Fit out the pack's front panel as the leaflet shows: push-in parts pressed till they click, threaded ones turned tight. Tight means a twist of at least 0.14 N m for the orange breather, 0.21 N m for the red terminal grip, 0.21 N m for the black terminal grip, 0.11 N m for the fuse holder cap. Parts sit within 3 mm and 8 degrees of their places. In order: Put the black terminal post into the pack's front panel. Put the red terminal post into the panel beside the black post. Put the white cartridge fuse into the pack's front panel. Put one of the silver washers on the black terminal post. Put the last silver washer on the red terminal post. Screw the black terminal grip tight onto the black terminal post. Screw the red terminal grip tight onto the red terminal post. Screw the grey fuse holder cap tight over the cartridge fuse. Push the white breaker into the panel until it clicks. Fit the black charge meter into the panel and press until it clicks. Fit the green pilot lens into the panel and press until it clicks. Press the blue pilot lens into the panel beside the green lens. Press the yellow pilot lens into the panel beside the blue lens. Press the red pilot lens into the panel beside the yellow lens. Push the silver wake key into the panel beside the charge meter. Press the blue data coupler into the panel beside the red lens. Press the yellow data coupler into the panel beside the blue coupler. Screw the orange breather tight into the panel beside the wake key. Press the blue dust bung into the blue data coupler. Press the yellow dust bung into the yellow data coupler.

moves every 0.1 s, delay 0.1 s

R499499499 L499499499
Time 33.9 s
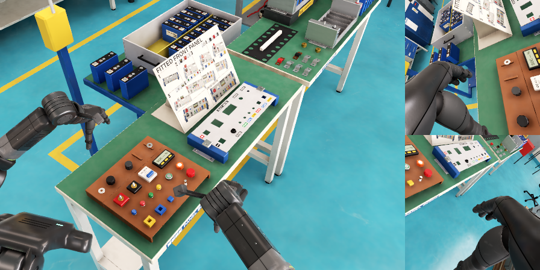C549 R516723377500600500529500596096t515488623i521606624m504606625r487607622l472604602e545667282 L417724446500600500471500404096t515512623i521394624m504394625r487393622l472396602e347716396

B500498502
B501492508
B502484517
B504475526
B505467533
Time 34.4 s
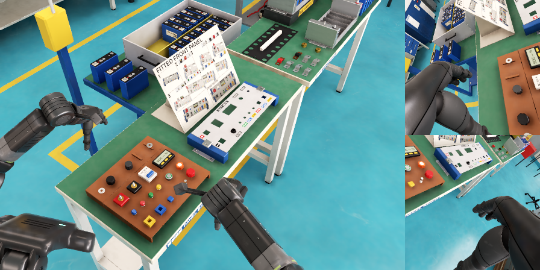C549 R517723379500600500525500597096t515488623i521606624m504606625r487607622l472604602e548667285 L415724445500600500475500403096t515512623i521394624m504394625r487393622l472396602e348716394

B506460540
B507454546
B509449552
B510445557
B511441562
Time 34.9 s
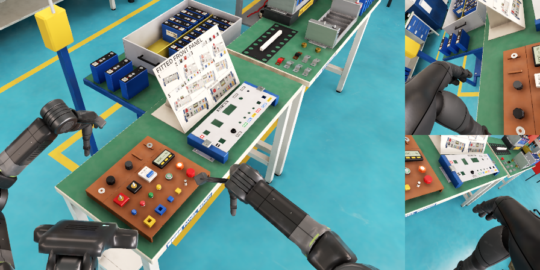C549 R525723392500600500508500600096t515488623i521606624m504606625r487607622l472604602e570667303 L414724439500600500492500400096t515512623i521394624m504394625r487393622l472396602e355716379

B511438564
B512435567
B512434568
R500499500 B512433569
B512435567
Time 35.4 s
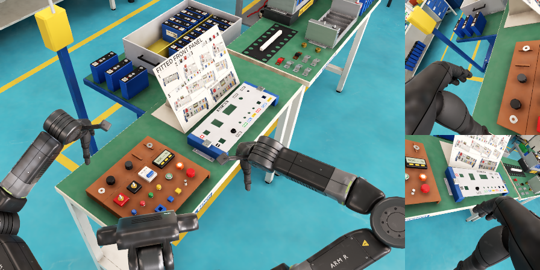C549 R533723412500600500483500599096t515488623i521606624m504606625r487607622l472604602e598667337 L413724430500600500517500401096t515512623i521394624m504394625r487393622l472396602e371716357

B512437565
B511440562
B510444558
B509449553
B508454548
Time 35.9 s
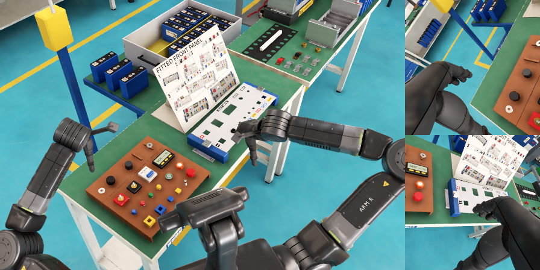C549 R535723433500600500461500592096t515488623i521606624m504606625r487607622l472604602e616667375 L415724423500600500539500408096t515512623i521394624m504394625r487393622l472396602e391716341

B506461540
B505468533
B503475526
B502483518
B501491509
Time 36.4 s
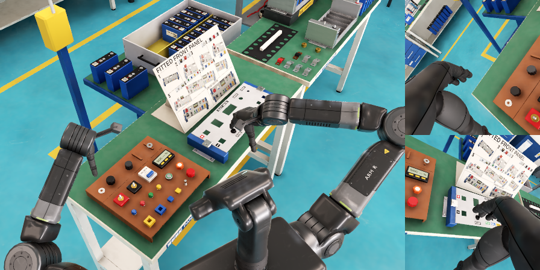C549 R534723445500600500449500586096t515488623i521606624m504606625r487607622l472604602e622667401 L415724418500600500551500414096t515512623i521394624m504394625r487393622l472396602e404716334

B501495505
B503489511
B505478522
B508466534
B511456543
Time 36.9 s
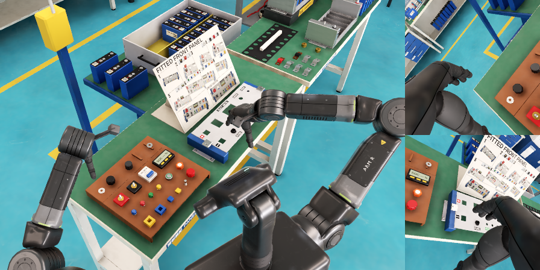C549 R531723449501600500444500583096t515488623i521606624m504606625r487607622l472604602e623667410 L414724416501600500556500417096t515512623i521394624m504394625r487393622l472396602e408716332

B514448550
B515443556
B517440560
B517440561
B516443558
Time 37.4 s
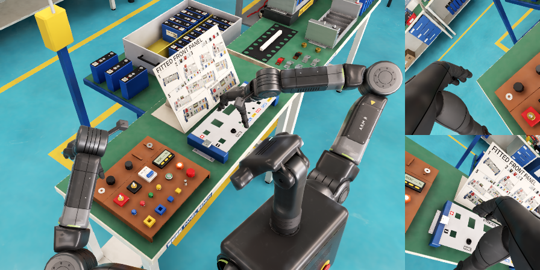C549 R526723470500600500429500570096t515488623i521606624m504606625r487607622l472604602e623667447 L419724414500600500571500430096t515512623i521394624m504394625r487393622l472396602e428716330

B515446554
B513453547
B510462539
B507471529
B504482518
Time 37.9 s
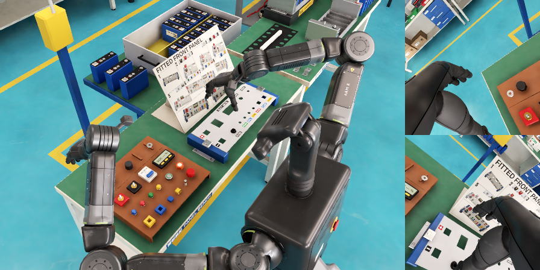C549 R517723487500600499417500556096t515488623i521606624m504606625r487607622l472604602e615667483 L421724413500600500583500444096t515512623i521394624m504394625r487393622l472396602e446716330

hold
hold
hold
hold
hold
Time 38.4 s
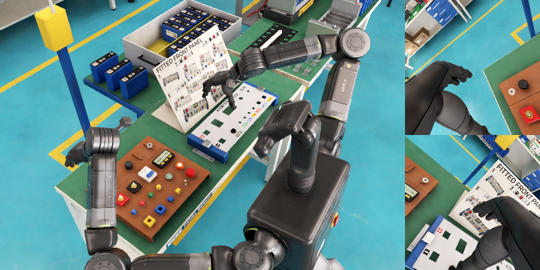C549 R515723487500600500416500554096t515488623i521606624m504606625r487607622l472604602e614667489 L421724411500600500584500446096t515512623i521394624m504394625r487393622l472396602e449716331

hold
hold
hold
hold
Rm500498500
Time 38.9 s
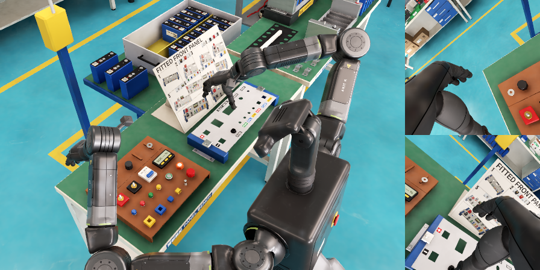C549 R515723488500600500416500554096t515488623i521606624m504606625r487607622l472604602e614667489 L421724412500600500584500446096t515512623i521394624m504394625r487393622l472396602e449716331

Ri498500500m500481499r500489501l500498501
Ri496500500m500456485r500458494l502476507
Ri495500500m502444462r502436467l506446496
Rm502458456r503448447l507439468
Ri498500500m502482468r502476456l504462454
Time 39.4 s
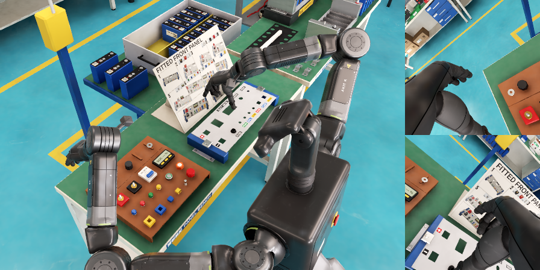C549 R515723488500600500416500554076t515488623i517605624m505553600r488551604l476564606e614667489 L421724412500600500584500446096t515512623i521394624m504394625r487393622l472396602e449716331

Rl502488463
Rm500499494l500500483
Ri500499500m500500496r500501495l501500494
R504503503t500506501i500494501 L504499492
R508509508t500511501i500489501m500500498 L509499480
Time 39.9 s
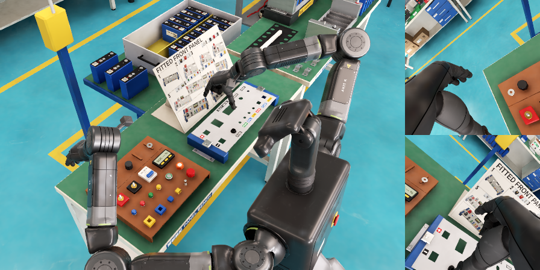C549 R515723488500600500416500554071t515488623i516604624m506544576r490540568l479539560e614667489 L421724411500600500584500446096t515512623i521394624m504394625r487393622l472396602e449716331

R514515514t500512501i499485501 L515499468
R518520519t500513500i500486500 L519498459
R522526524501501501500t500513500i500487500 L521499453
R525530528t500513500i500488500 L522499451
R526530529t500513500i500487500 L522499453
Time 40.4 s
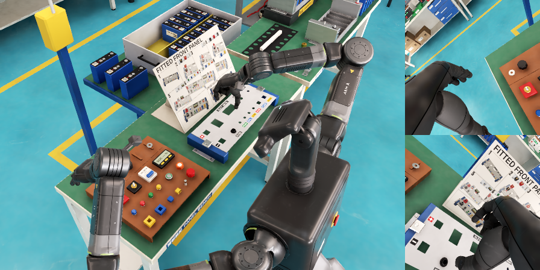C549 R524734498499600500416499555041t515507624i515583625m506544574r490540566l479539559e622679494 L430724392500600500584501446096t515512623i521394624m504394625r487393622l472396602e451719315

R525528527t500512500i500488500 L520499457
R521526524501500500500t500510500i500488500e518580510 L518499460
R516521519t500509500i500489500e504595509 L515499467
R514518516501501500500t500509500i500495500e497583501 L512499473
R515517517t500503500i500499500e500561493 L511499475
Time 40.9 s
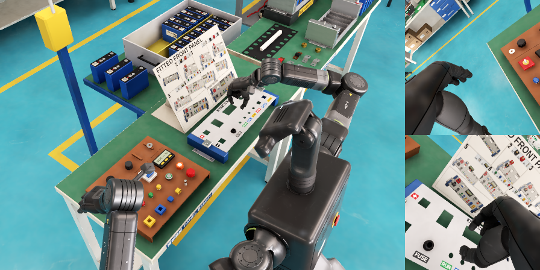C549 R534748511498600500416498555016t515524624i515565625m506543574r490540566l479539559e632718499 L440724371500600500584500446096t515512623i521394624m504394625r487393622l472396602e460719293

R514518515t501512497i502486496m500500499r500500498l500500499e501543490 L512499472
R507524510501501500500t500502500i500498500m500500501r500500499l500501500e502532490 L516500463
R498527504502501501500t500506499i500495499m501500500l500501500e502521492 L519499456
R487518492502501501500t502520493i503483493m500500498r500500498l500500499 L516499463
R479506483501501501500t499499501i499503501m500501500r500500501l500499501 L512499473
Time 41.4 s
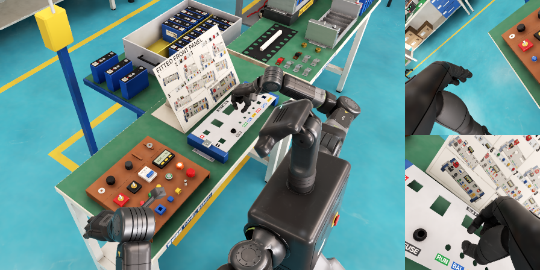C549 R537761517497600502417496556004t515532623i516559624m506543574r490540565l479540559e632742495 L449724353500600500584500446096t515512623i521394624m504394625r487393622l472396602e475716274

R475501480t499495502m500500501 L509500478
R475501480i498511503 L507500482
R477500481i499505501 L505500487e520496488
R476500480 L505500489e516498492
R473500477 L504499491
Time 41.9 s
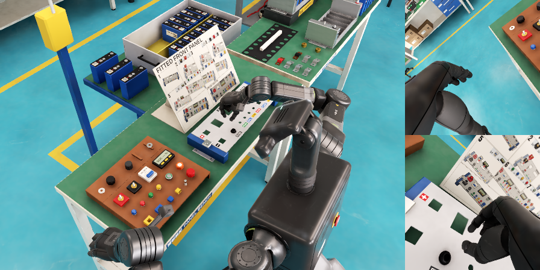C549 R525762506496600503418495557006t515531624i516562625m507544575r490540566l478539560e623738501 L453724343500600500584500446096t515512623i521394624m504394625r487393622l472396602e492712262

R467499472500501501500 L502499495
R462498467
R459498465 L499500500
R459498465
R460499465501500500500
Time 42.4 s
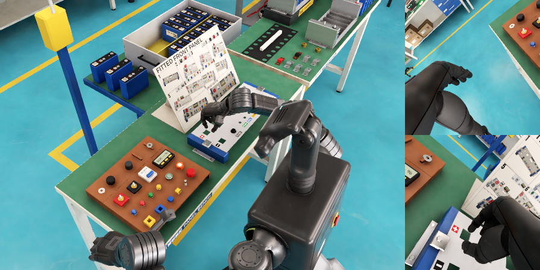C549 R506761489496600503418495557007t515531624i516563626m507544575r490540566l478539560e594753502 L454724341500600500584500446096t515512623i521394624m504394625r487393622l472396602e496711261

R461499465
R461498465
R460498465
R461499465500500501500e452497481
R461499465
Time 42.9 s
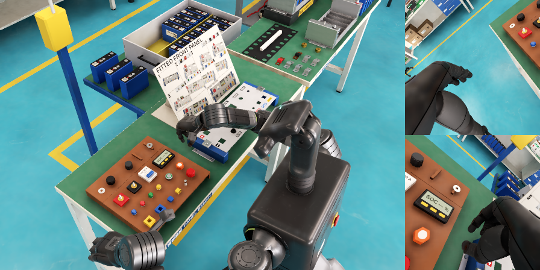C549 R484761469496600504418494557007t515531624i516563626m507544575r490540566l478539560e563757494 L454724341500600500584500446096t515512623i521394624m504394625r487393622l472396602e496711261

R461498467
R461498466
R461498465500500501500e462488475
R461498465e465476481
R462498466e467467485
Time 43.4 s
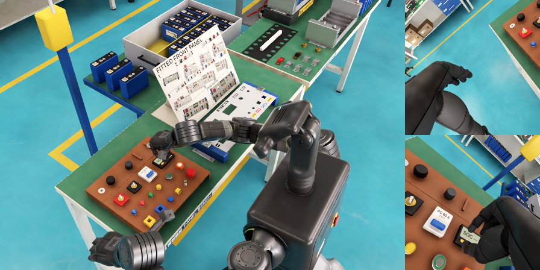C549 R462760450495600504418494558007t515531624i516563626m507544575r490540566l478539560e539753480 L454724341500600500584500446096t515512623i521394624m504394625r487393622l472396602e495711261

R464498468e470464484
R467498471500501501500e474467482
R472498475e478477479
R479499481
R485498486
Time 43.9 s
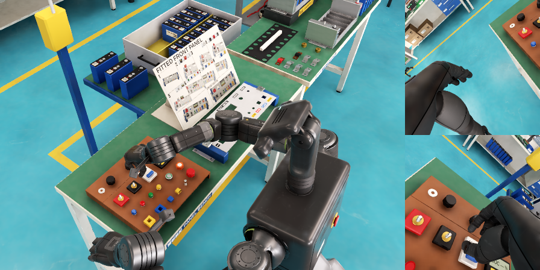C549 R444760434495600505419493558007t515531624i516563626m507544575r490540566l478539560e524737470 L454724341500600500584500446096t515512623i521394624m504394625r487393622l472396602e495711261

R493499494
R499499499
hold
hold
hold
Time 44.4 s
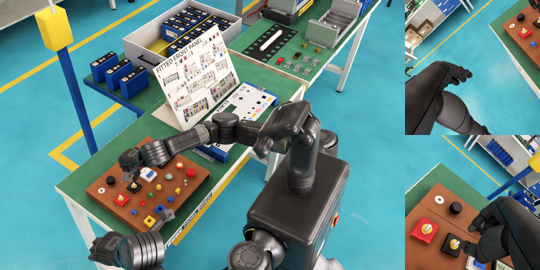C549 R441760431495600504419493558007t515531624i516563626m507544575r490540566l478539560e521735466 L454724341500600500584500446096t515512623i521394624m504394625r487393622l472396602e495711261

hold
R502498501 L502498500
L502497500
hold
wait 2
R502510500
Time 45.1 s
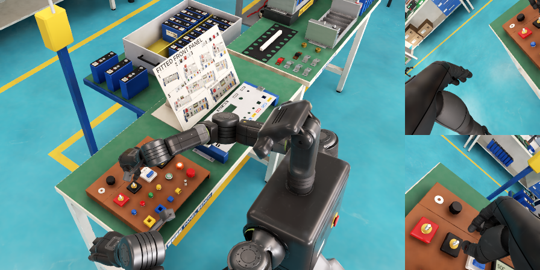C549 R441760431495600504419493558007t515531624i516563626m507544575r490540566l478539560e521735466 L454724340500600500584500446096t515512623i521394624m504394625r487393622l472396602e495711261

R502521500500499501500
R502524501
R501519501
R501514500
R501509500
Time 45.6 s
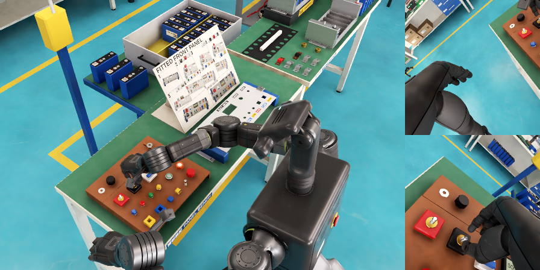C549 R442769431494600504419492558007t515531624i516563626m507544575r490540566l478539560e523741466 L454724341500600500584500446096t515512623i521394624m504394625r487393622l472396602e495711261

hold
hold
hold
R501499500t500506500i500495500
hold
Ri500494500
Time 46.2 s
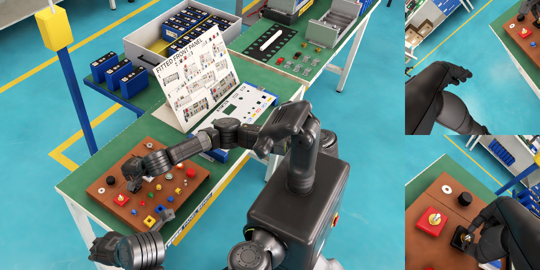C549 R442771431494600504419492558006t515532624i515562626m507544575r490540566l478539560e524742466 L454724340500600500584500446096t515512623i521394624m504394625r487393622l472396602e495711261

Rt500505500i501494500
Rt500505500i501494500
Rt500501499i500497499
Rt501506497i501493497m500500499r500500499l501501499
Rt501511496i502489495m500500497r500500497l501500497 L501499501
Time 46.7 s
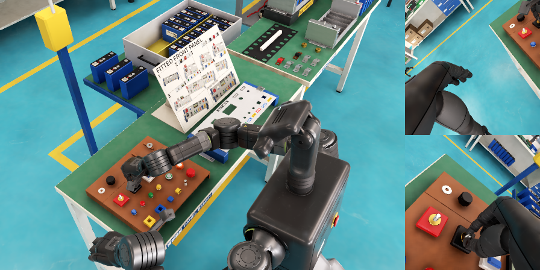C549 R442771431494600504419492558000t515537625i516556627m507544575r490540566l478539560e524742466 L454724340500600500584500446096t515512623i521394624m504394625r487393622l472396602e495711261

Rt501514495i502488495
Rm500500497r500500497l501500497
R501494501t502513496m500500497r500500497l501500497
R501485501m500500497
R504476502m500500497r500500497l500500498e497486503
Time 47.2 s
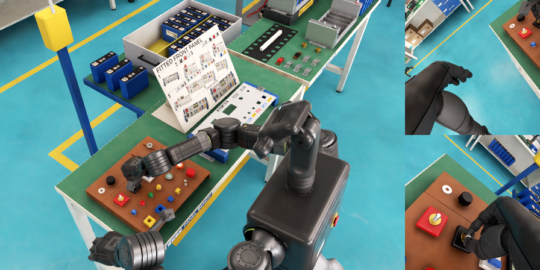C549 R442771431494600504419493558000t515538624i516555625m507544571r490540562l479539556e524742466 L454724341500600500584500446096t515512623i521394624m504394625r487393622l472396602e495711261

R510470506m500500497r500500497l500500498
R520471514
R533478522m500500497r500501497l500501498e517483532
R542486528e526477543
R545492531m500500497e532485541
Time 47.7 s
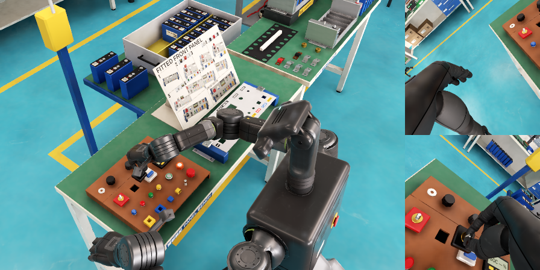C549 R449758437493600504419492558000t515538624i516555625m507544567r490540558l479539553e527735475 L454724340500600500584500446096t515512623i521394624m504394625r487393622l472396602e495711261

R546497531e536497536
R546499531m500501498r500501499l500501499e539502532
R546500531
R545499531
R546500532r499502499l500501499
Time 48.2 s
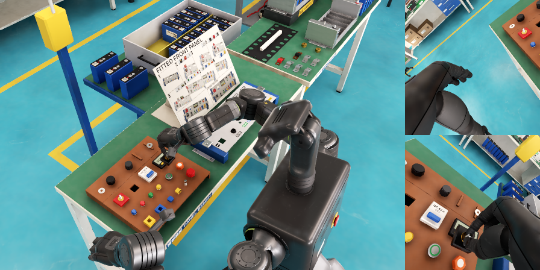C549 R473756453493600504419492558000t515538624i516555625m507545563r490541557l478541551e547732495 L454724341500600500584500446096t515512623i521394624m504394625r487393622l472396602e495711261

R545499531
R545499531e555496520
R545499531e559493517
R546500531
R545501531
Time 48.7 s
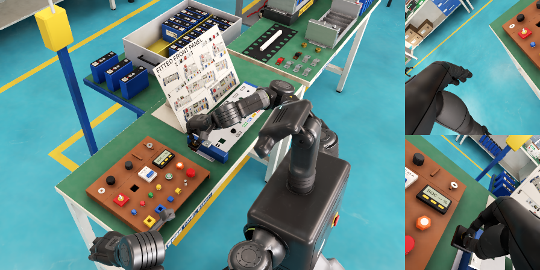C549 R497756470493600504419492558000t515538624i516555625m507545563r490543556l478542551e576732507 L454724341500600500584500446096t515512623i521394624m504394625r487393622l472396602e496711261

R542502529
R537504525
R529506520
R519508514500500499500
R511508508
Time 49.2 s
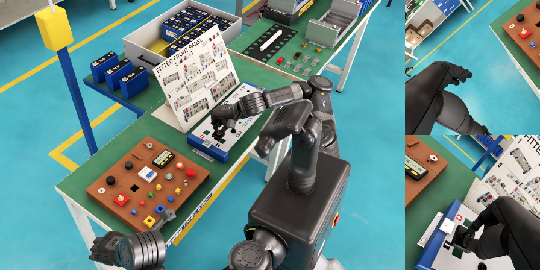C549 R518758485493600504419492558000t515538624i516555625m507545563r490543556l478542551e609727508 L454723341500600500584500446096t515512623i521394624m504394625r487393622l472396602e496711261

R504504504
hold
hold
R500500500
R500500500500502500500
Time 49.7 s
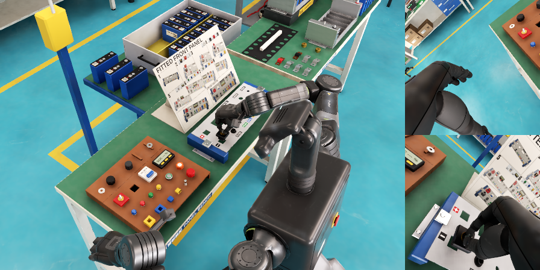C549 R521760487494600504418493557000t515538624i516555625m507545563r490543556l478542551e614726506 L454723341500600500584500446096t515512623i521394624m504394625r487393622l472396602e495711261

R500500500500506500500
R500501500500506500500
R500502500500503500500
R500503499
R500506500
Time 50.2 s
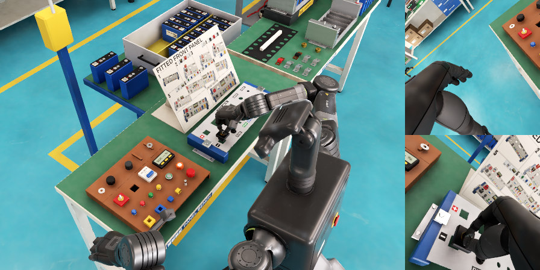C549 R521761487495600505423493563000t515538624i516555625m507545563r490543556l478542551e612727507 L454724341500600500584500446096t515512623i521394624m504394625r487393622l472396602e495711261

R500507500
R500506500
R500503500
hold
hold
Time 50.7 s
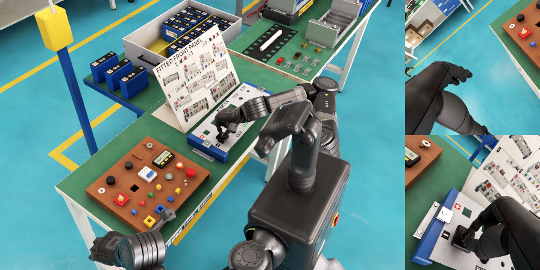C549 R521764487495600505422493563000t515538624i516555625m507545563r490543556l478542551e612728507 L454723341500600500584500446096t515512623i521394624m504394625r487393622l472396602e495711261

hold
hold
R499500501
hold
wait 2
R500503500t504519492i503482492r500500501l501500501
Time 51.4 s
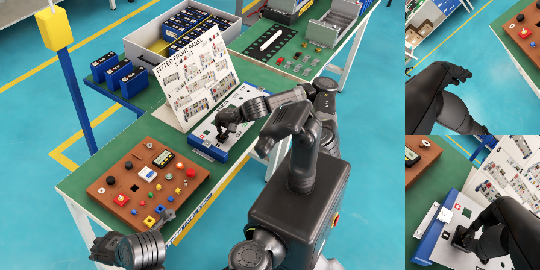C549 R521764487495600505422493563000t515538624i516555625m507545563r490543556l478542551e612728507 L454723341500600500584500446096t515512623i521394624m504394625r487393622l472396602e495711261

R500507500t504524489i504477489
R500508500
R500508500t504524489i505476489r500500499
R500508500
R500508500
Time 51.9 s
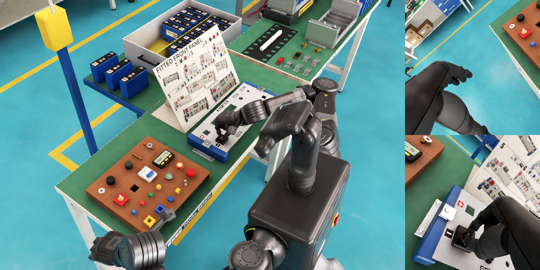C549 R521768487495600505422493563000t515539624i516555625m507545563r490543556l478542551e612729506 L454723341500600500584500446096t515512623i521394624m504394625r487393622l472396602e495711261

R500509500499500500500
R500511500
R500513500t503524490i505475488
R500515500
hold
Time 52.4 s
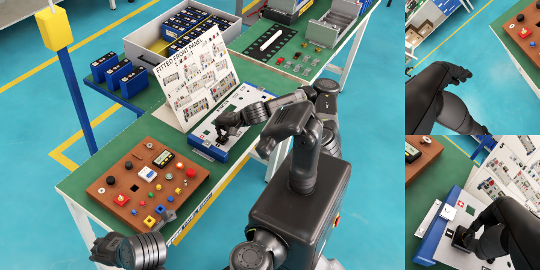C549 R520769487493600506423491563000t514539624i516555625m507545563r490543556l478542551e613729506 L455723340500600500584500446096t515512623i521394624m504394625r487393622l472396602e495711261

R500516500
hold
R500514500
R500509500
R500504500
R500499499
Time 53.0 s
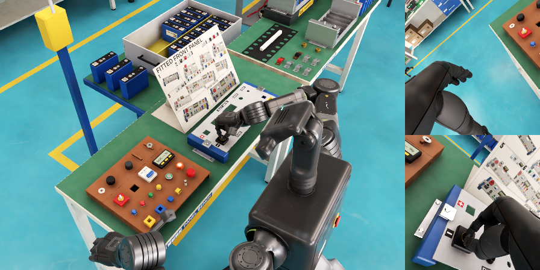C549 R520769487493600505423492563000t514538624i516554625m507545563r490543556l478542551e613730506 L454724340500600500584500446096t515512623i521394624m504394625r487393622l472396602e495711261

R500496499
R500496499
R500496500
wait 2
R500497499t502512496i502487495
R500498499t500501500i500500501
Rt500499500i500501500
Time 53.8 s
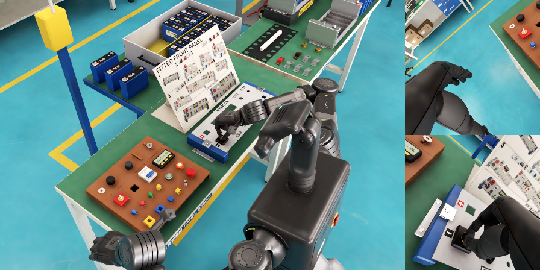C549 R520768487495600504423493563000t514538624i516555625m507545563r490543556l478542551e613729506 L454723341500600500584500446096t515512623i521394624m504394625r487393622l472396602e495711261

R500498500t500499500i500501500
R500491500t500498500i500501499
R499483499t501498499i500502499
R490478492t500494499i499506499m500498503r500499504l500498502
R479478485t501495500m500498505l501498503
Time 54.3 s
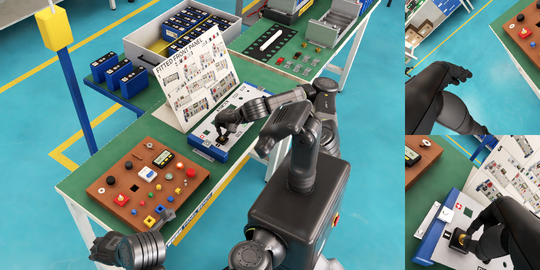C549 R520764486494600504423493563000t514536624i516557625m507545563r490543556l478542551e612729507 L454723341500600500584500446096t515512623i521394624m504394625r487393622l472396602e495711261

R468484477i499504500m500499507r500498507l501498506
R460490471
R457495469500499500500r500501503e430508495
R457497468m499500502r500500502l500500502e434504490
R458499468500499500500m499500502r500500502l500500502e439504485
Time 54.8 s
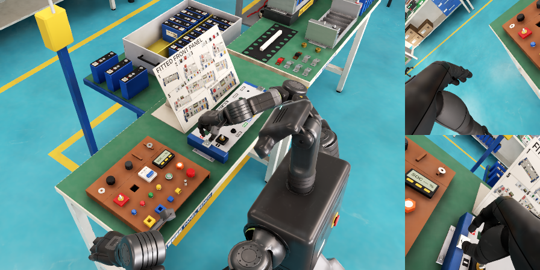C549 R503757473495600504422493562007t515531624i515563625m507543570r490541563l479539557e581734508 L454724341500600500584500446096t515512623i521394624m504394625r487393622l472396602e495711261

R458500467m500500502r500499502e442501482
R457500468500499500500m500500502e448490482
R458499469500499501500m500500502e452487479
R458498468500498501500e455492475
R458499468e457497471
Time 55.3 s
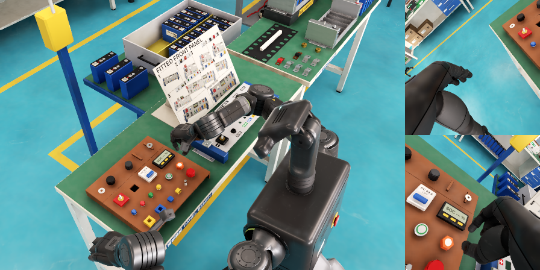C549 R480756455495600504421493561007t515531624i515563625m506543573r490541566l479539559e550731498 L454724341500600500584500446096t515512623i521394624m504394625r487393622l472396602e495711261

R458499468500499501500e460496469
R459500469500499501500e463493468
R458499469e466484468
R458499468500499501500e468483465
R458499468e470489461
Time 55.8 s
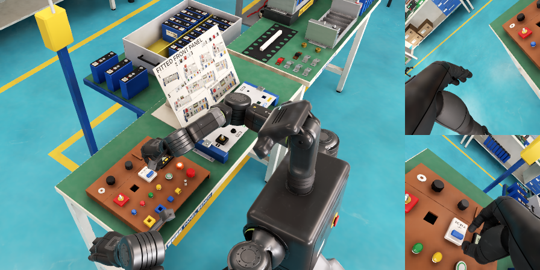C549 R457757438495600504420494559007t515531624i515563625m506543574r490541566l479539559e529727481 L454724341500600500584500446096t515512623i521394624m504394625r487393622l472396602e495711261

R460501469500499501500e473488460
R464502473e478481464
R469503477499499501500e483479468
R477505484e488489474
R485506489
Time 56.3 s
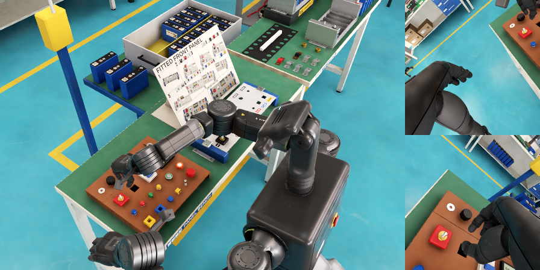C549 R436758421495600504419493558007t515531624i515563625m506543574r490541566l479539559e516718460 L454724340500600500584500446096t515512623i521394624m504394625r487393622l472396602e495711261

R493505495
R499501499
hold
hold
hold
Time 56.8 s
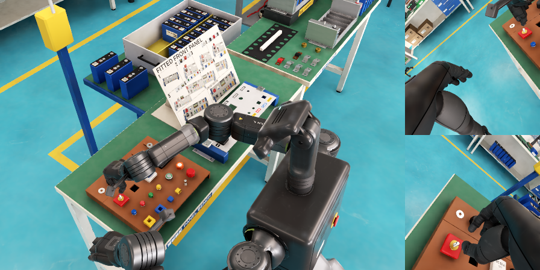C549 R431760418494600504419493558007t515531624i515563625m506543574r490541566l479539559e514718455 L454724341500600500584500446096t515512623i521394624m504394625r487393622l472396602e495711261

hold
R502498501
hold
hold
hold
R502510499
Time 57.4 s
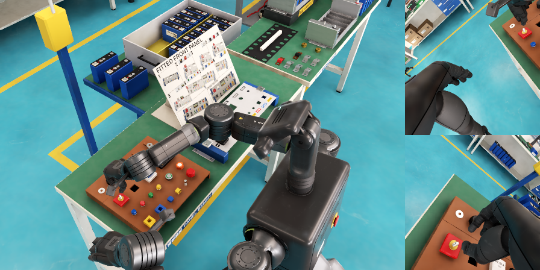C549 R432760418494600504419493558007t515531624i515563625m506543574r490541566l479539559e514718456 L454724341500600500584500446096t515512623i521394624m504394625r487393622l472396602e495711261

R503520499501500500500
R503523499
R502519500
R501514500
R501509501
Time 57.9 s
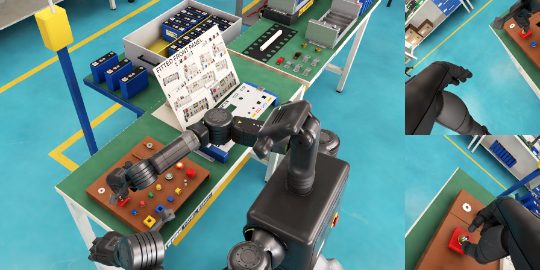C549 R432770418494600504419493558007t515531624i515563625m506543574r490541566l479539559e515723456 L454724341500600500584500446096t515512623i521394624m504394625r487393622l472396602e495711261

hold
R502501501
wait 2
Rt500503500i500498500
Rt500505500i500496500
hold
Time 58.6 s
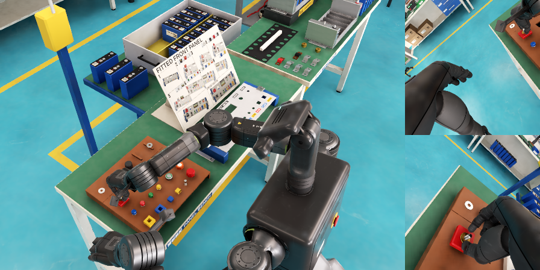C549 R432771418494600505419493558007t515531624i515563625m506543574r490541566l479539559e515725456 L454724341500600500584500446096t515512623i521394624m504394625r487393622l472396602e495711261

Rt500505500i501496500
Rt500504500i501496500
Rt500505500i500496500
Rt500500499i500496500
Rt500502499i500499500
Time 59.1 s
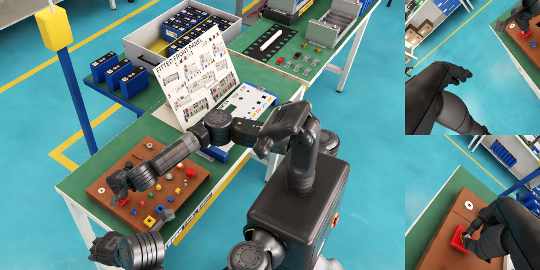C549 R432771418494600504419493558000t515537625i516557626m506543574r490541566l479539559e515725456 L454724341500600500584500446096t515512623i521394624m504394625r487393622l472396602e495711261

Rt501507498i501495498
Rt501512496i502491496m500500497r500500497l500500497
R501497500t501514495i502488495l501500497
R501490500m500500497r500500497
R502481501t501512496m500500497r500500497l501501498e499488500
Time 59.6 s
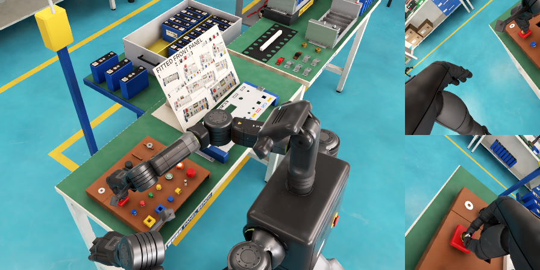C549 R432771418494600504419493558000t515539624i516556625m506543571r490541563l479539557e515724456 L454724341500600500584500446096t515512623i521394624m504394625r487393622l472396602e495711261

R506473506m500500497l500500498e502484507
R512469513m500500497r500500497l500500498e506484516
R522476523m500500497r500500497l500500498e513489529
R532484533e520494539
R537490539m500500497r500501497l500501498e526497544
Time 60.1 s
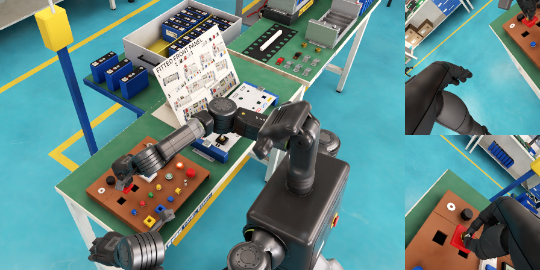C549 R439759425494600505419492558000t515539624i516556625m506543567r490540559l479540554e517718463 L454724340500600500584500446096t515512623i521394624m504394625r487393622l472396602e495711261

R537495540e530500543
R538498540e533502541
R538499539t502512496m500501498r499501499l500501499e535502538
R538500539e538501536
R537499539e541501533
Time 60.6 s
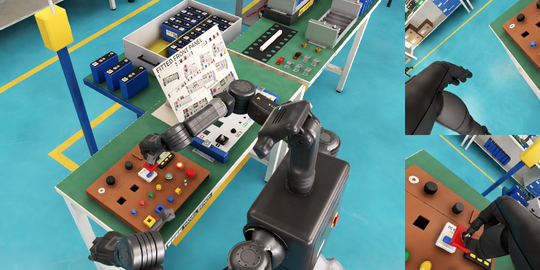C549 R458757447494600505419492558000t515539624i516556625m506544564r490542557l478541552e534718487 L454724341500600500584500446096t515512623i521394624m504394625r487393622l472396602e495711261

R537498540e543501530
R538499540e546502528
R538500540e549502525
R537499539e551500521
R537499539e552500517
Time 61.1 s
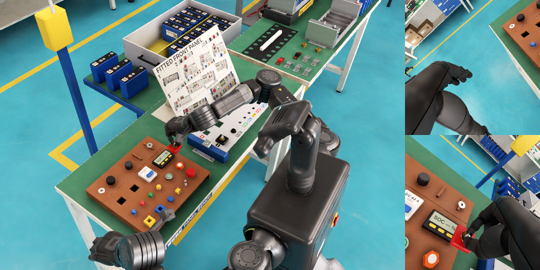C549 R478757469494600505419492558000t515539624i516556625m506545563r490542556l478541551e559719503 L454724341500600500584500446096t515512623i521394624m504394625r487393622l472396602e495711261

R537500539e553501513
R537500539e554501509
R536500538e554500505
R532502535e550500502
R527504530
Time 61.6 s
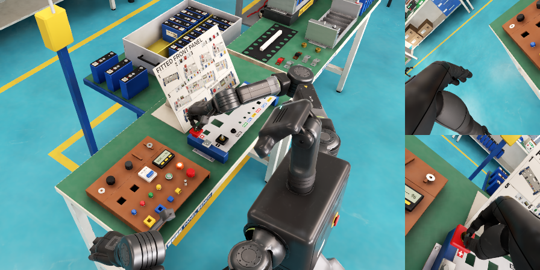C549 R497757490494600505419492558000t515539624i516556625m506545563r490542556l478541551e588719510 L454723341500600500584500446096t515512623i521394624m504394625r487393622l472396602e496711261

R520507522
R514507515
R507504508
hold
hold
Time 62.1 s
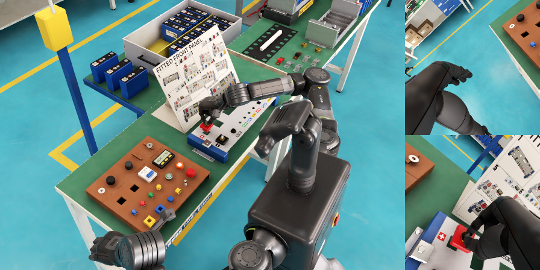C549 R505761499494600504419493558000t515539624i516556625m506545563r490542556l478541551e603720509 L454723341500600500584500446096t515512623i521394624m504394625r487393622l472396602e496711261

hold
hold
R500500500
R499500500
hold
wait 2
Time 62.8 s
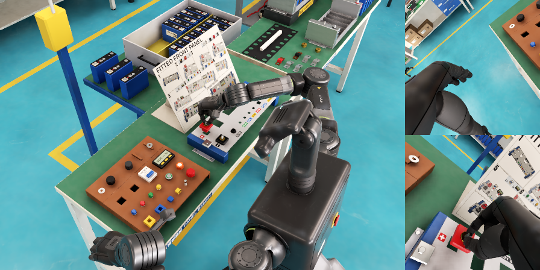C549 R505761499494600504419493558000t515539624i516556625m506545563r490542556l478541551e602720509 L454724341500600500584500446096t515512623i521394624m504394625r487393622l472396602e496711261

R501501499499501498500
R501503499499502497500
R501505499
R501507500
R501507500
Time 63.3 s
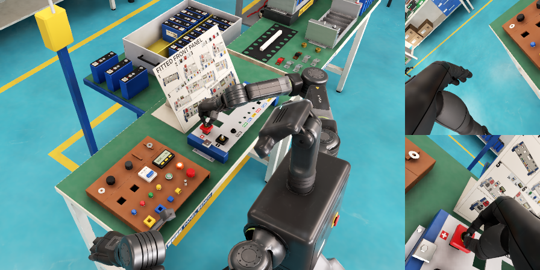C549 R505763498497600504420495559000t515539624i516556625m506545563r490542556l478541551e601720509 L454724341500600500584500446096t515512623i521394624m504394625r487393622l472396602e496711261

R500505500
R500502500
hold
hold
R501503500t502514495i503485494r500501500
R501506500t503522491i504478490
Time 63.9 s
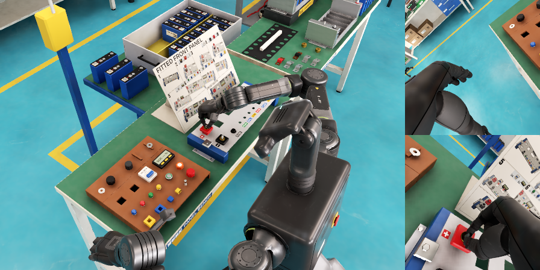C549 R505765498497600504420495559000t515539624i516556625m506545563r490542556l478541551e601721509 L454724341500600500584500446096t515512623i521394624m504394625r487393622l472396602e496711261

R500508500t503524490i504477489
R500508500i504477489r500501499
R500508500
R500508501
R501509500
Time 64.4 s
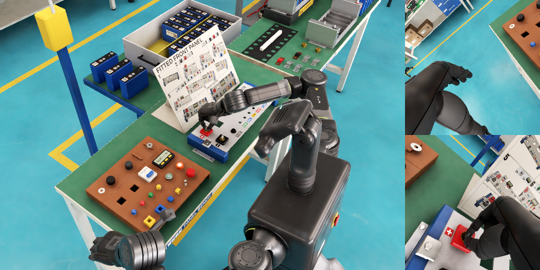C549 R505768498497600504420495559000t514539624i516555625m506545563r490543556l478541551e601722509 L454723341500600500584500446096t515512623i521394624m504394625r487393622l472396602e496711261

R501512500499500499500
R500514500
R500516500
hold
hold
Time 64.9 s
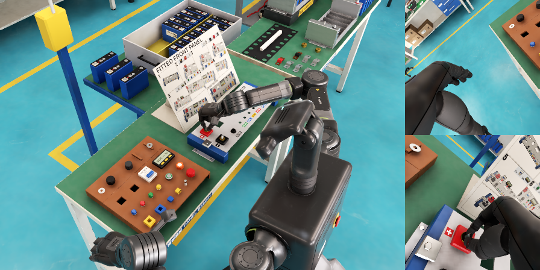C549 R505769498495600505420493560000t514538624i516554624m506545563r490543556l478541551e602723509 L455723340500600500584500446096t515512623i521394624m504394625r487393622l472396602e496711261

hold
R500515499
R501510499
R501505499
R500500499
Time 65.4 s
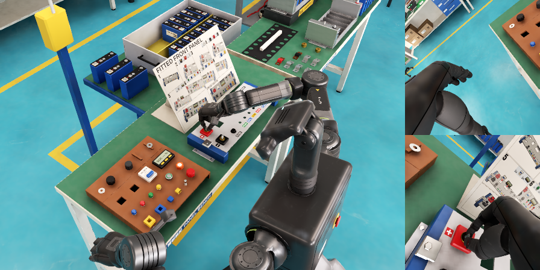C549 R505769498495600504420494560000t514539624i516555624m506545563r490543556l478541551e601723509 L454724340500600500584500446096t515512623i521394624m504394625r487393622l472396602e495711261

R500497499
R500496499
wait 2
Rt502512496i502488496
R500498500t500501500i500499500
R500499500t500499500i500501500
R500498500t500499500i500501500
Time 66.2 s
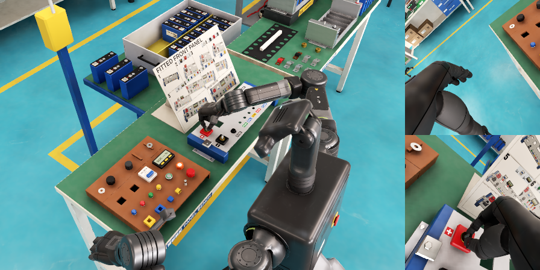C549 R505768498497600503420496559000t514538624i516556625m506545563r490543556l478541551e601723509 L454723341500600500584500446096t515512623i521394624m504394625r487393622l472396602e495711261

R500491500t500499499i500502499
R499483498t500498499i499502499e497491501
R496480487t501493500i499506500m500500502r500498503l500499502
R492481474m500499507r500499503l501498505
R488486462t501495501m500500505r500498507l500499504
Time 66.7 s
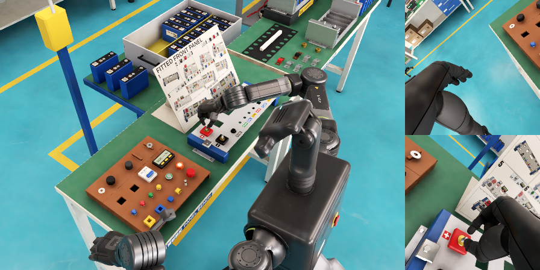C549 R504762496497600503420495560002t513534624i516559625m506545564r490543556l478541552e599720510 L454723341500600500584500446096t515512623i521394624m504394625r487393622l472396602e495711261

R486492455500499500500m500500503r500500504
R485496450t501500500m500500502r500500502l500500502
R484498450m500500502r500500502e450497495
R484499450e447496491
R485500450499499501500m500500502r500500502l501500502e447498486
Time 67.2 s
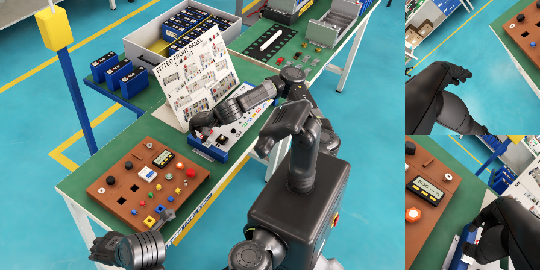C549 R497758472497600503419495559009t515530624i515564625m507544570r490541562l478540557e578719509 L454723341500600500584500446096t515512623i521394624m504394625r487393622l472396602e495711261

R485501450m500500502r500500502
R485501452m500500502
R487502457m499500502l500500501
R489504464m499500502r500499501l500499501e463499479
R492506473e473494483
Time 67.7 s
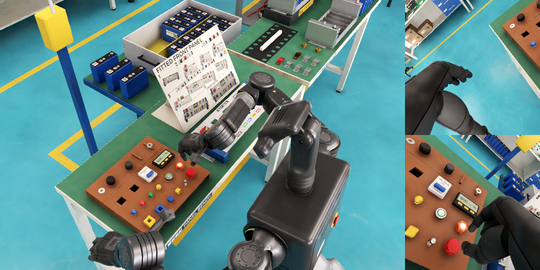C549 R489759445496600503419495558008t515530624i515563625m507544572r490541565l479540559e550719499 L454724340500600500584500446096t515512623i521394624m504394625r487393622l472396602e495711261

R495507482m500500501e483490488
R498505491e492493495
hold
hold
hold
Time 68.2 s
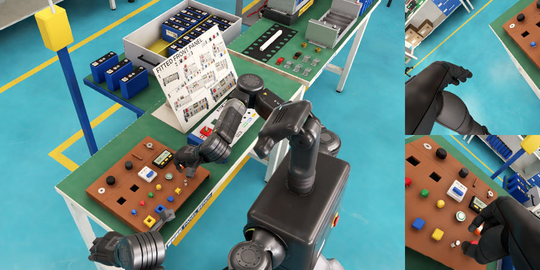C549 R486762436496600503419495558008t515530624i515564625m506543574r490540566l478539559e542716493 L454724341500600500584500446096t515512623i521394624m504394625r487393622l472396602e495711261

hold
hold
R502510501
R502520501
R502523501
R501519501
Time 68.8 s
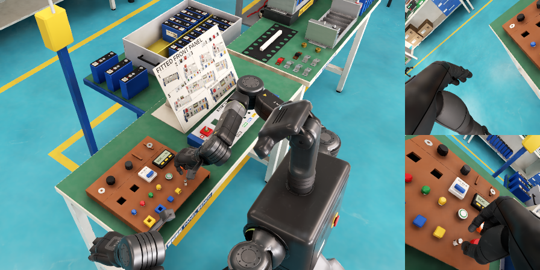C549 R487766437496600503419495558008t515530624i515564625m506543574r490540566l478539559e542719493 L454724340500600500584500446096t515512623i521394624m504394625r487393622l472396602e495711261

R501514501
R501509500
R501505500
hold
hold
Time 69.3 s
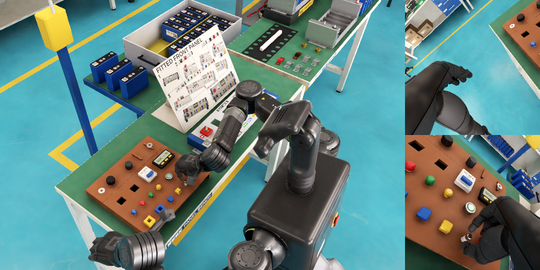C549 R487773437496600503419495558008t515530624i515564625m506543574r490540566l478539559e542724493 L454724341500600500584500446096t515512623i521394624m504394625r487393622l472396602e495711261

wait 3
R502498501
hold
R501499501
hold
hold
Rt500503500i500498500
Rt500505500i500496500
Rt500505500i500496500
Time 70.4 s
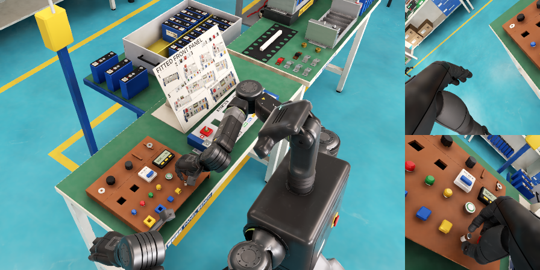C549 R487773437496600503419495558008t515530624i515563625m506543574r490540566l478539559e542723493 L454724341500600500584500446096t515512623i521394624m504394625r487393622l472396602e495711261

Rt500505500i501495500
Rt500504500i501495500
Rt500504500i501495500
Rt500503499i500497499
Rt501508497i501493497m500500498r500500498l501501499
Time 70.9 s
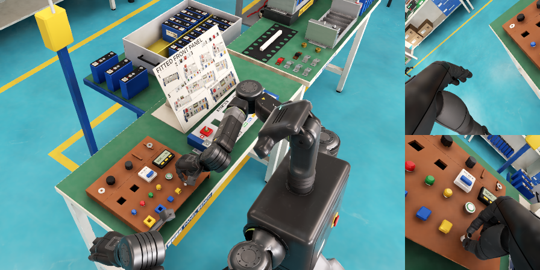C549 R487773437496600503419495558000t515536625i516558626m506543574r490540566l478539559e542723493 L454724341500600500584500446096t515512623i521394624m504394625r487393622l472396602e495711261

Rt501513495i502488495m500500497r500500497l501500497
Rt501514495i502487495m500500497
R501498501t501514495i502487495m500500497r500500497l501500497
R501491501m500500497r500500497
R501482501m500500497l501501498e499487500
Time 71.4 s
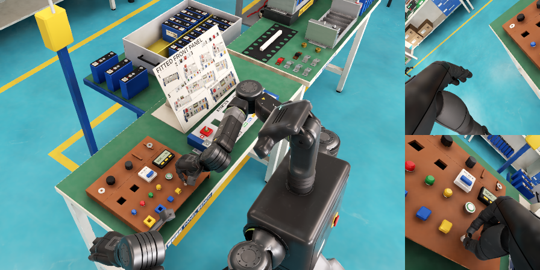C549 R487773437496600503419495558000t515537624i516557625m506544571r490540563l479539557e542723493 L454724341500600500584500446096t515512623i521394624m504394625r487393622l472396602e495711261

R503473504m500500497r500500497l500500498e502481502
R507469509
R516470520m500500497r500501497l500500498
R524475531
R529483539
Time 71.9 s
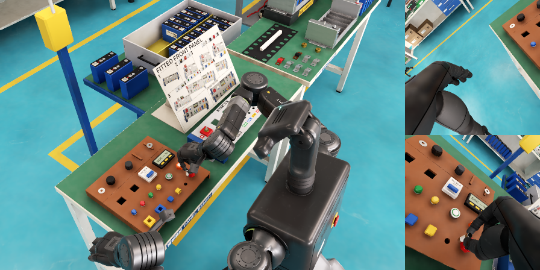C549 R490760441496600503419495558000t515538624i516557625m506544567r490540559l479539554e547715497 L454724340500600500584500446096t515512623i521394624m504394625r487393622l472396602e495711261

R531490542t502513495m500501497r500501498l500501499e557496524
R531496542e562497520
R531498542501499500500
R531499542t502513496r499501499l500501499
R531500542
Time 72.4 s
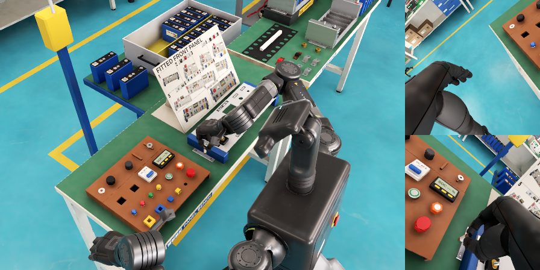C549 R506755463495600503418495558000t515538624i516557625m506545563r490542556l478541552e579714509 L454723341500600500584500446096t515512623i521394624m504394625r487393622l472396602e496711261

R531500542
R531500543
R531501542
R530503540
R526505536
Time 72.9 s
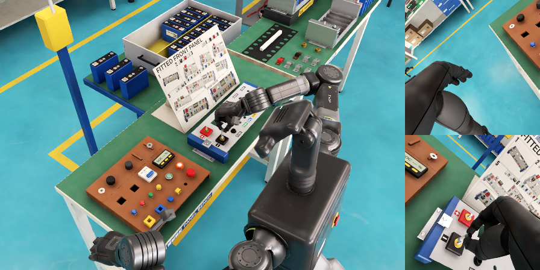C549 R522755486495600503418495557000t515537624i516557625m506545563r490542556l478541551e615716507 L454723341500600500584500446096t515512623i521394624m504394625r487393622l472396602e496711260

R522508531
R515511522
R509512514
R503507506
R500502502
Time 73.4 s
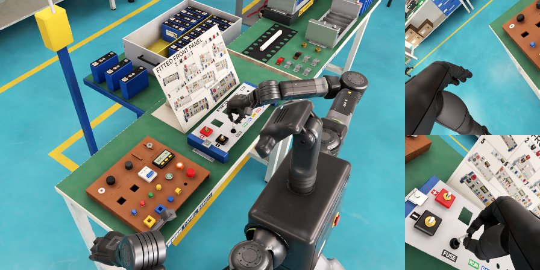C549 R532760500495600503418494557000t515537624i516557625m506545563r490542556l478541551e633717499 L454723341500600500584500446096t515512623i521394624m504394625r487393622l472396602e496711261

hold
R500500500
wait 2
R499500500
hold
R499500500
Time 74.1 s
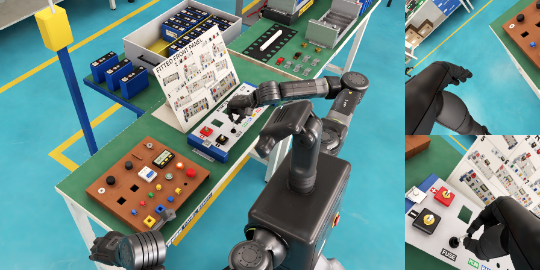C549 R532760500495600503418494557000t515537624i516557625m506545563r490542556l478541551e633717499 L454723341500600500584500446096t515512623i521394624m504394625r487393622l472396602e496711261

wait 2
R499501500
R500503500
R500506500
R500507500
R499506500
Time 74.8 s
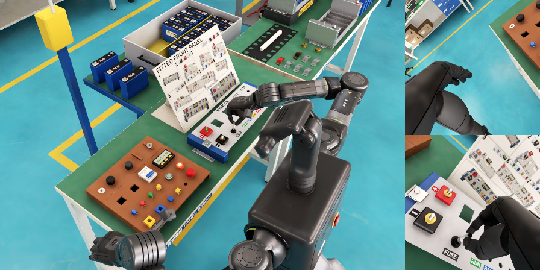C549 R532763500496600503418495557000t515537624i516557625m506545563r490542556l478541551e633717499 L454723341500600500584500446096t515512623i521394624m504394625r487393622l472396602e496711261

R499505500
hold
hold
hold
R500503500
R500507500
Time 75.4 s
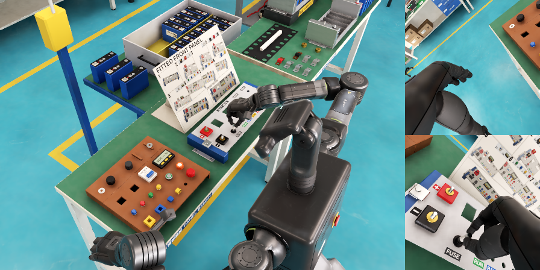C549 R532764500495600503418494557000t515537624i516557625m506545563r490542556l478541551e633717499 L454723341500600500584500446096t515512623i521394624m504394625r487393622l472396602e496711261

R500510501
R500511501
R500509500
R499506500
hold
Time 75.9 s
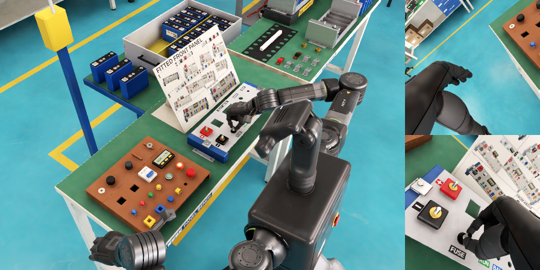C549 R533769500495600503418494557000t515537624i516557625m506545563r490542556l478541551e633717499 L454723341500600500584500446096t515512623i521394624m504394625r487393622l472396602e496711261

hold
R500500501
hold
Rt502510497i502490497r500501500
Rt501503499i501497499r500501500
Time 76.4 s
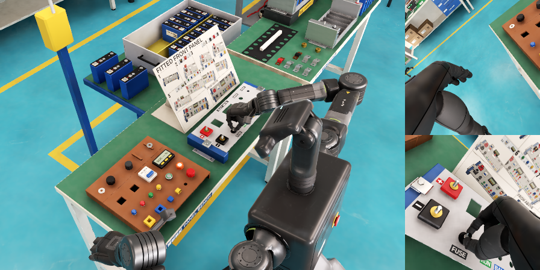C549 R532770500495600503418494557000t515537624i516557625m506545563r490542556l478541551e633717499 L454723341500600500584500446096t515512623i521394624m504394625r487393622l472396602e496711261

R500501500t500499500i500501500r500499500
R500500500i499501500r500499500
R499499500t500498500i499502500
R499494500t500498500i500502500
R499489501t500494500i500505500m500500502r500500501l500499501
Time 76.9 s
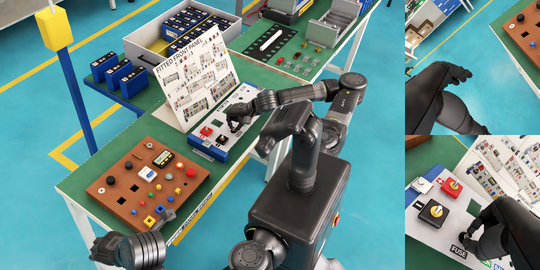C549 R532770500495600503418494557001t515535624i516559625m506545563r490542556l478541551e633717499 L454723341500600500584500446096t515512623i521394624m504394625r487393622l472396602e496711261

R500486501t500495500r500498503l501498503
R500485501i499503500m500499507r500499506l501498505
R500487500m500497506r500499504l501499503
R500490500m500499507r500500503l500500502
R499494500m500500505r500500502l500500502
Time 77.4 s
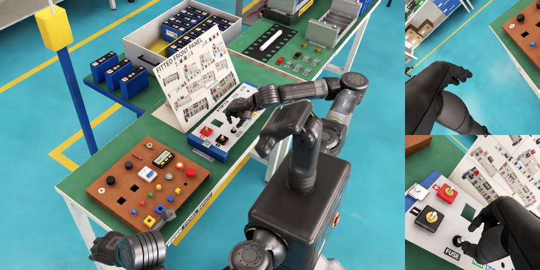C549 R532763500495600503418494557008t515530624i515564625m506543569r490540561l479539555e633717499 L454723341500600500584500446096t515512623i521394624m504394625r487393622l472396602e496711261

Rr500500502
Rr500500502
Rm500500501r500500502l501500502
Rr500500502
Rt500495501i500506501
Rt500483502i499520502
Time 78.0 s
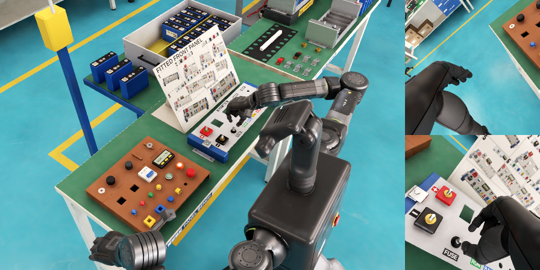C549 R532762500495600503418494557009t515530624i515564625m507543574r490540565l479539559e633717499 L454723341500600500584500446096t515512623i521394624m504394625r487393622l472396602e496711261

Rt500469501i500533500
Rt500465498i500534497r500500501
Rt500473496i501523496l500500501
Rt500486497
hold
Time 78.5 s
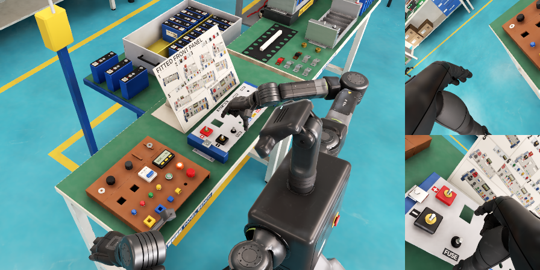C549 R532762500495600503418494557068t515491624i515604624m506543574r490540566l479539559e633717499 L454723341500600500584500446096t515512623i521394624m504394625r487393622l472396602e496711261

Rt500498500
hold
hold
R491497499t501501501i500495502
R481495496t500507502i499488502
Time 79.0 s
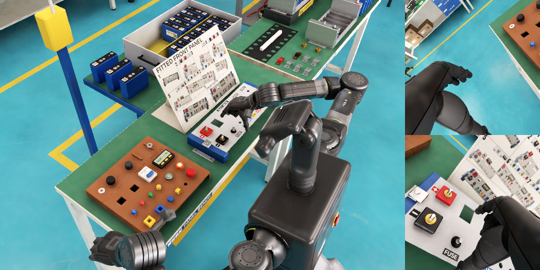C549 R532762500495600503418494557072t515488623i515606624m506543574r490540566l479539560e633717499 L454723341500600500584500446096t515512623i521394624m504394625r487393622l472396602e496711261

R470496494t500512501i500484499
R462497492499500499500t500514501i500487497e454500519
R454498491t500511498i500490490e446498519
R448498490500500499500t500509493i501489484
R446499488t500511485i501489486
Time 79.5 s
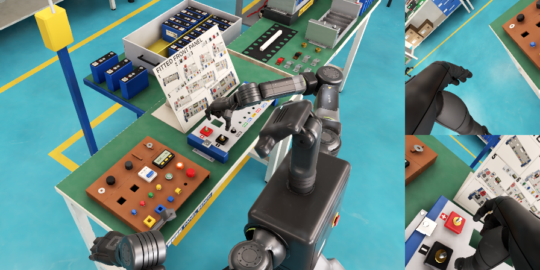C549 R513760496497600502418496557044t515504624i515584619m506543574r490540566l479539560e613717507 L454724341500600500584500446096t515512623i521394624m504394625r487393622l472396602e495711261

R446498488500500500500t500510484i501490492
R447500488499500499500t501510488i500497498
R447500489i501496500
R448499489
R448499488500500500500t500504500e448497488
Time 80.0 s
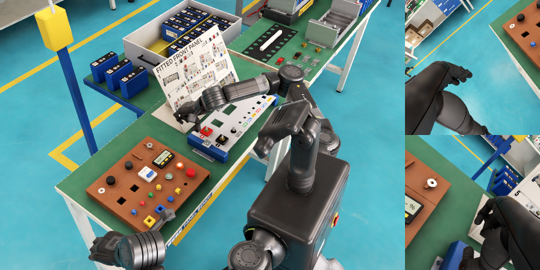C549 R483760489499600501418498557024t516519606i517573608m506543574r490540566l479539560e579718509 L454724341500600500584500446096t515512623i521394624m504394625r487393622l472396602e495712261

R448500489t500501500e449496484
R449500489500500500500t500503500i500496499m500500499r500500499l500500499
R454502490499500500500i499500500m500500501r500499500l501500500
R461504492i500497499m499500500r500500499l500500499
R471506495i500502500m500500501r500500501l500500501
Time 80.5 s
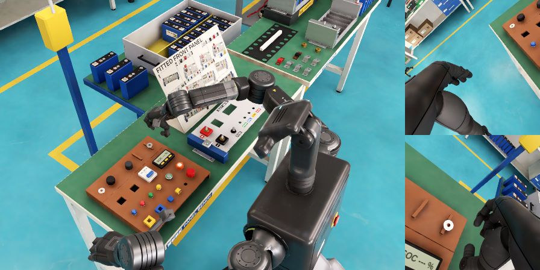C549 R457761482501600500418501558019t516522606i517570607m506543574r490540566l479539559e552717500 L454724341500600500584500446096t515512623i521394624m504394625r487393622l472396602e496711261

R481507497
R492504499
R499501500
hold
hold
hold
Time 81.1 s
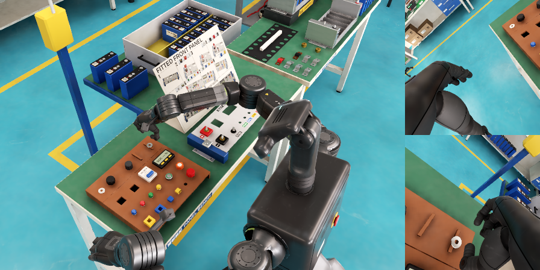C549 R449764481500600500418500558019t516523606i517571607m506543575r490540566l478539560e544719495 L454724341500600500584500446096t515512623i521394624m504394625r487393622l472396602e495711261

hold
R502498500
R503498501
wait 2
R501499500
hold
R501501500
R502504499
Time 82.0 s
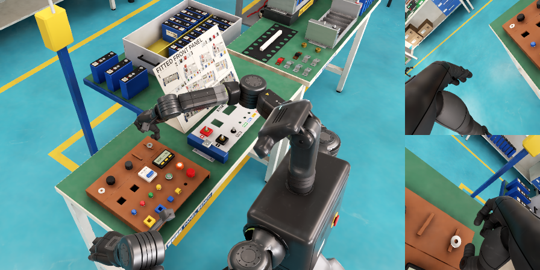C549 R449764481500600500418500558019t516523606i517571607m506543575r490540566l478539560e545719495 L454724341500600500584500446096t515512623i521394624m504394625r487393622l472396602e496711261

R502512499
R502521500
R502525500e500509500
R502523500
R501517501
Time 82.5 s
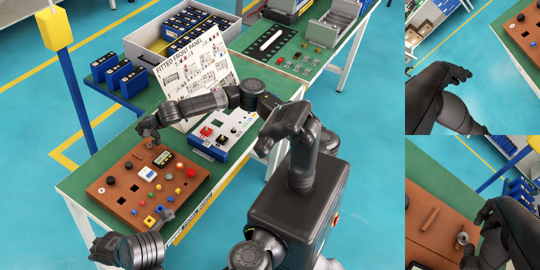C549 R450772481500600500418500558019t516523606i517571607m506543575r490540566l478539560e545723495 L454724341500600500584500446096t515512623i521394624m504394625r487393622l472396602e495711261

R501511501
R501506500
hold
hold
Rt501502500i500498501
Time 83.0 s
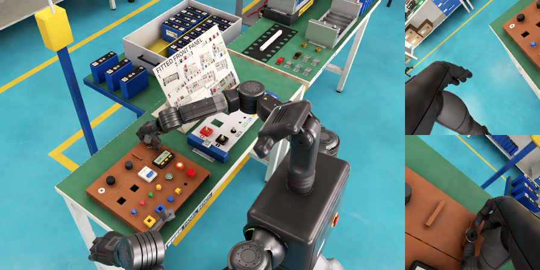C549 R450778481500600500418500558019t516523606i517571607m506543575r490540566l478539560e545725495 L454724341500600500584500446096t515512623i521394624m504394625r487393622l472396602e495711261

Rt501505500i500496501
hold
Ri500495500
Rt500502500i500495500
Ri501495500
Rt500502500i500495500
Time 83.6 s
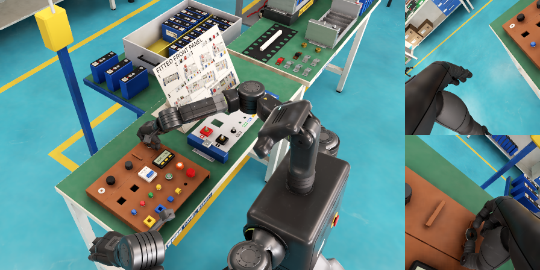C549 R450778481500600500418500558011t517528606i518565607m507543575r490540566l478539560e545725495 L454724341500600500584500446096t515512623i521394624m504394625r487393622l472396602e495711261

Rt500503500i500496500
Rt500500499i500499500r500500499l500500499
Rt500502498i500497498m500500497r500500497l501500498
Rt500503498l501500497
R501495500t501504499i501496499m500500497r500500497
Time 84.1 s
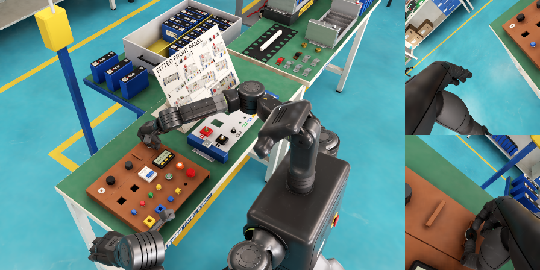C549 R450778481500600500418500558009t517528606i518563608m507543574r490540565l479539559e545725495 L454724341500600500584500446096t515512623i521394624m504394625r487393622l472396602e495711261

R502488500t500502499i501497499m500500497r500500497l501500497
R505478501m500500497r500500497
R510472501m500500497r500501498l500501498
R524472502
R538476504e529487517
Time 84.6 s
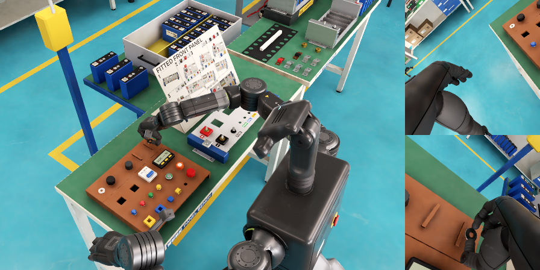C549 R452770481500600500418500558009t518529607i518563608m507543569r490540561l479539555e547722496 L454724341500600500584500446096t515512623i521394624m504394625r487393622l472396602e495711261

R549484505e539490520
R554490505e544494519
R556496505
R556498505t499502499i500496498m500501499r500501499l500500499
R556500505i500495498
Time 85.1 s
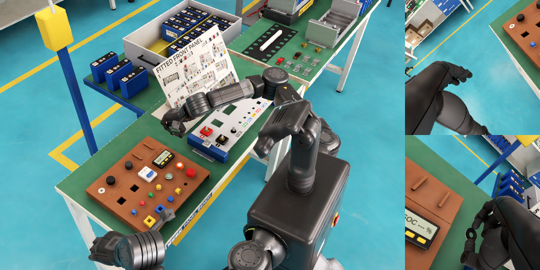C549 R477763483499600500418499558009t518529607i518563608m507543568r490541561l479540555e568718506 L454724341500600500584500446096t515512623i521394624m504394625r487393622l472396602e495711261

R556500505t499503499m500501498r500501498l500501498
R556501505m500500498
R555502505t500503498r499501498
R549503504m500500499
R542504503
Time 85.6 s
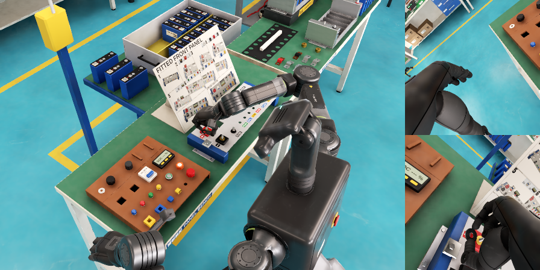C549 R506763486499600500418499558009t518529607i518563608m507544566r490542558l478541553e597719510 L454724341500600500584500446096t515512623i521394624m504394625r487393622l472396602e496711261

R531506503i501496498
R521508502t499501499i501497499m500500501r500499500
R510506501r500499501l500499501
Rm500500502r500499502
R499500501500500499500l501499502
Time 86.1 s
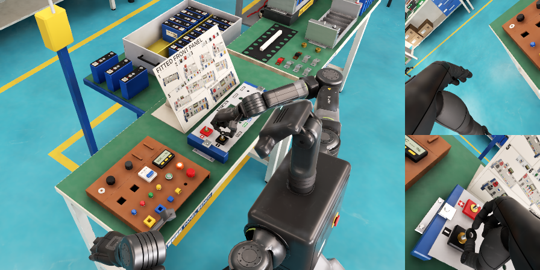C549 R521766488499600500418499558009t518529607i518563608m507544566r490542558l478541553e614719507 L454723341500600500584500446096t515512623i521394624m504394625r487393622l472396602e495711261

hold
hold
R499503500
R499507501
R499509501
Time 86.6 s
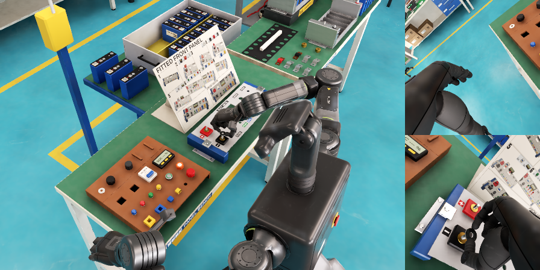C549 R521767488500600500418500558009t517529607i518563608m507544567r490541560l479540555e613719507 L454723341500600500584500446096t515512623i521394624m504394625r487393622l472396602e495711261

R500508501
R500507500e499497500
R500505500e499498500
hold
hold
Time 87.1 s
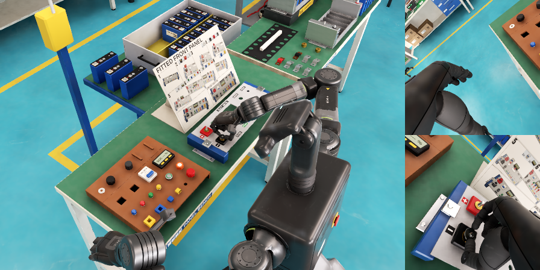C549 R521771488500600500418500558009t517529607i518563608m507544567r490541560l479540555e613719507 L454723341500600500584500446096t515512623i521394624m504394625r487393622l472396602e495711261

R500500501
hold
hold
R500501500
R500503500
R500503500
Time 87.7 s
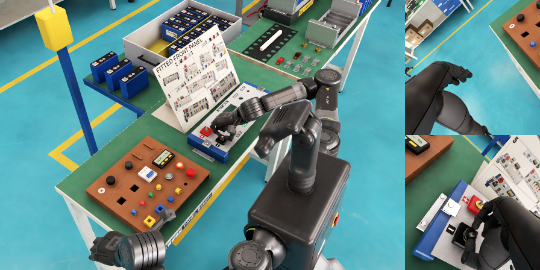C549 R521772488500600500418500558009t517529607i518563608m507544567r490541560l479540555e613720507 L454723341500600500584500446096t515512623i521394624m504394625r487393622l472396602e495711261

R500503501
hold
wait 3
R499500500
hold
R499500500
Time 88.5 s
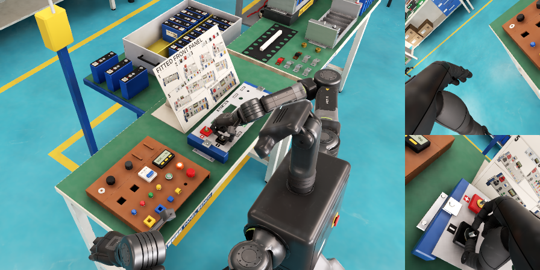C549 R521773488500600500418500558009t517529607i518563608m507544567r490541560l479540555e613720507 L454723341500600500584500446096t515512623i521394624m504394625r487393622l472396602e495711261

hold
hold
R499501500i500498499
Rt501500500i500499500
Rt500499500i500501500
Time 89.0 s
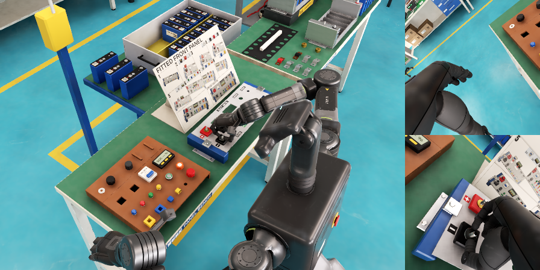C549 R520773488500600500418500558009t517529607i518563608m507544567r490541560l479540555e613720507 L454723341500600500584500446096t515512623i521394624m504394625r487393622l472396602e495711261

R500498501t500498500i500502500
R500490501t500497500i500503500
R498482499t499494500i499507500m500500502r500500502l500500501
R489478494i499507500m500499504l500499502
R477479488500498500500m500499505r500500503l500499503
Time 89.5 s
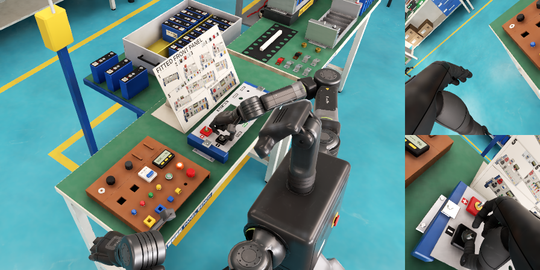C549 R520769488500600500418500558014t517526607i518566608m507544568r490541560l479540555e612719507 L454723341500600500584500446096t515512623i521394624m504394625r487393622l472396602e495711261

R464485482500496500500m500500504
R456492477500495500500m500500503r500500502e445496506
R453496476500495500500r500500502l501500502
R453497475500494500500
R454499475500493500500
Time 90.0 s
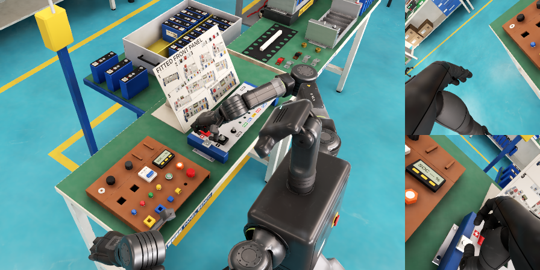C549 R501762477500600500414500552020t516522607i517571608m507544574r490541564l479539558e588718510 L454723341500600500584500446096t515512623i521394624m504394625r487393622l472396602e496711261

R454499475500493501500r500499501
R454500475500493501500e451499487
R454500475500492501500e453497484
R454499475500492501500
R454499475500492501500
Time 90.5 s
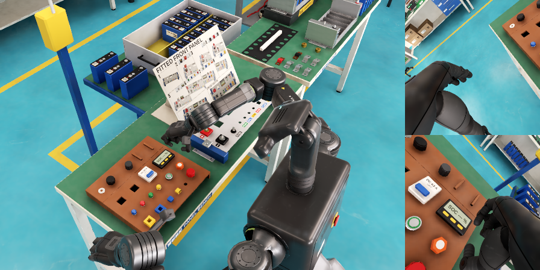C549 R476763463501600500408501540020t516522607i517571608m507543574r490540566l479539559e560718504 L454724341500600500584500446096t515512623i521394624m504394625r487393622l472396602e495711261

R454499475500492501500
R454499476500492501500
R454499476500492501500e461498471
R454499476500492501500e463497469
R454498476500493501500e466499466
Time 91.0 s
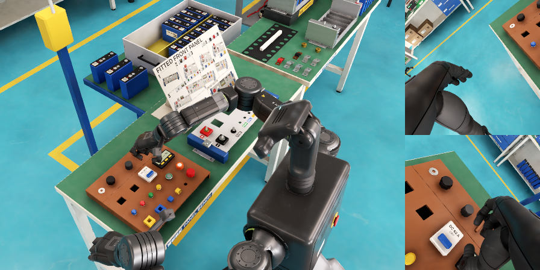C549 R450763449501600500403501526020t516522607i517571608m507543574r490540566l479539559e538718490 L454724341500600500584500446096t515512623i521394624m504394625r487393622l472396602e495711261

R454499475500494501500e466501461
R455499475500494501500e467501457
R456501476500494501500e469502453
R459501479500495501500
R465503483500497501500
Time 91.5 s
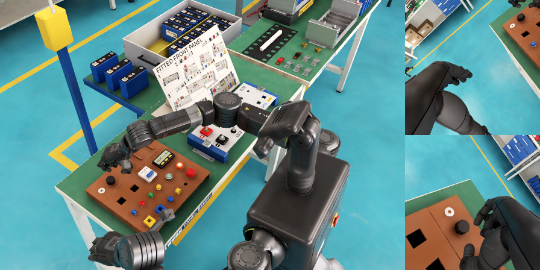C549 R425763435501600500401501514020t516522607i517571608m507543574r490540566l479539559e520718468 L454724341500600500584500446096t515512623i521394624m504394625r487393622l472396602e495711261

R476506488500498501500
R484507492
R492504497
hold
R501498502500500501500
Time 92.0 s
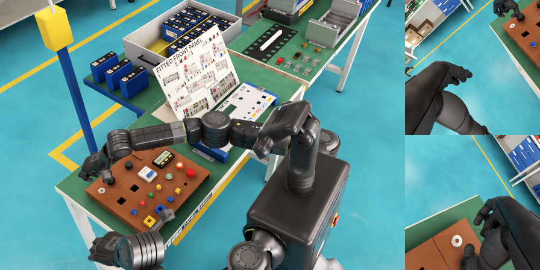C549 R412766428501600500400501510020t516522607i517571608m507543574r490540566l479539559e512720448 L454724341500600500584500446096t515512623i521394624m504394625r487393622l472396602e495711261

hold
R502499501
R503502500
R504507501500499501500
R503516501
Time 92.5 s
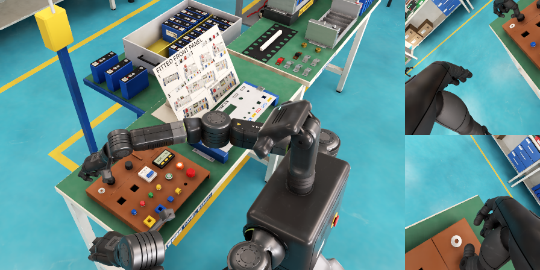C549 R413767428501600500400500510020t516522607i517571608m507543574r490540566l479539559e513720449 L454724341500600500584500446096t515512623i521394624m504394625r487393622l472396602e495711261

R502524501500500500500
R501524500
R501520500
R502513500
R502509500
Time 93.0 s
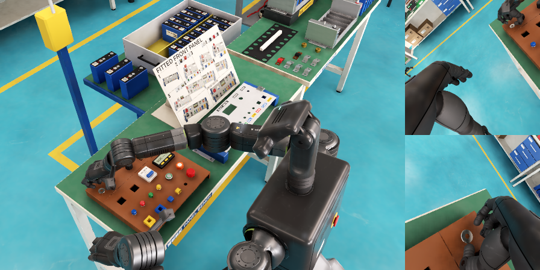C549 R413778428500600500400500509020t516522607i517571608m507543574r490540566l479539559e513726449 L454724341500600500584500446096t515512623i521394624m504394625r487393622l472396602e495711261

hold
hold
Rt501501499
Ri499500500
Rt501503500i500497501
R502501501t500505500i500496500
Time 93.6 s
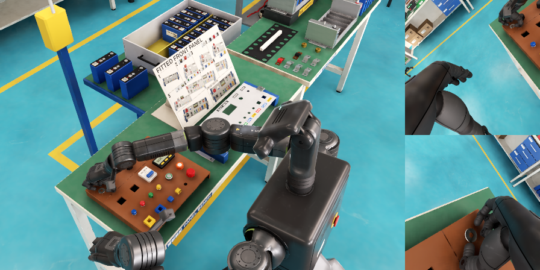C549 R413780428500600500400500509019t517523606i517571607m507543574r490540566l479539559e513728449 L454724341500600500584500446096t515512623i521394624m504394625r487393622l472396602e495711261

Ri500496501
Rt500503500i500496501
Ri500496501
Rt500501500i500496500
Rt500502500i500496500
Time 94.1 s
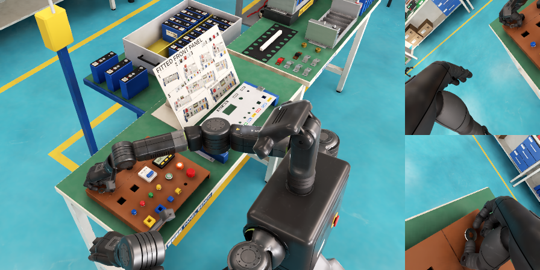C549 R413780428500600500400500509011t517528606i518565607m507543574r490540566l479539559e513728449 L454724341500600500584500446096t515512623i521394624m504394625r487393622l472396602e495711261

Rt500503500i500496501
Rt500504500i500496501
Rt500501500i500499500
Rt501503498i501497498m500500497r500500497l500500498
hold
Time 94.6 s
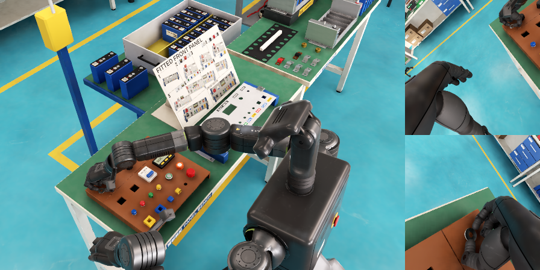C549 R413780428500600500400500509009t517529607i518563608m507543574r490540566l479539559e513728449 L454724341500600500584500446096t515512623i521394624m504394625r487393622l472396602e495711261

R502500500t501504498i501495498m500500497r500500497l501500497
R501496500m500500497r500500497l501501497
R502489500
R503479502m500500497r500500497l500500498
R507471505500501500500m500500497r500501497l500500498e502483513
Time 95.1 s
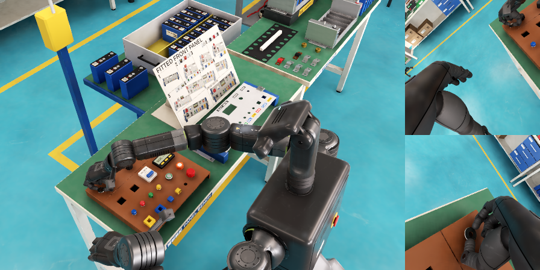C549 R413777428500600500400500509008t518530607i518563608m507544569r490540561l479540555e513727450 L454724341500600500584500446096t515512623i521394624m504394625r487393622l472396602e495711261

R518469512500502500500e509482530
R528471520500502500500t499504498m500501497l500501498e517485543
R537478528499502500500e524490550
R543486532499503500500r500501499l500501499e530494551
R545493533500504500500
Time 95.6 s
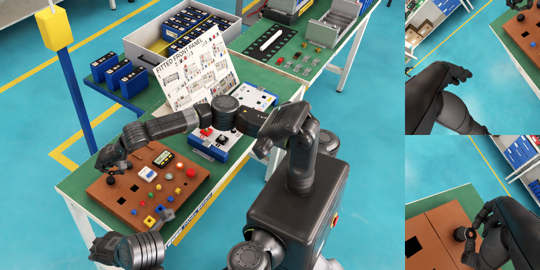C549 R426764438499600500401499513009t517530607i518563608m507545565r490541558l478540552e520719468 L454724341500600500584500446096t515512623i521394624m504394625r487393622l472396602e495712261

R545497532500503499500
R545499533500503499500
R545499533499504499500e539500535
R545500533499504499500e540499532
R546500534500504499500e542499529
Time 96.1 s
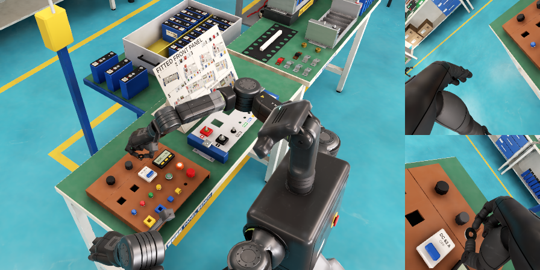C549 R449763456499600500402499520009t517530607i518563608m507545564r490542558l478541552e539719491 L454724341500600500584500446096t515512623i521394624m504394625r487393622l472396602e495711261

R545500534500504499500e544501526
R544498533500504500500e545500522
R544500532500504500500e546500519
R544499532500504499500
R545500533500504499500
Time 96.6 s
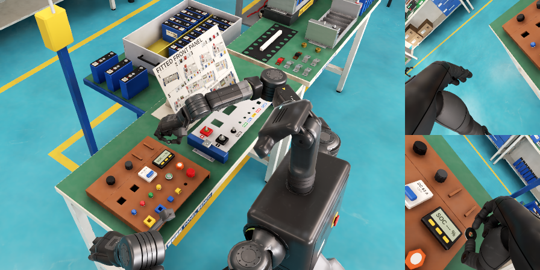C549 R473763474499600500404499527009t517530607i518563608m507545564r490542558l478541552e564719505 L454724341500600500584500446096t515512623i521394624m504394625r487393622l472396602e496711261

R544499533499504500500
R544500533499503500500
R543501532500502499500
R538503528500502499500
R532504524500502500500e537497497
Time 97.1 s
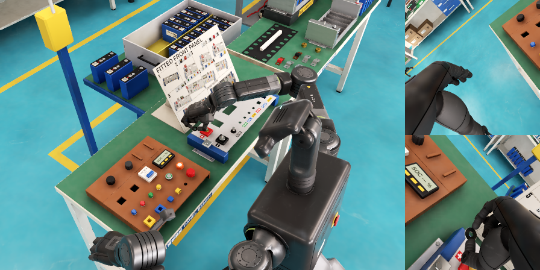C549 R496763492500600500405500533009t517530607i518563608m507545564r490542558l478541552e591720510 L454723341500600500584500446096t515512623i521394624m504394625r487393622l472396602e496711261

R525506519
R517507513
R508505507500501499500
hold
R499500500
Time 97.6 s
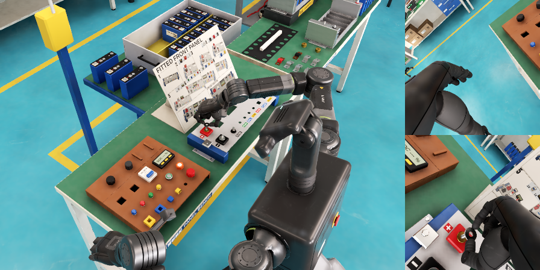C549 R505766499500600500406500535009t517530607i518563608m507545564r490542558l478541552e605720509 L454723341500600500584500446096t515512623i521394624m504394625r487393622l472396602e496711260

hold
R500500500
R500503500
R500507499
R500509499
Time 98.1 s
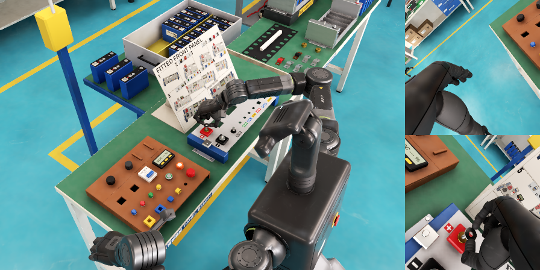C549 R505768499500600500406500535009t517530607i518563608m507545564r490542558l478541552e605720509 L454723341500600500584500446096t515512623i521394624m504394625r487393622l472396602e496711260

R500508500
R500507501500500501500
R500505500
hold
R500500500
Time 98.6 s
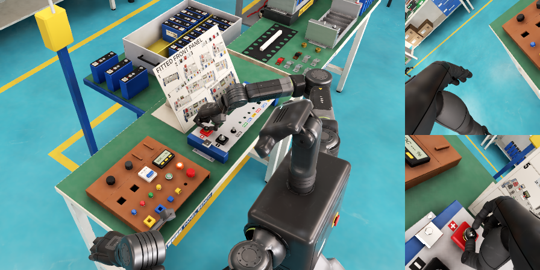C549 R505771499500600500406500535009t517530607i518563608m507545564r490542558l478541552e605721509 L454723341500600500584500446096t515512623i521394624m504394625r487393622l472396602e496711260

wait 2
R500501501
R500502500
R500503500
R500503500
R500502500
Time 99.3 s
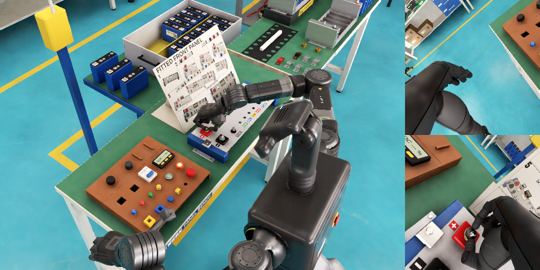C549 R505772499499600500406500535009t517530607i518563608m507545564r490542558l478541552e605721509 L454723341500600500584500446096t515512623i521394624m504394625r487393622l472396602e496711260

hold
hold
R501500500t500503499i501496499
R501501500t500501500i500499500
Rt500499500i500501500
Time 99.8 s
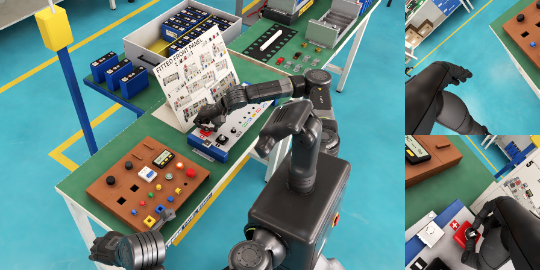C549 R505773499499600500406499535009t517530607i518563608m507545564r490542558l478541552e605722509 L454723341500600500584500446096t515512623i521394624m504394625r487393622l472396602e496711260

R500499501t500498500i500502500
R500494501t500497500i500503500
R500487500t499496500i499504500m500500502r500500501l500500501
R500483500t500495500i499506500m500499505r500499504
R500483500m500500506l501499505
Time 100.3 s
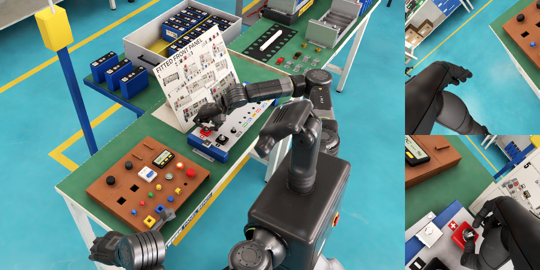C549 R505771499500600500406500535013t517527607i518566608m507545565r490542558l478541552e605721509 L454724341500600500584500446096t515512623i521394624m504394625r487393622l472396602e496711260

R500485500m500500506r500500504
R500489500t500499500m500500505r500501503l500500503
R500494500r500500502l500500502
R500497500r500500502l500500502
hold
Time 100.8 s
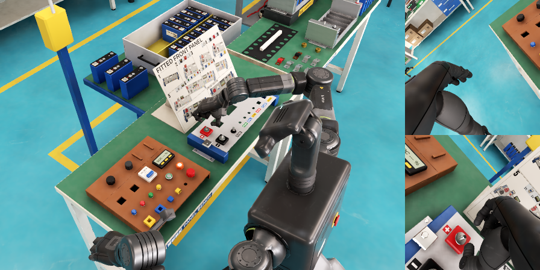C549 R505764499500600500406500535019t517523607i517571608m507544573r490542563l478540557e605719509 L454723341500600500584500446096t515512623i521394624m504394625r487393622l472396602e496711260

Rr500500502
Rr500499501l500499501
Rt500498504i499504506m499500505
Rt501489513i500514514m499503522
Rt502477517i503526516m498525543
Rt498470512i506527510m500549544
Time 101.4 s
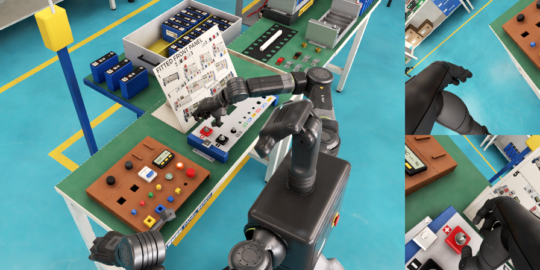C549 R505764499500600500406500535031t518516616i516581619m506544588r490540566l478539560e605719509 L454723341500600500584500446096t515512623i521394624m504394625r487393622l472396602e496711260

Rt498476504i506519502m499558528
Rt497488499i504508499m502537508r500500501
Rt499495498i502502499m501519500
Rt499498499
hold
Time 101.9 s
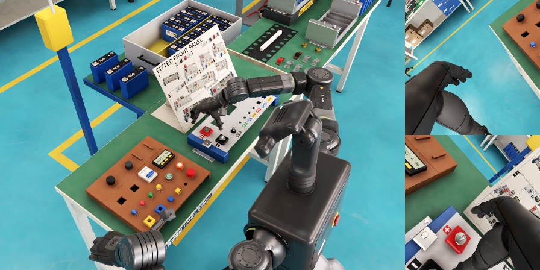C549 R505764499500600500406500535096t515489623i523602625m506604625r490540566l478539560e605719509 L454723341500600500584500446096t515512623i521394624m504394625r487393622l472396602e496711260

hold
hold
R495494497500499500500t500509502i501500500m500496500
R488489492500498500500t500515502i501494500m500490501
R478488485500498500500t500517501i500491499m500487500e475495504
R471492479500497500500t500512500m500488500e465495503
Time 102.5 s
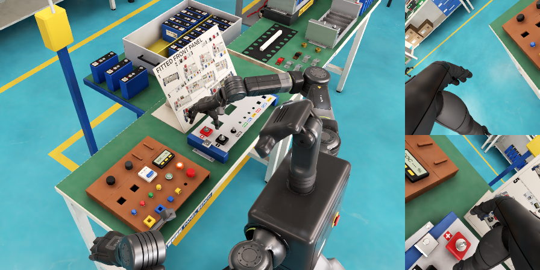C549 R502761496499600500406500533085t515498625i524597627m506599625r490540566l478539560e602719509 L454723341500600500584500446096t515512623i521394624m504394625r487393622l472396602e496711260

R463494474500495500500t500511500i500492499m501489500e458497502
R459496471500494501500t500513500i500489500m501488500
R457499468500494501500t500508500i500487500m500488500
R457499468500494501500t500505500i500488500m500489500
R457499469500493501500t500503500i500495500m500495500
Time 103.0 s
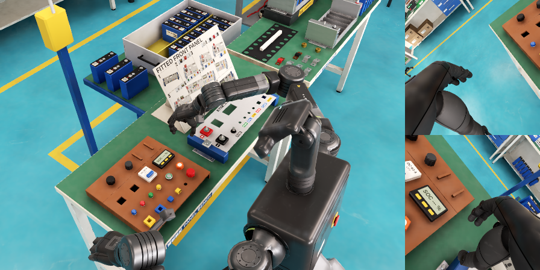C549 R481759481499600500403499524050t515515624i523580625m506580625r490540566l478539560e579718509 L454724341500600500584500446096t515512623i521394624m504394625r487393622l472396602e495711261

R458499470500492501500i500496500m500496500e455498487
R457499469500492502500t500503500e455497484
R457499469501492502500i500497500m500497500r500500499l501500499
R458499469501492501500i500499500m500499500l501500500
R457498469500492502500
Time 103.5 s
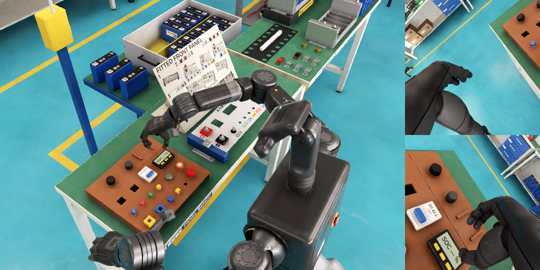C549 R457759464498600500400498509041t515519624i523574625m506574625r490540566l479539559e554718501 L454724341500600500584500446096t515512623i521394624m504394625r487393622l472396602e495711261

R458499469500493502500i500501500m500501500
R459499469500493501500e461499469
R458499469500494501500e463498466
R459500471500494502500e464499463
R463502473500495502500
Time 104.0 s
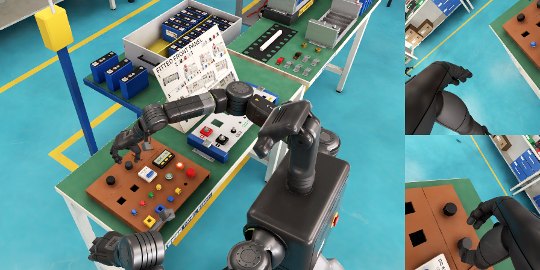C549 R433760446497600500400497496041t515519624i523575625m506575625r490540566l479539559e532718484 L454724341500600500584500446096t515512623i521394624m504394625r487393622l472396602e495711261

R469503478500497502500
R478505484500498501500
R486506490
R493504495
hold
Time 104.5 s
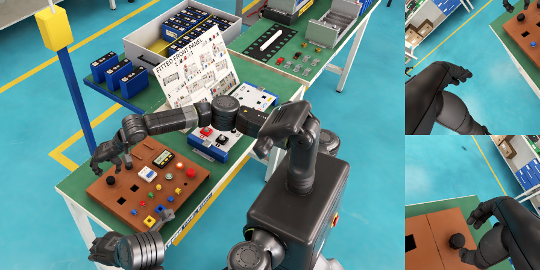C549 R420763436496600499400496491041t515519624i523575625m506575625r490540566l479539559e520720468 L454724341500600500584500446096t515512623i521394624m504394625r487393622l472396602e495711261

R501499501
hold
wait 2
R502498501
hold
hold
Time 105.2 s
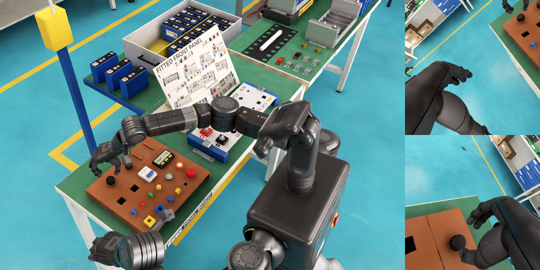C549 R420763436496600499400496491041t515519624i523575625m506575625r490540566l479539559e520720467 L454724341500600500584500446096t515512623i521394624m504394625r487393622l472396602e495711261

R502498500
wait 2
R501509501500501500500
R501519502500503500500
R501522501
R501519501
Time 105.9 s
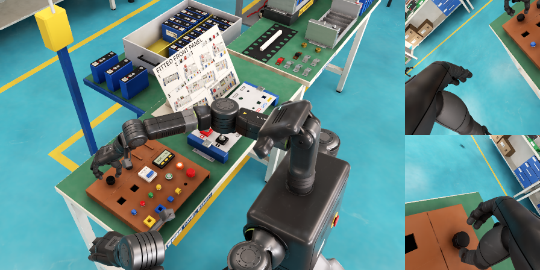C549 R420768437496600500400496494041t515519624i523575625m506575625r490540566l479539559e520722467 L454724341500600500584500446096t515512623i521394624m504394625r487393622l472396602e495711261

R501514500
R501509500
hold
R502500501
hold
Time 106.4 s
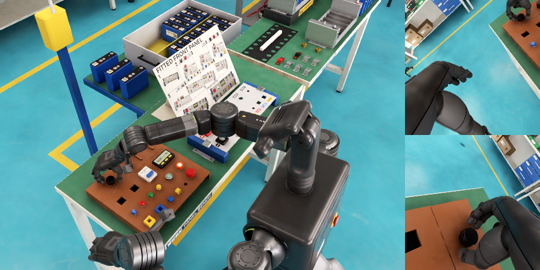C549 R420774437496600500400496494041t515519624i523575625m506575625r490540566l479539559e520726467 L454724341500600500584500446096t515512623i521394624m504394625r487393622l472396602e495711261

hold
Rt500503500i500498500m500497500
Rt500505500i500496500m500495500
Rt500505500i500496500m500495500
Rt500505500i500496500m500495500
Rt500504500i500496500m500495500
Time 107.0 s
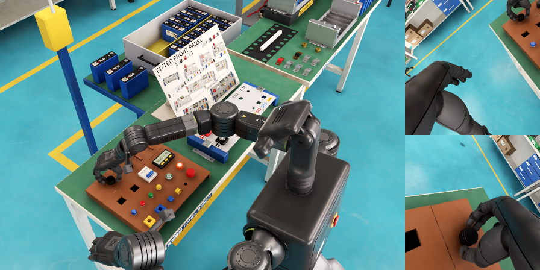C549 R420774437496600500400496494032t515523624i523571625m506570625r490540566l479539559e520726467 L454724341500600500584500446096t515512623i521394624m504394625r487393622l472396602e495711261

Rt500504500i500496500m500495500
Rt500500499i500496500m500499500
Ri500498500
Rt501512497i500496499m500495498l500500499
Rt502523494i499492498m499489496r500500497l500500498
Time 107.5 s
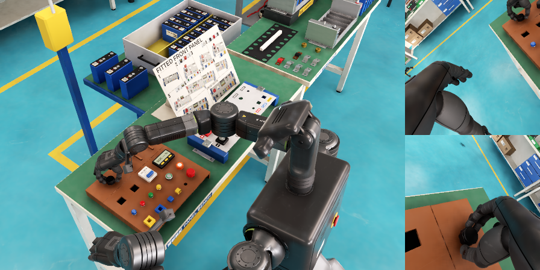C549 R420774437496600500400496494028t515524624i524567625m506567626r490540566l479539559e520726467 L454724341500600500584500446096t515512623i521394624m504394625r487393622l472396602e495711261

R501497500t502523494i499491497l500500497
R502489500500498500500t501520494r500500497
R504480501501494500500i499490497m500490496r500500497l501501497e501488504
R510472505501488500500t501520494r500500497
R519468509501482500500i498489497m500489496r500500497l501501498
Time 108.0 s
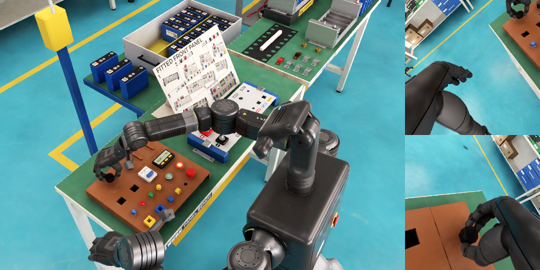C549 R421769437496600500401496488024t515528624i524567625m506566625r490540561l479539555e520724468 L454724341500600500584500446096t515512623i521394624m504394625r487393622l472396602e495711261

R531470515500474500500t502522493r500500497l500500498
R542477520501468499500t502525491i498487496m500487495l500500498
R549486524501462498500t503527491i498486496r500501497l500500498
R551493524501458498500l500501498
R551497524500455498500
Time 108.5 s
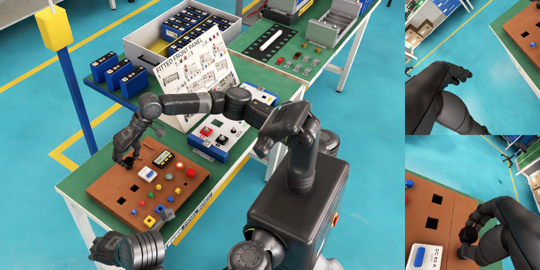C549 R440757447497600501422498437023t515528624i524567625m506566625r491541557l479540552e531722483 L454724341500600500584500446096t515512623i521394624m504394625r487393622l472396602e495711261

R551499524500452498500r499501499e512503511
R552500524500450498500
R552499524500449498500r499502499l500501500
R552499524500449497500
R552500525500449497500e503490503
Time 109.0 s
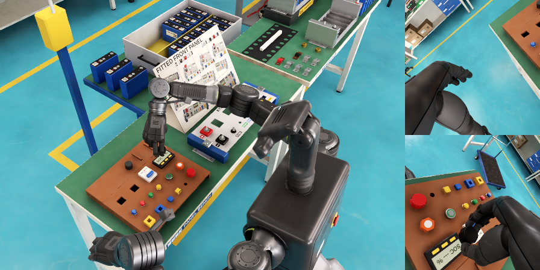C549 R467757460498600500502500400023t515528624i524567625m506566625r490542556l478541551e538725489 L454724341500600500584500446096t515512623i521394624m504394625r487393622l472396602e495711261

R551499525500450498500e509478509
R551499525500451498500e514468512
R552500525500453497500e518458512
R552499525500455497500e523454511
R552500525499459497500e528460511
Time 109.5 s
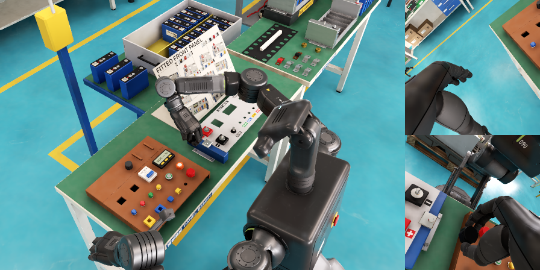C549 R493757473501600500579499439023t515528624i524567625m506566625r490543556l478542551e544712495 L454724341500600500584500446096t515512623i521394624m504394625r487393622l472396602e496711261

R551502524499463497500e530470511
R546503522499470498500e530480511
R540503519500476498500e529487510
R530507515500483499500e522491507
R520507511500489499500e514492504
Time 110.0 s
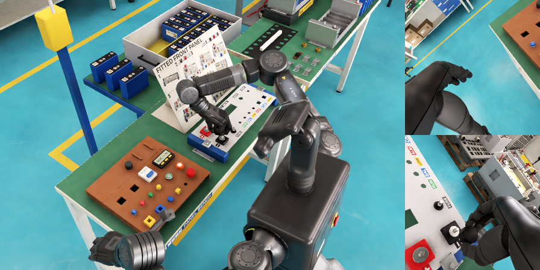C549 R517758485503600500600497492023t515528624i524567625m506566625r490543556l478542551e560697501 L454724341500600500584500446096t515512623i521394624m504394625r487393622l472396602e495711261

R511505506500494499500e506494500
R504502502
hold
hold
hold
hold
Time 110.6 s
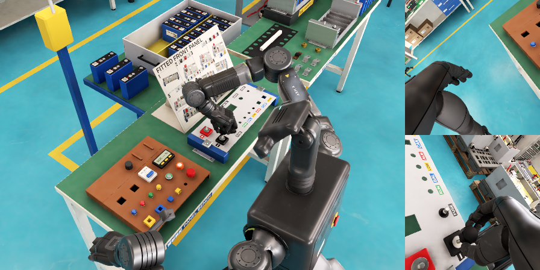C549 R521760487504600500600496500023t515528624i524567625m506566625r490543556l478542551e564695502 L454724341500600500584500446096t515512623i521394624m504394625r487393622l472396602e495711261

R501500500
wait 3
R499501500t501526491
R498503499
R498505499
R500507500
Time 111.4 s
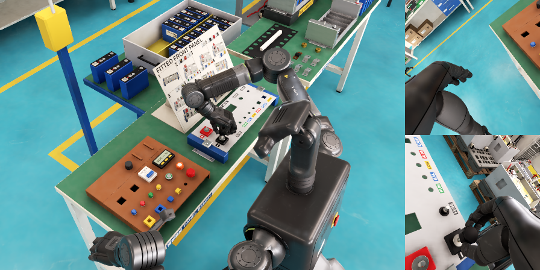C549 R520762486504600500600496500023t515528624i524567625m506566625r490543556l478542551e563695502 L454724341500600500584500446096t515512623i521394624m504394625r487393622l472396602e495711261

R501507501
R501505501
hold
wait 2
R501501500
R501502500
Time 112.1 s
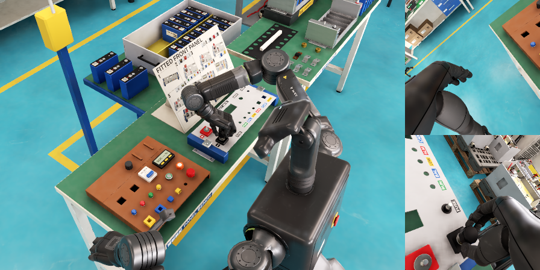C549 R520764487504600500600496500023t514528624i524567625m506566625r490543556l478542551e563697502 L454724341500600500584500446096t515512623i521394624m504394625r487393622l472396602e495711261

R501503500
R501502500500504500500
R500501501500524500500t503526491e503503502
R500500502500545500500
R500500502500554501500e520505508
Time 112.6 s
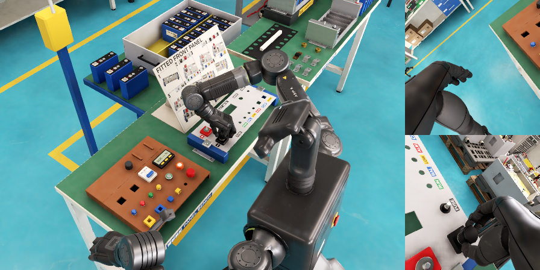C549 R520766487504600500599496485023t514528624i524567625m506566625r490543556l478542551e563698502 L454724341500600500584500446096t515512623i521394624m504394625r487393622l472396602e495711261

R501500502500556501500
R501500502500556501500e537504510
R501501502499557500500
R501500502499557500500e551515509
R502500502500556501500
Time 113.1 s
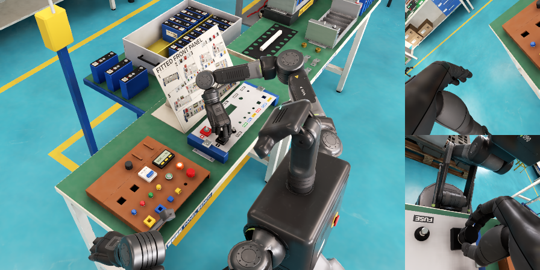C549 R520766487502600496537496407023t514528624i524567625m506566625r490543556l478542551e580701508 L454724341500600500584500446096t515512623i521394624m504394625r487393622l472396602e495711261

R502500501501557501500t505526491e559508501
R502501501500556500500
R502501501500553500500
R502501501500550500500
R502501500500545501500e538509489
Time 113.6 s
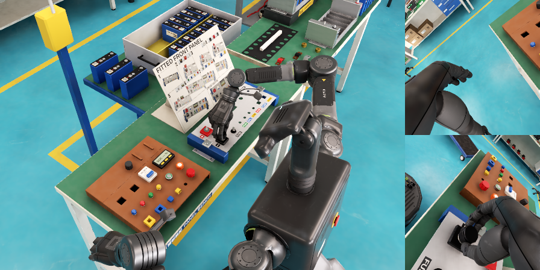C549 R520766488498600497439496421023t515528624i524567625m506566625r490543556l478542551e609707508 L454723341500600500584500446096t515512623i521394624m504394625r487393622l472396602e495711261

R502501499501540501500
R502501499501537500500
R501501499500537500500e514510496
R501501499500537499500
R502501499500536499500e499505501 Le498502501
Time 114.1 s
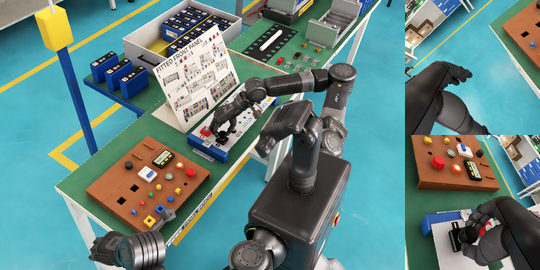C549 R521766488495600499401495485023t515528624i524567625m506566625r490543556l478542551e623712503 L454724341500600500584500446096t515512623i521394624m504394625r487393622l472396602e496711261

R501501499501537499500
R501501499501540499500
R501501499501542499500e467492511 Le500499500
R500501499500546499500
R500501498500551499500
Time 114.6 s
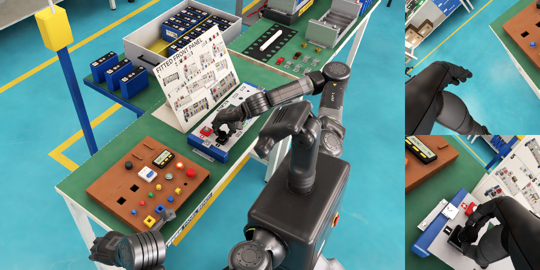C549 R521766487496600502416496554023t515528624i524567625m506566625r490543556l478542551e616711506 L454723341500600500584500446096t515512623i521394624m504394625r487393622l472396602e495712261

R500501498501555499500e426482509
R499501499501556499500
R499501498501556498500e428478493
R499501499500557498500e435464484 Le500500500
R499501500500557498500e446461478
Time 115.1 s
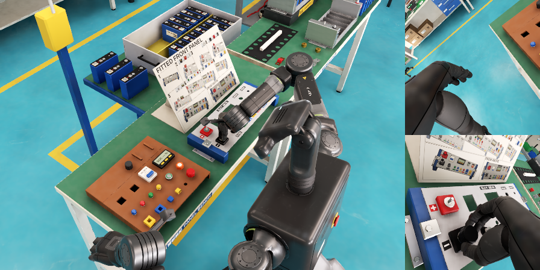C549 R521766487499600503500497600023t515528624i524567625m506566625r490543556l478542551e581702508 L454724341500600500584500446096t515512623i521394624m504394625r487393622l472396602e495712261

R499501500501557498500e457470479
R499500500501541499500e472481484
R499500501500518499500i498485495
R500500501
hold
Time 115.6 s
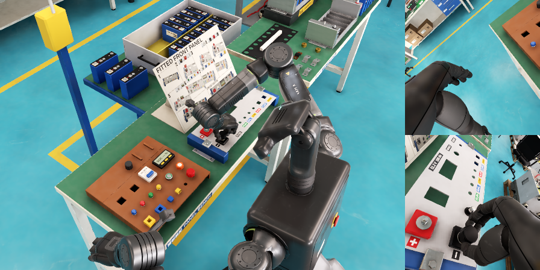C549 R521766486502600503571496570023t515528624i524567625m506566625r490543556l478542551e564689500 L454724340500600500584500446096t515512623i521394624m504394625r487393622l472396602e495712261

Rt504523492i498487496m500488495
Rt502511497i499494498m500495498
R500500501500498500500t500499500i499500500m499500500
R500500501500497500500i500501500m500501500
R500501500500497500500t500498500i500501500m500501500
R501501500500482500500t500498500i500502500m500502500
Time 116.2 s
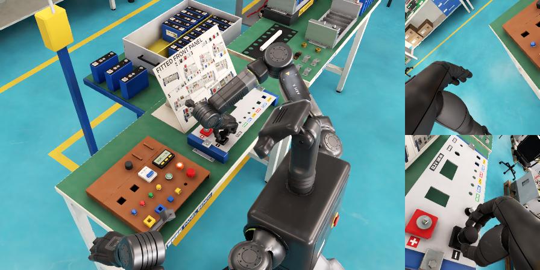C549 R520766486503600503569496572027t515526624i524569625m506567625r490543556l478542551e564689500 L454724341500600500584500446096t515512623i521394624m504394625r487393622l472396602e495712261

R502500501500460500500t500496500i500503500m500503500e519494504
R502499501500447500500t500494500i500506500m500506500r500498504l501498502
R503499501500444500500t500496500i500504500m500505500r500499504l501497503
R503500501500443500500i500501500m500503500r500498507l500499504e557520516
R502499502500444500500l500499503e570533516
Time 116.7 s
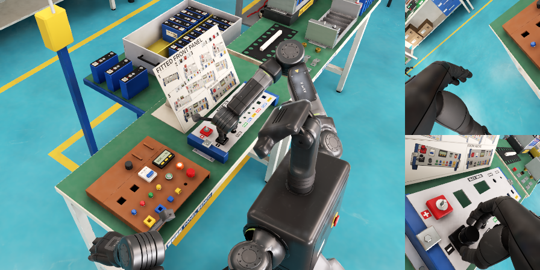C549 R521766487500600504506496600038t515521624i524575625m506573625r490541559l479540553e576688503 L454724340500600500584500446096t515512623i521394624m504394625r487393622l472396602e495712261

R502499503500446500500r500500504
R502499503500449501500r500500502l500500502
R501499502500453501500r500500502
R500499502500457501500l501500502
R499500502500459500500r500500502l501500502
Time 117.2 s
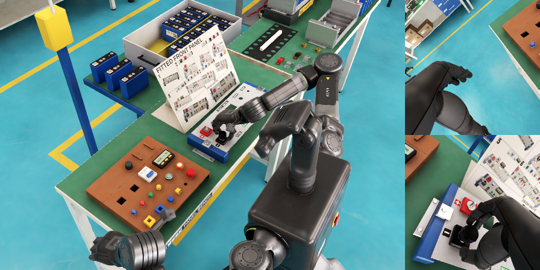C549 R521766487497600503421496561038t515520624i524574625m506574625r490541564l478539557e612704506 L454723341500600500584500446096t515512623i521394624m504394625r487393622l472396602e495712261

R499500502499461500500
R499500503499462501500l500500502
R499499503500463501500l500500501
R499499502500464500500e496503503
R498499501500463500500 Le501500499
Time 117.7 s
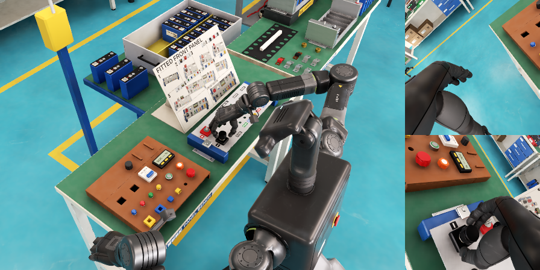C549 R521766487496600500400496492038t515520624i524574625m506574625r490541566l479539560e624712503 L454723341500600500584500446096t515512623i521394624m504394625r487393622l472396602e495712261

R498500501500462500500e483502507 Le502498498
R499499501500459500500
R500502500500453500500e466503510
R498499500500447501500
R498500499500444500500
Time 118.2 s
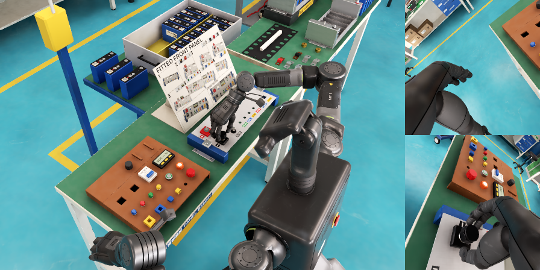C549 R521766488497600498432496427038t515520624i524574625m506574625r490541566l478539560e612712507 L454723341500600500584500446096t515512623i521394624m504394625r487393622l472396602e495711261

R497499499500444500500e444494506
R498499499500443500500
R499499499501443499500e444493498
R500500499501444499500e450492495
R500499499501443500500
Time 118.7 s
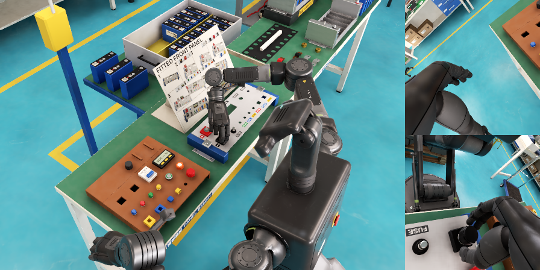C549 R520766487501600495530495405038t515520624i524574625m506574625r490541566l479539560e584710509 L454724341500600500584500446096t515512623i521394624m504394625r487393622l472396602e496711260

R501499500501443500500e461487490
R501499500502444500500e466474487
R502499499502444500500e475475488
R502499499501454500500
R501499500500476500500
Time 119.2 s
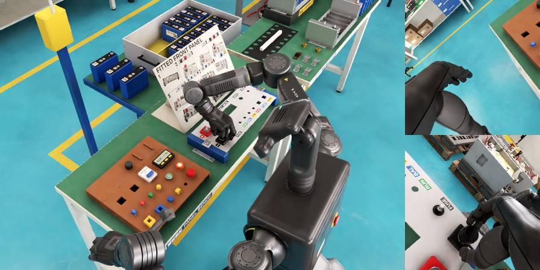C549 R520766486504600499598496478038t515520624i524574625m506574625r490541566l479539560e564702504 L454724341500600500584500446096t515512623i521394624m504394625r487393622l472396602e495711261

R501500501500494500500
hold
R501499501
Rt500505500i500496500m500495500
R501499501500502500500
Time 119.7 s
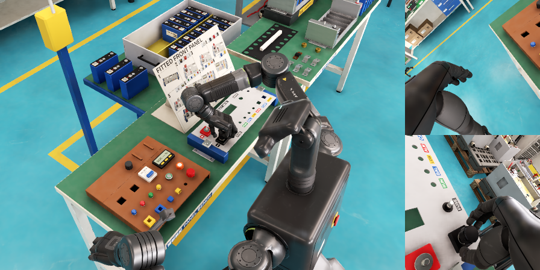C549 R520766486504600500600496500038t515521624i524573625m506574625r490541566l479539560e563701503 L454724341500600500584500446096t515512623i521394624m504394625r487393622l472396602e495711261

Ri500496500m500495500
R501500500500502500500t500504500i500496500m500495500e499497499
R501500500500503500500i500495500m500495500
R500499500500503500500t500504500i500501500m500495500
R500499500500502500500t501504499i499498499m500498499r500500499
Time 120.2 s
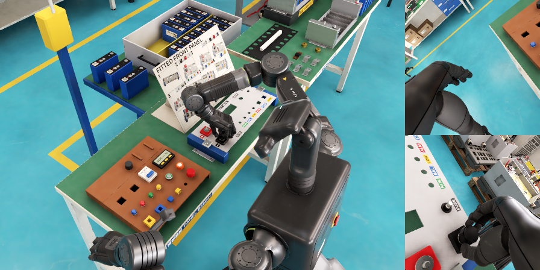C549 R520766487504600500600496495026t515526624i524569626m506567626r490541566l479539560e563701503 L454724341500600500584500446096t515512623i521394624m504394625r487393622l472396602e495711261

R500499500500502500500t502515496i498493498m500493497r500500497l500500498
R501500501500512500500t502519494i498489497m500490495l501500497
R501500501500533501500r500500497
R500499502500550501500i499489497m500490496r500500497l501501497e519504507
R501499502500556500500r500500497
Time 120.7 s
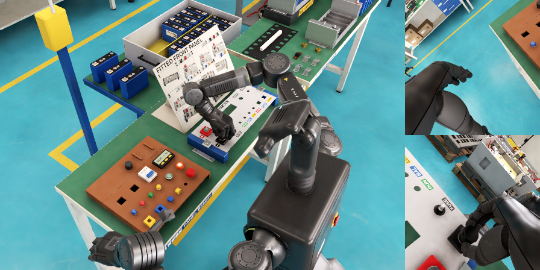C549 R520766487504600499593496462024t515528624i523568625m506566625r490540563l479539557e565702504 L454724341500600500584500446096t515512623i521394624m504394625r487393622l472396602e496711261

R501499502500556500500t502519494i499488497m499489496r500500497l500500498e533504509
R501499502500556500500t503522493i498487497m499488496r500500497l500500498
R501499502500556501500t503525492i498486497m499487495l500500498e548503507
R502499502500556501500t504526490i498486496m500487494r500501497l500501498
R502500501500556501500l500501498
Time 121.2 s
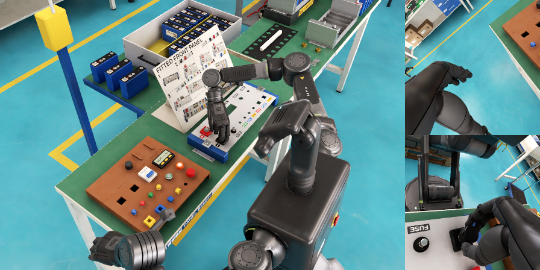C549 R520766487501600496513496401023t515529624i524568625m506566625r490540559l479540553e584704509 L454723341500600500584500446096t515512623i521394624m504394625r487393622l472396602e495711261

R502500501500555501500m500486494r500501498e557506497
R502499501500554501500
R502500500500550501500
R502500500500547500500r500501499l500501499
R502500500501542500500
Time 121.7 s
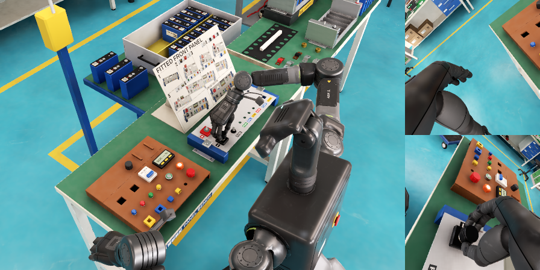C549 R520766488497600497425496434023t515529624i525568625m506565625r490541557l478541551e612708507 L454723341500600500584500446096t515512623i521394624m504394625r487393622l472396602e496711260

R502500499501539500500
R502500499500537500500
R501500499500537500500
R501500499501537500500
R501500499501538500500e494503503
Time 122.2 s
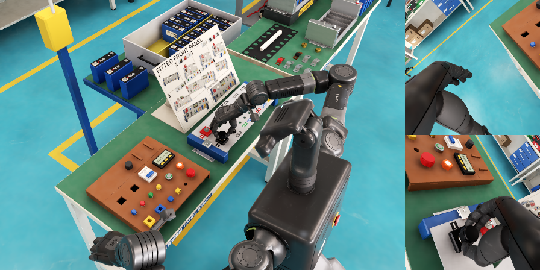C549 R521766488496600499400496500023t515529624i525568625m506565625r490542556l478542551e623712503 L454723341500600500584500446096t515512623i521394624m504394625r487393622l472396602e496711260

R501500499501540499500 Le498503501
R500500499501542499500e470496511 Le500499500
R500500499501545500500
R500500499500549500500
R499500499500553499500e428481509
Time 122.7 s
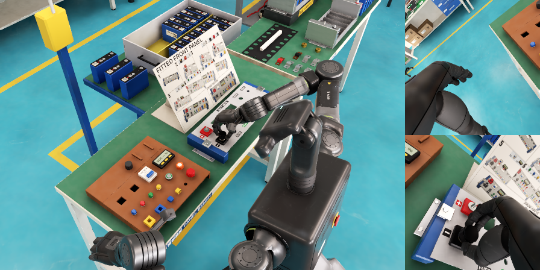C549 R521767487496600502430496571023t515529624i525568625m506565625r490542556l478542551e612711507 L454723341500600500584500446096t515512623i521394624m504394625r487393622l472396602e495711261

R499500499501555499500
R499500499501556498500e426480495
R499500499500556498500e434469487
R499500499501556498500e444460480
R499499500501556499500e455467479
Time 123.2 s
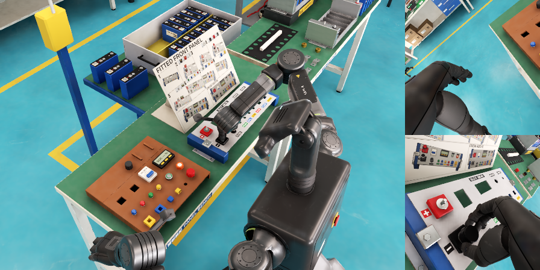C549 R521767486500600503524497597023t515529624i525567625m506565625r490542556l478542551e577700507 L454723341500600500584500446096t515512623i521394624m504394625r487393622l472396602e495711261

R499499500500548499500e470480484
R500499500500527499500
hold
hold
R501499501500500500500
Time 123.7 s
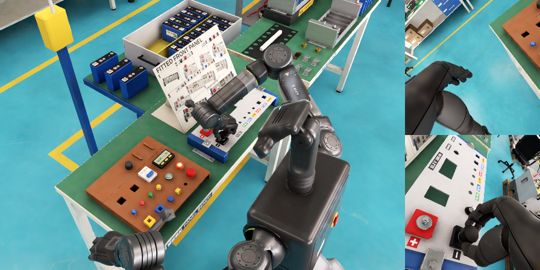C549 R520767486503600503571496570023t515529624i525567625m506565625r490542556l478542551e563690500 L454724341500600500584500446096t515512623i521394624m504394625r487393622l472396602e495712261

Rt502516496i498491498m500492497
R500499501500499500500t500503500i500498500m500499500
R500499501500498500500t500499500i500501500m500501500
R500500500500497500500t500499500i500501500m500501500
R501500500500489500500t500499499i500502499m500502499e503494499
R502500501500469500500t500498500i500502500m500502500
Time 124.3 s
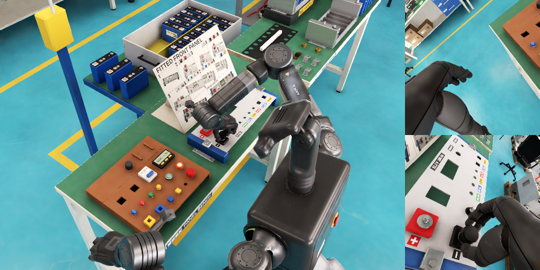C549 R520767486503600504568495573027t515526624i525570625m506567625r490542556l478542551e564690500 L454724341500600500584500446096t515512623i521394624m504394625r487393622l472396602e495712261

R502499501500452500500t500493500i500506500m500506500r500499502l500499502
R503499501500444500500i499504500m500506500r500499504l500499503e538499509
R502499501499443500500t500496500i499501500m500504500l501498506e552507513
R502500501499444500500i499499500r500499506l500499504e566529517
R502500502500445500500
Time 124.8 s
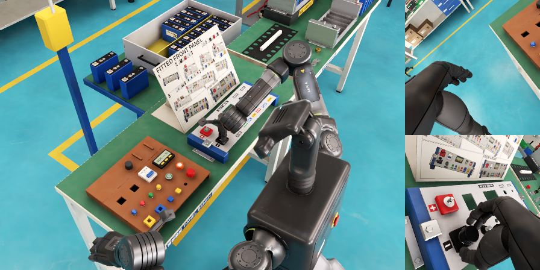C549 R521767486500600504483496598038t515520624i524574625m506574625r490541560l478540555e580689504 L454724340500600500584500446096t515512623i521394624m504394625r487393622l472396602e495711261

R502500503501447501500r500499504l500500502
R501499502500449501500
R501499502500453501500r500500502
R499499503500458501500l501499502
R499500503499461500500
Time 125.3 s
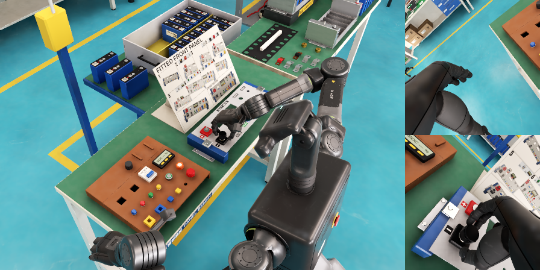C549 R521766487496600503410496544038t515520624i524573625m506574625r490540565l478540558e616707506 L454723341500600500584500446096t515512623i521394624m504394625r487393622l472396602e495711261

R499500503499462500500
R499499502500463501500
R499499502500464501500
R499499502500464500500e491502504 Le500499500
R499500501500463500500
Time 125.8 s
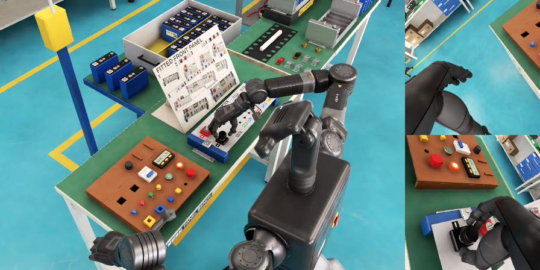C549 R521766488496600499403496477038t515520624i524573625m506574625r490540566l479539559e623712503 L454723341500600500584500446096t515512623i521394624m504394625r487393622l472396602e495711261

R499500500500460500500e478504509 Le500499500
R498499501500454500500
R498501500500448500500
R497499499500445500500
R498499499500443500500
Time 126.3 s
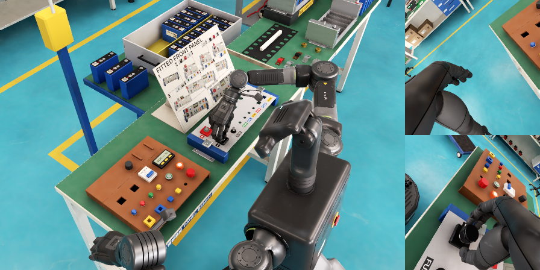C549 R520767488498600497453496412038t515520624i524573625m506574625r490540566l479539559e609712508 L454723341500600500584500446096t515512623i521394624m504394625r487393622l472396602e496711261

R499500499500444500500e445495503
R499500499500443500500
R499499499501444500500e447490495
R500500499501443499500
R501499499501443500500e459490491
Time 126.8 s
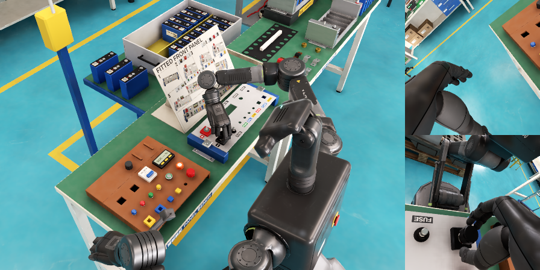C549 R520766487502600496553495415038t515520624i524573625m506574625r490540566l479539559e580710509 L454724341500600500584500446096t515512623i521394624m504394625r487393622l472396602e496711260

R501500499501444500500e466479489
R501499499502444500500e472474488
R502498500502449500500e482478490
R502498500501469500500
hold
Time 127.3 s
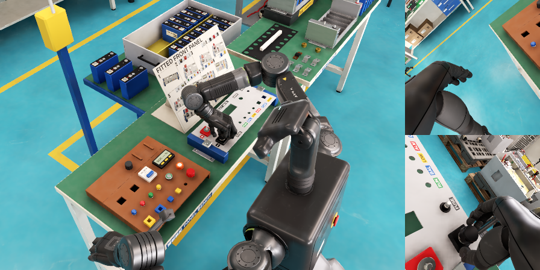C549 R520766486504600500600496496038t515520624i524573625m506574625r490540566l479539559e563701503 L454724340500600500584500446096t515512623i521394624m504394625r487393622l472396602e495711261

R501500501500499500500
hold
Rt500503500i500497500m500497500
R501500500500502500500t500504500i500496500m500495500
Ri500496500
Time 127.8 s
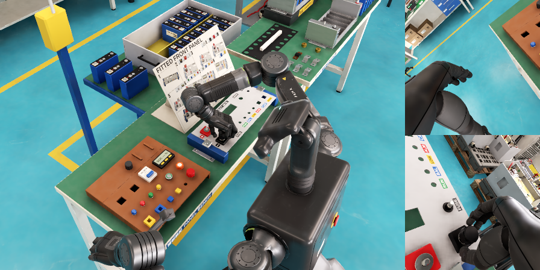C549 R520766486504600500600496499036t515521624i524572625m506572625r490540566l479539559e563700503 L454724341500600500584500446096t515512623i521394624m504394625r487393622l472396602e495711261

R501499501500502500500t500503500i500496500m500495500
R501499501500503500500t500503500i500496500m500495500
R500500500500503500500i500501500m500495500
R500500500500502500500t500503501i500501500m501500500
R500499500500502500500t501504499i499496499m500497498
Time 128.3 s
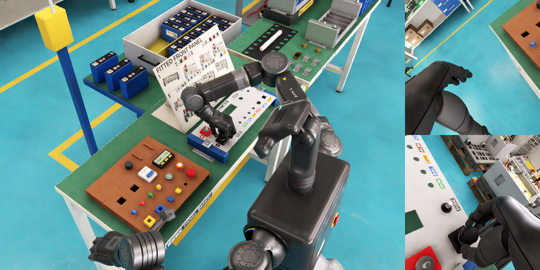C549 R520766486505600500600495495027t515525624i524569625m506567626r490540566l479539559e563700503 L454724341500600500584500446096t515512623i521394624m504394625r487393622l472396602e495711261

R500499501500508501500t501514496i499490498m500492496r500500498l500501498
R501500501500527501500t502518494i499488497m499489495r500500497l501500497e508501503
R501500502500545500500m500490496l501500497
R500499502499554500500m500491497r500500497l501500498e523505508
R501499502499556501500r500500497l500500498
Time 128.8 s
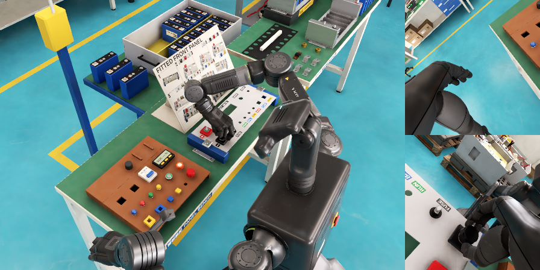C549 R520767487504600498586496449024t514528623i525567625m506566624r491540563l479539556e566701504 L454724341500600500584500446096t515512623i521394624m504394625r487393622l472396602e496711261

R501499502500556501500t503519494i498489497m500490497l500500498e539503509
R501500502500555500500t503521493i497488497m499488496r499500497l500500498 Le499502500
R502500502500555500500t503524492i497486496m499487495l500501498e551503505
R502500501500556500500r500501497l500501498 Le499501501
R502500501500556501500t504524492r500501498l500501498
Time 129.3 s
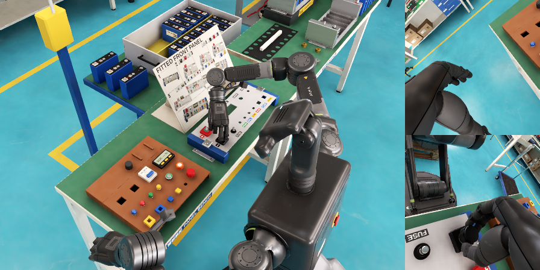C549 R520766487501600496499496400023t515528624i524567625m505565625r490540559l479540553e587704509 L454723341500600500584500446096t515512623i521394624m504394625r487393622l472396602e496711260

R502500501500555501500r500501498e557507494 Le499501501
R502500501500551501500
R502500500501548500500
R502500500501544500500r500501499l500501499
R502500500500539500500
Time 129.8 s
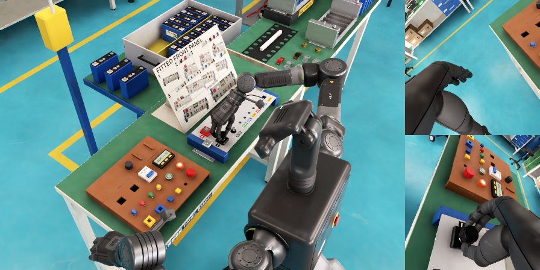C549 R520767488497600498417496444023t515528624i524567625m505565625r490541557l479541552e615708506 L454723341500600500584500446096t515512623i521394624m504394625r487393622l472396602e496711260

R502500499500536500500
R501500499500536500500t503524491r499502499e512509497
R501500499501536500500
R501500499501536499500e498505501 Le498501501
R501500499501537499500
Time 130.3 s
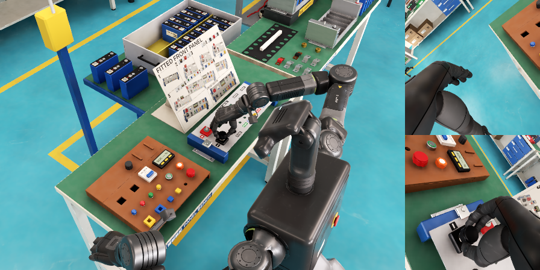C549 R521767487496600500400496508023t515528623i524567625m505565625r490543556l478542551e624712503 L454723341500600500584500446096t515512623i521394624m504394625r487393622l472396602e495712261

R501500499501540500500
R501500499501543500500
R500500499500548499500
R500500499500552499500
R500500499501554499500e426481506
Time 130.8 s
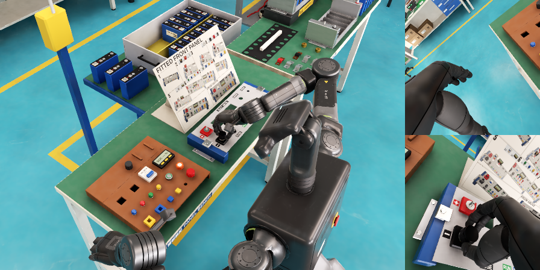C549 R521767487497600502437496578023t515528623i524567625m505565625r490543556l478542551e609709508 L454723341500600500584500446096t515512623i521394624m504394625r487393622l472396602e495712261

R499500499501555499500
R499500499501556498500e430480492
R499500499500556498500e438468484 Le499501501
R499500499500556498500e449464479
R499500500501555498500e461476482
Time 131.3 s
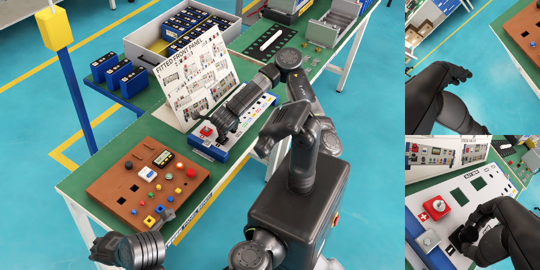C549 R521767486500600503534497594023t515528623i524567625m505565625r490543556l478542551e574698506 L454724341500600500584500446096t515512623i521394624m504394625r487393622l472396602e495712261

R500499500501538499500
R500499500500516499500
Rt503522492i498487496m500489496e497497498
Rt502517495i498489497m501492497
Rt502516496i498490498m501493498
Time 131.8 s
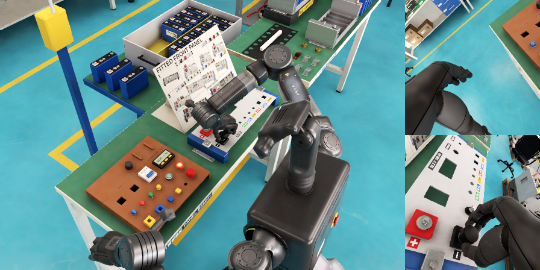C549 R520767486503600503571496570023t515528623i524567625m505565625r490543556l478542551e564691501 L454724341500600500584500446096t515512623i521394624m504394625r487393622l472396602e495712261

Rt502514497i499492498m500494498
R500500500500499500500t501506499i499496499m500497499
R500500500500498500500t500500499i500500499m499500500
R501500500500497500500t500499500i500501500m500501500
R501500501500496500500t500498500i500501500m500501500
R501500501500480500500t500498500i500502500m500502500
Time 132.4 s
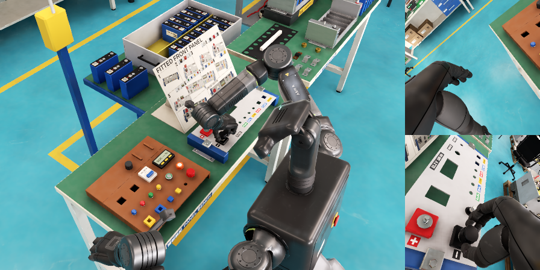C549 R520767486503600503569495572027t514526624i524569625m505567625r490543556l478542551e564691500 L454724341500600500584500446096t515512623i521394624m504394625r487393622l472396602e495712261

R502500501500459500500t500496500i500504500m500505500
R503499501500447500500t500495500i500504500m500506499r500499502l500499501e533495508
R503499501500444500500i500502500r500498506l501498505
R502499501499444500500m501502500r500498504l500499504e557512513
R501500501499446500500r500498507l501499506e567531514
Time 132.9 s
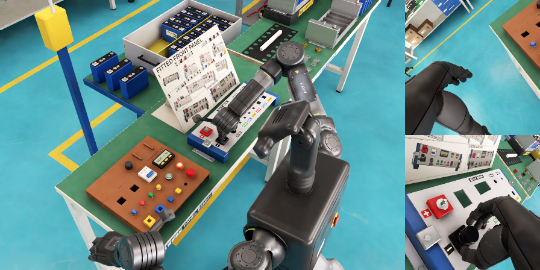C549 R521767487500600505504495600037t514521624i524573625m506573625r490542558l478541552e577690504 L454724340500600500584500446096t515512623i521394624m504394625r487393622l472396602e495712261

R502500502500447501500t501500501
R502500503500449501500r500500505l501499504
R501499502500451501500r500500502l500500502
R500499503500456501500l500500501
R499499503500459501500
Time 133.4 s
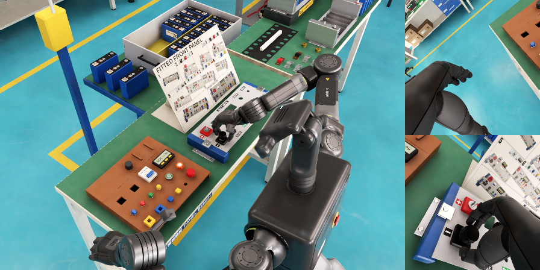C549 R521767487497600502420496560038t515521625i524573625m507574625r490540565l479539559e612706507 L454723341500600500584500446096t515512623i521394624m504394625r487393622l472396602e495711261

R499500502500461500500
R499500502500463500500
R499499503499463500500
R499499503499463500500
R499500502500463501500e490501505
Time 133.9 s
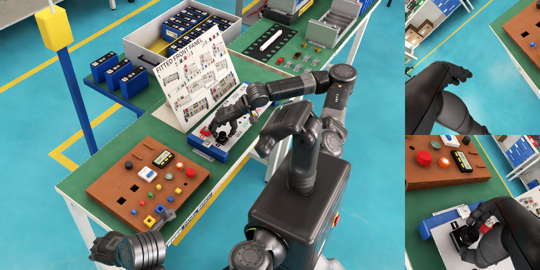C549 R521767487496600500400496492038t515521625i524573625m507574625r490540566l478539559e623712503 L454723341500600500584500446096t515512623i521394624m504394625r487393622l472396602e495711261

R499500501500462501500e483503507 Le499501500
R499500500500458500500
R498499500500452500500
R498500499500447500500
R498499499500444500500
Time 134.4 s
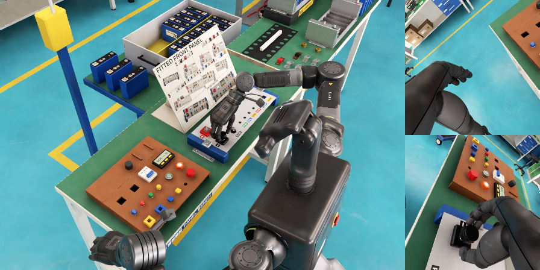C549 R521767488497600497434496425038t515521625i524573625m507574625r490540566l478539559e612711507 L454723341500600500584500446096t515512623i521394624m504394625r487393622l472396602e495712261

R498499499500443500500
R498500499500443500500
R499500499500444500500e445495498
R500500499501443500500e449490494 Le501498500
R500499499502444500500
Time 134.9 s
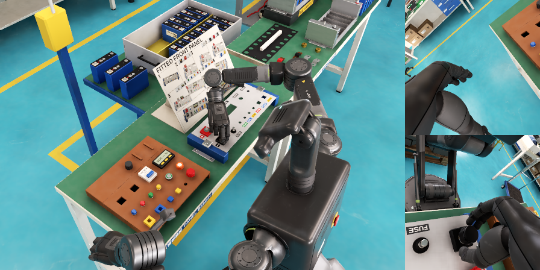C549 R520767487501600495532495405038t515521625i524573625m507574625r490540566l478539559e583710509 L454724341500600500584500446096t515512623i521394624m504394625r487393622l472396602e495712261

R501499499502444500500e462488490
R502500499501443499500e468478488
R501498499501443500500e473473487
R501499499501456500500
R502499500501479499500
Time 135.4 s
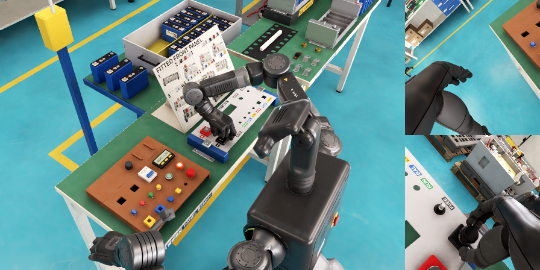C549 R520767486504600499598496481038t515521625i524573625m507574625r490540566l478539559e564701504 L454724341500600500584500446096t515512623i521394624m504394625r487393622l472396602e495711261

hold
hold
hold
R500500500500501501500t500506500i499495500m500495500
R500499500500502501500
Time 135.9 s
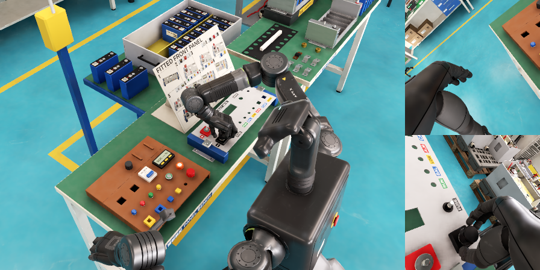C549 R520767486505600500600495500038t515521625i524573625m507574625r490540566l478539559e562700503 L454724341500600500584500446096t515512623i521394624m504394625r487393622l472396602e495711261

R501499501500503500500t500506500i500495500m500495500
R501499501500503500500t500505500i500500499m500495500
R501500501500502500500t500505500i500501500m500495500
R501500500500502500500t500505498i500497499m500498499
R501500500500503500500t501516495i499491498m499493497r500500498l501500498
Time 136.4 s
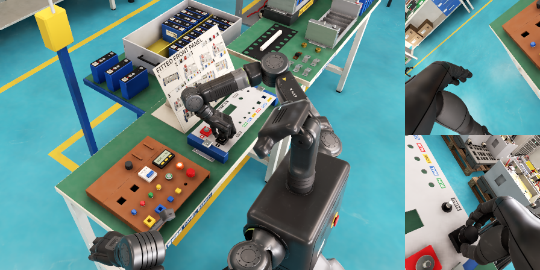C549 R520767487504600500600496495027t515527625i524570625m507568626r490540566l478539559e563701503 L454724341500600500584500446096t515512623i521394624m504394625r487393622l472396602e495711261

R501500501499506500500t502521493i499488498m499491496r500500497
R501499501499524500500i499490498l501500497e507503503
R501499501500544501500t503519494r500500497
R501500502500554501500r500500497l501500498e523504508
R501499502500556500500t504522493i498489497m500491497l500500498
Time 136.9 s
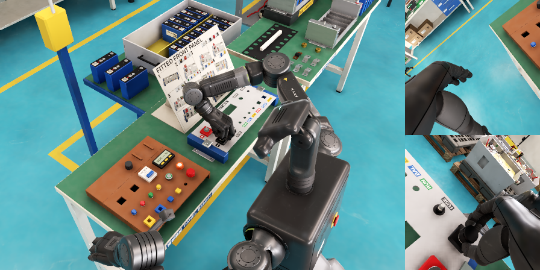C549 R520767487504600499592496461023t514529624i525568625m506566625r490540562l479539556e566702504 L454724341500600500584500446096t515512623i521394624m504394625r487393622l472396602e496711261

R502499502500557500500t505524491i497487496m500490496r500500497l500500498e537503509
R502500502500556501500t505527490i497486496m500489496l500500498
R502499501500556501500r500501497l500501498
R503499501500556501500l500501498e555505503
R503500501500556501500
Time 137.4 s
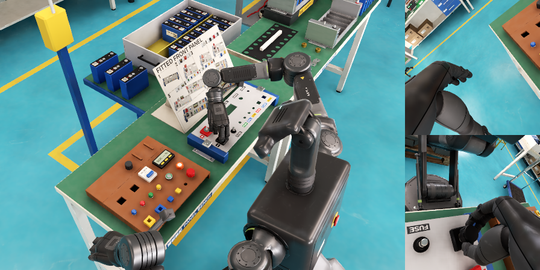C549 R520767487501600496512496401022t514529624i524568625m506565624r490540559l479540553e587705509 L454724341500600500584500446096t515512623i521394624m504394625r487393622l472396602e496711261

R503500500500555501500
R502499500500552501500r500501499l500501499e552507491 Le500500500
R502500500500548500500
R502500499501544500500
R502500499501540501500t505526490i498485496r500501499
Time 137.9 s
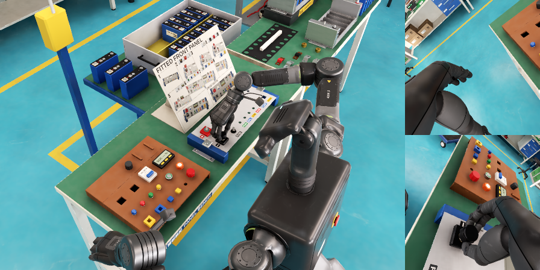C549 R520767488497600497424496436022t514529624i524568625m506566625r490541557l478541551e614708506 L454723341500600500584500446096t515512623i521394624m504394625r487393622l472396602e496711261

R501500498500536501500
R501500498500536500500
R501500498500536499500e505508498 Le500499500
R501500498501536500500
R500500498501537500500
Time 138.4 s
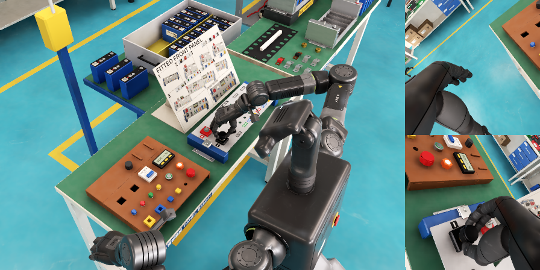C549 R521767488496600499400496501022t514530624i524568625m506566625r490542556l478541551e624713503 L454723341500600500584500446096t515512623i521394624m504394625r487393622l472396602e496711261

R500500498501541499500
R500500498500544499500
R499500498501548500500
R499500499501552500500
R498500499501554499500
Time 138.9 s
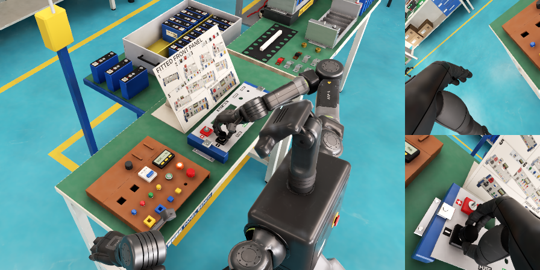C549 R521767487497600502430496571022t515530624i524568625m506566625r490542556l478541551e609709508 L454723341500600500584500446096t515512623i521394624m504394625r487393622l472396602e496711261

R498500499500556499500e425489500
R498500499500555499500e433479492
R498500500500555498500e439468485
R498500500501556498500e448462479 Le499502500
R498500501501556499500e459472480
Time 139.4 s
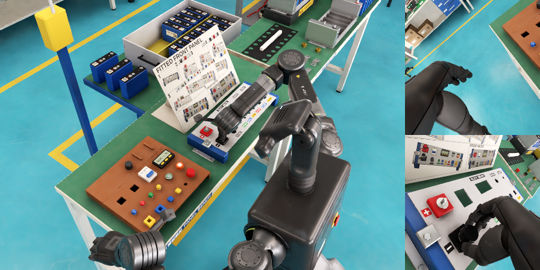C549 R521767486500600503523497597022t514529624i524568625m506565625r490542556l478541551e574698506 L454723341500600500584500446096t515512623i521394624m504394625r487393622l472396602e496710260

R499499501500538499500e477485487
R500499501500515499500
Rt506526491i497484495r499501500
hold
Rt505522492i498487496m500491496r500501500
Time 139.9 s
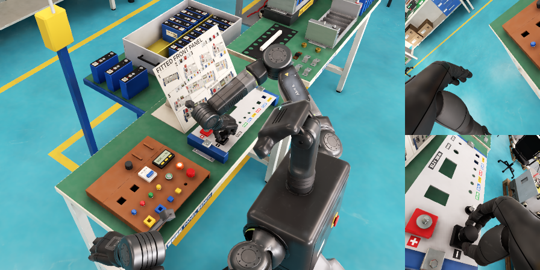C549 R520767486503600504571496570022t514529624i524568625m506565625r490542556l478541551e563690500 L454724341500600500584500446096t515512623i521394624m504394625r487393622l472396602e495712261

Rt502510498i499494499m500496499
R500500501499498500500t499500500i501500500m500501500r501499500
R500500501499497500500t499499500i500501500r500499500
R500500501500496500500t499499500i500502500m500502500
R501500501500480500500t500498500i500502500m500502500
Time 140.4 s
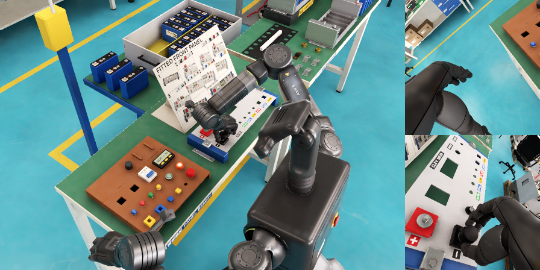C549 R521767486503600503570496572026t515527624i524570626m505567625r490542556l478541551e563691500 L454724340500600500584500446096t515512623i521394624m504394625r487393622l472396602e495711261

R502500501500458500500t500496500i500504500m500505500
R502499501500446500500t500493500i500505500m501507500r500500503l501498503e533494508
R503499501500444500500t500495500i500502500m501505500r500499504l501498506
R503499501500445500500t501497500m501501500r500499507l500499504e555513513
R502500501500446500500m500499500r500499505l500500502e567531515
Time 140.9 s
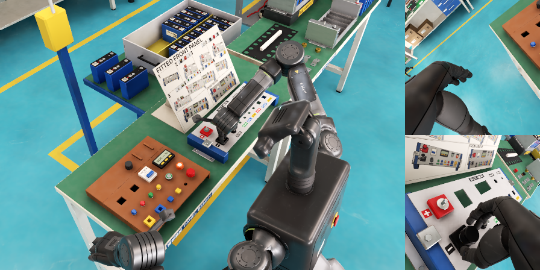C549 R521767487500600504504496600038t514521624i524575626m506574625r490542559l479540554e576689504 L454724340500600500584500446096t515512623i521394624m504394625r487393622l472396602e495711261

R501500502500448501500r500499505l500500502
R501500503500448501500r500500502
R501499503500451500500r500500502
R501499502500456500500l500500502
R499499502499460501500
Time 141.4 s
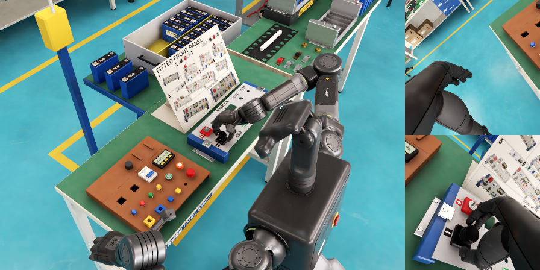C549 R521767487497600503420496559038t515520624i524574626m506573625r490540565l478539558e612705506 L454723341500600500584500446096t515512623i521394624m504394625r487393622l472396602e495711261

R499500503499461501500
R499500503500463500500l501500501
R499499502500464500500
R499500502500463500500
R499500502500463501500e489503505 Le500499500
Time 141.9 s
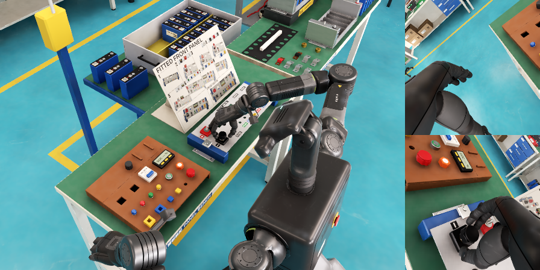C549 R521767487496600500400496492038t515520624i524574626m506573625r490540566l479539560e623712503 L454723341500600500584500446096t515512623i521394624m504394625r487393622l472396602e495711261

R498499501500462501500
R499500500500458500500e474505510 Le500499500
R498499500500451500500
R499501500499446499500
R498499500500445500500
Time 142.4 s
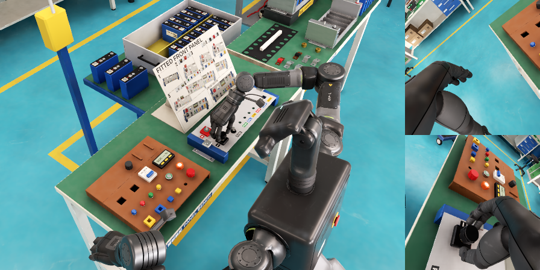C549 R521767488497600497434496425038t515520624i524574626m506573625r490540566l479539560e612713507 L454723341500600500584500446096t515512623i521394624m504394625r487393622l472396602e496711261

R498499499500444500500
R499499499500443500500e443495502
R499500499501443500500e445489497
R499499499501443500500
R500499499501444499500e455493492
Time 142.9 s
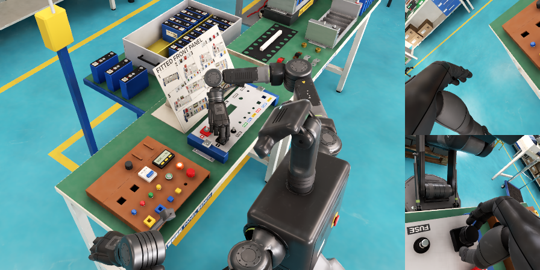C549 R520767487500600495532495405038t515520624i524574626m506573625r490540566l479539560e583711509 L454724341500600500584500446096t515512623i521394624m504394625r487393622l472396602e496711261

R501501499501443499500e460485490
R501499499502443500500e467475488
R501498499502444500500e476473488
R502498499501456500500e484477490
R502499500500478500500
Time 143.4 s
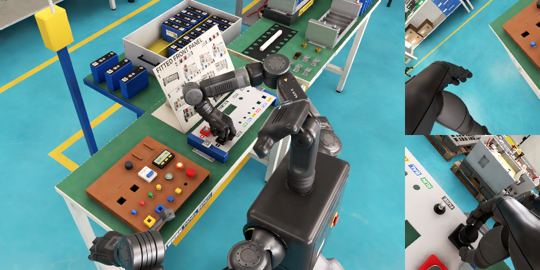C549 R519767486504600499598496480038t515520624i524574626m506573625r490540566l479539560e564702504 L454724341500600500584500446096t515512623i521394624m504394625r487393622l472396602e495711261

hold
hold
R501500501
R501500501500501500500t500505500i500494500m500496500
R501499500500502500500
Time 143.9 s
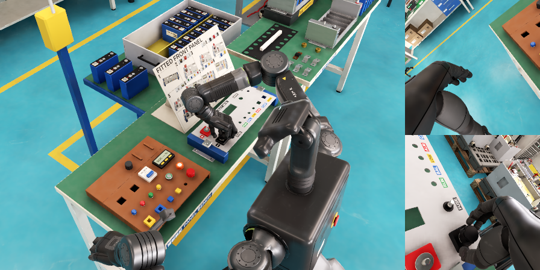C549 R520767486504600500600496500038t515520624i524574626m506573625r490540566l479539560e562699503 L454724341500600500584500446096t515512623i521394624m504394625r487393622l472396602e495711261

R501499500500502500500t500505500i500494500m500496500
R501499501500502500500t500504500i499499500m500496500
R500500501500503500500t500504500m500496500
R500500500500503500500t500501500m500496500
R501499500500502500500t501505499i500494499m500498499
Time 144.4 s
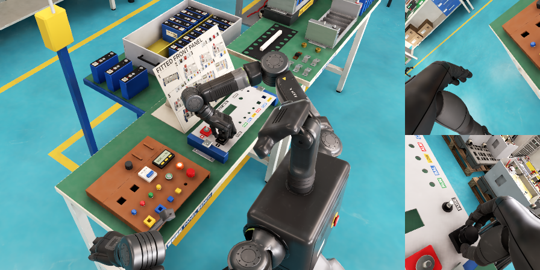C549 R520767487504600500600496496027t515526625i524570626m506568625r490540566l479539560e563700503 L454724341500600500584500446096t515512623i521394624m504394625r487393622l472396602e495711261

R501499500500502500500t502518495i499488497m500492497r500500498l500500498
R500500501500514500500t502524492i499485496m500490496r500500497e504499501
R500500501500535500500m500490496l501500497
R500499501500550501500t503524492i498485496m499488496r500500497e518504507
R501499502500555501500r500500497l501500498
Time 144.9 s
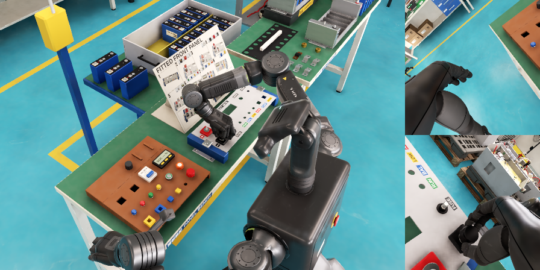C549 R520767487504600499595496470023t514529624i525568626m506566625r490540563l479539557e564700503 L454724341500600500584500446096t515512623i521394624m504394625r487393622l472396602e496711261

R501499502500556500500t504525491m499488495l500500498e534506510
R501499502500555500500i497485496m500488495r500500497l500500498
R501499501500554501500t504529489i497483495m500487495l500500498e548502507
R502499501500555501500t505532487i496481494m500485494r500500497l500500498
R502500501500555500500l500501498e556513502
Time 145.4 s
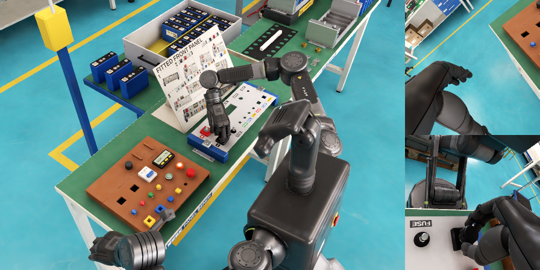C549 R520767487501600496524496403023t515529624i525567626m506566625r491540560l479539554e583703508 L454724341500600500584500446096t515512623i521394624m504394625r487393622l472396602e496711261

R502500501500555500500r499501498l500501498
R502499501500554501500
R502499501500551501500e549508491
R502500500500547500500r500501499l500501499 Le499500501
R502500500500542500500
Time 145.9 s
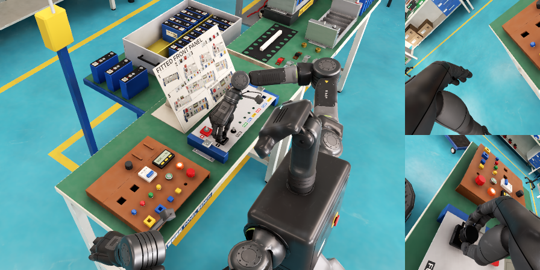C549 R520767488497600497431496428022t515529624i524568626m506566625r490541557l479541552e612709507 L454723341500600500584500446096t515512623i521394624m504394625r487393622l472396602e496711260

R501500500500538500500
R501500499501537500500r500502499
R501500499501537500500
R501500499500537500500
R501500499500537499500
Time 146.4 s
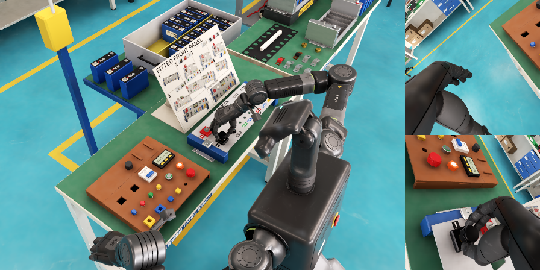C549 R521767487496600500400496492022t515529624i524567626m506566625r490543556l478541551e624713503 L454723341500600500584500446096t515512623i521394624m504394625r487393622l472396602e495711261

R501500499500539499500
R500499499501541500500e473494510 Le500500500
R500499499501544500500
R500500499500549499500
R500500499500552499500e429480509
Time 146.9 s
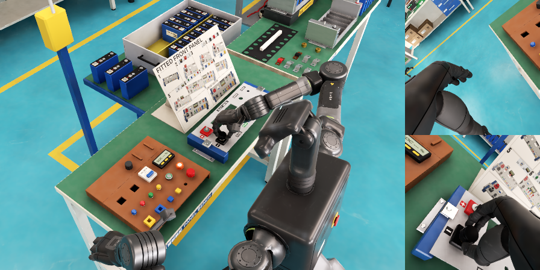C549 R521767487496600502421495562023t515529624i524568626m506566625r490543556l478541551e613710507 L454723341500600500584500446096t515512623i521394624m504394625r487393622l472396602e495711261

R500499499501555499500
R500499499501555498500e427485497
R500500499500555498500t510531487m499483493e435476490
R500499499500546499500t514531487e451472486 Le501498500
R501498499501525499500
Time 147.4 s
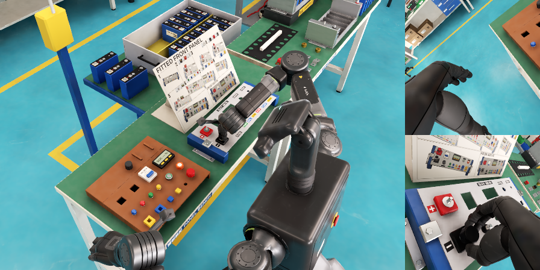C549 R521767487499600504509496600020t507531623i525566626m507566625r490543556l478541551e578700507 L454724341500600500584500446096t515512623i521394624m504394625r487393622l472396602e495711261

Rt518530487m499483492
Rt519530488
R501498500
Rt512517495i497490497m499490496
R501499500t501502500i500499500m500499500
Rt500499500i500501500m500501500
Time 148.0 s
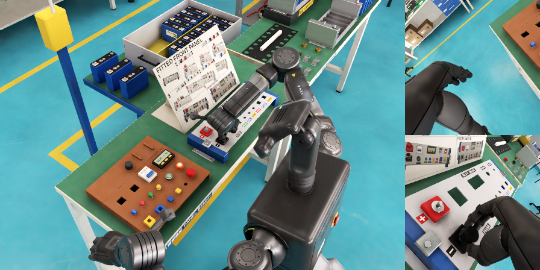C549 R521767487501600505529495596020t506531623i525566626m507566625r490543556l478541551e572697505 L454724341500600500584500446096t515512623i521394624m504394625r487393622l472396602e496711260

Rt500499500i500502500m500501500
R501495500t501498500i499502500m500502500e500493498
R500486500t501498500i500502500m500502500e501483495
R497480496500495500500t504491500i499507499m500507499r500499502l500499502e502479494
R491479487499485500500t506491501m499507500r500498506l500498505e501481494
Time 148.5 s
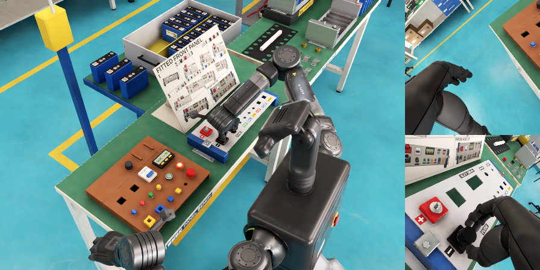C549 R521765486501600505530495595026t506528623i525570626m507569626r490543556l478541551e572693504 L454724341500600500584500446096t515512623i521394624m504394625r487393622l472396602e496711260

R484482479499474500500t507492501i499504500m499504500r500499504l500499504
R478488472499462499500r500497504
R476495469499454499500t503499500r500498504l500500502
R477498470499451500500t502500500i499499500
R479499471498450501500
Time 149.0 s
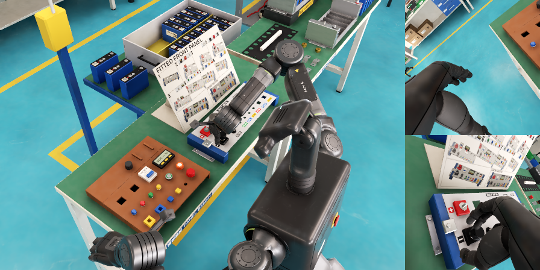C549 R512757474500600503475497597041t513519624i524575626m507575625r490540562l478540556e571687501 L454724340500600500584500446096t515512623i521394624m504394625r487393622l472396602e496711260

R480499472498450501500r500500502l501500502
R479500472499450501500e516509507
R478501471500450502500r500501501e511509505
R477503471500453502500r500501501l500500501e504508504
R478506472499458502500
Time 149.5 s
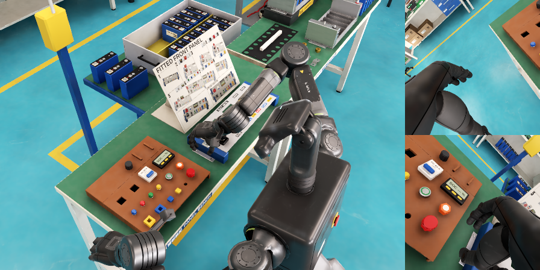C549 R500757458498600502408498538041t515519624i523575626m506575625r490539565l479540558e577691504 L454724341500600500584500446096t515512623i521394624m504394625r487393622l472396602e496711260

R481509476499466502500l500499501
R486511484499477501500
R492511491499486501500
hold
hold
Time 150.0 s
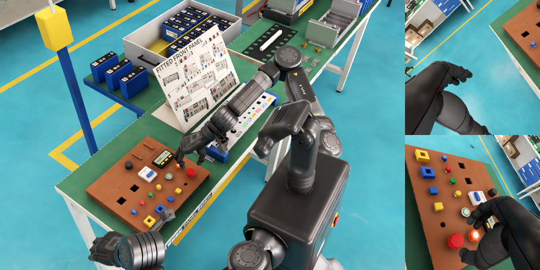C549 R491762447496600500401496484041t515519624i523575626m506575625r490540566l479539559e572695505 L454724341500600500584500446096t515512623i521394624m504394625r487393622l472396602e496711261

R501499501500500500500
hold
hold
R501505502500511500500
R500510502500520500500
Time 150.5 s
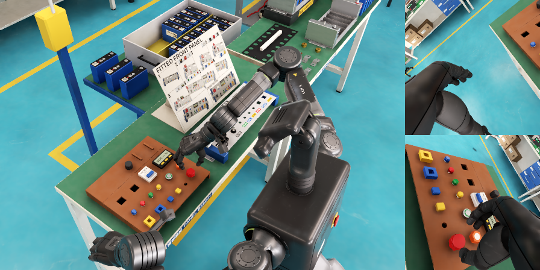C549 R491763446496600500402496483041t515519624i523575626m506575625r490540566l479539559e572696505 L454724341500600500584500446096t515512623i521394624m504394625r487393622l472396602e496711261

R500512501500514500500e488504498
R500512500500505500500
R501515500
R501518501
R501514501
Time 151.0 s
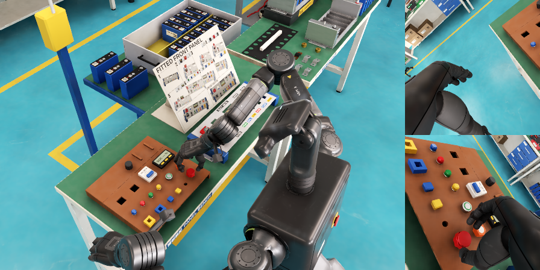C549 R491769447496600500400496502041t515519624i523575626m506575625r490540566l479539559e567699504 L454724340500600500584500446096t515512623i521394624m504394625r487393622l472396602e496711260

R501509501
R500504500
hold
hold
R501499501
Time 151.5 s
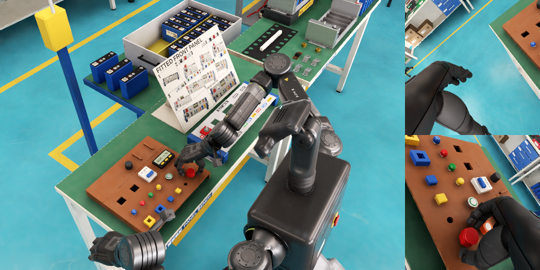C549 R491774447496600500400496502041t515519624i523575626m506575625r490540566l479539559e566703504 L454724340500600500584500446096t515512623i521394624m504394625r487393622l472396602e496711260

Rt500502500i500496500m500497500
Rt500504500i500494500m500495500
Ri500494500m500495500
Rt500504501i500494500m500495500
Rt500503500i500494500m500495500
Rt500504500i500494500m500495500
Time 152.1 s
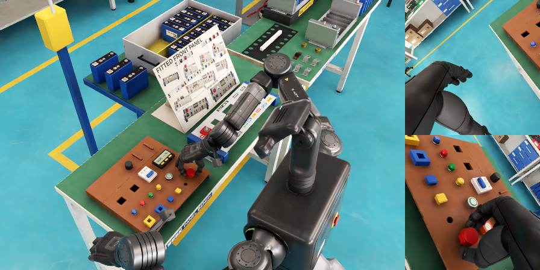C549 R491774447496600500400496502030t515523624i523567626m506568625r490540566l479539559e566703504 L454724341500600500584500446096t515512623i521394624m504394625r487393622l472396602e496711260

Rt500501500i500499500m500495500
Rm500495500
Rt501511498i499493498m500496498r500500499l500500499
Rt502522494i499487496m499492496r500500497l501500498
R501498501t502524493m499492496l501500497
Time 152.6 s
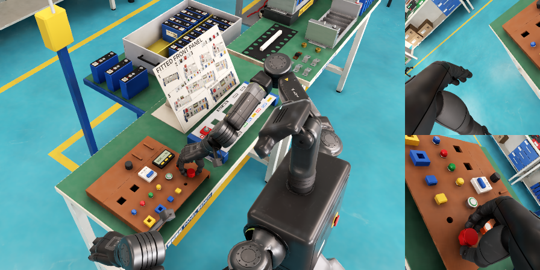C549 R491774447496600500400496502026t515523625i524564626m507564625r490540566l479539559e566703504 L454724341500600500584500446096t515512623i521394624m504394625r487393622l472396602e496711260

R501490501500496501500t502521494r500500497
R501482502500490500500t502521494i498488497m500492497r500500497l501500497e511483500
R503479507500483499500r500500497e518474498
R504478511501478499500r500500497l500500498 Le498502501
R504478513501475499500t503524493i497486495m500490496r500500497l500500498
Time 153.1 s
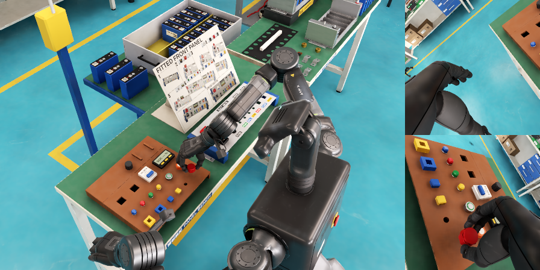C549 R491767449497600500401497484024t514525624i525564626m506564625r491540561l480539555e571696504 L454723340500600500584500446096t515512623i521394624m504394625r487393622l472396602e496711260

R505484514500474499500l500500498
R504487516500474500500r500501498l500501498e516513506
R505491517500474500500t503527491i498485495m499489495r499501498e513529510
R506492517500474499500t504529490i498484495m499488495e508534509
R507493519501469499500t504530490r499501499l500501499e500532506
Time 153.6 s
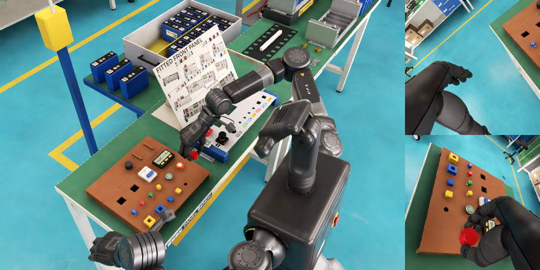C549 R493760457498600500420498441024t514525624i524564626m506564625r490541557l479540552e581698507 L454723341500600500584500446096t515512623i521394624m504394625r487393622l472396602e495711261

R507495522501462499500t504529490
R508495525500457499500t504527491m499489496r500501499l500501499
R508496527500452499500t504529490i496483494m499488495r500502499l500501499
R509498529500449499500e467507494
R509499531500447499500e463502491
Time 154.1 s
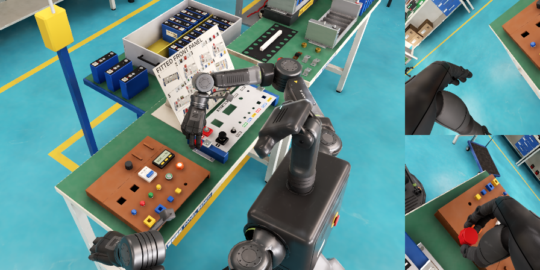C549 R497757470499600499483499401023t515525624i525564626m506564625r490542556l478541551e575710508 L454724341500600500584500446096t515512623i521394624m504394625r487393622l472396602e495711261

R510500532500447499500e460498488
R510500533500447498500e463497486
R511501534500448498500e468487485
R511503534500453499500e476475486
R510502534501458499500e483465485
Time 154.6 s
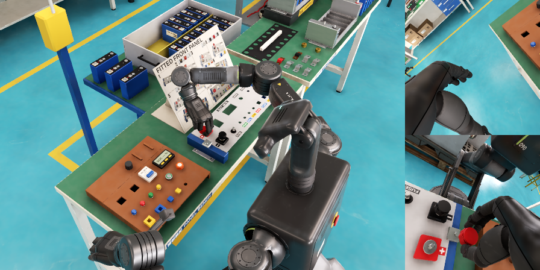C549 R502758487502600497571496429023t515525624i524564626m506564625r490543556l478542551e557709502 L454724341500600500584500446096t515512623i521394624m504394625r487393622l472396602e495711261

R509505529501468499500e488473488
R508506522501478499500e494488494
R505505512501489500500t503526492i498484495m500490496e498496498
R502501505501496500500t503523493i498486495m500491497
R501499501t503521494i498487496m500492497
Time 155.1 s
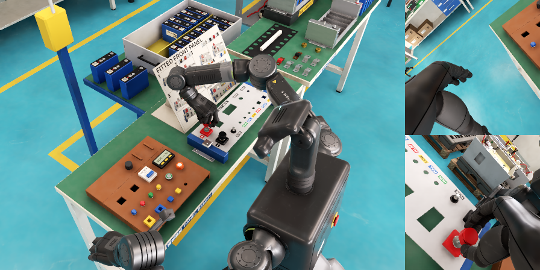C549 R505761498504600497594495465023t514525624i524564626m506564625r490543556l478542551e552699498 L454724341500600500584500446096t515512623i521394624m504394625r487393622l472396602e495711261

hold
hold
R501501500501500500500
R500503499
R500505499
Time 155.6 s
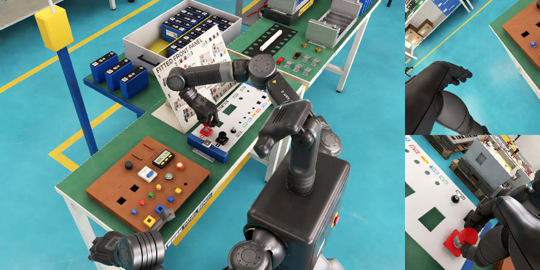C549 R505761498504600499594496465024t515525624i524564626m506564625r490543556l478542551e552699497 L454724341500600500584500446096t515512623i521394624m504394625r487393622l472396602e495711261

R501507500
R502506501
R501504501
R501502500
hold
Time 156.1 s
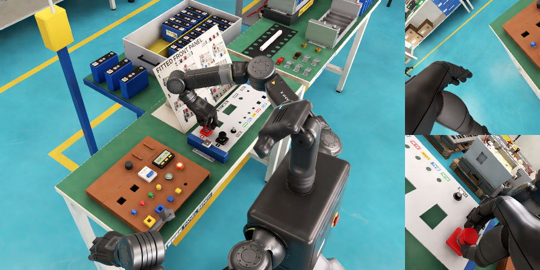C549 R505764498504600499594496465024t515525624i524564626m506564625r490543556l478542551e551701497 L454724341500600500584500446096t515512623i521394624m504394625r487393622l472396602e495711261

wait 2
R501500500
R501502500
R501503501
R501502501500504500500
R501501500500524501500t503522494i497485495e506504505
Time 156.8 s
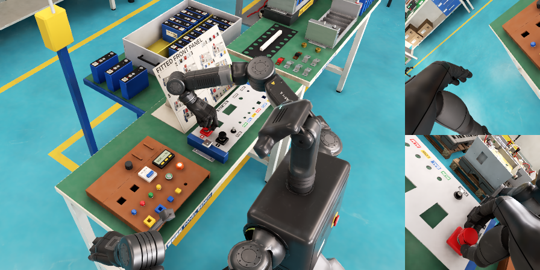C549 R505766498504600499594495465024t515525624i524564626m506564625r490543556l478542551e551701498 L454724341500600500584500446096t515512623i521394624m504394625r487393622l472396602e495711261

R501501501500545501500t503521494i497486495m500492497
R500500501500554500500t503522494i497485495e524506513
R500500501499557500500t503525492i497484494m500490496e534500514
R500501501500557501500t504528491i497483494m500489496e546504517
R501501501500558501500t504529490i497482494m500488495
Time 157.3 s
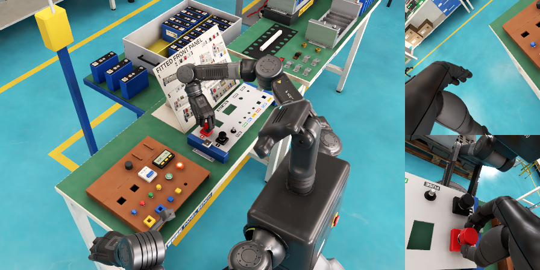C549 R505766498502600497545496411024t514525624i524564626m506564625r490543556l478542551e561703503 L454724341500600500584500446096t515512623i521394624m504394625r487393622l472396602e495711261

R501500502499557501500
R501500502499557501500e559498508
R501501501500558500500e557502504
R501501501500556500500
R501501501500550501500
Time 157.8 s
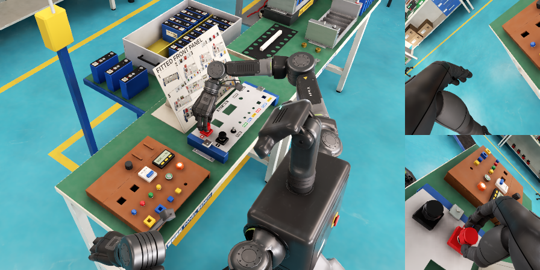C549 R504766498499600497444497417023t514525624i524564626m507564625r490543556l478542551e590705509 L454723341500600500584500446096t515512623i521394624m504394625r487393622l472396602e495711261

R501501501500542501500
R501501501500537501500e522491495
R501501501500534501500
R501501500500531500500e509492497
R501501500500530500500e505504500
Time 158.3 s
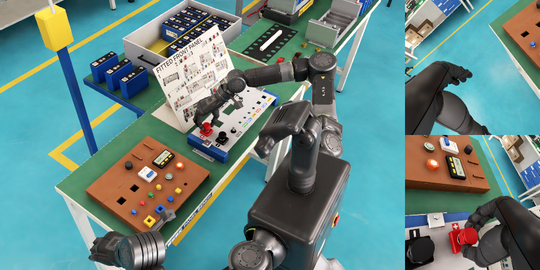C549 R505766498496600499402496481023t514525624i524564626m507564625r490543556l478542551e606702507 L454724341500600500584500446096t515512623i521394624m504394625r487393622l472396602e495711261

R501501500500531500500e503512502
R501501500500534500500e496514504
R501501501500538499500e489515504 Le499501501
R501501501500542499500e478513505
R501501500500547500500
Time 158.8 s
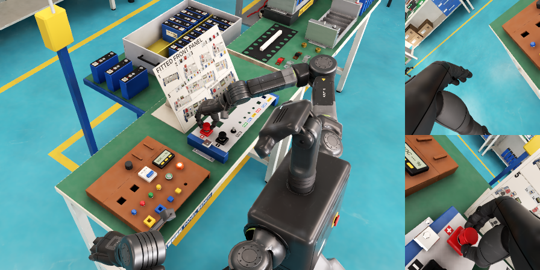C549 R505766498496600502409496540023t514525624i524564626m507564625r490543556l478542551e605707508 L454723341500600500584500446096t515512623i521394624m504394625r487393622l472396602e495711261

R501501500500552500500
R501501500500556499500t505529490i497482493e440491499
R501501500500558499500e437486494
R501501500500557499500e441490490
R501501499500557498500e443482484
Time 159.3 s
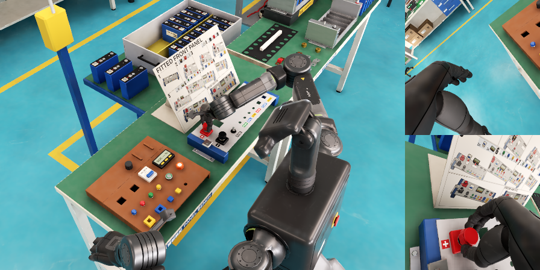C549 R505766498498600504480496598023t514525624i523564626m507564625r490543556l478542551e580705508 L454724341500600500584500446096t515512623i521394624m504394625r487393622l472396602e495711261

R501501499500557498500e447471478
R501501500500557499500e455473477
R501501500499557499500e463485480
R501501500499553499500e471489482 Le500500500
R501500500499533499500
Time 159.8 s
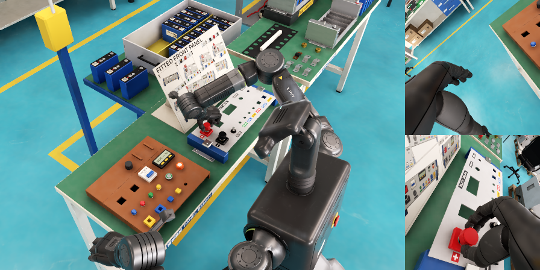C549 R505766498502600503575496566023t514525624i523564626m507564625r490543556l478542551e556694498 L454724340500600500584500446096t515512623i521394624m504394625r487393622l472396602e496711261

hold
hold
hold
Rt505521494i499488496m499492497
R501501500500498500500t501506499i500496499m500498499
R501501500499497500500t500499500i500501500m500501500
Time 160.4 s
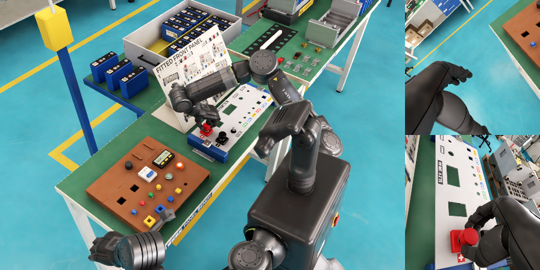C549 R505766498504600502591496542024t514525624i523564626m507564625r490543556l478542551e552693495 L454724340500600500584500446096t515512623i521394624m504394625r487393622l472396602e495711261

R501500500499494499500t500499500i499501500m500501500
R500501500499475499500t500499500i499502500m500502500e506492500
R501501500499455500500t500499500i500502500m500503500
R502499500500446500500t500495500i500507500m500507500r500499502l500499501e526485507
R501497501500444500500t501495500i500508500m500508500r500497503l500499503
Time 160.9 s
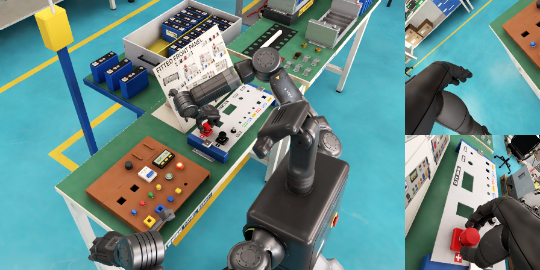C549 R505767498503600503570496572029t514522625i523566626m507566625r490543556l478542551e556690496 L454724341500600500584500446096t515512623i521394624m504394625r487393622l472396602e495712261

R501499500500444500500t501498500i500506500m500505500r500498506l501498506e542503517
R501501500500444500500t501501500r500499504e553520523
R500500501500444500500r500500503l500500502
R500499502500444500500r500500502l500500502e564527516
R500498501500445501500t500501500r500500502
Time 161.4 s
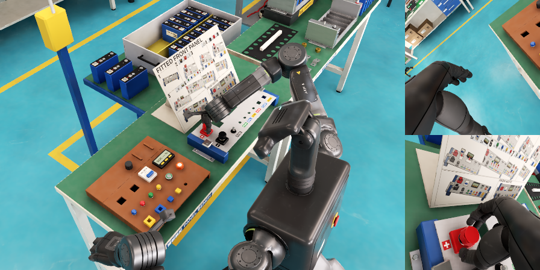C549 R505767498499600504472496596039t515519624i523574626m507573625r490541562l478540556e580693505 L454724341500600500584500446096t515512623i521394624m504394625r487393622l472396602e495712261

R501499502500447501500r500500502
R500499502500454501500r500500502l500500502
R499499502499460500500r500500502e529508498
R499499501499463500500r500500502l501500501
R499499501500465501500l501500501
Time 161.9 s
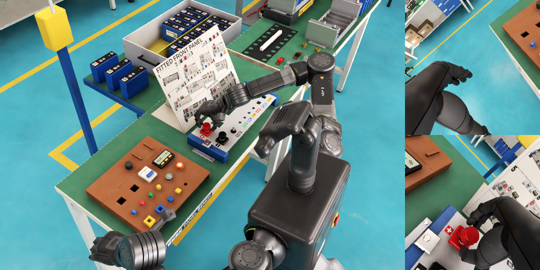C549 R505766498497600502407496536038t515520624i523574626m507573625r490540565l478539559e605703508 L454723341500600500584500446096t515512623i521394624m504394625r487393622l472396602e495712261

R500500501500467500500
R499499502500468500500e499514502 Le500500500
R499499501500467501500e495522503
R501501500500463500500e490523504
R500500500500460500500e479524505
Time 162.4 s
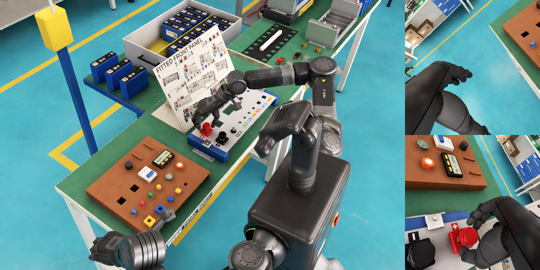C549 R505766498496600499403496475038t515520624i523574626m507573625r490540566l479539560e606709508 L454724341500600500584500446096t515512623i521394624m504394625r487393622l472396602e495711261

R499500499500456500500
R500500499500450500500
R499498499500445500500
R500499499500443500500
R500499499500443500500e442499493
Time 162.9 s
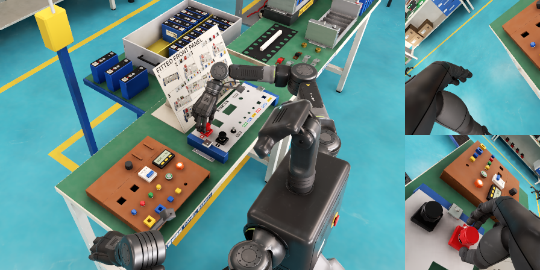C549 R505766498498600496456496410038t515520624i523574626m507573625r490540566l479539560e588717510 L454723341500600500584500446096t515512623i521394624m504394625r487393622l472396602e495712261

R501500499501443500500
R501499499501443500500e448493486
R501499499501444499500e454483484
R501498500502444499500e461469482
R502499501502443500500e469466483
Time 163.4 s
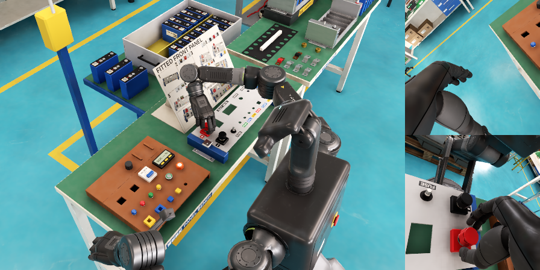C549 R505766497502600495556495418038t515520624i523574626m507573625r490540566l479539560e561714504 L454724341500600500584500446096t515512623i521394624m504394625r487393622l472396602e495711261

R502498502502456500500e481476488
R502499502501479499500
hold
hold
hold
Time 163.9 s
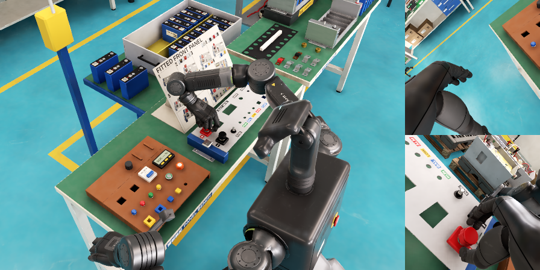C549 R505766497504600498594495465038t515520624i523574626m507573625r490540566l479539560e552705499 L454724341500600500584500446096t515512623i521394624m504394625r487393622l472396602e495711261

Rt500505500i501493500m499495500
R501499500500502500500
Rt500505500i500493499m500495500
R501499500500503501500t500500499i500493499m500495500
Rt500499500i500494500m500495500
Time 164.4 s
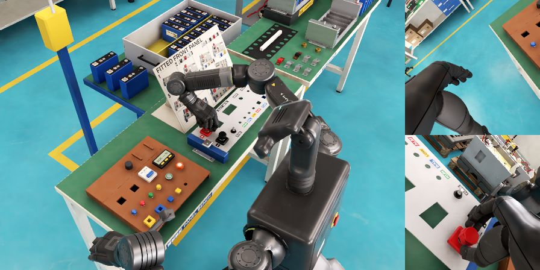C549 R505766498505600498593495463029t515524625i524567626m506568625r490540566l479539560e552705499 L454724341500600500584500446096t515512623i521394624m504394625r487393622l472396602e495711261

R501499500500502500500i500499500m500495500
R501499501500502500500m500495500
R501500501500506500500t500502500i499496499m500499500
R500500501500525500500t501512498i499491498m500495498r500500498l500500499e507500503
R500500501500545500500t502520495i498488497m500492496r500500497l500500497
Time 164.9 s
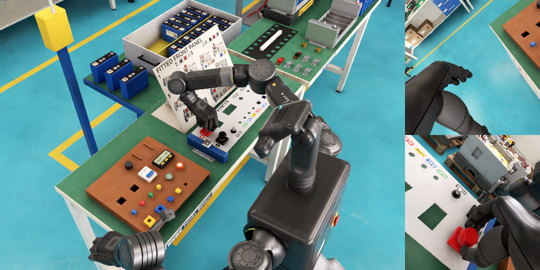C549 R505766497504600498590495457027t515522625i524565626m506564626r490540566l479539560e553706499 L454724341500600500584500446096t515512623i521394624m504394625r487393622l472396602e495711261

R500499501500554501500t503522494i498487496m499489495
R501499501500556501500t503523492i497485495m499488494r500500497l501500497e539501516
R501499501500556500500t504526492i497484495m499487494r500500497l501501498
R501499501500556500500t504527491i497483494l501501498
R501499501500556501500r500500497l500500498e556499511
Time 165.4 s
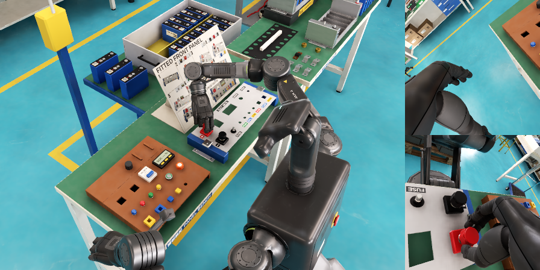C549 R505767498501600496518496402023t514525624i524564626m506563625r490540562l479540556e568707506 L454724341500600500584500446096t515512623i521394624m504394625r487393622l472396602e495711261

R501499502500556501500l500500498
R501499502500556501500e556494502
R501499502500555501500r500501497l500501498
R501499501500548501500
R501499501501540501500e528491495
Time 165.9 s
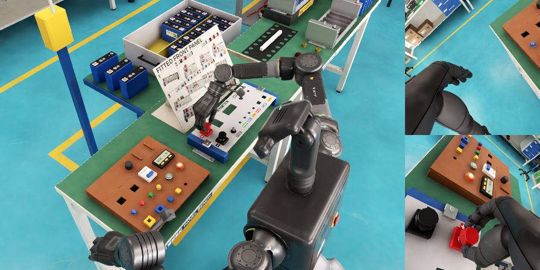C549 R504767498498600497425497434023t514526624i525564626m506563625r490540559l479540553e596705509 L454723341500600500584500446096t515512623i521394624m504394625r487393622l472396602e495712261

R501499501501536501500t505526491r500501499l500501499
R502500501500533501500
R502500500500532500500
R501500500500530500500r499501499e503499499
R501500500501531500500e501510502
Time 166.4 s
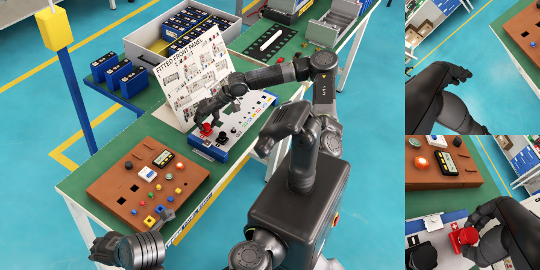C549 R505767498496600499400496495023t515526624i525564626m506563625r490542557l478542551e606700507 L454724341500600500584500446096t515512623i521394624m504394625r487393622l472396602e495711261

R502500500501535500500e496515504
R501499500500539500500e487514505 Le500500500
R501499500500542500500e476513506 Le500500500
R501499500500549500500
R501499500500554500500
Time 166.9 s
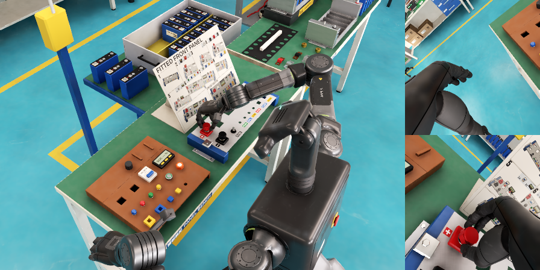C549 R505767499496600502419496558023t515526624i525564626m506563625r490542556l478542551e601706509 L454724341500600500584500446096t515512623i521394624m504394625r487393622l472396602e495711261

R501500500500556499500e439490497
R501500500500556499500e439487492
R501499500501556499500e442489488
R501500499500557499500t502527491i496482494m500489495e445485483
R501500499500557499500e452476479
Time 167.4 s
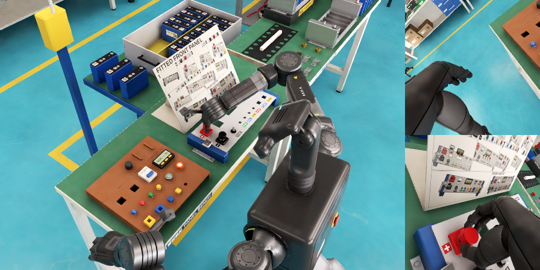C549 R505767498500600504507496600023t516525624i525564626m506562625r490542556l478542551e572702506 L454723341500600500584500446096t515512623i521394624m504394625r487393622l472396602e495711261

R501499500500557499500e459480479
R501500500500556500500e466486481
R501499500500547500500e476492486
R501499500500526500500
Rt503525492i498483494m500490496
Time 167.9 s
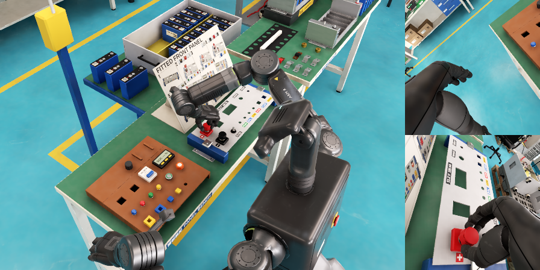C549 R505767498504600503588495548023t514525624i523564626m506563625r490542556l478542551e552693496 L454724341500600500584500446096t515512623i521394624m504394625r487393622l472396602e496711260

Rt503518495i499486495m500493497l500500499
hold
Rt502511498i498492498m500495499
R501499500500499500500t500502500i499499500m500499500l500500501
R501499500500498500500t499500500i499501500m500501500
R501500500500497501500t500499500i499502500m500502500
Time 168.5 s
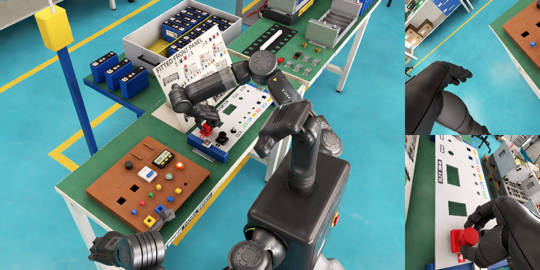C549 R506767498504600502591495542025t514524624i524564626m506563626r490543556l478542551e552694496 L454724341500600500584500446096t515512623i521394624m504394625r487393622l472396602e496711260

R501500501500489501500t500499500i499502500
R501499501500469500500t500498500i499502500m500503500e510491502
R501499501500451500500t500494499i500508499m500508499r500499502l501500501
R501499501500445500500t500495499i500507499m500509499r500499504l501497503e528486508
R501498501500445500500t501498500m500506500r501497505l501499503
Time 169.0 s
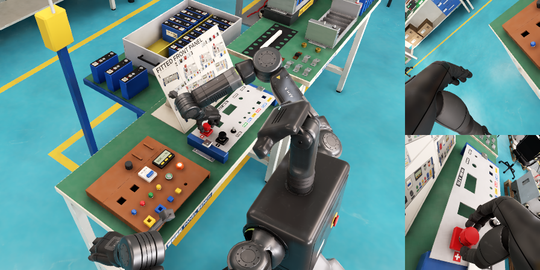C549 R505767498503600504565495576032t514521624i523569626m506568625r490542556l478542552e557691497 L454724340500600500584500446096t515512623i521394624m504394625r487393622l472396602e495712261

R502500501500444500500t501502500i500501500r500499506l501498505e545507518
R501501501499444500500r500500504e556522523
R500499502500444500500t500502500r500500504l501499504
R500499501500445500500l500500502e561526513
R501499500500446500500r500500502l500500502
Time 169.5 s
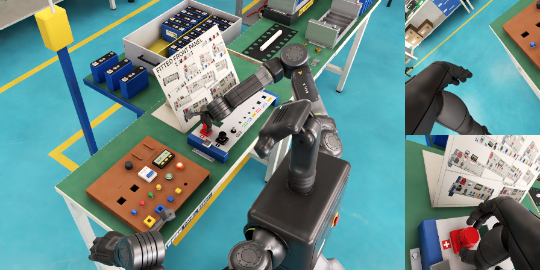C549 R505767498499600504466496594038t515520624i523573625m506574625r490540564l479539558e582694506 L454723341500600500584500446096t515512623i521394624m504394625r487393622l472396602e496711260

R501499501500448501500
R499498502500455501500
R500500502499461501500
R500500502499464500500e516502497
R499500502499466500500
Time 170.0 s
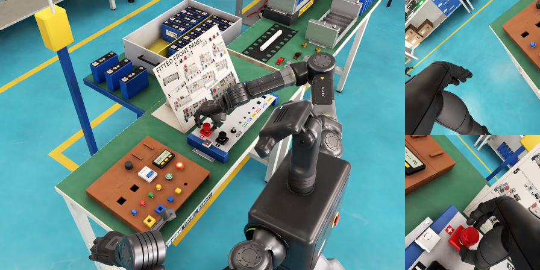C549 R505767498496600502405496532038t515520624i523573625m506574625r490540566l478539559e605704508 L454723341500600500584500446096t515512623i521394624m504394625r487393622l472396602e496711261

R498499501500467501500e502511502
R499499501500467501500e499520503 Le499501500
R501500501500465500500e492522504 Le499501500
R500499500500461500500e485521504
R500500499500459500500e475523505
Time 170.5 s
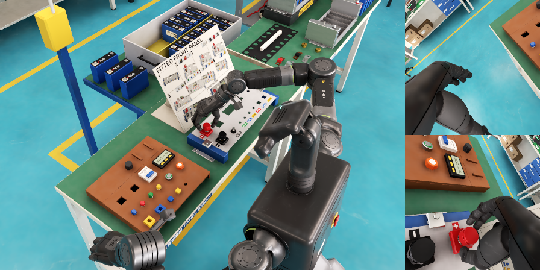C549 R505766498496600499405496470038t515520624i523573625m506574625r490540566l478539559e606710508 L454723341500600500584500446096t515512623i521394624m504394625r487393622l472396602e495712261

R500500499500453500500
R500501499500447500500
R499498499500444501500
R500499499500444500500
R500499499501443500500e442495491
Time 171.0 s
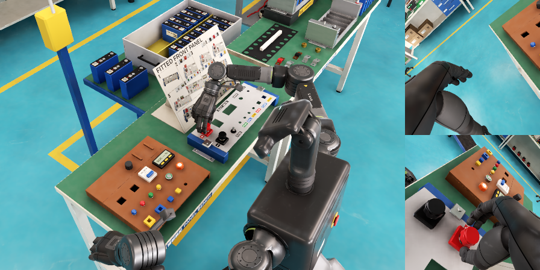C549 R505767498498600496464495407038t515520624i523573625m506574625r490540566l478539559e586718510 L454723341500600500584500446096t515512623i521394624m504394625r487393622l472396602e495712261

R500499500501444499500
R501498500501443499500e450489485
R501499499501443500500e457477484
R501498501502443500500e465467483
R502497502502446500500e474468484
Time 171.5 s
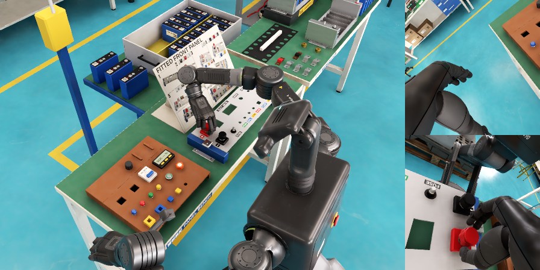C549 R505767497502600495563495423038t515520624i523573625m506574625r490540566l478539559e559714503 L454724341500600500584500446096t515512623i521394624m504394625r487393622l472396602e495712261

R502498501501464499500
R502498501
R502500502501498500500
hold
Rt500501501i500498500m500498500
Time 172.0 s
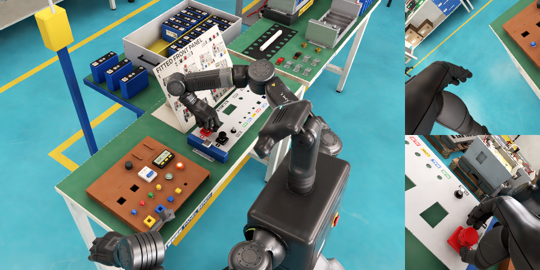C549 R505767498504600498594495465038t515520624i523573625m506574625r490540566l478539559e552706499 L454724341500600500584500446096t515512623i521394624m504394625r487393622l472396602e495711261

R501499499500501500500t500504501i500495500m500495500
R501499499500502500500m500495500
R501499500500502500500t500505500i500495500m500495500
R501499501500503501500t500501500i500495500m500495500
Ri500495500m500495500
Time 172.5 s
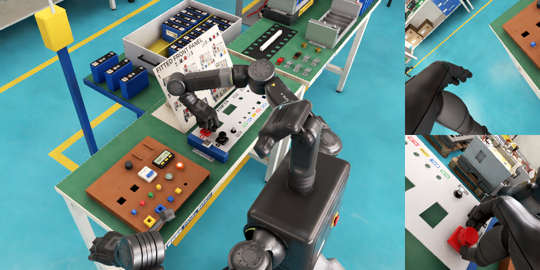C549 R505767497504600499593495463030t515523625i523568625m506569625r490540566l478539559e552706499 L454724341500600500584500446096t515512623i521394624m504394625r487393622l472396602e495711261

R502499500500502500500i500498500m500495500
R501499500500503500500i500501500m500495500
R501500501500505500500t501512497i500495498m500497498l501500499e500498500
R501500501500522500500t502523494i499490497m500493496r500500497l501500497e506500503
R500499501500543500500t503524493i499489497m500492496
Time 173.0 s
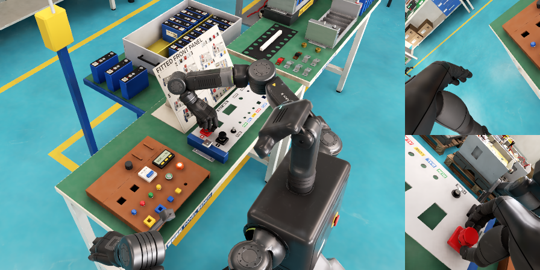C549 R505767497504600498590496458026t514523625i524566625m506564626r490540566l479539559e553706499 L454724341500600500584500446096t515512623i521394624m504394625r487393622l472396602e495712261

R501499501500554501500t503523493m499491496r500500497e528505514
R501499501500556501500t503521494r500500497l501500498
R501499500500556501500t504523493i498488497m499489496l501501498e545501516
R501499500500556501500t505525492i497487496m500488495r500500497l500500498
R501499500500556501500t505528490i497485495m500487494r500500497l500500498e555497511
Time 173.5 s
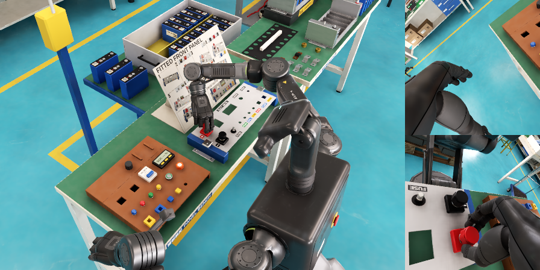C549 R505767498501600497521496402023t514526624i525565625m506564625r490540561l479540555e568707506 L454724341500600500584500446096t515512623i521394624m504394625r487393622l472396602e495712261

R501499501500556501500l500500498 Le502498499
R501499501500557501500m500488495r500501497l500501498
R502499501500555501500l500501498e552495499
R501499501500548501500
R501500500500540501500
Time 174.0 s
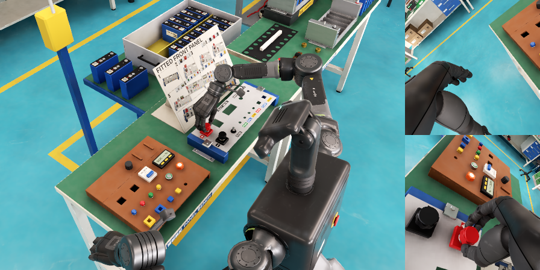C549 R505767498498600497426497433023t514527624i524565625m506564625r490541557l479540552e596705509 L454723341500600500584500446096t515512623i521394624m504394625r487393622l472396602e495711261

R501500500501536501500m499487494r499501499l500501499e518488495
R501499500501533500500 Le499502500
R501499500500531500500e508492497
R501500500499531500500r500502499e506505500
R501500500500531500500e502510502
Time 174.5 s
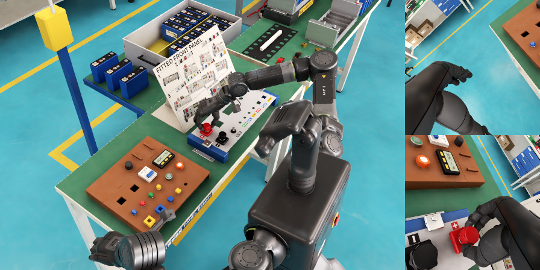C549 R505767498496600500400496493023t514527624i524565625m506564625r490542556l478542551e606700507 L454724341500600500584500446096t515512623i521394624m504394625r487393622l472396602e495711261

R501500500500535500500e494510503
R501500500500538500500e486511505
R500499500500542500500
R500499500500549500500
R501499500500554500500
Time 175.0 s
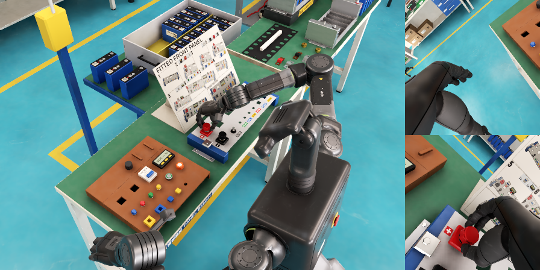C549 R505767498496600502418496556023t515527624i524565625m506564625r490543556l478542551e601705508 L454724341500600500584500446096t515512623i521394624m504394625r487393622l472396602e495712261

R501500501500556500500e439488496
R500500501500557499500
R501499500500556499500
R501500500500557499500e446493485
R501500500500557499500e452483481
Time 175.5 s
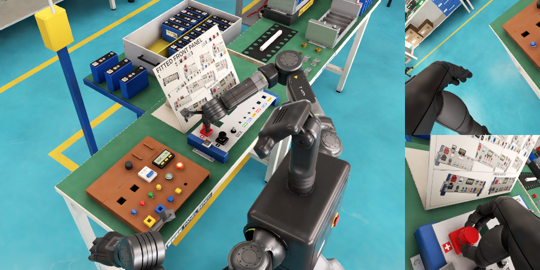C549 R505767498500600504505496600023t515526624i524565625m506563625r490543556l478542551e573701506 L454724340500600500584500446096t515512623i521394624m504394625r487393622l472396602e495712261

R501499500500556499500e459479479
R501500501500556500500e467484481
R501499501500549500500e476493486
R501499501500529500500
hold
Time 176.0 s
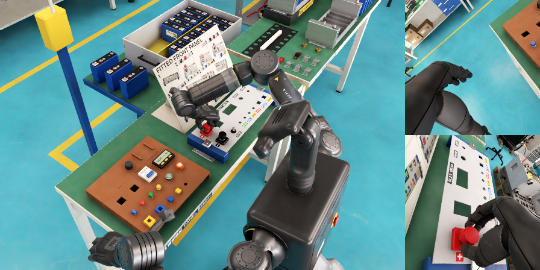C549 R505767498504600503587495549023t514526624i524565625m506563625r490543556l478542551e553694496 L454724340500600500584500446096t515512623i521394624m504394625r487393622l472396602e495712261

hold
hold
Rt504519495i498490497m500492497
R502499501500498500500t501505499i500498499m500498499
R502499501500497500500t500499500i500501500m500501500
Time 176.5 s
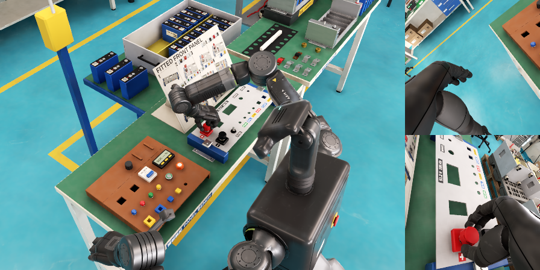C549 R505767498504600502591495542023t514526624i524565625m506563625r490543556l478542551e552694496 L454724341500600500584500446096t515512623i521394624m504394625r487393622l472396602e495712261

R501499501500493501500t500499500i500502500m500502500
R501500501499475501500t500499500i500502500m500502500
R502500501499455500500t500499500i500503500m500503500
R502499501500446500500t500495499i500506500m500507500r500499502l500499501e527486508
R501499501500445500500m500507500r500496504l501497503
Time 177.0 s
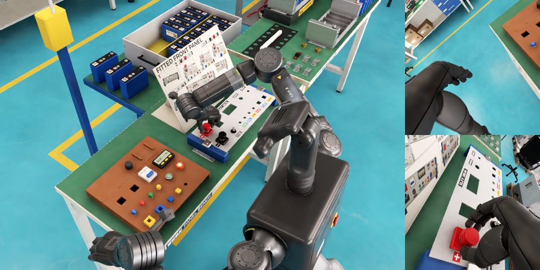C549 R505767498503600503561496579030t514522625i524568625m506567625r490543556l478542551e556692498 L454724341500600500584500446096t515512623i521394624m504394625r487393622l472396602e495712261

R501499500500444500500t501497500i500504500r500499505l501498505
R501500500500444500500t501500500r500499503e551512519
R500499501500444501500r500500506l500500502e559525520
R501500502500444501500t500502500l500501503
R501499502500445500500r500499504
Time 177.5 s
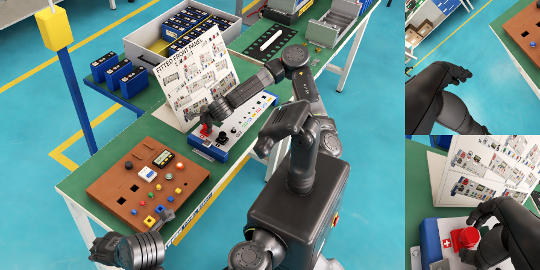C549 R505767498499600504462496593039t515519624i524573625m506573625r490540563l478539556e580695506 L454724341500600500584500446096t515512623i521394624m504394625r487393622l472396602e495712261

R500499501500447500500r500500502l500500503e554515502
R499499501500453501500
R500499501499460501500
R500500501499464500500l501500501
R499500502500465500500
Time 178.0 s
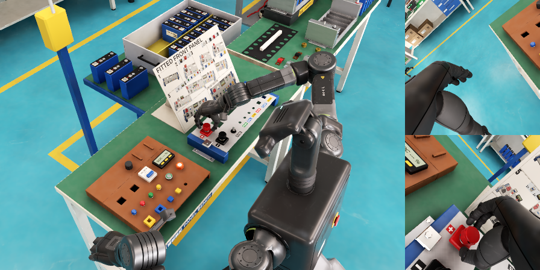C549 R505767498497600501405496530038t515520624i524573625m506573625r490540566l478539559e604702508 L454723341500600500584500446096t515512623i521394624m504394625r487393622l472396602e495711261

R499500502500467500500e504509501
R499499501500468501500e500514503
R500499501500467501500e495518503 Le498502501
R500499500500463500500e488521504
R500499499500460500500e480524505
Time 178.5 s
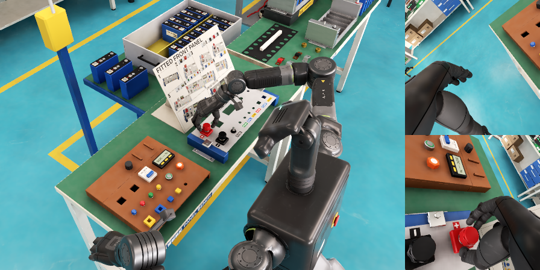C549 R505767498496600499405496469038t515520624i524573625m506573625r490540566l479539560e606708508 L454723341500600500584500446096t515512623i521394624m504394625r487393622l472396602e495712261

R500500499500456500500 Le502498499
R500500499500450500500e458513504
R499499499500445500500
R500500499500443500500
R500499499500443500500e442496493
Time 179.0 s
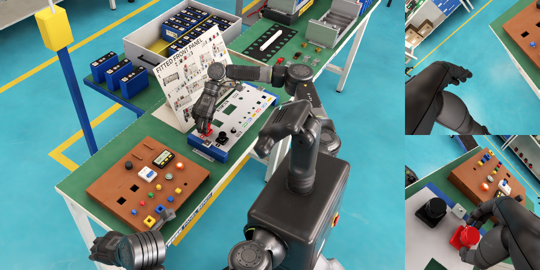C549 R505767498498600496466496406038t515520624i524573625m506573625r490540566l479539560e588717510 L454724341500600500584500446096t515512623i521394624m504394625r487393622l472396602e495712261

R501499499501444499500
R501498500501444500500e449493486
R501499500501443500500e455486484
R501499500502443499500e460472482
R501499500502444499500e468470483
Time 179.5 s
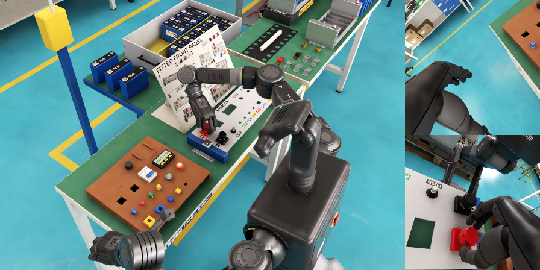C549 R505767497502600495565495424038t515520624i524573625m506573625r490540566l479539560e561714504 L454724341500600500584500446096t515512623i521394624m504394625r487393622l472396602e496711261

R502498501501456499500e482478488
R502498502501478500500
hold
hold
hold
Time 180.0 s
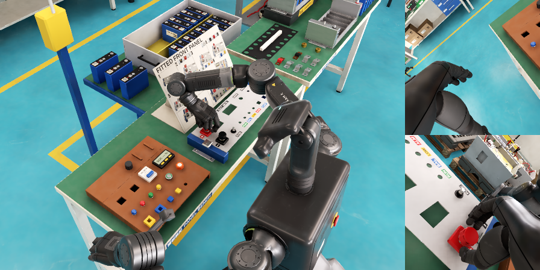C549 R505767498504600498594496465038t515520624i524573625m506573625r490540566l479539560e552705499 L454724341500600500584500446096t515512623i521394624m504394625r487393622l472396602e495711261

R501499500500501500500t500504500i500495500m500496500
R501499500500502500500
R501500500500502500500t500504500m500496500
R501500500500502500500t500499500i499495500m500496500
R501499500500503500500m500496500
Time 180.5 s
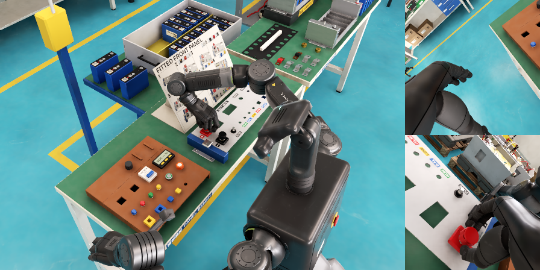C549 R505767497504600498593496463030t515523624i524568625m506569625r490540566l479539560e552706499 L454724341500600500584500446096t515512623i521394624m504394625r487393622l472396602e495711261

R502499500500503500500i500495500m500496500
R502499501500502500500i500501500m500496500
R501499501500506500500i500501500m500496500
R500500500500525500500m500498500e507500503
R500500501500544501500t501508499i499494499m500497499r500500499l500500499
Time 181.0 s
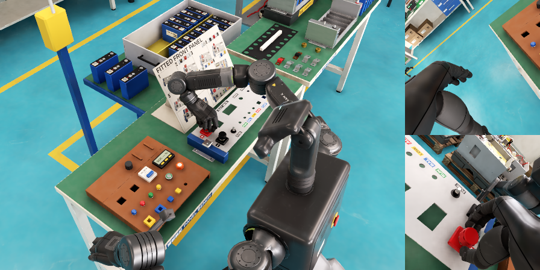C549 R505767497504600498588495453029t515521624i524566625m506564625r490540566l479539560e553706499 L454724341500600500584500446096t515512623i521394624m504394625r487393622l472396602e495711261

R501499501500554501500t501515497i499491498m500495497r500500497l500500497
R501499501500556500500t502520495i499488497m500492496e538502515
R501499501500556500500t503521494i499489496m500490495r500500497
R501499501500556501500t504523493i498488496m500489495r500500497l501501498e552499514
R501499501500557501500t504526492i498486495m499488495l501501498
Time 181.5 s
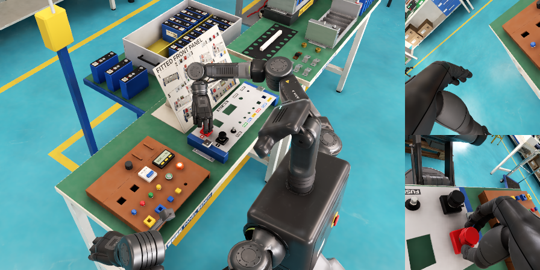C549 R505767497501600497508496400024t514525624i524564625m506563624r490540563l479540557e568707506 L454724341500600500584500446096t515512623i521394624m504394625r487393622l472396602e496711261

R501499502500557501500r500500497l501501498e559496506
R502499502500556501500t505525492r500500497l500500498
R502499501500554501500l500500498
R502499501500548501500r500501497l500500498e539493496 Le500500500
R502499500500539501500
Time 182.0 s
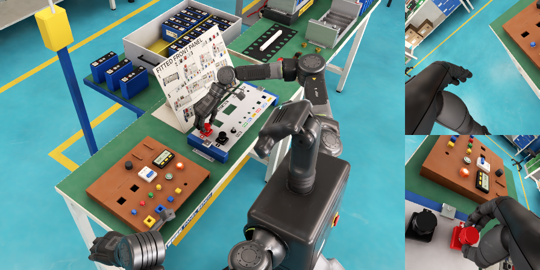C549 R505767498497600498419497441022t514526623i525565625m505563624r490540559l479540553e597706509 L454724341500600500584500446096t515512623i521394624m504394625r487393622l472396602e495711261

R501499500500536501500i496485495l500501498
R501499500500534501500
R502499499500531500500t505524492r499501499
R502499499500530500500e503501499
R501499499501531500500e501511502
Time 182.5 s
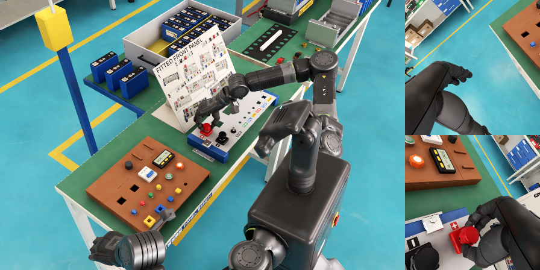C549 R505767498496600500400496500023t515526624i524565625m505563624r490542556l478542551e606701507 L454724341500600500584500446096t515512623i521394624m504394625r487393622l472396602e495711261

R501499499501535500500e495515504
R501499499500538500500e486511504 Le501499499
R501499499500542500500
R501499499501549500500
R501499499501554499500
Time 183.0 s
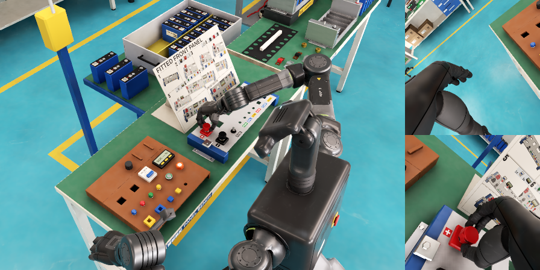C549 R505767499497600502425496566023t515526624i524565625m505563624r490542556l478542551e601706509 L454723341500600500584500446096t515512623i521394624m504394625r487393622l472396602e495711261

R500499500501556499500e439489497
R500499500501557499500
R500499500501557499500e442495489
R501500499500556499500m501491496r500501499e446490484
R501500499500557499500e451482480
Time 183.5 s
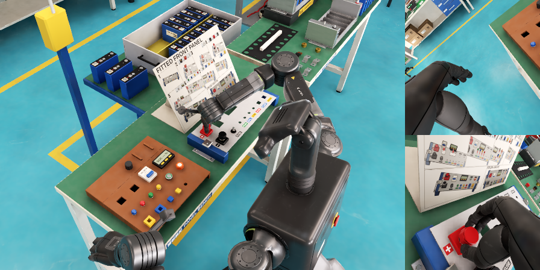C549 R506767498500600504518496598023t515525624i523565625m505562624r490542556l478542551e572702506 L454723340500600500584500446096t515512623i521394624m504394625r487393622l472396602e495711261

R500499500500557499500e458481479
R500499500500556499500e465485480
R500499500500548499500e475492485
R501499501500526499500
R501499501500508500500
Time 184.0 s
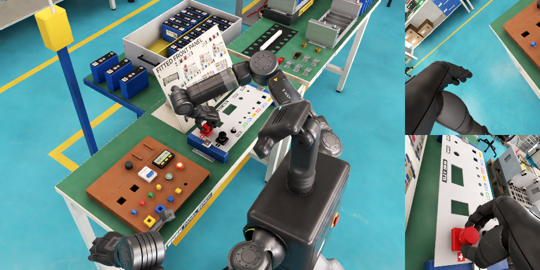C549 R505768498504600502590496543023t515525624i523564625m506563625r490543556l478542551e553694496 L454724340500600500584500446096t515512623i521394624m504394625r487393622l472396602e495711261

hold
hold
R501499501500499499500t503516496i499491497m500494497
R501499501500498499500t500503500i500498500m500499500
R501499501499497500500t500499500i500501500m500501500
R501499501499493500500t500499500i500502500m500501500
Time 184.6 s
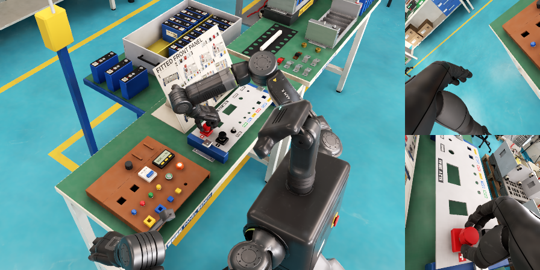C549 R505767498504600503591495542024t514525624i524565625m506563625r490543556l478542551e552694496 L454724341500600500584500446096t515512623i521394624m504394625r487393622l472396602e495712261

R501499501500475500500t500499500i500502500m500502500
R501499500500457500500t500498500i500503500m500503500e516488504
R501499500500448500500t500495500i500506500m500508500r500499502l500499502
R502499501500445500500i500506500m500508500r500499503l500499503e531488509
R502500501500446500500t501499500m500505500r500498507l501497504e539498514
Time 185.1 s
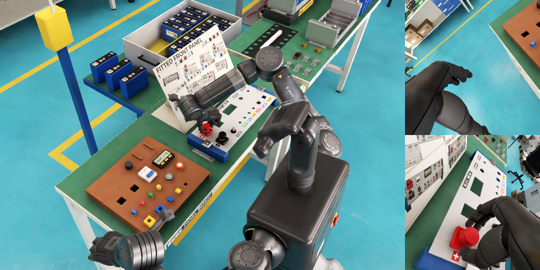C549 R505767498502600504555496584032t514521624i524569625m506568625r490542556l478541551e559690498 L454724341500600500584500446096t515512623i521394624m504394625r487393622l472396602e495712261

R501500500500445500500l501499505e547511518
R500500500500446500500r500499503e555523520
R500499501500446500500r500500502l500500503
R501499502500446500500r500500502e562525510
R501499502500447501500l500500502
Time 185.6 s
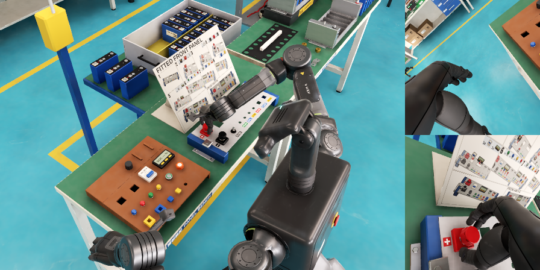C549 R505768498499600504457496590038t515520624i524573625m506573625r490540563l479539557e585696507 L454724341500600500584500446096t515512623i521394624m504394625r487393622l472396602e495711261

R500499502500452501500r500500502
R500499501499458500500r500500502
R499499501499462500500
R499499502499465501500
R499499502500467501500
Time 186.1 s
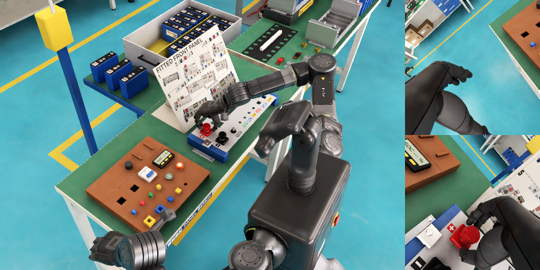C549 R505767498497600501404497526038t515520624i524573625m506573625r490540566l478539559e606704508 L454723341500600500584500446096t515512623i521394624m504394625r487393622l472396602e495711261

R500500501500468500500e500508502
R500500501500467500500
R500500501500465500500
R499499500500464500500
R499499499500460500500
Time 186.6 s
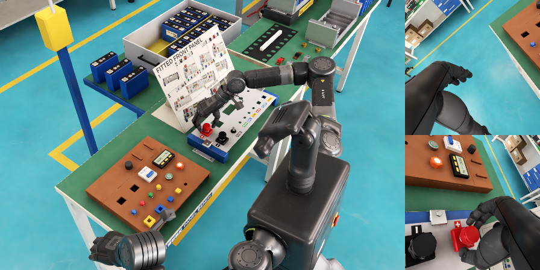C549 R505767498496600499406496466038t515520624i524573625m506573625r490540566l478539559e605708508 L454723341500600500584500446096t515512623i521394624m504394625r487393622l472396602e495712261

R500499498500455500500
R500500499500450500500
R500500499500447500500e449501499
R500499499500446500500
R500499499500445500500
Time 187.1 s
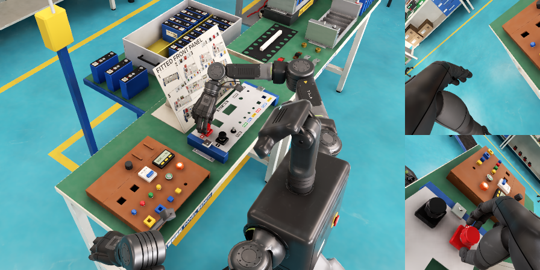C549 R505768498498600496464496407038t515520624i524573625m506573625r490540566l478539559e585711510 L454723341500600500584500446096t515512623i521394624m504394625r487393622l472396602e495711261

R501501499500445499500e446500488
R501500500501445499500
R501499500501457499500
R501498500501478499500
R502499501501494500500
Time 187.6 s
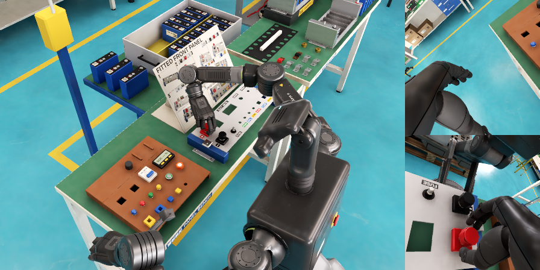C549 R505767497502600495555495417038t515520624i524573625m506573625r490540566l478539559e560712504 L454724341500600500584500446096t515512623i521394624m504394625r487393622l472396602e495711261

hold
hold
R501499501501501500500t500504500i500495500m500496500
R501499500500502500500
R501499500500503500500t500504500i500495500m500496500
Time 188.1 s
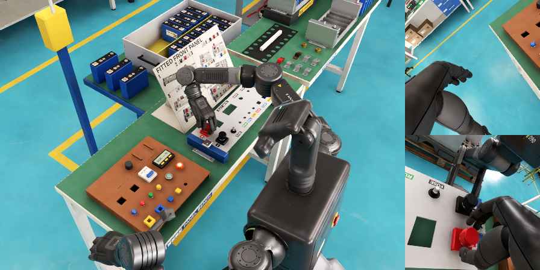C549 R505767497503600497559496419037t515520624i524572626m506572625r490540566l478539559e560712503 L454724341500600500584500446096t515512623i521394624m504394625r487393622l472396602e495711261

Rt500500501i500494500m500496500
R501500500500502500500t500499500i500495500m500496500
R501500500500503500500i500494500m500496500
Ri500499500m500496501
R501499501500506500500m500496500e503496501
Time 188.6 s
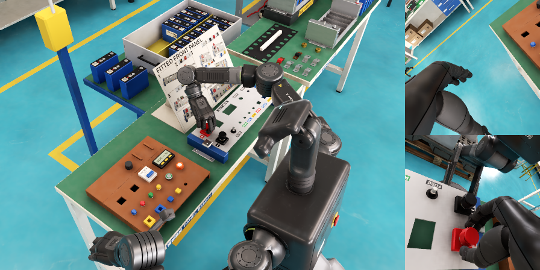C549 R505767497503600496555495417028t515522624i524565626m506566625r490540566l478539559e560712504 L454724341500600500584500446096t515512623i521394624m504394625r487393622l472396602e495711261

R500499501500524500500m500495500
R500499501500543501500t500505500i499496499m500497499
R501500502500552501500t501516497i498490497m500492497r500500498l501500498e548500513
R502499502500555500500t502526493i498485495m499488494r500500497
R501499502500555500500t504527491i498484495m499486493l501500497
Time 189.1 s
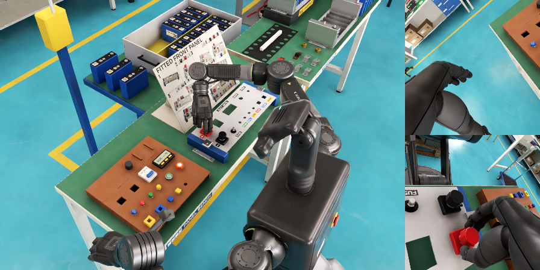C549 R505768497500600496505496400025t514524624i524564626m506563626r490540566l479539559e573711508 L454724341500600500584500446096t515512623i521394624m504394625r487393622l472396602e495711261

R501499502500555501500t505528491i497483495m499484493r500500497e557496503
R501498502500553501500r500500497l501500498
R501499501500552501500i497483494l500500498e544492497
R502499502500546501500r500500497l500500498
R502499501500539501500
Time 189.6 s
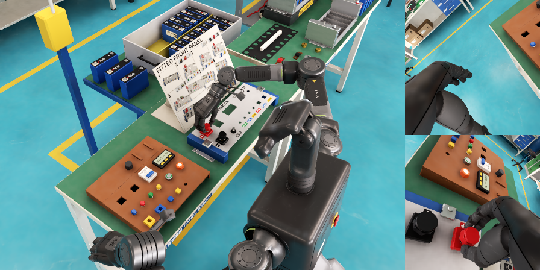C549 R504768498498600498419497442023t514525624i524563626m506563626r490540561l479540555e599709509 L454724341500600500584500446096t515512623i521394624m504394625r487393622l472396602e495712261

R502499501500535500500r500501497l500501498e516492496
R502499501500534500500
R502499500501533500500e506499500
R502499500501533500500r500501498l500501498e502508501 Le499501501
R502499501500535500500
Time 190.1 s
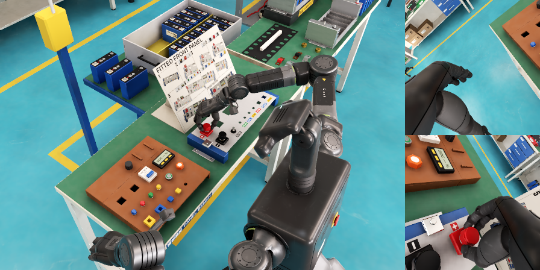C549 R505768498496600500400496504022t514525624i525563626m506563626r490541558l479541553e607706508 L454724341500600500584500446096t515512623i521394624m504394625r487393622l472396602e495711261

R502499501500538500500
R502499500501541500500t505527491i496483494r499501499
R502499500501547500500
R502499500501552500500e449488501
R502499500501554499500
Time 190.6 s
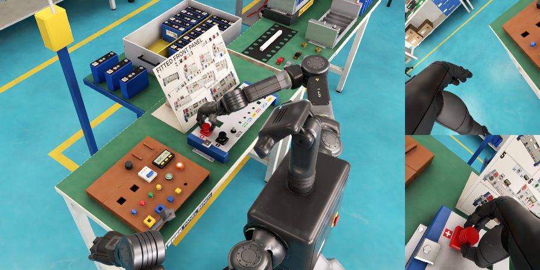C549 R505768498497600502429496570023t515525624i525563626m506563626r490542556l478541551e597707509 L454724341500600500584500446096t515512623i521394624m504394625r487393622l472396602e495711261

R502499500501555499500
R502499499501555499500e444495491
R502500499500554499500e447485485
R501500499500554500500e452479481
R501499499500554500500e459479480
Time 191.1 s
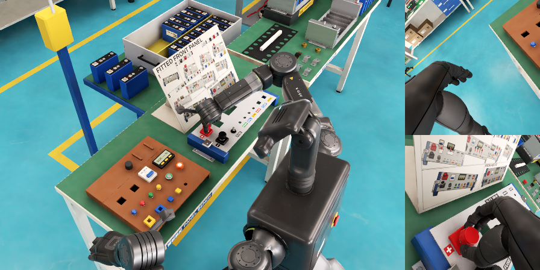C549 R505768498501600504521496598023t516525624i525563626m506562625r490542556l478541551e568701505 L454724341500600500584500446096t515512623i521394624m504394625r487393622l472396602e495711261

R501499499500554500500m500487494r500501500e465485481
R501499499500553499500e473491484
R501499500500536500500
Re493498496
hold
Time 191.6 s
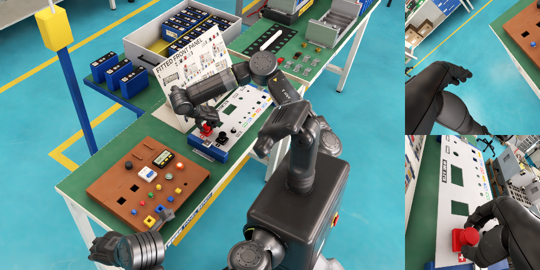C549 R505768498504600502590495543023t513525624i525563626m507563626r490543556l478541551e552695496 L454724341500600500584500446096t515512623i521394624m504394625r487393622l472396602e495711261

R502499499500500500500
hold
Rt508530489i496483493m498484492
R501499499499506500500t508532488i496481493m498483492
R501500498499513500500t508533488e489482486
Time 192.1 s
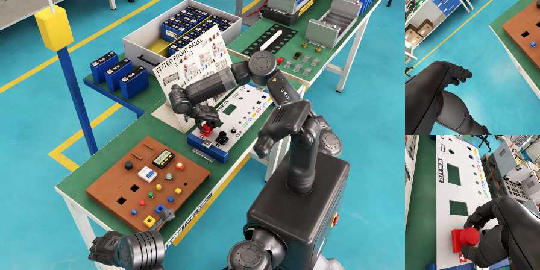C549 R505768498504600502591495540022t513525624i524562626m506562626r490543556l478541551e552694496 L454724341500600500584500446096t515512623i521394624m504394625r487393622l472396602e495711261

R502500498500518500500e481468475
R501499499500519500500e481471473
R500499500499516500500e487484481
R500499501499509500500
Rt510533487i496481492
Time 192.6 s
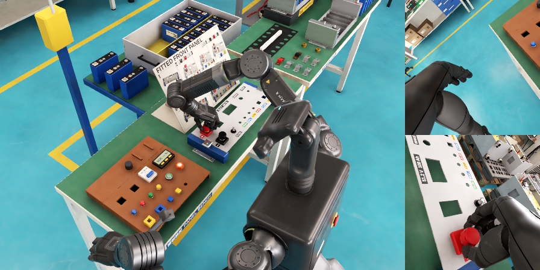C549 R505768498505600500599495513022t511525624i525562626m505563626r490543556l478541551e544684486 L454724341500600500584500446096t515512623i521394624m504394625r487393622l472396602e495711261

hold
hold
R501499499500500501500t508522494i497487496m500488495
R502499499500499501500t502505499i499497499m500497499
R501499499500499500500t500499500i500501500m500501500
R501499499500495500500t500499500i500501500m500501500
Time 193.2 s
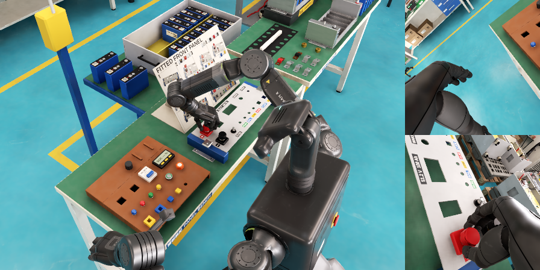C549 R505768498504600500599496513023t511525624i525562626m505563626r490543556l478541551e544683486 L454724341500600500584500446096t515512623i521394624m504394625r487393622l472396602e495711261

R502500499500475500500t500499500i500502500m500502500e511501509
R503500500500455500500t500498500i500502500m500502500e521503517
R502500501500445500500t501495499i499508499m500507499r500499502l500499501e526503519
R501499501500443501500t502494500i499509499m500508499r500499504l501497503e533507523
R501498501500443501500t503498500m501507499l501498505e539513526
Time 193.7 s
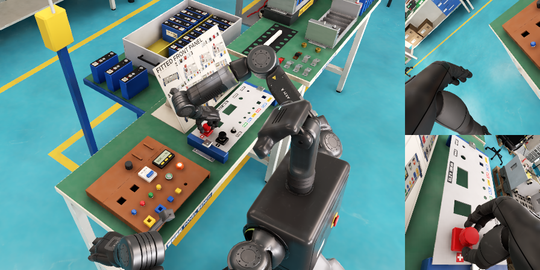C549 R506768498504600503577495564031t511521624i525567626m505567626r490543556l478541551e551684491 L454724340500600500584500446096t515512623i521394624m504394625r487393622l472396602e495711261

R501500501500443500500t503501501i500503500m501503500r500499506e547518528
R500500501500443500500l500500502e551523526
R500499502500444501500i500499500r500499504l500501503e558523522
R500499501500444501500r500499503e562525517
R500499501500444500500r500500502l500500503
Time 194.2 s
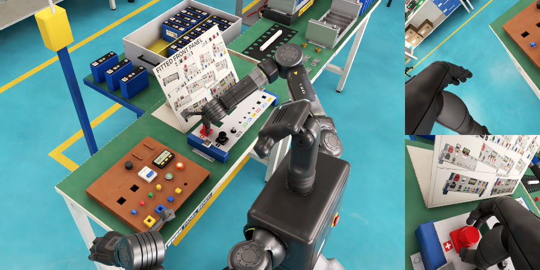C549 R505768498500600504480496598039t515520625i524574625m506573625r490541564l478539556e577694505 L454724341500600500584500446096t515512623i521394624m504394625r487393622l472396602e496711261

R500499501500447500500
R500499502500451501500
R500500502500456501500
R500500501499462501500l501500500
R500500501499466500500
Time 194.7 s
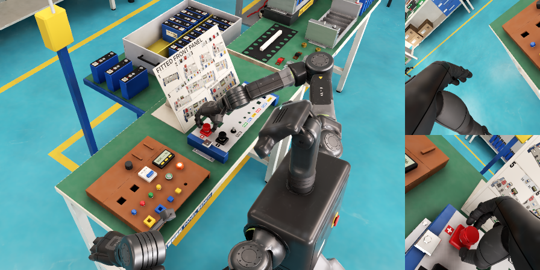C549 R505768498497600503409496541038t515520625i524573625m506573625r490541566l478539559e604704508 L454723341500600500584500446096t515512623i521394624m504394625r487393622l472396602e495712261

R499500502500470500500e505501499
R499499502500483501500
hold
hold
R500500500t500501500m500499500
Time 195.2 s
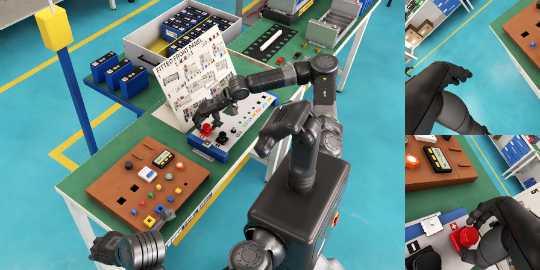C549 R505768498495600500400495501038t515520625i524573625m506573625r490541566l479539559e607705508 L454724341500600500584500446096t515512623i521394624m504394625r487393622l472396602e495711261

Rt500506500i500496500m500495500
R500500500500501500500m500495500
R500500500500502500500t500506500i500496500m500495500
R501499500500503500500t500500499i500496500m500495500e501505501
R500499500500503500500i500496500m500495500
R500500500500503500500i500496500m500497500
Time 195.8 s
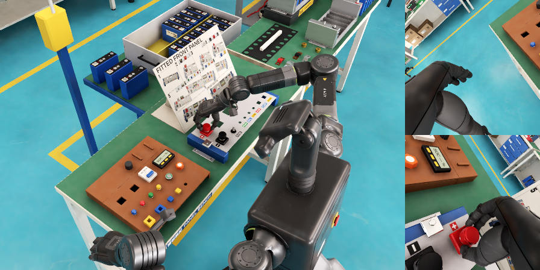C549 R505768498495600500400495504029t515524625i524568625m506567625r490541566l479539559e608706508 L454723341500600500584500446096t515512623i521394624m504394625r487393622l472396602e495711261

R500500500i500495500m500500499
R501500500500504499500t501506499i499498499m500496498
R501500500500517499500t502521495i498492497m500489496r500500498l500500498e498507501 Le500500500
R501500500500530500500t503527492i498488496m499486495r500500497e496514502
R501500501500538500500l501500497e488513504
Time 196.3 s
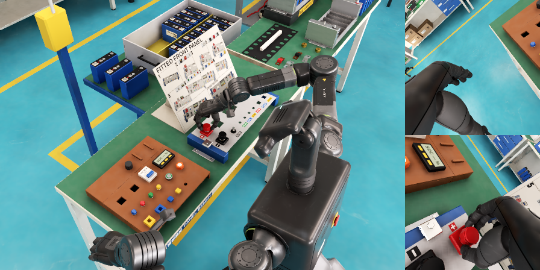C549 R505768498496600501402496517025t514525624i524565625m506565625r490541565l479539559e607707508 L454724341500600500584500446096t515512623i521394624m504394625r487393622l472396602e496711261

R501499501500544500500t506525492i498487496m499484494r500500497
R501499502500538501500t509528490i497485495m499482492r500500497l501501498
R501499502500521501500t512531488i496484495m499480491l500500498
Rt514534486i496485494m499479490r500500497l500500498
Rt515534486l500500498
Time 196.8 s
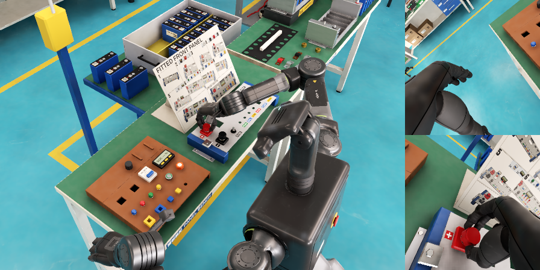C549 R505768498496600503429495570021t507527623i525562624m506565625r490540561l479540555e598710509 L454724340500600500584500446096t515512623i521394624m504394625r487393622l472396602e495712261

Rt516534486i496485494r500501497l500501498
R502499503500506499500
R502499503500516499500t517534486i496484494r500501498l500501498
R503499502500519500500
R503499502500513500500t518534485r500501499l500501499
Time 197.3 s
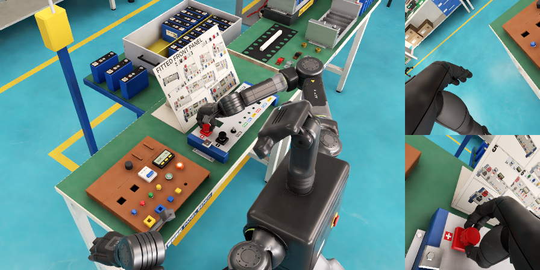C549 R505768498497600504436495577021t507528623i525563625m507565625r490541558l479541552e594710510 L454724340500600500584500446096t515512623i521394624m504394625r487393622l472396602e495712261

hold
Rt517534485i496482493m499483492r499501499
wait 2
Rt514528489i496484494m499487494
R499500500t506511497i498494498m500495498
Rt500499500i500501500m500501500
R500498499e500495500
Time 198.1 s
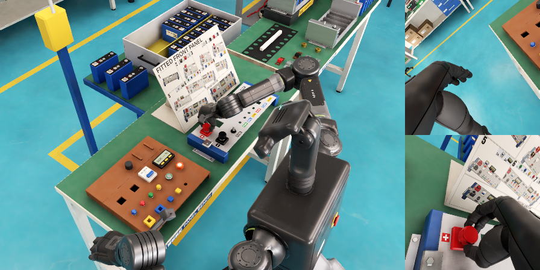C549 R505768499497600504445495583021t510527623i525564625m506562625r490542556l478542551e592709510 L454723341500600500584500446096t515512623i521394624m504394625r487393622l472396602e495712261

R500490499t501499500i500502500m500502500
R498482498500499500500t501499500i500502500m500502500
R490478494500496500500t501496500i500505500m500505500r500500501l500500501
R480480488500492499500t503492501i499508500m500510500r500500503l501498503
R468486482500486499500t504494501r500499503l501497504
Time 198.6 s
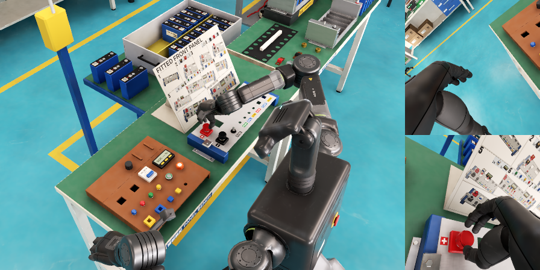C549 R504762497497600504443495582028t510524623i526568625m506566625r490542556l478542551e591706509 L454723341500600500584500446096t515512623i521394624m504394625r487393622l472396602e495711261

R460492477499481500500r500498507l500499503e469493496
R457497474499477500500i499501500r500499505l500500502e468494495
R456498474500474500500t501500500l500500502e468496494
R456499474500472500500r500500502e470500494
R455498474499471501500r500500502l501500502e470503493
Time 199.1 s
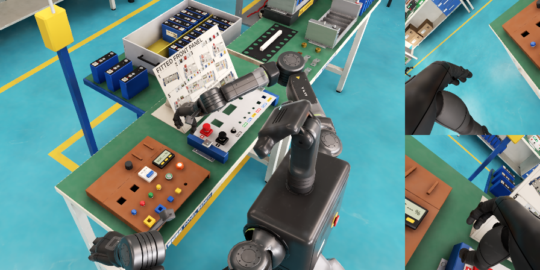C549 R483758485498600503417497556041t514518624i524575625m506575625r490541564l478540556e575703507 L454724341500600500584500446096t515512623i521394624m504394625r487393622l472396602e495712261

R455499474499470501500e469502491
R456500474500470501500l501500502
R456499474500470501500r500500501
R456501475499471501500
R456501475499473501500l500500501
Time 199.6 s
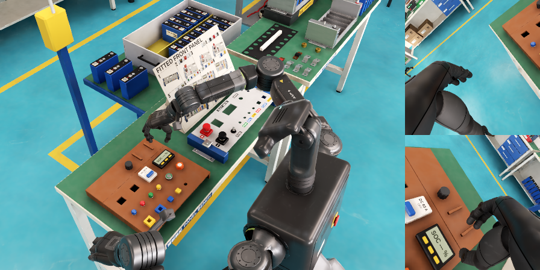C549 R458757470498600501400498504041t514518624i524575625m506575625r490541566l479539559e556704501 L454724341500600500584500446096t515512623i521394624m504394625r487393622l472396602e496711261

R458502476500476502500
R462504478500481502500
R469506481500486501500
R479509487500490501500
R487510492500493501500
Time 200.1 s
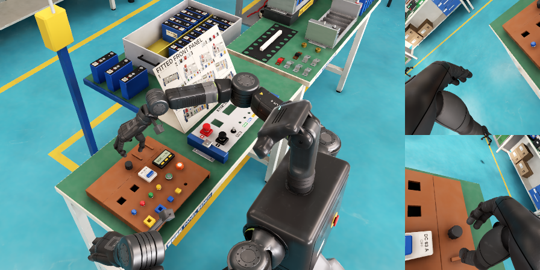C549 R437760457497600498406496465041t514518624i524575625m506575625r490541566l478539559e536713488 L454724341500600500584500446096t515512623i521394624m504394625r487393622l472396602e495711261

R494507497
hold
hold
hold
hold
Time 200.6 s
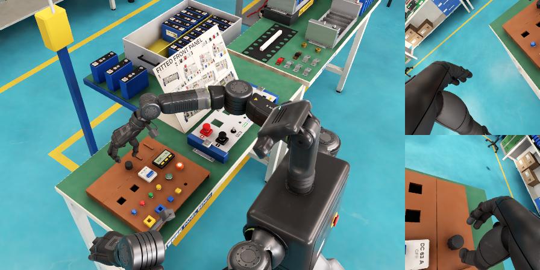C549 R433763454496600498409496459041t514518624i524575625m506575625r490541566l478539559e532716484 L454724341500600500584500446096t515512623i521394624m504394625r487393622l472396602e495711261

hold
R501498500
Re499495499
hold
R502498501
hold
R502500500t501502500i500498500m500498500
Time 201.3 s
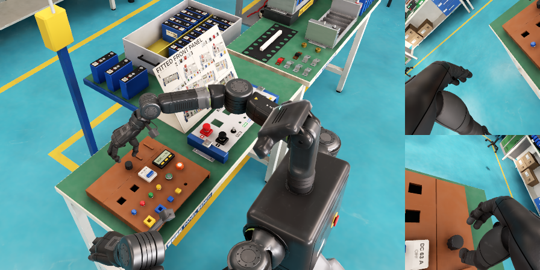C549 R433763454496600498409496459041t514518624i524575625m506575625r490541566l478539559e532715484 L454724341500600500584500446096t515512623i521394624m504394625r487393622l472396602e495711261

R502509499t501508499i500497500m500496499r500500499
R503518500500499500500t500502500i500499500m500498500r500499500
R503521500t501509499i499496500m500496499r500500499l500500499
R502519500t500498501i500500501m500501501r500500501l501500500
R501514500i500501500r500501500
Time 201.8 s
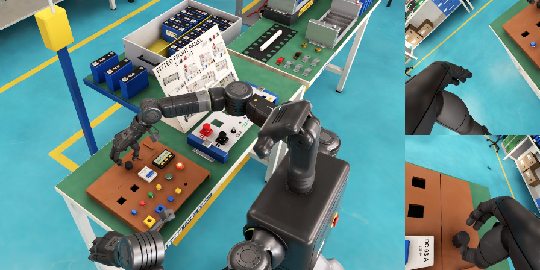C549 R433769454496600498409496458034t515523624i524572625m506572625r490540566l478539559e532719484 L454724341500600500584500446096t515512623i521394624m504394625r487393622l472396602e495711261

R501508500r500500501
R501503500
Rt500499500
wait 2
Rt500506500i500496500m500494500
hold
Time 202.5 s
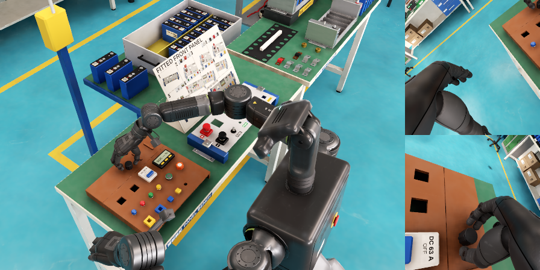C549 R433774454496600498409496458037t515521625i524573625m506573626r490540567l479539559e532721484 L454724341500600500584500446096t515512623i521394624m504394625r487393622l472396602e495711261

Ri500496500m500494500
Rt500505500i500496500m500494500
Rt500505500i500496500m500494500
Ri500496500m500494499
Rt500500499i500496500m500500499
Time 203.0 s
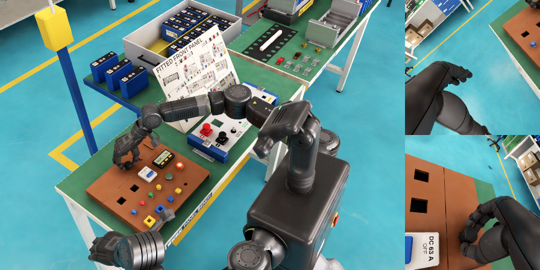C549 R433774454496600498409496458023t515528625i524567625m506565626r490540567l479539559e532721484 L454724341500600500584500446096t515512623i521394624m504394625r487393622l472396602e495711261

Rt500507498i500498499m500496498r500500499
Rt501519494i499494498m499491496r500500497l500500498
Rt503528491i498490497m499486495
R502494500t502522493i499492498m499489496r500500497l501500497
R502486501500498500500i499491498r500500497
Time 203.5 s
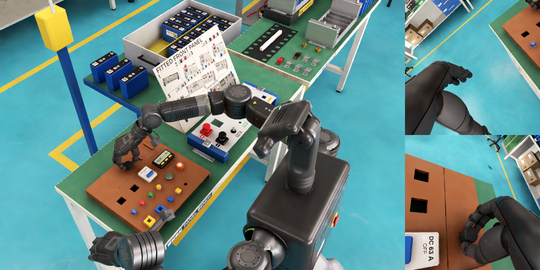C549 R433774454496600498409496458019t515530624i524566625m506564625r490540564l479539558e532721484 L454724341500600500584500446096t515512623i521394624m504394625r487393622l472396602e495711261

R507477503500494501500i499490497m500488495r500500497l501500498
R514470506501488501500r500500497l500500498
R525471511501483500500e513490513
R537476516501478499500t501521493i498490497r500500497l500500498e520493518
R545483520500473499500t502524491i498489496m500487494l500501498e523500519
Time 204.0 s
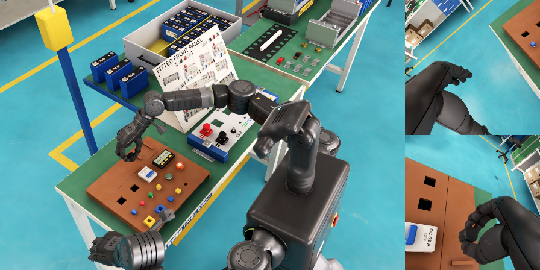C549 R439762457496600499417496444019t516530624i524565625m506564626r490540560l479539555e536717488 L454724341500600500584500446096t515512623i521394624m504394625r487393622l472396602e495711261

R549490522500469499500t502527490i498487496m499485494r500501497l500501498
R551495522501466499500t502528489l500501498
R551498521501464499500
R551500521500462498500r500501499l500501499
R551501522500461498500e510500506
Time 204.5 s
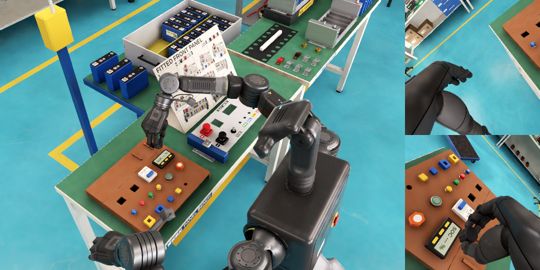C549 R464757468497600499461498408018t515531624i524565625m505563626r490541557l478541552e547719497 L454724341500600500584500446096t515512623i521394624m504394625r487393622l472396602e496711261

R551500522500461498500e509497506
R551499523500460498500r499501499e509498505
R551500523500460498500e512497506
R551500523500461498500e517486508
R551500522500463498500e521477509
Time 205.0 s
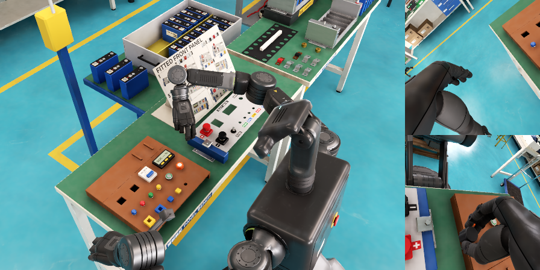C549 R491757480500600498533499405018t515531624i524565625m505563626r490542556l478541551e554719501 L454724341500600500584500446096t515512623i521394624m504394625r487393622l472396602e496711261

R551499522500464498500e526474509
R551500522499467498500e528469507
R551502523499469498500e532470506
R548503521499474499500e531476505
R543507518500479499500e528484504
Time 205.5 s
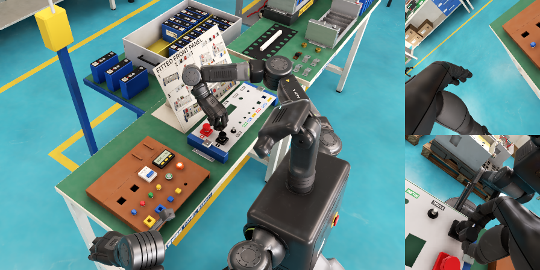C549 R517758493502600498583497444018t515531624i524565625m505563626r490542556l478541551e568704506 L454723341500600500584500446096t515512623i521394624m504394625r487393622l472396602e496711261

R533508514500485499500e522492503
R523510510500489499500
R513510506500494499500t502524491i497488496m501486494r500501500
R505505503t501519494i498490497m501489495
R501501501
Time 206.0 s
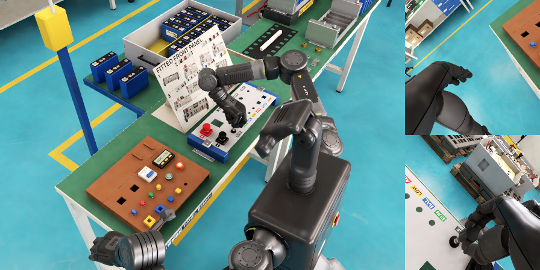C549 R533762499503600498594496467019t515531624i524565625m505563626r490542556l478541551e580701508 L454724341500600500584500446096t515512623i521394624m504394625r487393622l472396602e496711260

hold
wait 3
R500500500
hold
hold
hold
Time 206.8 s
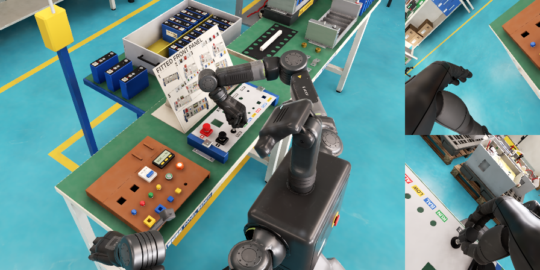C549 R533763500504600499594496467019t515530625i524565625m507563626r490543556l478541551e580702508 L454724341500600500584500446096t515512623i521394624m504394625r487393622l472396602e496711260

R499501501
R497503501500499500500
R498505501
R499507501
R500507500
R501505500
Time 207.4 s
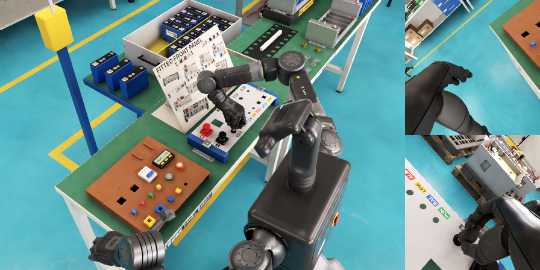C549 R532765500504600499595496468019t515530625i524565625m507563626r490543556l478541551e578703508 L454724341500600500584500446096t515512623i521394624m504394625r487393622l472396602e496711260

hold
hold
hold
R500500500
R500502500
R501504500
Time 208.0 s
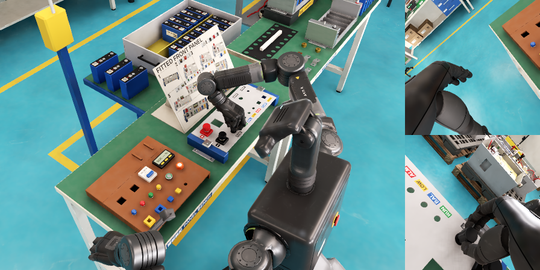C549 R532767500504600499595496468019t515530625i524565625m507563626r490543556l478541551e578703508 L454724341500600500584500446096t515512623i521394624m504394625r487393622l472396602e496711260

R501505500t502521493m499490496
R501505500
R500505500500504500500
R500503501500523500500
R500501501500544500500t502522493i498490497m500489496e516505503
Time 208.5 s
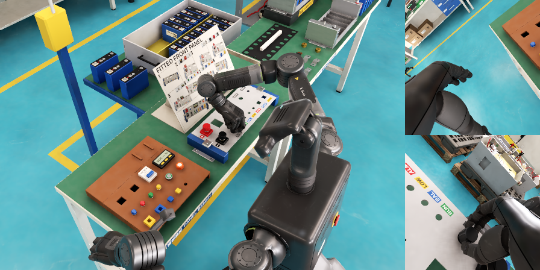C549 R532769500504600499592496462019t515530624i524565625m506563626r490543556l478541551e578705508 L454724341500600500584500446096t515512623i521394624m504394625r487393622l472396602e496711260

R501501501500554500500t502524491i498488496m500488495
R501501501500557501500t503527490i498487496m500486495e536504503
R501501501500557501500t503528489i498486496m500486494
R501501501499557500500
R501501501499557500500e554508495
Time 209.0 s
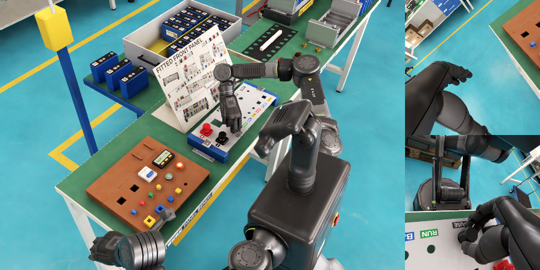C549 R532769500501600497519497402019t515530624i524565625m507563626r490543556l478541551e593707509 L454723341500600500584500446096t515512623i521394624m504394625r487393622l472396602e496711261

R502501501500558501500
R502502501500557501500
R502502500499556500500
R502501500499552500500
R501501500500548501500
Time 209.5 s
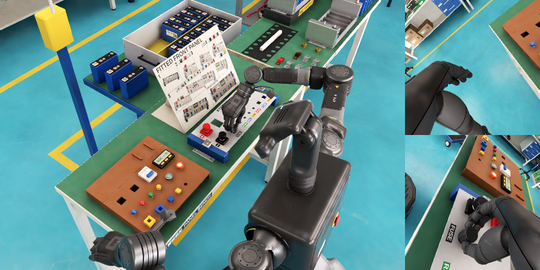C549 R532769501497600497425496434019t515530624i524565625m507564626r490543556l478541551e621713504 L454723341500600500584500446096t515512623i521394624m504394625r487393622l472396602e496711260

R501502500500545500500
R501502499500541500500
R501502499500540500500
R501502499500540500500e509506493
R501502499500539500500
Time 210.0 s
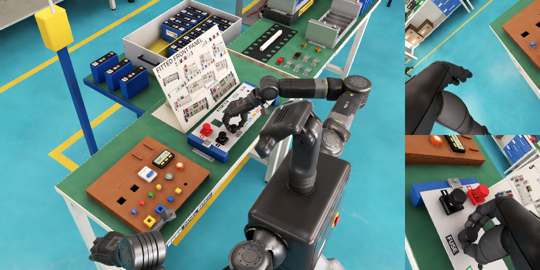C549 R533770500496600501400496507019t515531624i524565625m507564626r490543556l478541551e636719497 L454723340500600500584500446096t515512623i521394624m504394625r487393622l472396602e496711261

R500502499500539500500
R500502499500541500500
R500501499500544500500
R500501500500547500500e457483523
R499502499500551500500
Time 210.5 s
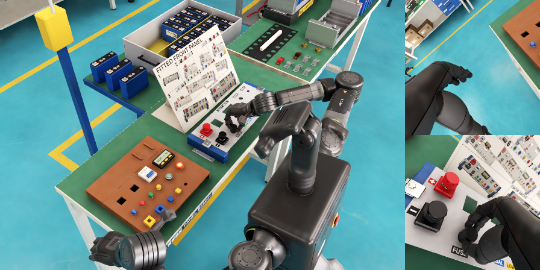C549 R533770500497600503433495574019t515531624i524565625m507564626r490543556l478541551e630717501 L454723341500600500584500446096t515512623i521394624m504394625r487393622l472396602e495712261

R499502499500555499500e429475523
R499502500500557499500
R499501500500557499500t505527490i497485495e432484508
R499502500500557499500e441484502
R499502500500549499500e453481497
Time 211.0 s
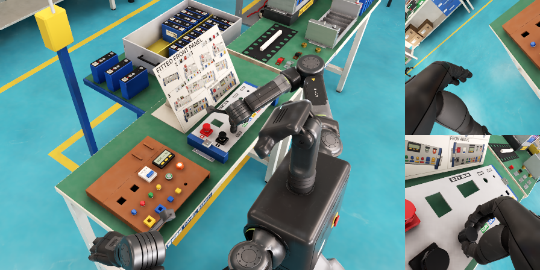C549 R532770500500600504527496596019t515530624i524565625m507564626r490543556l478541551e596707509 L454723341500600500584500446096t515512623i521394624m504394625r487393622l472396602e495711261

R500501500500529499500
hold
R501501500499502500500
Re498497499
hold
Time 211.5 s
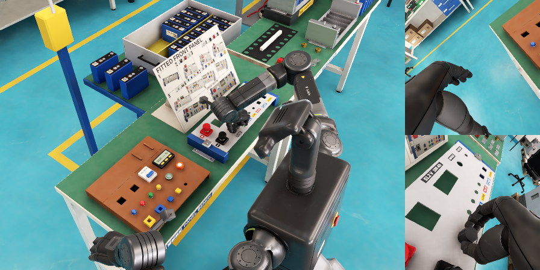C549 R532770499502600504560496580019t516530624i524565625m507563625r490543556l478541551e584702508 L454724341500600500584500446096t515512623i521394624m504394625r487393622l472396602e495711261

R500501500
Rt502519494i498490497m499491497
R500501500500499500500t500504499i500498499m500498499
R500501500500498500500t500499500i500501500m500501500
R500501500500497500500t500499500i500501500m500501500
R500501501499490500500t500498500i500502500m500502500
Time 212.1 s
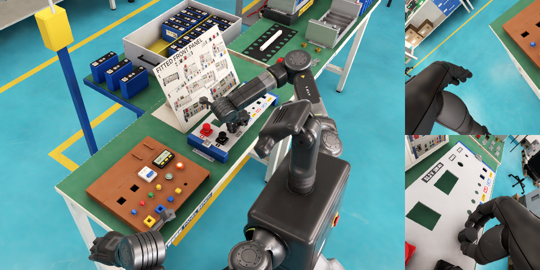C549 R532770499502600504559495581022t516529625i524567625m507565626r490543556l478541551e583701508 L454724341500600500584500446096t515512623i521394624m504394625r487393622l472396602e495711261

R501501501499471500500t500498500i500502500m500502500
R502501501500453500500t500493500i500506500m500507500r500499502l500499501e541501501
R502500501500445500500t499493500i500505500m500507499r500498504l501497503
R502499500500445500500t499496500i500502500m500504499r500499503l501498505
R502499501500447501500r500499506l500499503
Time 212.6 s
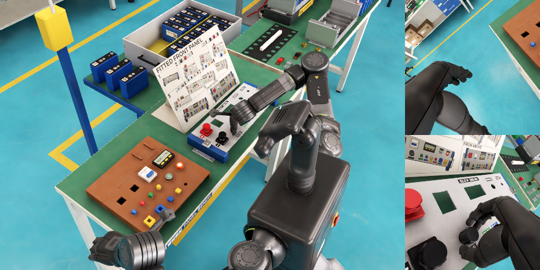C549 R533770500500600504492496600035t516522625i524572625m507572625r490541559l478539553e599703508 L454723341500600500584500446096t515512623i521394624m504394625r487393622l472396602e495711261

R501499501500449501500m500499500l500500502
R500499501500452501500r500499505l500500502
R500500501500455500500r500500502
R500500502500458500500r500500502l501500502
R500499503499460501500l501500502
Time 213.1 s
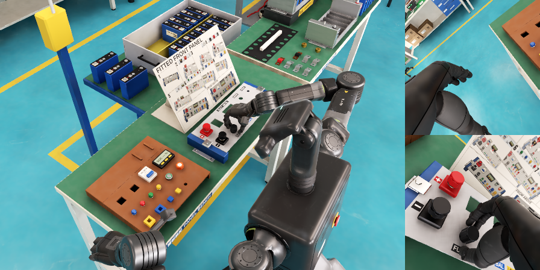C549 R533770500498600503417496556035t515522625i524571625m507572625r490540565l478539557e631717500 L454723341500600500584500446096t515512623i521394624m504394625r487393622l472396602e496711261

R499499503499461501500
R499500502500462501500l500500502
R499500502500461500500
R499500502500461500500
R498499501500459500500
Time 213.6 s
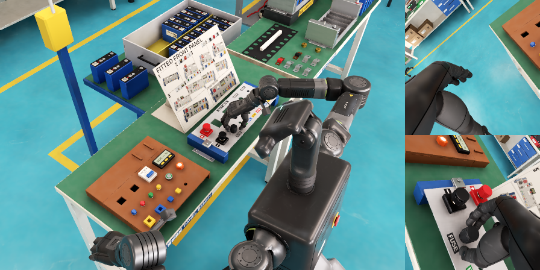C549 R533770501496600500401496487035t515522625i524571625m507572625r490540566l478539560e636720497 L454723341500600500584500446096t515512623i521394624m504394625r487393622l472396602e496711261

R498499501500456500500
R498499500500453500500
R498499500499449500500
R498499500499445500500e447484518
R498500499500444500500
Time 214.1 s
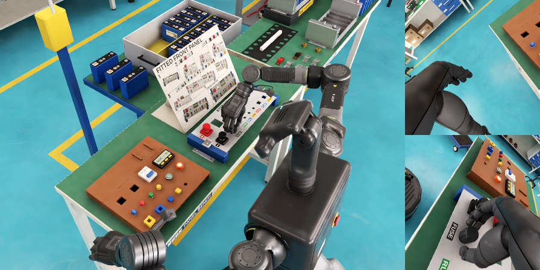C549 R532770501498600496446496416035t515522625i524571625m507572625r490540566l478539560e619713505 L454723341500600500584500446096t515512623i521394624m504394625r487393622l472396602e495711261

R498499499500444500500e444489510
R499500499500444500500
R500500499501444500500e450491502
R500500498501444500500e455489499
R500499499501444499500e460487496
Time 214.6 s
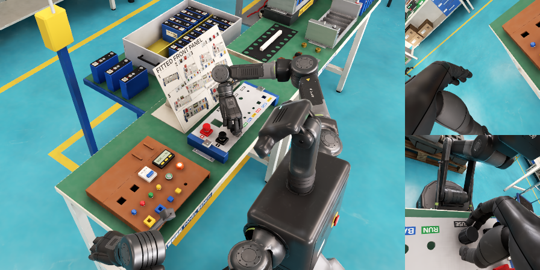C549 R532770500501600496546496411035t515522625i524571625m507572625r490540566l478539560e591708509 L454723341500600500584500446096t515512623i521394624m504394625r487393622l472396602e495711261

R500499499501444499500
R500498499500451500500
R501500499500472500500
R501500500
hold
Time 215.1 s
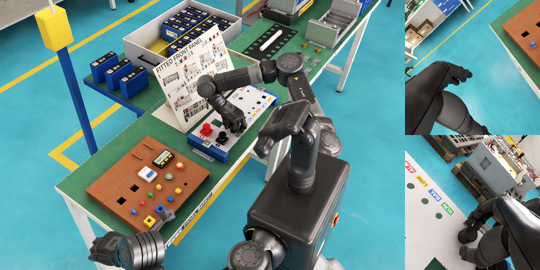C549 R531770500504600498595496468035t515522625i524571625m507572625r490540566l478539560e577704508 L454724341500600500584500446096t515512623i521394624m504394625r487393622l472396602e495711261

hold
R501499500500501500500t500505500i499496500m500496500
R501499500500502500500t500506500i499495500m500495500
R501499501500502500500i500495500
R500500501500502500500t500505500i500495500m500495500
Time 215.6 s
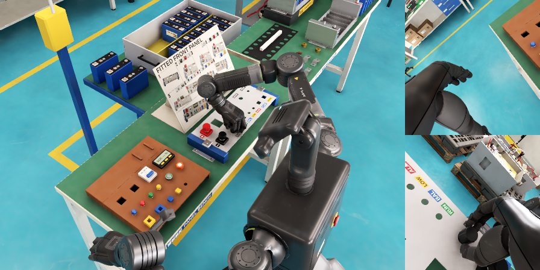C549 R532770500504600499594496466026t515526625i523568625m507568625r490540566l478539560e578704508 L454724341500600500584500446096t515512623i521394624m504394625r487393622l472396602e495711261

R500500500500503500500t500505500i501500500m500495500
R500499500500503500500t499500500m500495500
R500500500500502500500t500509497i499494498m499496498r500500499l501500499
R501500500500506500500t502518494i498490497m499493496r500500497l501500497e502498500
R500500501500524500500t501513496i499493498m499495497
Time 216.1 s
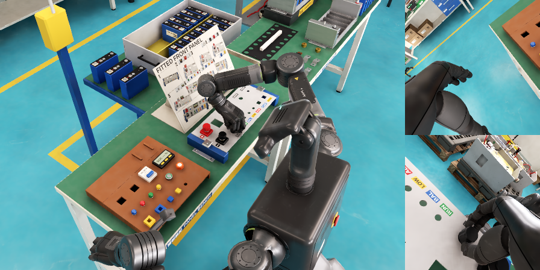C549 R532770500504600498592495462021t515529624i524566625m506564625r490540566l479539559e578704508 L454724341500600500584500446096t515512623i521394624m504394625r487393622l472396602e495711261

R501499501500544500500t502515496i499492499m500494498r500500497l501500497e519504503
R501499502500553501500t502517495i499491498m500493498r500500497l501501497
R502499501500555501500t503520493i498489497m500492497e537505503
R502499501500555500500t504522492i498487496m500491496r500500497l500500498
R502499501500556500500t505525491i497487496m500490496r500500497l500500498e551508498
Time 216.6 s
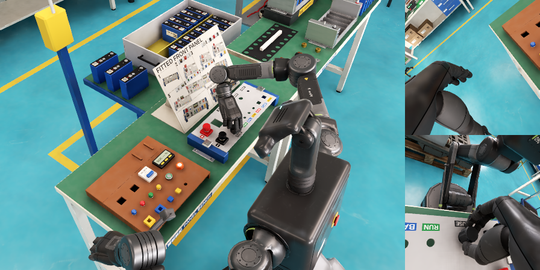C549 R532770500501600496532496405019t514530624i524565625m506564625r490540561l479540555e589706509 L454724341500600500584500446096t515512623i521394624m504394625r487393622l472396602e496711261

R502499500500556501500t505526490i497486495m500489495l500500498
R503499500500555501500r500501497l500501498
R503499500500555501500
R502500499500555500500
R502499499500551500500
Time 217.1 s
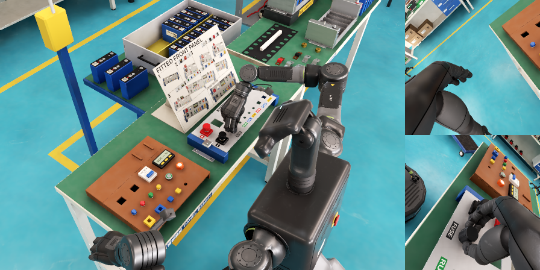C549 R532770501498600497435496424019t514531624i524566625m506564624r490541557l479540552e617712506 L454723341500600500584500446096t515512623i521394624m504394625r487393622l472396602e496711261

R502499499501547500500r499501499l500501499
R501500498501542500500
R501500498501540501500
R501500498501538500500t506525490r500502499l500501500
R500500498500538500500e506505495
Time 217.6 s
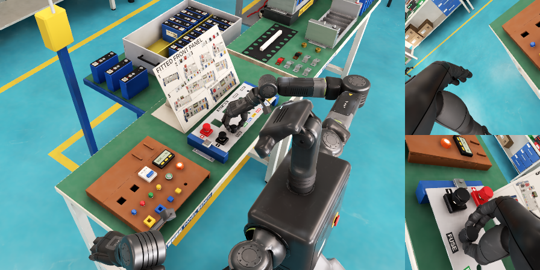C549 R533770501496600500400496497018t514531624i524566625m506564624r490542556l478541551e635719497 L454723341500600500584500446096t515512623i521394624m504394625r487393622l472396602e496711261

R500500498500538500500
R500499498501538500500
R499499498501539499500
R499499498501542499500e468484520
R499499498501545500500e454478523
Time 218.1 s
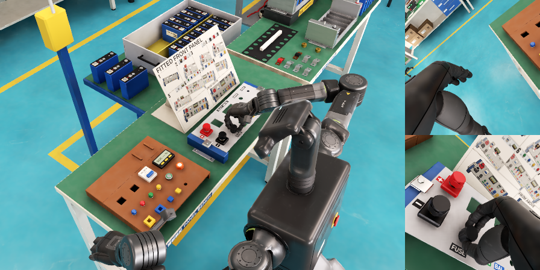C549 R533770500497600502423496564019t515531624i524566625m506564624r490543556l478542551e633719499 L454723341500600500584500446096t515512623i521394624m504394625r487393622l472396602e495712261

R498499498501550500500
R498499499501553499500e427476521
R497499499501555499500
R498499500501556499500e431485507
R498499500500556499500e440487501
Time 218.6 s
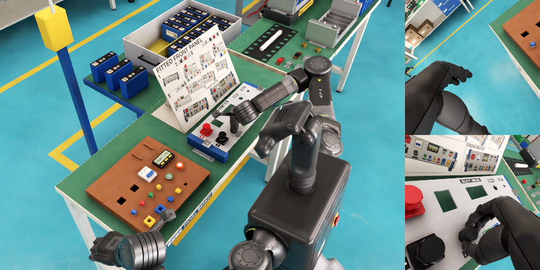C549 R533770500499600504508496600019t515531624i524566625m506563624r490543556l478542551e602708509 L454724341500600500584500446096t515512623i521394624m504394625r487393622l472396602e495711261

R498499500500548499500e454484497
R498499500501528499500
hold
R500499501
hold
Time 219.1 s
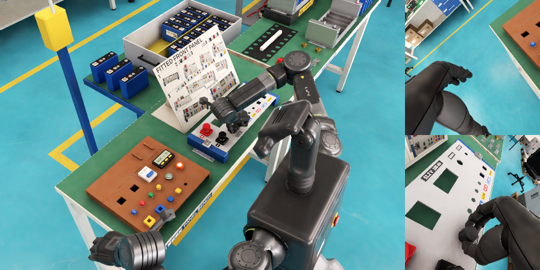C549 R532770499502600504560495580019t515531624i524566625m506563624r490543556l478542551e583702508 L454724341500600500584500446096t515512623i521394624m504394625r487393622l472396602e495712261

Rt503517494i499490497m500493497
R500499501500499500500t501504499i500498499m500498499
R500499501500498500500t500499500i500501500m500501500
R500499501500497500500t500499500i499502500m500502500
R500499501500490500500t500499500i499502500m500502500e504496499
R500499501500471500500t500498500i500502500m500503500
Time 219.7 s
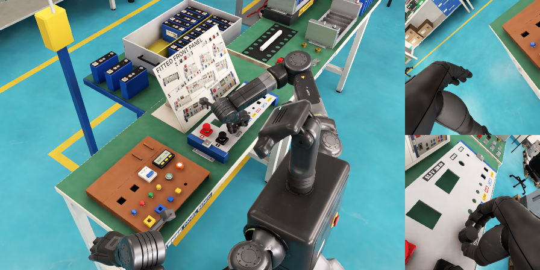C549 R532770499502600504557496582023t515528624i524568625m506565624r490543556l478542551e584702508 L454724341500600500584500446096t515512623i521394624m504394625r487393622l472396602e495712261

R501500501500453500500t500494500i500504500m500505500r500499502l500499501
R503500500500445500500i500503500m500506500r500496504l501498505e557509499
R503499500500445500500i500501500m500503500r500499505l500499503
R501499501500447500500r500499503l501498505
R501500501500449500500r500501504l501499504
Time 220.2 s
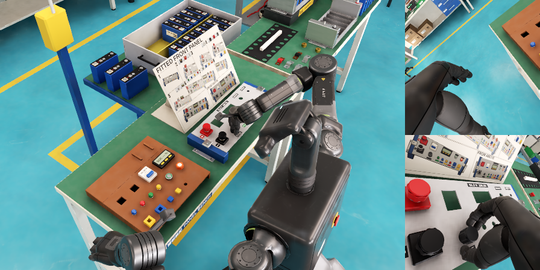C549 R533770500499600504473496596034t514523624i524571625m506572625r490541560l478541555e606705508 L454723341500600500584500446096t515512623i521394624m504394625r487393622l472396602e496711261

R500500501500452501500r500500504
R500500501499454501500
R500499502499456500500r500500502l500500502
R500499502500459501500r500500502
R499499502500461501500
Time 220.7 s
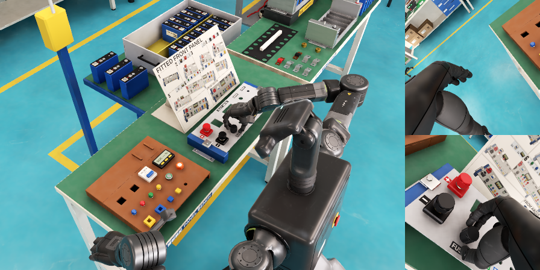C549 R533770500497600502409497541034t514522624i524571625m506571625r490541565l479539559e634719498 L454723341500600500584500446096t515512623i521394624m504394625r487393622l472396602e496711261

R499500502500462501500r500499501
R499499502500462500500
R499500502500461500500
R498499501500459500500
R498499501500456500500
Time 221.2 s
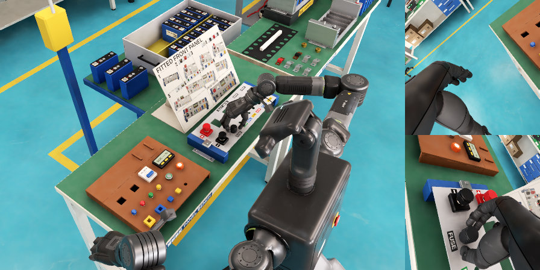C549 R533770501496600499404496471034t514522624i524571625m506571625r490540566l479539560e634718498 L454723341500600500584500446096t515512623i521394624m504394625r487393622l472396602e496711261

R498500500499452500500
R498500500499448500500
R498499500500445500500e449484517
R498499499500444500500
R498499499500444500500
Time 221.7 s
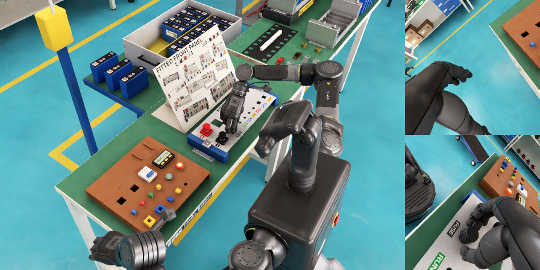C549 R532770501499600496466496406034t514522624i524571625m506571625r490540566l479539560e613711507 L454723341500600500584500446096t515512623i521394624m504394625r487393622l472396602e496711261

R499500499500444500500e447490505
R500500499500444500500 Le500500500
R500499499501444500500e456488498
R500500498501444499500 Le499501501
R500498499501444500500e470492496
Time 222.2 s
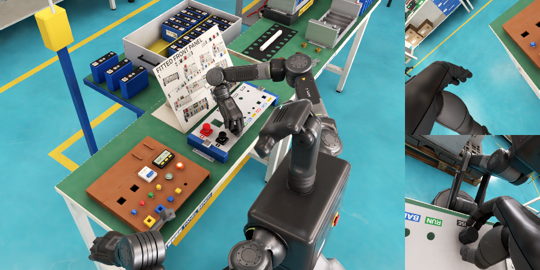C549 R531770500502600496564496424034t514522624i524571625m506571625r490540566l479539560e586706509 L454723341500600500584500446096t515512623i521394624m504394625r487393622l472396602e496711260

R501501499501453499500
R501499500501475500500
R501499500500492500500
hold
hold
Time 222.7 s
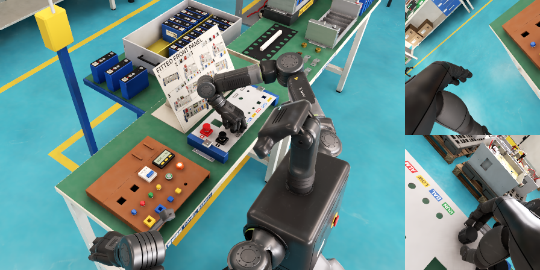C549 R532770500504600499595496469034t514522624i524571625m506571625r490540566l479539560e577704508 L454724341500600500584500446096t515512623i521394624m504394625r487393622l472396602e495711261

R500500500500502500500t501503500i500497500m500497500
R500500500500503500500t501504500i500496500
R501500500m500496500
R501500500500502500500t500503500i500496500m500496500
R501499500500503500500t500503500i500501500
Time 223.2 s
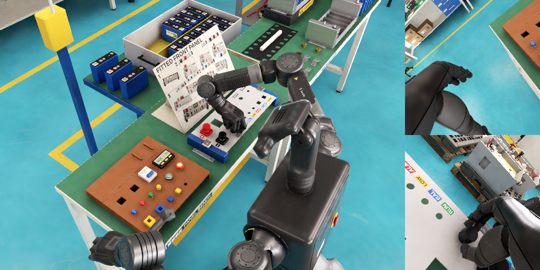C549 R532770500504600499594496466027t515526624i524568625m506568625r490540566l479539560e577704508 L454724341500600500584500446096t515512623i521394624m504394625r487393622l472396602e495711261

R500499500500503500500m500496500
R500499501500502500500t500503500
R501500501500506500500t500503500m500496500e502498500
R501500501500524501500t500499500m500501500
R501500501500544501500t501508498i499496499m500497498r500500499l500500499e519503503
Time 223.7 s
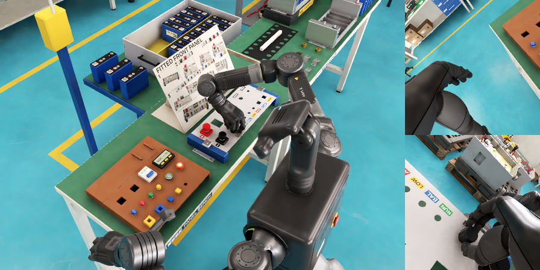C549 R532770500504600498590496456023t515528624i524569625m506564625r490540566l479539560e578704508 L454724341500600500584500446096t515512623i521394624m504394625r487393622l472396602e495712261

R501500502500554500500t502517495i499492498m500492497r500500497l501500497
R502499502500555500500t503526491i499487497m499488495
R502499501500556500500t504525491i499488497r500500497e545507501
R503499501500556500500t505525490i498488496m499488495r500500497l501500497
R503499500500555501500t505525490i498487496
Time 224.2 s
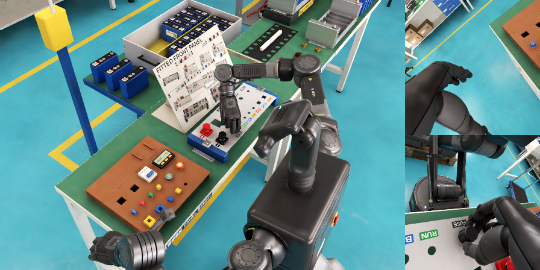C549 R531770501501600497512497401018t513531623i524566625m505562624r490540563l479539557e594707509 L454723341500600500584500446096t515512623i521394624m504394625r487393622l472396602e496711260

R503499500500555501500r500500497e557510490
R503499499500556501500r500500497l500500498 Le499502500
R503499499500555501500
R502499498499552501500r500501498l500500498
R502499498500547501500
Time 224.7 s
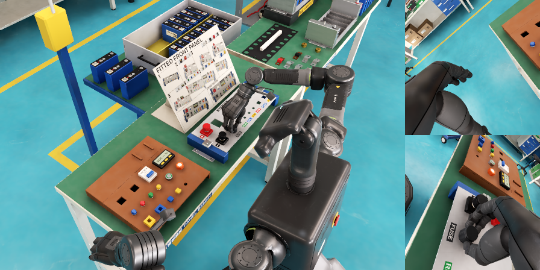C549 R532771501497600498422496438017t513532623i524566625m505562624r490540559l479539553e622714504 L454724341500600500584500446096t515512623i521394624m504394625r487393622l472396602e495711261

R501500497500543500500
R501500497500541500500t506524491r499501499l500501499
R501499497500539500500e514508490
R500499497500538500500
R500500497500538500500t507524491r500501499l500501499
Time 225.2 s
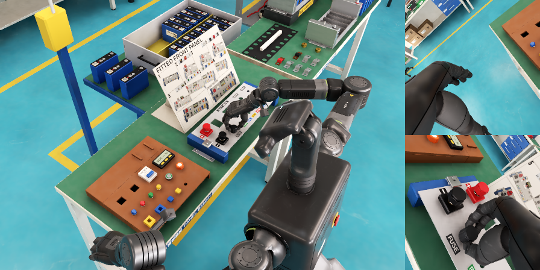C549 R533771501496600500401496510017t513532623i524566625m505562624r490541557l479540552e636720497 L454724341500600500584500446096t515512623i521394624m504394625r487393622l472396602e495711261

R500500497501538500500
R499499497501540500500
R499499497500542500500
R498499497500545500500e454480523
R498500497501550500500e438473525
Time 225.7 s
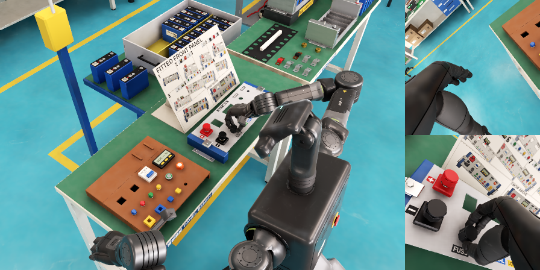C549 R533771500497600502435496576017t515532623i524567625m505562624r490542556l478541551e629717501 L454723341500600500584500446096t515512623i521394624m504394625r487393622l472396602e495712261

R497499498501554500500
R497499499500555499500e426479514
R497499499500555499500
R497499500501555499500e440487501
R497499500501549499500e452482497
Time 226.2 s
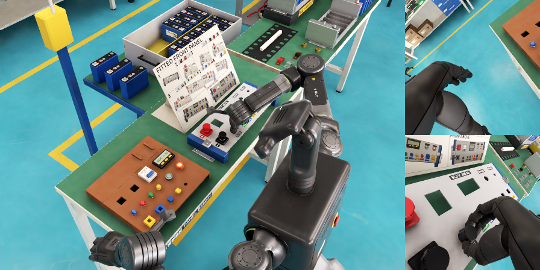C549 R533771499500600503528497596017t515531623i524567625m505561624r490542556l478541551e596706509 L454724340500600500584500446096t515512623i521394624m504394625r487393622l472396602e495712261

R498499501501529499500t504525491i498486496m501490496r500501499l500501500
hold
R499499501
hold
Rt503517494i498491497m500493497
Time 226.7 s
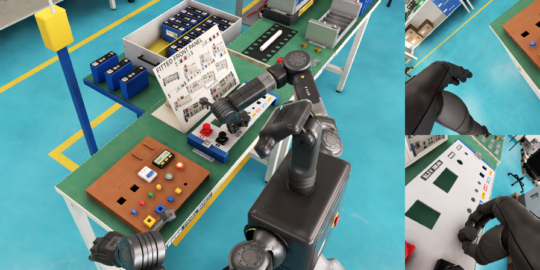C549 R533771499503600504560495580018t515531624i524566625m506562624r490543556l478542551e583702508 L454723340500600500584500446096t515512623i521394624m504394625r487393622l472396602e495711261

R498499502500498500500t500504499i499498499m500498499
Rt500499500i500501500m500501500
R499499501500497501500t500499500i500501500m500501500
R499500501500490501500t500499500i500502500m500502500
R500500501500471500500t500498500i500502500m500502500
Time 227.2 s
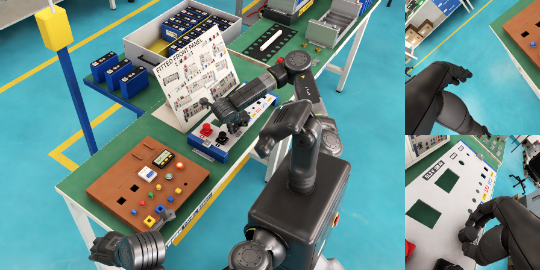C549 R533771499502600503557496582022t514529624i524568625m506564625r490543556l478542551e584702508 L454724341500600500584500446096t515512623i521394624m504394625r487393622l472396602e495711261

R500499501500453500500t501493500i500505500m500507500r500499502l500499501e539500500
R501499501500445500500t501493500m500507500r500497503l501498505
R502499501500444500500t501495500i500502500m500506500r500498506l500499503
R502499501500446500500t500499500i500499500m500502500r500499504l501498505
R501500501500449501500l500500503
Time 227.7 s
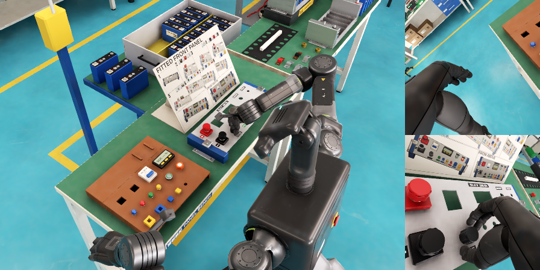C549 R533771500500600504472496596035t515522624i524573625m506572625r490540560l478540554e606706508 L454723341500600500584500446096t515512623i521394624m504394625r487393622l472396602e495712261

R500500501500452501500r500500502
R500500501500454501500r500500502l500500502
R500500501500457501500r500500502
R500500502500459500500r500500502
R500499502500461500500r500500502l501500501
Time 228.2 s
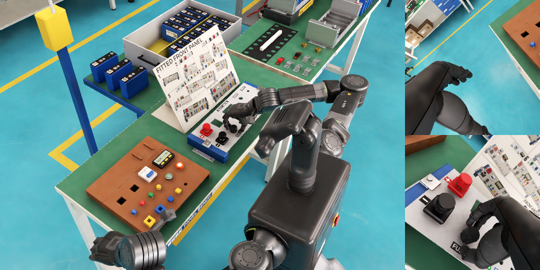C549 R533771500497600502409496541034t515522624i524571625m506572625r490540563l478540558e634719498 L454723341500600500584500446096t515512623i521394624m504394625r487393622l472396602e495711261

R499499502499462501500r500500502
R499500502499462500500r500500502
R499500502500461500500l500499501
R498499501500459501500
R498499500500456500500
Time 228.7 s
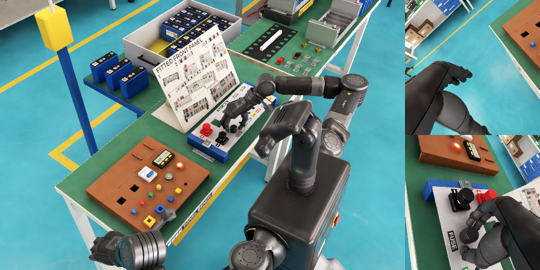C549 R533771501496600499404496471034t515522624i524571625m506572625r490540566l479539560e634719498 L454723341500600500584500446096t515512623i521394624m504394625r487393622l472396602e495711261

R498499500500452500500
R498499500500448500500
R498500500500445500500e448483517
R498500499500444500500
R498499499500445500500
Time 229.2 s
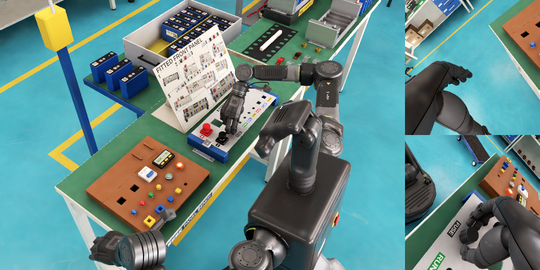C549 R532771501498600496467496406034t515522624i524571625m506572625r490540566l478539560e613711507 L454723341500600500584500446096t515512623i521394624m504394625r487393622l472396602e495711261

R499500499500444500500e445491506
R500500499500444500500 Le500500500
R500499499501444499500
R500499499501444499500e463490496
R501500499501444500500
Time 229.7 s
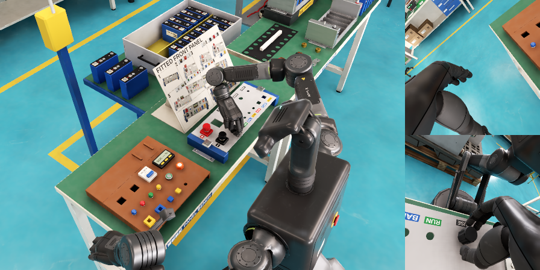C549 R531771500502600496564496424034t515522624i524571625m506572625r490540566l478539560e586706509 L454723341500600500584500446096t515512623i521394624m504394625r487393622l472396602e495711261

R501499499501453500500
R501499500500474499500
R500500500500492500500e496497499
hold
R501499500
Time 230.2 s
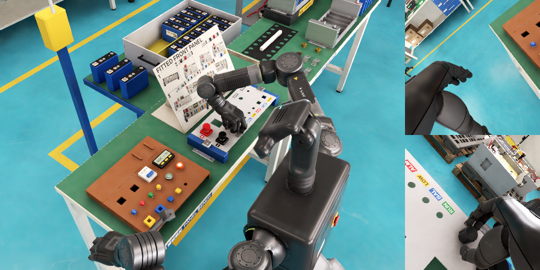C549 R531771500504600499595496468034t515522624i524571625m506572625r490540566l478539560e577704508 L454724341500600500584500446096t515512623i521394624m504394625r487393622l472396602e495711261

R501499500
Rt500503500i500497500m500496500
R501500500500501500500t500504500i500496500
R501500500500502500500m500496500
R500499501500503500500t500503500i500496500m500496500
R500499501500503500500t500503500i500496500m500496500
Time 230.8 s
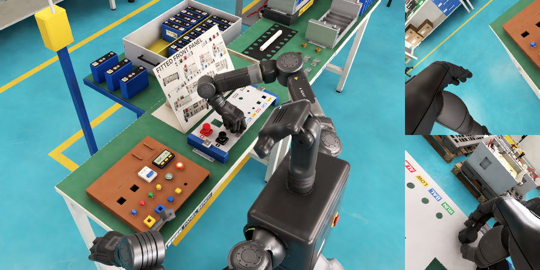C549 R532771500504600499594496467027t515526624i524568625m506568625r490540566l478539560e577704508 L454724341500600500584500446096t515512623i521394624m504394625r487393622l472396602e495711261

R501500500500502500500i500501500m500496500
R501500500500502500500t500503500m500496500
R500499500500502500500t500502500i500498500m500499500
R500499501500511500500t501513497i499492499m500495498r500500498l501501498
R500500501500531500500t502518494i499489497m500492496r500500497e511503502
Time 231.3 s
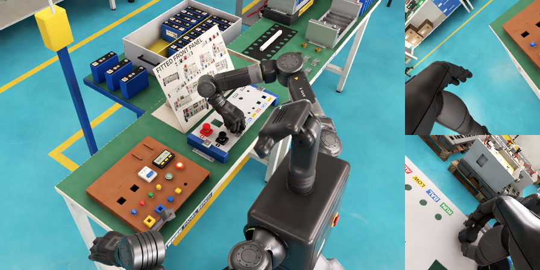C549 R532770500504600498593496462023t515528624i524568625m506564625r490540566l478539560e578704508 L454724341500600500584500446096t515512623i521394624m504394625r487393622l472396602e495711261

R501500501500548500500t502520493i498489497m500491496l501500497
R502500502500555500500t503520493i498488496m500491496r500500497l501500497e531506504
R502499501500555501500t504522492m499491496r500500497
R502499501500556501500t505525491i498486496m499489496r500500497l500500498e548505500
R502499501500555501500t505528489i498485495m499488495r500500497l500500498
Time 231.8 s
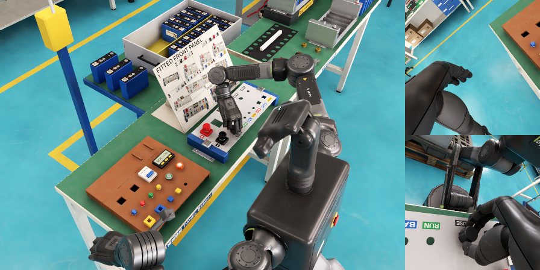C549 R531771500502600497535496406018t514531624i524566625m506563624r490540562l479539556e590707509 L454724341500600500584500446096t515512623i521394624m504394625r487393622l472396602e495712261

R503499500500555500500t506529488i498484495l500500498
R503500499500555500500t506531487i497482494m500486494r500501497l500501498
R503500499500556501500l500501498
R502500499500554501500
R502500498500549501500r499501498l500501498
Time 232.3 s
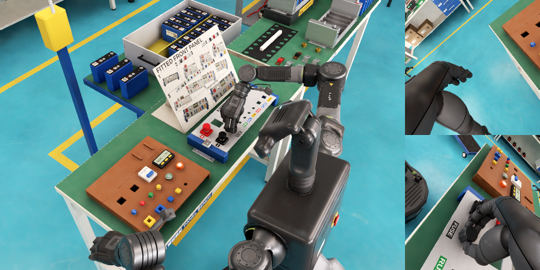C549 R532771501498600497437496422018t513531624i524565625m506562624r490541558l479540553e619713505 L454724341500600500584500446096t515512623i521394624m504394625r487393622l472396602e495711261

R502500498500545500500
R502500497500542500500
R501500497501540500500t507531487r500502499l500501500
R501500497501538500500
R500500497500538500500
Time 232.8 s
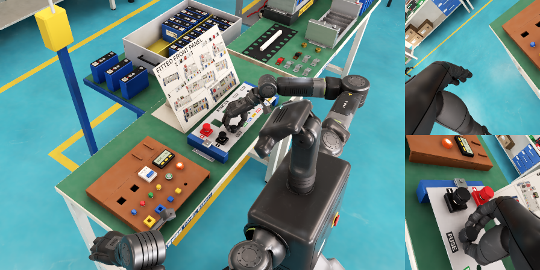C549 R533771501496600500400496495018t513531624i524566625m506562625r490542556l478541551e636719497 L454723341500600500584500446096t515512623i521394624m504394625r487393622l472396602e495711261

R500500496500538500500
R500500496501538499500
R499500497501540499500
R499500497501543500500
R498500497500547500500e449483524
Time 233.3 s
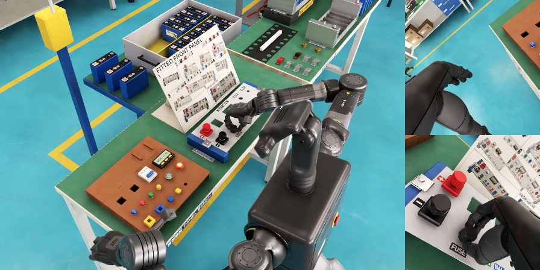C549 R533771500497600502422496563018t514531624i524566625m506562625r490543556l478542551e631718500 L454723341500600500584500446096t515512623i521394624m504394625r487393622l472396602e495711261

R498500498500551500500
R498499498501542499500
R498499498501522499500
R498499499
hold
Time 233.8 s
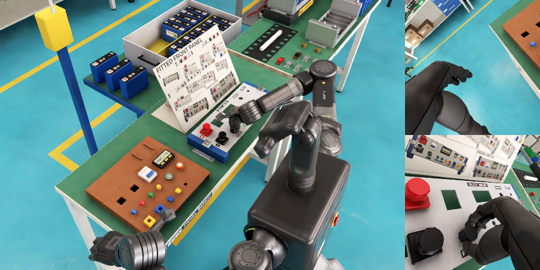C549 R533771500499600504484496599017t513532624i524566625m506563625r490543556l478542551e607711508 L454724341500600500584500446096t515512623i521394624m504394625r487393622l472396602e495711261

hold
R498500499500512499500t509533485i497479493m499484493
R498500499500524499500t509534484m499483492e469493505
R498500499500529500500i497479492
R498499499500528500500
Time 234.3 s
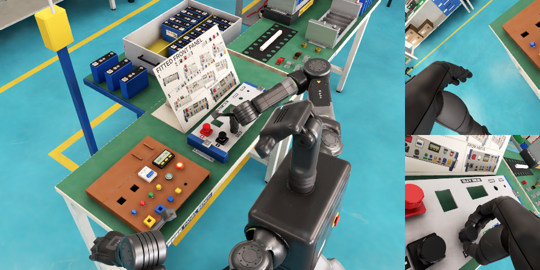C549 R533771500500600504502496600017t513532623i524566626m505562625r490543556l478542551e600710509 L454723341500600500584500446096t515512623i521394624m504394625r487393622l472396602e495711261

R499499500500518499500
hold
Rt513534484
hold
R500499499500502500500
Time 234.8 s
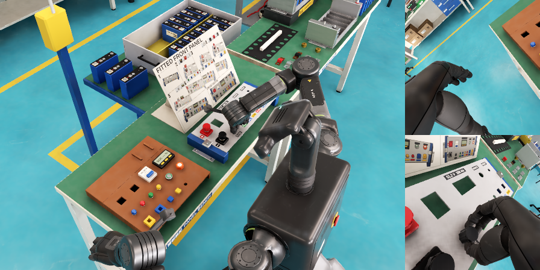C549 R532771500501600504528496596016t510532623i524565625m504562625r490543556l478542551e592709510 L454723341500600500584500446096t515512623i521394624m504394625r487393622l472396602e495711261

R499500499500510500500e488491499
R499500500500517500500t514534484i496479492e482485498
R499499500500514500500
hold
R500499500500502500500
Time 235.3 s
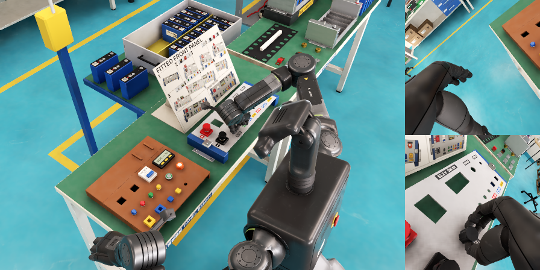C549 R532771499502600504543496590016t509532623i524565625m504562625r490543556l478542551e588706509 L454724341500600500584500446096t515512623i521394624m504394625r487393622l472396602e495712261

Rt517534484
Rt514527489i497484494m501487494
R500500500t505509498i499494499m501496499
Rt500499500i500501500m500501500
Rt500499500m499501500
R500498499t501498500i499502500m499501500
R500490499t501498500i499502500m500501500e501489499
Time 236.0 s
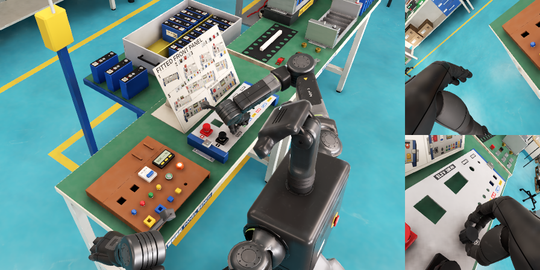C549 R532771500502600504545495589020t508530623i525566625m504565625r490543556l478542551e587706509 L454724341500600500584500446096t515512623i521394624m504394625r487393622l472396602e495712261

R499481499500500500500t502493500i499505499m500505499r500499501l500499501e499480497
R493475495500497500500t504488500i500511499m501512499r500499502l500500503e495472494
R484475489500494500500t505484501i500516500m502517500r500498506l500499504e486474493
R471481482500489500500t504483501i500517500m502517500r500499504l501498506e473478491
R461489475499484499500i500510500m501510500r500497504e464476488
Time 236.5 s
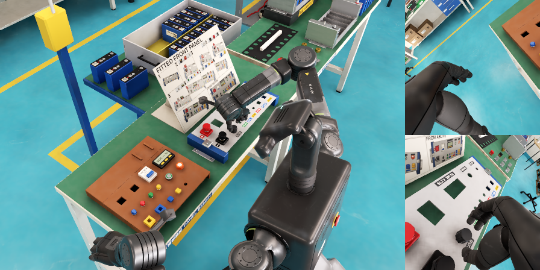C549 R529762497501600504541496591043t512519624i524578625m505577625r490542558l478542554e584696507 L454724341500600500584500446096t515512623i521394624m504394625r487393622l472396602e495711261

R456495471499480499500t501493500i500503500r500499505l500500502e459479485
R456497471499478500500l500500502e462487485
R455498471499476501500t501499500
R456499472499475501500
R456500472499474501500r500500501
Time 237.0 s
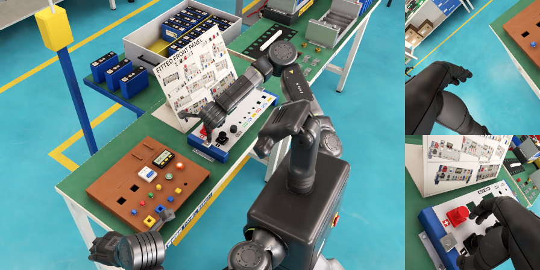C549 R506758482501600504505496600065t514507624i524587625m506586625r490540565l478540559e564687499 L454724340500600500584500446096t515512623i521394624m504394625r487393622l472396602e495711261

R456500472499473501500l501499501
R456499472499472501500
R456499472500473501500
R456499472500474501500
R456500472499475501500
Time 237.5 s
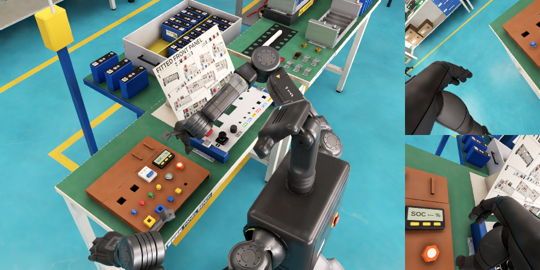C549 R482758465500600503456497590065t515507624i524587625m506586625r490540566l479539560e550688492 L454724341500600500584500446096t515512623i521394624m504394625r487393622l472396602e495711261

R456501472499477501500e477505485
R457502473500479501500
R463503476500483501500
R468506480500487501500
R477509486500491501500
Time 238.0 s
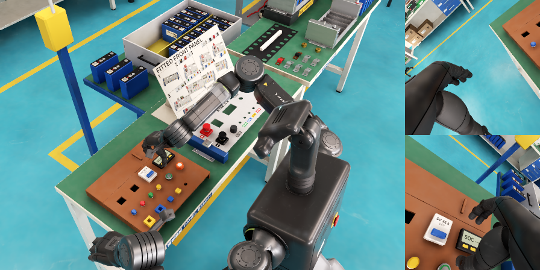C549 R459760450499600502424498566065t515507624i524587625m506586625r490540566l479539560e537692483 L454724340500600500584500446096t515512623i521394624m504394625r487393622l472396602e495711261

R486510492499494501500
R494506497
hold
hold
hold
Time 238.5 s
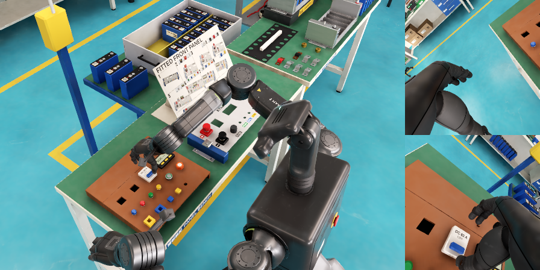C549 R451763445498600501418498558065t515507624i524587625m506586625r490540566l479539560e532696480 L454724341500600500584500446096t515512623i521394624m504394625r487393622l472396602e495711261

hold
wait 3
R502509501e498503499
R503519501e497506499
R502522501
R501518501
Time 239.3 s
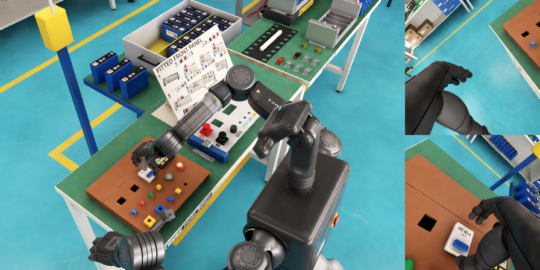C549 R452769445498600501419498558065t515507624i524587625m506586625r490540566l479539560e532698480 L454724341500600500584500446096t515512623i521394624m504394625r487393622l472396602e495711261

R501514500
R501509500
hold
hold
hold
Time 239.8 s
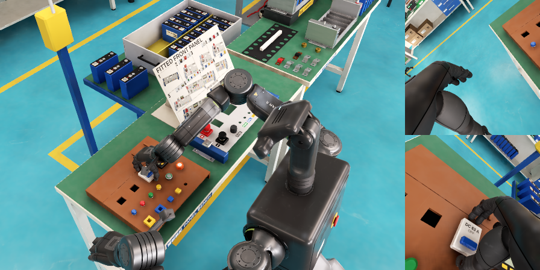C549 R452775446498600501419498558065t515507624i524587625m506586625r490540566l479539560e530702480 L454724341500600500584500446096t515512623i521394624m504394625r487393622l472396602e495711261

Rt500505500i500494500m501495500
hold
Rt500505500m500495500
Rt500505500i500495500m500495500
Ri500495500m500495500
Rt500499500i500499500m500500501
Rt500508500i500497500m500498500r500500499l500500499
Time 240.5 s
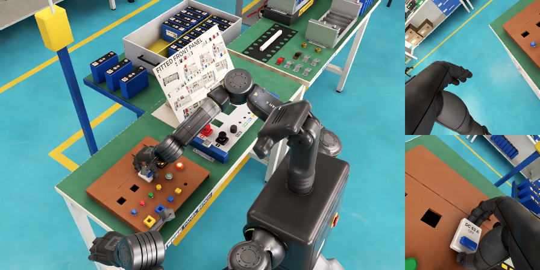C549 R452775446498600501419498558053t515511624i524579625m507580625r490540566l479539560e530702480 L454724341500600500584500446096t515512623i521394624m504394625r487393622l472396602e495711261

Rt501517498i499494499m500494498r500500497l500500497
Rt502524496i499490499m500490497l501500497
Rr500500497
R501494500t501522496i499488498m499488497r500500497l501501497
R501485500i499487498r500500497
R502473501r500500497
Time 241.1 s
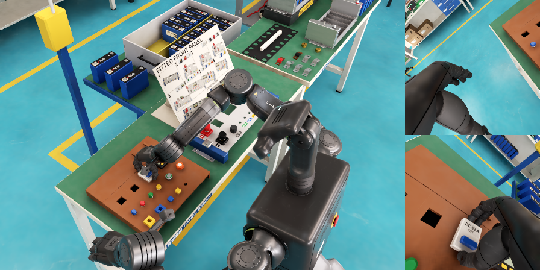C549 R452774446498600501419498558050t515514624i524580625m507580625r490540563l479539556e530701480 L454724341500600500584500446096t515512623i521394624m504394625r487393622l472396602e495711261

R504464502r500500497l500500498e508479501
R511460509e515477507
R521461520i499488499m500489498r500501497l500500498e526477515
R530470531
R537479537
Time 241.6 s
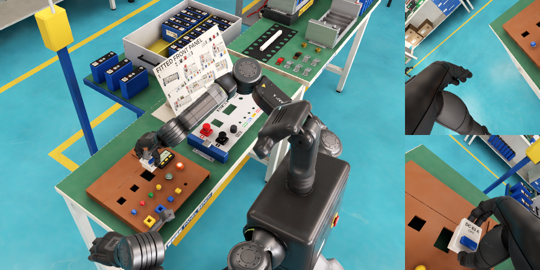C549 R456757450498600501419498558050t515514624i524579625m506579625r491540558l479540553e538691484 L454724340500600500584500446096t515512623i521394624m504394625r487393622l472396602e495711261

R540489539500500500500r499501499l500501499
R540495540e547499526
R540498540e550502524
R540499539r500502499l500501499e551506521
R540499540e553509518
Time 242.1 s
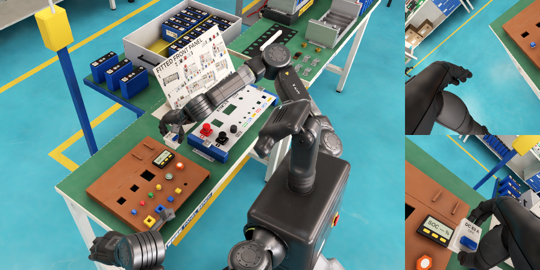C549 R476751471497600502419497558050t515514624i524579626m506579625r490541557l478541552e563690500 L454724341500600500584500446096t515512623i521394624m504394625r487393622l472396602e496711261

R541499541e554511514
R540499540e554512510
R540500540e555516507
R540501540e554519503
R540505540e551520499
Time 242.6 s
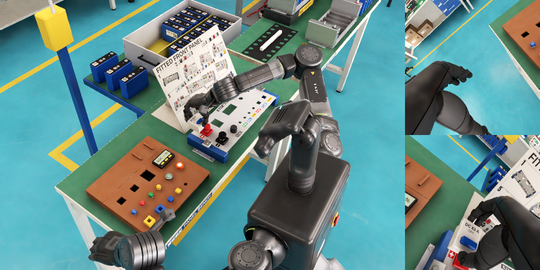C549 R497751493497600502418497558050t515514624i524579626m506579625r490543556l478542551e593696507 L454724341500600500584500446096t515512623i521394624m504394625r487393622l472396602e495711261

R536510537
R530515531
R522520522
R512520513
R505515505
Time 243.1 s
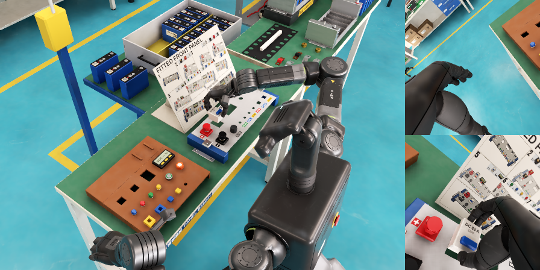C549 R515758511498600501418497558050t515514624i524579626m506579625r490543556l478542551e615707506 L454723341500600500584500446096t515512623i521394624m504394625r487393622l472396602e496711261

R501507502
hold
hold
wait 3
R499499499
hold
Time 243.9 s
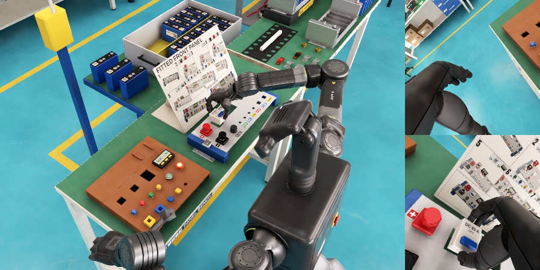C549 R516762512498600502419497558050t515514624i524579626m506579625r490543556l478542551e616709506 L454723341500600500584500446096t515512623i521394624m504394625r487393622l472396602e496711261

R499499500
hold
hold
R500501500
R500503500
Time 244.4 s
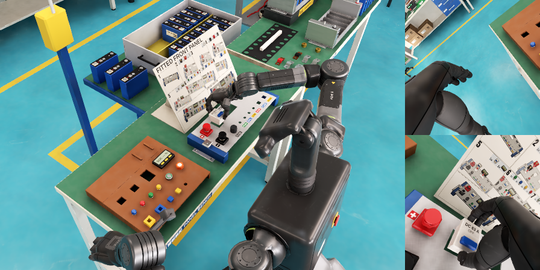C549 R516762512498600502419497558050t515514624i524579626m506579625r490543556l478542551e616709506 L454723341500600500584500446096t515512623i521394624m504394625r487393622l472396602e496711261

R500506500
R500508500500499500500
R500507500
R500504500
R500502500
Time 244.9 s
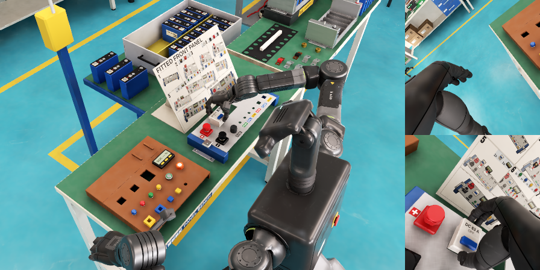C549 R516765512498600502418497557050t515513624i524579626m506579625r490543556l478542551e615710506 L454723341500600500584500446096t515512623i521394624m504394625r487393622l472396602e496711261

hold
Rt502523496
hold
Rt503528495i499486498m499487497
R500502500t504541488i498479496m499480494
R500506500t504545485i498477495m499478493
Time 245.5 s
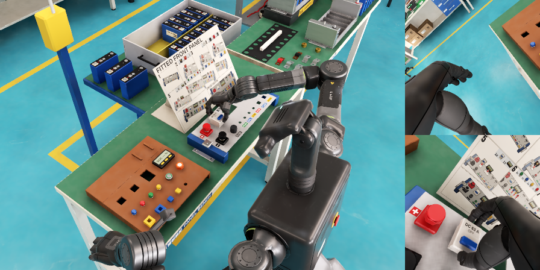C549 R516766512498600502418497557050t515514624i524579626m506579625r490543556l478542551e615710506 L454723341500600500584500446096t515512623i521394624m504394625r487393622l472396602e496711261

R500508500t505547484i498475494m500477492
R500509500
R500508500t504546484
R500508500
R500508500
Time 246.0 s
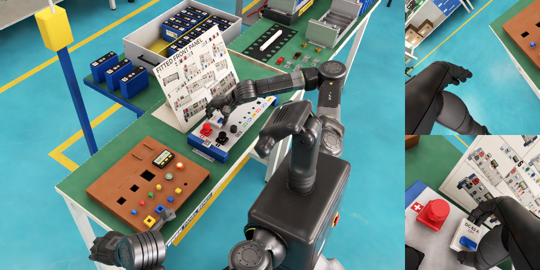C549 R516771512498600502418497557049t515514625i524578626m507579625r490543556l478542551e615711506 L454723341500600500584500446096t515512623i521394624m504394625r487393622l472396602e496711261

R499507500
R500510500
R500513500
R500514500
R500516500
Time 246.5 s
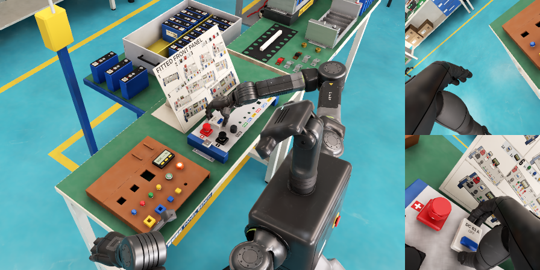C549 R516772512497600502418496558049t515514624i524578625m507578625r490543556l478542551e615711506 L455723340500600500584500446096t515512623i521394624m504394625r487393622l472396602e496711261

hold
hold
hold
R501515500
R501510500
R501504500e502498500
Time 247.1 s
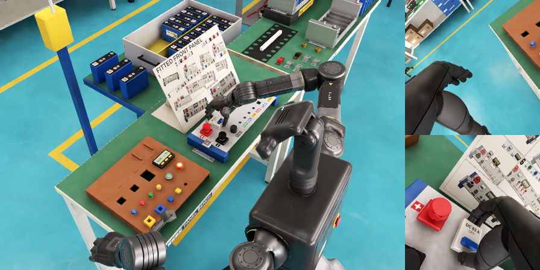C549 R516772512498600502418497558049t514513624i524577625m507578624r490543556l478542551e614711507 L455724340500600500584500446096t515512623i521394624m504394625r487393622l472396602e495711261

R501500500
R500497499
R500496499
hold
hold
R500498499t503537490i498482496m499483495
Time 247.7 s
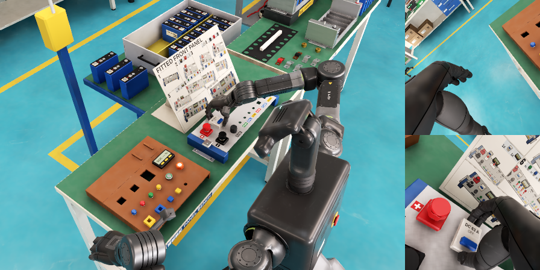C549 R516772512498600501418498558049t515513624i524578625m507578625r490543556l478542551e614710506 L454723341500600500584500446096t515512623i521394624m504394625r487393622l472396602e495711261

Rt501513499i499494500m500494499
Rt500499500i500501500m500501500
R500498500t500499500i500501500
R500491500t500498500i500501500m500501500
R499483499t500498500i500502500m500502500
R494477494t500495500i500505500m500505500r500499501l500499501
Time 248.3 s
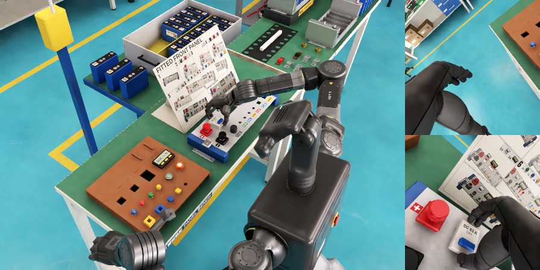C549 R516769512497600502418497557054t515510624i524580626m507580625r490543556l478542551e615710506 L454723341500600500584500446096t515512623i521394624m504394625r487393622l472396602e495711261

R486477487t500493500i500508500m500508500r500497503
R475482478t500496500i500505500m500506500r500498506l501498505
R468490470t500499500m500502500r500499504l501499504e460480505
R464495467t500501500r500500503
R462497466t500502500r500500502l501499503
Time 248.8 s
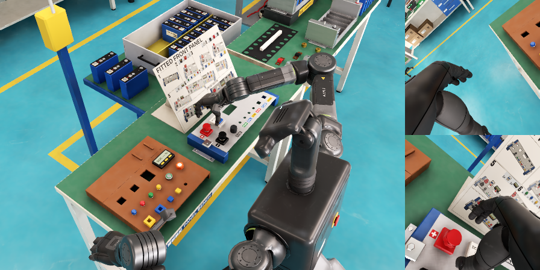C549 R504760501498600502418497557067t515505624i524587626m507587625r490540561l479540555e604704508 L454724341500600500584500446096t515512623i521394624m504394625r487393622l472396602e495711261

R462499465r500500502
R463500465r500500502l500499503e448486494
R463499466r500500502
R463499466r500500502
R464501466r500500502l500501501
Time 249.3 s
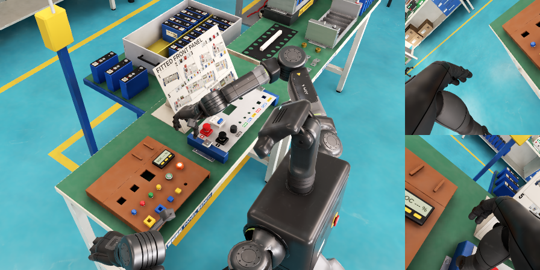C549 R484760482498600502418497557065t515507624i524587626m507587625r490540564l479538559e576696506 L454724341500600500584500446096t515512623i521394624m504394625r487393622l472396602e495711261

R465502468e454496483
R469503471e460498482
R475503476e467500484
R482505482e475502487
R488507489
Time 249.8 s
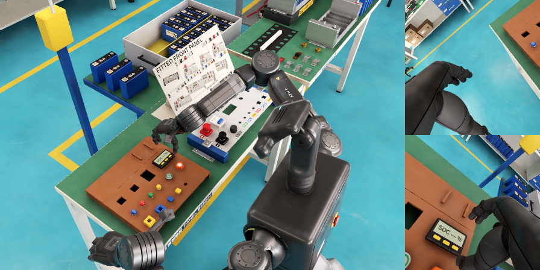C549 R467761466498600502418498557065t515507624i524587626m507587625r490540566l478539559e553695497 L454724340500600500584500446096t515512623i521394624m504394625r487393622l472396602e495711261

R494504495
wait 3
R501499500
hold
R502499500
hold
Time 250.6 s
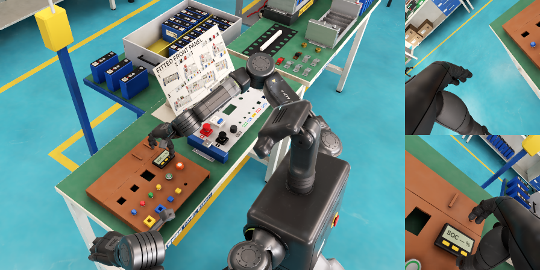C549 R464763464498600502418497557065t515507624i524587626m507587625r490540566l478539559e549696494 L454724341500600500584500446096t515512623i521394624m504394625r487393622l472396602e495711261

hold
hold
R501510501t500504500i500496500m500496500
R501520501t501511500i500495500m500495500r500500499l500500499
R501523501t500502500i500499500m500498500r499500500l501500500
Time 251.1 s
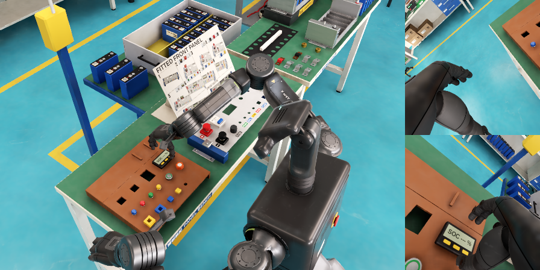C549 R465766464498600502418497557061t515509624i524585626m507585625r490540566l478539559e549697495 L454724340500600500584500446096t515512623i521394624m504394625r487393622l472396602e495711261

R501519501t500507500i500496500m500496500r499500500
R501514501t500497500i500499500m499500500r500500501l500500501
R501509501t500498500i500499500
Ri500501500m500501500e498498498
R501501500
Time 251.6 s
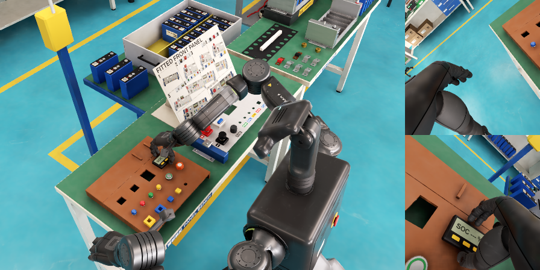C549 R465775464498600502418497557055t515512624i524582626m506582625r490540566l478539560e547702495 L454724341500600500584500446096t515512623i521394624m504394625r487393622l472396602e495711261

hold
R501500501500501500500
R501499501
hold
Rt500503500i500498500m500497500
Rt500505500i500495500m500495500
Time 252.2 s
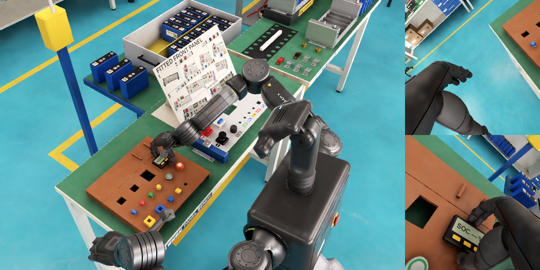C549 R465775464498600502419497558056t515511624i524582626m506582625r490540566l478539560e546702495 L454724341500600500584500446096t515512623i521394624m504394625r487393622l472396602e496711261

Rt500505500m500495500
Rt500505500i500495500m500495500
Rt500504500i500495500m500495500
Rt500499500i500495500m500498500
Rt500504499i500498499
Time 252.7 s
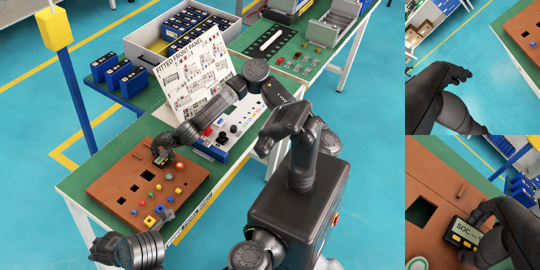C549 R465775464498600502419497558045t515515625i524576626m506576625r490540566l478539560e546702495 L454724341500600500584500446096t515512623i521394624m504394625r487393622l472396602e496711261

Rt501513498i499495499m500495499r500500497l501500498
Rt501522496i499492498m500491497
Rt502522496i499490498m500490497r500500497l501500497
R501497500t502522496i499488498m499489497r500500497l501500497
R501489500r500500497
R502480501r500500497l500500498
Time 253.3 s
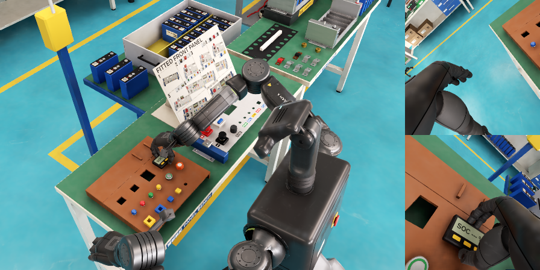C549 R465774464498600502419497558043t515517624i524575625m506575625r490540562l479539556e546701495 L454724341500600500584500446096t515512623i521394624m504394625r487393622l472396602e495711261

R504470504r500500497l500500498
R509464509
R520465520r500501497l500501498e529482511
R530472530e541487516 Le500501500
R537482537e548494518
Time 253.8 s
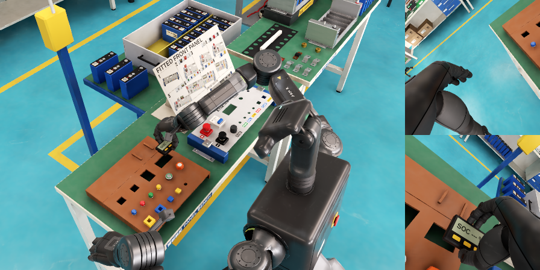C549 R470758470498600502419497558043t515517624i523575625m506575625r490540558l479540553e555694497 L454724341500600500584500446096t515512623i521394624m504394625r487393622l472396602e496711260

R539491539t501522495r500501499l500501498
R539494540
R540499540
R540499540r499501499e553511508
R539499541e553510504
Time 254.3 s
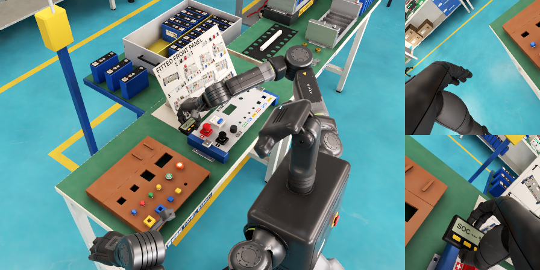C549 R491755491497600502418497558042t515517624i523575625m506575625r490541557l478541551e582696507 L454724341500600500584500446096t515512623i521394624m504394625r487393622l472396602e496711261

R539499541
R539500540
R539500540
R539500541
R538502540
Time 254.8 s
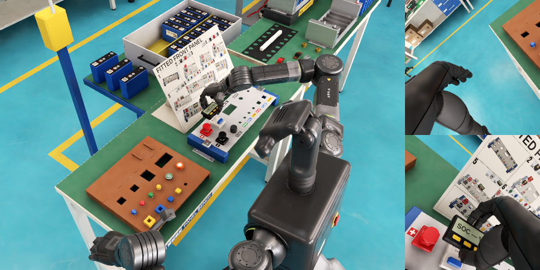C549 R512755513498600501418497558042t515517624i523575625m506575625r490542556l478541551e609705507 L454723341500600500584500446096t515512623i521394624m504394625r487393622l472396602e496711260

R537506538
R532512534
R526516527
R516519517
R508518509
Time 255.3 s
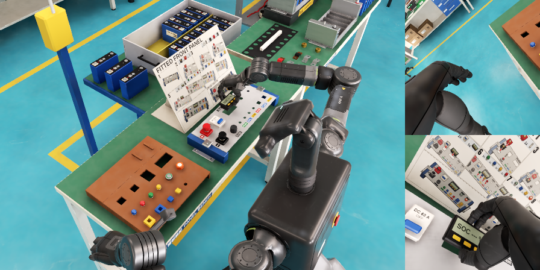C549 R529761532497600501419497558042t515517624i523575625m506575625r490542556l478541551e626714502 L454723341500600500584500446096t515512623i521394624m504394625r487393622l472396602e496711260

R502511503
R500503501
hold
hold
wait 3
R498500500
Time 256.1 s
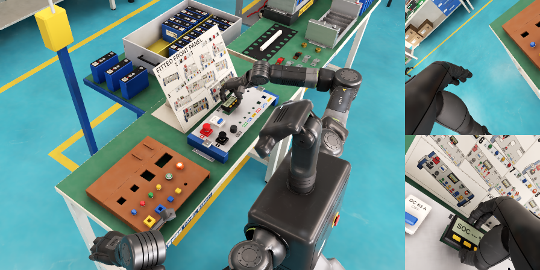C549 R530765533498600502419497558042t515517624i523575625m506575625r490542556l478541551e628715502 L454723341500600500584500446096t515512623i521394624m504394625r487393622l472396602e496711261

hold
hold
hold
R500500499
R500502499
R500505499
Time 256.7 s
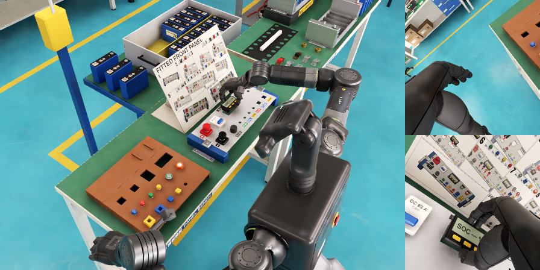C549 R529765533498600502419497558042t515517624i523575625m506575625r490542556l478541551e627715502 L454723341500600500584500446096t515512623i521394624m504394625r487393622l472396602e496711261

R500507500
R500507500
R499505500
R499502500
hold
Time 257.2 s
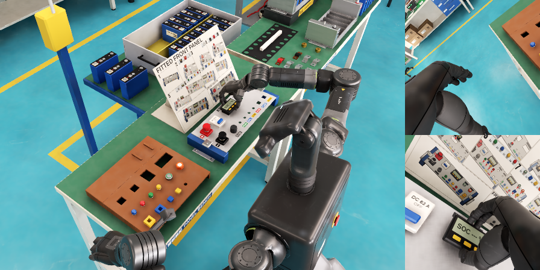C549 R529769533498600502419497558042t514517624i523575625m506575625r490542556l478541551e627715502 L454723341500600500584500446096t515512623i521394624m504394625r487393622l472396602e496711261

hold
R500502500t502534490i499483496m500484494r500501500
R500505500t504543484i498478494m500479492
R500506500t505544483i498477494m500478492
R499506500t505545483i498476494m499477492
R499507500
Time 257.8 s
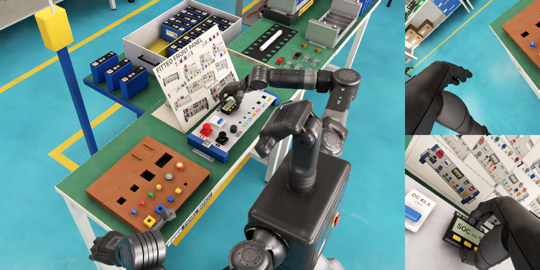C549 R529770533498600502419497558041t514518624i524575625m507575625r490543556l478541551e627716502 L454723341500600500584500446096t515512623i521394624m504394625r487393622l472396602e496711261

R499508500
R500509499
R500511500
R500514500
R500515500
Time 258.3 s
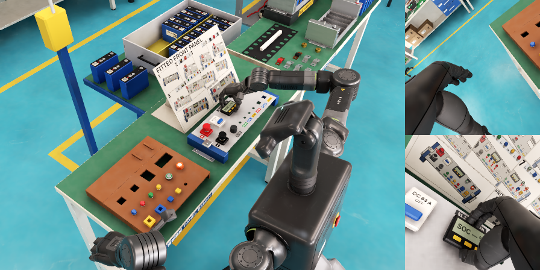C549 R529772533497600502419496558041t514518624i524574625m507574625r490543556l478541551e627716502 L455723340500600500584500446096t515512623i521394624m504394625r487393622l472396602e496711261

R500516500
hold
hold
R501515500
R501510500
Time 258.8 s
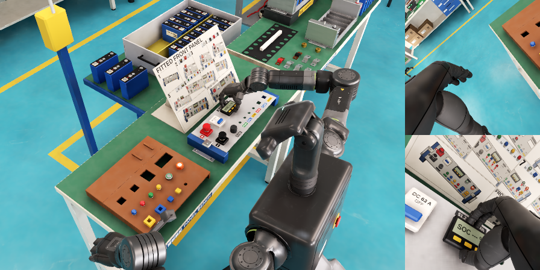C549 R529772533497600502419497558041t514517624i524573625m506574625r490543556l478541551e626715502 L454724340500600500584500446096t515512623i521394624m504394625r487393622l472396602e495711261

R501504499
R501500499
R501497499
R500496499
hold
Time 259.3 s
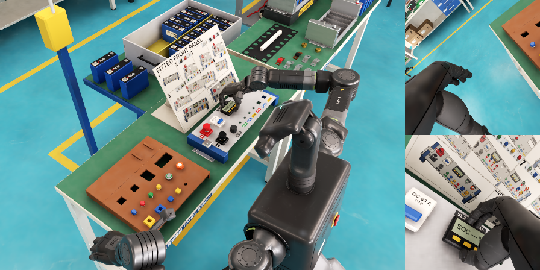C549 R529771533498600501419498558041t514517624i524574625m507574625r490543556l478541551e627716502 L454723341500600500584500446096t515512623i521394624m504394625r487393622l472396602e496711261

hold
hold
R500500500
R500502500
R500505500
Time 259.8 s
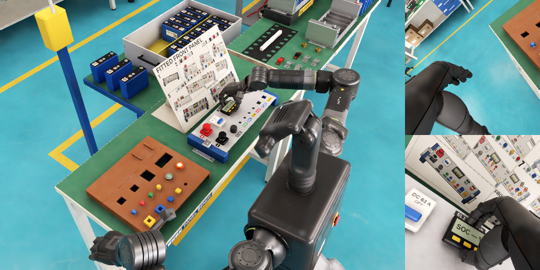C549 R529771533498600502419497558041t514517624i524574625m507574625r490543556l478541551e627716502 L454723341500600500584500446096t515512623i521394624m504394625r487393622l472396602e496711261

R500508499
R500510499
R500513499
R500515500
R500517500
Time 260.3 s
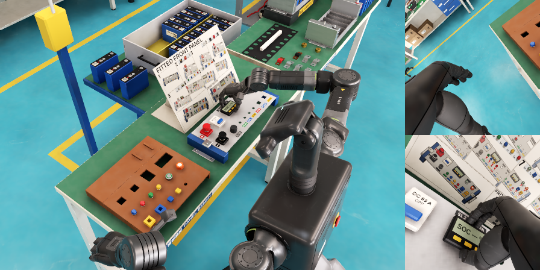C549 R529772533497600502419496558041t514517624i524574625m506574625r490543556l478541551e627716502 L455723340500600500584500446096t515512623i521394624m504394625r487393622l472396602e496711261

R501518500
hold
R501518500
R501517500
R501511500
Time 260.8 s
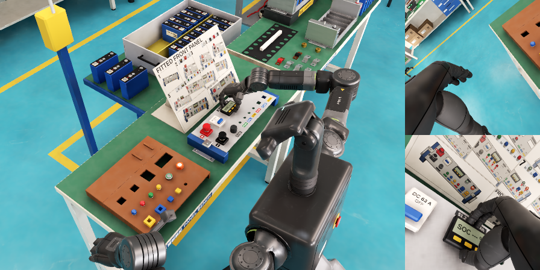C549 R529772533497600502419497558041t514517624i524573625m506574625r490543556l478541551e626716502 L455724340500600500584500446096t515512623i521394624m504394625r487393622l472396602e495711261

R501505500
R501500499500499500500
R501497499
R500497499
R500497499
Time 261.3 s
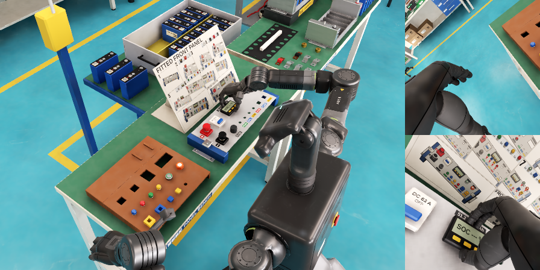C549 R529771533498600501419497558041t514517624i524574625m507574625r490543556l478541551e627716502 L454723341500600500584500446096t515512623i521394624m504394625r487393622l472396602e495711261

hold
hold
Rt503536489i498482495m499483494
R500500500t501513498i499494499m500494499
R500501500t500499500i500501500m500501500
Rt500499500i500501500m500501500
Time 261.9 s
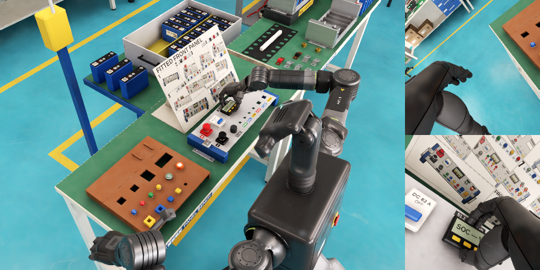C549 R529771533497600502418497558042t514517624i524574626m506574625r490543556l478541551e627716502 L454723341500600500584500446096t515512623i521394624m504394625r487393622l472396602e496711261

R500496500499500499500t500499500i500502500m500501500
R500492500t500498500i500502500m500502500
R500490500499500499500t500494500i500505500m500505500r500499501l500499501
R501491500499500498500i500506500m500507500r500498504l501498503
Rt500497500i500504500m500504500r500499504l501498505
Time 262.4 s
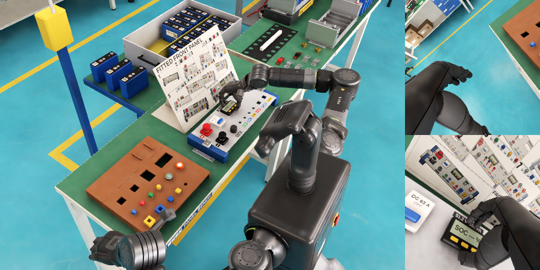C549 R530769533499600501418498558050t514513625i524578626m507578626r490543557l478541551e627716502 L454723341500600500584500446096t515512623i521394624m504394625r487393622l472396602e496711261

R500498500t501501500i500501500m500501500r500498504
Rr500499505
Rr500499505l500500502
Rt500503500i499497500m500497500r500500504l500500504
R499499500t500505500i499495500m500495500
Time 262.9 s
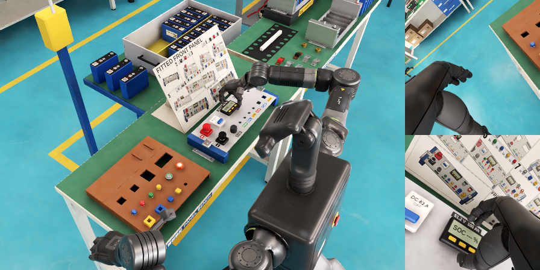C549 R530767533500600500418500558055t515511625i524582626m507582625r490540564l479539556e627715502 L454723341500600500584500446096t515512623i521394624m504394625r487393622l472396602e496711261

Ri500495500m500495500
Rt500504500i500495500m500495500
R500500500t500504500i500494500m500495500
Rt500504500i500494500m500495500
R500499500t500504500i500494500m500494500
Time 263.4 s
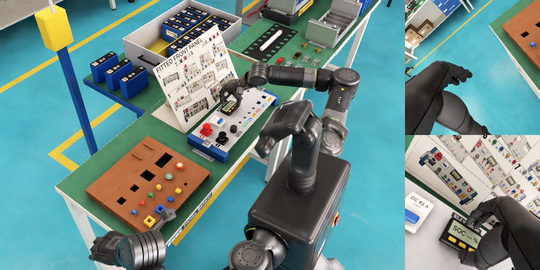C549 R530767533500600500418500558042t515517625i524574626m507575626r490540566l478539560e627715502 L454723341500600500584500446096t515512623i521394624m504394625r487393622l472396602e496711261

Rt500504500i500494500m500495500
R500500500t500505500i500494500m500494500
Rt500505500i500494500m500494500
R500500500t500505500i500494500m500494500
Rt500505500i500494500m500494500
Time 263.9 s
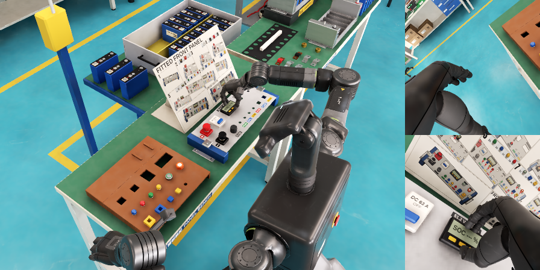C549 R530767533500600500418500558027t515523625i524565626m507566626r490540566l478539560e627715502 L454723341500600500584500446096t515512623i521394624m504394625r487393622l472396602e496711261

Rt500505500i500494500m500494500
Rt500505500i500494500m500494500
Rt499505500i500493500m500494500
Rt499506500i500493500m500494500
Rt500506500m500494500
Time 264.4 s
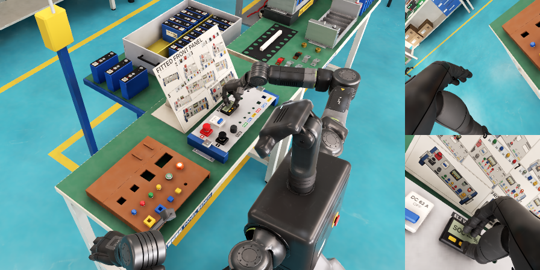C549 R530767533500600500418500558011t515531625i524556626m507557626r490540566l478539560e627715502 L454723341500600500584500446096t515512623i521394624m504394625r487393622l472396602e496711261

Rt500506500
Rt500506499i500498499
R499500500t500506499
R499501500t500505500
R500504500t500503499i499498499m500497498l500500499
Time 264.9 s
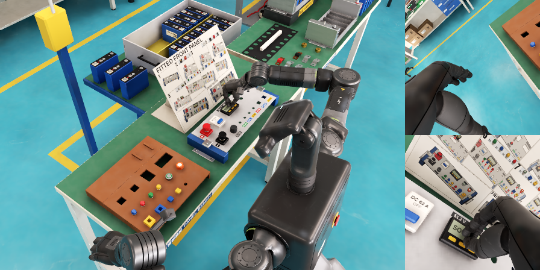C549 R530767533500600500418500558000t515539624i524550625m507551626r490540566l478539560e627715502 L454723341500600500584500446096t515512623i521394624m504394625r487393622l472396602e496711261

R500505500t501507497i499496498m499495497r500500497l501500498
R500503500i499496499m499496498l501500497
R500502500t501505498i499498499r500500497
Rt501509497i499496498m500496498r500500497l500500497
Rt501510497i499496498r500500497
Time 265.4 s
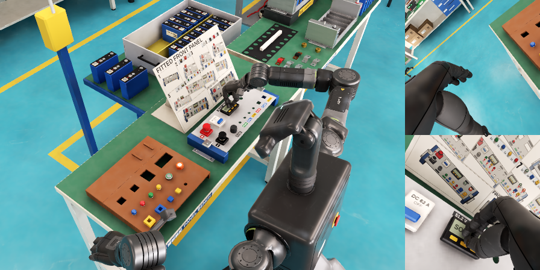C549 R530769533500600500418500558000t515541624i524549625m506549625r490540563l479539557e627715502 L454723341500600500584500446096t515512623i521394624m504394625r487393622l472396602e496711261

Rr500500497l501501498
R500505501m499496498r500500497l501501498
R500509501l501501498
R500513501r500501497l500500498
R500516501l500501498
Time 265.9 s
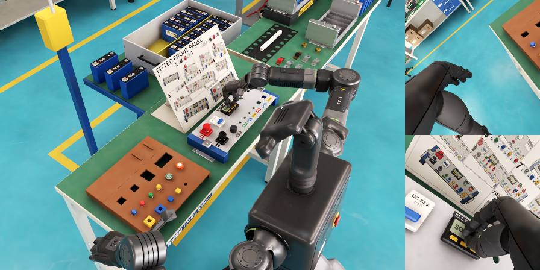C549 R530769533499600501418499558000t515542624i524549625m506549625r490540559l479540553e627715502 L455723340500600500584500446096t515512623i521394624m504394625r487393622l472396602e496711261

R500518502
R500519502r500501499l500501499
hold
R501517502r499501499
R501513503r499501499
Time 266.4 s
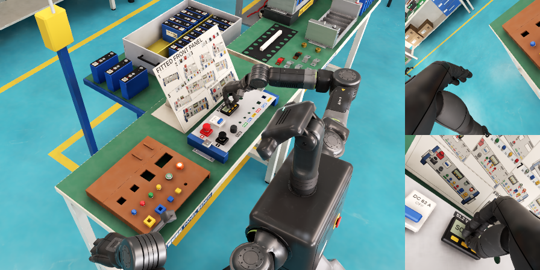C549 R530769532499600501418499558000t513541623i524548624m506549625r490541557l479541551e626715502 L455724340500600500584500446096t515512623i521394624m504394625r487393622l472396602e495711261

R501508502r499502499
R500504502
R500501502m500496498
R500500501
hold
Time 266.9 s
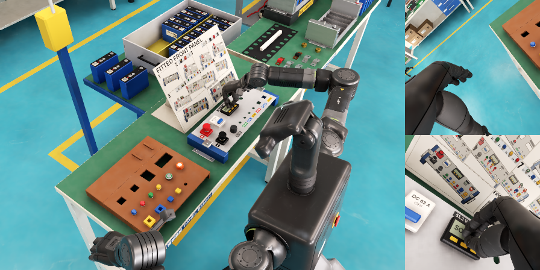C549 R529769533500600500418500558000t514541624i524548624m506549625r490543556l478541551e626715502 L454724341500600500584500446096t515512623i521394624m504394625r487393622l472396602e495711261

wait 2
Rt501506498i499498499m500498499r500501499l500501499
Rt501502500i499499500m500499500r500500501l500500501
R501501500i499499500r500499502
Rt501506498i499497499m500497498r500498503l501499503
Rt501510496i498495498m500495497r500499501l501499501
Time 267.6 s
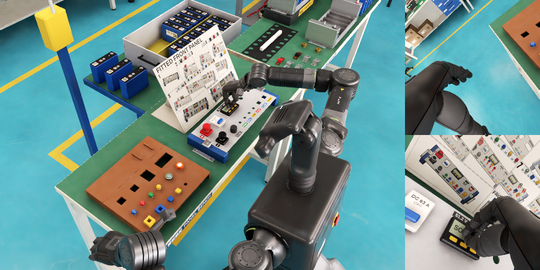C549 R530769533500600500418500558000t515542624i524550625m506550625r490543557l478542552e627716502 L454723341500600500584500446096t515512623i521394624m504394625r487393622l472396602e496711261

Rr500501499l501500499
Rl500501498
Rt501509497i499495498r500501498
R500500501
R500498501
R500496500
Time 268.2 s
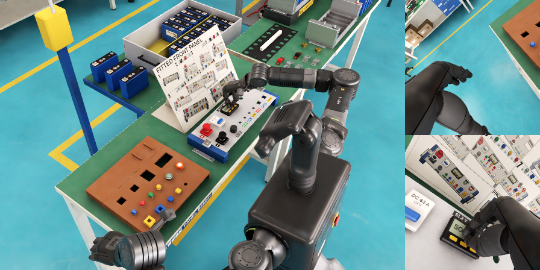C549 R530769533500600500418500558000t515543624i524550625m506549625r490543556l478542551e627716502 L454723341500600500584500446096t515512623i521394624m504394625r487393622l472396602e496711261

R500493500
R500491500
R499490500
R499491500
R499492500
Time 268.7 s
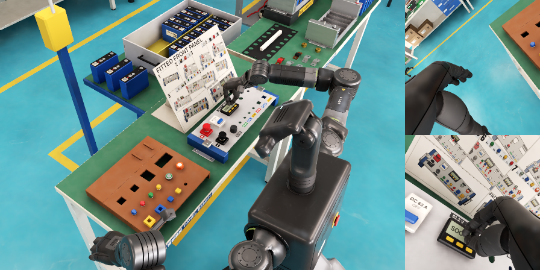C549 R530765533500600500418500558000t515543624i524549625m506549625r490543556l478542551e627715502 L454723341500600500584500446096t515512623i521394624m504394625r487393622l472396602e496711261

R500495500
R500498500t500501499i500499499m500499499r500501499l500500499
Rr500500501l501499501
Rt501501499i500499500m499499500r500499503l501499502
Rl501499503
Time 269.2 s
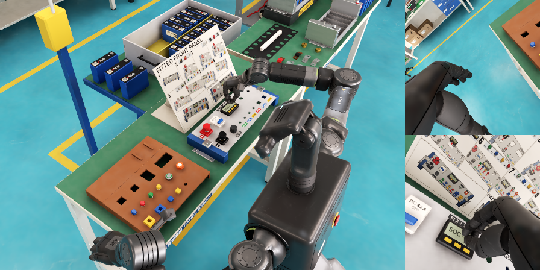C549 R530763533500600500418500558000t515541624i524550625m507550625r490543556l478541551e627715502 L454723341500600500584500446096t515512623i521394624m504394625r487393622l472396602e496711261

Rt501501500i500501501m499499499
Rt499490503i500514503m499493492r500500501
Rt500475504i499534504m499488475r500500502l501500501
Rt498458501i493548499m500491459r500499505l500500502
Rt501459498i493538497m501500462r500500504l500500503
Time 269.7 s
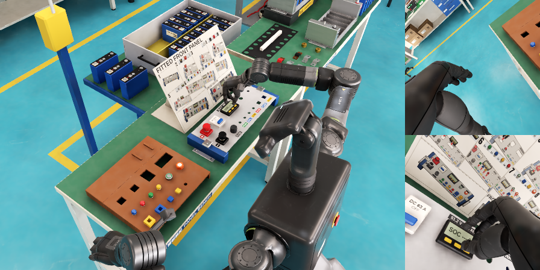C549 R530763533500600500418500558015t515526627i524573629m505539608r490542560l479541554e627715502 L454723341500600500584500446096t515512623i521394624m504394625r487393622l472396602e496711261

Rt500470496i494524495l500499505
Rt501484497i496510497m501503493r500500502l501498503
Rm500502497l500499503
Rm500502497
R497497497t500508501i499495501r500499502
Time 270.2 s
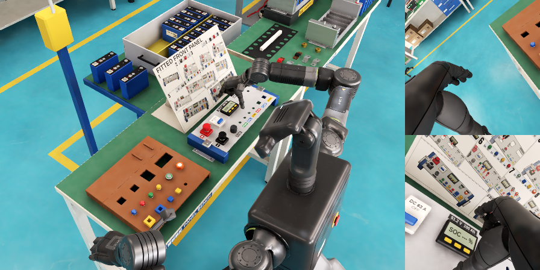C549 R530763533500600500418500558070t515488623i516604624m506542576r490541565l479539559e627715502 L454723341500600500584500446096t515512623i521394624m504394625r487393622l472396602e496711261

R493493491t499515501i499490501
R487491482t500516501i500488501r500499501
R481492473t500513500
R476495464t500513500i500491499
R472497459t500515500i500490499e477490509
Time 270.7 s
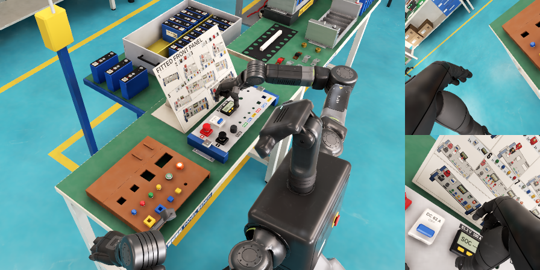C549 R524760524500600500418500558046t515506624i515591626m506544574r490540566l478539560e624714503 L454723341500600500584500446096t515512623i521394624m504394625r487393622l472396602e496711261

R469498456500500501500t500514500i500490500e471487510
R469498455t500510500i500488500e466485510
R469500454t500508500i500488500e461486508
R469499454t500501500i500488500e457486507
R469499455500500501500t500502500i500495500
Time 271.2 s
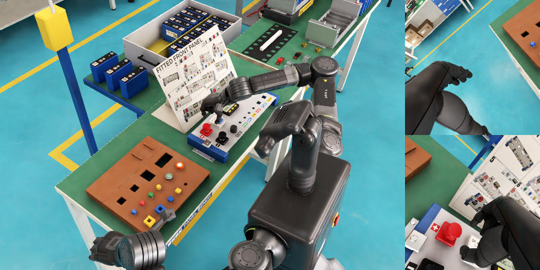C549 R508760499499600501418499558019t515524624i515573625m506544574r490540566l478539560e607707508 L454723341500600500584500446096t515512623i521394624m504394625r487393622l472396602e496711261

R469500455t500499500i500499500
R470500455t500505499i500496499m500500499r500500499l501500499
R470499454501500501500t500501500i500498500m501500500r499500500l501500500e444489493
R470499455t500502500i500498500m501500500r499500500e443489488
R470499456t500505499i500495499m500500499r500500499l500500499e445489484
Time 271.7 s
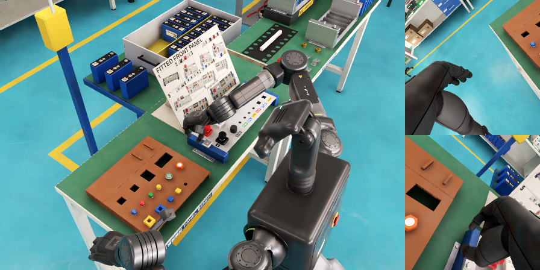C549 R491760474498600502419497558015t515526624i515567625m507544574r490540566l479539560e579701507 L454724341500600500584500446096t515512623i521394624m504394625r487393622l472396602e495711261

R470500456t500501500i500499500m499500500r501500500l500499500e447492481
R470499455t500504499i500495499m499500499r500500499l500500499e447496477
R470500455500500501500t500498501i500503501m500500501r500500501l500500501e449498473
R470500455e452498470
R471499456e456497467
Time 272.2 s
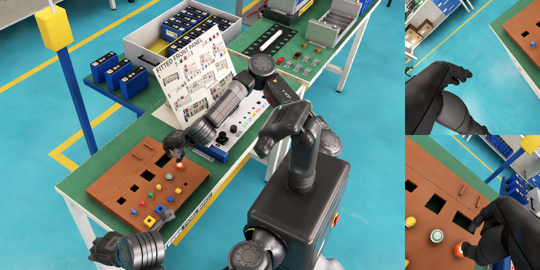C549 R474760449497600502419497558011t515528624i516565625m506543573r490540566l478539559e549698496 L454724341500600500584500446096t515512623i521394624m504394625r487393622l472396602e496711261

R472500457
R473501459501499501500
R476503464
R481504471500500501500
R487506480
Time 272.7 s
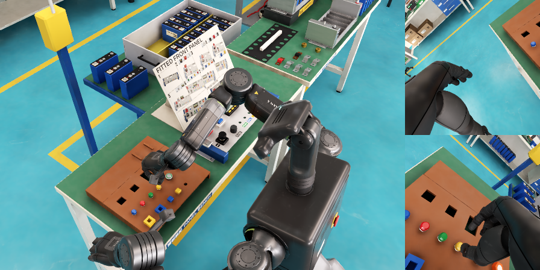C549 R460761427497600503418496558014t515526625i516568626m506543574r490540566l478539560e529699477 L454724340500600500584500446096t515512623i521394624m504394625r487393622l472396602e495711261

R493506488e490504487
R498503496e496500494
Re499499498
R501499501
hold
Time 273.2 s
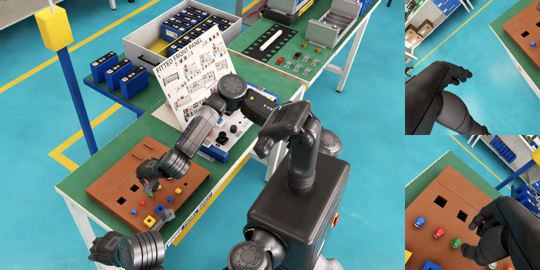C549 R457763423496600503419495558014t515526625i516568626m506543574r490540566l478539560e524700471 L454724341500600500584500446096t515512623i521394624m504394625r487393622l472396602e495711261

hold
hold
R502498500
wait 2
R501499501
hold
R501501501
R501510502
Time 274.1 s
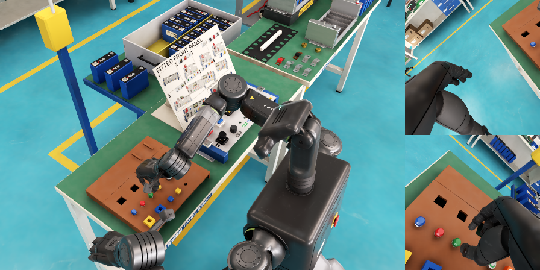C549 R457763422496600503418495558014t515526625i516568626m506543574r490540566l478539560e524700471 L454724341500600500584500446096t515512623i521394624m504394625r487393622l472396602e495711261

R501519502
R501521502
R501520501
R501514500e497506497
R502509500e497502496
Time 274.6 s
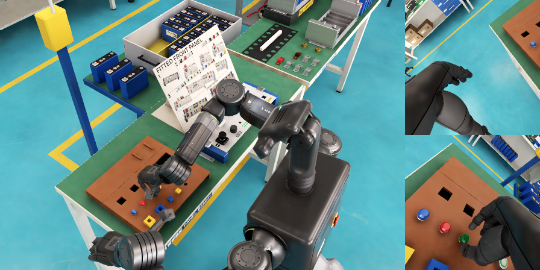C549 R457773423497600503418496558014t515526625i516568626m506543574r490540566l478539560e523706471 L454724341500600500584500446096t515512623i521394624m504394625r487393622l472396602e495711261

R501503501
R501500500
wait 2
Rt500506500i500494500
hold
Rt500506500i500494500
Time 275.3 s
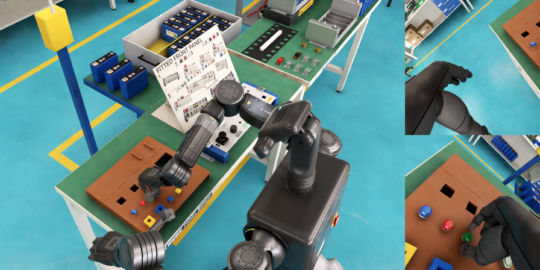C549 R457775423496600503419495558013t515527625i516567626m506543574r490540566l478539560e523706471 L454724341500600500584500446096t515512623i521394624m504394625r487393622l472396602e495711261

Rt500505500i500494500
Rt500505500i501494500
Rt500503499i500495499l501500499
Rt501509497i502491496m500500498r500500498l501500498
Rt501514495i502486494m500500497r500500497l501500497
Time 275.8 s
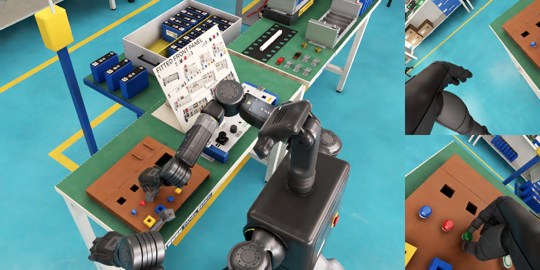C549 R457774423496600503418495558004t515533625i516561627m506543574r490540566l479539560e523706471 L454724341500600500584500446096t515512623i521394624m504394625r487393622l472396602e495711261

R501495501t501515495m500500497r500500497
R501486501t501516495i502486495m500500497r500500497l501500497
R502476502m500500497r500500497
R505469504t502515495m500500497r500500497l500500498
R512466512m500500497r500500497l500500498
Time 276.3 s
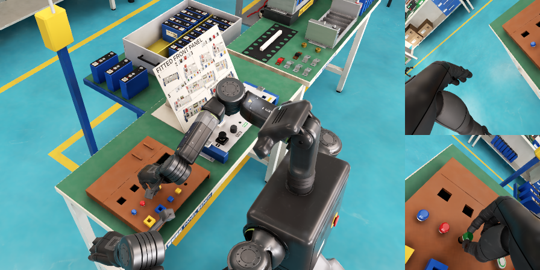C549 R457769423496600503418495558003t515533624i516559625m507544570r490540562l479539556e524704472 L454724341500600500584500446096t515512623i521394624m504394625r487393622l472396602e495711261

R522469523e523480523
R530476532m500500497r500501497l500501498e530482529
R534484536e535487532
R537491538m500500497l500501498
R537496538
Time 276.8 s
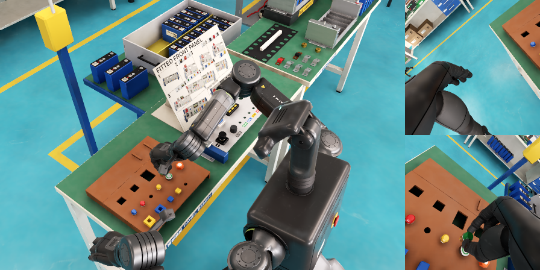C549 R469755436496600503419495558003t515534624i516559625m507544566r490540558l479540553e537695485 L454724341500600500584500446096t515512623i521394624m504394625r487393622l472396602e495711261

R536499538m500501498r499501499l500501499
R536499539e548501528
R537499539e551501525
R537499539m500500499r500501499l500501499e554506522
R537500539e558510519
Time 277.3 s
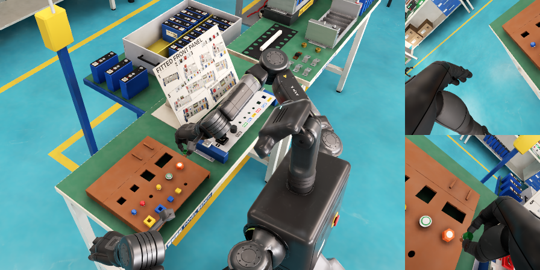C549 R488754457496600503418495558004t515534624i516559625m507545563r490541557l478541552e562695501 L454724341500600500584500446096t515512623i521394624m504394625r487393622l472396602e496711261

R537500539e560511514
R536500539e561513509
R536499539e563515504
R536500538e562517499
R536500539e562520494
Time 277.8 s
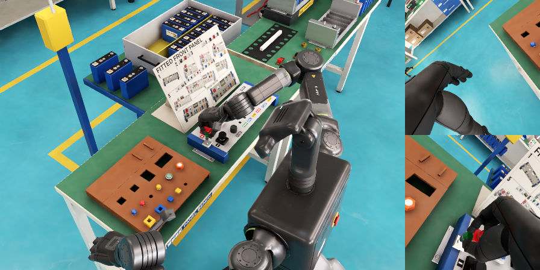C549 R508755479496600503418495558003t515534624i516559625m507545562r490542556l478542551e595702509 L454724341500600500584500446096t515512623i521394624m504394625r487393622l472396602e496711260

R536499539e559521489
R536500539e555521484
R536502539
R535505538
R532510535
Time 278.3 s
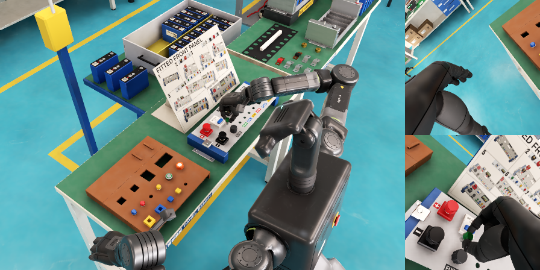C549 R527755500496600503418495558003t515534624i516559625m507545562r490542556l478542551e626713502 L454723341500600500584500446096t515512623i521394624m504394625r487393622l472396602e496711260

R526515529
R518518520
R510518512
R504514506e505505495
R501507502e501505498
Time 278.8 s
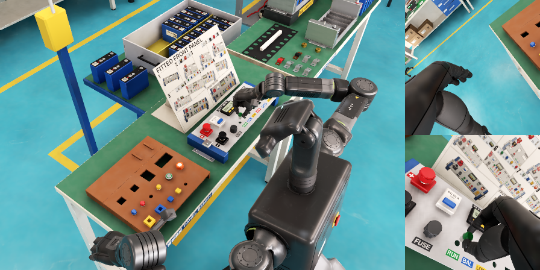C549 R540763513496600502418495558003t515534624i516559625m507545562r490542556l478542551e640720494 L455723341500600500584500446096t515512623i521394624m504394625r487393622l472396602e496711260

hold
hold
hold
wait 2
R498500500
hold
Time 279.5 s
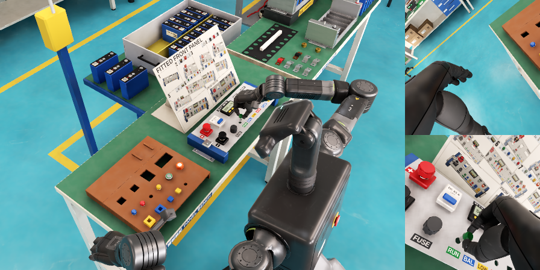C549 R540765514496600503419495558003t515534624i516559625m507545562r490542556l478542551e640721494 L454723341500600500584500446096t515512623i521394624m504394625r487393622l472396602e496711261

hold
hold
R500501500
R500503500
R500506500
R500507500
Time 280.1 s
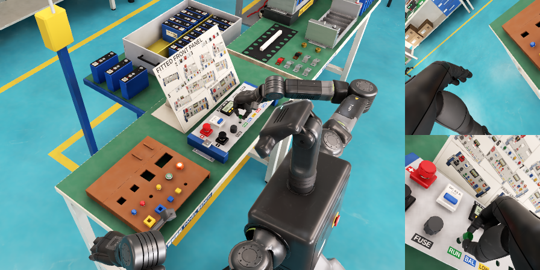C549 R540766513496600503418495558003t515534624i516559625m507545562r490542556l478542551e640721494 L454723341500600500584500446096t515512623i521394624m504394625r487393622l472396602e496711261

R499507500
R499505500
hold
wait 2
R499501500
R499503501
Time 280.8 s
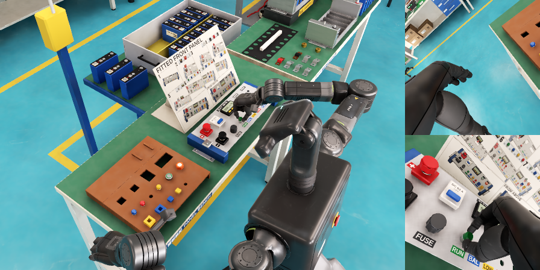C549 R540769513496600503419495558003t515534624i516559625m507545562r490542556l478542551e640721494 L454723341500600500584500446096t515512623i521394624m504394625r487393622l472396602e496711261

R500503501
R500503500
R499504500
R499505500
hold
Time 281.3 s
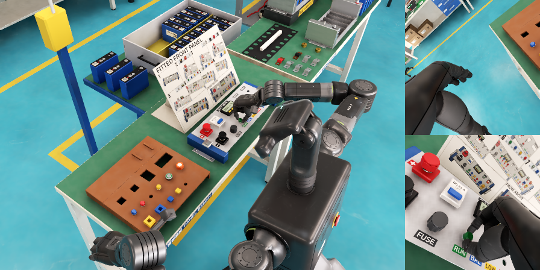C549 R540771513496600503418495558003t515534624i516559625m507545562r490542556l478542551e640721494 L454723341500600500584500446096t515512623i521394624m504394625r487393622l472396602e496711261

hold
hold
Rt501508498i501493498
R499501501t500500499i500499500
Rt500499500i500501500
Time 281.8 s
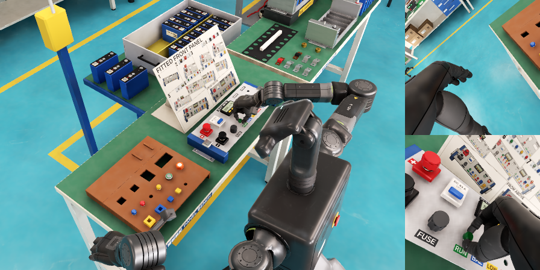C549 R540771513496600503418495558004t515534624i516560625m507545562r490542556l478542551e640721494 L454723341500600500584500446096t515512623i521394624m504394625r487393622l472396602e496711261

R500499500t500498500i500501500
R500496501499500499500t500498500i500502500
R499492501498500498500t500498500i499503500
R499489502498500497500t500497500i499504500
R499490501i500503500m500499504r500500503l500498503
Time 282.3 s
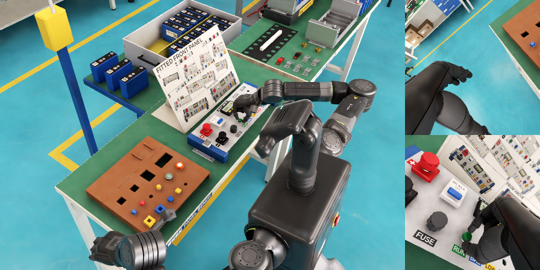C549 R540770514498600501419497558008t515530624i515563626m507545562r490542556l478542551e640721494 L454723341500600500584500446096t515512623i521394624m504394625r487393622l472396602e496711261

R499494501499500499500r500499504l500499503
Rm500499508r500498508l501498506
Rl501500504
Rl500500503
Rt500503500i500496500m499500505r500500503l500499503
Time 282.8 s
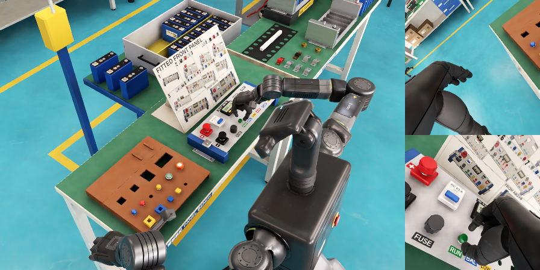C549 R540767514500600500418500558011t515528624i515566626m507543570r490540563l478540556e639720495 L454723341500600500584500446096t515512623i521394624m504394625r487393622l472396602e496711261

R499499500t500505500i500494500
Ri500494500l501499502
Rt500505500i500494500
R500500500t500504500i501494500
Rt500504500i501494500
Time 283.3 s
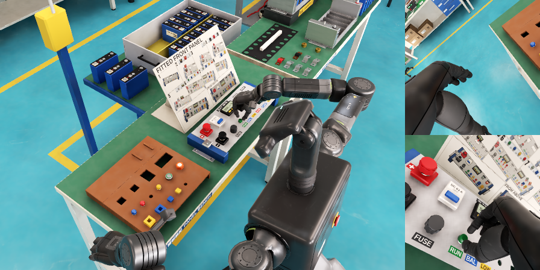C549 R540767514500600500418500558003t515533624i516559626m506543575r490540566l479539559e638720495 L454723341500600500584500446096t515512623i521394624m504394625r487393622l472396602e496711261

R500499500t500504500i501493500
R499500500t500505500
R499501501t500505500
R500504501t500505500
R500506500t500504499i500496499m500500499r500500499
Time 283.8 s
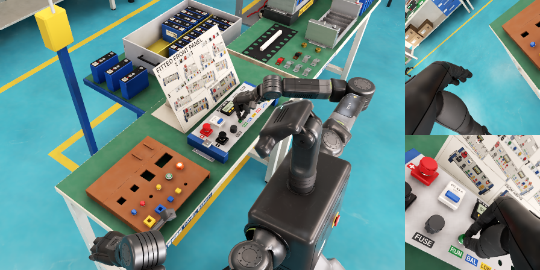C549 R540767514500600500418500558000t515539625i517551626m506543575r490540566l479539559e639720495 L454723341500600500584500446096t515512623i521394624m504394625r487393622l472396602e496711261

R500505500t501505498m500500497r500500498l500500498
Rt501506498i501494498r500500497
Rt501511496i502489496m500500497r500500497l500500497
Rt501512495i502487495m500500497r500500497
Rm500500497r500500497l501501498
R500506500t502512496m501500497r500500497l501501498
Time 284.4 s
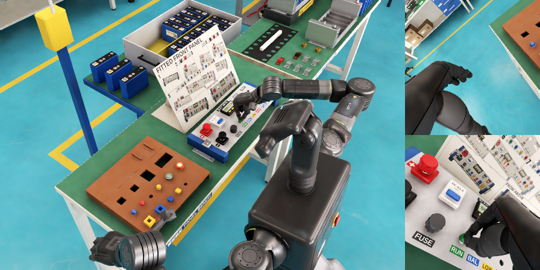C549 R540769514499600500418500558000t515541624i517551625m506543571r490540563l479539556e639720495 L454723341500600500584500446096t515512623i521394624m504394625r487393622l472396602e496711261

R500510500m501500497r500500497l501501498
R500513500t502509497i502490496m500500497l500500498
R500516500t502507498i502491497r500501498l500501498
R500517500m500501499l500501499
R501518500r500502500
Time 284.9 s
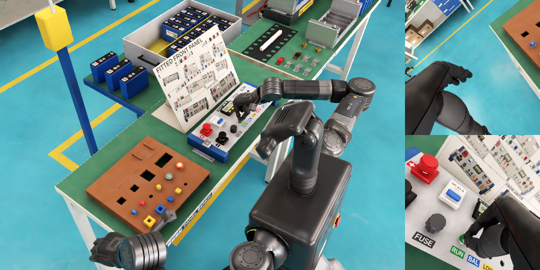C549 R539769514498600501418498558000t514540624i517550625m506543566r490540559l479540553e639720495 L455723340500600500584500446096t515512623i521394624m504394625r487393622l472396602e496711261

Rm500500501l500500501
R501517500m500500501
R501513500
R501508500
R501504500
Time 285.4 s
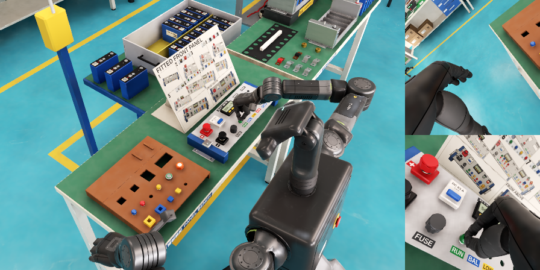C549 R539769514499600501418499558000t514540624i518549625m506544567r490542559l478541554e638720495 L454724340500600500584500446096t515512623i521394624m504394625r487393622l472396602e495711261

R501501499
R501501499
Ri500494498m500500501r500500501
R500501499t501508498i500493498
Rt502510497i501492497m500500499
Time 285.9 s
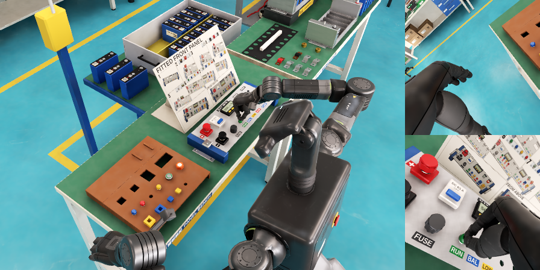C549 R540769514500600500418500558000t514540624i518550625m507544567r490542559l478541554e639720495 L454723341500600500584500446096t515512623i521394624m504394625r487393622l472396602e496711261

Rt502511496i502489496r499500499
R500500500t502505498i501495498m500500501r500500501l501499501
R499496500t501494500i499507500m500499505r500498503l500500502
R498489498t501487500i497519501m500500506r500499505l501498504
R494482495t501488500i498517500m500500506r500501504
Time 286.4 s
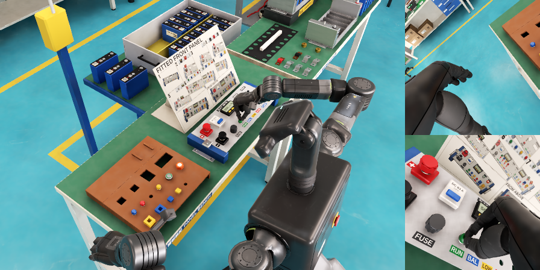C549 R540768514500600500418500558000t515538624i517552626m507543570r490541562l479540555e639720495 L454723341500600500584500446096t515512623i521394624m504394625r487393622l472396602e496711261

R486482485t500491500m500500502r500500502l500499503
R476485475m500500502r500500502l500500502
R468490466
R464494461
R462497459e450479521
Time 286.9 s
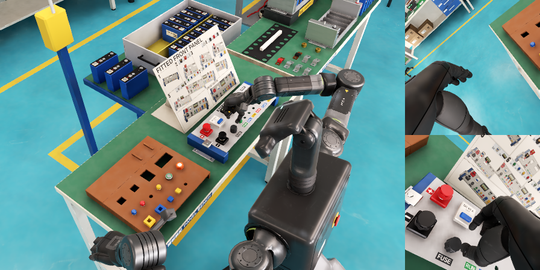C549 R529760501500600500418500558013t515527624i515567625m507544574r490541566l479539559e629716501 L454723341500600500584500446096t515512623i521394624m504394625r487393622l472396602e496711261

R462499459e444476518
R463499459501500501500e441477513
R463500459e437481508
R463499459e436483503
R462500459e433486497
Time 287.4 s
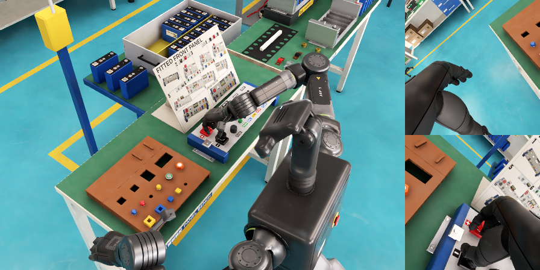C549 R509760478499600501418499558014t515527624i515568625m507544574r490541566l479539559e598704509 L454724341500600500584500446096t515512623i521394624m504394625r487393622l472396602e496711261

R463500459500500501500e435487491
R464500458
R464499459
R463499459
R464499460500500501500e445495471
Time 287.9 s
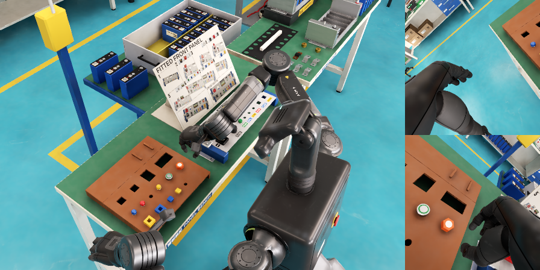C549 R489760456499600501419498558014t515527624i515568625m507544574r490541566l479539559e563698502 L454724341500600500584500446096t515512623i521394624m504394625r487393622l472396602e496711261

R464500459e448494467
R464500459
R464499459500499501500
R464499460
R464499460501500501500e463501458
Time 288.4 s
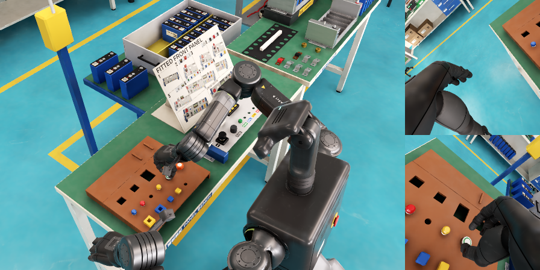C549 R468760433498600502418497558014t515527624i515568625m507544574r490541566l479539559e536697485 L454724340500600500584500446096t515512623i521394624m504394625r487393622l472396602e495711261

R464500459e466503456
R465500460500500502500e470511458
R469502464e474523463
R473503470e479530468
R480506478e485530475
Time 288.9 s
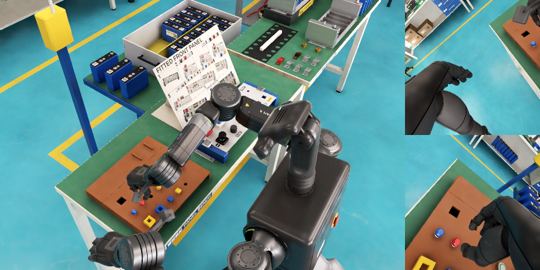C549 R450761411497600502418496558014t515527624i515568625m507544574r490541566l479539559e519703462 L454724340500600500584500446096t515512623i521394624m504394625r487393622l472396602e495711261

R487507485e490524481
R494505493e495514490
hold
hold
hold
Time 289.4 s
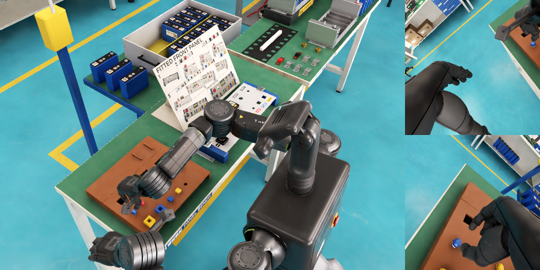C549 R445763405497600502418496558014t515527624i515568625m507544574r490541566l479539559e514713454 L454724341500600500584500446096t515512623i521394624m504394625r487393622l472396602e495711261

hold
hold
R503498501
hold
hold
hold
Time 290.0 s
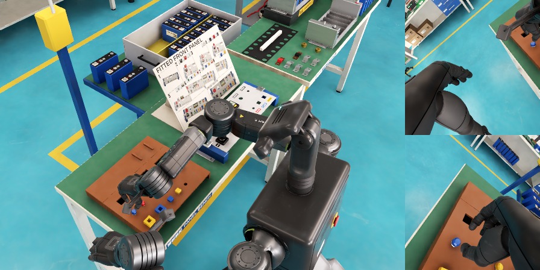C549 R445763406496600502418496558014t515527624i515568625m507544574r490541566l479539559e514712455 L454724341500600500584500446096t515512623i521394624m504394625r487393622l472396602e495711261

R501510501
R501520501e499518499
R501523501e499525498
R501519500e500520498
R501514500
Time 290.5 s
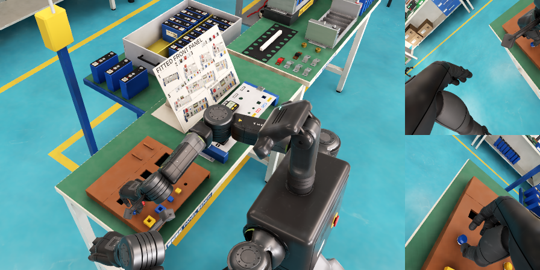C549 R445771406497600502418496558014t515527624i515568625m507544574r490541566l479539559e514719455 L454724341500600500584500446096t515512623i521394624m504394625r487393622l472396602e495711261

R501509500
hold
hold
hold
Rt500504500i500495500
hold
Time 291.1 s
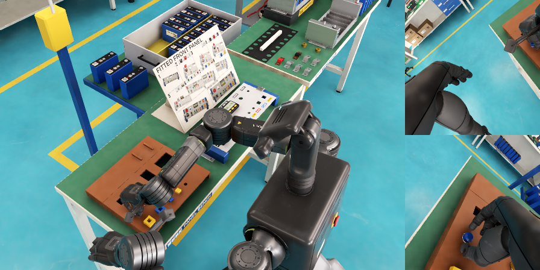C549 R445775406497600502418496558014t515527624i515567625m507544574r490541566l479539559e514722455 L454724341500600500584500446096t515512623i521394624m504394625r487393622l472396602e495711261

Rt500504500i500495500
Rt500503500i501494500
Rt500503500i501495500
Rt500503500i501494500
Ri500496498
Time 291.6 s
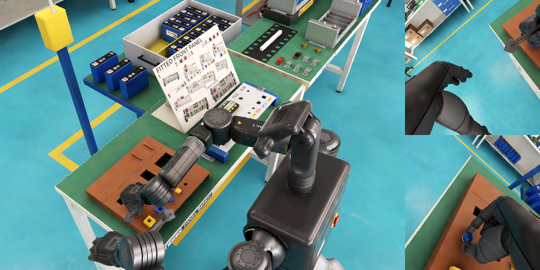C549 R445774406497600502418496558006t515531624i516560626m507544574r490541566l479539559e514722455 L454724341500600500584500446096t515512623i521394624m504394625r487393622l472396602e495711261

Rt501508498i501492497m500500498r500500498l500500498
Rt501514496i502487495m500500497r500500497
Rt501515495l501500497
R502495501t501515495i502487495m500500497r500500497
R502486501i502486495m500500497r500500497l501501497
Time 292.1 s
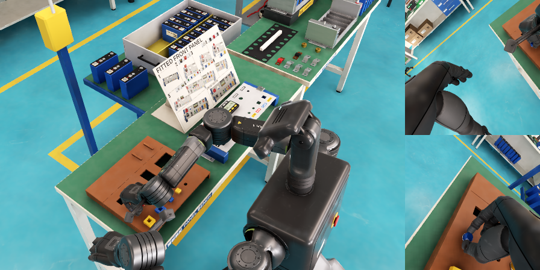C549 R445774406497600502418496558004t515533624i516559625m507544572r490541563l479539557e514722455 L454724341500600500584500446096t515512623i521394624m504394625r487393622l472396602e495711261

R503475502m500500497
R505466505m500500497r500500497l500500498
R513465514m500500497l500500498
R523469525m500500497r500501497l500500498e512482527
R531477535e520485539
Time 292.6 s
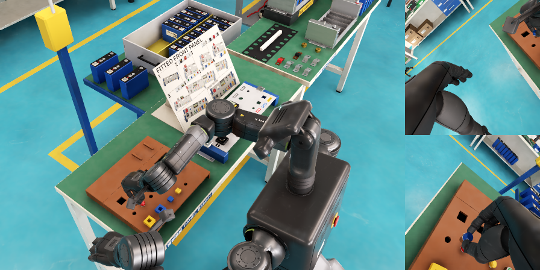C549 R449760410496600502418496558004t515533624i516559625m507544567r490541559l479540553e516716459 L454724340500600500584500446096t515512623i521394624m504394625r487393622l472396602e495711261

R535485540m500500497r499501498l500501499
R537492541
R538497541
R538499541t502514496m500501498r500501499l500501499e535500538
R538500541e539499537
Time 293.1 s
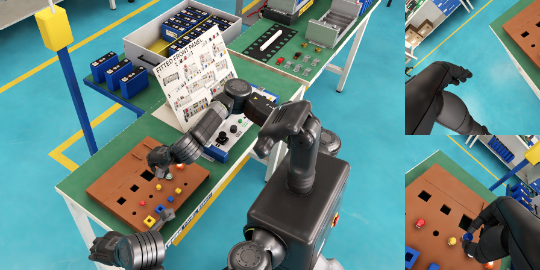C549 R467754431496600502418495558004t515533624i516559625m507544564r490542557l478541552e530713481 L454724341500600500584500446096t515512623i521394624m504394625r487393622l472396602e495711261

R538499542e542500534
R537500541e545502532
R537500541e549502529
R537499541e553502526
R537499541e557502522
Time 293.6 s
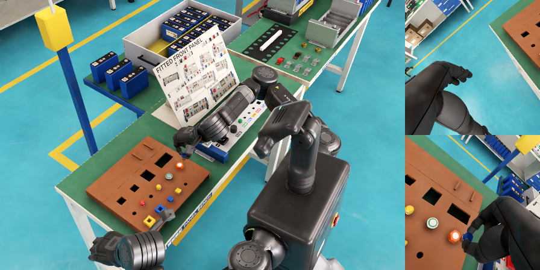C549 R487755454496600502418495558004t515533624i516559625m507545562r490542556l478541551e554713501 L454724341500600500584500446096t515512623i521394624m504394625r487393622l472396602e495711261

R537499541e561503518
R537499542e564503513
R537500541e564503507
R537500541e565502501
R537499541
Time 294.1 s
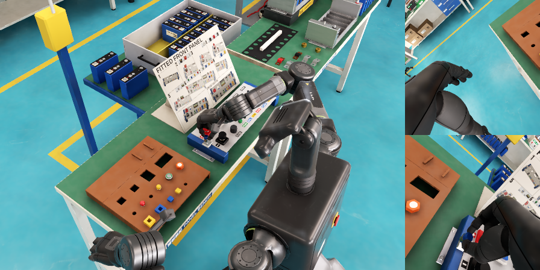C549 R507755476496600502418496558004t515533624i516559625m507545562r490542556l478541551e588715510 L454724341500600500584500446096t515512623i521394624m504394625r487393622l472396602e496711260

R537499541
R536500541
R536500542
R536500541
R536502541
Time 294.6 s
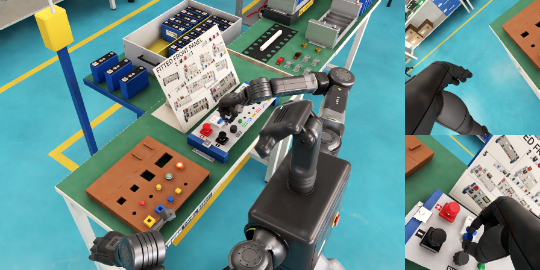C549 R526755499496600502418496558004t515533624i516559625m507545562r490542556l478541551e622716504 L454723341500600500584500446096t515512623i521394624m504394625r487393622l472396602e496711260

R536505541
R533509537
R527514531
R519518523e517502488
R511519513
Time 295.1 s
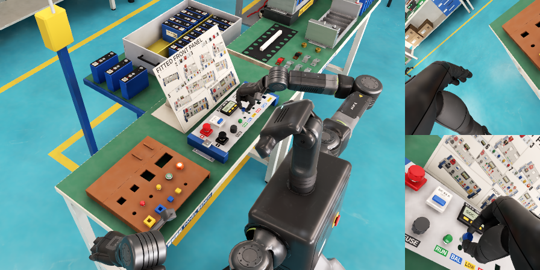C549 R543760518496600502418496558004t515533624i516559625m507545562r490542556l478541551e642715493 L455723341500600500584500446096t515512623i521394624m504394625r487393622l472396602e496711260

R504515506
hold
hold
hold
hold
hold
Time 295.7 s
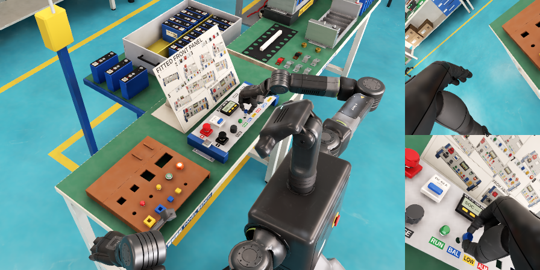C549 R545765521496600502418496558004t515533624i516559625m507545562r490542556l478541551e644716491 L454723341500600500584500446096t515512623i521394624m504394625r487393622l472396602e496711261

R497500500
hold
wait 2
R500501501500500499500
R499503501499500498500
R499506501499500498500
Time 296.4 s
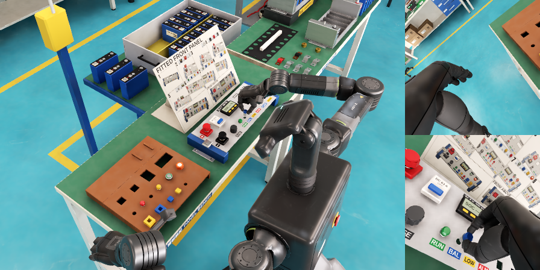C549 R545765521497600502418496558004t515533624i516559625m507545562r490542556l478541551e644716491 L454723341500600500584500446096t515512623i521394624m504394625r487393622l472396602e496711261

R499508501
R500507501
R500505500
Ri502487496r500501499
R499500500
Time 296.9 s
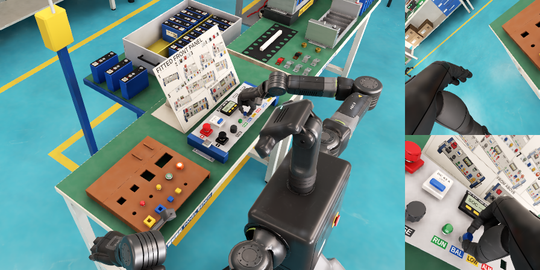C549 R545768521499600501418498558004t515533624i516559625m507545562r490542556l478541551e643716492 L454723341500600500584500446096t515512623i521394624m504394625r487393622l472396602e496711261

hold
hold
R499501500
R499503500
R500503500
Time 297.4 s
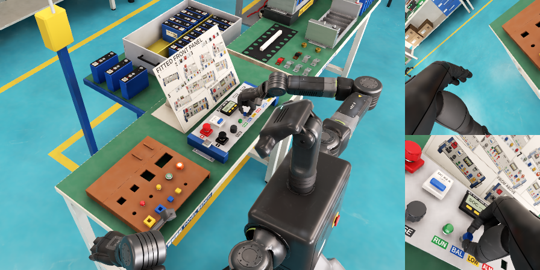C549 R545769521498600501418498558004t515533624i516559626m507545562r490543556l478541551e643716492 L454723341500600500584500446096t515512623i521394624m504394625r487393622l472396602e496711260

R500503500
R499504500
R499505500
hold
hold
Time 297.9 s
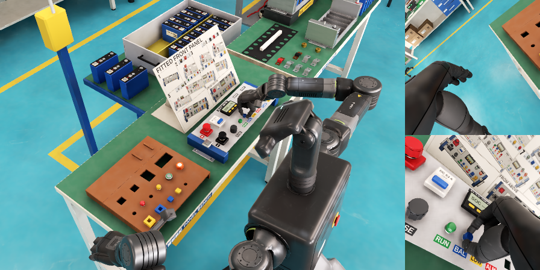C549 R545771521499600501418498558004t515533624i516559626m507545562r490543556l478541551e642716492 L454723341500600500584500446096t515512623i521394624m504394625r487393622l472396602e496711260

hold
hold
hold
R500501501
hold
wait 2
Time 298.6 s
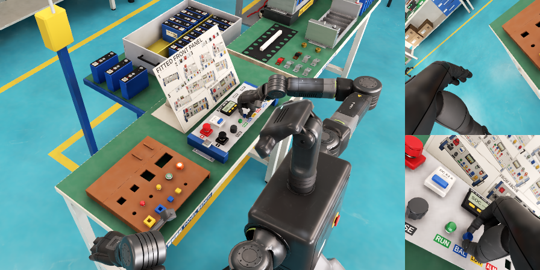C549 R545771521498600502418498558004t516533624i516559626m507545562r490543556l478541551e643716492 L454723341500600500584500446096t515512623i521394624m504394625r487393622l472396602e496711260

Rt500507498i501493498
R500502501t500501500i500499500
R500501501t500499500i500501500
R500500500t500498500i500502500
R500496501499500499500t500498500i500502500
R500492501t500497500i499502500
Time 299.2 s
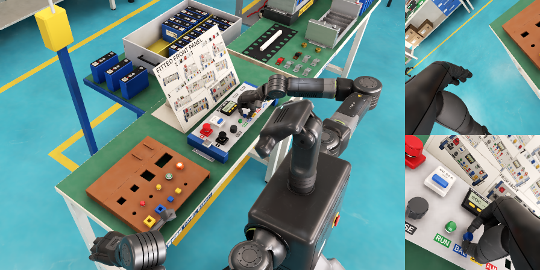C549 R545771521499600501418498558007t515531624i516561626m507545562r490543556l478541551e643716492 L454723341500600500584500446096t515512623i521394624m504394625r487393622l472396602e496711260

R500490501t500496500i499505500m500499504r500498504l500500502
R500490500499500499500t500498500i500504499l500499503
R500493500m499499508r500498507l501498506
Rm499500505
Rl500500503
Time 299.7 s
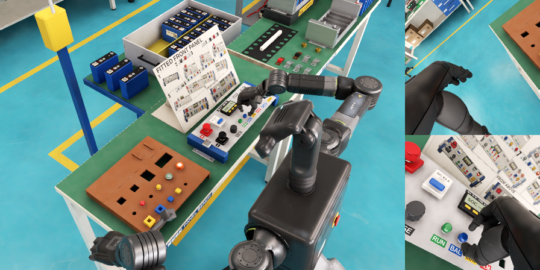C549 R545767521500600500418500558012t515528624i515566625m506544568r490541561l478540555e643716492 L454723341500600500584500446096t515512623i521394624m504394625r487393622l472396602e496711261

Rm500500502r500500502l500500502
Rt500503500i500499500m500500504r500500503l500499503
R499499500t500505500i500496500
Rm500500503
Rt500504500i500496500
R499500501t500504500i500496500
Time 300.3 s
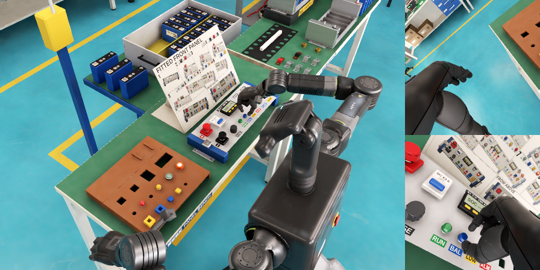C549 R545767521500600500418500558007t515532624i516564625m506544574r490541566l478539560e643716492 L454723341500600500584500446096t515512623i521394624m504394625r487393622l472396602e496711261

Rt500504500i500496500
Rt499504500i500496500
Rt499504500i500496500
Rt500504500i501496500
Rt500504500i500496500
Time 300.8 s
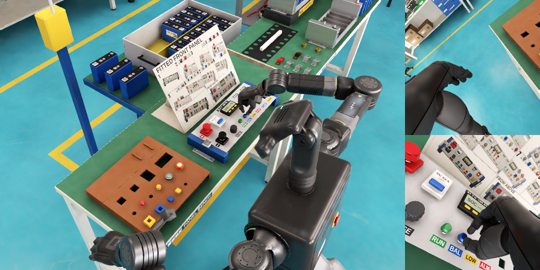C549 R545767521500600500418500558000t515537624i516558625m506544574r490541566l478539560e642716492 L454723341500600500584500446096t515512623i521394624m504394625r487393622l472396602e496711261

R500501500t500505500i500495500
R500504500i500495500
R499506500t500502499i500498499
R499505500t501507498i501493498m500500499r500500499l501501499
Rt501512496i502489496m500500497r500500497l501500497
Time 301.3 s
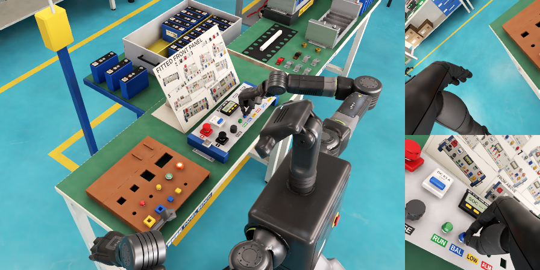C549 R545768521500600500418500558000t515541625i516553626m506544574r490541566l478539560e642716492 L454723341500600500584500446096t515512623i521394624m504394625r487393622l472396602e496711261

Rt501514495i502487495
Rm500500497r500500497l501500497
Rt502511496i502489496m500500497r500500497l501500497
R500507500t501508498i501493498m500500497
R500511500m500500497r500500497l500501498
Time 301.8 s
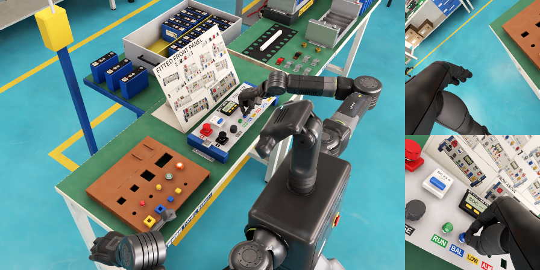C549 R545769521500600500418500558000t514543624i516553626m506544570r490541562l479539556e642716492 L454723340500600500584500446096t515512623i521394624m504394625r487393622l472396602e496711260

R500514500m500500497r500501498
R500516500
R500518500t502508497m500500499l500501500
R500519501
Ri501493497
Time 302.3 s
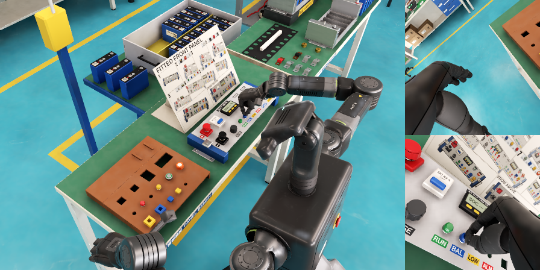C549 R545769521499600501418498558000t514543625i516553626m506544566r490541559l479540554e642716493 L455724340500600500584500446096t515512623i521394624m504394625r487393622l472396602e495711261

R501518500
R501514500
R501509500
R501505500
R501502500
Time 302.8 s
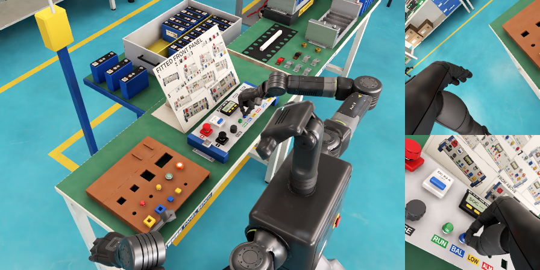C549 R545769521500600501418499558000t514542624i516553625m506544566r490541559l479541554e642716493 L454724340500600500584500446096t515512623i521394624m504394625r487393622l472396602e495711261

R500501500
Rm500500501
hold
Rt502510497i502491497m500501500
Rl500500499
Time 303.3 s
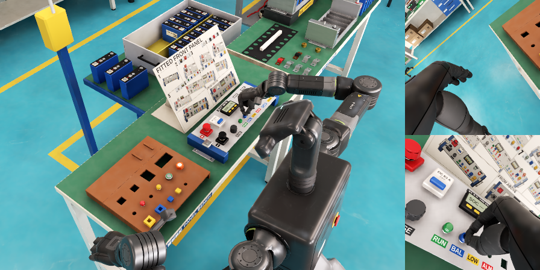C549 R545769521500600500418500558000t514543624i516553625m506544567r490541559l479541554e642716493 L455723341500600500584500446096t515512623i521394624m504394625r487393622l472396602e496711260

R500500500t502503498i501496498m500500501r500500501l500500501
R499497500t501492500i499506500m500499505r500500502l500500502
R498490498t500484500i498513500m500499507r500497504l500500504
R495483496t500485500i498513500m500500502r500498504
R488482488m500500502
R479485478m500500502r500500502l500500501
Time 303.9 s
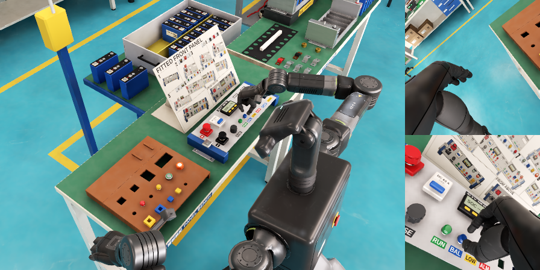C549 R545765520500600500418500558008t515531624i516563625m506544573r490539563l478541557e642716493 L454723341500600500584500446096t515512623i521394624m504394625r487393622l472396602e496711261

R471490470m500500502r500501502l501498502
R466494466i500501500m500500501
R464497463501500501500l500499501
R464499463
R464499462e452499520
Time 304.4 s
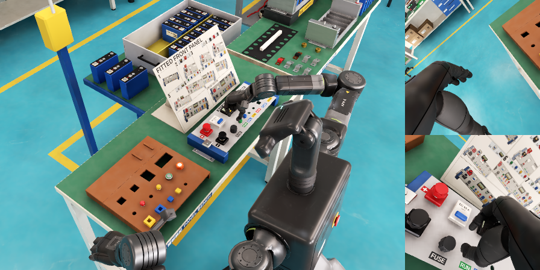C549 R530760504500600501418499558014t515526624i515567625m506544574r491540566l479539559e628717501 L454723341500600500584500446096t515512623i521394624m504394625r487393622l472396602e496711261

R464499462
R464499463
R464500462500500501500
R464500462
R464500462e438499501
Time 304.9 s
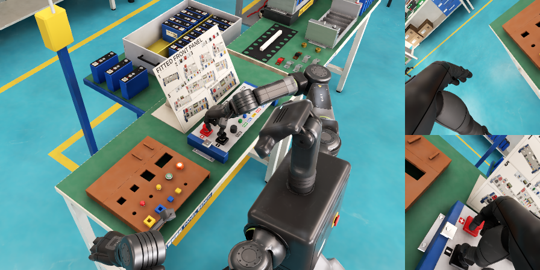C549 R510760483499600501418498558014t515526624i515567625m506543574r491540566l478539559e599717510 L454723341500600500584500446096t515512623i521394624m504394625r487393622l472396602e496711261

R465500463e440497496
R465500463501500501500e441498491
R465500462e441499486
R465500462e443500482
R465499462e446500478
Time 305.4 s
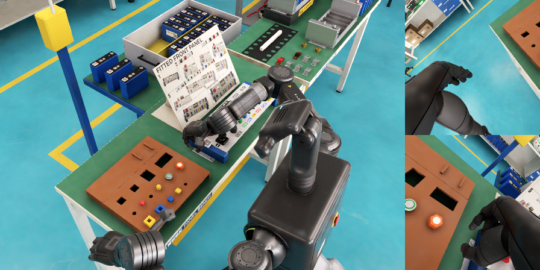C549 R491760462498600502419497558014t515526624i515567625m506543574r491540566l478539559e566717506 L454724341500600500584500446096t515512623i521394624m504394625r487393622l472396602e496711260

R465499463500500501500e450499474
R466500463e454499472
R467501464
R471503468
R476504474
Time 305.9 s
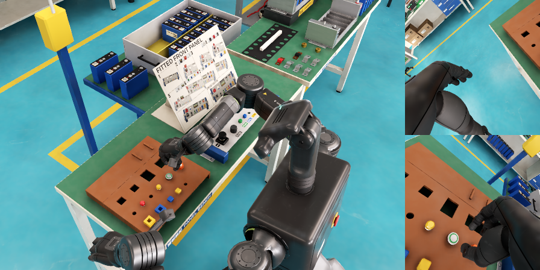C549 R472760441497600502419497558014t515526624i515567625m506543574r491540566l478539559e539716491 L454724340500600500584500446096t515512623i521394624m504394625r487393622l472396602e495711261

R482506480
R488507487500500501500
R494504494
R499501498
hold
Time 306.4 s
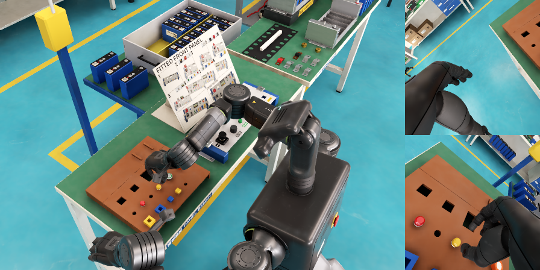C549 R463763431497600502419496558014t515526624i515567625m506543574r491540566l478539559e530719482 L454724341500600500584500446096t515512623i521394624m504394625r487393622l472396602e495711261

hold
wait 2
R502498501
hold
R502498501
hold
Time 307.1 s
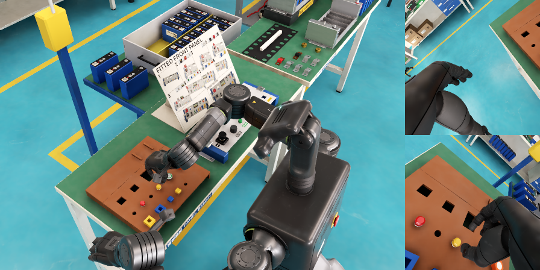C549 R463763431497600502419496558014t515526624i515567625m506543574r491540566l478539559e530719482 L454724341500600500584500446096t515512623i521394624m504394625r487393622l472396602e495711261

hold
hold
R501510501e500502500
R501520501
R501522501
R501519501
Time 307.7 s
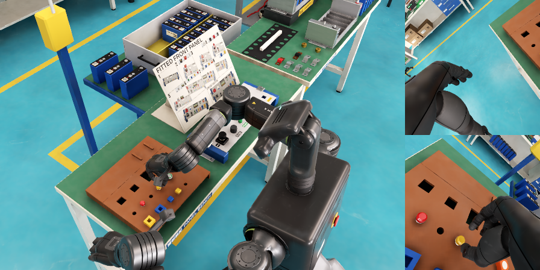C549 R463769432497600502419496558014t515526624i515567625m506544574r491540566l478539559e530720482 L454724341500600500584500446096t515512623i521394624m504394625r487393622l472396602e495711261

R501514501
R501509501
R501504500
hold
hold
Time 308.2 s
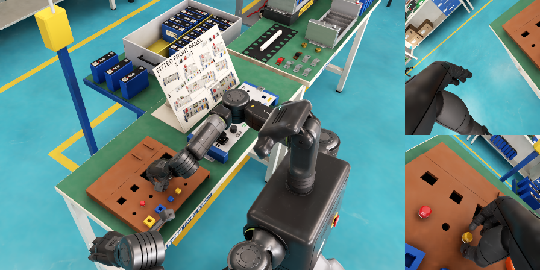C549 R463775432497600502419496558014t515526624i515567625m506543574r491540566l478539559e530724482 L454724341500600500584500446096t515512623i521394624m504394625r487393622l472396602e495711261

hold
Rt500504500i500496500
hold
Ri500496500
Rt500503500i500495500
Rt500503500
Ri500495500
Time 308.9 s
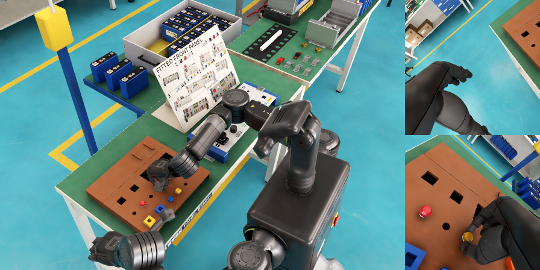C549 R463775432497600502419496558007t515530624i515563625m506543574r491540566l478539559e530724482 L454724341500600500584500446096t515512623i521394624m504394625r487393622l472396602e495711261

Rt500499500i500499500
Rt500504499i501494498
Rt501510497i502490496m500500497r500500497l501500498
Rt501514496i502487495
R501494501i502489496m500500497l501501497
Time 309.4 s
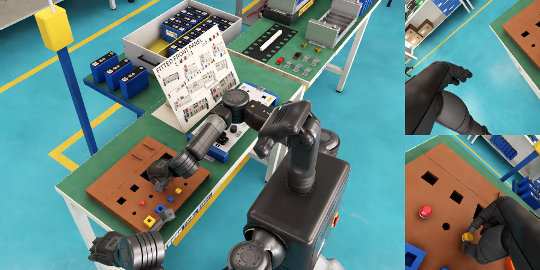C549 R463775432497600502419496558005t515531624i516559625m506544573r491540565l479539559e530724482 L454724341500600500584500446096t515512623i521394624m504394625r487393622l472396602e495711261

R501485501t502514496i502489496m500500497r500500497
R503475502m500500497l500500498
R506467505m500500497r500500497l500500498e503480505
R513465514m500500497r499500497l500500498e511478512
R524468526e524482523
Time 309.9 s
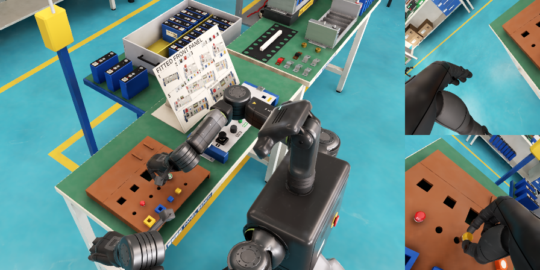C549 R464766433497600502419496558004t515532624i516558625m507544569r491540561l479540555e531719483 L454724341500600500584500446096t515512623i521394624m504394625r487393622l472396602e495711261

R533477535m500500497r500501497l500501498e534489529
R537486539e541494531
R537492540m500500497r500501498l500501498
R538497541
R538499541
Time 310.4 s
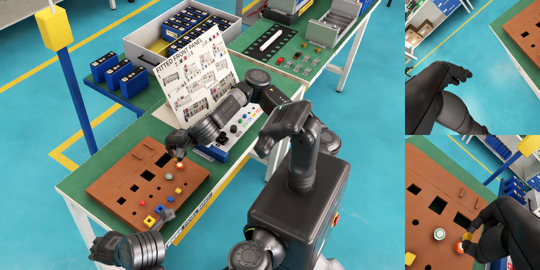C549 R480755451496600502419496558004t515532624i516559625m507544565r490541557l478541552e550714499 L454724341500600500584500446096t515512623i521394624m504394625r487393622l472396602e495711261

R538499541m500501499r500502499l500501499e558501521
R538499541e561499516
R538499541501500500500e564502512
R538499540e564504506
R538500541e567503501
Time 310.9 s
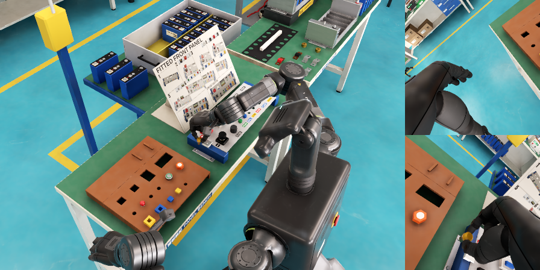C549 R500754473496600503419495558004t515532624i516559625m507545563r490543556l478542551e582715509 L454724341500600500584500446096t515512623i521394624m504394625r487393622l472396602e496711260

R538500542e565501494
R537500541e562499489
R538500541
R538499541
R537499541
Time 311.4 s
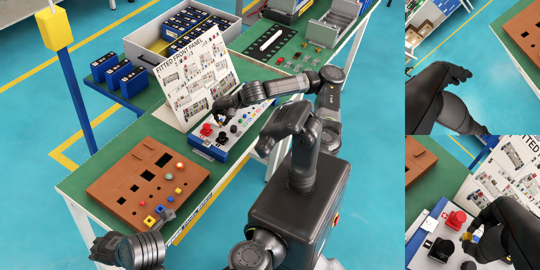C549 R521755495496600503419495558004t515532624i516559625m507545563r490543556l478542551e617716506 L454723341500600500584500446096t515512623i521394624m504394625r487393622l472396602e496711261

R537500541
R537502541
R536504540
R532509537
R528514531
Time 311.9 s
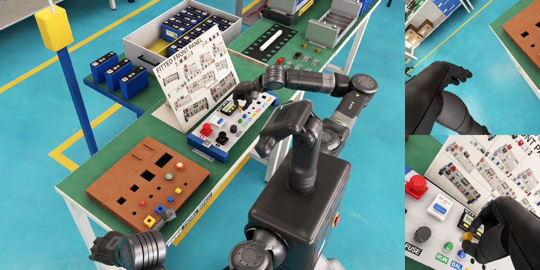C549 R541756518496600503419495558004t515532624i516559625m507545563r490543556l478542551e640716494 L454723341500600500584500446096t515512623i521394624m504394625r487393622l472396602e496711260

R520518523
R511520513
R505516506
R501507502
hold
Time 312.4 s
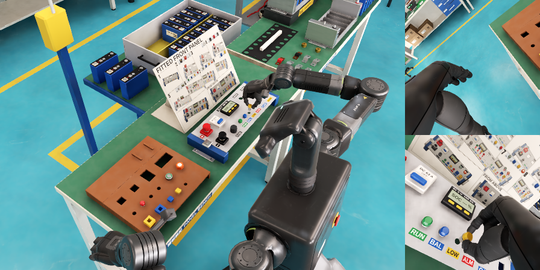C549 R550764528496600503419495558004t515532624i516559625m507545563r490543556l478542551e646715489 L454723341500600500584500446096t515512623i521394624m504394625r487393622l472396602e496711261

hold
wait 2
R497500500
R496500499t503514496i501489497
hold
hold
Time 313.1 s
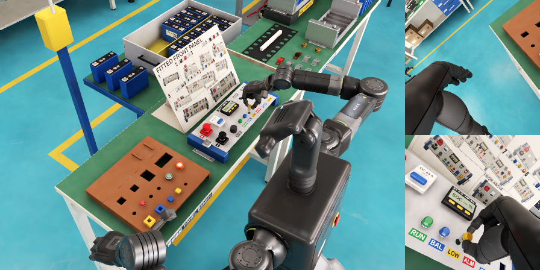C549 R550765528496600503419495558004t516533624i516559625m507545563r490543556l478542551e646715489 L454723341500600500584500446096t515512623i521394624m504394625r487393622l472396602e496711261

hold
R501501501t501511496i502487495e502505499
R503503502e502504498
R502505501
R500507500499499500500
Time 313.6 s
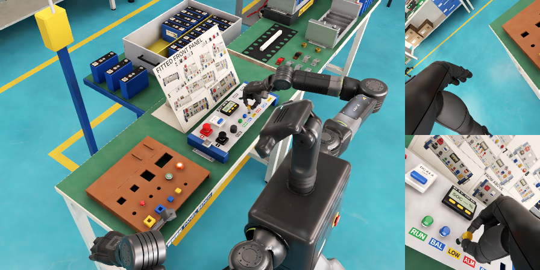C549 R550766528496600503419495558004t517533624i516559625m507545563r490543556l478542551e646716489 L454723341500600500584500446096t515512623i521394624m504394625r487393622l472396602e496711261

R499506500
R499505500
hold
R499501500
Rt500513496
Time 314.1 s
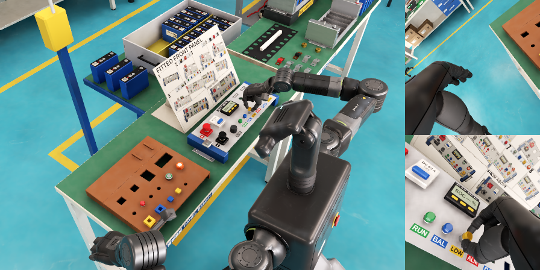C549 R550768528496600502418495557004t517533624i516559625m507545563r490543556l478542551e646716489 L454723341500600500584500446096t515512623i521394624m504394625r487393622l472396602e496711261

hold
hold
R499501500
R499502500
R499503500
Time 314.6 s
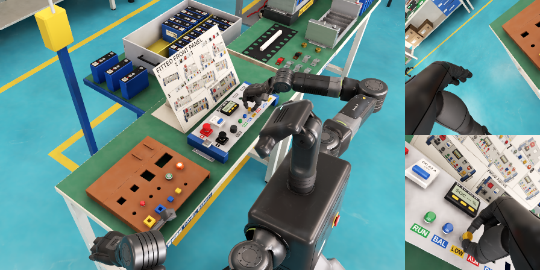C549 R550769528496600502418495557004t516533624i516559625m507545563r490543556l478542551e646716489 L454723341500600500584500446096t515512623i521394624m504394625r487393622l472396602e496711261

R500503501
R500504501
R500504500
R499503500
hold
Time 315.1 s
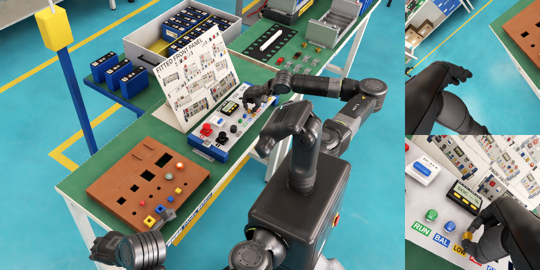C549 R550771528496600502418495557004t516533624i516559625m507545563r490543556l478542551e646716489 L454723341500600500584500446096t515512623i521394624m504394625r487393622l472396602e496711261

hold
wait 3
R500499501t499512496
hold
hold
R500500501t500509497i502490497
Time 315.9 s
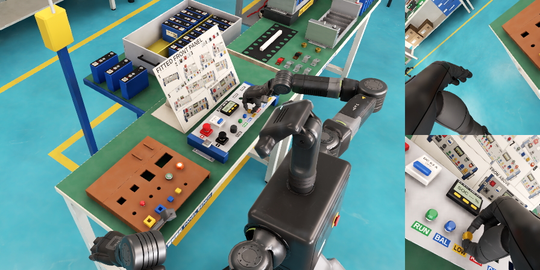C549 R550771528496600502418495557004t516533624i516559625m507545563r490543556l478542551e646716489 L454723341500600500584500446096t515512623i521394624m504394625r487393622l472396602e496711261

R500501501t500503499i500497499
Rt500499500i500501500
R500499501t500499500
R500495501499501498500t500498500i500502500
R499491501t500498500i500502500
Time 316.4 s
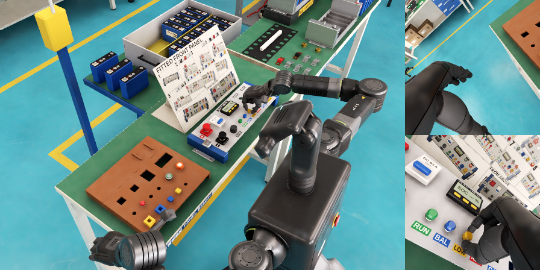C549 R550771528496600502418495557006t516532624i516561625m507545563r490543556l478542551e646716489 L454723341500600500584500446096t515512623i521394624m504394625r487393622l472396602e496711261

R498489500499500498500t500498500i500502500
R499490499498499498500i500503500m500499503r500499502l500499502
Rt499499500m500500504r500499504
R499498500499500499500t499499501i499502500m500499508r500497505l501498506
Rr500499506l500499503
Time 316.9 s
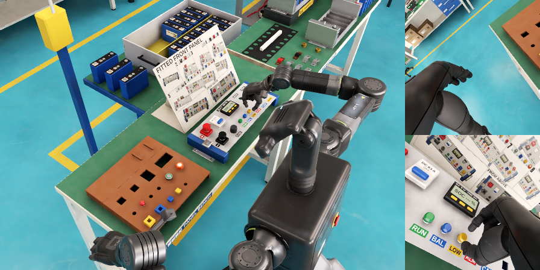C549 R551767528499600500418499557010t516529624i516565625m507544565r490542558l478541552e645716490 L454723341500600500584500446096t515512623i521394624m504394625r487393622l472396602e496711261

Rt500499500m499501504l501498504
Rt500503500i500497500m499500504r500500505l501499504
Rt500506500i501495500
R499499500t500505500l500500502
Rt500505500i501495500m500500501
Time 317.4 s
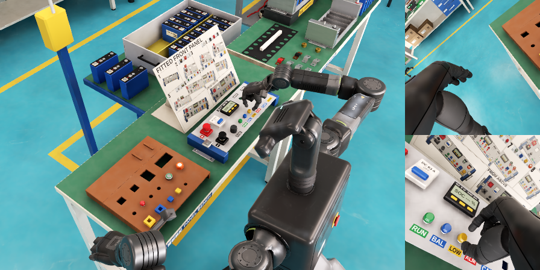C549 R550767528500600500418500557008t515531624i515563626m506544573r491540566l479539559e645716490 L454723341500600500584500446096t515512623i521394624m504394625r487393622l472396602e496711261

Rt500504500i500495500
Rt500504500i500495500
Rt499504500i500495500
Rt500505500i501495500
R500502500i501495500
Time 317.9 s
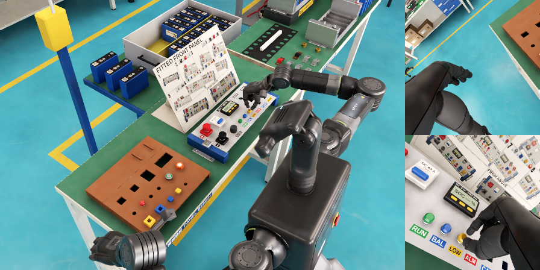C549 R550767528500600500418500557000t515537624i516556626m506544574r491540566l479539560e645716490 L454723341500600500584500446096t515512623i521394624m504394625r487393622l472396602e496711261

R500505500t500503500
R500506500t501505498i501494498r500500499l500500499
R499504501t501510496i502489496m500500497r500500497l500500498
Rt501513495i502487495l501500497
Rm500500497r500500497
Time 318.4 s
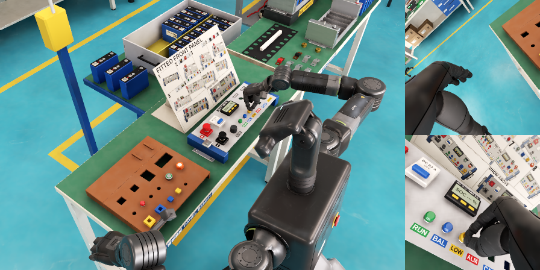C549 R550769529500600500418500557000t515541624i517552626m506544573r491540565l479539559e645716490 L454723341500600500584500446096t515512623i521394624m504394625r487393622l472396602e496711261

Rt501512496m500500497r500500497l501501497
R500502500m500500497
R500506500m500500497r499500497l500500498
R500510500m500500497r499500497l500500498
R500513500t501509497i501491497m500500497l500500498
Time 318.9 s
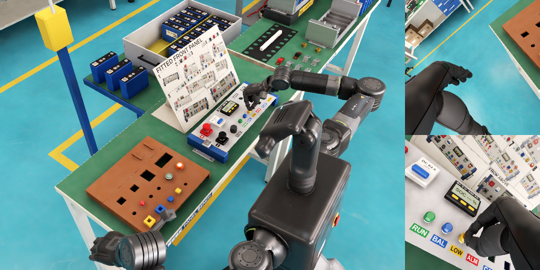C549 R550769529499600500418499557000t515541624i517551625m506544568r490540561l479540555e645716490 L454723340500600500584500446096t515512623i521394624m504394625r487393622l472396602e496711261

R500516500t501508498i501492497r500501498l500501499
R500517500r500502500
R501518501m500500501
R501518501l500500501
R501517501
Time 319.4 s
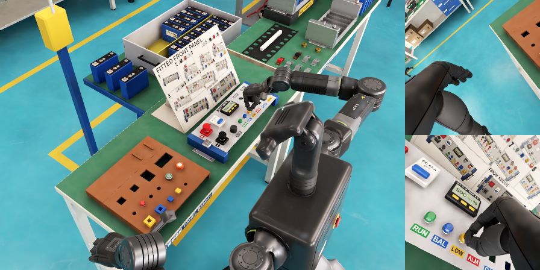C549 R550769528498600501418498558000t514542624i517552626m506544566r490541559l478540553e645716491 L454724340500600500584500446096t515512623i521394624m504394625r487393622l472396602e495711261

R501513501
R501508501
R501504500
R501501500
hold
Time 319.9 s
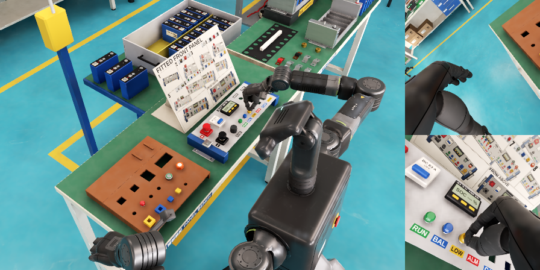C549 R550769529500600500418500557000t514542624i517551625m506544567r490542559l478540554e644716491 L454724341500600500584500446096t515512623i521394624m504394625r487393622l472396602e495711261

R500501500t502509497i502491497
Ri502490496m500501499r500500499l501500499
R500501500t502511496i502488496
Rm500501498r500501498l500501499
R500499500t501504498i500494498m500500501r500500501l500500501
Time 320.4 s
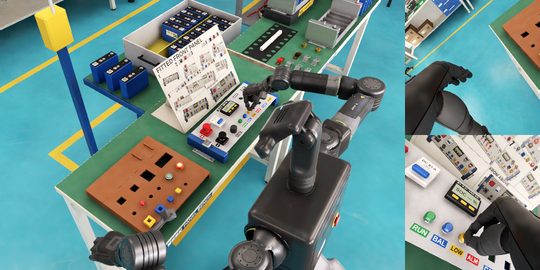C549 R550769529500600500418500557000t515542624i517552626m506544566r490542559l479540553e645716490 L455723341500600500584500446096t515512623i521394624m504394625r487393622l472396602e496711261

R499496500t501493500i499506500m500499505r500499504l501498503
R498489499t501486500i498516500m500498508r500499504l501498506
R494482495t501487500i498519501m500499507
R486482486i499512499r500500502l500500503
R477484476r500500502
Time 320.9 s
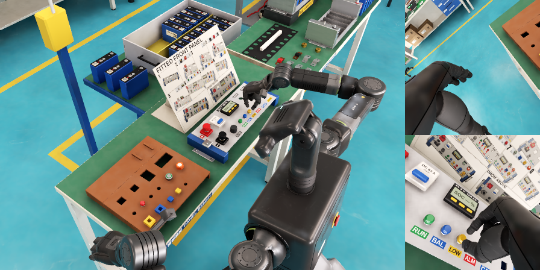C549 R550765527500600500418500557007t515530624i515562626m506543573r490541562l479539558e645716491 L455723341500600500584500446096t515512623i521394624m504394625r487393622l472396602e495711261

R470489467501500500500r500500502l500500501
R465494462r500500502
R464497460
R464499460
R463499460r500499501e458502522
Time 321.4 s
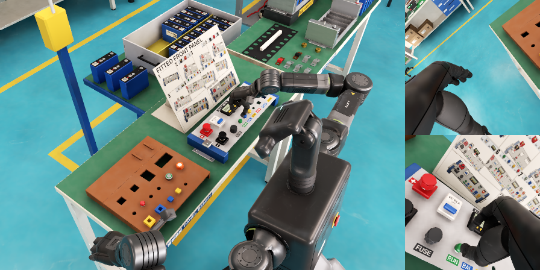C549 R534759510500600501418499558014t515526624i515567626m506543574r490541565l479539559e633717499 L454723341500600500584500446096t515512623i521394624m504394625r487393622l472396602e496711261

R463500459500500501500e454500521
R464500460
R464500460
R463499460
R464500459
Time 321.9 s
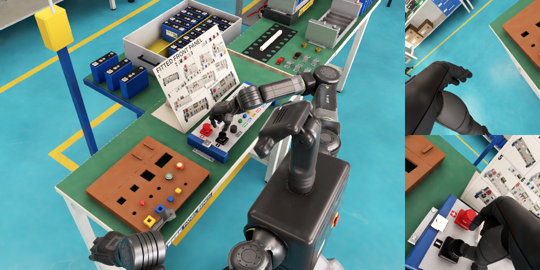C549 R515759488499600501418498558014t515526624i515567626m506543574r490540566l479539559e607717509 L454723341500600500584500446096t515512623i521394624m504394625r487393622l472396602e495712261

R464500460500500501500
R464500460e435498494
R464500460e436497489
R465499459e439498485
R465500459501500501500e441499481
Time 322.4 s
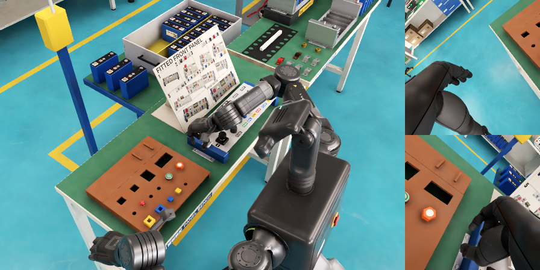C549 R495759465498600501418498558014t515526624i515567626m506543574r490540566l479539559e572717508 L454723341500600500584500446096t515512623i521394624m504394625r487393622l472396602e496711261

R465499460e444499476
R465499460e448499473
R465499460e451499469
R465500460e455500466
R465499460e459499464
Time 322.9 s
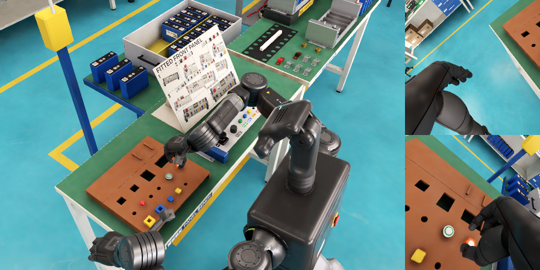C549 R476760443498600502418497558014t515526624i515567626m506543574r490540566l479539559e542716493 L454724340500600500584500446096t515512623i521394624m504394625r487393622l472396602e495711261

R466500460e463499463
R467501461500500502500e466500461
R470502466
R475503471
R482506479
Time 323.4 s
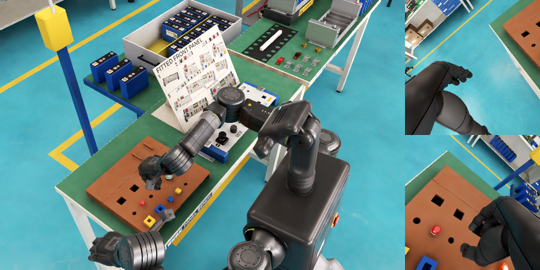C549 R457760421497600502419496558014t515526624i515567626m506543574r490540566l479539559e523716473 L454724340500600500584500446096t515512623i521394624m504394625r487393622l472396602e495711261

R488507486
R494505493
hold
hold
hold
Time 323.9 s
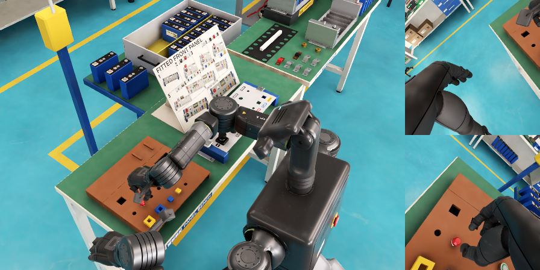C549 R451763414497600502418496558014t515526624i515567626m506543574r490540566l479539559e518718465 L454724341500600500584500446096t515512623i521394624m504394625r487393622l472396602e495711261

hold
hold
R502498501
hold
R502498500
hold
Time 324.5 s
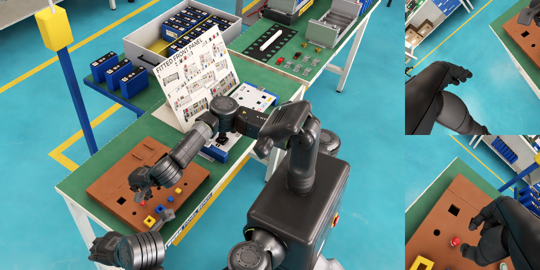C549 R452763414496600502419496558014t515526624i515567626m506543574r490540566l479539559e519718465 L454724341500600500584500446096t515512623i521394624m504394625r487393622l472396602e495711261

hold
R501510500
R500520500
R500523500e499509497
R501519500
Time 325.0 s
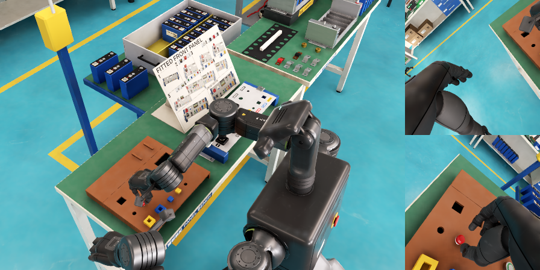C549 R451769414497600502418496558014t515526624i515567626m506543574r490540566l479539559e519721465 L454724341500600500584500446096t515512623i521394624m504394625r487393622l472396602e495711261

R501514501
R502510501
hold
R501500500
hold
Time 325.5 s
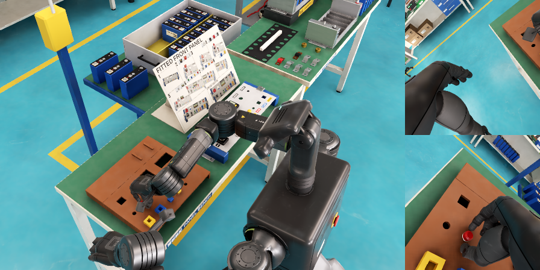C549 R451775414496600502419496558014t515526624i515567626m506543574r490540566l479539559e519724465 L454724341500600500584500446096t515512623i521394624m504394625r487393622l472396602e495711261

hold
Rt500503500i500497500
Rt499505500i500495500
Ri500495500
Rt500505500i501494500
Rt500505500i500494500
Ri500496500
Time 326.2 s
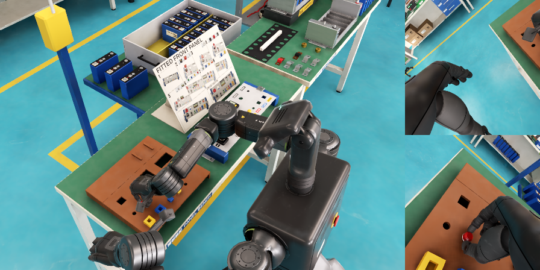C549 R451774414496600502419496558005t515532625i516561626m506543574r490540566l479539559e519724465 L454724341500600500584500446096t515512623i521394624m504394625r487393622l472396602e495711261

Rt500503499i500495498
Rt501508497i502490496m500500498r500501498l500501498
Rt502513495i503485494m500500497r500500497l501500497
Rt501515495l501500497
R501498500m500500497r500500497l501501497
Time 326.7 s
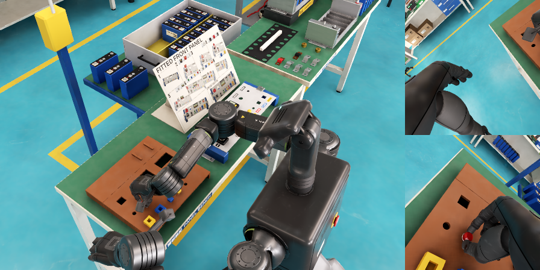C549 R451775414496600502419496558003t515533624i516559625m506543572r490540564l479539557e519724465 L454724341500600500584500446096t515512623i521394624m504394625r487393622l472396602e495711261

R501490500m500500497r500500497l501500498
R502480501t502514496m500500497r500500497l500500498
R504471504m500500497r500500497l500500498
R508466508
R517467518m500500497r500501497l500501498e510481518
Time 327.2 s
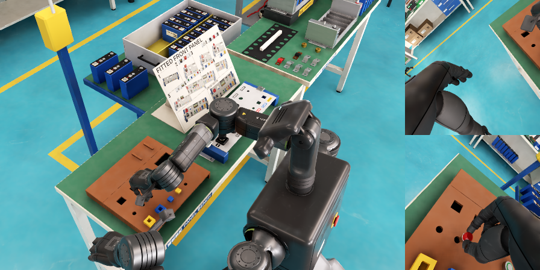C549 R452765415496600502419496558003t515533624i517559625m506544568r491540559l479540554e519720466 L454724340500600500584500446096t515512623i521394624m504394625r487393622l472396602e495711261

R526472529e518483529
R532480537m500500497l500501498e525490535
R535488540m500501498r499501499e530496537
R536494540e534499537
R536498540e537501535
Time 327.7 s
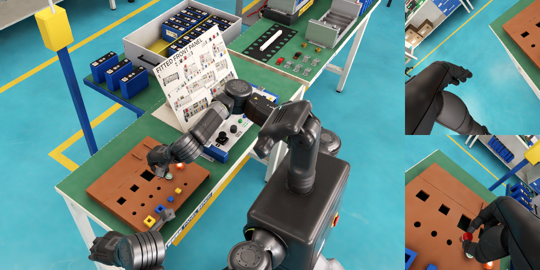C549 R467754432496600502419495558004t515533624i517559625m506544564r490541557l479541551e530714482 L454724341500600500584500446096t515512623i521394624m504394625r487393622l472396602e495711261

R536499540m500501499r500502499l500501500e541501533
R536499541
R536499541
R536500540
R535500540501500499500e554499522
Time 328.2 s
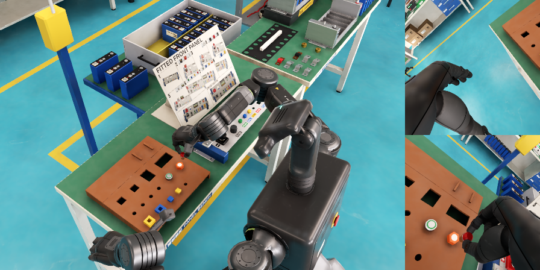C549 R486754455496600502419495558004t515533624i517559625m506545563r490543556l478542551e554715501 L454724341500600500584500446096t515512623i521394624m504394625r487393622l472396602e496711261

R535499541
R536499541
R536499540t503514495
R536499541
R536499541
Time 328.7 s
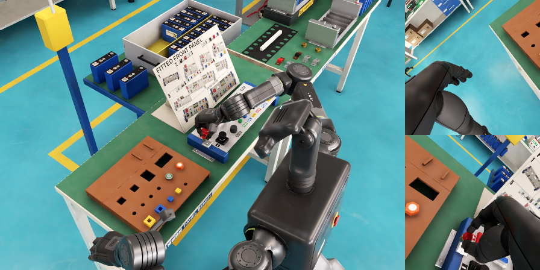C549 R505754477496600503418495558004t515533624i517559625m506545563r490543556l478542551e586716510 L454724341500600500584500446096t515512623i521394624m504394625r487393622l472396602e496711260

R536499540
R536500541
R535500541
R535499541
R535499541
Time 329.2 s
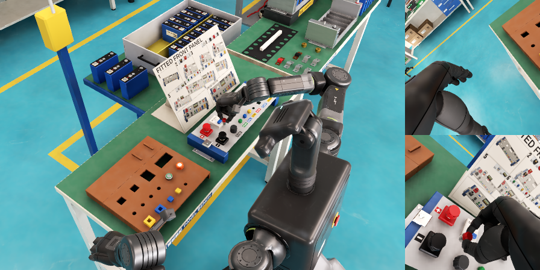C549 R524754499497600503418496558004t516533624i517559625m506545563r490543556l478542551e619717505 L454723341500600500584500446096t515512623i521394624m504394625r487393622l472396602e496711260

R534500540
R535500541
R535501541e530499480
R534503540e526501481
R533507538e519500484
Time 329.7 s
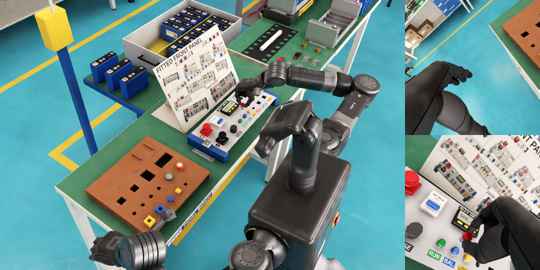C549 R543755521496600503418496558004t516533624i517559625m506545563r490543556l478542551e640716494 L454723341500600500584500446096t515512623i521394624m504394625r487393622l472396602e496711261

R528512533e516501487
R523516527e510500491
R514518517
R507518509
R502511503
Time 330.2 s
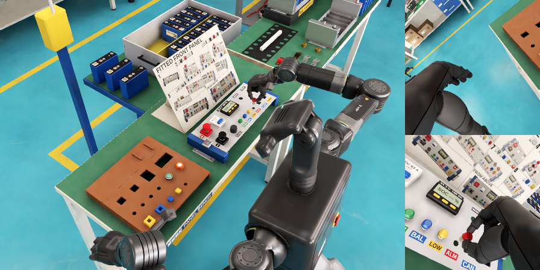C549 R555762535497600503418496558004t516533624i517559625m506545563r490543556l478542551e648716488 L455723341500600500584500446096t515512623i521394624m504394625r487393622l472396602e496711260

hold
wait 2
R499500500
hold
R498501500
R498503500
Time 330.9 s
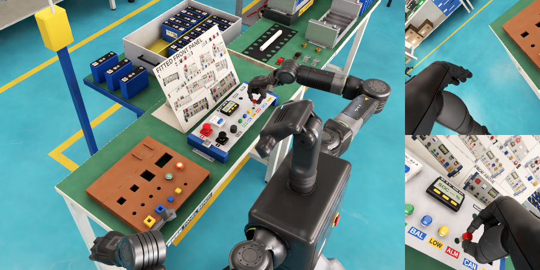C549 R556764536497600503418496558004t516533624i517559625m506545563r490543556l478542551e648716488 L454723341500600500584500446096t515512623i521394624m504394625r487393622l472396602e496711260

R499506499499500500500
R499508500
R499507500
R499506500
R500504500
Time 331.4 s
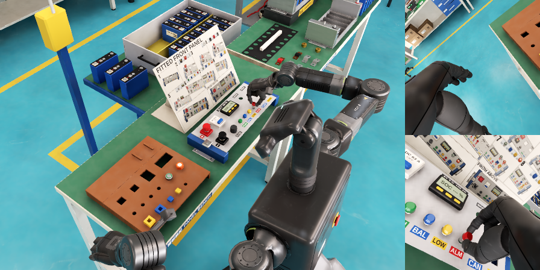C549 R555768535496600502418496558004t516533624i517559625m506545563r490543556l478542551e647715488 L454723341500600500584500446096t515512623i521394624m504394625r487393622l472396602e496711260

hold
hold
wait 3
R497500500
hold
hold
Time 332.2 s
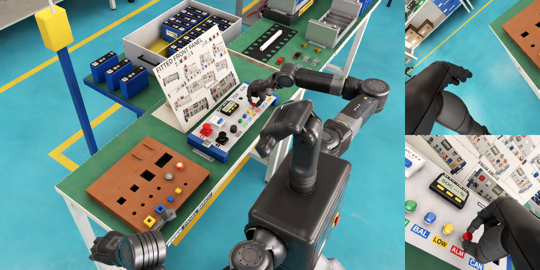C549 R555769535496600502418496558004t516533624i517559625m506545563r490543556l478542551e647715488 L455723341500600500584500446096t515512623i521394624m504394625r487393622l472396602e496711260

hold
R499501500
R499502500
R499503500
R499503500
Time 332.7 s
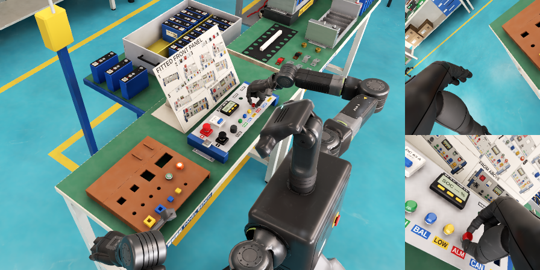C549 R555769535497600502418496558004t516533624i517559625m506545563r490543556l478542551e647715488 L455723341500600500584500446096t515512623i521394624m504394625r487393622l472396602e496711260

R499504500
R499505500
hold
R498501500
hold
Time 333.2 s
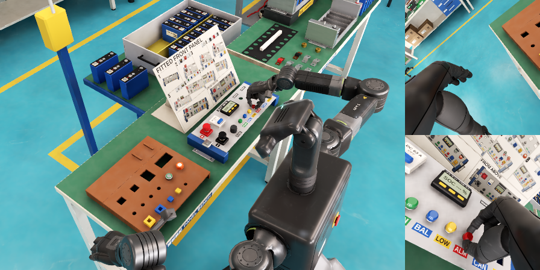C549 R555771535497600502418496558004t515533624i517559625m506545563r490543556l478542551e647715488 L455723341500600500584500446096t515512623i521394624m504394625r487393622l472396602e496711260

hold
Rt503511497i501490497
R498501500t501504499i500497499
Rt500499500i500501500
R498499500t500499500i500501500
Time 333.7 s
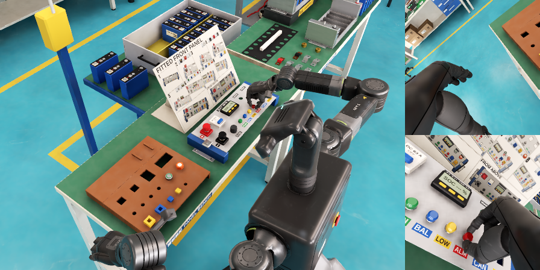C549 R555771535496600502418496558005t515532624i516559625m506545563r490543556l478542551e647715489 L455723341500600500584500446096t515512623i521394624m504394625r487393622l472396602e496711260

R499496500499500499500t500498500i500502500
R499492500499500498500t500498500i500502500
R499490501499500498500t501497500i500503500
R499490501498500498500t501498500i500504500m500500502r500499502l500499501
Rt500499500i499503500m500498504r500497503l500498503
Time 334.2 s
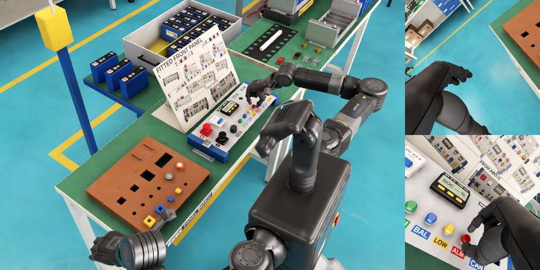C549 R555768535499600500418499558011t515528624i516563625m506545563r490543556l478542551e646715489 L454723341500600500584500446096t515512623i521394624m504394625r487393622l472396602e496711260

R499497500i499502500m500498508r500497505l501498506
Ri499501500m500499504r500499506l500500504
Rm500500502r500500505l500500502
Rt500502500i500497500m500500505r500500505l501499504
Rt500504500i500495500
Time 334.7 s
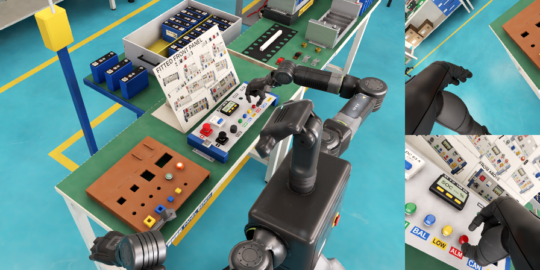C549 R555767535500600500418500558012t515528624i515566625m506543569r490540563l478540556e646715490 L454723341500600500584500446096t515512623i521394624m504394625r487393622l472396602e496711260

Ri500495500
Rt500504500i500495500
Rt500503500i500495500
Rt500503500i501495500
Rt500503500i501494500
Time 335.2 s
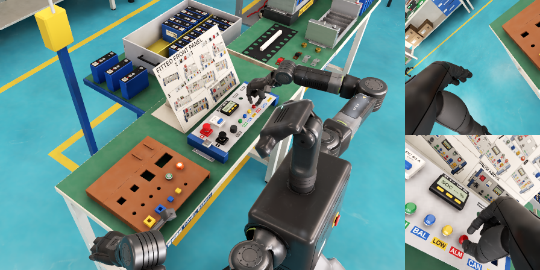C549 R555767535500600500418500558002t515533624i516558626m506543574r490540566l479539560e646715490 L454723341500600500584500446096t515512623i521394624m504394625r487393622l472396602e496711260

Rt500503500i501494500
Rt500504500i501495499
Rt500504500i500496499
R499501500t500504500
R499504500t500504500
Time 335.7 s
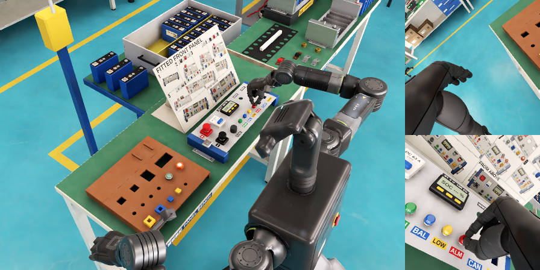C549 R555767535499600500418500558000t515538624i517551625m506543574r490540566l479539560e646715489 L454723341500600500584500446096t515512623i521394624m504394625r487393622l472396602e496711260

R499506500t500504500i500499500
R499505500t500501500
Rt501506498i501494498m500500499r500500499l500500499
Rt501511496i502489496m500500497r500500497l500500497
Rt501512496i502487495
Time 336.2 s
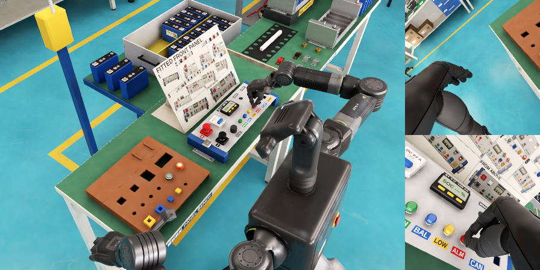C549 R555769535499600500418499558000t515540624i517551626m506543574r490540566l479539559e646715490 L455723340500600500584500446096t515512623i521394624m504394625r487393622l472396602e496711260

R500503501m500500497r500500497l501500497
R500507501m500500497r500500497l501501497
R500511501t501508498i501493498m500500497r500500497
R500514501m500500497r500500497l500501498
R500516501r500501498
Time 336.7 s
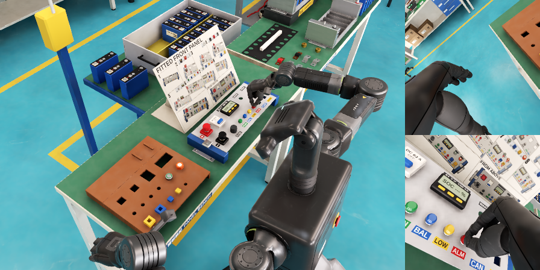C549 R555769535499600500418499558000t514540624i517550625m506543569r490540561l479540555e646715490 L455723340500600500584500446096t515512623i521394624m504394625r487393622l472396602e496711260

R500518501t502509497i502492497m500501498
R500519502t502510497i502490497m500501498r499501499l500501499
R500519502499499498500t502507498i501493498r499501499
R500518501
R500514501m500500501
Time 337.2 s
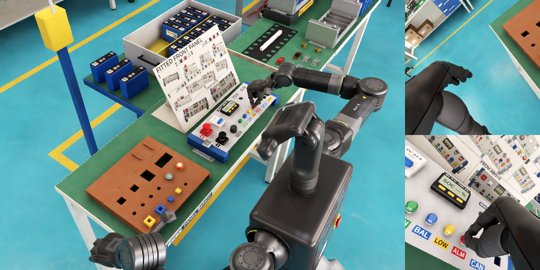C549 R555769535499600501418499557000t514540624i517550625m506544566r490541559l478541553e645715490 L454724340500600500584500446096t515512623i521394624m504394625r487393622l472396602e495711261

R501509501l500499501
R501505501t502508498r500500501
R501502501t502509497i502492497
Rt502510497i502491497m500500499r500501499l501500499
R500502501t502512496i502490496m500500498
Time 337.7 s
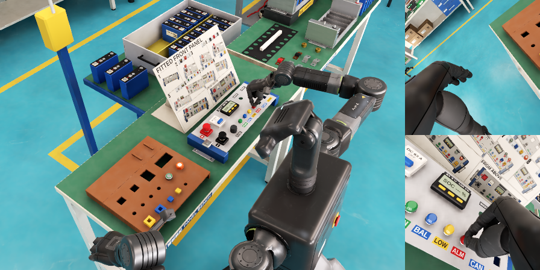C549 R555769535500600500418500557000t515540624i518550625m506544567r490541560l478540554e645715490 L454724341500600500584500446096t515512623i521394624m504394625r487393622l472396602e495711261

Ri501489496r500501498l501501498
Rt501513496m500500498r500501498
Rt501512496
R500500500t501505498i500497499m500500501r500500501l500500501
R500497500t501492500i499512501m500500506l500500503
R498490499t501483500i498521501m500499509r500499505l501498506
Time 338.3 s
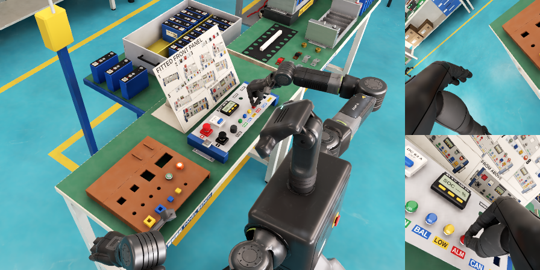C549 R555769535500600500418500557000t514539624i517550625m506544565r490542558l479541553e646715490 L454723341500600500584500446096t515512623i521394624m504394625r487393622l472396602e496711260

R495483496t500483500i498522500m500499508r500499504l501498506
R487482487t500488500i499514499
R477485477r500500502l500500502
R469490469i500501500r500500502l500500501
R465494464r500500502
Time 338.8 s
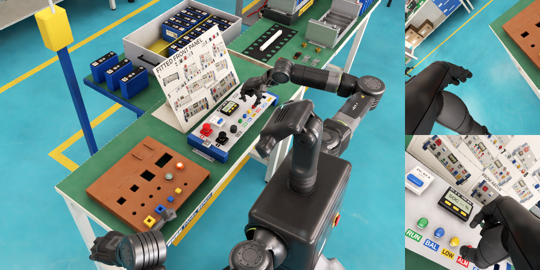C549 R548761528500600500418500557020t515522624i515572625m506543574r490541563l479539559e644715491 L455723341500600500584500446096t515512623i521394624m504394625r487393622l472396602e496711260

R464497462r500500502
R463499460
R463499461r500499501
R463500461r500499501
R463500461e456502520
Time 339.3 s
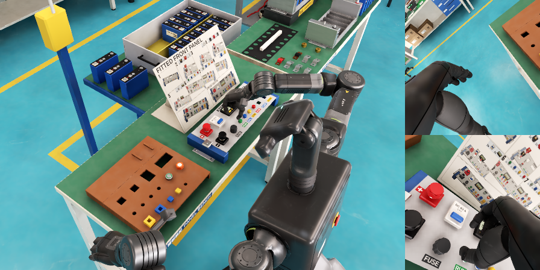C549 R529760507500600500418500557021t515521624i515572626m506543574r490541565l479539559e630717501 L454723341500600500584500446096t515512623i521394624m504394625r487393622l472396602e496711260

R464500462e454500518
R464499462e447499515
R464500461
R463499460500500501500
R464500461
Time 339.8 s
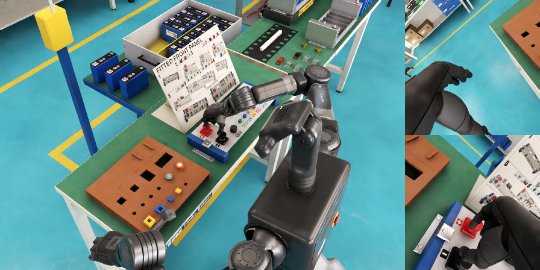C549 R509760485500600500418500557021t515521624i515572626m506543574r490540566l479539559e602717509 L454723341500600500584500446096t515512623i521394624m504394625r487393622l472396602e496711261

R464500462
R464499461e438498493
R465499461e441497489
R465500461e443498484
R465500462e446500480
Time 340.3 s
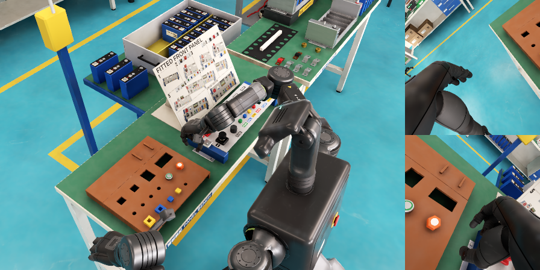C549 R490760463500600500418500557021t515521624i515572626m506543574r490540566l479539559e569718507 L454724341500600500584500446096t515512623i521394624m504394625r487393622l472396602e495711261

R466501463e449500477
R470503466
R475503472
R482505480
R488508487
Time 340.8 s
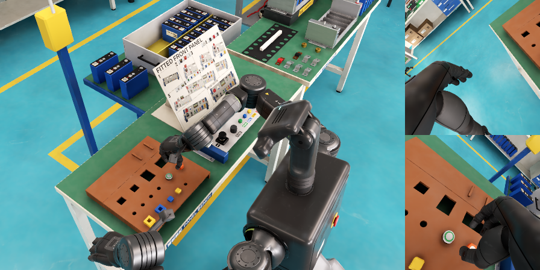C549 R473761445500600500418500557021t515521624i515572626m506543574r490540566l479539559e544718495 L454724340500600500584500446096t515512623i521394624m504394625r487393622l472396602e495711261

R494505494
R499501498
hold
hold
hold
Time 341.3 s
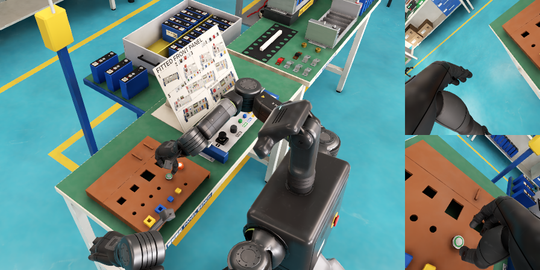C549 R471763442500600500418500557021t515521624i515572626m506543574r490540566l479539559e540720492 L454724341500600500584500446096t515512623i521394624m504394625r487393622l472396602e495711261

hold
R502499501
R503499501
hold
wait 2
R501509501
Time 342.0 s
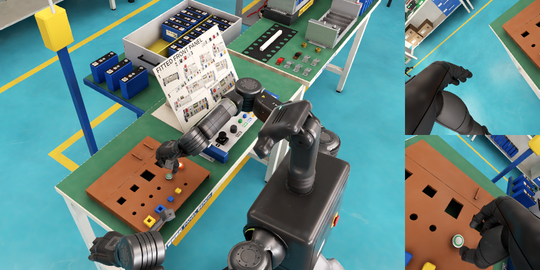C549 R471763443499600500418500557021t515521624i515572626m506543574r490540566l479539559e540720492 L454724341500600500584500446096t515512623i521394624m504394625r487393622l472396602e495711261

R501520502
R500523502e501510500
R501520501
R501513501
R501509500
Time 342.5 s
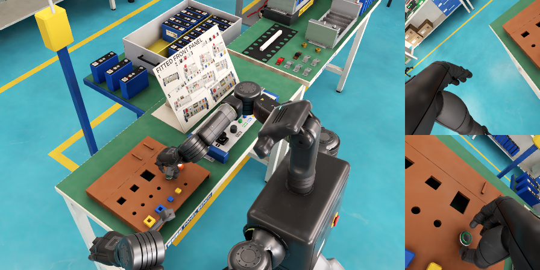C549 R471773443500600500418500557021t515521624i515572626m506543574r490540566l479539559e541724492 L454724341500600500584500446096t515512623i521394624m504394625r487393622l472396602e495711261

hold
R501501500
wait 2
Rt500503500i500497500
Rt500505500i500495500
Ri500495500
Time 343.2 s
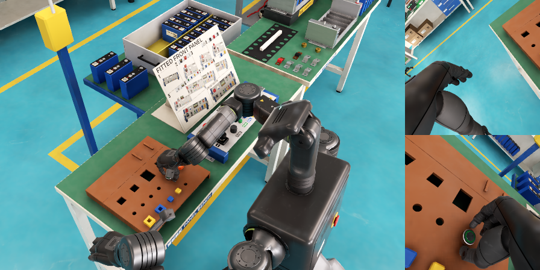C549 R471775443499600500418500557019t515523624i515571626m506543574r490540566l479539559e541726492 L454724341500600500584500446096t515512623i521394624m504394625r487393622l472396602e495711261

Rt500504500i500494500
Rt500504500i500494500
Rt500504500i500494500
Rt500502499i500497499
Rt500507498i501492497m500500499r500500499l500500499
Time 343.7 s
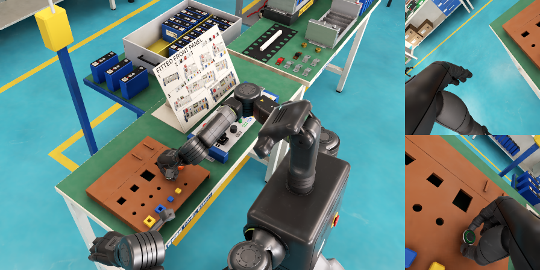C549 R471775443499600500418499557012t515527625i515565626m507543574r490540566l479539559e541725492 L454724341500600500584500446096t515512623i521394624m504394625r487393622l472396602e495711261

Rt501513496i502487495m500500497r500500497l500500497
Rt501515496i502486496l501500497
R501497501m500500497r500500497
R501490501m500500497r500500497l501501498
R501480501m500500497l501500498
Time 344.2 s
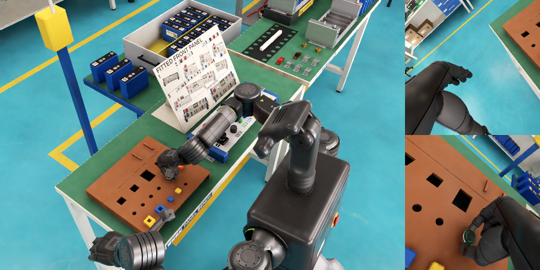C549 R471774443500600500418500557011t515528624i515564625m507543571r490540562l479539556e541725492 L454724341500600500584500446096t515512623i521394624m504394625r487393622l472396602e495711261

R503470503m500500497r500500497l500500498
R507464508m500500497r500500497l500500498e506479505
R515464521e518479513
R523469533m500500497r500501497l500501498e532484521
R529480542500500500500e542492524
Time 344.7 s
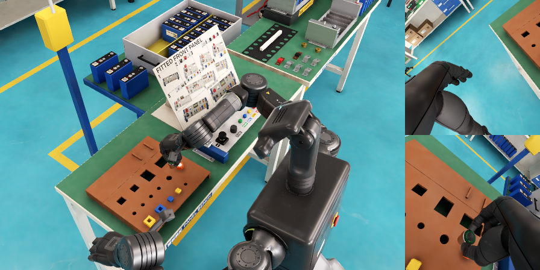C549 R475758449499600500418499557011t515528624i515564625m507544566r490540559l479540553e545717495 L454724340500600500584500446096t515512623i521394624m504394625r487393622l472396602e495711261

R531488545e549496523
R532495546m500501498r499501499l500501499e552500520
R532498546e555501517
R532500546
R531498546r500502499l500501499
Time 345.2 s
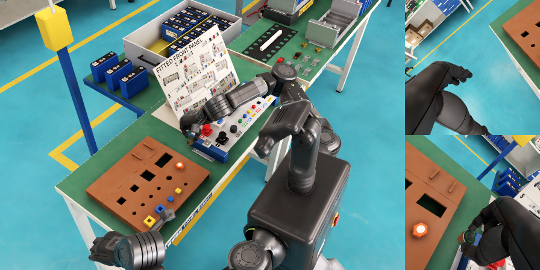C549 R492754474499600500418499557011t515528624i515564625m507544563r490542556l478541551e572715508 L454724341500600500584500446096t515512623i521394624m504394625r487393622l472396602e496711261

R532500547
R532500547
R532500546
R531499546
R531499546
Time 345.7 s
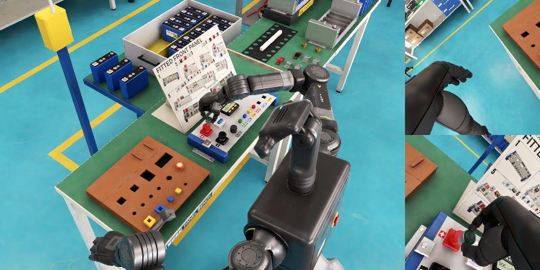C549 R508754499499600500418499557011t515528624i515564625m507545563r490543556l478542551e601717509 L454723341500600500584500446096t515512623i521394624m504394625r487393622l472396602e496711261

R531499546
R531499546501501500500
R531500547
R531500546
R531500545
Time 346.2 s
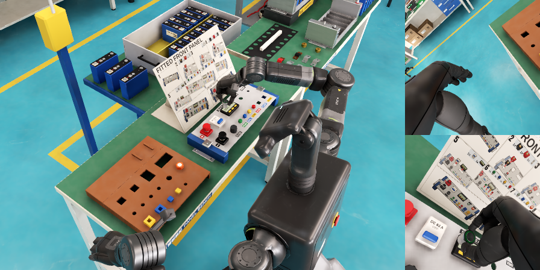C549 R525754524499600501419499558011t515528624i515564625m507545563r490543556l478542551e622717504 L454723341500600500584500446096t515512623i521394624m504394625r487393622l472396602e496711261

R531503546
R529506544
R525512538
R521516531
R513519520
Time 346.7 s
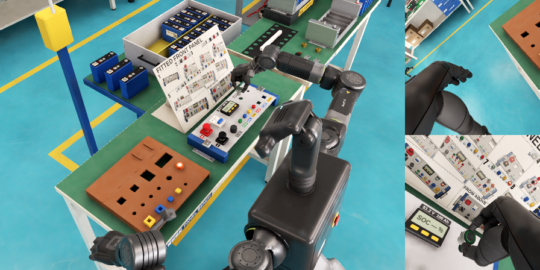C549 R540758547499600501418499558011t515528624i515564625m507545563r490543556l478542551e630717500 L454723341500600500584500446096t515512623i521394624m504394625r487393622l472396602e496711261

R507518511
R502511503
hold
hold
hold
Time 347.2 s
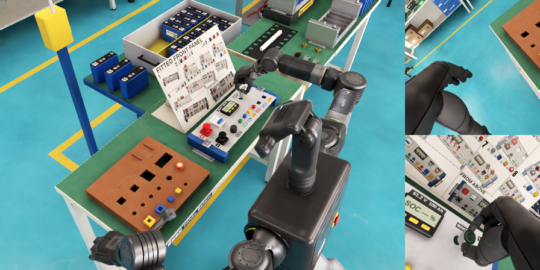C549 R543764551499600501419499558011t515528624i515564625m507545563r490543556l478542551e632717500 L454723341500600500584500446096t515512623i521394624m504394625r487393622l472396602e496711261

hold
hold
R498500500
R497500499
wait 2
R500499500
hold
R500500500
R500501500
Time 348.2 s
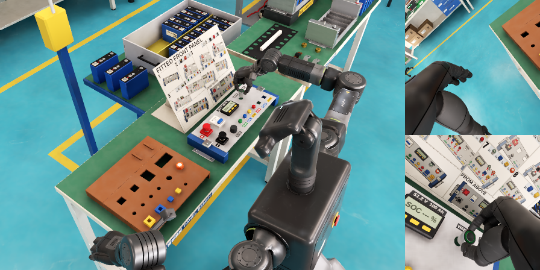C549 R542764551499600501419499558011t515528624i515564625m507545563r490543556l478542551e631717500 L454723341500600500584500446096t515512623i521394624m504394625r487393622l472396602e496711261

R499504500499500500500
R499507500
R499507500
R500505500
R500503500
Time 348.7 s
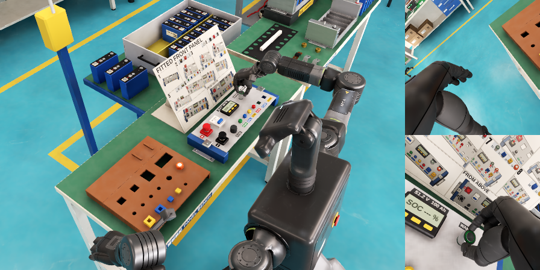C549 R542767551499600500418499558011t515528624i515564625m507545563r490543556l478542551e631718500 L454723341500600500584500446096t515512623i521394624m504394625r487393622l472396602e496711261

hold
hold
hold
R500503500t502524492i504478491m500500501r500499501l501499501
R500506500t504535485i506467484
R499508500t504537483i507465482
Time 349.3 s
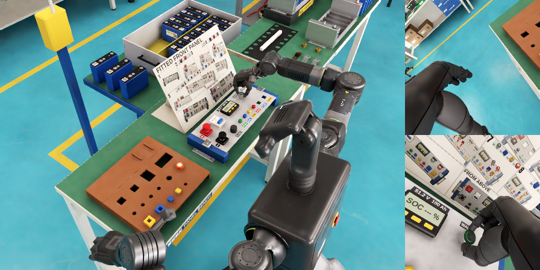C549 R542768551499600500419499558011t515528624i515563625m507545563r490543556l478542551e631718500 L454723341500600500584500446096t515512623i521394624m504394625r487393622l472396602e496711261

R499508500t505538483i507465482m500501500r500501500
R499508500t505537483
R500507500i507464482m500500499r500501499l500501499
R500508499
R500511500
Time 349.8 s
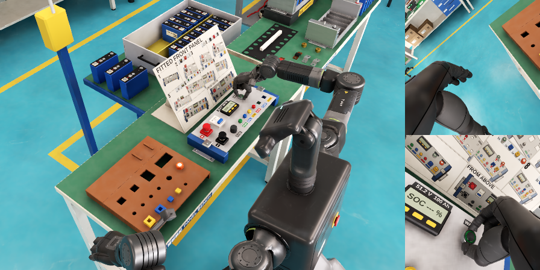C549 R542772551499600500419499558010t515529624i515563625m507545563r490543556l478541551e631718500 L454723341500600500584500446096t515512623i521394624m504394625r487393622l472396602e496711261

R500512500
R499514500
hold
R500515501
hold
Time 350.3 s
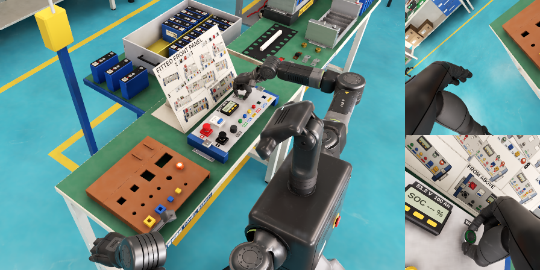C549 R542772551498600501419498558010t515529624i515563625m507545563r490543556l478542551e631718500 L455724340500600500584500446096t515512623i521394624m504394625r487393622l472396602e495711261

R500513500
R500509500
R500504500
R500499500
R500496500
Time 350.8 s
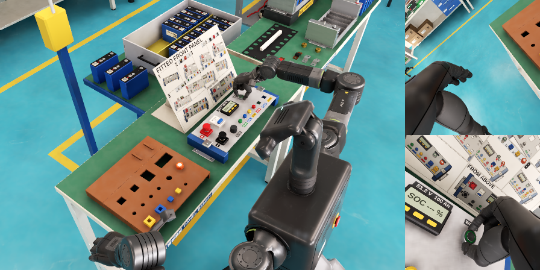C549 R542772551499600500419499558010t515529624i515563625m507545563r490543556l478542551e631718500 L454724340500600500584500446096t515512623i521394624m504394625r487393622l472396602e495711261

R499496500
R499496500
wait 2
Rt502520494i503480493
R499497500t500501500i500500501
R499498500t500499500i500501500
R500497500t500499500i500502500
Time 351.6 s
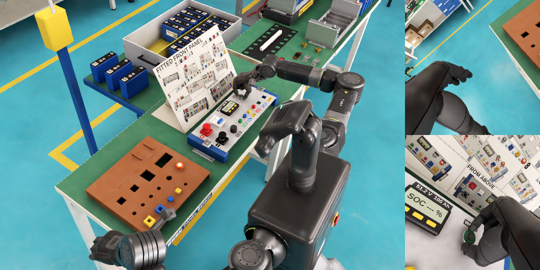C549 R542772551499600500418499558011t515527624i515564626m507545563r490543556l478542551e631718500 L454723341500600500584500446096t515512623i521394624m504394625r487393622l472396602e496711261

R500490499t500499499i500502499
R499482497t500499499i500502499
R493478487t500494500i500507500m500499504r500498503l500498503
R487478476m500498507r500497504
R480482464m499499509r500498507l501498506
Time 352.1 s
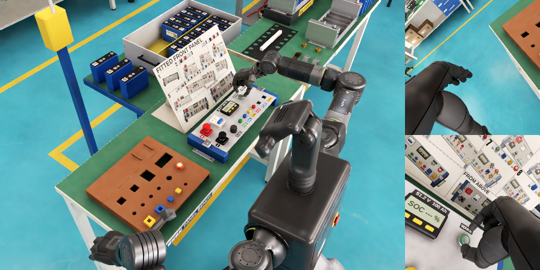C549 R541765549499600500419499558016t515524624i515568625m507544563r490543556l478542551e631717500 L454723341500600500584500446096t515512623i521394624m504394625r487393622l472396602e496711261

R476489456l500500504
R473495453m500501504r500499503l500500503
R473498452m500500502r500500502l500500502
R473499452m500500502r500500502
R474499452t500501500r500500502l500500502
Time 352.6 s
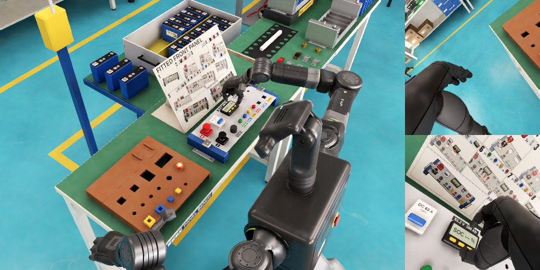C549 R529759526499600501419499558023t515520624i515573626m506543573r490540563l478540557e627718502 L454723341500600500584500446096t515512623i521394624m504394625r487393622l472396602e496711261

R474500452r500500502e473503511
R473500452l501500501e469502512
R473499453l501499501
R474500452
R474500452
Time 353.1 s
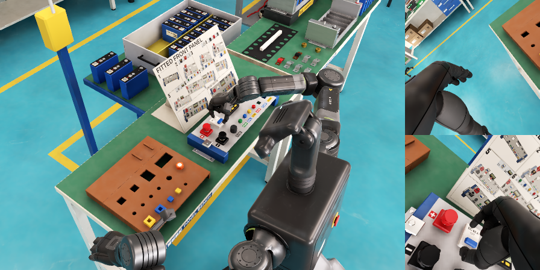C549 R515759500499600500419499558022t515521624i515573626m506543574r490540566l479540559e612720507 L454724341500600500584500446096t515512623i521394624m504394625r487393622l472396602e495711261

R474500452
R474499452
R474499452e441502498
R474500453e440500493
R474499452
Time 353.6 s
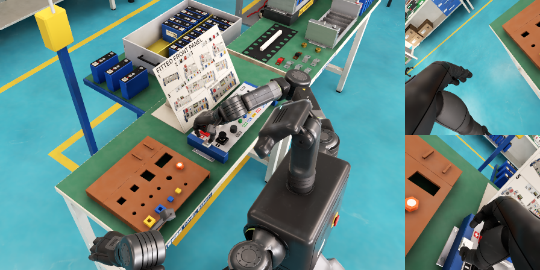C549 R501759473499600500419499558022t515521624i515573626m506543574r490540566l479539560e583723509 L454723341500600500584500446096t515512623i521394624m504394625r487393622l472396602e495711261

R475500453
R475499453
R474499453
R475499453501499501500e448489471
R475500452e452473468
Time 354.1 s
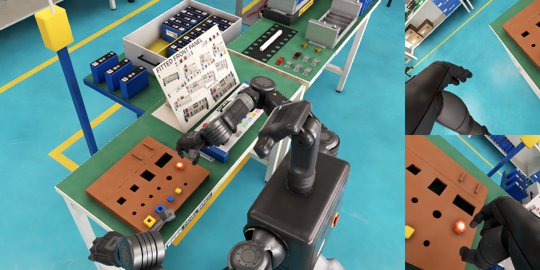C549 R487759447499600500419499558022t515521624i515573626m506543574r490540566l479539560e551724499 L454724341500600500584500446096t515512623i521394624m504394625r487393622l472396602e495711261

R475499453e457473466
R475499453e460477462
R476501454e464481460
R479502460e470490462
R482503466e476499467
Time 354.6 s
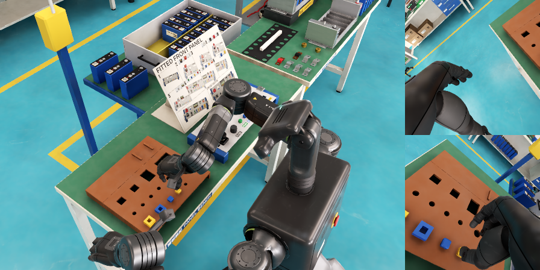C549 R473760421499600501418498557022t515521624i515573626m506543574r490540566l479539560e527712479 L454724340500600500584500446096t515512623i521394624m504394625r487393622l472396602e495711261

R487506474
R492507482
R496505491
hold
hold
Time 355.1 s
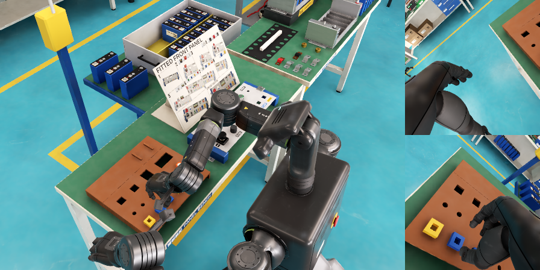C549 R467763408499600501418498557022t515521624i515573626m506543574r490540566l479539560e519713467 L454724340500600500584500446096t515512623i521394624m504394625r487393622l472396602e495711261

hold
hold
hold
R502499501
R503499502
hold
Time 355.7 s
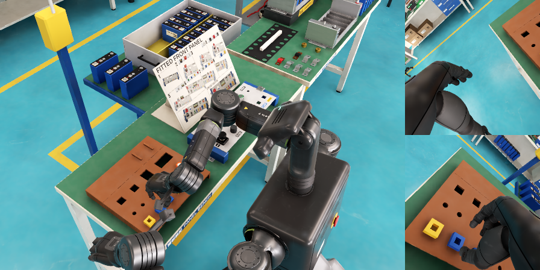C549 R467763408499600501418498557022t515521624i515573626m506543574r490540566l479539560e519713467 L454724340500600500584500446096t515512623i521394624m504394625r487393622l472396602e495711261

hold
hold
R500510500
R500520500500501500500
R500522500
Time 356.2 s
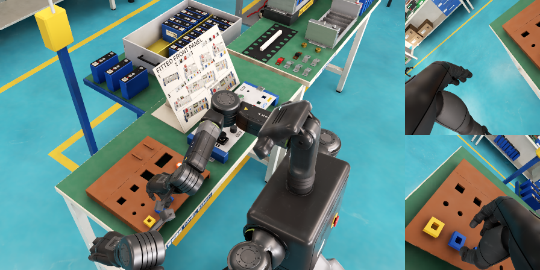C549 R467766408499600501418498557022t515521624i515573626m506543574r490540566l479539560e520714467 L454724340500600500584500446096t515512623i521394624m504394625r487393622l472396602e495711261

R500519501
R501514501
R501509500
R501504500e500499499
hold
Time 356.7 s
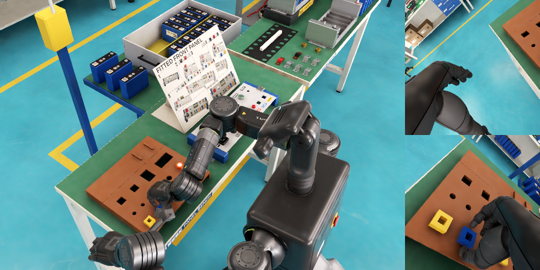C549 R467774408499600501419498558022t515521624i515573626m506543574r490540566l479539560e519720466 L454724341500600500584500446096t515512623i521394624m504394625r487393622l472396602e495711261

hold
hold
Rt500502500i500497500
Rt500504500i500495500
Ri500494500
Rt500504500i500494500
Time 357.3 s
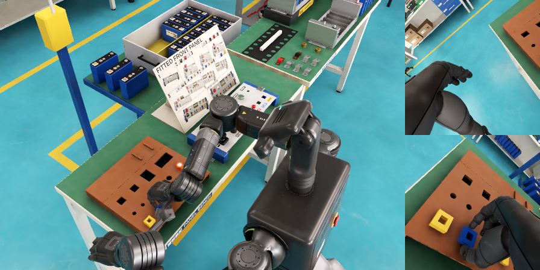C549 R467775408499600501419498558018t515523624i515570626m506543574r490540566l479539560e519719466 L454724341500600500584500446096t515512623i521394624m504394625r487393622l472396602e495711261

Rt500503500i500494500
Rt500503500i500494500
Ri500496499
Rt501508498i501491497m500500498r500500498l500500498
Rt501513496i502487495m500500497r500500497
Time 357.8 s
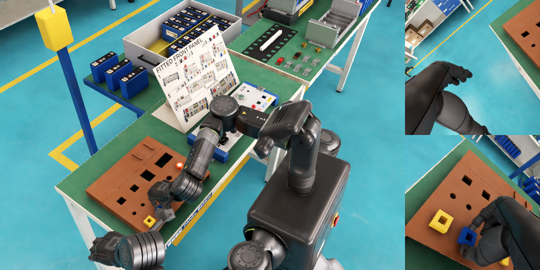C549 R467774408499600501419498558014t515525624i515565626m506543574r490540566l479539560e519719466 L454724341500600500584500446096t515512623i521394624m504394625r487393622l472396602e495711261

Rt501514496i502487495m500500497l501500497
R501497500t501515496i502486496m500500497r500500497
R501490500m500500497r500500497l501501497
R501480501m500500497
R504470504t501514497m500500497r500500497l500500498
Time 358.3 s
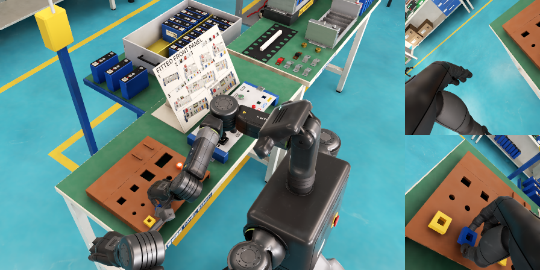C549 R467772408499600501419498558012t515526624i515564625m506543569r491540561l479540556e519718466 L454724341500600500584500446096t515512623i521394624m504394625r487393622l472396602e495711261

R507464509m500500497l500500498
R516466521m500500497r500500497l500500498e513480520
R524471533e523474531
R530480542m500501497r499501498l500501498e532473537
R532488544e537484539
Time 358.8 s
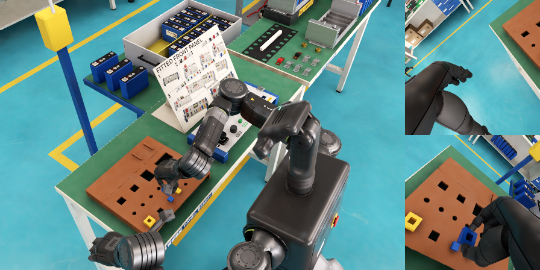C549 R474756419498600501419498558012t515526624i515564625m506543565r491540558l479540553e525708475 L454724341500600500584500446096t515512623i521394624m504394625r487393622l472396602e495711261

R533495545e540497539
R533498545m500501499r500501499l500501499e544502538
R533499545e549503536
R533499545e554503533
R533500545r500502499e558503529
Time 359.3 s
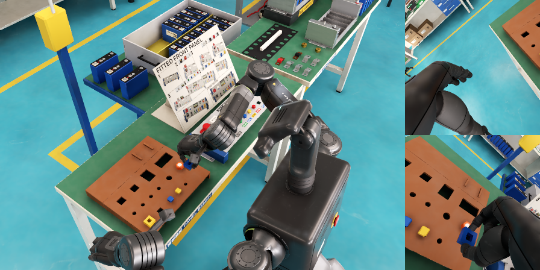C549 R492754444498600501419498558013t515526624i515564625m507545563r490541556l478541551e549705497 L454724341500600500584500446096t515512623i521394624m504394625r487393622l472396602e495711261

R532500545
R533499545
R533499545
R532499545
R533500546
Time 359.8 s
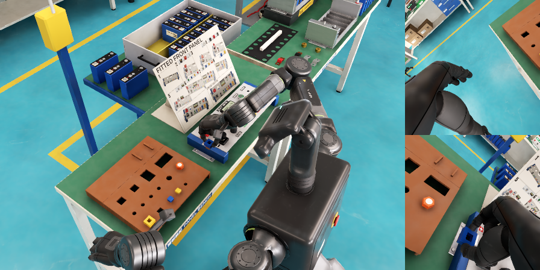C549 R509754468498600501419498558013t515526624i515564625m507545562r490543556l478542551e583709509 L454724341500600500584500446096t515512623i521394624m504394625r487393622l472396602e496711261

R533500546
R533500546
R532499545
R532500545
R532500546
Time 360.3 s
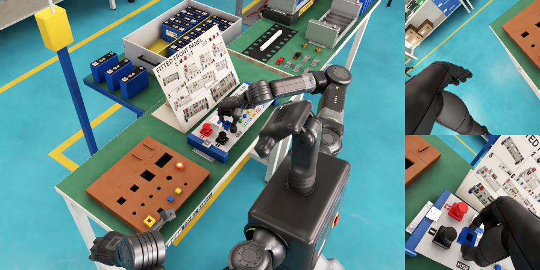C549 R526754493498600501419498558013t515526624i515564625m507545562r490543556l478542551e619715505 L454723341500600500584500446096t515512623i521394624m504394625r487393622l472396602e496711261

R532499545
R532499545
R532500545
R531500545
R531501545e517505487
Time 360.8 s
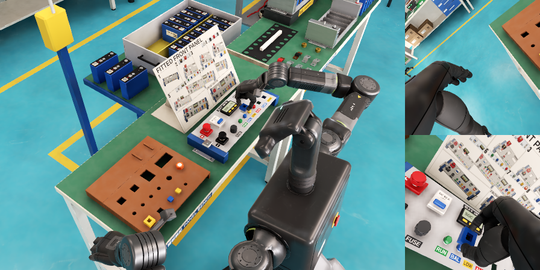C549 R544754518498600501419498558013t515526624i515564625m507545562r490543556l478542551e640717494 L454723341500600500584500446096t515512623i521394624m504394625r487393622l472396602e496711261

R531503545
R530506544
R527512538
R521517530
R513519519
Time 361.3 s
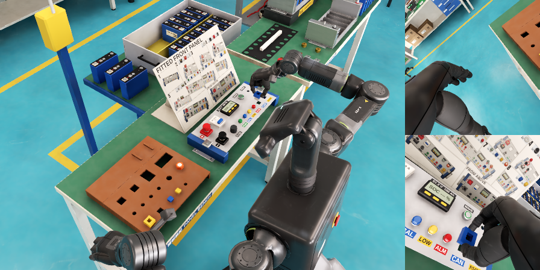C549 R559758540498600501419498558013t515526624i515564625m507545562r490543556l478542551e647718488 L455723341500600500584500446096t515512623i521394624m504394625r487393622l472396602e496711261

R506518510
R501511504
R500504501
hold
hold
hold
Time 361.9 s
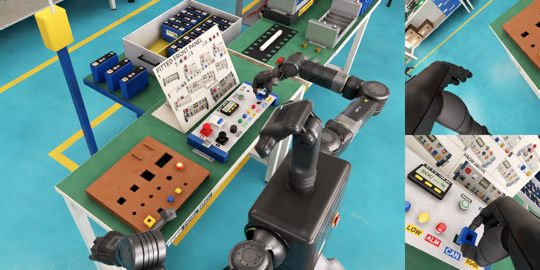C549 R562764544498600501419498558013t515526624i515564625m507545562r490543556l478542551e648718488 L454723341500600500584500446096t515512623i521394624m504394625r487393622l472396602e496711261

hold
R497499499
hold
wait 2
R499501501
R498503501
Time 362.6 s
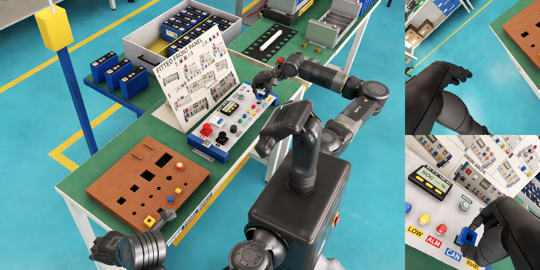C549 R562764544498600501419498558013t515526624i515564625m507545562r490543556l478542551e648718488 L454723341500600500584500446096t515512623i521394624m504394625r487393622l472396602e496711261

R498505501
R499507501
R499507500
R499505500
R499502500
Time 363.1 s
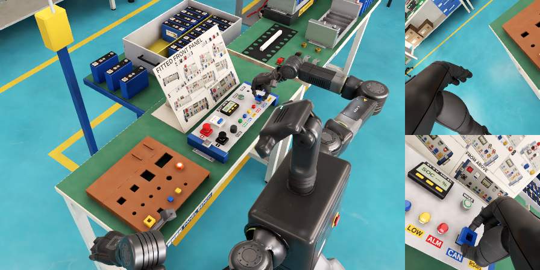C549 R561767544498600501419498558013t515526624i515564625m507545562r490543556l478542551e647718488 L454723341500600500584500446096t515512623i521394624m504394625r487393622l472396602e496711261

hold
hold
hold
R499501500
R499503500
R499504500
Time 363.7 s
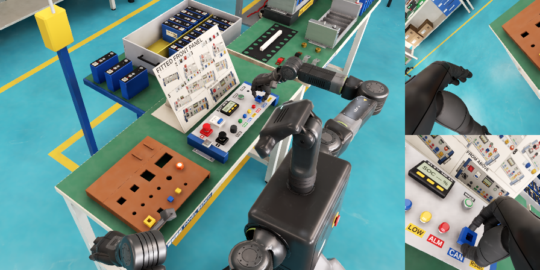C549 R561768544498600501419498558013t515526624i515564625m507545562r490543556l478542551e647718488 L455723341500600500584500446096t515512623i521394624m504394625r487393622l472396602e496711261

R499504500
R499505500
R499505500
R500503500
hold
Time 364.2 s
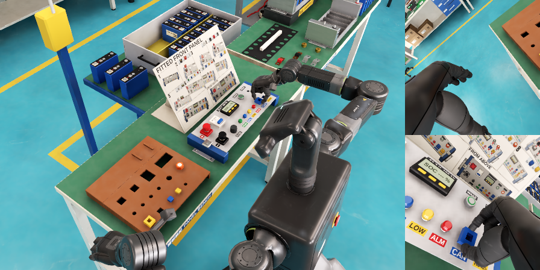C549 R561771544498600501419498558013t515526624i515564625m507545562r490543556l478542551e647718488 L455723341500600500584500446096t515512623i521394624m504394625r487393622l472396602e496711261

hold
hold
R499500500t500508498i501493498
Rt500499500i500499500
Ri500501500
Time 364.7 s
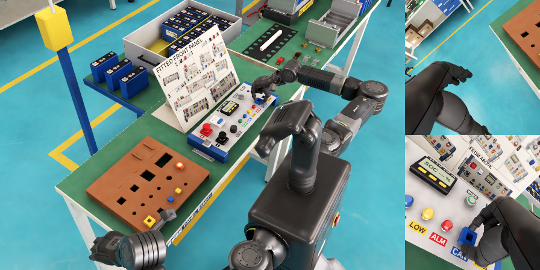C549 R561771544498600501419498558013t515526624i515564625m507545562r490543556l478542551e647718488 L454723341500600500584500446096t515512623i521394624m504394625r487393622l472396602e496711261

R499499500t500498500i500501500
R500496501499500499500t500498500i500502500
R500493501t500497500i500503500
R500491501t500497500i500503500e499504501
R500491500499500499500t500499500i500504500m500499504r500498504l500499503
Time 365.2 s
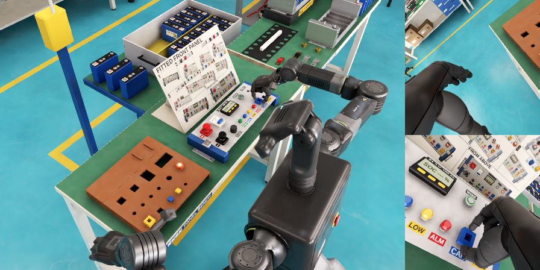C549 R561770545499600500419499558018t514523624i515567626m507545562r490543556l478542551e647718489 L454723341500600500584500446096t515512623i521394624m504394625r487393622l472396602e496711261

Rm500498507
Rm500499508r500498507l500498506
Rm500500507
Rm500500502r500499504l500500503
Rm500500502r500500502l501500502
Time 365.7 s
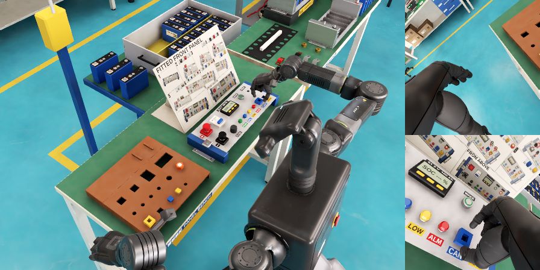C549 R562768544500600500419500558020t514522624i515571626m507544571r490541562l478539556e647719489 L454723341500600500584500446096t515512623i521394624m504394625r487393622l472396602e495711261

Rm500500502r500500502
R499499501t500505500i500494500r500500502l501499502
R499498501
Ri500494500l500500501
R499500500t500504500i500494500
Ri500494500
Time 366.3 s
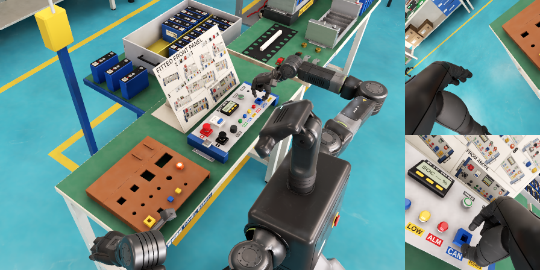C549 R562767545500600499419500558013t515526624i515566626m507544574r490540566l479539559e647719489 L454723341500600500584500446096t515512623i521394624m504394625r487393622l472396602e495711261

R500499500t501504500i501494500
Rt500504500i501493500
R499500500t500504500i501494500
Rt500504500i501493500
R499499500t500504500i501494499
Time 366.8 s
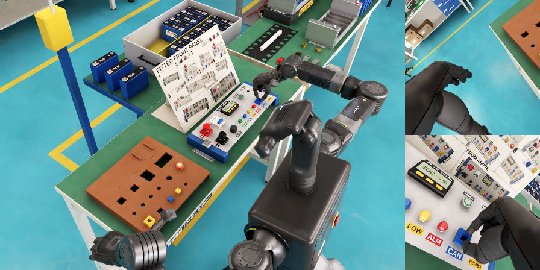C549 R562767545500600500419500558003t515532624i516557626m507544574r490540566l479539559e647719489 L455723341500600500584500446096t515512623i521394624m504394625r487393622l472396602e495711261

Rt500504500
R499500500t500504500
Rt500504500
Rt500505500
R499501500t500505500
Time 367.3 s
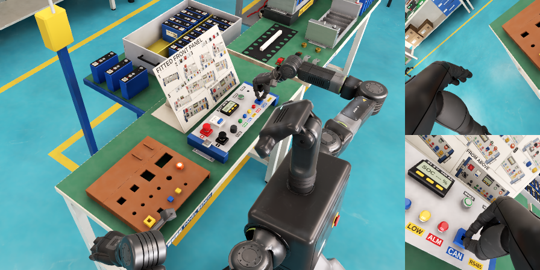C549 R562768545500600499419500558000t515537624i517551625m507544574r490540566l479539559e647719489 L454723341500600500584500446096t515512623i521394624m504394625r487393622l472396602e495711261

R499504500
R500505500t500505498i500495498
Rm500500498r500500498l500500498
Rt501508497i501491497m500500497r500500497
Rt501512496i502488496m500500497l501500497
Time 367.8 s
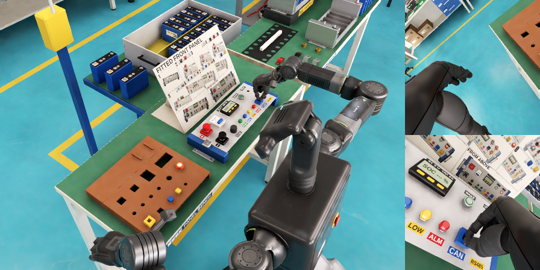C549 R562769545500600500419500558000t515540624i517552625m507544573r490540565l479539559e647718489 L455723340500600500584500446096t515512623i521394624m504394625r487393622l472396602e495711261

Rm500500497r500500497
R499504500m500500497r500500497l501501498
R499508500m500500497l501501498
R499512501m500500497r500500497l500500498
R500515501m500500497l500500498
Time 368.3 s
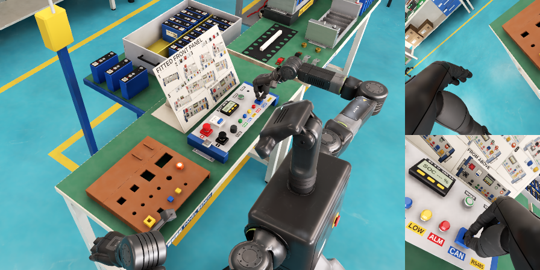C549 R562769544500600500419500558000t514540624i517550625m507544568r490540561l479540555e647718489 L455723340500600500584500446096t515512623i521394624m504394625r487393622l472396602e495711261

R500517501m500500497r500500497l500500498
R500519502m500500497l500501498
Rm500501498r499501498l500501498
Rm500501498
R500516502l500501499
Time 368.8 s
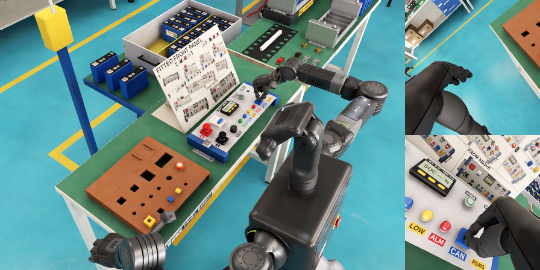C549 R562769544499600500419499558000t513541624i517550625m507544564r490540557l479541552e646718489 L454724340500600500584500446096t515512623i521394624m504394625r487393622l472396602e495711261

R501511502r500502499
R501507502
R500503501
R500501501
hold
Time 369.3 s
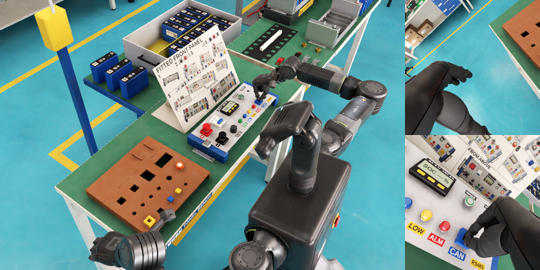C549 R561769544500600499419501558000t514540624i517550625m507545563r490542556l478542551e646718489 L454724341500600500584500446096t515512623i521394624m504394625r487393622l472396602e495711261

Rt502512496
hold
hold
R500499500t502509497i502492497m500500501
R500496500t501498499i500504500m500499505r500498502l500500502
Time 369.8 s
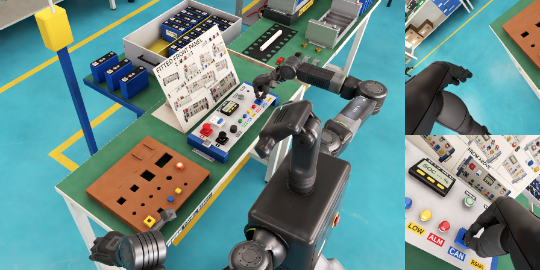C549 R562769545500600499419500558000t514540624i517550625m507545563r490542556l478542551e646718489 L455723341500600500584500446096t515512623i521394624m504394625r487393622l472396602e496711261

R498489498t501485500i498518501m500499509r500498507l501498506
R494482494t500481500i497522500m500501508r500498509l501498507
R487481484m500500506
R479484473r500501503l500499503
R472490463i500503500r500500502
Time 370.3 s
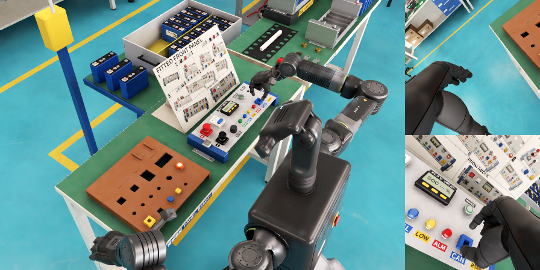C549 R558762540500600500419500558020t515522624i515571625m507544573r490540565l479539558e647718489 L455723341500600500584500446096t515512623i521394624m504394625r487393622l472396602e495711261

R468494457m499500501r500500501
R467497455500500500500
R467499456
R467500456
R467500455
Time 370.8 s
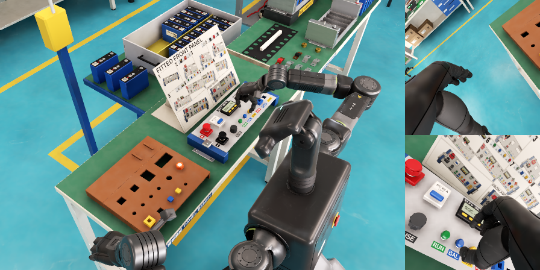C549 R542759516500600500419500558022t515521624i515573625m506544574r490540566l479539559e641717493 L454723341500600500584500446096t515512623i521394624m504394625r487393622l472396602e495711261

R467500455
R467499455
R467500456500500500500e454495522
R467500456e450492521
R467499456e443493518
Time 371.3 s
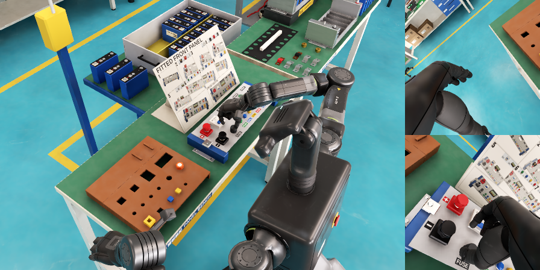C549 R524759491500600500419500558023t515521624i515573625m506544574r490540566l479539559e622716504 L454723341500600500584500446096t515512623i521394624m504394625r487393622l472396602e496711261

R468500455e436494513
R468500455e433494508
R468500455500500501500e431494502
R467500455e430494496
R467499455
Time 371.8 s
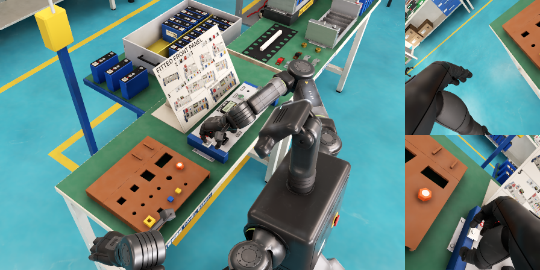C549 R507760467499600501419499558023t515521624i515573625m506544574r490540566l479539559e587712510 L454724341500600500584500446096t515512623i521394624m504394625r487393622l472396602e496711261

R468499454
R468500455
R468500456e440497472
R469499456e446495469
R469499455e449497465
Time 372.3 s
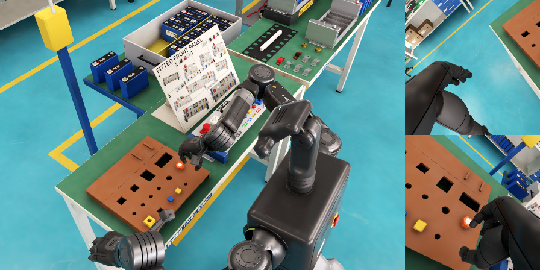C549 R489760442500600501419499558023t515521624i515573625m506544574r490540566l479539559e551711499 L454724340500600500584500446096t515512623i521394624m504394625r487393622l472396602e496711261

R469499455e454498463
R468499455
R468499456500499501500
R469500456
R470500457e471500456
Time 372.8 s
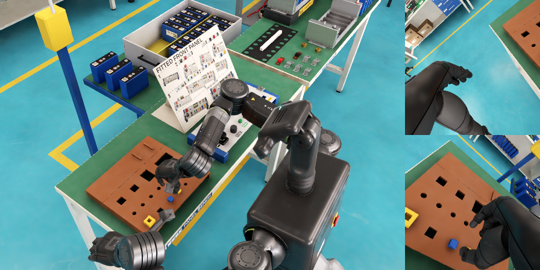C549 R472760417500600501418499558023t515521624i515573625m506544574r490540566l479539559e527710477 L454724340500600500584500446096t515512623i521394624m504394625r487393622l472396602e495711261

R473502461e476499458
R477503467
R483506476
R489507484
R495505492
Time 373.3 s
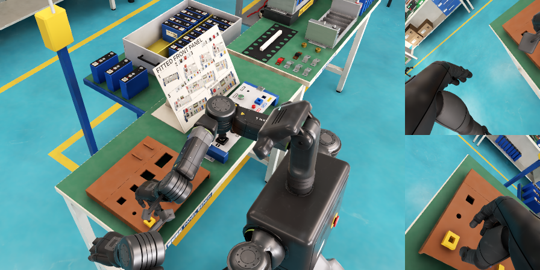C549 R460762399499600501418499558023t515521624i515573625m506544574r490540566l479539559e515711457 L454724340500600500584500446096t515512623i521394624m504394625r487393622l472396602e495711261

hold
hold
hold
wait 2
R502499501
hold
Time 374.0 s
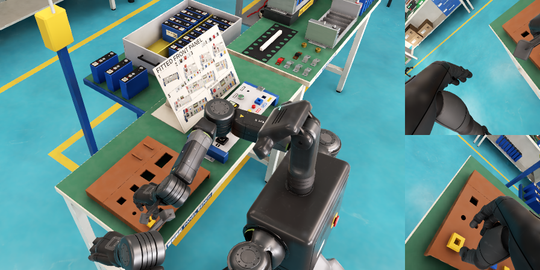C549 R459763397499600501418499558023t515521624i515573625m506544574r490540566l479539559e514712455 L454724341500600500584500446096t515512623i521394624m504394625r487393622l472396602e495711261

R502499501
hold
R501499501
R501500501
R501508501
R501518500
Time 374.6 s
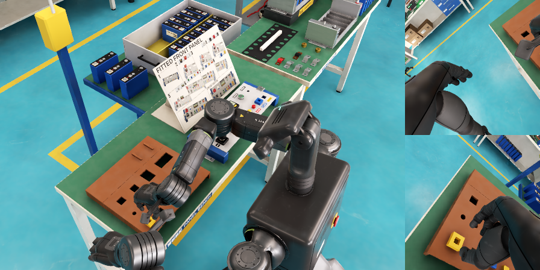C549 R459764398499600501418499558023t515521624i515573625m506544574r490540566l479539559e514712455 L454724340500600500584500446096t515512623i521394624m504394625r487393622l472396602e495711261

R500522500
R501520500
R501514500e500516499
R501509500e500516498
R501504501e500510498
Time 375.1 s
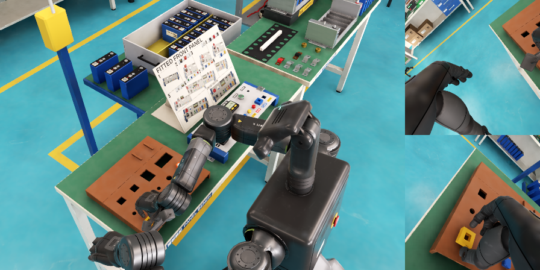C549 R459774397499600501418499557023t515521624i515573625m506544574r490540566l479539559e514719455 L454724340500600500584500446096t515512623i521394624m504394625r487393622l472396602e495711261

R501501501
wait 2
Rt501505500i500495500
hold
Rt500505500i500495500
Rt500504500i500494500
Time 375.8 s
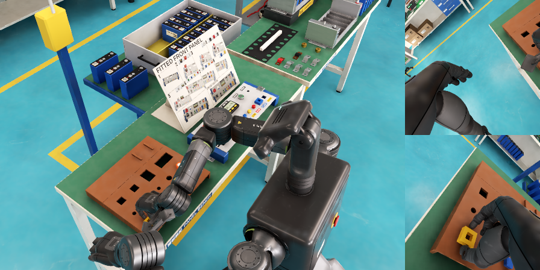C549 R459774397499600501418499558018t515524624i515570626m506544574r490540566l479539559e514722455 L454724341500600500584500446096t515512623i521394624m504394625r487393622l472396602e495711261

Ri500494500
Rt500499500i500499499
Rt500505499i500495498r500500499
Rt501511497i501490497m500500497r500500497l500501498
Rt501515496i501487496l501500497
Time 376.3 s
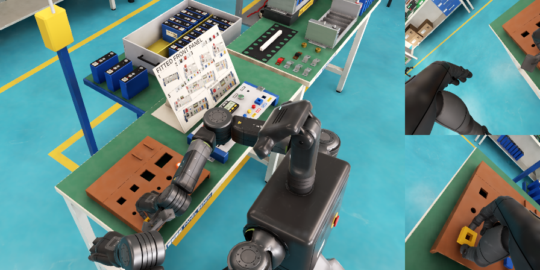C549 R459774397499600501418499558014t515525624i515566625m506544574r490540566l479539559e514722455 L454724340500600500584500446096t515512623i521394624m504394625r487393622l472396602e495711261

Rr500500497l501501497
R501495500i502487497m500500497r500500497l501501497
R501486500m500500497r500500497
R502476502m500500497r500500497l500500498
R504467506i502487496m500500497r500500497l500500498e501479504
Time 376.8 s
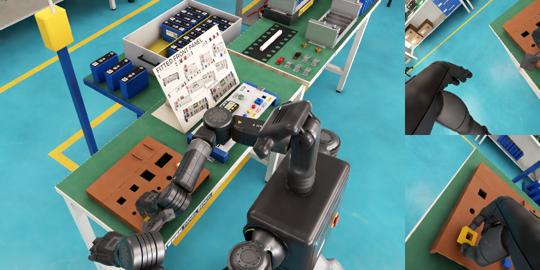C549 R459772397499600501418499558012t515527624i515565625m506544569r490540561l479540555e514721455 L454724341500600500584500446096t515512623i521394624m504394625r487393622l472396602e495711261

R510464514e506469514
R520466527m500500497r500501498l500501498e513467526
R528474537e521467535
R531484543m500500497r500501498e527474540
R533492545
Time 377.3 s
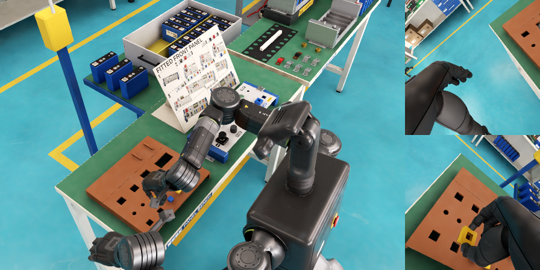C549 R466756408498600501418498558012t515527624i515565625m506544565r490541558l479541552e520706466 L454724340500600500584500446096t515512623i521394624m504394625r487393622l472396602e495711261

R534497546m500501498r499501499l500501499
R533499545
R532499545e540501538
R533499545r500502499e545500536
R534499546e550500533
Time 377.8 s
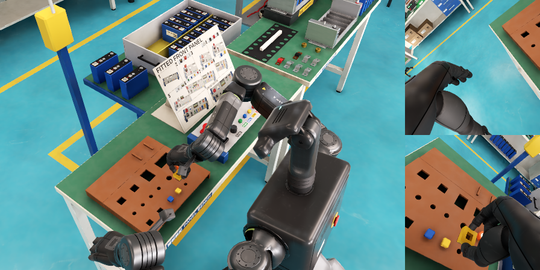C549 R483754432498600500418498557013t515527624i515565625m506545563r490542556l478542551e539704490 L454724341500600500584500446096t515512623i521394624m504394625r487393622l472396602e495711261

R534499546
R533500545
R533500545
R533499545
R533499545
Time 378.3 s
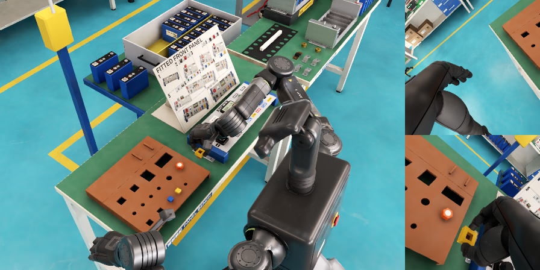C549 R501754457499600500418499557013t515527624i515565625m506545563r490543556l478542551e570707506 L454724341500600500584500446096t515512623i521394624m504394625r487393622l472396602e496711261

R533499546
R533500546
R533500545
R533499546
R532499546501501500500
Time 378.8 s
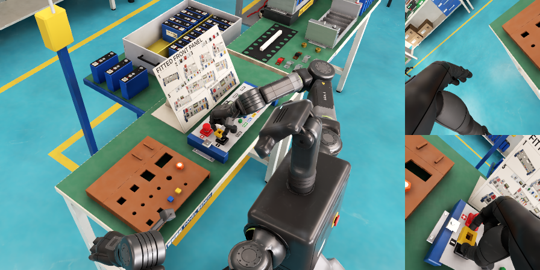C549 R519754482499600500418499557013t515527624i515565625m506545563r490543556l478542551e608713508 L454723341500600500584500446096t515512623i521394624m504394625r487393622l472396602e496711260

R533500546
R532500545
R532499546
R532500546
R532500546e528505481
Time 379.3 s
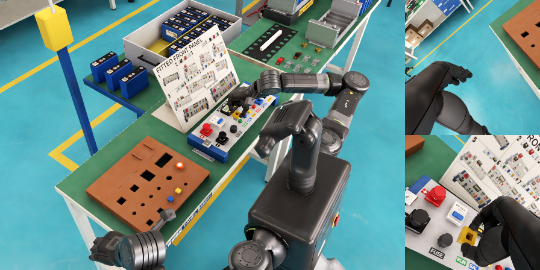C549 R536754507499600501419498558013t515527624i515565625m506545563r490543556l478542551e635717498 L454723341500600500584500446096t515512623i521394624m504394625r487393622l472396602e496711261

R532499546e523507484
R532500545
R532500545
R532502545
R531504545
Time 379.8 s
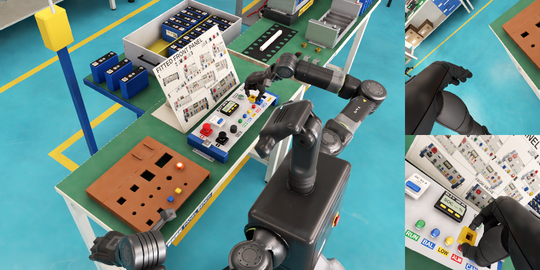C549 R554754532498600501419498558013t515527624i515565625m506545563r490543556l478542551e646719489 L454723341500600500584500446096t515512623i521394624m504394625r487393622l472396602e496711261

R528509541
R525514536
R518517526e501505500
R510519515e500505500
R504515507e500501500
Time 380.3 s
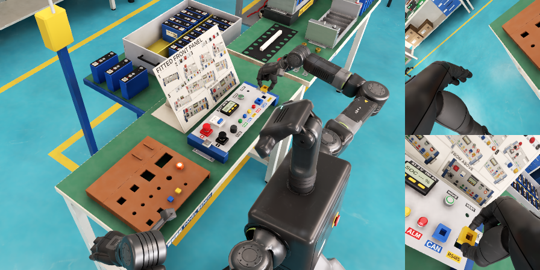C549 R568760552499600501419498558013t515527624i515565625m506545563r490543556l478542551e647719488 L455723341500600500584500446096t515512623i521394624m504394625r487393622l472396602e496711261

R501508502
hold
hold
hold
hold
R498499499
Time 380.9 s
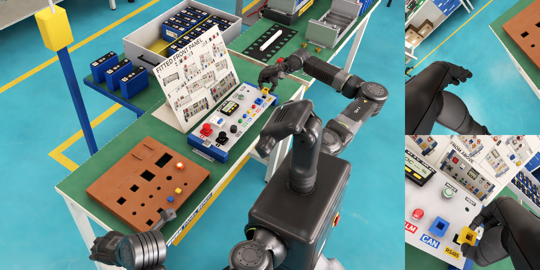C549 R569764554499600501419498558013t515527624i515565625m506545563r490543556l478542551e647719488 L455723341500600500584500446096t515512623i521394624m504394625r487393622l472396602e496711260

R497499499
hold
hold
R498501500
R498503501
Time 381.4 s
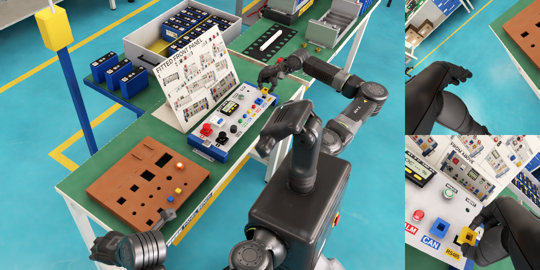C549 R569764554499600501419498558013t515527624i515565625m506545563r490543556l478542551e647719488 L455723341500600500584500446096t515512623i521394624m504394625r487393622l472396602e496711260

R498506501
R499508500
R499507500
R499504500
R499502500
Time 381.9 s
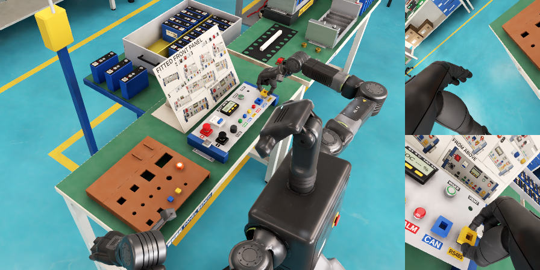C549 R568768554499600501419498558013t515527624i515565625m506545563r490543556l478542551e647719489 L455723341500600500584500446096t515512623i521394624m504394625r487393622l472396602e496711260

hold
hold
hold
R499501500
R499503500
R499504500
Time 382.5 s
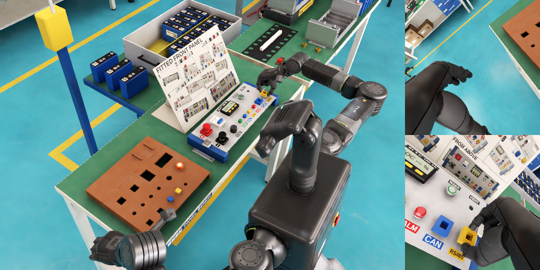C549 R568769554499600501419498558013t515527624i515565625m506545563r490543556l478542551e647719489 L455723341500600500584500446096t515512623i521394624m504394625r487393622l472396602e496711260

R499504500
R499504500
R499504500
hold
hold
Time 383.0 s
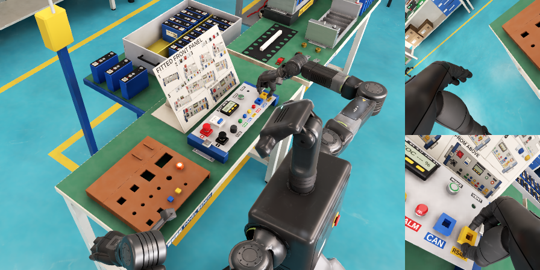C549 R568771554499600501419498558013t515527624i515565625m506545563r490543556l478542551e647719489 L455723341500600500584500446096t515512623i521394624m504394625r487393622l472396602e496711260

R499500500
hold
Rt501510498i501490498
Rt500503499i500497499
Rt500499500i500501500
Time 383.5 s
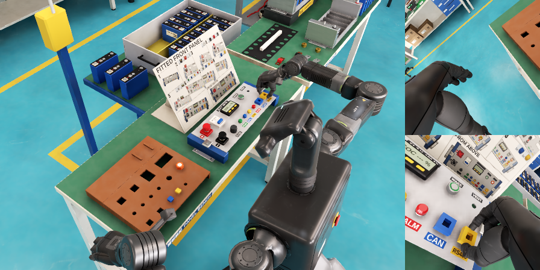C549 R568771554499600501419498558013t515527624i515565625m506545563r490543556l478542551e647719489 L455723341500600500584500446096t515512623i521394624m504394625r487393622l472396602e496711260

Rt500499500i500501500
R499499500t500498500i500502500
R500496500499500500500t500498500i500502500
R500493500t500497500i500502500
R500491501499500499500t500498500i500503500m500499503r500499502l500499501
R500491501m500499506r500496504l500500503
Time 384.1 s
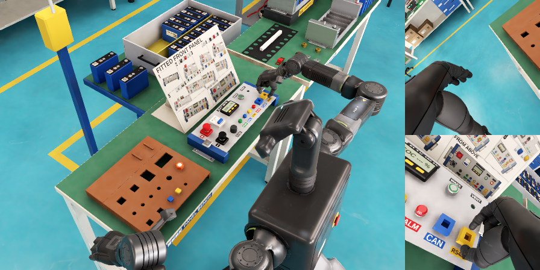C549 R568770554499600500419499558018t515523624i515569625m506545563r490543556l478542551e647719489 L455723341500600500584500446096t515512623i521394624m504394625r487393622l472396602e496711260

R499494501r500499505l500499504
Ri500501500m500500506r500499503l501497504
R499499500m500500502r500501505l501498505
Rm500500502
Rm500500502
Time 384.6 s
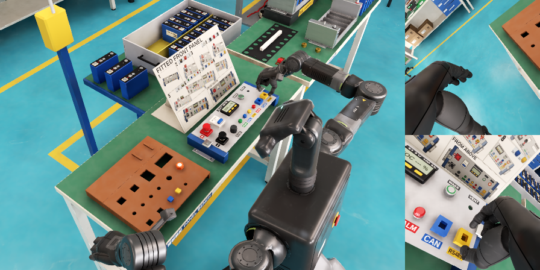C549 R568768554499600500419500558020t515523624i515572625m506544570r490541563l479539557e646719489 L455723341500600500584500446096t515512623i521394624m504394625r487393622l472396602e496711260

Rr500500502l500500502
Rm500500502
R500500500m500500502r500499501
Rm500500502r500499501
Rm500500502
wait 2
R499499500t500504501i500495500
hold
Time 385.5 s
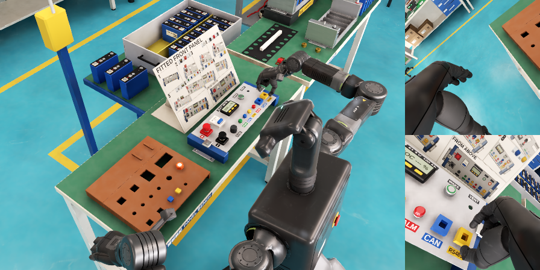C549 R569768554499600500419500558020t515523624i515572625m506543574r490540566l478539560e646719489 L455723341500600500584500446096t515512623i521394624m504394625r487393622l472396602e496711260

Rt500504500i500495500
Rt500506500i500494500
Ri500494500
R499499500t500505500i500494500
Rt500505500i500494500
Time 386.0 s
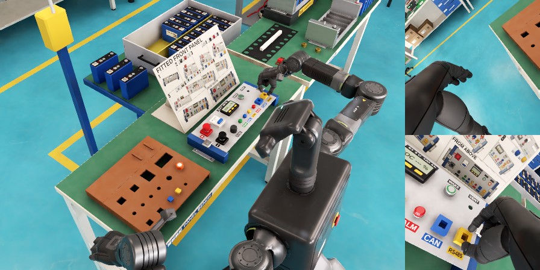C549 R569768554499600500419500558008t515530625i515563626m506544574r490540566l478539560e646719489 L455723341500600500584500446096t515512623i521394624m504394625r487393622l472396602e496711260

Rt500505500i501494500
Rt500505500i501494500
Rt500505500i501494500
Rt500505500i501494500
R499500500t500505500
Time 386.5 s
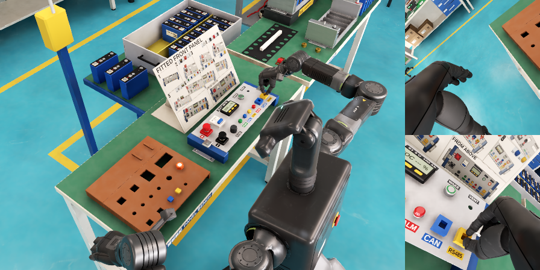C549 R569768554499600500419500558000t515537625i516554626m506544574r490540566l479539560e646719489 L455723341500600500584500446096t515512623i521394624m504394625r487393622l472396602e496711260

Ri500497499
R499501500t501506498i501494498m500500499r500500499l500500499
R499503500t500505498i500496499m500500497r500500498l500500498
R499505500t500504499i500499500m500500498
Rt500505499i500499500
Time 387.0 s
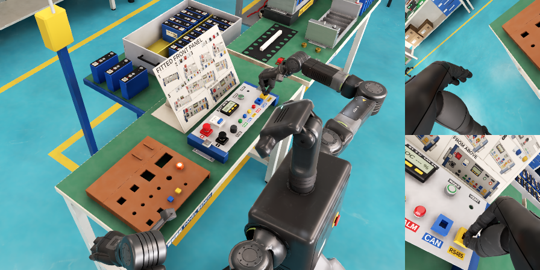C549 R569768554499600500419499558000t515539625i517550625m506544572r490540565l478539558e646719489 L455723341500600500584500446096t515512623i521394624m504394625r487393622l472396602e496711260

Rt501512497i501492497m500500499r500500499l501500499
Rt502515495i502488495m500500497r500500497l501501497
R499503501t502514495
Rm500500497r500500497
R499505501t501510496i501492497m500500497r500500497l500500498
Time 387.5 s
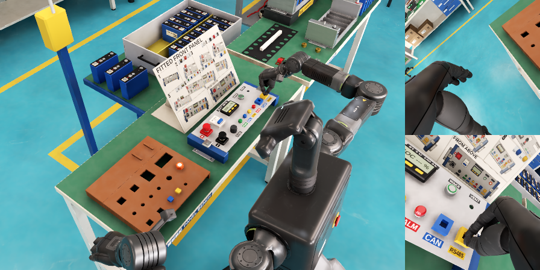C549 R569768554499600500419500558000t514541625i517550625m506544569r490540561l479540555e646719489 L455723340500600500584500446096t515512623i521394624m504394625r487393622l472396602e496711261

R500509501t501504498i501497499m500500497l500500498
R500512500t501508497i501493497r500501498l500501498
R501516500t502512496i502489496m500501498
R501518500m500501498r500501499l500501499
R500519500499500498500i502488496m500501498r499501498l500501498
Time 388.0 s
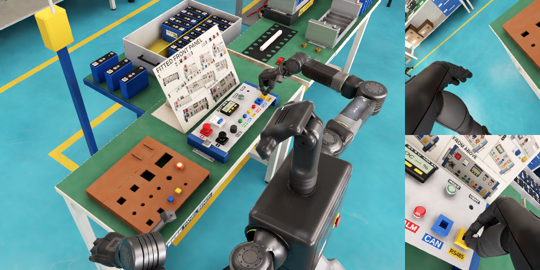C549 R568769554498600501419498558000t514541624i517551625m506544566r490541558l479541553e646719489 L455723340500600500584500446096t515512623i521394624m504394625r487393622l472396602e496711261

Rt502513496m500500498
Rt503513496i502488495m500500498
R501517501r500501499
R502512501
R502508501r500501499
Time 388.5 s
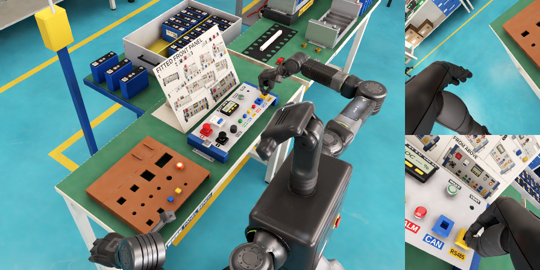C549 R568769554499600501419499558000t512541624i517550625m506545563r490542556l478542551e646719490 L454724340500600500584500446096t515512623i521394624m504394625r487393622l472396602e495711261

R501504501
R501502500
R501502500r500501500
hold
hold
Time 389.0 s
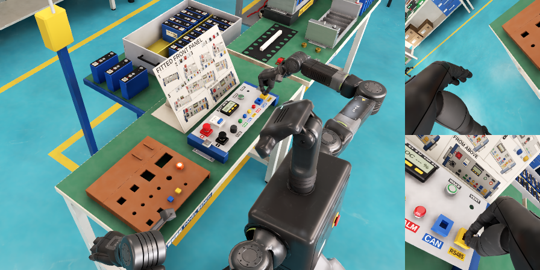C549 R568769554500600500419500558000t513541624i517551625m506545563r490543556l478542551e646719489 L454723341500600500584500446096t515512623i521394624m504394625r487393622l472396602e496711261

hold
R500500500
R500498500
R500495501
R499492500
R499490500
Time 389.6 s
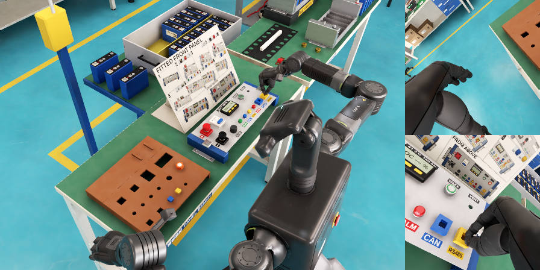C549 R569768554500600500419500558000t513542624i517551625m506545563r490543556l478542551e646719489 L455723341500600500584500446096t515512623i521394624m504394625r487393622l472396602e496711260

R499490500
R499492500
R499494500
Rt502509497i501491497m500501499r500501499l500500499
Rt502504499i501496499m500500501r500500501l500500501
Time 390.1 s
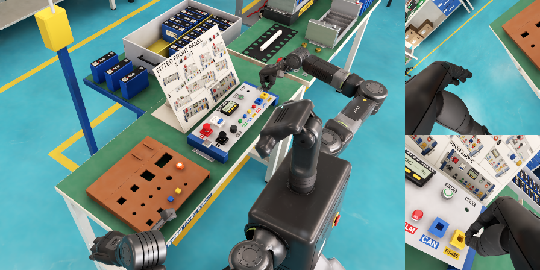C549 R569763554500600500419500558000t513542624i517551625m506545563r490543556l478542551e646718489 L455723341500600500584500446096t515512623i521394624m504394625r487393622l472396602e496711260

Rm500499503r500499502l501499502
Rt502503499i501496499m500499504r500498503l501499503
Rm500499504r500498503l501499503
Rt501503499i500499500r500500502
Rt501492501i500513503m500498511r500500501
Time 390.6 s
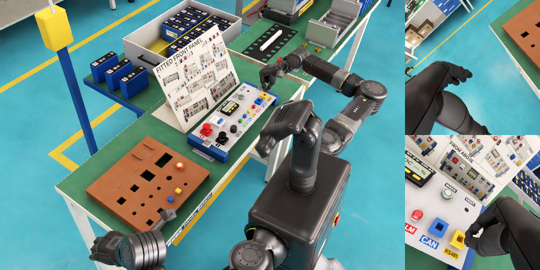C549 R569763554500600500419500558000t514540625i517551626m506544567r490541559l479541554e646718489 L455723341500600500584500446096t515512623i521394624m504394625r487393622l472396602e496711260

R499499500t500475503i499533503m499504532r500500502
Rt500463502i504543501m499538554l500500502
Rt501460499i506537498m498563546r500500502l500500503
Rt501469496m499556525r500500502
Rt501481495i504514496m503530503r500500502
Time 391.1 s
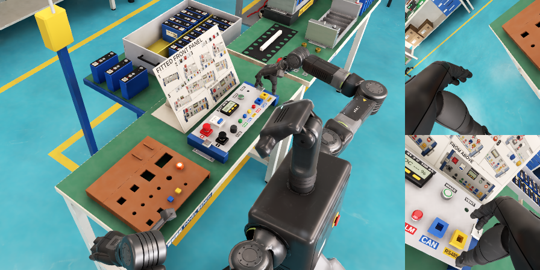C549 R569763554500600500419500558076t515501626i521596627m504587625r490542562l479540557e646718489 L455723341500600500584500446096t515512623i521394624m504394625r487393622l472396602e496711260

Rt500491497m502510499r500500502l500500501
Ri501506498r500500502
Rl500499501
Rt500505502i500499500m500498500r500499502l501499502
R495496495500499500500t500511502i500493501m500492500
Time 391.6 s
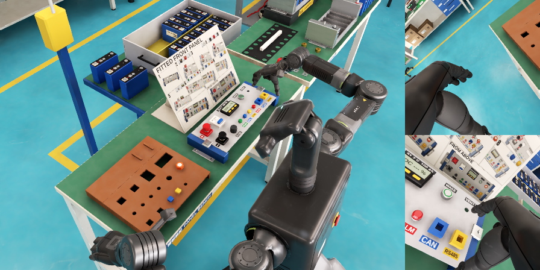C549 R569763554500600500419500558096t515488623i523604625m506606625r490541565l478540558e646718489 L455723341500600500584500446096t515512623i521394624m504394625r487393622l472396602e496711260

R489492489500498500500t500516501i500489500m500488500
R481492480500496500500t500512500m500488500
R474494473500494500500t500509499m500488500e497502503
R469496467500492500500t500510500i501495499m500488500e495504505
R465497463499491500500t500514500i500490500m500488500
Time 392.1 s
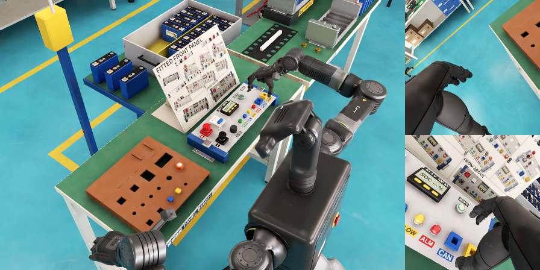C549 R560760545500600500415500552069t515506624i523591625m506589625r490541566l479539560e646719490 L455723341500600500584500446096t515512623i521394624m504394625r487393622l472396602e496711261

R462498460499489501500t500513500i500488500m500488500
R462499459500487501500t500509500i500489500m500490500
R463499460500486501500t500502500i500494500m500495500
R463500460499486500500t500502500i500495500m500497500
R462500460499486500500t500499500i500499500
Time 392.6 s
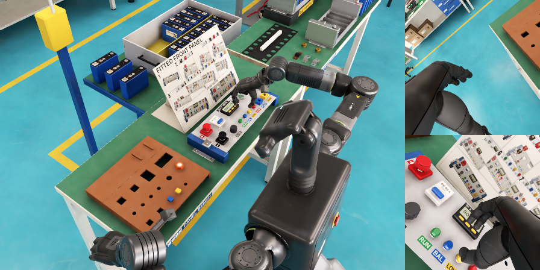C549 R541760523499600500405499532041t515519624i524577626m506574625r490541566l479539560e640718494 L454723341500600500584500446096t515512623i521394624m504394625r487393622l472396602e496711261

R462500460500485501500t500505499i500497499m500496499r500500499l500500499
R463500460500485501500t500499500i500499500m500499500r500499500l500499500
R463499460499485501500t500504500i500497500m500498500r500500499l500500499
R462499460499485501500t500499500i500499500m500501500r500500501l500500501
R463500460500485501500i500499500e463494515
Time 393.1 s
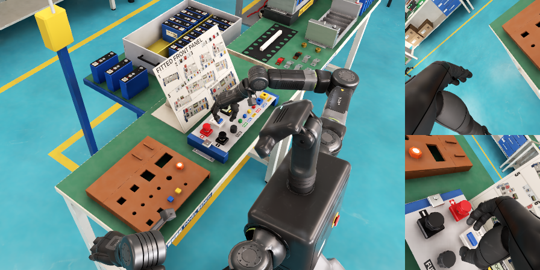C549 R521760500498600499400498504035t515522624i524573625m506572625r490540565l479539559e625716503 L454723341500600500584500446096t515512623i521394624m504394625r487393622l472396602e496711261

R463500461500485501500
R463499461500486501500
R463499460500486501500l500500499
R463499460500487502500
R464500460500488501500e452495503
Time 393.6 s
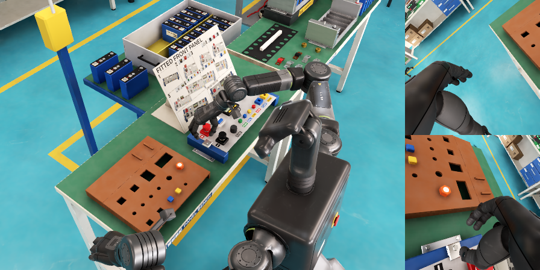C549 R501760478497600499403497477037t515521624i524573625m506573625r490540566l479539560e602714509 L454723341500600500584500446096t515512623i521394624m504394625r487393622l472396602e495711261

R464501461500489501500e451494500
R467501464500491501500
R472504468500493501500
R479505476500495501500
R486507484500497501500
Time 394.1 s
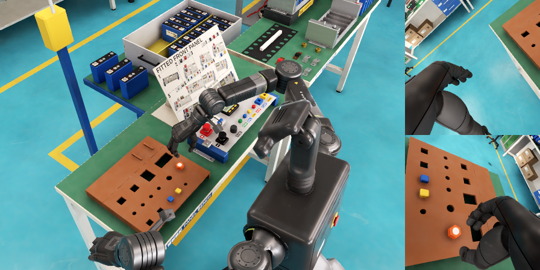C549 R483761459497600498408496460037t515521624i524573625m506573625r490540566l479539559e577713508 L454724341500600500584500446096t515512623i521394624m504394625r487393622l472396602e495711261

R493505492
hold
R501500501
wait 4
R502499501
hold
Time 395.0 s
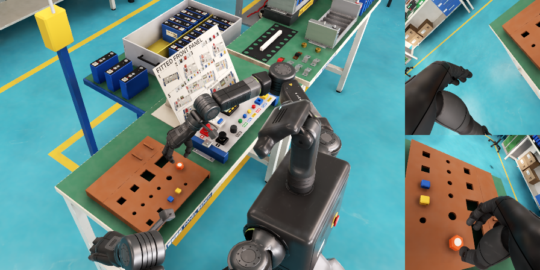C549 R480763455496600498409496459037t515521624i524573625m506573625r490540566l479539559e571714507 L454724341500600500584500446096t515512623i521394624m504394625r487393622l472396602e495711261

R502499501500499500500
hold
hold
R500510500
R500520500
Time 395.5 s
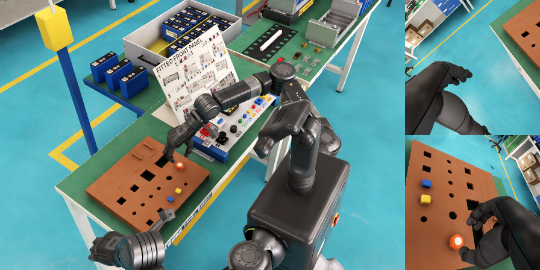C549 R481763456496600498409496458037t515521624i524573625m506573625r490540566l479539559e571714507 L454724341500600500584500446096t515512623i521394624m504394625r487393622l472396602e495711261

R500523501
R501519501500499500500e500506500
R501514500
R501509500
hold
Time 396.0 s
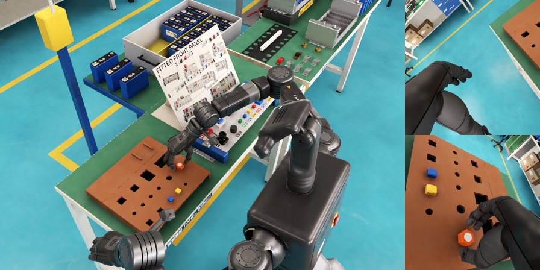C549 R480774456496600498410496457037t515521624i523573625m506573625r490540566l479539559e571718507 L454724341500600500584500446096t515512623i521394624m504394625r487393622l472396602e496711261

R500500501
hold
hold
Rt500502500i500497500m500498500
Rt500504500i500495500m500496500
hold
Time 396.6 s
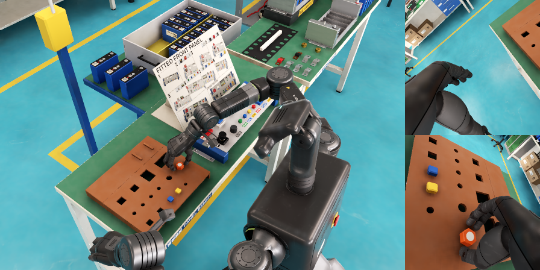C549 R480775456496600498410496457036t515521624i523572625m506572625r490540566l479539559e570719507 L454724341500600500584500446096t515512623i521394624m504394625r487393622l472396602e496711261

Rt500504500i500495500m500496500
Rt500503500i500495500m500496500
Rt500503500i500495500m500496500
Rt500503500i500495500m500496500
Rt500499500i500500499m500496500
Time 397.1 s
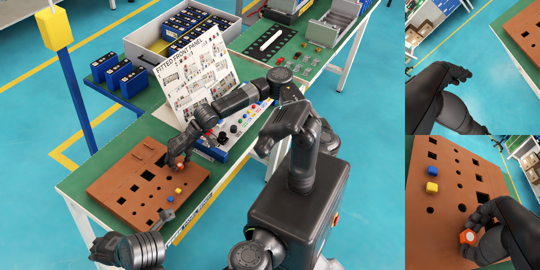C549 R480775456496600498410496457024t515526624i524565626m506566625r490540566l479539559e570719507 L454724341500600500584500446096t515512623i521394624m504394625r487393622l472396602e496711261

Ri500501500m500496500
Rt501507499i500496499m500498499r500500499
Rt502518496i499490498m500495498r500500497l500500498
Rt501518495m500494497l501500497
R501498501t501519495i498490497m500493497r500500497
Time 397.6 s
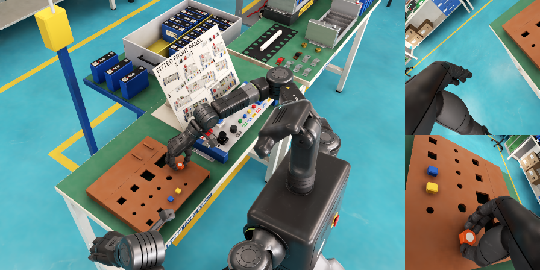C549 R480775456496600498410496457022t515527624i524563625m506564625r490540565l479539559e570719507 L454724341500600500584500446096t515512623i521394624m504394625r487393622l472396602e496711261

R501491501t502519494m500492496r500500497l501501497
R502481501t502519494i498489496m500491496
R505472506t502520494r500500497l500500498
R509467513r500500497l500500498
R517469524500499500500
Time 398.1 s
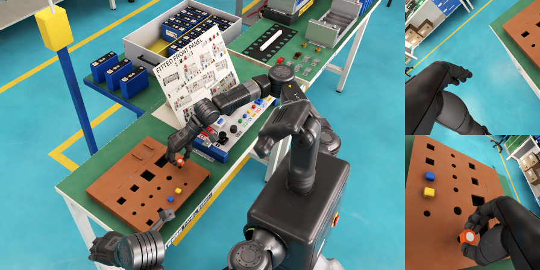C549 R481768457496600498410496458020t515528624i524563625m507564625r491540561l479540555e572716508 L454724341500600500584500446096t515512623i521394624m504394625r487393622l472396602e496711261

R525476535t503520494r499501497l500501498e536491505
R530485542499498500500
R531491545
R531497546500498500500r500501499l500501499
R531499546
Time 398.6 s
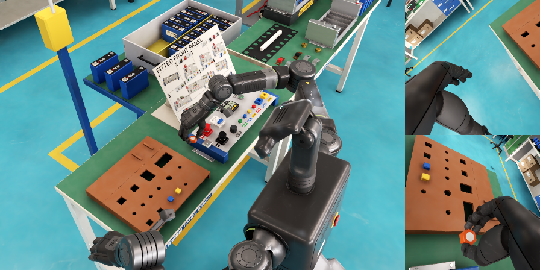C549 R494757475496600498411495456020t515528624i524563625m507564625r490541557l479541552e591713510 L454724341500600500584500446096t515512623i521394624m504394625r487393622l472396602e496711260

R530500545500498500500
R530499546500498500500r500501499
R531500545500498499500e526500495
R531500545500498499500
R531500545500497500500
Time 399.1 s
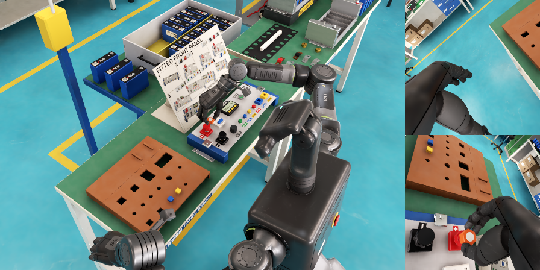C549 R510757500496600497412495453020t515528624i524563625m507564625r490542556l478542551e608716508 L454723341500600500584500446096t515512623i521394624m504394625r487393622l472396602e496711260

R530500545
R530499546501498500500
R530500545501498499500t504521493r500501499
R531500545500498499500
R530499544500498500500t504523492i498488496m499490496
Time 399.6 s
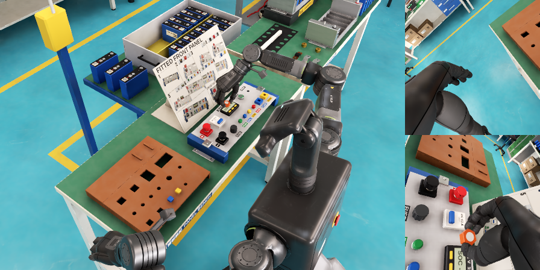C549 R526757525496600497414495449020t515528624i524563625m507564625r490543556l478542551e615717507 L454723341500600500584500446096t515512623i521394624m504394625r487393622l472396602e496710260

R530500545501498500500t503525491i498486495m499489495
R529501545501498499500t503526490i498485495m499488495e487497504
R529504544500498499500e481496505
R528506543
R525511538501499499500
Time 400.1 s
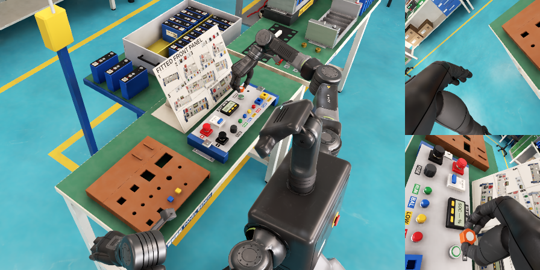C549 R542758549496600497416495446020t515529624i525563625m506563625r490543556l478542551e610716508 L454724341500600500584500446096t515512623i521394624m504394625r487393622l472396602e496711261

R520516530501499499500
R513519519
R506518509
R502511503
R501503501
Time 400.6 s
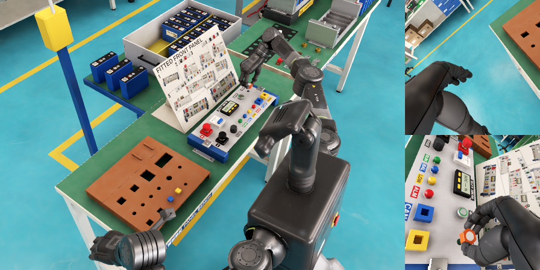C549 R552766563496600497417495445019t515529624i525563625m506563625r490543556l478542551e596719510 L454723341500600500584500446096t515512623i521394624m504394625r487393622l472396602e496711261

hold
hold
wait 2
R499499499
hold
R499499499
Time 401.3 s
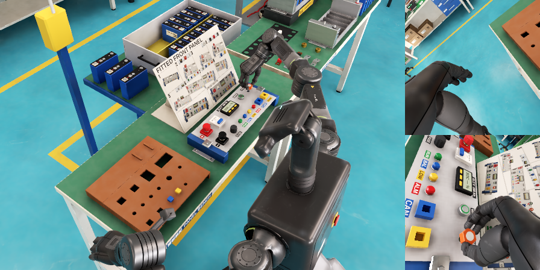C549 R552767564496600497417495445019t515529624i525563625m506563625r490543556l478542551e595719510 L454723341500600500584500446096t515512623i521394624m504394625r487393622l472396602e495711261

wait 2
R499500499
R499501499
R499504500
R500506500
R500506499
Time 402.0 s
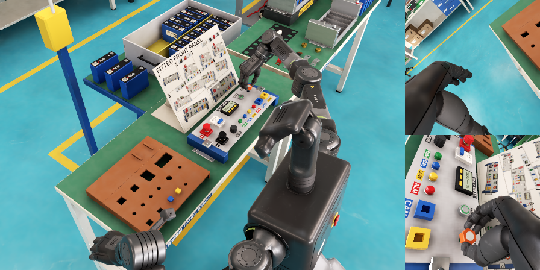C549 R551768564496600497417496445019t515529624i525563625m506563625r490543556l478542551e595720510 L454723341500600500584500446096t515512623i521394624m504394625r487393622l472396602e495711261

R500504499t504526491i496484494
hold
hold
Rt504523492i498486495m500490496
Rt504518494i499488496m500493497
hold
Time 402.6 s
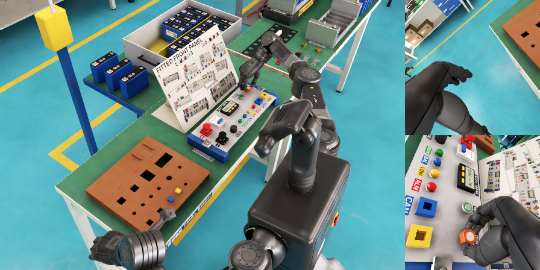C549 R551771564496600497417496445020t515528624i523563625m506563625r490543556l478542551e595721510 L454723341500600500584500446096t515512623i521394624m504394625r487393622l472396602e495711261

R500499500
R500500499
R500500499
R500500500500502500500t503520494m500492497
R500500500500512500500t503523493i497487496m500491497
R500500500500523500500t504525492i497485495m500490496
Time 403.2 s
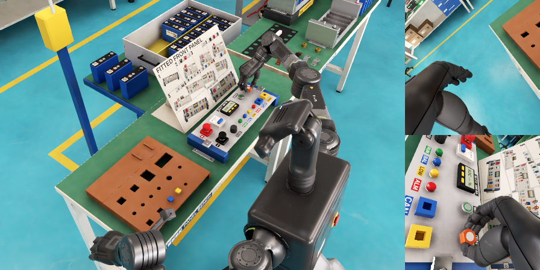C549 R551771564496600497416495446020t515528624i524563625m506563625r490543556l478542551e595721510 L454723341500600500584500446096t515512623i521394624m504394625r487393622l472396602e495711261

R501500500500529500500t504527491m499489496
R501500500500534500500
R501500500500541500500
R501501499500545500500
R500501499500543501500
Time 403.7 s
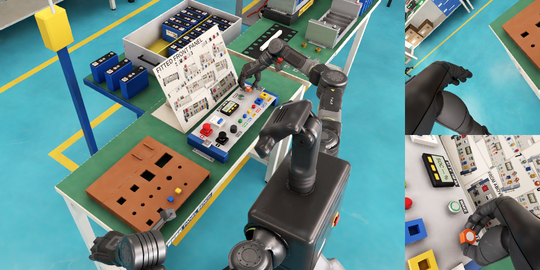C549 R551771564496600499400496499019t515529624i523563625m505563625r490543556l478542551e620720505 L454723341500600500584500446096t515512623i521394624m504394625r487393622l472396602e496711261

R500501499500539500500
R500501499500537500500
R500501500500537500500
R500501500500536500500
R500501499500537499500
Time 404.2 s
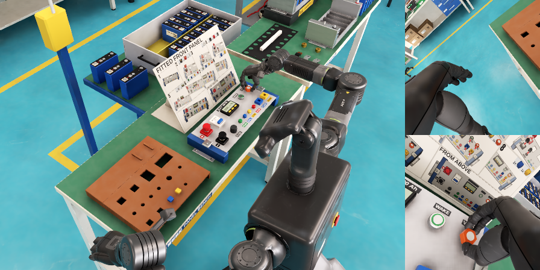C549 R551771564496600502425496566019t514529624i524563625m505563625r490543556l478542551e632718499 L454723341500600500584500446096t515512623i521394624m504394625r487393622l472396602e495711261

R500501500500541499500
R500501500500545499500t506524491i498483494m500488495
R500501500500549499500e472503515
R500501500500552499500
R500500500500554499500
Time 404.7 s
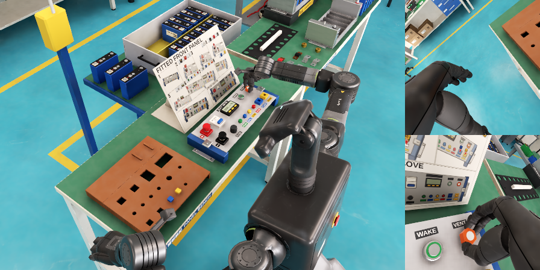C549 R552771564499600503493497600018t514529624i525563625m505562625r490543556l478542551e626719503 L454723341500600500584500446096t515512623i521394624m504394625r487393622l472396602e495711261

R499500500500554499500e451502515
R499500500500554499500t505525491i496483494m501491496
R500500500500554499500
R500500500499554499500
R500501500499552499500e444497503
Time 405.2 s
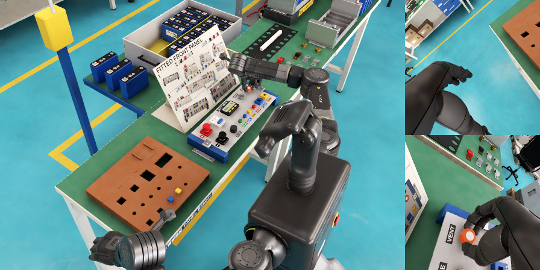C549 R552771563502600503579497561018t514529624i525562625m506562625r490543556l478542551e600721509 L454723341500600500584500446096t515512623i521394624m504394625r487393622l472396602e496711261

R500502500499545499500e450486499
R500501500499538499500e454484496
R501501500499534499500t507525491e454491493
R501500500500526500500e464496493
R500500500501513500500
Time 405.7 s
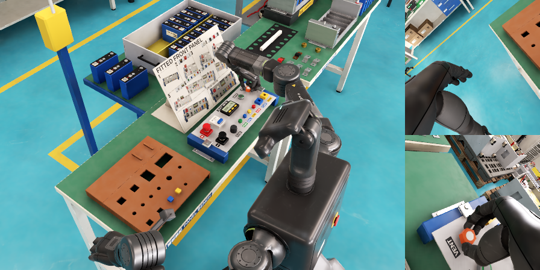C549 R552771563504600499599496487018t514529624i525562625m506562625r490543556l478542551e574716508 L454724341500600500584500446096t515512623i521394624m504394625r487393622l472396602e496711261

hold
R501500500
hold
hold
R501500500499499500500t504513496i497491497m500495498
R501500500499498500500t500499500i500499500m500499500
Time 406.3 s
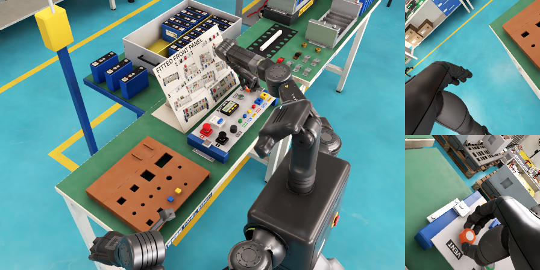C549 R551771563504600499597496475018t515529624i525562625m506562625r490543556l478542551e570716507 L454724341500600500584500446096t515512623i521394624m504394625r487393622l472396602e496711260

R501500500500498500500i500501500m500501500
R501500500500495500500t500499500i500502500m500502500
R500500501500483500500t500499500i500502500m500503500
R501500501500471500500t500498500i500503500m500504500
R501499500500464501500t500494500i500507500m500508500r500498504l500499501
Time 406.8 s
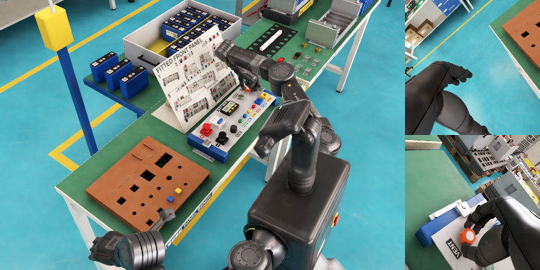C549 R551771563504600499599495488023t514526624i525565626m506564625r490543556l478542551e574714508 L454724341500600500584500446096t515512623i521394624m504394625r487393622l472396602e496711260

R501499500500456501500t500496500i499506499m500508500l500498505e546488503
R501499500500448500500m500505500r500498507l500499504
R501499499500445500500i499501500m500501500l500499503
R500499499500446501500r500500504l500500502
R499499499500445501500r500500502
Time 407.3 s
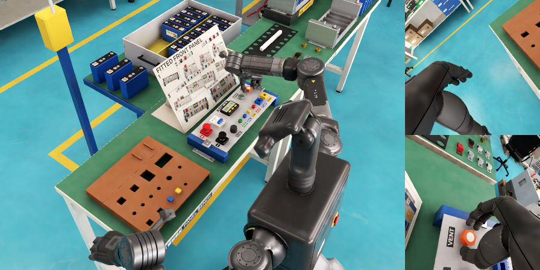C549 R552771564503600503574496567035t514522624i524572625m506572625r490541562l478540555e600710509 L454724341500600500584500446096t515512623i521394624m504394625r487393622l472396602e496711261

R499500499500445500500r500500502l501500502
R499500499500446500500r500500502
R500499500500446501500l500500502
R500499500500451501500
R500499500500458501500l500500501
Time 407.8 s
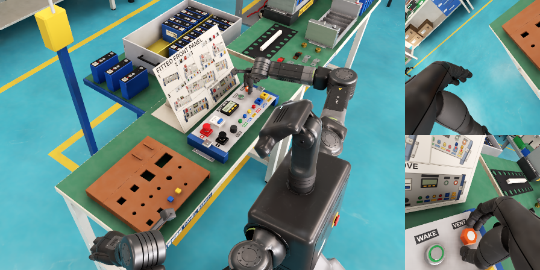C549 R552771564500600504482496598035t514522624i524572625m506572625r490541565l479540558e627716502 L454723341500600500584500446096t515512623i521394624m504394625r487393622l472396602e496711261

R499500500500461501500
R499500501500463501500l501499501
R500499501500464500500
R500499501500464500500
R499500500500463500500
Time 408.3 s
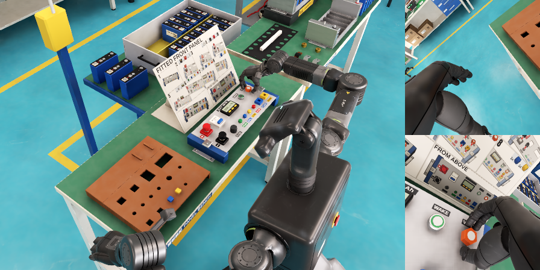C549 R552771564497600502421496561035t514522624i524572625m506572625r490541566l479539560e632718499 L454723341500600500584500446096t515512623i521394624m504394625r487393622l472396602e496711261

R499500500500462500500e479493511
R498498500500466501500
R498498500501480501500
R499500499
R499499499500499500500
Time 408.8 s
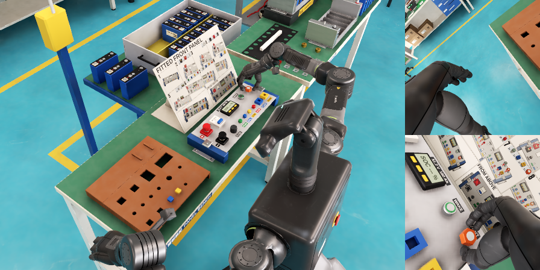C549 R551771564495600500400495508035t514522624i524572625m506572625r490541566l479539560e623715504 L454723341500600500584500446096t515512623i521394624m504394625r487393622l472396602e496710260

hold
hold
R500499499500501500500t501503500i500496500m500497500
R500499499500502500500t501504500i500495500m500496500
R500499500500503500500i500495500
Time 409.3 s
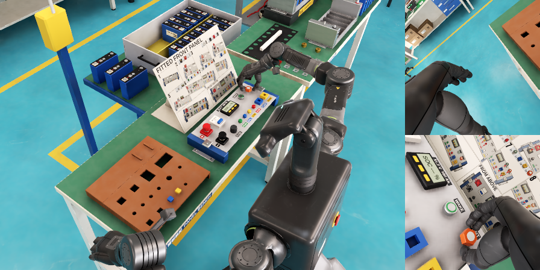C549 R551771564495600500400495507034t514522624i524571625m506571625r490541566l479539560e623716504 L454723341500600500584500446096t515512623i521394624m504394625r487393622l472396602e496710260

R499499500t500503500i500495500m500496500
R499499500500502500500t500503500i500495500m500496500
R499499500500503500500i500495500m500496501
R500499500500503500500t500498500i500495500m500496500
R500499499500505500500i499500500m500495500
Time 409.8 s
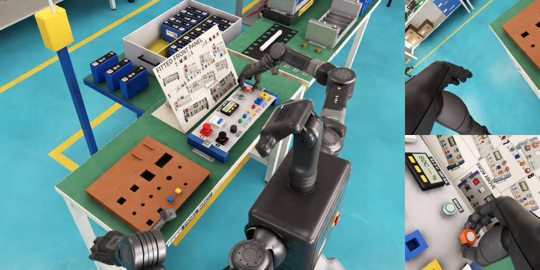C549 R551771564495600500401495512023t515526624i524563626m506565625r490541566l479539560e624716503 L454723341500600500584500446096t515512623i521394624m504394625r487393622l472396602e496710260

R500500499500516499500t501506499i499496499m500498499
R501500500500529499500t502518496i498491497m500493497r500500498l500500498
R501499499500535500500t503527491i498486495m500489494r500500497
R500499499500536500500t503523493i498487495l501500497
R499499499500536500500t503523493i498486495m499488495r500500497l501501497
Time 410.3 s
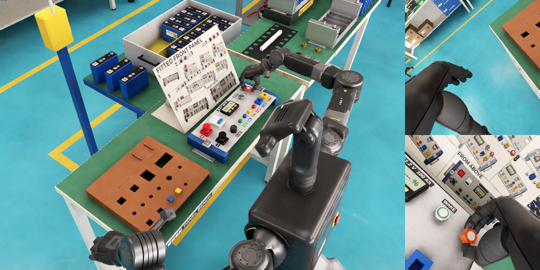C549 R551771564496600502412496547020t514528624i524562626m506563625r490541564l479539558e631717500 L454723341500600500584500446096t515512623i521394624m504394625r487393622l472396602e496710260

R499499499500537500500t504525491i497484494m499487494r500500497
R500499499500539500500l500500498
R500499500500541500500r500500497l500500498
R500499500500545500500t505525491l500500498
R500499500500550499500e467490516 Le501500500
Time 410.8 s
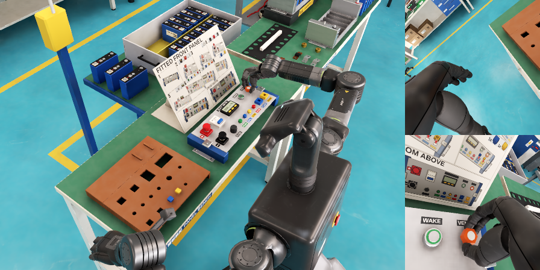C549 R551772564498600503463496593019t514528624i524562625m506563625r491541560l479539555e630717500 L454723341500600500584500446096t515512623i521394624m504394625r487393622l472396602e496710260

R500499500500554499500r499501497l500501498
R500498500500555499500
R500499500500555500500e447487514
R500499500500555500500
R500498500499555499500m499489495r500502499l500501499
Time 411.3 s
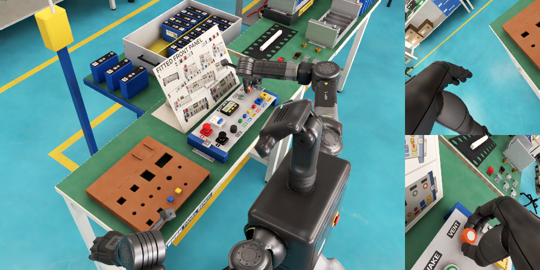C549 R552772564501600503556496583019t514528624i524562625m506562625r490541557l479541552e608711508 L454723341500600500584500446096t515512623i521394624m504394625r487393622l472396602e496711260

R500498500499555499500
R500498499500551500500
R501498499500542500500
R501498499500536500500
R501498499500530500500
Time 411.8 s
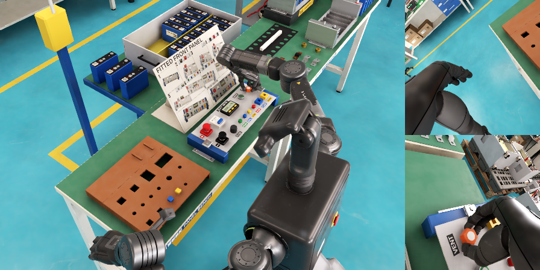C549 R552772564504600500600496503019t514528624i524562625m505562625r490543556l478542551e580714509 L454723341500600500584500446096t515512623i521394624m504394625r487393622l472396602e496711261

R501498499500517500500
hold
R501498499
hold
Rt503518495i498490497m500494498
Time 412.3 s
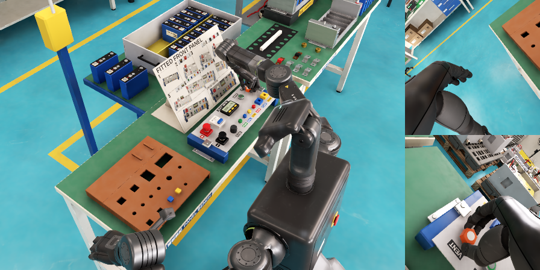C549 R551772563504600499597496475019t515528624i524562625m505561624r490543556l478542551e570717507 L454723341500600500584500446096t515512623i521394624m504394625r487393622l472396602e496711260

R501498499500499500500t500504499i500498499m500499499
R501498499500498500500t500499500i500501500m500501500
R501499499500497500500t499499500i500501500m500501500
R501499500500492500500t499498500i500501500m500502500e509493502
R501498500500480500500t500498500i500502500m500503500
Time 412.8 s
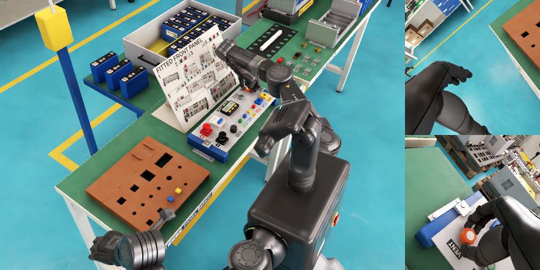C549 R551772563504600499598496478023t515526624i524564626m505563625r490543556l478542551e571716507 L454724341500600500584500446096t515512623i521394624m504394625r487393622l472396602e496711260

R501498500500469500500t500494500i499508500m500507500r500499502l500499501
R501499500500461501500t500497500i499508499m500508500r500497503l501497503
R501499500500455501500i499505499m501505500r500499505l501498505
R501499500501451500500r500499503l500499503e552493499
R500499499501450500500i500499500r500500502l500500502
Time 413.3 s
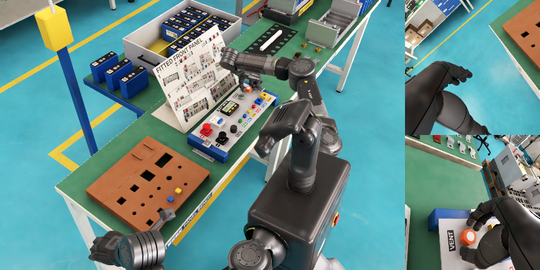C549 R552771564504600501590496544035t515522624i523572625m506571625r490541560l479539555e590711510 L454724341500600500584500446096t515512623i521394624m504394625r487393622l472396602e496711260

R499500499500449500500r500501504l500500502
R500499499500448501500r500500504
R500499499500449501500
R500499500500450501500l501500502
R500500500500450500500r500499501
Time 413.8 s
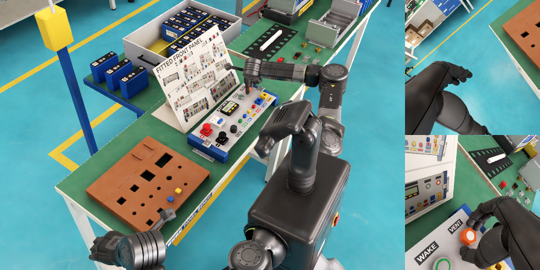C549 R552771564500600504516496599034t515522624i523571625m506571625r490541564l478539557e617714506 L454723341500600500584500446096t515512623i521394624m504394625r487393622l472396602e496711261

R500500500500453500500
R499499500500456501500r500499501l500500501
R499499501500460501500r500500501l500500501
R500500501500463501500
R500500501500465500500
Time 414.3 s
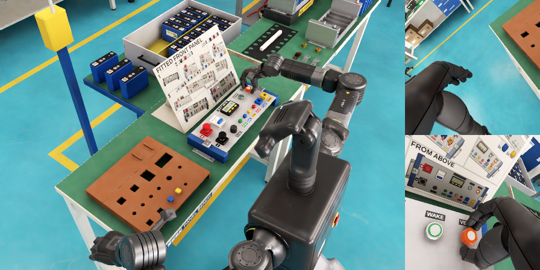C549 R551771563497600503438496578034t515522624i523571625m506571625r490540566l479539559e632718499 L454723341500600500584500446096t515512623i521394624m504394625r487393622l472396602e496711261

R500499500500465500500
R499499500500464500500
R499499500500464500500
R499499500500462500500e475491514
R498499500500460501500
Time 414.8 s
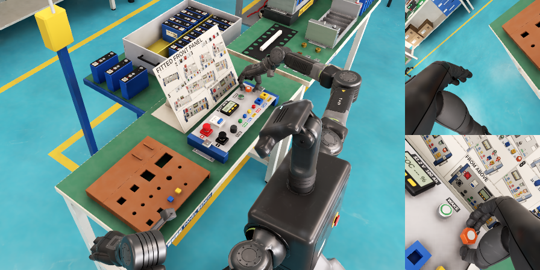C549 R552772564496600500403496524034t515522624i523571625m506571625r490540566l479539560e628717501 L454723341500600500584500446096t515512623i521394624m504394625r487393622l472396602e496711261

R498497500501472502500
R498500499500488501500
hold
hold
R500499499500501499500t500501500
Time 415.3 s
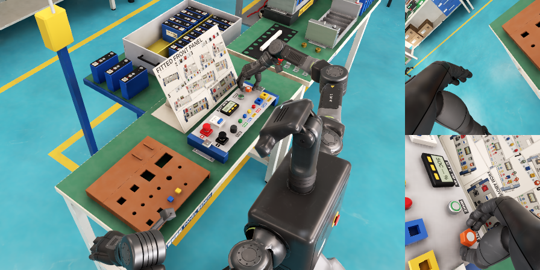C549 R551771564495600499401495491034t515522624i523571625m506571625r490540566l479539560e618715506 L454723341500600500584500446096t515512623i521394624m504394625r487393622l472396602e496710260

R500499499500502499500t500504500i500496500m500496500
R500499500500503500500
Rt500504500
R500499500500502500500t500504500i500496500m500496500
R500499499500503500500i500496500m500496500
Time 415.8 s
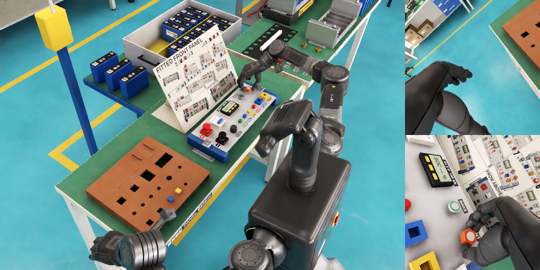C549 R551771564495600499400495494026t515526624i523567625m506567625r490540566l479539560e619715505 L454723341500600500584500446096t515512623i521394624m504394625r487393622l472396602e496710260

R500499499500503500500t500498500
R499499499500505500500t500501500i500501500m499500500
R500500500500518499500t501512497i500496499m500496498r500500498l500500499
R501500500500531499500t503523493i499491497m500491496r500500497l501500497
R500499499500537500500t504528490i498487496m500488495
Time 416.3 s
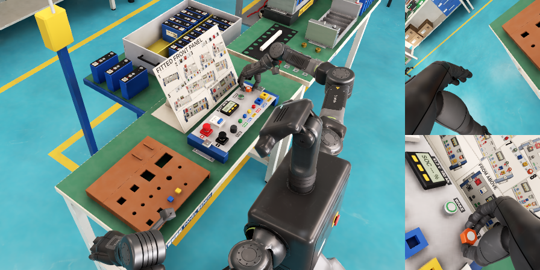C549 R552772564496600500401496515021t514529624i524565625m506565625r490540565l479539559e623715504 L454723341500600500584500446096t515512623i521394624m504394625r487393622l472396602e496710260

R499498499500537500500t504522492i498488496m499489496r500500497l501501497
R499498499500537500500t504519494i498490497m499491497r500500497l501500497
R498498499500537500500t505522492i498488496m499489496
R498498500500537500500t505524491i498487495r500500497l500500498
R499498500500538500500t505526490i498485495m500487495l500500498
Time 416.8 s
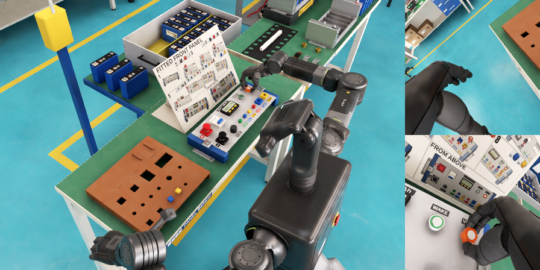C549 R552772564497600502433496574019t514530623i523564625m505564624r490540561l479539555e633717499 L454723341500600500584500446096t515512623i521394624m504394625r487393622l472396602e496710260

R499498500500540500500m500488495r500501497
R499499500500544499500l500501498
R499498500500551499500
R499498500500556499500r499501498e456489519
R499499501500558499500
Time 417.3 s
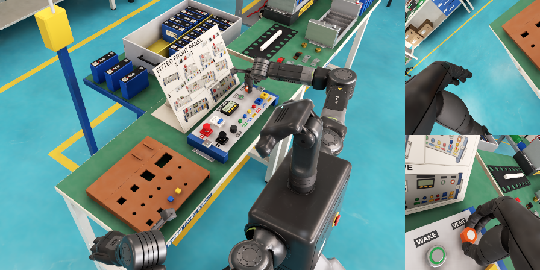C549 R552772563499600504508496600018t514530624i524564625m506563624r490541558l479540552e624716503 L454723341500600500584500446096t515512623i521394624m504394625r487393622l472396602e496710260

R500498501500558499500t506526490l500501499e443487515
R500498500499558499500
R501498501499559499500t506527490r500502499
R501498500499558499500
R501498500499551499500
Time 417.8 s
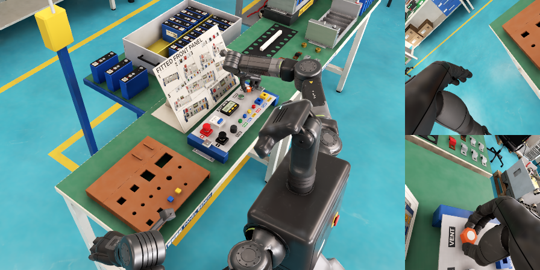C549 R551772563503600502591497541018t513530624i523563625m505562624r490542556l478541551e595712510 L454724341500600500584500446096t515512623i521394624m504394625r487393622l472396602e496711260

R501498499499542499500
R501499499499537499500e454507493
R501498499499528500500
R501498499500514500500
Rt506524492i498487496m500491497
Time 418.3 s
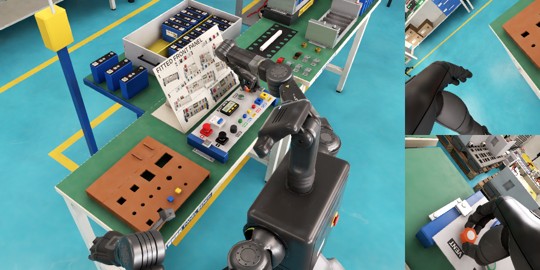C549 R551772563503600499597496476018t514530624i524563625m505562624r490543556l478541551e571716507 L454724341500600500584500446096t515512623i521394624m504394625r487393622l472396602e496711261

Rt505519494i498490497m500494498
Rt505521493i498489496m500493497
R501498499500499500500t502511497i499494498m500496498
R501498499500498500500t499500500i501500500m500500499
R501498499500498500500t499499500i500501500m500501500
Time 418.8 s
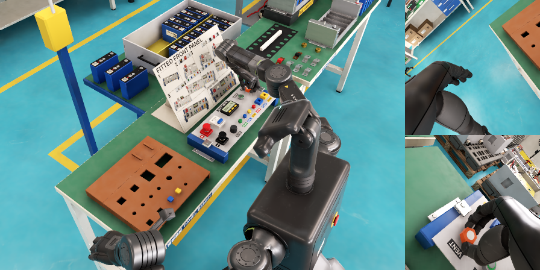C549 R551772563504600499597496476019t515529624i523564625m506563625r490543556l478541551e570716507 L454724341500600500584500446096t515512623i521394624m504394625r487393622l472396602e496711261

R501498500500498500500t499499500i500501500m500502500
R501499500500490500500t500499500i500502500m500502500
R501499500500476500500t500498500i500503500m500503500
R501499499500466500500t500494500i500506500m500507500r500498504l500500502e540487505
R501499499500459500500t500496500m501508500r500499503l500499503
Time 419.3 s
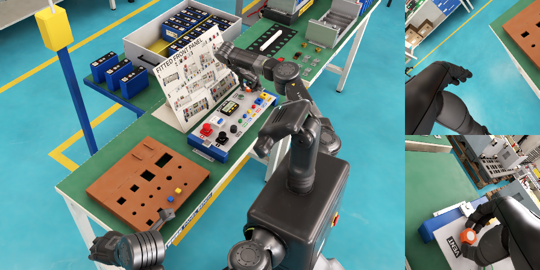C549 R552772564504600500600496501026t514526624i524567625m505566625r490543556l478541551e577714509 L454724341500600500584500446096t515512623i521394624m504394625r487393622l472396602e496711261

R501499499500451500500i500503500m501505501r500498507l501498506
R500499500500446501500m501501501r500500504
R500499499500445501500r500500504l500500503e557499494
R500499499500445501500m500499500r500500502l500500502
R499500499500445500500r500500502l500500502
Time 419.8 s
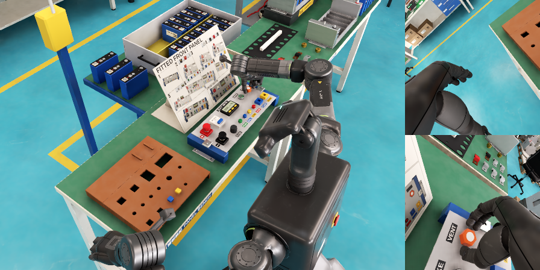C549 R552772564502600503558496581034t514522624i524571625m507572626r490542563l478540557e604711509 L454723341500600500584500446096t515512623i521394624m504394625r487393622l472396602e496711261

R499500499500445500500l501499502
R499499499500446501500r500499501
R500499500500449501500r500499501
R500499500500455501500r500499501
R500500501500460501500
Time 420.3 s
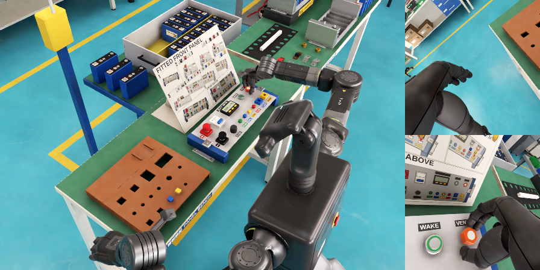C549 R552772563499600503464496593034t514522624i524571625m506571625r490541565l479539559e629717501 L454723341500600500584500446096t515512623i521394624m504394625r487393622l472396602e496711260

R500500501500463501500
R499499501500464500500
R499499501500464500500
R499500501500463500500
R500500500500462500500
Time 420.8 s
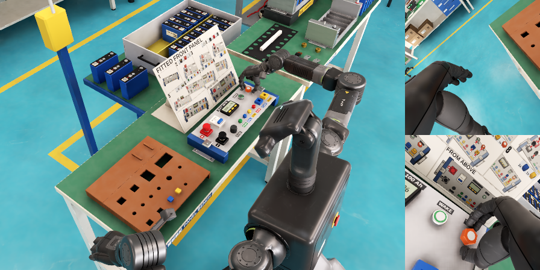C549 R552772564496600501413496549034t514522624i524571625m506571625r490540566l479539559e632718500 L454723341500600500584500446096t515512623i521394624m504394625r487393622l472396602e496711260

R499499499500461501500e476492513
R498499500501469501500
R498499500501485501500
R499500499
hold
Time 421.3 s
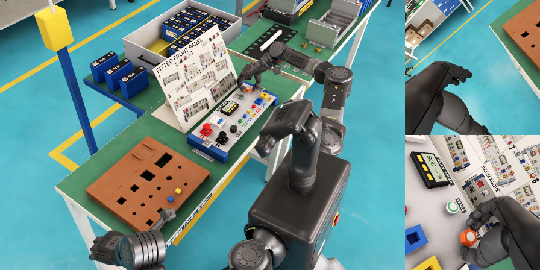C549 R551772564495600500400495502034t515522624i524571625m506571625r490540566l479539559e622715504 L454723341500600500584500446096t515512623i521394624m504394625r487393622l472396602e496711260

hold
R500499499500501500500t500505500i500496500m500495500
R500499500500502500500
R500499500500503500500i500496500m500495500
Rt500504500i500495500m500495500
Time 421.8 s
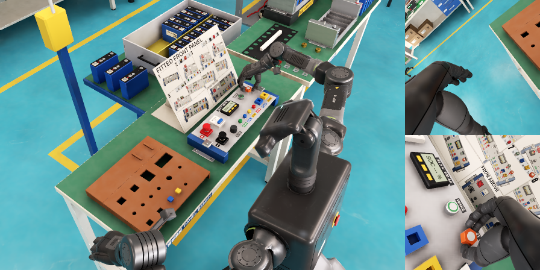C549 R551772564495600500400495504026t515526624i524568625m506567625r490540566l479539559e622715504 L454723341500600500584500446096t515512623i521394624m504394625r487393622l472396602e496711260

R499499499500502500500t500504500m500495500
R499499500500503500500t500499500i500495500m500499500
Rt501505499i500498500m500497499
R500500499500504499500t502516495i499494498m499492496r500500498l500501498
R500500499500517499500t503527491i498490496m499487494r500500497l500500497
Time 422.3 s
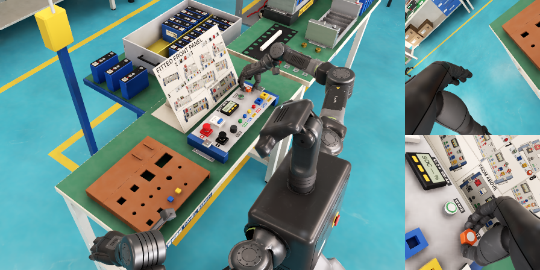C549 R551772564495600500400495509023t514527625i524564626m507565626r490540566l479539559e623715504 L454723341500600500584500446096t515512623i521394624m504394625r487393622l472396602e496711260

R500500500500530500500t504529489i498488495m499486493l501500497
R500499500500535500500t504528490i498488496m500486494r500500497l501501498
R500499499500536500500t503524492i498489497m500487495r500500497l501501498
R500499499500536500500t503520494i498490497m500489496l500500498
R500499499500537500500t504524492i498488497m499486495r500500497l500500498
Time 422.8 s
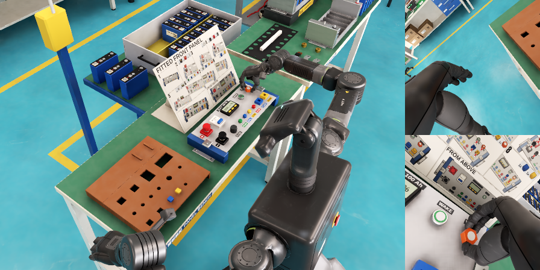C549 R551772564496600502420496560020t514529624i524564625m507565625r490540561l479540555e632717500 L454723341500600500584500446096t515512623i521394624m504394625r487393622l472396602e496711260

R500499499499538500500t504527490i498487496m499485494l500500498
R500499500500540500500r500501497l500501498
R500499500500543499500i498486495l500501498
R500499500499549499500t504525490i498487495
R500499500499554500500t503523492i498488496m499486494r499501499l500501499e460488518
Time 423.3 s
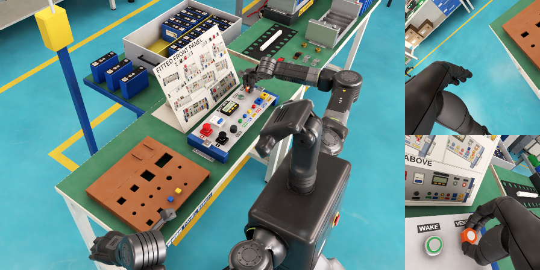C549 R552772564499600504482496598020t514530624i523564625m506565626r490541557l479541552e629717501 L454723341500600500584500446096t515512623i521394624m504394625r487393622l472396602e496711260

R500499500500556499500t503519494i499490497m499489495l500501499 Le499501501
R500499500500556499500t503520493m500488495r500501499e445486516
R500499499500555499500t502520494m500490496r500501499
R500499500500555499500t503521493m500490496
R501499500499555500500t503520494i498491497r500501499
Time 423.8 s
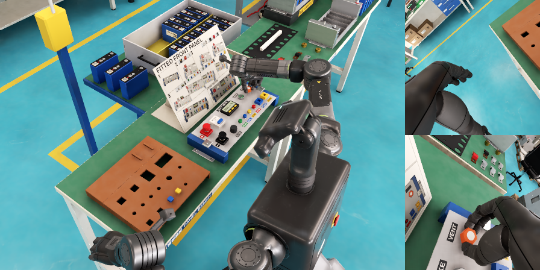C549 R552772564503600503575496566019t514529624i524564625m506564625r490542556l478542551e603711509 L454724341500600500584500446096t515512623i521394624m504394625r487393622l472396602e496711260

R501499499499553500500t504519494m500491496
R501499499500545499500t504520494m500490496e453506497
R501499499500538499500t503519494m500491496
R501499500500532500500t504522493i498490497m500490496
R501499499500520500500t503519494i498491497m500491497
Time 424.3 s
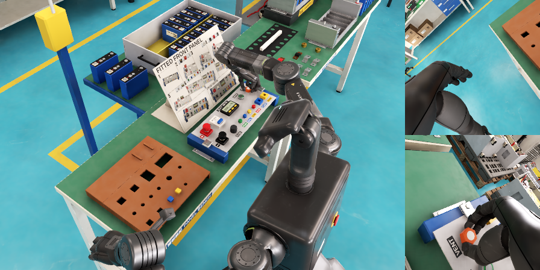C549 R551772563504600499599496487019t514529624i524564625m506563625r490543556l478542551e577714509 L454724341500600500584500446096t515512623i521394624m504394625r487393622l472396602e496711260

Rt504519494
Rt504521493i498489496m499490496
Rt504524491i497488496m499489495
Rt503520494i498490497m500491497
R501499500500499500500t501507498i499497499m500498499
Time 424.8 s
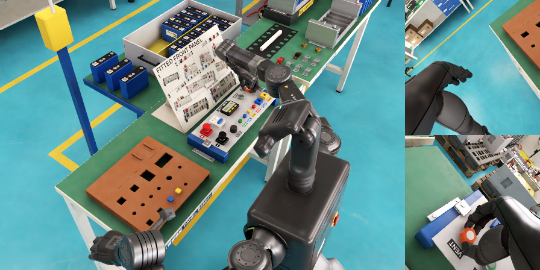C549 R551772563504600498597496475018t514529624i524564625m506562625r490543556l478542551e570716507 L454724341500600500584500446096t515512623i521394624m504394625r487393622l472396602e496711260

R501499500500498500500t500499500i500501500m501501500
R501499500500497500500t500498500i500501500m500502500
R502499500500495500500t499498500i500502500m500502500
R502499500500483500500t499498500i500502500m500503500
R501499500500470500500t499495500i500505500m500508500r500499501l500499501
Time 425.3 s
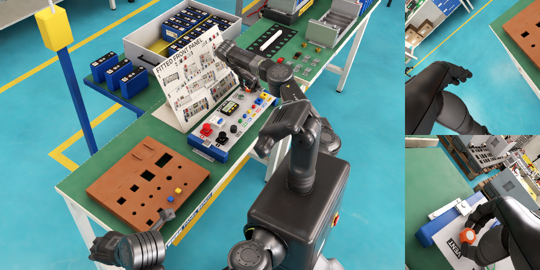C549 R551772563504600499598496482023t515527624i524566625m506564625r490543556l478542551e571716507 L454724341500600500584500446096t515512623i521394624m504394625r487393622l472396602e496711260

R501499500501463500500t500494500m500508500r500499502e541488505
R501499500501456501500m500505500r500499505l501498505
R501499500500450501500m500501500r500499504l501499504
R500499499500447500500t500500501i499501500r500499507l501498504e554496496
R500499499500445500500t500501500l501498503
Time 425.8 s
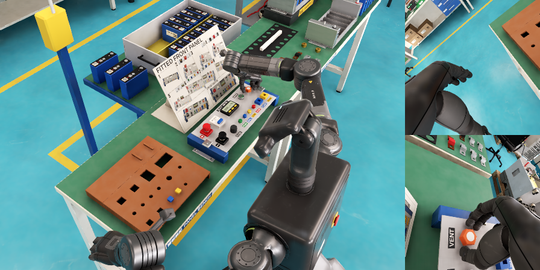C549 R552772564503600502581496558035t515521624i524571625m506572625r490541560l479540555e595711510 L454724341500600500584500446096t515512623i521394624m504394625r487393622l472396602e496711260

R499500499500445500500r500499505
R500500499500446501500l500500502
R500500500500446501500
R500499500500447501500
R500499500500452501500l500501501
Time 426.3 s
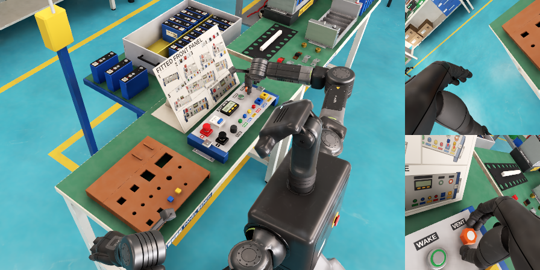C549 R552772563500600504492496600034t515522624i523571625m506572625r490540566l479538558e623715504 L454723341500600500584500446096t515512623i521394624m504394625r487393622l472396602e496711260

R500500500500457501500
R499500501500460500500
R499500501500463500500
R500500501500465501500
R500500501500465501500
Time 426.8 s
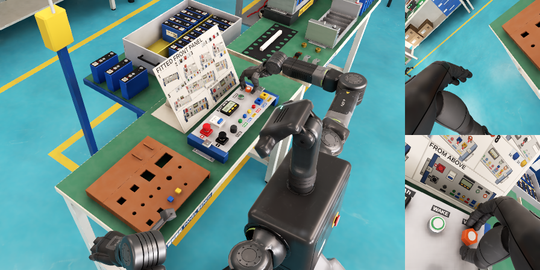C549 R551772563497600502425496566034t515522624i523571625m506572625r490540566l479539559e632718499 L454723341500600500584500446096t515512623i521394624m504394625r487393622l472396602e496711260

R500500501500464500500t500500501
R499500500500463500500
R498499500501466501500e478493512
R498500500501480501500t499499500 Le499502500
hold
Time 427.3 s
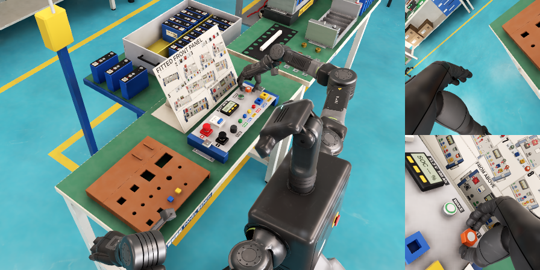C549 R551772564495600500401495511034t516523625i523571625m506572625r490540566l479539559e625716503 L454723341500600500584500446096t515512623i521394624m504394625r487393622l472396602e496710260

R500500499500499500500
hold
R500500500
Rt500503500i500497500m500497500
R500500500500501500500t500505500i500496500m500495500
R500500500500502500500t500505500i500496500
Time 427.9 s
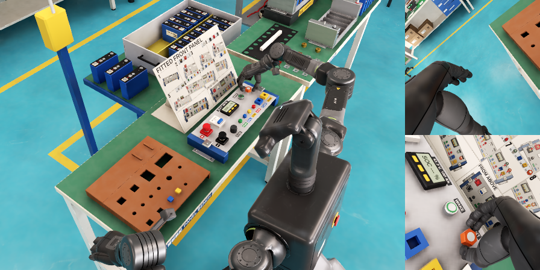C549 R551772564495600500400495509032t515523625i523570625m506570625r490540566l479539559e623716504 L454723341500600500584500446096t515512623i521394624m504394625r487393622l472396602e496711261

R499500500500502500500t500505500i500495500m500495500
R499500500500502500500t500505500i500495500m500495500
R499500499500502500500t500501500i500495500m500495500
R499500499500502500500t500502499i500499500m500499500
R500500500500503500500t501513496i499495498m500495497r500501498l500500499
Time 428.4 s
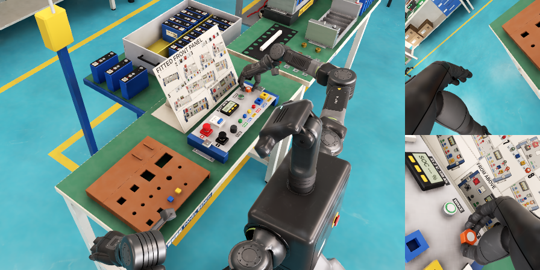C549 R551772564495600500401495512023t515526625i524564626m506565626r490540566l479539559e624716503 L454723341500600500584500446096t515512623i521394624m504394625r487393622l472396602e496711261

R500500500500506500500t503525492i499491497m500491495r500500497l500500497
R500500500500518499500t504530489i498487495m499487494l501500497
R500500499500530499500r500500497
R500500499500535500500t504525491i498489496m499488495r500500497l501501498
R499500499500536501500t504521493i499490497m500489496l501501498
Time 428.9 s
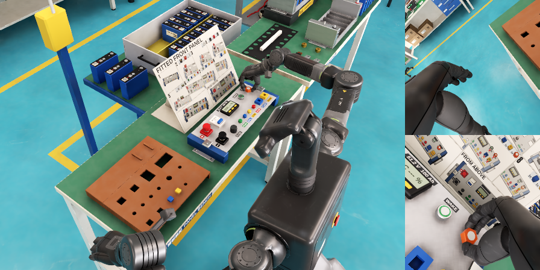C549 R552772564497600502410496543019t514530624i523564625m505564625r491540563l479539556e629717501 L454723341500600500584500446096t515512623i521394624m504394625r487393622l472396602e496711261

R499499500500536500500t505523492i498488496m500488495r500500497l500500498
R499499500499536500500t506526491i498486496m500487495l500500498
R499499500500538500500r500500497l500500498
R499499500500540500500t505523492i498488496m501488495l500501498
R499500500500544500500t505526490i498486495r499501498e478492513
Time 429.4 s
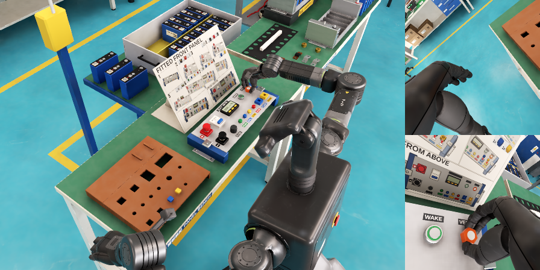C549 R552772563498600503457496590019t514530624i524564625m505564625r491540559l479540553e632718499 L454723341500600500584500446096t515512623i521394624m504394625r487393622l472396602e496711261

R499500500500550499500m500487494l500501499
R499500500500554499500l500501499e456485519
R499499500499555499500r500501499
R500499501499555499500
R500499500499555499500e442491511
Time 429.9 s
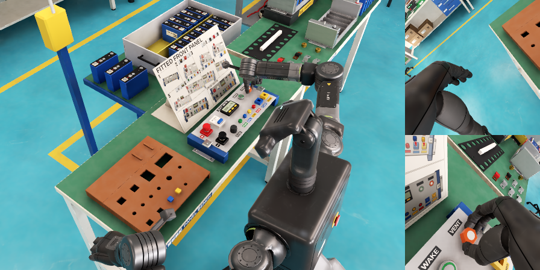C549 R551772563501600503547497588018t513530624i525564625m506564625r490541557l478542551e613712507 L454724341500600500584500446096t515512623i521394624m504394625r487393622l472396602e496711260

R501499500500555499500t507526490m500488495r500502499
R501499500500555499500t507524492i497488496m500489496
R501499500499552499500t506520494i497490497m500492497
R501500499499545500500t507523492i497488496m500490496
R501499499500540500500t507526490i497487495m500489495
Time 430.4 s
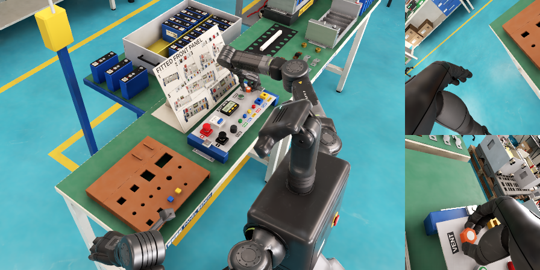C549 R551772563504600500599496509019t514530624i524564625m506563625r490543556l478542551e584712509 L454724341500600500584500446096t515512623i521394624m504394625r487393622l472396602e496711260

R501499499500529500500t506523492i498488496m500490496
R501500499500514499500t505526490i498486495m500490495
Rt506527490m500489495
Rt505524492i497487496m500490496
Rt505527490i497485495m500489495
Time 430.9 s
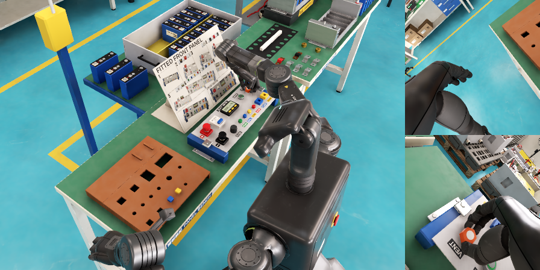C549 R551772563504600499597496475018t515530624i524564625m506563625r490543556l478542551e570717507 L454724341500600500584500446096t515512623i521394624m504394625r487393622l472396602e496711261

Rt503514496i498493498m500494498
R501500499500498500500t499500500i501500500m499500500
Rt500499500i500501500m500501500
R501500500499497500500t500498500i500502500m500502500
R501500500499489500500t500498500i500502500m500502500
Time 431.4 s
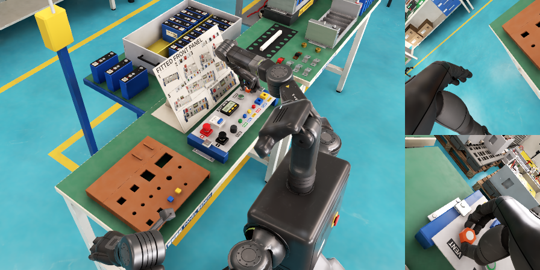C549 R551772563504600499597496477022t516528624i525565625m506564625r490543556l478542551e571716507 L454724341500600500584500446096t515512623i521394624m504394625r487393622l472396602e496711261

R501500500500475500500t500498500i500503500m500503500
R501500500500466500500t499494500i500505500m500507500r500499504l500499501e540487505
R501500500500458500500t498493500i500504500m501506500l500498505
R501500499500451500500t497493500r500498507l500499504
R501500499500447501500i499501500l500499503
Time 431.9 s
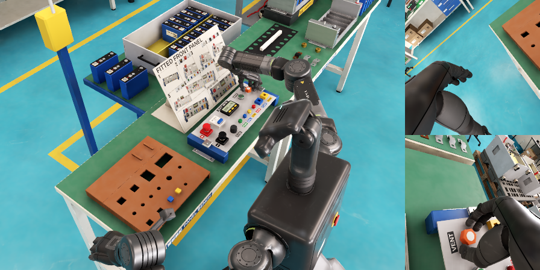C549 R552772564504600501594496533033t516523624i524571625m506571625r490542559l478540554e586712510 L454724341500600500584500446096t515512623i521394624m504394625r487393622l472396602e496711261

R500500500500446501500r500500503l500500502e554499495
R500500500500445500500t498498500r500500502
R500500500500446500500t498499500r500500502l501500502
R500500500500446501500t498500500
R500500500501446501500l500500502
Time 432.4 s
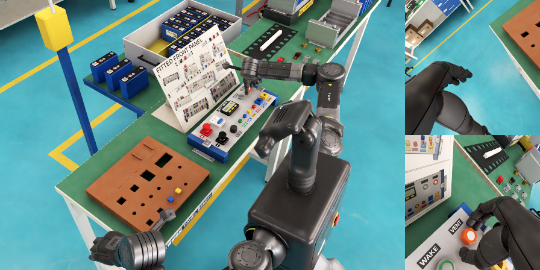C549 R551772563501600503522497597036t514520624i523571625m506572625r490541565l478540557e615713507 L454723341500600500584500446096t515512623i521394624m504394625r487393622l472396602e496711261

R501500500501449501500t499501501r500499501l500500502
R501500501501455501500
R501500502500459501500
R501501502500462500500t500501500
R500501502500465501500l500499500
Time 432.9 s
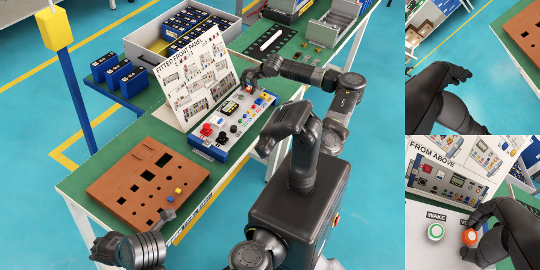C549 R551772563498600502439497580035t514522625i523571625m506572625r490540566l478540559e632718499 L454723341500600500584500446096t515512623i521394624m504394625r487393622l472396602e496711261

R500501502500465501500
R501501502500465501500
R500501502500464500500
R500501502500465501500e478494511
R499500502500476501500
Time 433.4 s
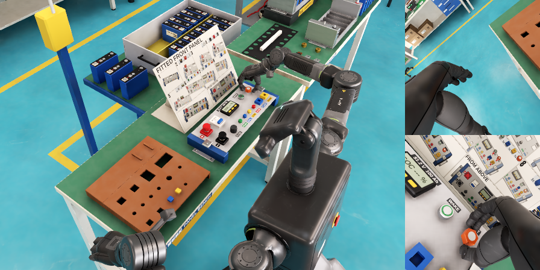C549 R551772563496600501403496525033t516523624i523571625m506572625r490540566l478539559e629717501 L454723341500600500584500446096t515512623i521394624m504394625r487393622l472396602e496711261

Rt498498500
hold
hold
Rt499501500i500499500m500499500
R499500500500502501500t500505500i500495500m500495500
hold
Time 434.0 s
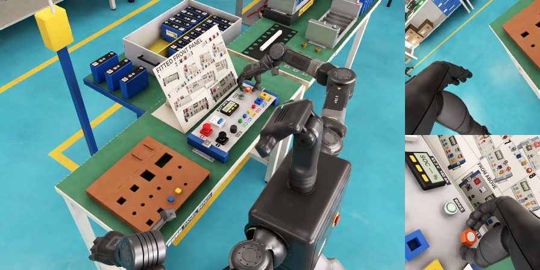C549 R551772563496600500401496511033t515523624i523571625m506571625r490540566l478539559e624716503 L454723341500600500584500446096t515512623i521394624m504394625r487393622l472396602e496710260

R499501500500503500500t500505500i500495500m500495500
R499501501499503500500t500505500i500495500m500495500
R499500500499503500500t500505500i500495500m500495500
R499501500500502500500t500506500i500499500m500501500
R500501500500505500500t502508498i500497499m500497499
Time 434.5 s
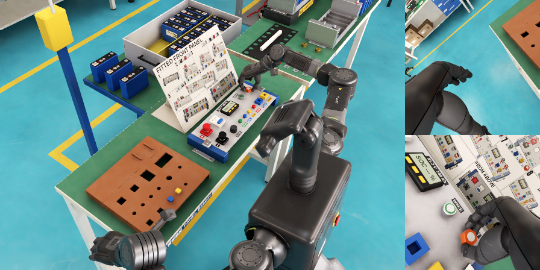C549 R551772563495600500401495516023t514527625i524564626m507565626r490540566l478539559e625716503 L454723341500600500584500446096t515512623i521394624m504394625r487393622l472396602e496710260

R500501500500516500500t503520493i499491497m499491496r500501498l501501498
R499501500500528500500t504530488i498484495m499483493r500500497
R499501500500534500500t505532486i497483494m499482492l501501497
R500501500500536500500t505532487i497483494r500500497
R500500500500536500500r500500497l500500498
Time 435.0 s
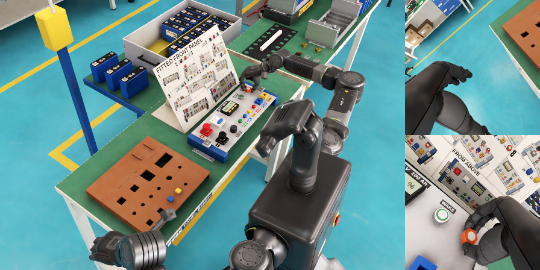C549 R551772563497600502416496555020t514530624i524564625m506565625r490540563l479540557e631717500 L454723341500600500584500446096t515512623i521394624m504394625r487393622l472396602e496710260

R500500500499537500500m499482492r500500497l500500498
R500500500500539500500r500500497l500500498
R500500500500541500500
R500500500500545500500t506532487r500501497l500501498
R500500500500549499500e468493516
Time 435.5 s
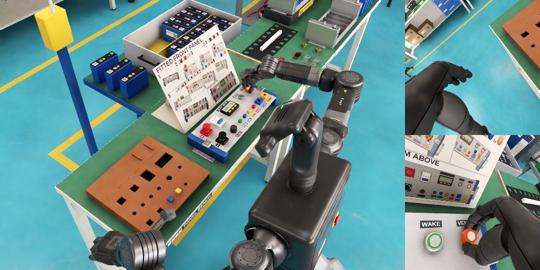C549 R551772564498600503473496596019t514530624i524564625m507565625r491540559l479540554e630717500 L454723341500600500584500446096t515512623i521394624m504394625r487393622l472396602e496710260

R500500500500551499500
R500500500500552499500r499501499l500501498
R500500499499552499500e449492514
R500500499499551499500
R501500499500551499500r500501499
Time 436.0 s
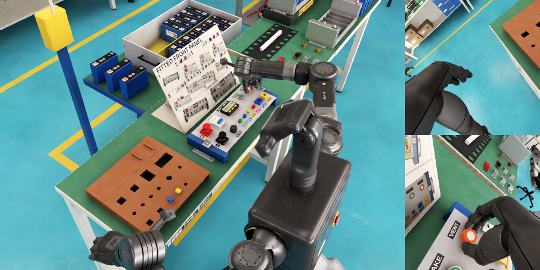C549 R551772564502600503561497579019t514530624i524564625m507565625r490542557l478542551e609713508 L454723341500600500584500446096t515512623i521394624m504394625r487393622l472396602e496710260

R501500499500552499500
R501500499500550499500
R501500498500546500500t511532487m499484493r500501499e452506498
R501500497499537500500t514531487
R501500497499519500500
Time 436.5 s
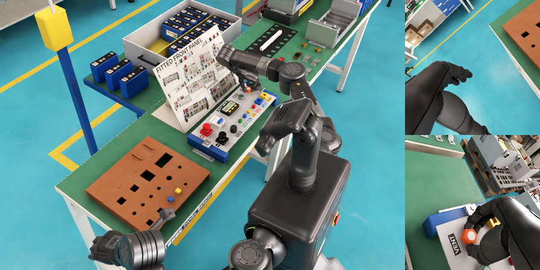C549 R551772564504600500600496502016t507531623i525561625m507564625r490543556l478542551e582715509 L454723341500600500584500446096t515512623i521394624m504394625r487393622l472396602e496710260

Rt517531487i496485494
R501500497500501500500
Rt519531487
hold
Rt512518495i498491497m499491496
Rt501502500i500499500m500499500
Rt500499500i500501500m500501500
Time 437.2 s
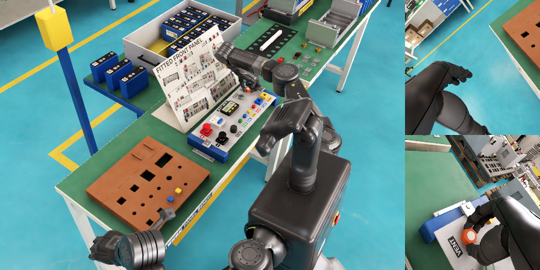C549 R551772564504600500600496492016t507531623i525561625m507564625r490543556l478542551e576716508 L454723341500600500584500446096t515512623i521394624m504394625r487393622l472396602e496710260

Rt500498500i499502500m500502500
R500498499i499502500m500502500
R500493500t499498500i499502500m500503500
R500487500t502491500i499507500m500508500r500499502l500499501
R501483500t505492500i499509499r500498506l501498505e501488501
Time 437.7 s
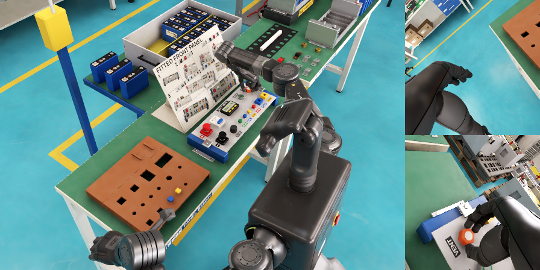C549 R551771563504600499600496491023t507528623i525566625m507567625r490543556l478542551e576716508 L454724341500600500584500446096t515512623i521394624m504394625r487393622l472396602e496710260

R501485500t506494501i499507500m499505500r500499505l500499504e500486500
R500487500t505498501i499503500r500499503l500499503e500489499
R500491500t503499501r500500502l500500502e500493499
Rt502500500i500499500r500500502
Rr500500502
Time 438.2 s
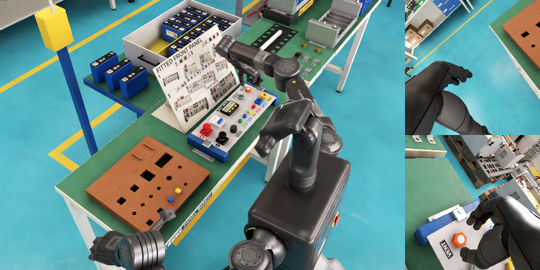C549 R551764563504600499600496492038t514520624i523574625m506573625r490541562l478540556e576710508 L454723341500600500584500446096t515512623i521394624m504394625r487393622l472396602e496710260

R500499500r500500502l500500502
Rt501500500r500500502
Ri500501501m500499500
Rt501493502i499509502m499491495r500499501
Rt500482502i496520502m499476479r500499501l501499501
Rt500473500i495527499m499474464r500499501
Rt500474497i494523496m500482459r500500501
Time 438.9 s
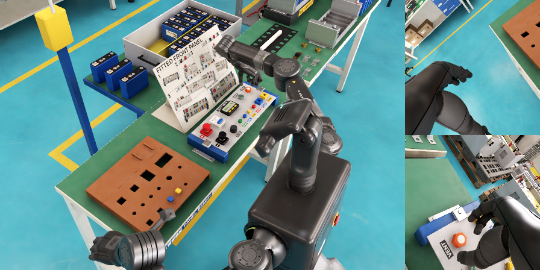C549 R551764563504600499600496492047t515509626i522588628m506555612r490540565l478539559e576710508 L454723341500600500584500446096t515512623i521394624m504394625r487393622l472396602e496710260

Rm500493475l500500501
Ri496505498m501499487
Rm501499494
Rm501500496
R499496497500499500500t500504501i500493501
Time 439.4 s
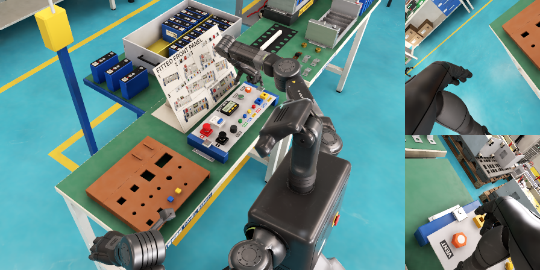C549 R551764563504600499600496492071t515488623i515605624m506544576r490540566l478539560e576710508 L454723341500600500584500446096t515512623i521394624m504394625r487393622l472396602e496710260

R495492491500497500500t500510502i500489502m500500499e507489499
R491490482500494500500t500513501i500489501e511483500
R486492472500491501500t500513500i500489500e514483501
R482494464499488501500t500510500i500489500e515486500
R478495458499484501500t500511500i500489500e512488500
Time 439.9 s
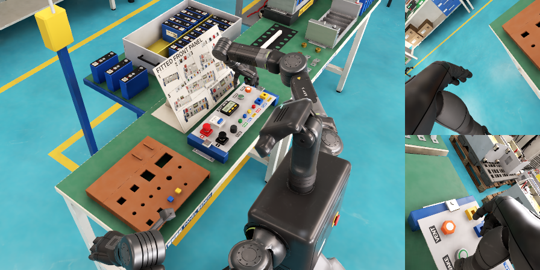C549 R546761554503600500600497502049t515503624i515590626m506543574r490540566l478539560e581704508 L454723341500600500584500446096t515512623i521394624m504394625r487393622l472396602e496710260

R475497454499481500500t500513500i500488500
R474499453499479500500t500511500i500489500
R474498453499477501500t500510500i500488500e498490498 Le500500500
R474499453499475501500t500509500i500495500e495485496
R475499453499474501500t500509500i500494500e491487496
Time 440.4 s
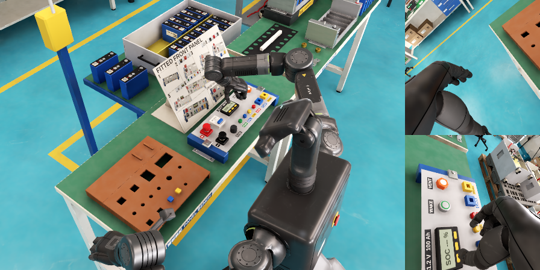C549 R533760529503600500592497540024t515518625i515572626m506543574r490540566l478539560e584699508 L454724341500600500584500446096t515512623i521394624m504394625r487393622l472396602e496710260

R475499453499474501500t500505499i500491498m500500499l501500499e488490496
R474499453499472501500t500500499i500498500m500501500l501500500e486492496
R474499454499471500500t500502499i500497499e482492495
R474499453499471501500t501514497i502489497m500500498r500500498l500500499e480492494
R475499453499471501500t500502500i500501500m500500501r499500500l499500500e478493493
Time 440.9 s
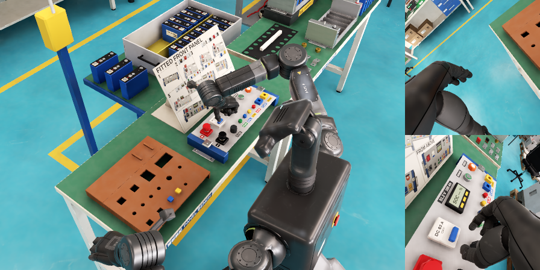C549 R519760504501600501559498580015t515525624i516566625m506544574r490540566l479539559e577694505 L454723341500600500584500446096t515512623i521394624m504394625r487393622l472396602e496711260

R476500454499471501500t501506499i501493499m500500499r500500499l500500499e476493491
R475499454500470501500t499493502i498508502m500500502r500500501l500500501
R475499454500470501500i499505501m500500501
R475499454500471501500
R475499454500471501500e473494486
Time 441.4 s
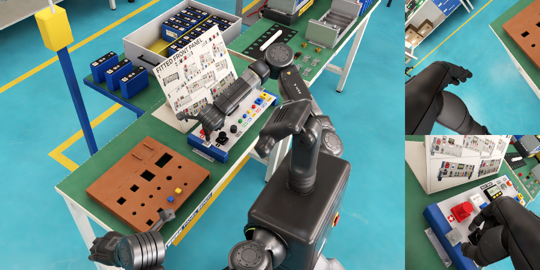C549 R506760478500600501508499600013t515527624i515567625m506544574r490540566l479539560e563690500 L454724341500600500584500446096t515512623i521394624m504394625r487393622l472396602e496710260

R475499454500471501500e474493485
R475499455500473501500e473493482
R475499454500474500500
R475499454500475500500
R475500454500476501500
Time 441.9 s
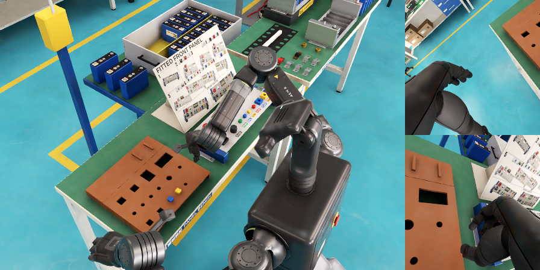C549 R492760452499600502457498590015t515525624i515568625m506544575r490540566l478539560e548687490 L454724340500600500584500446096t515512623i521394624m504394625r487393622l472396602e496710260

R475500455500477501500
R476500455500479501500
R478501457500483501500
R480502462500486501500
R483504469500489501500
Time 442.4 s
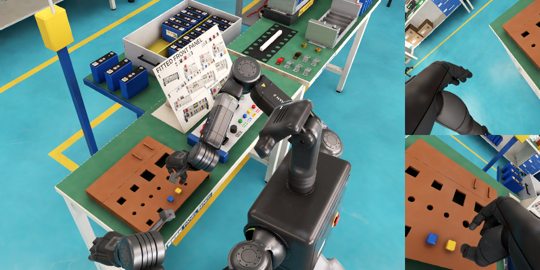C549 R479760428497600502427497568015t515525624i515568625m506544575r490540566l478539560e534689479 L454724340500600500584500446096t515512623i521394624m504394625r487393622l472396602e496710260

R488507479500492501500
R493507487499495500500
hold
hold
hold
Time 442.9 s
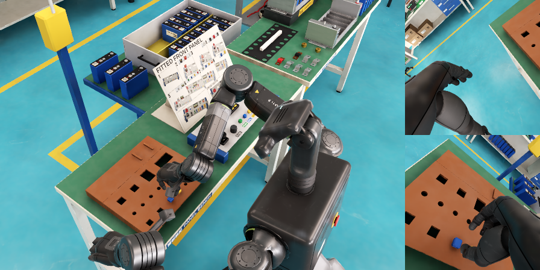C549 R474763419497600501420497560015t515525624i515568625m506544575r490540566l478539560e527692472 L454724341500600500584500446096t515512623i521394624m504394625r487393622l472396602e496710260

hold
hold
R502500501
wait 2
R501499501
hold
R501500501
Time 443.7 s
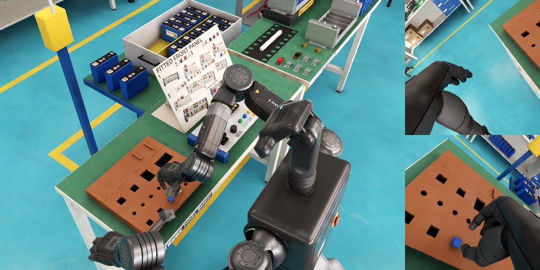C549 R474763419497600501420497560015t515525624i515568625m506544575r490540566l478539560e528692473 L454724341500600500584500446096t515512623i521394624m504394625r487393622l472396602e496710260

R501509501501499500500
R501519501501497500500
R501522500e495511499
R501520500e495508497
R501515500
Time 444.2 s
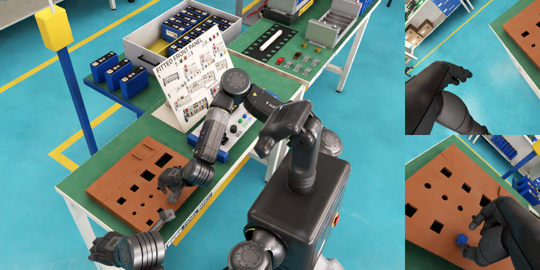C549 R474771419497600502418496558015t515525624i515568625m506544575r490540566l478539560e526695472 L454724341500600500584500446096t515512623i521394624m504394625r487393622l472396602e496711261

R501509501
R501504501
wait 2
Rt501503500i500498500
Rt500506500i500496500
Ri500496500
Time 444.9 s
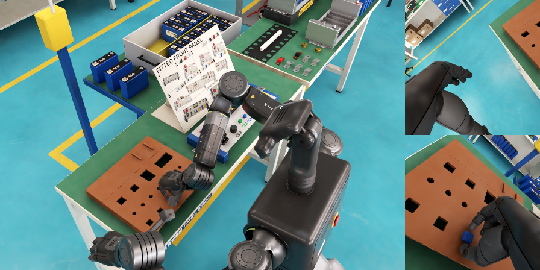C549 R474775419497600502419496558015t515526624i515567625m506544575r490540566l478539560e525698472 L454724341500600500584500446096t515512623i521394624m504394625r487393622l472396602e496710260

Rt500505500i500495500
Rt500505500i500495500
Rt500505500i500495500
Rt500504499i500496499
Rt502516494i503485494m500500497r500500498l500500498
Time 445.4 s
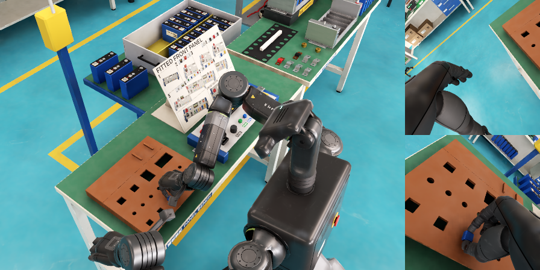C549 R474775419497600502419496558006t515532625i515562626m506544575r490540566l478539560e525698472 L454724341500600500584500446096t515512623i521394624m504394625r487393622l472396602e496710260

Rt503526489i505475489r500500497l501500497
Rt504530486i506471486m500500497
Rt504530487m500500497r500500497l501501497
R501492501t503530487m500500497r500500497
R501482501m500500497l501500498
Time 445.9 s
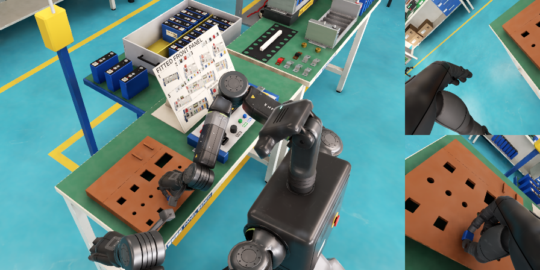C549 R474775419497600502419496558003t515534624i516560625m506544571r490540563l479539556e525698472 L454724340500600500584500446096t515512623i521394624m504394625r487393622l472396602e496710260

R505473506m500500497r500500497l500500498
R509468512
R517470523m500500497r500501497l500500498e525481521
R525476534e534483529
R529484540m500500497l500501498e540490534
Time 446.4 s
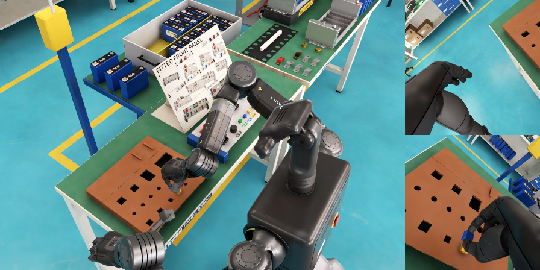C549 R478762425497600502419496558003t515534624i516560625m507544567r490540559l479540553e533690478 L454724340500600500584500446096t515512623i521394624m504394625r487393622l472396602e496710260

R531491543m500500497r499501498e545494535
R532496543e548500534
R532498544e551505531
R532499544m500501499r500502499l500501499e556507529
R532500544e560510525
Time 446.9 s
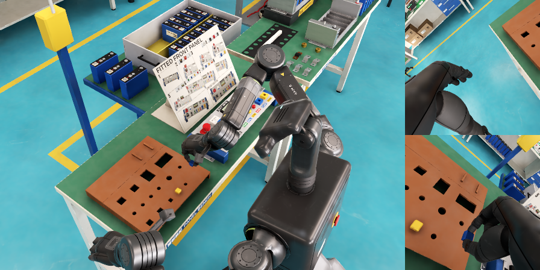C549 R494757448497600502419496558003t515534624i516560625m507544563r490542556l478541551e558688497 L454724341500600500584500446096t515512623i521394624m504394625r487393622l472396602e496710260

R532500544e563512520
R531500543e565514515
R531499544
R532500544
R532499544
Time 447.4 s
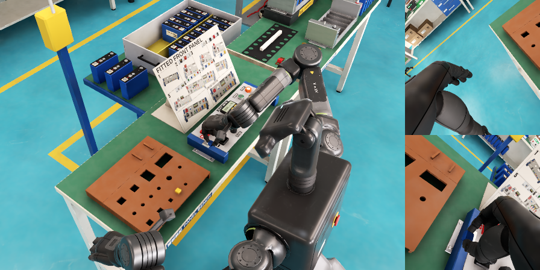C549 R511757472497600502418496558004t515534624i516560625m507545562r490543556l478542551e593696507 L454724341500600500584500446096t515512623i521394624m504394625r487393622l472396602e496710260

R531499544
R531500544
R531500545
R531500544
R531500544
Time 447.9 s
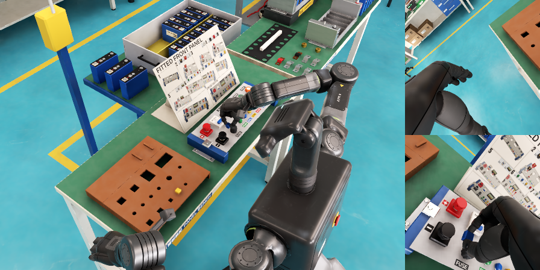C549 R528757495497600502419496558004t515534624i516560625m507545562r490543556l478542551e626712502 L454723341500600500584500446096t515512623i521394624m504394625r487393622l472396602e496710260

R530500544
R531500544e526523480
R531500544e518520484
R530500544e513515487
R530501544e511511489
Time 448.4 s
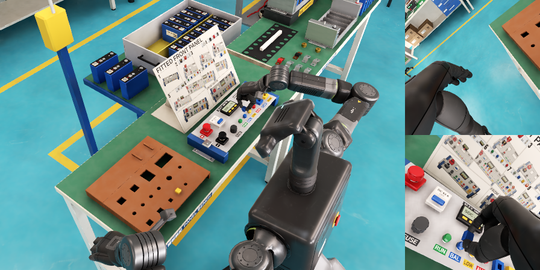C549 R544757519496600502419496558004t515534624i516560625m507545562r490543556l478542551e642724492 L454723341500600500584500446096t515512623i521394624m504394625r487393622l472396602e496711260

R529503542e507509492
R526506538
R522509532
R516512522
R509513514
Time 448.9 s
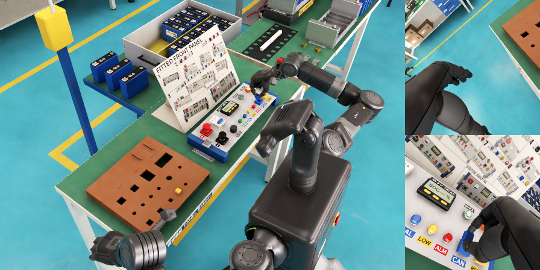C549 R559760541497600502418496558004t515534624i516560625m507545562r490543556l478542551e646728488 L455723341500600500584500446096t515512623i521394624m504394625r487393622l472396602e496710260

R503509506t505530487
hold
hold
R499499500
hold
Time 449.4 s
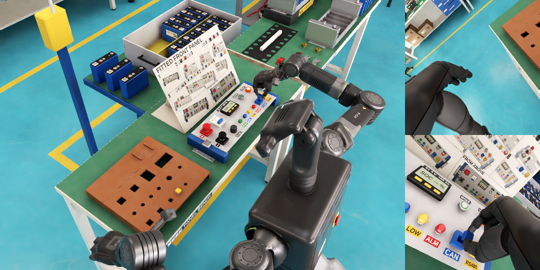C549 R562764544497600502419496558004t515534624i516560625m507545562r490543556l478542551e647729487 L454723341500600500584500446096t515512623i521394624m504394625r487393622l472396602e496710260

R499501500
R498503499
R498505499
R499505500
R499504500
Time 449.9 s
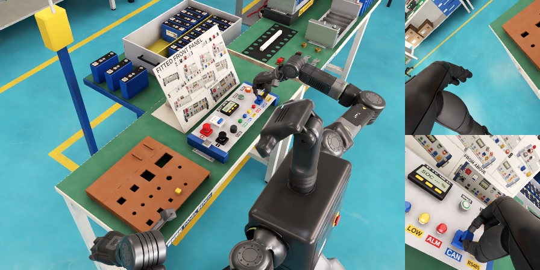C549 R562766544497600502419496558004t515534624i516560625m507545562r490543556l478542551e647729487 L454723341500600500584500446096t515512623i521394624m504394625r487393622l472396602e496710260

R499504500
hold
hold
hold
R499503500t505534483i507468483
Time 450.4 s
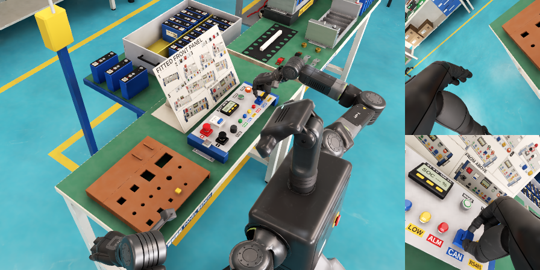C549 R562767544497600502419496558004t515534624i516560625m507545562r490543556l478542551e647729487 L455723341500600500584500446096t515512623i521394624m504394625r487393622l472396602e496710260

R499505500t506540478i508463478
R500508501i508462477
R500511501t506540478i509461477
R500514501e500504499
R501516502
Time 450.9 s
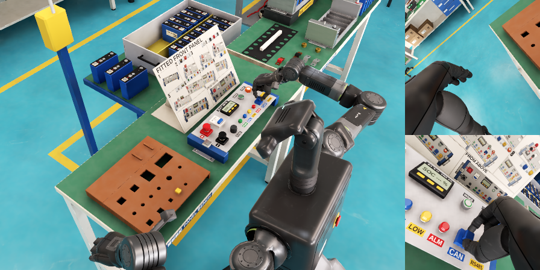C549 R562768544496600503419495558003t515535624i516560625m507545562r490543556l478542551e648728487 L455723340500600500584500446096t515512623i521394624m504394625r487393622l472396602e496710260

R502518503
R502519503
R502519503
R501516502
hold
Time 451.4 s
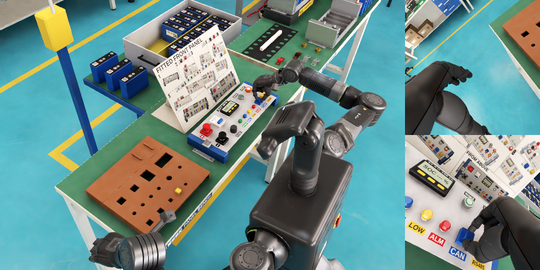C549 R562769544496600503419494558003t515534624i516560625m507545562r490543556l478542551e647729487 L454724340500600500584500446096t515512623i521394624m504394625r487393622l472396602e495710261

R501514502
R500508501
R499502501
R499499501
R499497500
R499497500
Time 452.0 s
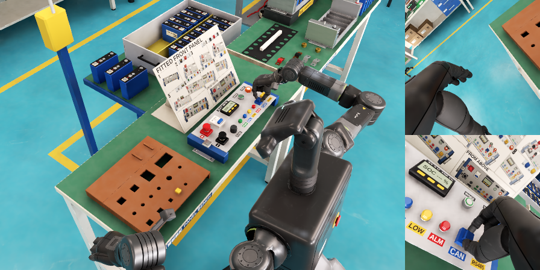C549 R562769544497600502419496558003t515534624i516560625m507545562r490543556l478542551e647729487 L454724341500600500584500446096t515512623i521394624m504394625r487393622l472396602e495711261

hold
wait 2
Rt504532485i506469485
Rt501512496i502489496
Rt500499500i500501500
Rt500499500i500501500
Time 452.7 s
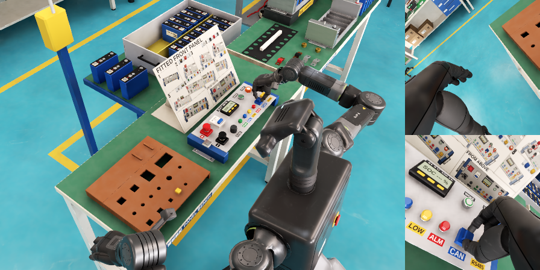C549 R562769544497600502419496558005t515533624i516561625m507545562r490543556l478542551e647729487 L455723341500600500584500446096t515512623i521394624m504394625r487393622l472396602e496710260

R499494501499500499500t500499500i500502500
R499491501498500498500t500499500i500502500
R499491500498500498500t500495500i499504500m500500502r500499501l500499501
R499492500499500498500t500495500i499503500r500499502l501497503
R500495501t500497500m500498507r500498506l500499504
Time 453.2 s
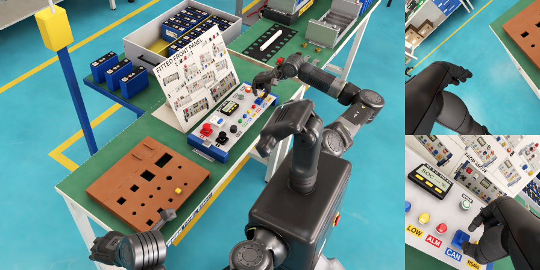C549 R562765544499600500419499558011t515529624i515565625m507545563r490543556l478541551e646728488 L454723341500600500584500446096t515512623i521394624m504394625r487393622l472396602e496710260

Rm500498508r500499504l501499503
Rr500497504l501500506
Rm499501504r500499505
Rm499500502
Rm500500502r500501503
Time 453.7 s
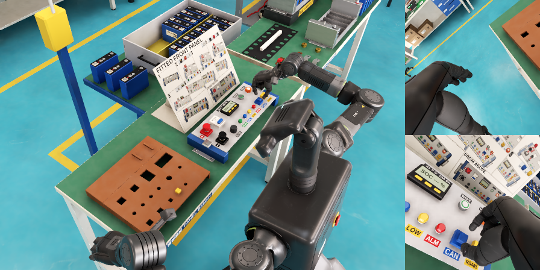C549 R562764545500600500419500558013t515527624i515566625m506544572r490540564l479539558e646727489 L455723341500600500584500446096t515512623i521394624m504394625r487393622l472396602e496710260

R498500499m500500502
Rr500500501
R498500500
hold
hold
hold
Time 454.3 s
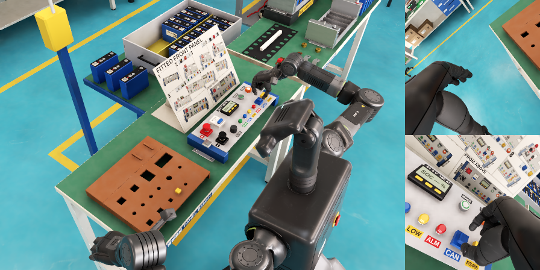C549 R561764545500600500419500558013t515527624i515566625m506543574r490540566l479540559e646727489 L454723341500600500584500446096t515512623i521394624m504394625r487393622l472396602e496710260

R499499500t500505500i501496500
hold
Rt500505500i500496500
Rt500504500i500496500
Rt500504500i500496500
Rt500504500i501495500
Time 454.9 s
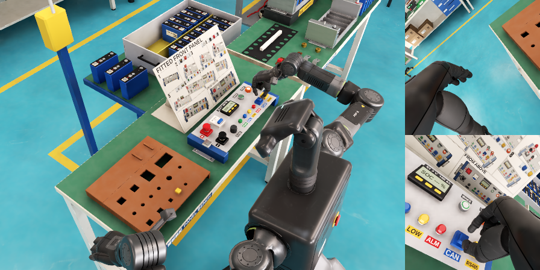C549 R561764545500600500419500558004t515533624i516561625m506543574r490540566l479540559e646727489 L454723341500600500584500446096t515512623i521394624m504394625r487393622l472396602e496710260

Rt500504500i501495500
R499500500t500504500i501495500
Rt500504500i500495500
Rt500504500i500495500
R499503500t499504500i500496500
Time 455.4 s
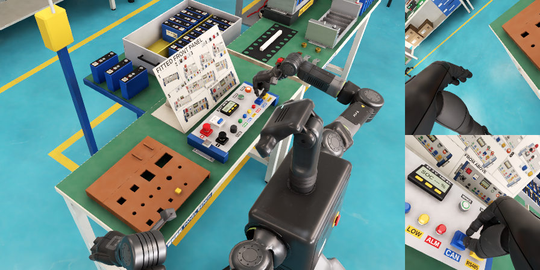C549 R561764545500600500419500558000t515539624i516554626m506544574r490540566l479540559e646727489 L454723341500600500584500446096t515512623i521394624m504394625r487393622l472396602e496710260

R500507500t500504499i501496499
R500509500t501509497i502490497m500500498r500500498l500500499
R499510500t501508497i502492497m500500497r500500497l500500497
R499513500t501509497i501492497m500500497e499504500
R500516501499500499500m500500497r500500497
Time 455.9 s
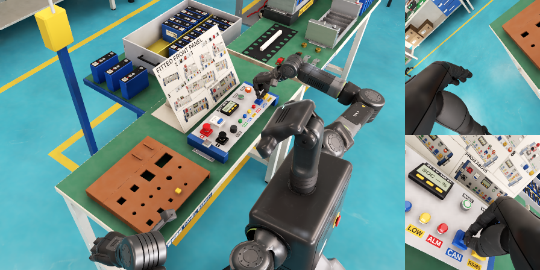C549 R561766544499600501418499558000t514540624i518550625m506544572r490540564l479540557e646727489 L455723340500600500584500446096t515512623i521394624m504394625r487393622l472396602e496710260

R500517501m500500497r500500497l500501498
R502518501t502513496i501494498m500500497l500501498
R502518501t502514496i501494498m500500497r500501498l500501498
R502517501t503516495i502492497m500500497r500501498l500501498
R502513501m500500497r500501497l500501498
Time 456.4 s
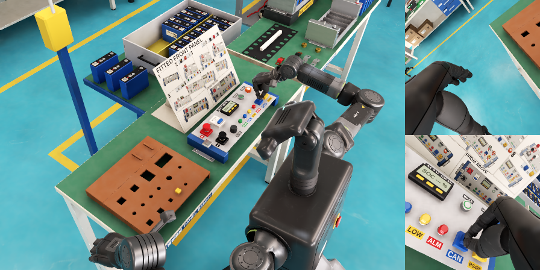C549 R561766544498600502419498558000t513537625i517547624m506544567r490540560l478541554e646727489 L454724340500600500584500446096t515512623i521394624m504394625r487393622l472396602e495711261

R502508500
R501504499m500501498l500501498
R501501499i500491496m500501498r499501498
hold
R500501500
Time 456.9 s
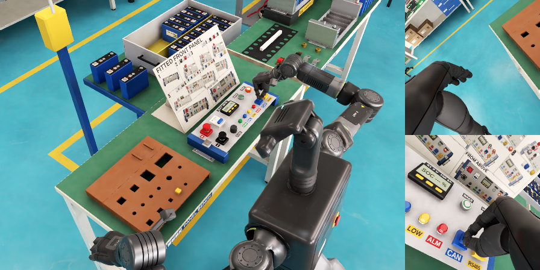C549 R561766544500600500419500558000t515539625i518549625m506545564r490542557l478542551e646728489 L454723341500600500584500446096t515512623i521394624m504394625r487393622l472396602e496711261

Rr500501499
Rt502513496i501492497
Rt502509497i501495498r500501500l501499500
R500499501t501504498i500500499m500500503r500499502l501499501
R499496500t501494500i499510501m500499507r500498506l501498503
R497490498t501487500i498516500m500499509r500497506l500498505
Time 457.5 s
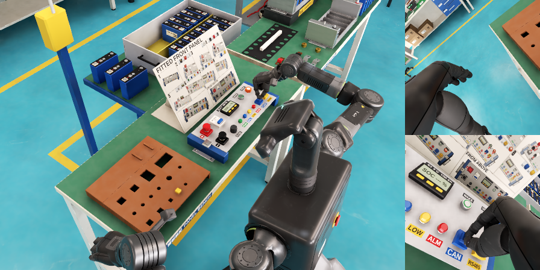C549 R562766544500600500418500558000t514540624i517551625m506545565r490542557l478541552e646728489 L455723341500600500584500446096t515512623i521394624m504394625r487393622l472396602e496711260

R493485493t501486500i499515500r500499507l500499504
R486485482i499510500m500500505
R478488471t500496500m500500502r500501503l500500502
R472493462r500500502e494499505
R469496457l500500502
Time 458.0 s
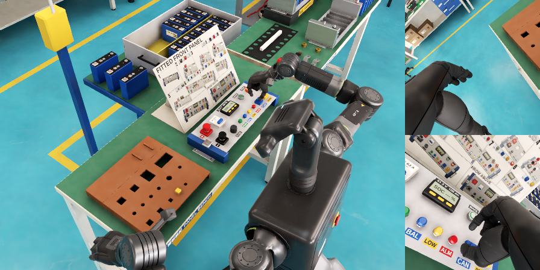C549 R555759535500600500419500558014t515526624i515567625m506544574r490540565l478540557e645726490 L455723341500600500584500446096t515512623i521394624m504394625r487393622l472396602e496711260

R468498456
R467500456
R467500455500500501500
R468500455
R468500455l501499501
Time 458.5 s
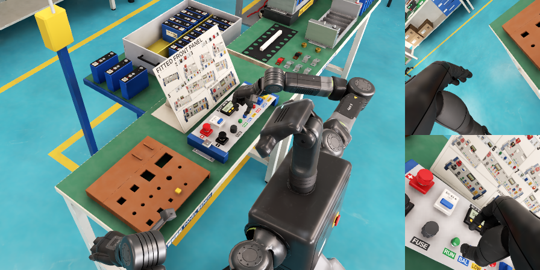C549 R538759510499600501419499558014t515526624i515567625m506544574r490540566l478540559e638720496 L454723341500600500584500446096t515512623i521394624m504394625r487393622l472396602e496710260

R467499456
R467500456e455471519
R467500456500501501500e448468517
R468499456e442468513
R468499455e437472509
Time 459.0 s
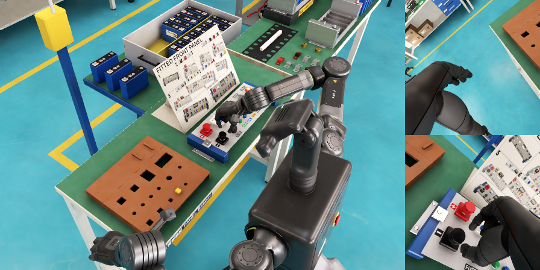C549 R521759486499600501419498558014t515526624i515567625m506544574r490540566l479539559e616706506 L454723341500600500584500446096t515512623i521394624m504394625r487393622l472396602e496710260

R468499456e434474503
R468500456e431475496
R468500455500500501500
R468500455
R468499456e434487477
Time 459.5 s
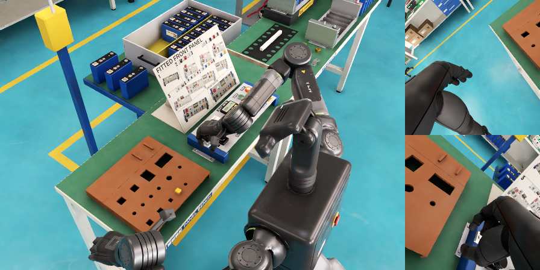C549 R504759461498600502419497559014t515526624i515567625m506544574r490540566l479539559e579692505 L454724341500600500584500446096t515512623i521394624m504394625r487393622l472396602e496710260

R469499456
R469500456500501501500
R470502458
R473504461e455498467
R478506467
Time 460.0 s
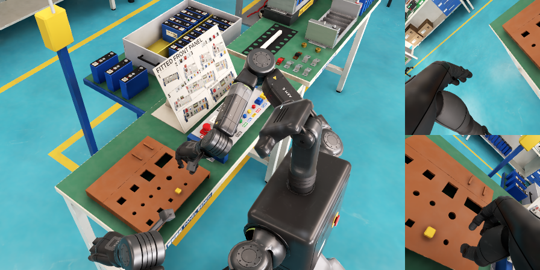C549 R487759437498600502420497560014t515526624i515567625m506544574r490540566l479539559e546688490 L454724340500600500584500446096t515512623i521394624m504394625r487393622l472396602e496710260

R484508477
R490510486
R496507494
hold
hold
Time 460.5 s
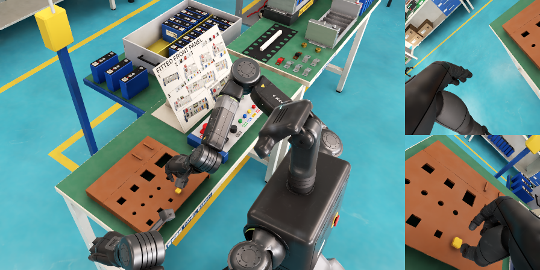C549 R480764428497600502420497560014t515526624i515567625m506544574r490540566l479539559e534690480 L454724341500600500584500446096t515512623i521394624m504394625r487393622l472396602e496711261

hold
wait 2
R502498501
hold
R501499501
hold
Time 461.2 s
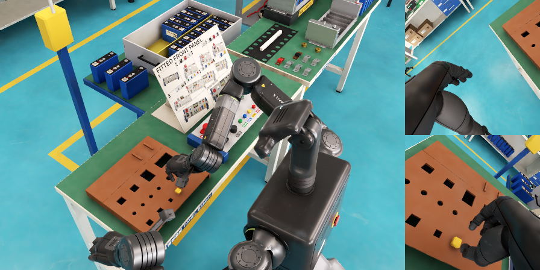C549 R480763428497600502420497560014t515526624i515567625m506544574r490540566l479539559e534690480 L454724341500600500584500446096t515512623i521394624m504394625r487393622l472396602e496711260

hold
R501510500500499500500
R501520500500498500500
R501523501
R501520501
R501514501e495506496
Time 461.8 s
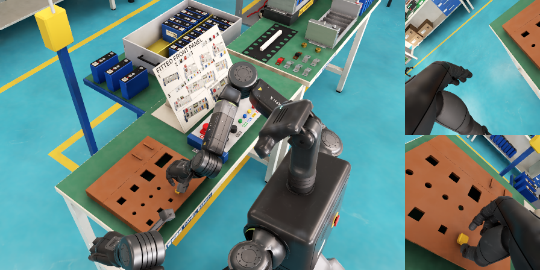C549 R480771428497600502419497558014t515526624i515567625m506544574r490540566l479539559e533695480 L454724341500600500584500446096t515512623i521394624m504394625r487393622l472396602e496711260

R501509501e496504496
R501503500
hold
R501500501
hold
Rt500503500i500497500
Rt500505500i500495500
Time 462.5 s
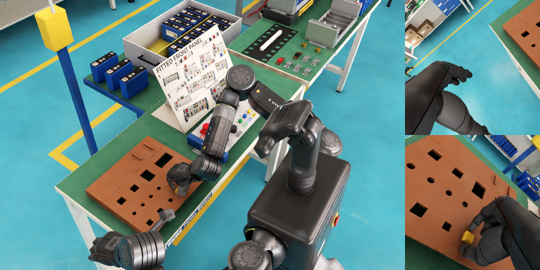C549 R481775428497600502419497558014t515526624i515567625m506544574r490540566l479539559e532697480 L454724340500600500584500446096t515512623i521394624m504394625r487393622l472396602e496711261

Ri500495500
Rt500505500i500495500
Rt500505500i501495500
Rt500505500i501495500
Rt500506498i501494498
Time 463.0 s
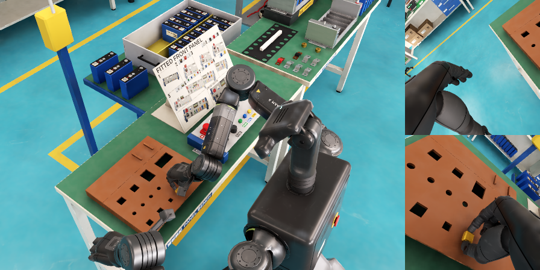C549 R481775428497600502419497558007t515530625i516561626m506544574r490540566l479539559e532697480 L454724340500600500584500446096t515512623i521394624m504394625r487393622l472396602e496711261

Rt501517494i502483494m500500498r500501498l500500498
Rt503528488i505474487m500500497r500500497
Rt504531487i506471486m500500497l501500497
R501498500m500500497r500500497
R501491500m500500497r500500497l501501497
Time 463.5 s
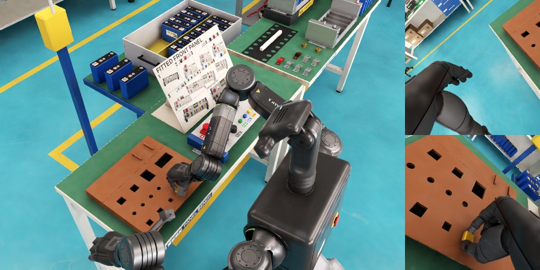C549 R481775428497600502419497558004t515532624i516559625m506544571r490540564l479539557e532697480 L454724341500600500584500446096t515512623i521394624m504394625r487393622l472396602e496711261

R501481502m500500497r500500497
R505472507m500500497r500500497l500500498
R510468513m500500497r500500497l500500498e520479510
R518471524e530481519
R525476535t504530487m500500497r500501498l500501498e541486527
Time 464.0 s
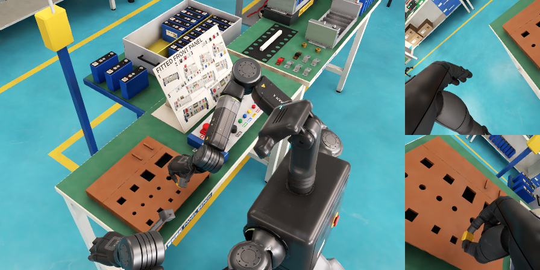C549 R482765431497600502419497558004t515533624i516559625m507544567r490540560l479540554e537691483 L454724340500600500584500446096t515512623i521394624m504394625r487393622l472396602e495711261

R530485541e548494531
R532492544e553500531
R532496544i506471486m500501498r500501499l500501499e556505528
R531498544e560507525
R532500544
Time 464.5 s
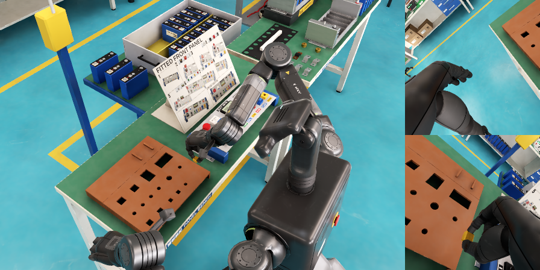C549 R497757452497600502419496558004t515533624i516559625m507544564r490541558l479541552e564688499 L454724341500600500584500446096t515512623i521394624m504394625r487393622l472396602e496711260

R532499544r499501499
R532500544
R532500544
R532500545e567525497
R532500545e564527491
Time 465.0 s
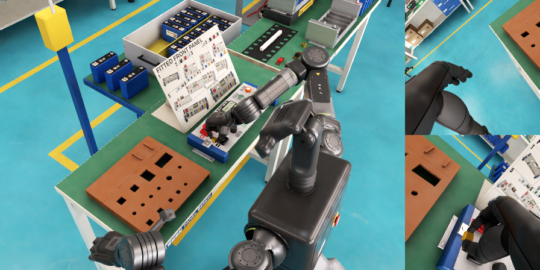C549 R514757476497600502419497558004t515533624i516559625m507545563r490542556l478541551e600699508 L454724341500600500584500446096t515512623i521394624m504394625r487393622l472396602e496710260

R531499545e559531487
R531499544e552531483
R531500544
R531500544
R531500544
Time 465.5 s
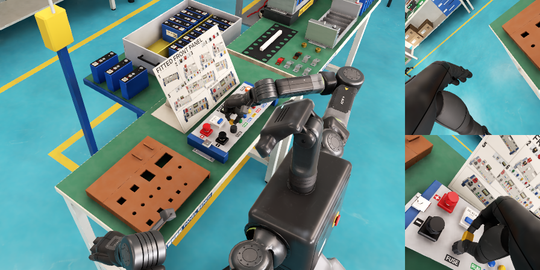C549 R531757500497600501419497558004t515533624i516559625m507545563r490542556l478541551e630715500 L454723341500600500584500446096t515512623i521394624m504394625r487393622l472396602e496710260

R531500544e525523481
R531500544e520521483
R531499545501499500500e514518486
R530499544
R530500544
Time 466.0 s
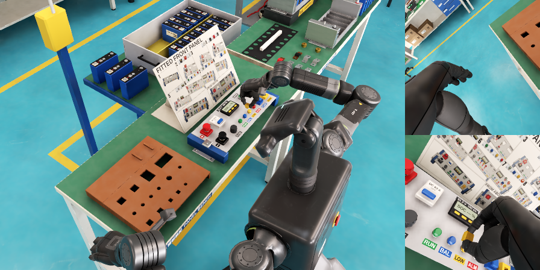C549 R548757524497600502418496558004t515533624i516559625m507545563r490542556l478541551e644726491 L454723341500600500584500446096t515512623i521394624m504394625r487393622l472396602e496710260

R530502543
R529504542e501504498
R526506538e499504500
R522508532
R515512522
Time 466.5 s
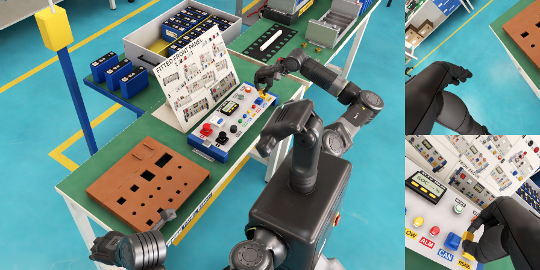C549 R564759547497600502418496557004t515533624i516559625m507545563r490542556l478541551e646729488 L455723341500600500584500446096t515512623i521394624m504394625r487393622l472396602e496710260

R508513513
R503508506
hold
hold
hold
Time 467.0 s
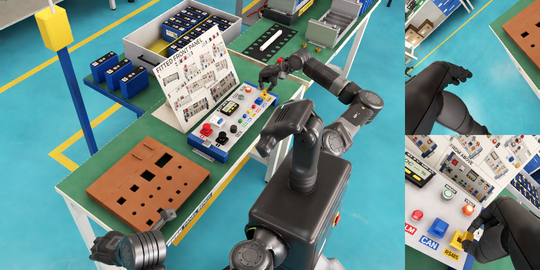C549 R569764554497600502418496557004t515533624i516559625m507545563r490542556l478541551e646729488 L455723341500600500584500446096t515512623i521394624m504394625r487393622l472396602e496710260

hold
hold
R497500499
hold
hold
R499499500
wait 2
R499501500
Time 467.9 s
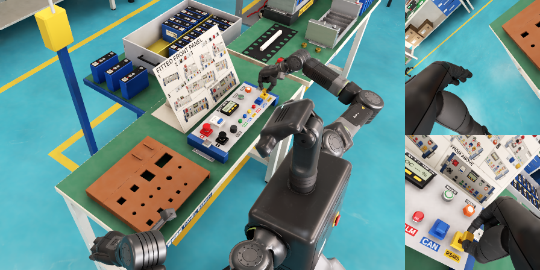C549 R568764554497600502418496557004t515533624i516559625m507545563r490542556l478541551e646729488 L455723341500600500584500446096t515512623i521394624m504394625r487393622l472396602e496710260

R500503500
R500505500
R499505500
R499504500
R499504500
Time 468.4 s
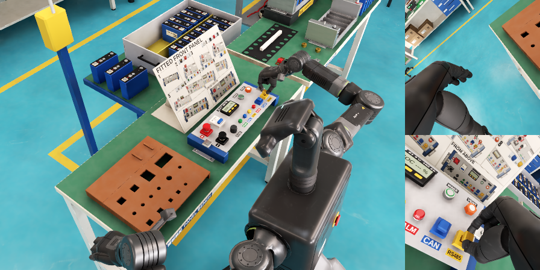C549 R568766554497600502418496557004t515533624i516559625m507545563r490542556l478541551e646729488 L455723341500600500584500446096t515512623i521394624m504394625r487393622l472396602e496710260

hold
R499501500
hold
hold
R499503500t505535484i507467482r500501499
R499505500t507540479i509462477
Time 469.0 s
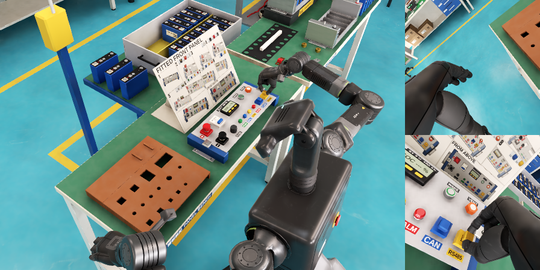C549 R568767554497600502418496557004t515533624i516559625m507545563r490542556l478541551e646729488 L455723341500600500584500446096t515512623i521394624m504394625r487393622l472396602e496710260

R500508501t507541478i509461476
R500511501499501499500
R500514501
R501516502
R502517502t505541478
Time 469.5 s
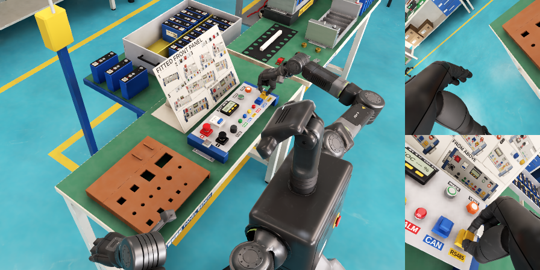C549 R568768554497600503419496558004t516533624i516559625m507545563r490543556l478541551e646728488 L454724340500600500584500446096t515512623i521394624m504394625r487393622l472396602e496710260

R502519502499500499500
R502519503
R502517502
R502516502
R502515502
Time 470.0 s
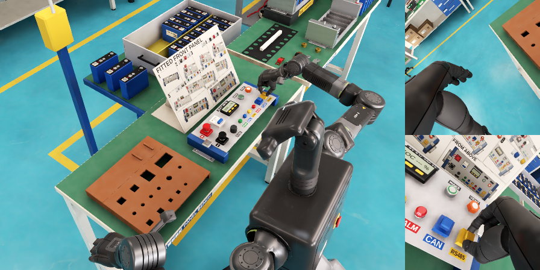C549 R568769554496600503419495558004t515533624i516559625m507545563r490543556l478541551e646728488 L454724340500600500584500446096t515512623i521394624m504394625r487393622l472396602e495710261

R501508501e501505498
R500502500
R499499500
R499497500
R499497500
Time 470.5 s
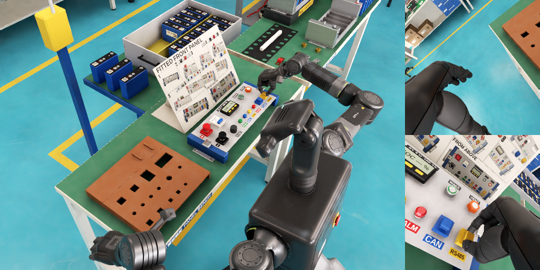C549 R568769554497600502419497558004t515533624i516559625m507545563r490543556l478541551e646729488 L454723341500600500584500446096t515512623i521394624m504394625r487393622l472396602e496711261

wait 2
Rt502523492i504478491
R499498500t500499500i500499500
Ri500501500
R499497500t500499500i499501500
R499494500499500499500t500499499i500502499
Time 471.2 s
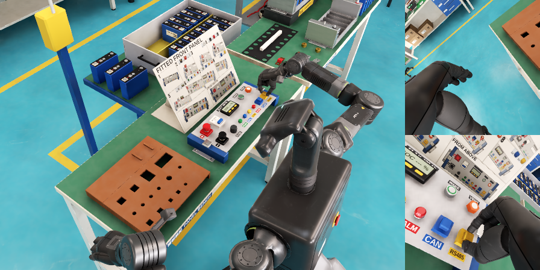C549 R568769554497600502419497558007t515531625i516561626m507545563r490543556l478541551e646729488 L455723341500600500584500446096t515512623i521394624m504394625r487393622l472396602e496710260

R500492501t500498499i500502499
R500491501499500498500t500495500i500505500m500498503r500499504l500500502
R500491501499500498500t500497500i499504500m500499504l500499503
R499494500499500498500m500499508r500498507l501498506
R499498500m500501505
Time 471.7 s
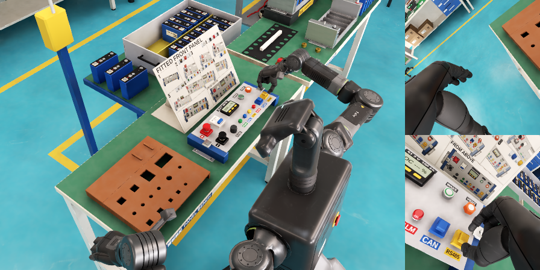C549 R569765554499600501419499558013t515527624i515565625m507544565r490542559l478541553e645728489 L455723341500600500584500446096t515512623i521394624m504394625r487393622l472396602e496710260

Rm500500503r500500503l500500503
Rt500500501m499500502r500500502l500500502
Rr500500502l500500502
Rm500500502l501499502
Rt500505500i500497501m500500503r500499502
R499499500t500506500
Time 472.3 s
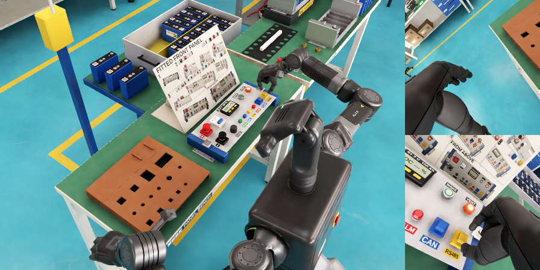C549 R569764554500600500419500558013t515527625i515567625m506543572r490541565l479539559e645727490 L455723341500600500584500446096t515512623i521394624m504394625r487393622l472396602e496710260

Rt500506499i500496500r500500501
Rt500505500i501493500
Rt500505500i501493500
Ri501494500
Rt500505500i501493500
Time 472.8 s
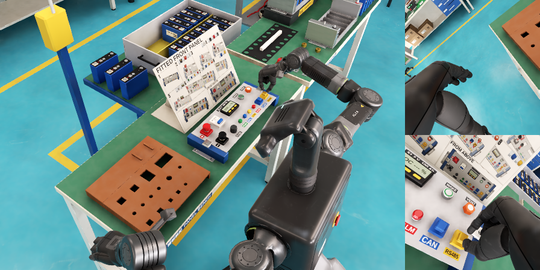C549 R569764554500600500419500558000t515535625i516558626m506543574r490540566l479539559e645727490 L455723341500600500584500446096t515512623i521394624m504394625r487393622l472396602e496710260

Rt500505500i501494500
Rt500505500i500494499
Rt500502500i500495499
R499502500t500506498i501492498m500500499r500500499l500500499
R499505500i501493498m500500497r500500497l500500497
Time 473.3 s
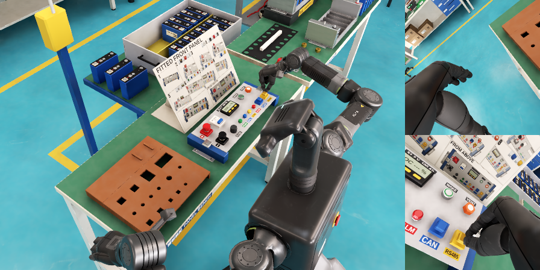C549 R568764554500600500419500558000t515540625i516552626m506543574r490540566l479539559e645727490 L455723341500600500584500446096t515512623i521394624m504394625r487393622l472396602e496710260

R500508500t501505498
R500509500m500500497r500500497
R500510500m500500497r500500497l500501498
R500514499t501509497i501492497r500501498
R500516500m500500498r500501498
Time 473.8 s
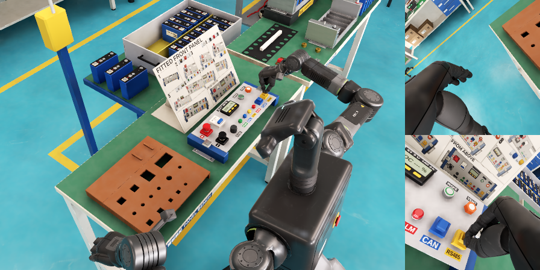C549 R568766554499600501419499558000t514539625i517550625m506544569r490540562l479539556e645727489 L455723340500600500584500446096t515512623i521394624m504394625r487393622l472396602e496710260

R500518500l500501499
hold
hold
R502515498t501514496i501492497m500501498r500501498l501500499
R502510498
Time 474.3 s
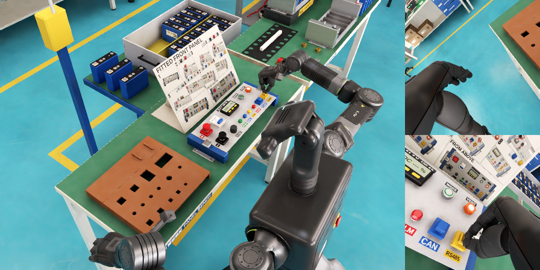C549 R568766555499600502419498558000t514537625i517548625m506544568r490541560l478541555e645727490 L454724340500600500584500446096t515512623i521394624m504394625r487393622l472396602e496710261

R502506498t502516495i502490496m500500497r500501497l500501498
R501502499m500500497l500501498
R501500499r500501498
Rm500501498r499501498l500500498
Rt501513496
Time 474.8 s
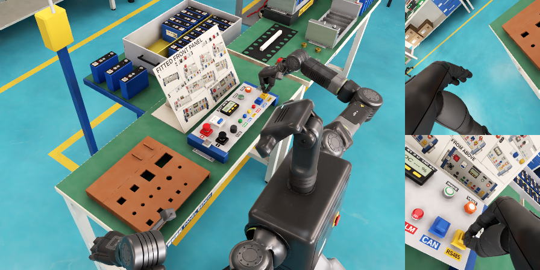C549 R568766554500600500419500558000t515539625i518549625m506544564r490543557l478542552e645727489 L454723341500600500584500446096t515512623i521394624m504394625r487393622l472396602e496711260

Rt501507498i500496498m500500501r499500500l501500500
Rt501508498i500494498m500499503r500499502l501499502
Rt501509497l501499503
R499499500t501503498i500499499m500499504r501498503l501499503
R499496501t501490500i499512501m500500506r500499504l501499504
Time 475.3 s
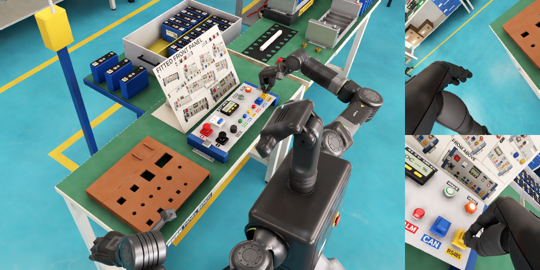C549 R569766554500600500419500558000t514540625i517550625m506544566r490542558l479541553e645727489 L455723341500600500584500446096t515512623i521394624m504394625r487393622l472396602e496710260

R499489501t501481500i498523501m500500506l500499503e498503501
R499481500t501481500i498525500m500500506r500500503
R499471497i499515499r500500502l500500502
R500464495r500500502
R501459488r500500502l500500502
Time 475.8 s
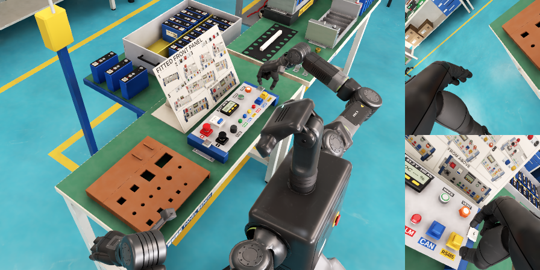C549 R569756554500600500419500558023t515520624i515574626m506543574r490541563l478539557e644727490 L455723341500600500584500446096t515512623i521394624m504394625r487393622l472396602e496710260

R502457480r500500502l500500502
R504463469
R505472459r500499501e505513493
R506486453r500499501
R507495451
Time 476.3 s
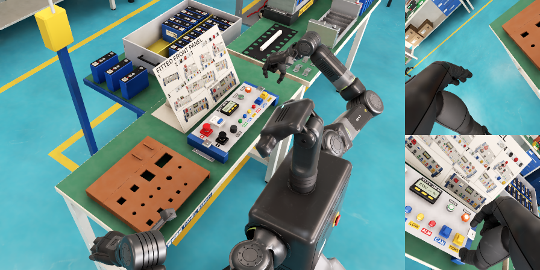C549 R571738538500600501419500558025t515519624i515574625m506543574r490540565l478539559e646729489 L455723341500600500584500446096t515512623i521394624m504394625r487393622l472396602e496710260

R506502454
R505504460
R503507471
R501509480
R500506490499499500500
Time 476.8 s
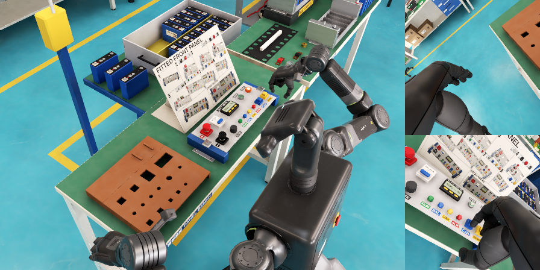C549 R575739517500600501419500558025t515519624i515574625m506543574r490540566l478539560e651737480 L455723340500600500584500446096t515512623i521394624m504394625r487393622l472396602e496710260

R499502497
hold
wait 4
R500500501
hold
R499500501
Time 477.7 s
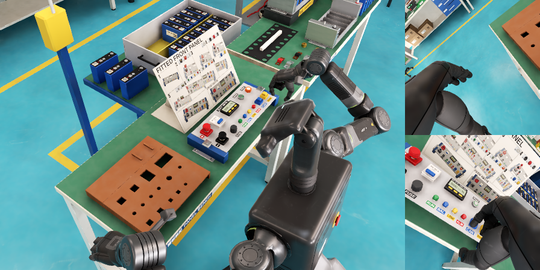C549 R575741516500600500418500558025t515519624i515574625m506543574r490540566l478539560e652738479 L455723341500600500584500446096t515512623i521394624m504394625r487393622l472396602e496710260

hold
hold
hold
hold
hold
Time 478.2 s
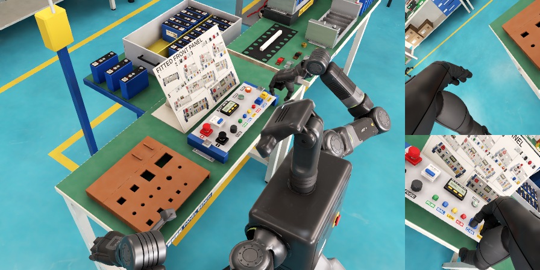C549 R575741516500600500418500558025t515519624i515574625m506543574r490540566l478539560e652738479 L454723341500600500584500446096t515512623i521394624m504394625r487393622l472396602e496710260

hold
hold
hold
hold
hold
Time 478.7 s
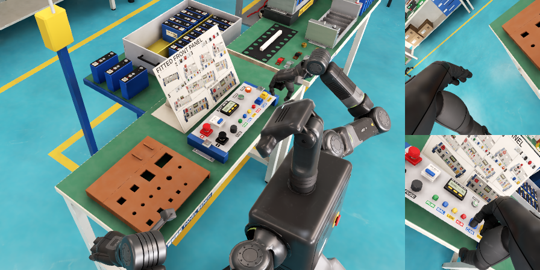C549 R575741516500600500418500558025t515519624i515574625m506543574r490540566l478539560e652738479 L455723341500600500584500446096t515512623i521394624m504394625r487393622l472396602e496710260

done
